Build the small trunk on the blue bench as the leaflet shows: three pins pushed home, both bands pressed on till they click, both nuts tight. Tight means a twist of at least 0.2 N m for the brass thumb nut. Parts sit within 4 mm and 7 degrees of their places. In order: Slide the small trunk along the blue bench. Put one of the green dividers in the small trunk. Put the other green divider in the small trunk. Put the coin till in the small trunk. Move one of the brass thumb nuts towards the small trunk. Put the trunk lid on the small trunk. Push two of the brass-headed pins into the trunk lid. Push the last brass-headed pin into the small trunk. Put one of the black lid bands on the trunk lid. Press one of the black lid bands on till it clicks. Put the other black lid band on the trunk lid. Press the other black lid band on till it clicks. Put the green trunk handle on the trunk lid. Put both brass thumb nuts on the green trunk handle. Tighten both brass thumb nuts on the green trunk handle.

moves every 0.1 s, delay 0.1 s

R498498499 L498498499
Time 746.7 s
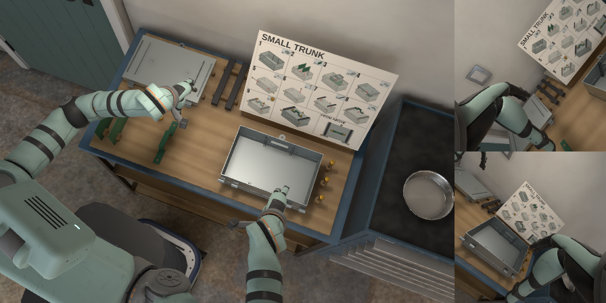C572 R525759295500600500546500589081t513490603i518589604m503590605e504696204 L466772374500600500454500411081t513510603i518411604m503411605e390764363

B502496502
B508487506
B515475511
B521464515
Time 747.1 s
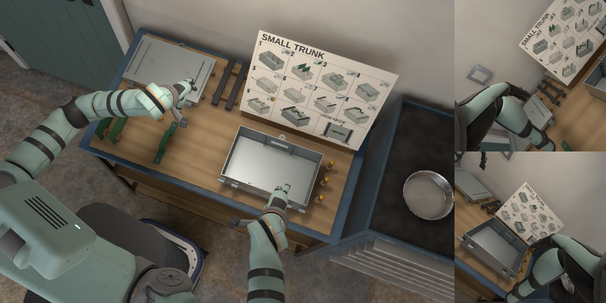C572 R528758298501600500545500589081t513490603i518589604m503590605e511696206 L468772376501600500455500411081t513510603i518411604m503411605e395764363

R509503500 L509501500 B526455519
B529451521
B529450521
B527453520
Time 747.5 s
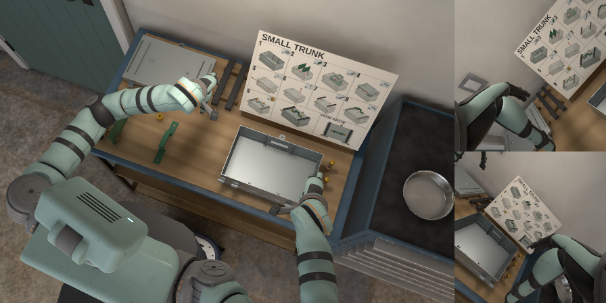C572 R553760307499600500539500592081t513490603i518589604m503590605e538696214 L489773381499600500461500408081t513510603i518411604m503411605e413764364

B524460517
B518469513
B511481508
hold
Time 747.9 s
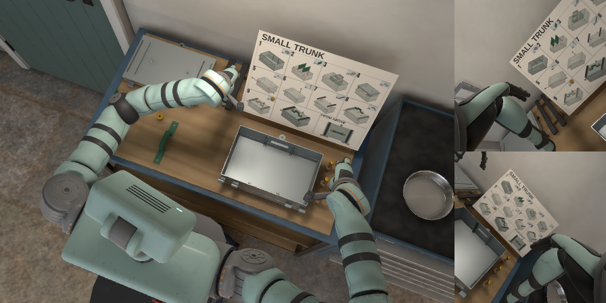C572 R567760314499600500535500594081t513490603i518589604m503590605e555696220 L500773386499600500465499406081t513510603i518411604m503411605e424764365

hold
B500500500
R499503499e502503504 L499502499e500495504
R504513501e499508505 L504512500e493491511
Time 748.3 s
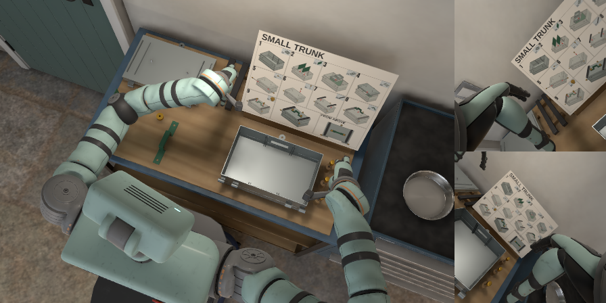C572 R565759314500600500535500594081t513490603i518589604m503590605e556696221 L497772385500600500465500406081t513510603i518411604m503411605e424763366

R504521502e496513506 L504521501e488490516
R501522501e494515505 L501523501499500500500e488490517
R497518500500500500500e493515503 L497519500e489487515
R495512498e492516501 L495511498e491483512
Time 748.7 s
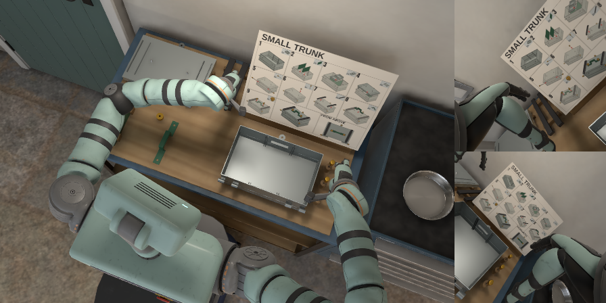C572 R567770315499600500535501594081t513490603i518589604m503590605e554702222 L499783386499600500465499406081t513510603i518411604m503410605e419759373

Re494511499 Le494477507
R499498497
L500496498500500500500e498492500
hold
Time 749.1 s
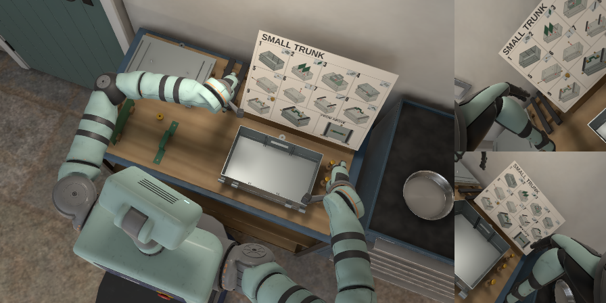C572 R566771314500600500535500594081t513490603i518589604m503590605e551705222 L499784385500600500465500406081t513510603i518411604m503410605e417752375

hold
L498503496500507499500t500499500i500501500m500502500
L498506491500514499500t500493501i500507501m500507500
L499509486500519499500t500489501i500512501m500512500
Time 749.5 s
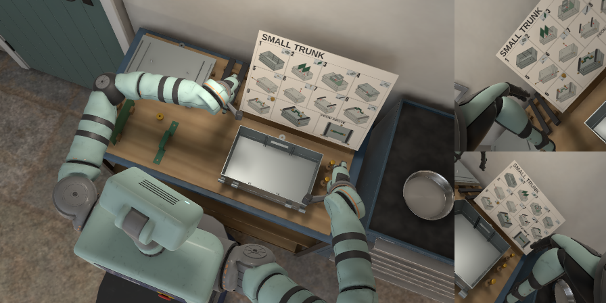C572 R566771314499600500535500594081t513490603i518589604m503590605e552705222 L499785383500600500455500411081t513508604i518413605m503413605e415754375

L500511483500523498500t500486501i500514501m500512500
L500512482500526498500t500487500i500512500m500512500
L500514481500528498500t500488500i500511500m500512500
L500514481500528498500t500488500i500511500m500512500
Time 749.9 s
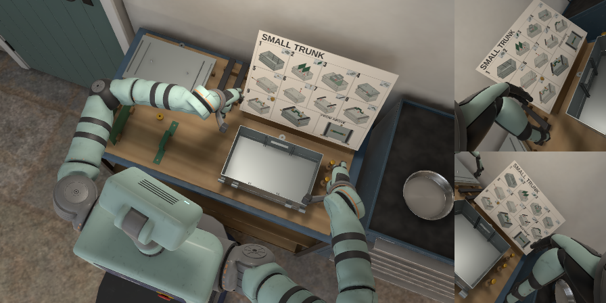C572 R566771314500600500535500594081t513490603i518589604m503590605e552705222 L500791376502600500425502434052t513493605i518429605m503428605e409765375

L500514480500528498500t500487500i500512500m500512500
L500514480500528498500t500489500i500511500m500512500
L500514480500528498500t500497499i500503499m500502499
L500514481500527498500t501486496i500510497m500505498e496523493
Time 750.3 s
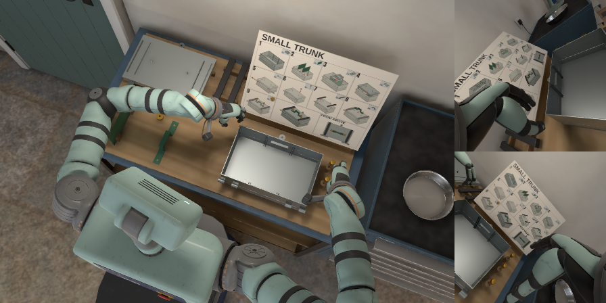C572 R566771314500600500535500594081t513490603i518589604m503590605e552705222 L500798367505600499404504471027t513481605i518441605m503441605e405775374

L500513481500527498500t500498500i500502500m500503500e498522493
L500513481501527498500t500494499i500505499m500503500
L500512482501526498500t501485496i499511498m500507499
L500510484501522498500t500500501i500501500m500501500
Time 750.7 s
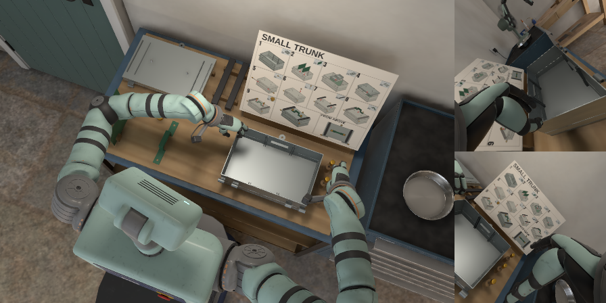C572 R566771314500600500535500594081t513490603i518589604m503590605e552705222 L501804359507600497401507512015t513473603i518448604m503444604e405782371

L499509487501518498500t501490497i500506498m500504499
L499506491501514499500t499510503i501492502m500497501
L499503494501509499500
L499501496500504499500i500493502
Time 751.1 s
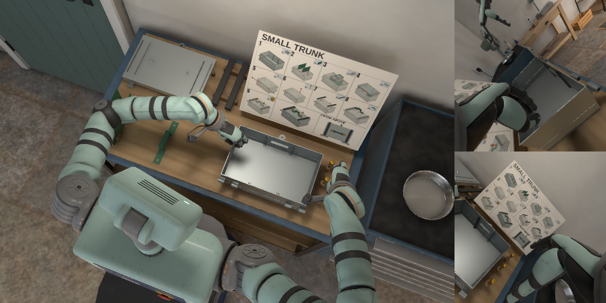C572 R566771314500600500535500594081t513490603i518589604m503590605e552705222 L501807355509600497406509533015t513473604i518446605m503444605e406785370

hold
hold
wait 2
L498498499
L497497499
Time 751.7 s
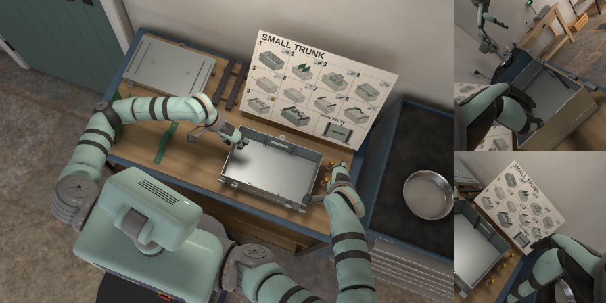C572 R566771314500600500535500594081t513490603i518589604m503590605e552705222 L501808354509600497406509534022t513478605i518444605m503443605e406786370

hold
hold
hold
L496507499
L494514498501500501500
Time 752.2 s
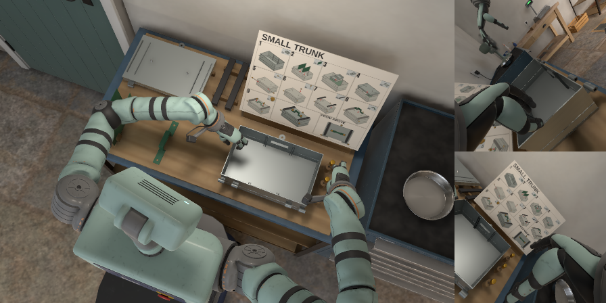C572 R566771314500600500535500594081t513490603i518589604m503590605e552705222 L501808354509600497406509534022t513478605i518444605m503443605e405787369

L494516498
L496514499
L498512499
L499509499
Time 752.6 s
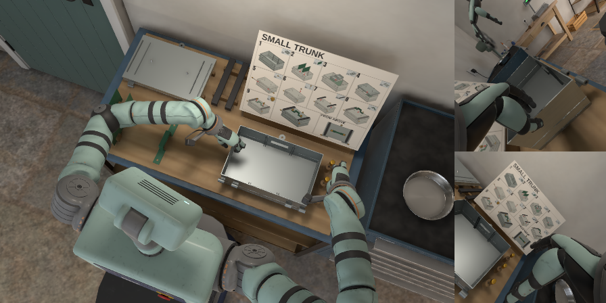C572 R566771314500600500535500594081t513490603i518589604m503590605e552705222 L499815354508600498406508534022t513478605i518444605m503443605e404790368

L499505499
hold
hold
L499498500
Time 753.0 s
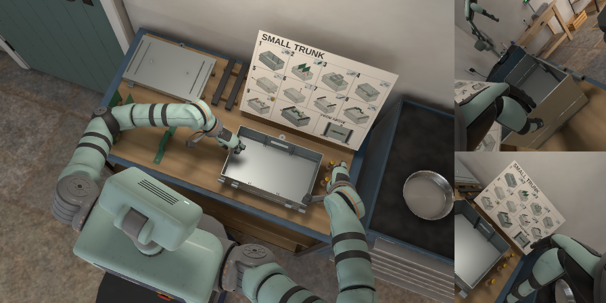C572 R566771314500600500535500594081t513490603i518589604m503590605e552705222 L499817354508600498406508534022t513477605i518444605m503443605e404791367

Lt500496500i500502500m500502500
Lt500494500i500505500m500504500
Lt500494500m500504500
Lt500495500i500505500m500504500
Lt500495500i500505500m500504500
Lt500495500i500505500m500504500
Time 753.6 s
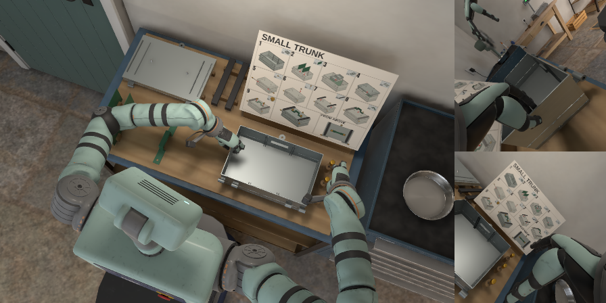C572 R566771314500600500535500594081t513490603i518589604m503590605e552705222 L499817354508600498406508534010t513471605i518449605m503448605e404791367

Lt500495500i500505500m500504500
Lt500495500i500505500m500504500
Lt500499500i500505500m500505500
Lm500505500
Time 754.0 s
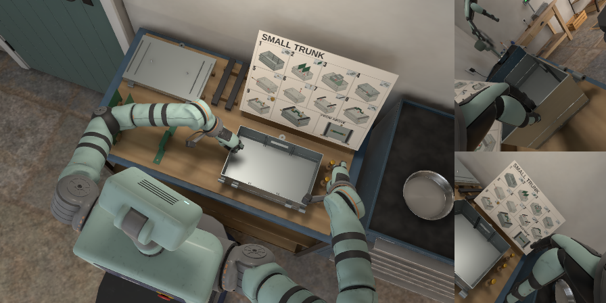C572 R566771314500600500535500594081t513490603i518589604m503590605e552705222 L499817354508600498406508534002t513467605i518454606m503452605e404791367

Li500501499m500505500
Lt501489497i499507498m500501499
Lt503476489i499515493m500505496
Lt505465481i498522488m501509494
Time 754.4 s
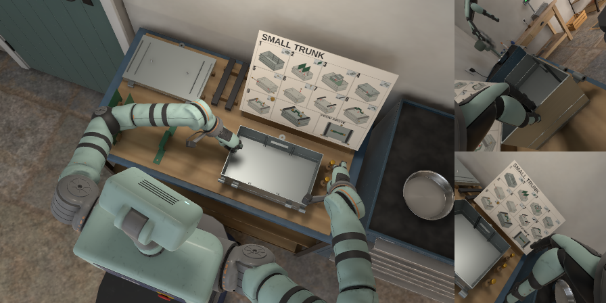C572 R566771314499600500535500594081t513490603i518589604m503590605e552705222 L499817354508600498406508534000t513467605i517456606m503455606e404791367

Lt505464479i499524486m501511494
Lt505466479
hold
hold
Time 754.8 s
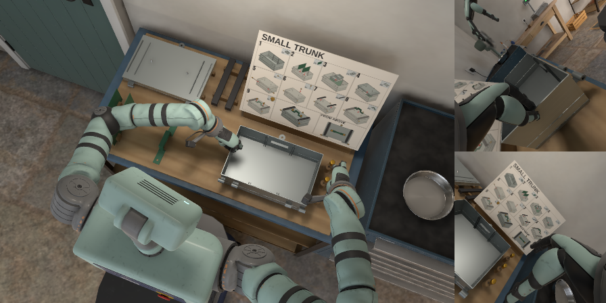C572 R566771314500600500535500594081t513490603i518589604m503590605e552705222 L499817354508600498406508534000t513465605i518456606m505455605e404791367

hold
L487498502
L476498506
L469498509500501500500t504468481m499512493e473502498
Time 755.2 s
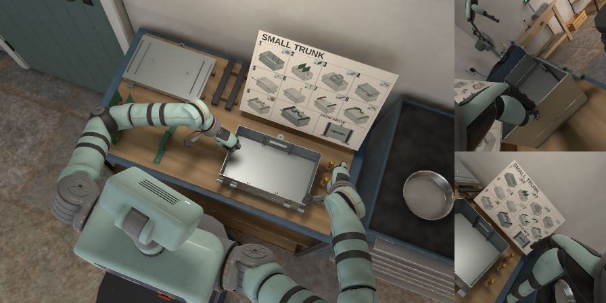C572 R567771314499600500535500594081t513490603i518589604m503590605e552705222 L495817355508600498406508534000t513463604i518455606m505454605e399791367

L467498510
L467498510
L468498510
L469498509
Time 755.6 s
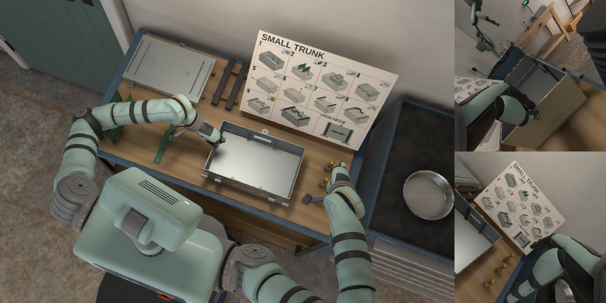C572 R566771314500600500535500594081t513490603i518589604m503590605e552704222 L482817359508600498407509534000t513464604i518455606m501454605e386791366

L469498509
L469498509
L469498509
L474498508
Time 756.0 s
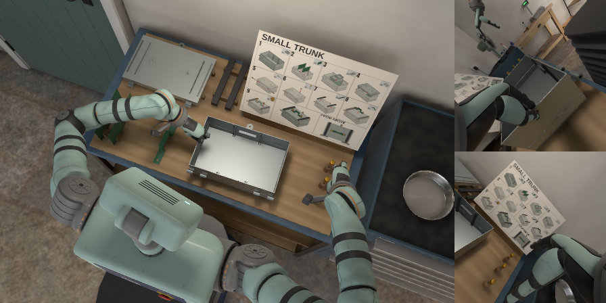C572 R566771314499600500535500594081t513490603i518589604m503590605e552704222 L470817363508600498406509534000t513464604i518455606m501455605e374789363

L481498506
L489498503
Lt504468481i498526485
hold
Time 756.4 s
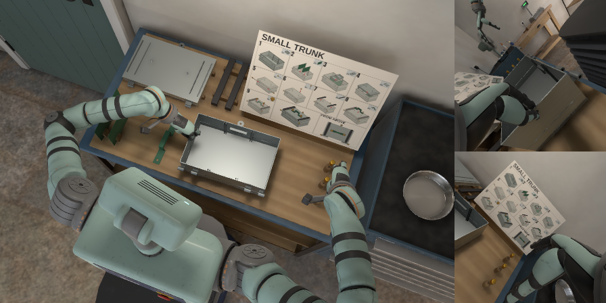C572 R566771314499600500535500594081t513490603i518589604m503590605e552704222 L465817365508600497407509534000t513464604i518455606m501455605e370788362

hold
hold
L498499500
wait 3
Lt501480491i499517493m503508496
L497498500t500496499i500503499m501501500
Lt500501500i500499500m499499500
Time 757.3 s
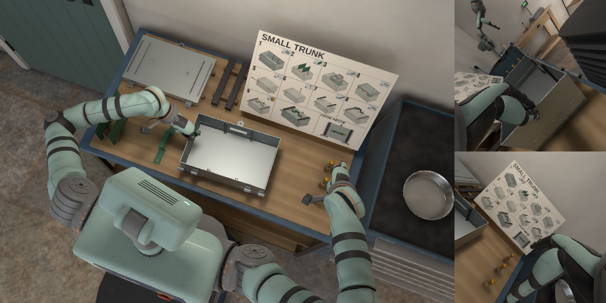C572 R566771314499600500535500594081t513490603i518589604m503590605e552704222 L465817365508600497406508534000t513464604i517455606m502454605e370788362

Lt500502500i500499500m498499500
Li500499499m499499499
Lt500502499i500499499m500498499
Lt500508500i500493499m500494499
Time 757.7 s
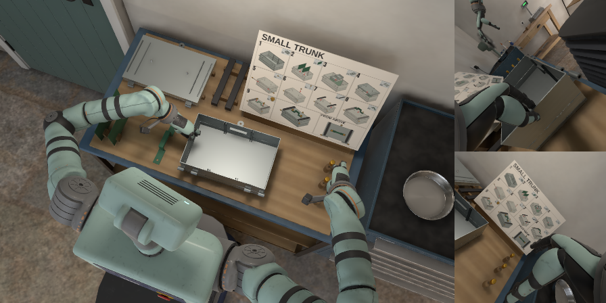C572 R566771314500600500535500594081t513490603i518589604m503590605e552704222 L465817365508600497406508534002t513466604i517451606m500451605e370788362

Lt500512500i500490498m501488499
L499498500m501490500
Li500496500m502496501
Li500500501m502501501
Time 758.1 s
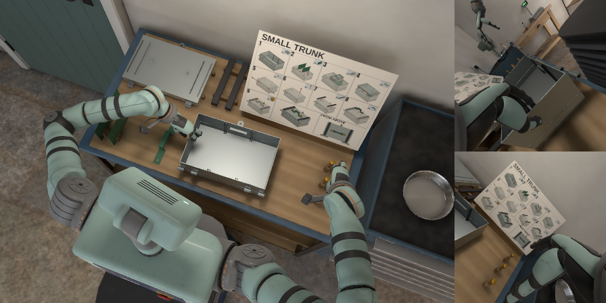C572 R566771314500600500535500594081t513490603i518589604m503590605e552704222 L464817365508600498406508534022t513477604i517442604m501441604e370788362

hold
Lm501502500
Lm501501500
hold
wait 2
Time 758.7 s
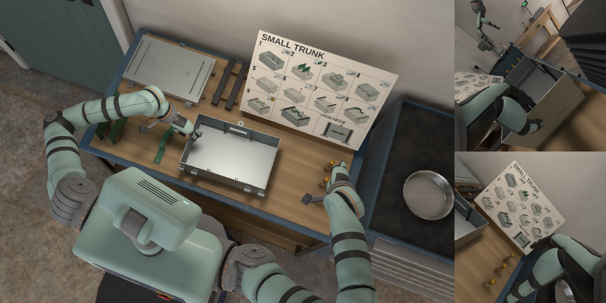C572 R566771314500600500535500594081t513490603i518589604m503590605e552704222 L465817365508600497406508534022t513478604i517443605m504443605e370788362

hold
L500499499
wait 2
L499485499
L497472500
L487468503502500499500
L474471507505500499500
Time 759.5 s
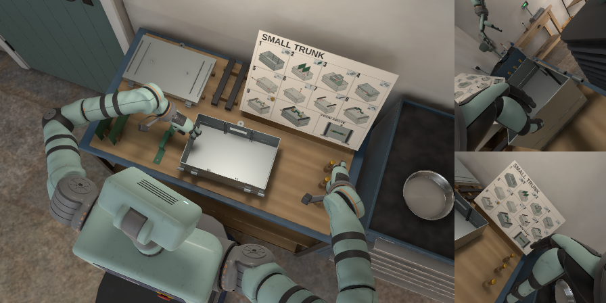C572 R566771314500600500535500594081t513490603i518589604m503590605e552704222 L464810365508600498406508534022t513478604i517443605m504443605e368782364

L462481511506500498500
L453492514505500498500
L450500516505500499500
L450504517505500500500e463492471
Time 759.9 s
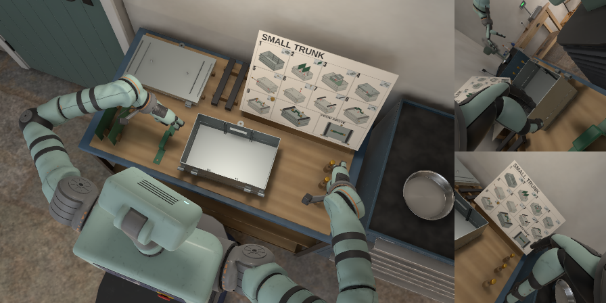C572 R566771314500600500535500594081t513490603i518589604m503590605e552704222 L447803371511599507407508535022t513478604i517443605m504443605e351775355

L451507517504499500500
L452508516504499500500
L451509516504500500500
L451509516504500500500
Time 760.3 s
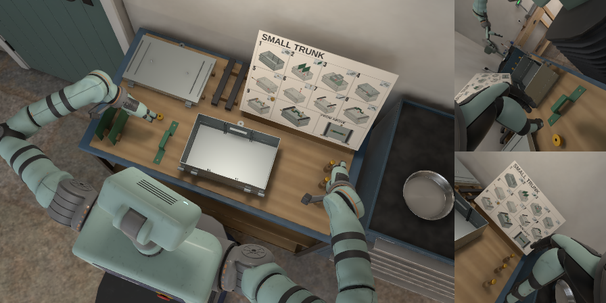C572 R566771314500600500535500594081t513490603i518589604m503590605e552705222 L425806379512598513406507534022t513478604i517443605m504443605e338771342

L451509516504500500500
L453508515504500500500
L458507513504500500500
L464505511503499500500
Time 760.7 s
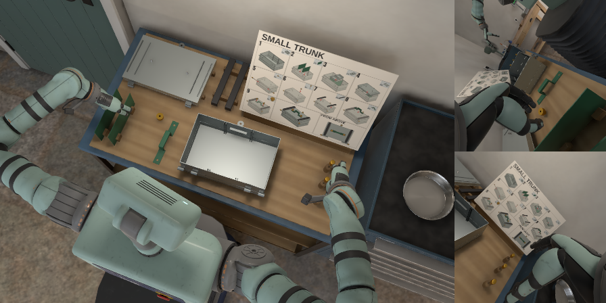C572 R566771314500600500535500594081t513490603i518589604m503590605e552705222 L405810386514597519407506535022t513478604i517443605m504443605e331768332

L474503508502499500500
L483501505502500500500
L491500503
L496499500
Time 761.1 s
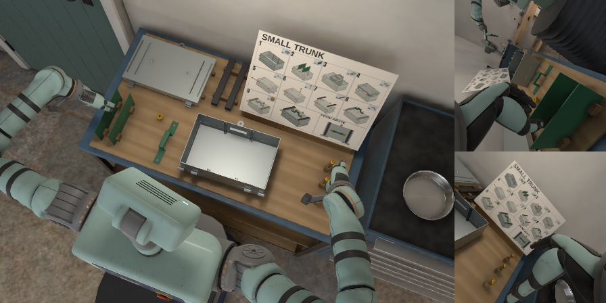C572 R566771314500600500535500594081t513490603i518589604m503590605e552705222 L395811389515596522406506535022t513478604i517443605m504443605e330769329

L499499499
hold
hold
L500507499
L500515499
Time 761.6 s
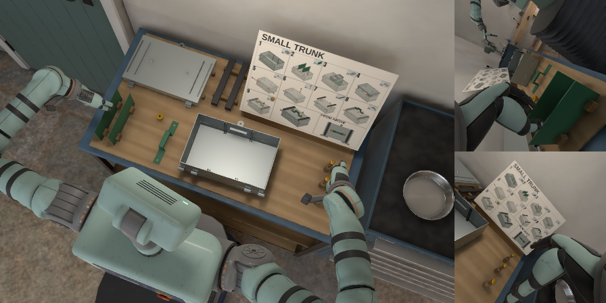C572 R566771314500600500535500594081t513490603i518589604m503590605e552704222 L395812390514596523406506535022t513478604i517443605m504443605e330770329

L500517499
L500515498
L500511498
L500508499
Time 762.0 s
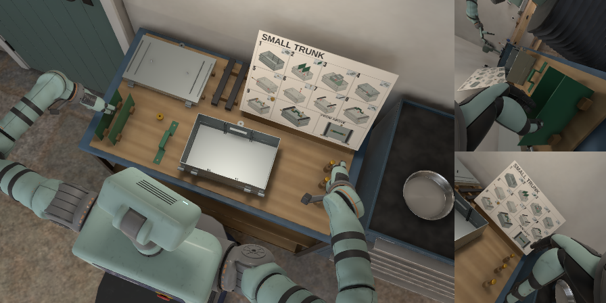C572 R566771314500600500535500594081t513490603i518589604m503590605e552705222 L395820389515596522406506535022t513478604i517443605m504443605e331774328

L500504499
hold
L500499499
hold
Lt500498500i500503500m500503500
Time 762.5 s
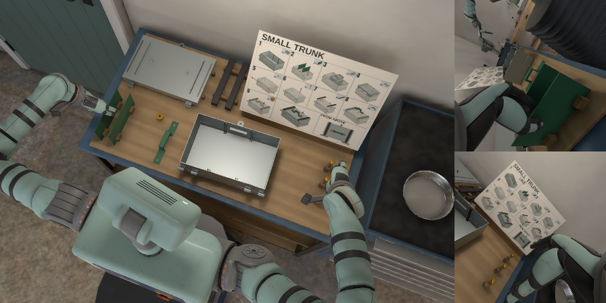C572 R566771314500600500535500594081t513490603i518589604m503590605e552704222 L394822389514596522406506535022t513478604i517443605m504444605e331776328

Lt500495500i500506500m500505500
Lm500505500
Lt500496500i500506500m500505500
Lt500496500i500506500m500505500
Lt500496500i500506500m500505500
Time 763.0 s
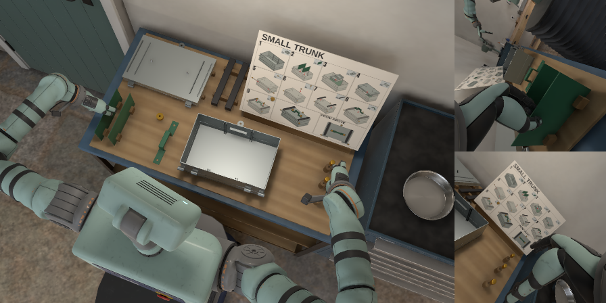C572 R566771314500600500535500594081t513490603i518589604m503590605e552704222 L394822389514596522406506535011t513473604i517450606m504449605e331775328

Lt500496500i500506500m500505500
Li500506500m500505500
Lt499500500
Lt501492497i500507497m500503498
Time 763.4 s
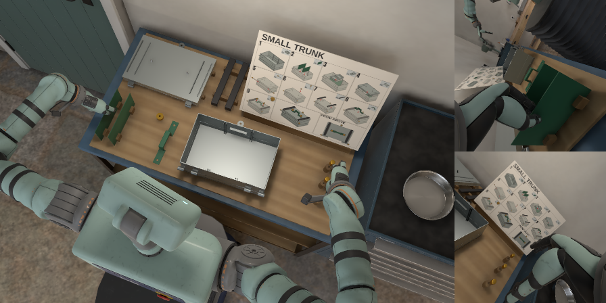C572 R566771314500600500535500594081t513490603i518589604m503590605e552704222 L394822390514596522406506535002t513470605i517456606m504455606e331775328

Lt502479491i499514493m500506496
Lt505467483i498520489m501510494
Lt505466481i498521488
Lt505468482i498521487m500509495
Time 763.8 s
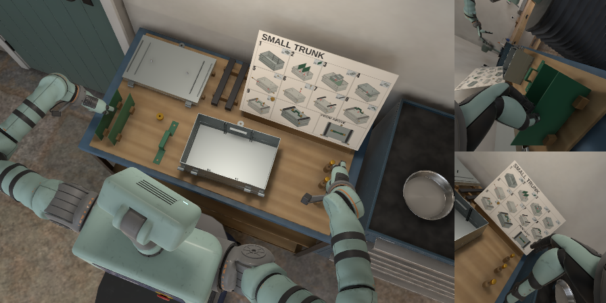C572 R566771314500600500535500594081t513490603i518589604m503590605e552705222 L394822390514596522406506535000t513467604i517459605m506458604e331776328

Li498522487
Lm498510494
hold
L501498499
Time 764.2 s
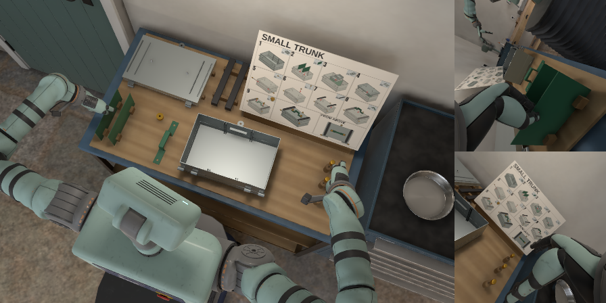C572 R566771314500600500535500594081t513490603i518589604m503590605e552704222 L394822389514596522406506535000t513467604i517459605m502458604e331776328

L501497499
hold
hold
L501484499
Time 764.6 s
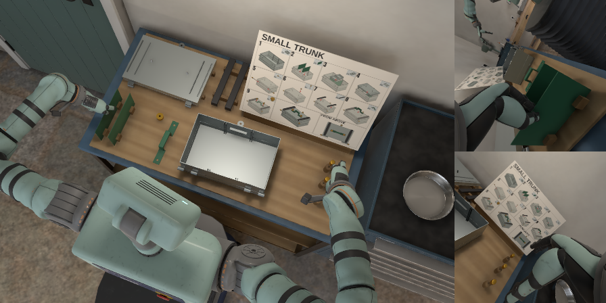C572 R566771314500600500535500594081t513490603i518589604m503590605e552705222 L395822390514596522406506535000t512467604i517459605m501458604e331775328

L501469498
L500459498
L502453498
L514455494
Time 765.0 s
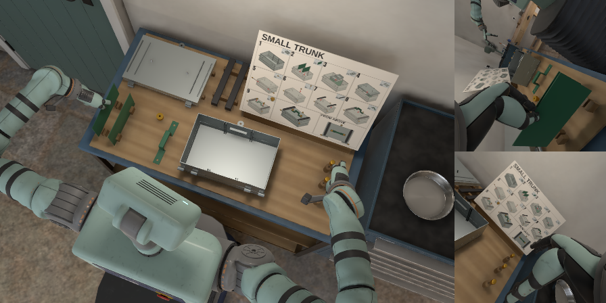C572 R566771314500600500535500594081t513490603i518589604m503590605e552704222 L395805389514596523406506535000t512467604i517459605m501458604e330765329

R500499499 L527461490500499500500
L538471487
L546479484
L549484483
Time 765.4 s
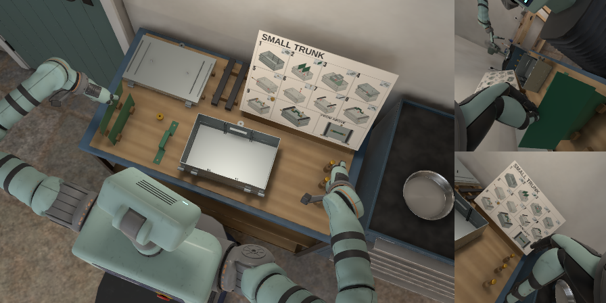C572 R566771314500600500535500594081t513490603i518589604m503590605e552704222 L411793384513596523406505534000t513466604i518459605m502459603e332757335

L550486482500500498500
L550488481500499498500
L550490482
L551491482
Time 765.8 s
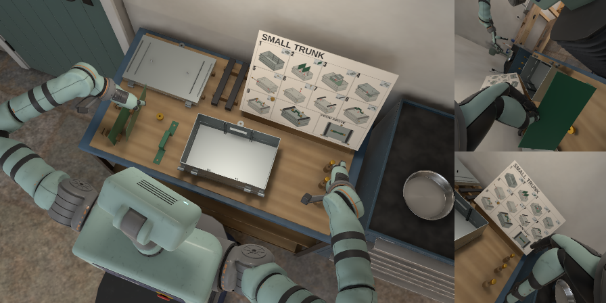C572 R566771314500600500535500594081t513490603i518589604m503590605e552704222 L432788377513596523406505533000t513466604i518459605m502459603e341759347

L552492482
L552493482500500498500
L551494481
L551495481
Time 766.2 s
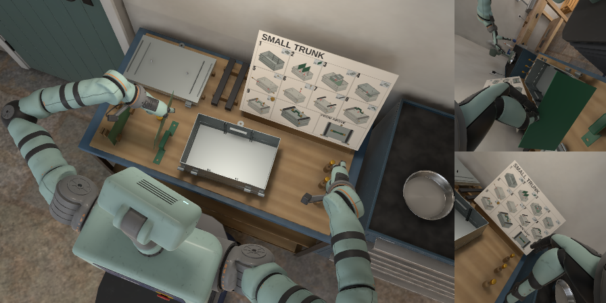C572 R566771314500600500535501594081t513490603i518589604m503590605e552704222 L455786370514596522406506533000t513466604i518459605m502459603e358763363

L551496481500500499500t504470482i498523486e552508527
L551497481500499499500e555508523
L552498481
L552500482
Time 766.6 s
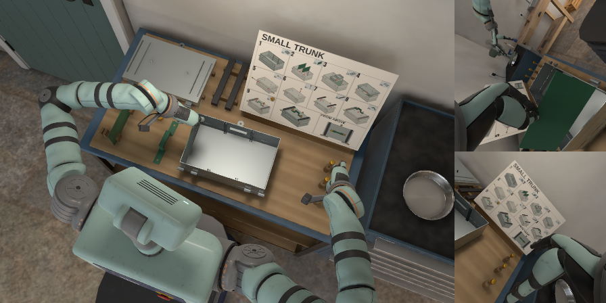C572 R566771314500600500535501594081t513490603i518589604m503590605e552705222 L477785362514597522405506531000t513466603i517458605m502459603e381765373

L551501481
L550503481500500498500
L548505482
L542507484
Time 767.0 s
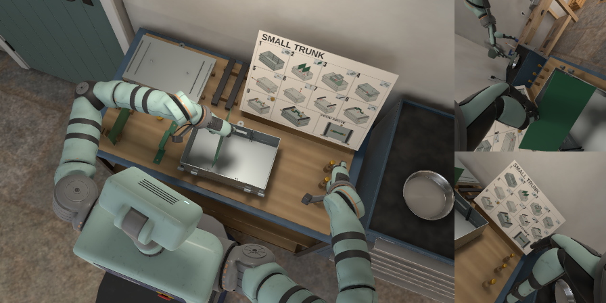C572 R566771314500600500535500594081t513490603i518589604m503590605e552705222 L500787355515597522405507531000t513466603i517458605m502459603e405765375

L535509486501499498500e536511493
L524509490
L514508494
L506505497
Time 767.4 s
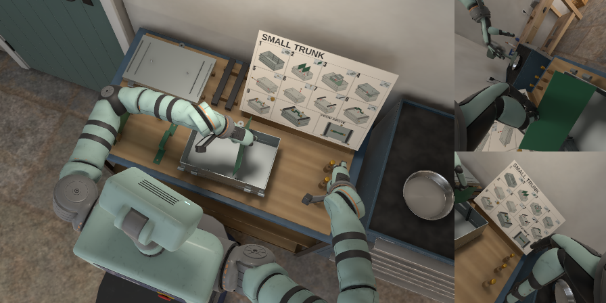C572 R566771314500600500535500594081t513490603i518589604m503590605e552704222 L511791351515596522405508530000t513466603i517458605m502459603e416769373

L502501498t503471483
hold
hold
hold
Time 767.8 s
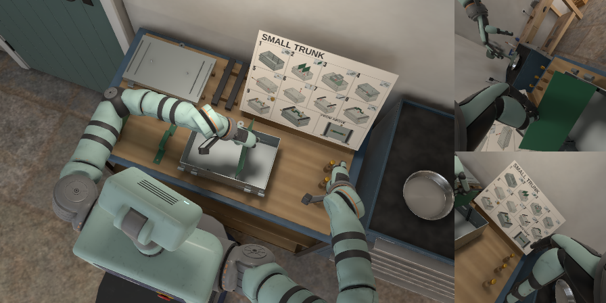C572 R566771314500600500535500594081t513490603i518589604m503590605e552704222 L512792350516596523405508530000t512466603i517458605m502459603e417769373

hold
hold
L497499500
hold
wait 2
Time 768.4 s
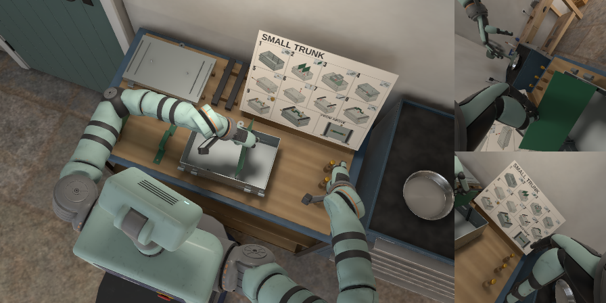C572 R566771314500600500535500594081t513490603i518589604m503590605e552704222 L512792350516596523405509531000t512466603i517458605m502459603e417770373

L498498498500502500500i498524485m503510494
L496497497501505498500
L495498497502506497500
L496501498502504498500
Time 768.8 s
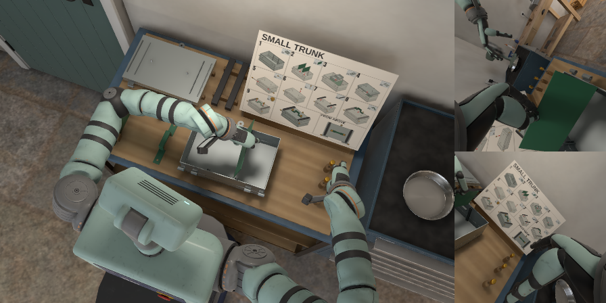C572 R566771314499600500535500594081t513490603i518589604m503590605e552704222 L511792350519596523407510535000t512466603i517458605m502459603e415771373

L497503499502503499500
L498504498502503499500
L498504498
L498504498501500500500
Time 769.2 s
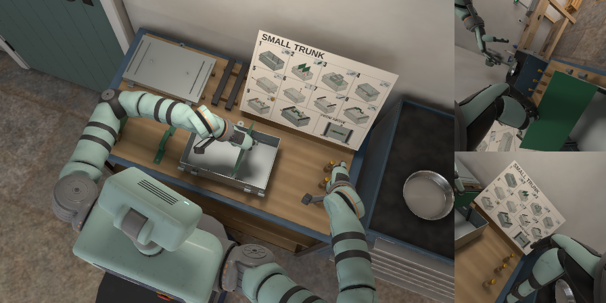C572 R566771314500600500535500594081t513490603i518589604m503590605e552704222 L511794349522595524409511540000t512466603i517458605m502459603e414773373

L498504498502500500500
L498504498
L498504498501500499500
L498503498501500499500
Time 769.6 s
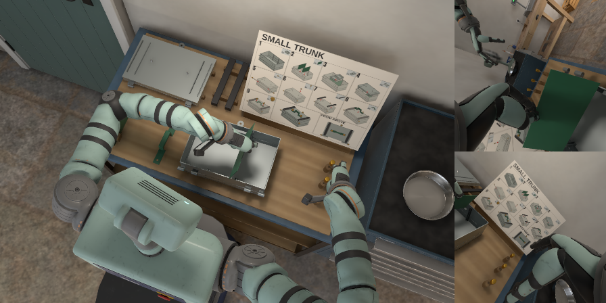C572 R566771314500600500535500594081t513490603i518589604m503590605e552704222 L511796349522594526409510540000t512466603i517458605m502459604e414775372

hold
hold
hold
L499491499
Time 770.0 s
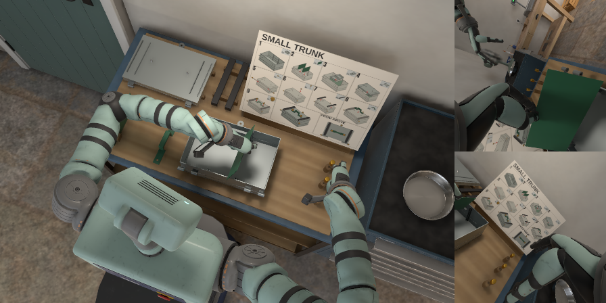C572 R566771314500600500535500594081t513490603i518589604m503590605e552704222 L510797349522594527409510540000t512466603i517459605m502459604e414775372

L499484499
L499482499
L499482500
L498484499
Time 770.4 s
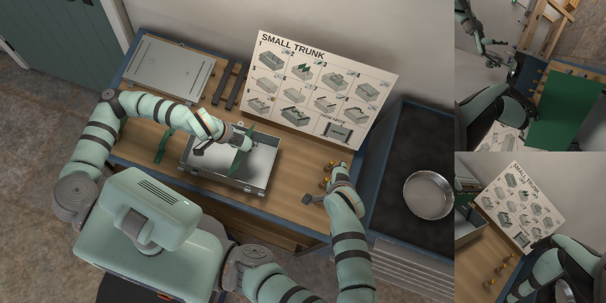C572 R566771314500600500535500594081t513490603i518589604m503590605e552704222 L511790349522594527409510540000t512466603i517459605m502459604e415770373

L498487499
L499492499
L499496500
hold
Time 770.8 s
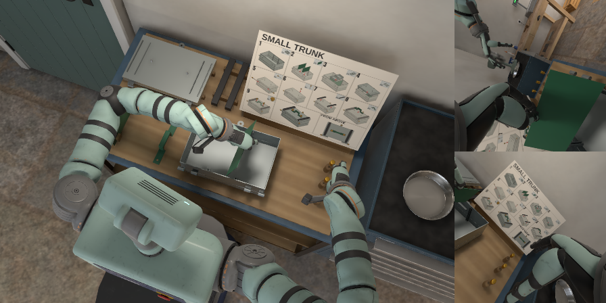C572 R566771314500600500535500594081t513490603i518589604m503590605e552704222 L511787349522594527409510540000t512466603i517459605m502459604e415768374

hold
hold
L498499499500500498500
L497501499501499495500
L497502499501498493500
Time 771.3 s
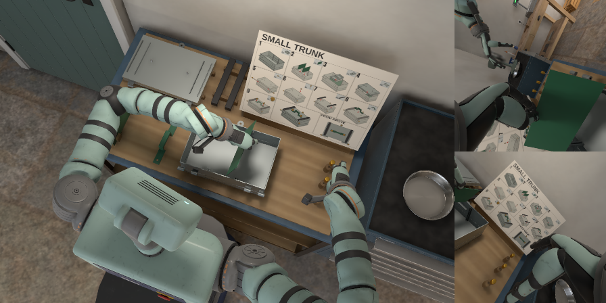C572 R566771314499600500535500594081t513490603i518589604m503590605e552704222 L511788349524593527409512540000t512466603i517459605m502459604e414770373

L497501499500498492500t504472484i498524485m502511493
L497502499500498492500
L497502500500498492500
L497502500500498492500m501509494
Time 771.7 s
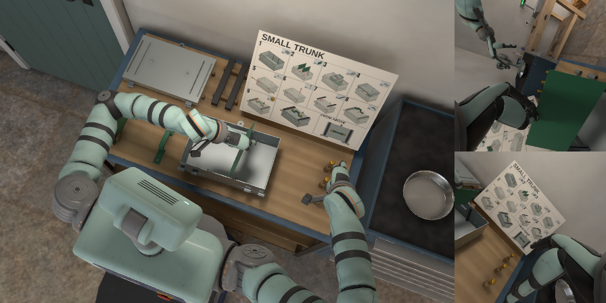C572 R566771314500600500535500594081t513490603i518589604m503590605e552704222 L510789349534590528410523537000t512466603i517459605m504458604e410777372

L497502499501498492500
L498502499501498492500
L498502499501498492500t506472484m503512492
L497503500500499493500e493521492
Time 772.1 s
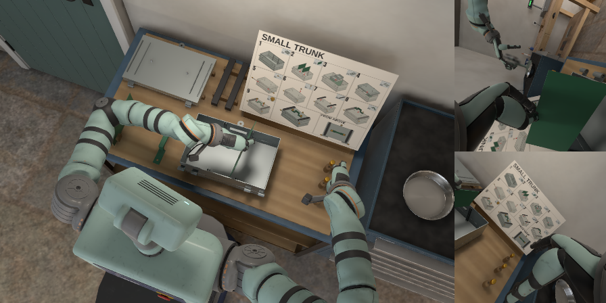C572 R566771314499600500535500594081t513490603i518589604m503590605e552704222 L510790349544585530412533535000t511466603i517459605m502458604e406785369

L498504500500500496500
L499504500501499498500m502511493
L499504500501499498500
L498504499501500498500
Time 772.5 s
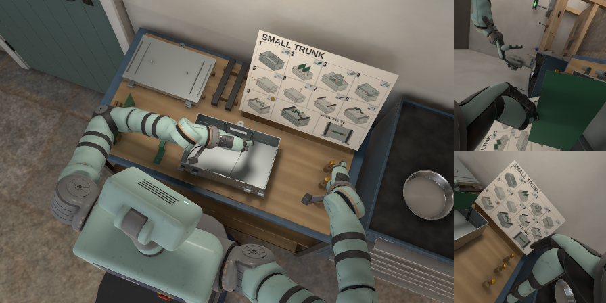C572 R566771314500600500535500594081t513490603i518589604m503590605e552704222 L510793349548582531414538534000t511466603i517459605m503458604e404791367

L498504499501500498500
L498504499
L498504498501500500500
L498504497
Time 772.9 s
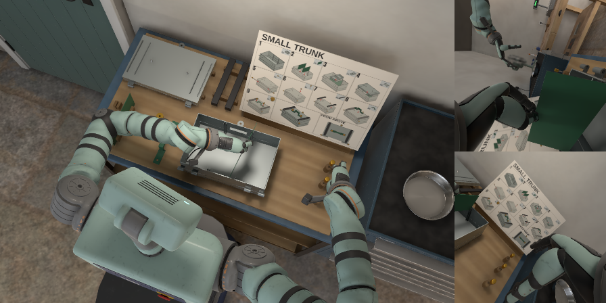C572 R566771314500600500535500594081t513490603i518589604m503590605e552704222 L510795349550580532415539534000t510466603i517460605m502458604e403794366

L499504497501500499500
L499502498
L498500499501500500500t508472484m502512492
hold
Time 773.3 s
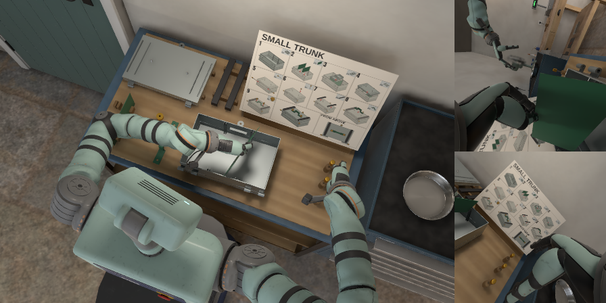C572 R566771314500600500535500594081t513490603i518589604m503590605e552704222 L510797348550580533415539535000t509464602i517461604m502460603e403795365

Lt508471483i498519489m501508496
hold
Lt508474485i498515491
hold
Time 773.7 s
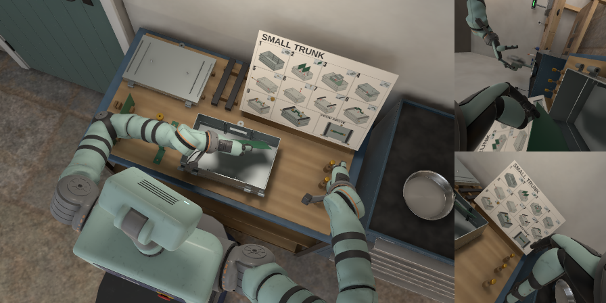C572 R566771314500600500535500594081t513490603i518589604m503590605e552704222 L510797348550580534415539535000t510458600i516471599m508455606e403795365

Lt507477486i499508494m496514492
hold
hold
Li499508495m498515492
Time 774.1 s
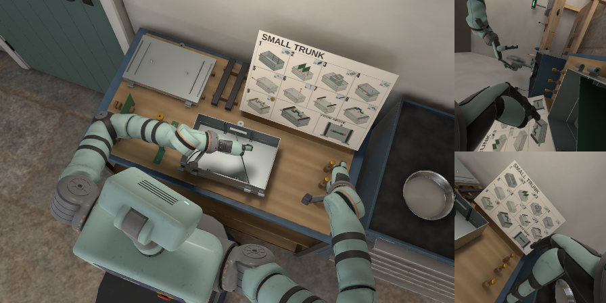C572 R566771314500600500535500594081t513490603i518589604m503590605e552704222 L510797348550580534415539535000t510458600i516471599m506454606e403795365

Lm499515492
Lt507478487i499508495
L496496500498498503500t506488493i500500499m499509495
L492493501495495506500t504508503i502482504m499493500
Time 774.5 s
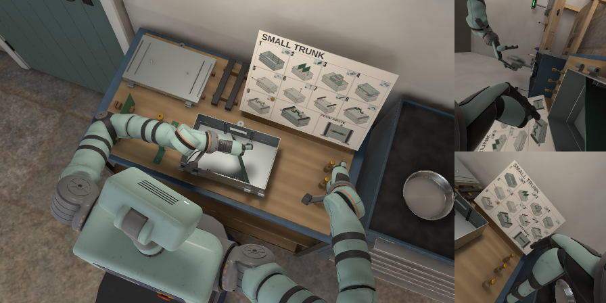C572 R566771314500600500535500594081t513490603i518589604m503590605e552704222 L509797348549580534414538534000t509458601i516471600m504455606e403794366

L490492502494494508500t503523505i503472504m500486500
L489491502493493510500t502525505i504472504
L489490503493492511500m500489500
L489490503493493511500i500490501m500495500
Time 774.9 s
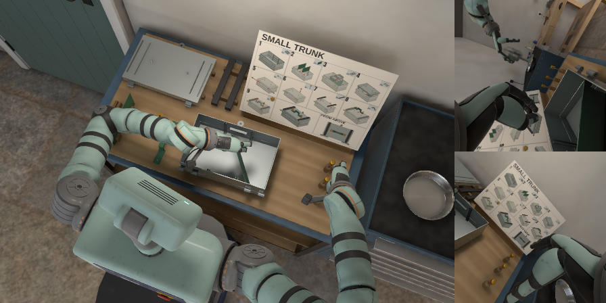C572 R566771314500600500535500594081t513490603i518589604m503590605e552704222 L505794349535589529407529522020t511476605i519445604m503442606e405786369

L489490503493493511500t501503500
L489491502493493510500
L490491502493493510500
L491492502494494509500t501500499i499500501m500500499
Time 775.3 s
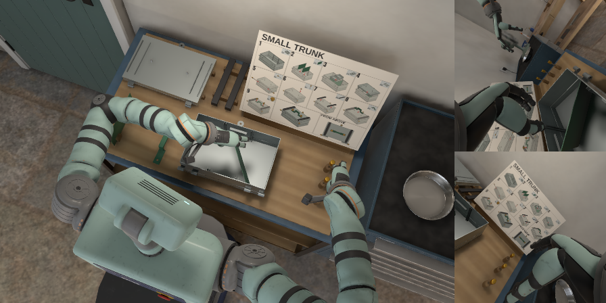C572 R566771314500600500535500594081t513490603i518589604m503590605e552704222 L500791351518596522402516509030t512482605i519440604m503439606e407776373

L492494502495495507500
L494495501497497505500
L496497500498498502500
hold
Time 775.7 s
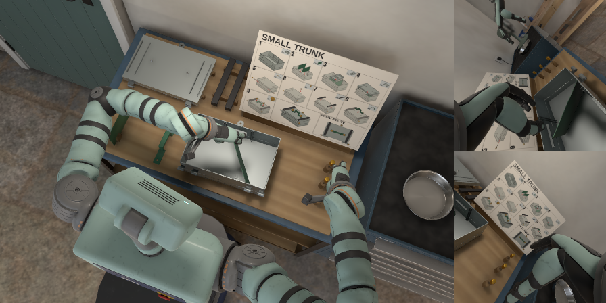C572 R566771314500600500535500594081t513490603i518589604m503590605e552704222 L497789351507598517400507502030t513482604i518439605m503439605e407770374

L499498500500500500500
L499498500
hold
hold
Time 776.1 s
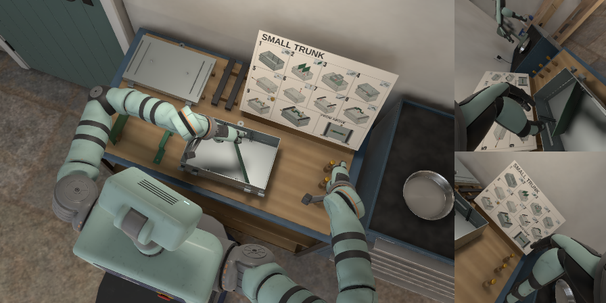C572 R566771314500600500535500594081t513490603i518589604m503590605e552704222 L497789351507598516400507502030t513482604i518440605m503439605e407770374

L501509497499497496500
L504520494497493492500t501491499i499506499m500502500
L506527492495490490500t500498500i500502500e496542487
L507530492494489488500t500493499i500505499
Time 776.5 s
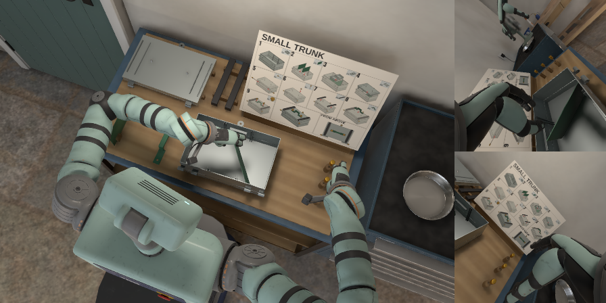C572 R566771314500600500535500594081t513490603i518589604m503590605e552704222 L500797349515598513402516492024t513478604i517443605m503440605e406781371

L506529492495489488500t501482494i500512496m500507498
L505525492496491490500t500499500i500501500m500501500
L504518494497493493500t500505501i500496501
L502512496498495495500
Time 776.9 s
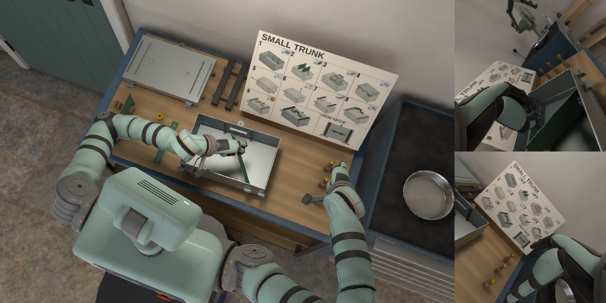C572 R566771314500600500535500594081t513490603i518589604m503590605e552704222 L503808347527596509407529477015t513472603i518446604m503443604e404797363

L500506497i500496501m500499501
L499501499
hold
hold
hold
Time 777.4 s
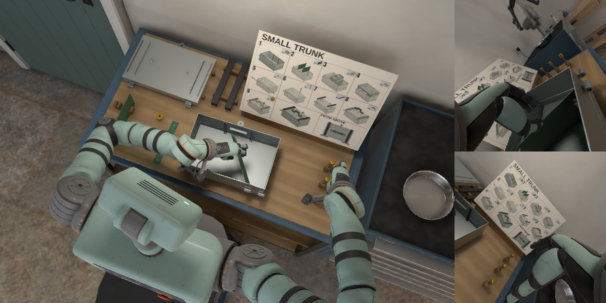C572 R566771314500600500535500594081t513490603i518589604m503590605e552704222 L503810346529595509408530475024t513478604i518442605m503442605e404800362

L500508500500500499500
L502517501
L503518501500499499500
L503516501
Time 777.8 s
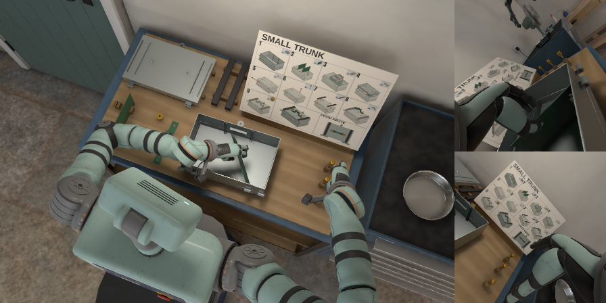C572 R566771314500600500535500594081t513490603i518589604m503590605e552704222 L505816347530595509409531474024t513478604i518442605m503442605e402803359

L502513501
L501510500
L500505499
hold
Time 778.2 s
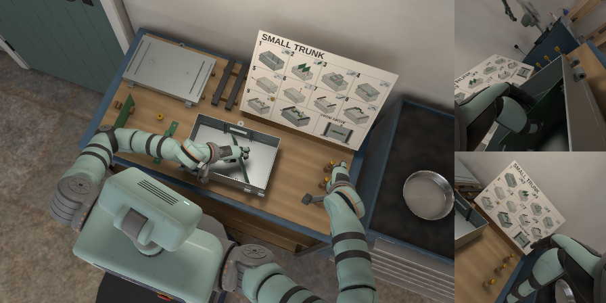C572 R566771314500600500535500594081t513490603i518589604m503590605e552704222 L506821347530595509409531474024t513478604i518442605m503442605e402806357

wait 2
Lt500496500i500505500m500505500
hold
Lt500496500i500505500m500506500
Lt500497500i500505500m500506500
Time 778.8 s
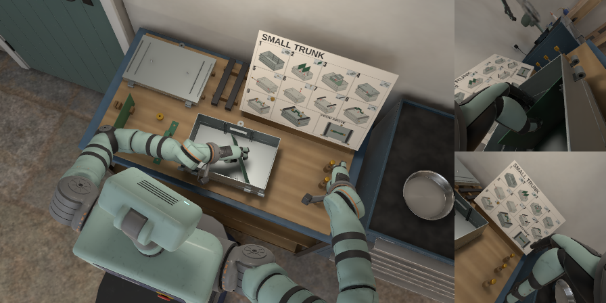C572 R566771314500600500535500594081t513490603i518589604m503590605e552704222 L506821347530595509409531474016t513475604i518447605m503447605e402806357

Lt500497500i500505500m500506500
Lt500497500i500505500m500506500
Lt500497501i500505500m500506500
Lt500497501i500505500m500506500
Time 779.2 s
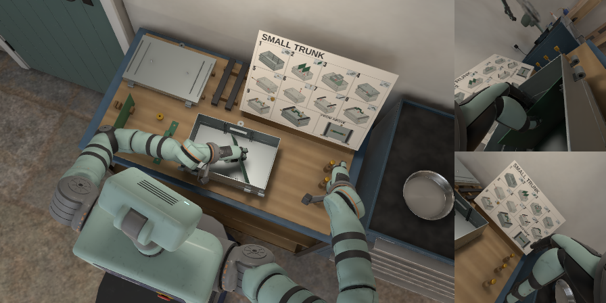C572 R566771314500600500535500594081t513490603i518589604m503590605e552704222 L506821347530595509409531474007t513472604i518452606m503454606e402805357

Lt500496500i500506500
Lt500494500
Lt500493499
Lt500492498i499505498m501504498
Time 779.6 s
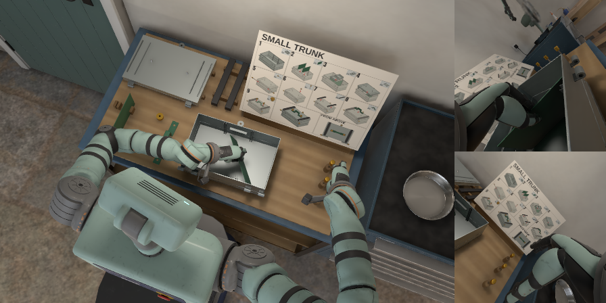C572 R566771314500600500535500594081t513490603i518589604m503590605e552704222 L506821347530595509409532474000t513469605i518456606m503457606e402805357

Lt502480491i498514493m501509495
Lt504470483i498522488m501513492
Lt504467480i497522487m501513492
L500492500500500501500t504466480m501513493
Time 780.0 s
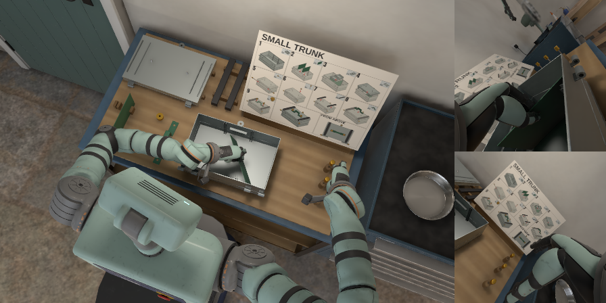C572 R566771314500600500535500594081t513490603i518589604m503590605e552704222 L506821347530595509409531474000t513467604i518458605m504458605e402806357

L500482502499500504500i497522487m501513492
L501473503498500507500t505468481i497523487
L501466503497501508500
L501463502497501509500
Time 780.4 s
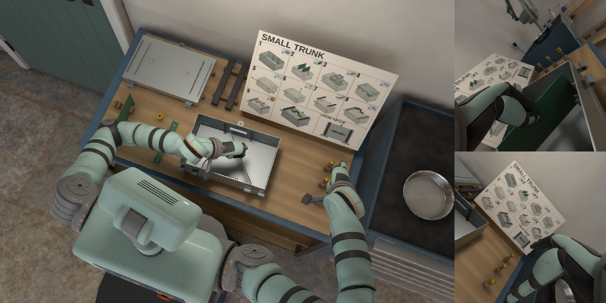C572 R566771314500600500535500594081t513490603i518589604m503590605e552704222 L506811348522597506406522474000t513466604i518458605m503459605e408797363

L501463501498502509500
L502463500498504508500
L502463500498505507500
L502470500499509506500
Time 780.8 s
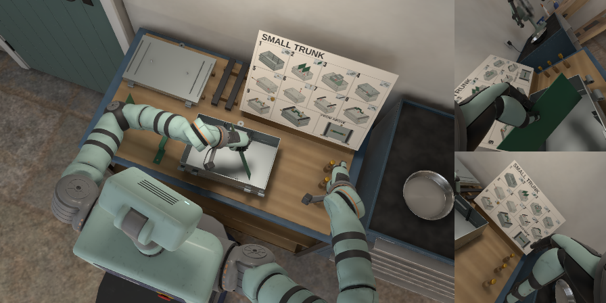C572 R566771314500600500535500594081t513490603i518589604m503590605e552704222 L507796349509600502403510478000t514466604i518458605m503459605e416781370

L502484500499516504500
L503494501500520501500
L503498501500521500500
L502499500500521501500
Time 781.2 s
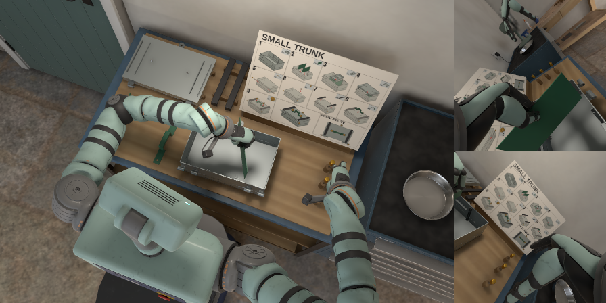C572 R566771314500600500535500594081t513490603i518589604m503590605e552704222 L509792349506600500400506506000t514466604i518458605m503459605e418778370

L502499499500520501500
L502499499500517500500
L501498500500512500500
L500498500500507500500
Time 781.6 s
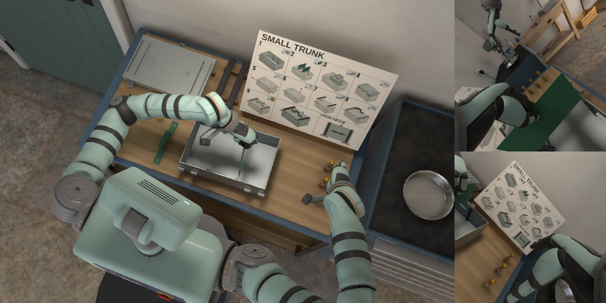C572 R566771314500600500535500594081t513490603i518589604m503590605e552704222 L510792349504600498405505531000t514466604i518458605m503459605e420778370

L499499499500503500500
hold
hold
hold
L499499500499501499500
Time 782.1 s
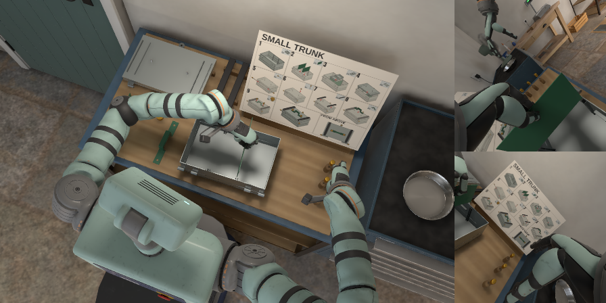C572 R566771314500600500535500594081t513490603i518589604m503590605e552704222 L510792349504600498406505534000t514466604i518458605m503459605e421778370

L499502500497504497500
L498503501496504497500
L498503501497503498500
L498504500499502498500
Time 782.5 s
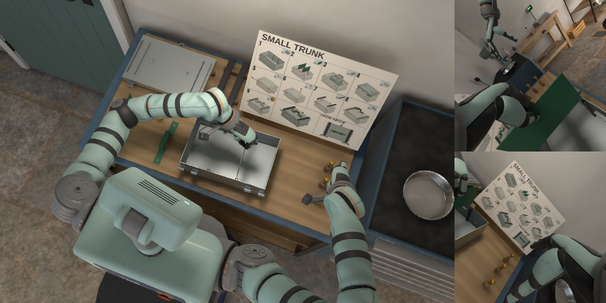C572 R566771314500600500535500594081t513490603i518589604m503590605e552704222 L510794349507599493408510538000t514466604i518458605m503459605e420781369

L499504500499502498500e500510496
L499504501e501510496
L499504500499501499500e500507497
L498504499
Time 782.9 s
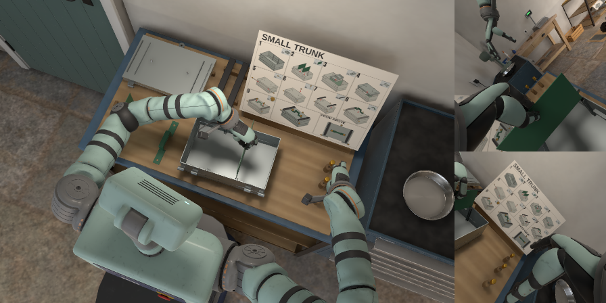C572 R566771314500600500535500594081t513490603i518589604m503590605e552704222 L510797350509599491409512540000t514466604i518458605m503459605e420785367

L498504498501500500500
L498503498502500500500
L498503498502500499500
L498504498
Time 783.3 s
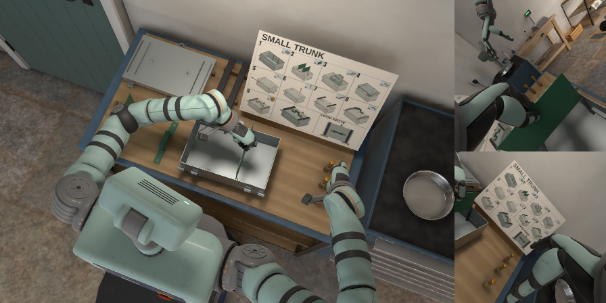C572 R566771314500600500535500594081t513490603i518589604m503590605e552704222 L510799349510599493409512540000t514466604i518458605m503459605e419787367

L498503498
Lt503468481
L499498499501500500500
hold
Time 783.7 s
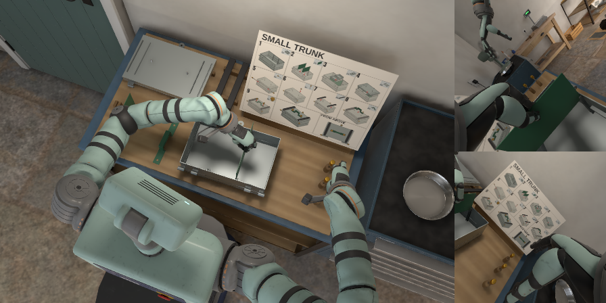C572 R566771314500600500535500594081t513490603i518589604m503590605e552704222 L510800349510599494409512540000t513466604i518458605m503459605e419787366

hold
L499510500
L499522500
L499527499
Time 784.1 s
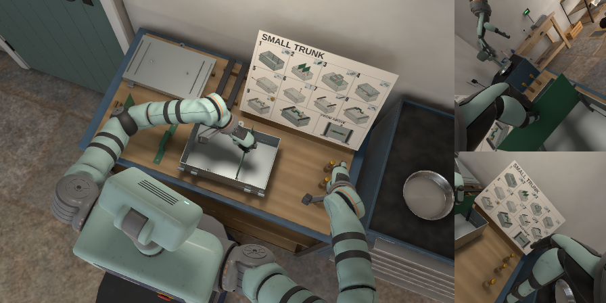C572 R566771314500600500535500594081t513490603i518589604m503590605e552704222 L510805349510599494409511540000t513466604i518458605m503459605e418790365

L499528500
L498526500500500500500
L498522499
L499516499
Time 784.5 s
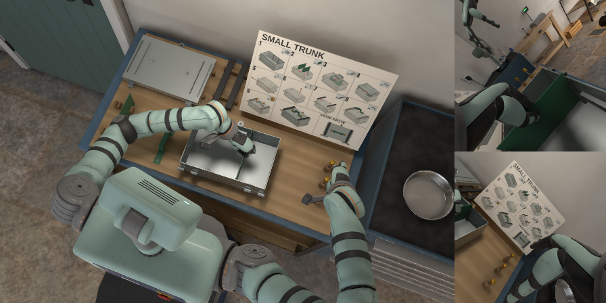C572 R566771314500600500535500594081t513490603i518589604m503590605e552704222 L510817349510599494409511540000t513466604i518458605m503459605e416797361

L499511499e501510494
L499505499
hold
hold
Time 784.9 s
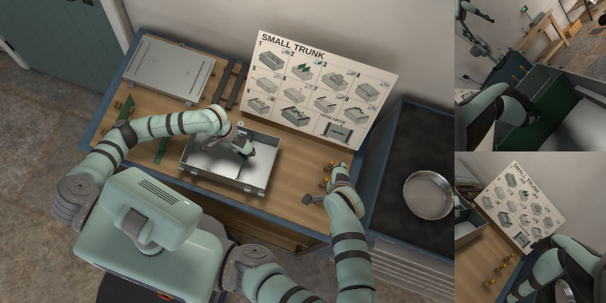C572 R566771314500600500535500594081t513490603i518589604m503590605e552705222 L510821349510599494409511540000t513466604i518458605m503459605e416800360

hold
L498499500t501482492i498513494m501507496
Lt500501500i500501500m500501500
L499499500i500499500m500499500
Lt500501500i499498500m500498500
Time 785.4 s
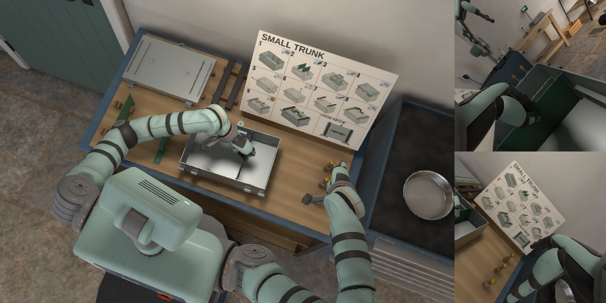C572 R566771314500600500535500594081t513490603i518589604m503590605e552705222 L510821349510599494409511540000t514469605i519457606m503458606e416800360

Lt500501500i500498500m500497500
Lt500502500i500494501m500497500
Lt499508499i499488499m500490500
Lt499512499i499482499m500488500
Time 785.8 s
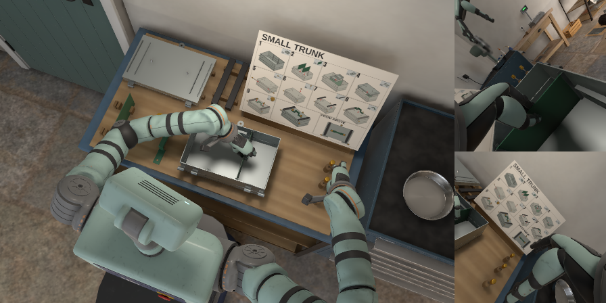C572 R566771314500600500535500594081t513490603i518589604m503590605e552705222 L510821349510599494409511540005t513471605i518454607m503454605e416800360

Lt499508500i499486499
Lt500503500i500494499
hold
Li500502500
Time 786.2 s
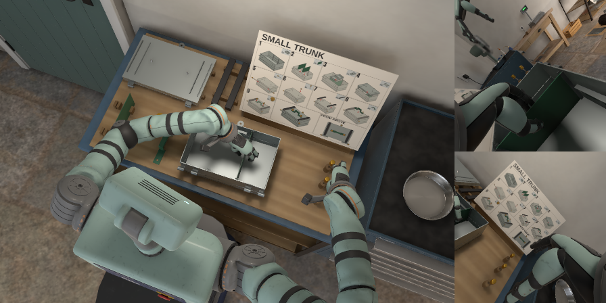C572 R566771314500600500535500594081t513490603i518589604m503590605e552705222 L510821349510599494409511540023t513478604i518443605m503444605e416800360

hold
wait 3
L499485499
L497471500
L487466503
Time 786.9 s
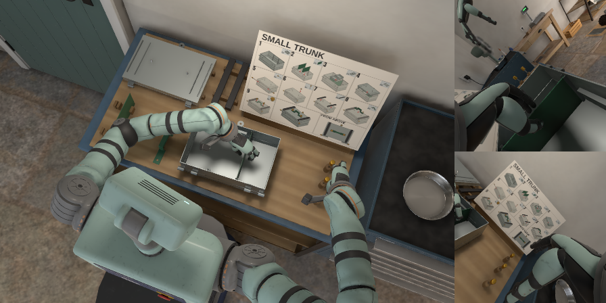C572 R566771314500600500535500594081t513490603i518589604m503590605e552705222 L510815349510599494409511540022t513478604i518443605m503444605e416797362

L476467507500500501500
L463475512500499501500
L453486516500499501500e460495507
L448494517
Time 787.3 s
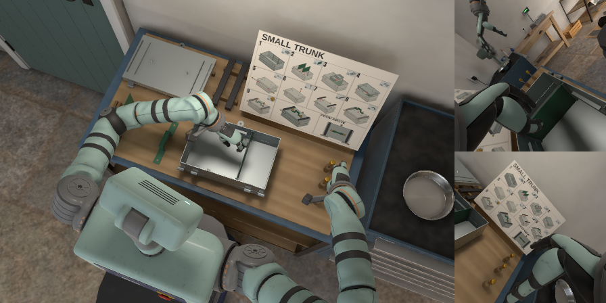C572 R566771314499600500535500594081t513490603i518589604m503590605e552704222 L496805354509599495409510539022t513478604i518443605m503444605e404791367

L448499517500500501500
L449502517501499501500
L449503518e453499492
L448504518500500502500e455499489
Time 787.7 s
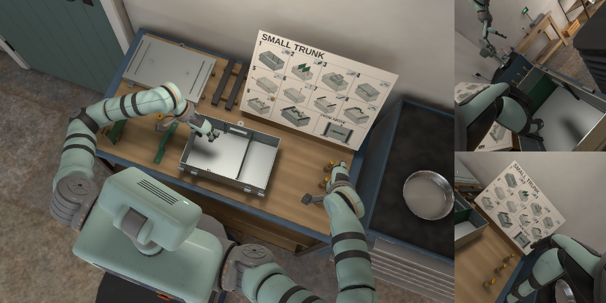C572 R566771314499600500535500594081t513490603i518589604m503590605e552704222 L473805362509600496408510538022t513478604i518443605m503444605e382791365

L448505517
L449505517500500501500
L449505517
L448506517500499502500e462494480
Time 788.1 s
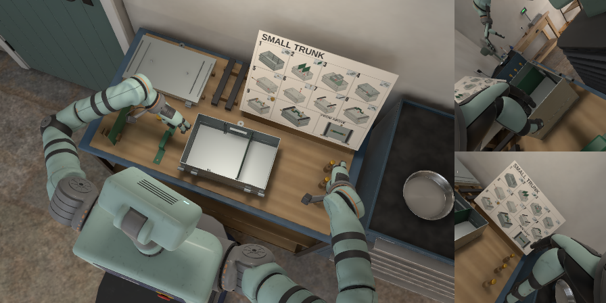C572 R566771314500600500535500594081t513490603i518589604m503590605e552705222 L451807370509600497408509538022t513478604i518443605m503444605e363789358

L449506517
L449506518501500501500
L449506518501500501500
L449505517
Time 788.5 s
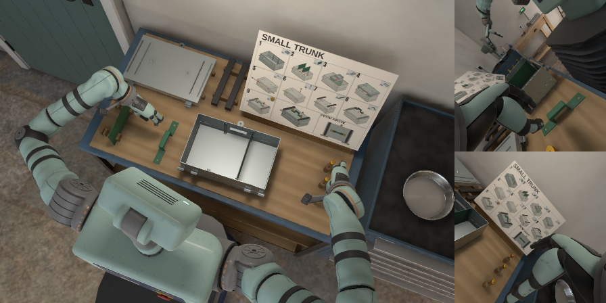C572 R566771314500600500535500594081t513490603i518589604m503590605e552705222 L429810378508600498407508537022t513478604i518443605m503444605e349785348

L451504516
L456503515500499501500e485492486
L463502512501499502500e489495489
L472501509e492495492
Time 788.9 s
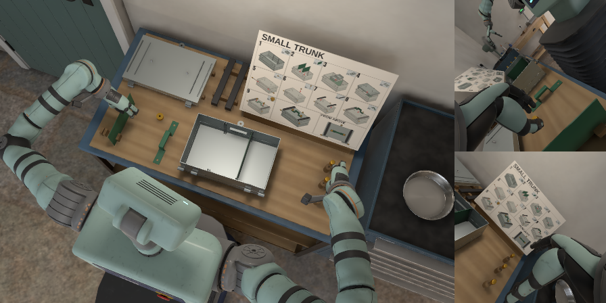C572 R566771314500600500535500594081t513490603i518589604m503590605e552705222 L410812384507600498407507536022t513478604i518443605m503444605e341781342

L481501506
L491500502
L497499500
hold
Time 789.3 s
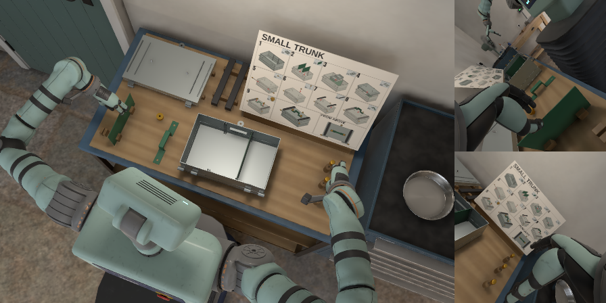C572 R566771314500600500535500594081t513490603i518589604m503590605e552704222 L405812386506600498407506536022t513478604i518443605m503444605e340780340

hold
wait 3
L501499499
hold
hold
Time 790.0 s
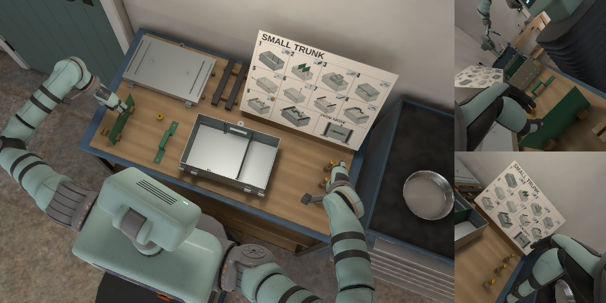C572 R566771314500600500535500594081t513490603i518589604m503590605e552704222 L405812386506600498407506536022t513478604i518443605m503444605e340780341

hold
L500508498
L500517497
L501518497
L500516498
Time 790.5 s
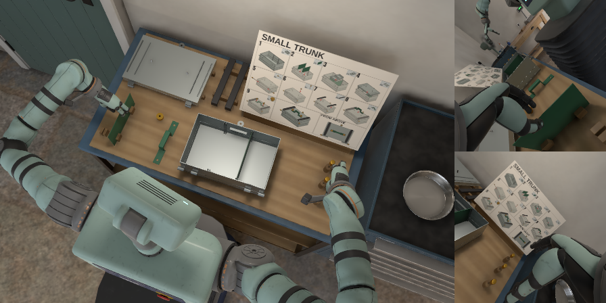C572 R566771314500600500535500594081t513490603i518589604m503590605e552704222 L406818386506600498407506536022t513478604i518443605m503444605e340784339

L500514499
L500510499
L500505499
hold
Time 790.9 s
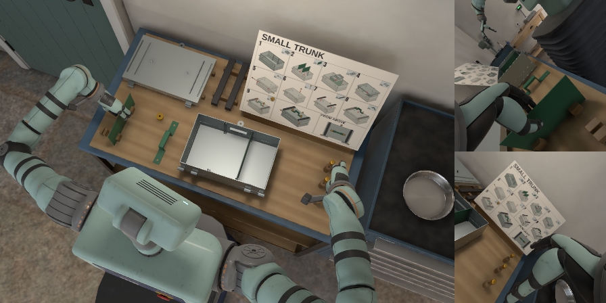C572 R566771314500600500535500594081t513490603i518589604m503590605e552704222 L406823386506600498407506536022t513478604i518443605m503444605e341787338

hold
hold
Lt500496500i500505500m500506500
hold
Li500505500
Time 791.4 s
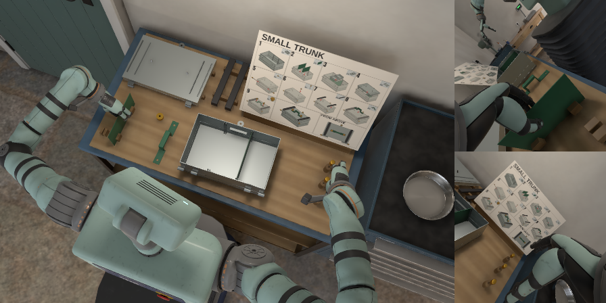C572 R566771314500600500535500594081t513490603i518589604m503590605e552704222 L406824385506600498407506536017t513476604i518446605m503448606e341787338

Lt500497501i500506500m500506500
Lt500497501i500505500m500506500
Lt500496500i500506500m500506500
Lt500494500i500506500m500506500
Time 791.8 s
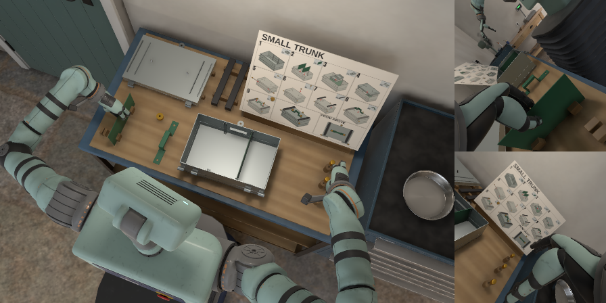C572 R566771314500600500535500594081t513490603i518589604m503590605e552704222 L406824385506600498407506536007t513473605i518452606m503454606e341787338

Lt500494500i500506500
Lt500495500
Lt500498499m501502499
Lt501486494i499510495m501507496
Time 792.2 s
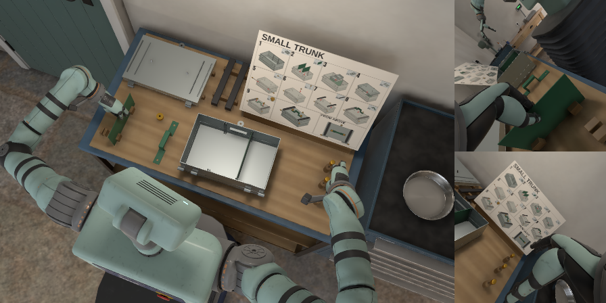C572 R566771314500600500535500594081t513490603i518589604m503590605e552704222 L406824385506600498407506536000t513469605i518457606m503457606e341787338

Lt503474487i498518491m501511494
Lt505466480i498522487m501513492
Li498521488
Lm501513492
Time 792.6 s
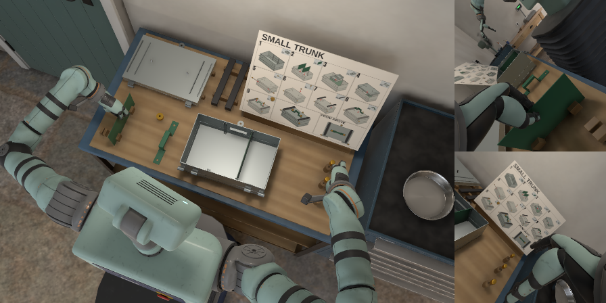C572 R566771314500600500535500594081t513490603i518589604m503590605e552704222 L406824386506600498407506536000t513467604i518459605m503458605e341787338

hold
hold
L500484499
L502469498
L511462495500499500500
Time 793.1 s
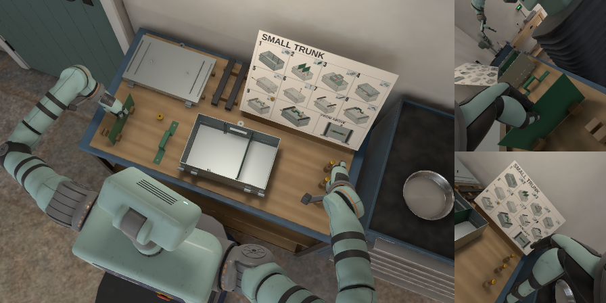C572 R566771314500600500535500594081t513490603i518589604m503590605e552704222 L406819385506600498407506536000t513466604i518458605m503458605e340783340

L522460491
L534464487499499499500
L543470484
L546475483e520501522
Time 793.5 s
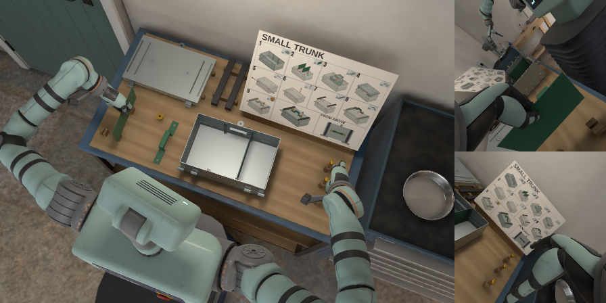C572 R566771314500600500535500594081t513490603i518589604m503590605e552704222 L417804381506600498406506535000t513466604i518458605m503458605e343777346

L548478482
L549480481500499499500
L550482481500499498500
L550484481
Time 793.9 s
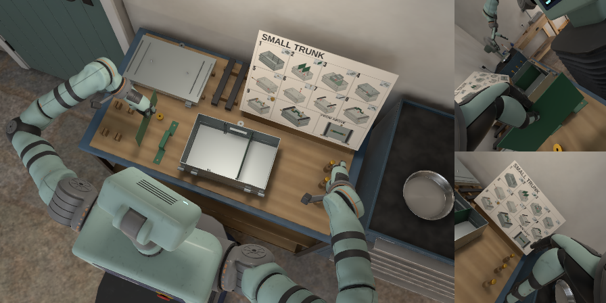C572 R566771314500600500535501594081t513490603i518589604m503590605e552704222 L439795374506600498406506534000t513466604i518458605m503458605e355777358

L550486481
L551488481500499498500e544504523
L552490481e547505521
L552492481e549502518
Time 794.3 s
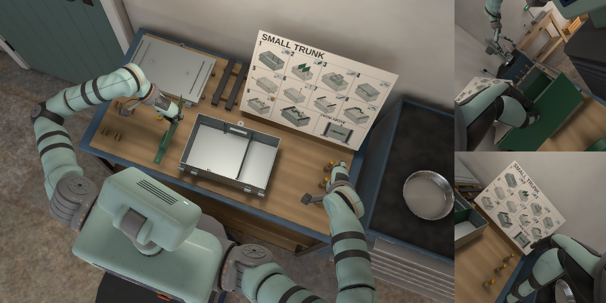C572 R566771314500600500535501594081t513490603i518589604m503590605e552704222 L461790366507600498406508533000t513466604i518458605m503458605e374777368

L550495481500499498500e548502513
L545500482t504469482i498522487e543505507
L537504485
L526507490
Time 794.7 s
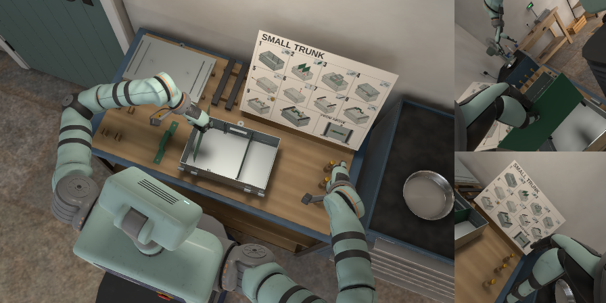C572 R566771314500600500535500594081t513490603i518589604m503590605e552704222 L482790359508600497406508533000t513466604i517458605m503458605e392778372

L515508493500499498500
L507504496
L501501499
hold
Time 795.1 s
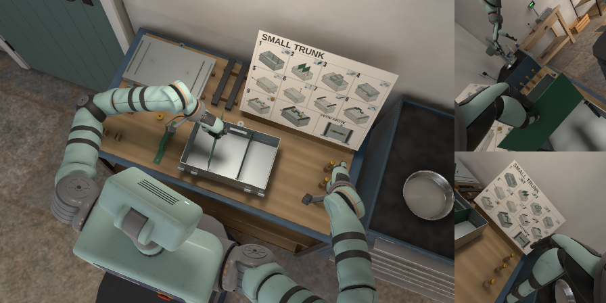C572 R566771314500600500535500594081t513490603i518589604m503590605e552704222 L488793356509600497406510532000t513466604i517458605m503459605e396780372

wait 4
L498498499
hold
hold
hold
L499500500499502500500
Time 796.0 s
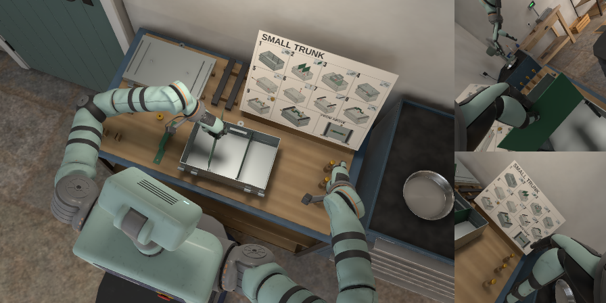C572 R566771314500600500535500594081t513490603i518589604m503590605e552704222 L488793357510600497406510532000t513466604i517458605m503459605e396780372

L499502500498504499500
L499503500498504498500
L498504500
L498504500499501499500
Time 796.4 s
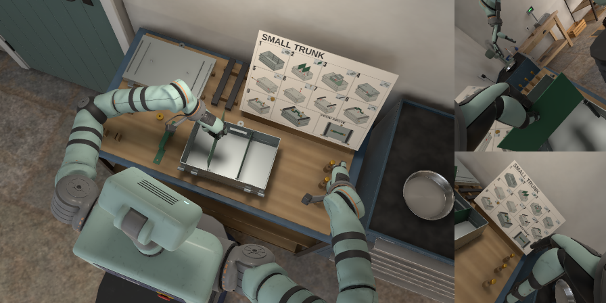C572 R566771314500600500535500594081t513490603i518589604m503590605e552704222 L488794357511599495407512536000t513466604i517458605m503459605e396783371

L499504500
L499504500500501500500
L499504499
L499504499501501499500
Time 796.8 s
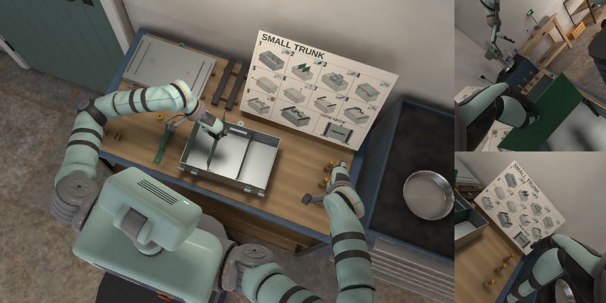C572 R566771314500600500535500594081t513490603i518589604m503590605e552704222 L488797357511599494408513537000t513466604i517458605m503459605e396784370

L498504499
L498504498501500499500
L498504497
L499502498501500500500
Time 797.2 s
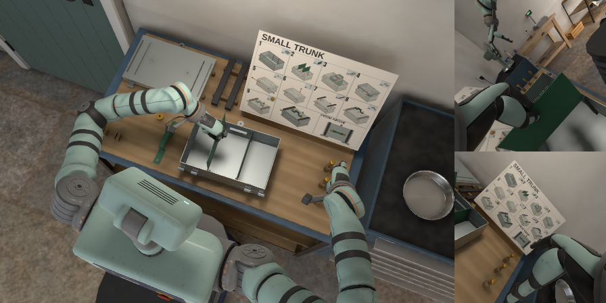C572 R566771314500600500535500594081t513490603i518589604m503590605e552704222 L488799357513599495408514538000t513466604i517458605m503459605e395787369

L499500499501500500500
hold
hold
L499510499
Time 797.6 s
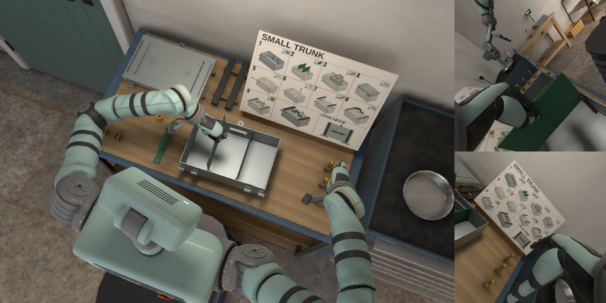C572 R566771314500600500535500594081t513490603i518589604m503590605e552704222 L488800356513599496408513538000t513466604i517458605m503459605e395787369

L499522499
L499527500e499521489
L499528500e499522488
L498526499
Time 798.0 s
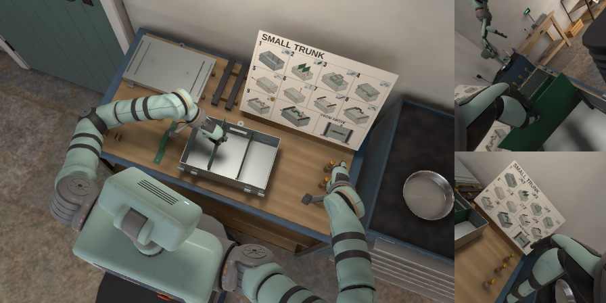C572 R566771314500600500535500594081t513490603i518589604m503590605e552704222 L488810357512599496408513538000t513466604i517458605m503459605e394795365

L498522499
L499517499
L499512499
L499505499
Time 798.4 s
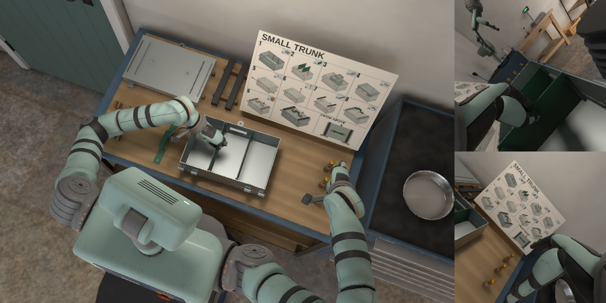C572 R566771314500600500535500594081t513490603i518589604m503590605e552704222 L488820356512599496408513538000t513466604i517458605m503459605e393800361

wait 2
L499499500t501483493i499511495m501507496
Lt500499500i500501500m500501500
Lt500501500i500499500m500499500
Lt500501500i500499500m499498500
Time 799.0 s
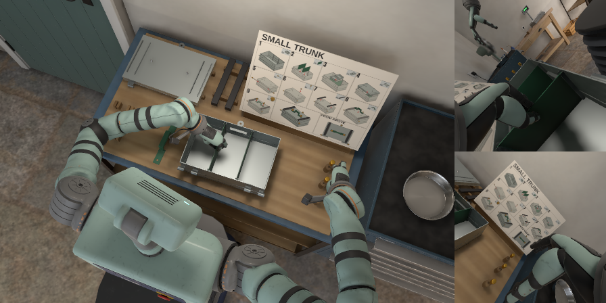C572 R566771314500600500535500594081t513490603i518589604m503590605e552704222 L488821356513599496408513538000t513468604i517457606m504458606e393800361

Lt500501499i500498499m500498499
Lt500502499i500497499m500497499
Lt500509500i500489500m500490500
Lt499512500i500487500m500488500
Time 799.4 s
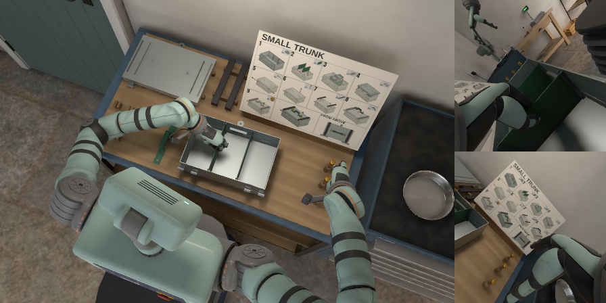C572 R566771314500600500535500594081t513490603i518589604m503590605e552704222 L488821357512599496408513538005t513471604i517453605m504454605e393800361

L499498499t499508500i500490500
Lt500503500
hold
hold
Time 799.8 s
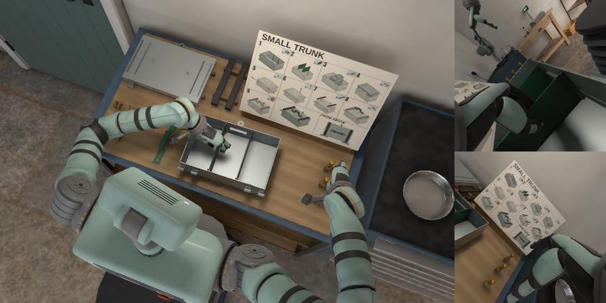C572 R566771314500600500535500594081t513490603i518589604m503590605e552704222 L488821356512599496408513538023t513479604i517443605m504444605e393800361

hold
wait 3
L499484499i500499500
L499470500500499500500t500491498i500504499m500503499
L499467503496492497500t500499500i500501500m500502500
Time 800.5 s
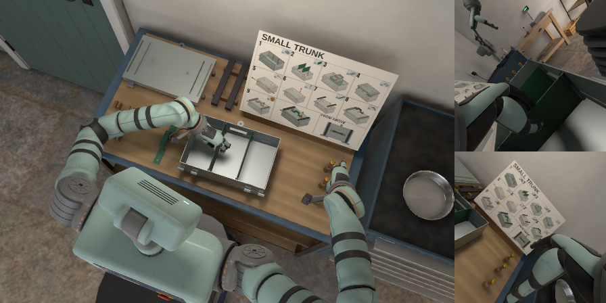C572 R566771314500600500535500594081t513490603i518589604m503590605e552704222 L488816356513599496408513537023t513478604i517443605m504444605e393796364

L499469506492483494500t500494499i500503500e492498500
L500473510489477491500t501484495i500510497m500506498
L501478513486473490500t500501500i500499500m500500501
L502482517483472491500t501492498i500506499m500504499
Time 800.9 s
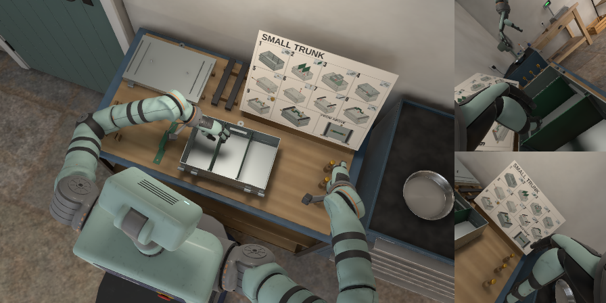C572 R566771314499600500535500594081t513490603i518589604m503590605e552704222 L489804360524596488404525509006t513467602i517450603m504448604e389797363

L503484520482473491500t499510503i500495502m500497501
L504486522481473492500
L505488524480474493500e504510494
L507489528479475494500e509508496
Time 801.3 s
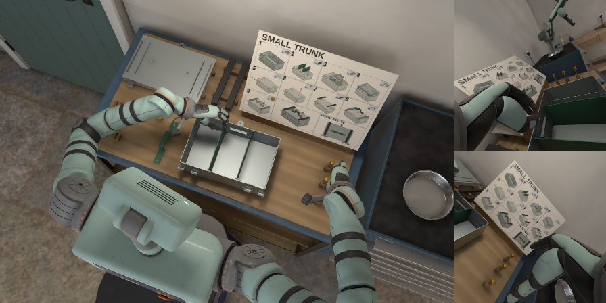C572 R566771314500600500535500594081t513490603i518589604m503590605e552704222 L491797369543587476414532461015t513474604i517446605m504446605e388801360

L507489531477476495500e511503499
L508490534476477496500e514499502
L509491536475478497500
L511491539474479498500
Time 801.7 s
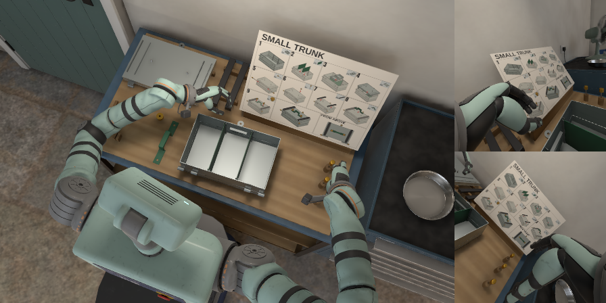C572 R566771314500600500535500594081t513490603i518589604m503590605e552704222 L496793383559572464436516425018t512476604i517446605m504446605e393800361

L512491542473480498500
L513491545472481499500
L514491546473483500500
L513491543476487500500
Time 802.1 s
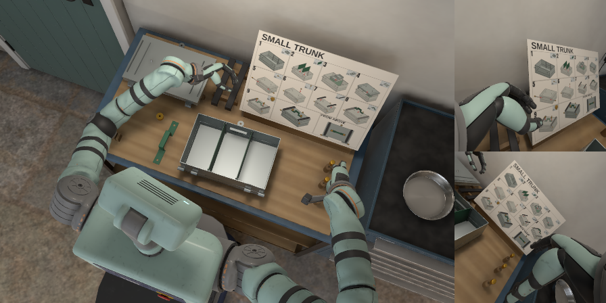C572 R566771314500600500535500594081t513490603i518589604m503590605e552704222 L502789402572554456460481410018t512476604i517446605m504446605e404791367

L511492537479489500500
L508493526484492500500
L505494517490495500500
L502496509
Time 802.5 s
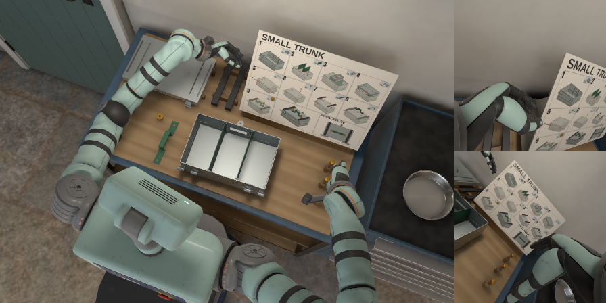C572 R566771314500600500535500594081t513490603i518589604m503590605e552704222 L507786417578540452472455415018t512476604i517446605m504446605e414782370

L500498502499499501500
hold
L499498499
hold
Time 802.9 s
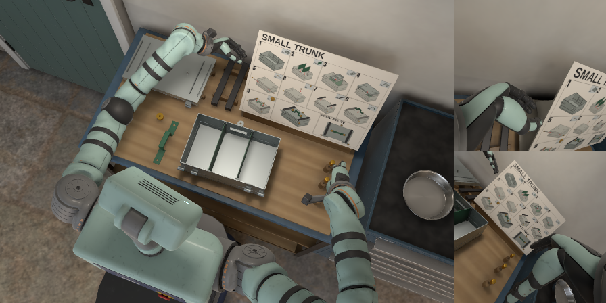C572 R566771314500600500535500594081t513490603i518589604m503590605e552704222 L507785418579540453474452416018t512476604i517446605m504446605e415781370

hold
L505502494
L512506490500499499500
L514507489
L513506490
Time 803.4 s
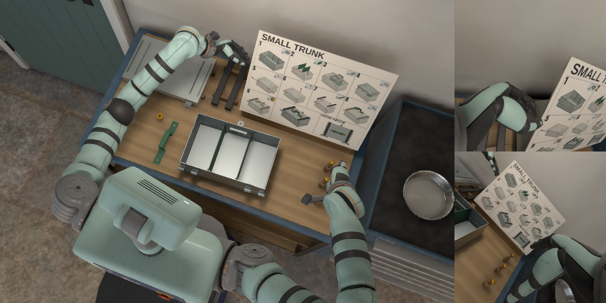C572 R566771314500600500535500594081t513490603i518589604m503590605e552704222 L511787416579539453474453416018t512476604i517446605m504446605e417782369

L510505491
L507503494
L503501496
hold
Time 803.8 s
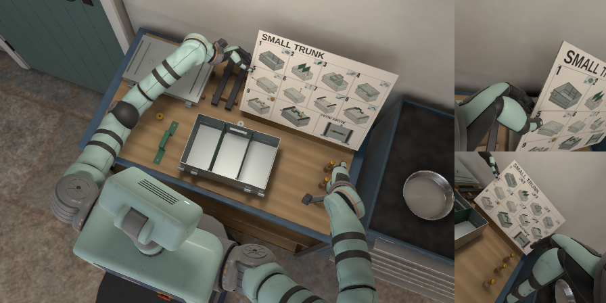C572 R566771314500600500535500594081t513490603i518589604m503590605e552704222 L516790413579539453474453416018t512476604i517446605m504446605e419783368

hold
hold
Lt500496500i500504500m500504500
hold
Lt500496500i500504500m500504500
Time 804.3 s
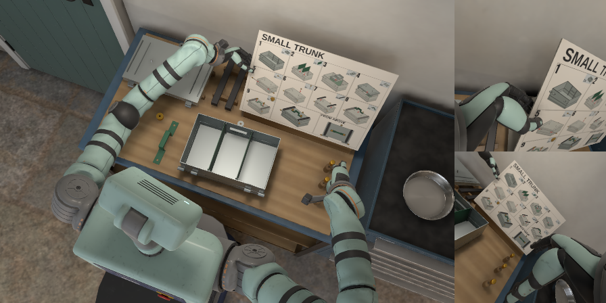C572 R566771314500600500535500594081t513490603i518589604m503590605e552704222 L516790413579539453474453416013t513474604i517448605m504448605e419783368

Lt500496500i500504500m500505500
Lt500496500i500504500
Li500504500m500505500
Lt500496500i500505500m500505500
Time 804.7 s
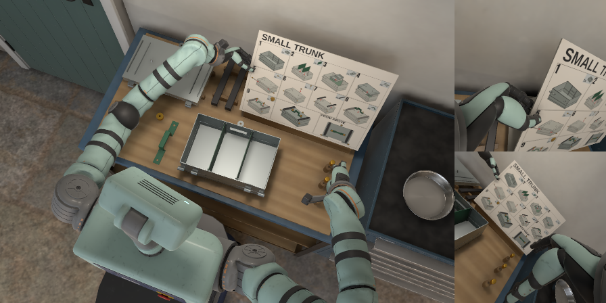C572 R566771314500600500535500594081t513490603i518589604m503590605e552704222 L516790413579539453474453416004t513469604i517452605m504453605e419783368

Lt500496500i500505500m500505500
Lt500496500i500505500m500501500
Lt501494498i500504498m500502498
Lt502481491i499512494m500506496
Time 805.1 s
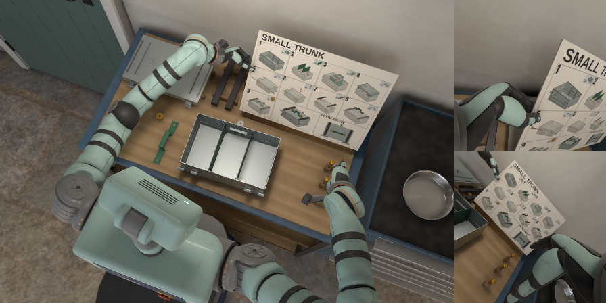C572 R566771314500600500535500594081t513490603i518589604m503590605e552704222 L516790413579539453474453416000t513468605i518456606m503455606e419783368

Lt504470483i498519489m501511494
Lt505468481i498521488m501512494
Li498521488
Lm499512493
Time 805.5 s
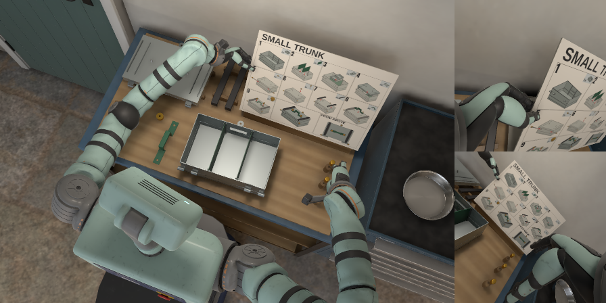C572 R566771314500600500535500594081t513490603i518589604m503590605e552704222 L516790413579539453474453416000t513466604i518456605m505456605e419784368

hold
hold
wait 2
L498497499
hold
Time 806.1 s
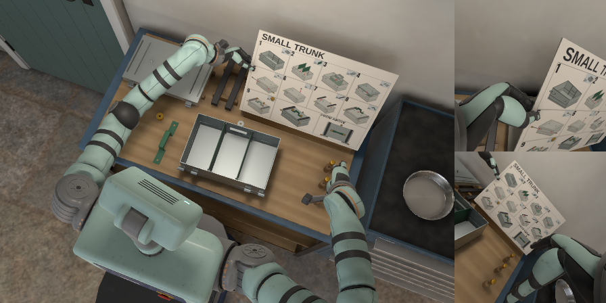C572 R566771314500600500535500594081t513490603i518589604m503590605e552704222 L516790413579539453474453416000t514466604i518456605m506456605e419783368

hold
hold
L495489502
L490481506
L480485513
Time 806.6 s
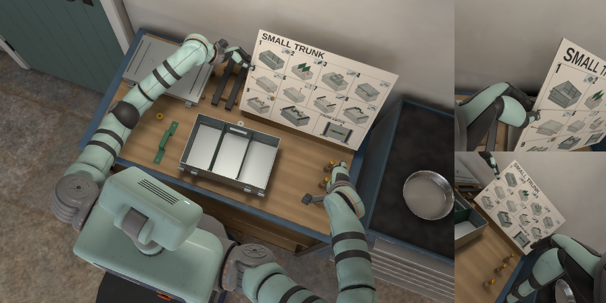C572 R566771314499600500535500594081t513490603i518589604m503590605e552704222 L515787414579539453474453416000t514466604i518456605m506456605e418781369

L469492520
L462497520
L458498518
L457498516
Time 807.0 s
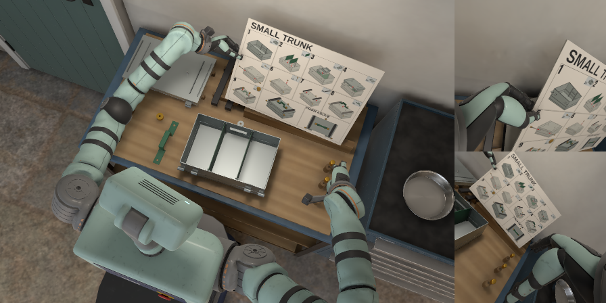C572 R566771314500600500535500594081t513490603i518589604m503590605e552704222 L501785422579539453474453416000t514466604i518456605m506456605e409781371

L457498515
L460498514
L464498513
L473498509
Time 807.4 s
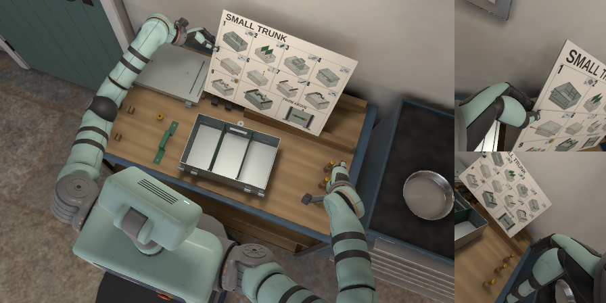C572 R566771314500600500535500594081t513490603i518589604m503590605e552704222 L484785429579539454474453416000t514466604i518456605m506456605e400781372

L482499505
L490498502
L496498500
hold
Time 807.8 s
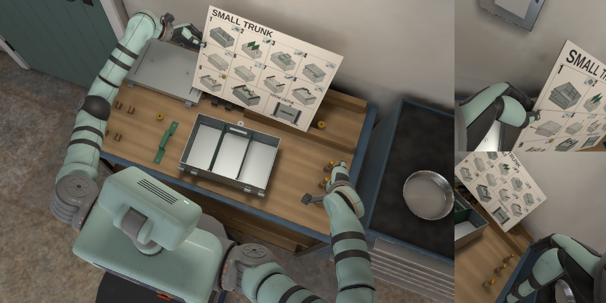C572 R566771314500600500535500594081t513490603i518589604m503590605e552704222 L477785431579539453474453416000t514466604i518456605m506456605e398781372

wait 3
Lt505469482m498513493
L500498499
hold
hold
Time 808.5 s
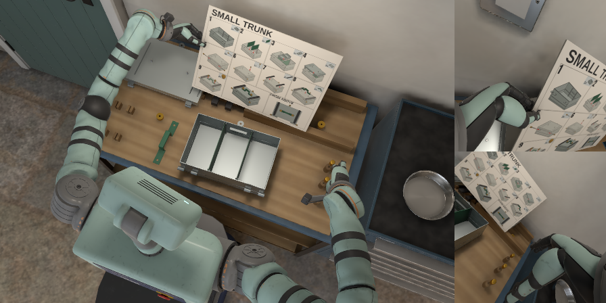C572 R566771314500600500535500594081t513490603i518589604m503590605e552704222 L477785431579539453474453416000t513466604i518457605m504456605e398780372

Lm500512493
hold
L492498500
L479498502
L466498506m501511494
L459498510
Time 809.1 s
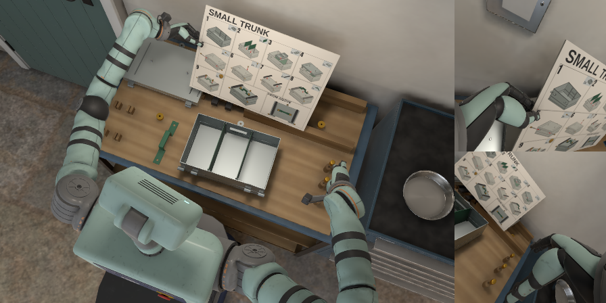C572 R566771314499600500535500594081t513490603i518589604m503590605e552704222 L472785432579539454474453416000t513466604i518456605m503456605e393781371

L456498513
L456499514
L456499515
L457498515
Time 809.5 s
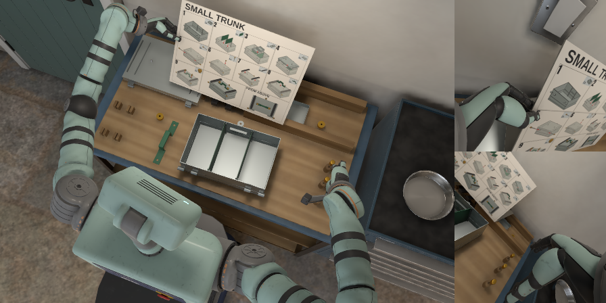C572 R566771314500600500535500594081t513490603i518589604m503590605e552704222 L453785438579539453474453416000t513466604i518457605m502456605e386777372

L458497513
L461498510
L468498507
L476499504
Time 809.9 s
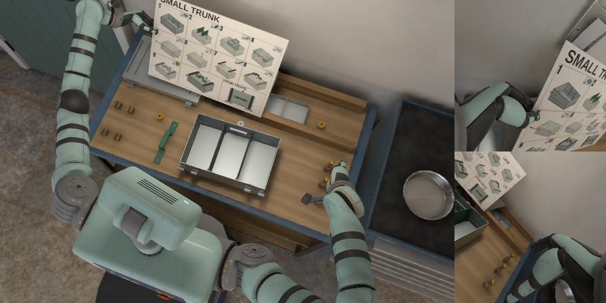C572 R566771314500600500535500594081t513490603i518589604m503590605e552704222 L435785444579539453474453416000t513466604i518457605m502456605e384771373

L486498502
L494498500
hold
hold
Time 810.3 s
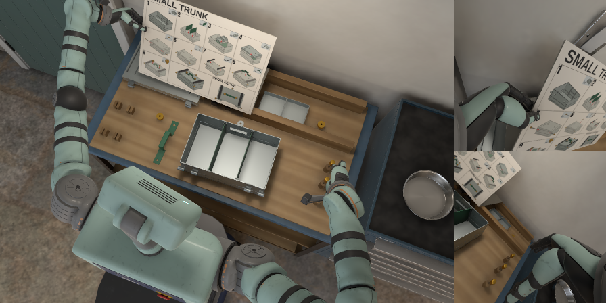C572 R566771314500600500535500594081t513490603i518589604m503590605e552704222 L430785445579539453474453416000t513466604i518457605m502456605e384769373

hold
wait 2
L500498497
hold
L500498498
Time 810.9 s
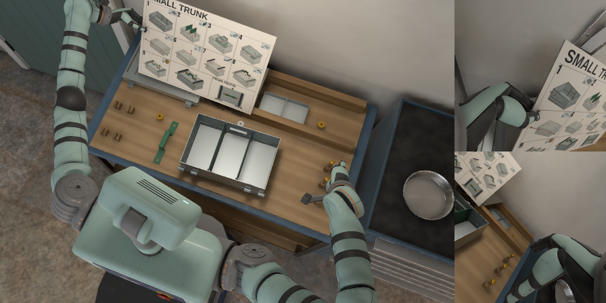C572 R566771314500600500535500594081t513490603i518589604m503590605e552704222 L430785445579539453474453416000t513466604i518457605m502456605e383770373

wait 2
R497506510502494500500t500505501i500495501m500494500e521514506
R494514522503487499500t500511501i500489501m500489500e538525515
R493521532504482499500i500488501m500488500e544530526
R492525538505478499500t500513500i500488500m500488500e548541532
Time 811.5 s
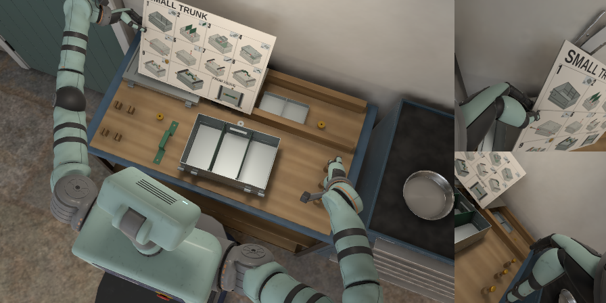C572 R564775321500600502523498597073t513497605i518581606m503582605e565713228 L430785445579539453474453416000t513466604i518457605m502456605e384769373

R490527541505476498500t500512500i500489500m500488500
R490528542505476498500t500512500i500489500m500488500
R490528543506476497500t500513500i500489500m500488500
R489527543506476496500t500512500i500488500m500488500
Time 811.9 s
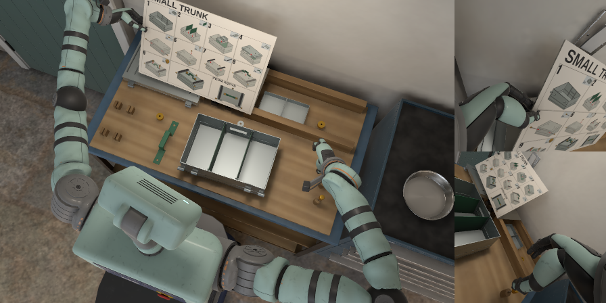C572 R560788340500600509487491599045t513510605i518568606m503568605e584743245 L430785445579539453474453416000t513466604i518457605m502456605e383770373

R488528543506476496500t500503500i500498500m500499500
R488528544506476496500t501514497i500490498m500495499
R488528544505476495500t500501500i500497500m500497500
R489528543505476494500t500506499i500494499m500496499 Lt505470482i498522487m502512493
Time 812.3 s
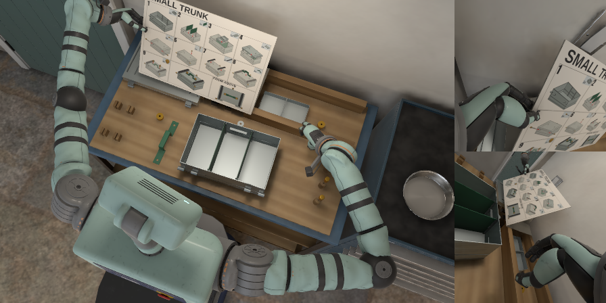C572 R556801360501599517452486587026t513522604i518558605m503561605e585768265 L430785445579539453474453416000t513466604i518457605m502456605e383770373

R489528543506476494500t501516495i499488496m500493498
R489528544506476494500t500502500i500498500m500499500
R489527543506476493500t500496501i500504501
R489527542505477492500
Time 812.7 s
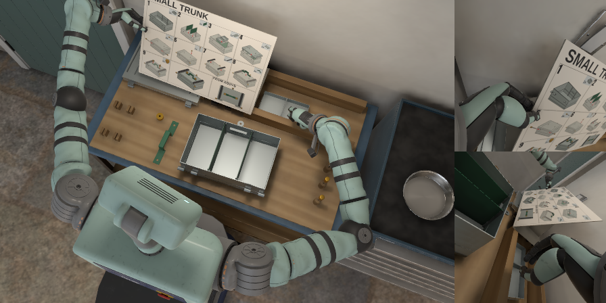C572 R550815382501597525420486558015t513527603i517553604m503556605e576781287 L430785445579539453474453416000t513466604i517457605m506456605e383770373

R490524538505480493500
R491519531504483494500
R493513522503487495500
R496508514503492496500
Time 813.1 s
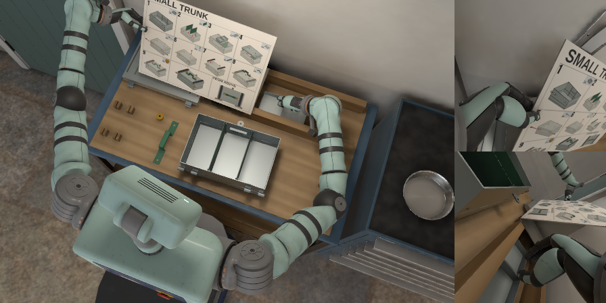C572 R547824396501595530407490536023t513522604i518557605m503557605e563784305 L430785446579539453474453416000t513466604i517457605m506456605e383770373

R498503506502496497500 L500497497
R500500501
hold
hold
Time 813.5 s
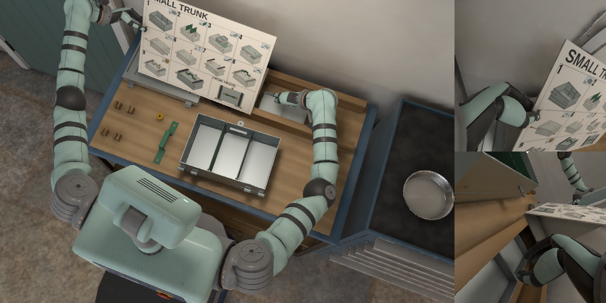C572 R546826399503595532405492531023t513521604i518557605m503557605e560784308 L430785445579539453474453416000t513466604i517457605m506456605e383770373

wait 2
R500498498
R500497497
R500496497
hold
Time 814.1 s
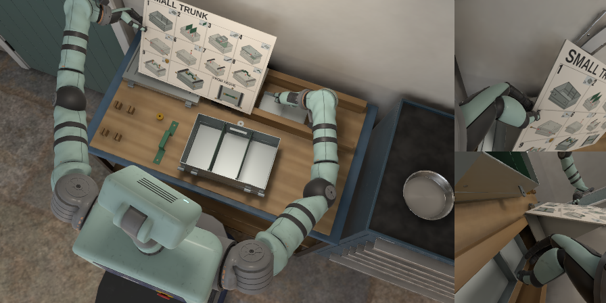C572 R546826399503595532405492531023t513521604i518557605m503557605e561784308 L430785446579539453474453416000t513466604i517457605m506456605e383770373

hold
R500509497
R500520496500500501500
R500521496
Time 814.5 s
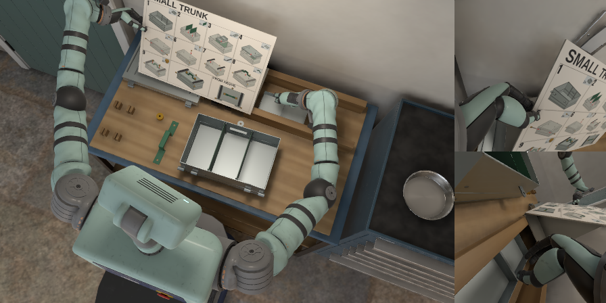C572 R546829399503595532405492531023t513521604i518557605m503557605e560786308 L430785446579539453474453416000t513466604i517457605m506456605e383770373

R500518497
R500515498
R500512498
R499506498
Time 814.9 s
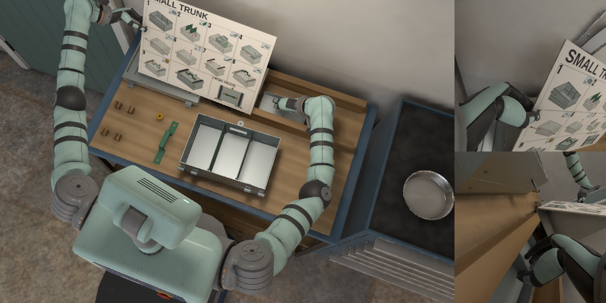C572 R546837398502595532405492531023t513521604i518557605m503557605e557789308 L430785446579539453474453416000t513466604i517457605m506456605e383770373

hold
hold
hold
Rt500505500i500496500m500495500
hold
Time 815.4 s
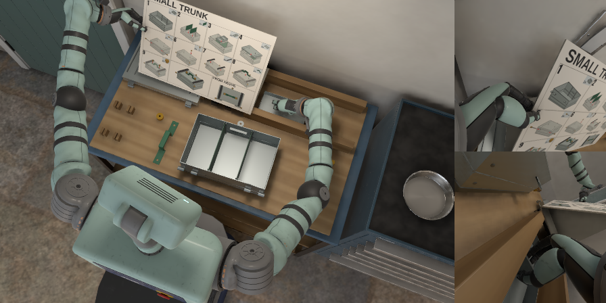C572 R546839398502595532405492531022t513522604i517557605m503557605e557789308 L430785446579539453474453416000t513466604i517457605m506456605e383770373

Ri500495500
Rt500504500i500495500m500495500
Rt500503500i500495500m500495500
Rt500503500i500495500
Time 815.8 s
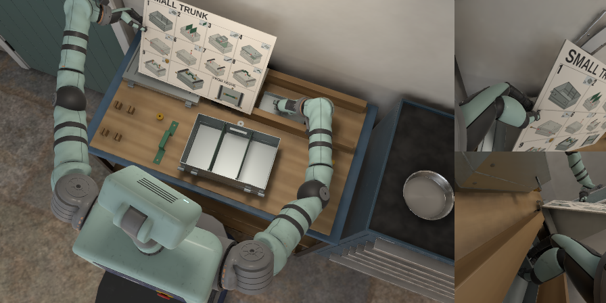C572 R546839398502595532405492531010t513527604i517551605m503550605e557789308 L430785446579539453474453416000t513466604i517457605m506456605e383770373

Rt500503500i500495500m500495500
Rt500504500i500495500m500495500 Lt506469482i498521488m498513493
Ri500495500m500495500
Rt500504500i500495500m500499500
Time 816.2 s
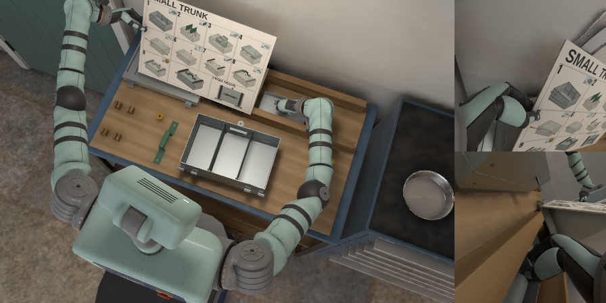C572 R546839398502595532405492531002t513531604i518546606m503545606e557789308 L430785446579539453474453416000t514466604i518457605m505456605e383770373

Rt499500500i500498499m500499499
Rt501513495i499491496m500495497 Lm500511493
Rt503525488i498482491m501490495
Rt505534480i498479487m501488494
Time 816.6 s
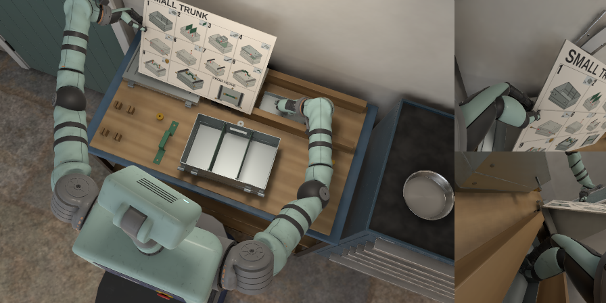C572 R546839398502595532405492531000t513531604i517543606m504543604e557789308 L430785446579539453474453416000t514466604i518457605m503456605e383770373

Rm501490495 Lm501510494
Rt505533480i497478487m500489494
Rt504532481m500488494
hold
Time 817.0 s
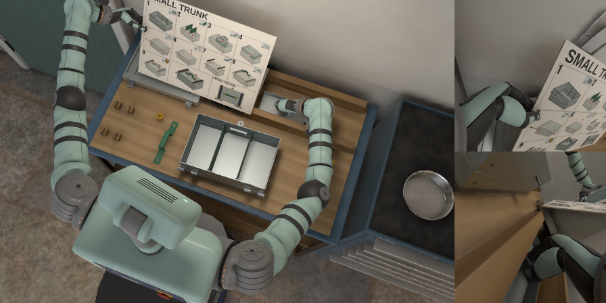C572 R546839398502595532405492531000t514533604i518543605m506544605e557789308 L430785446579539453474453416000t513466604i518457605m503456605e383770373

hold
R503487498501500500500
R506476497502500500500
R509469497
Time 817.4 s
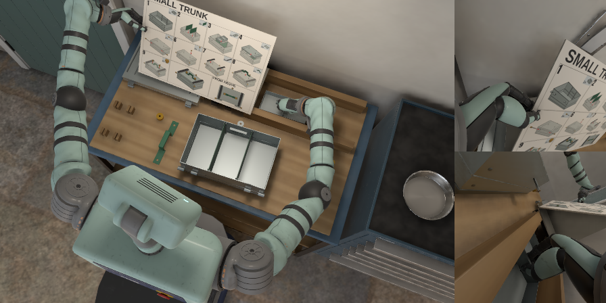C572 R547834398502594533405491531000t513533604i518543605m504544605e559788307 L430785446579539453474453416000t513466604i518457605m503456605e383770373

R512464496
R511460494500502500500
R507457491500504500500
R502455486500507500500e521482485
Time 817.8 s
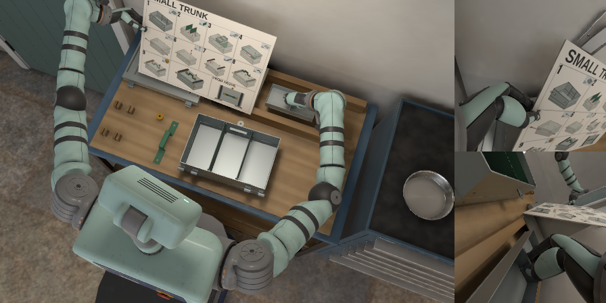C572 R552817396504594533406492534000t513533604i518543605m504544605e566781304 L430785446579539453474453416000t513466604i518457605m503456605e383770373

R497456482500510500500
R489462476500514501500
R481470471500518501500
R473482467500520501500
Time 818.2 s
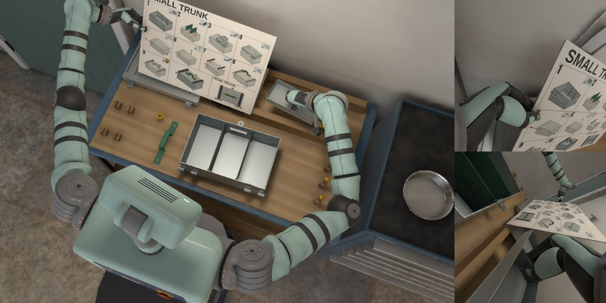C572 R548801386511594532415492553000t513533604i518543605m504544605e576774291 L430785446579539453474453416000t513466604i518457605m503456605e383770373

R468491466500522501500
R467494467499522501500
R467495467499522501500
R467496467500523501500e500498500
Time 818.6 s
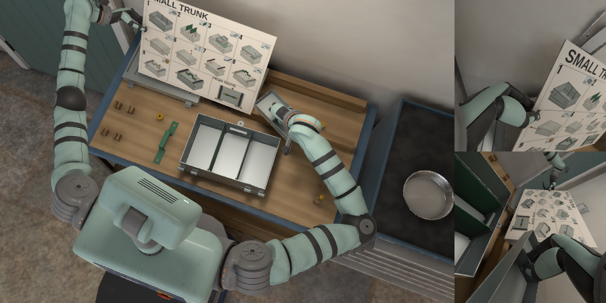C572 R534799372521594526438492578000t513533604i518543605m504544605e581769283 L430785445579539453474453416000t513466604i518457605m503456605e383770373

R466496467500523501500
R466496471499524501500t505532482m500487493
R465498475499525501500
R465500482499526500500 Lt505470482
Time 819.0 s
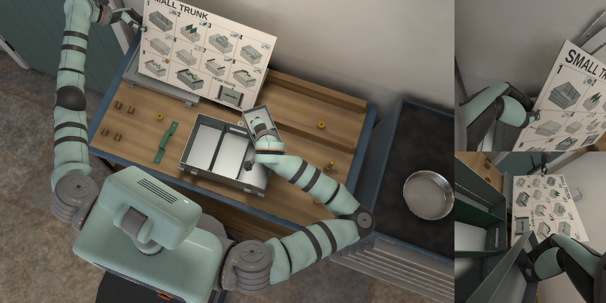C572 R520798359528594518470491595000t514533604i518543605m505544606e578769291 L430785445579539453474453416000t513466604i518457605m503456605e383770373

R466501488499526500500
R466502491499525500500
R466503492499524500500
R469507493499522499500
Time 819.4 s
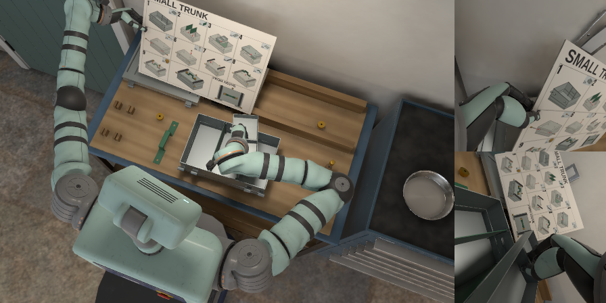C572 R505800354532595506508492599000t514533604i518543605m505544606e563762313 L430785446579539453474453416000t513466604i518457605m503456605e383770373

R475511493500519499500e458461536
R485513495500513500500e471470521
R495512497500507501500e484486509
R499507497500503501500
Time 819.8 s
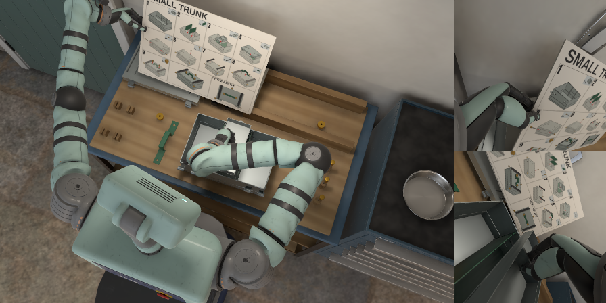C572 R498806353533594499528491596000t514533604i518543605m505544606e550749324 L429785446579539453474453416000t513466604i518457605m503456605e383770373

R500502498
hold
hold
hold
R501501498501499498500
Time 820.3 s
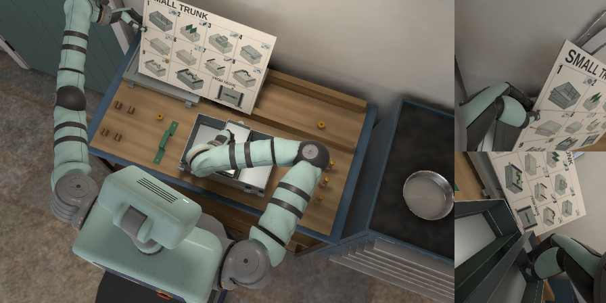C572 R498807353533594499528491596000t514533604i518543605m505544606e549749324 L430785446579539453474453416000t513466604i518457605m503456605e383770373

R501504498502497496500
R500505498502497496500
R500507498502498496500
R501508498t505531482m499487492
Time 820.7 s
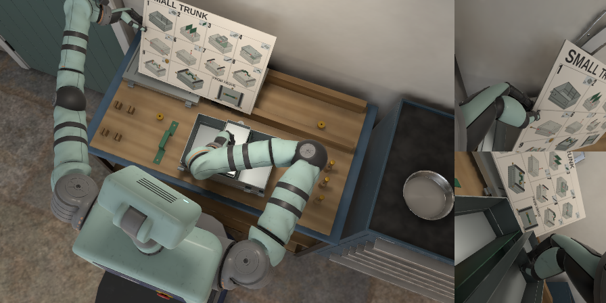C572 R498810353538593502524488596000t514533604i518543605m505544606e547750325 L430785446579539453474453416000t513466604i518457605m503456605e383770373

R501509498
R500512498
R500514498
R500514498
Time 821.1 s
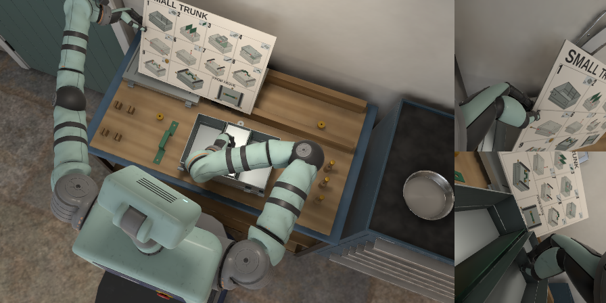C572 R498815353539592503524487596000t514533604i518543605m505543605e546755326 L430785446579539453474453416000t513466604i518457605m503456605e383770373

R500511498
R501506498
hold
hold
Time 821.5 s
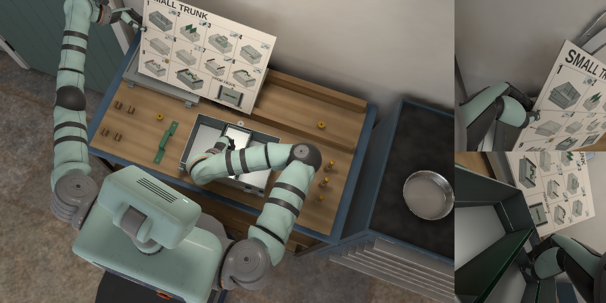C572 R498820353539592503524487596000t514533604i518543605m505543605e546758326 L430785446579539453474453416000t513466604i518457605m503456605e383770373

Rt503525488i498482491m500490495
Rt501509497i499494497m500497498
Rt500499500i500501500m499500500
Rt500499500i500501500m499501500
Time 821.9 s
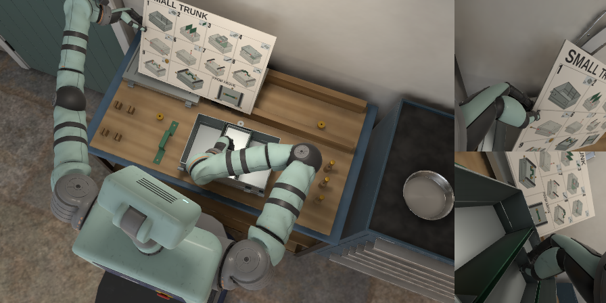C572 R498820353539592503524487596000t514532604i518545606m505544606e546758326 L430785446579539453474453416000t513466604i518457605m503456605e383770373

Rt500498500i500502500m500502500
Rt500498500i500502500m500502500
Rt500495499i500507499m500507499
Rt499491500i500510500m499510500
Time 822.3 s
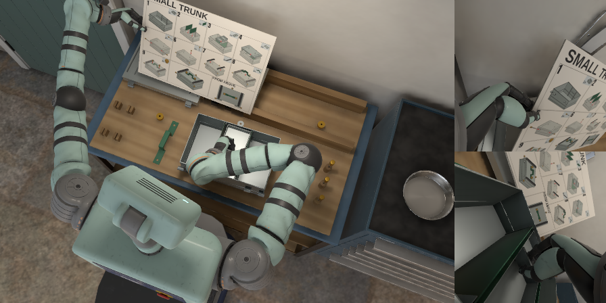C572 R498820353539592503524487596006t514529604i518548606m505547606e546758326 L430785446579539453474453416000t513466604i518457605m503456605e383770373

Rt499493500i500508500
Rm499505500
hold
hold
Rm499500500
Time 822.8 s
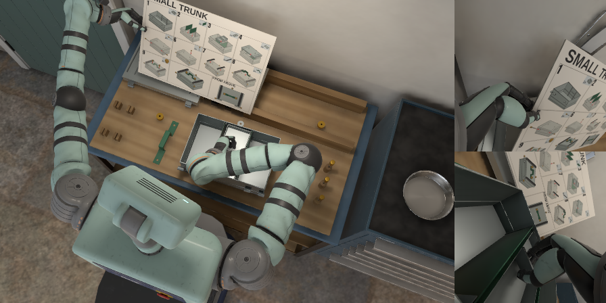C572 R498820353539592503524487596020t513523604i518555606m503556605e546758326 L430785446579539453474453416000t513466604i518457605m503456605e383770373

hold
Rt500501500
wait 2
R500485499t500494500i500506500m500506500e502494499
R501471499500499500500t500490500i500510500m500510500e505483498
R505462500499497501500e514479492
R510459502497493503500e526487483
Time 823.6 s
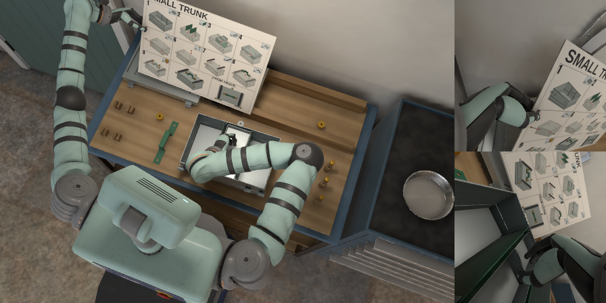C572 R499812353539592503522487597032t513517604i518562606m503562605e549751324 L430785446579539453474453416000t513466604i518457605m503456605e383770373

R525468507494487506500
R542482513492482507500
R552491516494482506500 Lt504470482i497522487m501511495
R553497517496484506500
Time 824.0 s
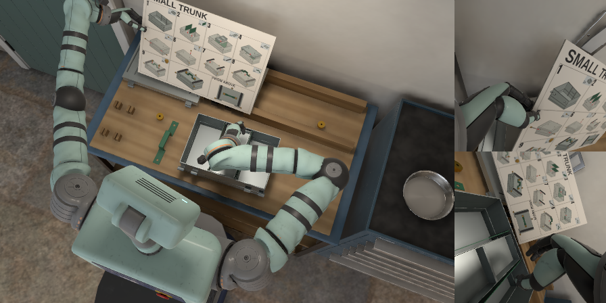C572 R511800358530595501502498600039t513513604i518565606m503565605e571759305 L430785446579539453474453416000t513466604i518457605m504456605e383770373

R551500518497485505500
R550502518497486505500 Lm497512493
R550505517497487505500
R550507517498487505500
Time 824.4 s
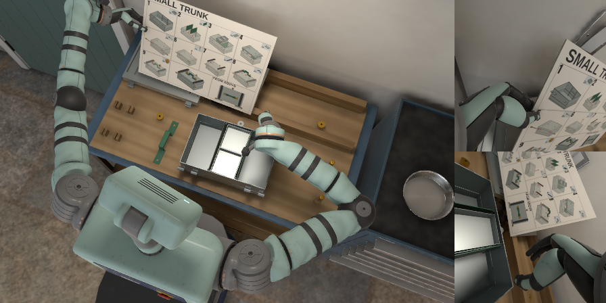C572 R533801366522598501480504598040t513513604i518565606m503565605e580762287 L430785445579539453474453416000t514466604i518457605m507456605e383770373

R550509516498487505500
R549511516498487505500
R548513516499487504500
R547515516499486504500
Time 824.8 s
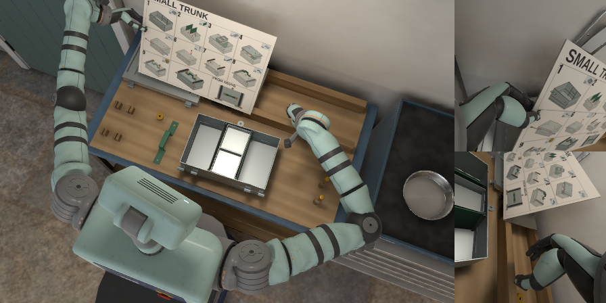C572 R555806374513599500461505592040t513513604i518565606m503565605e581765283 L430785445579539453474453416000t514466604i518457605m507456605e383770373

R546517516499484505500
R543520515499483505500
R535523512499483505500
R524523508499485505500
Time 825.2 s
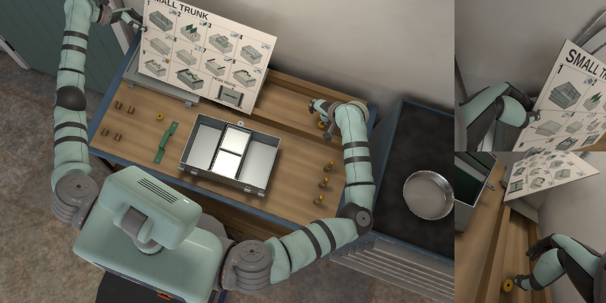C572 R574815381504600500440502580040t513513604i518565606m503565605e575772294 L430785445579539453474453416000t514466604i518457605m507456605e383770373

R511519503500490503500 Lt505469482i497521488m497513493
R502515499
R499507498
R499501498 Lm499512494
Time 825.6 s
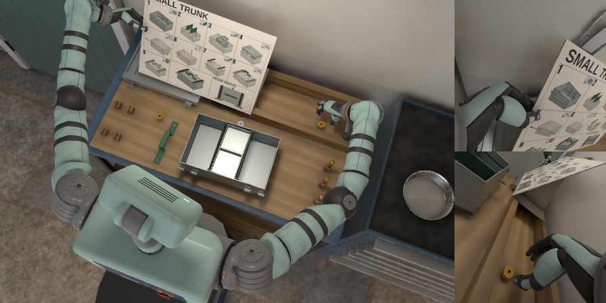C572 R579823383499600500431499572040t513513604i518565606m503565605e571775300 L430785446579539453474453416000t513466604i518457605m505456605e383770373

hold
hold
Lm498513492
hold
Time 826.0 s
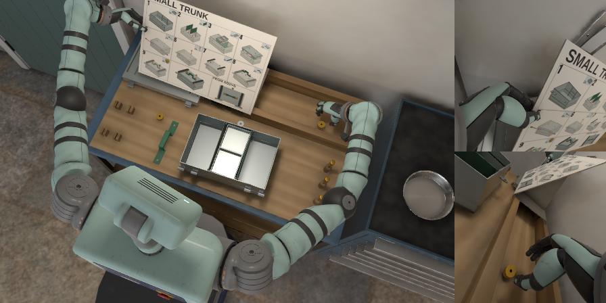C572 R579823383500600500431500572040t513513604i518565606m503565605e571775300 L430785445579539453474453416000t514466604i518457605m507456605e383770373

hold
Lm499512493
hold
R498498498
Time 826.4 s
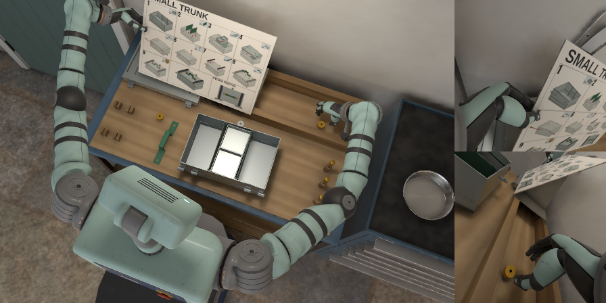C572 R579823383500600500431500572040t513513604i518565606m503565605e571775300 L430785445579539453474453416000t513466604i518457605m505456605e383770373

hold
hold
R499511500
R498523501
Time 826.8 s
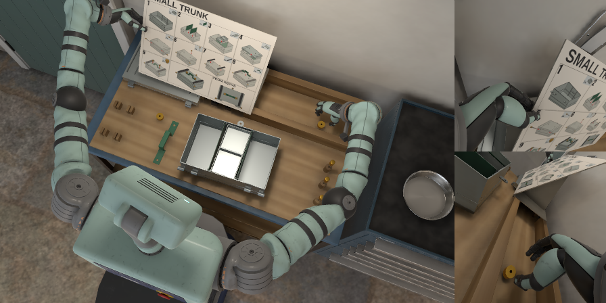C572 R579824383500600500431500572040t513513604i518565606m503565605e570776301 L430785445579539453474453416000t514466604i518457605m506456605e383770373

R498525500
R499522498
R499518498 Lm498513492
R499513498
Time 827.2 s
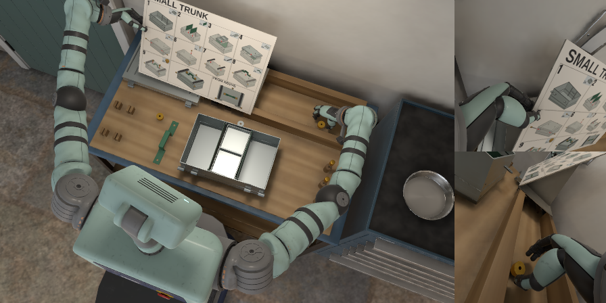C572 R579835383500600500431500572040t513513604i518565606m503565605e566780303 L430785446579539453474453416000t514466604i518457605m506456605e383770373

R499506498
hold
hold
R499498498
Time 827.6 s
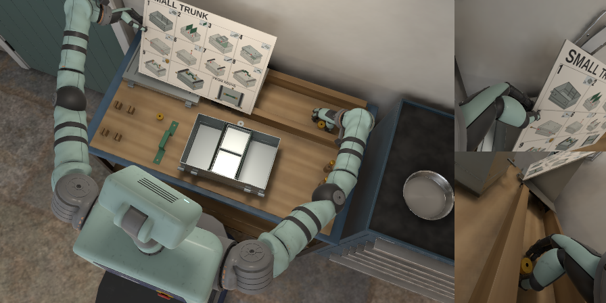C572 R579838384500600500431500572040t513513604i518565606m503565605e566781304 L430785445579539453474453416000t514466604i518457605m505456605e383770373

Rt500503500i500497500m500497500
Rt500505500i500494500m500495500
Rm500495500
Rt500504500i500494500m500495500
Rt500503500i500494500m500495500
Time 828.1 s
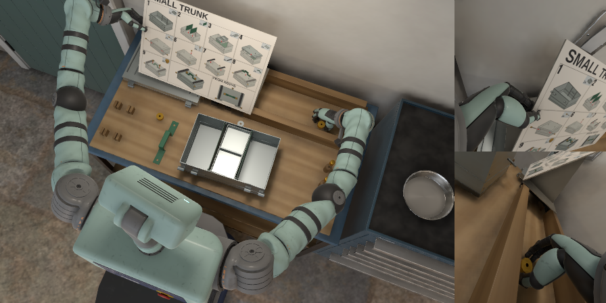C572 R578838384500600500431500572030t513518604i518559606m503560605e566781304 L430785445579539453474453416000t514466604i518457605m505456605e383770373

Rt500503500i500494500m500495500
Rt500503500i500494500m500495500
Rt499503500i500494500m500495500
Rt499499500i500499499m500495500
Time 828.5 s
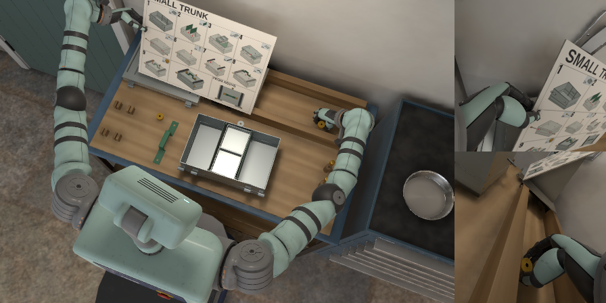C572 R578838384500600500431500572022t513520604i518554606m503554605e566781304 L430785445579539453474453416000t514466604i518457605m505456605e383770373

Rm500495500
Rt500499500m500495500
Rm500497500
Rt501506499i500497499m500499499
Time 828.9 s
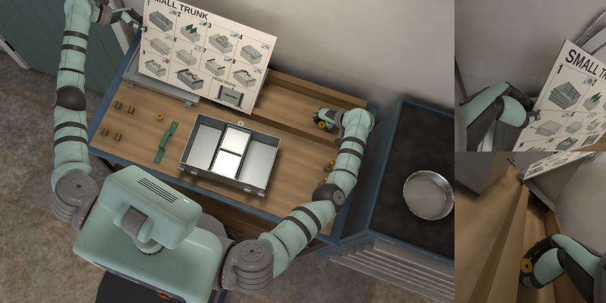C572 R578838384500600500431500572021t512518604i518554605m503550606e566781304 L430785445579539453474453416000t514466604i518457605m505456605e383770373

Rt501508499i500496500
hold
Rt500508499i499496499m500498499
Rt500508498i499494498
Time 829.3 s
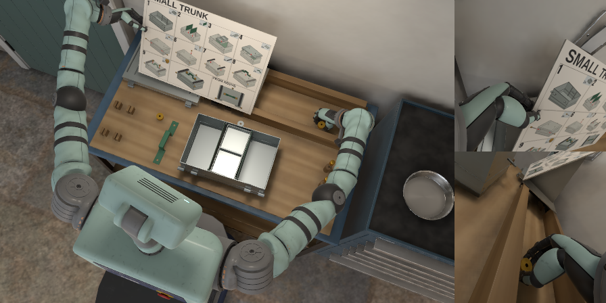C572 R579838383500600500431500572019t513521604i518553606m503551605e566781304 L430785445579539453474453416000t514466604i518457605m505456605e383770373

Rt500509498m501497499
Rt501510498i500493498m501495499
R499496498
R499486498
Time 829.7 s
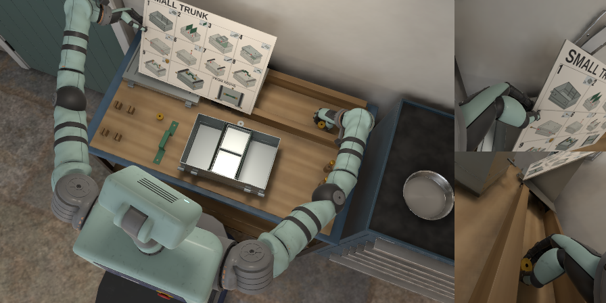C572 R578838384500600500431500572018t512521604i518553605m504550606e566781304 L430785446579539453474453416000t514466604i518457605m505456605e383770373

R499473498
R498462496
R496457491
R490467476t501513497i499492498m500496498 Lt506469482i497520488m499513492
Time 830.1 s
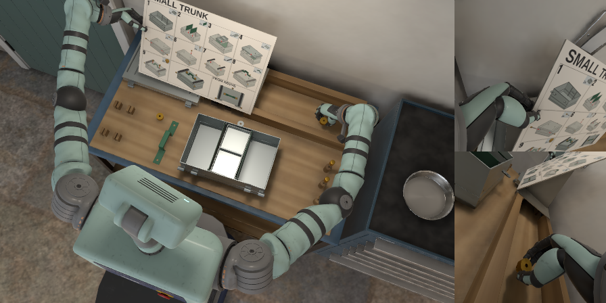C572 R578824382500600500431500572018t512521604i518552605m504550606e572776298 L430785446579539453474453416000t514466604i518457605m505456605e383770373

R483480462t501514497i499491498m500495498e525494456
R479493454i499491497e523494452
R478502452e517497453 Lm500512493
R478508453e511501457
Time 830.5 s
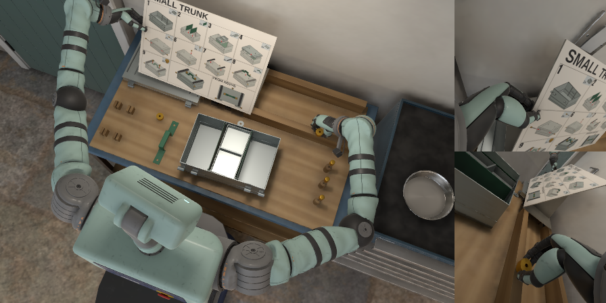C572 R569820364501600501431500572018t512521605i518552605m504550606e582774276 L430785445579539453474453416000t514466604i518457605m504457605e383770373

R479511455t502515496e508498460
R480515456e505498463 Lm501510495
R481518458
R484519465499499501500
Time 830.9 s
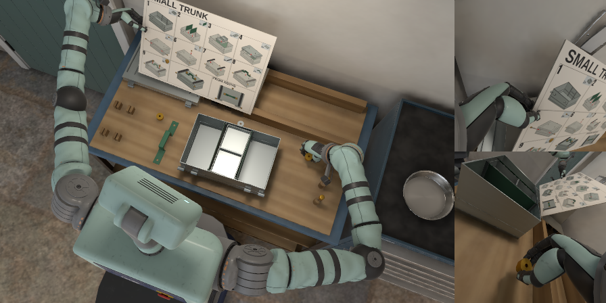C572 R561826346501600501431500572017t513521605i518552605m504550606e585772258 L430785445579539453474453416000t513466604i518457605m503456605e383770373

R487520473
R491517482
R495512489
R498506494
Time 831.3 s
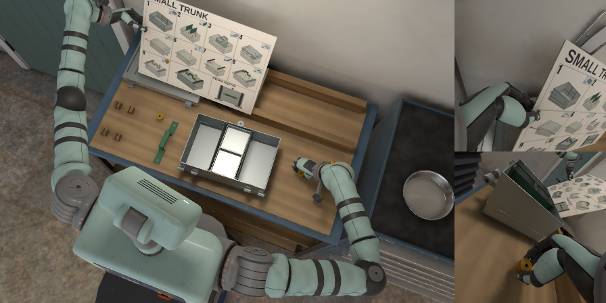C572 R557835337500600500430500572017t513521605i518552605m504550606e584774252 L430785445579539453474453416000t513466604i518457605m503456605e383770373

R499501497
hold
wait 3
R500499500
hold
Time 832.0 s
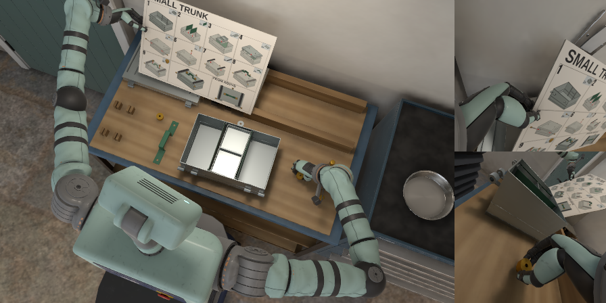C572 R557835337500600500430500572017t513521605i518552605m504550606e584774252 L430785445579539453474453416000t513466604i518457605m503456605e383770373

hold
Lt506470482m501511493
hold
hold
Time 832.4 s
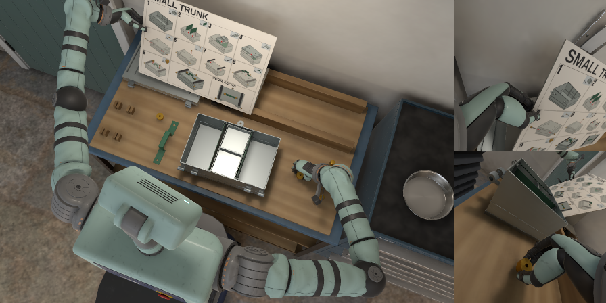C572 R557835337500600500430500572017t513521605i518552605m504550606e584774252 L430785445579539453474453416000t514466604i519457605m507456605e383770373

R499502499 Li497520489m498515491
R499505499t501514496
R500506499
R500505499 Lm500512493
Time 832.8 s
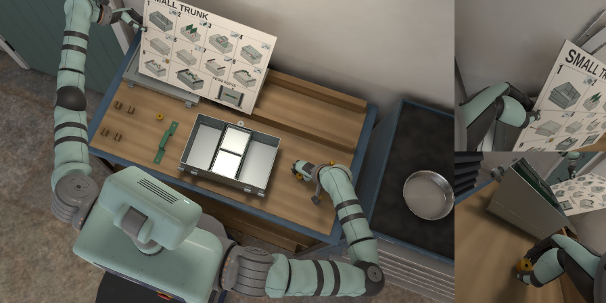C572 R557837337500600500430500572017t513521604i518552605m504550606e584776252 L430785445579539453474453416000t513466604i518457605m503457605e383770373

Lm501510494
R499499499
Li498521488m500512493
Lm503509495
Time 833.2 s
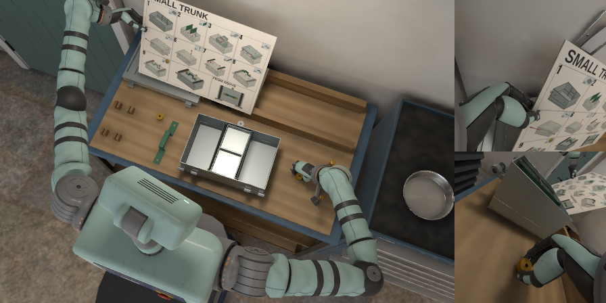C572 R557838337500600500430500572017t513521604i518552605m504550606e584776252 L430785445579539453474453416000t513466604i518456605m502456605e383770373

R500499499t500511498i500493498m500497499
Rt500504499i500498499m500499499 Li498521488m500513493
Rt500499500i500501500m500501500 Lt505470483m499514492
Rt500499500i500502500m500501500
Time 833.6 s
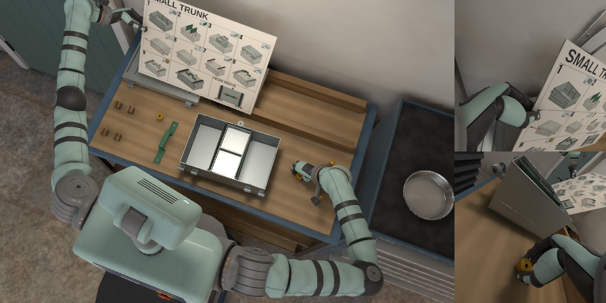C572 R557838337500600500430500572019t512520605i518553605m503550606e584776252 L430785445579539453474453416000t514466604i518456605m505456605e383770373

Rt500498500i500502500m500502500
Rt500498500i500502500m500503500 Lm500512492
Rt500495500i500506500m500508500
Rt500491500i500511500m500514500
Rt500494500
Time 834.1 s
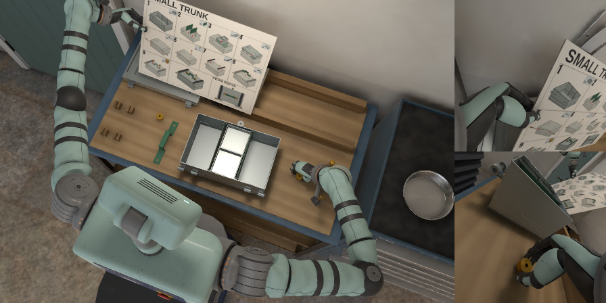C572 R557838337500600500430500572028t512516605i518558605m503556606e584776252 L430785445579539453474453416000t514466604i518457605m504456605e383770373

Rt500498500
hold
hold
hold
hold
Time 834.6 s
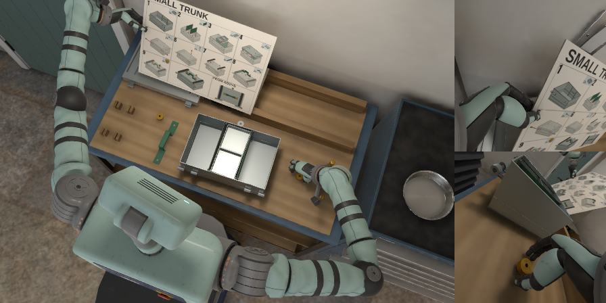C572 R557838337500600500430500572041t512513605i518566605m503566606e584776252 L430785445579539453474453416000t514466604i518457605m504456605e383770373

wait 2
R499486499500501500500t500495500i500505500m500505500 L502498490
R499474500500503500500t500489500i500511500m500511500 L506499481
R499473500500513500500t500486500i500514500m500514500 L514499479
R498477501500523500500 L524498481
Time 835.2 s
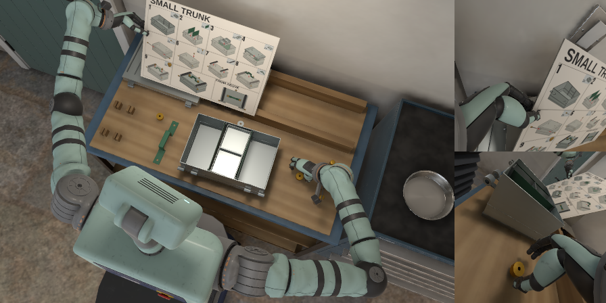C572 R557830337500600499437501578058t512504605i518575605m503575606e585770251 L433785440579540454474453416000t514466604i518457605m504456605e378777370

R498475504500528500500 L533498482
R498470506500530500500 L537498483e511514498
R497465507501530500500 L538498484
R496462507501530501500 L538499484
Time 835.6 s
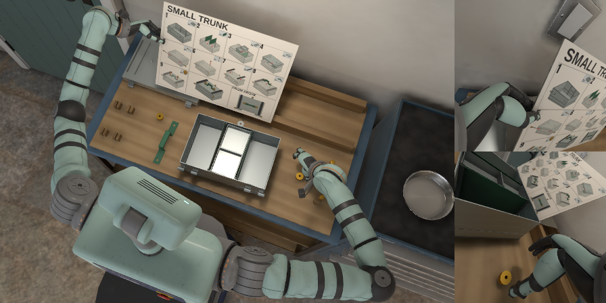C572 R556816341500600500482500598070t512498605i518580605m503580606e586760250 L451785432579539454474453416000t514466604i518457605m504456605e381783368

R496461507500530501500 L538498484
R496462507500529500500 L537497484
R496467506500526500500 L534498486
R497473505500521500500 L529498488
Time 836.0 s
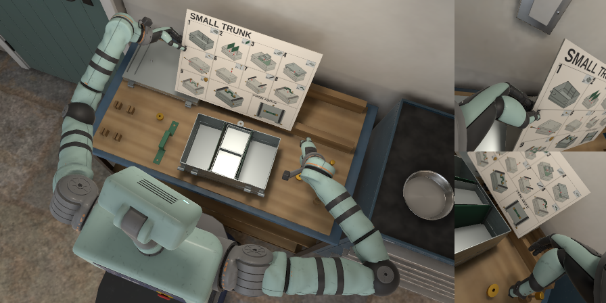C572 R554802343500600500519500598070t512498605i518580605m503581606e586756255 L465785426579539453474453416000t514466604i518457605m504456605e387785369

R498480504500515500500 L521498490
R498486502501510500500 L514498492
R498493500501506500500 L507498496
R498497499500502500500 L502498498
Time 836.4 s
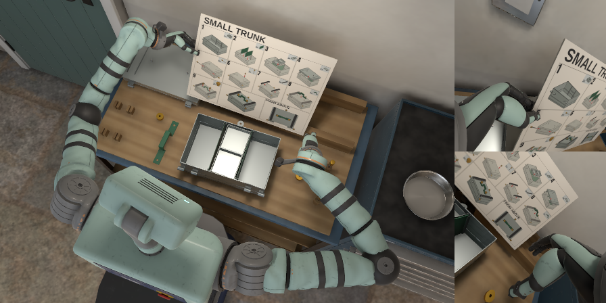C572 R554797345500600500536500593070t512498605i518580605m503580606e586754260 L473785424579539453474453416000t514466604i518457605m504456605e390786369

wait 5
L498498499
hold
hold
hold
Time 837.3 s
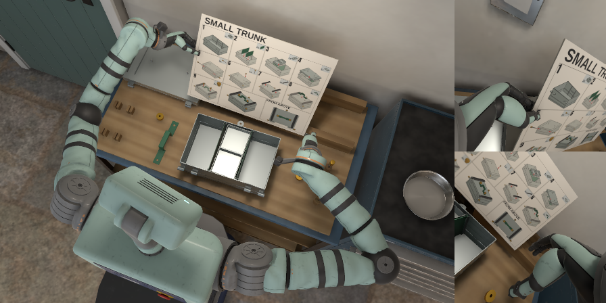C572 R554797345500600500536500593070t512498605i518580605m503580606e586755260 L473785424579539453474453416000t514466604i518457605m504456605e390786369

L510498492
L523498485
L532498483
L536498483
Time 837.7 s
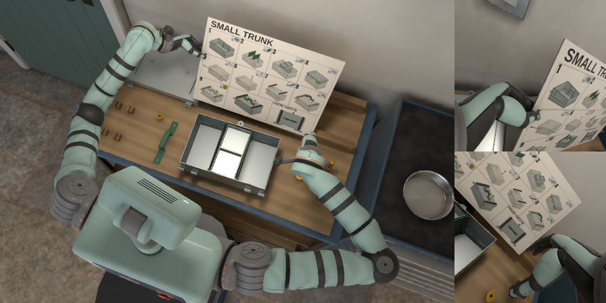C572 R553797345500600500536500593070t512498605i518580605m503580606e586755260 L481785419579539453474453416000t514466604i518457605m504456605e393787369

L538498483
L538498483e528502499
L538498484
L538499484
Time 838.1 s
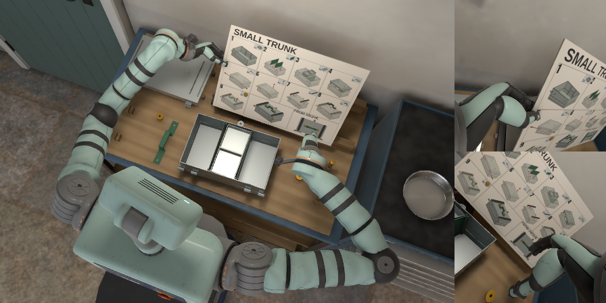C572 R554797345500600500536500593070t512498605i518580605m503580606e586754260 L499785412579539453474452416000t514466604i518457605m504456605e405787369

L537499487
L535500492t504470482m500512494
L530501500
L523503506
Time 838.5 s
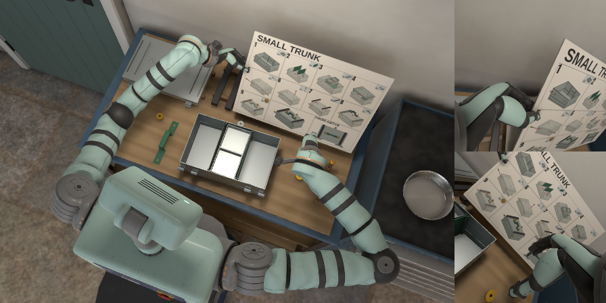C572 R554797345500600500536500593070t512498605i518580605m503580606e586754260 L515786409579539453474452416000t513466604i518457605m503456605e417784368

L513506506m501510494
L505509503
L501505501
L499501500m503509495
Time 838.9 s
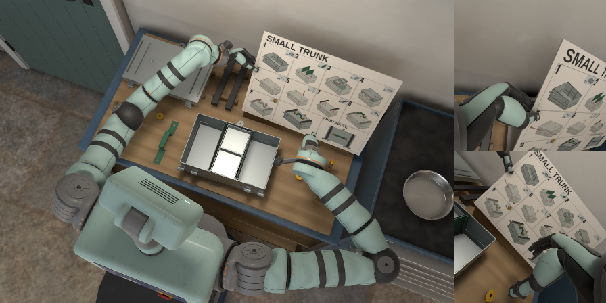C572 R554797345500600500536500593070t512498605i518580605m503580606e586754260 L519790411579539453474452416000t512465604i518457605m501456605e422783367

hold
hold
Lt505471483m501512493
hold
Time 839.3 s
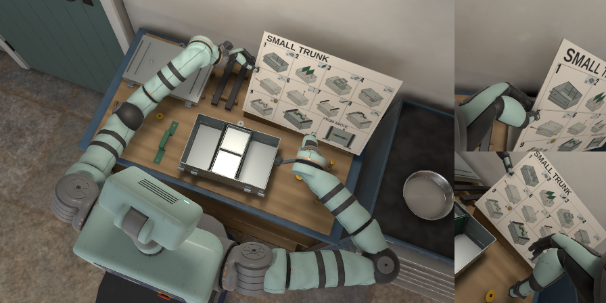C572 R554797345500600500536500593070t512498605i518580605m503580606e586754260 L519790412579539453474453416000t513465603i518456605m504456605e422784367

hold
Lm502511494
Lt502484493i499511495m502506497
Lt501500500i500500501m501500500
Lt500501500i500499500m501499500
Lt500501500i500498500m500498500
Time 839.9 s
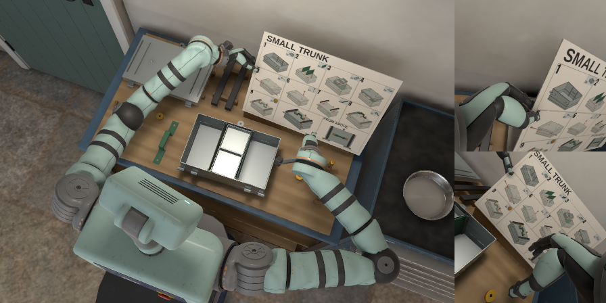C572 R554797345500600500536500593070t512498605i518580605m503580606e586754260 L519790412579539453474453416000t513467604i519455606m502455606e422784367

Lt500501499i500497499m500498499
Lt500502499m500497499
Lt500508500i499492500m500491500
Lt500509501m501492500
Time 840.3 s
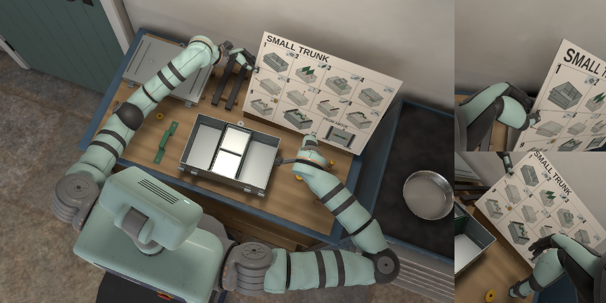C572 R554797345500600500536500593070t512498605i518580605m503580606e586754260 L519790411579539453474453416004t513469603i519453605m502452605e422784367

Lt500506501
Li500497500
hold
Lm501500500
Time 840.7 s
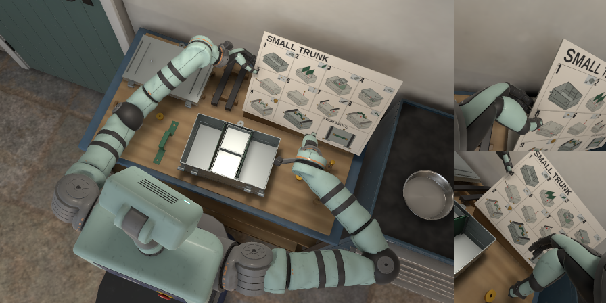C572 R554797345500600500536500593070t512498605i518580605m503580606e586754260 L519790412579539453474453416019t513476604i518445605m503445605e422784367

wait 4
L498498500
hold
L498498499
hold
hold
L490494504
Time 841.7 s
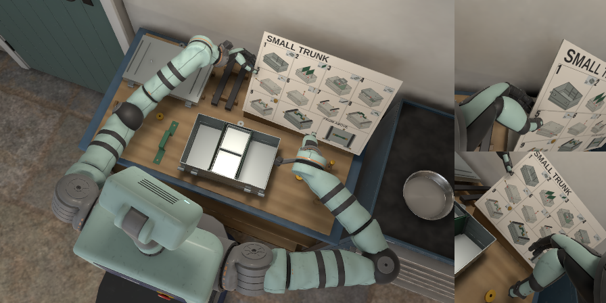C572 R554797345500600500536500593070t512498605i518580605m503580606e586754260 L519790412579539453474453416019t513476604i518445605m504445605e422783367

L482490509
L482490508
L486492506
L492495503
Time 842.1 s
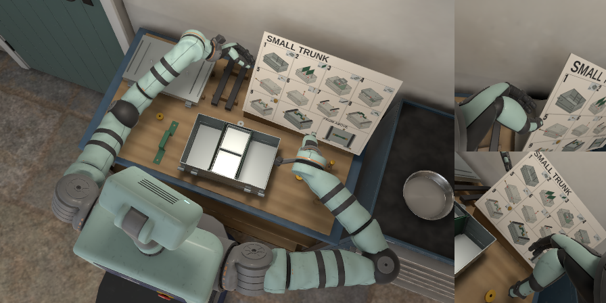C572 R554797345500600500536500593070t512498605i518580605m503580606e586754260 L512787415579539453474453416019t513476604i518445605m504445605e418782369

hold
hold
hold
hold
R499497499 L498497499
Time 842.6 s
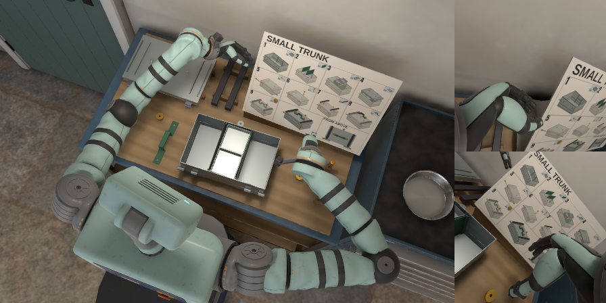C572 R554797345500600500536500593070t512498605i518580605m503580606e586754260 L512786416579539453474453416019t513476604i518445605m504445605e417782369

R499492499e499496501 L498491499501500500500e501493499
R498484499e498487501 L498483498e502482497
R498476498e498479500 L498475498e503473495
R498473498e498477500 L498473498e504471495
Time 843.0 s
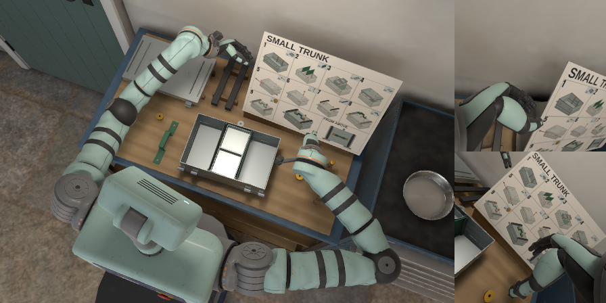C572 R554792345500600500536500593070t512498605i518580605m503580606e586748259 L512781416579540454474453416019t513476604i518445605m504445605e418775368

R498476499e498480501 L498476498e505474495
R499479500e498482501 L499480500e506476494
R500484501e498484501 L499485501e506478494
R499491501e498488502 L499492500e505483493
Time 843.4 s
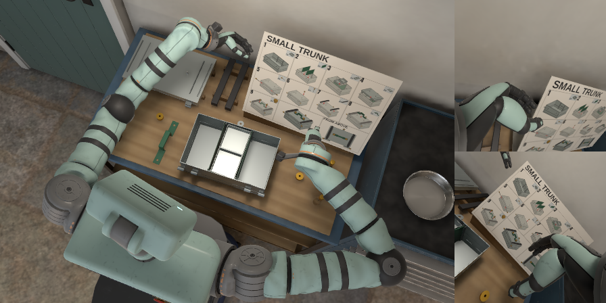C572 R554782345500600500536500593070t512498605i518580605m503580606e585739259 L512771416579540454474453416019t513476604i518445605m504445605e419765366

L499498499
R499499499
hold
hold
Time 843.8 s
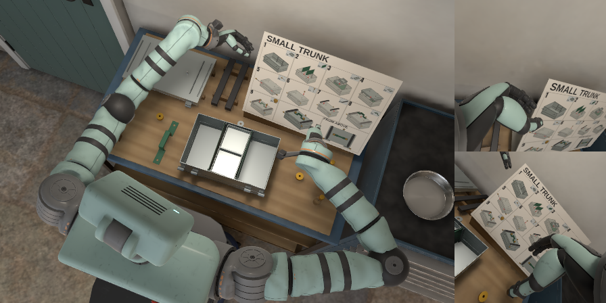C572 R554782345500600500536500593070t512498605i518580605m503580606e585738259 L512771415579540454474453416019t513476604i518445605m504445605e420763365

hold
L498497499 B499504500
B498515500
B495529499
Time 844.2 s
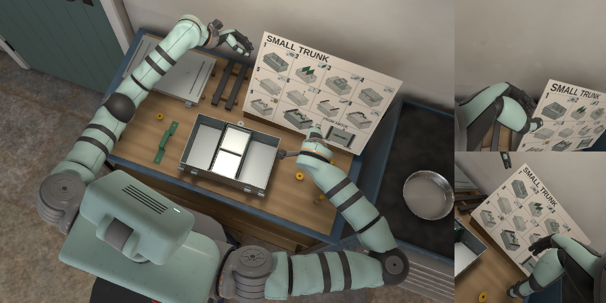C572 R553782345499600500536500593070t512498605i518580605m503580606e582738259 L512771416579540454474453416019t513476604i518445605m504445605e417763365

B493542499
B492551499
B491554499
B491552500
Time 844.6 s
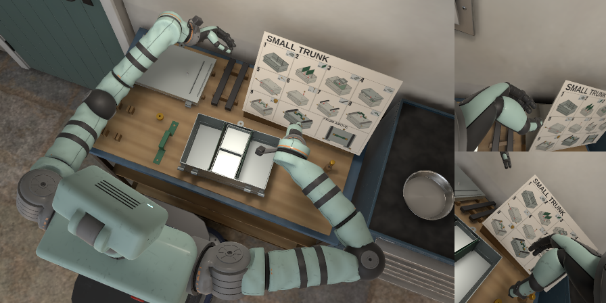C572 R533781349500600500536500593070t512498605i518580605m503580606e561738264 L491771420579539453474453416019t513476604i518445605m504445605e396763370

B493544500
B495531499
B498515499
hold
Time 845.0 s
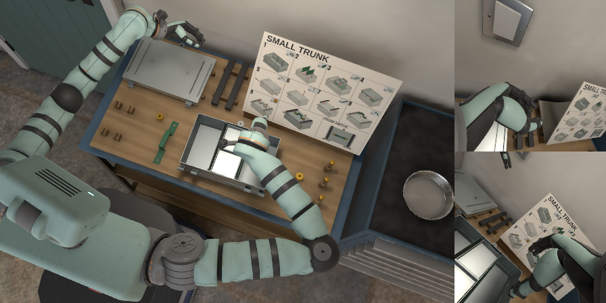C572 R515781352501600500536500593070t512498605i518580605m503580606e547738265 L474771423579539453473453416019t513476604i518445605m504445605e384763372

hold
L501498498500500500500
hold
hold
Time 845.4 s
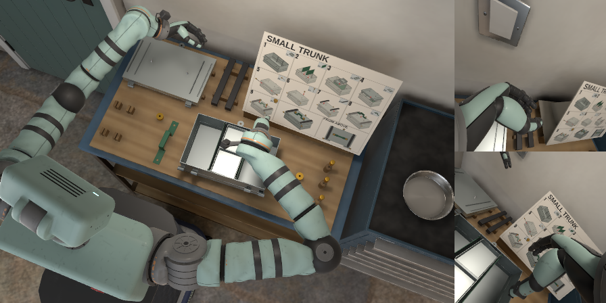C572 R518782352499600500536500593070t512498605i518580605m503580606e547738266 L477771423579540453474453416019t513476604i518445605m504445605e383763373

L495498500
hold
hold
hold
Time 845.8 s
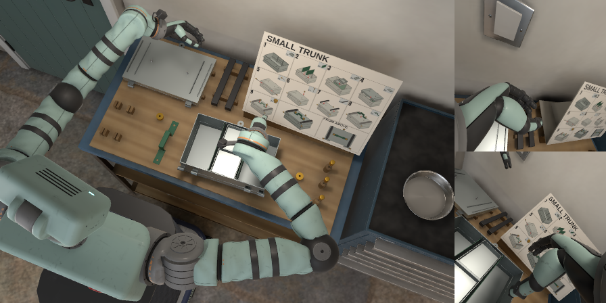C572 R517781352500600500536500593070t512498605i518580605m503580606e547738266 L475771423579539453473453416019t513476604i518445605m504445605e383763373

R494505510 L489506503504500503500t500502500i500498500m500498500
R487511521501501501500 L476514508507501506500t500507500i500493500m500493500
R482517531501501502500 L467521512509502509500t500513500i500487500m500487500
R480521537501501502500 L462524514511502511500t500517500i500483500m500484500
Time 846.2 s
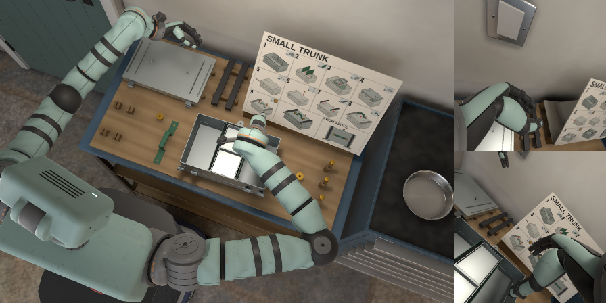C572 R514785358498600501537500593070t512498605i518580605m503580606e546745275 L469776426576548456476458413026t513480604i518442605m504441605e378765373

R479522540502501502500 L460527515513503512500t500519500i500482500m500482500
R479523540502501503500 L460528514513503512500t500515500i500486500m500486500
R479523540502501503500 L460527513512503512500
R479523541502501503500 L459528514512504513500m500496500
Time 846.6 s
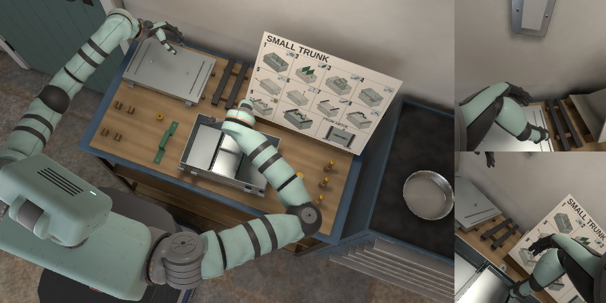C572 R505796376494600501538501592070t512498605i518580605m503581606e539757293 L452789433564568464479471407065t513499605i518422606m504422605e367770373

R479524541502501502500 L459528514512504513500
R479524541503501502500 L460528515512504513500
R479524541503501502500 L460528515512504513500
R479524540502501503500 L461529514511504513500
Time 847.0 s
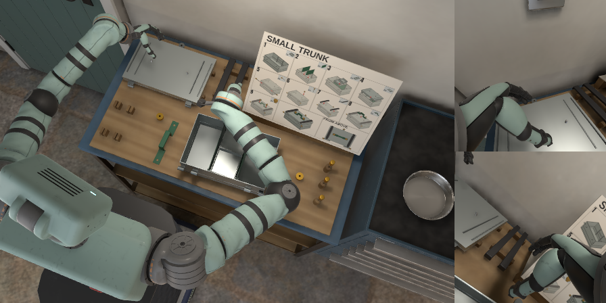C572 R496807395490599503540501592070t512498605i518580605m503581606e526765308 L434803440547585475477484404070t513502604i518420606m504420605e359773372

R479524540502501503500 L461529514511504514500
R480523539503501502500 L462528513511504514500
R483519535503501502500 L466524511510504512500
R486516529 L471521509508504510500
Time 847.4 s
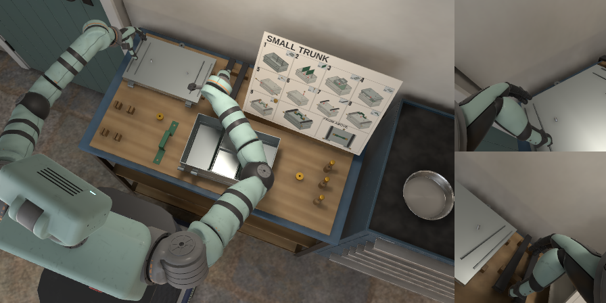C572 R486819414485599505541502591070t512498605i518580605m503581606e509769321 L414818448525596488472496404070t513502604i518420606m504420605e353776370

R489512521502501501500 L479514507506503508500
R493507513 L487509504504501506500
R498503506 L494504501
R500500501
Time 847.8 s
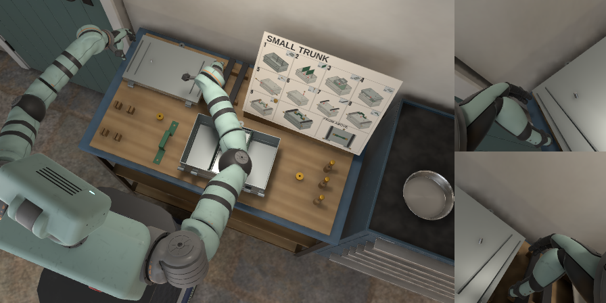C572 R483823421484599506541502591070t512498605i518580605m503581606e500768326 L407823451517598494470499405070t513502604i518420606m504420605e351776369

L500498498
hold
hold
hold
hold
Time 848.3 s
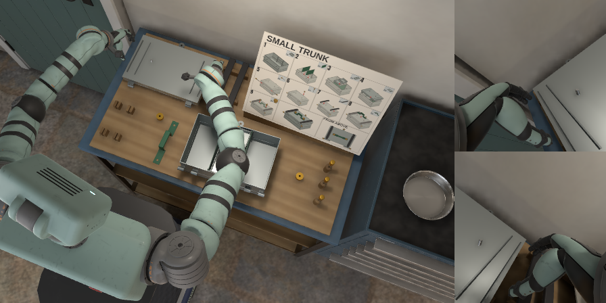C572 R483823422484599506542501591070t512498605i518580605m503581606e499768326 L407823451516598494470499405070t513502604i518420606m504420605e351776369

L501497498
R501498497 L502497498
hold
L501498498
hold
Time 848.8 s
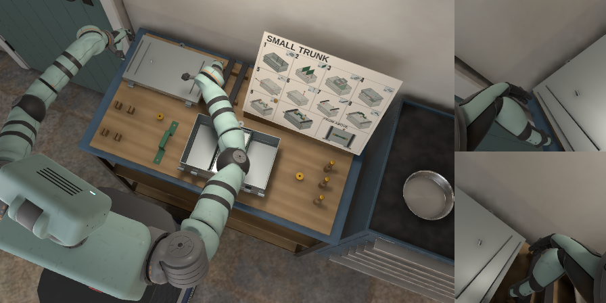C572 R483823422484599506542501591070t512498605i518580605m503581606e500768326 L407823451516598494470499405070t513502604i518420606m504420605e351776369

hold
R497507498 L500507497
R495515498500499501500 L500516497
R497518498 L500518498
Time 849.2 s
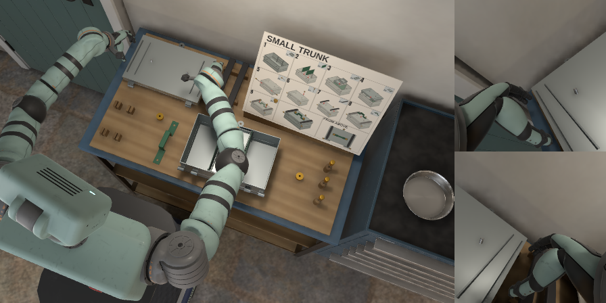C572 R482827422484598506541501591070t512498605i518580605m503581606e498770326 L407827450517598494470499405070t513502604i518420606m504420605e352778369

R499517499 L500516498
R499514499501500500500 L500513498
R500509498 L500509498
R500503497 L500504498
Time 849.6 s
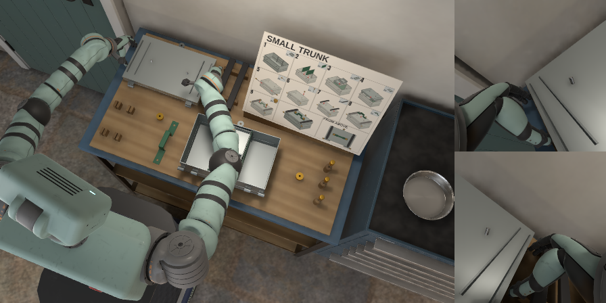C572 R481834422483598506541501591070t512498605i518580605m503581606e494772326 L407834450516598494470499405070t513502604i518420606m504420605e354780368

hold
R501498498
hold
hold
R499498498 L501497498
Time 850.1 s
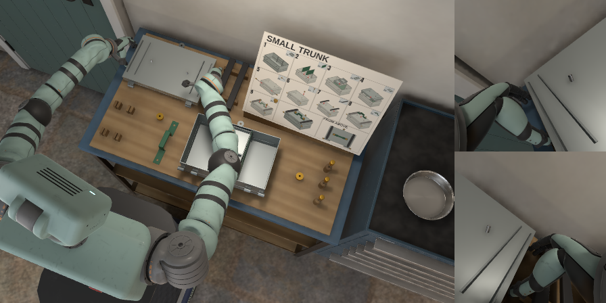C572 R481834422483598507541501591070t512498605i518580605m503581606e494772326 L407834450516598494470499405070t513502604i518420606m504420605e355780368

R495498500 L505497496
R491498501 L509498495
R490498502 L511498495
R489498502t502500500 L512498494500501500500i501499500
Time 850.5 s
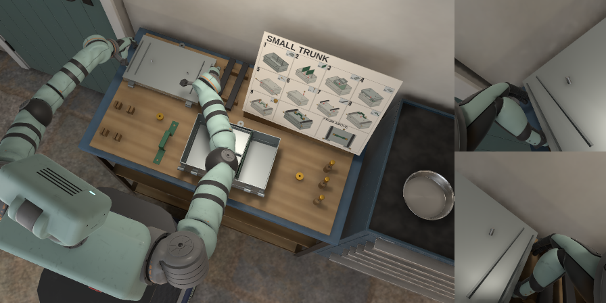C572 R479834423484598506541501591070t509498604i515580605m503581606e491772328 L409834449516599494471499404069t509502604i515420605m504420605e356780368

R490498501t505500500i502500500 Lt505501500
R491498500t508499500i505500500 L509499496t508501500i505500500
R491498500t510499501i506500501 L510499496t510502500i507501500
R491498500t511499501i507500501 Lt511502501
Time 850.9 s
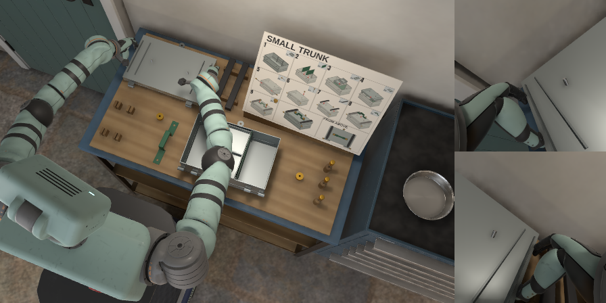C572 R479834423484599507542501591070t506498604i513580605m503581606e490771328 L410834449515599494471499404069t506501603i512419604m503419605e356780368

Rt513500501i508500501 L510498495t513502501i508501501
R490498500t514500501i509500501 Lt514502501i509501501
Rt516500501 Lt516502501i510501501
Rt517500501i510500501 Lt517502500
R490497500t518500500i511499500 L510497496t518502500i511502501
R489491500t514500501i508500501 L511491495t519502500i511502501
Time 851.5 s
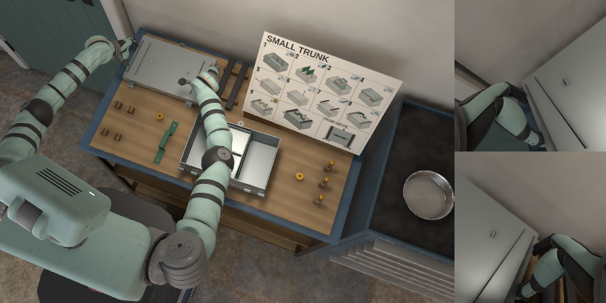C572 R479834423485599506542501591070t507499604i514581605m503581606e490771328 L410834449515599494471499404070t507501604i514419605m503419605e356780368

R489483499t508506502i504497501m500498500 L511483495t519502500i511502501
R488475498t506511501i503492501m500496499 L510475494t519502500i511502501
R488471497t507512501i504490501m500495499 L510471492t519502499i510502501
R488470495t509512501m501496500 L509470490t519502499i510502501
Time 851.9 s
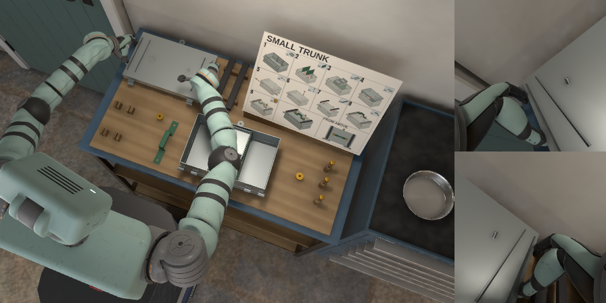C572 R479826423485599506542501591063t503504604i511581605m502578605e495770327 L410826449515599494471499404070t511502605i516420605m503419605e353779368

R488471493t509507501m501498500 L508471489i511502501
R488473491t510502501i506494501m501500500 L508472487t519501499
R488474489t510499501i506495501m501501500 L509474484
R488475487t510498501i507496501 L508475481i510501500
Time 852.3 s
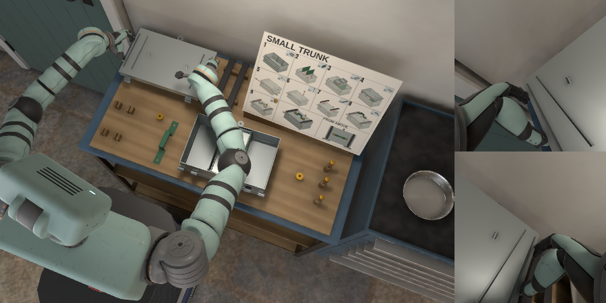C572 R479816419485599507543500590062t502505604i511581604m502578605e503768325 L409816445515599495471499404070t512503604i517420606m503419605e347777368

R487477484t510497501i507497501m502501500 L507476479
R487479481t511496501 L507478477i510501499
R488481480i507498501 L508481475i510500499
R490484479t511496501m501501500 L510483474t517500499
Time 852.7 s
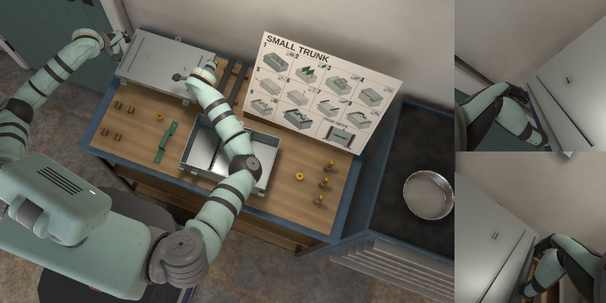C572 R478808412485599507543500590064t502504604i511581604m502579605e510769320 L408808437515599495471500404071t513503604i518420605m503419605e341777367

R492486477t511496501 L511485473
R494489476 L512488471t517500499
R496492475t511495501 L512491471
R498494474i507498501 L512494470499501498500t517499499i509500500
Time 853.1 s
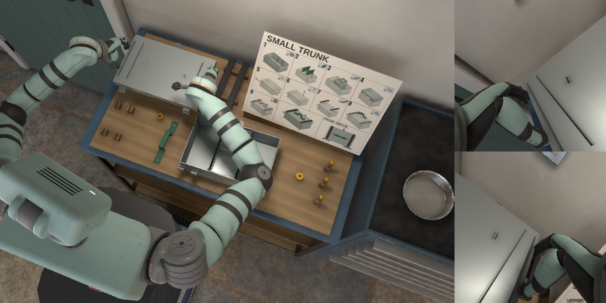C572 R479804401484599507543500590064t502504604i511582604m502580605e517770314 L409804427515599495471500404070t513502604i519420605m503419605e336778365

R500496474 L513495470
R501498474 L512497471
R502498475 L512497472t516500500
R503498476499497501500 L512497472t515500500i507501500
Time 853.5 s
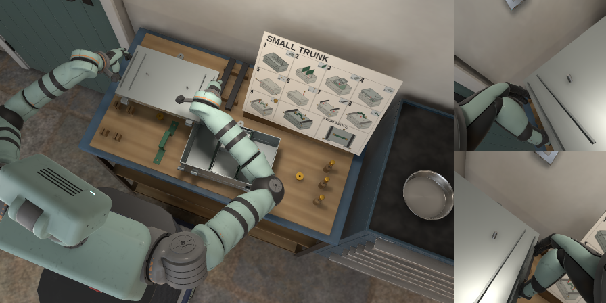C572 R483804391484598507542500591065t503503604i511581604m502580605e524771306 L412804417515599495471500404070t515502604i520419605m503419605e334780362

R504498475 L511497471499500499500t514500500i506500500
R504498475i506499501 L511497472t512499499
R505498475 L511497473
R507498476500498500500 L512497473t510499499
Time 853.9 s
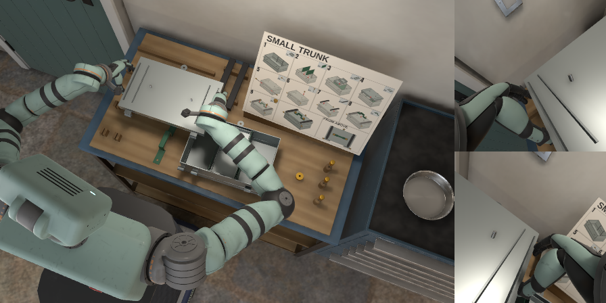C572 R487804380484598507541501591065t505502604i513581605m503580605e531771297 L415803406516599495472500404071t517503605i522420605m503419605e334782361

R508498476 L513497474t509499500i502499500
R510498476 L514498475t507499500
R512498477 L514498476499500499500t506499500i501500500
R514498478 L515498477t505499500i500499500
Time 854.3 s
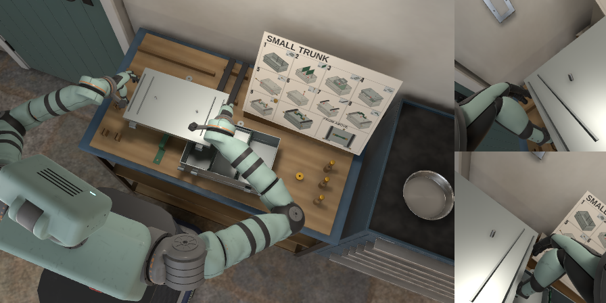C572 R493804370484598507540500592066t508502605i515580605m503580605e536770287 L420804396516599495471500404070t517502605i522419605m503419605e336784360

R515499479 L515498478i499500500
R517500480500499501500 L516498480t504499500
R519500481 L516498481t502500500
R520500481t501498500 L516498481500499500500t495500500i497500500
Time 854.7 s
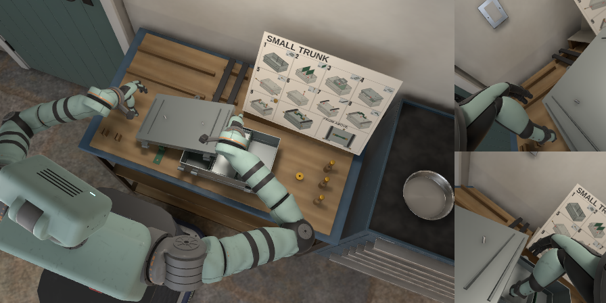C572 R500804362483598507539500592068t512500605i517580605m503580605e541767276 L427803387516599494471499404070t521501605i521419605m503419605e343786361

R519500483 L519498482t493500500
R517500485 L522499483t493500500i497500500
R516498488500499499500 L523499483
R515498488 L524499483t498501500
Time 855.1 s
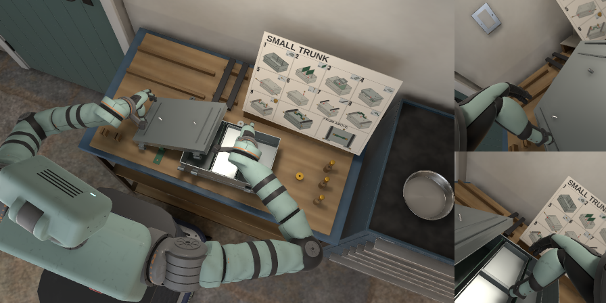C572 R509804356483598507539500592070t512498605i518580605m503580605e544762266 L436803380516599495472499404070t514501605i518419605m503419605e353789361

R515499486 L524499483
R515499486 L524499482
R514499487 L524499482
R514500487 L523499482500499500500
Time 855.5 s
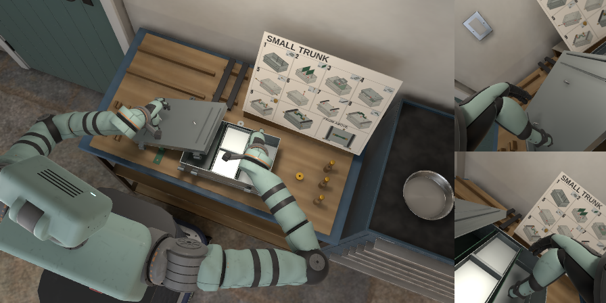C572 R516805350483598507538500592070t512498605i518580605m503580605e546757258 L448804372516599495472499404071t513502605i518419605m503419605e366791360

R515500488 L523500483
R515501489 L525500484
R516502491500499500500 L526501486
R516502492 L525502487
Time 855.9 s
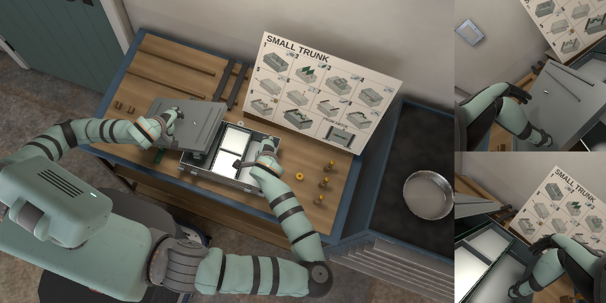C572 R523806345483598507538500593070t512498605i518580605m503580605e546752251 L459805366516599495473499404071t513502605i518419605m503419605e378791357

R514502492 L524501488
R510501494 L520501489
R506501496 L516501492
R501500498 L511500495
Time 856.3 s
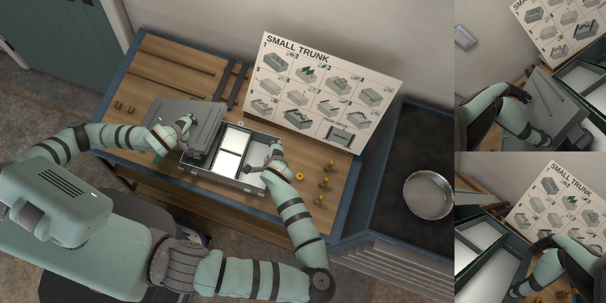C572 R528807343483598507537500593070t512498605i518580605m503580605e546749248 L469806362515599495473499404070t507502604i518419605m503419605e387790354

R497499500 L506500496t506500500
Lt509500500
Lt510500500
Lt511500501
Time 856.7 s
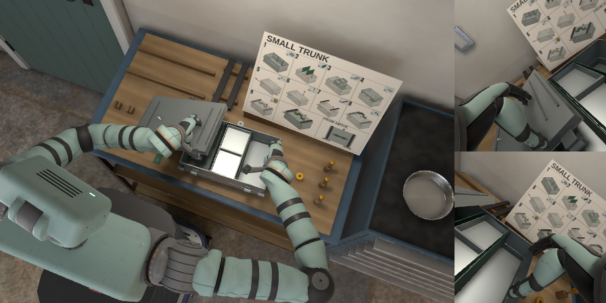C572 R528807343483598506537500593070t512498605i518580605m503580605e546749248 L470806361516599494473499404070t507502604i518419605m503419605e388790354

Lt511500501
R499498499 L500501499t511500501
Lt510500501
hold
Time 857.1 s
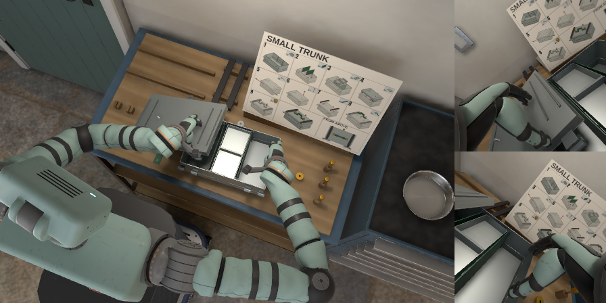C572 R528807343483598507538500593070t512498605i518580605m503580605e546749248 L471806361516599494473499404071t513502604i518419605m503419605e389789354

Lt508499500
hold
Lt506499500
hold
Lt504500500
L499500499t503500500
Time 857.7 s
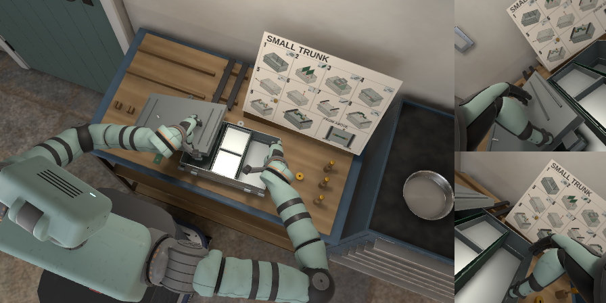C572 R528807343483598506538500593070t512498605i518580605m503580605e546749248 L471806361516599494473499404070t515502605i518419605m503419605e389789354

L499499499
Lt502500500
L499499498
L499499498
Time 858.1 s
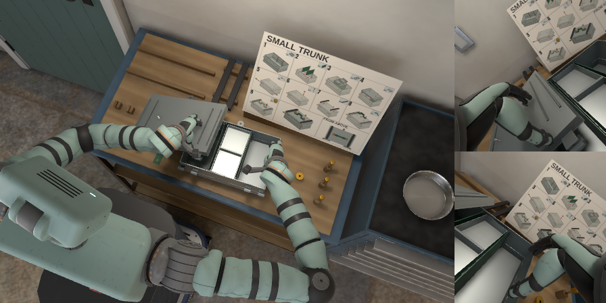C572 R528807343483598506538500593070t512498605i518580605m503580605e546749248 L471805361516599494473499404070t514502604i518419605m503419605e389789354

L499499499t503500501
L499498499t503500501
Le499495505
L499499499t503500500e499492509
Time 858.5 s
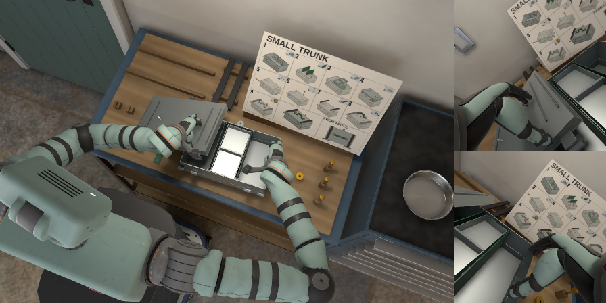C572 R528807343483598507538500593070t512498605i518580605m503580605e546749248 L471805361516599494473499404070t512501605i518419605m503419605e389789355

L499499499e499492508
L499499499e499495505
L499498499t505501500
L499498499
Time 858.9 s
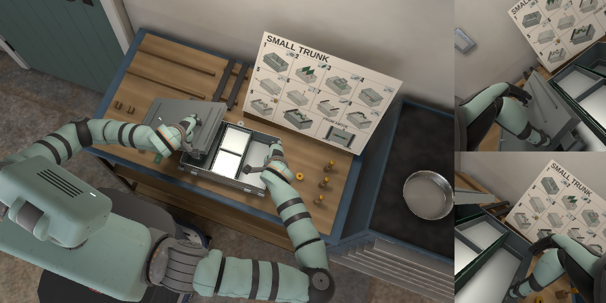C572 R528807343483598506538500593070t512498605i518580605m503580605e546749248 L471804361516599494473499404070t511501605i518419605m503419605e388786357

L499498499
L499497499
L499495499t504501499e501494505
L499491499e501490508
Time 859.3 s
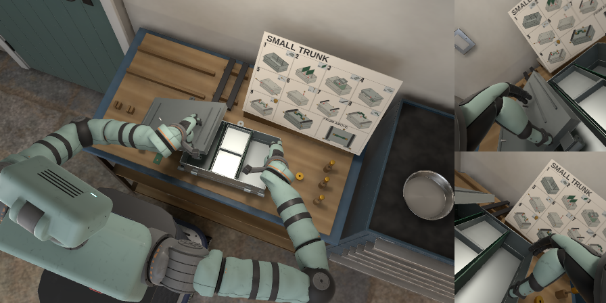C572 R528807343483598507538500593070t512498605i518580605m503580605e546749248 L471803361516599494473499404070t516502605i518419605m503419605e389785358

L498487500t500501499e502489508
L498486500t497500500e502489507
L498485499t496500500e503488507
L498488499e502488507
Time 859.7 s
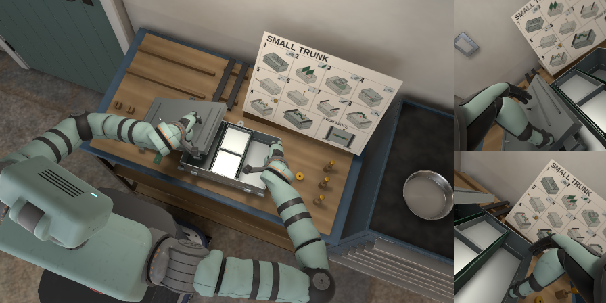C572 R528807343483598507538500593070t512498605i518580605m503580605e546749248 L471798361516599495473499404071t514503604i518419605m503419605e390780361

L499493500e501489507
L499496499e500493505
hold
hold
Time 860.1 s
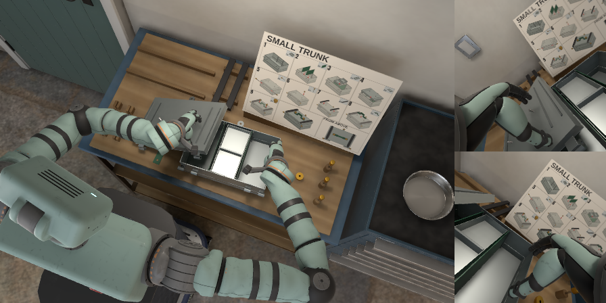C572 R528807343483598507538500593070t512498605i518580605m503580605e546749248 L471796361516599495473499404071t513502604i518419605m503419605e390777363

hold
hold
L498498500
L497499500
L497499500
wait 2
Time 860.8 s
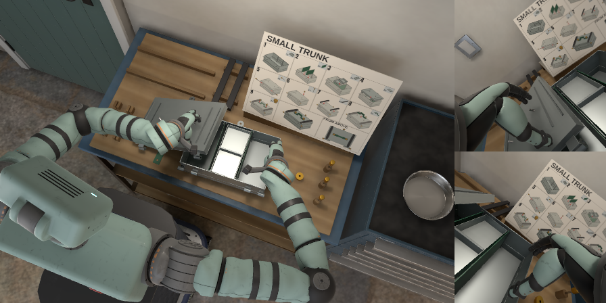C572 R528807343483598506538500593070t512498605i518580605m503580605e546749248 L470796361516599495473499404071t513502604i518419605m503419605e389777363

R491496503498500498500 L488504505498500498500
R483494508497500496500 L476509510497500496500
R476492512496500495500 L465511515496500494500
R472491514495501494500 L459513519496500494500
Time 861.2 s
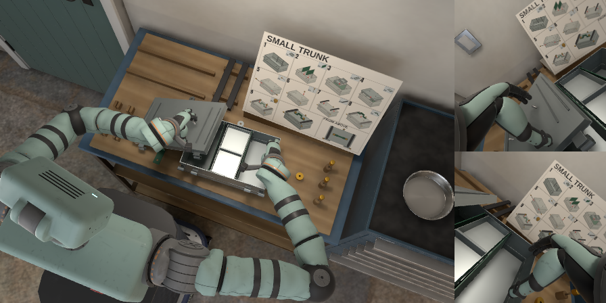C572 R524806345487599503538502593070t512498605i518580605m503580605e546753255 L464799364520598492473497404071t513502604i518419605m504419605e377782365

R468490516494501493500m500501500 L456514520495500494500
R467489517494500493500 L455514520495500494500
R466489517494500493500 L454514521495500493500
R466489516494500492500 L454515521495500493500
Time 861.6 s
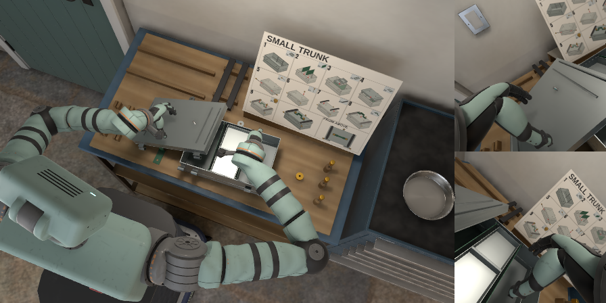C572 R510803352497600495539506592070t512498605i518580605m503581605e544759274 L445806373529594485472493404071t513502604i518419605m504419605e350786363

R466489517494500492500 L455517520495500494500
R467489517494500492500 L456518520494500493500
R469490516494500493500 L458522519494499492500
R472491514495500493500 L462525517494499492500
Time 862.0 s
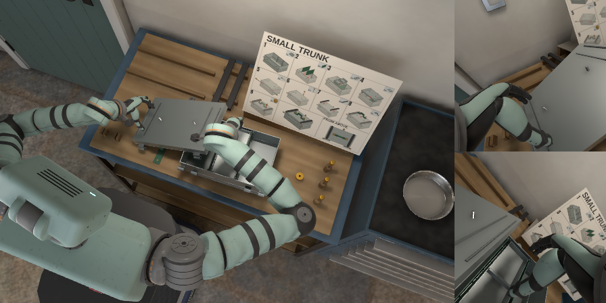C572 R496798360508599486540510591070t512498605i518580605m503581605e537758296 L426814382539589477471488405071t513502604i518419605m504419605e327785355

R477493511496500494500 L471527513494500493500
R482494508497500496500 L481527508495500494500
R487495506498500498500 L491522504498500496500
R492496504499500498500 L498515500
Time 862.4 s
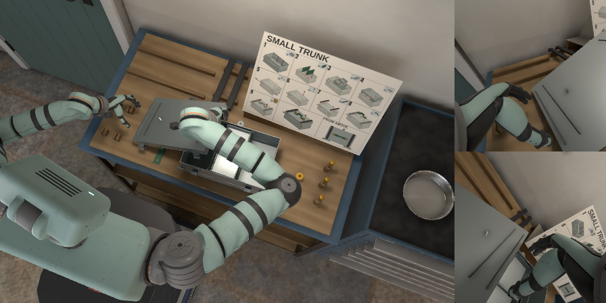C572 R487796365516597480541512590070t512498605i518580605m503581605e530755308 L415826387548583470470483406071t513502604i518419605m504419605e318785347

R496497501 L500507499
hold
hold
hold
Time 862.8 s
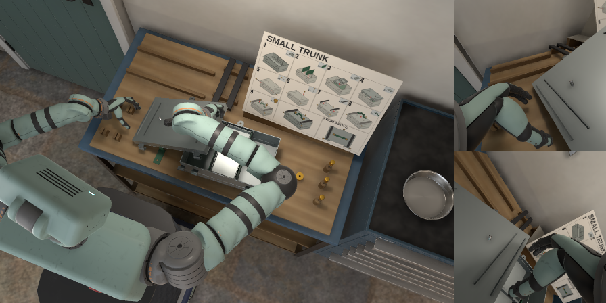C572 R485795366517596479541512590070t512498605i518580605m503581605e529754310 L414829387548582470470484406071t513502604i518419605m504419605e318786347

hold
L501499499
L502499499
hold
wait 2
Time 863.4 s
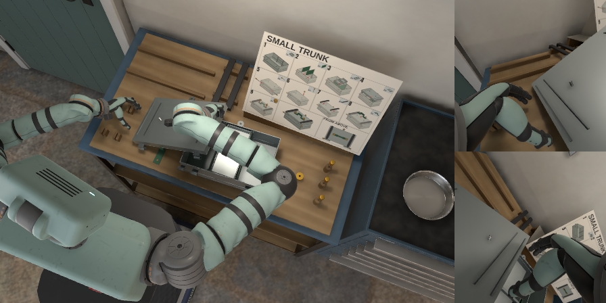C572 R485795366517596479541512590070t512498605i518580605m503581605e529754310 L415829387548582470470484406071t513502604i518419605m504419605e319787347

R502503497499499500500 L503500497499500500500
R503507496 L507503496
R504509496 L508507495
R504511496 L507510495
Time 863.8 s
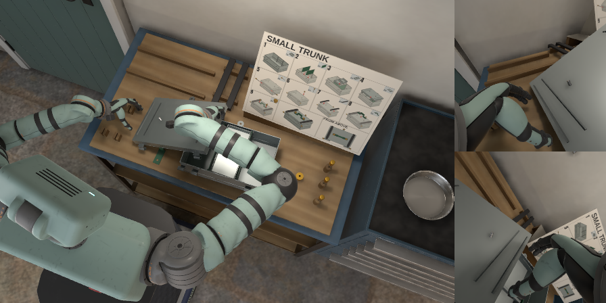C572 R486798365518596478540513591070t512498605i518580605m503581605e529756308 L417831386548582469470483406071t513502604i518419605m504419605e321789347

R504512495e501514493 L506510495
R503510495 L505509495
R502507496 L504507496
R501505497 L503504497
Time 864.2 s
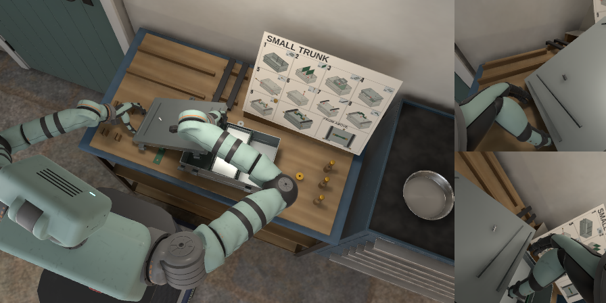C572 R488803363518596478540513591070t512498605i518580605m503581605e530760305 L419836385548582469470483406071t513502604i518419605m504419605e323792345

R500503499 L502501498
R498501499 L502499498
R497500499 L503498498
R497500500 L504497498t501499501
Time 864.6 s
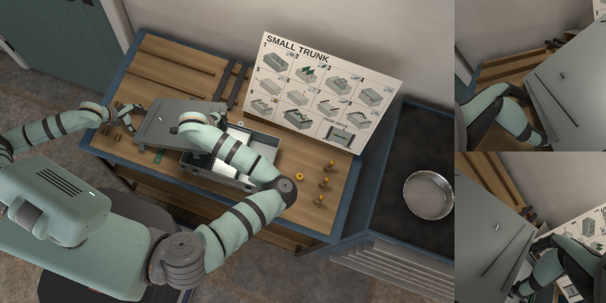C572 R487805363518596478540513591070t512498605i518580605m503581605e530761305 L420836384548582469470483406071t512502604i517419605m504419605e324792345

R497500500 L505496497
R496501500i501501500 L506496497
R495501500t503500500 L506496497t504499501
R495501500 L507496497t506499501
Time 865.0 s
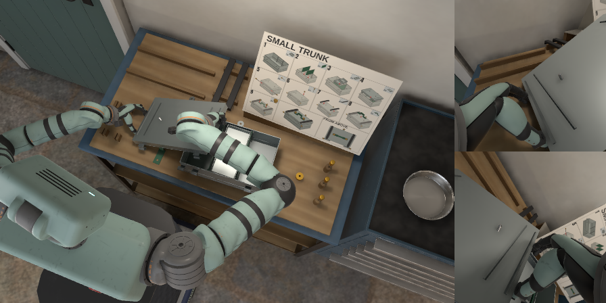C572 R486805364518596478541513590070t508498604i514580605m503581605e529762306 L421836384548582469470483406070t508502604i515419605m503419605e325793345

R496501500t506500500i504501500 Lt507499500
Rt508500500i505500500 Li505501500
Ri506500500 Lt506494501i504505501m500503500
Rt510500501i507500501 Lt506487501i504509501m500505500
Rt511500501 L505496497t506489501i504508501m500504500
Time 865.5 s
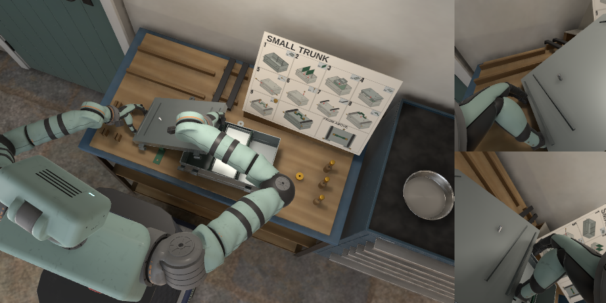C572 R486805364518596479541512590070t508498604i514580605m503581605e529762307 L422836384548582470470482406069t507501604i514420605m503421605e325793346

Rt511501501i507500501 Lt506493501i504505501m500501500
Rt512501500i508501500 Lt506500501i504502501m500498500
R494502500t512501500i507501500 L506496496t506503501
R493502500t513501500 L507495496i504501501
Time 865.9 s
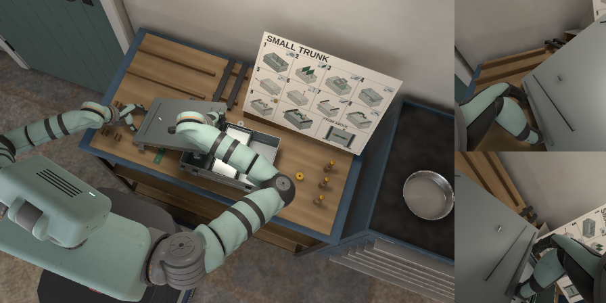C572 R486805364518596479541512590070t509498604i515580605m503581605e528762307 L422836384548583470471483406063t506496604i513420605m503422605e325793345

R492503500t514501501i507501500 L508495496t507503500m501499500
R491502501t515501501i508501500 L508494496t508504500
R492498500t516501501 L508491496m501499500
R493495500500499502500t517501500 L508486496i507502501
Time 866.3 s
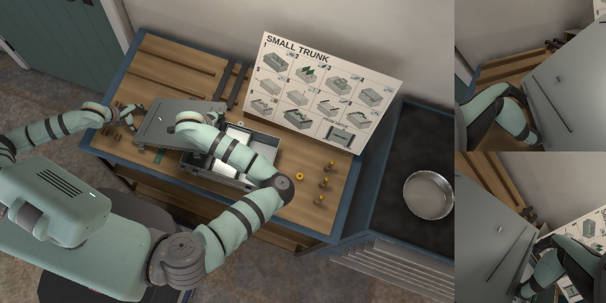C572 R486805364519596478541512590070t508499604i514581605m503581605e528761307 L422835384547583470472482406064t503496604i511419605m502421605e326793346

R494493499501499503500t518500500i509500500 L508481496501502500500t509505501
R495493497503499504500t519500500i510499500 L507478495503502501500i507502501
R497496496504499505500t520500500i510499501 L508477495504502502500
R497500495504499506500t521500500i511498501 L508479495504502503500i507502501
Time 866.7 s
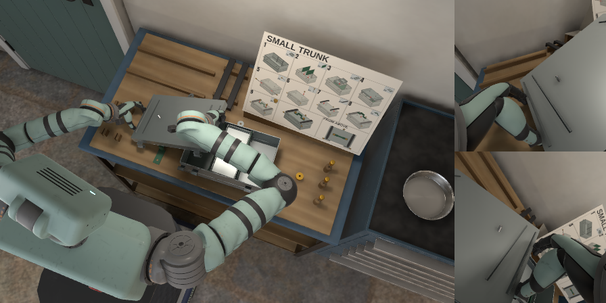C572 R487802364515597482540511591070t509499604i515582605m503581605e530761305 L422829384544585473473484405065t503496604i510418605m502420605e325791348

R497502496504499507500 L508480495504502504500e507493513
R497502497504499507500t522499500i511498501 L508480495504502504500
R496502497504499507500t522500499 L508480495504502504500
R496501497504499507500t522500499i512498501 L508479495504502504500
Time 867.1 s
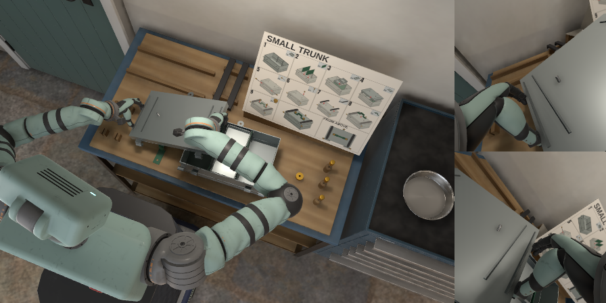C572 R488803363507599487540509591070t510498605i516581606m503581605e534763299 L421823385537590478474487404065t501496604i510418604m502420605e327788352

R496501497504499507500i512498500 L509480494504502504500
R495502497505499507500t522500499 L509480494505503504500
R494502497505499508500t522500498 L509480494505503504500
R494501497504499508500 L509481493504502504500t512504501
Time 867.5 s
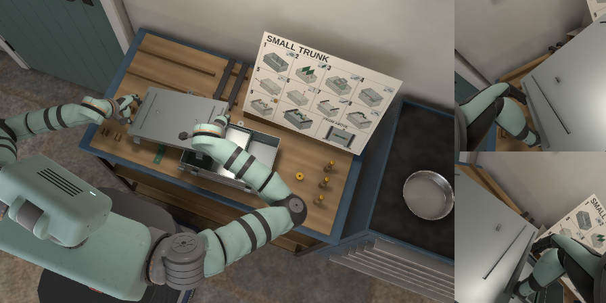C572 R490804362499600494539506592070t512498604i517581605m503581605e536765292 L421817385529594484475491404065t501496604i509418604m501420605e329785356

R494501498504499508500 L509481493504502504500
R494501499505498507500 L509481493504503504500
R493500499505498507500t522501499 L509482493504503504500
R493500498504499507500i511498500 L509483493505502504500
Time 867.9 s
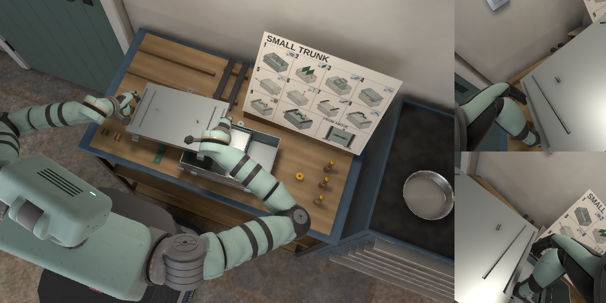C572 R491805361491600500538504592071t512498604i518581605m503581605e538767286 L421811385521597490476495403065t501496604i509418604m501420605e333783360

R493500499504499507500t522501499 L509485493504502504500
R492500500504499506500 L509487493503503503500
R491499500503498505500 L509489493502503502500t512505501
R490498500502498505500 L508492493501502501500
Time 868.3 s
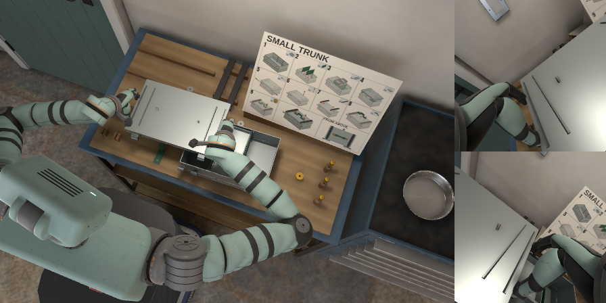C572 R492806361485599504538502593071t513498604i518580605m503581605e539768281 L422806384515599494476498403065t500496604i509418604m501420605e336780363

L508494494
Rt521502499 L508496494500503500500
R490497501501499502500
hold
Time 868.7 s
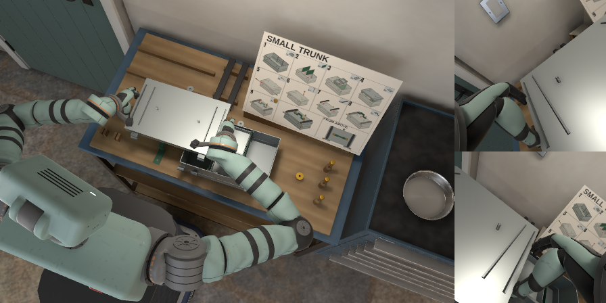C572 R492806361484599505538501592071t512498604i518580605m503581605e540768280 L422805384514599495476498403065t500496604i509418604m501420605e337780364

Rt520502499
hold
R490497500i510498500
R493497498 L510498491
R498497496t519502499 L514498489
R502497493 L518498486
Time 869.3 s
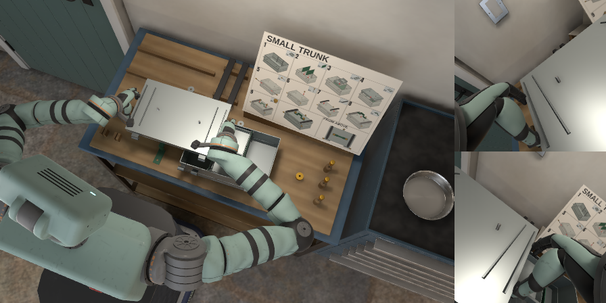C572 R493806359484599505538502592071t513498604i518581605m503581605e540768278 L423805383514599495476498403065t500496604i509418604m501420605e339780364

R506497491 L521498484
R507497490501498502500 L523497483500502499500
R508497490t518502500 L523497483
R508497490 L523498483
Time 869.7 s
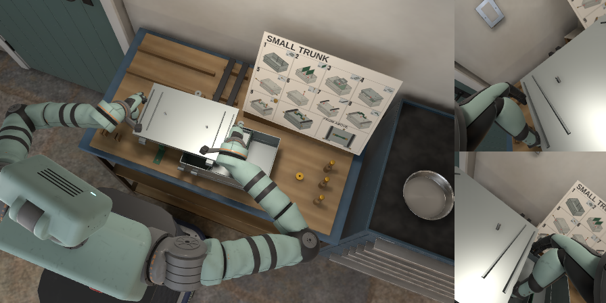C572 R500806355484598505538501593070t513498604i518581605m503581605e543764270 L430805379514599495477499403065t501496604i509418604m501420605e347782365

R508497490 L523498483
R508497490t517502499 L523497483
R508497490i509498500 L523497483
R508497490 L523497483
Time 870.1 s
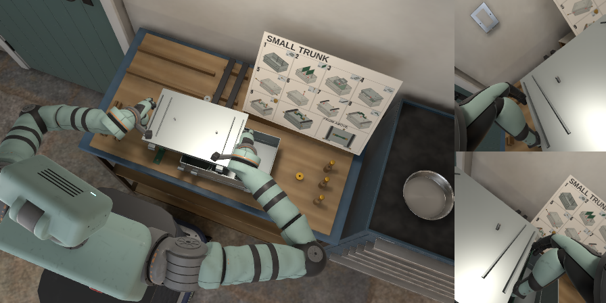C572 R508806350483598505538501593070t513498604i518581605m503581605e545759262 L438805374514599495477499403065t501496604i509418604m501420605e356784365

R508497490t516502500 L523498483
R508496490 L523498483
R507496490 L523497483500502498500
R507497490i509497501 L522497483
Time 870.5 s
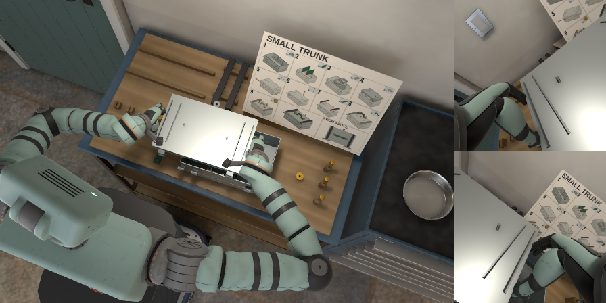C572 R516806345483598505538501593070t512498605i518581605m503581605e546752254 L446805369515599496477499403065t500497604i509418604m501420605e365785364

R507497491501498502500t516502500 L522497483
R508498491 L523498483
R508498491t516502500 L523498484
R508498492 L523498485
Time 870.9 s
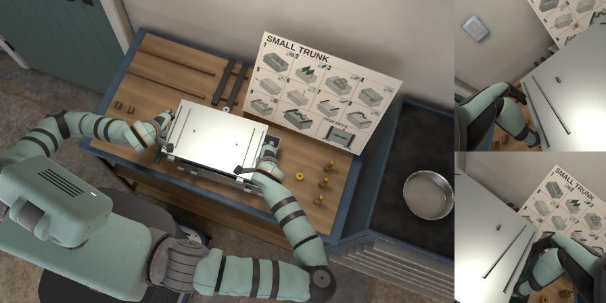C572 R524806341483598505537501593070t512499605i517581605m503581605e546746248 L454805364515599496477499403065t500497604i509418604m501420605e373786362

R508498493 L523498485
R508498493t515501499 L522499486
R506498494i510496500 L521499487
R503498496 L518499489
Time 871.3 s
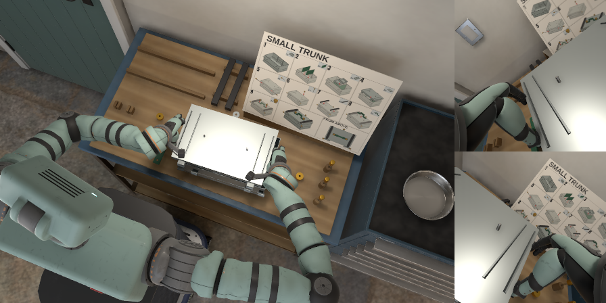C572 R531806337483598505537502593070t512498604i517581605m503581605e546740244 L461806361515599496477499403065t500497604i509418604m501420605e381786360

R500498498 L515498490
R495498500501498501500
R492497501t515502500i510496501 L506497494
hold
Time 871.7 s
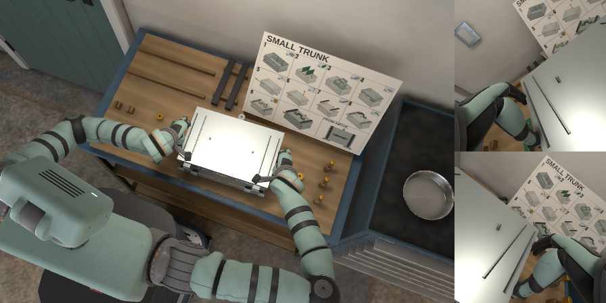C572 R534807336484598505537501593070t512498604i517581605m503581605e545738243 L464806359515599496477499403065t501497604i509418604m501420605e384786359

hold
hold
R489499502 L504499495
R489501502 L504501495e503496502
R488503502 L503503495
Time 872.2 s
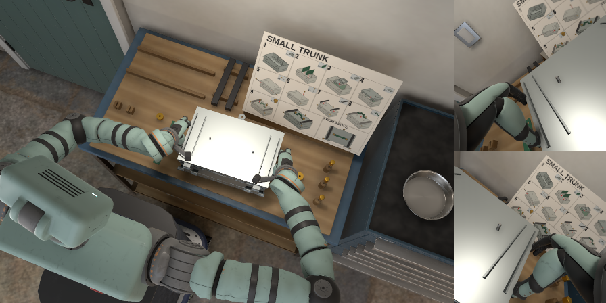C572 R534807336484599505537501593070t512498604i517581605m503581605e545739243 L464807359515599496477499403065t501497604i509418604m501420605e383786360

R488504502 L503505495
R489504502i510495500 L504505495
R490503501 L504504495
R490501501
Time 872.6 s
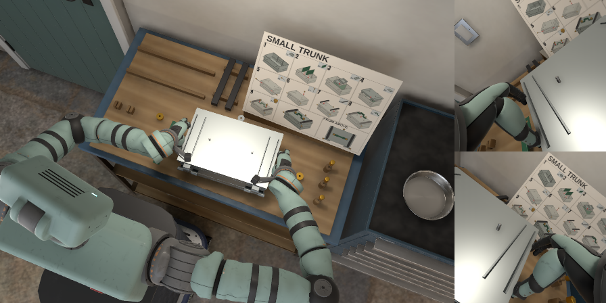C572 R534810336484599505537501593070t512498604i517581605m503581605e546741243 L464810360515599496477499403065t501497604i509418604m501420605e382787360

R490500502t515502501 L505499495
Ri511495501
L504498495
Rt514502500
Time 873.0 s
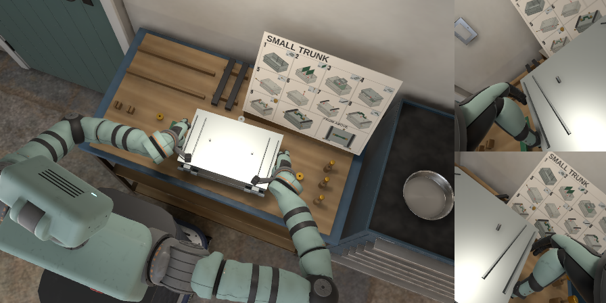C572 R534811336484599505537501593070t512498605i518580605m503581605e546742243 L464811360515599496477499403065t501497604i509418604m501420605e382787360

hold
hold
R489497502
R489498502 L505498495
R489499502500498502500t513502500 L505499495
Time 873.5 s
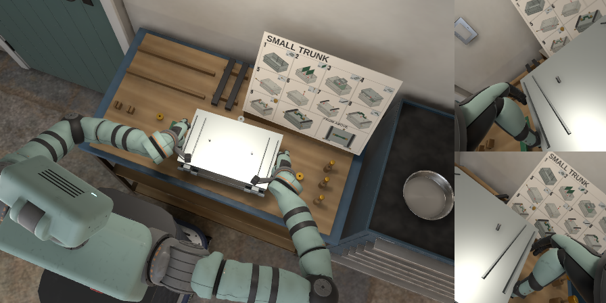C572 R534811336484599505537501593070t512498605i518580605m503581605e546742243 L464811360515599496477499403065t501497604i509418604m501420605e382787360

R489499502 L504499495
R489499502 L504499495
R490500502 L505500494
R490500502 L505500494
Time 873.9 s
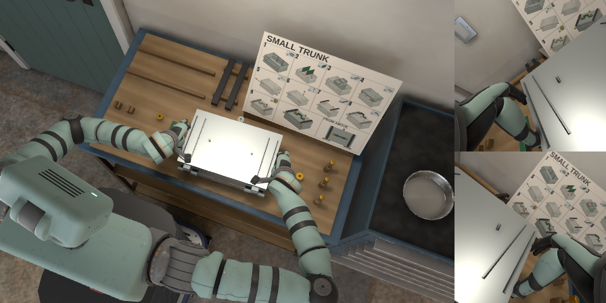C572 R534812336484599504537502593070t512498605i518581605m503581605e546743244 L464812360515599496477499403065t501497604i509418604m501420605e381787359

R489500502 L505499495
Rt513502500
Rt512502500 L504498495
hold
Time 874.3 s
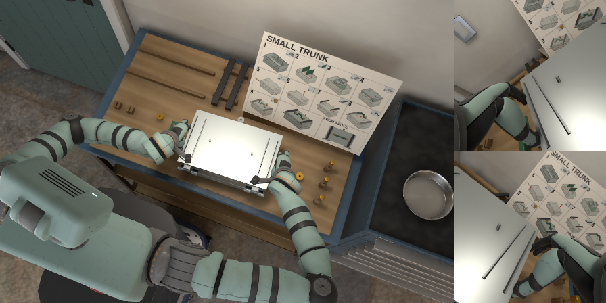C572 R534813336484599504538502593070t512498605i518581605m503581605e546744244 L463813360515599496477499403066t501497604i509418604m501420605e381787359

hold
hold
R490499501 L505499494
R490501501502498502500 L505501494
R490503501 L505502495
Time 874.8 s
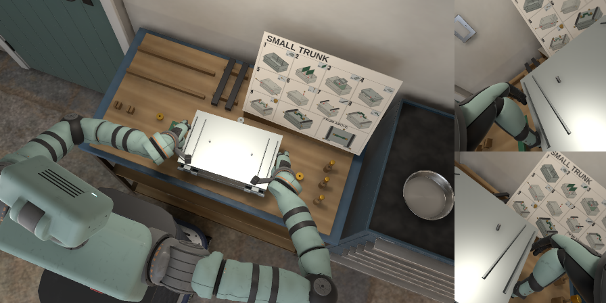C572 R534814336484599505538501593070t512498605i518581605m503581605e546744244 L464814359515599496477499403066t501497604i509418604m501420605e381787359

R489503502 L505502495
R489502502 L505502495
R490501502 L505502495
R489501502 L505501495
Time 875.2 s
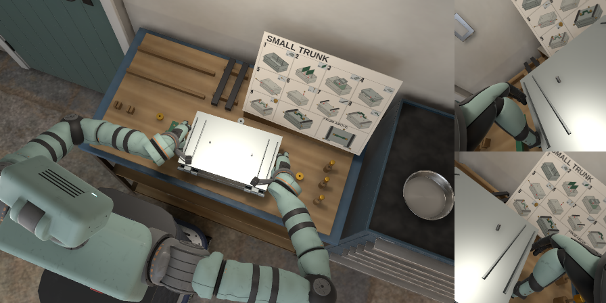C572 R534816336483598505538501593070t512498605i518581605m503581605e545746244 L464816360515599496477499403066t501497604i509418604m501420605e381788359

R489500501
L504498494
hold
hold
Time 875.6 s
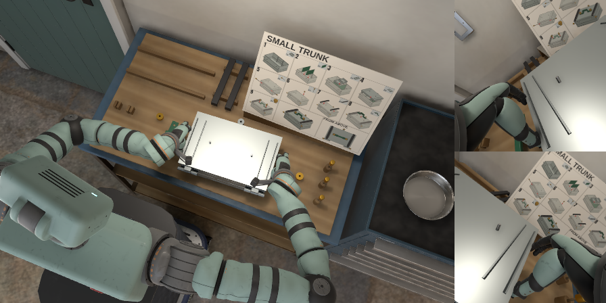C572 R534817336483598505538501593070t512498605i518581605m503581605e545747244 L464816359515599496477499403066t501497604i509418604m501420605e381788359

hold
R491497502t504505500i503494500m500494500 L503497496t512493501i508511501m502507500
R493497501t502510500i501490500 L501497497t512480500i507519501m502512500
R495497500t502505500i500495500 L499498497t512467496i507527499m502516499
R498497499t503505500i502494500m500495500 L498498497t510466493i505528497m501514498
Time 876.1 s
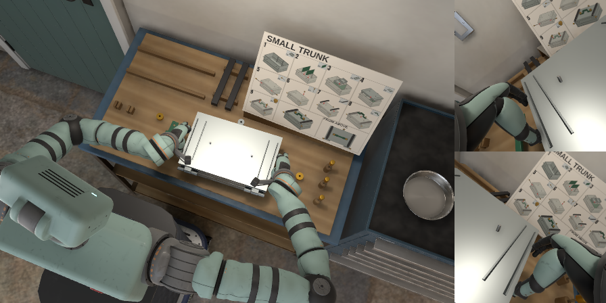C572 R534817336483598506537501593061t510503604i515578605m503575605e545747244 L463816360515599496476499403043t506483604i512427605m503430605e380788359

R501498497t503505500i502494500m500495500 L497498498t508474492i504525496m501512498
R503498496 L496498498t505494498i503513498m501503500
R505497496m500499500 L494497499t502511504i503500501m500498501
R507496497t501509500i501494500m500497500 L493496500t500519506i502492502m500494501
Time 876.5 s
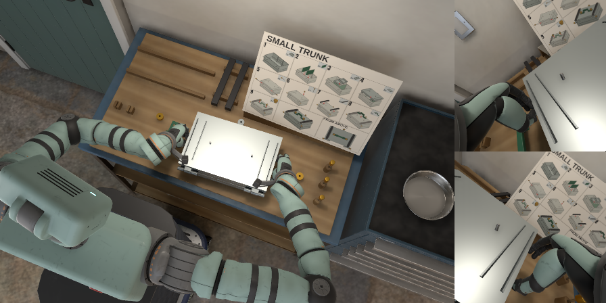C572 R535816335482598506536501593052t512507604i517572605m503571605e545745243 L461816360516599495476499403010t514464600i516446603m504438604e378788360

R506492498t500501500i500498500m501500500 L492492502t499519505i501492502m500500501e494496505
R504487498 L492487503t499518502i501490501m500496501e496494505
R502484498m500501500 L494484502t500515501i500490500m500494501e500495503
R500489499 Li500492500
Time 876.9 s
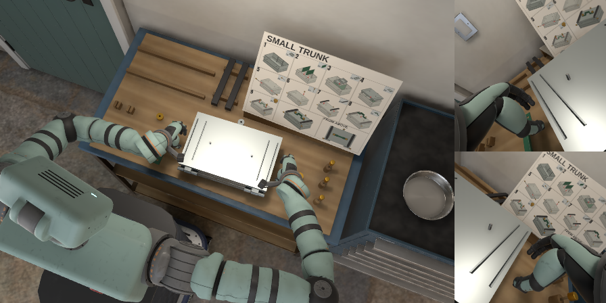C572 R538812334482598506536501593049t512509604i517570605m504571605e545740242 L458812361516599495475499403040t513486604i518434605m503434605e376787361

L498496499t500506500
hold
hold
R498489501500497499500t500502500i500498500m500499500 L498496500501504500500t500497500i500501500m500501500
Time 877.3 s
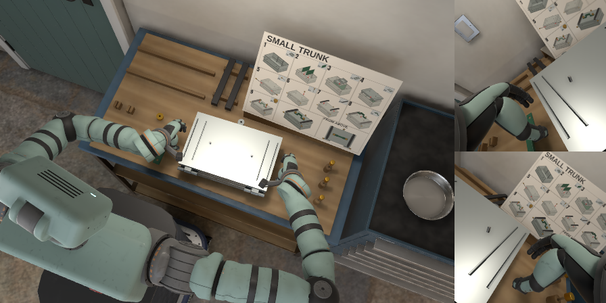C572 R538811334482598506536501593050t512508604i517570605m503571605e545739242 L458811361515599495475499403050t513492604i518430605m503430605e376787361

R496479503501492498500t500506500i500494500m500495500 L498493500501507500500t500494500i500505500m500505500
R492478507502484496500 L497490500502510501500
R489482512503477495500t500505500i500495500m500495500 L497487501502512501500t500495500i500505500m500505500
R486485519503473495500t500504500i500496500m500495500 L497484502502513501500t500496500i500505500m500505500
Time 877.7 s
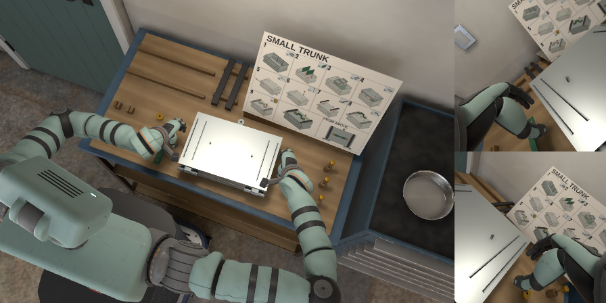C572 R536804338486599505514497599039t513513604i517565605m503566605e545736244 L458807361514599496461501408040t513486604i518434605m503434605e373783365

R482488524502472495500t500499500i501500500m500500501 L496481502502514501500i500502500m500501500
R479490527501471494500t500504500i500498500m500499500 L496479503502514501500t501486498i500509499m500505499
R478491530501471494500t500501500m500498500 L496478503502514501500t499500500i500501500m500501500
R477492531501471495500t500503500m500498500 L496480502502513501500t501488498i500509499m500506499
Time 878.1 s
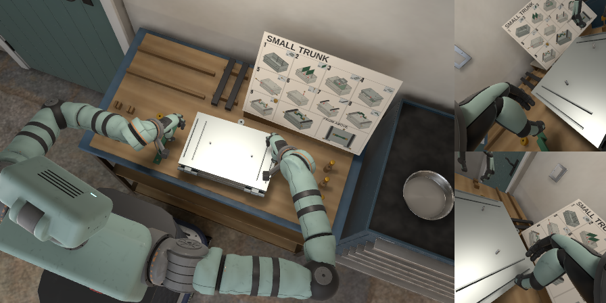C572 R528800350493600502470496595035t513516604i518562605m503564605e547746256 L457799362511599496442503418026t513478604i518441605m503439605e370777369

R477492529501473495500t501507499i500495499m500496499 L496483502501511501500t499505501i500497501m500500501
R480492525501476495500t500501500i501500500m500499500 L496486501501509501500i500498500m500499500
R484493520500480496500t500506499i500497500m500498499 L497488500501508501500
R489494513500486497500t500497501i500502501m500500501 L497491500501506501500i500498500m500499500
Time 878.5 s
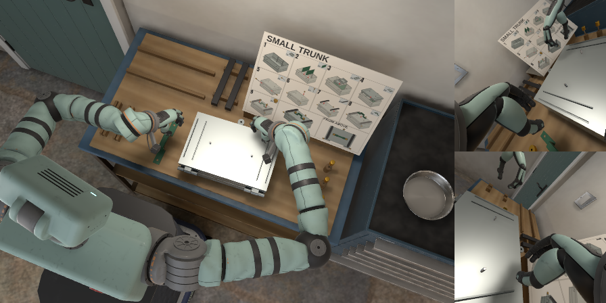C572 R520797361499600500437499578029t513519604i518560605m503561605e545754272 L455793363509600497431504428030t512482605i518439605m503439605e368773372

R492496508500491498500 L498493500500504500500
R495497504500495499500
hold
hold
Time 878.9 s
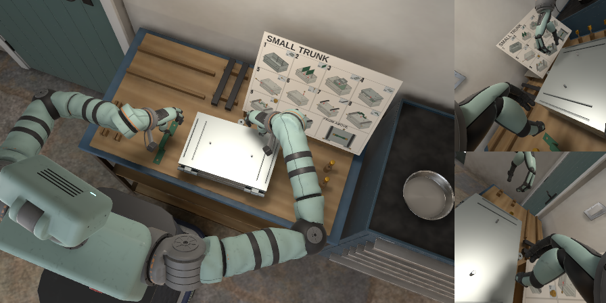C572 R518797364500600500430500572032t513517605i518561605m503561606e544755276 L455792364509600497428504430032t512483605i518438605m503438605e367772372

R499498499
hold
R498498500 L497498500
hold
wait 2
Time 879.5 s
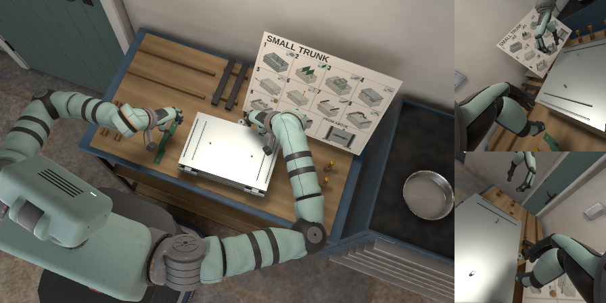C572 R518796364500600500430500572032t513517605i518561605m503561606e544755277 L455792364509600497428504430032t512483605i518438605m503438605e367772372

L499499499t500501500i500499500
Lt500507501i499492501m500508495
Lt500516501i497482501m501518483
Lt501523499i496479499m501524467
Lt501522497i496481497m501517463
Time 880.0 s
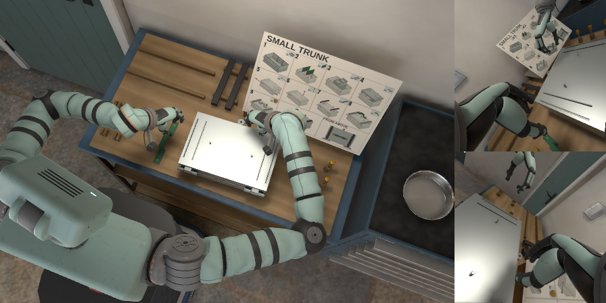C572 R518797364500600500430500572032t513517605i518561605m503561606e544755277 L455792364509600497428504430044t512496606i515423607m504456589e367772372

Lt501515497i498488497m500508475
Lm501501488
Lt500503500m501500496
hold
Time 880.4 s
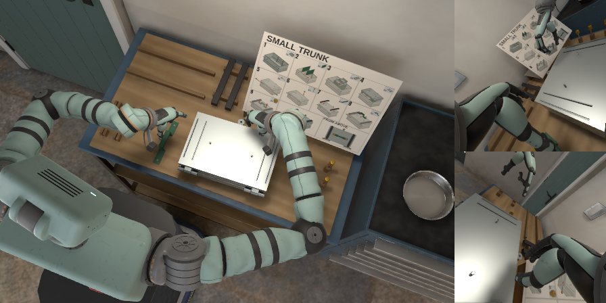C572 R518797364500600500430500572032t513517605i518561605m503561606e544755277 L455792364509600497428504430061t513511603i513411604m505463563e367772372

Lm500500499
Ri500501500
Rt499495500i499507501m500495497
Rt500486501i498513501m501484485
Rt500480500i496522499m501476469
Rt501480499i496521498m501481463
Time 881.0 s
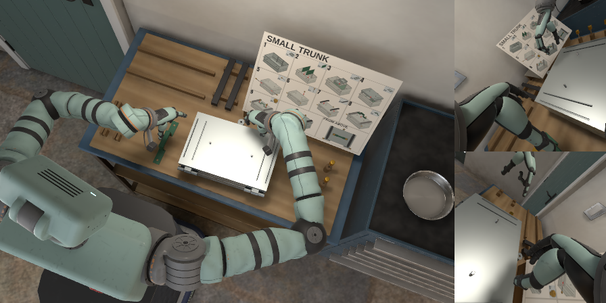C572 R518796364500600500430500572041t513506606i516574606m504546591e544755277 L455792364509600497428504430061t513511603i513411604m505463562e367772372

Rt500486498m501491475
Rt500490498i499507498m501499487
Rm501500494
Ri500501500
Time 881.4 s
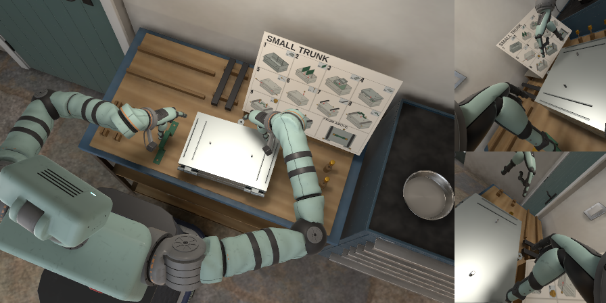C572 R518796364500600500430500572060t513491604i513588604m505537565e544755277 L455792364509600497428504430061t513511603i513411604m505463562e367772372

hold
B500499500
B500494500
B500485500
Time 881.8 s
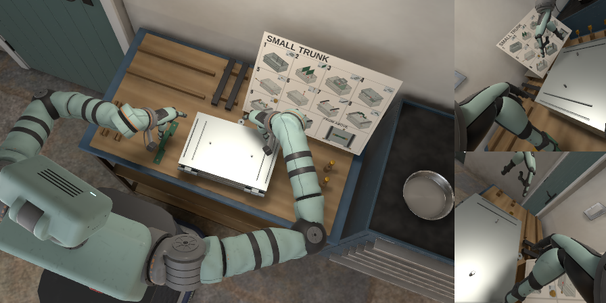C572 R518796364501600500430500572061t513490603i513589604m506537563e545755276 L455792364509600496428504430061t513511603i513411604m505463562e368772372

B500475500
B500465500
L505499497501500501500 B501456501
B501449501
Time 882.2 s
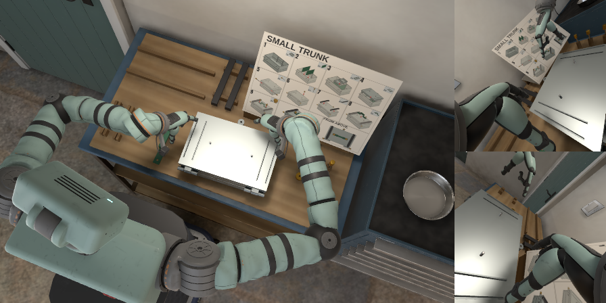C572 R532796359501600500430500572061t513490603i513589604m506537563e559755271 L469792358509600497428504430061t513511603i513411604m505463562e382772367

B500443500
B500438500
B501434501
L500498498 B501433501
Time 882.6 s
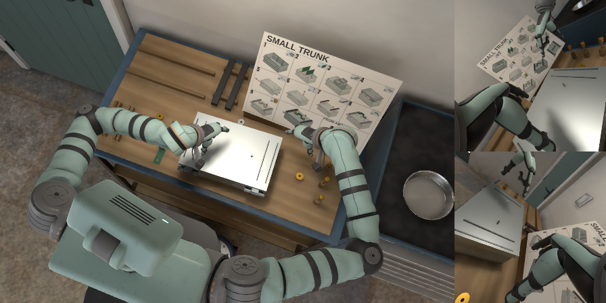C572 R557796349501600500430500572061t513490603i513589604m506537563e584755262 L494792349509600497429504430061t513511603i513411604m505463562e406772357

B500433500
B500435500
B501438501
B501443501
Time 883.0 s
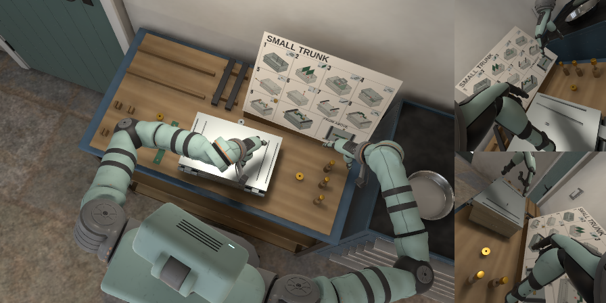C572 R585797339500600500430500572061t513490603i513589604m506537563e611755252 L522792339508600497429504430061t513511603i513411604m505463562e433772347

B500450500
B500458500
B500466500
B500475500
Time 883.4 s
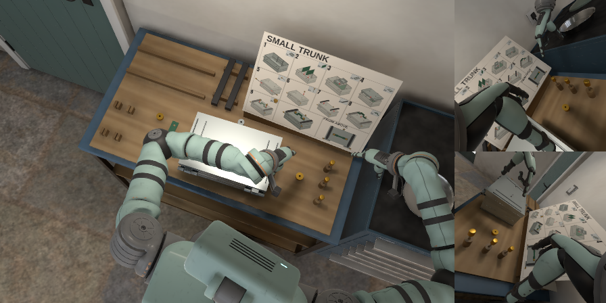C572 R603797333500600500430500571061t513490603i513589604m506537563e629755246 L540792332508600497429504430061t513511603i513411604m505463562e450772341

B500485500
hold
hold
B500500500
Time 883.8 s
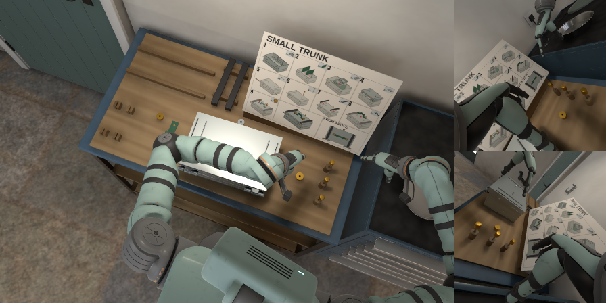C572 R606796331500600500430500571061t513490603i513589604m506537563e633755245 L543792331508600497429504430061t513511603i513411604m505463562e454772339

hold
hold
hold
hold
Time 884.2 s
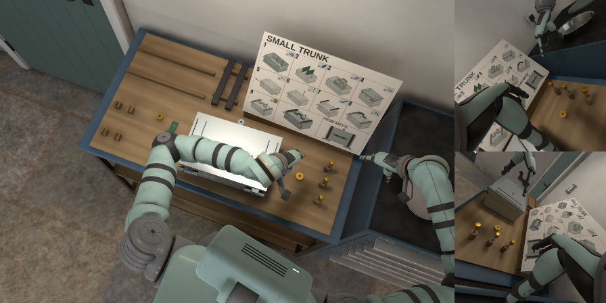C572 R606797331500600500430500571061t513490603i513589604m506537563e633755244 L543792331508600497429504430061t513511603i513411604m505463562e455772339

hold
hold
hold
hold
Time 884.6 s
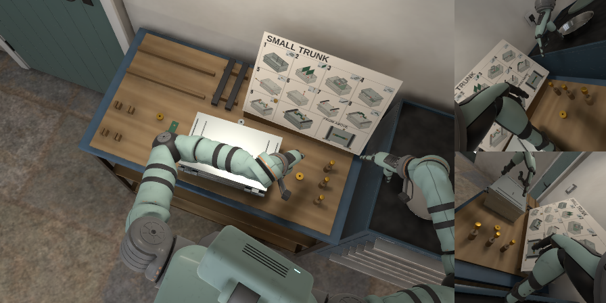C572 R606796331500600500430500571061t513490603i513589604m506537563e633755244 L543792331508600497429504430061t513511603i513411604m505463562e455772339

hold
hold
hold
hold
hold
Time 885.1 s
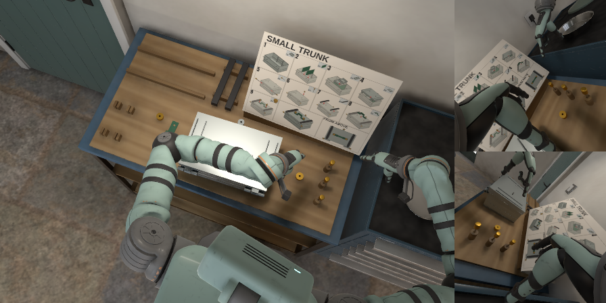C572 R606797331500600500430500571061t513490603i513589604m506537563e633755244 L543792331508600497429504430061t513511603i513411604m505463562e455772339

hold
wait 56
L502497500500499498500
L508495502500497494500e502499500
L515492505500494489500e503497501
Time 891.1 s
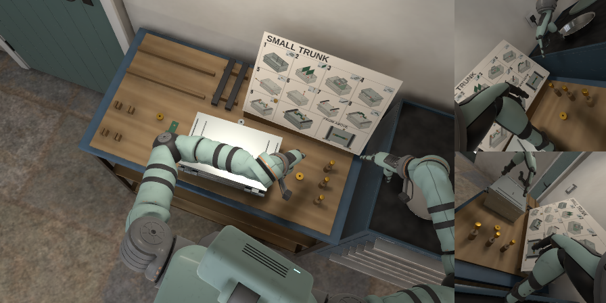C572 R606796331500600500430500571061t513490603i513589604m506537563e633755244 L545791332512599497430507428061t513511603i513411604m505463562e455771339

L522488507501493483500e504497501
L529484507501493479500e505497501
L534478507501494475500e508496501
L537471506503497471500e508494502
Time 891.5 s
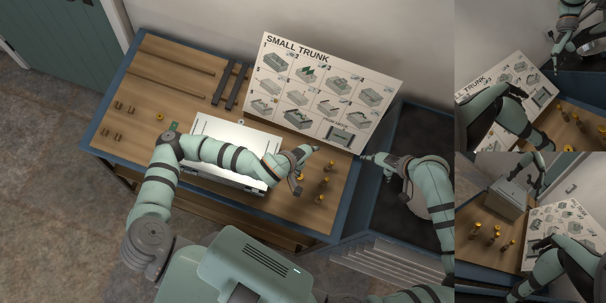C572 R606796331500600500430500571061t513490603i513589604m506537563e633755244 L559784335541591501443526422061t513511603i513411604m505463562e458769340

L539466502504502468500e508493502
L541462494506509468500e510490502
L539461484509516469500e512489502
L535463472511522472500e514487502
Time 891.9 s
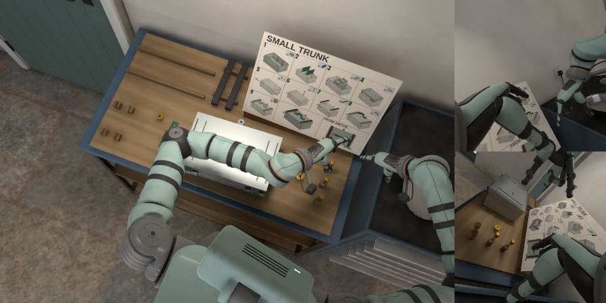C572 R606796331500600500430500571061t513490603i513589604m506537563e633755244 L578768333577564500453556432061t513511603i513411604m505463562e463765341

L530472460513529479500e515486502
L523486451516534487500e516485501
L513503448518536495500e515485500
L504521450520537504500e515484500
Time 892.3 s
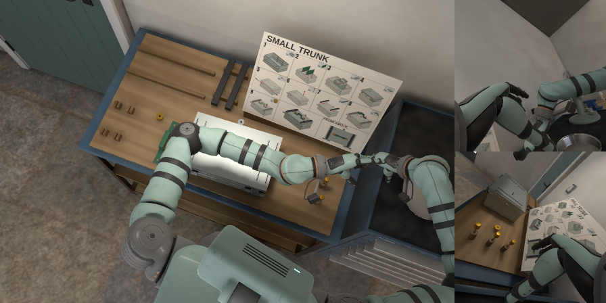C572 R606796331500600500430500571061t513490603i513589604m506537563e633755244 L589761313582550474444578472061t513511603i513411604m505463562e471757342

L496538459522534513500
L488550473523529521500e513485499
L482554487522524525500e513484498
L479555502523517528500e513485497
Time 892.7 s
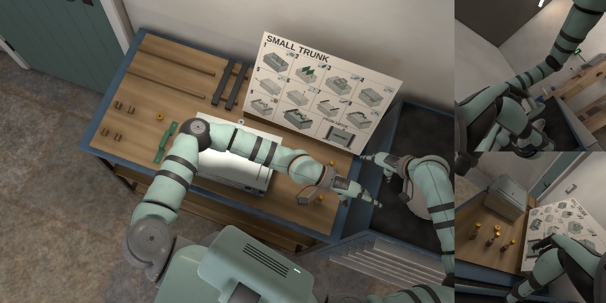C572 R606796331500600500430500571061t513490603i513589604m506537563e633755244 L585783300550579465424559525061t513511603i513411604m505463562e476750341

L477548514523511528500e513487497
L477540522521506526500e510487498
L479531525518503522500e510488498
L483521523515501517500e507490498
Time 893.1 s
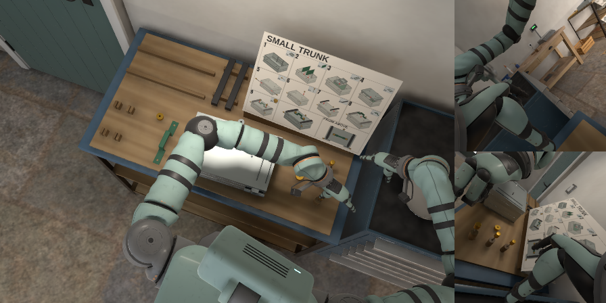C572 R606797331500600500430500571061t513490603i513589604m506537563e633755244 L574803309513598488413517547061t513511603i513411604m505463562e480745340

L487513518511499512500e506492498
L492506511507499508500e505495498
L496501504
L498499500
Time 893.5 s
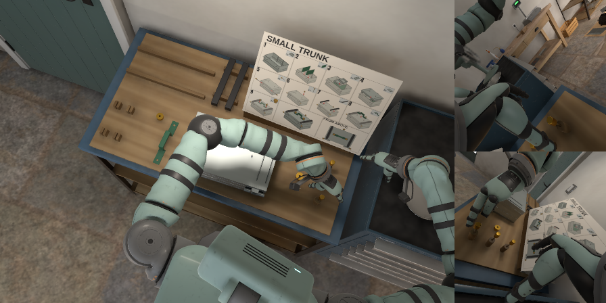C572 R606797331500600500430500571061t513490603i513589604m506537563e633755244 L571807315500600499412500547061t513511603i513411604m505463562e482743340

L498498499501500500500
hold
hold
L499499499
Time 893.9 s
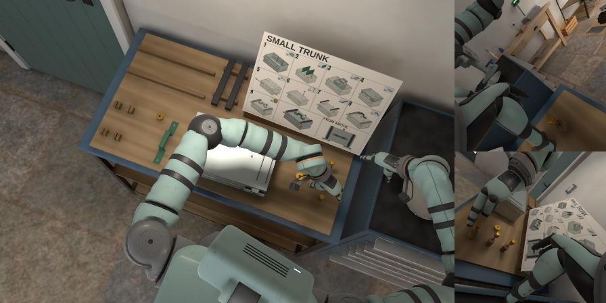C572 R606796331500600500430500571061t513490603i513589604m506537563e633755244 L571807315500600500412500547061t513511603i513411604m505463562e482743340

hold
R498499500500499500500t500503501i500497501 Lt500492501i500509502
R493502502500497500500t500508501i500492501 L499500499t500487501i500515502
R488505504500495500500t500511501i500489501 L499502499t500485501i500517501
R486507505500493500500t500512500i500488500 L498503499t499487500i499513500
R484508506500491500500t500511500i500487500 L498503499t499488500i499511500
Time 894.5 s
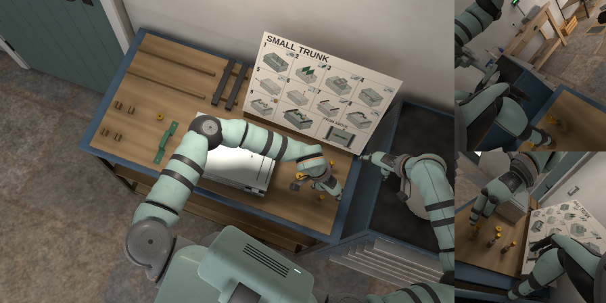C572 R603798333500600500426500567047t513498605i513580605m506537563e632757248 L571808315500600500412500547040t513497605i513426605m505463562e482744340

R482510508500489500500t500511500i500487500 L499503499t500491500
R480511509500488500500t500514500i500487500 L499503499t501489499i501510499m500500499
R479512509500488499500t500505500i500497500m500500499 L498503500t500499500i500502500m501500500
R478512509500488499500t500508499i500494499m500500498 L498503500t500498500i500503500m500500501
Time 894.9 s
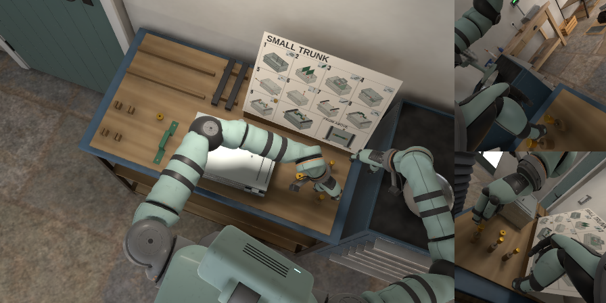C572 R595804337500600500416500554026t513512605i513564605m506537563e627762256 L571810315500600500412500547023t513485604i513437605m505463562e482745340

R479511509501489500500t500501500i500498500m499500500 L499502499t500497500i500504500m500500501
R481510508501490500500t500503500m500500501 L499502499t501482497i502518496m500500498
R483509506500491500500i500498500m500500501 L498502499t500499500i500501500m500500499
R485508506500492500500t500508499i500492499m500500498 L498501499t500502501i500496501
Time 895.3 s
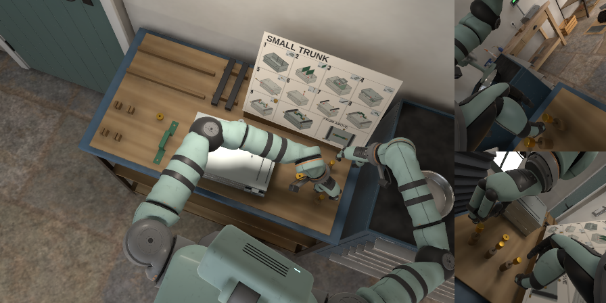C572 R587810341500600500408500539021t513516604i513562605m505537562e622766264 L571812315500600500412500547010t513478603i514447604m505463562e482746339

R487506505500493500500t500502500i500499500m499500500 L499500499m500500501
R490504503500494499500t500507499i500495499m500500499 L499500499
R492503502500496499500t500497501i500504501m500500501 L498501499t500501500
R494502502500498500500t500497500
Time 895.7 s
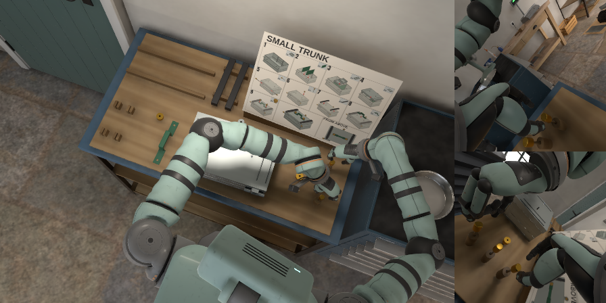C572 R582813343500600500404500529014t513521604i513558604m505537561e619767268 L571813315500600500412500547019t513483605i513439606m505463562e483747339

R496500501500499500500m500500501
L499499499
Ri499501500
R499498499501500500500
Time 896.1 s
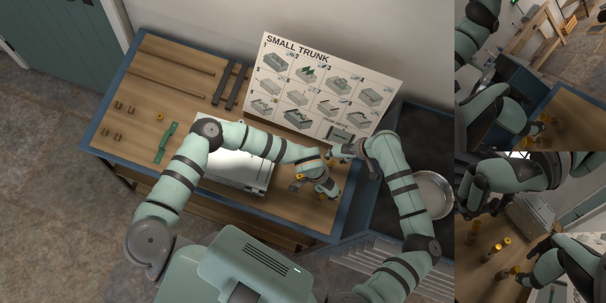C572 R581814343500600500404500528019t513517604i513561605m505537562e618768269 L571813315500600500412500547020t513483605i513439606m505463562e483747339

hold
hold
R499509500 L499509499
R499519500 L499519498
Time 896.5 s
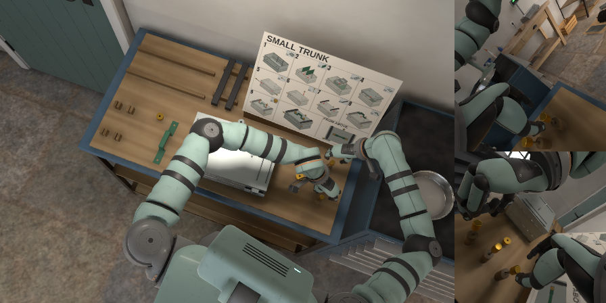C572 R581814344500600500404500528020t513517604i513562605m505537562e618769268 L571814315500600500412500547020t513483605i513439606m505463562e483748339

R499519500 L500519498
R499514500 L499514499
R499507499 L498507499
hold
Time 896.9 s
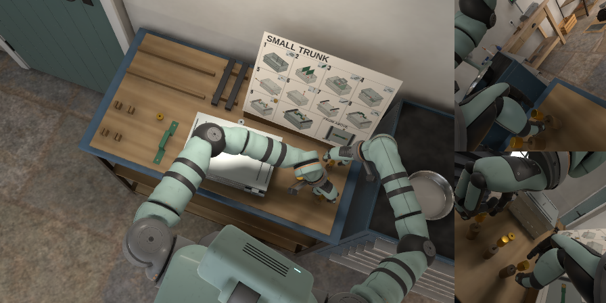C572 R582822344500600500404500528020t513517604i513562605m505537562e616772268 L571822315500600500412500547020t513483605i513439606m505463562e484753338

hold
Rt500502500i500497500 Lt500496500i499504500
Rt500504500i500494500 Lt500494500i499506500
L499499500i500506500
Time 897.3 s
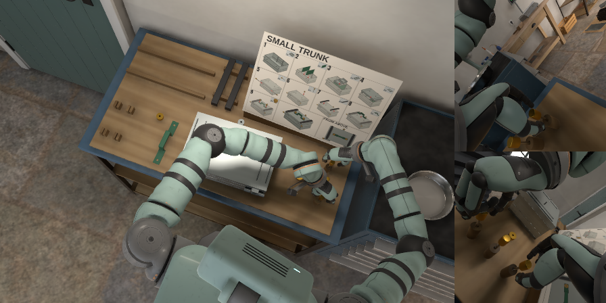C572 R582822344500600500404500528019t513518604i513561605m505537562e616772268 L571822315500600500412500547017t513482605i513440606m505463562e484753338

Rt500504500i500494500 Lt500495500i500507500
Rt500503500i501494500 Lt500495500i501507500
Rt500503500i501494500 Li501507500
Rt500503500i501494500 Lt500495500i501507500
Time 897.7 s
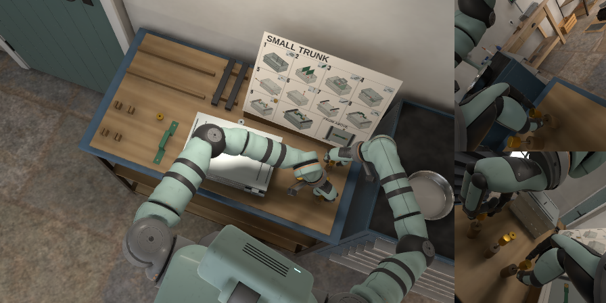C572 R582822344500600500404500528011t513522604i513554606m505537562e616772268 L571822315500600500412500547007t513475605i513448606m505463562e484753337

Rt500504500i500494500 Lt500497499i500504499
Ri500494500 Lt500491497i501509496m500500499
Rt500499500i500497499 Lt501486495i502514494m500500497
Rt500505499i501492497m500500499 Lt502484495i503515494
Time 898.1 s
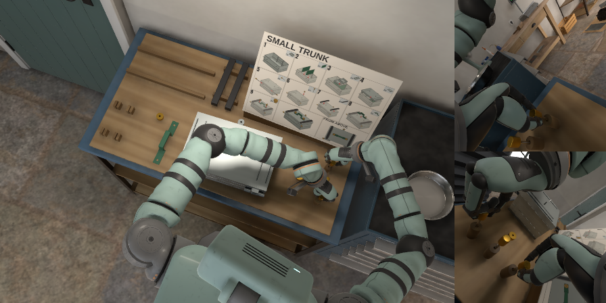C572 R581822344500600500404500528007t513524604i513550606m505537562e616772268 L571822315500600500412500547005t513475605i513451606m505463562e484753337

Rt500511497i502487495m500500497 L499498499m500500497
Rt501515496i503485494 Lm500500497
Rm500500497 Li502515494
Rt501515496i503484494m500500497 Lm500500497
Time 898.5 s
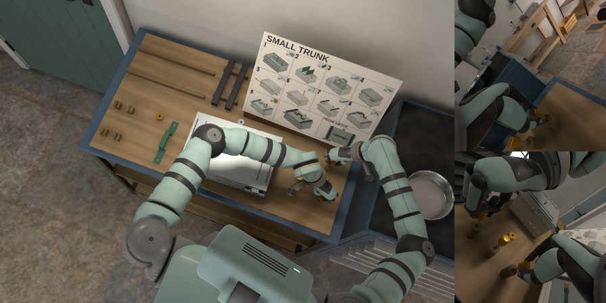C572 R581822344500600500404500528005t513525604i514548606m505537560e616772268 L571822315500600500412500547004t513474604i514451606m506463558e484753337

hold
Rm500500497
R499497500t502514495 L499497499m500500498
R499487500 L498487499
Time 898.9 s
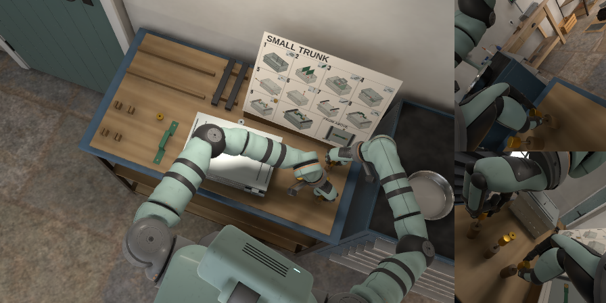C572 R582822344500600500404500528005t512525604i516548606m505537557e616772268 L571822315500600500412500547004t513474604i514451605m506463556e484753337

R499477499m500500498 L498477499
R498472499 L499472499m500499498
R498471499 L498472499
R499476499t503515495m500501498 L498477499
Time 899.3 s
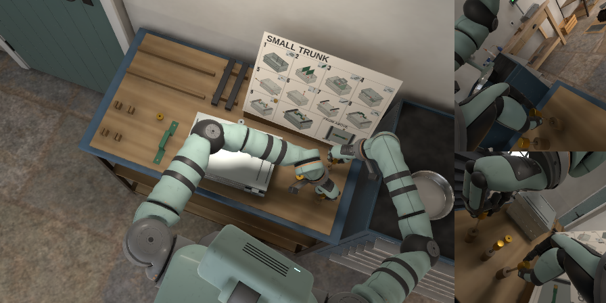C572 R581813344500600501404500528005t513525604i516548606m505537554e619767269 L571813315500600500412500547005t513474604i514451605m506463554e483746339

R499483499 L499483499
R499491500 L499490499
hold
hold
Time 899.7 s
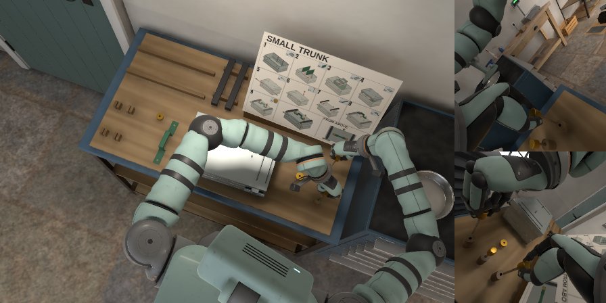C572 R582807344500600500404500528005t513525604i516548606m505538553e619765269 L571807315500600500412500547005t513474604i514451605m506462553e482743340

R498498499
L498498499
hold
R499497499500501501500 L499496499
R498496498501506503500t504515495 L499485499
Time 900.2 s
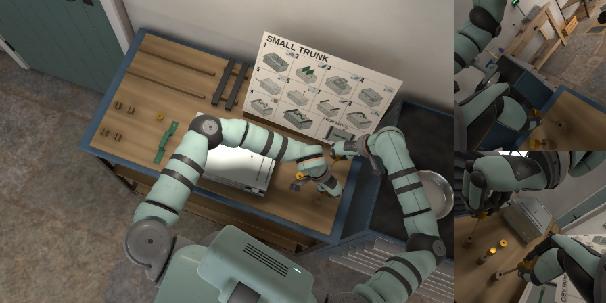C572 R582807344500600500404500528005t513525604i516548606m505538553e620765269 L571807315500600500412500547005t513474604i514451605m506462553e482743340

R498494497502511506500 L498472500500501499500
R497492495502516510500 L493467500499506496500
R495491493501520512500 L487468501498512492500t503484495
R494491492500523513500 L477477505498520488500
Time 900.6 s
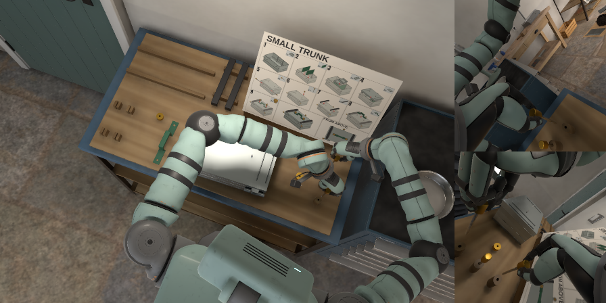C572 R581805343489599503412489546005t515525604i516548606m505538553e623767261 L570796315504600499415504553005t513474604i514451605m506462553e477738342

R492492491500524514500 L467486508498526484500
R490494490499523515500 L457492510498527482500
R489494488497523516500 L451494511500527482500
R489495487496522516500 L447497512502526482500
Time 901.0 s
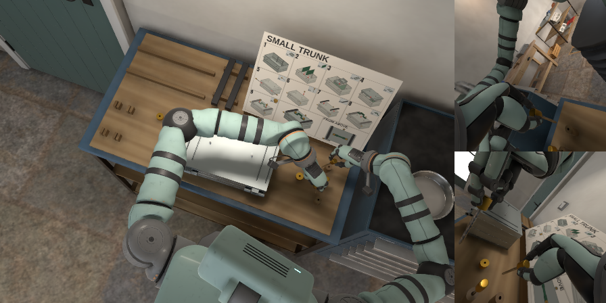C572 R577802339470595509438473574005t515525604i516548606m505538553e627770248 L555790319527596492443522579005t514474605i514451605m506462553e457748346

R489495486495522517500 L445499512503525482500
R488496485494522517500 L444500512504523483500
R486498484493521517500 L445502512504521484500
R486499484492520517500 L445503512505519484500
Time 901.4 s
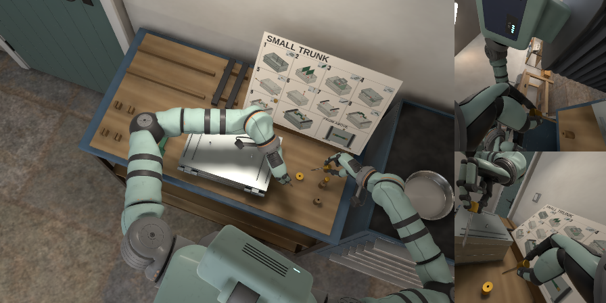C572 R572801333451586515474469592005t515525604i516548606m505538553e629771237 L532790324548587484481527594005t514474605i514451605m506462553e436753344

R486499484490519518500 L445504512506518485500
R485500484489519518500 L445505512507517485500
R485501484489518518500 L445506512508516485500
R486501484488517519500 L445506512509515484500
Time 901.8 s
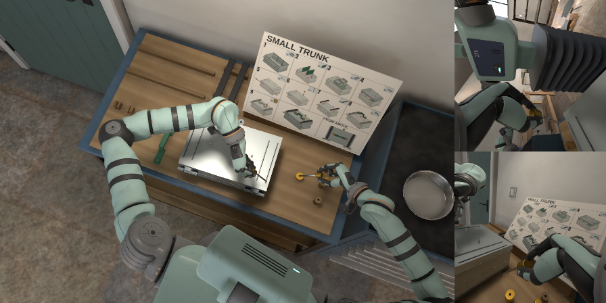C572 R565800326435573520509482598005t515525604i516548606m505538553e626779229 L509791329563575478512518598005t514474605i514451605m506462553e417752338

R486502484486516519500 L446507512509515484500
R486503485485515519500 L446508512509514484500
R486504485485514519500 L446509512510513484500
R487505485485513519500 L446510512512513483500
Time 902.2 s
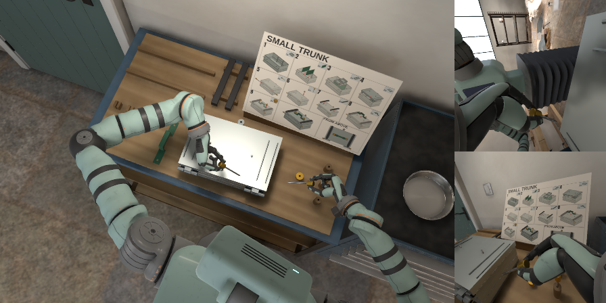C572 R559801320421557523534509594005t515526604i516548606m505538553e620788223 L486794335575561474534498594005t514474605i514451605m506462553e402747329

R488505486484512519500 L446510511512512482500
R489505487483511519500 L447511511513511482500
R489506487483510520500 L447513512515511481500
R490508488482508520500 L448514511516510479500
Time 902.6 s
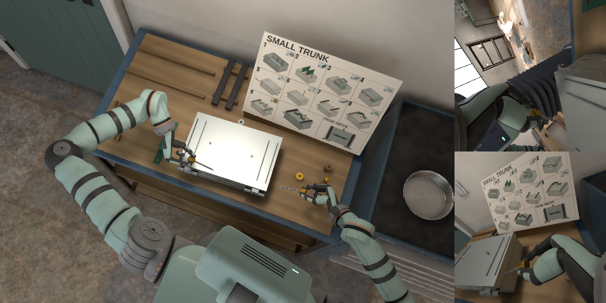C572 R553804314412538527543543580005t515526604i516548606m505538553e615793218 L463799340585544470545469584005t514474605i514451605m506462553e392742320

R491508490482507520500e494505496 L449515511517509477500
R493509491481506520500e496503497 L453517510519508476500
R495510492482504519500 L459518509520507475500
R497515494484503517500 L466519507521505475500
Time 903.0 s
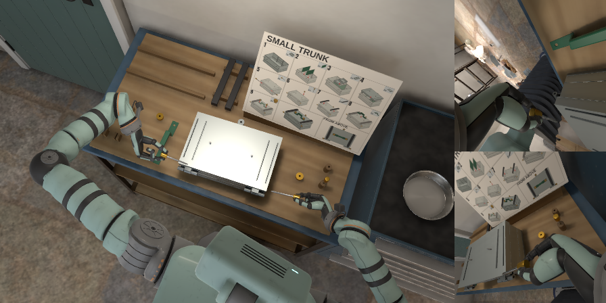C572 R549808310406518528532574559005t515526604i516548606m505538553e613794217 L442805345592520467537434565005t514474605i514451605m506462553e387742314

R498519496487502513500 L475521504519502477500
R499523498493501507500 L487527501512501486500
R500525499498500502500 L496532500
R501520498 L501527499501500499500
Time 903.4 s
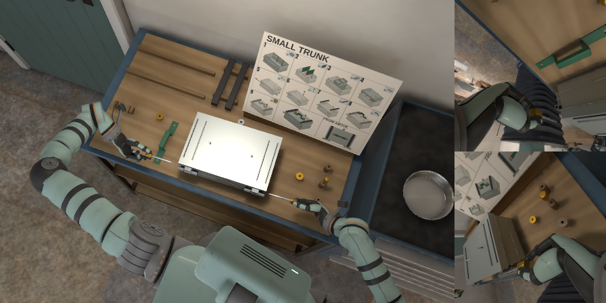C572 R548817309405507529520587546005t515526604i516548606m505538553e611796216 L433816347594501466518413547005t514474605i514451605m506462553e388751314

R501514498 L502518499
R501506499t502514496 L501509498t500485495
R501501499
L500499499
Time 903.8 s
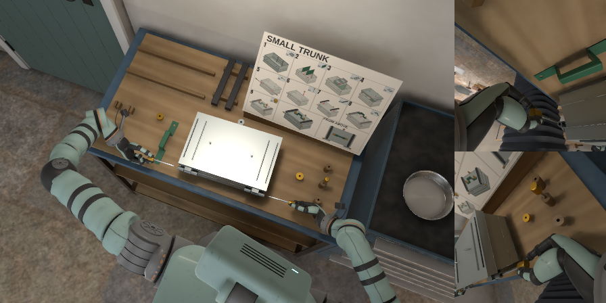C572 R548822309404507529520587546005t515525604i516548606m505538553e610797215 L433823347594501466518413546005t514474605i514451605m506462553e389755314

hold
hold
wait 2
L501498498
R501499498 L502498498
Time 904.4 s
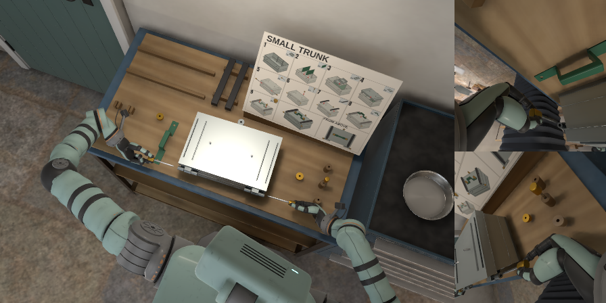C572 R548822309404507529520587546005t516525604i516548606m505538553e610797215 L433823347594501466518413546005t514474605i514451605m506462553e389755315

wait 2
R501499499
hold
R499499499 L502497499
R497500498 L504496498500502500500
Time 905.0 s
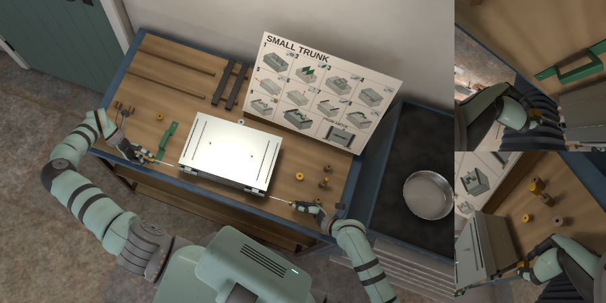C572 R548823309404507529520587546005t516525604i516548606m505538553e610797215 L434823347594501466518413546005t514474605i514451605m506462553e389755315

R497500498 L504496498500503500500
hold
hold
L501498499
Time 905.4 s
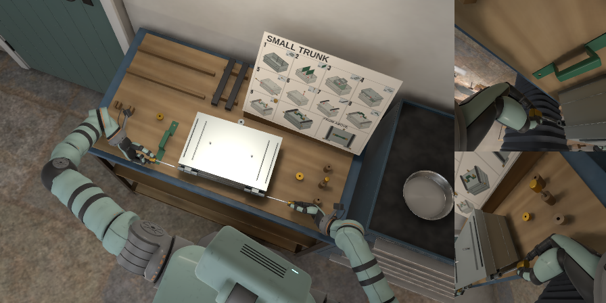C572 R547823309404507529520587546005t516525604i516548606m505538553e609798215 L435822347593501463519413546005t514474605i514451605m506462553e390755315

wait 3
R500499498500501500500 L500498499500500499500
R499498498500503500500 L500499500
R498498499 L501499499
R498499499 L502498498
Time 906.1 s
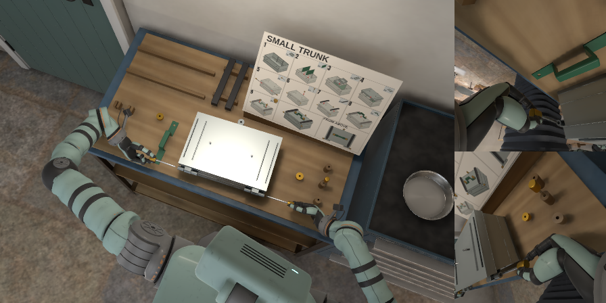C572 R547823309405507531521587545005t516525604i516548606m505538553e608799214 L435823347593500463518413546005t514474605i514451605m506462553e390755315

R497499500 L504498498
R496499501 L506498498
R495499501 L506498497
R495499500 L505498497
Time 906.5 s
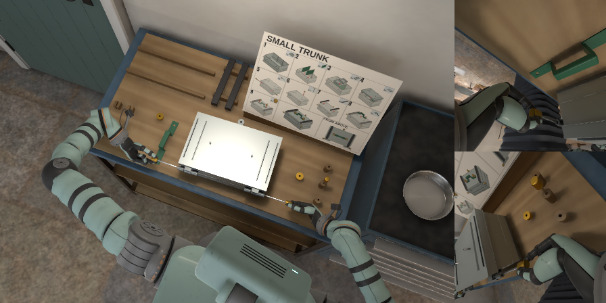C572 R544823310405507531521587545005t516525604i516548606m505538553e607800215 L437822346593500463518413546005t514474605i514451605m506462553e390755315

R496498500 L505498497
R498498500
Rt500514496
R500499499 L501499499
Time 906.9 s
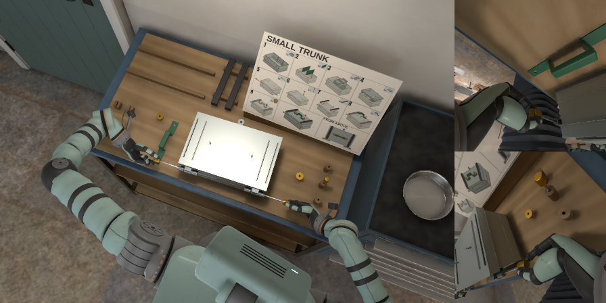C572 R543823310405507531521587545005t516525604i516548606m505538553e607800216 L438822346593500463518413546005t514474605i514451605m506462553e389755315

hold
hold
hold
R492499502e492507504 L510498495
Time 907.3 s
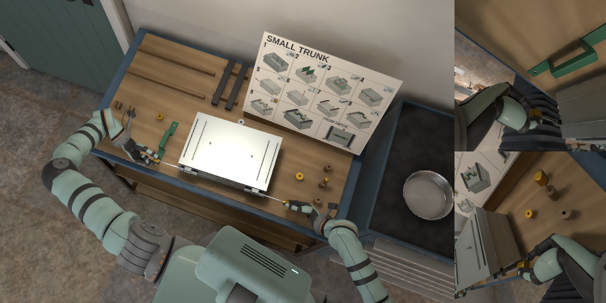C572 R543823310405507531521587545005t515525604i516548606m505538553e606800216 L438823346593500463518413546005t514474605i514451605m506462553e390755315

R482499505e486512509 L519498492
R479499506e485512511 L521498492
R479498506 L521498492
R480498506 L520498492
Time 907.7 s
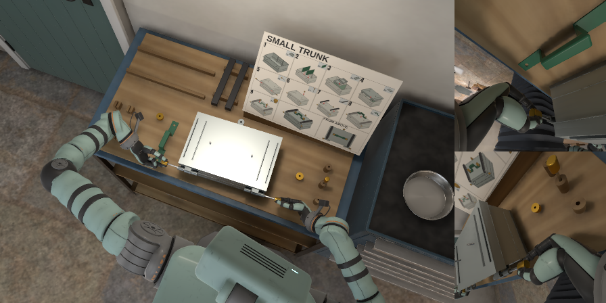C572 R535823313405507531521587545005t514526604i516548606m505538553e600805220 L447823343593500463518413546005t514474604i514451605m506462553e389755315

R482498505 L518498493
R486498503 L515498494
R490498502 L511498495
R494498501t503513496i501483493 L507498497
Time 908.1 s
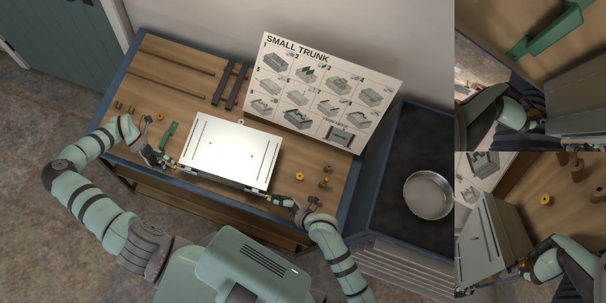C572 R529823315405507531521587545004t514526604i516549606m505538553e596808223 L453823341593500463518413546004t513473604i514450606m506462553e389756314

hold
hold
Rt503509497i498485494 Lt502489496i501512496
Rt501503499i497495498 Lt500496499i500504499
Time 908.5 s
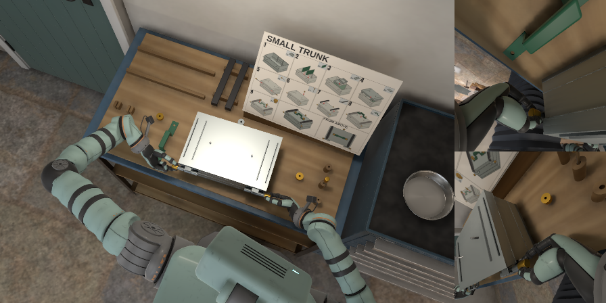C572 R529823315405507531522587545004t514527604i519549606m505538553e596808223 L453823341593500463518413546004t513473604i514450606m506462553e389756314

Rt500499500i499501500 Lt500501500i500499500
Rt500499500i501501500 Lt500501500i501499500
Rt500498500i501502500 Lt500502500i500499500
Rt500497500i500502500 Lt500503500i500498500
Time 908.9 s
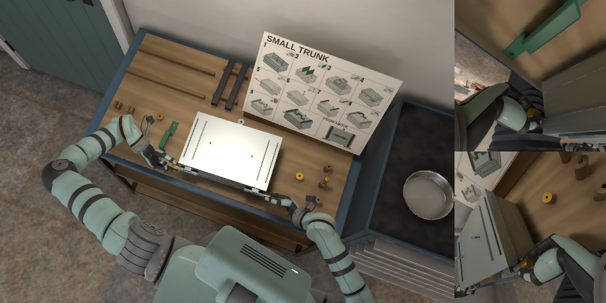C572 R528823315405507531521587545007t513525604i518551607m505538553e595808224 L453823341593500463518413546007t512475604i514448606m506462553e389756315

Rt500494500i500506499m500500501 Lt500506500i500494499m500500501
Rt500493501i499511499m500499505 Lt501506500i500491499m500500502
Rt499496500i497508499m500498506 Lt500506500i499493499m500501506
Ri496504499m500499506 Li499497500m500500505
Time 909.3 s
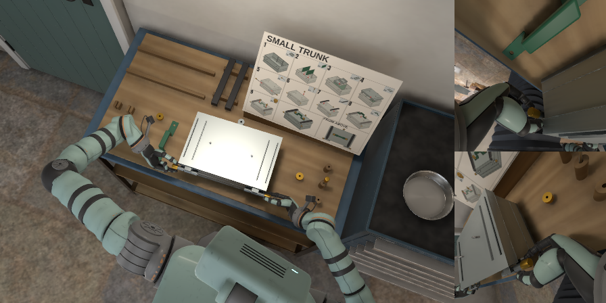C572 R528823315405507531521587545017t513519605i517560606m505537557e595808224 L453822341593500463518413546016t513480604i513440605m506462555e389756315

Ri497500500m500500505 Lt500503500m500500505
Ri498499500 Lt500501500m500500504
Lm500501504
Ri499499500m500500501
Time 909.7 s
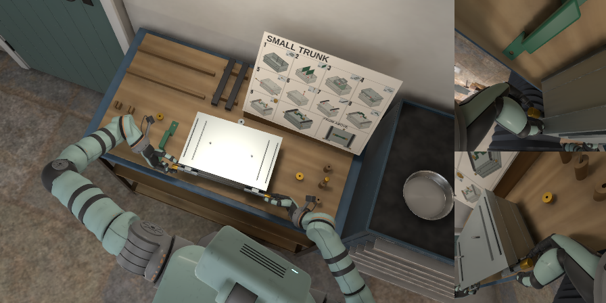C572 R528823315405507531521587545017t513519604i513560606m505536561e595808224 L453823341593500463518413546018t512482604i513440605m506463561e389756315

Rm500500501
hold
Lt500499501
R503499498t500498501i500502500 L498498499t500504501i500496500
R514498494 L488497503t501504501
R524497491502500498500t500499500 L479494506t500503500i500497500
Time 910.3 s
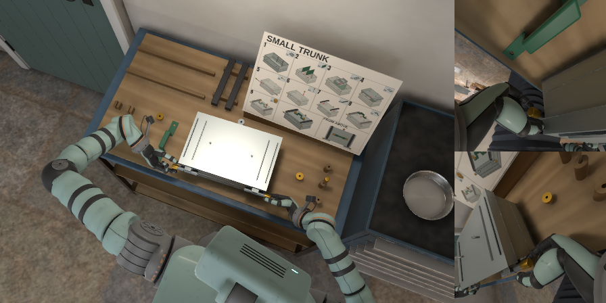C572 R529823315405507531521587545018t512518605i513561606m505536562e597807222 L452822341593500463518413546020t512483605i513438605m506464562e389756314

R522493493509498490500 L482478505e496482500
R516488497516497482500 L489463503499499501500
R512486501519495478500 L496466501493496509500
R511485503521493476500 L500476500487493517500
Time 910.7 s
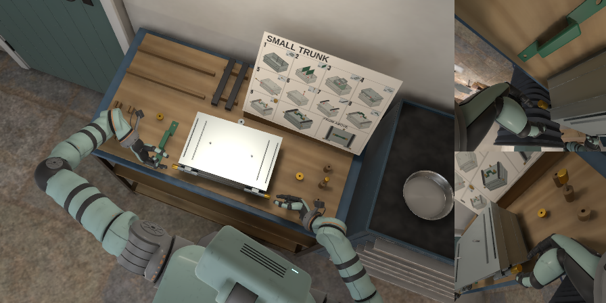C572 R538820313407520530535573559019t512517604i513562606m505536562e602804219 L445812344594502465520415548023t513485605i513436605m506464562e387746313

R513485505521491476500 L502483501483491521500
R514485506520490476500 L503487502481489522500
R516486506520488476500 L504488503481487522500
R517486506519486477500 L504488503482485522500
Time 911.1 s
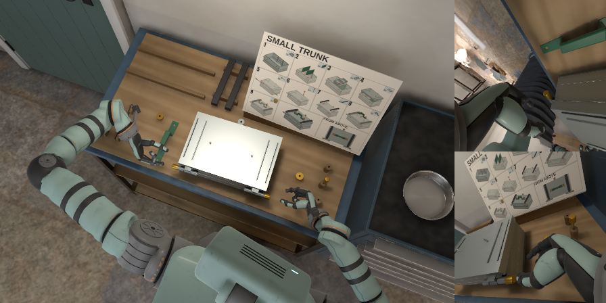C572 R543815316415545527545535583019t512517604i513562606m505536562e608800221 L446806345594524476534439572023t513485605i513436605m506464562e388741315

R518487507518485477500 L504488503482483521500
R519488507517484478500 L505487504483481520500
R520489508516482478500 L506488505483480518500
R521489508515480478500 L506489505484479517500
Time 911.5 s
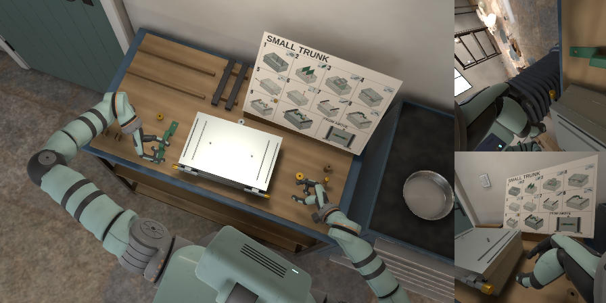C572 R552811319428566523528497596019t512517604i513562606m505536562e620788226 L448802348587549491525472593023t513485605i513436605m506464562e388738315

R520491508513478479500 L506488506485477517500
R519492508512477479500 L506488506486475516500
R519493508511477479500 L506488506487474514500
R519494507509476480500 L506488506488473513500
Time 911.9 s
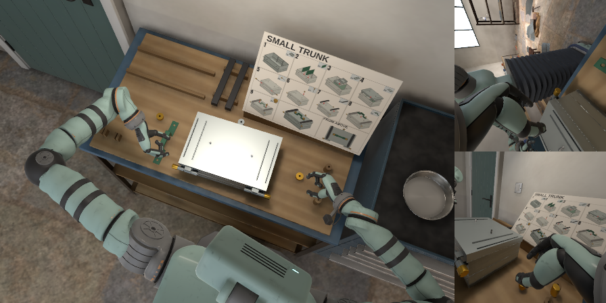C572 R561808323447583517490474596019t512517604i513562606m505536562e631766236 L450799352572569507494497600023t513485605i513436605m506464562e387735314

R519495507507474480500 L507489506489472512500
R518496508506474480500e503460526 L507489506490472511500
R516498507504474481500 L506489506492471510500
R512499505502472482500 L507488506494470509500
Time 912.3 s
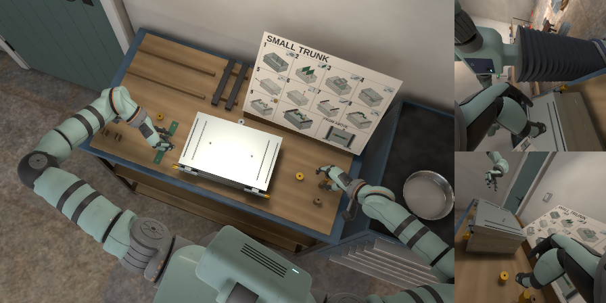C572 R570807327469594511447473581019t512517604i513562606m505536562e633749246 L452795355552583521452507588023t513485605i513436605m506464562e386729310

R510501504501471482500 L507488505495469508500
R508503503500472483500 L507489505496470507500
R506504502498475485500 L506491505498473506500
R503505502497479488500 L504492504500477504500
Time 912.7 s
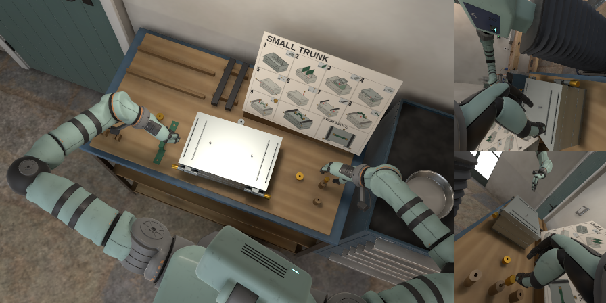C572 R575809329491600503414491550019t512517604i513562606m505536562e630750255 L455791359528590534418504557023t513485605i513436605m506464562e384723306

R501509501498488492500 L503494502501483503500
R501511500499496496500 L502495500501489502500
R501508499500499499500 L502497499500494501500
L501498499
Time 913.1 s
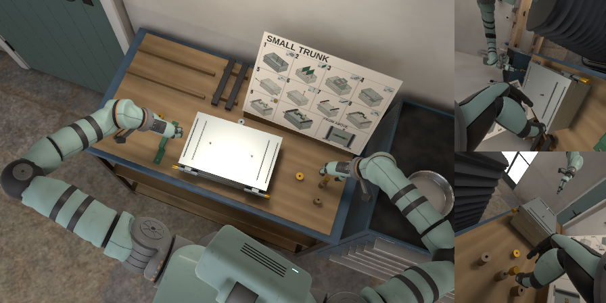C572 R576813329501600499407501536019t512517604i513562606m505536562e628752260 L455789360516590540407500537023t513485605i513436605m506464562e384720303

hold
hold
R499509500
R499519500
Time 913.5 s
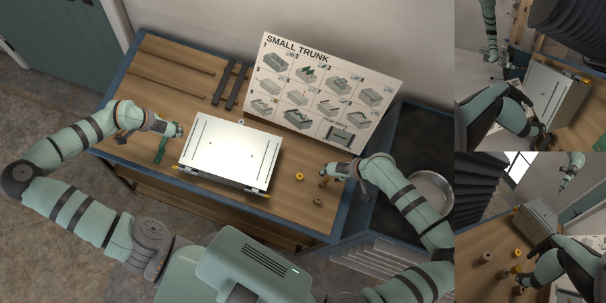C572 R576814329500600500407500536019t512517604i513562606m505536562e628753260 L455789361515591539407500536023t513485605i513436605m506464562e384720303

R500519499
R500514499
R500507499
hold
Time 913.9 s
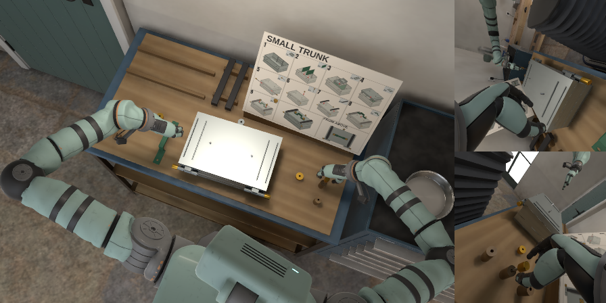C572 R576822330500600499407500536019t512517604i513562606m505536562e627758260 L455789361515591539407500536023t513485605i513436605m506464562e384720303

hold
Rt500503500i500497500
Rt500505500i500494500
hold
Rt500504500i500494500
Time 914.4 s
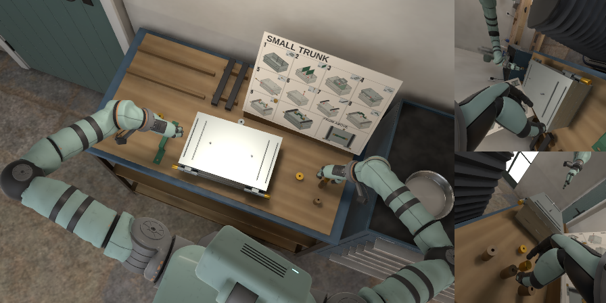C572 R576822330500600500407500536015t513520604i513558606m505536562e627757260 L455789361515591539407500536023t513485605i513436605m506464562e384720303

Rt500504500i500494500
Ri500494500
Rt500503500i500494500
Rt500504500i500494500
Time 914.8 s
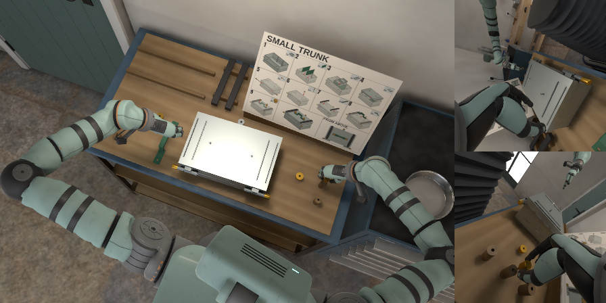C572 R576822330500600500407500536008t513524604i513552606m505536562e627757260 L455789361515591539407500536023t513485605i513436605m506464562e384720303

Rt500501500i500498499
Rt500505499i501493498m500500499
Rt501511496i502488495m500500497
Rt502515495i503485494
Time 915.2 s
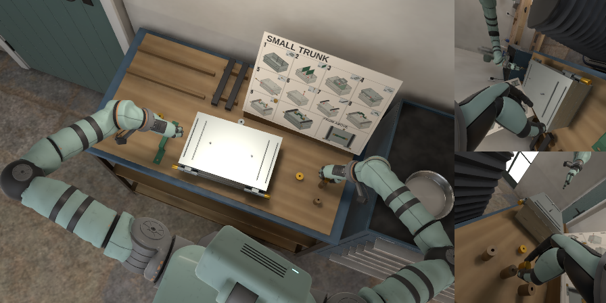C572 R576822330500600500407500536006t513525605i513550606m505537562e627757260 L455789361515591539407500536023t513485605i513436605m506464562e384720303

Rm500500497
Rt501515495i502485494m500500497
hold
Rm500500497
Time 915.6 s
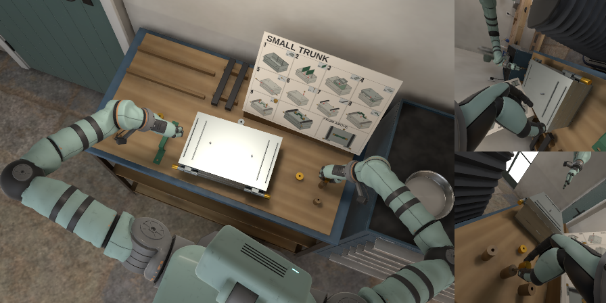C572 R576822330500600500407500536005t513525604i513548605m505537558e627757260 L455789361515591539407500536023t513485605i513436605m506464562e384720303

hold
R500497499
R500485499m500500498
R501472499
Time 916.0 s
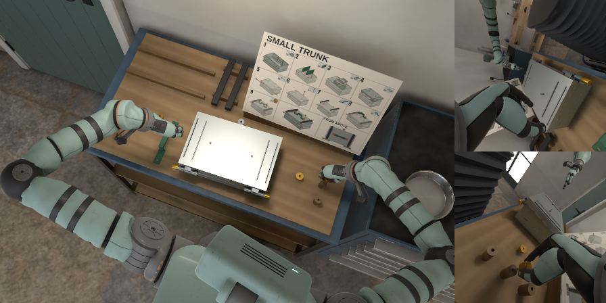C572 R576821330500600500407500536005t513526604i513548605m505537556e627756260 L455789361515591539407500536023t513485605i513436605m506464562e384720303

R500466498e505478499
R500465498m500501498
R500472499
R500480500
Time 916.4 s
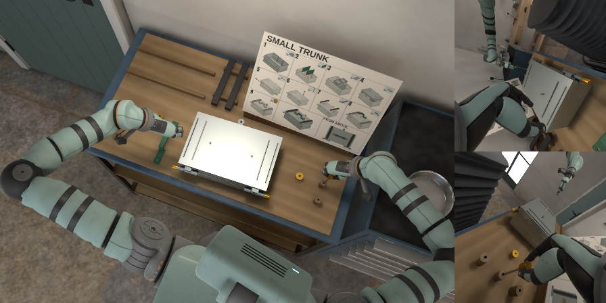C572 R576807330501600500407501536005t513526604i513548605m505537554e629748259 L455789360515591539407500536023t513485605i513436605m506464562e384720303

R500488499
hold
hold
hold
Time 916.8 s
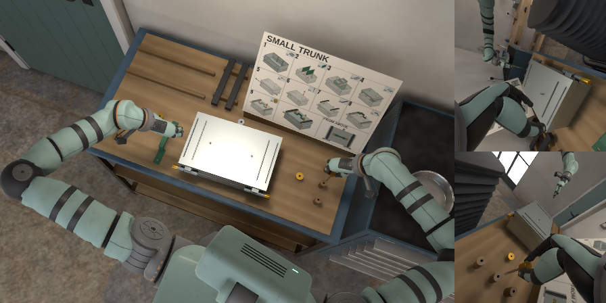C572 R576804330500600500407500536005t513526604i513548605m505538553e629746259 L455789361515591539407500536023t513485605i513436605m506464562e384720303

B501504500
B503516499
B505531499
B508543499
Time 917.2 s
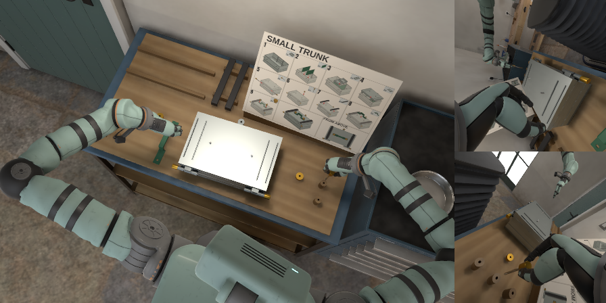C572 R572804332499600500407499536005t512526604i513548605m505538553e623746263 L452788363515591540407499536023t513485605i513436605m506464562e378720307

B509549498
B509550498
B508543499
B505530499
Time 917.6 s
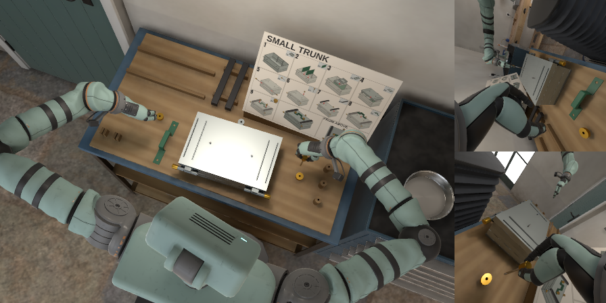C572 R551804345501600499407501537005t513526604i513548605m505538553e605746273 L430790377516591539407501537023t513485605i513436605m506464562e360720319

B502513500
hold
hold
hold
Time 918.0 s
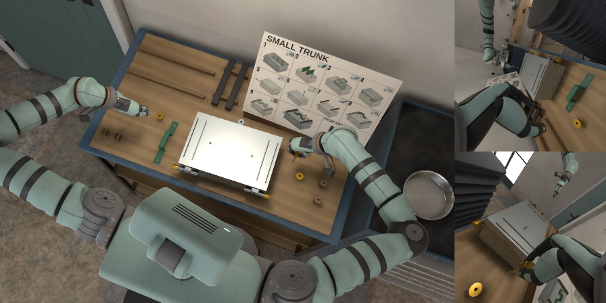C572 R551804344500600500407500537005t513526604i513548605m505538553e603746274 L430788376515591540407500537023t513485605i513436605m506464562e357720320

hold
hold
hold
hold
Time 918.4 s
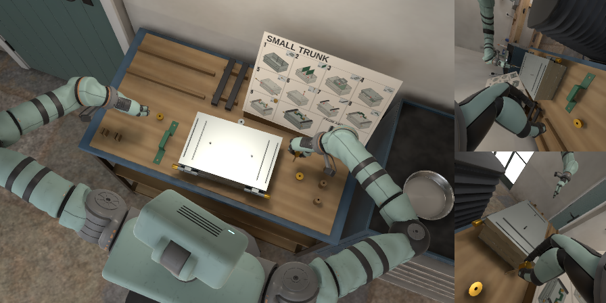C572 R549804346501600500407501537005t513526604i513548605m505538553e603746275 L429790377516591539407500537023t513485605i513436605m506464562e357720320

hold
hold
R501488499 L510503506
R498477500 L520510514
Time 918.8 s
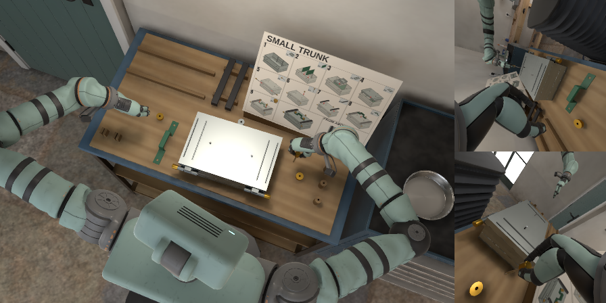C572 R550802345500600500407500537005t512526604i513548605m505538553e603745275 L431790378516591539407500537023t513485605i513436605m506464562e358722322

R492472505 L528514520
R486470510t503515495i503486495 L533517524
R478474515501500500500 L537518526
R472479520 L539518526
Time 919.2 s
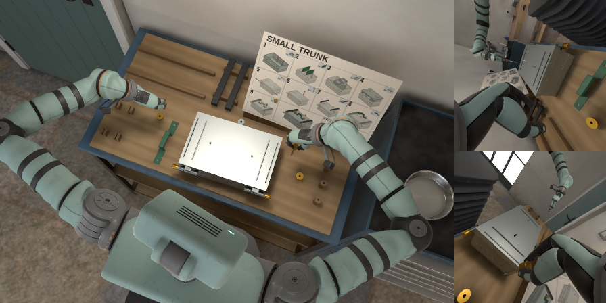C572 R544790350501600500407500537005t513526604i514549606m505538553e601740280 L445798389516591538407501537023t513485605i513436605m506464562e365736337

R468483522501499500500 L539518526
R467487523 L539518526501499500500
R466490524502500500500 L539518526
R465493524e475497530 L539518526
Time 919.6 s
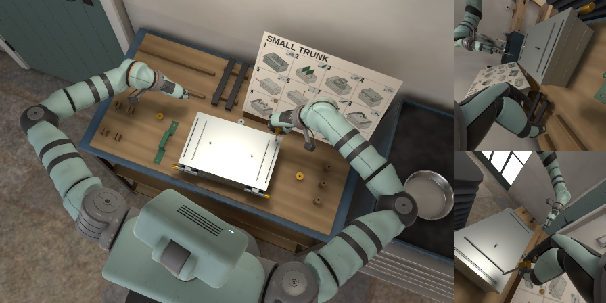C572 R529785361501600501407501536005t513526604i515549606m505538553e592739293 L462807401516591538407501536023t513485605i513436605m506464562e381747350

R465497524502500500500e473498529 L539518526
R466500524 L539518526
R468504523502500500500 L539518526
R472508520 L537518525
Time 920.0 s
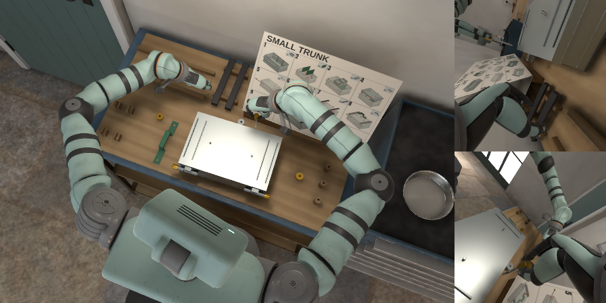C572 R514785372501600502407500536005t513526604i515549606m505538553e579739306 L479815413516591538407501536023t513485605i513436605m506464562e401756358

R479514515 L533516522
R486516509502500500500 L528512518
R493515503 L521508512
R499511499 L514504507
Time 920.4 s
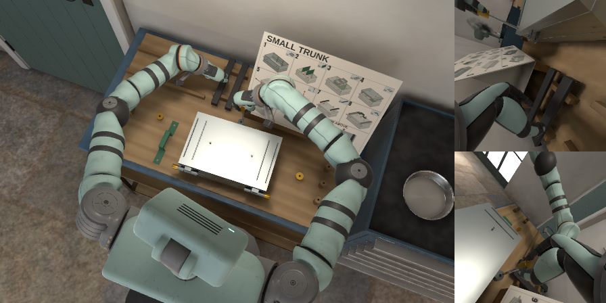C572 R507792377501600504406500535005t513526604i515549606m505538553e572743310 L491822422516591538407501536023t513485605i513436605m506464562e421761360

R501505498 L507501503
L502499500
L500498499501499500500
hold
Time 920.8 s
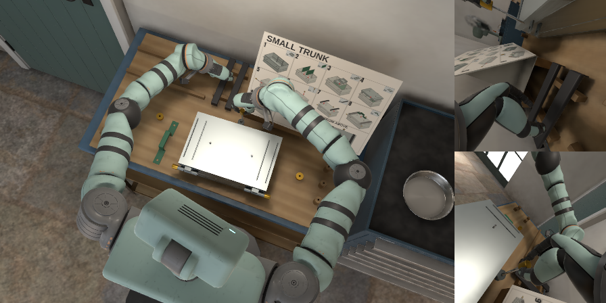C572 R507794377501600504406500535005t513526604i515549606m505538553e572744310 L493823423515591539407500536023t513485605i513436605m506464562e425762360

R500499499
Rt504514496i501484494
hold
L500498498
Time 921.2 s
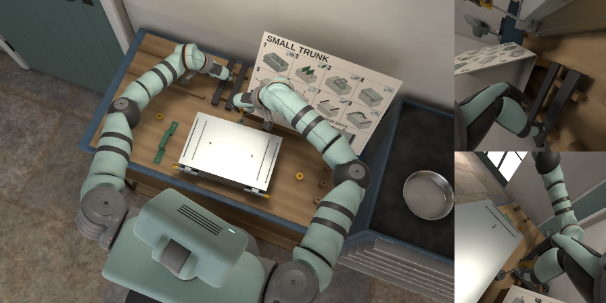C572 R507794377501600504406500535005t515526604i516549606m505538553e572744310 L493823423515591540407500536023t513485605i513436605m506464562e425762360

R500499498501500501500
R500500499503500503500
R501501499504500504500
R502501499504500503500
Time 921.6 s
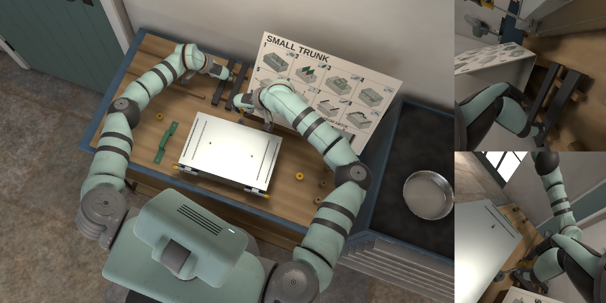C572 R507795377498600508407495535005t515526604i516549606m505538553e574746309 L493823423515591540407500536023t513485605i513436605m506464562e425762360

R501500499
R500499499501500501500
hold
hold
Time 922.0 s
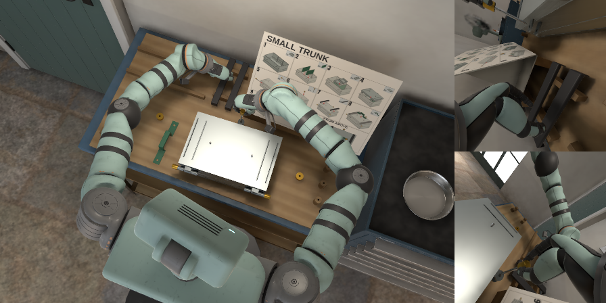C572 R508795378496599510407493535005t515526604i516549606m505538553e574748308 L493823423515591540407500536023t513485605i513436605m506464562e425762360

hold
hold
R499499498501500499500
R498499498502500498500
R499499499502500498500
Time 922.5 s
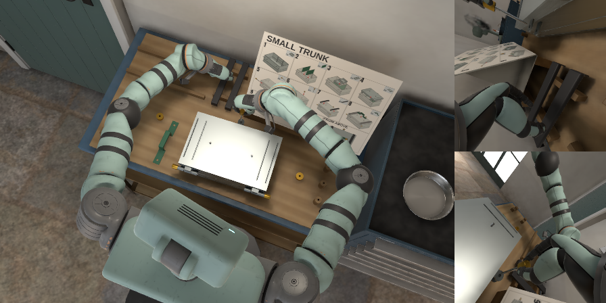C572 R507796378497599511407494535005t515526604i516549606m505538553e574747308 L493823423515591540407500536023t513485605i513436605m506464562e425762360

R500500499501500498500
R500502498
R500503498
R500504499
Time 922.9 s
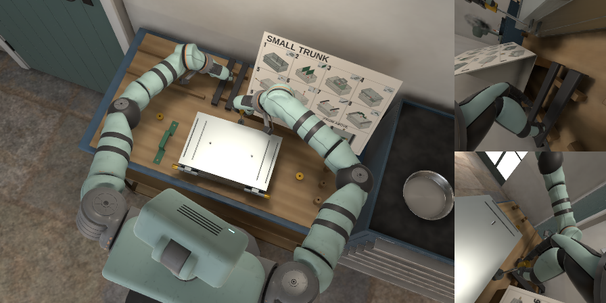C572 R507797378499599512407495535005t515526604i516549606m505538553e574748309 L493823423515591540407500536023t513485605i513436605m506464562e425762360

R500504499
R500504498
R500502498
hold
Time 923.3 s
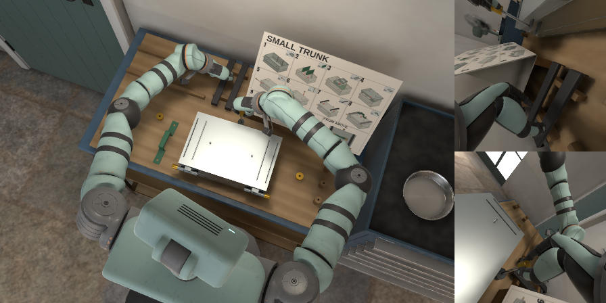C572 R507799378499599512407495535005t515526604i516549606m505538553e574749308 L493823423515591540407500536023t513485605i513436605m506464562e425762360

R500499499
hold
hold
R500508498
R500517498
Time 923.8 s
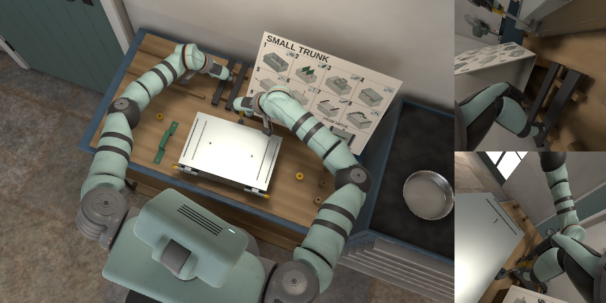C572 R507801378499599512407495535005t515526604i516549606m505538553e573750308 L493823423515591540407500536023t513485605i513436605m506464562e425762360

R500520499e496511500
R500520499t500515495
R500519498
R500516498
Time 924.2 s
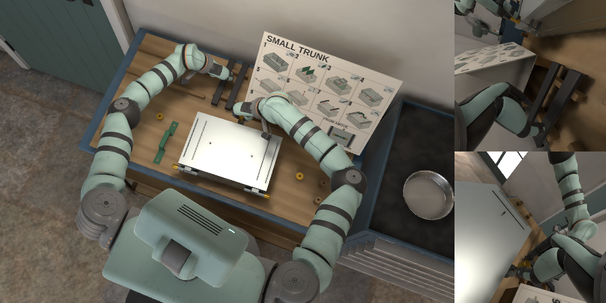C572 R507810378499599512406495535005t515526604i516549606m505538553e572755308 L493823423515591540407500536023t513485605i513436605m506464562e425762360

R500512498
R500508499
R500504499
hold
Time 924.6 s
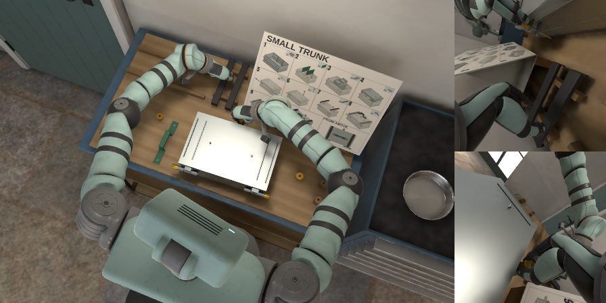C572 R507815378499599512406495535005t514526604i516549606m505538553e571758308 L493823423515591540407500536023t513485605i513436605m506464562e425762360

Rt503514495
hold
Rt502511497i500488495
Rt501504499i500496498
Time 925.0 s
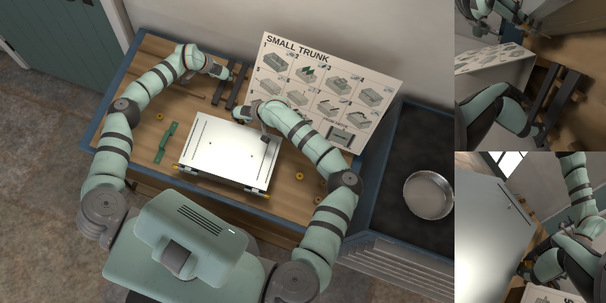C572 R507815378499599512406495535005t514526604i515549606m505538553e571758308 L493823423515591540407500536023t513485605i513436605m506464562e425762360

Rt499500500i500501500
Rt500499500i501501500
Rt500498500i501502500
Rt500497500i500502500
Rt500494500i500507500m500500501
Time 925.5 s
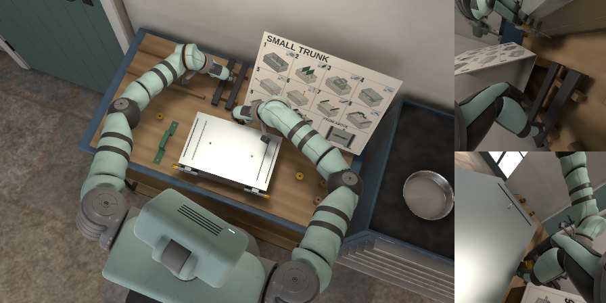C572 R507815378499599512407495535008t514524604i516551606m505538553e571758308 L493823423515591540407500536023t513485605i513436605m506464562e425762360

Rt499494500i498508500m500499505
Rt499496500m500498506
Rt499500500i498503499m500499506
Rm500500505
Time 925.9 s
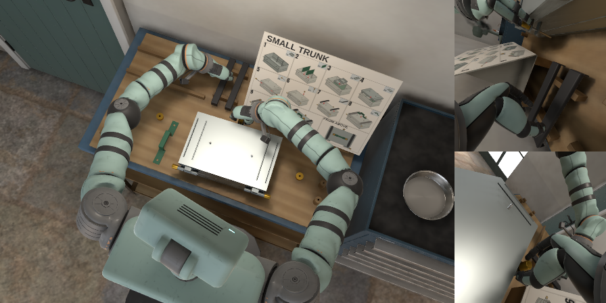C572 R507815378499599512407495535017t513519604i514559606m505536558e571758308 L493823423515591540407500536023t513485605i513436605m506464562e425762360

Rt500501500
Ri499500500
Rm500500501
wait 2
L499506498
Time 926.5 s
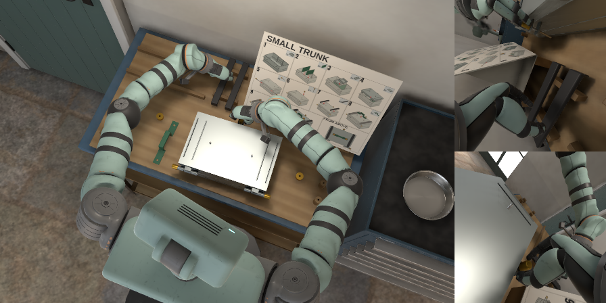C572 R507815378499599512407495535016t513520604i513559605m505536562e571758308 L493823423515591540407500536023t513485605i513436605m506464562e425762360

L498515498
L498517498
L499514498
L500511498
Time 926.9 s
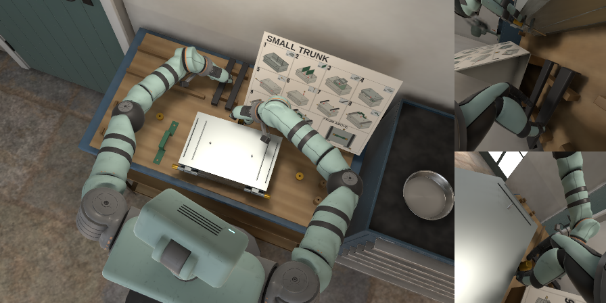C572 R507815378499599512407495535016t513520604i513559605m505536562e571758308 L493829424515591539407500536023t513485605i513436605m506464562e429766358

L500508497
L500504497
hold
hold
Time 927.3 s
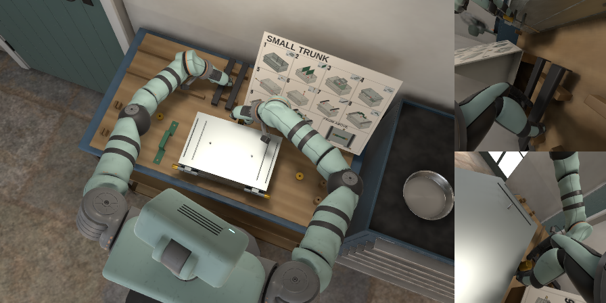C572 R507815378499599512407495535016t513520604i513559605m505536562e571758308 L493833424515591540407500536023t513485605i513436605m506464562e432767357

hold
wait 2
L499497497
L499496497
hold
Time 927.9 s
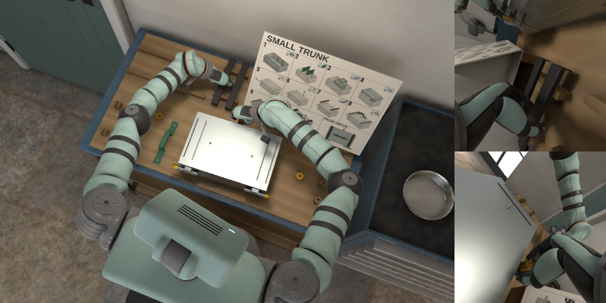C572 R507815378499599512407495535016t513520604i513559605m505536562e571758308 L493833423515591540407500536023t513485605i513436605m506464562e431767357

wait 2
Lt500493500i500505500
hold
Lt500493500i500505500
Lt500494500i500505500
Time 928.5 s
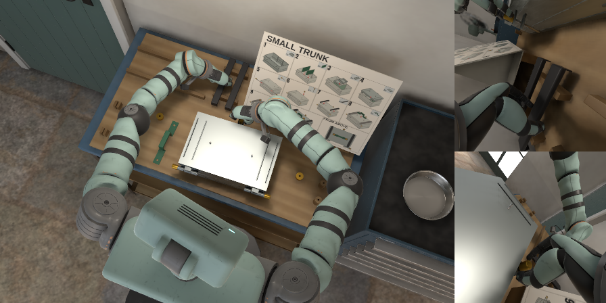C572 R507815378499599512407495535016t513520604i513559605m505536562e571758308 L493833423515591540407500536016t513480605i513440605m506464562e431767357

Lt500495500i500505500
Lt500495500i500505500
Lt500497499i500503499
Lt500492497i501508498m500500499
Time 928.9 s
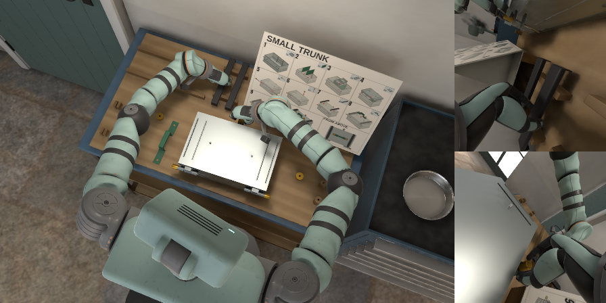C572 R507815378499599512407495535016t513520604i513559605m505536562e571758308 L493833423515591540407500536011t513477605i512443606m506464562e431767357

Lt501487495i502512496m500500497
Lt501486495i502513496
Lt501486496i502514496m500500497
R500498498 Lm500500497
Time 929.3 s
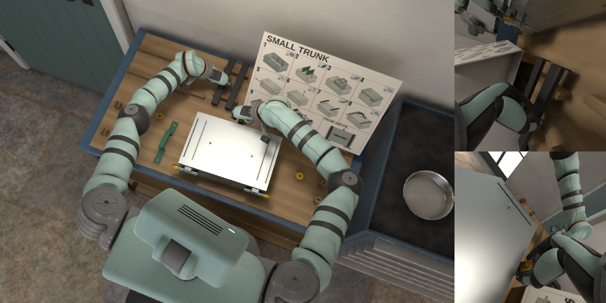C572 R507815378499599512407495535016t513520604i513559605m505536562e571758308 L493833423515591540407500536009t513476604i513444605m506463559e431767357

hold
Lm500500497
hold
R500492499t500494500i500506500 L499491498
R500480499t500493500 L499480498m500500498
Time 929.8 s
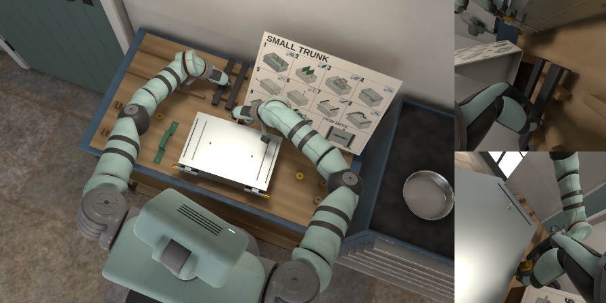C572 R507814378499599512407495535017t513519604i513560605m505536562e571758308 L493832424515591540407500536009t513476604i512444605m506463556e430766358

R504470494499503501500t500494500 L499469497
R512465488497509504500 L499460496
R522470480496514506500 L497458489m500499498
R531479472495516506500e536480473 L493462477500500500500
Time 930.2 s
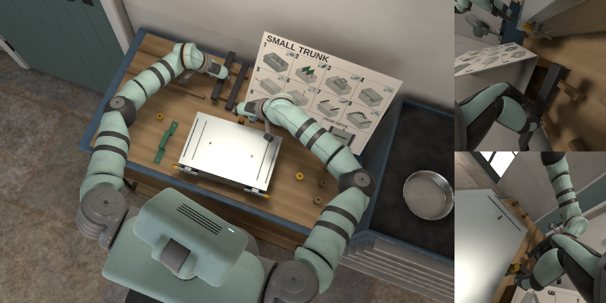C572 R512801374496599509412492547025t513513604i513565605m505536562e581749303 L492817422515590540406500535009t513476604i512444605m506463554e419758361

R536487467494515505500 L489468466
R538493466494514505500 L486474459
R538497466494513504500 L484480457499499500500
R538499466494512504500 L483484456
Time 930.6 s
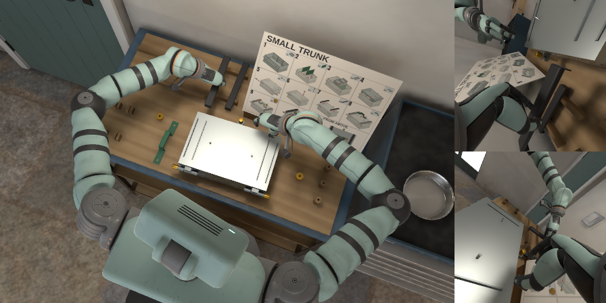C572 R528798359490599503425490566025t513513604i513565605m505536562e596743288 L486805406514590541406499534010t513476604i512444605m506462553e400748359

R538501466494511504500 L484487456
R538501466495511503500 L484490455499500500500
R538502466495511502500 L484492454
R538502466494510503500 L483494454499500500500
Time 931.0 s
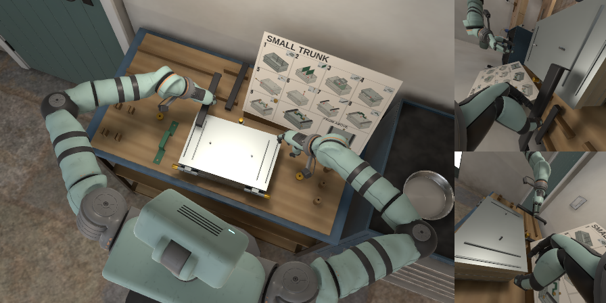C572 R545798345485599498438492578025t513513604i513565605m505536562e605739268 L479801387514590541406500533010t513476604i512444605m506462553e386741354

R538502466494510503500 L483498455
R536501467494511502500 L484501456499500500500
R533500470494510502500 L486505461499499500500e485498489
R529500474495509502500 L488509468e488502491
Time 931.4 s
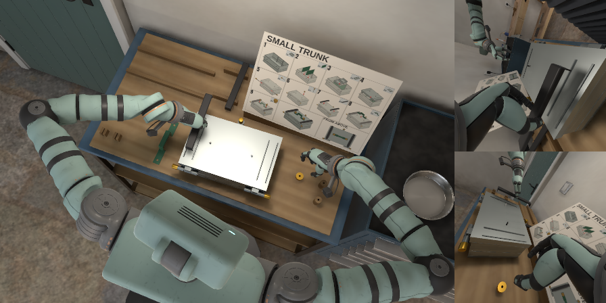C572 R561799331480598493451496587025t513513604i513565605m505536562e609734250 L472802368514590541405500532010t513476604i512444605m506462553e377738347

R523499479496507501500 L491511476e493505494
R516498486496505501500 L495510485
R509499492 L497507492
R504499496499501500500 L498503496
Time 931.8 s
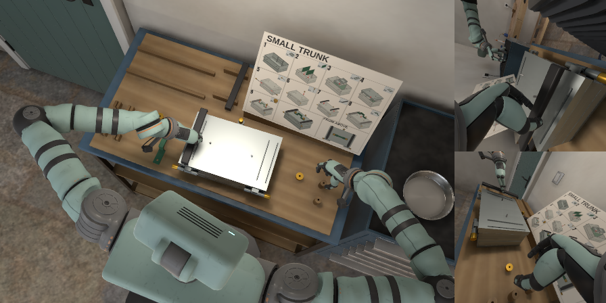C572 R568799324478597490459500591025t513513604i513565605m505536562e609731243 L470806361514590540405500532010t513476604i512444605m506462553e374741345

hold
hold
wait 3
R498499500 L499500500
hold
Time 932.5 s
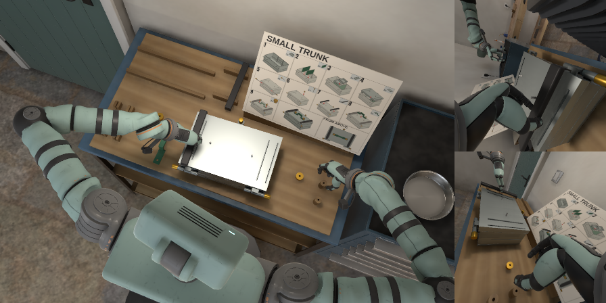C572 R568799324478597490459500591025t513513604i513565605m505536562e609731243 L469806361514591540405500532010t513476604i512444605m506462553e374741345

R499498499
hold
hold
L501501500502500498500
L502503500503500497500
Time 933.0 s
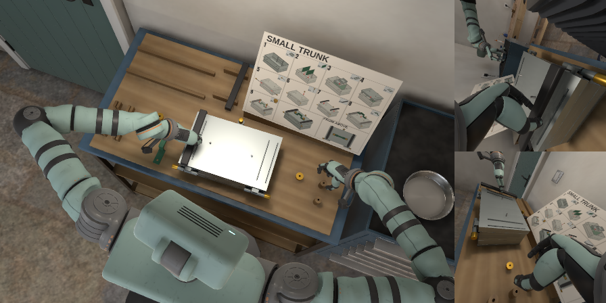C572 R568799324478597490459500591025t513513604i513565605m505536562e609731242 L469807361514590540405500532010t513476604i512444605m506462553e374742345

L501505500503500497500e498514497
L500506500e498514497
L500504501
L501502502500500500500
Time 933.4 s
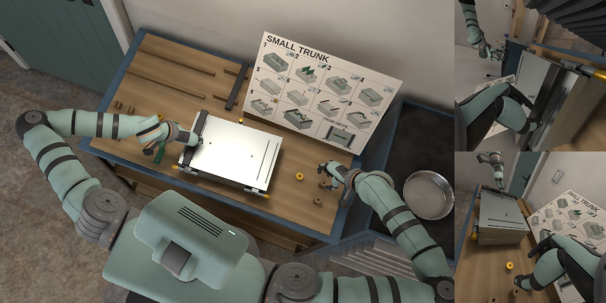C572 R568799324478597490459500591025t513513604i513565605m505536562e609731242 L470810361517589543405502532010t513476604i512444605m506462553e373746344

L500502502499500500500
L500501501498500500500
L500501500498500501500
L500501500498500501500
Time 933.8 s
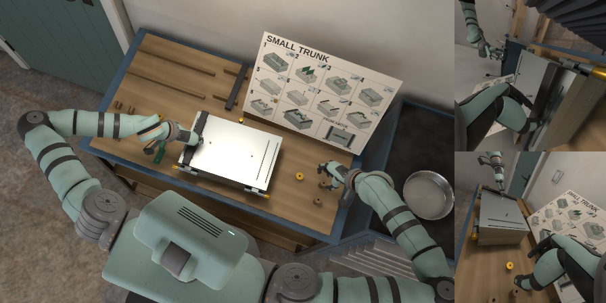C572 R568799324478597490459500591025t513513604i513565605m505536562e609731243 L470811362517590541405503532010t513476604i512445605m506462553e374746345

hold
hold
L499501499501500500500
L499502499
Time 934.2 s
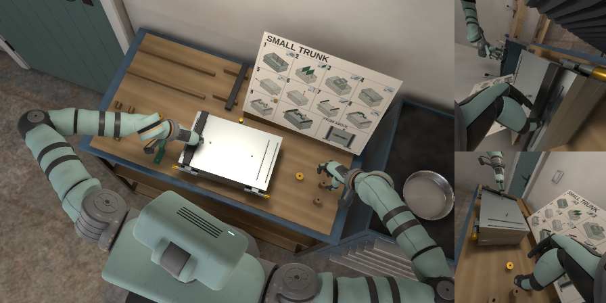C572 R568799324478597490459500591025t513513604i513565605m505536562e609731243 L470811362516590540405503532010t513476604i512445605m506462553e374746345

L499502499501500499500
L499503499502500499500
hold
L500503500501500499500
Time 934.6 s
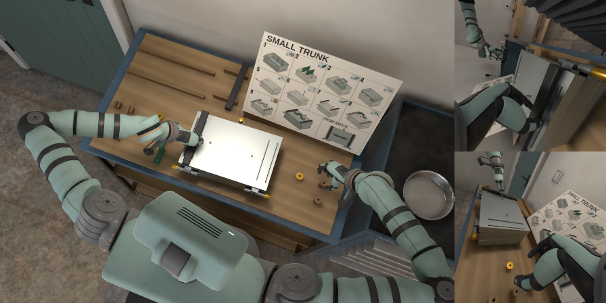C572 R568799324478597490459500591025t513513604i513565605m505536562e609731243 L470811362517589543405502533010t511476604i512444605m506462553e374747344

Le499510497
Lt503487497
L500503501500500500500
hold
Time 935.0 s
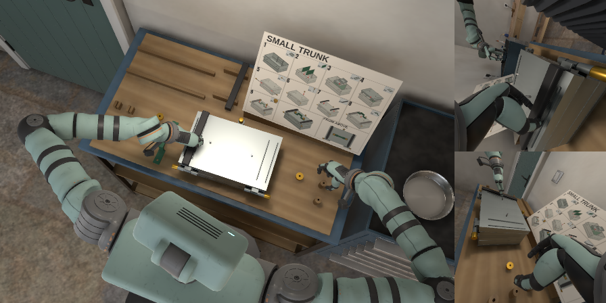C572 R568799324478597490459500591025t513513604i513565605m505536562e609731243 L470812362517588544405502532010t511476604i512444605m506462553e373749344

hold
L500499500500500500500
hold
hold
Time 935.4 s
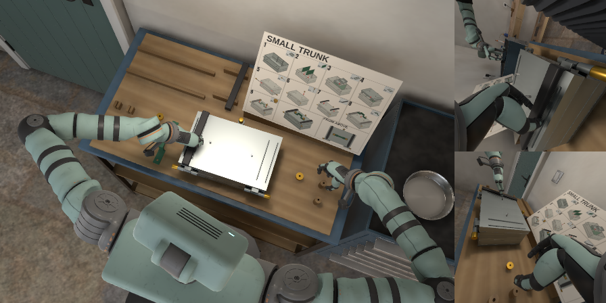C572 R568799324478597490459500591025t513513604i513565605m505536562e609731243 L471811362517588544405502532010t512476604i512445605m506462553e373750344

hold
L499498499
hold
hold
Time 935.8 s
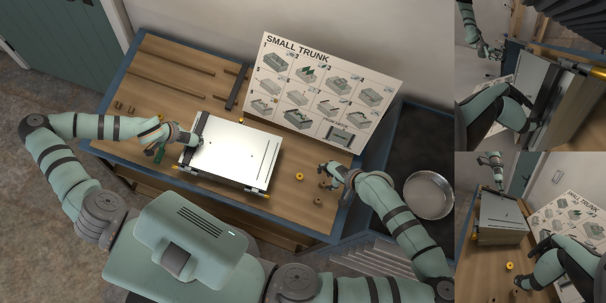C572 R568799324478597490459500591025t513513604i513565605m505536562e609731243 L470811362517588544405502532010t512476605i512445605m506462553e373749344

hold
Lt502488496i502513496
L500501499t501494499i501506499
L499503500t500501500i500499500
L499504501
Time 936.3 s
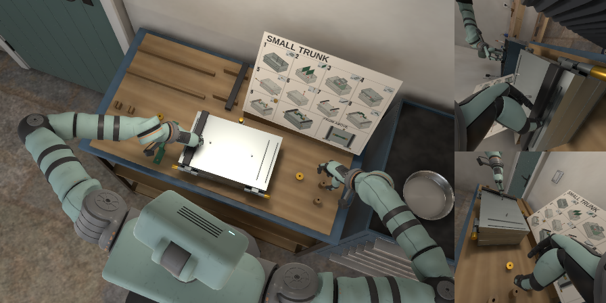C572 R568799324478597490459500591025t513513604i513565605m505536562e609731242 L470811362517588544405502533011t512476604i512444605m506462553e373750343

Lt501502500i500499500
Lt501503500i500499500
Lt501505501i500497500
L499503501499500499500t502508501i500495500m500501504
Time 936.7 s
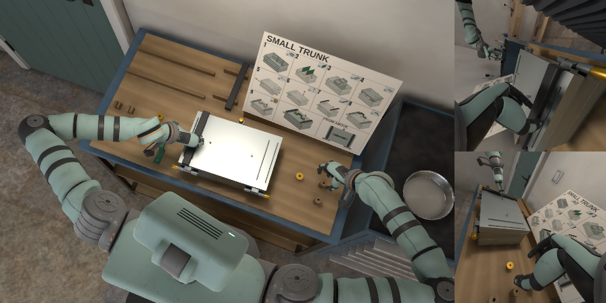C572 R568799324478597490459500591025t513513604i513565605m505536562e609731243 L470812362517588544405502532012t511477604i512441606m506462553e373750343

Lt503509501m500500505
Lt503510501i500499500m499500506
Lm499500505
Lt503506500m500500504
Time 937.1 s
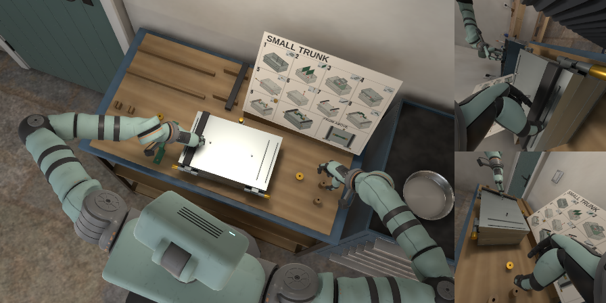C572 R568799324478597490459500591025t513513604i513565605m505536562e609731243 L471812362517588544405502532020t511483604i512438605m505463559e373750343

L499499499m500500502
L499496499m500500502
L499491499t501500500
L499490499t499497500
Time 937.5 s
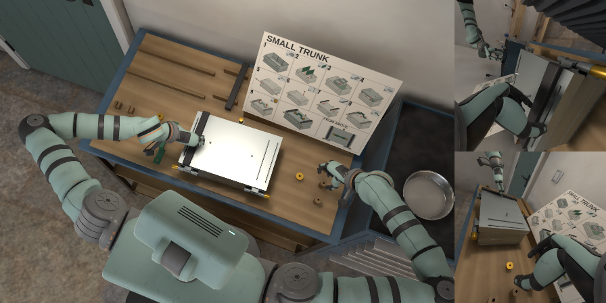C572 R568799324478597490459500591025t513513604i513565605m505536562e609731242 L470811362517588543405503532024t514487604i512438605m505463561e373749343

L499493499t499496500m500500501
hold
hold
Lt499500500i500502500
L499500500t499496500i500506500
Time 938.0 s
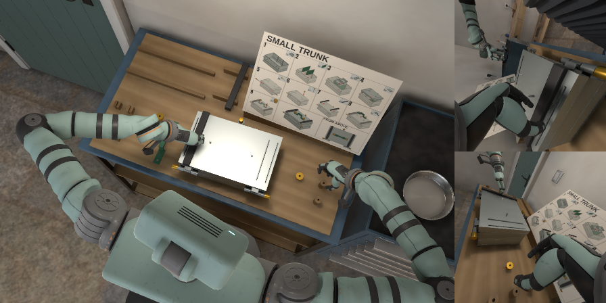C572 R568799324478597490459500591025t513513604i513565605m505536562e609731242 L470809362518588543405503532020t513483604i512438605m505463562e372748343

L498501500
Lt500496500i500506500
L499500499t500496500i500501500
Lt500496500
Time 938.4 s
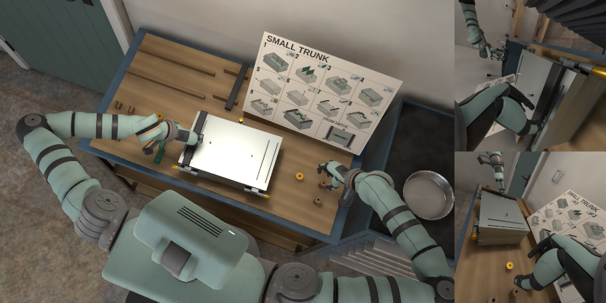C572 R568799324478597490459500591025t513513604i513565605m505536562e609731242 L470810362518588543405503532013t513479604i512444606m505463562e372748343

Lt500496500
Lt500496500
Lt500496500
Lt501500500i500503500
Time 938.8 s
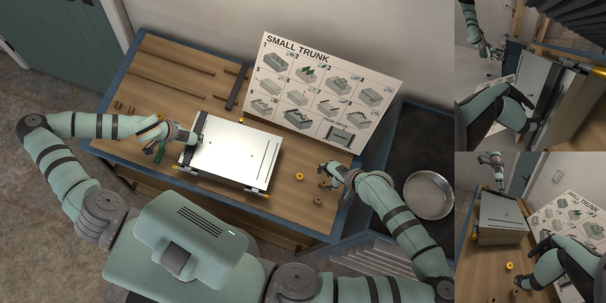C572 R568799324478597490459500591025t513513604i513565605m505536562e609731242 L470810362518588543405503532010t512476605i512443606m505463562e372748343

L500499499t501496499i501507499m500500499
L500501499t501495498i501508498m500500497
L500502499t500493498i501508498
L499504499t501492498m500500497
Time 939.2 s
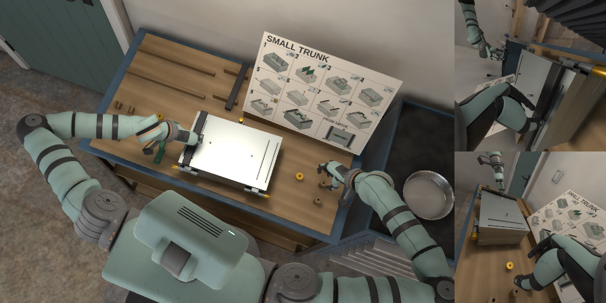C572 R568799324478597490459500591025t513513604i513565605m505536562e609731242 L470810362518588544405503533009t512476604i513446605m505463560e372749343

L499505499m500500497
L499506499
L499508500m500500497
Lt504492498i501508498
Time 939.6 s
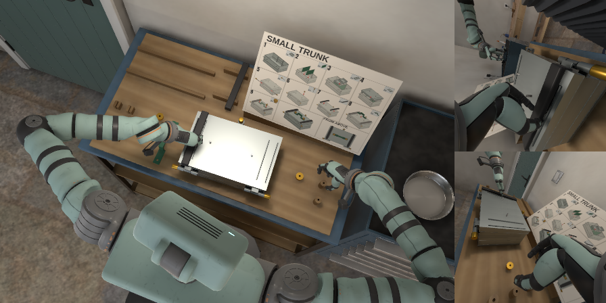C572 R568799324478597490459500591025t513513604i513565605m505536562e609731243 L470812362518588544405503533010t510476604i512444606m505463557e372750343

Lt504490498i501510498m500500499
Lt504489497
Lt505487497i502511497m500500499
L499500500t505486497i502512497
L499497500t505485496i502513496m500499498
L499494500t504484496i502515496
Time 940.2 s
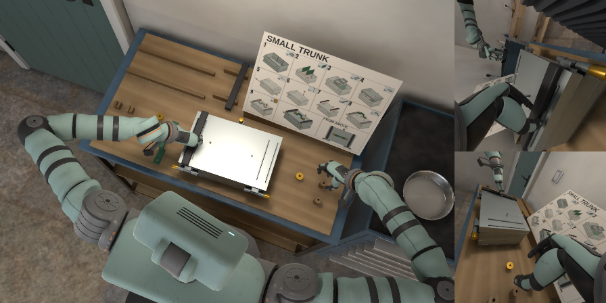C572 R568799324478597490459500591025t513513604i513565605m505536562e609731243 L470812362518588544405503533010t512476604i513445606m505463555e372750343

L499491499
L499488499t502489497i502511497m500500499
L500488499t502488497i502512496e501490502
L500492500t501486496i502514496m500500499
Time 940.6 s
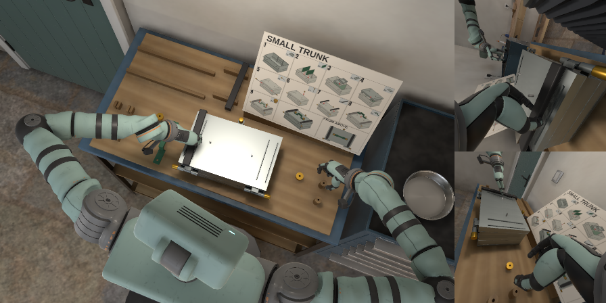C572 R568799324478597490459500591025t513513604i513565605m505536562e609731242 L470808362518588543406503533010t514476605i513445606m505462554e372747343

L500496501t501485495i502515495
hold
Lt500489497i501511497
Lt500493498i501507498
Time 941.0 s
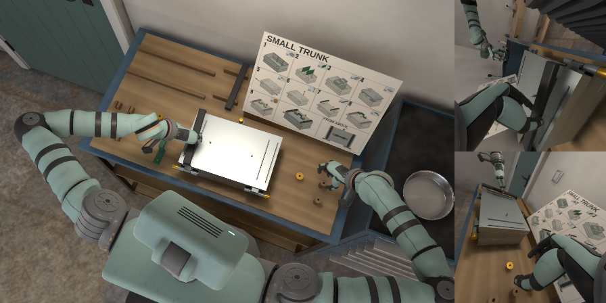C572 R568799324478597490459500591025t513513604i513565605m505536562e609731243 L470807362518588543405503532010t514476605i513445606m505462553e372746343

L499499499500501500500m500500501
L499500500499501501500
L500501501498501501500
L500502501
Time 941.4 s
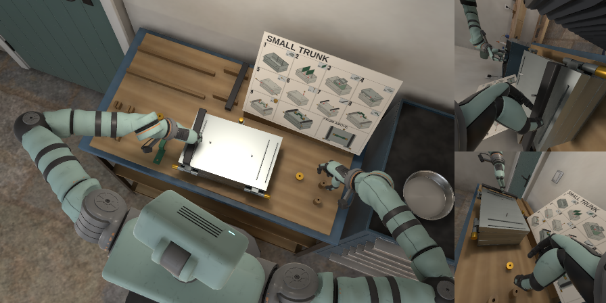C572 R568799324478597490459500591025t513513604i513565605m505536562e609731242 L470807363517589542406502533011t514476604i513444606m505462554e373745344

L500501500499501500500
L499501499498501500500
L499501499t500491498i501509498m500500501
L500501500499500501500t500489497i501511497m500501500
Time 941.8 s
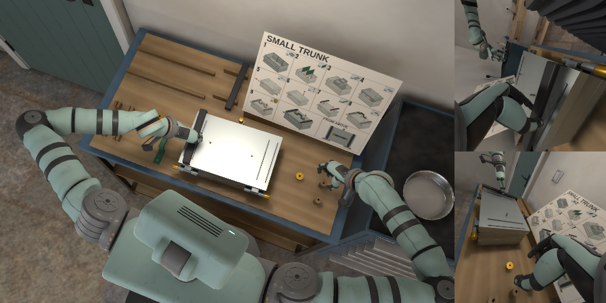C572 R568799324478597490459500591025t513513604i513565605m505536562e609731242 L470809363518590540406503535011t514476604i513444606m505462554e373745344

L500501500t500488497i502512497m500500499
L500501499499500501500t500487496i502513496
L500501499498500501500t501485496i503514496
L499501500i502515496
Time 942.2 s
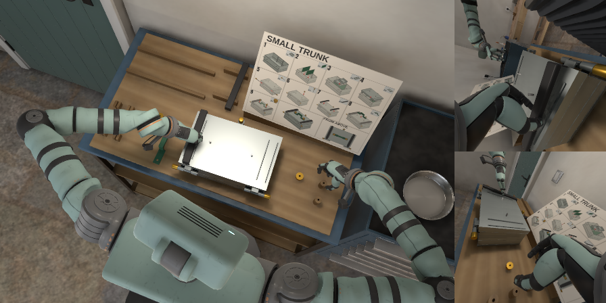C572 R568799324478597490459500591025t513513604i513565605m505536562e609731242 L470810363516591538406502535010t513476604i513445605m506462553e374746345

L499500499
hold
Li502515495
hold
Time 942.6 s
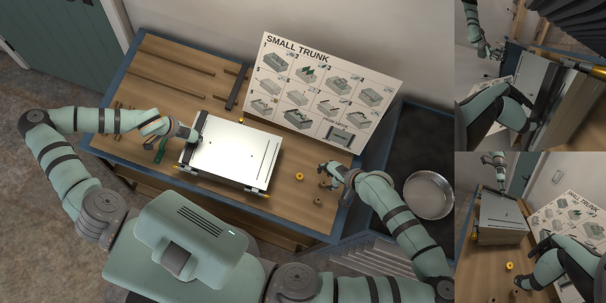C572 R568799324478597490459500591025t513513604i513565605m505536562e609731242 L470810363516591537406502535010t513476604i513445606m506462553e374746345

hold
L499499498
L499499496
hold
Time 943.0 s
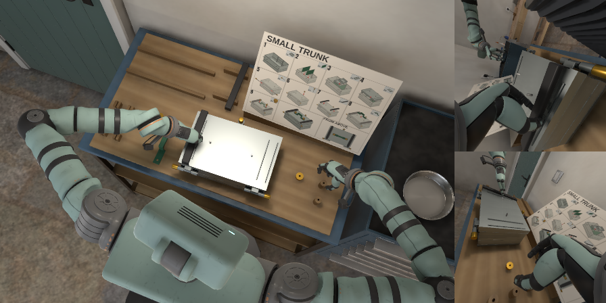C572 R568799324478597490459500591025t513513604i513565605m505536562e609731242 L470810363516591537406502535010t512476605i513445606m506462553e374746345

L499499498
L499500499501500499500
L499500499
L499500499501500500500
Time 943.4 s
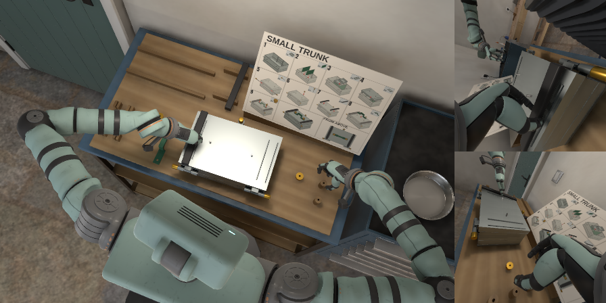C572 R568799324478597490459500591025t513513604i513565605m505536562e609731242 L470811362517591538406503535010t513476605i513445606m506462553e374747345

L499500499501500500500
hold
L500499499501500500500
hold
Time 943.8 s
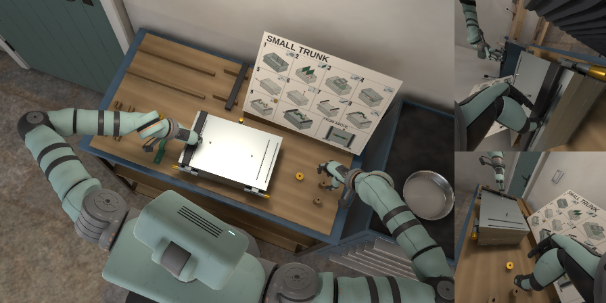C572 R568799324478597490459500591025t513513604i513565605m505536562e609731242 L470811362517591539406502535010t513476605i513445606m506462553e374747344

L499498499
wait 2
Lt501489497i501511497
Lt500496499i500504499
Lt500501500i500499500
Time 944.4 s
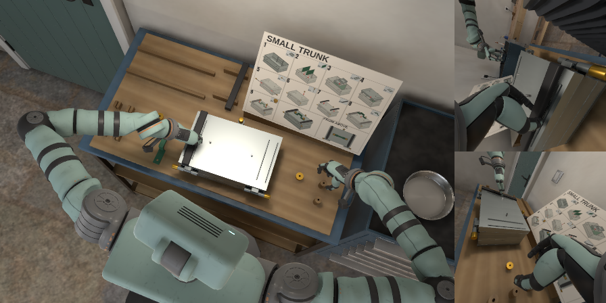C572 R568799324478597490459500591025t513513604i513565605m505536562e609731242 L470811362517590540406502535010t513476605i512444606m506462553e374747344

Lt500501500i500499500
Lt500502500i500498500
Lt500502500i500498500
Lt500505500i500496500m500500501
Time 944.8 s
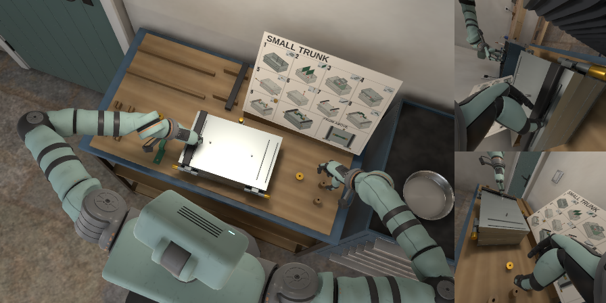C572 R568799324478597490459500591025t513513604i513565605m505536562e609731242 L470811362517590540406502535014t513478605i512442606m506462553e374747344

Lt500504500m500501505
Li500498500m500500505
Lm500500505
Lm500500505
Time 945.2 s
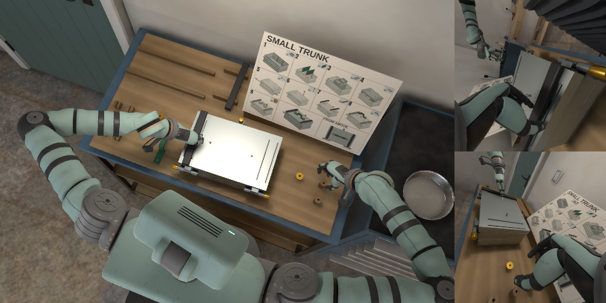C572 R568799324478597490459500591025t513513604i513565605m505536562e609731242 L470811362517590540406502535019t512482605i512439606m506463558e374747344

hold
L500497499m500501503
L499493498m500500502
L499490498
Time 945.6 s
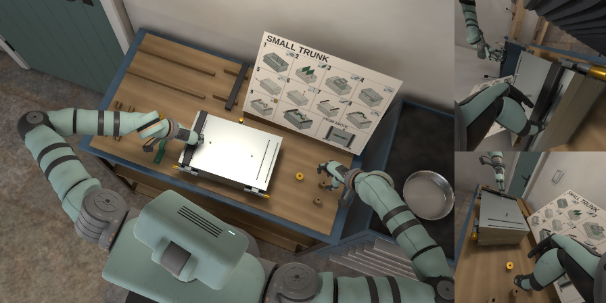C572 R568799324478597490459500591025t513513604i513565605m505536562e609731242 L470810362517590540406502535019t512482605i512439606m506464562e373746344

L499492498
L499495499
L499497499
L500498499
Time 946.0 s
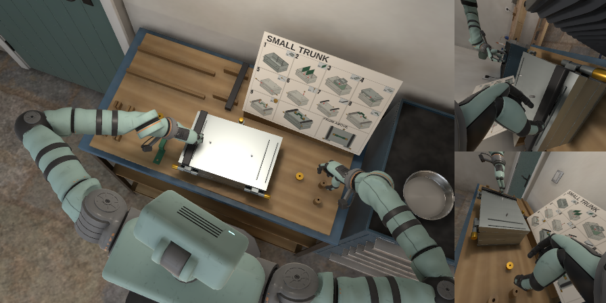C572 R568799324478597490459500591025t513513604i513565605m505536562e609731242 L470808362517590540406502535019t512482605i512439606m506463562e373745344

hold
hold
Lt500497500i500505500
Lt500494500i500507500
L499500499i500507500
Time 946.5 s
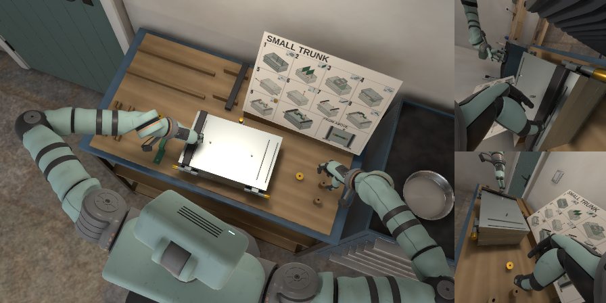C572 R568799324478597490459500591025t513513604i513565605m505536562e609731242 L470808362517590540406502535015t513480605i512442606m506463562e373745344

Lt500495500i501507500
L500499499t500495500i501507500
Lt500496500i501507500
Lt500495500i501507500
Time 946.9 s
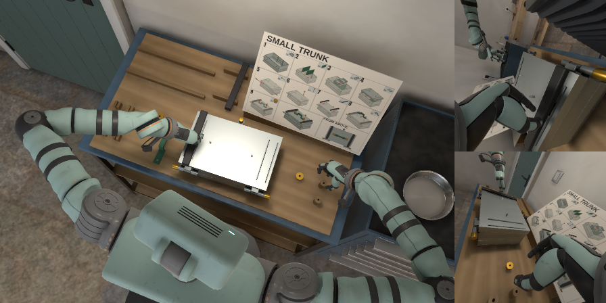C572 R568799324478597490459500591025t513513604i513565605m505536562e609731242 L470808362517590540406502535005t513474605i513450606m506463562e373745344

Lt500495500i501507499
Lt500495500i501506499
L499499499t500495500
L499501499t500495500
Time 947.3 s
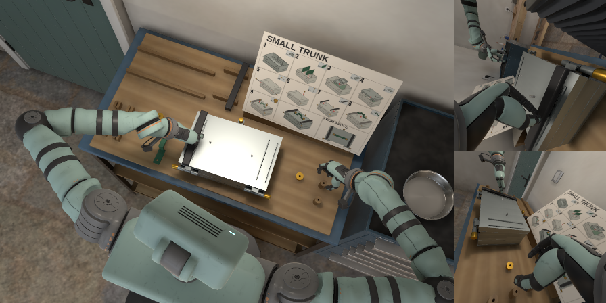C572 R568799324478597490459500591025t513513604i513565605m505536562e609731242 L470808362517590540406502535000t513469605i514457605m506463562e373745344

L499503499t500494500
L500503499t500496499i500504499
L500505499t501491497i501509497m500500498
L500506500t502488495i502512495m500500497
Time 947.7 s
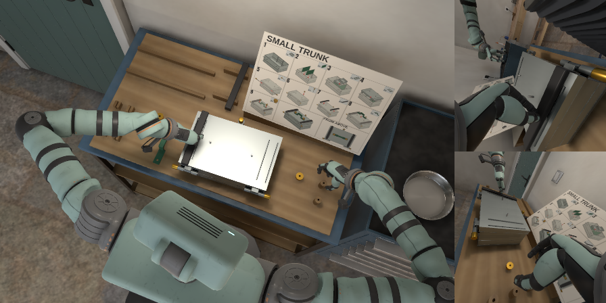C572 R568799324478597490459500591025t513513604i513565605m505536562e609731243 L470809362517590540406502535000t511467605i514458605m506463562e373746344

L499508500t503485494i503513494
Li502513495m500500497
Li502513494m500500497
Lt503486495
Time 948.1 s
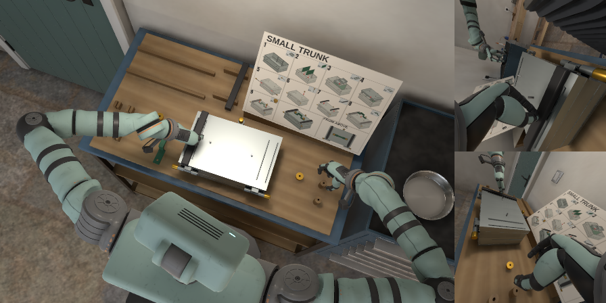C572 R568799324478597490459500591025t513513604i513565605m505536562e609731243 L471809362518590541406503535000t511465604i516459605m506463558e373747344

Lm500500497
L496505499
L495502499m500500498
L495499499m500500498
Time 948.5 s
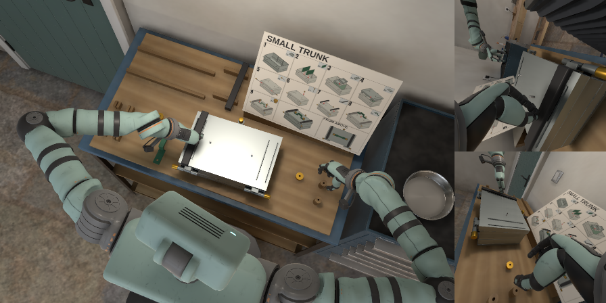C572 R568799324478597490459500591025t513513604i513565605m505536562e609731243 L471809362517590540406502535000t510463604i517459605m506463555e373746344

L497495498i500513494m500500498e499493501
L498490499t503496499i498505498m500500498
L500488499t503498499i499502499m500499499
L500492498t503498499m500500501
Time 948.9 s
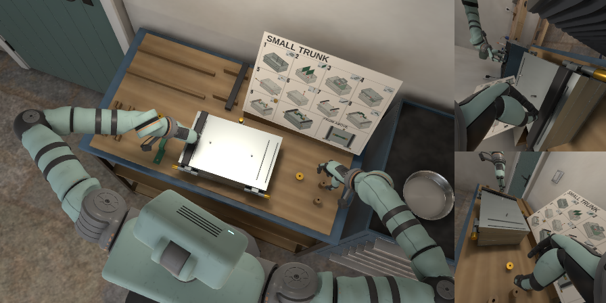C572 R568799324478597490459500591025t513513604i513565605m505536562e609731242 L470806362517590540406502535000t510465604i515458605m506463553e373743344

Lm500500502
Lt502497499m500500503
Li500503499
Lm500500502
L500500499t501502500i499498501m500501502
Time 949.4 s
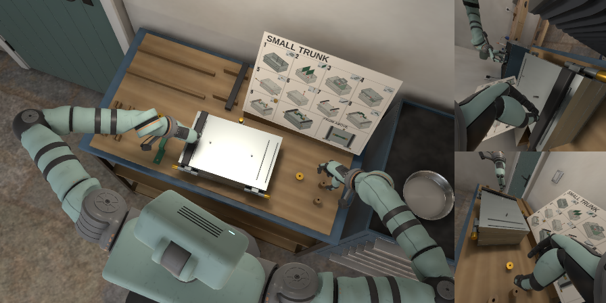C572 R568799324478597490459500591025t513513604i513565605m505536562e609731242 L470805362517590540406502535000t511466604i515458605m506463556e373743344

L500502499t501512500i498487501m500501504
L500503499t501518500i498478501m500500505
L500503499t501517500i499481500
L500502499i499489499
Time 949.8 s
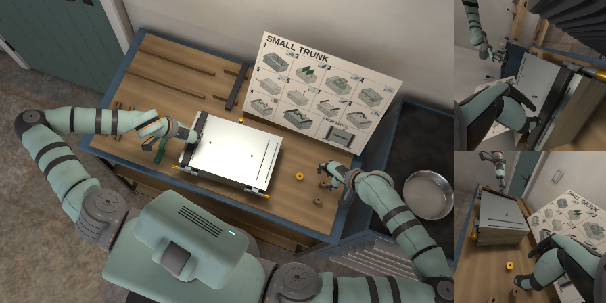C572 R568799324478597490459500591025t513513604i513565605m505536562e609731242 L470807362517590539406502535016t512480604i514440606m506463561e373744344

L499502499t500504500
L499501499t500501500
L499501499
L500503499t501499500i500501500
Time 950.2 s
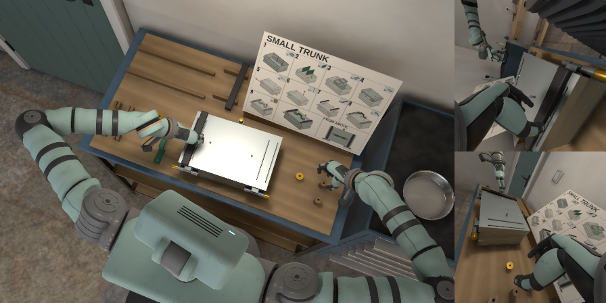C572 R568799324478597490459500591025t513513604i513565605m505536562e609731242 L470808362517590539406502535022t512484604i513437605m506463562e373745344

L500506499
L499507499
L499506499
L500503499
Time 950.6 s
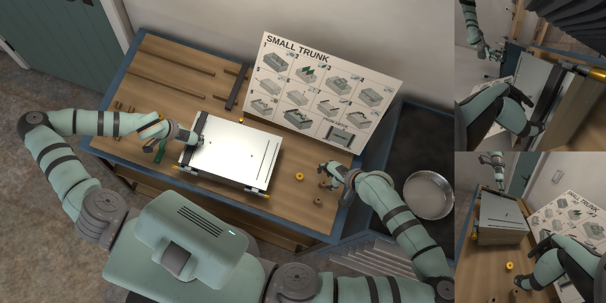C572 R568799324478597490459500591025t513513604i513565605m505536562e609731242 L470811362517590539406502535020t513483604i513438605m506463562e373747344

hold
L499499499
hold
Lt500498500i500503500
Lt500496500i500505500
Lt500496500i500505500
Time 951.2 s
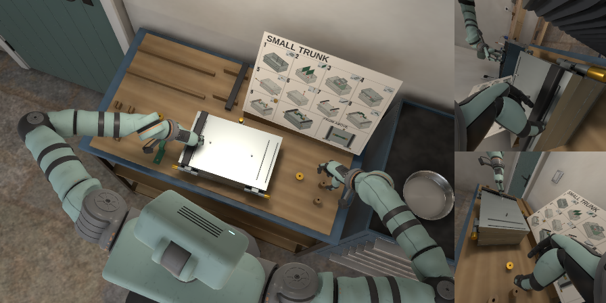C572 R568799324478597490459500591025t513513604i513565605m505536562e609731242 L470812362517590540406502535018t513482604i513440605m506463562e373748344

Lt500496500i500505500
Lt500502500i500505500
Li500506500
Lt500499500i500503499
Lt500494499i500506498m500500499
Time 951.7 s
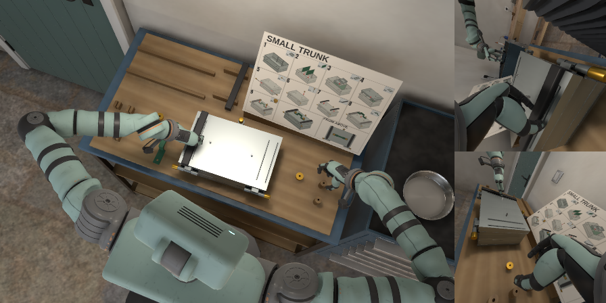C572 R568799324478597490459500591025t513513604i513565605m505536562e609731242 L470812362517590540406502535015t513482604i513445606m506463562e373748344

Lt501492499i501507498m500500497
Li501506498
Li501507498m500500497
Lm500500497
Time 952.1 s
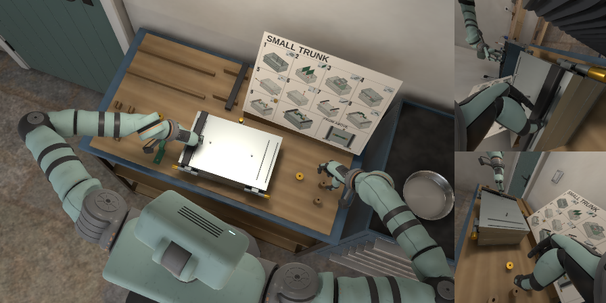C572 R568799324478597490459500591025t513513604i513565605m505536562e609731242 L470812362517590540406502535012t513478604i513445605m506463559e373748344

Lt500498500i500505499
Lt500497500i501505499m500500498
Lt500498500
hold
Lm500500501
L499498499
L499497499t501497499
hold
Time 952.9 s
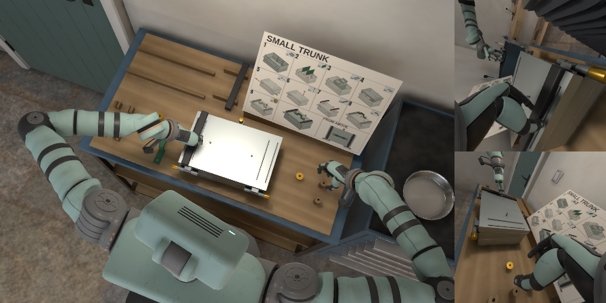C572 R568799324478597490459500591025t513513604i513565605m505536562e609731242 L470812362517590539406502535012t513478604i513445605m506463557e373748344

L499497499
Lt500496499i500506498m500500499
Li501507498
Lt500495499i501508498m500500498
Lt500494499m500500498
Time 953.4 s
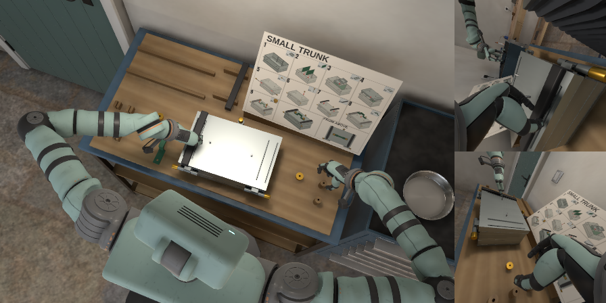C572 R568799324478597490459500591025t513513604i513565605m505536562e609731242 L470811362517590539406502535012t513478604i513446605m506463555e373747344

Lt500493499i501508498m500500498
Lt500495499i501506499
Lt500498500i500502500m500500501
Lt500501500i500499500
Lt500502500i500499500
Lt500502500i500498500
Lt500503500i500498500
Lt500504500i500496500
Lt500503500i500495500m500500503
Lm500501504
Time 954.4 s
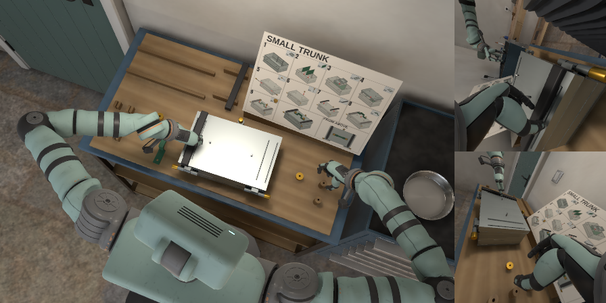C572 R568799324478597490459500591025t513513604i513565605m505536562e609731242 L470811362517590540406502535018t513482604i513441606m506463556e373747344

Lm499500505
hold
Lm500500503
hold
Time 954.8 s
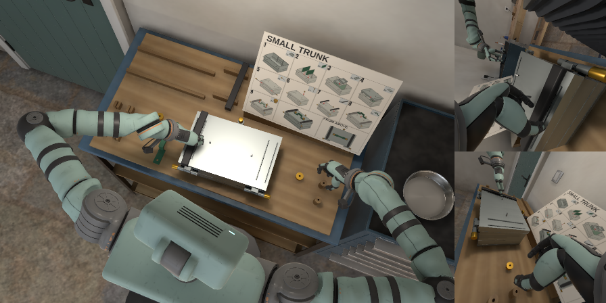C572 R568799324478597490459500591025t513513604i513565605m505536562e609731242 L470811362517590540406502535020t513483604i513438606m505463562e373747344

Lm500500501
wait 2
L501485501t500502500i500498500
L503470505
L509463514e508477508
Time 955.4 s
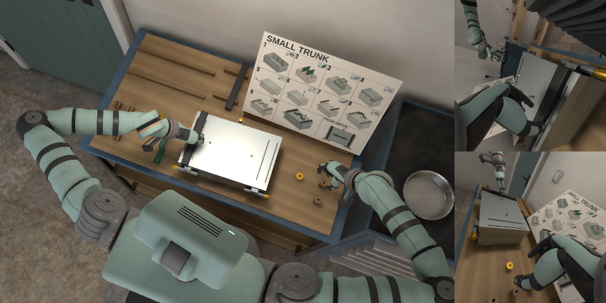C572 R568799324478597490459500591025t513513604i513565605m505536562e609731242 L471805363517590540406502535022t513484604i513437606m505463562e373744345

L515461523e514479512
L519461530
L521462534500501500500
L522465536
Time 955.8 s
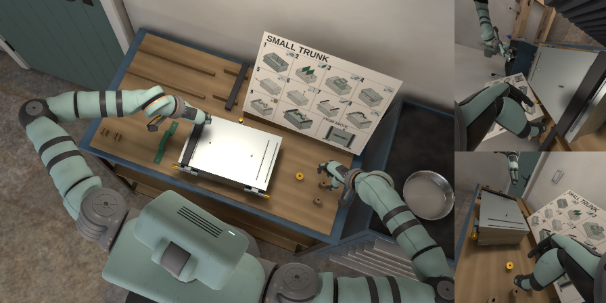C572 R568799324478597490459500591025t513513604i513565605m505536562e609731243 L479789376517591539406502535023t513485604i513436606m505463562e381737350

L523467538
L523469538
L524470539501499501500
L525472540
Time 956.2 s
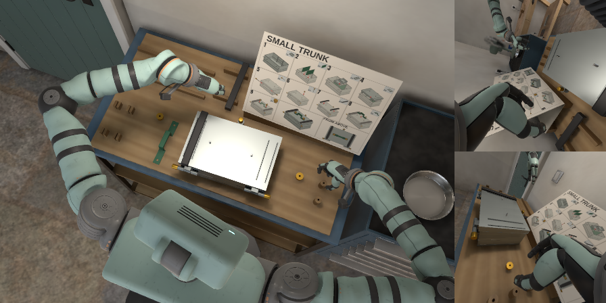C572 R568799324478597490459500591025t513513604i513565605m505536562e609731242 L489775393516591539407501536023t513485604i513436606m505463562e395734358

L525475541
L525480543
L525487543
L521506535502500500500
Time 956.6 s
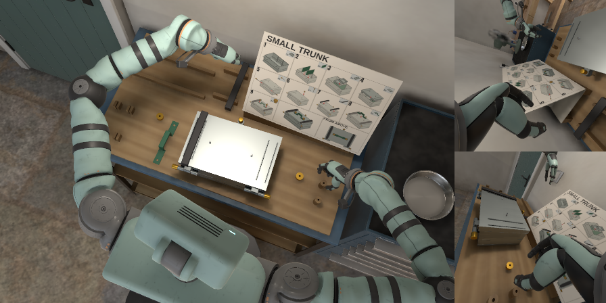C572 R568799324478597490459500591025t513513604i513565605m505536562e609731242 L501767412516591538407501536023t513485604i513436606m505463562e415732363

L514527525
L506542513
L500552504
L497555500
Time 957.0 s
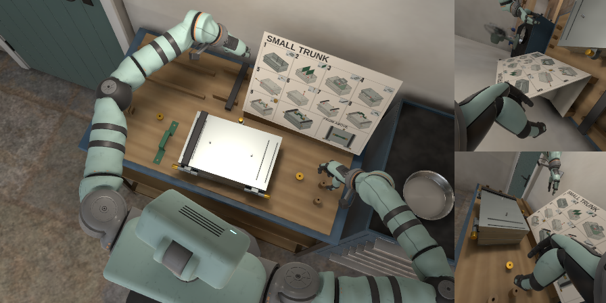C572 R568799324478597490459500591025t513513604i513565605m505536562e609731242 L505784419516591539407501536023t513485604i513436606m505463562e424741363

L497555499
L498554499
L499552499
L499547499
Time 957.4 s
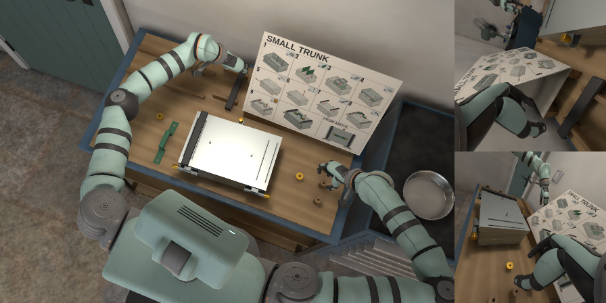C572 R568799324478597490459500591025t513513604i513565605m505536562e609731242 L505808419516591539407501536023t513485604i513436606m505463562e427755361

L499540498
L499528498
L499517499
L498508499
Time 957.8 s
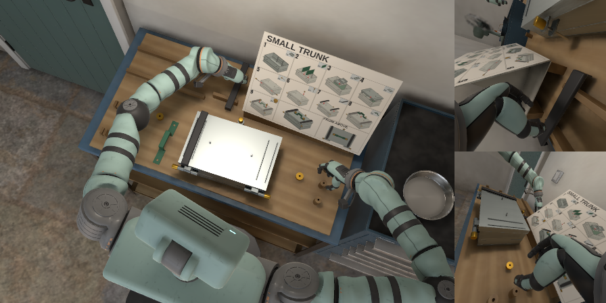C572 R568799324478597490459500591025t513513604i513565605m505536562e609731242 L505822419516590540407501536023t513485604i513436606m505463562e432763359

L498502499
L499499499500500501500
hold
hold
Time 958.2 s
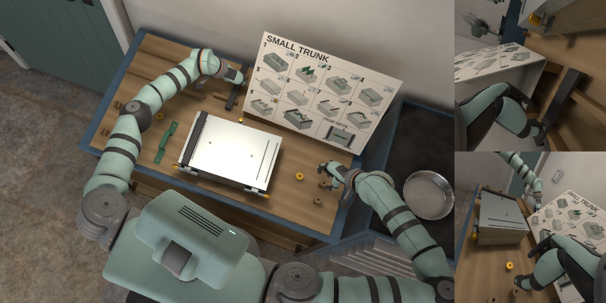C572 R568799324478597490459500591025t513513604i513565605m505536562e609731242 L505823419515591539407500536023t513485604i513436606m505463562e433763359

hold
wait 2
L498498498
hold
hold
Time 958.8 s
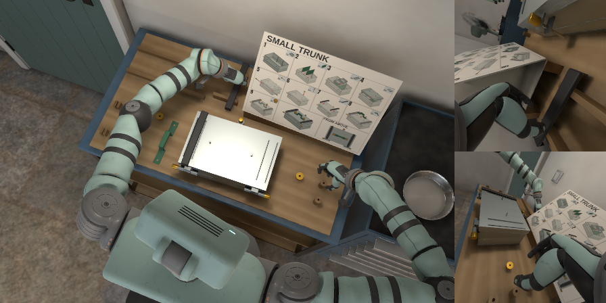C572 R568799324478597490459500591025t513513604i513565605m505536562e609731242 L505823419515591540407500536023t513485604i513436606m505463562e432763359

hold
L498506498500500499500
L497514498
L498516498
L499515498
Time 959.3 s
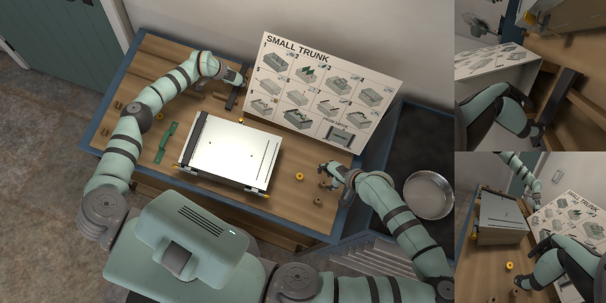C572 R568799324478597490459500591025t513513604i513565605m505536562e609731242 L505827419516591539407501536023t513485604i513436606m505463562e435766357

L499512499
L498508499
L499503498
L499500498
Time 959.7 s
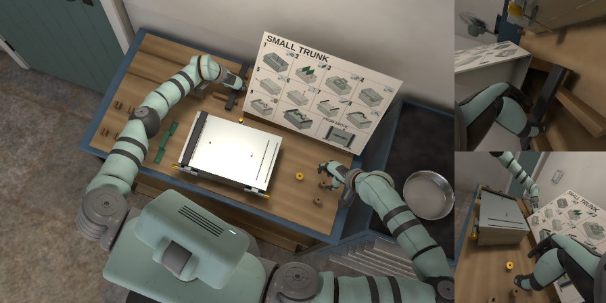C572 R568799324478597490459500591025t513513604i513565605m505536562e609731242 L505833419516591539407501536023t513485604i513436606m505463562e438768356

hold
hold
Lt500497500i500504500
Lt500494500i500506500
hold
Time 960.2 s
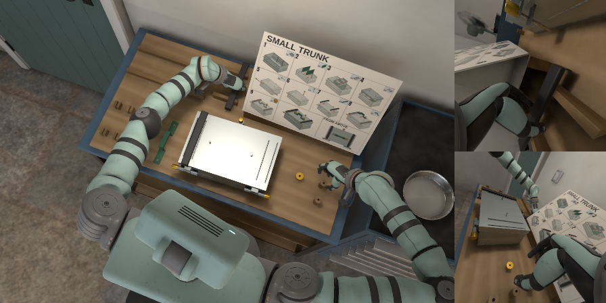C572 R568799324478597490459500591025t513513604i513565605m505536562e609731242 L505833419516591539407501536020t513483604i513439606m505463562e438768356

Lt500495500i500506500
Lt500496500i500506500
Lt500496500i500506500
Lt500496500i500503499
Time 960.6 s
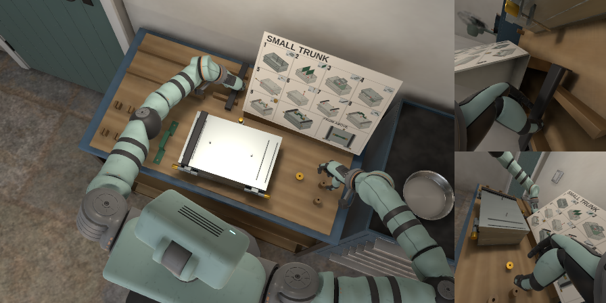C572 R568799324478597490459500591025t513513604i513565605m505536562e609731242 L505833419516591539407501536012t513478605i513444606m505463562e438768356

Lt500497499i500506498
Lt500492498i501510497m500500498
Lt501487496i502515495m500500497
Lt501486496
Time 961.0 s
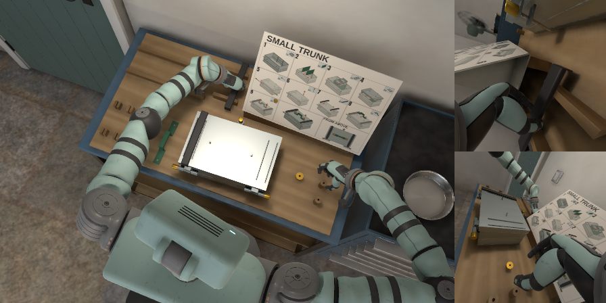C572 R568799324478597490459500591025t513513604i513565605m505536562e609731242 L505833419516591539407501536011t513478604i513446605m505463560e439768356

Lt501486496m500500497
hold
Lm500500497
hold
L498495499
L498484499m500500498
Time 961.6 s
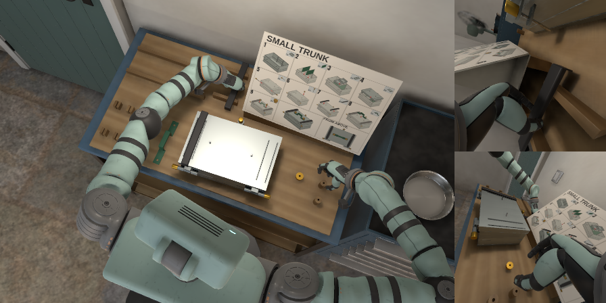C572 R568799324478597490459500591025t513513604i513565605m505536562e609731242 L505832419516591539407501536010t513478604i513446605m505463556e438768356

L499471498
L498459498
L497451498m500500498
L498447499
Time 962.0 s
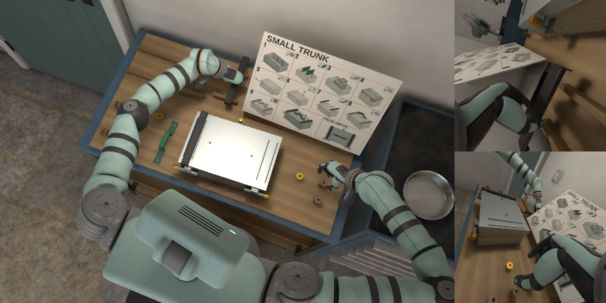C572 R568799324478597490459500591025t513513604i513565605m505536562e609731242 L505816419515590540407500536010t513477604i513446605m505463555e428759360

L499446499
L499444499
L498445498
L496450492
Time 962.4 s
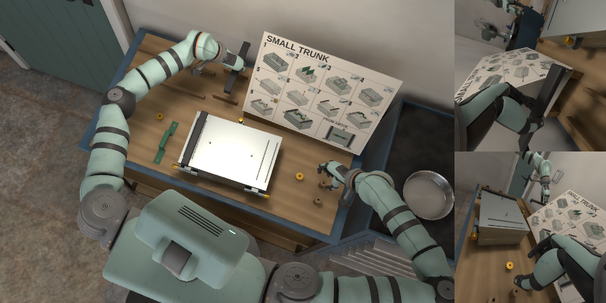C572 R568799324478597490459500591025t513513604i513565605m505536562e609731242 L504793419516590540407500536010t513477604i513446605m505463553e423746363

L494457483
L491471468
L488484454
L488491448
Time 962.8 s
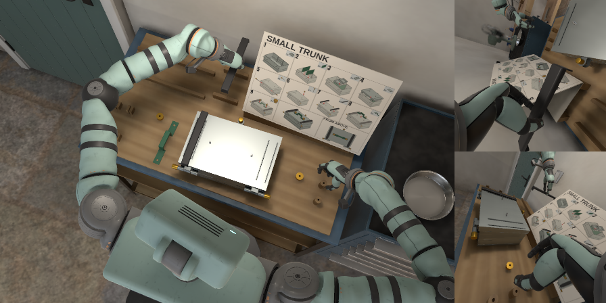C572 R568799324478597490459500591025t513513604i513565605m505536562e609731242 L501780406515590540406500535010t513477604i513446605m505463553e410738362

L491494446499500499500
L496497446
L501500446499500500500
L507502447
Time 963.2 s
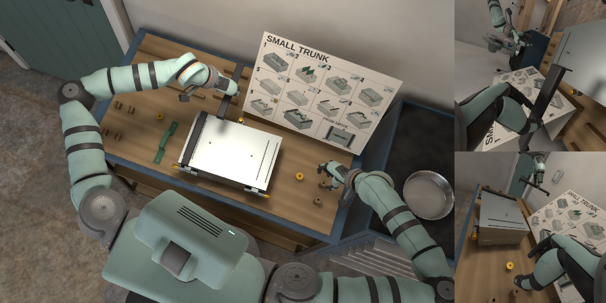C572 R568799324478597490459500591025t513513604i513565605m505536562e609731242 L499779383516590540406501535010t513477604i513446605m505463553e400734360

L511505448499500500500
L517510450499499500500
L522514453e526518507
L527518458e533534506
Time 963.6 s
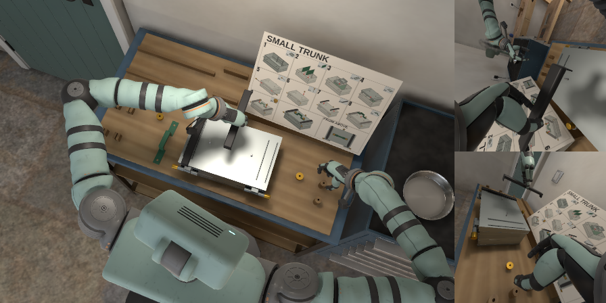C572 R568799324478597490459500591025t513513604i513565605m505536562e609731242 L507784361515590540406501533010t513477604i513446605m505463553e407737362

L530521464e539545502
L531525469500500500500e539551497
L530529473500499500500e538549492
L525529478e530544488
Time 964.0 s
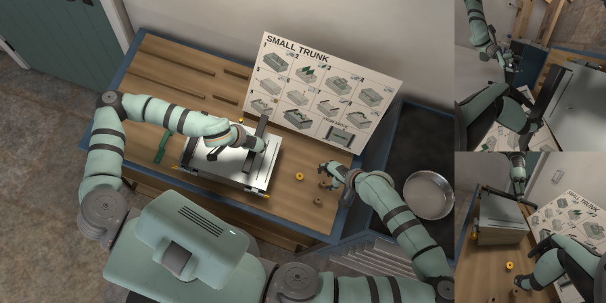C572 R568799324478597490459500591025t513513604i513565605m505536562e609731242 L521796347514591540406500533010t513477604i513446605m505463553e424758361

L519527484e522535487
L511522489
L505515493500499499500
L501508496
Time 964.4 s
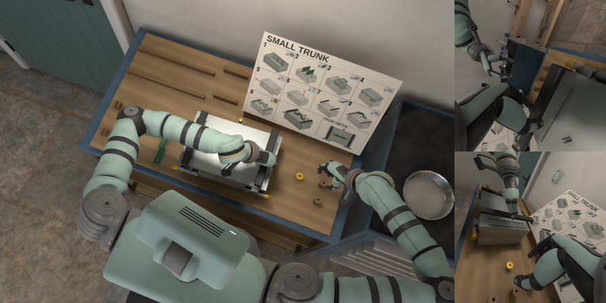C572 R568799324478597490459500591025t513513604i513565605m505536562e609731242 L527806342514591540405501532010t513477604i513446605m505463553e430769357

hold
hold
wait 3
L498499500
hold
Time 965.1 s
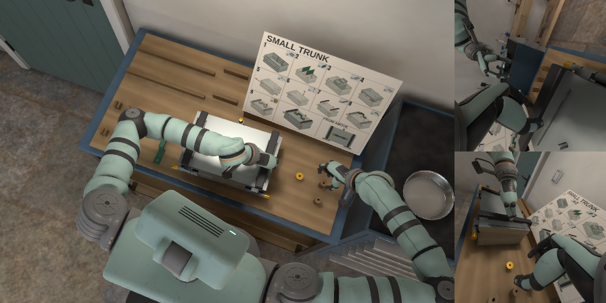C572 R568799324478597490459500591025t513513604i513565605m505536562e609731242 L528807342514591540405501532010t513477604i513446605m505463553e430770356

hold
hold
L499501499503501500500
L499504498505501500500e502506497
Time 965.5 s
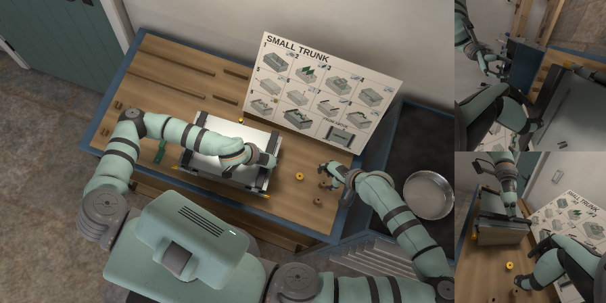C572 R568799324478597490459500591025t513513604i513565605m505536562e609731242 L527807342515590541405501532010t513477604i513446605m505463553e430770356

L499505498e501507497
L499505499502500500500e500504498
L499504501e500505498
L499503501499500500500t500486496i502513496m500499499e499506497
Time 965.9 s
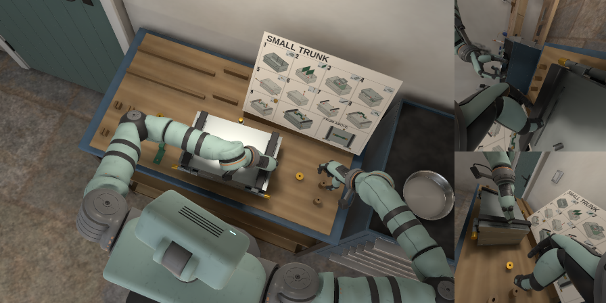C572 R568799324478597490459500591025t513513604i513565605m505536562e609731242 L528810342515588544405499532010t513477604i513446605m505463553e430772355

L499502501e499505498
L499501500498500500500
L499501500498500500500
L499500500498500501500
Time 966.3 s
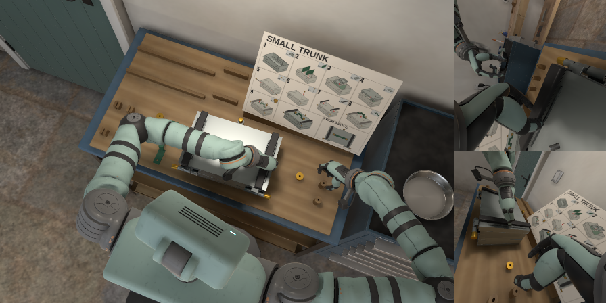C572 R568799324478597490459500591025t513513604i513565605m505536562e609731242 L528811343514590542405500532011t513477604i513446605m505462552e430774354

L499500500
hold
hold
L499498500
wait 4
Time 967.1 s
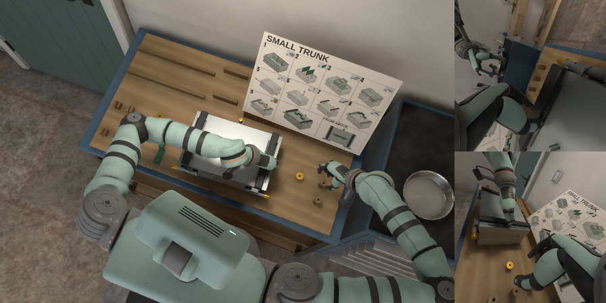C572 R568799324478597490459500591025t513513604i513565605m505536562e609731242 L528811343513590541405499532011t513477604i513446605m505462552e430774354

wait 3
Lt500490497i501510497
L499500499t500497499i500503499
Lt500501500i500499500
L498500500t500501500i500498500
Lt500501500i500497500
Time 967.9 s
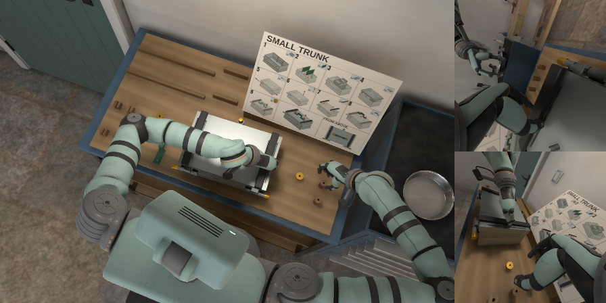C572 R568799324478597490459500591025t513513604i513565605m505536562e609731242 L528811343514590541405500532014t513480604i513444605m505462552e430774354

Lt500502500i500497500
Li501497500
L499499499t500502500
Li500498500
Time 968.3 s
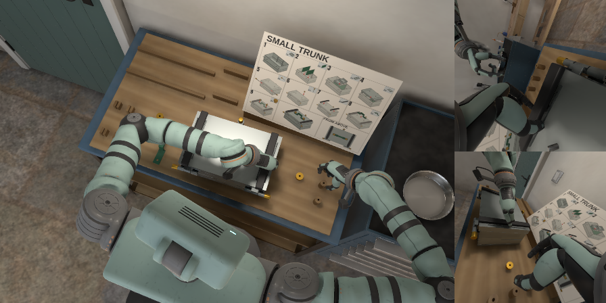C572 R568799324478597490459500591025t513513604i513565605m505536562e609731242 L528812343513590541405499532017t513481604i513441605m505462552e430774354

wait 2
L499498499i500499500m500500502
L499496499m500501505
L499492499
L498489499m500500505
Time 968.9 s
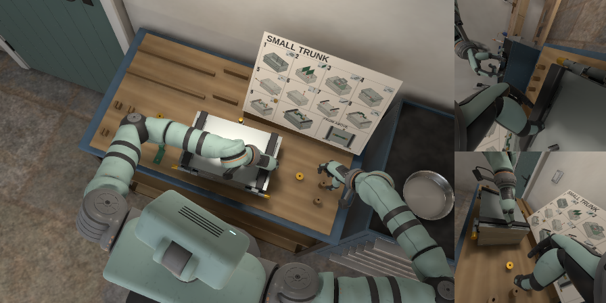C572 R568799324478597490459500591025t513513604i513565605m505536562e609731242 L528811342513590541405499532018t513482604i513440605m505463555e431773355

L498491499m500500505
L498494499
Lm500501503
Lm500500502
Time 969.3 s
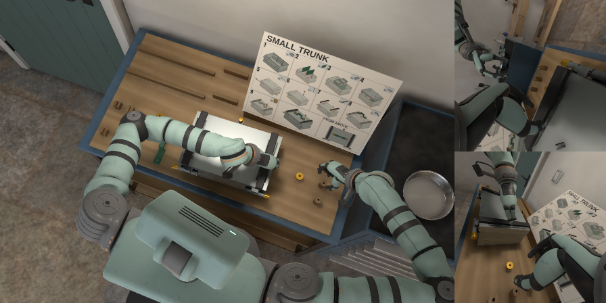C572 R568799324478597490459500591025t513513604i513565605m505536562e609731242 L528808342513590541405499532018t513482604i513440605m505463561e431772355

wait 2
L499499500t500497500i500503500
Lt500495500i500504500
Li500504500
L499499499t500496500i500504500
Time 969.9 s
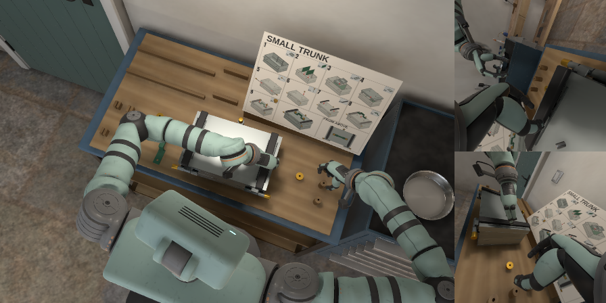C572 R568799324478597490459500591025t513513604i513565605m505536562e609731242 L528808343513590541405499532013t513478604i513443605m505463562e431772355

Lt500496500i500504500
Li500504500
Lt500496500i500505500
Lt500496500i500505500
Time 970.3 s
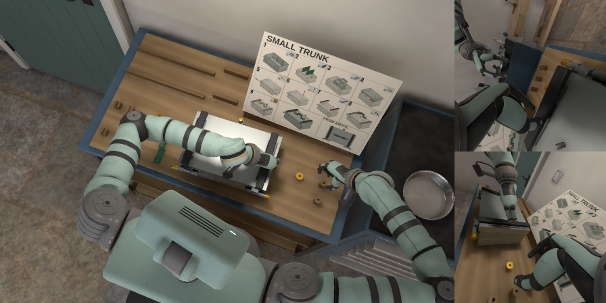C572 R568799324478597490459500591025t513513604i513565605m505536562e609731242 L528808342513590541405499532007t513474604i513447605m505463562e431772355

Lt500496500i500505500
L499500500t500496500i501505500
L499501500t500496500i501505500
L498502499t500496500i501505500
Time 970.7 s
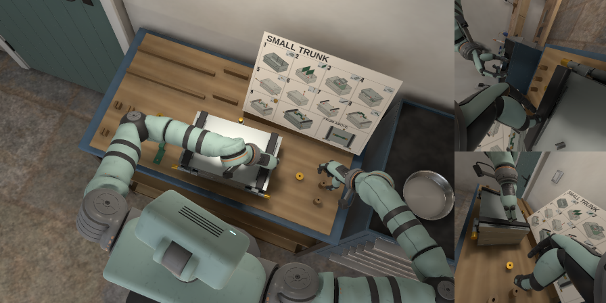C572 R568799324478597490459500591025t513513604i513565605m505536562e609731242 L528809343513590541405499532000t513470604i514453606m505463562e431773355

L498503499t500496500i501505499
L498505499t500496500
L498507500t500495500
L498508500t501495498i501508498
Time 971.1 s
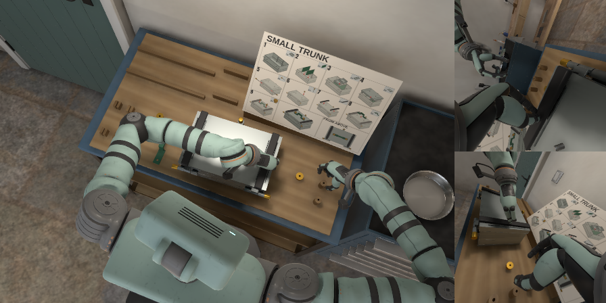C572 R568799324478597490459500591025t513513604i513565605m505536562e609731242 L528809342514590541405500533000t511467605i514454606m505463562e430773355

Lt502490496i502513496m500500497
L498508501t503486494i503517493
Lt502488495
Li503515494m500500497
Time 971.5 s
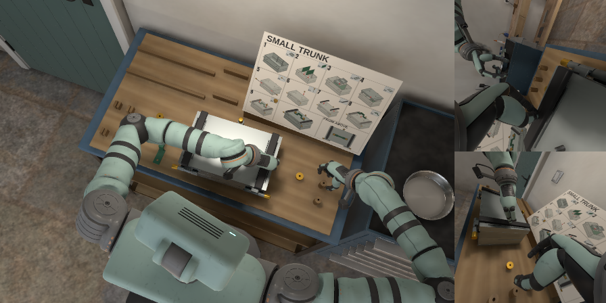C572 R568799324478597490459500591025t513513604i513565605m505536562e609731243 L528809342515590541405501533000t512464604i514457606m505463560e431774354

L496505501
L496502501m500500497
L497498501m500500497
L497494500
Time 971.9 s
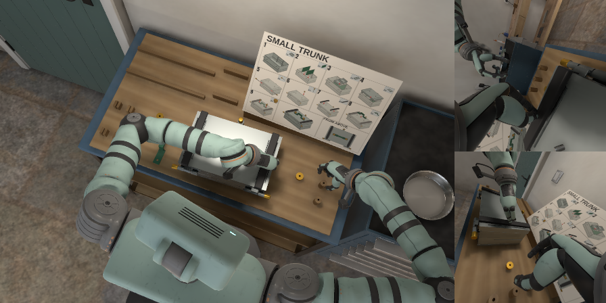C572 R568799324478597490459500591025t513513604i513565605m505536562e609731243 L528809342514590541405500532000t511464603i514457605m505463556e430773355

L498489499t502496499i501507497m500500498
L499488499t502499500i501503499m500500498
L499492499t502499499m500500499e501493503
Lt501498499m500500501
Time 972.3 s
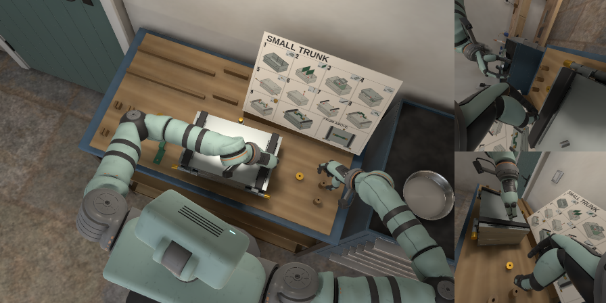C572 R568799324478597490459500591025t513513604i513565605m505536562e609731242 L528806342513590541405500532000t512466604i514457605m505463554e431771356

Lm500500502
Lm500500502
L498496500t501498499i501503499m500500502
L498486500t501503500i500498500m500500502
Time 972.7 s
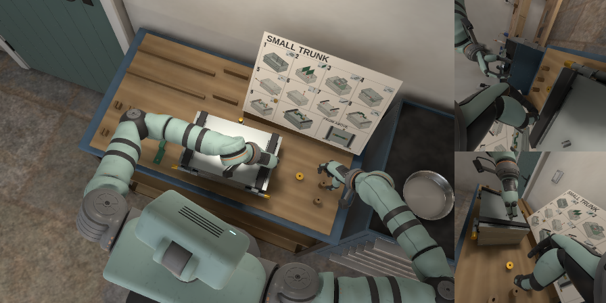C572 R568799324478597490459500591025t513513604i513565605m505536562e609731242 L528805342513590541405499532000t512466604i515457605m505463556e431770356

L494475501499500500500t501512500i499487501m500500504
L480474505496501502500t500517500i498479501m500500505
L465479510493501503500t500515500i498482500
L454487514492501503500i499490499m500500503e455489504
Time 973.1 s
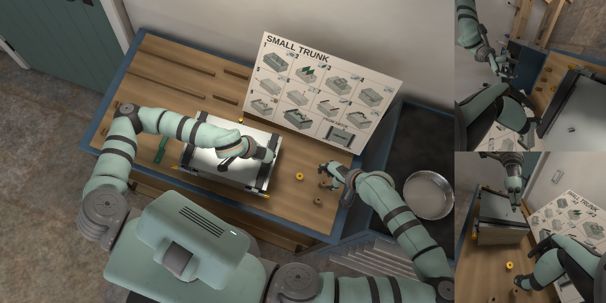C572 R569799324478597490459500591025t513513604i513565605m505536562e609731242 L520796345512593536406499533016t512480604i513440606m505463561e424764359

L449495516492501503500e449491500
L449500516493501502500e449493494
L450502515494501502500
L450504515495500503500t500499501i500501500
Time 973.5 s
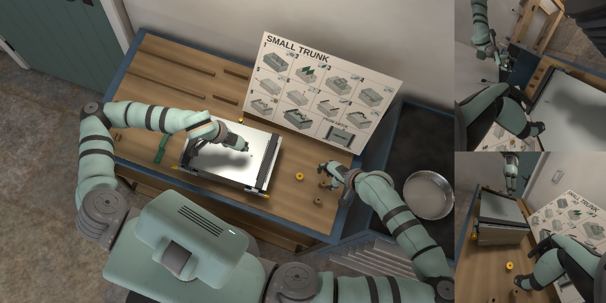C572 R568799324478597490459500591025t513513604i513565605m505536562e609731242 L498795352510596526406500535021t513484604i513437605m505463562e401761357

L450507515495500503500t500499501
L450509515495501503500
L450511515494501503500
L450512515494501502500
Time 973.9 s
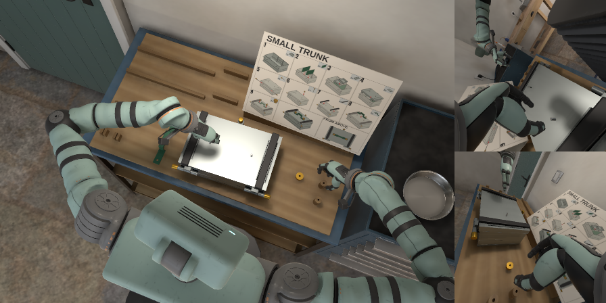C572 R568799324478597490459500591025t513513604i513565605m505536562e609731242 L477799358506598518407499536020t513483605i513438605m505463562e381757348

L450513515495501502500
L452515515495500503500
L453518515494500503500
L456522514493501503500
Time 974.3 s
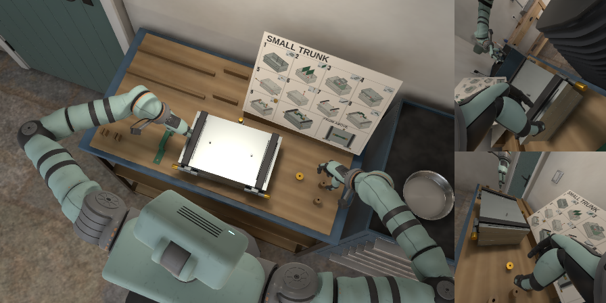C572 R568799324478597490459500591025t513513604i513565605m505536562e609731242 L455806364504599510407500537020t513483605i513438605m505463562e369753339

L460525513493501503500
L471527509495501503500
L484528504496501502500
L494523501
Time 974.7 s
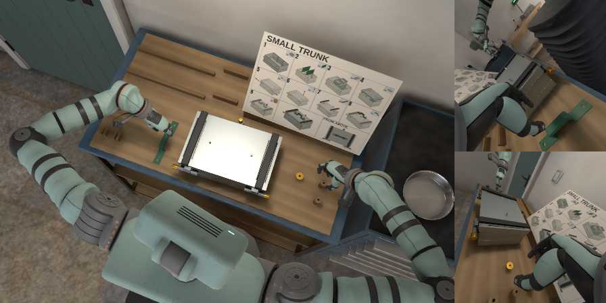C572 R568799324478597490459500591025t513513604i513565605m505536562e609731242 L442818368501600501408501538020t513483605i513438605m505463562e367756336

L498516500
L499508499
L500502499
L500499499
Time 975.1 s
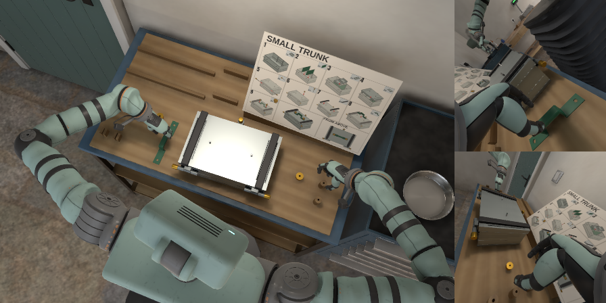C572 R568799324478597490459500591025t513513604i513565605m505536562e609731242 L442823369500600500408500538020t513483605i513438605m505463562e368758336

hold
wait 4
L500499498
L501499498
hold
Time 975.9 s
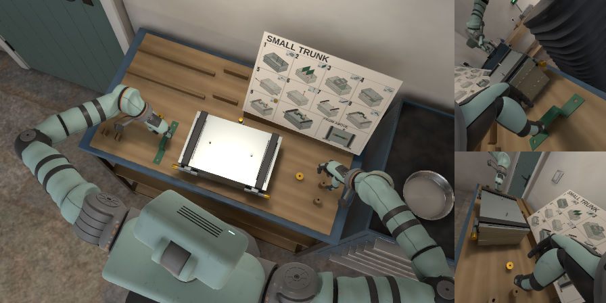C572 R568799324478597490459500591025t513513604i513565605m505536562e609731242 L442823368500600501408500538020t513483605i513438605m505463562e368758336

hold
hold
L500507499
L500515499499500500500
L499517500
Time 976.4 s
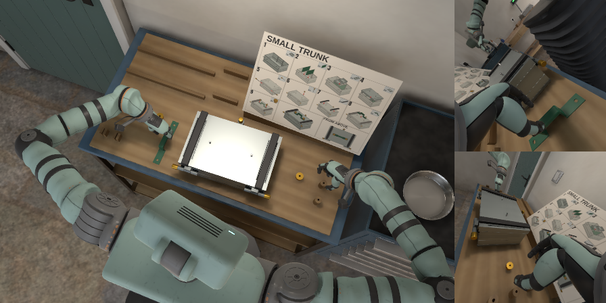C572 R568799324478597490459500591025t513513604i513565605m505536562e609731242 L442826368500600500408500538020t513483605i513438605m505463562e369760336

L499515500
L500512499
L500509499
L500505498
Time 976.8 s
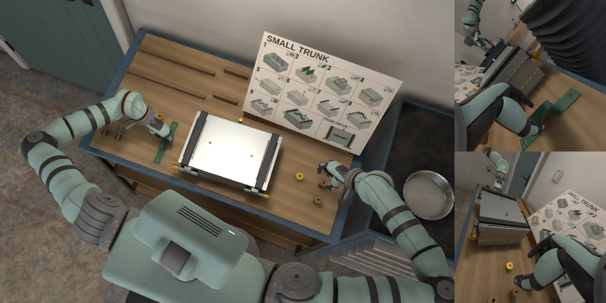C572 R568799324478597490459500591025t513513604i513565605m505536562e609731242 L442833369500600499408500538020t513483605i513438605m505463562e370764336

hold
hold
hold
Lt500495500i500505500
hold
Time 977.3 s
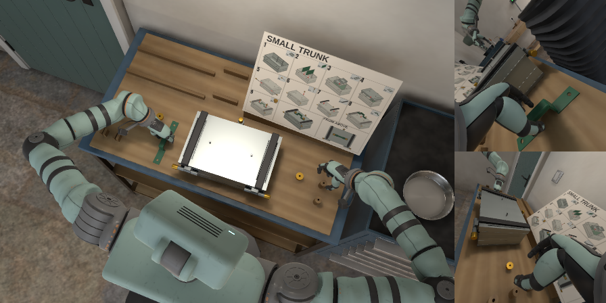C572 R568799324478597490459500591025t513513604i513565605m505536562e609731242 L442834368500600500408500538019t513482605i513439605m505463562e370764336

Lt500495500i500505500
Lt500495500i500505500
Lt500495500i500505500
Lt500495500i500505500
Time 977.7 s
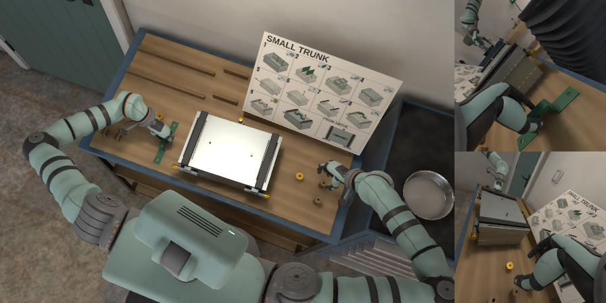C572 R568799324478597490459500591025t513513604i513565605m505536562e609731242 L442834368500600500408500538009t513476605i513445606m505463562e370764336

Lt500497500i500505500
Lt500498499i500502499
Lt501492498i501507498m500500499
Lt501486496i502511496m500500497
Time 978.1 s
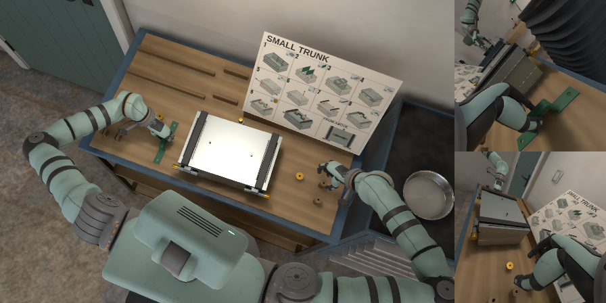C572 R568799324478597490459500591025t513513604i513565605m505536562e609731242 L442834368500600500408500538007t513475605i513448605m505463562e370764336

Lt501484495i502514495
Lm500500497
Lt501485495i502515495m500500497
hold
Lm500500497
hold
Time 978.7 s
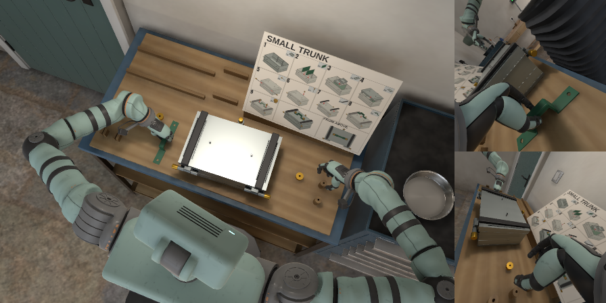C572 R568799324478597490459500591025t513513604i513565605m505536562e609731242 L442834368500600500408500538005t513473604i513448605m506463557e370764336

hold
L499484500m500500498
L499469500
L500457499
L500450499m500500498
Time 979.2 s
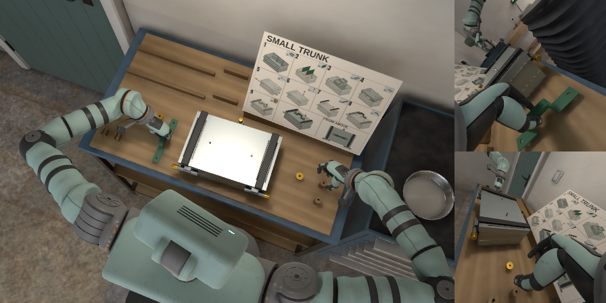C572 R568799324478597490459500591025t513513604i513565605m505536562e609731242 L442825369500600500408500538005t513473604i513448605m506463555e368758336

L501447499500501500500
L503447498500504500500
L513456496499516500500
L524467493499528500500
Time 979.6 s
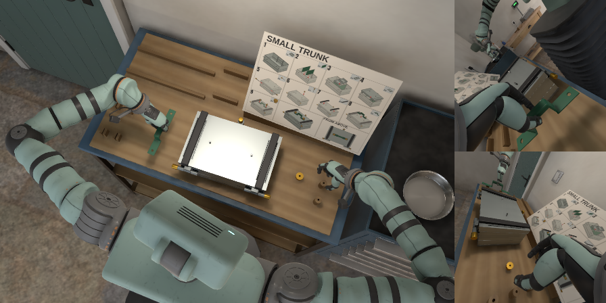C572 R568799324478597490459500591025t513513604i513565605m505536562e609731242 L444803368500600501410500544005t513473604i513448605m506463553e368748339

L536476490500533500500
L546481487500533500500
L550485484499531500500
L551489483499530500500
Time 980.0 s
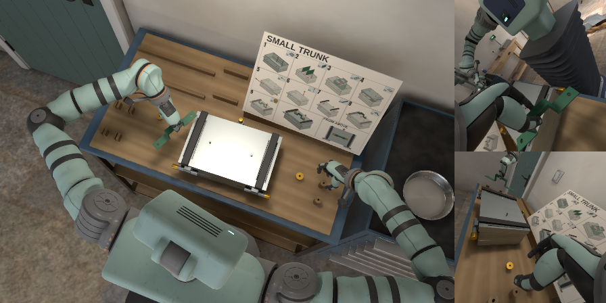C572 R568799324478597490459500591025t513513604i513565605m505536562e609731243 L461794364500600500441500581005t513473604i513448605m506463553e388749354

L551493483500530500500
L552497483501530500500
L550503484500530499500
L545508486500531499500
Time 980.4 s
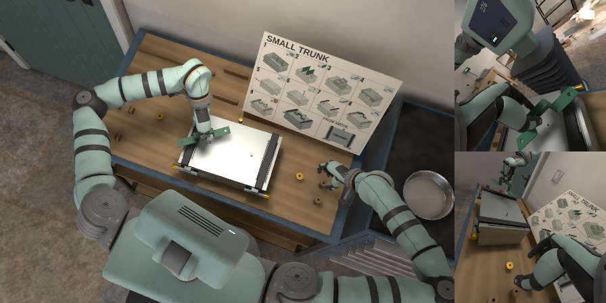C572 R568799324478597490459500591025t513513604i513565605m505536562e609731242 L484792357499600499484500599005t513473604i513448605m506463553e417747363

L534510489501528499500
L524511491501524499500
L513510495500518499500
L505507497500512499500
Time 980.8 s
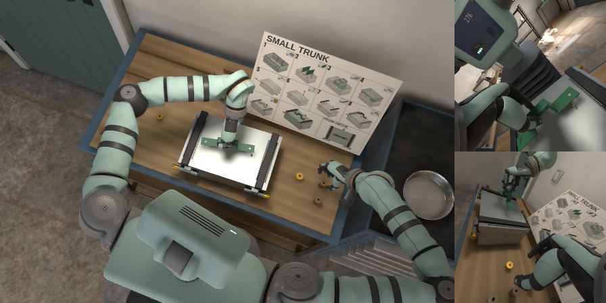C572 R569799324478597490459500591025t513513604i513565605m505536562e609731242 L498798352499600499524501597005t513473604i513448605m506463553e437745362

L501503498501506500500
L500500499501502500500
hold
hold
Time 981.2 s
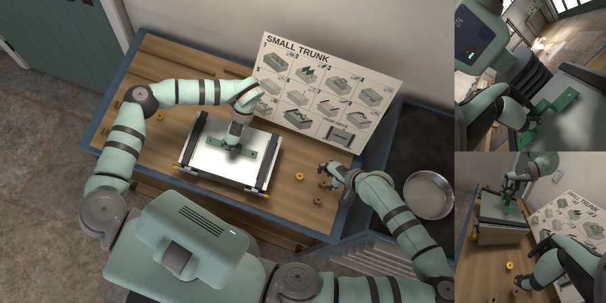C572 R568799324478597490459500591025t513513604i513565605m505536562e609731242 L499799352499600499532501595005t513473604i513448605m506463553e440744361

hold
hold
L497498500
hold
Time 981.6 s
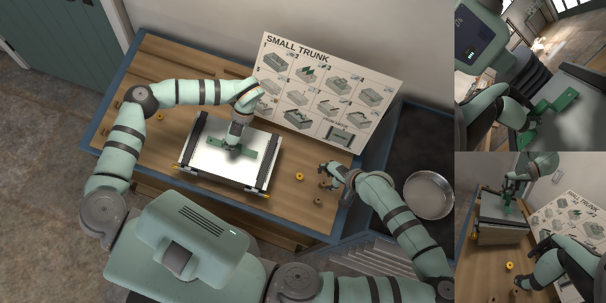C572 R568799324478597490459500591025t513513604i513565605m505536562e609731242 L499799352499600500532500595005t513473604i513448605m506463553e440744361

hold
L498499499
hold
hold
L498499500499500500500
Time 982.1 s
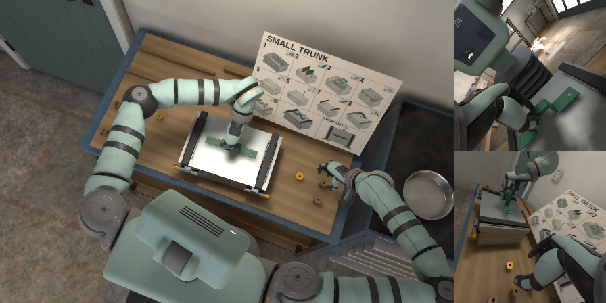C572 R568799324478597490459500591025t513513604i513565605m505536562e609731242 L499799352499600500532501595005t513473604i513448605m506463553e439744362

L498501500498500500500
L498502500498500501500
L498502500498500501500
L498502500
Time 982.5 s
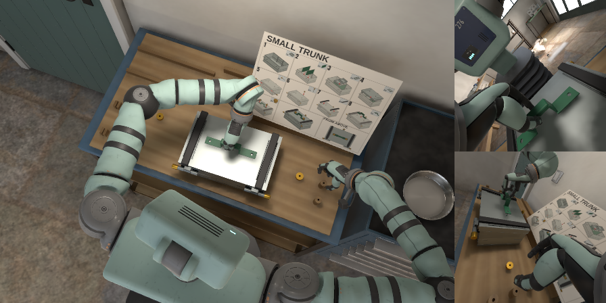C572 R568799324478597490459500591025t513513604i513565605m505536562e609731242 L499801353498600496531504595005t513473604i513448605m506463553e440745361

L498503500
L499505499
L499506499
L498506499
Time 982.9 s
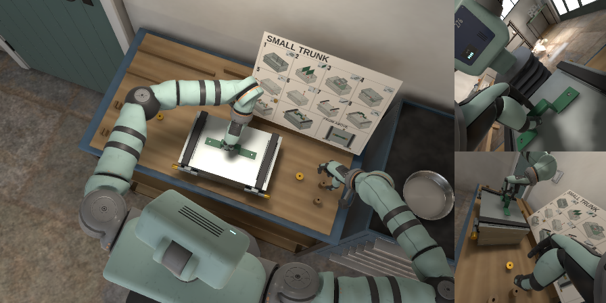C572 R568799324478597490459500591025t513513604i513565605m505536562e609731242 L499803353498600496532504595005t513473604i513448605m506463553e440746361

L498506499
L499503499
hold
hold
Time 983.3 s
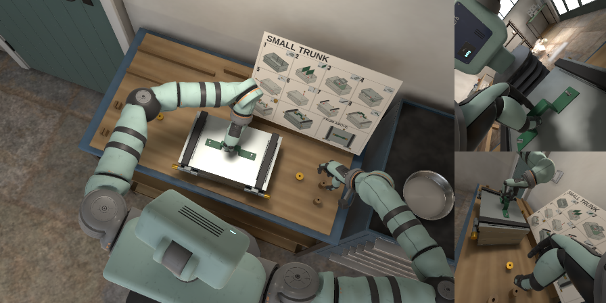C572 R568799324478597490459500591025t513513604i513565605m505536562e609731242 L499805353498600496532504595005t513473604i513448605m506463553e441748361

Lt501489497i502512496
Lt500496499i500504499
Lt500501500i500499500
Lt500501500
Lt500502500i500498500
Lt500502500i500498500
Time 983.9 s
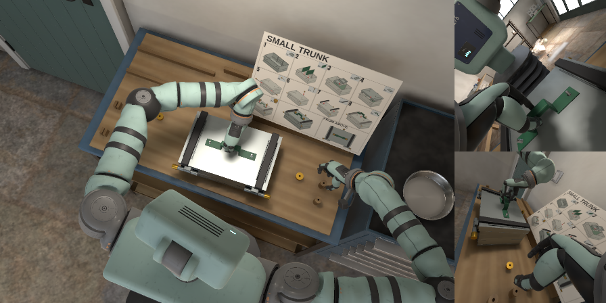C572 R568799324478597490459500591025t513513604i513565605m505536562e609731242 L499805353498600496532504595009t512476605i513445606m506463553e441748361

Lt500506500i500494500m500500501
Lt500507500i500493500m500502503
Lm500501506
Lm500501506
Lm500500505
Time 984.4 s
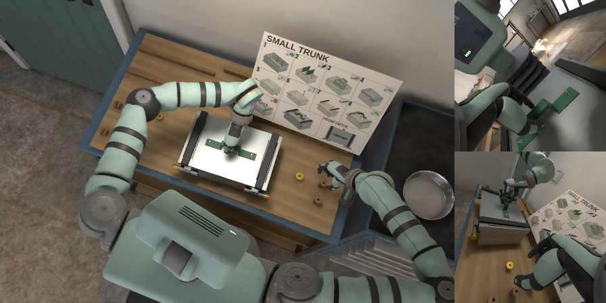C572 R568799324478597490459500591025t513513604i513565605m505536562e609731242 L499805353498600496532504595018t512482605i513439606m506464557e441748361

Lm500499504
hold
hold
hold
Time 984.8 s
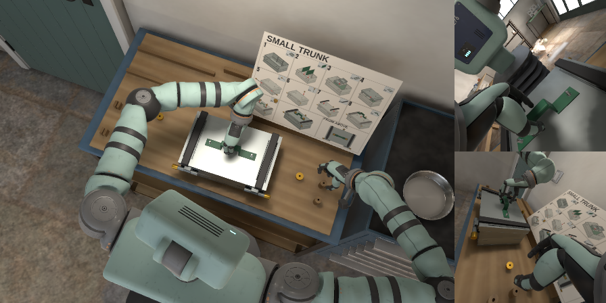C572 R568799324478597490459500591025t513513604i513565605m505536562e609731242 L499805353498600496532504595020t512483605i513438606m506463562e441748361

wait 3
L498486499t501504500i500496500
L496473500499499500500
L486469504499494500500
L473472510500488500500t500502500
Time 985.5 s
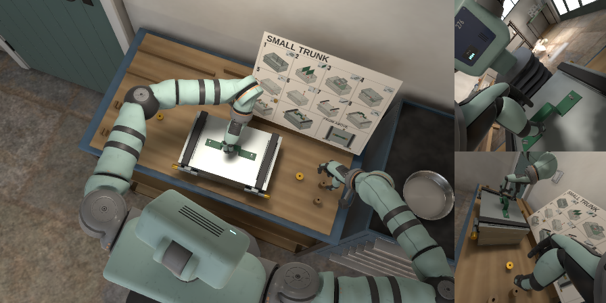C572 R568799324478597490459500591025t513513604i513565605m505536562e609731242 L498798353498600496530505595024t513486605i513435606m506463562e436743362

L461479514500484500500
L454485516500481500500
L456489515499481500500
L463491513499484501500
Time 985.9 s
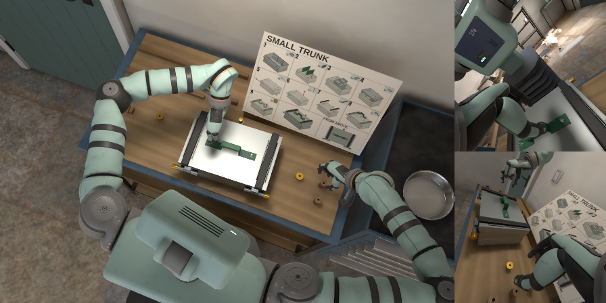C572 R568799324478597490459500591025t513513604i513565605m505536562e609731242 L481790359500600496505504600025t513487605i513435606m506463562e414741363

L474494509499489501500
L483495505500493500500
L491497502500496500500
hold
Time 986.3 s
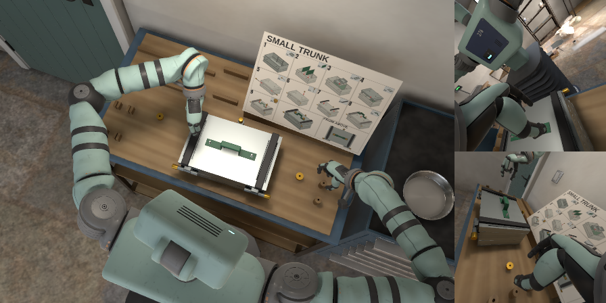C572 R568799324478597490459500591025t513513604i513565605m505536562e609731242 L471787363501600496489504599026t513487605i513435606m506463562e404740361

L499499500
hold
hold
hold
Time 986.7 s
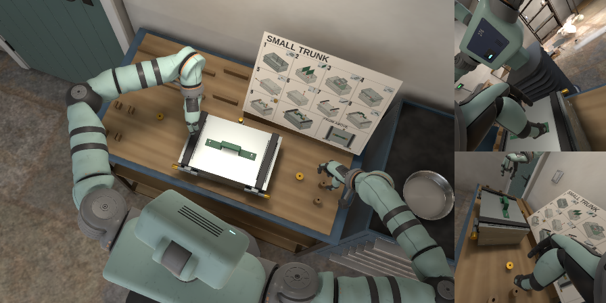C572 R568799324478597490459500591025t513513604i513565605m505536562e609731242 L470788363500600495489505599026t513487605i513435606m506463562e404740361

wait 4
B496502500
B485507500
L498498497 B471514501
B462519501
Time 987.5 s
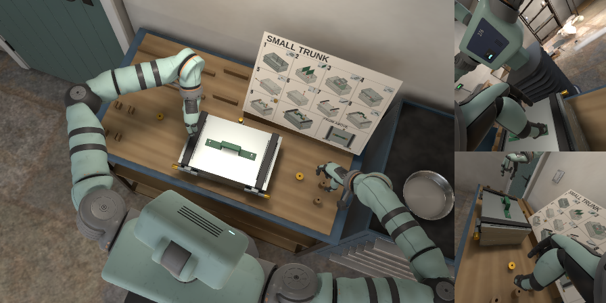C572 R565800320477597489459500591025t513513604i513565605m505536562e603730237 L467788360500600495488505599026t513487605i513435606m506463562e398740356

B460520501
B465517501
B477512501
hold
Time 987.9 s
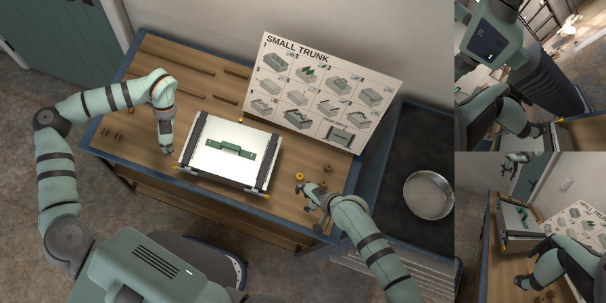C572 R548797306479597491458500591025t513513604i513565605m505536562e591731227 L450787345501600496488504599026t513487605i513435606m506463562e387740345

hold
hold
hold
hold
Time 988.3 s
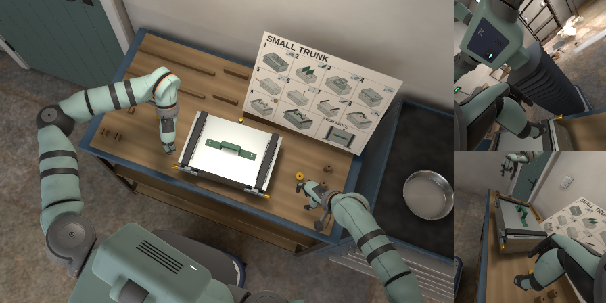C572 R552800310477597489458500591025t513513604i513565605m505536562e591731227 L454788349500600495488505599026t513487605i513435606m506463562e387740345

hold
hold
hold
hold
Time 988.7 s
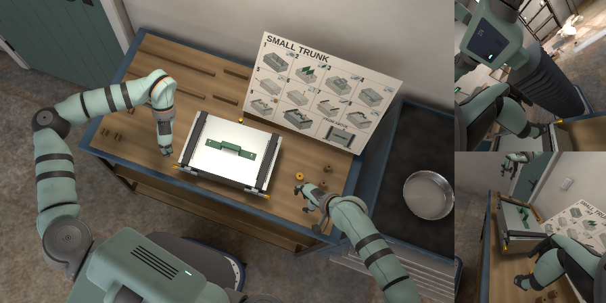C572 R550799308478597490458500591025t513513604i513565605m505536562e591731227 L452787347501600496488504599026t513487605i513435606m506463562e387740345

hold
hold
L499498497500499499500
L502499496499497497500e500500500
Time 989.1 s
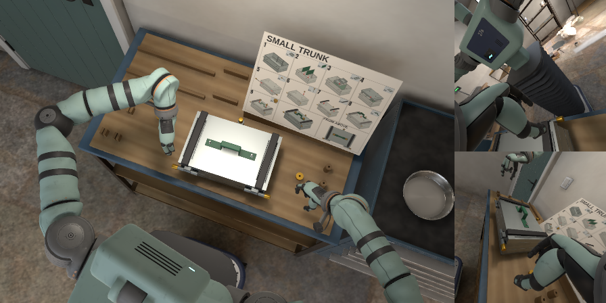C572 R551799308478597490458500591025t513513604i513565605m505536562e591731227 L453788347501600495487505599026t513487605i513435606m506463562e386740345

L507500497499495494500e499499500
L513501497498493492500e497500499
L517500496496490490500e497500499
L521498496495486488500e496500499
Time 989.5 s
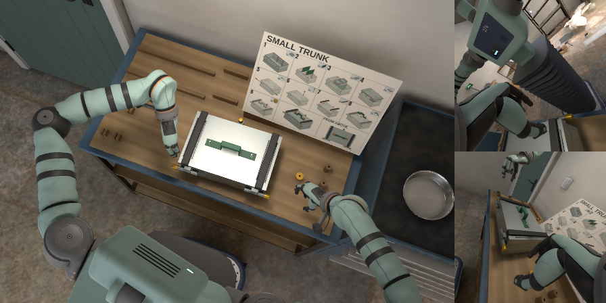C572 R551799308478597490458500591025t513513604i513565605m505536562e591731227 L459788346512599492478510597026t513487605i513434606m506463562e385740344

L525496497494481486500e495500499
L528493499491477485500e493501498
L531488504489472485500e491501497
L531486511486467486500e491501497
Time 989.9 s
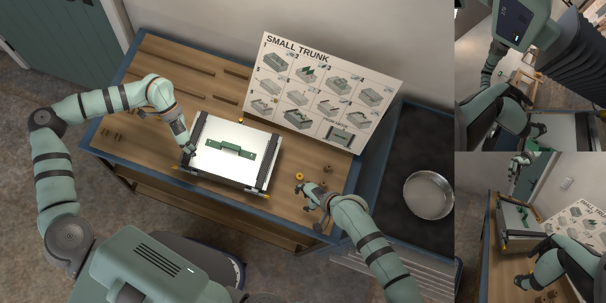C572 R550799308478597490458500591025t513513604i513565605m505536562e591731227 L473785346535593489451529582026t513487605i513434606m506463562e382740344

L529485519483462487500e491501497
L525486528481458488500e489500496
L518488537479455490500e489501496
L508494545477453493500e489502496
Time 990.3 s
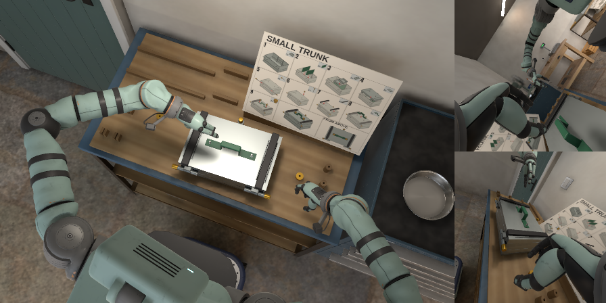C572 R551799308478597490458500591025t513513604i513565605m505536562e591731227 L485779358556582492422556529026t513487605i513434606m506463562e379739342

L497502550476451496500e490502496
L485510552475450499500
L473519550476451501500
L463527544477452503500e491502496
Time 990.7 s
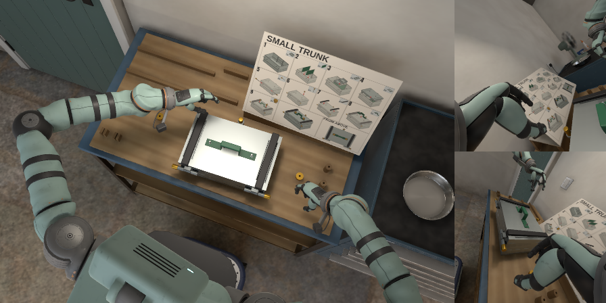C572 R550799308478597490458500591025t513513604i513565605m505536562e591731227 L480784381559581504431553451026t513487605i513434606m506463562e374738340

L455532536477454506500e491502496
L450535525479458509500
L447534516481462510500
L449531507483466510500
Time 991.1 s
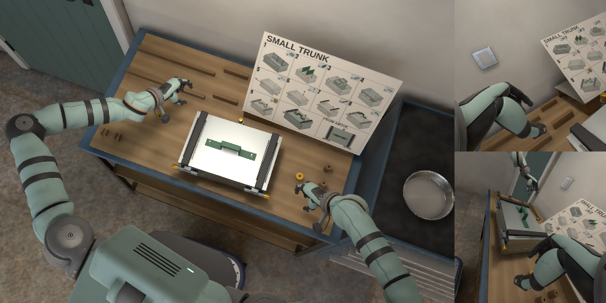C572 R550799308478597490458500591025t513513604i513565605m505536562e591731227 L459799394545589510474523406026t513487605i513434606m506463562e370738338

L453527500486471511500
L459522496488477511500
L467516494490482509500
L475511493493487507500
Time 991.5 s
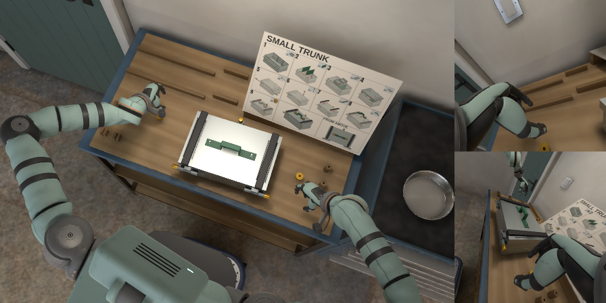C572 R550799308478597490458500591025t513513604i513565605m505536562e591731227 L440810393529595506508503400026t513487605i513434606m506463562e368738337

L483507495496491505500
L492502497498496503500
hold
hold
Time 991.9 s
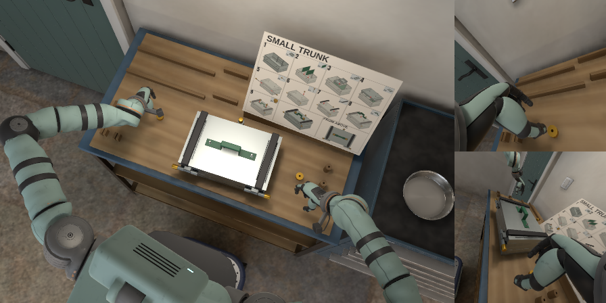C572 R550799308478597490458500591025t513513604i513565605m505536562e591731227 L436812392524597504515500401026t513487605i513434606m506463562e368737337

L499499499
hold
R500504504500504500500 L499502499
R503513512500511499500 L499508499
R506522521500518498500 L499513500
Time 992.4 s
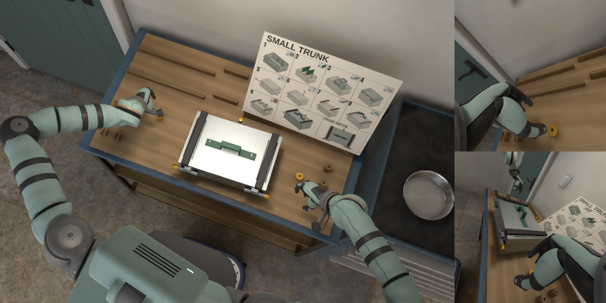C572 R551802311478597491466500594025t513513604i513565605m505536562e591732229 L436814391524597504515500401026t513487605i513434606m506463562e368739337

R507529528501524498500 L500517500500499500500
R507533532501528499500 L500519499
R507534534501529500500 L499518499
R507532532502527500500 L499516499
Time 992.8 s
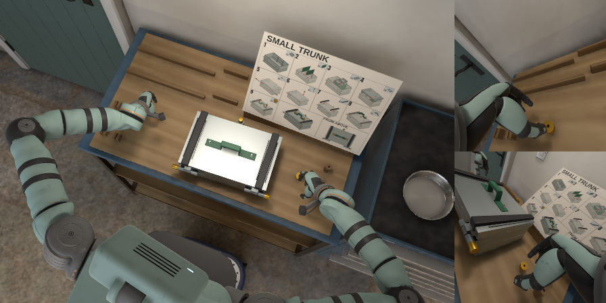C572 R554817325476597500504501600025t513513604i513565605m505536562e591743240 L436823392524597504516500401026t513487605i513434606m506463562e370744338

R507528527502524499500 L499513498
R506522521501520500500 L500510498
R504515514501514500500 L500506499
R502509508501509499500 L499503499
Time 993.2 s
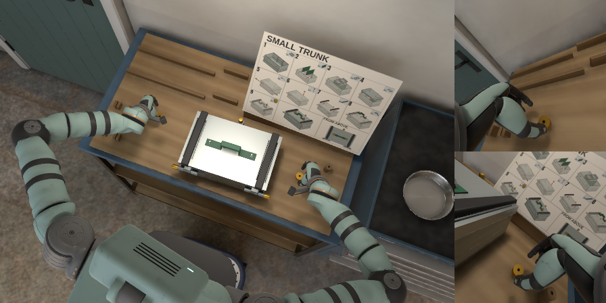C572 R557827335477597507532501595025t513513604i513565605m505536562e588756247 L436828392524597504516500401026t513487605i513434606m506463562e371748338

R500504503 L499501499
hold
hold
hold
R501507500 L501506499
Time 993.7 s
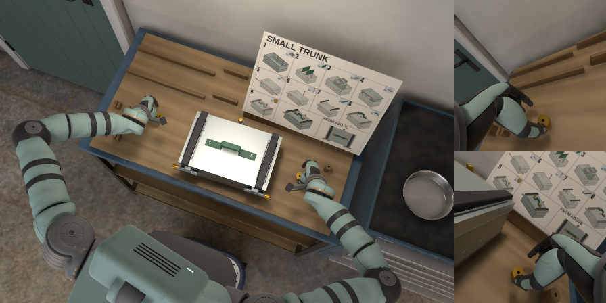C572 R557828336478597508536500593025t513513604i513565605m505536562e587758247 L436828392524597504516500401026t513487605i513434606m506463562e371748338

R501515501501500500500 L501514499
R500517500 L501517499
R500515499 L500515499
R500512499 L500511498
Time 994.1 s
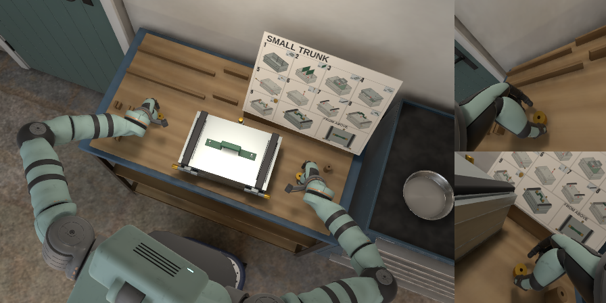C572 R557835337478597509536499593025t513513604i513565605m505536562e586763248 L436835392524597504516500401026t513487605i513434606m506463562e373753338

R500508499 L499508498
R500504499 L499504499
hold
R499499499 L500499499
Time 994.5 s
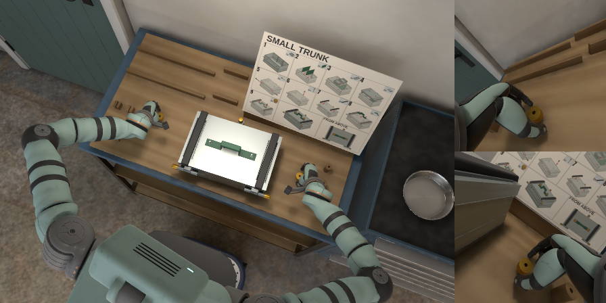C572 R558838337478597509536499593025t513513604i513565605m505536562e585765248 L436838392524597504516500401026t513487605i513434606m506463562e373755338

hold
Rt500503500i500497500 Lt500496500i500504500
Rt500505500i500495500 Lt500494500i500506500
Rt500505500
Rt500505500i500495500 Lt500495500i500507500
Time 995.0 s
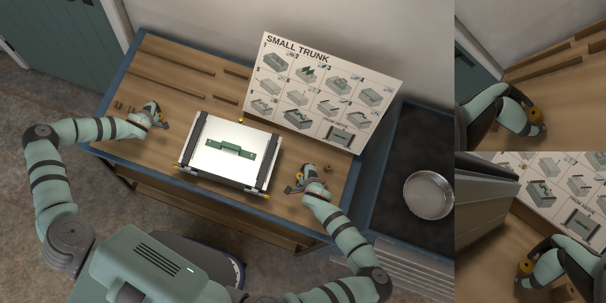C572 R558839337478597509536499593020t513517604i513561605m505536562e585765248 L436838391524597504516500401019t513483605i513439606m506463562e373755338

Rt500504500i500495500 Lt500495500i500507500
Rt500504500i500495500 Lt500495500i500507500
Rt500499500i500495500 Lt500495500i501507500
Ri500495500 Lt500498499i500504499
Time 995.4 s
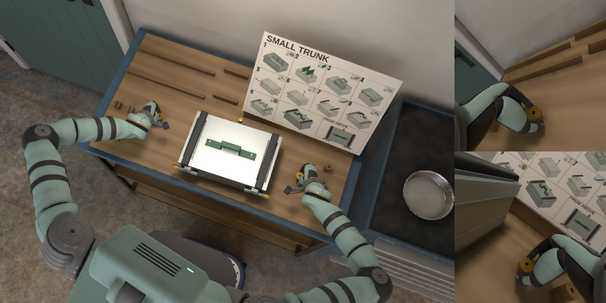C572 R558839337478597509536499593014t513520604i513557605m505536562e585765248 L436838392524597504516500401012t513479605i513445606m506463562e373755338

Rt500501500i500499500 Lt500495499i501507498
Rt500506499i501495499 Lt500490497i501511496m500500497
Rt500511498i501492497m500500497 Lt501487497i502512496
Rt501512498i502490497
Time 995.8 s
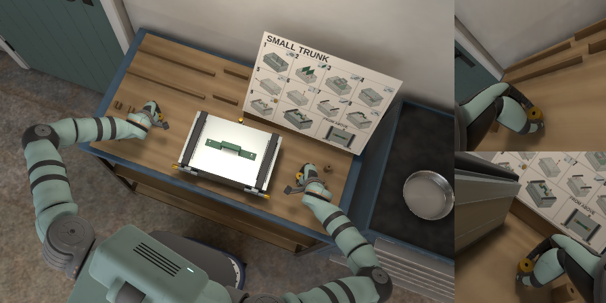C572 R558839337478597509536499593013t513520604i513555605m505536562e585765248 L436838391524597504516500401011t513479605i513447605m506463560e373755338

Rt501510498 Lt501487497m500500497
Rt501511498i501490497m500500497
Lm500500497
Rt502511498m500500497
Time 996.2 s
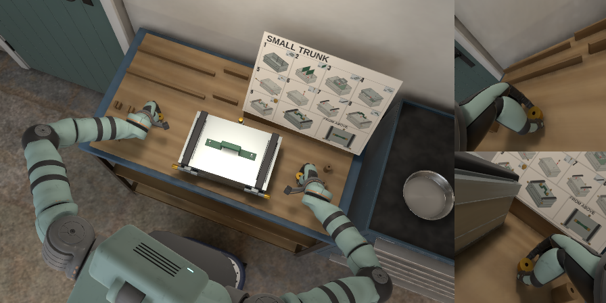C572 R558839337478597509536499593012t512521604i513554605m505537558e585765248 L436838391524597504516500401011t513478605i513447605m506463557e373755338

Lt501488497m500500497
R500496499m500500497 L500496499
R500487499 L500486499
R500477499 L500474498500501500500m500499498
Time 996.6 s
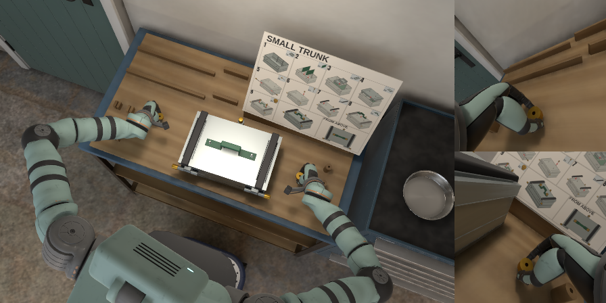C572 R558836337478597509536499593012t513521605i513554605m506537555e585764248 L436836392524597504516500401011t513478605i513447605m506463554e373754338

R499467499m500501498 L505464495500505501500e494475501
R499460499 L511460491500509501500e497473502
R500456498 L519461485500511501500e500477502
R498455499 L526464480500512500500e504481503
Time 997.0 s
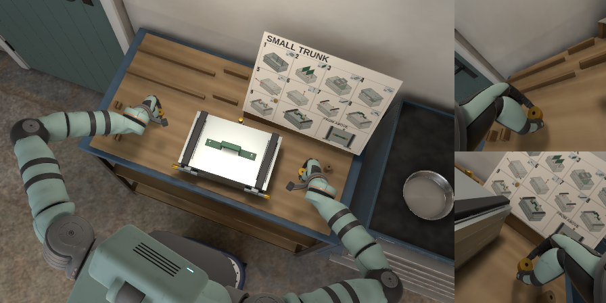C572 R558820337478597510536499593012t513521605i513554605m506538553e588754246 L441820388523597502505501400011t513478605i513447605m506462553e371743338

R486459503500497500500 L531467477499512500500
R474466506500494500500 L533470476499512500500
R466473508500494500500 L534472475500512500500
R460479509499495500500 L535475474500511500500
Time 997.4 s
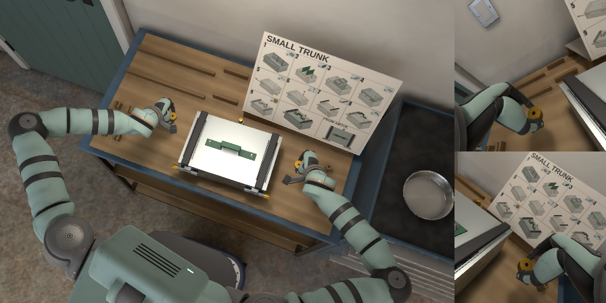C572 R548806339478597508530499595012t513521605i513554605m506538553e588747250 L455807377523597498487501401011t513478605i513447605m506462553e374737340

R457484510500495501500 L535478473499511500500
R457488510500495501500 L536480472499512500500e522490508
R458492509500495500500 L537483472500513500500
R460495509500495500500 L536488472500514499500
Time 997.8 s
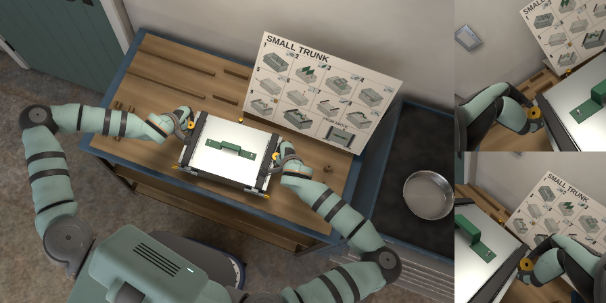C572 R529801344477597506523499597012t513521605i513554605m506538553e583749262 L472799366521597493469500405011t513478605i513447605m506462553e384733344

R465500508501495501500e486505525 L531498476499515499500
R472504506501496501500e488506519 L523507483499514499500
R481506504500497500500 L512512490500508499500
R488505502500497500500 L503511496500503499500
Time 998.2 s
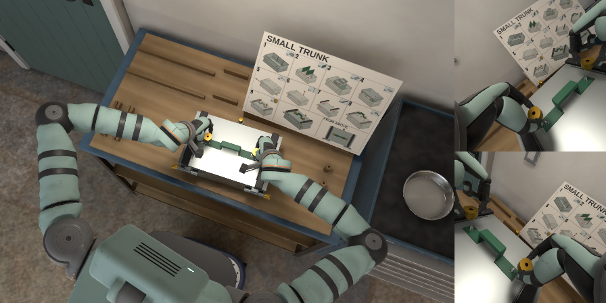C572 R517803347476597505517499599012t513521605i513554605m506538553e578751271 L482802358520597489452500412011t513478605i513447605m506462553e390737346

R494503500 L499507498
hold
R499499498 L500499499
hold
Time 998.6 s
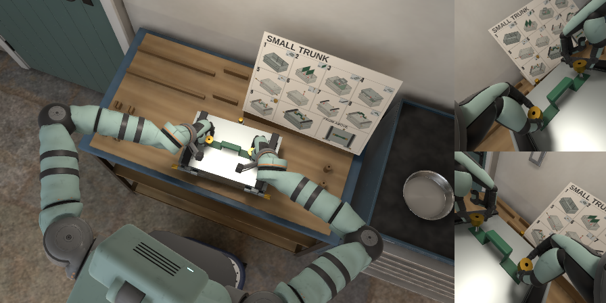C572 R516804347476597504515499599012t513521605i513554605m506538553e577753271 L482804358521597488452500413011t513478605i513447605m506462553e390738346

Lt502488497
hold
hold
R500500499499500500500 L500500500
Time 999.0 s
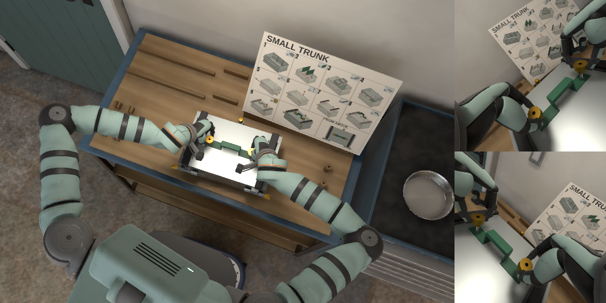C572 R516804347476597504515499599012t513521605i513554605m506538553e577753271 L482804358521597488452500412011t514478605i513447605m506462553e390738346

R500503500 L500503501
R500504500499500500500 L500504501
R500503499 L500503500
R500503499 L500502500
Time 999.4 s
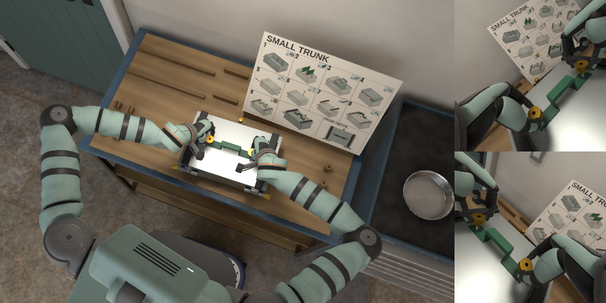C572 R516806347476597503515501599012t513521605i513554605m506538553e577753272 L482806359521597488452500413011t514478605i513447605m506462553e391740346

R500503499 L499503499
R500504499 L499504499
R499504499 L500503499
R499502498 L500501499
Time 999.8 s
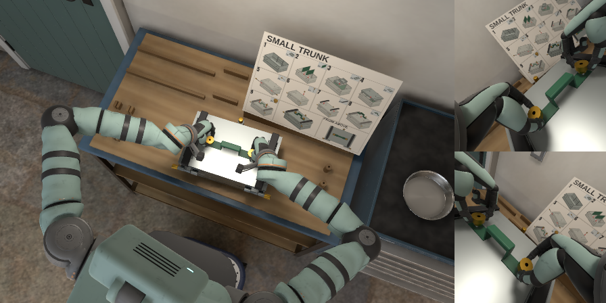C572 R516808347476597503515501599012t513521605i513554605m506538553e577755272 L482808359521597488452500412011t514478605i513447605m506462553e391741346

hold
R500499499t501511497i501491498 L500499499
hold
hold
R500500498501509500500t501511497i502489497 L499500499500509500500t501486496i502512497
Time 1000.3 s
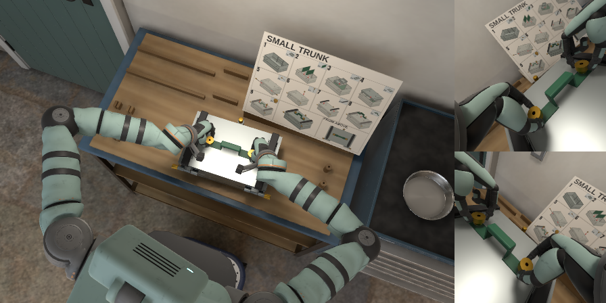C572 R516809347476597503515501599012t513522604i513555605m506538553e577755272 L482808359521597488452500412012t514478605i513447605m506462553e391742346

R500500498501520499500 L499501499500518500500
R499500498500527499500 L499501498500526500500e499486500
R499500498500531499500t502511497 L500501498499531500500i502513496
R499500498500533500500 L500501499499532500500t499488497
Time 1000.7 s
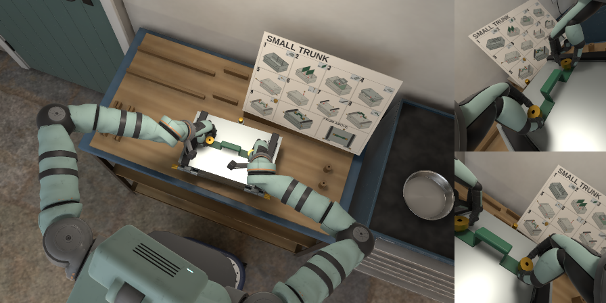C572 R516809347479597512550500587011t512522604i513554605m506538553e572759276 L482809358515597481424499436010t514476604i513445606m506462553e390736346

R499499498500533500500 L500500500500531500500e507493501
R499499498500532499500 L501500500501529500500
R498500499500529499500 L501500499500527499500
R498500499500519499500 L500500499499518499500
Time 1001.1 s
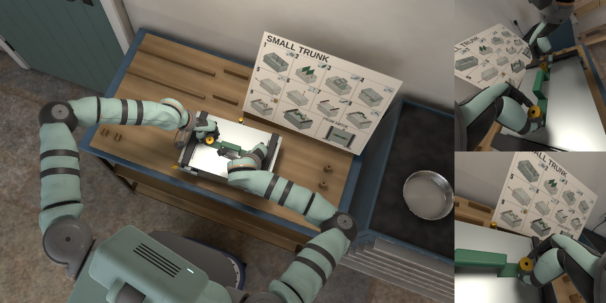C572 R516809347487597521584500554011t512522604i513554605m506538553e564762284 L482809359506597477403500474011t514477604i514446606m506462553e392738346

R499499499
hold
hold
L500498499
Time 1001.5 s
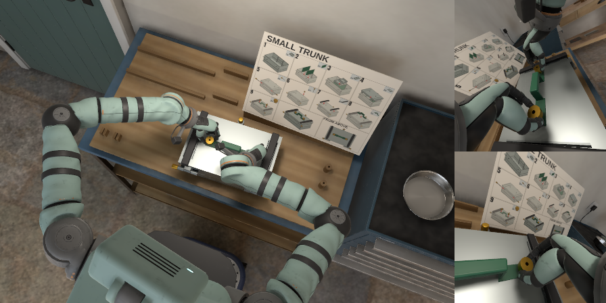C572 R516809347489597521587499549011t512522604i513554605m506538553e562762285 L482809359505597476402500479011t514477604i514446606m506462553e392740346

hold
Rt504511498
hold
Rt503507499i501493498 L500499499t500492498i501509497
Rt500502500i500498500 Lt500498500i500502500
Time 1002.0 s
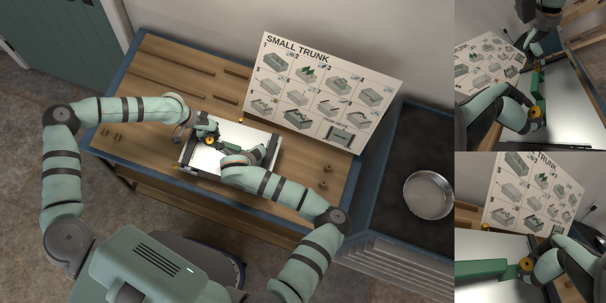C572 R516809347489597521587499549011t513522604i513555605m506538553e562762285 L482809359505597476402500479011t514477604i514446606m506462553e392740346

Rt499499500i500501500 Lt500501500i500499500
Rt499498500i500501500 Lt500501500i500498500
Ri500502500 Lt500502500i500498500
Rt500497500i500502500 Lt500502500i500498500
Ri500503500 Lt499505500i500495500m500501502
Ri500503500m500500502 Lt499503500m500501505
Rm500500505 Lt499501500m500502506
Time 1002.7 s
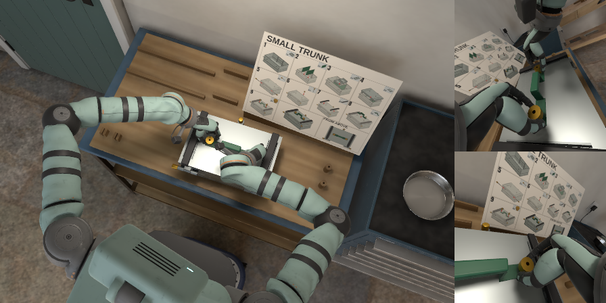C572 R516809347489597521587500549017t512519604i513559606m506538553e562762285 L482809359505597476402500480018t514482605i513441606m506463554e392740346

Rt501500500m500498506 Li499499500m499501506
R500499499500497500500t501500500m500499506 L499499498500497500500t499499500m499500505
R500499499500486500500m500500505 L498500498500486501500
R500498499500476500500 L498500498501476501500
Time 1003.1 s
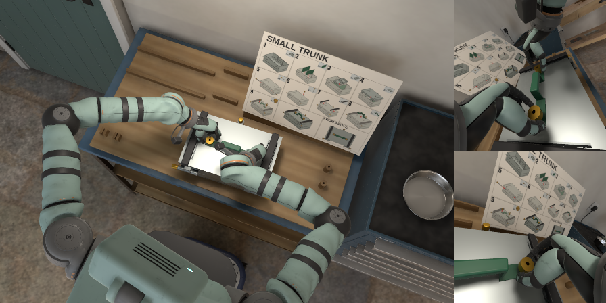C572 R515809347488597520585500553017t512518604i513560606m506536559e564762283 L482809359506597476403500475018t513482605i513439606m505464561e392737346

R501498499501472500500 L499499497500473500500e504479500
R502499499501471501500 L500498496499472500500e492507499
R501498500500469501500 L499499497500469500500e487528498
R500498501500463500500m500500501 L498498500501463500500
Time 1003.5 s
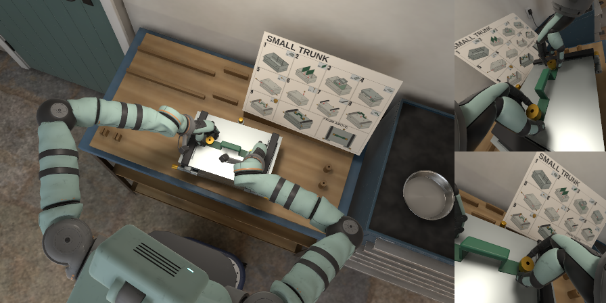C572 R516809347480597514555500583018t513518604i513560606m506537562e572760276 L482809358514597480422498438018t513482605i513439606m505464562e389737346

R500499501500459500500 L498498500501458499500
R501499500500457501500 L500498498501456499500
R501498500500457501500 L501498497501457500500e528511504
R501498501500457501500 L500499497501457501500
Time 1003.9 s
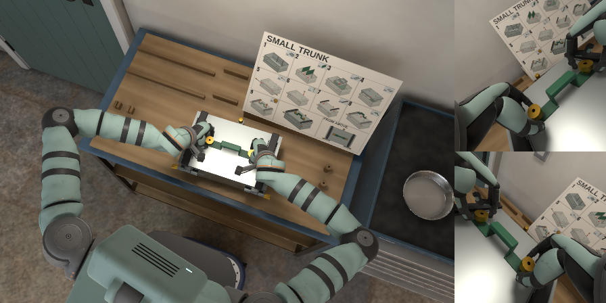C572 R515809347477597499497500600018t513518604i513560606m506537562e578754271 L482809358524597492473499404018t513482605i513439606m505464562e395744346

R501497502500462501500 L500499498501461501500
R500496502501473501500 L500499498501473501500
R498497500500482501500 L499499498500482501500
R497498499500485501500 L500499497500485501500e511525496
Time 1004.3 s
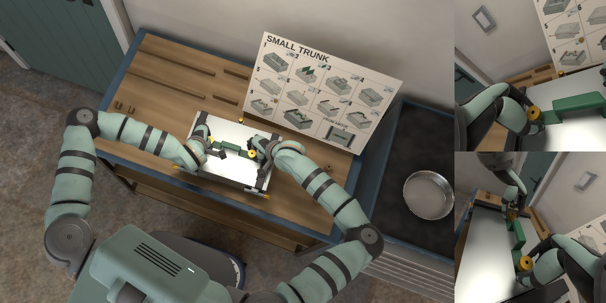C572 R516809347480597488450500586018t513518604i513560606m506537562e576752273 L482809358525597505521500402018t513482605i513439606m505464562e407746347

R498499499500485500500 L505498494501487500500e505578482
R499499500500488500500 L499499498500488500500e502596469
R499499500500494500500 L493501503500492501500e500558476
Le501518490
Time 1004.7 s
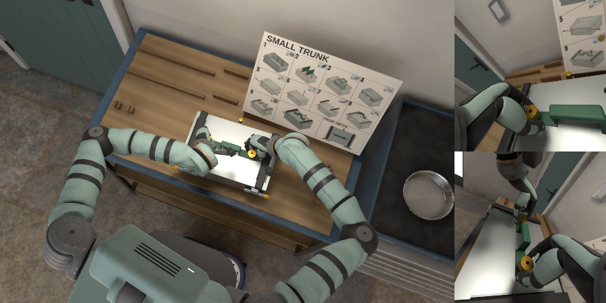C572 R516809348482597485434500575018t513518604i513560606m506537562e575754275 L482809358523597509539499408018t513482605i513438606m505464562e408775338

R499498498
hold
Rt500505500i500494500 L498499499500500500500t500494500i500508500
R499498500 L497500501
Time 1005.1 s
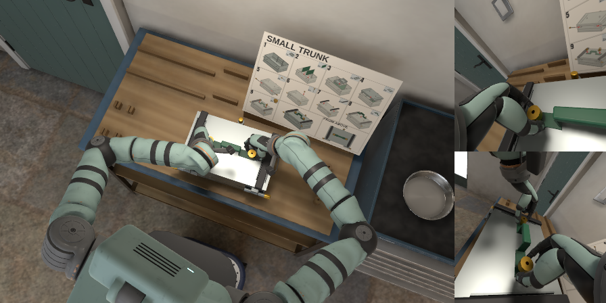C572 R516809347482597485434500575018t513518604i513560606m506537562e575754275 L482809358522597510540500408018t513482605i513439606m505464562e407776338

R498498500500506500500i500494500 L497500501500505500500t500494500i500508500
R499498499500517500500t500501500i500497499 L498499501500516500500t500499499i501509499
R499498498500527499500t501505499i501494498m500500499 L498499501500528500500t500497499i501504499
R499499497499535499500t501510498i501490497m500500497 L498499501500537500500t500492498i501508498
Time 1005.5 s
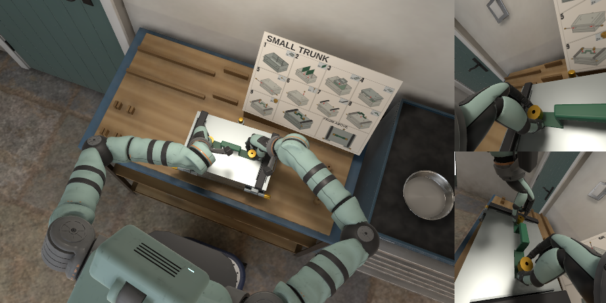C572 R516809347480597488448500586013t512521605i513556606m506537562e577750273 L482809359523597506524500403013t513480605i513447606m505464562e401774338

R498499497500540500500t502513497i502488497 L499499501500541499500t500486497i502511496m500500497
R498498497501542500500i501488497m500500497 L499498501500543499500t500484496i502513495
R499498497501543501500m500500497 L500498501500544500500
R499498498501544500500i501488496 L500498501500544500500m500500497
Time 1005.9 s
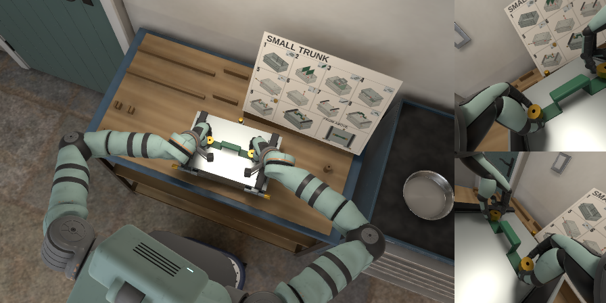C572 R516809347476597501505500600010t511523604i513555605m506537559e577752272 L481810359522597491464499407010t514478605i513447606m505463559e387768339

R498498498500543500500m500500497 L500498500499543499500t499487497
R497498498500543500500 L500498500499543499500i502514496m500500497
R497498498500542499500 L500497501500542499500
R497498498500539499500t504512497m500500498 L501497501500539498500t499489497m500500498
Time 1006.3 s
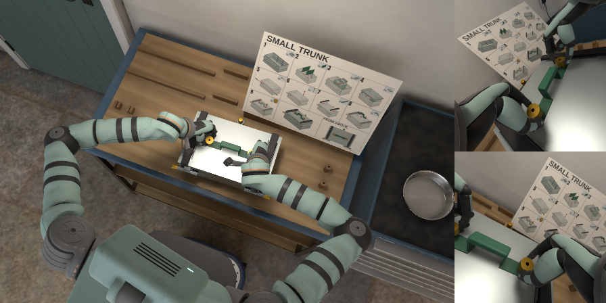C572 R515809347481597516565501576010t511523604i513554605m506537556e568758281 L482810359511597479415498448010t514477604i513446606m505463557e385761341

R497498498500530499500e476500522 L501497500500530498500
R497498499500515498500 L500497499500515499500m500500498
Rm500500498
hold
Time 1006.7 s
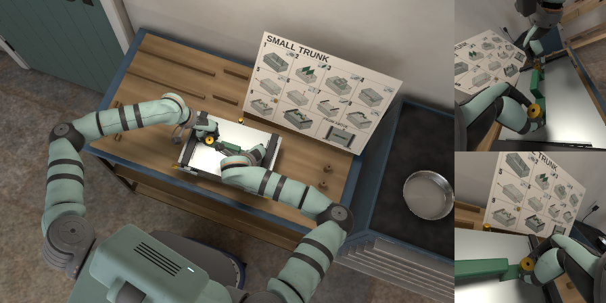C572 R515809347488597522587499549010t511523604i513555605m506537554e562757286 L482810359504597476402500480010t514477605i513446606m505463555e388761342

R499498499499500500500 Lt498492498i502511497m500499498
Lt498496499i501508498m500499499
Lm500499500
Lt498494498i501510497m500500502
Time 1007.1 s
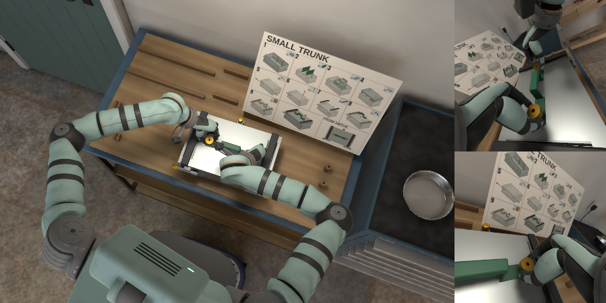C572 R515809347488597522587500549010t511523604i513555605m506537553e562757286 L482810359505597476402500480011t513478605i512446606m505462553e388761342

Rt504509498i501491498m500501500 Lt499495499i501508498m500500501
Rt502504499i501496499m500501500 Lt500498499i501503499
Rt500499500i500501500m500499500 Lt500501500i500499500m500500499
Ri500501500m500499500 Li500499500
Rt500498500i500502500 Lt500502500i500498500
R499498499t500497500i500502500 Lt500503500i500498500
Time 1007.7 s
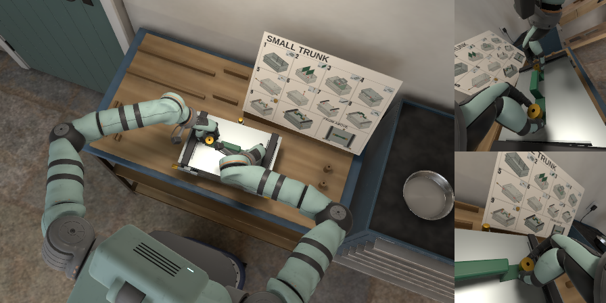C572 R515809347488597522587499549013t511522604i512557605m506537553e562757287 L482810359505597476402500480013t513479604i512443606m505463553e388761342

Rt500496500i500503500 Lt500505500i500495499m500500501
L500498499t500503500i500495499m500501504
Rt501498500m500500503 Lt500501500i500497499m500501506
Rm500500505 Lm500501506
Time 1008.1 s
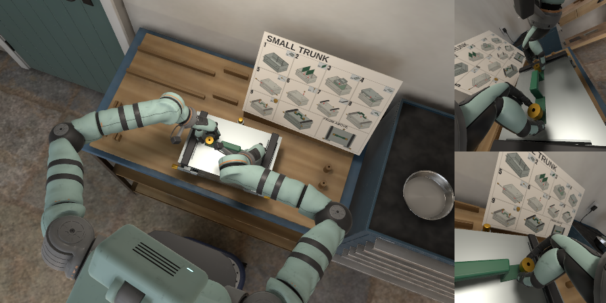C572 R515809347488597522587500549017t511518604i512560606m506537553e562757287 L482809359505597476402500480019t513483604i513439605m505463555e388761342

R500499498500499500500m500499506 L500499499500499500500i500501500m500500505
R500499499500490500500t501500500m499500505 L499499499500490500500
R501499499500478500500m499500505 L499498498500478500500
R502498499500468500500t501500500m500501503 L499498497500468500500m500500501
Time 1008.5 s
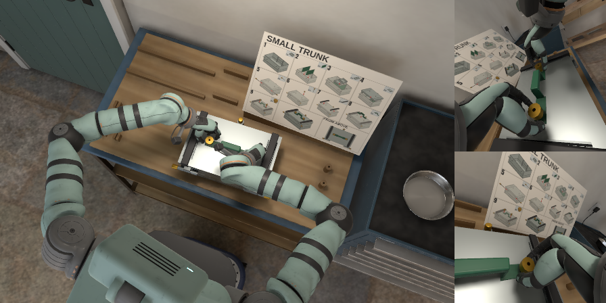C572 R515809347486597520581500558018t512518604i512560606m505536559e565758284 L482810359507597477405500469018t513482604i513439605m505464561e386760341

R502498499500461500500m500500502 L498499497500462500500m500500501
R502498500500458500500 L499499497500459500500
R502498500500457501500m500500501e521487479 L499498498501457500500
R502499501500457501500 L499498499501456500500
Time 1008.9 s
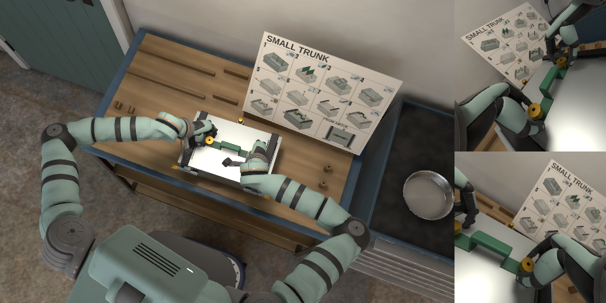C572 R515809347479597508536500593018t512518604i512560606m505536562e575755274 L481810359518597484437499422018t513482604i513439605m505464562e385762341

R501499501500457501500 L499499498501457500500
R501498501500457501500 L499499498501457500500
R500497502500457501500 L500499497500457501500
R500497502500460501500 L500499496500460501500
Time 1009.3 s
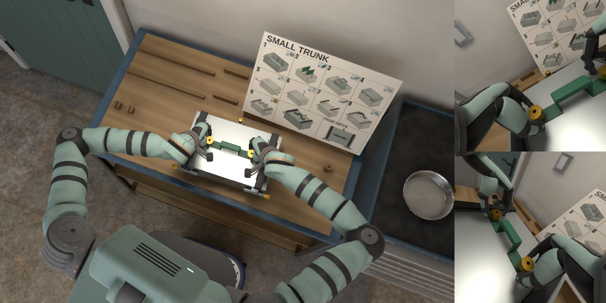C572 R516809347479597492471501596018t512518604i512560606m505536562e577748273 L481809359525597499498500400018t513482604i513439605m505464562e397769340

R500497502500464501500 L500498497501464501500
R498497500501477502500 L500498498501478501500
R498498499 L500499498500492501500
R499498499500499500500
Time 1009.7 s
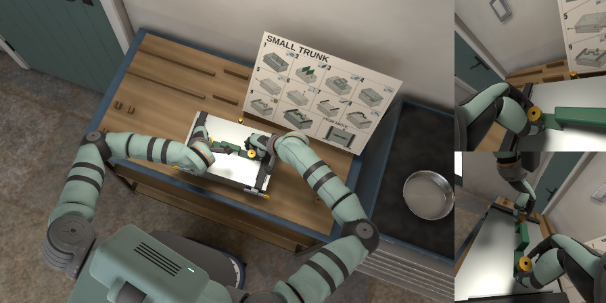C572 R516809348481597485434499575018t512518604i512560606m505536562e575752276 L481809359523597510539500408019t513482604i513439605m505464562e406772340

L498499498500500501500
hold
Rt500502500i500497500 L500498499t500498500i500502500
R499499498t500505500i500494500 L501498498t500495500i500504500e503509495
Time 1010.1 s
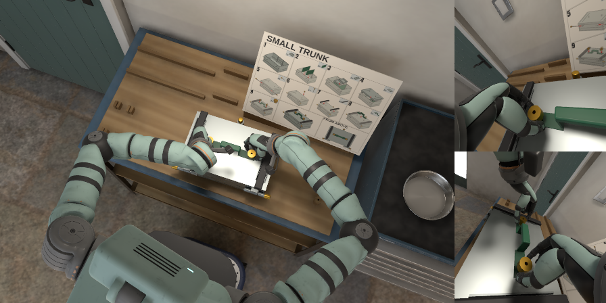C572 R516809348482597484434500575018t512518604i512560606m505536562e575751276 L481809359522597510540500408018t513482604i513439605m505464562e407771340

Ri500494500 L500497496500501500500i500504500e502517491
R499498498500509499500t500504500i500494500 L499498497500510500500t500495500i500505500e492511494
R500499498500521499500t501500500i500498499 L499499499500521500500t500496500i500505500
R500499497500531499500t501504499i501493498m500500499 L498498500500532500500t500496500i500499500
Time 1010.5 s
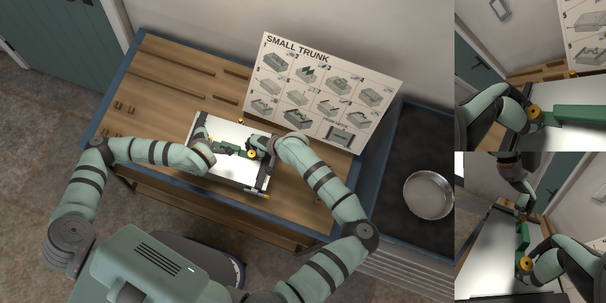C572 R516809347481597486442501582012t512522604i512556606m505536562e576748274 L482809358523597507529500404012t513478605i513443605m505464562e403775338

R499499496500537500500t501509498i502489497m500500497 L498499501500539500500t500498499i501503499
R499498496500539500500t501511497i502486496 L499498501500542500500t500494498i501508498m500500499
R499498497500540500500m500500497 L499498501500543499500t500489497i502513497m500500497
R499498498501541500500m500500497 L500498501500543499500t499488497
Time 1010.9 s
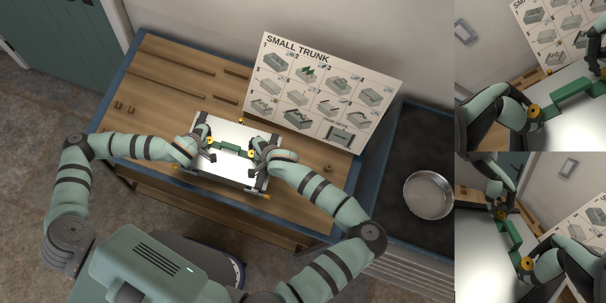C572 R515809347477597497494501600010t512523604i513555606m506537560e577747273 L481809358522597493472500404011t514477604i513444605m505464562e388769339

R499498498501541500500 L500498500500543499500i502512497m500500497
R498498497501541499500m500500497 L500498500499543499500m500500497
R498498497501540499500 L500498501499543499500
R498498498500538499500 L500498501499540499500t501490497i501513496m500500497
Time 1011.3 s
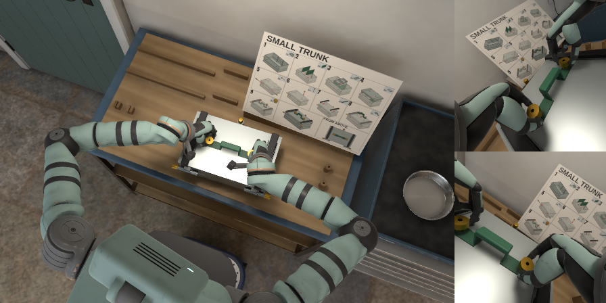C572 R515809347479597512553500585010t512523604i513555605m506537557e571753279 L481809358513597481420499441010t513476604i513444605m505464558e384762340

R498497498500535499500m500500498 L501498500500536499500
R498497498500522499500 L501497499500523499500
Lt500489497m500500498
Rt503511497m500501498
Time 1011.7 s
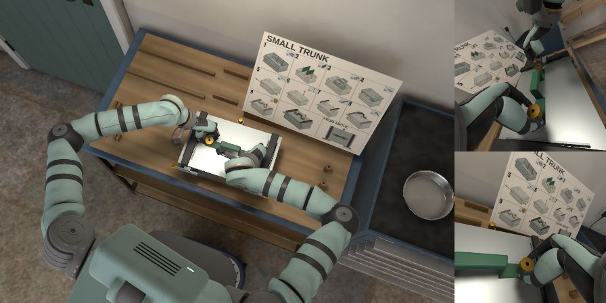C572 R515809347486597520582500557011t511523604i513554605m506537555e564754286 L482809359505597477402500480010t514476604i512444605m505464555e387761341

hold
Lm500499499
hold
hold
L499497499
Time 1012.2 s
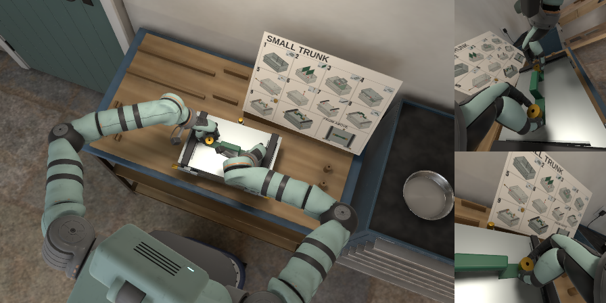C572 R515809347486597520582500557012t512522604i512555605m506538553e564754286 L482809359505597477402500479011t513477604i512444605m505463553e387761341

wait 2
Rt502506499i501493498 Lt500494498i501507498
Rt500501500i500499500 Lt500499500i500501500
Rt500499500i500501500 Lt500501500i500499500
Rt500498500i500501500 Lt500502500i500499500
R499498499t500498500i500502500 L500497499t500502500i500498500
Rt500497500i500502500 Lt500503500i500498500
Ri500503500 Li500497500
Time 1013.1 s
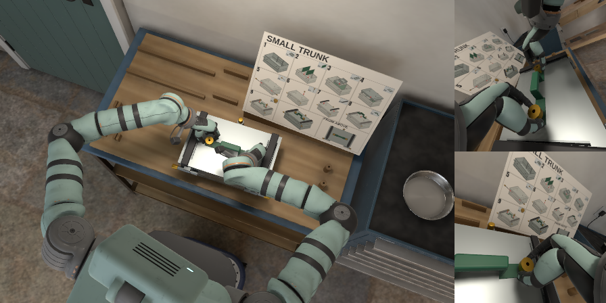C572 R515809347486597520582500557016t511520604i512558606m506538553e564754286 L482809359505597477402500479015t513480604i512441605m505463553e387761342

Rt500499500i500502500 L500499498t500502500i500498500m500501503
Rt501499500i500502500m500499504 Lt500502500m500501506
Rm500498506 Lm500501506
R500499499500495500500m500499507 L499499499500495500500m500500505
R501499499500485500500m500500505 L499499499500485500500m500500502
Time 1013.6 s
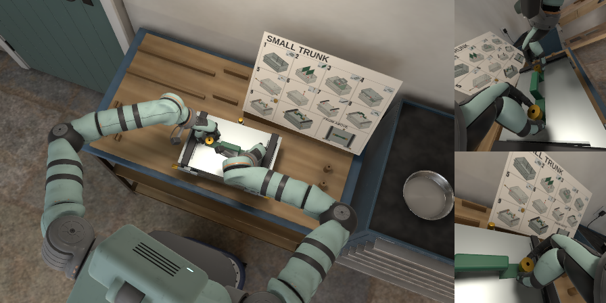C572 R515809347486597520582500558017t512519604i512560606m506536557e565754285 L482809359505597477402500478018t513482604i512439605m505464559e387761341

R501498499500474500500m500501504 L499498498500474500500m500500502
R501498499500466500500m500500502e522495479 L499498497500466500500m500500502
R502498499500461500500 L499499497500462501500
R502498500500459501500m499500501 L499498497500460500500e503513497
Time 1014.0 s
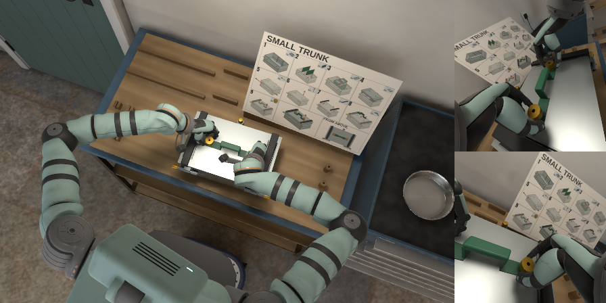C572 R515809347480597511551500586018t512518604i512561606m506536562e573752277 L481809358514597481420500440018t513482604i512439605m505464561e383760341

R501498501500459501500 L499498498501459500500
R500498501500459501500 L499498499501459500500
R500498501500459501500 L499499498500459500500
R501498501500460501500 L500499497500459500500
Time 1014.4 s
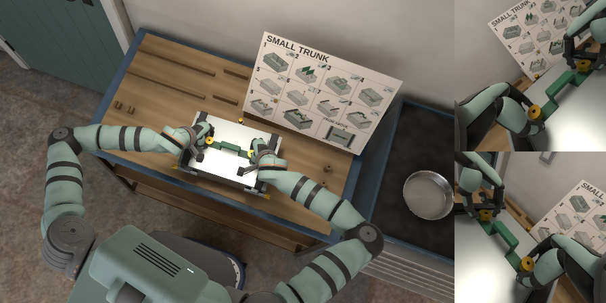C572 R515809347477597496491502600018t512518604i512561606m505536562e577747273 L481809358523597492469500405018t513482604i512439605m505464562e390767340

R501497502501462501500 L500499497501460501500
R500497502501464501500 L500499497501463501500
R499497501500471501500 L500499497500472501500
R498498500500485501500 L500499498500486501500
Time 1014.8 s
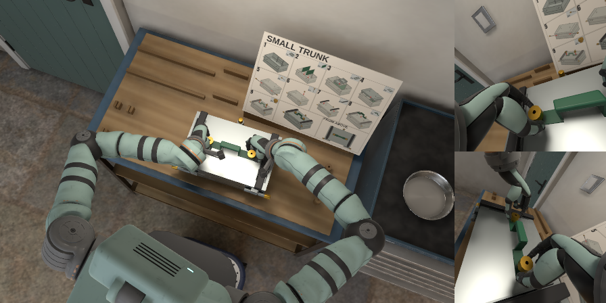C572 R516809347482597486440501580018t512518604i512561606m505536562e575749276 L481809358525597506525500403018t513482604i512439605m505464562e403772339

R498498499
R498498498
L499499498500500501500
hold
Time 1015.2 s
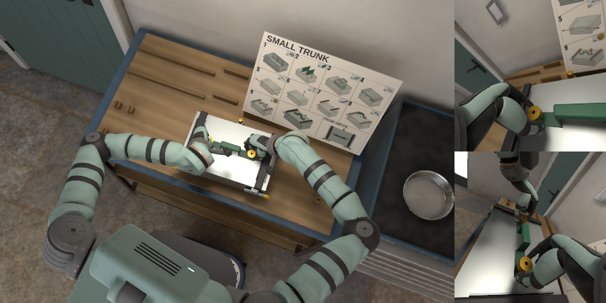C572 R515809347482597484434500575018t512518604i512561606m505536562e575749276 L481809358523597508532500405018t513482604i512439605m505464562e405772339

hold
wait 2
L499499499
hold
L499499499
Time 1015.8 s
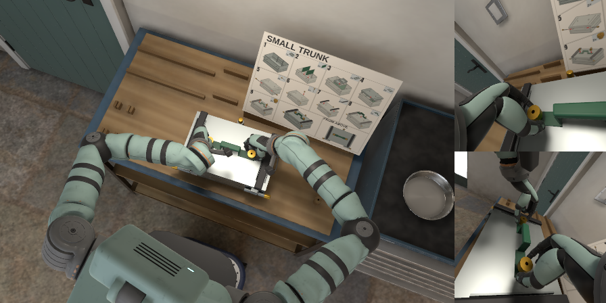C572 R515809347482597484434500575018t512518604i512561606m505536562e575749276 L482809358523597508532500405018t513482604i512439605m505464562e405772339

L499499499
hold
Rt500501500i500496499 Lt499498500i500503500
Rt500504500i500493499 Lt499495500i500506500
Ri500494500
Rt500504500i500496500 Lt500496500i500506500
Rt500503500i500501500 Lt500498500i500502500
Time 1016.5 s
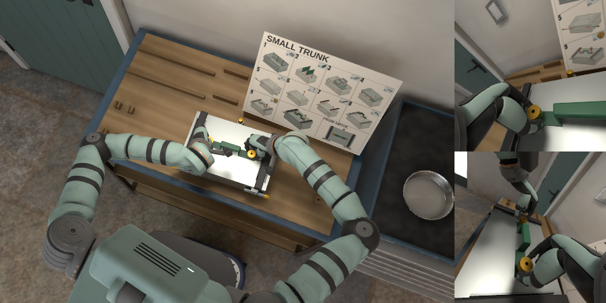C572 R515809347482597484434500575012t512521604i512556606m505536562e575749276 L481809358523597508532500405012t512478605i512444606m505464562e405772339

Rt501501500i501496499 Lt501496499i501506498
Rt501506499i501492498m500500498 Lt501492498i502510497m500500498
Rt501510497i502487496m500500497 Lt501488497i502513496m500500497
R499499499500501500500t501511497 L499498499500501500500
R500499498500510500500t501511497i502488497m501500497 L499498499500510500500t501488497m500500497
R500498498500521499500 L499498500500521500500m500500497
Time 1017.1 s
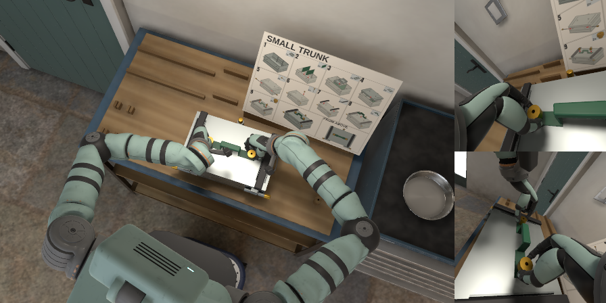C572 R516809347481597485439500579010t513523604i513554605m505537559e575748276 L481809358523597506526500403010t513477604i513445605m506464559e403772339

R500498498500529499500i501488497m500500497 L499498500500530500500e472489502
R500499497500535500500 L499498500500535499500m500500497
R499499496500538501500 L499499501500539499500
R499499496501540500500m500500497 L500499501500540500500
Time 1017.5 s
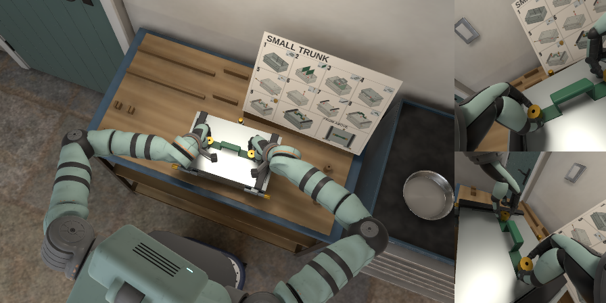C572 R515809347477597495484501599010t512523604i513555605m505537557e577742274 L481809358523597494475500403010t514477604i513445605m506464555e390767340

R499499497501541500500 L500498500500541500500t499489497m500500498
R499499498501541500500 L500498500499541499500
R498499498500541500500 L500499500499541499500
R498499498500541500500t503511497m500501499e479508523 L500499500500540499500
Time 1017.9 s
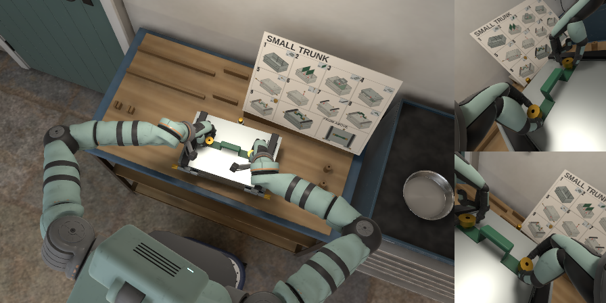C572 R516809347478597510545500589010t511523604i513554605m505537554e573749278 L482809358514597482423499436010t513476604i512445605m506464554e384760341

R498499498500539499500 L500498501500538499500i502513496m500499499
R498498498500535499500 L500498501499535500500
R498498498500523499500 L500498500499523499500
L500498499
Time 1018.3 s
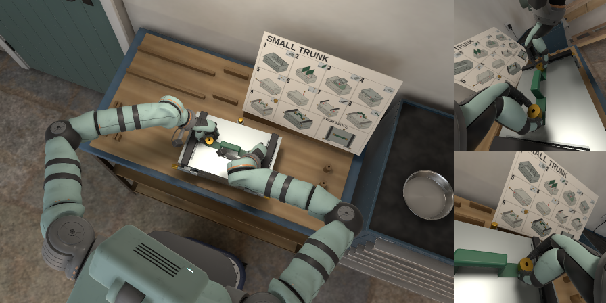C572 R515809347486597521582500557011t512522604i513554605m505538553e565750286 L482809359506597477402501479010t513476604i512445605m506463553e387758342

R498498499499502499500
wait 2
Rt503510498i501490497 Lt500491497i502511497
Rt502504499i501496499 Lt500496499i501505499
Rt500499500i500501500 Lt500501500i500499500
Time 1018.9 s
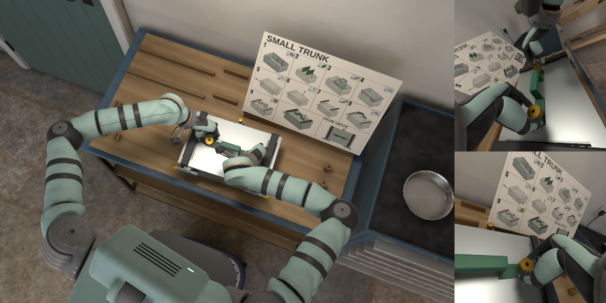C572 R515809347487597520582500557012t511522604i513555606m505538553e564750287 L482809359506597477402501479012t513477604i513444605m506463553e387759342

Rt500499500i500501500 Lt500501500
Rt500498500i500501500 Lt500502500i500498500
Rt500497500i500502500 Lt500502500i500498500
Rt500496500i500503500 Lt500503500i500497500
Rt500498500
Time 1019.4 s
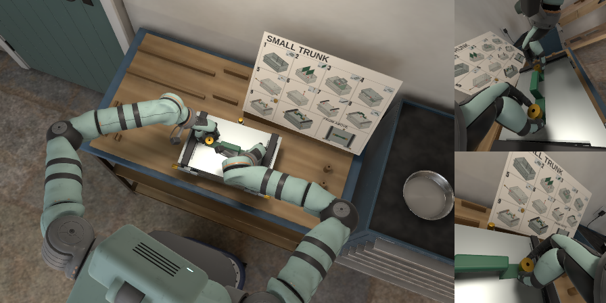C572 R515809347487597520582500557016t511519604i512558606m505538553e564750287 L482809359506597476402501479015t513480604i512441605m506463553e387759342

Rt501499500i500503500m500499502 Lt500502500m500501503
Rm500500505 Lm500500505
R500499498500499500500m500499506 Lm500500505
R501499499500491500500t501500501m500499506 L500499499500492501500m500500505
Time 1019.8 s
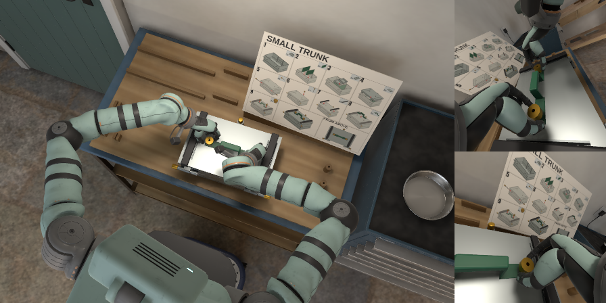C572 R515809347486597520582500557018t512518604i512561606m505537557e564750287 L482809359506597476402501479017t513481604i512440605m506463557e387759342

R501499499500480500500m500500502 L499499498500480501500m500500505
R501498499500470500500m500500502 L499498497501470500500e489497498
R501498499500464500500m500500502 L499498497501464500500
R501498500500460501500m500500502e521491478 L499498497500461500500
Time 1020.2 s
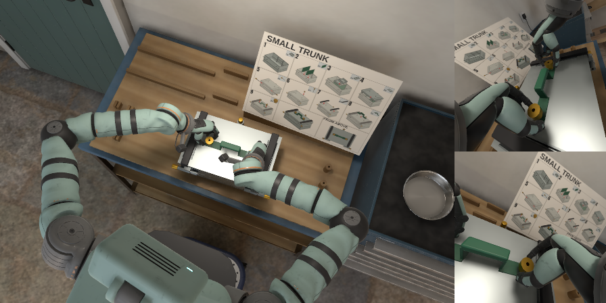C572 R515809347481597512552500585018t512518605i513561606m505536561e572750280 L481809358513597481419500442017t513481604i512439605m506463562e384757341

R501499500500459501500m500500502 L499498497500459499500
R501499501500459501500 L500499498500459499500
R500499500500459501500 L500499498500459500500
R500498500500460501500 L499499498501460501500
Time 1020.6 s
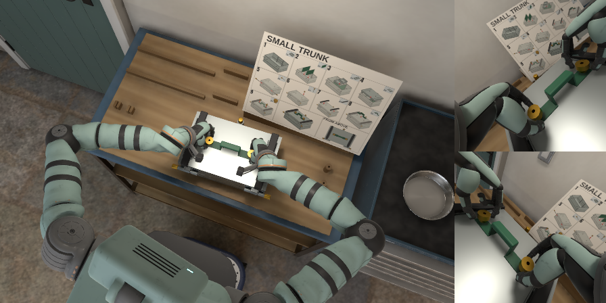C572 R515809347477597497493501600018t512518605i513561606m505536562e577744274 L481809358523597491468499405018t513481604i512439605m506463562e388763341

R501497501500461501500 L499499497501461501500
R500497503500463501500 L500499497500462501500
R499497502501465501500 L500499497500465501500
R498497500501476501500 L501499497501476501500
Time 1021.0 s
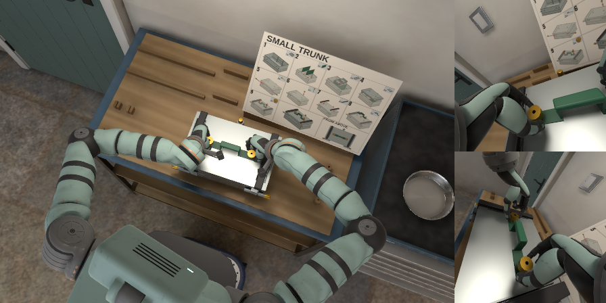C572 R516809347482597486441501580018t512518605i513561606m505536562e575744276 L481809358524597505523499403018t513481604i512439605m506463562e402769341

R498498499500490501500
L499499498500498501500
hold
hold
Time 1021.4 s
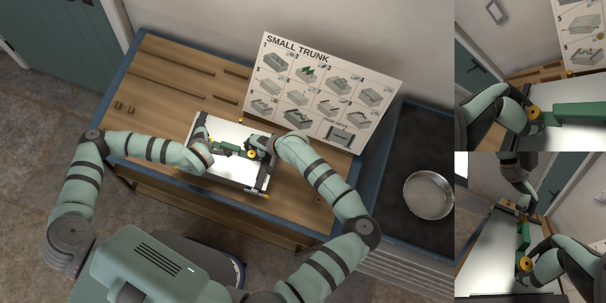C572 R515809347482597484434500575018t512518605i513561606m505536562e574746277 L482809358523597508532500405018t513481604i512439605m506463562e405769341

hold
Rt500505500i500494500 Lt499497500i500505500
Rt500506500i500493500 Lt499496500i500506500
Rt500506500i500493500 Li500506500
Rt500501500i500493500 L499498499t500496500i500506500
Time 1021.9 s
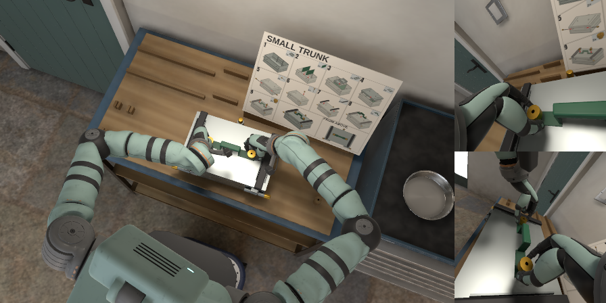C572 R515809347482597484434500575012t513522605i513556606m505536562e574746277 L482809358523597508532500405013t512479604i512443606m506463562e405769341

Rt500503499i500495499 Lt500496500i500501499
Rt501508497i502491497m500500498 Lt501498500i501505499
Rt501514496i502488495m500500497 Lt501493498i502509497m500500499
Ri502487496 Lt501489497i502514496m500500497
R500498499500503500500m500500497 L499498499500503500500t501488497
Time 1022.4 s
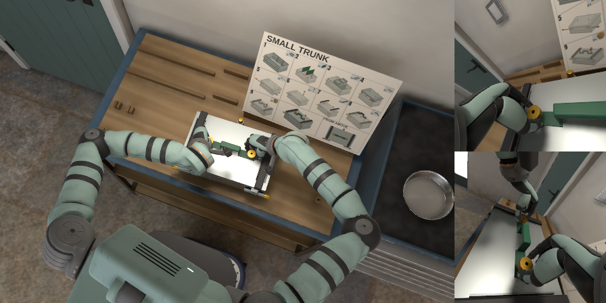C572 R515809347482597484434500575010t513523604i513554605m505536560e574747277 L481809358523597508532500405011t513477604i513445605m506463561e405769341

R500498498500513499500m500500497 L499498499500513500500m500500497
R500498498500523499500 L499498500500523500500m500500497
R500498497500530500500m500500497 L499498500500530500500
R499499496500534500500e503492497 L499499500500534500500m500500497
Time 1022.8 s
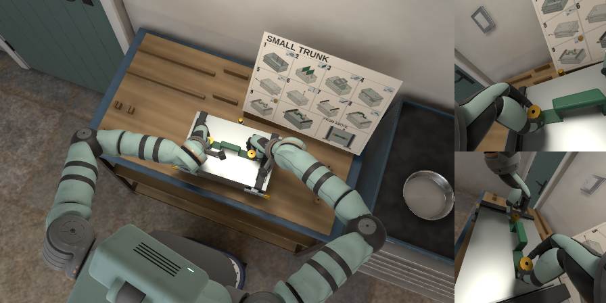C572 R515809347479597490460501592010t512523604i513554606m506536557e576739276 L481809358524597500502500400010t514477604i513445605m506463557e397768341

R499499496500537500500e504513494 L499499501500537500500e470485501
R500499497501539500500t503512497i502487496m500500498 L500498501500540499500
R500498498501541500500 L500498500499541499500t499489497m500500498
R499498498501541500500 L499499500499541500500
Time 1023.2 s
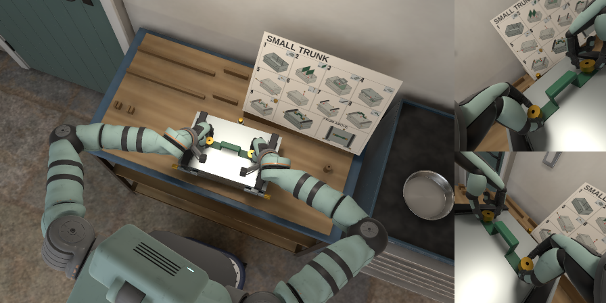C572 R516809347476597503517501599010t511524604i513555606m506536554e576745275 L482809358519597487446500416010t514477604i513445605m506463555e385761341

R498498498501541500500t503512497m500501499 L500499500500541500500
R498498498500541499500e478507524 L500499501500540499500m500499498
R498498498500539499500 L500498501499537499500
R498498498500534499500 L500498501499534499500
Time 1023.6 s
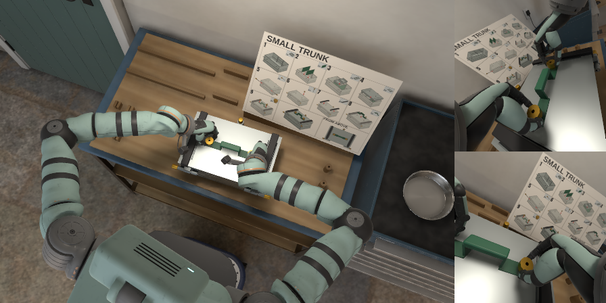C572 R515809347482597517570500571010t511523604i513555606m506537553e568749284 L482809358509597478408499461010t514477604i512445605m506462553e385755342

R498498499500521499500 L500498500500522499500
R499498499499508499500
hold
Lt498489497
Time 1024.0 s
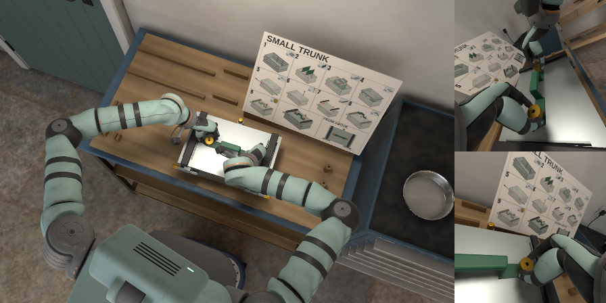C572 R515809347486597520582500557010t511523604i513555606m506537553e564749287 L482809359505597477402500480011t514477604i513445605m506462552e388756343

hold
Rt504513497m500501499
hold
hold
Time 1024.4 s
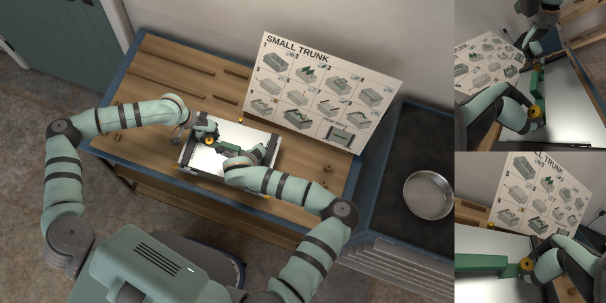C572 R515809347486597520582500557011t512523604i513555606m506538553e564749287 L482809359505597477402500479011t513477604i513445605m506462552e388756343

hold
Rt502507498i501493498 Lt499494498i501508498
Rt500501500i500499500 Lt500499500i500501500
Rt500499500i500501500 Lt500501500i500499500
Rt500498500i500501500 Lt500502500i500498500
Rt500498500i500502500 Lt500502500i500498500
Rt500497500i500502500 Lt500503500i500498500
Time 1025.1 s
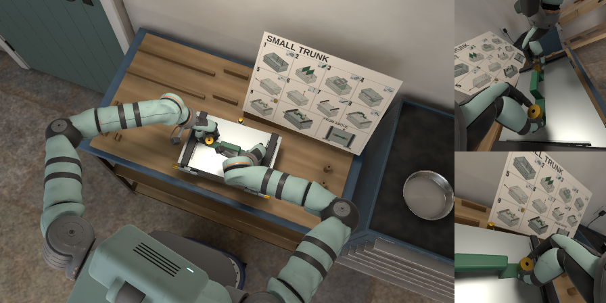C572 R515809347486597520582500557014t512521605i512557606m506538553e564749287 L482809359505597477402500479014t514478604i512443606m506462552e388756343

R500498498t500496500i500505500m500499503 Lt500503500i500497500
Rt501497500i500503500m500498506
Rm500498506 Lm500501504
Rt501500500m500499506 Lt499501500m500502506
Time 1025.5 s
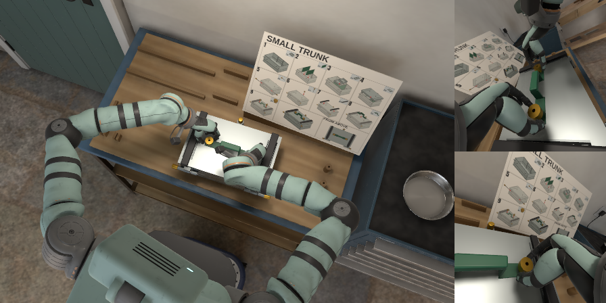C572 R515809347486597519582500557018t512518605i512561606m506537556e564749287 L481809359505597477402500479018t513481604i512440606m506462552e388756343

Rm500500504 Lm499501507
Rm500501503 Lm499501506
R500499499500495500500m500500502 L500499498500495500500m499500504
R500499499500485500500 L500499498500485500500m500500502
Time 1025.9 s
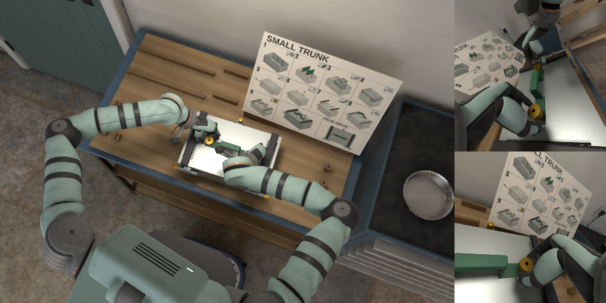C572 R515809347486597519582500558018t512518605i512561606m506536561e565749287 L482809359505597477402500478018t513482604i512439606m505464560e387756343

R501498499500474500500e517499484 L499498498500474500500m500499502
R502498499500466500500 L498498497500466500500e492499498
R502498500501461500500 L498499497500462500500
R501498500501459501500 L499499498500460500500
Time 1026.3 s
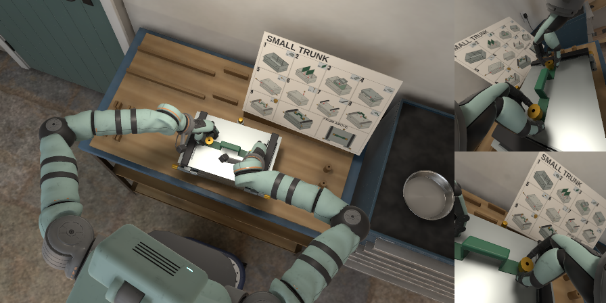C572 R515809347480597511551500586018t513518605i512561606m506536562e573748278 L481809358514597481420500440018t513482604i512439606m505463562e384755342

R501498500500459501500 L500498498500459500500
R501499501499459501500e508482492 L500498498501459500500
R500499501500460501500 L500498498501460500500
R501497501500462501500 L499499497500461500500
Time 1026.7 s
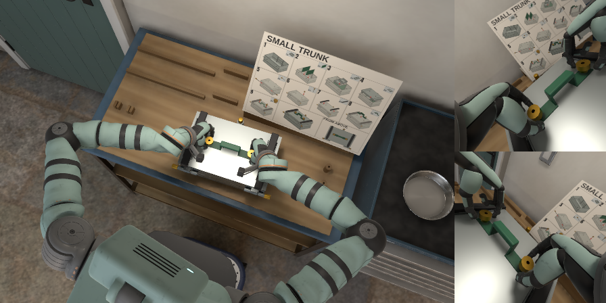C572 R515809346477597497491501600018t513518605i512561606m506536562e577741274 L481809358523597492469500405018t513482604i512439606m505463562e390761342

R500497502500464500500e496501505 L499499497500463501500
R499497503501465501500 L500499497501464502500
R499498500501469502500 L500499497501469502500
R499498499501482501500 L500499498501483501500
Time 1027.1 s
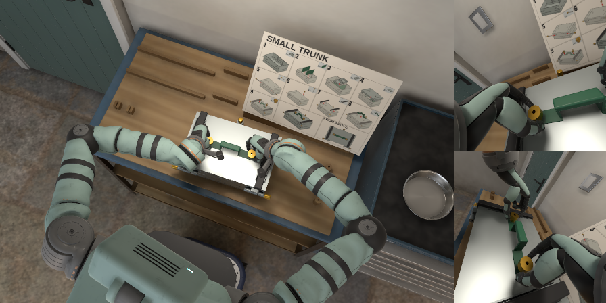C572 R516809347481597486441501581018t513518605i512561606m506536562e575746276 L481809358524597506523500403018t513482604i512439606m505463562e403766342

hold
hold
hold
hold
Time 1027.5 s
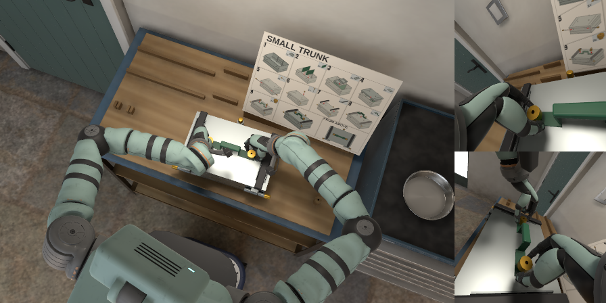C572 R516809347483597485434500575018t513518605i512561606m506536562e575747276 L481809358523597508532501405018t513482604i512439606m505463562e405766342

Rt500504500i500493500 Lt500496500i500506500
Rt500506500i500492500 Lt500495500i500507500
Ri501492499
Rt500505500i501497499 Lt500496500i501507500
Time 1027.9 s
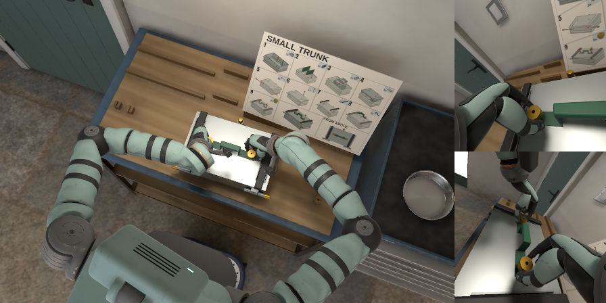C572 R516809347482597485434500575012t513522605i512557606m506536562e575747277 L481809358523597508532501405013t513479604i512444606m505463562e405766342

Rt500501500i501494499 Lt500498500i500505499
Rt500506498i501490498m500501499 Lt500493498i501509497m500500498
Rt501510497i502485496m500500498 Lt501489497i502513496m500500497
Rt501512496i502484495m500500497 Lt501488497i502513496
R500498498500503500500 L500498498500503500500t501487497i502513496m500500497
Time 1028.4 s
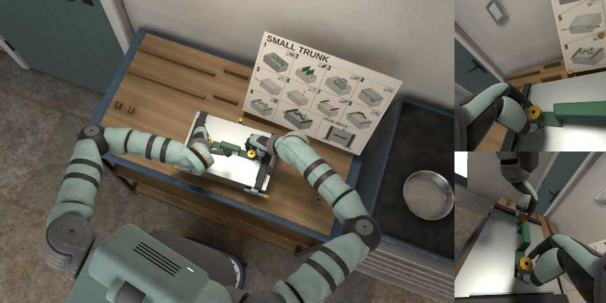C572 R515809347483597485434500575010t513523604i512555606m506536560e575747277 L481809358523597508532501405011t513478604i513446606m505463560e405766342

R500498498500513500500m500500497 L500498499500513500500m500500497
R500498497500524500500t501512497 L499498500500523500500
R500498497500531500500m500500497e503479498 L499498500500531500500m500500497
R499499496499535500500e504498495 L499498500500536500500
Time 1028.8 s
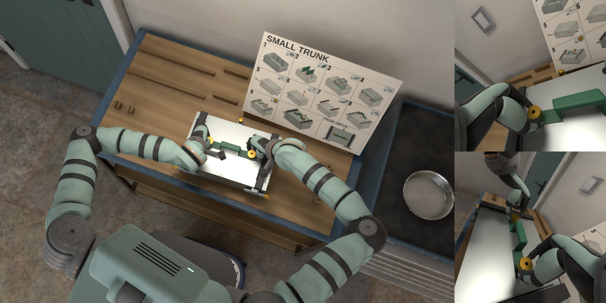C572 R516809347479597490460500592010t512523604i513554606m506536557e576740275 L482809358524597501501500400010t513477605i513446606m505463557e397765342

R499499496499538500500 L499498501500538500500
R500498497501540500500t504512497m500500497 L499499501500540500500m500500498
R499498497502541500500 L499499500499541499500
R499498497501541500500 L500499500499541499500
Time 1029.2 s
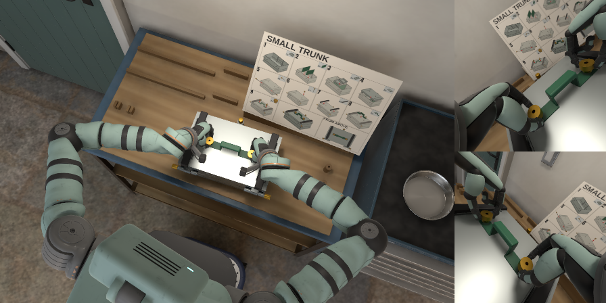C572 R516809347476597504518500598010t512523604i512555606m506536554e576746275 L482809358519597487444500417010t514477605i513446606m505463555e385759341

R498498498500541500500 L500499500499541500500t499488497i502514496m500499498
R498498498500540499500m500501499 L500498500500540500500
R498498498500538499500e475503526 L500498501500537499500
R497498498500534499500 L500498501499533499500
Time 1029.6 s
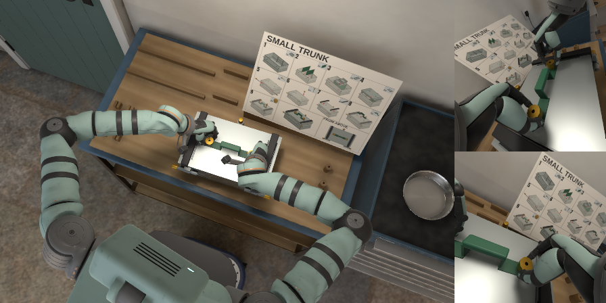C572 R516809347482597517571501571010t512523604i513554606m506537553e568750283 L482809359508597479407500463011t514477605i512445606m505462553e386754343

R498497499500520499500 L500498500499520499500
R498497499500507499500
L499498499500501500500
hold
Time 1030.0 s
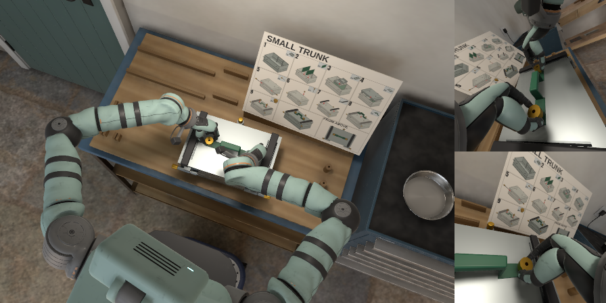C572 R515809347486597520582500557010t512523604i513554606m506537553e564750287 L482809359505597477402500480011t514477605i512446606m505462553e388755343

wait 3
Rt502506498i501493498 Lt499494498i501507498
Rt500499500i500499500 Lt500499500i500501500
Ri500501500 Lt500501500i500499500
R499498499t500498500i500501500 Lt500502500i500499500
Rt500498500i500501500 Lt500502500i500498500
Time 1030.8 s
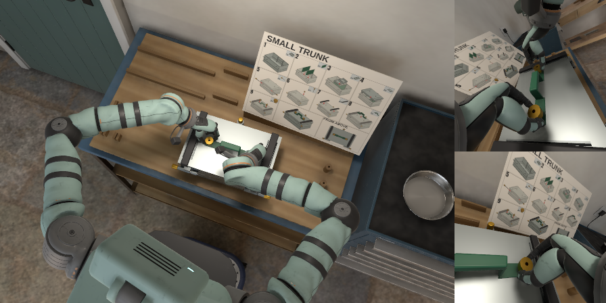C572 R515809347486597520582500557013t512522604i512557606m506537553e564750287 L482809359505597477402500480013t514478605i512443606m505462553e388755343

Rt500497500i500502500 Lt500503500i500498500
Rt500496500i500505499m500499503 Lt499504500i500495499m500501504
Rt501498500m500500505 Lt499503500i500496499m500502506
Ri501502499m499500506 Li500498500m500502506
Rm499500505 Lt499500500m500500505
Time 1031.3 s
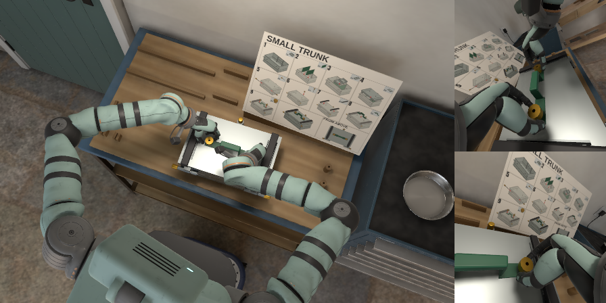C572 R515809347486597520582500557018t512518604i512561605m506537556e564750287 L481809359505597477402500480018t513482605i512439605m505464557e388755343

R501498499500494500500i500499500m499500505 L500499498500494500500m500500504
R501498499500484500500 L499499498500484500500m500499503
R501499499500473500500m500500502 L498499498500473501500m500500502
R501499499500465500500 L499498497500465501500
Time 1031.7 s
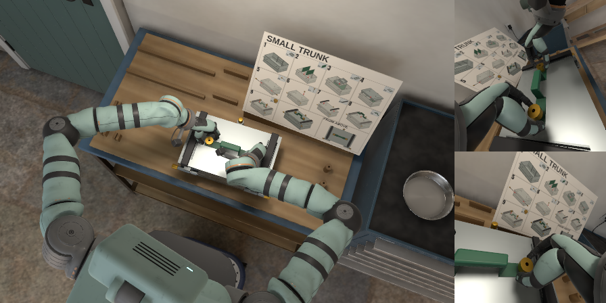C572 R515809347483597517572500570018t513518604i513561605m505537562e569750283 L481809359509597478407500463018t513482605i512439606m505464561e385752343

R501498499500461500500 L499498497500461500500
R501498500500459501500e518489480 L500498497500460499500
R501499501500459501500 L500498498501459499500
R501498501500459501500 L499499498501459500500
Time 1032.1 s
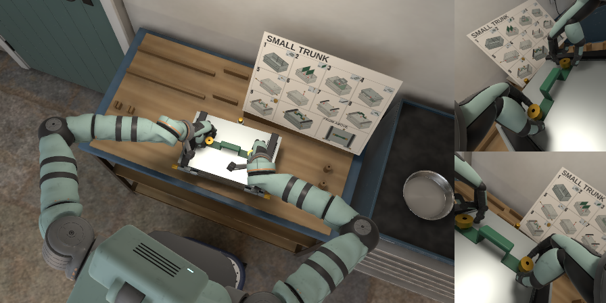C572 R515809347478597504520501598018t513518604i512561605m505536562e576746275 L481809358520597485443499418018t513482605i512439606m505464562e386755343

R501499500500460501500 L499499498501460500500
R501498501500461501500 L500499497501461501500
R500497502501463501500 L500499497500462501500
R499497502501464501500 L500499497500463501500
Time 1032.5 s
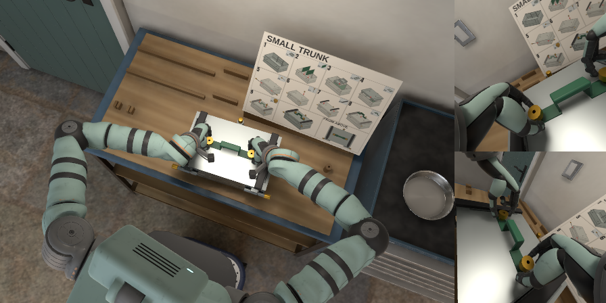C572 R516809347479597490461501592018t513518604i512561605m505536562e576741275 L481809358525597500499500400018t513482605i512439606m505464562e398761343

R499497501500471501500 L500499497501471501500
R499497499500485501500 L500499498501486502500
hold
hold
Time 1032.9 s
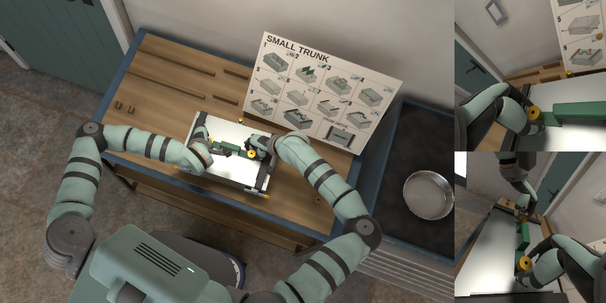C572 R516809347482597484433500575018t513518604i512561605m505536562e575746277 L482809358523597508532501405018t513482605i512439606m505464562e405762343

R498499499 L499499498500500500500
hold
hold
hold
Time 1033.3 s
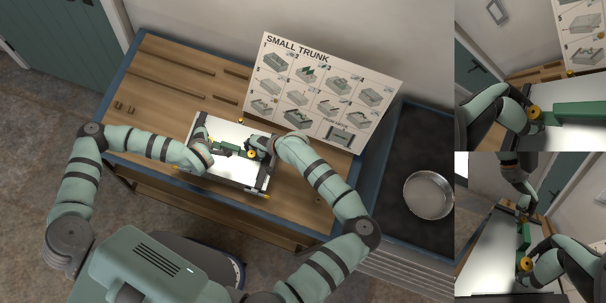C572 R516809347482597484434500575018t513518604i512561605m505536562e575746277 L482809358523597508532501405018t513482605i512439606m505464562e406763343

R499498499t500502500i500498500 L499498499t500497500i500505500
Rt500504500i500495500 Lt500494500i500508500
Rt500504500
Rt500504500i500495500 Lt500495500i501508500
Rt500504500i500499500 Lt500498499i501505498
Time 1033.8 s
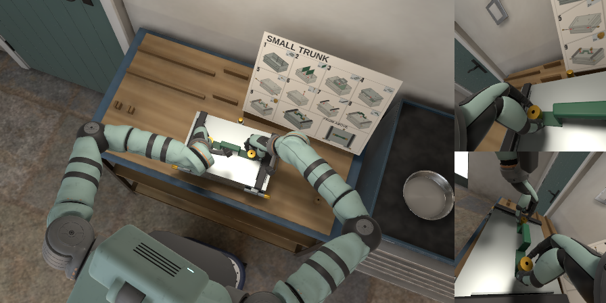C572 R516809347482597484434500575013t513522604i513558605m505536562e575746277 L481809358523597508532501405012t513478605i512444606m505464562e405763343

Lt500493498i501510497m500500499
Rt500502499i501496499 Lt501488496i502513495m500500497
Rt500506498i501491498m500500499 Lt501487496i502514495
Rt501510497i502487497m500500497 Li502514496m500500497
Rt501511497 Lm500500497
R500498499500501500500m500500497 L500498498500501500500
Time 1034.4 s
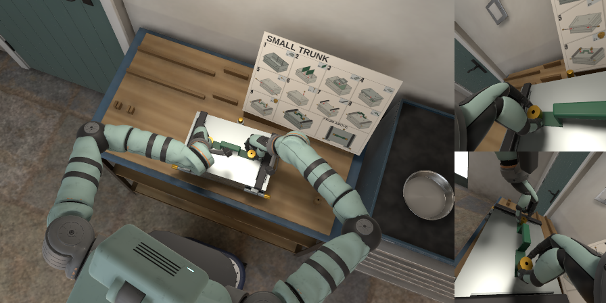C572 R516809347482597484434500575010t513524604i513556605m505537560e575746277 L481809358523597508532501405010t513477604i513446606m505464558e405763343

R500499498500510500500m500500497 L499498499500510500500m500500497
R500499498500521499500 L499498500500521500500
R500499497500529499500m500500497 L499498500500528500500
R499499496500532500500e503486497 L499498500499533500500t501488497m500500498
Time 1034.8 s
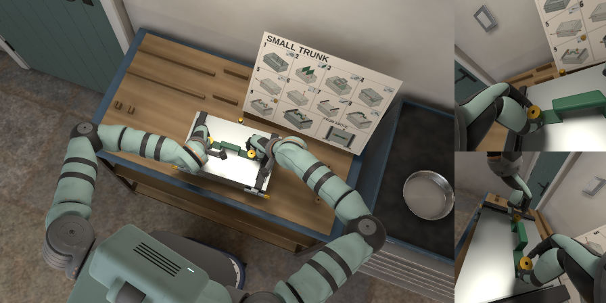C572 R516809347480597489457501590010t513524604i514556605m505537557e576739276 L481809358523597502505501400010t513477604i512446606m506463556e398762343

R499499496500535501500e505508493 L499498501499536499500
R500499497500539500500i501488496m500500498 L500498501500539499500
R500498498501541500500 L500498500500541499500m500499498
R499498498501541500500 L499499500500541500500
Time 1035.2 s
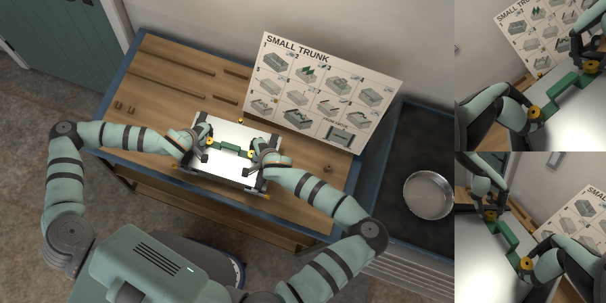C572 R515809347476597502512501599010t512524604i513555605m505537554e577744275 L482809358520597488450500414010t514477604i513446606m506463554e386758342

R499498498501541499500t503510498m500501499 L500499500499540500500
R499499498500541499500e480507523 L500499500499540499500
R499498498500540499500 L500499501499539499500
R498498498500537499500 L500498501499536500500
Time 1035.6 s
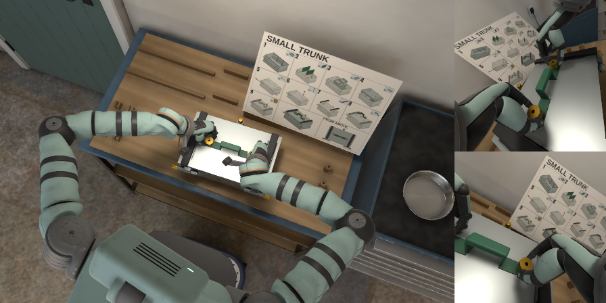C572 R516809347481597516567500575011t513523604i513555605m505537553e569748283 L482809358510597479409500458010t514477604i512445606m506462553e386752343

R498498498500526499500 L500498500500526499500t498489497
R499498499500512499500 L500498499
R499498499
hold
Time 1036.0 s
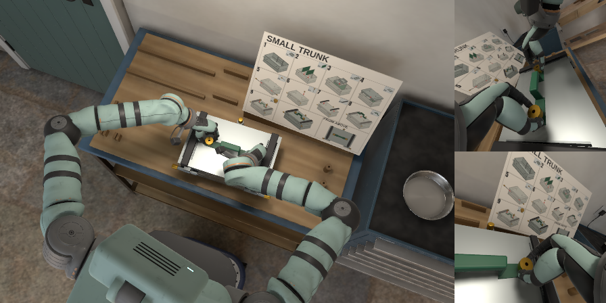C572 R515809347486597520582500557011t513523604i513555605m505538553e564748287 L482809359506597477402501479010t514477604i512446606m506462552e388753344

Rt503511497i501490498
Rt501505499i500495499 Lt499495499i501507498
Rt500499500i500500499 Lt501500500i500499500
Ri500501500 Lt500501500
Rt500498500i500501500 Lt500502500i500498500
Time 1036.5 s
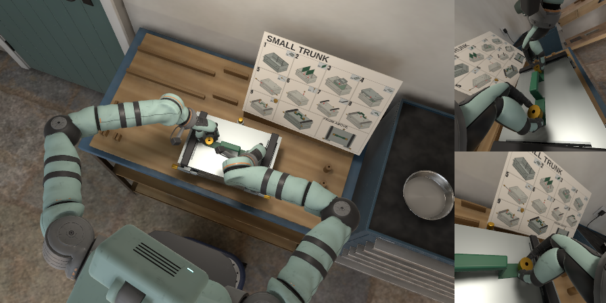C572 R515809347486597520582500557013t512522604i513557605m505538553e564748288 L482809359505597477402500479013t514478605i512444606m506462552e388753344

Rt500498500i500502500 Lt500502500i500498500
Rt500497500i500502500 Lt500503500i500497500
L500499499500501500500t499504500i500495500m500501504
Rt500498500m500499503 Lt499502500i500497499m500502506
Ri500501500m500500505 Lm500502506
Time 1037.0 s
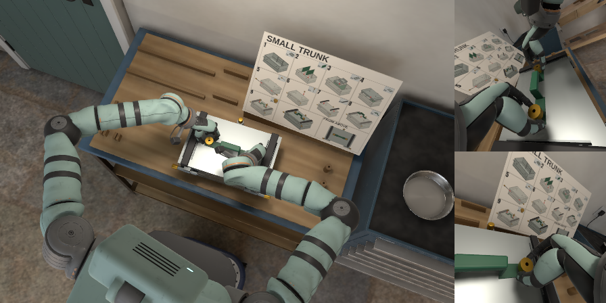C572 R515809347487597520582500557016t512519604i513559605m505537554e564748288 L482809359505597477402500480018t513482605i512439606m506464556e388753344

Ri500501500m500500505 L500498498m500500505
R501499499500493500500i500501500m500500505 L499498498500493500500m500499504
R501499499500482500500i500501500m500500504 L499499499500482501500
R501498499500472500500m500499503 L499499498500472501500m500499502
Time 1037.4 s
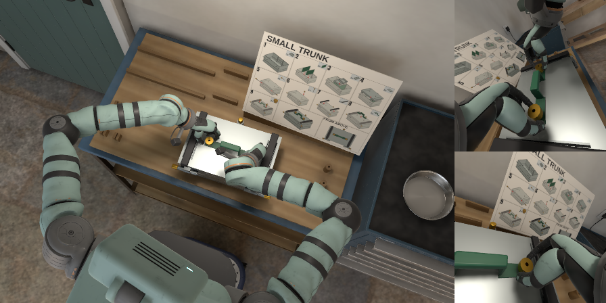C572 R515809347484597518574500567017t512519604i513560605m505537560e567749285 L481809359507597477405500468018t513482605i512439605m506464561e387751344

R501498499500464500500m500500502 L499499496500465500500
R501498499500460500500 L499498496500461500500i500501500
R502499500500460500500m500500501e518490480 L499498498500459500500
R501499501500459501500 L500498499501459499500
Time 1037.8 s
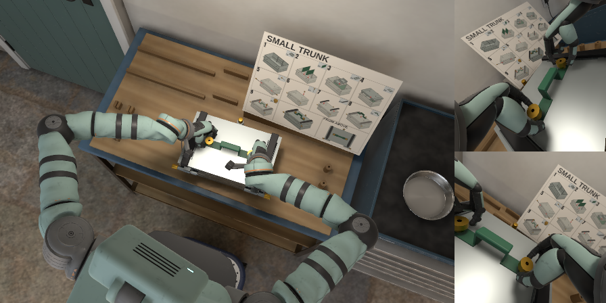C572 R515809346478597506527500596018t512519604i513561605m505537562e575746276 L481809358518597484438499422018t513482605i512439605m506463562e385752343

R500498501500459501500 L500498498501459499500
R500499500500460501500 L499499498501460500500
R501498501500462501500 L500499497501461501500
R501497502500464501500e496505505 L500499497500463501500
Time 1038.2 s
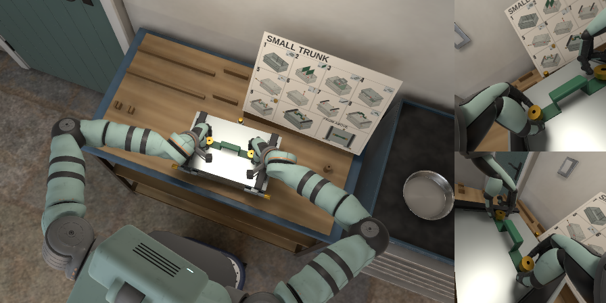C572 R516809346479597491467501595017t512519604i513561605m505536562e576739275 L481809358525597498493500400018t513482605i512440605m506463562e395758344

R499496502500465501500 L500499497500465501500
R498497500500471501500 L500499497501472501500
R498498499501485501500 L500498498501486502500
L499499499500496501500
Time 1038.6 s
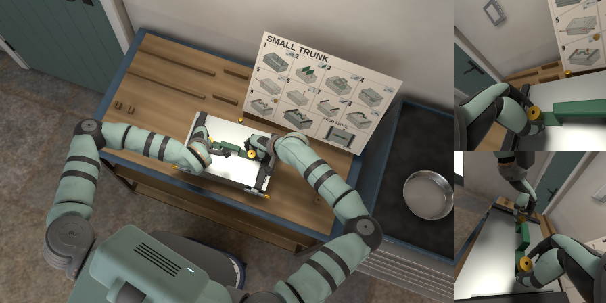C572 R516809347482597484434500575017t512519604i513561605m505536562e575746277 L482809358523597508531500405018t513482605i512440605m506463562e405760344

hold
hold
hold
Rt501502500i500498500 Lt499498500i500501500
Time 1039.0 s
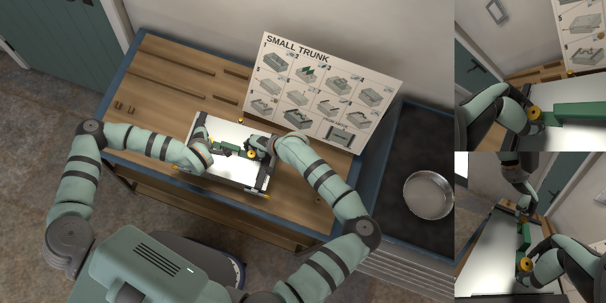C572 R515809347482597484434500575017t512519604i513561605m505536562e575747276 L481809358523597508532500405018t513482605i512440605m506463562e406760344

R499499499500502500500t501505500i500495500 L499499498500501500500t499495500i500504500
R498499498500511500500 L498498499500510500500t500495500
R499499498500522499500t500504500i500495500 L498498500500522500500t500495500i500504500
R499498498500530499500t500504500i500495500 L498498500500530500500t501500500i500504500e472495500
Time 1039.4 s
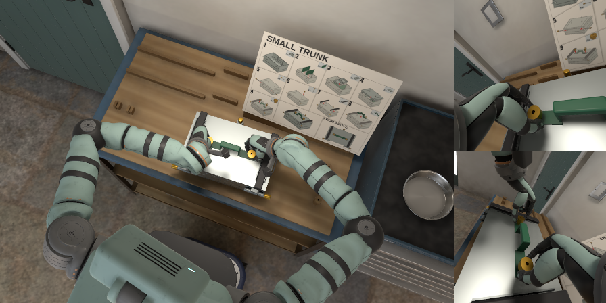C572 R515809347480597487448500585012t513523604i513557605m505536562e576742276 L481809358524597504516500401013t513478605i513443605m506463562e401760344

R498498496500534500500t500503499i500496499e504494495 L498498500500535500500i500504500
R499499497500537501500t501507498i501492498m500500498e505516492 L499499501500538499500t500496499i501503499
R500499498501540500500t502511497i502487496m500500497 L500499501500540499500t500491498i502507498m500500499
R501498498501541500500 L501498500499541500500t500487497i502511497m500500497
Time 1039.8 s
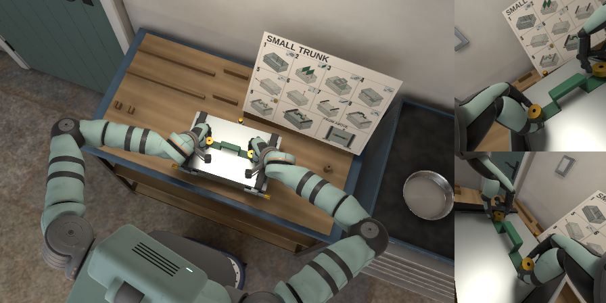C572 R515809346476597499500501600010t513524604i513556605m505536561e577744274 L481810358522597491461500408011t513477604i513444605m506463562e388756343

R501498498501541500500t502511497i502487496m500500497 L501498500499541500500i502512497
R500498498501541499500m500500497 L502498499499541499500m500500497
R500498498500541499500e478507524 L501498499500541499500i502513496m500500497
R499498497500539499500m500500497 L501498499500538499500t502492498
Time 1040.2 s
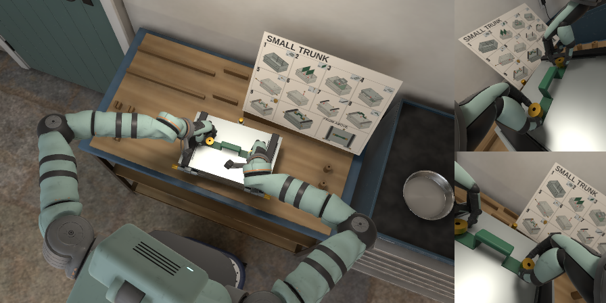C572 R515809347480597514558501582009t513525604i514555605m505536557e571749281 L481810359512597479415499448008t512474604i513443605m506463558e385748344

R499497497500536499500 L501498499500535499500i502513497m500500497
R499497497500523499500 L501497498500524499500
R499497497500509499500m500500498
Rt501508498i500490497 Li502513496m500500498
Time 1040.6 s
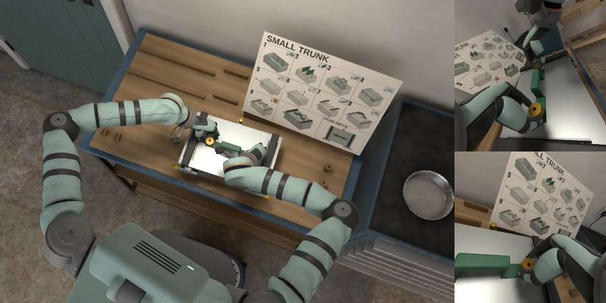C572 R515809347486597520582500557008t513525604i514555605m505536555e564750287 L481809359505597477402500479009t514474604i513443605m506463555e388750344

Rt501507499i500491498m500501498
Rt501508498i500490497
Ri501489497m500501499 L499498498i502512497m500499498
R500498497
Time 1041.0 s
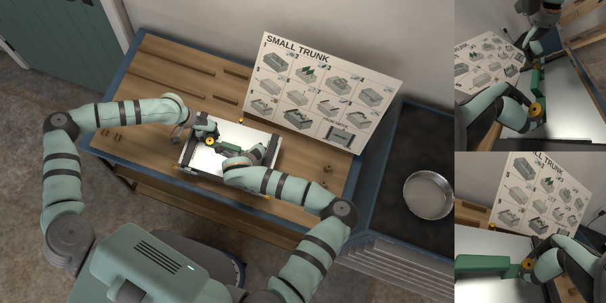C572 R515809347486597520582500557009t513525604i512556605m505537553e564750287 L481809359505597477402500479009t514474604i513444605m506463554e388750344

Li502513496
hold
Rt500504499i501495499 L500498497t500496499i501506499
Rt499500500i500501500 Lt500501500i500499500
Rt500499500
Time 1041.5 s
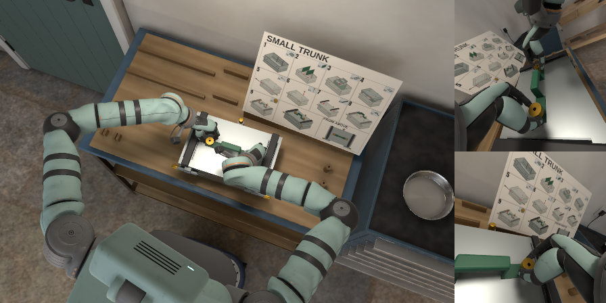C572 R515809347486597520582500557010t513525604i513557605m505538553e564750287 L481809359505597477402500479010t514475604i513443605m506462552e388750344

Rt500498500i500501500 Lt500502500i500498500
Rt500497500i500501500 L500498498t500502500i500499500
Rt500496500i500502500 Lt500504500i500498500
Ri500503500 Li501498500
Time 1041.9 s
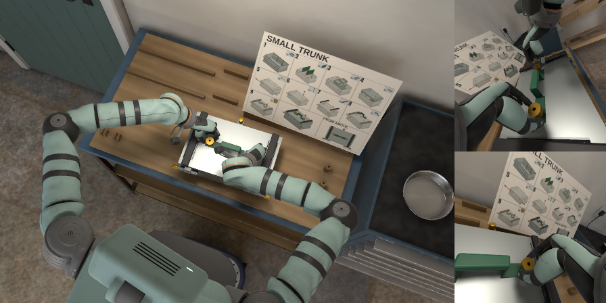C572 R515809347486597520582500557014t513522604i512560606m505538553e564750287 L481809359505597477402500479014t513477604i512440606m506462552e388750344

Li501498500
Rt500498500i500501500m500500501 Lt500502500i500499500m500501502
Rt500498500i500499500m500499505 Lt500502500i500501500m500501505
R500498499500493500500 L499499498500493500500t500502500
R500498499500482500500m500500505 L499499498500482500500m500500505
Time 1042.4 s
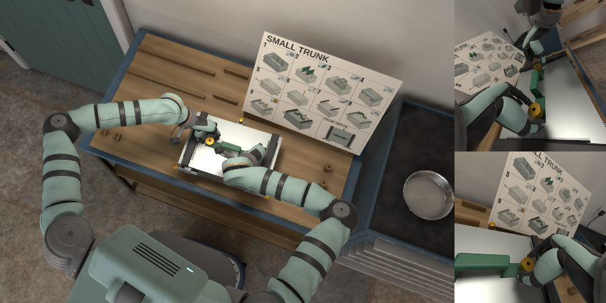C572 R515809347486597520581500558017t513519604i512561606m505537555e565750286 L481809359505597477403500478017t513480604i513439605m506463555e388749344

R501499499500472500500m500500505 L499498497500472501500m499500505
R502499499500465500500m500500505 L499498496500465500500
R502498499500461500500m500499503 L499498496500461500500m500500503
R501498500500459500500m500500502e518488481 L499498497500460500500
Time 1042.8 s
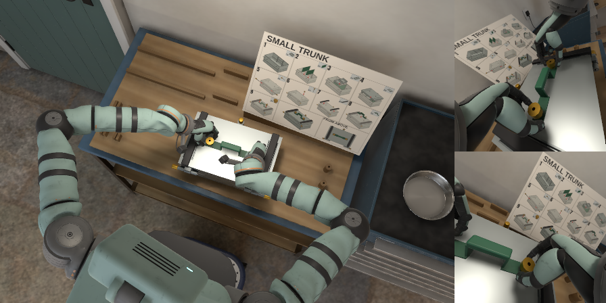C572 R515809346480597511548500587018t513519604i513561606m505536561e573750278 L481810358514597481422499438017t513481604i513439606m505463561e385747344

R500498501500459501500 L499498499501459499500m500500501
R500498501500459501500 L499498499501459499500t499501500
R500499500500459501500 L500499498501459500500
R501498501500461501500 L500499498500460501500
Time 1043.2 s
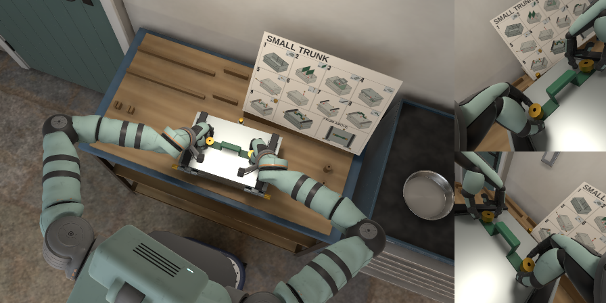C572 R515809346478597496488501599018t513519604i513561606m505536562e577742274 L481809358524597493472500404018t513481604i513439606m505463562e392754344

R501497502500463501500 L500499498500462501500
R500497502500464501500 L500499497501464501500
R498497500501473501500 L500499497501473501500
R498497499501487501500 L500499498500487502500
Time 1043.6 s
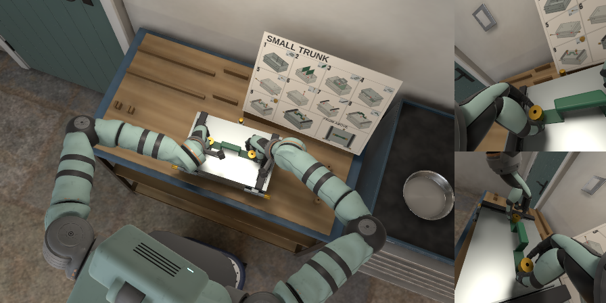C572 R515809347482597485439501579018t513519604i513561606m505536562e575745277 L481809358525597506526500403018t512482604i513439606m505463562e405756345

Lm500500501
hold
R498499499
hold
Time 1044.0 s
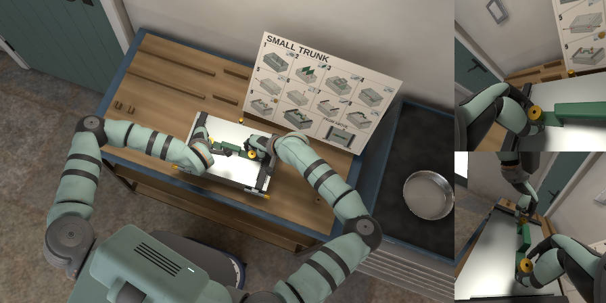C572 R515809347482597485434500575018t513519604i513561606m505536562e575746277 L481809358523597508532500405018t512482604i513439606m505463562e406756345

hold
hold
R499500499
hold
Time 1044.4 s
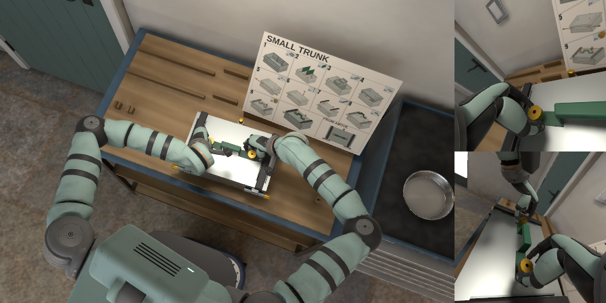C572 R515809347482597484434500575018t513519604i513561606m505536562e575746277 L481809358523597508532500405018t512482604i513439606m505463563e406756345

hold
L499498499
Rt500502500i500496499 Lt500498500i499503500
Rt500504500i500493499 Lt500495500i499506500
Ri500494500 Li500506500
Rt500499500i500496500 Lt500496500i500506500
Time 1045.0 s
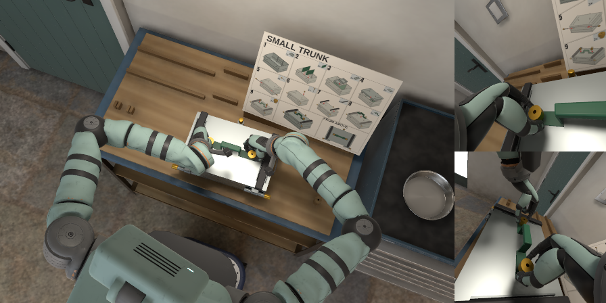C572 R515809347482597484434500575014t513520604i513556605m505536562e575746277 L481809358523597508532500405014t512480604i512444606m505463563e406756345

Ri501496500 Lt501501500i501507500
R499498500t500503499i501497499 Lt501498500i501504499
Rt500508498i501494498m500500498 Lt501493498i501507497m500500498
Rt500507499i500496499m500500497 Lt501487497i502510496m500500497
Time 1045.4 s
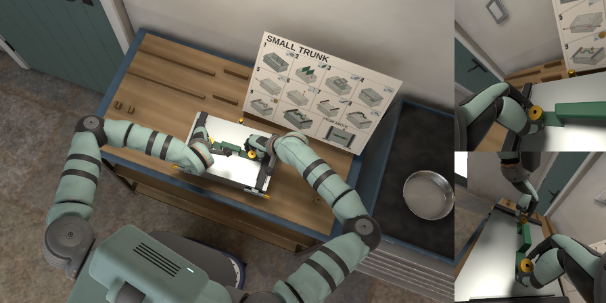C572 R515809347483597484434500575013t513519604i513554605m505536562e575746277 L481809358523597508532500405013t513480605i513446606m505463562e406756345

R500498499500502500500 L500499498500502500500
R500498499500511500500m500500497 L499498499500511499500i502510497m500500497
R500499499500522500500m500500497 L499498500500522499500t501489497i501512496m500500497
R500499498500529500500t501506499i501495499 L499499501500529500500t501489497e473497499
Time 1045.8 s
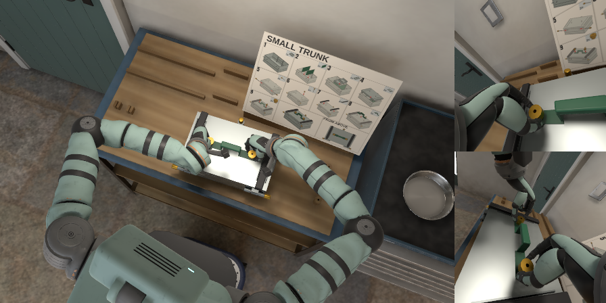C572 R515809347480597487448500585013t513520604i513554605m506537558e576742276 L481809358524597504516500401011t513477604i513446605m505463559e401757345

R499499496500532500500t501507499m500500497e503489497 L499499501500533500500m500500497
R499499496500536500500t501508499i501493498e504511494 L499498500500537500500
R500499498500539500500t501507498i501491497m500500497 L500498500500539499500
R501498498501541500500t501507498i501489496 L500498500500540499500m500500498
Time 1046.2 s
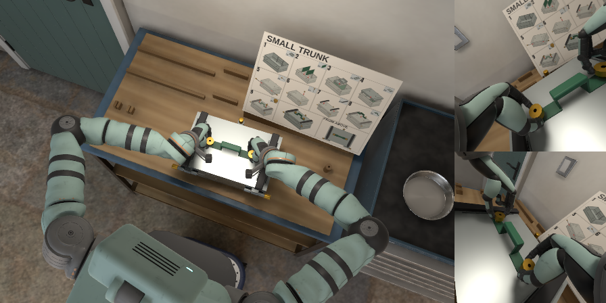C572 R515809347476597499498501600010t513523604i513554605m506537555e577743275 L481809358522597491463500407010t514477604i513446605m505463556e389753344

R500498497501542500500t501509498 L500499499500541500500
R500498497501541499500i501489496m500501499 L500499498499541500500
R500498497500541499500m500501499 L500498498499541500500t499492498m500499498
R499498496500539499500e476505525 L501498499499538499500
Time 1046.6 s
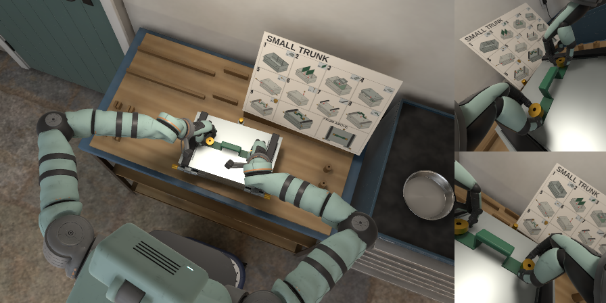C572 R515809347480597513556500583010t513523604i513554605m506537553e571749281 L481809359512597480416499446009t514474603i512443605m505463554e386746344

R499498496500536499500e474501525 L501498499499535499500
R499498496500525499500i501489497 L500498497500525499500i503516496
Ri502489497 Li502515496
R499498496499502499500
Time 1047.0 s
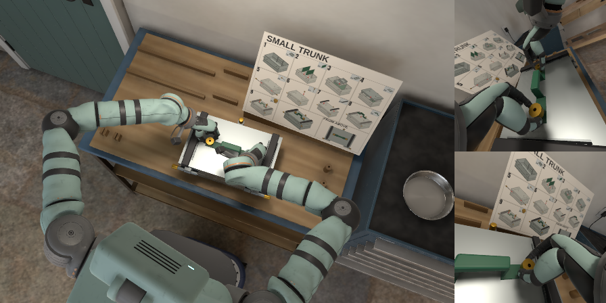C572 R515809347486597521582500557009t513524604i513554605m506538553e564749287 L482809359506597477402501479009t513475604i512444605m505462553e388748345

hold
R499498498500500500500t500507498i501487496 L500498497500500500500
R499498498 L499498498
hold
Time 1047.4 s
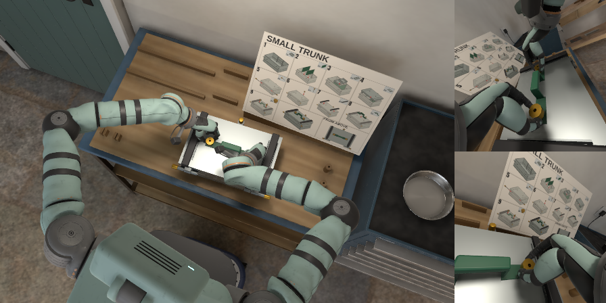C572 R515809347486597521582499557009t513524604i513554605m506538553e564749288 L482809359506597477402501479009t512475604i512445605m505462553e388748345

Ri502489497
hold
R499498498500500500500 L499498498500500500500
hold
Rt501509498i502487496
hold
Rt500505499i500492498 Lt500495499i501509498
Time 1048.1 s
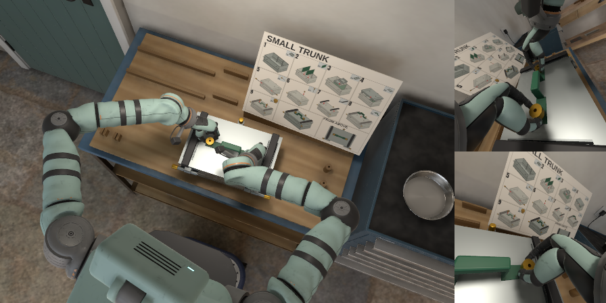C572 R515809347486597521582499557009t513524604i513554605m506538553e564749287 L482809359506597477402501479010t512476604i512445606m505462553e389748345

Rt500501500i500499500 Lt500499500i500501500
Rt500499500i500501500 Lt500501500i500499500
Rt500498500i500502500 Lt500502500i500499500
Rt500498500i500502500 Lt500502500i500499500
Rt500497500i500502500 Lt500503500i500498500
Rt500497500i500502500 Lt500503500i500497499
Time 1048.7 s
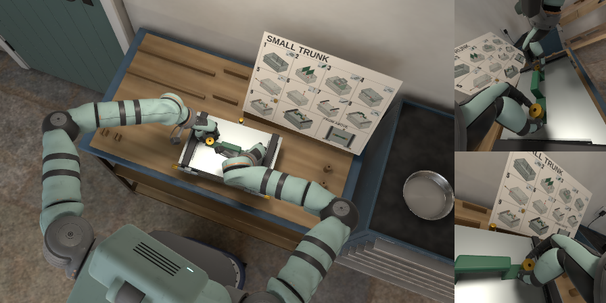C572 R515809347486597521582499557014t513521604i513558606m506538553e564749287 L482809359506597477402501479014t512479604i512441606m505462553e389748345

hold
Rt500498500i500502500m500499502 Lm500500501
Rm500500505 Lt501501500m500501504
R500498499500496500500m500499506 L500499498500496500500t501502500m500500505
R500498498499486499500t500499500m500499506 L499499498499486501500m500500505
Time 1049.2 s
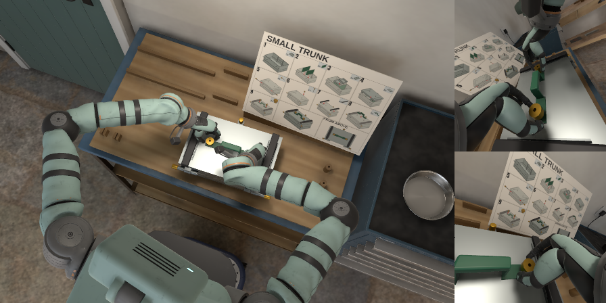C572 R515809347486597521582499558017t513519604i513560606m506537556e564749287 L482809359506597477402501479017t512480604i512439605m505463555e388748345

R501499497499476499500i499501500m500500505 L497499497499475501500m500500505
R502499498499467500500 L497499496500467501500
R501498499500461501500 L499498496500462501500m500501503
R501498499501459501500e519492479 L500498497500459500500t500500501m500500502
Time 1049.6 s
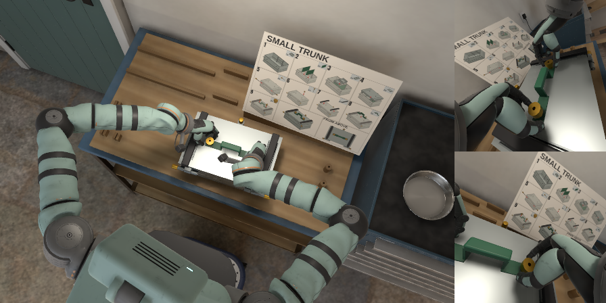C572 R515809347480597512552500585018t512518604i513561606m506537562e573749279 L481810358513597480419499442018t513482604i512439605m505463560e386744345

R501498500500459501500 L500498498501459499500
R501498501500459500500 L499498499501459499500m500500501
R500499501500460501500 L499499498501460500500
R500498501500461501500 L500499498501461501500
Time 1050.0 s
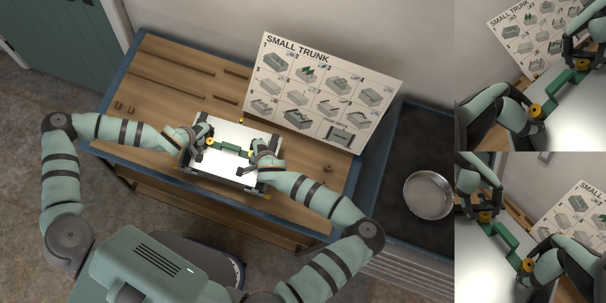C572 R515810346478597498493501600018t512518604i512561606m506537562e577742275 L481809358524597491467499405018t513482605i512439605m505463562e391751345

R500497502500464501500e496496506 L500498498501462501500
R500497502500465501500 L500498497500464501500
R499497500500468501500 L500499497500469501500
R498497499501481501500 L500499498501481501500
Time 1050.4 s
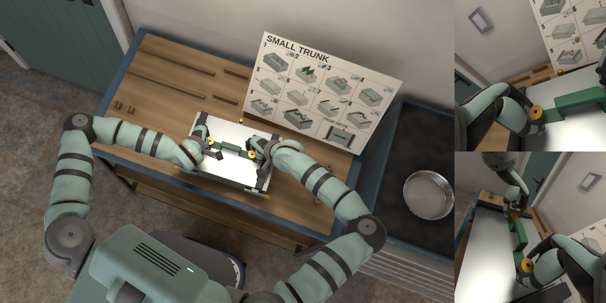C572 R515809347482597486442501582018t512518604i512561606m506537562e575745277 L481809358525597505522499402018t513482605i512439605m505463562e405753346

hold
R498498499500499500500
hold
R499499499 L499498499
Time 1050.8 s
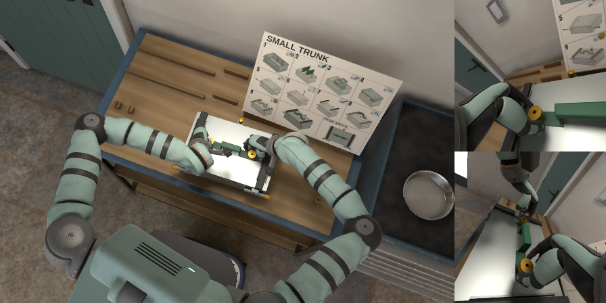C572 R515809347482597484434500575018t512518604i512561606m506537562e575746277 L481809358523597508532500405018t513482605i512439605m505463562e407753346

Rt500503500i500496500 Lt500495500i500502501
Rt500504500i500494500 Lt500494500i500504501
Rt500504500i500494500 Lt500494499i501505500
Rt500499500i500494500 Lt500500499i500507500
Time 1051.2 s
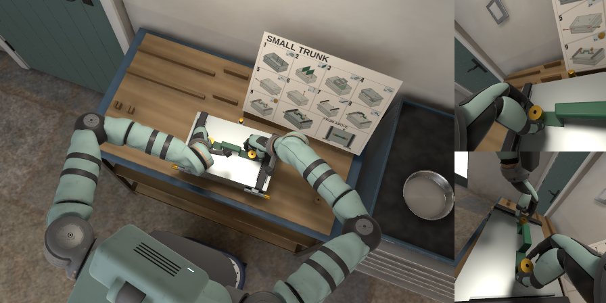C572 R515809347482597484434500575015t513520604i512557606m506537562e575746277 L481809358523597508532500405015t512479605i512441606m505463562e407753346

Ri501494500 Li500507499
Rt500503500i501495499 Li500506500
Rt500508499i501493498m500500498 Lt501496499i501503499
Rt501507499i501495498m500500497 Lt501491498i501505498m500500498
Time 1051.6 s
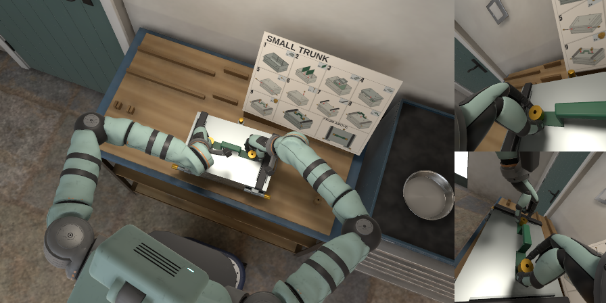C572 R515809347482597484434500575014t513519605i513553606m506537562e575746277 L481809358523597508532500405013t512481604i513446606m505463562e407753346

R500498498500503500500t501508498i501494498 L500499498500503500500t501491499i501504499m500500497
R500498499500512500500m500500497 L500499499500512500500
R500499499500522499500i501493498m500500497 L499498500500522500500t501494499m500500497
R500499498500530499500e502479499 L499499501500530500500t501493499i501507498m500500497
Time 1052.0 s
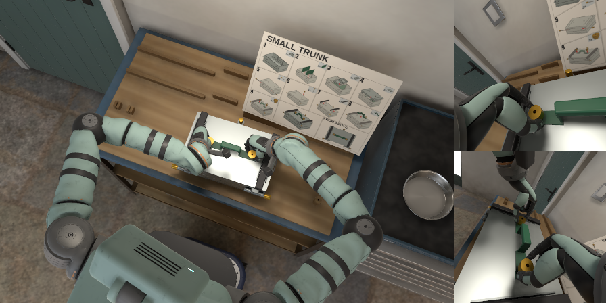C572 R515809347481597486444501583012t513520604i513554605m506537559e576742276 L481809358524597505520500402011t512478604i513445606m505463559e402754346

R499499497500535500500t501508499i501491498m500500497e504495495 L499499501500535499500t500492498i501509497
R499499497500538501500t501509498i501490497 L500499501500538499500t500491498i501510497m500500497
R500499497501540500500t501509498i501488496m500500498 L500499500499540500500t500490498i502511497
R501498497501541500500t501510498i501487496m500500498 L501499499499541500500t500489497i502512496m500500498e480484498
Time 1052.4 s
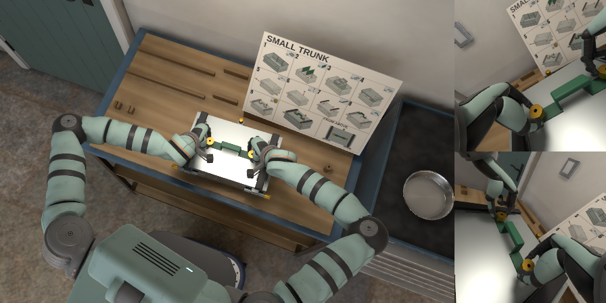C572 R515809347476597497494501600010t512523604i513554606m506537555e577743275 L481809358523597492467500406010t513477604i513446605m506463556e389751344

R500498497501541500500t502510498i502486496 L501499499499541500500m500500498
R500498497501540499500i502487496m500501498 L500499498499540499500
R500498496500539499500i502486496 L500499498499539499500t500492498m500499498
R499498496500538500500 L501498499500537499500
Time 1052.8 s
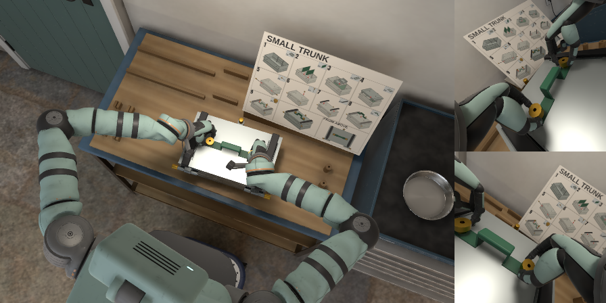C572 R515809347479597512552500586010t513523604i513554606m506538553e571749281 L481810359513597480419499442008t513474604i512444605m506463554e387743345

R498498496500535499500 L501498498500534499500
R498498496500523499500 L500498497499523499500
R498498497499509499500
R498498496499502499500 L499498496500502500500
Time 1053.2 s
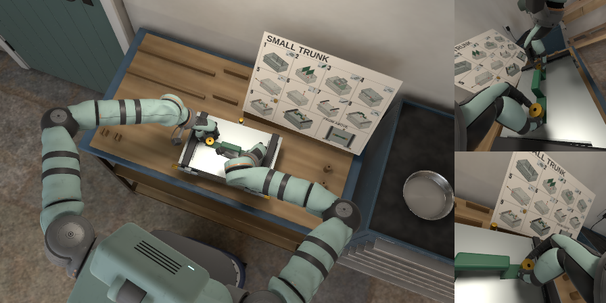C572 R515809347486597521582500557010t513523604i513554606m506538553e564750287 L482809359506597476402501479009t513475604i512444605m506462553e389745345

hold
hold
R499498498500500500500 L499498498500500500500
hold
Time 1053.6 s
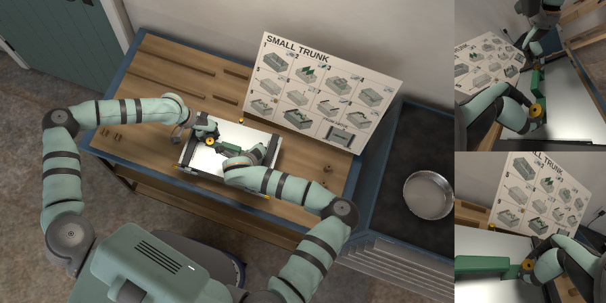C572 R515809347486597521582499557010t513524604i513554606m506538553e564750287 L482809359506597477402501480009t513475604i512445605m506462553e389746345

hold
hold
R499498499500500500500 L499498498500500500500
hold
R499498498
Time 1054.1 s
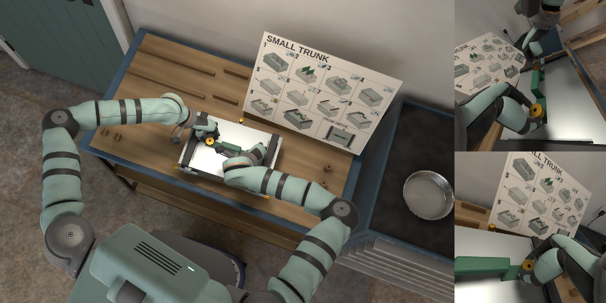C572 R515809347486597521582499557010t513523604i513553606m506538553e564750287 L482809359506597477402501480009t513475604i512445605m506462553e389746345

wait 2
Rt501506499i501492498 Lt499496499i501508498
Rt500501500i500499500 Lt500499500i500501500
Rt500499500i500501500 Lt500501500i500499500
Rt500498500i500501500 Lt500502500i500498500
Rt500498500i500501500 Lt500502500i500498500
Rt500497500i500502500 L500499499t500503500i500498500
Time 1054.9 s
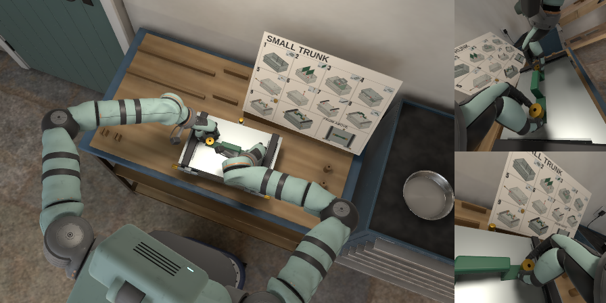C572 R515809347486597521582499557014t512521604i512557606m506538553e564750287 L482809359506597477402501480013t513478604i512441606m506462553e389746345

Rt500496500i500506499m500500502 Lt500503500i500498500
Rt500497500m500500505
Ri500503499 Lt500502500m500501504
Rm499500505 Lt500502500m500502506
R500499499499495500500i500499500m499499504 L500498498500495501500m500501506
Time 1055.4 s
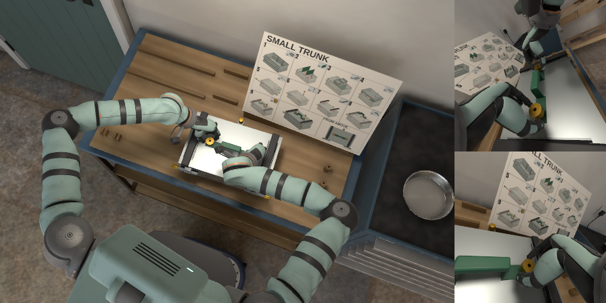C572 R515809347486597521582499557019t512518604i513562605m506538557e564750287 L482809359506597477402501480016t512480604i512440606m506463554e389746345

R500499498499485500500m500499504 L498499497499484501500m500500505
R501498497499475499500m500499503 L497499497499474501500m500499504
R501498497500468500500 L498498495500469500500m500500502e495494499
R501499498500464500500 L499498496500465500500m500500502e492514497
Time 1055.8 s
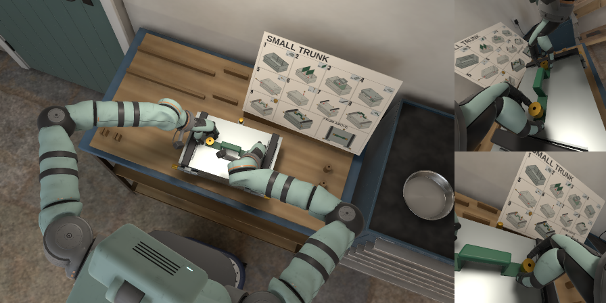C572 R515809347482597515564500577018t512518604i513561605m505537561e570750281 L481809359510597478412499453017t512481604i512439606m506464561e387741345

R501498500500461500500m500500501 L500498498500461500500e498521498
R501498501500459501500 L500498499501459499500
R501499501500459501500 L499499499501459499500
R500499500500460501500e504479498 L500499498501460500500
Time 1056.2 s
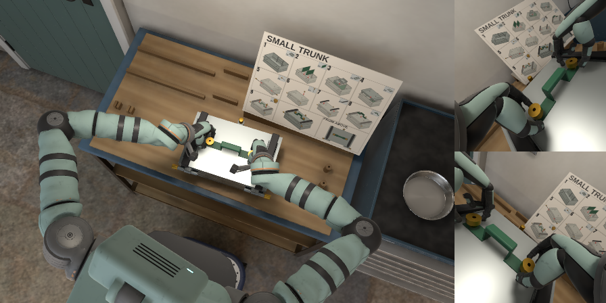C572 R515809346477597502510501600018t512518604i513561605m505536562e577745274 L481809358522597488452500412017t512481604i512439606m506464562e388749344

R500498500500461501500 L500499497501461501500
R501497502500463501500e497496505 L500498497500462501500e534505504
R500496503501465501500 L500498497500464501500
R499497501501468501500 L500499498501467501500
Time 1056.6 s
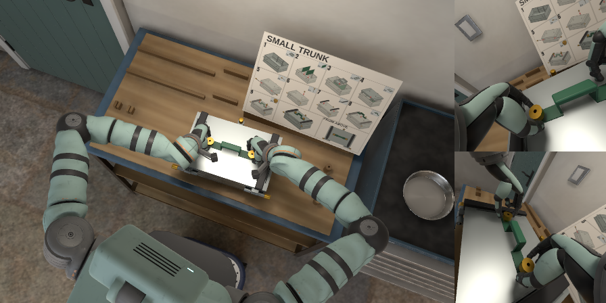C572 R515809347480597489454501589018t512518604i513561605m505536562e576743276 L481809358525597501508499400017t512481604i512439606m506464562e401752346

R499498499500479501500 L500499498501480501500
hold
L498499498500499501500
R497498499
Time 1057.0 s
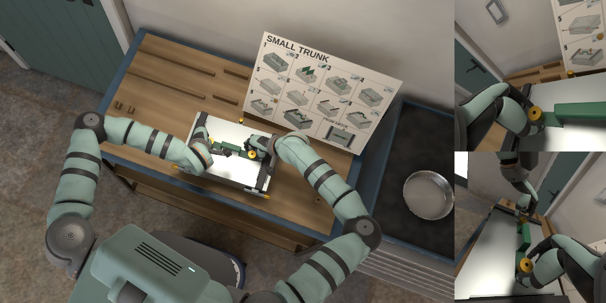C572 R516809347482597484434500575018t512518604i513561605m505536562e575747277 L482809358524597508532500405018t512482604i512439606m506464562e407752346

R498498499
hold
hold
hold
R500498499
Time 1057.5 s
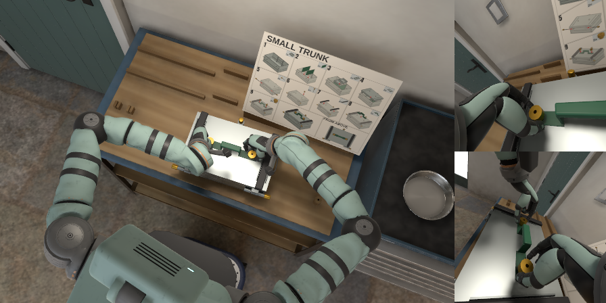C572 R515809347482597484434500575018t512518604i513561605m505536562e575747277 L481809358523597508532500405018t512482604i512439606m506464562e407752346

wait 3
Rt500505500i500495500 Lt500496501i500507500
hold
Ri500495500 Lt500496500
Rt500499500i500495500 Lt501500500i501507500
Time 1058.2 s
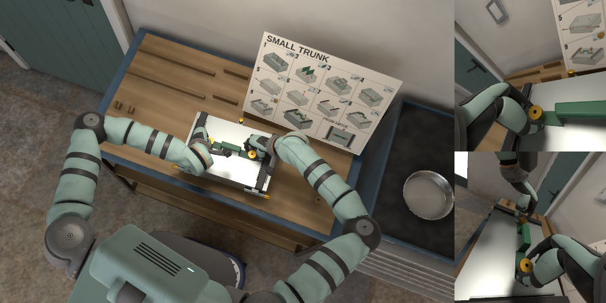C572 R515809347482597484434500575014t512520605i513557605m505536562e575747277 L481809358523597508532500405013t512480605i512444606m506464562e407752346

Ri500495500 Lt501497499i501504499
Rt500503499i500497499 Lt501493499i501507498m500500499
Rt501509498i501495498m500500498 Lt501490498i501508497m500500497
Ri501496499m500500497 L500498499t501490498
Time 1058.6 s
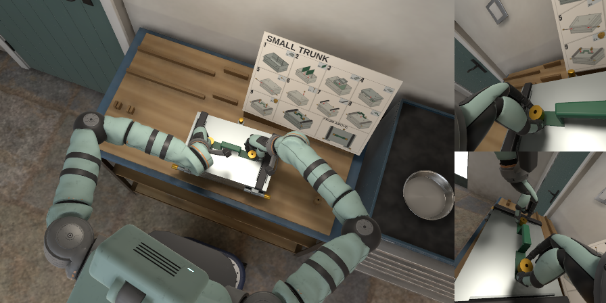C572 R515809347482597484434500575014t512519604i513555605m505536562e575747277 L481809358523597508532500405012t513479605i513447605m506464562e407752346

R500498498501506500500i501496499 L500498499500505500500t501490498m500500497
R500498499500517499500m500500497 L500498500500516500500i501508498m500500497
R500499499500526499500t501506499m500500497e503481498 L499498500500526500500
R499499497500532500500t501506499i500494498e503486497 L499498501500533500500m500500497
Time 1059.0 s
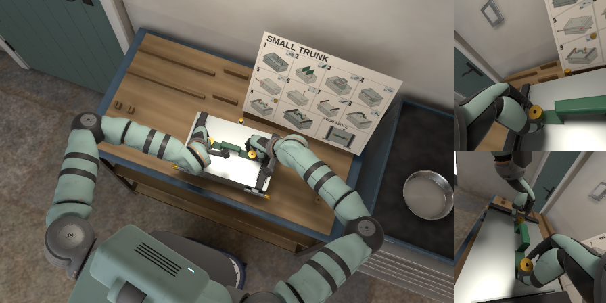C572 R516809347481597487448501585012t512521604i513555605m505537559e576742276 L481809358524597504516500401011t512478605i513446606m506463558e401753346

R498499496500536500500t502508498i501493498m500500497e504504494 L499499501500537499500t501490498i502510497
R499499497500538500500t502509499i501491498e502519495 L500499500500539499500t501489497i502512496m500500497
R500498498501540500500t502509498i501490497m500500497 L500498500500540500500t500488497i502513496
R499498498501542500500t503510498i501489497 L500499500499540500500i502514496
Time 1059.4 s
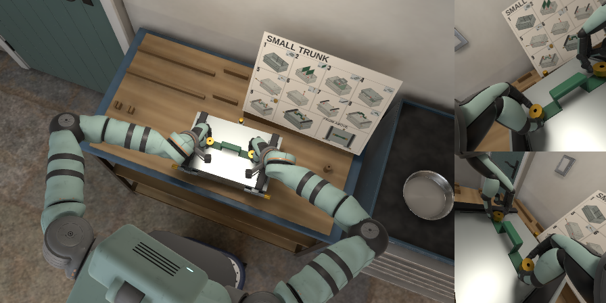C572 R515809347476597499499501600010t511523604i513555605m505537556e577746274 L481809358522597491461500408010t513477605i513446605m506463555e388749344

R499498498501541500500t503511497i501488496 L500499499499540499500t500489497m500499498
R499498497501540499500m500501498e482509520 L500498498499540499500
R499498497500539499500 L500498499499538500500
R498498497500537499500 L501498499499536500500
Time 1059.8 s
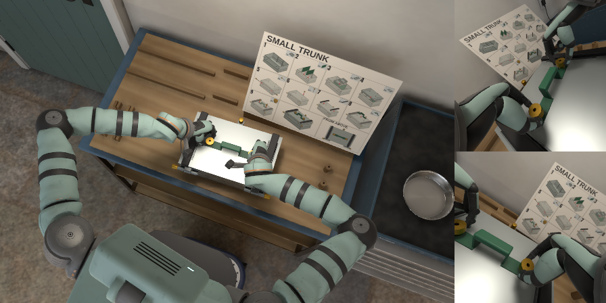C572 R515809347480597514557500582010t512523604i513555605m505537553e570750281 L481809359512597480415499447009t513475604i512444606m506463553e387741345

R498498497500531499500 L501498498500530499500
R498498498500517499500 L500498497499517499500
L499498496499506500500
hold
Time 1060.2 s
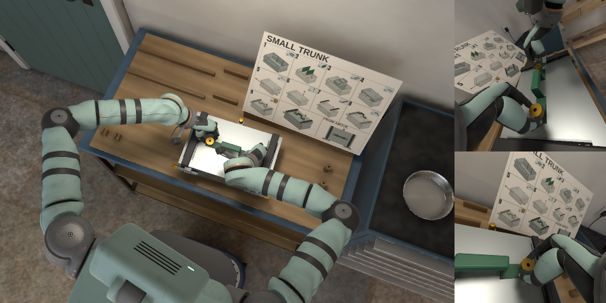C572 R515809347486597521582500557010t512523604i513555605m505538553e564751286 L482809359505597476402500479009t513475604i512445606m506462553e389745345

hold
Rt503508498i502490497 L499498498500500500500
hold
hold
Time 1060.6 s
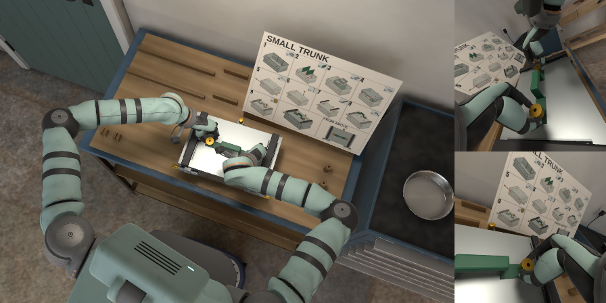C572 R515809347487597520582499557011t512523604i513555605m505538553e564751287 L482809359506597477402501480009t512475604i512445606m506462553e389745345

Rt502508498
L499498498500500500500
hold
L499498498t501491498i503516495
hold
Rt502507499i501491498 Lt501492498i502513496
Rt501503499i500496499 Lt500496499i500505499
Rt500499500i500501500 Lt500500499i500499500
Ri500501500 Lt500501500i500498500
Rt500498500i500501500 Lt500502500i500498500
Rt500497500i500501500 Lt500502500i500499500
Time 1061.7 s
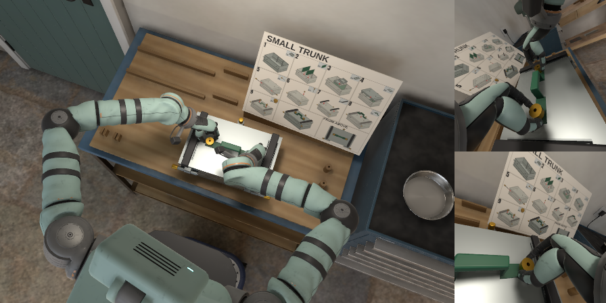C572 R515809347487597520582499557013t512522604i513558605m505538553e564751287 L482809359506597477402501480012t512477604i512442606m506462553e389745345

Ri500502500 Lt500505500i500496499
Li500495499m500501504
Li500497499m500500505
Rt500499500m500499504 Li500499500
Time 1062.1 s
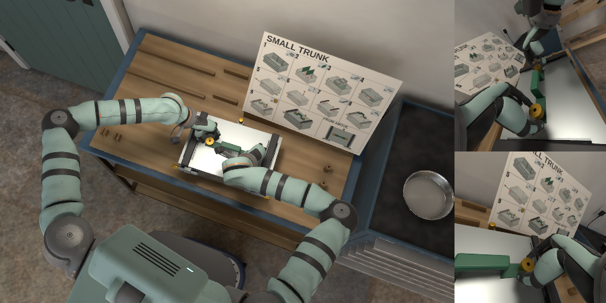C572 R515809347487597520582499557016t512520604i513560605m505538553e564751287 L482809359506597477402501480018t512481604i512438605m506463555e389745345

Rt500498500m500500505 L500499499500499500500i501501500m499500505
R500498499500491500500m500500505 L499499498500491501500m499500505
R501498499500480500500i500501500m500500505 L498499497500480501500i500501500
R501498499500472500500m500500505 L498498496500471500500
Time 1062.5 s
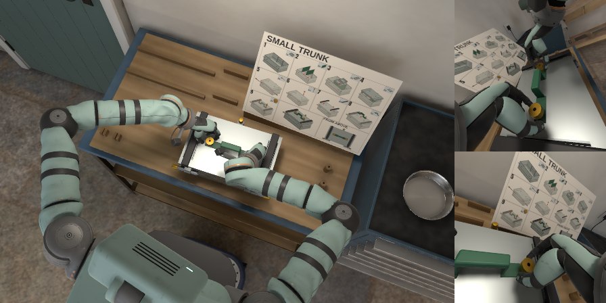C572 R515809347484597518573500568018t512518604i513560605m505537558e567752284 L481810359508597478406500465018t512482604i513439605m505463561e389741345

R501498499500466500500m500499504 L499498495499467500500t501500500m500500501e493503498
R501499499500463500500 L499499496499463500500
R501498500500461501500 L499499499501460500500
R501498501500459501500 L500498499501459499500i500501500
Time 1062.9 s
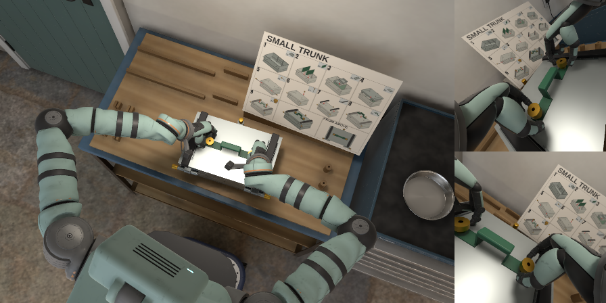C572 R515809346478597506527500596018t512518604i513561605m506536562e575749275 L481809358518597484438499422018t513482604i512439605m505463562e387745344

R501499501500458501500e508481493 L500498499501459499500
R501499500500459501500 L500499498501460500500
R501497501500461501500 L500499497500460501500
R500497502501463500500 L499499497500462501500e536505503
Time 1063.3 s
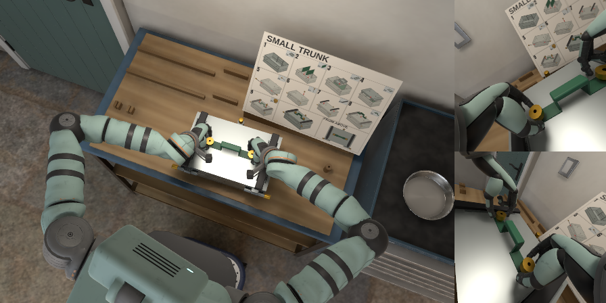C572 R515809346479597491466501594018t512518604i513561605m506536562e577741275 L481809358525597498494499400018t513482604i513439605m505463562e396751345

R499497502501465500500 L500499497501464501500
R499497500500473501500 L500499498501473501500
R498498499500487502500 L500499498500487502500
hold
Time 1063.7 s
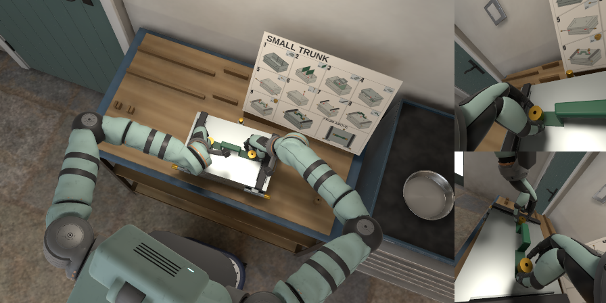C572 R515809347482597484434500575018t512518604i513561605m506536562e575746276 L482809358524597508532500405018t513482604i513439605m505463562e407752346

hold
R499498499 L498499499500500500500
hold
hold
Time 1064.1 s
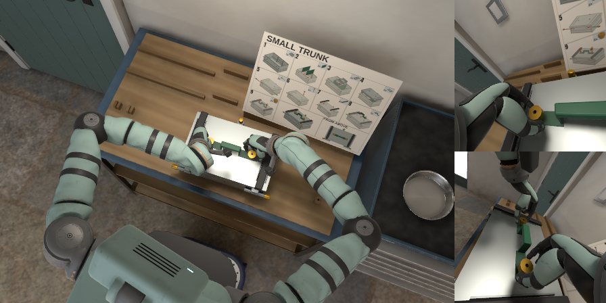C572 R515809347482597484434500575018t512518604i513561605m506536562e575747276 L481809358523597508532500405018t513482604i513439605m505463562e407752346

R500499498t501504501i500495500 L501498499t500496500i500505500
R501499498500501499500 L501498498500502500500
R501498498500510499500i500494500 L500498498500511500500i500505500
R501498498500521500500t500505500i500494500 L499499500500522500500t500502500i500506500
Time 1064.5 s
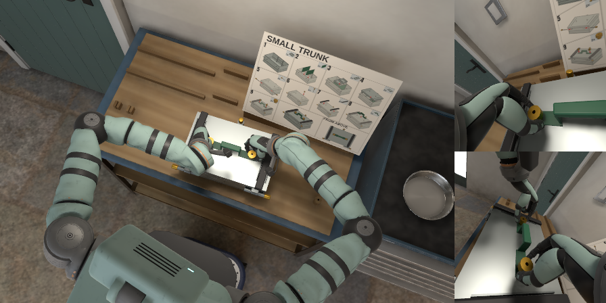C572 R516809347482597485439500579013t513521605i513557606m506536562e575745276 L482809358523597506525500403014t513479604i513442606m505463562e406752346

R500499498500529500500t500505500i500499500 L499499501500531500500t500498500i501504499
R499499497500533500500t500505499e501484500 L499498501500536499500t500493499i501508498m500500499
R499498496500535500500i501493498 L499498500500539499500t501488497i502512496m500500497
R499499497500537500500t502508498i501488497m500500498 L500498500500541499500
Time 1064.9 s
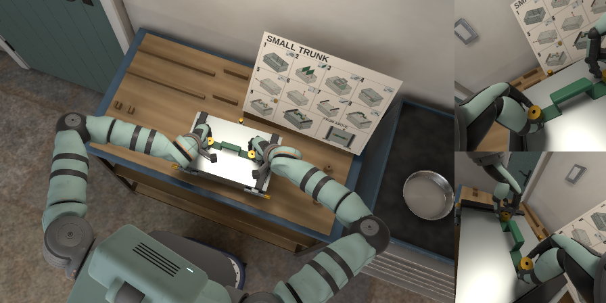C572 R516809346477597495482501598011t511524605i513558606m506536562e577739274 L482809358523597494474500403011t513477604i513445605m505463561e392751345

R500498498501538500500t503511497i502482495m500500497 L500498500500541499500t500489497i502513496m500500497
R499498498501538500500i502484495 L500498500499541499500m500500497
R499498498501537500500t502512496m500500497 L500498499499540500500
R499498497501537499500t502513496i502486496m500500497 L500498499500539499500m500500497
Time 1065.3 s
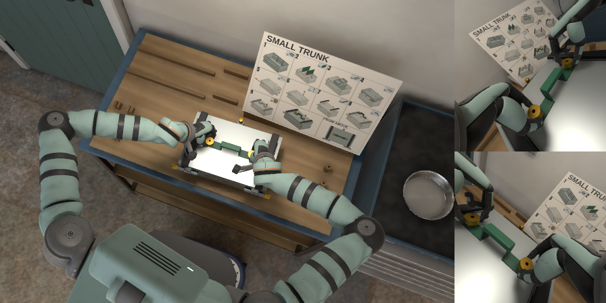C572 R516809347477597509537500593010t512523605i513555605m506536559e575746277 L482810358514597481423499436010t513476604i513444605m505463557e387745345

R498498497500535499500 L500498500500537499500
R498497497500532499500e478502522 L501498500500534499500
R498497498500521499500m500500497 L501497499499523499500t500491498m500500498
R499498499500509499500
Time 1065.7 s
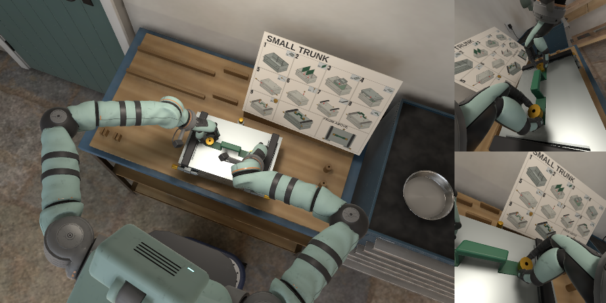C572 R516809346484597518574500568010t512523604i513555606m506536556e567748285 L482809358505597476402500478010t514476604i513445605m505463555e390745345

hold
R500497498 Lt499490497m500499498
Rt502511497i502488497m500501499 Lt499491498i501511497m500499499
Rt501505499i501495499 Lt500496499i501505499
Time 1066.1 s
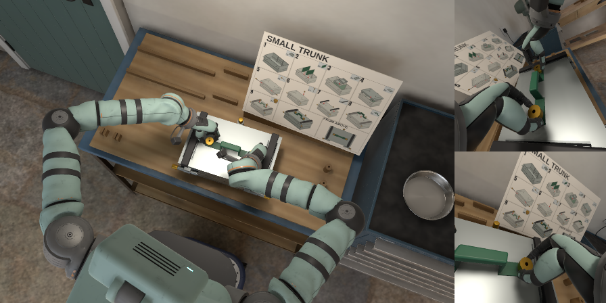C572 R516809346485597518575499566010t513523604i513555606m506537554e566748285 L482809358505597476402500479011t513477604i513445605m505462553e390745345

Rt500499500i500501500m500500501 Lt501500500i500499500m500501501
Rm500499501 Lt501501500
Rt500498500i500502500 Lt500502500i500498500
Rt500498500i500502500 Lt500502500i500498500
Rt500495500i500505500 Lt500503500i500497500
Rt500497500m500500504
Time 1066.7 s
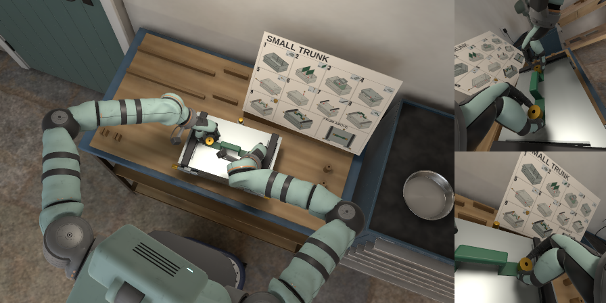C572 R516809346485597518575499566014t512521605i513558606m506536555e566747285 L482809358505597476402500479014t513479604i513442605m505463554e390745345

Ri500502500m500500505 Lt500502500m500500504
Ri500500499m500500505 Lm500500505
R500499499500499500500m500501504 Lm500500505
R500499499500492500500 L499499499501492500500m500500505
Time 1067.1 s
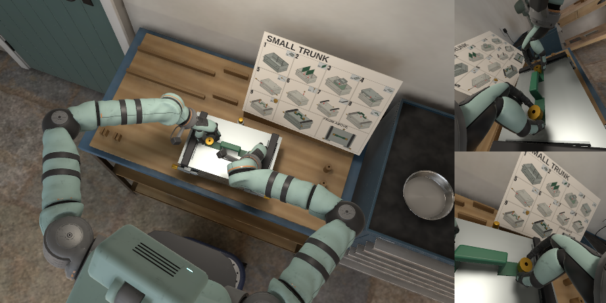C572 R516809346485597518575499566018t512518605i513561605m506536560e567748285 L482809358505597476402500479017t513481604i512440605m505463557e390745345

R500499499500482500500m499500502 L499499499501481500500m500500504
R501498499500473500500 L499498498500473500500m500500502
R502498499500467500500 L499498496500468500500m500500502
R502498499500464500500 L499498496500465500500t500501500
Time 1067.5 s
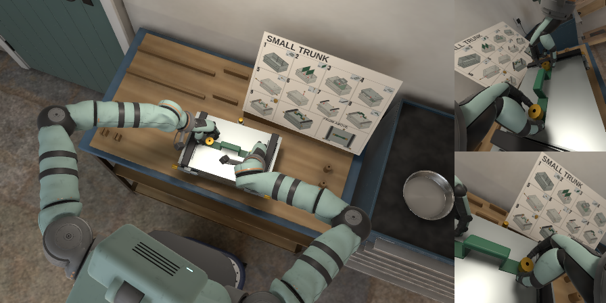C572 R515809346480597512551500586018t512518605i513561605m505536562e573747279 L482809358512597479413500451017t513481604i513440605m505464561e388739345

R501499500500463501500 L499498498500463500500
R500499501499462501500 L499498499500462500500
R500499500499462500500e504479497 L499498499501462500500
R501498500500463501500 L500499498501462500500
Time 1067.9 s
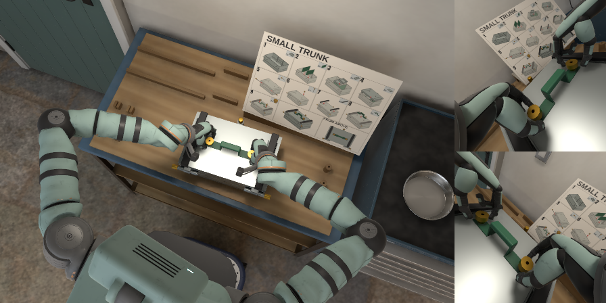C572 R515809346477597498497501600018t512518605i513561605m505536562e577741274 L481809358521597488452499412018t513482604i513440605m505464562e390746345

R501497501500464501500 L500499498501463500500
R500497502501466501500 L500499497501465500500
R499497502501467501500 L500499497500467501500e533503503
R499498500500476501500 L500499498500476501500
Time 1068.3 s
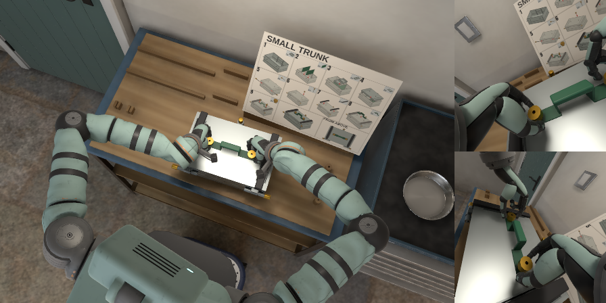C572 R516809347481597487446501584018t512518605i513561605m505536562e575742276 L482809358526597501505500400018t513482604i513440605m505464562e402749346

R499498499500489501500 L500499498501489501500
hold
hold
L498498499
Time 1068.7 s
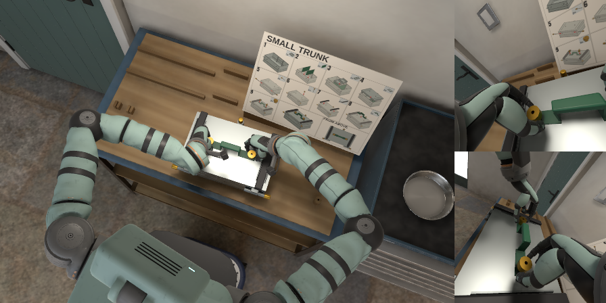C572 R516809347482597484434500575018t512518605i513561605m505536562e575744277 L482809358524597506520501402018t513482604i513440605m505464562e405749346

hold
hold
L500499500
hold
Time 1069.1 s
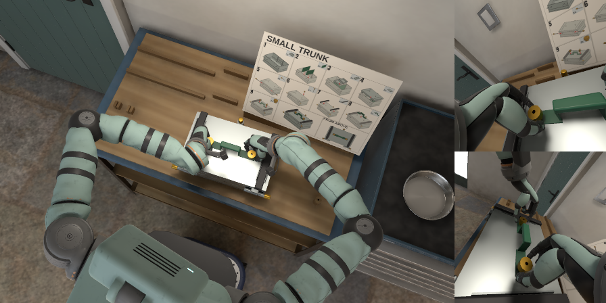C572 R516809347482597484434500575018t512518605i513561605m505536562e575744277 L482809358524597506520501402018t513482604i513440605m505464562e405749346

hold
Rt501501500 Li500501500
Rt501505500i500496500 Lt500495500i500505500
Rt500505500 L499498499
Rt500505500 Li500506500
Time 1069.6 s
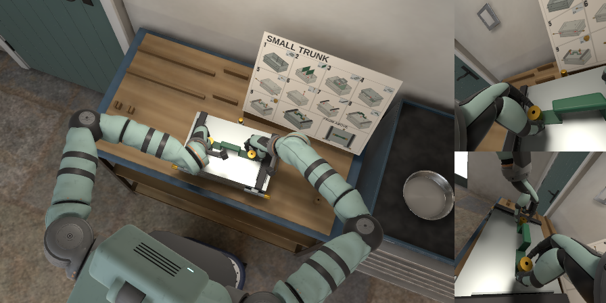C572 R516809347482597484434500575014t513521605i513559605m505536562e575744277 L482809358524597506520501402013t513479604i513443606m505464562e405749346

Rt500505500i500496500 Lt499496500i500506500
Rt500504500i500501500 Lt499500500i500502500
Rt500501500i500499500 Lt500495499i501506498m500500499
Rt500505498i500494498m500500499 L499499499t501490498i502510497m500500497
Rt501509497i501489497m501500497 Lt501488497i502512496
Rt501511496i502488497 Lm500500497
Rt501511497m500500497 Lt501487496i502513496m500500497
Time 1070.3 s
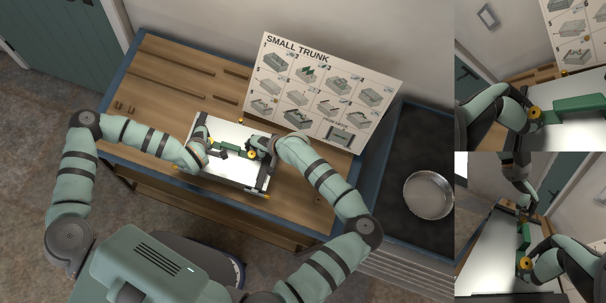C572 R516809347482597484434500575009t513525604i513557605m506536560e575744277 L482809358524597505520501402010t513477604i513446605m505464560e405749346

R499498499500506499500m500500497 L499498499500506500500
R500499498500516499500 L499498500500516500500m500500497
R500499498500525500500m500500497 L499498500500525500500t501488497
R499499497500530500500e500476500 L499498500500530500500
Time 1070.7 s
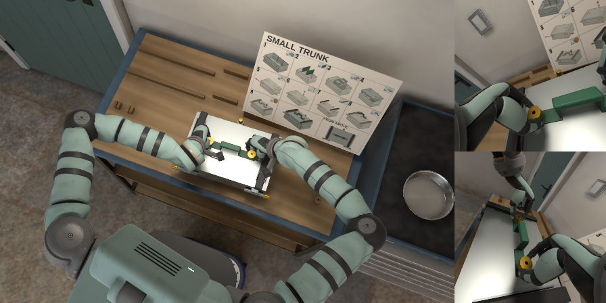C572 R516809347480597488452501588009t513525604i514557605m505536557e576738276 L482809358524597500499500400010t513477604i513446605m505464556e399749346

R499499496500532500500e503496496 L500499501500533500500m500500498
R499499497500535500500t502510497i500489497m500500498 L500499500500536500500
R500499498501538500500 L500498500499537499500
R499498498501538500500 L500499500499538499500m500499498
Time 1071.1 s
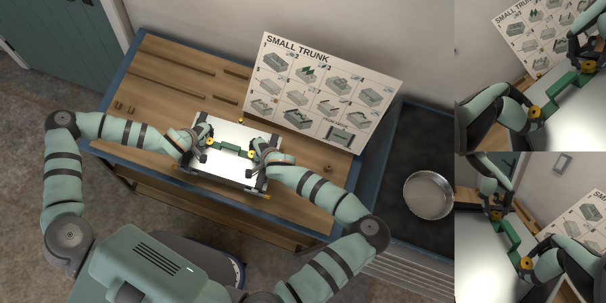C572 R516809346477597500502501600009t513525604i513557605m505536554e577740275 L482809358520597487448500414010t514477604i513445605m506464555e389746345

R499498498501538500500 L500499500499538500500e498478501
R499499498501537500500m500501499 L500499499499537500500
R499498498500536500500 L500498500500535499500
R499498498500534499500 L500498501500533499500
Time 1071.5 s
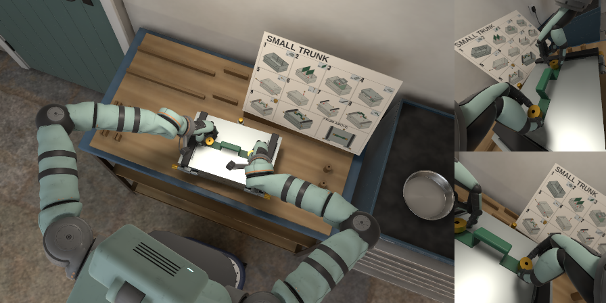C572 R516809346479597513555500584010t513524604i513556605m505537553e572745280 L482809358510597478411499455010t514476604i513445605m505463553e389738346

R499498498500529499500 L501498500500528499500
R499498499500516499500 L500498499500516499500
hold
L500498498499501500500
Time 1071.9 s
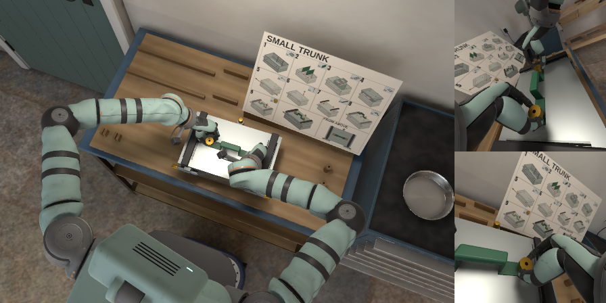C572 R515809346484597519575500567010t513524604i513556605m505537553e567747285 L482809359505597477402501479010t515476604i513445605m505463553e390742346

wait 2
Rt501508498i501494499 Lt499493498i501509498
Rt500502500i500499500 Lt500498500i500502500
Rt500499500i500501500 Lt500501500i500499500
Rt500498500i500501500 Lt500501500i500499500
Rt500498500i500502500 Lt500502500i500498500
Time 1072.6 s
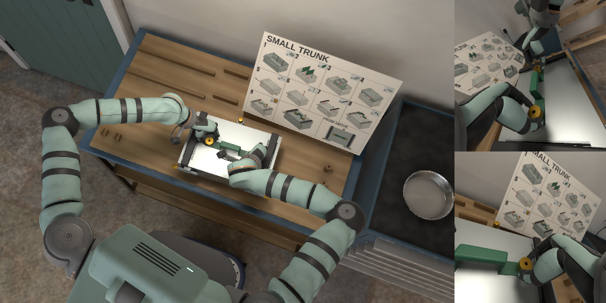C572 R516809346484597518574499567014t513521604i513558605m505537553e566747285 L482809358505597476402500480013t514478605i513443606m505463553e390743346

Rt500498500i500502500 Lt500503500i500498500
Lt501504500i501497500
Rt500498500m500500502 Lt500503500i500497500m500501502
Rt500498500m500500505 Lt499502500m500500505
Rt500498500i500501500m500499506 Lm500501506
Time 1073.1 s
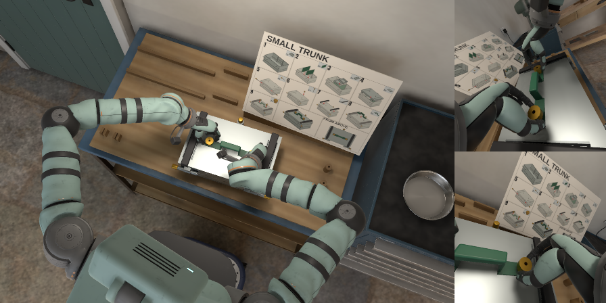C572 R516809346484597518574499567016t513520604i513559605m505537555e567747285 L482809358505597476402500480018t514482605i513439606m506463555e390743346

R500499499500498500500m500499506 L500499499501497500500m500501506
R500499499500488500500m500500505e507497494 L499499499501488500500t499500500m500500505
R500498499500478500500m500500502 L498498499500478501500
R501498499500472500500m500500502 L499498497500472501500e500482500
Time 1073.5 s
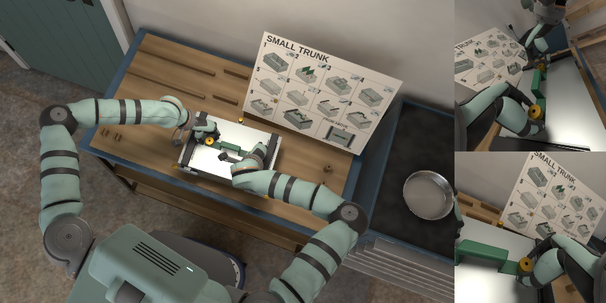C572 R515809346482597515562499579017t513519604i513561605m505536561e570746283 L481809359509597477407500462018t513482605i513439606m506464561e390737346

R501498499500469500500m500500501 L499499496500469500500e493504498
R501498500500465501500 L499499497500466500500e493519498
R500499500500463501500 L499498499501463500500
R500499500500463500500 L500498499501462499500
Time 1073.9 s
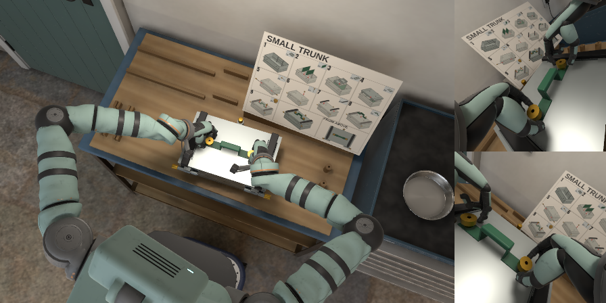C572 R516809346477597504515500599017t513518604i513561605m505536562e576743275 L481809358518597484437499422018t513482605i513439606m506463562e388742345

R500498500499462500500 L500498499501462499500
R500498501499463501500 L500499498501463500500
R501497502500466501500e496496505 L500498497501465500500e528507504
R500497502501467501500 L500498497500466501500
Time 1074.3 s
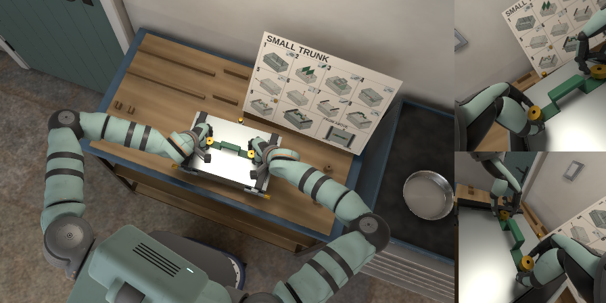C572 R516809346479597490462501592018t513518604i513561605m505536562e576736276 L481809358525597497487500401018t513482605i513439606m506463562e396747346

R499498500501468501500 L500499497500468501500
R499497500501477501500 L500499498501478501500
R498498499500490501500 L500499498501490501500
hold
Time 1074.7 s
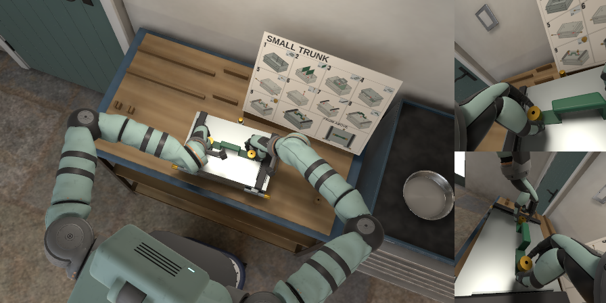C572 R516809347482597484434500575018t513518604i513561605m505536562e575744277 L482809358525597506520500402018t513482605i513439606m506463562e405748347

hold
hold
hold
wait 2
L499499499
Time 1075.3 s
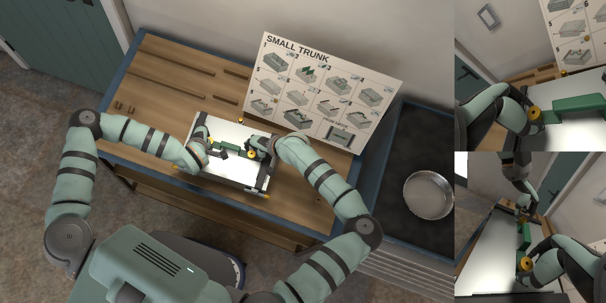C572 R516809347482597484434500575018t513518604i513561605m505536562e575744277 L482809358524597506520501402018t513482605i513439606m506463562e405748347

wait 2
Rt500501500 Lt500499500i500503500
Rt500505500i500496500 Lt500495500i500507500
hold
Ri500496500 Lt500495500i500507500
Rt500504500i500501500 Lt500495500i500502499
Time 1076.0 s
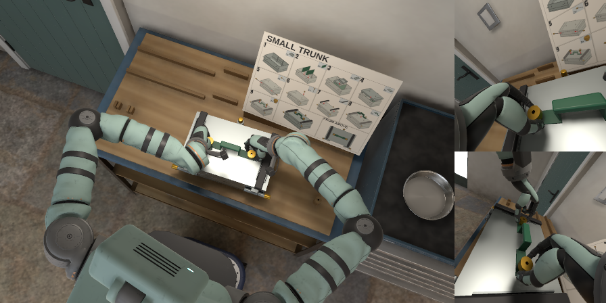C572 R516809347482597484434500575013t513522604i513559605m505536562e575744277 L482809358524597506520501402013t513478605i513444606m506463562e405748347

Rt500504500 Lt500497499i501506498
Rt500499500i500499500 Lt500493498i501510497m500500499
Rt501503499i501494499 Lt501489497i502515496m500500497
Rt500508498i501489498m500500498 Lt501488497
Rt501511497i502487497m500500497 Lm500500497
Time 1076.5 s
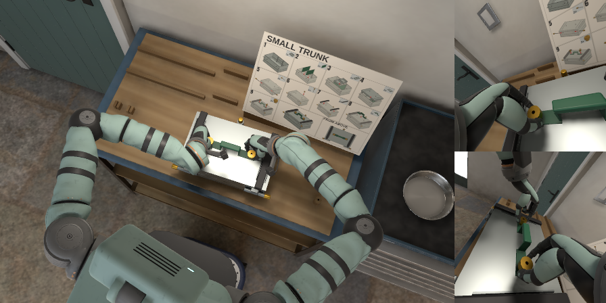C572 R516809347482597484434500575010t513524604i513558605m505536562e575744277 L482809358524597506520501402010t513477604i513446606m506463560e405748347

Lm500500497
R500498498500507500500t501511497i501488497m500500497 L500498498500508500500
R500498498500518499500m500500497 L500498499500518500500m500500497
R500499498500526499500 L499499499500526500500
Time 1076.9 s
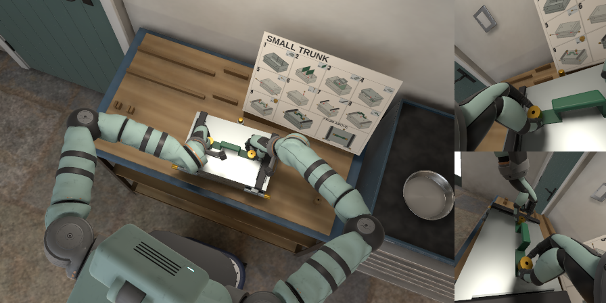C572 R516809347481597486444501583009t513525604i513557605m506536558e575741276 L482809358524597502508500400010t513477605i512445606m506463557e402748346

R500499497500531500500m500500497e501481499 L499499500500531500500
R499499496500533500500e504502495 L499499500499534500500t500489497m500500498
R499499497500536500500 L500498500499536500500e476489497
R500498498501538500500t502511497i502488497m500500498 L500498500500538499500
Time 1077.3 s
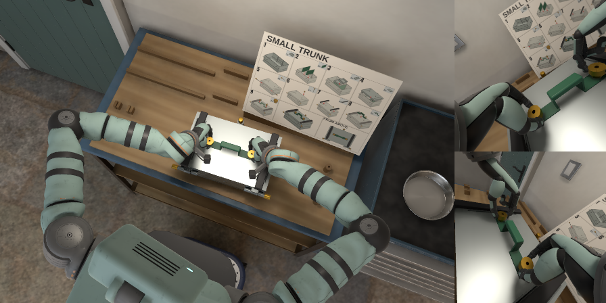C572 R516809346477597497490501600009t512525604i512557605m506536555e577739275 L482809358522597490459500409010t514477604i512445606m506463554e391746345

R500498498501538500500 L500499500500538499500m500499498
R500499498501537500500 L500499500499537500500
R499498498501535500500 L500499500499535500500
R499498498500534500500m500501499 L500499500500532499500
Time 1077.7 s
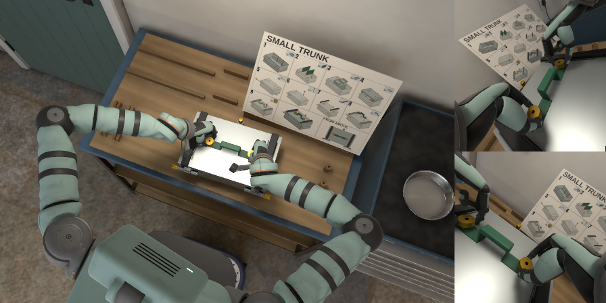C572 R516809346478597511544500590009t513524604i513556605m506536554e573745278 L482809358513597479416499445010t513476604i512445606m506462553e389738345

R499499498500533499500 L500498501500531500500
R499498498500528499500 L500498500500528500500
R499498499500516499500 L500498499499517499500
hold
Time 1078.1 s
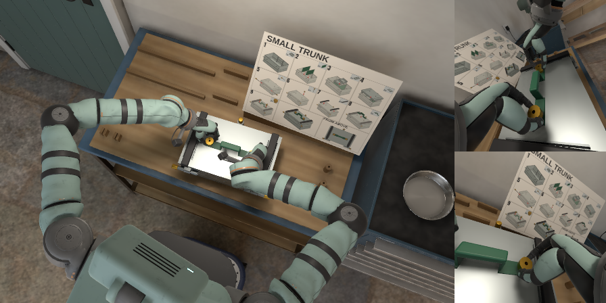C572 R515809346484597518574500567010t513524604i513556605m506537553e567747285 L482809358505597476402500479011t514477604i512445606m506462552e391742346

hold
Lt498489497
hold
Rt501508498i501493498 Lt499493498i502510497
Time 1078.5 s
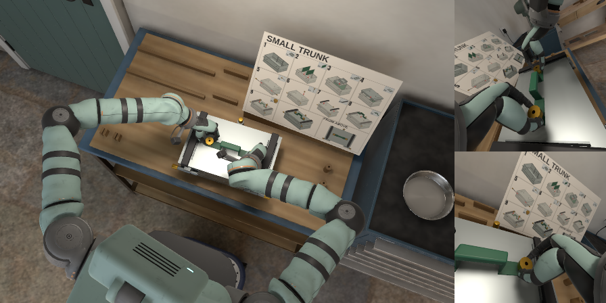C572 R515809346484597518575500566010t513524604i513556605m506537553e566747285 L482809358505597476402500480011t513477604i512445606m506462552e391742346

Rt500502500i500498500 Lt500498500i500502500
Rt500499500i500501500 Lt501501500i500499500
Rt500499500i500501500 Lt501501500i500499500
Rt500498500i500502500 Lt500502500i500498500
Rt500498500i500502500 Lt500503500i500498500
Rt500497500i500503500 Lt500505500i500495499m500501502
Rt500496500i500502500m500500501 Lt499503500i500496499m500501505
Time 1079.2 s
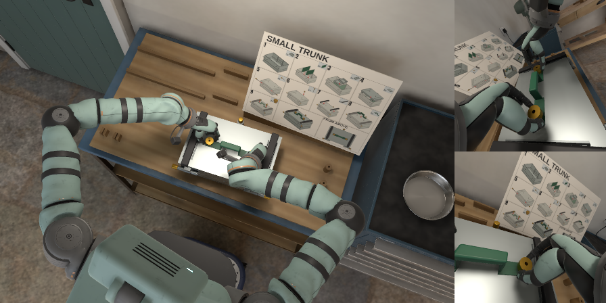C572 R515809346484597518575499566015t513521605i513559605m506537553e566747285 L482809358505597476402500480015t514480605i512442606m506462552e391742346

Rt500497500i500501500m500499505 Li500498500
Rm500498506 Lm500500505
R500499499500497500500m500499506 L500499499501497500500i500501500m499500505
R500499499500488500500m500500505e508497493 L500499499501487500500m499500505
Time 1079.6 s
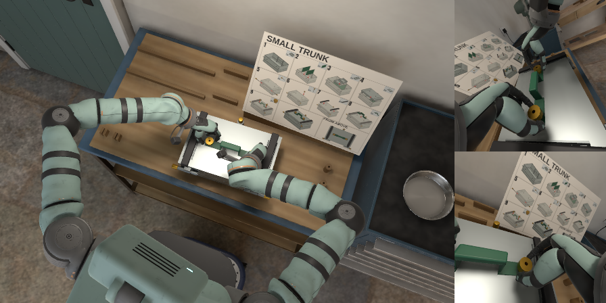C572 R515809346484597518574500567017t512518605i513561605m506536558e567747285 L482809358505597476402500479019t513482605i512439606m506463558e391741346

R501498499500479500500 L499499498500478500500m500501503
R501498499500473500500m500501503 L498498497500474500500m500500502
R501499499500471500500 L499498496500472500500e495498499
R501499499500468501500 L500498496500468500500
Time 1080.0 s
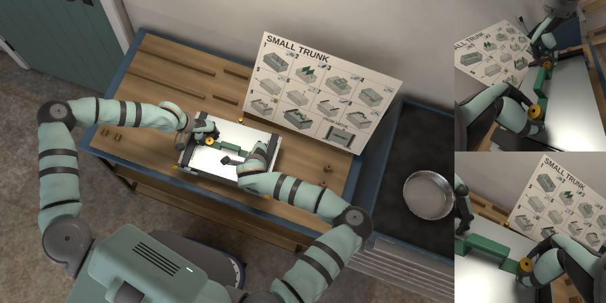C572 R515809346480597512549500587018t512518605i513561605m506536562e573745279 L481809358512597479414500449018t513482605i512439605m505464562e390735346

R501498500500464501500 L499499499500464500500
R500498501500462500500 L499498500501462500500
R500499500499462500500 L499498499501462500500
R501499500499464501500 L500498498501463500500
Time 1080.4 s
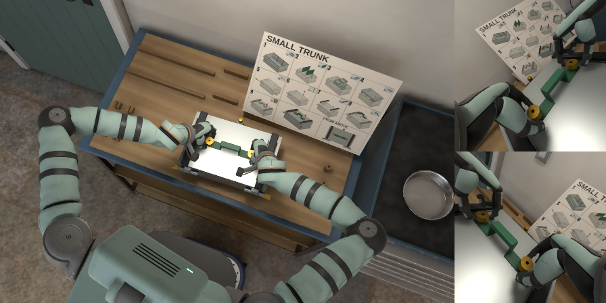C572 R515809346478597499496501600018t512518605i513561605m506537562e577740275 L482809358521597488453499412018t513482605i512439605m505463562e391743346

R501497501500465501500 L500499497501464500500
R500497502501467501500 L500499497501466500500e531505503
R499497502501468501500 L500499497500467501500
R499498500500475501500 L500499498500475501500
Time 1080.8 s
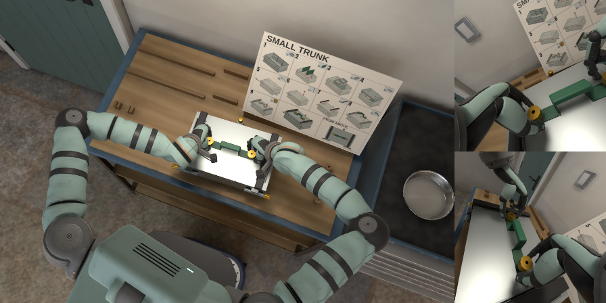C572 R516809347481597487448501585018t512518605i513561605m506537562e575741277 L482809358526597501504500400018t513482605i512439605m505463562e403746347

R499498498500487501500 L500499498500488501500
hold
R498499499
R498499499
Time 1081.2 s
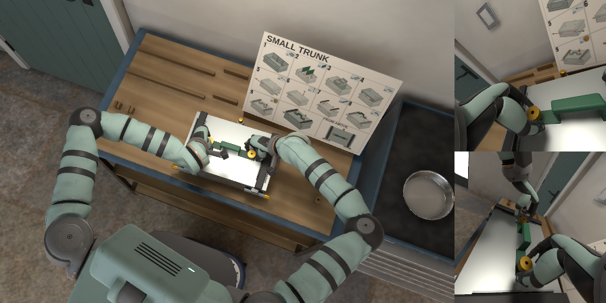C572 R516809347482597484433500575018t512518605i513561605m506537562e575744277 L482809358524597505520500402018t513482605i512439605m505463562e406746347

hold
Rt500504500i500497500 Lt500497500i500503500
R499499500t500506500i500494500 L499498499t500495500i500505500
R498499500500502500500 L498498500500502501500t500495500i500505500
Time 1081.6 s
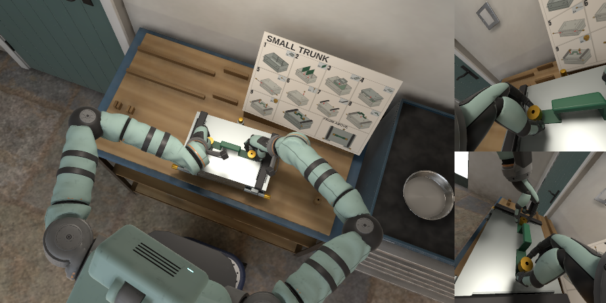C572 R516809347482597484434500575015t513521605i513559606m506537562e575744277 L482809358524597505520500402015t513480605i513441605m505463562e406746347

R498499499500510499500t500505500i500494500 L498498500500510500500t500495500i500506500
R499499499500520499500t500501499i500498499 L499498500500520500500t500498500i501506500
R500498498500527500500t501506498i501494498m500500499 L498499500500526500500i501503499
R499499497500529500500t502511497i502489497m500500497e499478501 L499499500500530499500t500494498i501507498m500500499e474496498
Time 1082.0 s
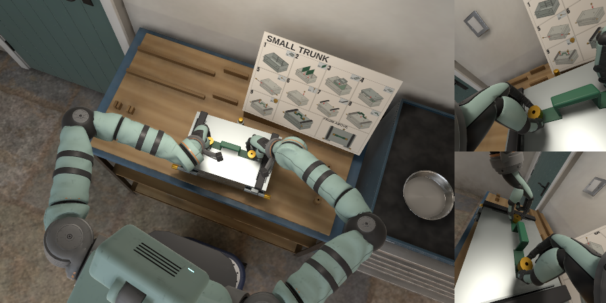C572 R516809347479597489456501590012t512522604i513557605m506537562e575736277 L481809358524597499494500400012t514478605i513444606m505463562e399746346

R499499497500532500500t502513497i502487497 L499499500500533499500t500489497i502511496m500500497
R499498497500536500500m500500497 L500498500500536500500t500488496i502513496
R500498498501538500500t503511497i501487496m500500497 L500498500500537500500i502513496m500500497
R499498498501538500500 L500498500500538499500m500500497
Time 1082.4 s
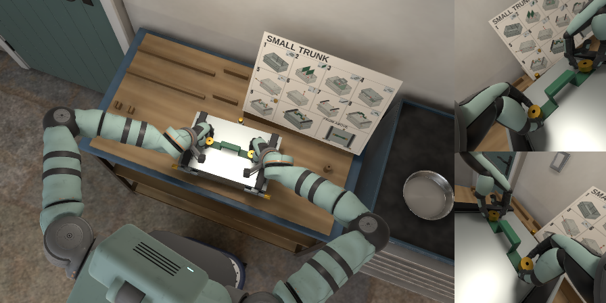C572 R516809347476597500506501600010t512524604i513556606m506537559e576739276 L481809358519597487445500416010t513476604i513444605m505463560e389742345

R499498498501536500500m500500497 L500498499499536499500t500489497
R499498498501533499500 L500498500499533499500m500500497
R499498498500531499500 L500498500500531500500
R499498498500531500500i502489497m500500498 L500498501501530500500
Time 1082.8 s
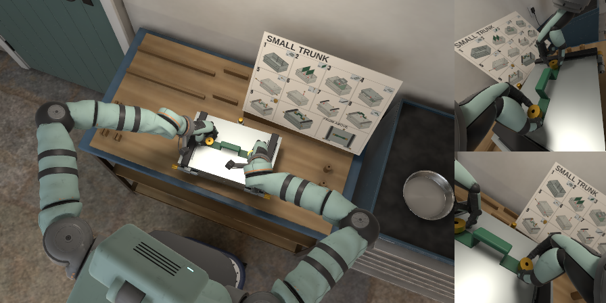C572 R515809347480597513554500584010t512523604i513555605m506537556e571744281 L481809358510597479411499454010t513476604i513444605m505463556e391734346

R498498498500529499500 L501497500500528499500m500500498
R498497499500518499500 L500497499499518499500
Rt502512497m500501498
Lm500499498
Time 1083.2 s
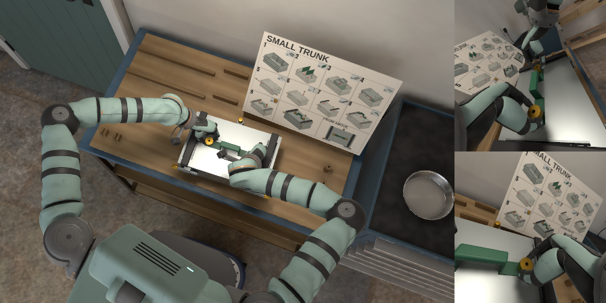C572 R515809347484597518575500567011t512523604i513555605m506537554e566745286 L482809359505597476402500480010t513476604i513444605m505463554e391740346

hold
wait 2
L499497498
hold
hold
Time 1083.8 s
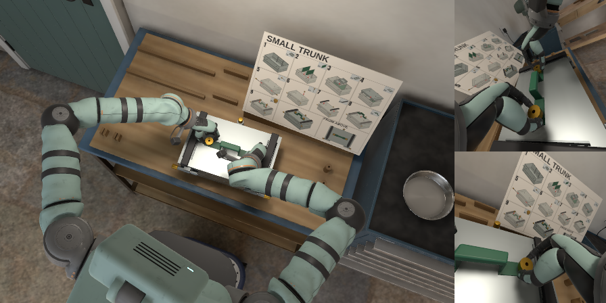C572 R515809347484597518574500567011t512523604i513555605m506538553e566745286 L482809358505597476402500479011t513476604i513444605m505462553e391740346

Rt502509498i500492498 Lt501492498i501509498
Rt501503500i500498500 Lt500498500i500503500
Rt500499500i500501500 Lt500501500i500499500
Rt500499500i501501500 Lt500502500i500499500
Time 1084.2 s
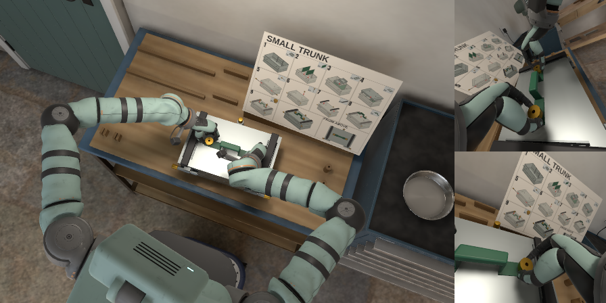C572 R515809347484597518574500567013t512522605i513556606m506538553e566745286 L481809358505597476402500479012t512477604i512443606m505462553e391740346

Rt500498500i500502500 L500497499t500502500i500499500
Rt500498500i500502500 Lt500503500i500498500
Rt500497500i500503500
Rm500499502
Rt501498500m500499505 Lt500502500m500501504
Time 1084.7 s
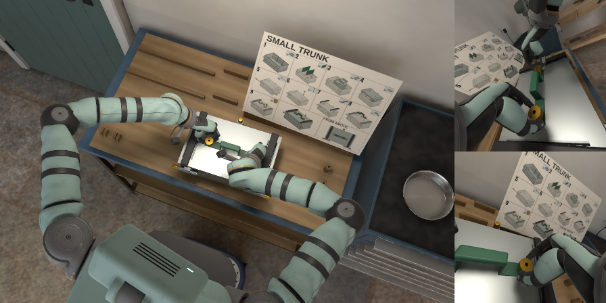C572 R515809347484597518574500567017t512519605i513559606m506538553e566745286 L481809358505597476402500480016t512480604i512440606m505462553e391740346

Rm500498506 Lm500502506
R500498499500498500500m500499506 L500499498500498500500m500501507
R500498499500489500500m500500505 L499499499500489500500m500500505
R500498499500480500500 L499499499501479500500m500500502e507472501
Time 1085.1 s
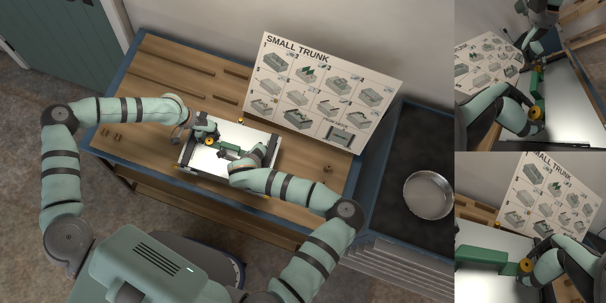C572 R515809347483597517572500569017t512518605i513560606m506536560e567745285 L481809358506597476403500476017t512481604i513440606m505464559e391738346

R501498499500475500500e515497485 L499498497500475500500m500500502
R502498499500473500500 L499498495499475500500m500500502e498492499
R502498499500472500500 L500498496500472500500e489519499
R500499500500468500500 L499499499501467500500
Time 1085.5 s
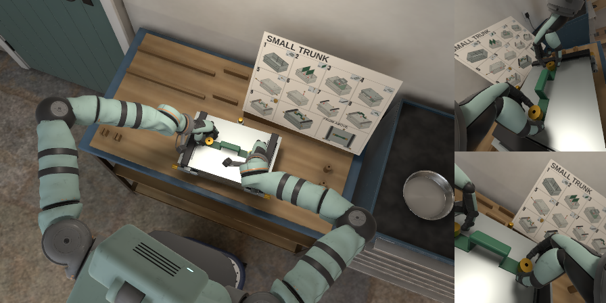C572 R515809346479597509541500591018t512518605i513560606m506537562e573743279 L481809357513597479418499442017t512481604i513440606m505464561e390733346

R499499501500464501500 L498498500501463500500
R500499501500462501500e505482495 L499498499501462500500
R501498500500462501500 L500498498501463500500
R501497500500465501500e494480507 L500499498501465500500
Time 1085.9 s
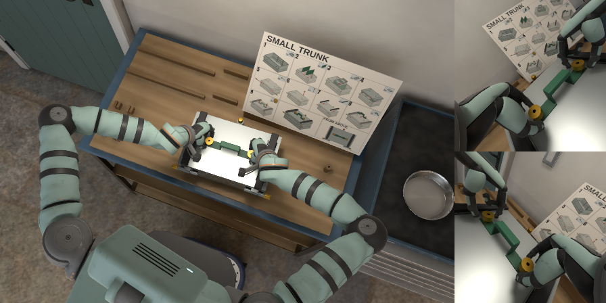C572 R515809346478597496488501599018t512518605i513560606m506537562e576736276 L481809358522597490460500408017t512481604i513440606m505464562e393741346

R500496502501468500500e496504505 L500499498501466500500
R499497502501469500500e500526500 L500499497500467500500
R499498500500470501500 L500499497500470501500
R499498499500480501500 L500498498500481501500
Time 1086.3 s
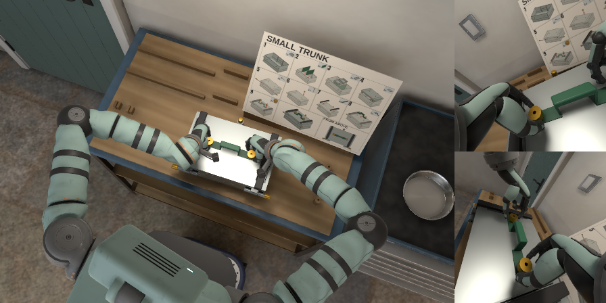C572 R516809347482597487443501582018t512518605i513560606m506537562e575742277 L481809358525597502509500400017t512481604i513440606m505464562e404743347

hold
L498499498500499501500
hold
L499499499
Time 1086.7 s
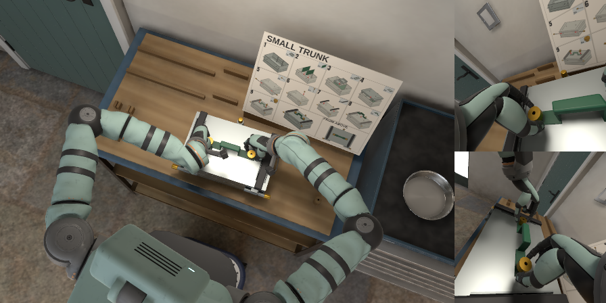C572 R515809347483597484433500575018t512518605i513560606m506537562e574744277 L481809358524597505520500402017t512481604i513440606m505464562e406743347

hold
hold
R499500499
hold
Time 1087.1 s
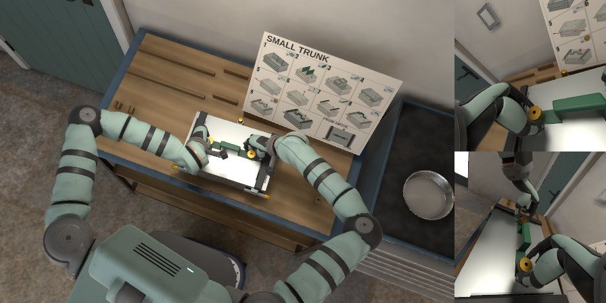C572 R515809347483597484433500575018t512518605i513560606m506537562e574744277 L481809358524597505520500402017t512481604i513440606m505464562e406743347

hold
hold
Rt500506500i499494500 Lt500496500i500507499
hold
Ri500494500 Lt500496500i500506500
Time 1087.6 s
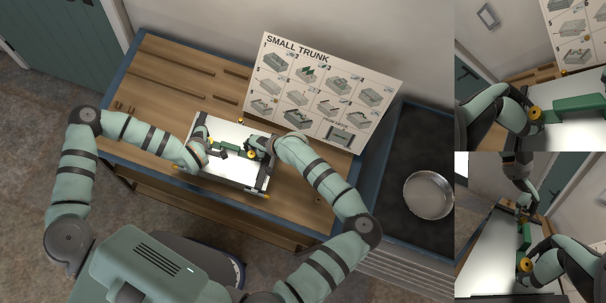C572 R515809347483597484433500575015t513520605i513558606m506537562e574744277 L481809358524597505520500402015t512480604i513442605m505464562e406743347

Rt500501500i500497500 Lt500496500i501500500
Rt500505498i501493498 Lt501499500i501503500
Rt501510497i502489496m500500498 Lt501494499i501507498m500500499
Rt501513496i502486495m500500497 Lt501490497i501512496m500500497
Ri502487496 Lt501489497i502513496
R500498499500506500500m500500497 L500498499500505500500t501488497m500500497
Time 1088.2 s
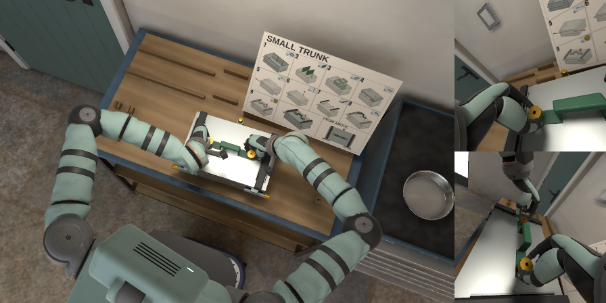C572 R515809347483597484433500575011t512523604i513555605m506537559e574744278 L481809358524597505520500402011t513477604i513445605m505464560e406743347

R501498498500516500500 L500498499500515500500i502512497m500500497
R501498498500524500500m500500497 L499498499500524500500e478498499
R500499498500529500500 L499498500500530500500m500500497
R499499497500532500500e500490500 L499499500500533500500
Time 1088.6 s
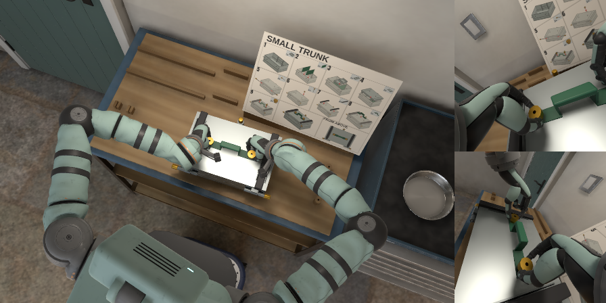C572 R516809347479597490461501592011t512523604i513555605m506537556e575734277 L481809358523597497488500401010t513477604i513445605m506464557e398743347

R499498496500534500500t502512497m500500498 L499499500500535499500
R500498497501537500500 L500498500500537499500m500500498
R500498498501538500500 L500498500500538500500e488484498
R499498498501537500500m500501498 L499499499499537500500
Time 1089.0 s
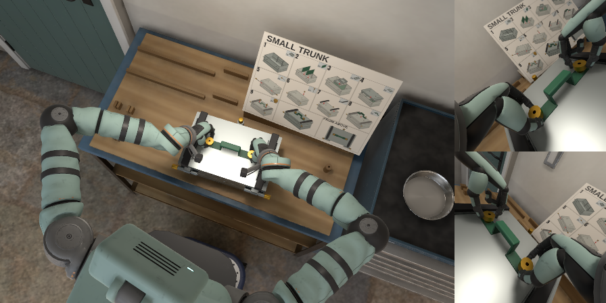C572 R515809347476597503514501599010t512523604i513555605m506537555e576740276 L482809358518597486438500422010t513476604i513444605m506464554e389738346

R499498498501533500500 L499499499499533499500t500490497i502513496m500499499
R499498498500530500500 L500499500499529499500
R498498498500530499500 L500499501500528500500e507497501
R498498498500531499500 L500498500501529500500
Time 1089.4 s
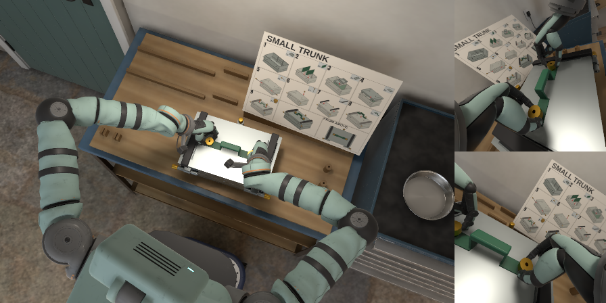C572 R515809347480597514558500581011t512523604i513555605m506538553e570744282 L482809358509597479409500458010t514476604i513444605m506463553e392732346

R498498498500524499500 L500498499500524499500
R498498499499512499500 L499498499499513499500
L499498498
hold
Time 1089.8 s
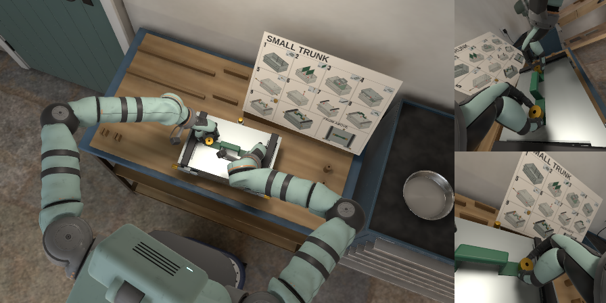C572 R515809347484597518575500567011t512523604i513555605m506538553e566745286 L482809359505597477402500480011t513476604i513444605m506463553e391739346

R500498498
hold
hold
hold
R500497498
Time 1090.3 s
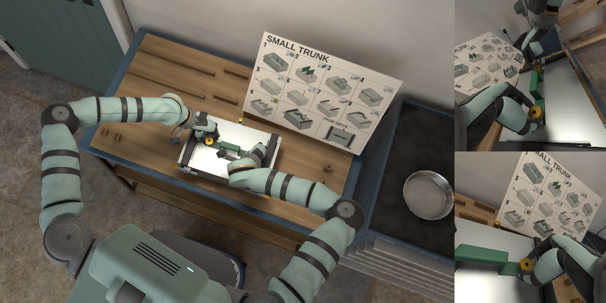C572 R515809347484597518574500567011t512523604i513555605m506538553e566745286 L482809358505597477402500480011t513477604i513444605m506463553e391739346

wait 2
Rt502509498i501491498 Lt501492498i501510497m500500499
Rt501503499i501497499 Lt500497499i500503499m500500499
Rt500499500i500501500 Lt500501500i500499500m500500501
Rt500499500i500501500 Lt500501500i500499500m500500501
Rt500498500i500501500 Lt500502500i500499500
Rt500498500i500502500 Lt500503500i500498500
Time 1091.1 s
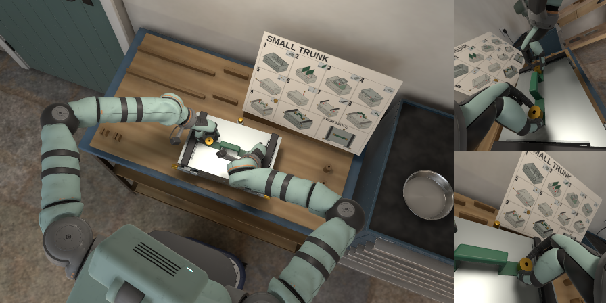C572 R515809346484597518575500567014t513521604i513557606m506538553e566745286 L481809358505597477402500480013t513478604i513442605m506463554e391739346

Rt500497500i500503500
Li501498500
Rm500499503 Lt500502500i500499500m500501502
Rm500500505 Li500499500m500500505
R500499499500498500500 L500499499500498500500m500500505
R500499499500490500500m499500505 L500499499500489500500m500500505
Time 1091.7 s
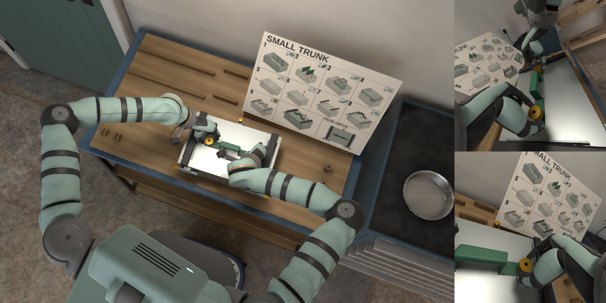C572 R515809346484597517574500567018t512518604i513560606m506537556e566745286 L481809358505597477402500479017t512481604i513440605m506463557e391739346

R500498499501481500500m499499504 L499499499500480500500m500500504
R501498499501476500500m499499504 L499498497500476501500e507472500
R502499499500474500500m500500502 L499498495500475501500m500500502e497494499
R501498500500471500500m500500502 L500498496500472500500e488521499
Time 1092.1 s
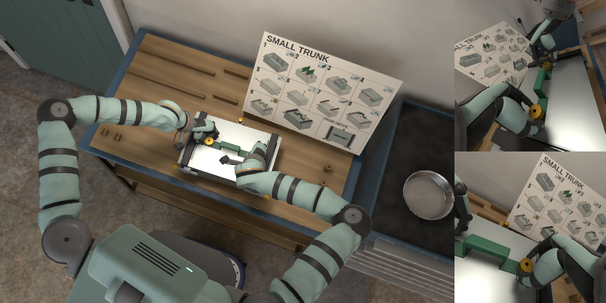C572 R515809346480597512552500585018t512518604i513560606m505536561e572745280 L481809358511597479412499452018t512481604i513440605m506463561e392731346

R500498500500467501500e513490486 L499498499501467500500e490528499
R499499501500464501500 L498499500501463499500
R500498501500463500500 L499497500501462499500
R500499500499463500500 L500498498501463500500
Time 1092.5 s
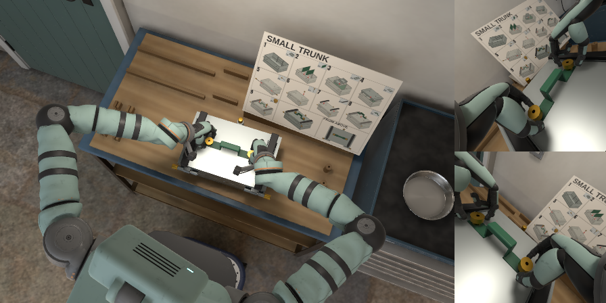C572 R515809347477597501504500600018t512518604i513560606m505536563e576739276 L481809358520597487447500415018t513482604i513439605m506463562e390742346

R501497500500465501500 L501499497501465500500
R501497502501467501500e497500504 L500499497500466500500e528505503
R500497502500468500500 L499499497500467501500
R499498500500469501500 L500499497500469501500
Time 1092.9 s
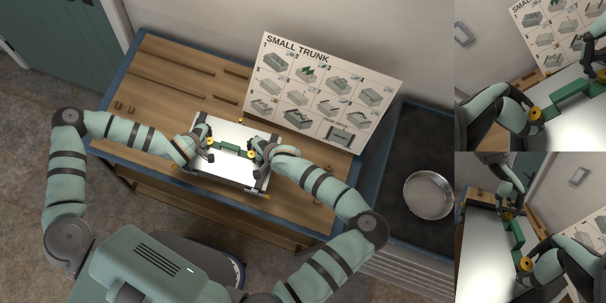C572 R516809347480597489454501589018t512518604i513560606m505536563e575738277 L481808358525597499497500400018t513482604i513439605m506463562e401744347

R498498499500479502500 L500500498500480501500
R498498499500492501500
hold
L498498498
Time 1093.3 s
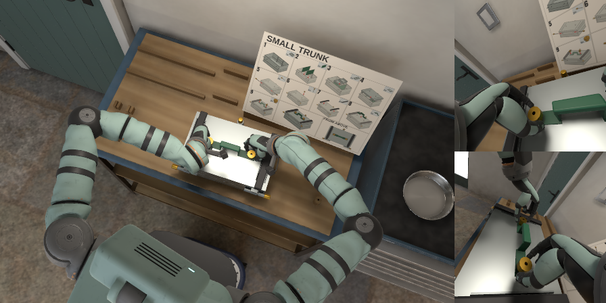C572 R516809347482597484433500574018t512518604i513560606m505536563e574744278 L482809358524597505520500402018t513482604i513439605m506463562e406745347

hold
hold
R500499499 L500500500
hold
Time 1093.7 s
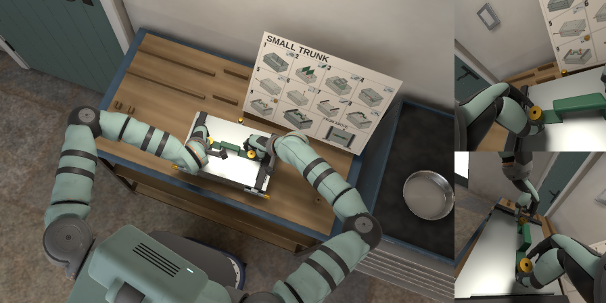C572 R515809347482597484433500575018t512518604i513560606m505536563e574744278 L481809358524597505520500402018t513482604i513439605m506463562e406745347

hold
hold
R500499499t500504500i500494499 L500499499t500496501i499505500
L501500500
Rt500504500i500494500 L500500500t500496500i500505500
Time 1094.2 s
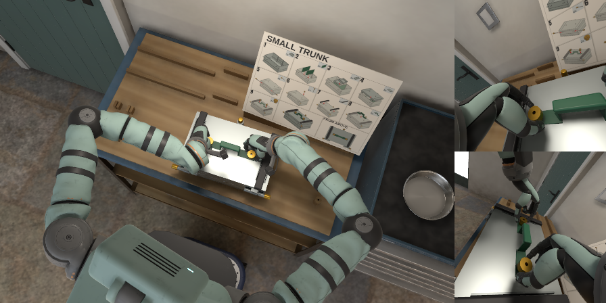C572 R515809347482597484433500575015t513520604i513558605m505536563e574744277 L482809358524597505520500402016t513480604i513441606m506463562e406745347

R500499499500501500500t500504500i500501500 Lt500494500i500506500
R500499499500505500500 L499499499500505500500t500499500i501506500
R500498499500510500500i500495499 L499499500500510500500t500496499i500504499
R500498499500515500500t501510497i502485496m500500498 L499499500500514500500t501487496i502512496m500500498
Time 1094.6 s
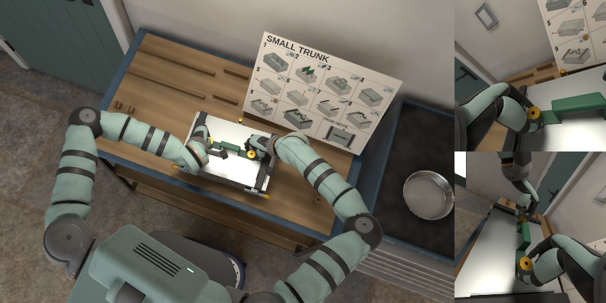C572 R516809347482597485437500578012t512523604i513558605m505536563e575742277 L482809358524597504515500401012t513479605i512445606m506463562e404745347

R499498498500518500500t501514496i502481495m500500497 L499499500500517500500t502478493i504520492m500500497
R499498498500518500500t502512497i502485496 L499498500500519500500t502476491i504522491
R499498498500518500500t503514496i502484495m500500497 L500498500500519499500t502476491i504522491m500500497e484496499
R499499497500518500500t504516495i502482494m500500497 L500498500500518499500m500500497
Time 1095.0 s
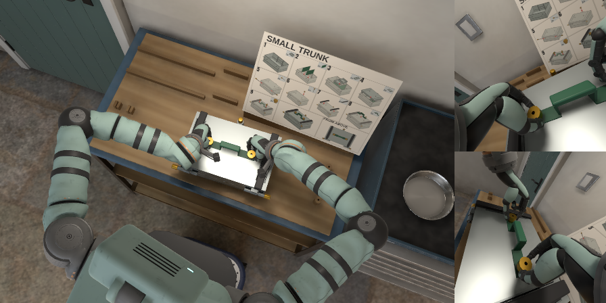C572 R516809347478597490460500592010t511523604i513555605m505536560e575733277 L482810358524597497489500401010t513477604i514446605m506463559e397745346

R499499497500518500500t505519494i503480493 L499498500501518500500
R499499498500519499500t505520493i504478492m500500497 L499498500500519500500m500500497
R499499498500519499500 L499498500500519500500
R498498498501519500500m500500497 L500498500500518499500
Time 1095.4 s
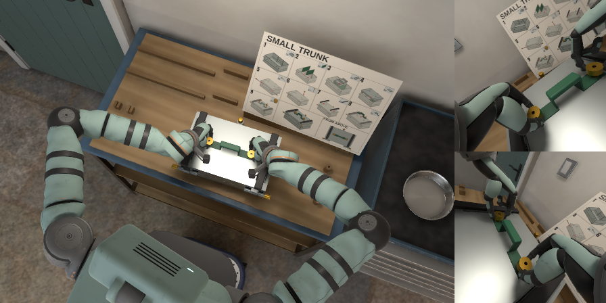C572 R516809347477597496487501599009t511524604i515555605m505536557e576735276 L482810358522597491461500408010t514477604i513446605m506463556e391743346

R497498498501519500500 L500498500500518499500m500500498
R497498498500518500500 L499498501500519500500
R498498498500518500500t508520493i499478491m500501498 L499498501500519500500
R498499499500519500500 L500498500499518500500t501476492m500499499e502487501
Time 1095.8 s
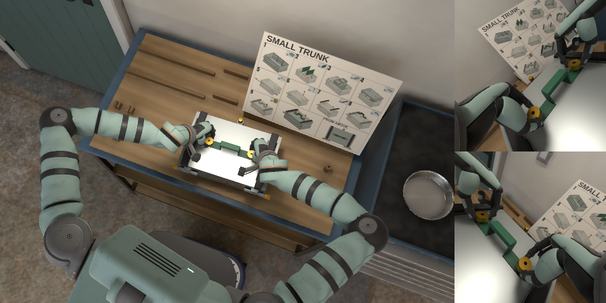C572 R516809347476597503515500599008t509525604i517555606m505536554e575740277 L482810358518597485437500422010t514477604i513446605m506463554e389740345

R498498499500519500500t510519493 L500498500499518500500
R498498499500518500500t508521492i504480492 L500498500500518500500
R497499499500518499500 L499498500500518500500
R497498499500519499500 L499498500500518500500
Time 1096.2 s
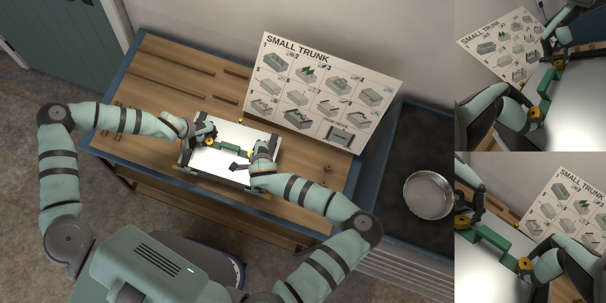C572 R516809346478597510542500591010t513524604i513554605m505537553e573742280 L482810358513597480418500443010t513477605i513446605m506462553e391734346

R497498500500519500500 L500498501500518499500
R496498500500517500500 L500498501500517499500
R496498500500515499500 L499498500500516500500
R497498500500509499500 L499498499500510500500
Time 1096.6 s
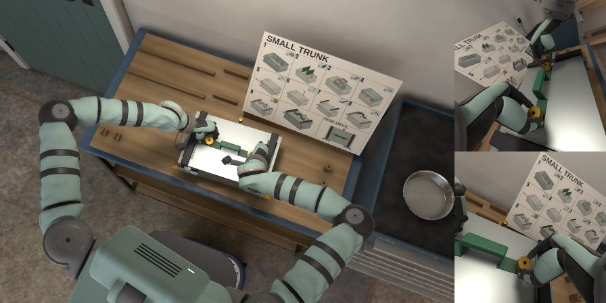C572 R516809346481597516565500576009t513524604i514555605m505537553e568744284 L482810359508597478406500466011t514477605i513447605m506462553e392736346

hold
R497498500
hold
hold
hold
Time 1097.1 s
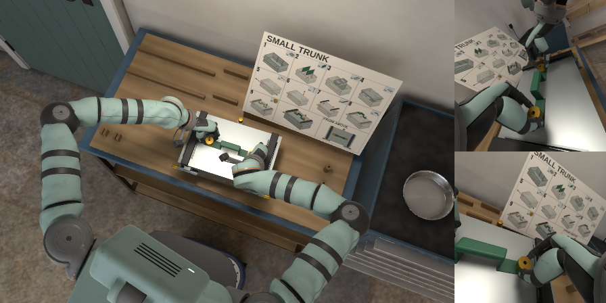C572 R516809346483597517569500573009t513524604i514555605m505537553e568744285 L482810359507597477404500471010t513477605i513446605m506462553e392737346

L498498499
hold
hold
R498498499
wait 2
R498498500
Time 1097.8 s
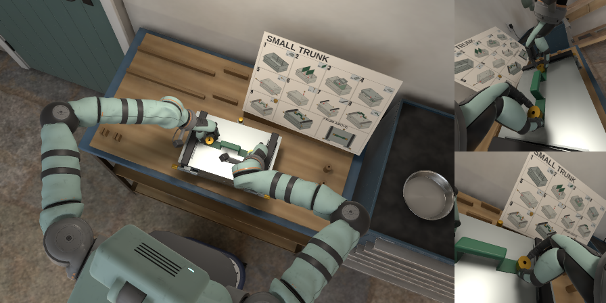C572 R516809346483597517568500573009t513524604i514555605m505537553e568744284 L482810359507597477404500471010t513477605i513446605m506462553e392737346

Rt504512497i501487496 Lt500485496i502514496
Rt501502500i500498500 Lt500498499i500503499
Rt500499500i500501500 L498498499t500501500i500499500
Rt500499500i500501500 Lt500502500i500499500
Rt501499500i501501500 Lt500502500i500499500
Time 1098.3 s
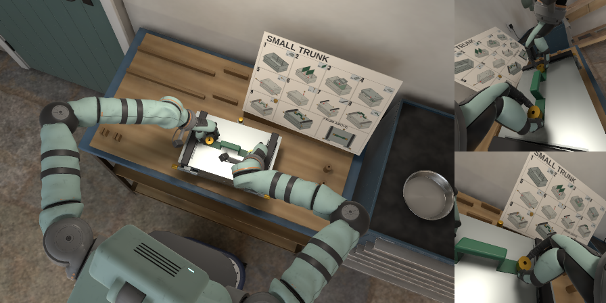C572 R516809346483597517568500573012t512522604i514557606m505537553e568744285 L482809359507597477404500471013t513478605i512443606m506462553e391737346

R499499499t501498500i501502500 L499498499t500503500i500499500
Rt501496500i501504500 Lt500505500i501495500m500501503
Lt500504500i501495499m500500505
hold
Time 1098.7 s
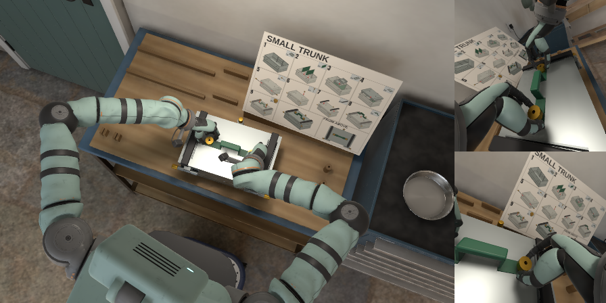C572 R516809346483597517568500573017t513519604i515560606m505537553e568744285 L482809359507597477404500471019t513482605i513440606m506463555e391737346

Ri499500500m500499504 Lt499500500i500499500m499500505
Rm500500505 Lm499501504
Ri498500499m500501506 Lm500501504
Rm500500505
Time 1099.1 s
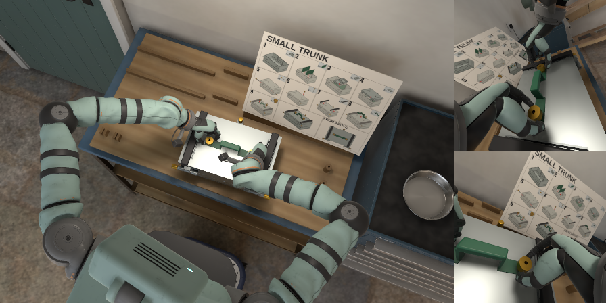C572 R516809346483597516568500573018t513518604i514561606m505537557e568744285 L482809359507597477404500471019t512483605i513438606m505463561e391737346

Ri499500500m500500504
Rm500499503
hold
hold
Rm500500501 L501499498
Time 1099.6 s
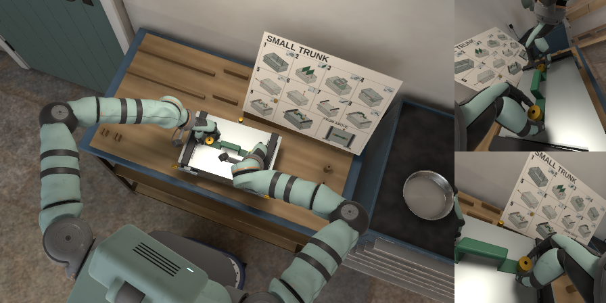C572 R516809346483597516568500573018t513518604i513561606m505536562e568744285 L482809359507597477404500471019t512482605i513438606m506463562e391737346

hold
hold
R500498500500489500500 L500498499500489500500i499501500
R500498501500478500500 L500498498500478501500e508473500
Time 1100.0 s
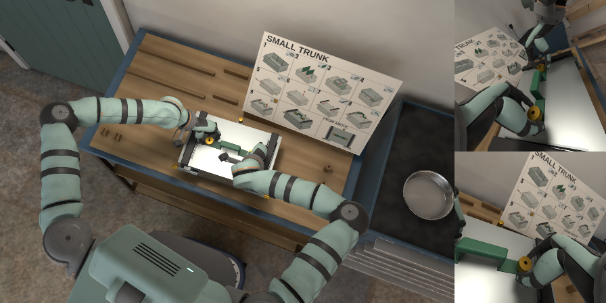C572 R516809347482597515564500577018t513518604i513561606m505536562e569744283 L482810359509597477406500465019t512482605i513439606m506463562e392734346

R501498500501472500500 L500498496500473501500i500501500e501492500
R501498500501470500500 L500498496500470500500e490517499
R500498500500468500500 L499498498501467499500e491524499
R500498500499463500500 L499497500501463499500
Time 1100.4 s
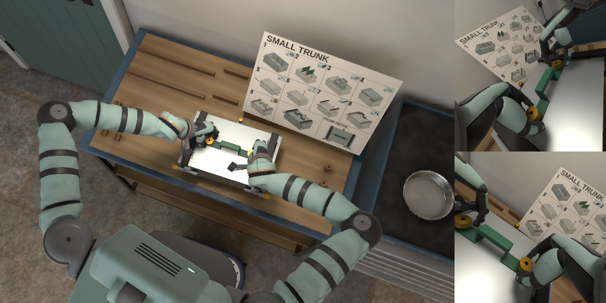C572 R516809347478597506524500597018t513518604i513561606m505536562e575742277 L482809358517597483431499428019t512482605i513439606m506463562e390736346

R499500500499459501500e504480496 L499499499501460499500
R500498500500462501500 L500499498501462500500
R501497501501467501500 L500499498500467500500
R501497502501470501500e496501504 L500499498500469500500e526503503
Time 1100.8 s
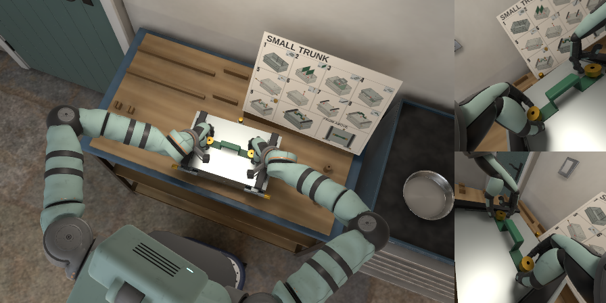C572 R516810347478597492469501595018t513518604i513561606m505536562e574733278 L482809358524597495479500402019t512482605i513439606m506463562e396743346

R500497502501468500500 L499499498500466501500
R498497499500468501500 L499499497500468501500
R498498498500480502500 L500499497501482501500
hold
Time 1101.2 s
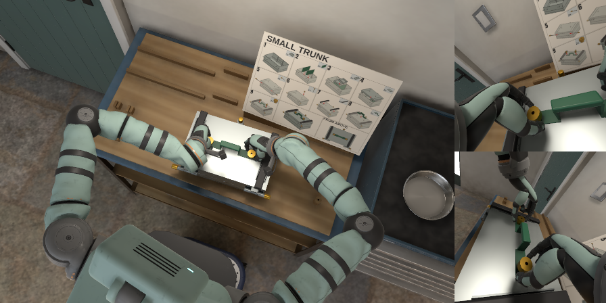C572 R516809347482597484434500575018t513518604i513561606m505536562e574743278 L482809358525597505519500402019t512482605i513439606m506463562e407743347

L499499499500499501500
hold
R499498499
hold
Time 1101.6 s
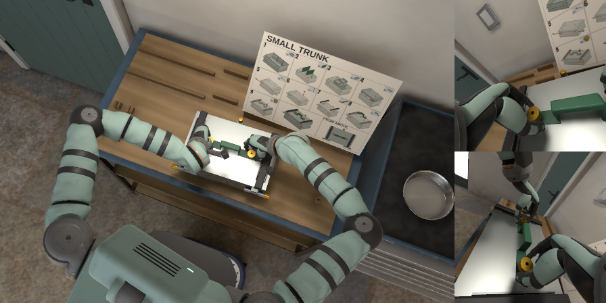C572 R516809347482597484433500575018t513518604i513561606m505536562e574743278 L482809358524597505520500402019t512482605i513439606m506463562e407743347

hold
hold
R500499499
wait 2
R499498500500500499500i500498500 L498498499t501498500i500502500
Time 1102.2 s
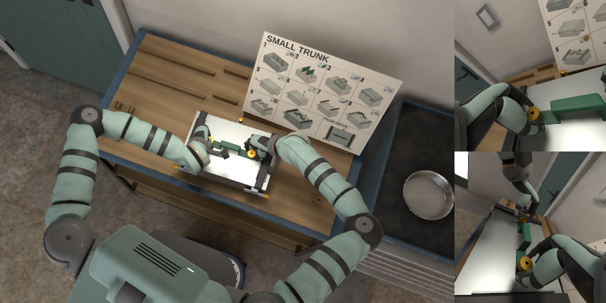C572 R516809347482597484434499575018t513518604i513561606m505536562e574743278 L482809358524597505520500402019t512482605i513439606m506463562e408743347

Rt500504501i500494500 Lt501494500i500506500
L498498499
R499499499500501500500t500504500i500494500 L499498499500501500500t500495500i500506500
R500499499500505500500t499506500i500499500 L499499499500505500500t500499500i500503500
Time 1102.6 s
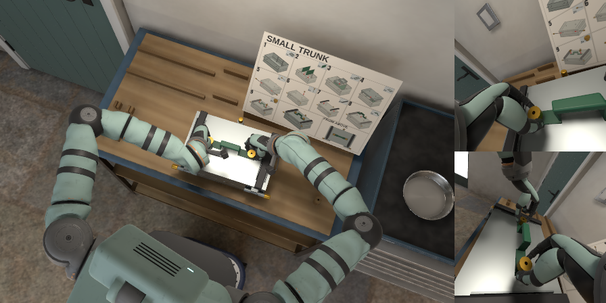C572 R516809348482597484434500575013t513521605i513557606m505536562e574743278 L482809358524597505520500402013t513478605i513443606m506463562e407743347

R500499498500510500500t499506499 L499499499500510500500t500491498i501510497m500500499
R500499498500514500500t500508498i501489497m500500499 L499498499500514500500t501482494i503518493m500500497
R500498498500517500500t502515495i503480494m500500497 L499498499500517500500t501477491i504524490
R499498499500518499500t502515495i503480493 L500499499500518499500m500500497
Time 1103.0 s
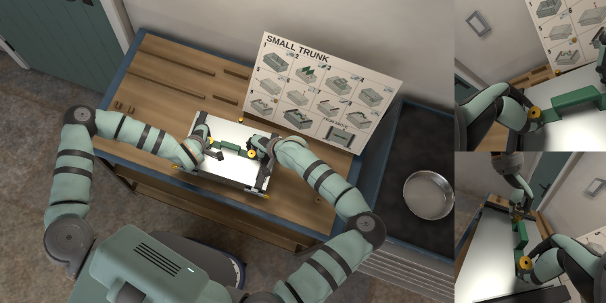C572 R516809347479597488450500587010t512524604i513556606m505537561e575737277 L482809358524597500500500400010t513476604i514445605m506463560e401743347

R499498498500518499500t502509497i502488496m500500497 L499498500500518499500t501478492i503524491m500500497
R499498497500518500500i501489497m500500497 L499498500500518500500
R499498497500518501500 L500498500500519500500t503478492m500500497e487494499
R499498497500519500500t503513496i501487496m500500497 L501498500500519500500
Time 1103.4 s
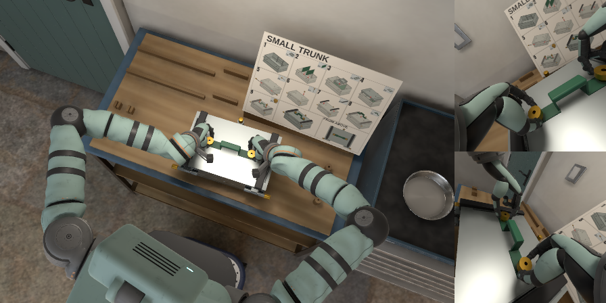C572 R516809347477597494475500597010t511523604i513555605m505537558e574731278 L482809358523597494472500404009t510476604i520446606m506463557e395742346

R500498498501519500500t504515496i502485495 L500498500500518500500t507478492m500500497
R500498498501519500500t504517495i502482494m500500497 L500497500500518499500
R499498498500518500500t504519494i503481493 L500498499500518499500
R499498499500518500500t504517495i503483494m500500498 L499498500500518500500t507478492i496522490m500499498
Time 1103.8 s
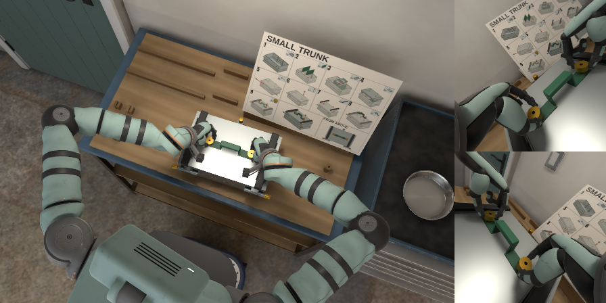C572 R516809347476597501503500600010t512523604i513554605m505537554e575736277 L482809358521597487447500415008t512476604i520448606m506463554e390740346

R499498499500519500500t503515496i502485495m500501498e496505505 L499498500500518500500
R499498498500519500500t504517495i503483494 L500498500500518500500
R499498499501518500500t504520494i503481493 L500498500499518500500
R499498499500517499500t504522492i504479492 L499498499499517500500t504480493i496519492
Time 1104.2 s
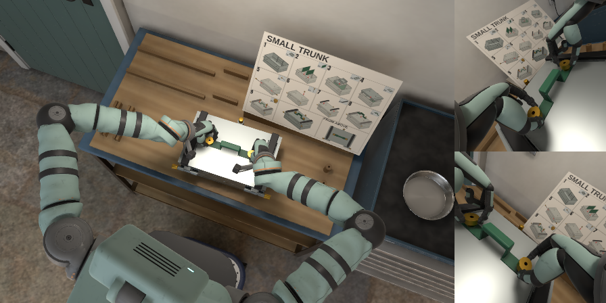C572 R516809347477597508531500595010t512523604i513554605m505538553e574739279 L482809358516597482426500433009t516476604i520448606m506462552e390736346

R499498499500515499500t505524492 L499498499500515500500t503483494i496516493e508485501
R499498499500509500500i503479491 L499498500501509500500t503481493i498518492
R499497499500504500500t505523492 Lt502479492
Rt505520493i501481492 Lt501477492i503518493
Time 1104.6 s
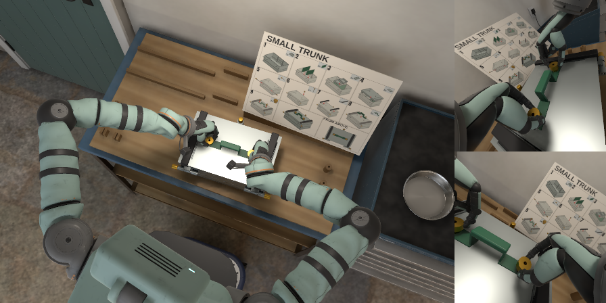C572 R516809347478597511544500590010t513523604i513554605m505538553e572740281 L483809358514597480417501445009t518476604i513448605m506462552e392732346

Rt503518494i503484494
Rt502511497i501491497 Lt499478492i503519492
hold
R497497500
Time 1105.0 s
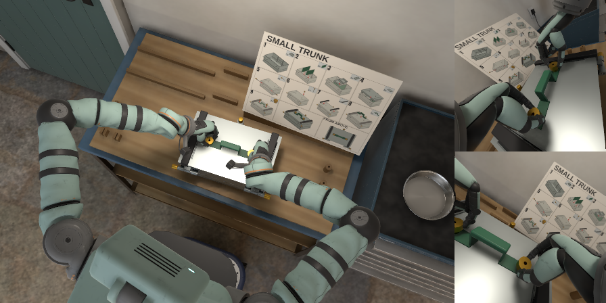C572 R516809347479597511545500590011t514523604i513555605m505538553e572740281 L483809358514597480417501445008t518475604i513447605m506462552e392732346

Rt502510497
hold
R498497499t503513496i502487496 Lt498479492i504520492
Rt503511497i502489497
Ri502488497 L497498500500500500500
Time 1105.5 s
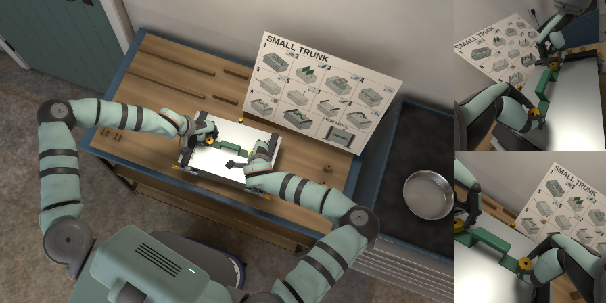C572 R516809347479597511545500589011t513523604i512555605m505538553e572740281 L482809358514597480417500445008t519475604i516447605m506462552e392732346

Rt503512497i502487496 L499498499t497479492
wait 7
Rt502509498i501491498 Lt497484495i499516494
Rt500503499i500497499 Lt499495499i499504499
Rt500499500i500501500 Lt500501500i500499500
Rt500498500i500501500 L499499499t500501500i501499500
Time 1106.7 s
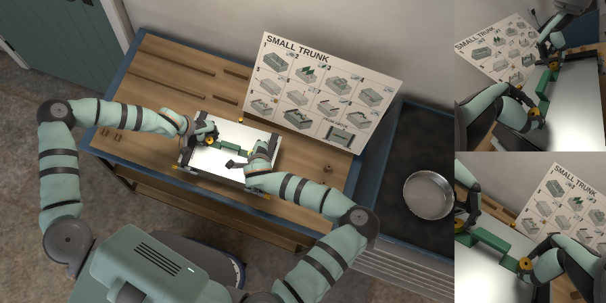C572 R516809347479597511545500589011t513523604i512556606m505538553e572740281 L482809358514597480417501445010t518477605i516447605m506462552e392732346

Ri500502500 Lt500501500i501498500
Rt500497500i500502500 Lt500502500i501498500
Rt500496500i500504500 Lt498505500i500495500m500501502
Lt496506500i498494500m500501505
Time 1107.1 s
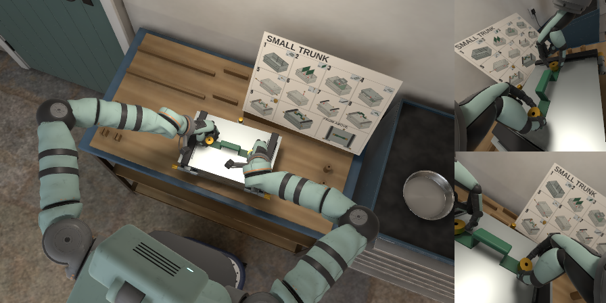C572 R515809347479597511545499590015t513521604i512558606m505538553e572740281 L482809359514597480417501445013t519479605i517445606m506462552e392732346

Rm500499504 Lt495504500i497496500m500500506
Rm500500505 Lt496501500i497498500m500500506
Rm500500505 Li498499500m500500505
Rm500500505 Li498499500
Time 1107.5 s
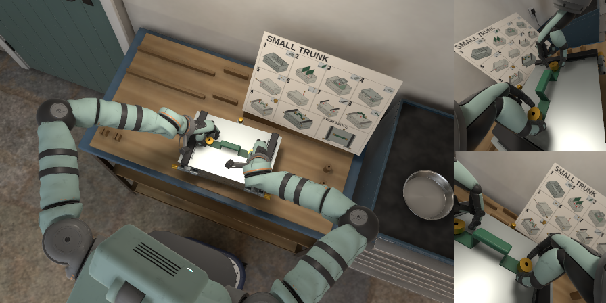C572 R515809347479597511545500589019t513518604i512561606m505537556e572740281 L482809359514597480417500445019t514483605i514440606m506463559e392732346

Rm500500505 Lm500500502
Rm500500502
Rm500500502
Lm499500501
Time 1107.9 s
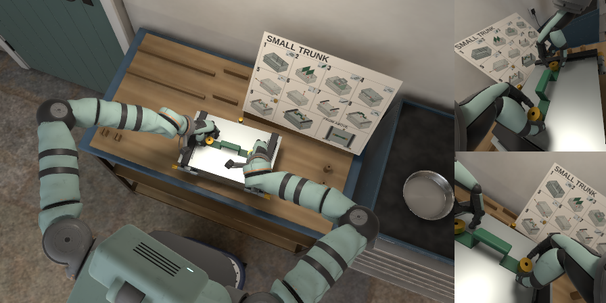C572 R515809347479597511545500589019t513518604i512562606m506537562e572740281 L482809359514597480417500445019t513483605i513439606m505463562e392732346

hold
R500499499m500500501
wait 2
Ri500498499 Lt499499500i500501500
R500499499t500505500i500493499 L499498499t499494500i500506500
Ri500494500
Lt500494500i500506500
R500498499t500504500 L499499499t500500499i500506500
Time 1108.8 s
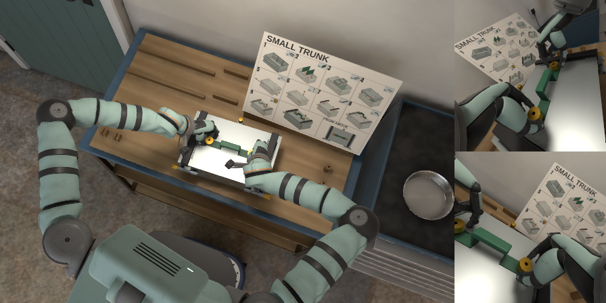C572 R516809347479597511545500589013t513521604i512557605m506537562e572740281 L482809359514597480417500445013t512479605i513443606m505463562e392732346

Rt500501500i500501500 Lt500496499i500505499
Rt501508498i502490497m500500499 Lt501486496i502514495m500500498
R500499499500504500500t501516495i503481494m500500497 L500499498500504501500t502481494i503518493m501500497
R500499499500509500500t502523491i504475490 L499499499500509501500t501488497i501511496
R499498499500511500500i504477491m500500497 L500498499500511500500m500500497
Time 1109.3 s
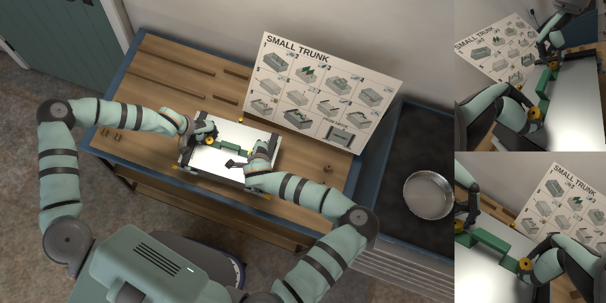C572 R516809347479597512548500587010t513523604i513554605m506537560e571740282 L482809359512597479414500449010t512477604i513446605m505463560e393731346

R499498498500511500500t503523491m500500497 L500498499500511499500t500489497i501512496m500500497
R499498499500510500500t504523492 L500498499500510500500t500487496i502513496
R499498499500510500500m500500497 L500498498500510500500m500500497
L500498498t499486496i503514496
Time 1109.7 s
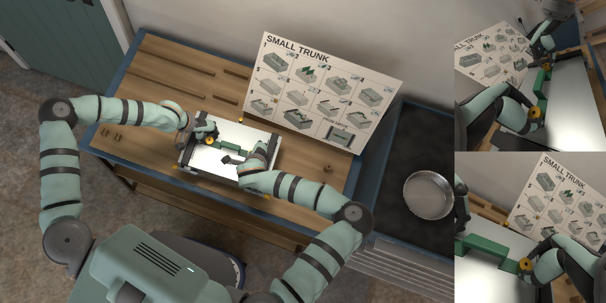C572 R516809347481597515562500579009t511523604i513554605m506537557e568741284 L482809359509597478407500463010t514477604i513446605m505463557e393733346

L500498498500502500500t499484495i503517494m500500498
Rt506523491m500500498 L500498498t498482494i503519493m500500498
Lt499479493i504521492m500500498
Lt499477492i504523491
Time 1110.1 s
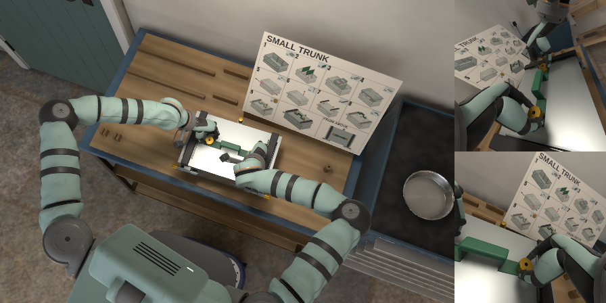C572 R516809347482597516564500577009t511523604i513554605m506537555e568741285 L482809359508597477406500466010t514477604i513446605m505463555e393734346

Rm500501498 Lm500499499
Lm500499499
Lt501477491
R500498498500501500500 L500498498500501499500
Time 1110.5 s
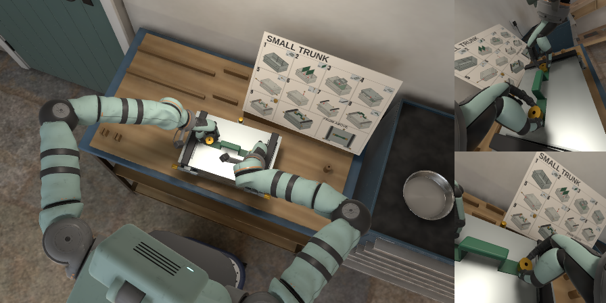C572 R516809347482597516564500577010t511524604i513554605m506538553e568741285 L482809359508597477406500466010t513477604i518447605m505462553e393734346

R500498498500506500500 L500498498500505499500
R499498499500510500500 L500498498500510500500t503477492
R499498499500511500500 L500498498500512500500
R499498499500510499500 L500498498500511500500
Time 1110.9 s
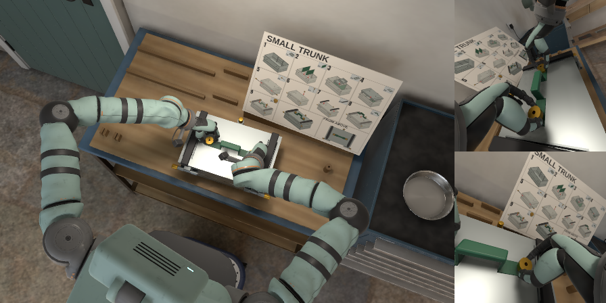C572 R516809347483597517572500570010t512524604i513554605m506538552e566741287 L482809359506597476403500475010t513476604i519446606m505462553e392739346

R499498499501507499500 L500498498500507500500
Rt506523491
R500498499
hold
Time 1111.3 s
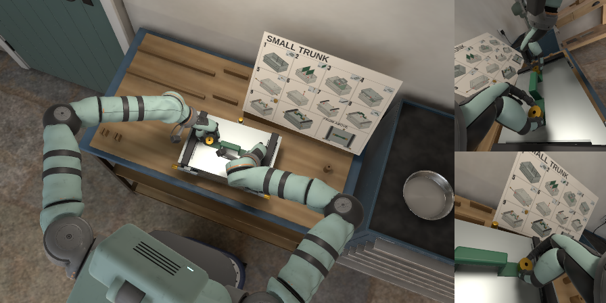C572 R516809347485597519577499564010t511524604i513554605m506538552e564741288 L482809359504597476401500483010t515477604i518446606m505462553e392741346

hold
Rt503512497i501489497 Lt501488497i498514495
Rt499500500i500499500 L500498498t500501500i500501500
Rt500499500i500501500 Li501499500
Rt500499500i500502500 Lt500501500i501498500
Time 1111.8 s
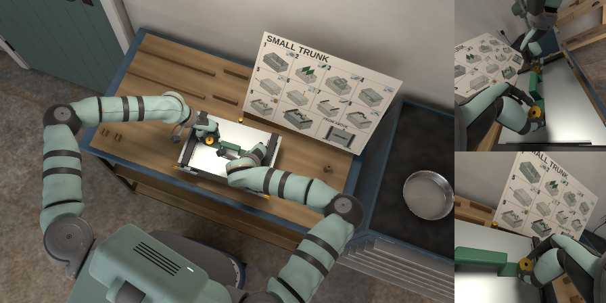C572 R516809347485597519577499564013t511521604i513555605m506538552e564741288 L482809359504597476401500483013t515479605i518445606m505462553e392741346

Rt501499500 Lt500501500i501498500
Rt501498500i500502500 Lt500502500i501498500
Rt501496500i501503500 Lt500503500i501497500
Rt500497500 Lt500503500i500498500m500500501
Rt500498500i500502500m500499504 Lt499502500i497498500m500501505
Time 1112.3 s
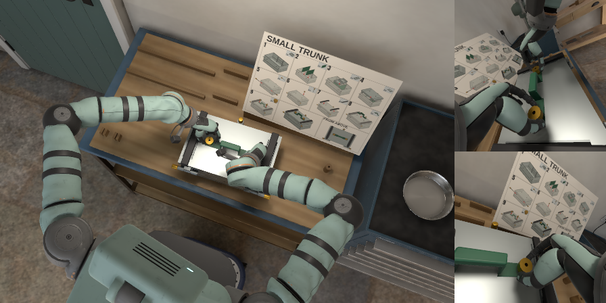C572 R516809347485597519577499564017t512518604i513559605m506538552e564741288 L482809359504597476401500483017t514481605i519441606m505462553e392741346

Rt501500500m500498506 Li496499500m500502506
R500499499500494500500i499501500m500499507 L500499499501494500500t499500500i497499500m500501506
R500499499500484500500m500500505 L499499499501484500500t499500500i497499500m500500505
R501498499500478500500m500500504 L499498498501478500500i497499500e507466500
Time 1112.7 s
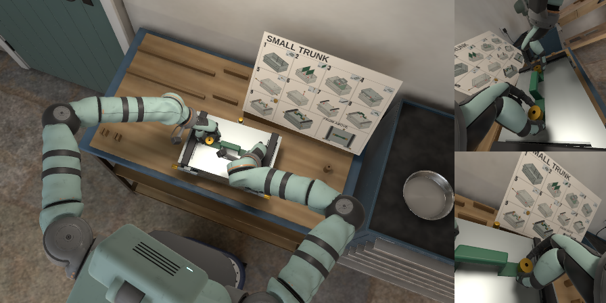C572 R515809347483597517569499572017t512518604i513560605m506536559e566742286 L482809359507597477404500472017t514482605i515440606m505464560e392737346

R501498498500476500500 L499498497500476500500e512467500
R501498499500475501500 L499498496499476500500m500500501e500489499
R501499500500472501500m499500501 L499499497499472501500
R500498501500467500500 L499498499500466500500
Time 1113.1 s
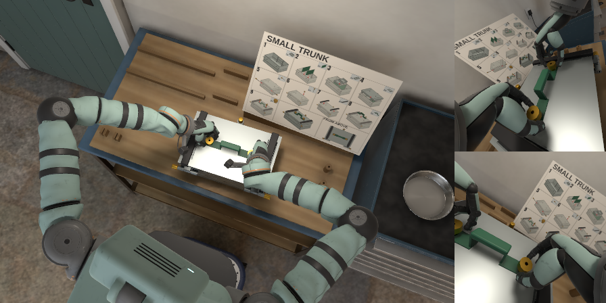C572 R516809347478597509537500593017t513518604i513560605m506536562e573740279 L482809358514597480421499438018t513482605i513440606m505464562e392731346

R500500500499463500500e509486490 L499499500501463499500
R500499500499462501500 L499498499501462500500
R500498500500464501500 L500498498501464500500
R500497500500469501500 L500498498501469500500
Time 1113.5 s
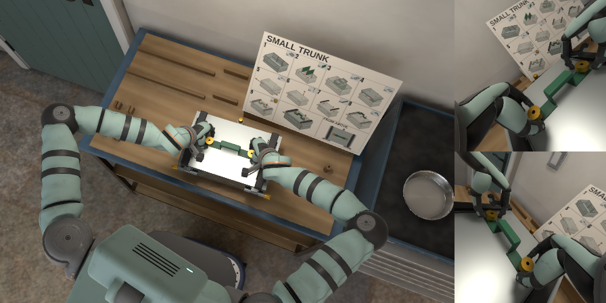C572 R515810347477597495482501598017t513518604i513560605m505536562e574733278 L482809358523597491465500406018t513482605i513440606m505464562e394740346

R501496501501475501500 L500499498501475500500e520503503
R500496501501486501500 L499499498501485501500
hold
hold
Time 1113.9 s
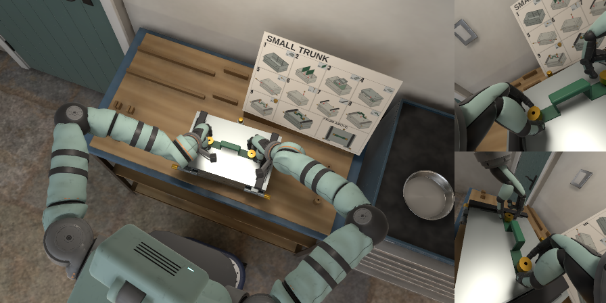C572 R516809348478597491460500592017t513518604i513560605m505536562e573729279 L482809358524597498489501401018t513482605i513440606m505464562e399740347

hold
hold
R499499499
R499499499 L499500500
R498499499
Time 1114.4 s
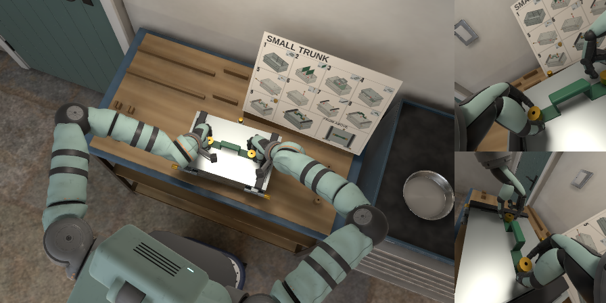C572 R516809347478597490460500592017t513518604i513560605m505536562e573729279 L482809358524597498488500401018t513482605i513440606m505464562e399740347

hold
hold
Ri500499500 Lt500499500i500502500
R499499498t500504501i500495500 Lt500495500i500507500
R498499498 L499499499500499500500
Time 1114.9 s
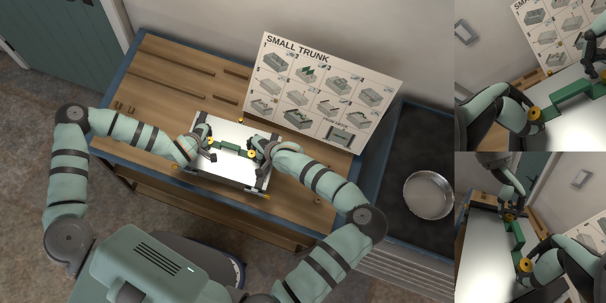C572 R516809347478597490460500592017t513518604i513560605m505536562e572729280 L482809358524597498488500401017t513482605i513440606m505464562e399741347

Rt500504500i500495500 Lt499495500i500507500
Rt500506500i500494500 Lt499499500i500504499
Rt501506499i501494499 Lt500491497i501512496m500500499
R499498499500501499500t501515496i502486496m500501498 L500499499500501500500t501482494i503520492m500500497
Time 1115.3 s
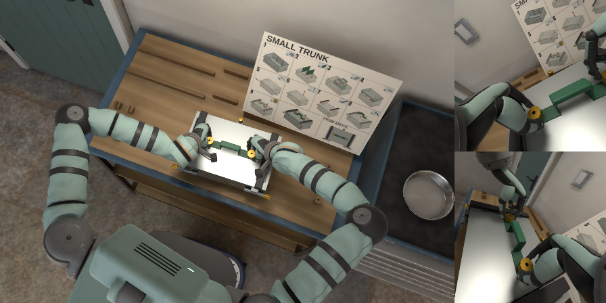C572 R515809347478597490460500592012t512521605i513556606m505536562e572729280 L482809359524597498489500401012t513479605i513445606m505464562e399741347

R500499499500507499500t503523492i504478491m501500497 L500498499500507500500t502475491i504525489
R499499498500513500500t503525491i504477490 L499498499500514500500m500500497
R499498497500515500500t503526490i503476490m500500497 L499498499500516499500i504524490m500500497
R498498498501516500500m500500497 L501498499500516499500
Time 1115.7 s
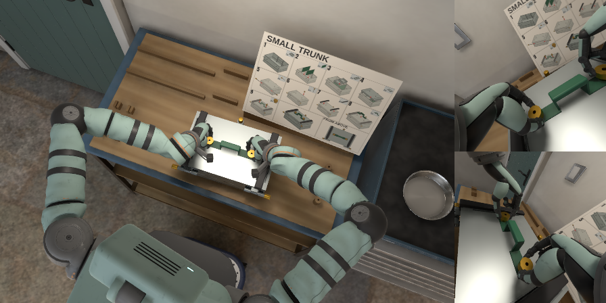C572 R515809347477597493475501597006t510525604i523550605m506536559e572727280 L481810359523597494473500404010t515477604i516446606m506463558e395740347

R499498499501517500500t507524491 L501498499500517500500m500500497
R502498499501517500500t509524491m500500497 L500498499500517500500
R503499499500517500500 L500498499500517500500
R503499499500517500500 L500498499500517500500t496477491m500500498
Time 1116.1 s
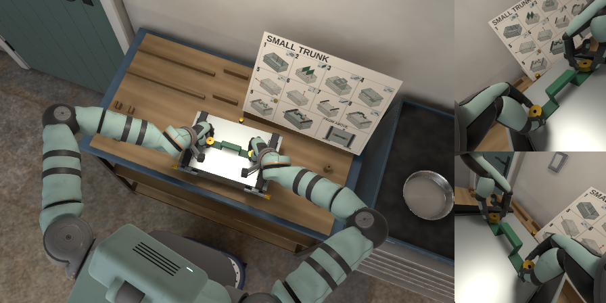C572 R514809347476597500500500600007t514525604i513552605m505536555e574734278 L482810359521597488450500413010t519477604i513446605m506463555e391739346

R503498498501517500500t503524491i504480492m500500498 L500498498500517500500
R502498498501517500500 L500498498500517500500t493477491i504525489m500499498e501488500
R502498498500517499500 L500498498499517500500
R502498498500516499500 L500498498499517500500
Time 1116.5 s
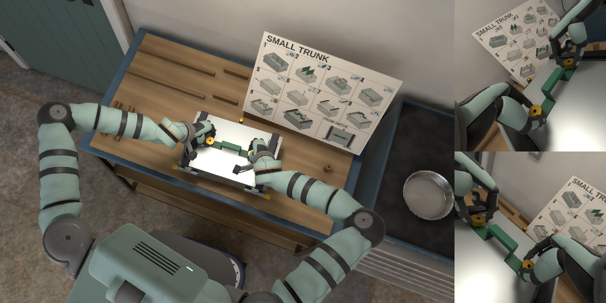C572 R515809347477597506525500597006t514525604i517551605m505536554e573737279 L482810359518597484430500428010t520476604i513446606m506463553e391735346

R501498498500516500500i499480491m500501499e492502508 L500498498500517500500
R501498498500516500500 L500498497500516500500t491478492
R502498499500510499500 L500498497
Rt507524490i497480490 L501498497500503501500
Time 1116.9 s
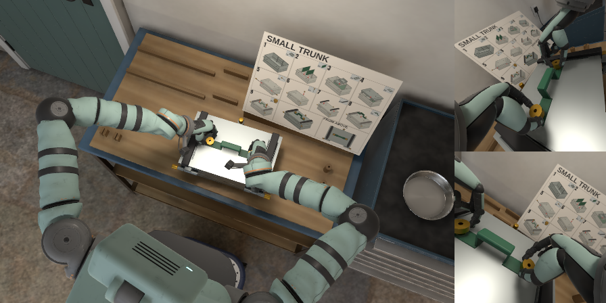C572 R515809347478597511544500590006t512525604i520550605m505537553e571738282 L482809359514597481418501443009t514476604i514445606m506462553e393730346

hold
R502498499
Rt508524490
hold
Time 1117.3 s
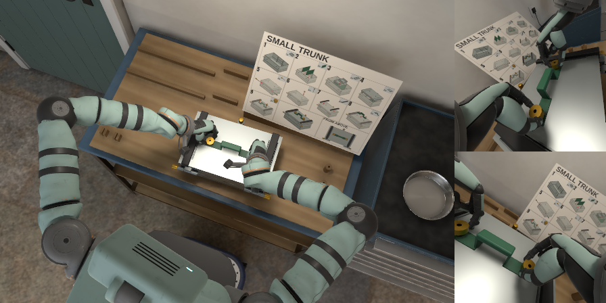C572 R514809347479597511544500590007t512525604i516551605m505537553e571738282 L482809359514597481417500444009t514476604i514445606m506462553e393729346

R503498498
Lt498479492
R500498498500500500500
Rt508524490i501480491
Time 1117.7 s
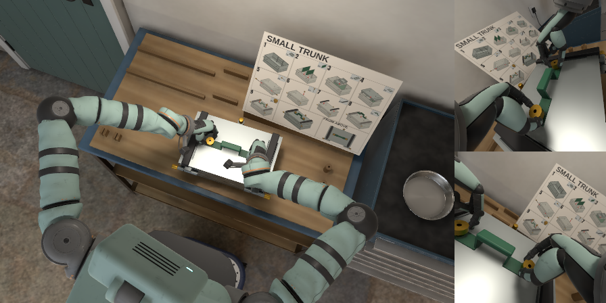C572 R514809347479597511544499590006t513526604i516551605m505537553e571738282 L482809359513597481417500444009t514476604i514445606m506462553e393729346

hold
Rt500516494i502479491
Rt495508497
Rt494503500
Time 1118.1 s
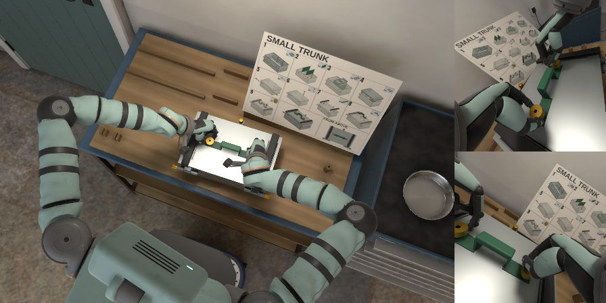C572 R514809348479597511544499590000t522545597i515547604m505537553e570738282 L482809359513597480417500444010t514477604i514446606m506462553e393729346

Rt494504499i503480491
R501499495
Rt495503499i502481491 Lt499485495i502517494
Rt494494502i502491495m500500502 Lt499497499i500504499
Rt493479505i500507500m500499506 Lt500501500i500499500
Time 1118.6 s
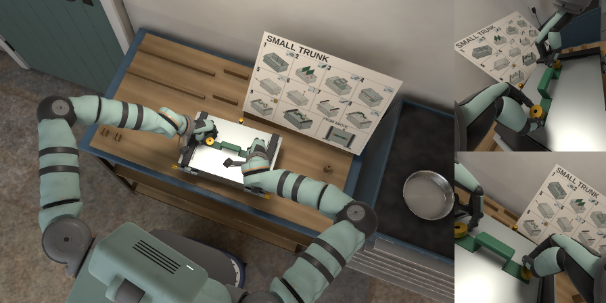C572 R514809348479597511544499590000t521545598i514547604m505537553e570738282 L482809359513597480417500444011t514477604i514446606m506462553e393729346

Rt492471506i498515501 Lt499501500i500499500
Rt491469507i498516502m500500507 Lt499502500i500498500
Rt489468505i498513501m500500505 Li500498500
Rt487470503i499504500 L501499498t500505500i500495499m500501502
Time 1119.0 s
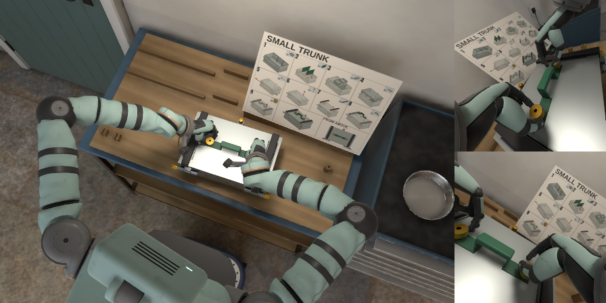C572 R514809347479597511544499590017t515520604i512563606m505537561e571738282 L481809359513597481417500444014t514479604i514442606m506462553e393729346

Rt494489501 Lt500505500i500494499m500500505
Rt500502501i500498500 Lt499504500i499496499m500501506
Rt503508501i501499500 Lm500501506
R499498499 Lm500500505
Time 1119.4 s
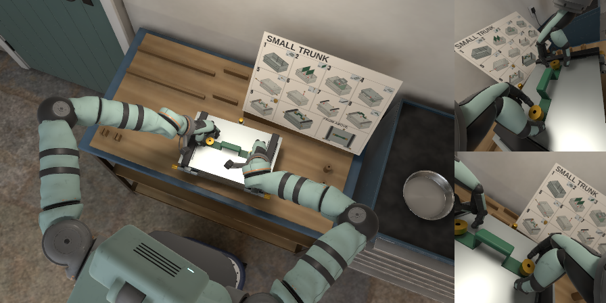C572 R515809347479597511544500590025t511512605i512563606m505536562e571738282 L482809359513597480417500444021t513484604i513437605m506464559e394729346

hold
Rt501502500
hold
hold
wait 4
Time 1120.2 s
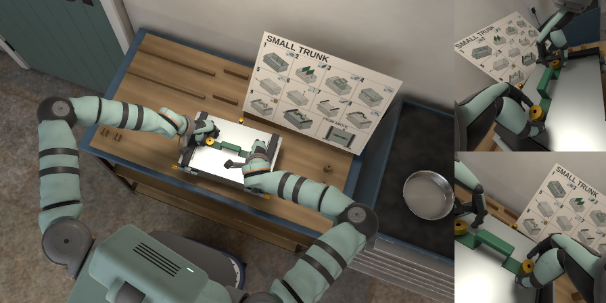C572 R515809347479597511544500590021t513516605i513562605m505536562e571738282 L482809359513597480417500444021t513484604i513437605m506463562e393729346

hold
R500498499 L500498498
R501498499500501500500
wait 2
R502498497t500502500i500499500 L501498497t500499500
R504498496500501500500t500506500i500495500 L501498496500501500500t500496500i500504500
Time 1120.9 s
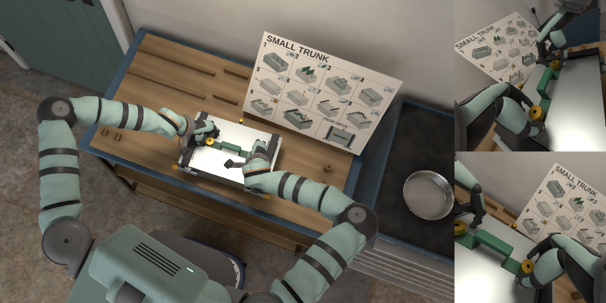C572 R515809347479597511545500589021t513516605i513562605m505536562e571738282 L482809359513597480417500444021t513484604i513437605m506463562e394729346

R503498497 L501498497
R501498498t500506500i500495500 Lt500496500
Rt500506500i500494500 Lt500496500i500503500
R500499499500501500500t500501500i500494500 L499499498500501500500i500503500
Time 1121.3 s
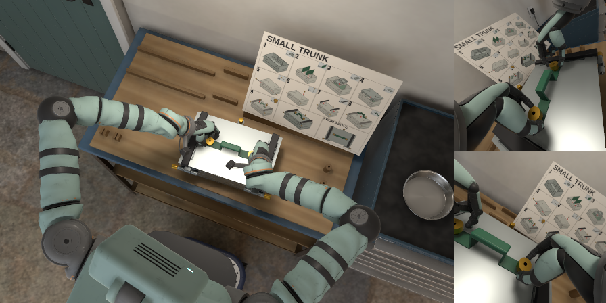C572 R516809346479597511545500589013t513521605i513557606m505536562e572738281 L482809358513597480416500445015t513480604i513441605m506463562e394729346

R500499499500507500500i500496500 L499499498499507500500t500497500
R499499498500514500500t501511497i501491497m500500499 L500499499500514500500t500497500i500503500
R499499498500517500500t502521493i503483494m500500497 L501499501501516500500t500496500i500499500
R499498498501517500500t503527490i504477490 L501498500501516500500t500498500i500502500
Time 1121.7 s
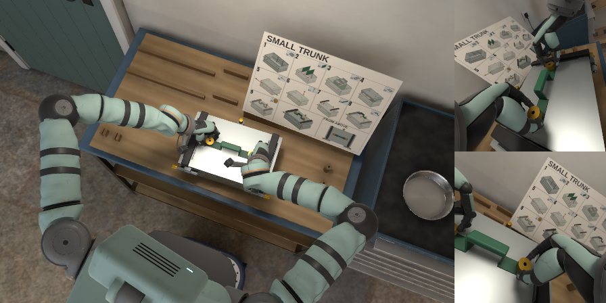C572 R516809346480597514558500582010t512523605i513555606m506536562e569739284 L482809358510597478410500457012t513478604i513443605m506463562e397726346

R499498498501516499500m500500497 L500498498500517500500t500488496i501510497m500500498
R499498499500515499500i503477490m500500497e487498512 L500498499500516499500t501479493i503519494m500500497
R500498498500510500500t507525491 L500498499500510499500t501477491i503522492
R501498498500504500500m500500497 L501498498500504500500t500477492i504522492m500500497
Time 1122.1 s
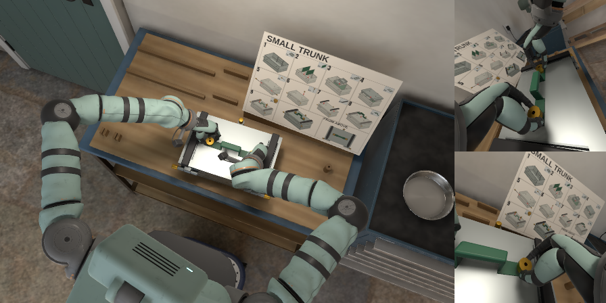C572 R516809346484597518575499567009t508524604i513554605m506537558e565738288 L482809358506597477402501479010t516476604i513444605m506463560e393736346

L501498498m500500497
hold
Rt509525490m500500498 Lt499477491m500500497
hold
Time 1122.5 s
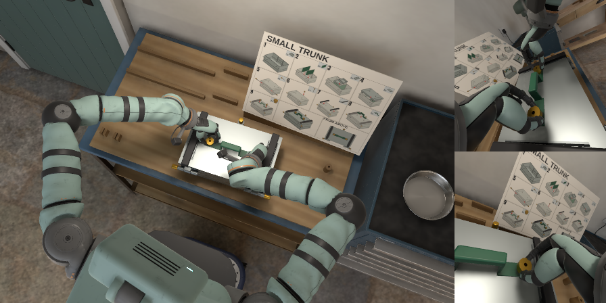C572 R516809346485597519576499566009t509524604i514554605m506537555e565738288 L482809358505597477402500480008t515475604i519446605m506463557e393737346

hold
R500499498500504500500t510525490m500501498 L501498499500504500500m500500498
R500499498500508500500 L501498499500508500500
R500498498500509500500 L501498499500509500500
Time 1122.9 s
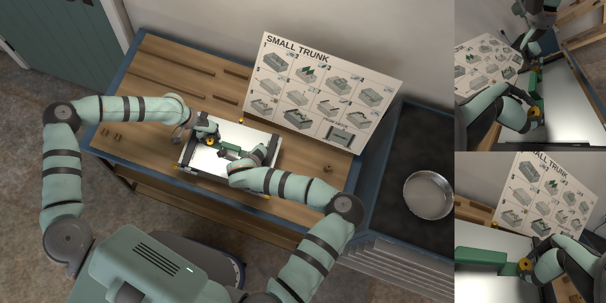C572 R516809346486597519579500561009t509525604i514555605m506537553e563738289 L482809358504597476401500486008t515475604i519446605m506463554e393739346

R499498498500509500500e493504505 L501498500500509500500t501478491m500499499
R497499499500509500500e498529499 L501498500500510500500
R500499498500509500500t511524491e503551491 L501498499501509500500
R502498498500506500500e503539491 L501498498501506500500
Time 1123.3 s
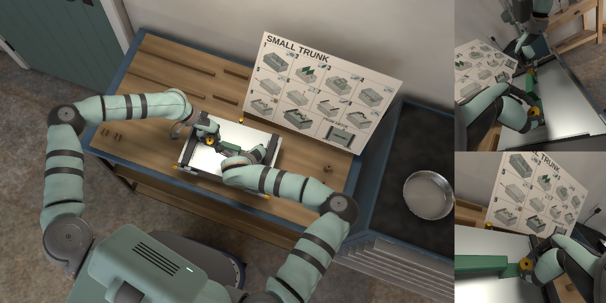C572 R516809346488597521586500551009t509525604i514555606m506538553e563749288 L482809358500597476400500499008t518475604i518447605m506462553e395742346

R502498498501503500500 L500498498500502500500
hold
hold
Rt512525490
hold
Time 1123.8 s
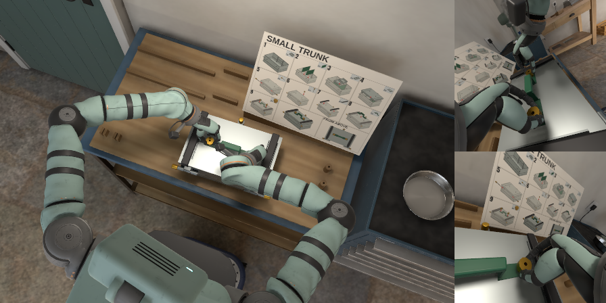C572 R516809346488597521587500549009t510525604i514555605m506538553e563753287 L482809358500597476400500501008t518475604i518447605m506462553e395743346

hold
R500499499t506513496i501488496 L500498499t499489497i498511496
R500499500t499500500i500499500 L501498500500501500500t501500500i500501500
Rt500499500i500501500 Lt500501500i501499500
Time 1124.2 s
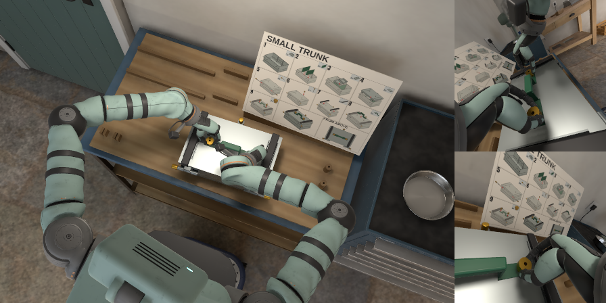C572 R516809346488597522587500549010t510524604i514555605m506538553e563753287 L482809358500597476400500501009t518475604i518446605m506462553e395743346

R500499500500499500500t500499500i500502500 L500498500500499500500t500501499i501498500
R500499499500489499500t501499500i500502500 L499499499501489500500t500501499i501498500
R500498499500479499500t501498500i500503500 L499499499501479501500t500501499i501497500e495480500
R501498499500478500500t502494500i499504500m500499504 L500498498500478500500t499501500
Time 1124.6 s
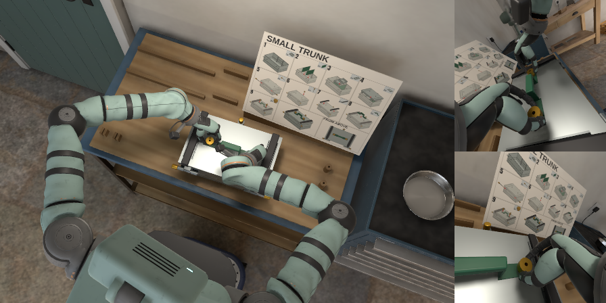C572 R516809346487597520581499558013t509522604i514558606m506538553e566754284 L482809358503597477401500490013t518478604i519444605m506462553e394738346

R501498499500480501500t503495500i499502500m500500505 L500498498500480500500e506471500
R500498499500480501500t503497500i499501500m500500506 L500498498500481500500t499501500i499501500
R501499500501480500500m500500505 L499498499500481500500t499503500i498501500m500501502e520460497
R501499500501481500500m500500504 L498499497500481500500m500501503
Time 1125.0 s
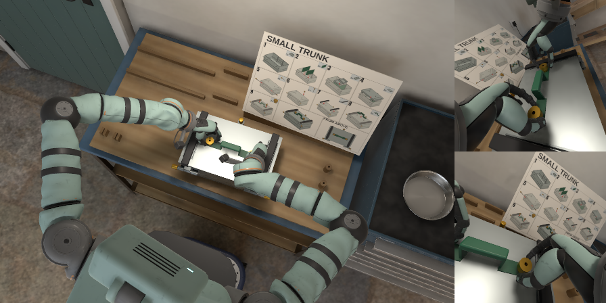C572 R516809346481597514559499581019t512517604i513560606m506537558e572753279 L482809359510597478409500460015t517479604i519443605m506462553e399723346

R500498499500481501500m500499504 L499499496500481500500t498502500i498499500m500501503
R499498499500481501500t500501500 L499498498500481500500i498499500m500500503
R499498500500481500500 L498498501500480500500t497501500i497498500m500500504
R500499501500476500500 L498499500500475500500m500500504
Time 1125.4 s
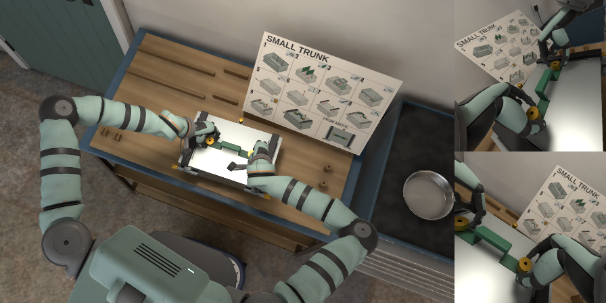C572 R516809346478597509533499594018t512518604i513560606m506536562e576751274 L482809358515597481424499435016t516481604i517442605m506463557e393730346

R500499500499467500500 L499499498501466500500i498498500e502518502
R501499499499461500500e505479498 L500498498501461500500m500500502
R501498500500459501500 L501498498501459500500i499499500
R501497502500461501500 L501498497501461500500m500500502
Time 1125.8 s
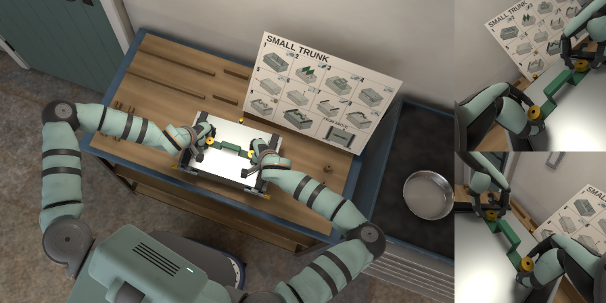C572 R516809346478597495482501598017t512518604i513560606m506536562e578744273 L482809358523597491466500406018t514482604i514440605m506463560e398736347

R500498502500465501500 L499500497500464500500t499500501i499500500
R498497501501475501500 L499499498500474500500i499500500
R498497499501488501500
hold
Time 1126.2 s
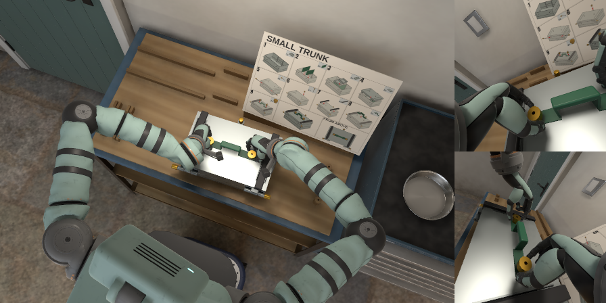C572 R516809347480597487442499582017t512518604i513560606m506536562e576746275 L482809358525597502510500400018t513482605i513440605m506463562e406738347

L499499498500499501500
R498499499
Ri499499500 Lt500499500
Rt500504500i499494500 L499499499t500494500i500504500
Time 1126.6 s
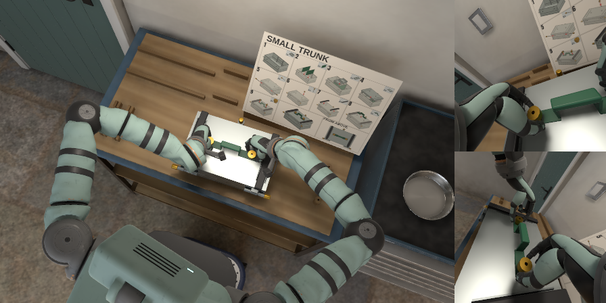C572 R516809347480597487441499581017t512518604i513560606m506536562e576746275 L482809358524597503511500401018t513482605i513440605m506463562e407737347

R499498498499499499500i500494500
Rt500504500i500493499 L499498498t500494500i500504500
Rt500504500i500498499 Lt500497500i500499500
R499498498t500504500 Lt500493498i501507498m500500499
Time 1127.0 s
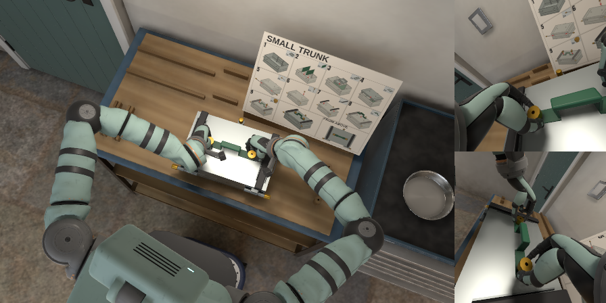C572 R516809347481597486441500580012t513522604i512557606m506536562e576746275 L482809358524597503511500401013t513477605i513442605m506463562e407737347

Rt500504499i501493498 Lt501487496i502514496m500500497
Rt502512496i503483495m500500498 Lt501483494i502519494
Rt502520493i504475491m500500497 Lm500500497
Rt503521492i505474490 L498498499t501484494m500500497
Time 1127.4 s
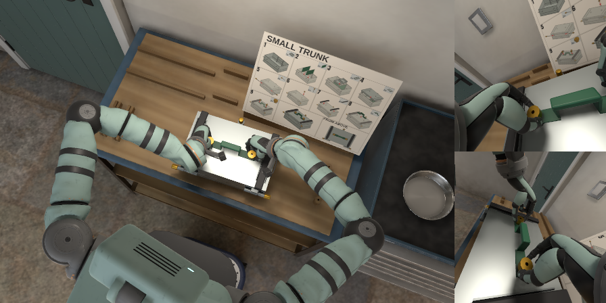C572 R516809347481597486441500580010t513524604i513556605m506536562e576746275 L482809358524597503511500401010t514475604i513443605m506463559e407737347

Rm500500497 L497498499t501481493i503520493
Rm500500497 Lt501479492i504522492m500500497
Lt501477492i504522492
Rm500500497 Lm500500498
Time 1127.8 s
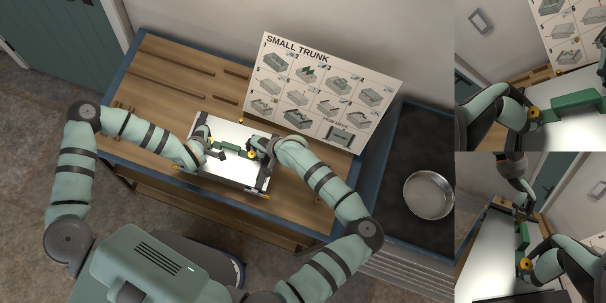C572 R516809347481597486440500580009t512525604i512555605m506536558e576746275 L482809358524597503511500401010t514476604i513444605m506463556e407737347

Lm500500498
R500498498500502500500 L498497499500501500500
R500498498500508500500m500500498 L498497499500507500500
R500498498500514500500 L498498500501514500500m500499498
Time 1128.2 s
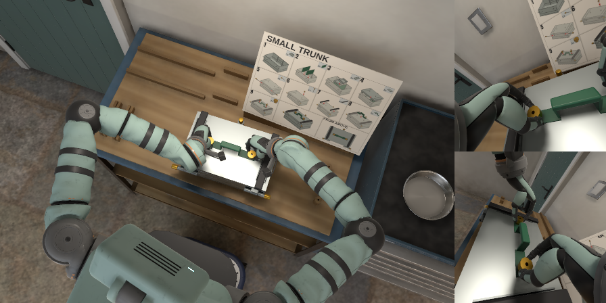C572 R516809347480597487445500583009t512524604i512555605m506536555e576745275 L482809358524597501506500400009t515475604i514444605m506463554e406737347

R500498498500517500500 L498497500501517500500
R501498498500518499500m500501498 L498497500500518500500
R501498498500518499500 L499498500500518500500e485496499
R501498498500518500500t508521493 L500498499500518500500
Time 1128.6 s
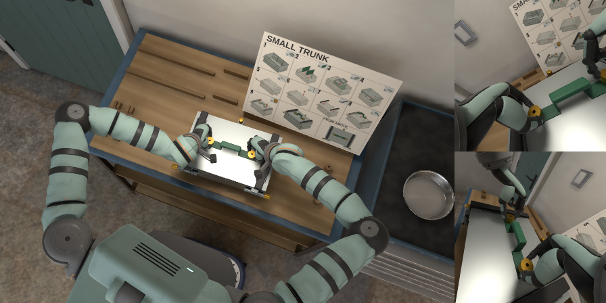C572 R515809346478597492467500594009t507524603i512555605m506537553e577740275 L482809358523597496481501402010t516475604i513444605m506462552e399737347

R502498498501518500500 L500497499500518500500
R502498498501518500500t511521493 L501497499500517500500t496478491
R502498498500518500500t512522493i504476491 L501498499500517499500
R502498497500519500500 L501498499500518499500
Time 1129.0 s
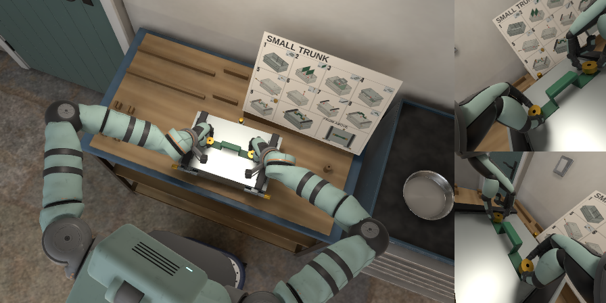C572 R515809347476597498492500600009t506524603i514555605m506537553e577742274 L482809358522597490456501410009t518474604i513444605m506462552e394736346

R502498497501519500500t514522492 L500497499500518500500
R500498498501516500500i499475489 L500498499499516500500t494479491i504522491
R499498499501510500500t514520493i497474488 L500498499499509500500
Lt492479492
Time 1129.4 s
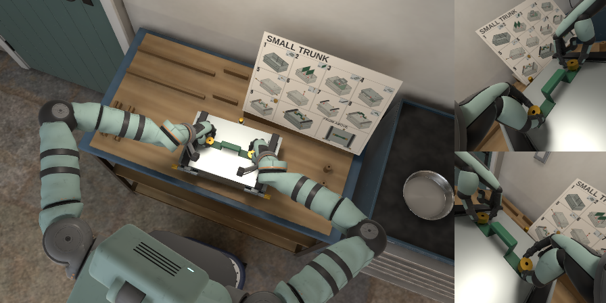C572 R515809347476597504514500599008t511526603i516555606m506537553e577746274 L482809358519597485439500421008t519474604i512444605m506462552e392734346

Ri501476489
Lt490480491
R504498498500502500500 L500498498500502500500
R502498498500506500500i499477489 L500498498500506500500
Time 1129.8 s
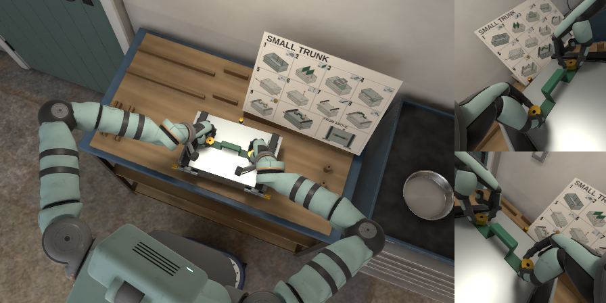C572 R515809347476597504515500599008t515525604i520553606m506537553e577746274 L482809358519597485438500422009t519474604i513444605m506462552e392734346

R501498498500510500500 L500498498500510500500
R502498498500512499500 L500498498500512500500
R505498497500512499500t497517493i502478490 L500498498500513500500t489479492i504523491e505487500
R505498495500512500500t494509496i503482492 L500498498500512501500
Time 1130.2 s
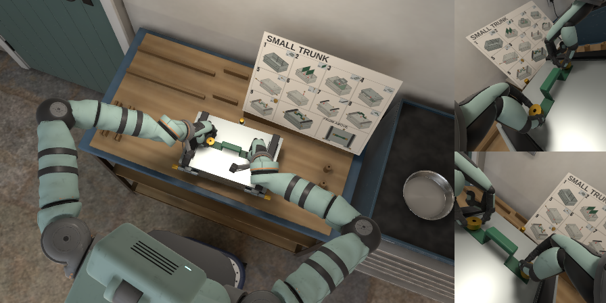C572 R515809347477597507530500595000t521541599i514546603m506537553e575748276 L482809358517597482426500433009t519475604i512444605m506462552e393731346

R504497494500511500500t494506498i503482492 L500498498500511501500
R503497495500507500500 L501498497500507500500t496484494i504519493
Rt493507497e499497502 Lt504491497i504520492
Rt491490505i497505502m499499510 Lt509494498i503515494
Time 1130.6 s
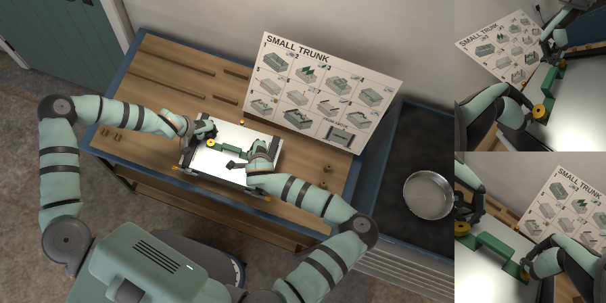C572 R515809347477597510540500592000t521540600i515543603m506537553e574748277 L482809359514597481420500441000t507458598i516452603m506462552e394727346

Rt492493505i498503503 Lt507494498i500516493
hold
Rt492496503i499503500 Lt504495498i500514494
R502499497t492491502i500502499 L499497496t504494498i502514494
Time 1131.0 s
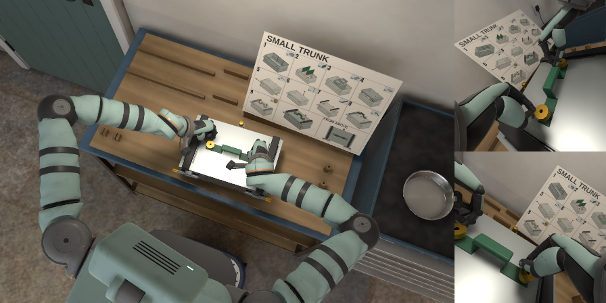C572 R515808347478597510540500591000t521539603i513547606m505536562e574747277 L482809359514597481420500441000t510457598i514455602m506462552e394727346

R502493497t489482502i499507499 L499491497t504500501i501508497m500500502
R502485496500498499500t488474501i499512500 L500484496500499500500t504513505i500496501m500501503
R502484495500492499500t487471500i499512500 L500484494500492500500t503523506i498485503m499501506
R502489496500484500500t495484500 L500489495500484500500t504523505i499483503
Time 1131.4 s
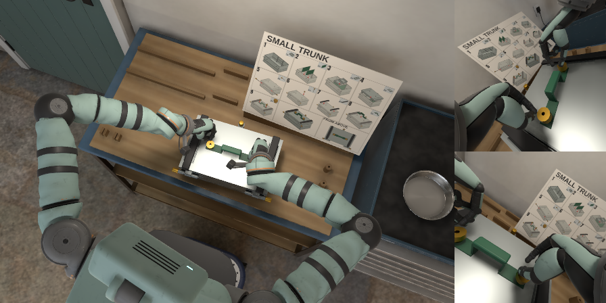C572 R516804346478597509536499593016t510518604i513557605m505536563e575744276 L482804358515597481423500437000t511466602i514452604m506463555e393725345

R501493498500478500500t501498500 L501493496500478500500i499487502
R501494499500475500500t504505501 L501494496500475500500m500500502
R501494499500473501500 L500494496500473500500m500500502e510504502
R501494498500473501500t502504500 L500494496501473500500e516500502
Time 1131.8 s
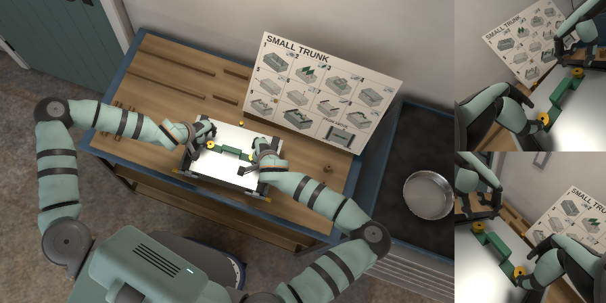C572 R516802345476597500500500600020t512516604i512561605m505536563e579740272 L482802357521597488451500413018t512482605i513439606m505463559e393728346

R501494497500474500500t501502500 L501494495501475500500m500500502
R501494498500477500500 L500494494501477500500m500500502
R500495499500482501500 L500496495500481500500
R500495499501487500500 L500497497500487500500m500500502
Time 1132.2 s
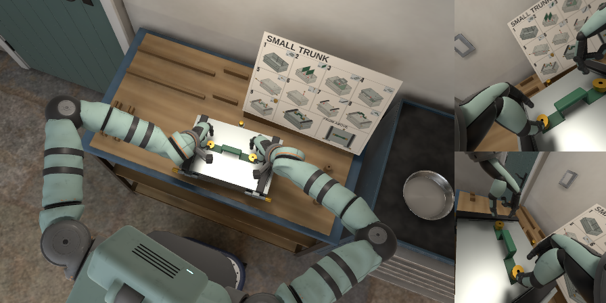C572 R517800345477597492466500594018t513518604i512561605m505536563e579736271 L483800355525597496483500401019t512482605i513439606m505463561e400728346

R500497499500493500500 L500498498500493501500
R499499499500497500500
hold
hold
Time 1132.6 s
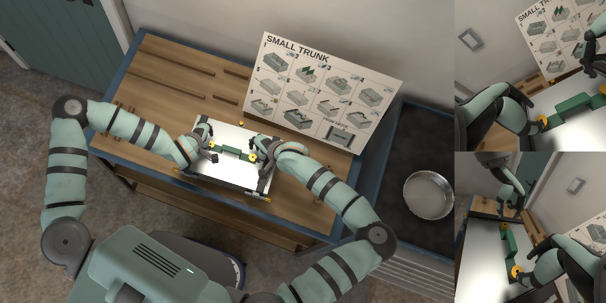C572 R517800345478597491460499592018t513518604i512561605m505536563e579736271 L483800355524597498489500401019t512482605i513439606m505464562e403728347

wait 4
L499499500
hold
hold
hold
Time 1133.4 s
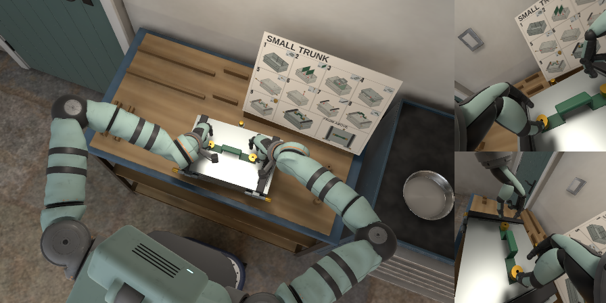C572 R517800345478597491460499592018t513518604i512561605m505536563e579736271 L483800355524597498489500401019t512482605i513439606m505464563e402728347

Lt500502500i500497500m500500502
Lt500510501i501488501m499498515
Lt500520500i502480500m499482534
Lt500525499i505477499m499460540
Lt501520498i504485498m501449528
Li505491498m501463511
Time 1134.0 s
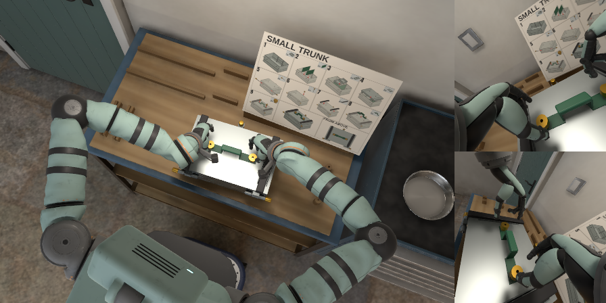C572 R517800345478597491460499592018t513518604i512561605m505536563e579736271 L483800355524597497489500401062t512503605i516417606m504441601e402728347

Lm501479500
Li502496499
Lt500501500
Rt500498500i501504501m500500502
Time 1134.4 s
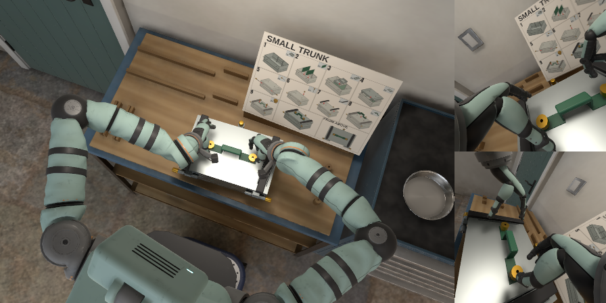C572 R517800345478597491460499592018t513518604i512561605m505536563e579736271 L483800355524597497489500401081t513510603i520413605m505411605e402728347

Rt500489502i500512502m500502515
Rt500479501i503518501m499519534
Rt500475499i506522499m499540540
Rt500481497i505518497m500550528
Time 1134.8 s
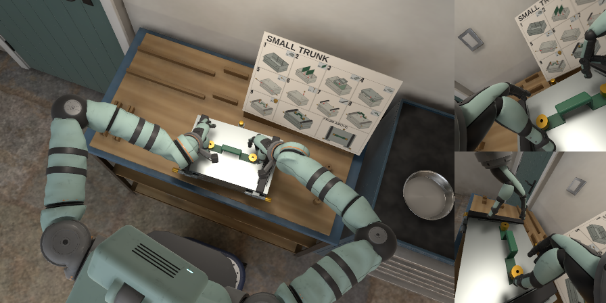C572 R517800345478597491460499592042t512504606i514575607m504543586e579736271 L483800355524597497489500401081t513511603i520411604m505410605e402728347

Ri505511498m502537511
Rm502521501
Rm501508499
hold
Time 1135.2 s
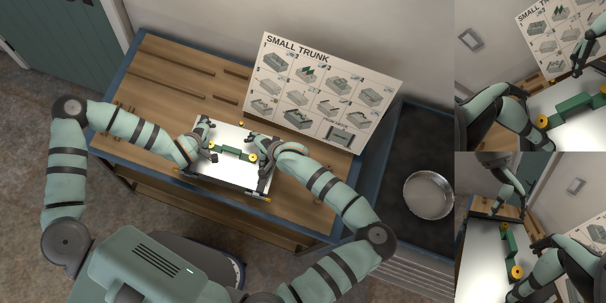C572 R517800345478597491460499592081t512490603i520589604m505588606e579736271 L483800355524597497489500401081t513511603i520411604m505410605e402728347

Rt500506501i500496501m500499499 L500499499t500496501i500502500m500503500
R499500498500502500500t500512501i500490501m500492500 L500501499500502500500t500491501i500508501m500509500
R499502498500505500500t500515501i500486501m500488500 L499503499500504500500t500487501i500513501m500513500
R498504498500506500500t500513500i500488500m500488500 L499504499500505500500i500513500m500513500
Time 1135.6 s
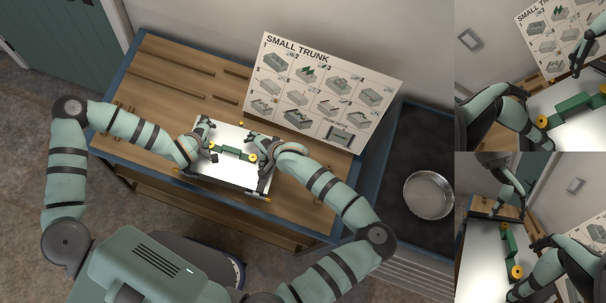C572 R517800344478597492462499593073t512498605i520582606m505585605e579736271 L483801355524597497487500401078t513506604i520416605m505416605e402729347

R498504498500506500500t500512500i500490500m500488500 L499504499500506500500t500492500i500512500m500512500
R499504498500506500500t500507500i500489500m500488500 L499504499500506499500t500495499i500511500m500512500
R499505499500506500500t500508500i500491500m500488500 L499504499500506499500t500497498i500505500m500511500
R498505498500505500500t501508500i500499500m500499500 L500504499500506500500t499493499i500505500m500505500
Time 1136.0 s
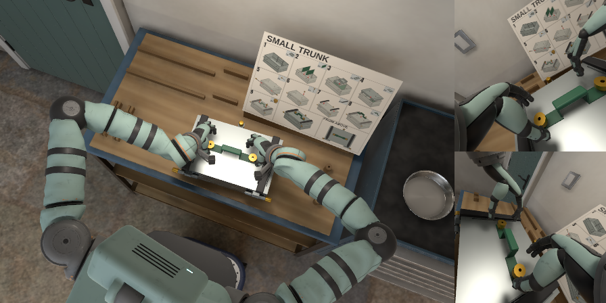C572 R517803344477597494471499596046t512510605i520568606m505570605e579738271 L483803355524597495478500402052t513495605i520431605m505431605e400731347

R499504498500505500500t500501500i500499500m500499500 L500504499500505500500t500498500i500501500m501500500
R500505499500505499500t500501500i500498500m500498500 L499504499500505500500t500494500i500505500m500502500
R499505499500504499500t500509499i500492499m500492499 L499505499500504500500t500498500i500501500m500501500
R499505498500504500500t500501500i500498500m500496500 L499505500500504500500t500495500i500503500m500503500
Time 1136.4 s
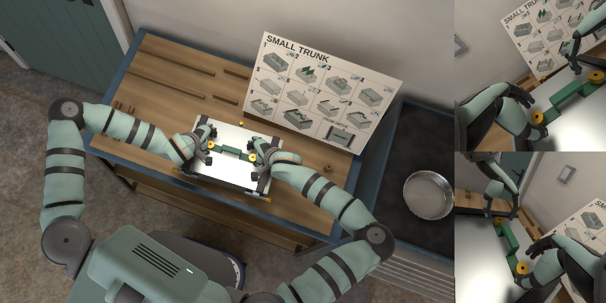C572 R516806344477597495478500598039t513514605i520565606m505566605e579740271 L483806355523597493470500405043t513490604i520435605m505435605e398733347

R500505499500504500500 L499505499500504500500t500498500i500501500m500501500
R500504499500503500500i500502500 L500504499500503500500t500489499i500506499m500505499
R499504499500503500500 L500504499500503500500t500499500i500501500m500500501
Lt500495500i500502500m500502500
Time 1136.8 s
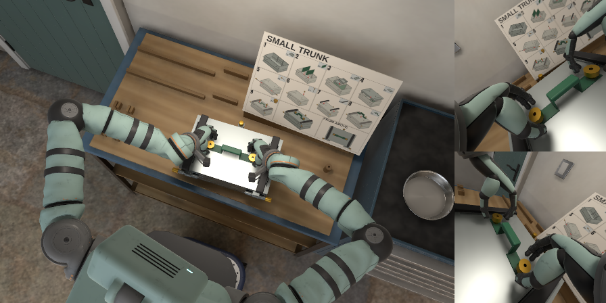C572 R516808344476597496483500599035t513516605i520563605m505563605e579743271 L483808355522597491465500406033t513484604i520438605m505438605e398734347

Lt500502500i500497500m500498500
Lt500501500m500499500
L499499499
hold
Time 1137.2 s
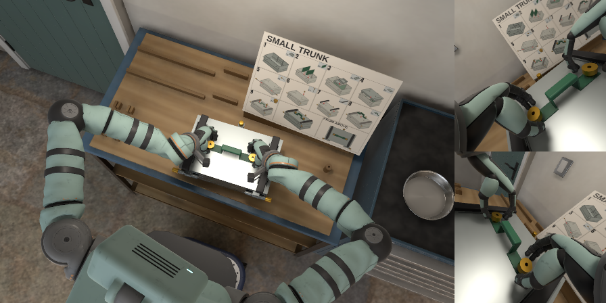C572 R516809344476597496484500599036t513515605i520563605m505563605e579743271 L483809355522597491464500407035t513484604i520436605m505437605e398735347

hold
Rt500503500i500498500m500497500 Lt500498500i500501500m500502500
Rt500506500i500495500m500495500 Lt500495500i500504500m500505500
Rm500495500 Lm500505500
Rt500505500i500495500m500495500 Lt500496500i500504500m500505500
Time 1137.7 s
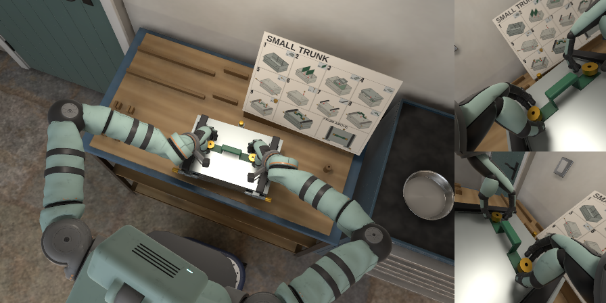C572 R516809344476597496484500599028t513519605i520560605m505559605e579743271 L483809355522597491464500407029t513481604i520439605m505440605e398735347

Rt500505500i500495500m500495500 Lt500497500i500504500m500505500
Rt500504500i500495500m500495500 Lt500497500m500505500
Rt500500499i500495500m500495500 Lt500497500i500504500m500505500
Rt500499500i500497500m500499500 Lt500496500i500504500m500500499
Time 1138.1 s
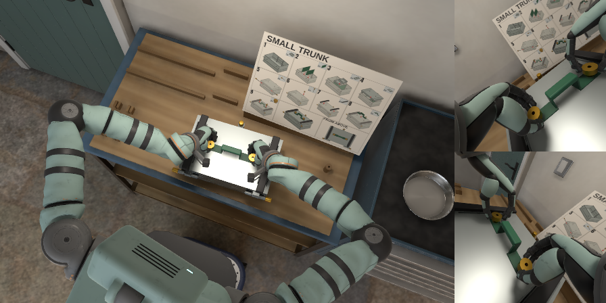C572 R516809344476597496484500599021t513522605i520555605m505555606e579743271 L483809355522597491464500407022t513478604i520443605m505444606e398735347

Rt501511497i499496499m500495498 Lt500501500
Rt502523493i499492497m499490495 Li500504500m500499499
Rt503531487i498487495m499486493 Lt500496499i500501500m500503499
Rt503529488 Lt501484496i499506498m500508498
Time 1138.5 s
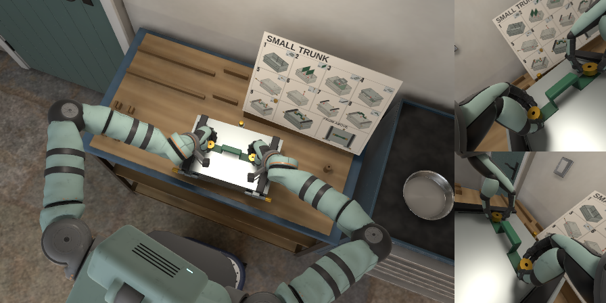C572 R516809344476597496484500599017t513524604i520553605m505554605e579743271 L483809355522597491464500407022t513479604i520445605m505444605e398735347

Ri498487495m500486493 Lt501481495i499507498m500509497
Rt502528488 Lt501481494i499508497m500510497
Lt502481493i499509497m499510496
Lt502480493i499510497m499512496
Lt502479492
Lt502478492
R499499498500503500500 L499498500500503499500i498509497m500512495
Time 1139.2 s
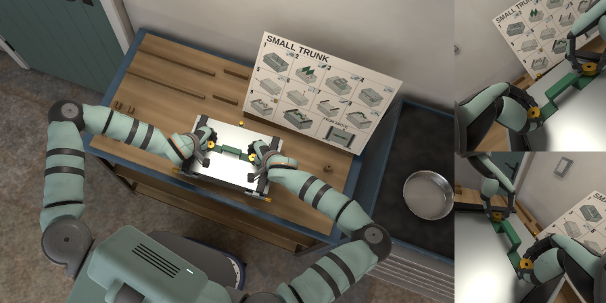C572 R516809344476597496485500599017t514524604i520553605m506554605e579743271 L483809355522597491464500407017t513476604i521447605m505445605e398735347

R499499498500506500500 L499498500500506499500t502477492
R499499499500508500500 L499498499500508500500t502475490i498510496m499513494
R500499499500508500500 L500498499501508500500t502473489i498512496m499514494
R500498499500508500500 L500498500500508500500t502473488
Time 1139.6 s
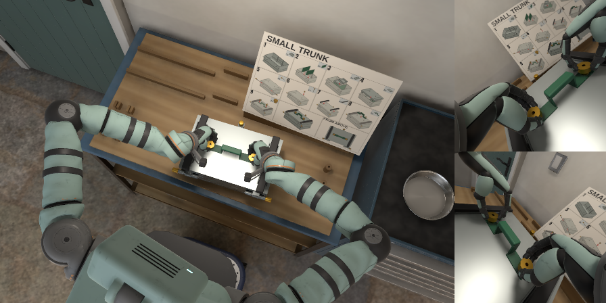C572 R516809344476597499495500600017t512525604i520553605m507555605e579745271 L483809355522597489454500411017t514475604i520447605m505446605e396734346

R500498499500508500500 L500498500500508500500
R500499499500508500500 L500498499500508500500t500473488
R500499499500508500500 L500498499500508500500e500493500
Rt507527489m498483493e499500502
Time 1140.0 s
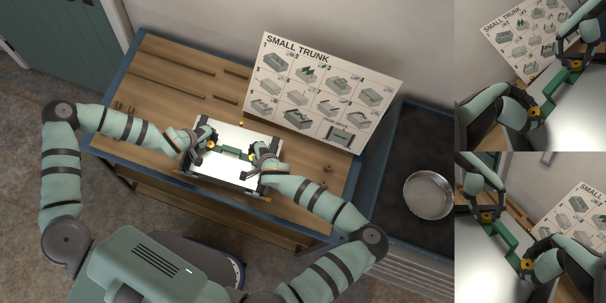C572 R516809344476597502507500600016t510525604i520553605m507555605e578746271 L483809355520597487444500417016t516475604i520447605m505446605e395732346

R501499499501502500500 L500498499500502500500
hold
R501499499500500500500
Rt508527488m497483492 Lt497473488
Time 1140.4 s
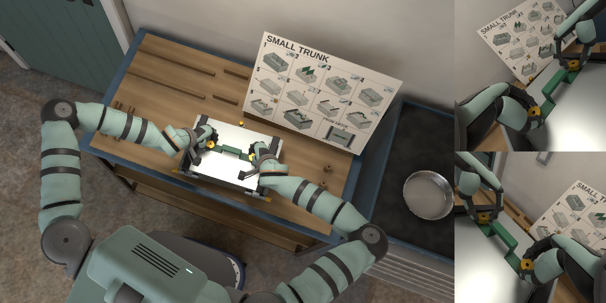C572 R516809344476597502509500600017t510525604i521553605m507555606e578746271 L483809355520597487443500418016t517475604i520447605m505446605e395732346

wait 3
R501499499t509527488 L501498498t496473488
hold
hold
R501499499500504500500 L501498498500504500500
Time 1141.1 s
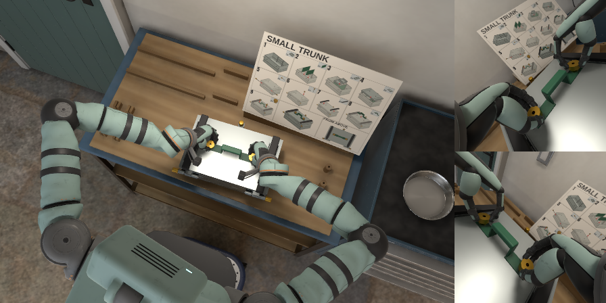C572 R516809344476597502508500600016t511525604i520552605m505556606e578746271 L483809355520597487443500418016t516475604i520447605m505446605e395732346

R501499499500507500500 L501498498500507500500t495473488
R501499499500509500500 L501498498500508500500
R501498499500509500500t510528488 L501498498500509500500
R502498498501509500500 L501498498499509500500
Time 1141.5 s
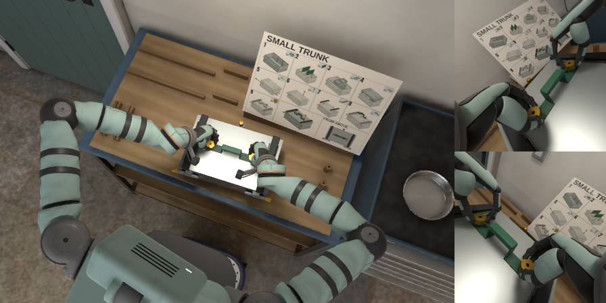C572 R516809344477597504518500598016t510525604i520552605m505556606e577747272 L483809355519597485436500423016t516475604i520447605m505446605e394731346

R502499498501509500500 L500498498500509500500
R502499498500509500500 L500498498500509500500
R501498499500508500500 L500498498500508500500t493474488
R501498499500505500500t512528488i497487495 L500498498500505500500
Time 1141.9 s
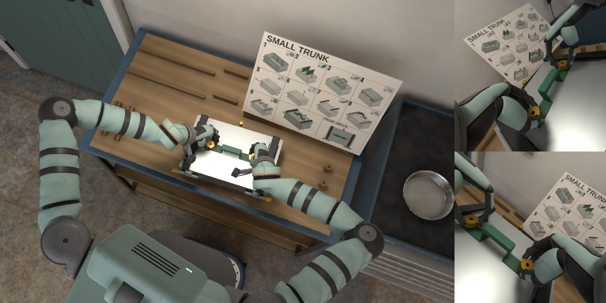C572 R516809344477597508530500596016t510525604i521552605m504555605e576749273 L483809355517597482427500432016t517475604i520447605m505447605e395728346

hold
Lt491474488
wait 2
Rt507515496i498494498m500491497 Lt496486495i499506498m500507497
Rt499500500i499500500m500499500 Lt501500500i500501500m500501500
Rt500499500i500501500m500501500 Lt500501500i500499500m500499500
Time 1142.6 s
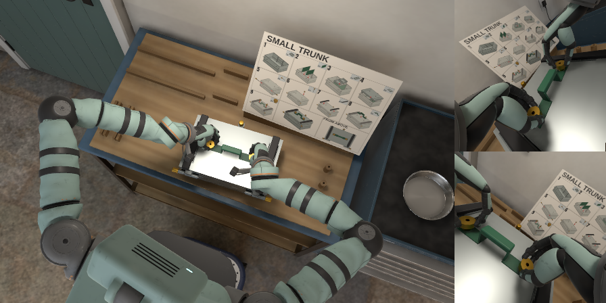C572 R516809344477597508532500595017t509525604i522552605m504556606e576749273 L483809355516597482425500434017t518475604i520446605m505447605e395728346

R501499499500501500500t501499500i500502500m500502500 Lt499502500i500498500m500498500
Rt502499500i500502500m500502500 L500498498t499502500i500498500m500498500
Rt501498500i500502500m500503500 Lt499502500i500497500m500497500
Rt502491500i500509500m500508500 Lt497509500i500492500m501491500
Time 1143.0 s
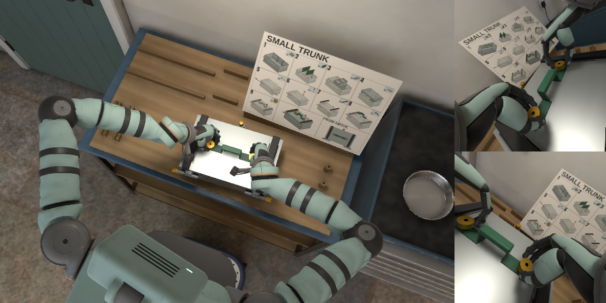C572 R516809344477597508533500595022t509522604i522556605m504558606e576749273 L483809355516597482425500434022t518478604i520443605m505443605e395728346

Rt503488500i499513500m500509500 Lt496510500i500490500m501487500
Rt503491500i498511500 Lt496509500m501491500
Ri498505500m501503499 Lt497505500m500496500
hold
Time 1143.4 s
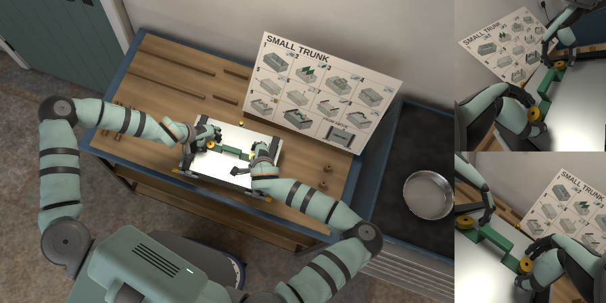C572 R516809344477597508533500595042t512512604i521567605m505567606e576749273 L483809355516597482425500434042t514487604i520434605m505433605e395728346

Lm500501500
hold
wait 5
R499486499t500495500i500506500m500506500 L500486498t500505500i500494500m500494500
R500473498t500489500i500511500m500512500 L499473499t500511500i500489500m500489500
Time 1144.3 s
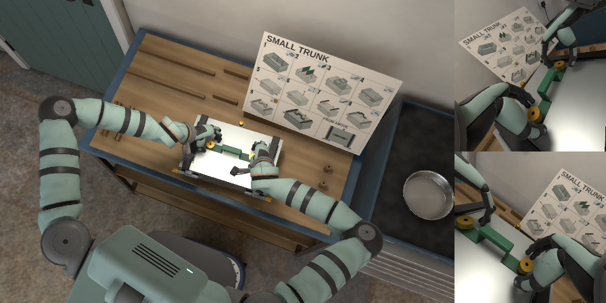C572 R516807344477597508533500595044t512511604i520568605m505567605e576748274 L483807355516597482425500434044t513489604i520433605m505433605e395726346

R504465495t500487500i500513500m500513500e506473496 L494465499t500513500i500487500m500487500
R509461491e508471491 L488462500
R519465484 L475466502
R528472477 L464472503
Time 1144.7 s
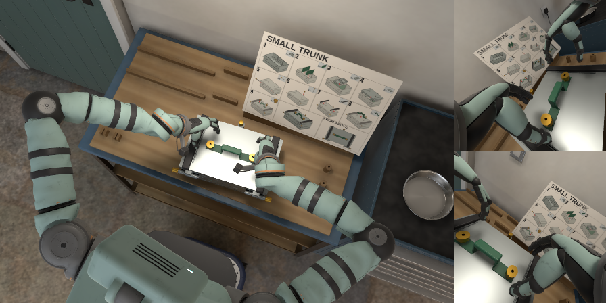C572 R521792340477597508533499594069t512499604i520580605m506580605e581736268 L477792356516597482425501434069t513501605i520420605m506420605e388713341

R533476474 L458476504
R535478473 L456478505
R535479474 L457479505
R533480475 L459481505
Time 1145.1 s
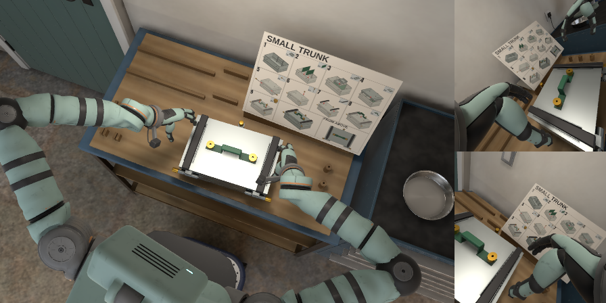C572 R536782329477597509533499594070t512498604i520581605m506580605e588728249 L459782358517597482425501434070t513502604i520420605m506420605e371705331

R529483477 L463484504
R524486481 L469486504
R517489487 L478489503
R511492491 L486492501
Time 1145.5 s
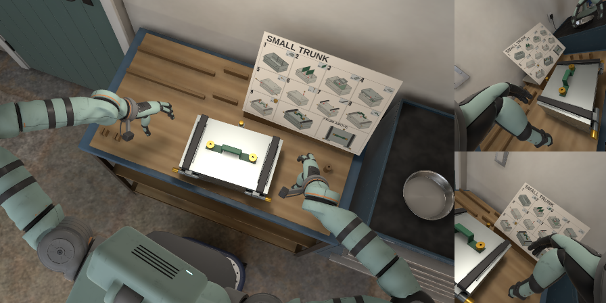C572 R547776321477597508533499595070t512498604i520581605m506580605e590722234 L445776360517597482425501434070t513502604i520420605m506420605e359706323

R506496495 L492496501
R502498498
hold
hold
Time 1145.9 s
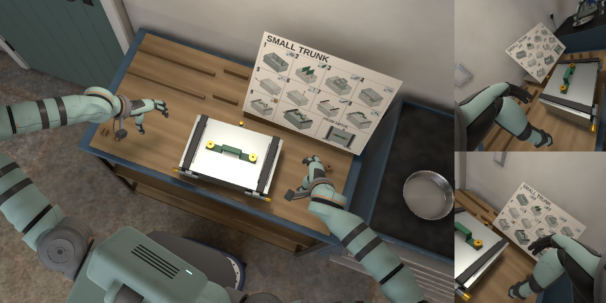C572 R548775320477597508533500595070t512498604i520581605m506580605e590721232 L443776361516597482425500434070t513502604i520420605m506420605e358706322

hold
hold
hold
hold
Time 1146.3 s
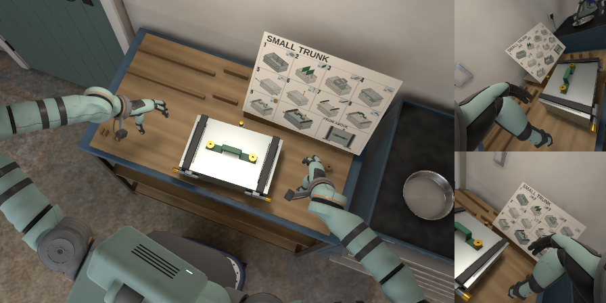C572 R548775320477597508533500595070t512498604i520581605m506580605e590721232 L443776361516597482425500434070t513502604i520420605m506420605e358706322

R500499499
hold
hold
hold
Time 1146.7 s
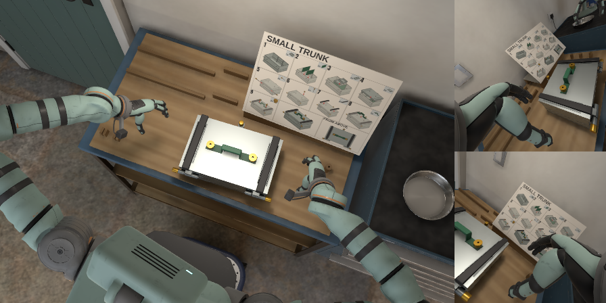C572 R548775320477597508533500595070t512498604i520581605m506580605e590721232 L443776361516597482425500434070t513502604i520420605m506420605e358706322

done
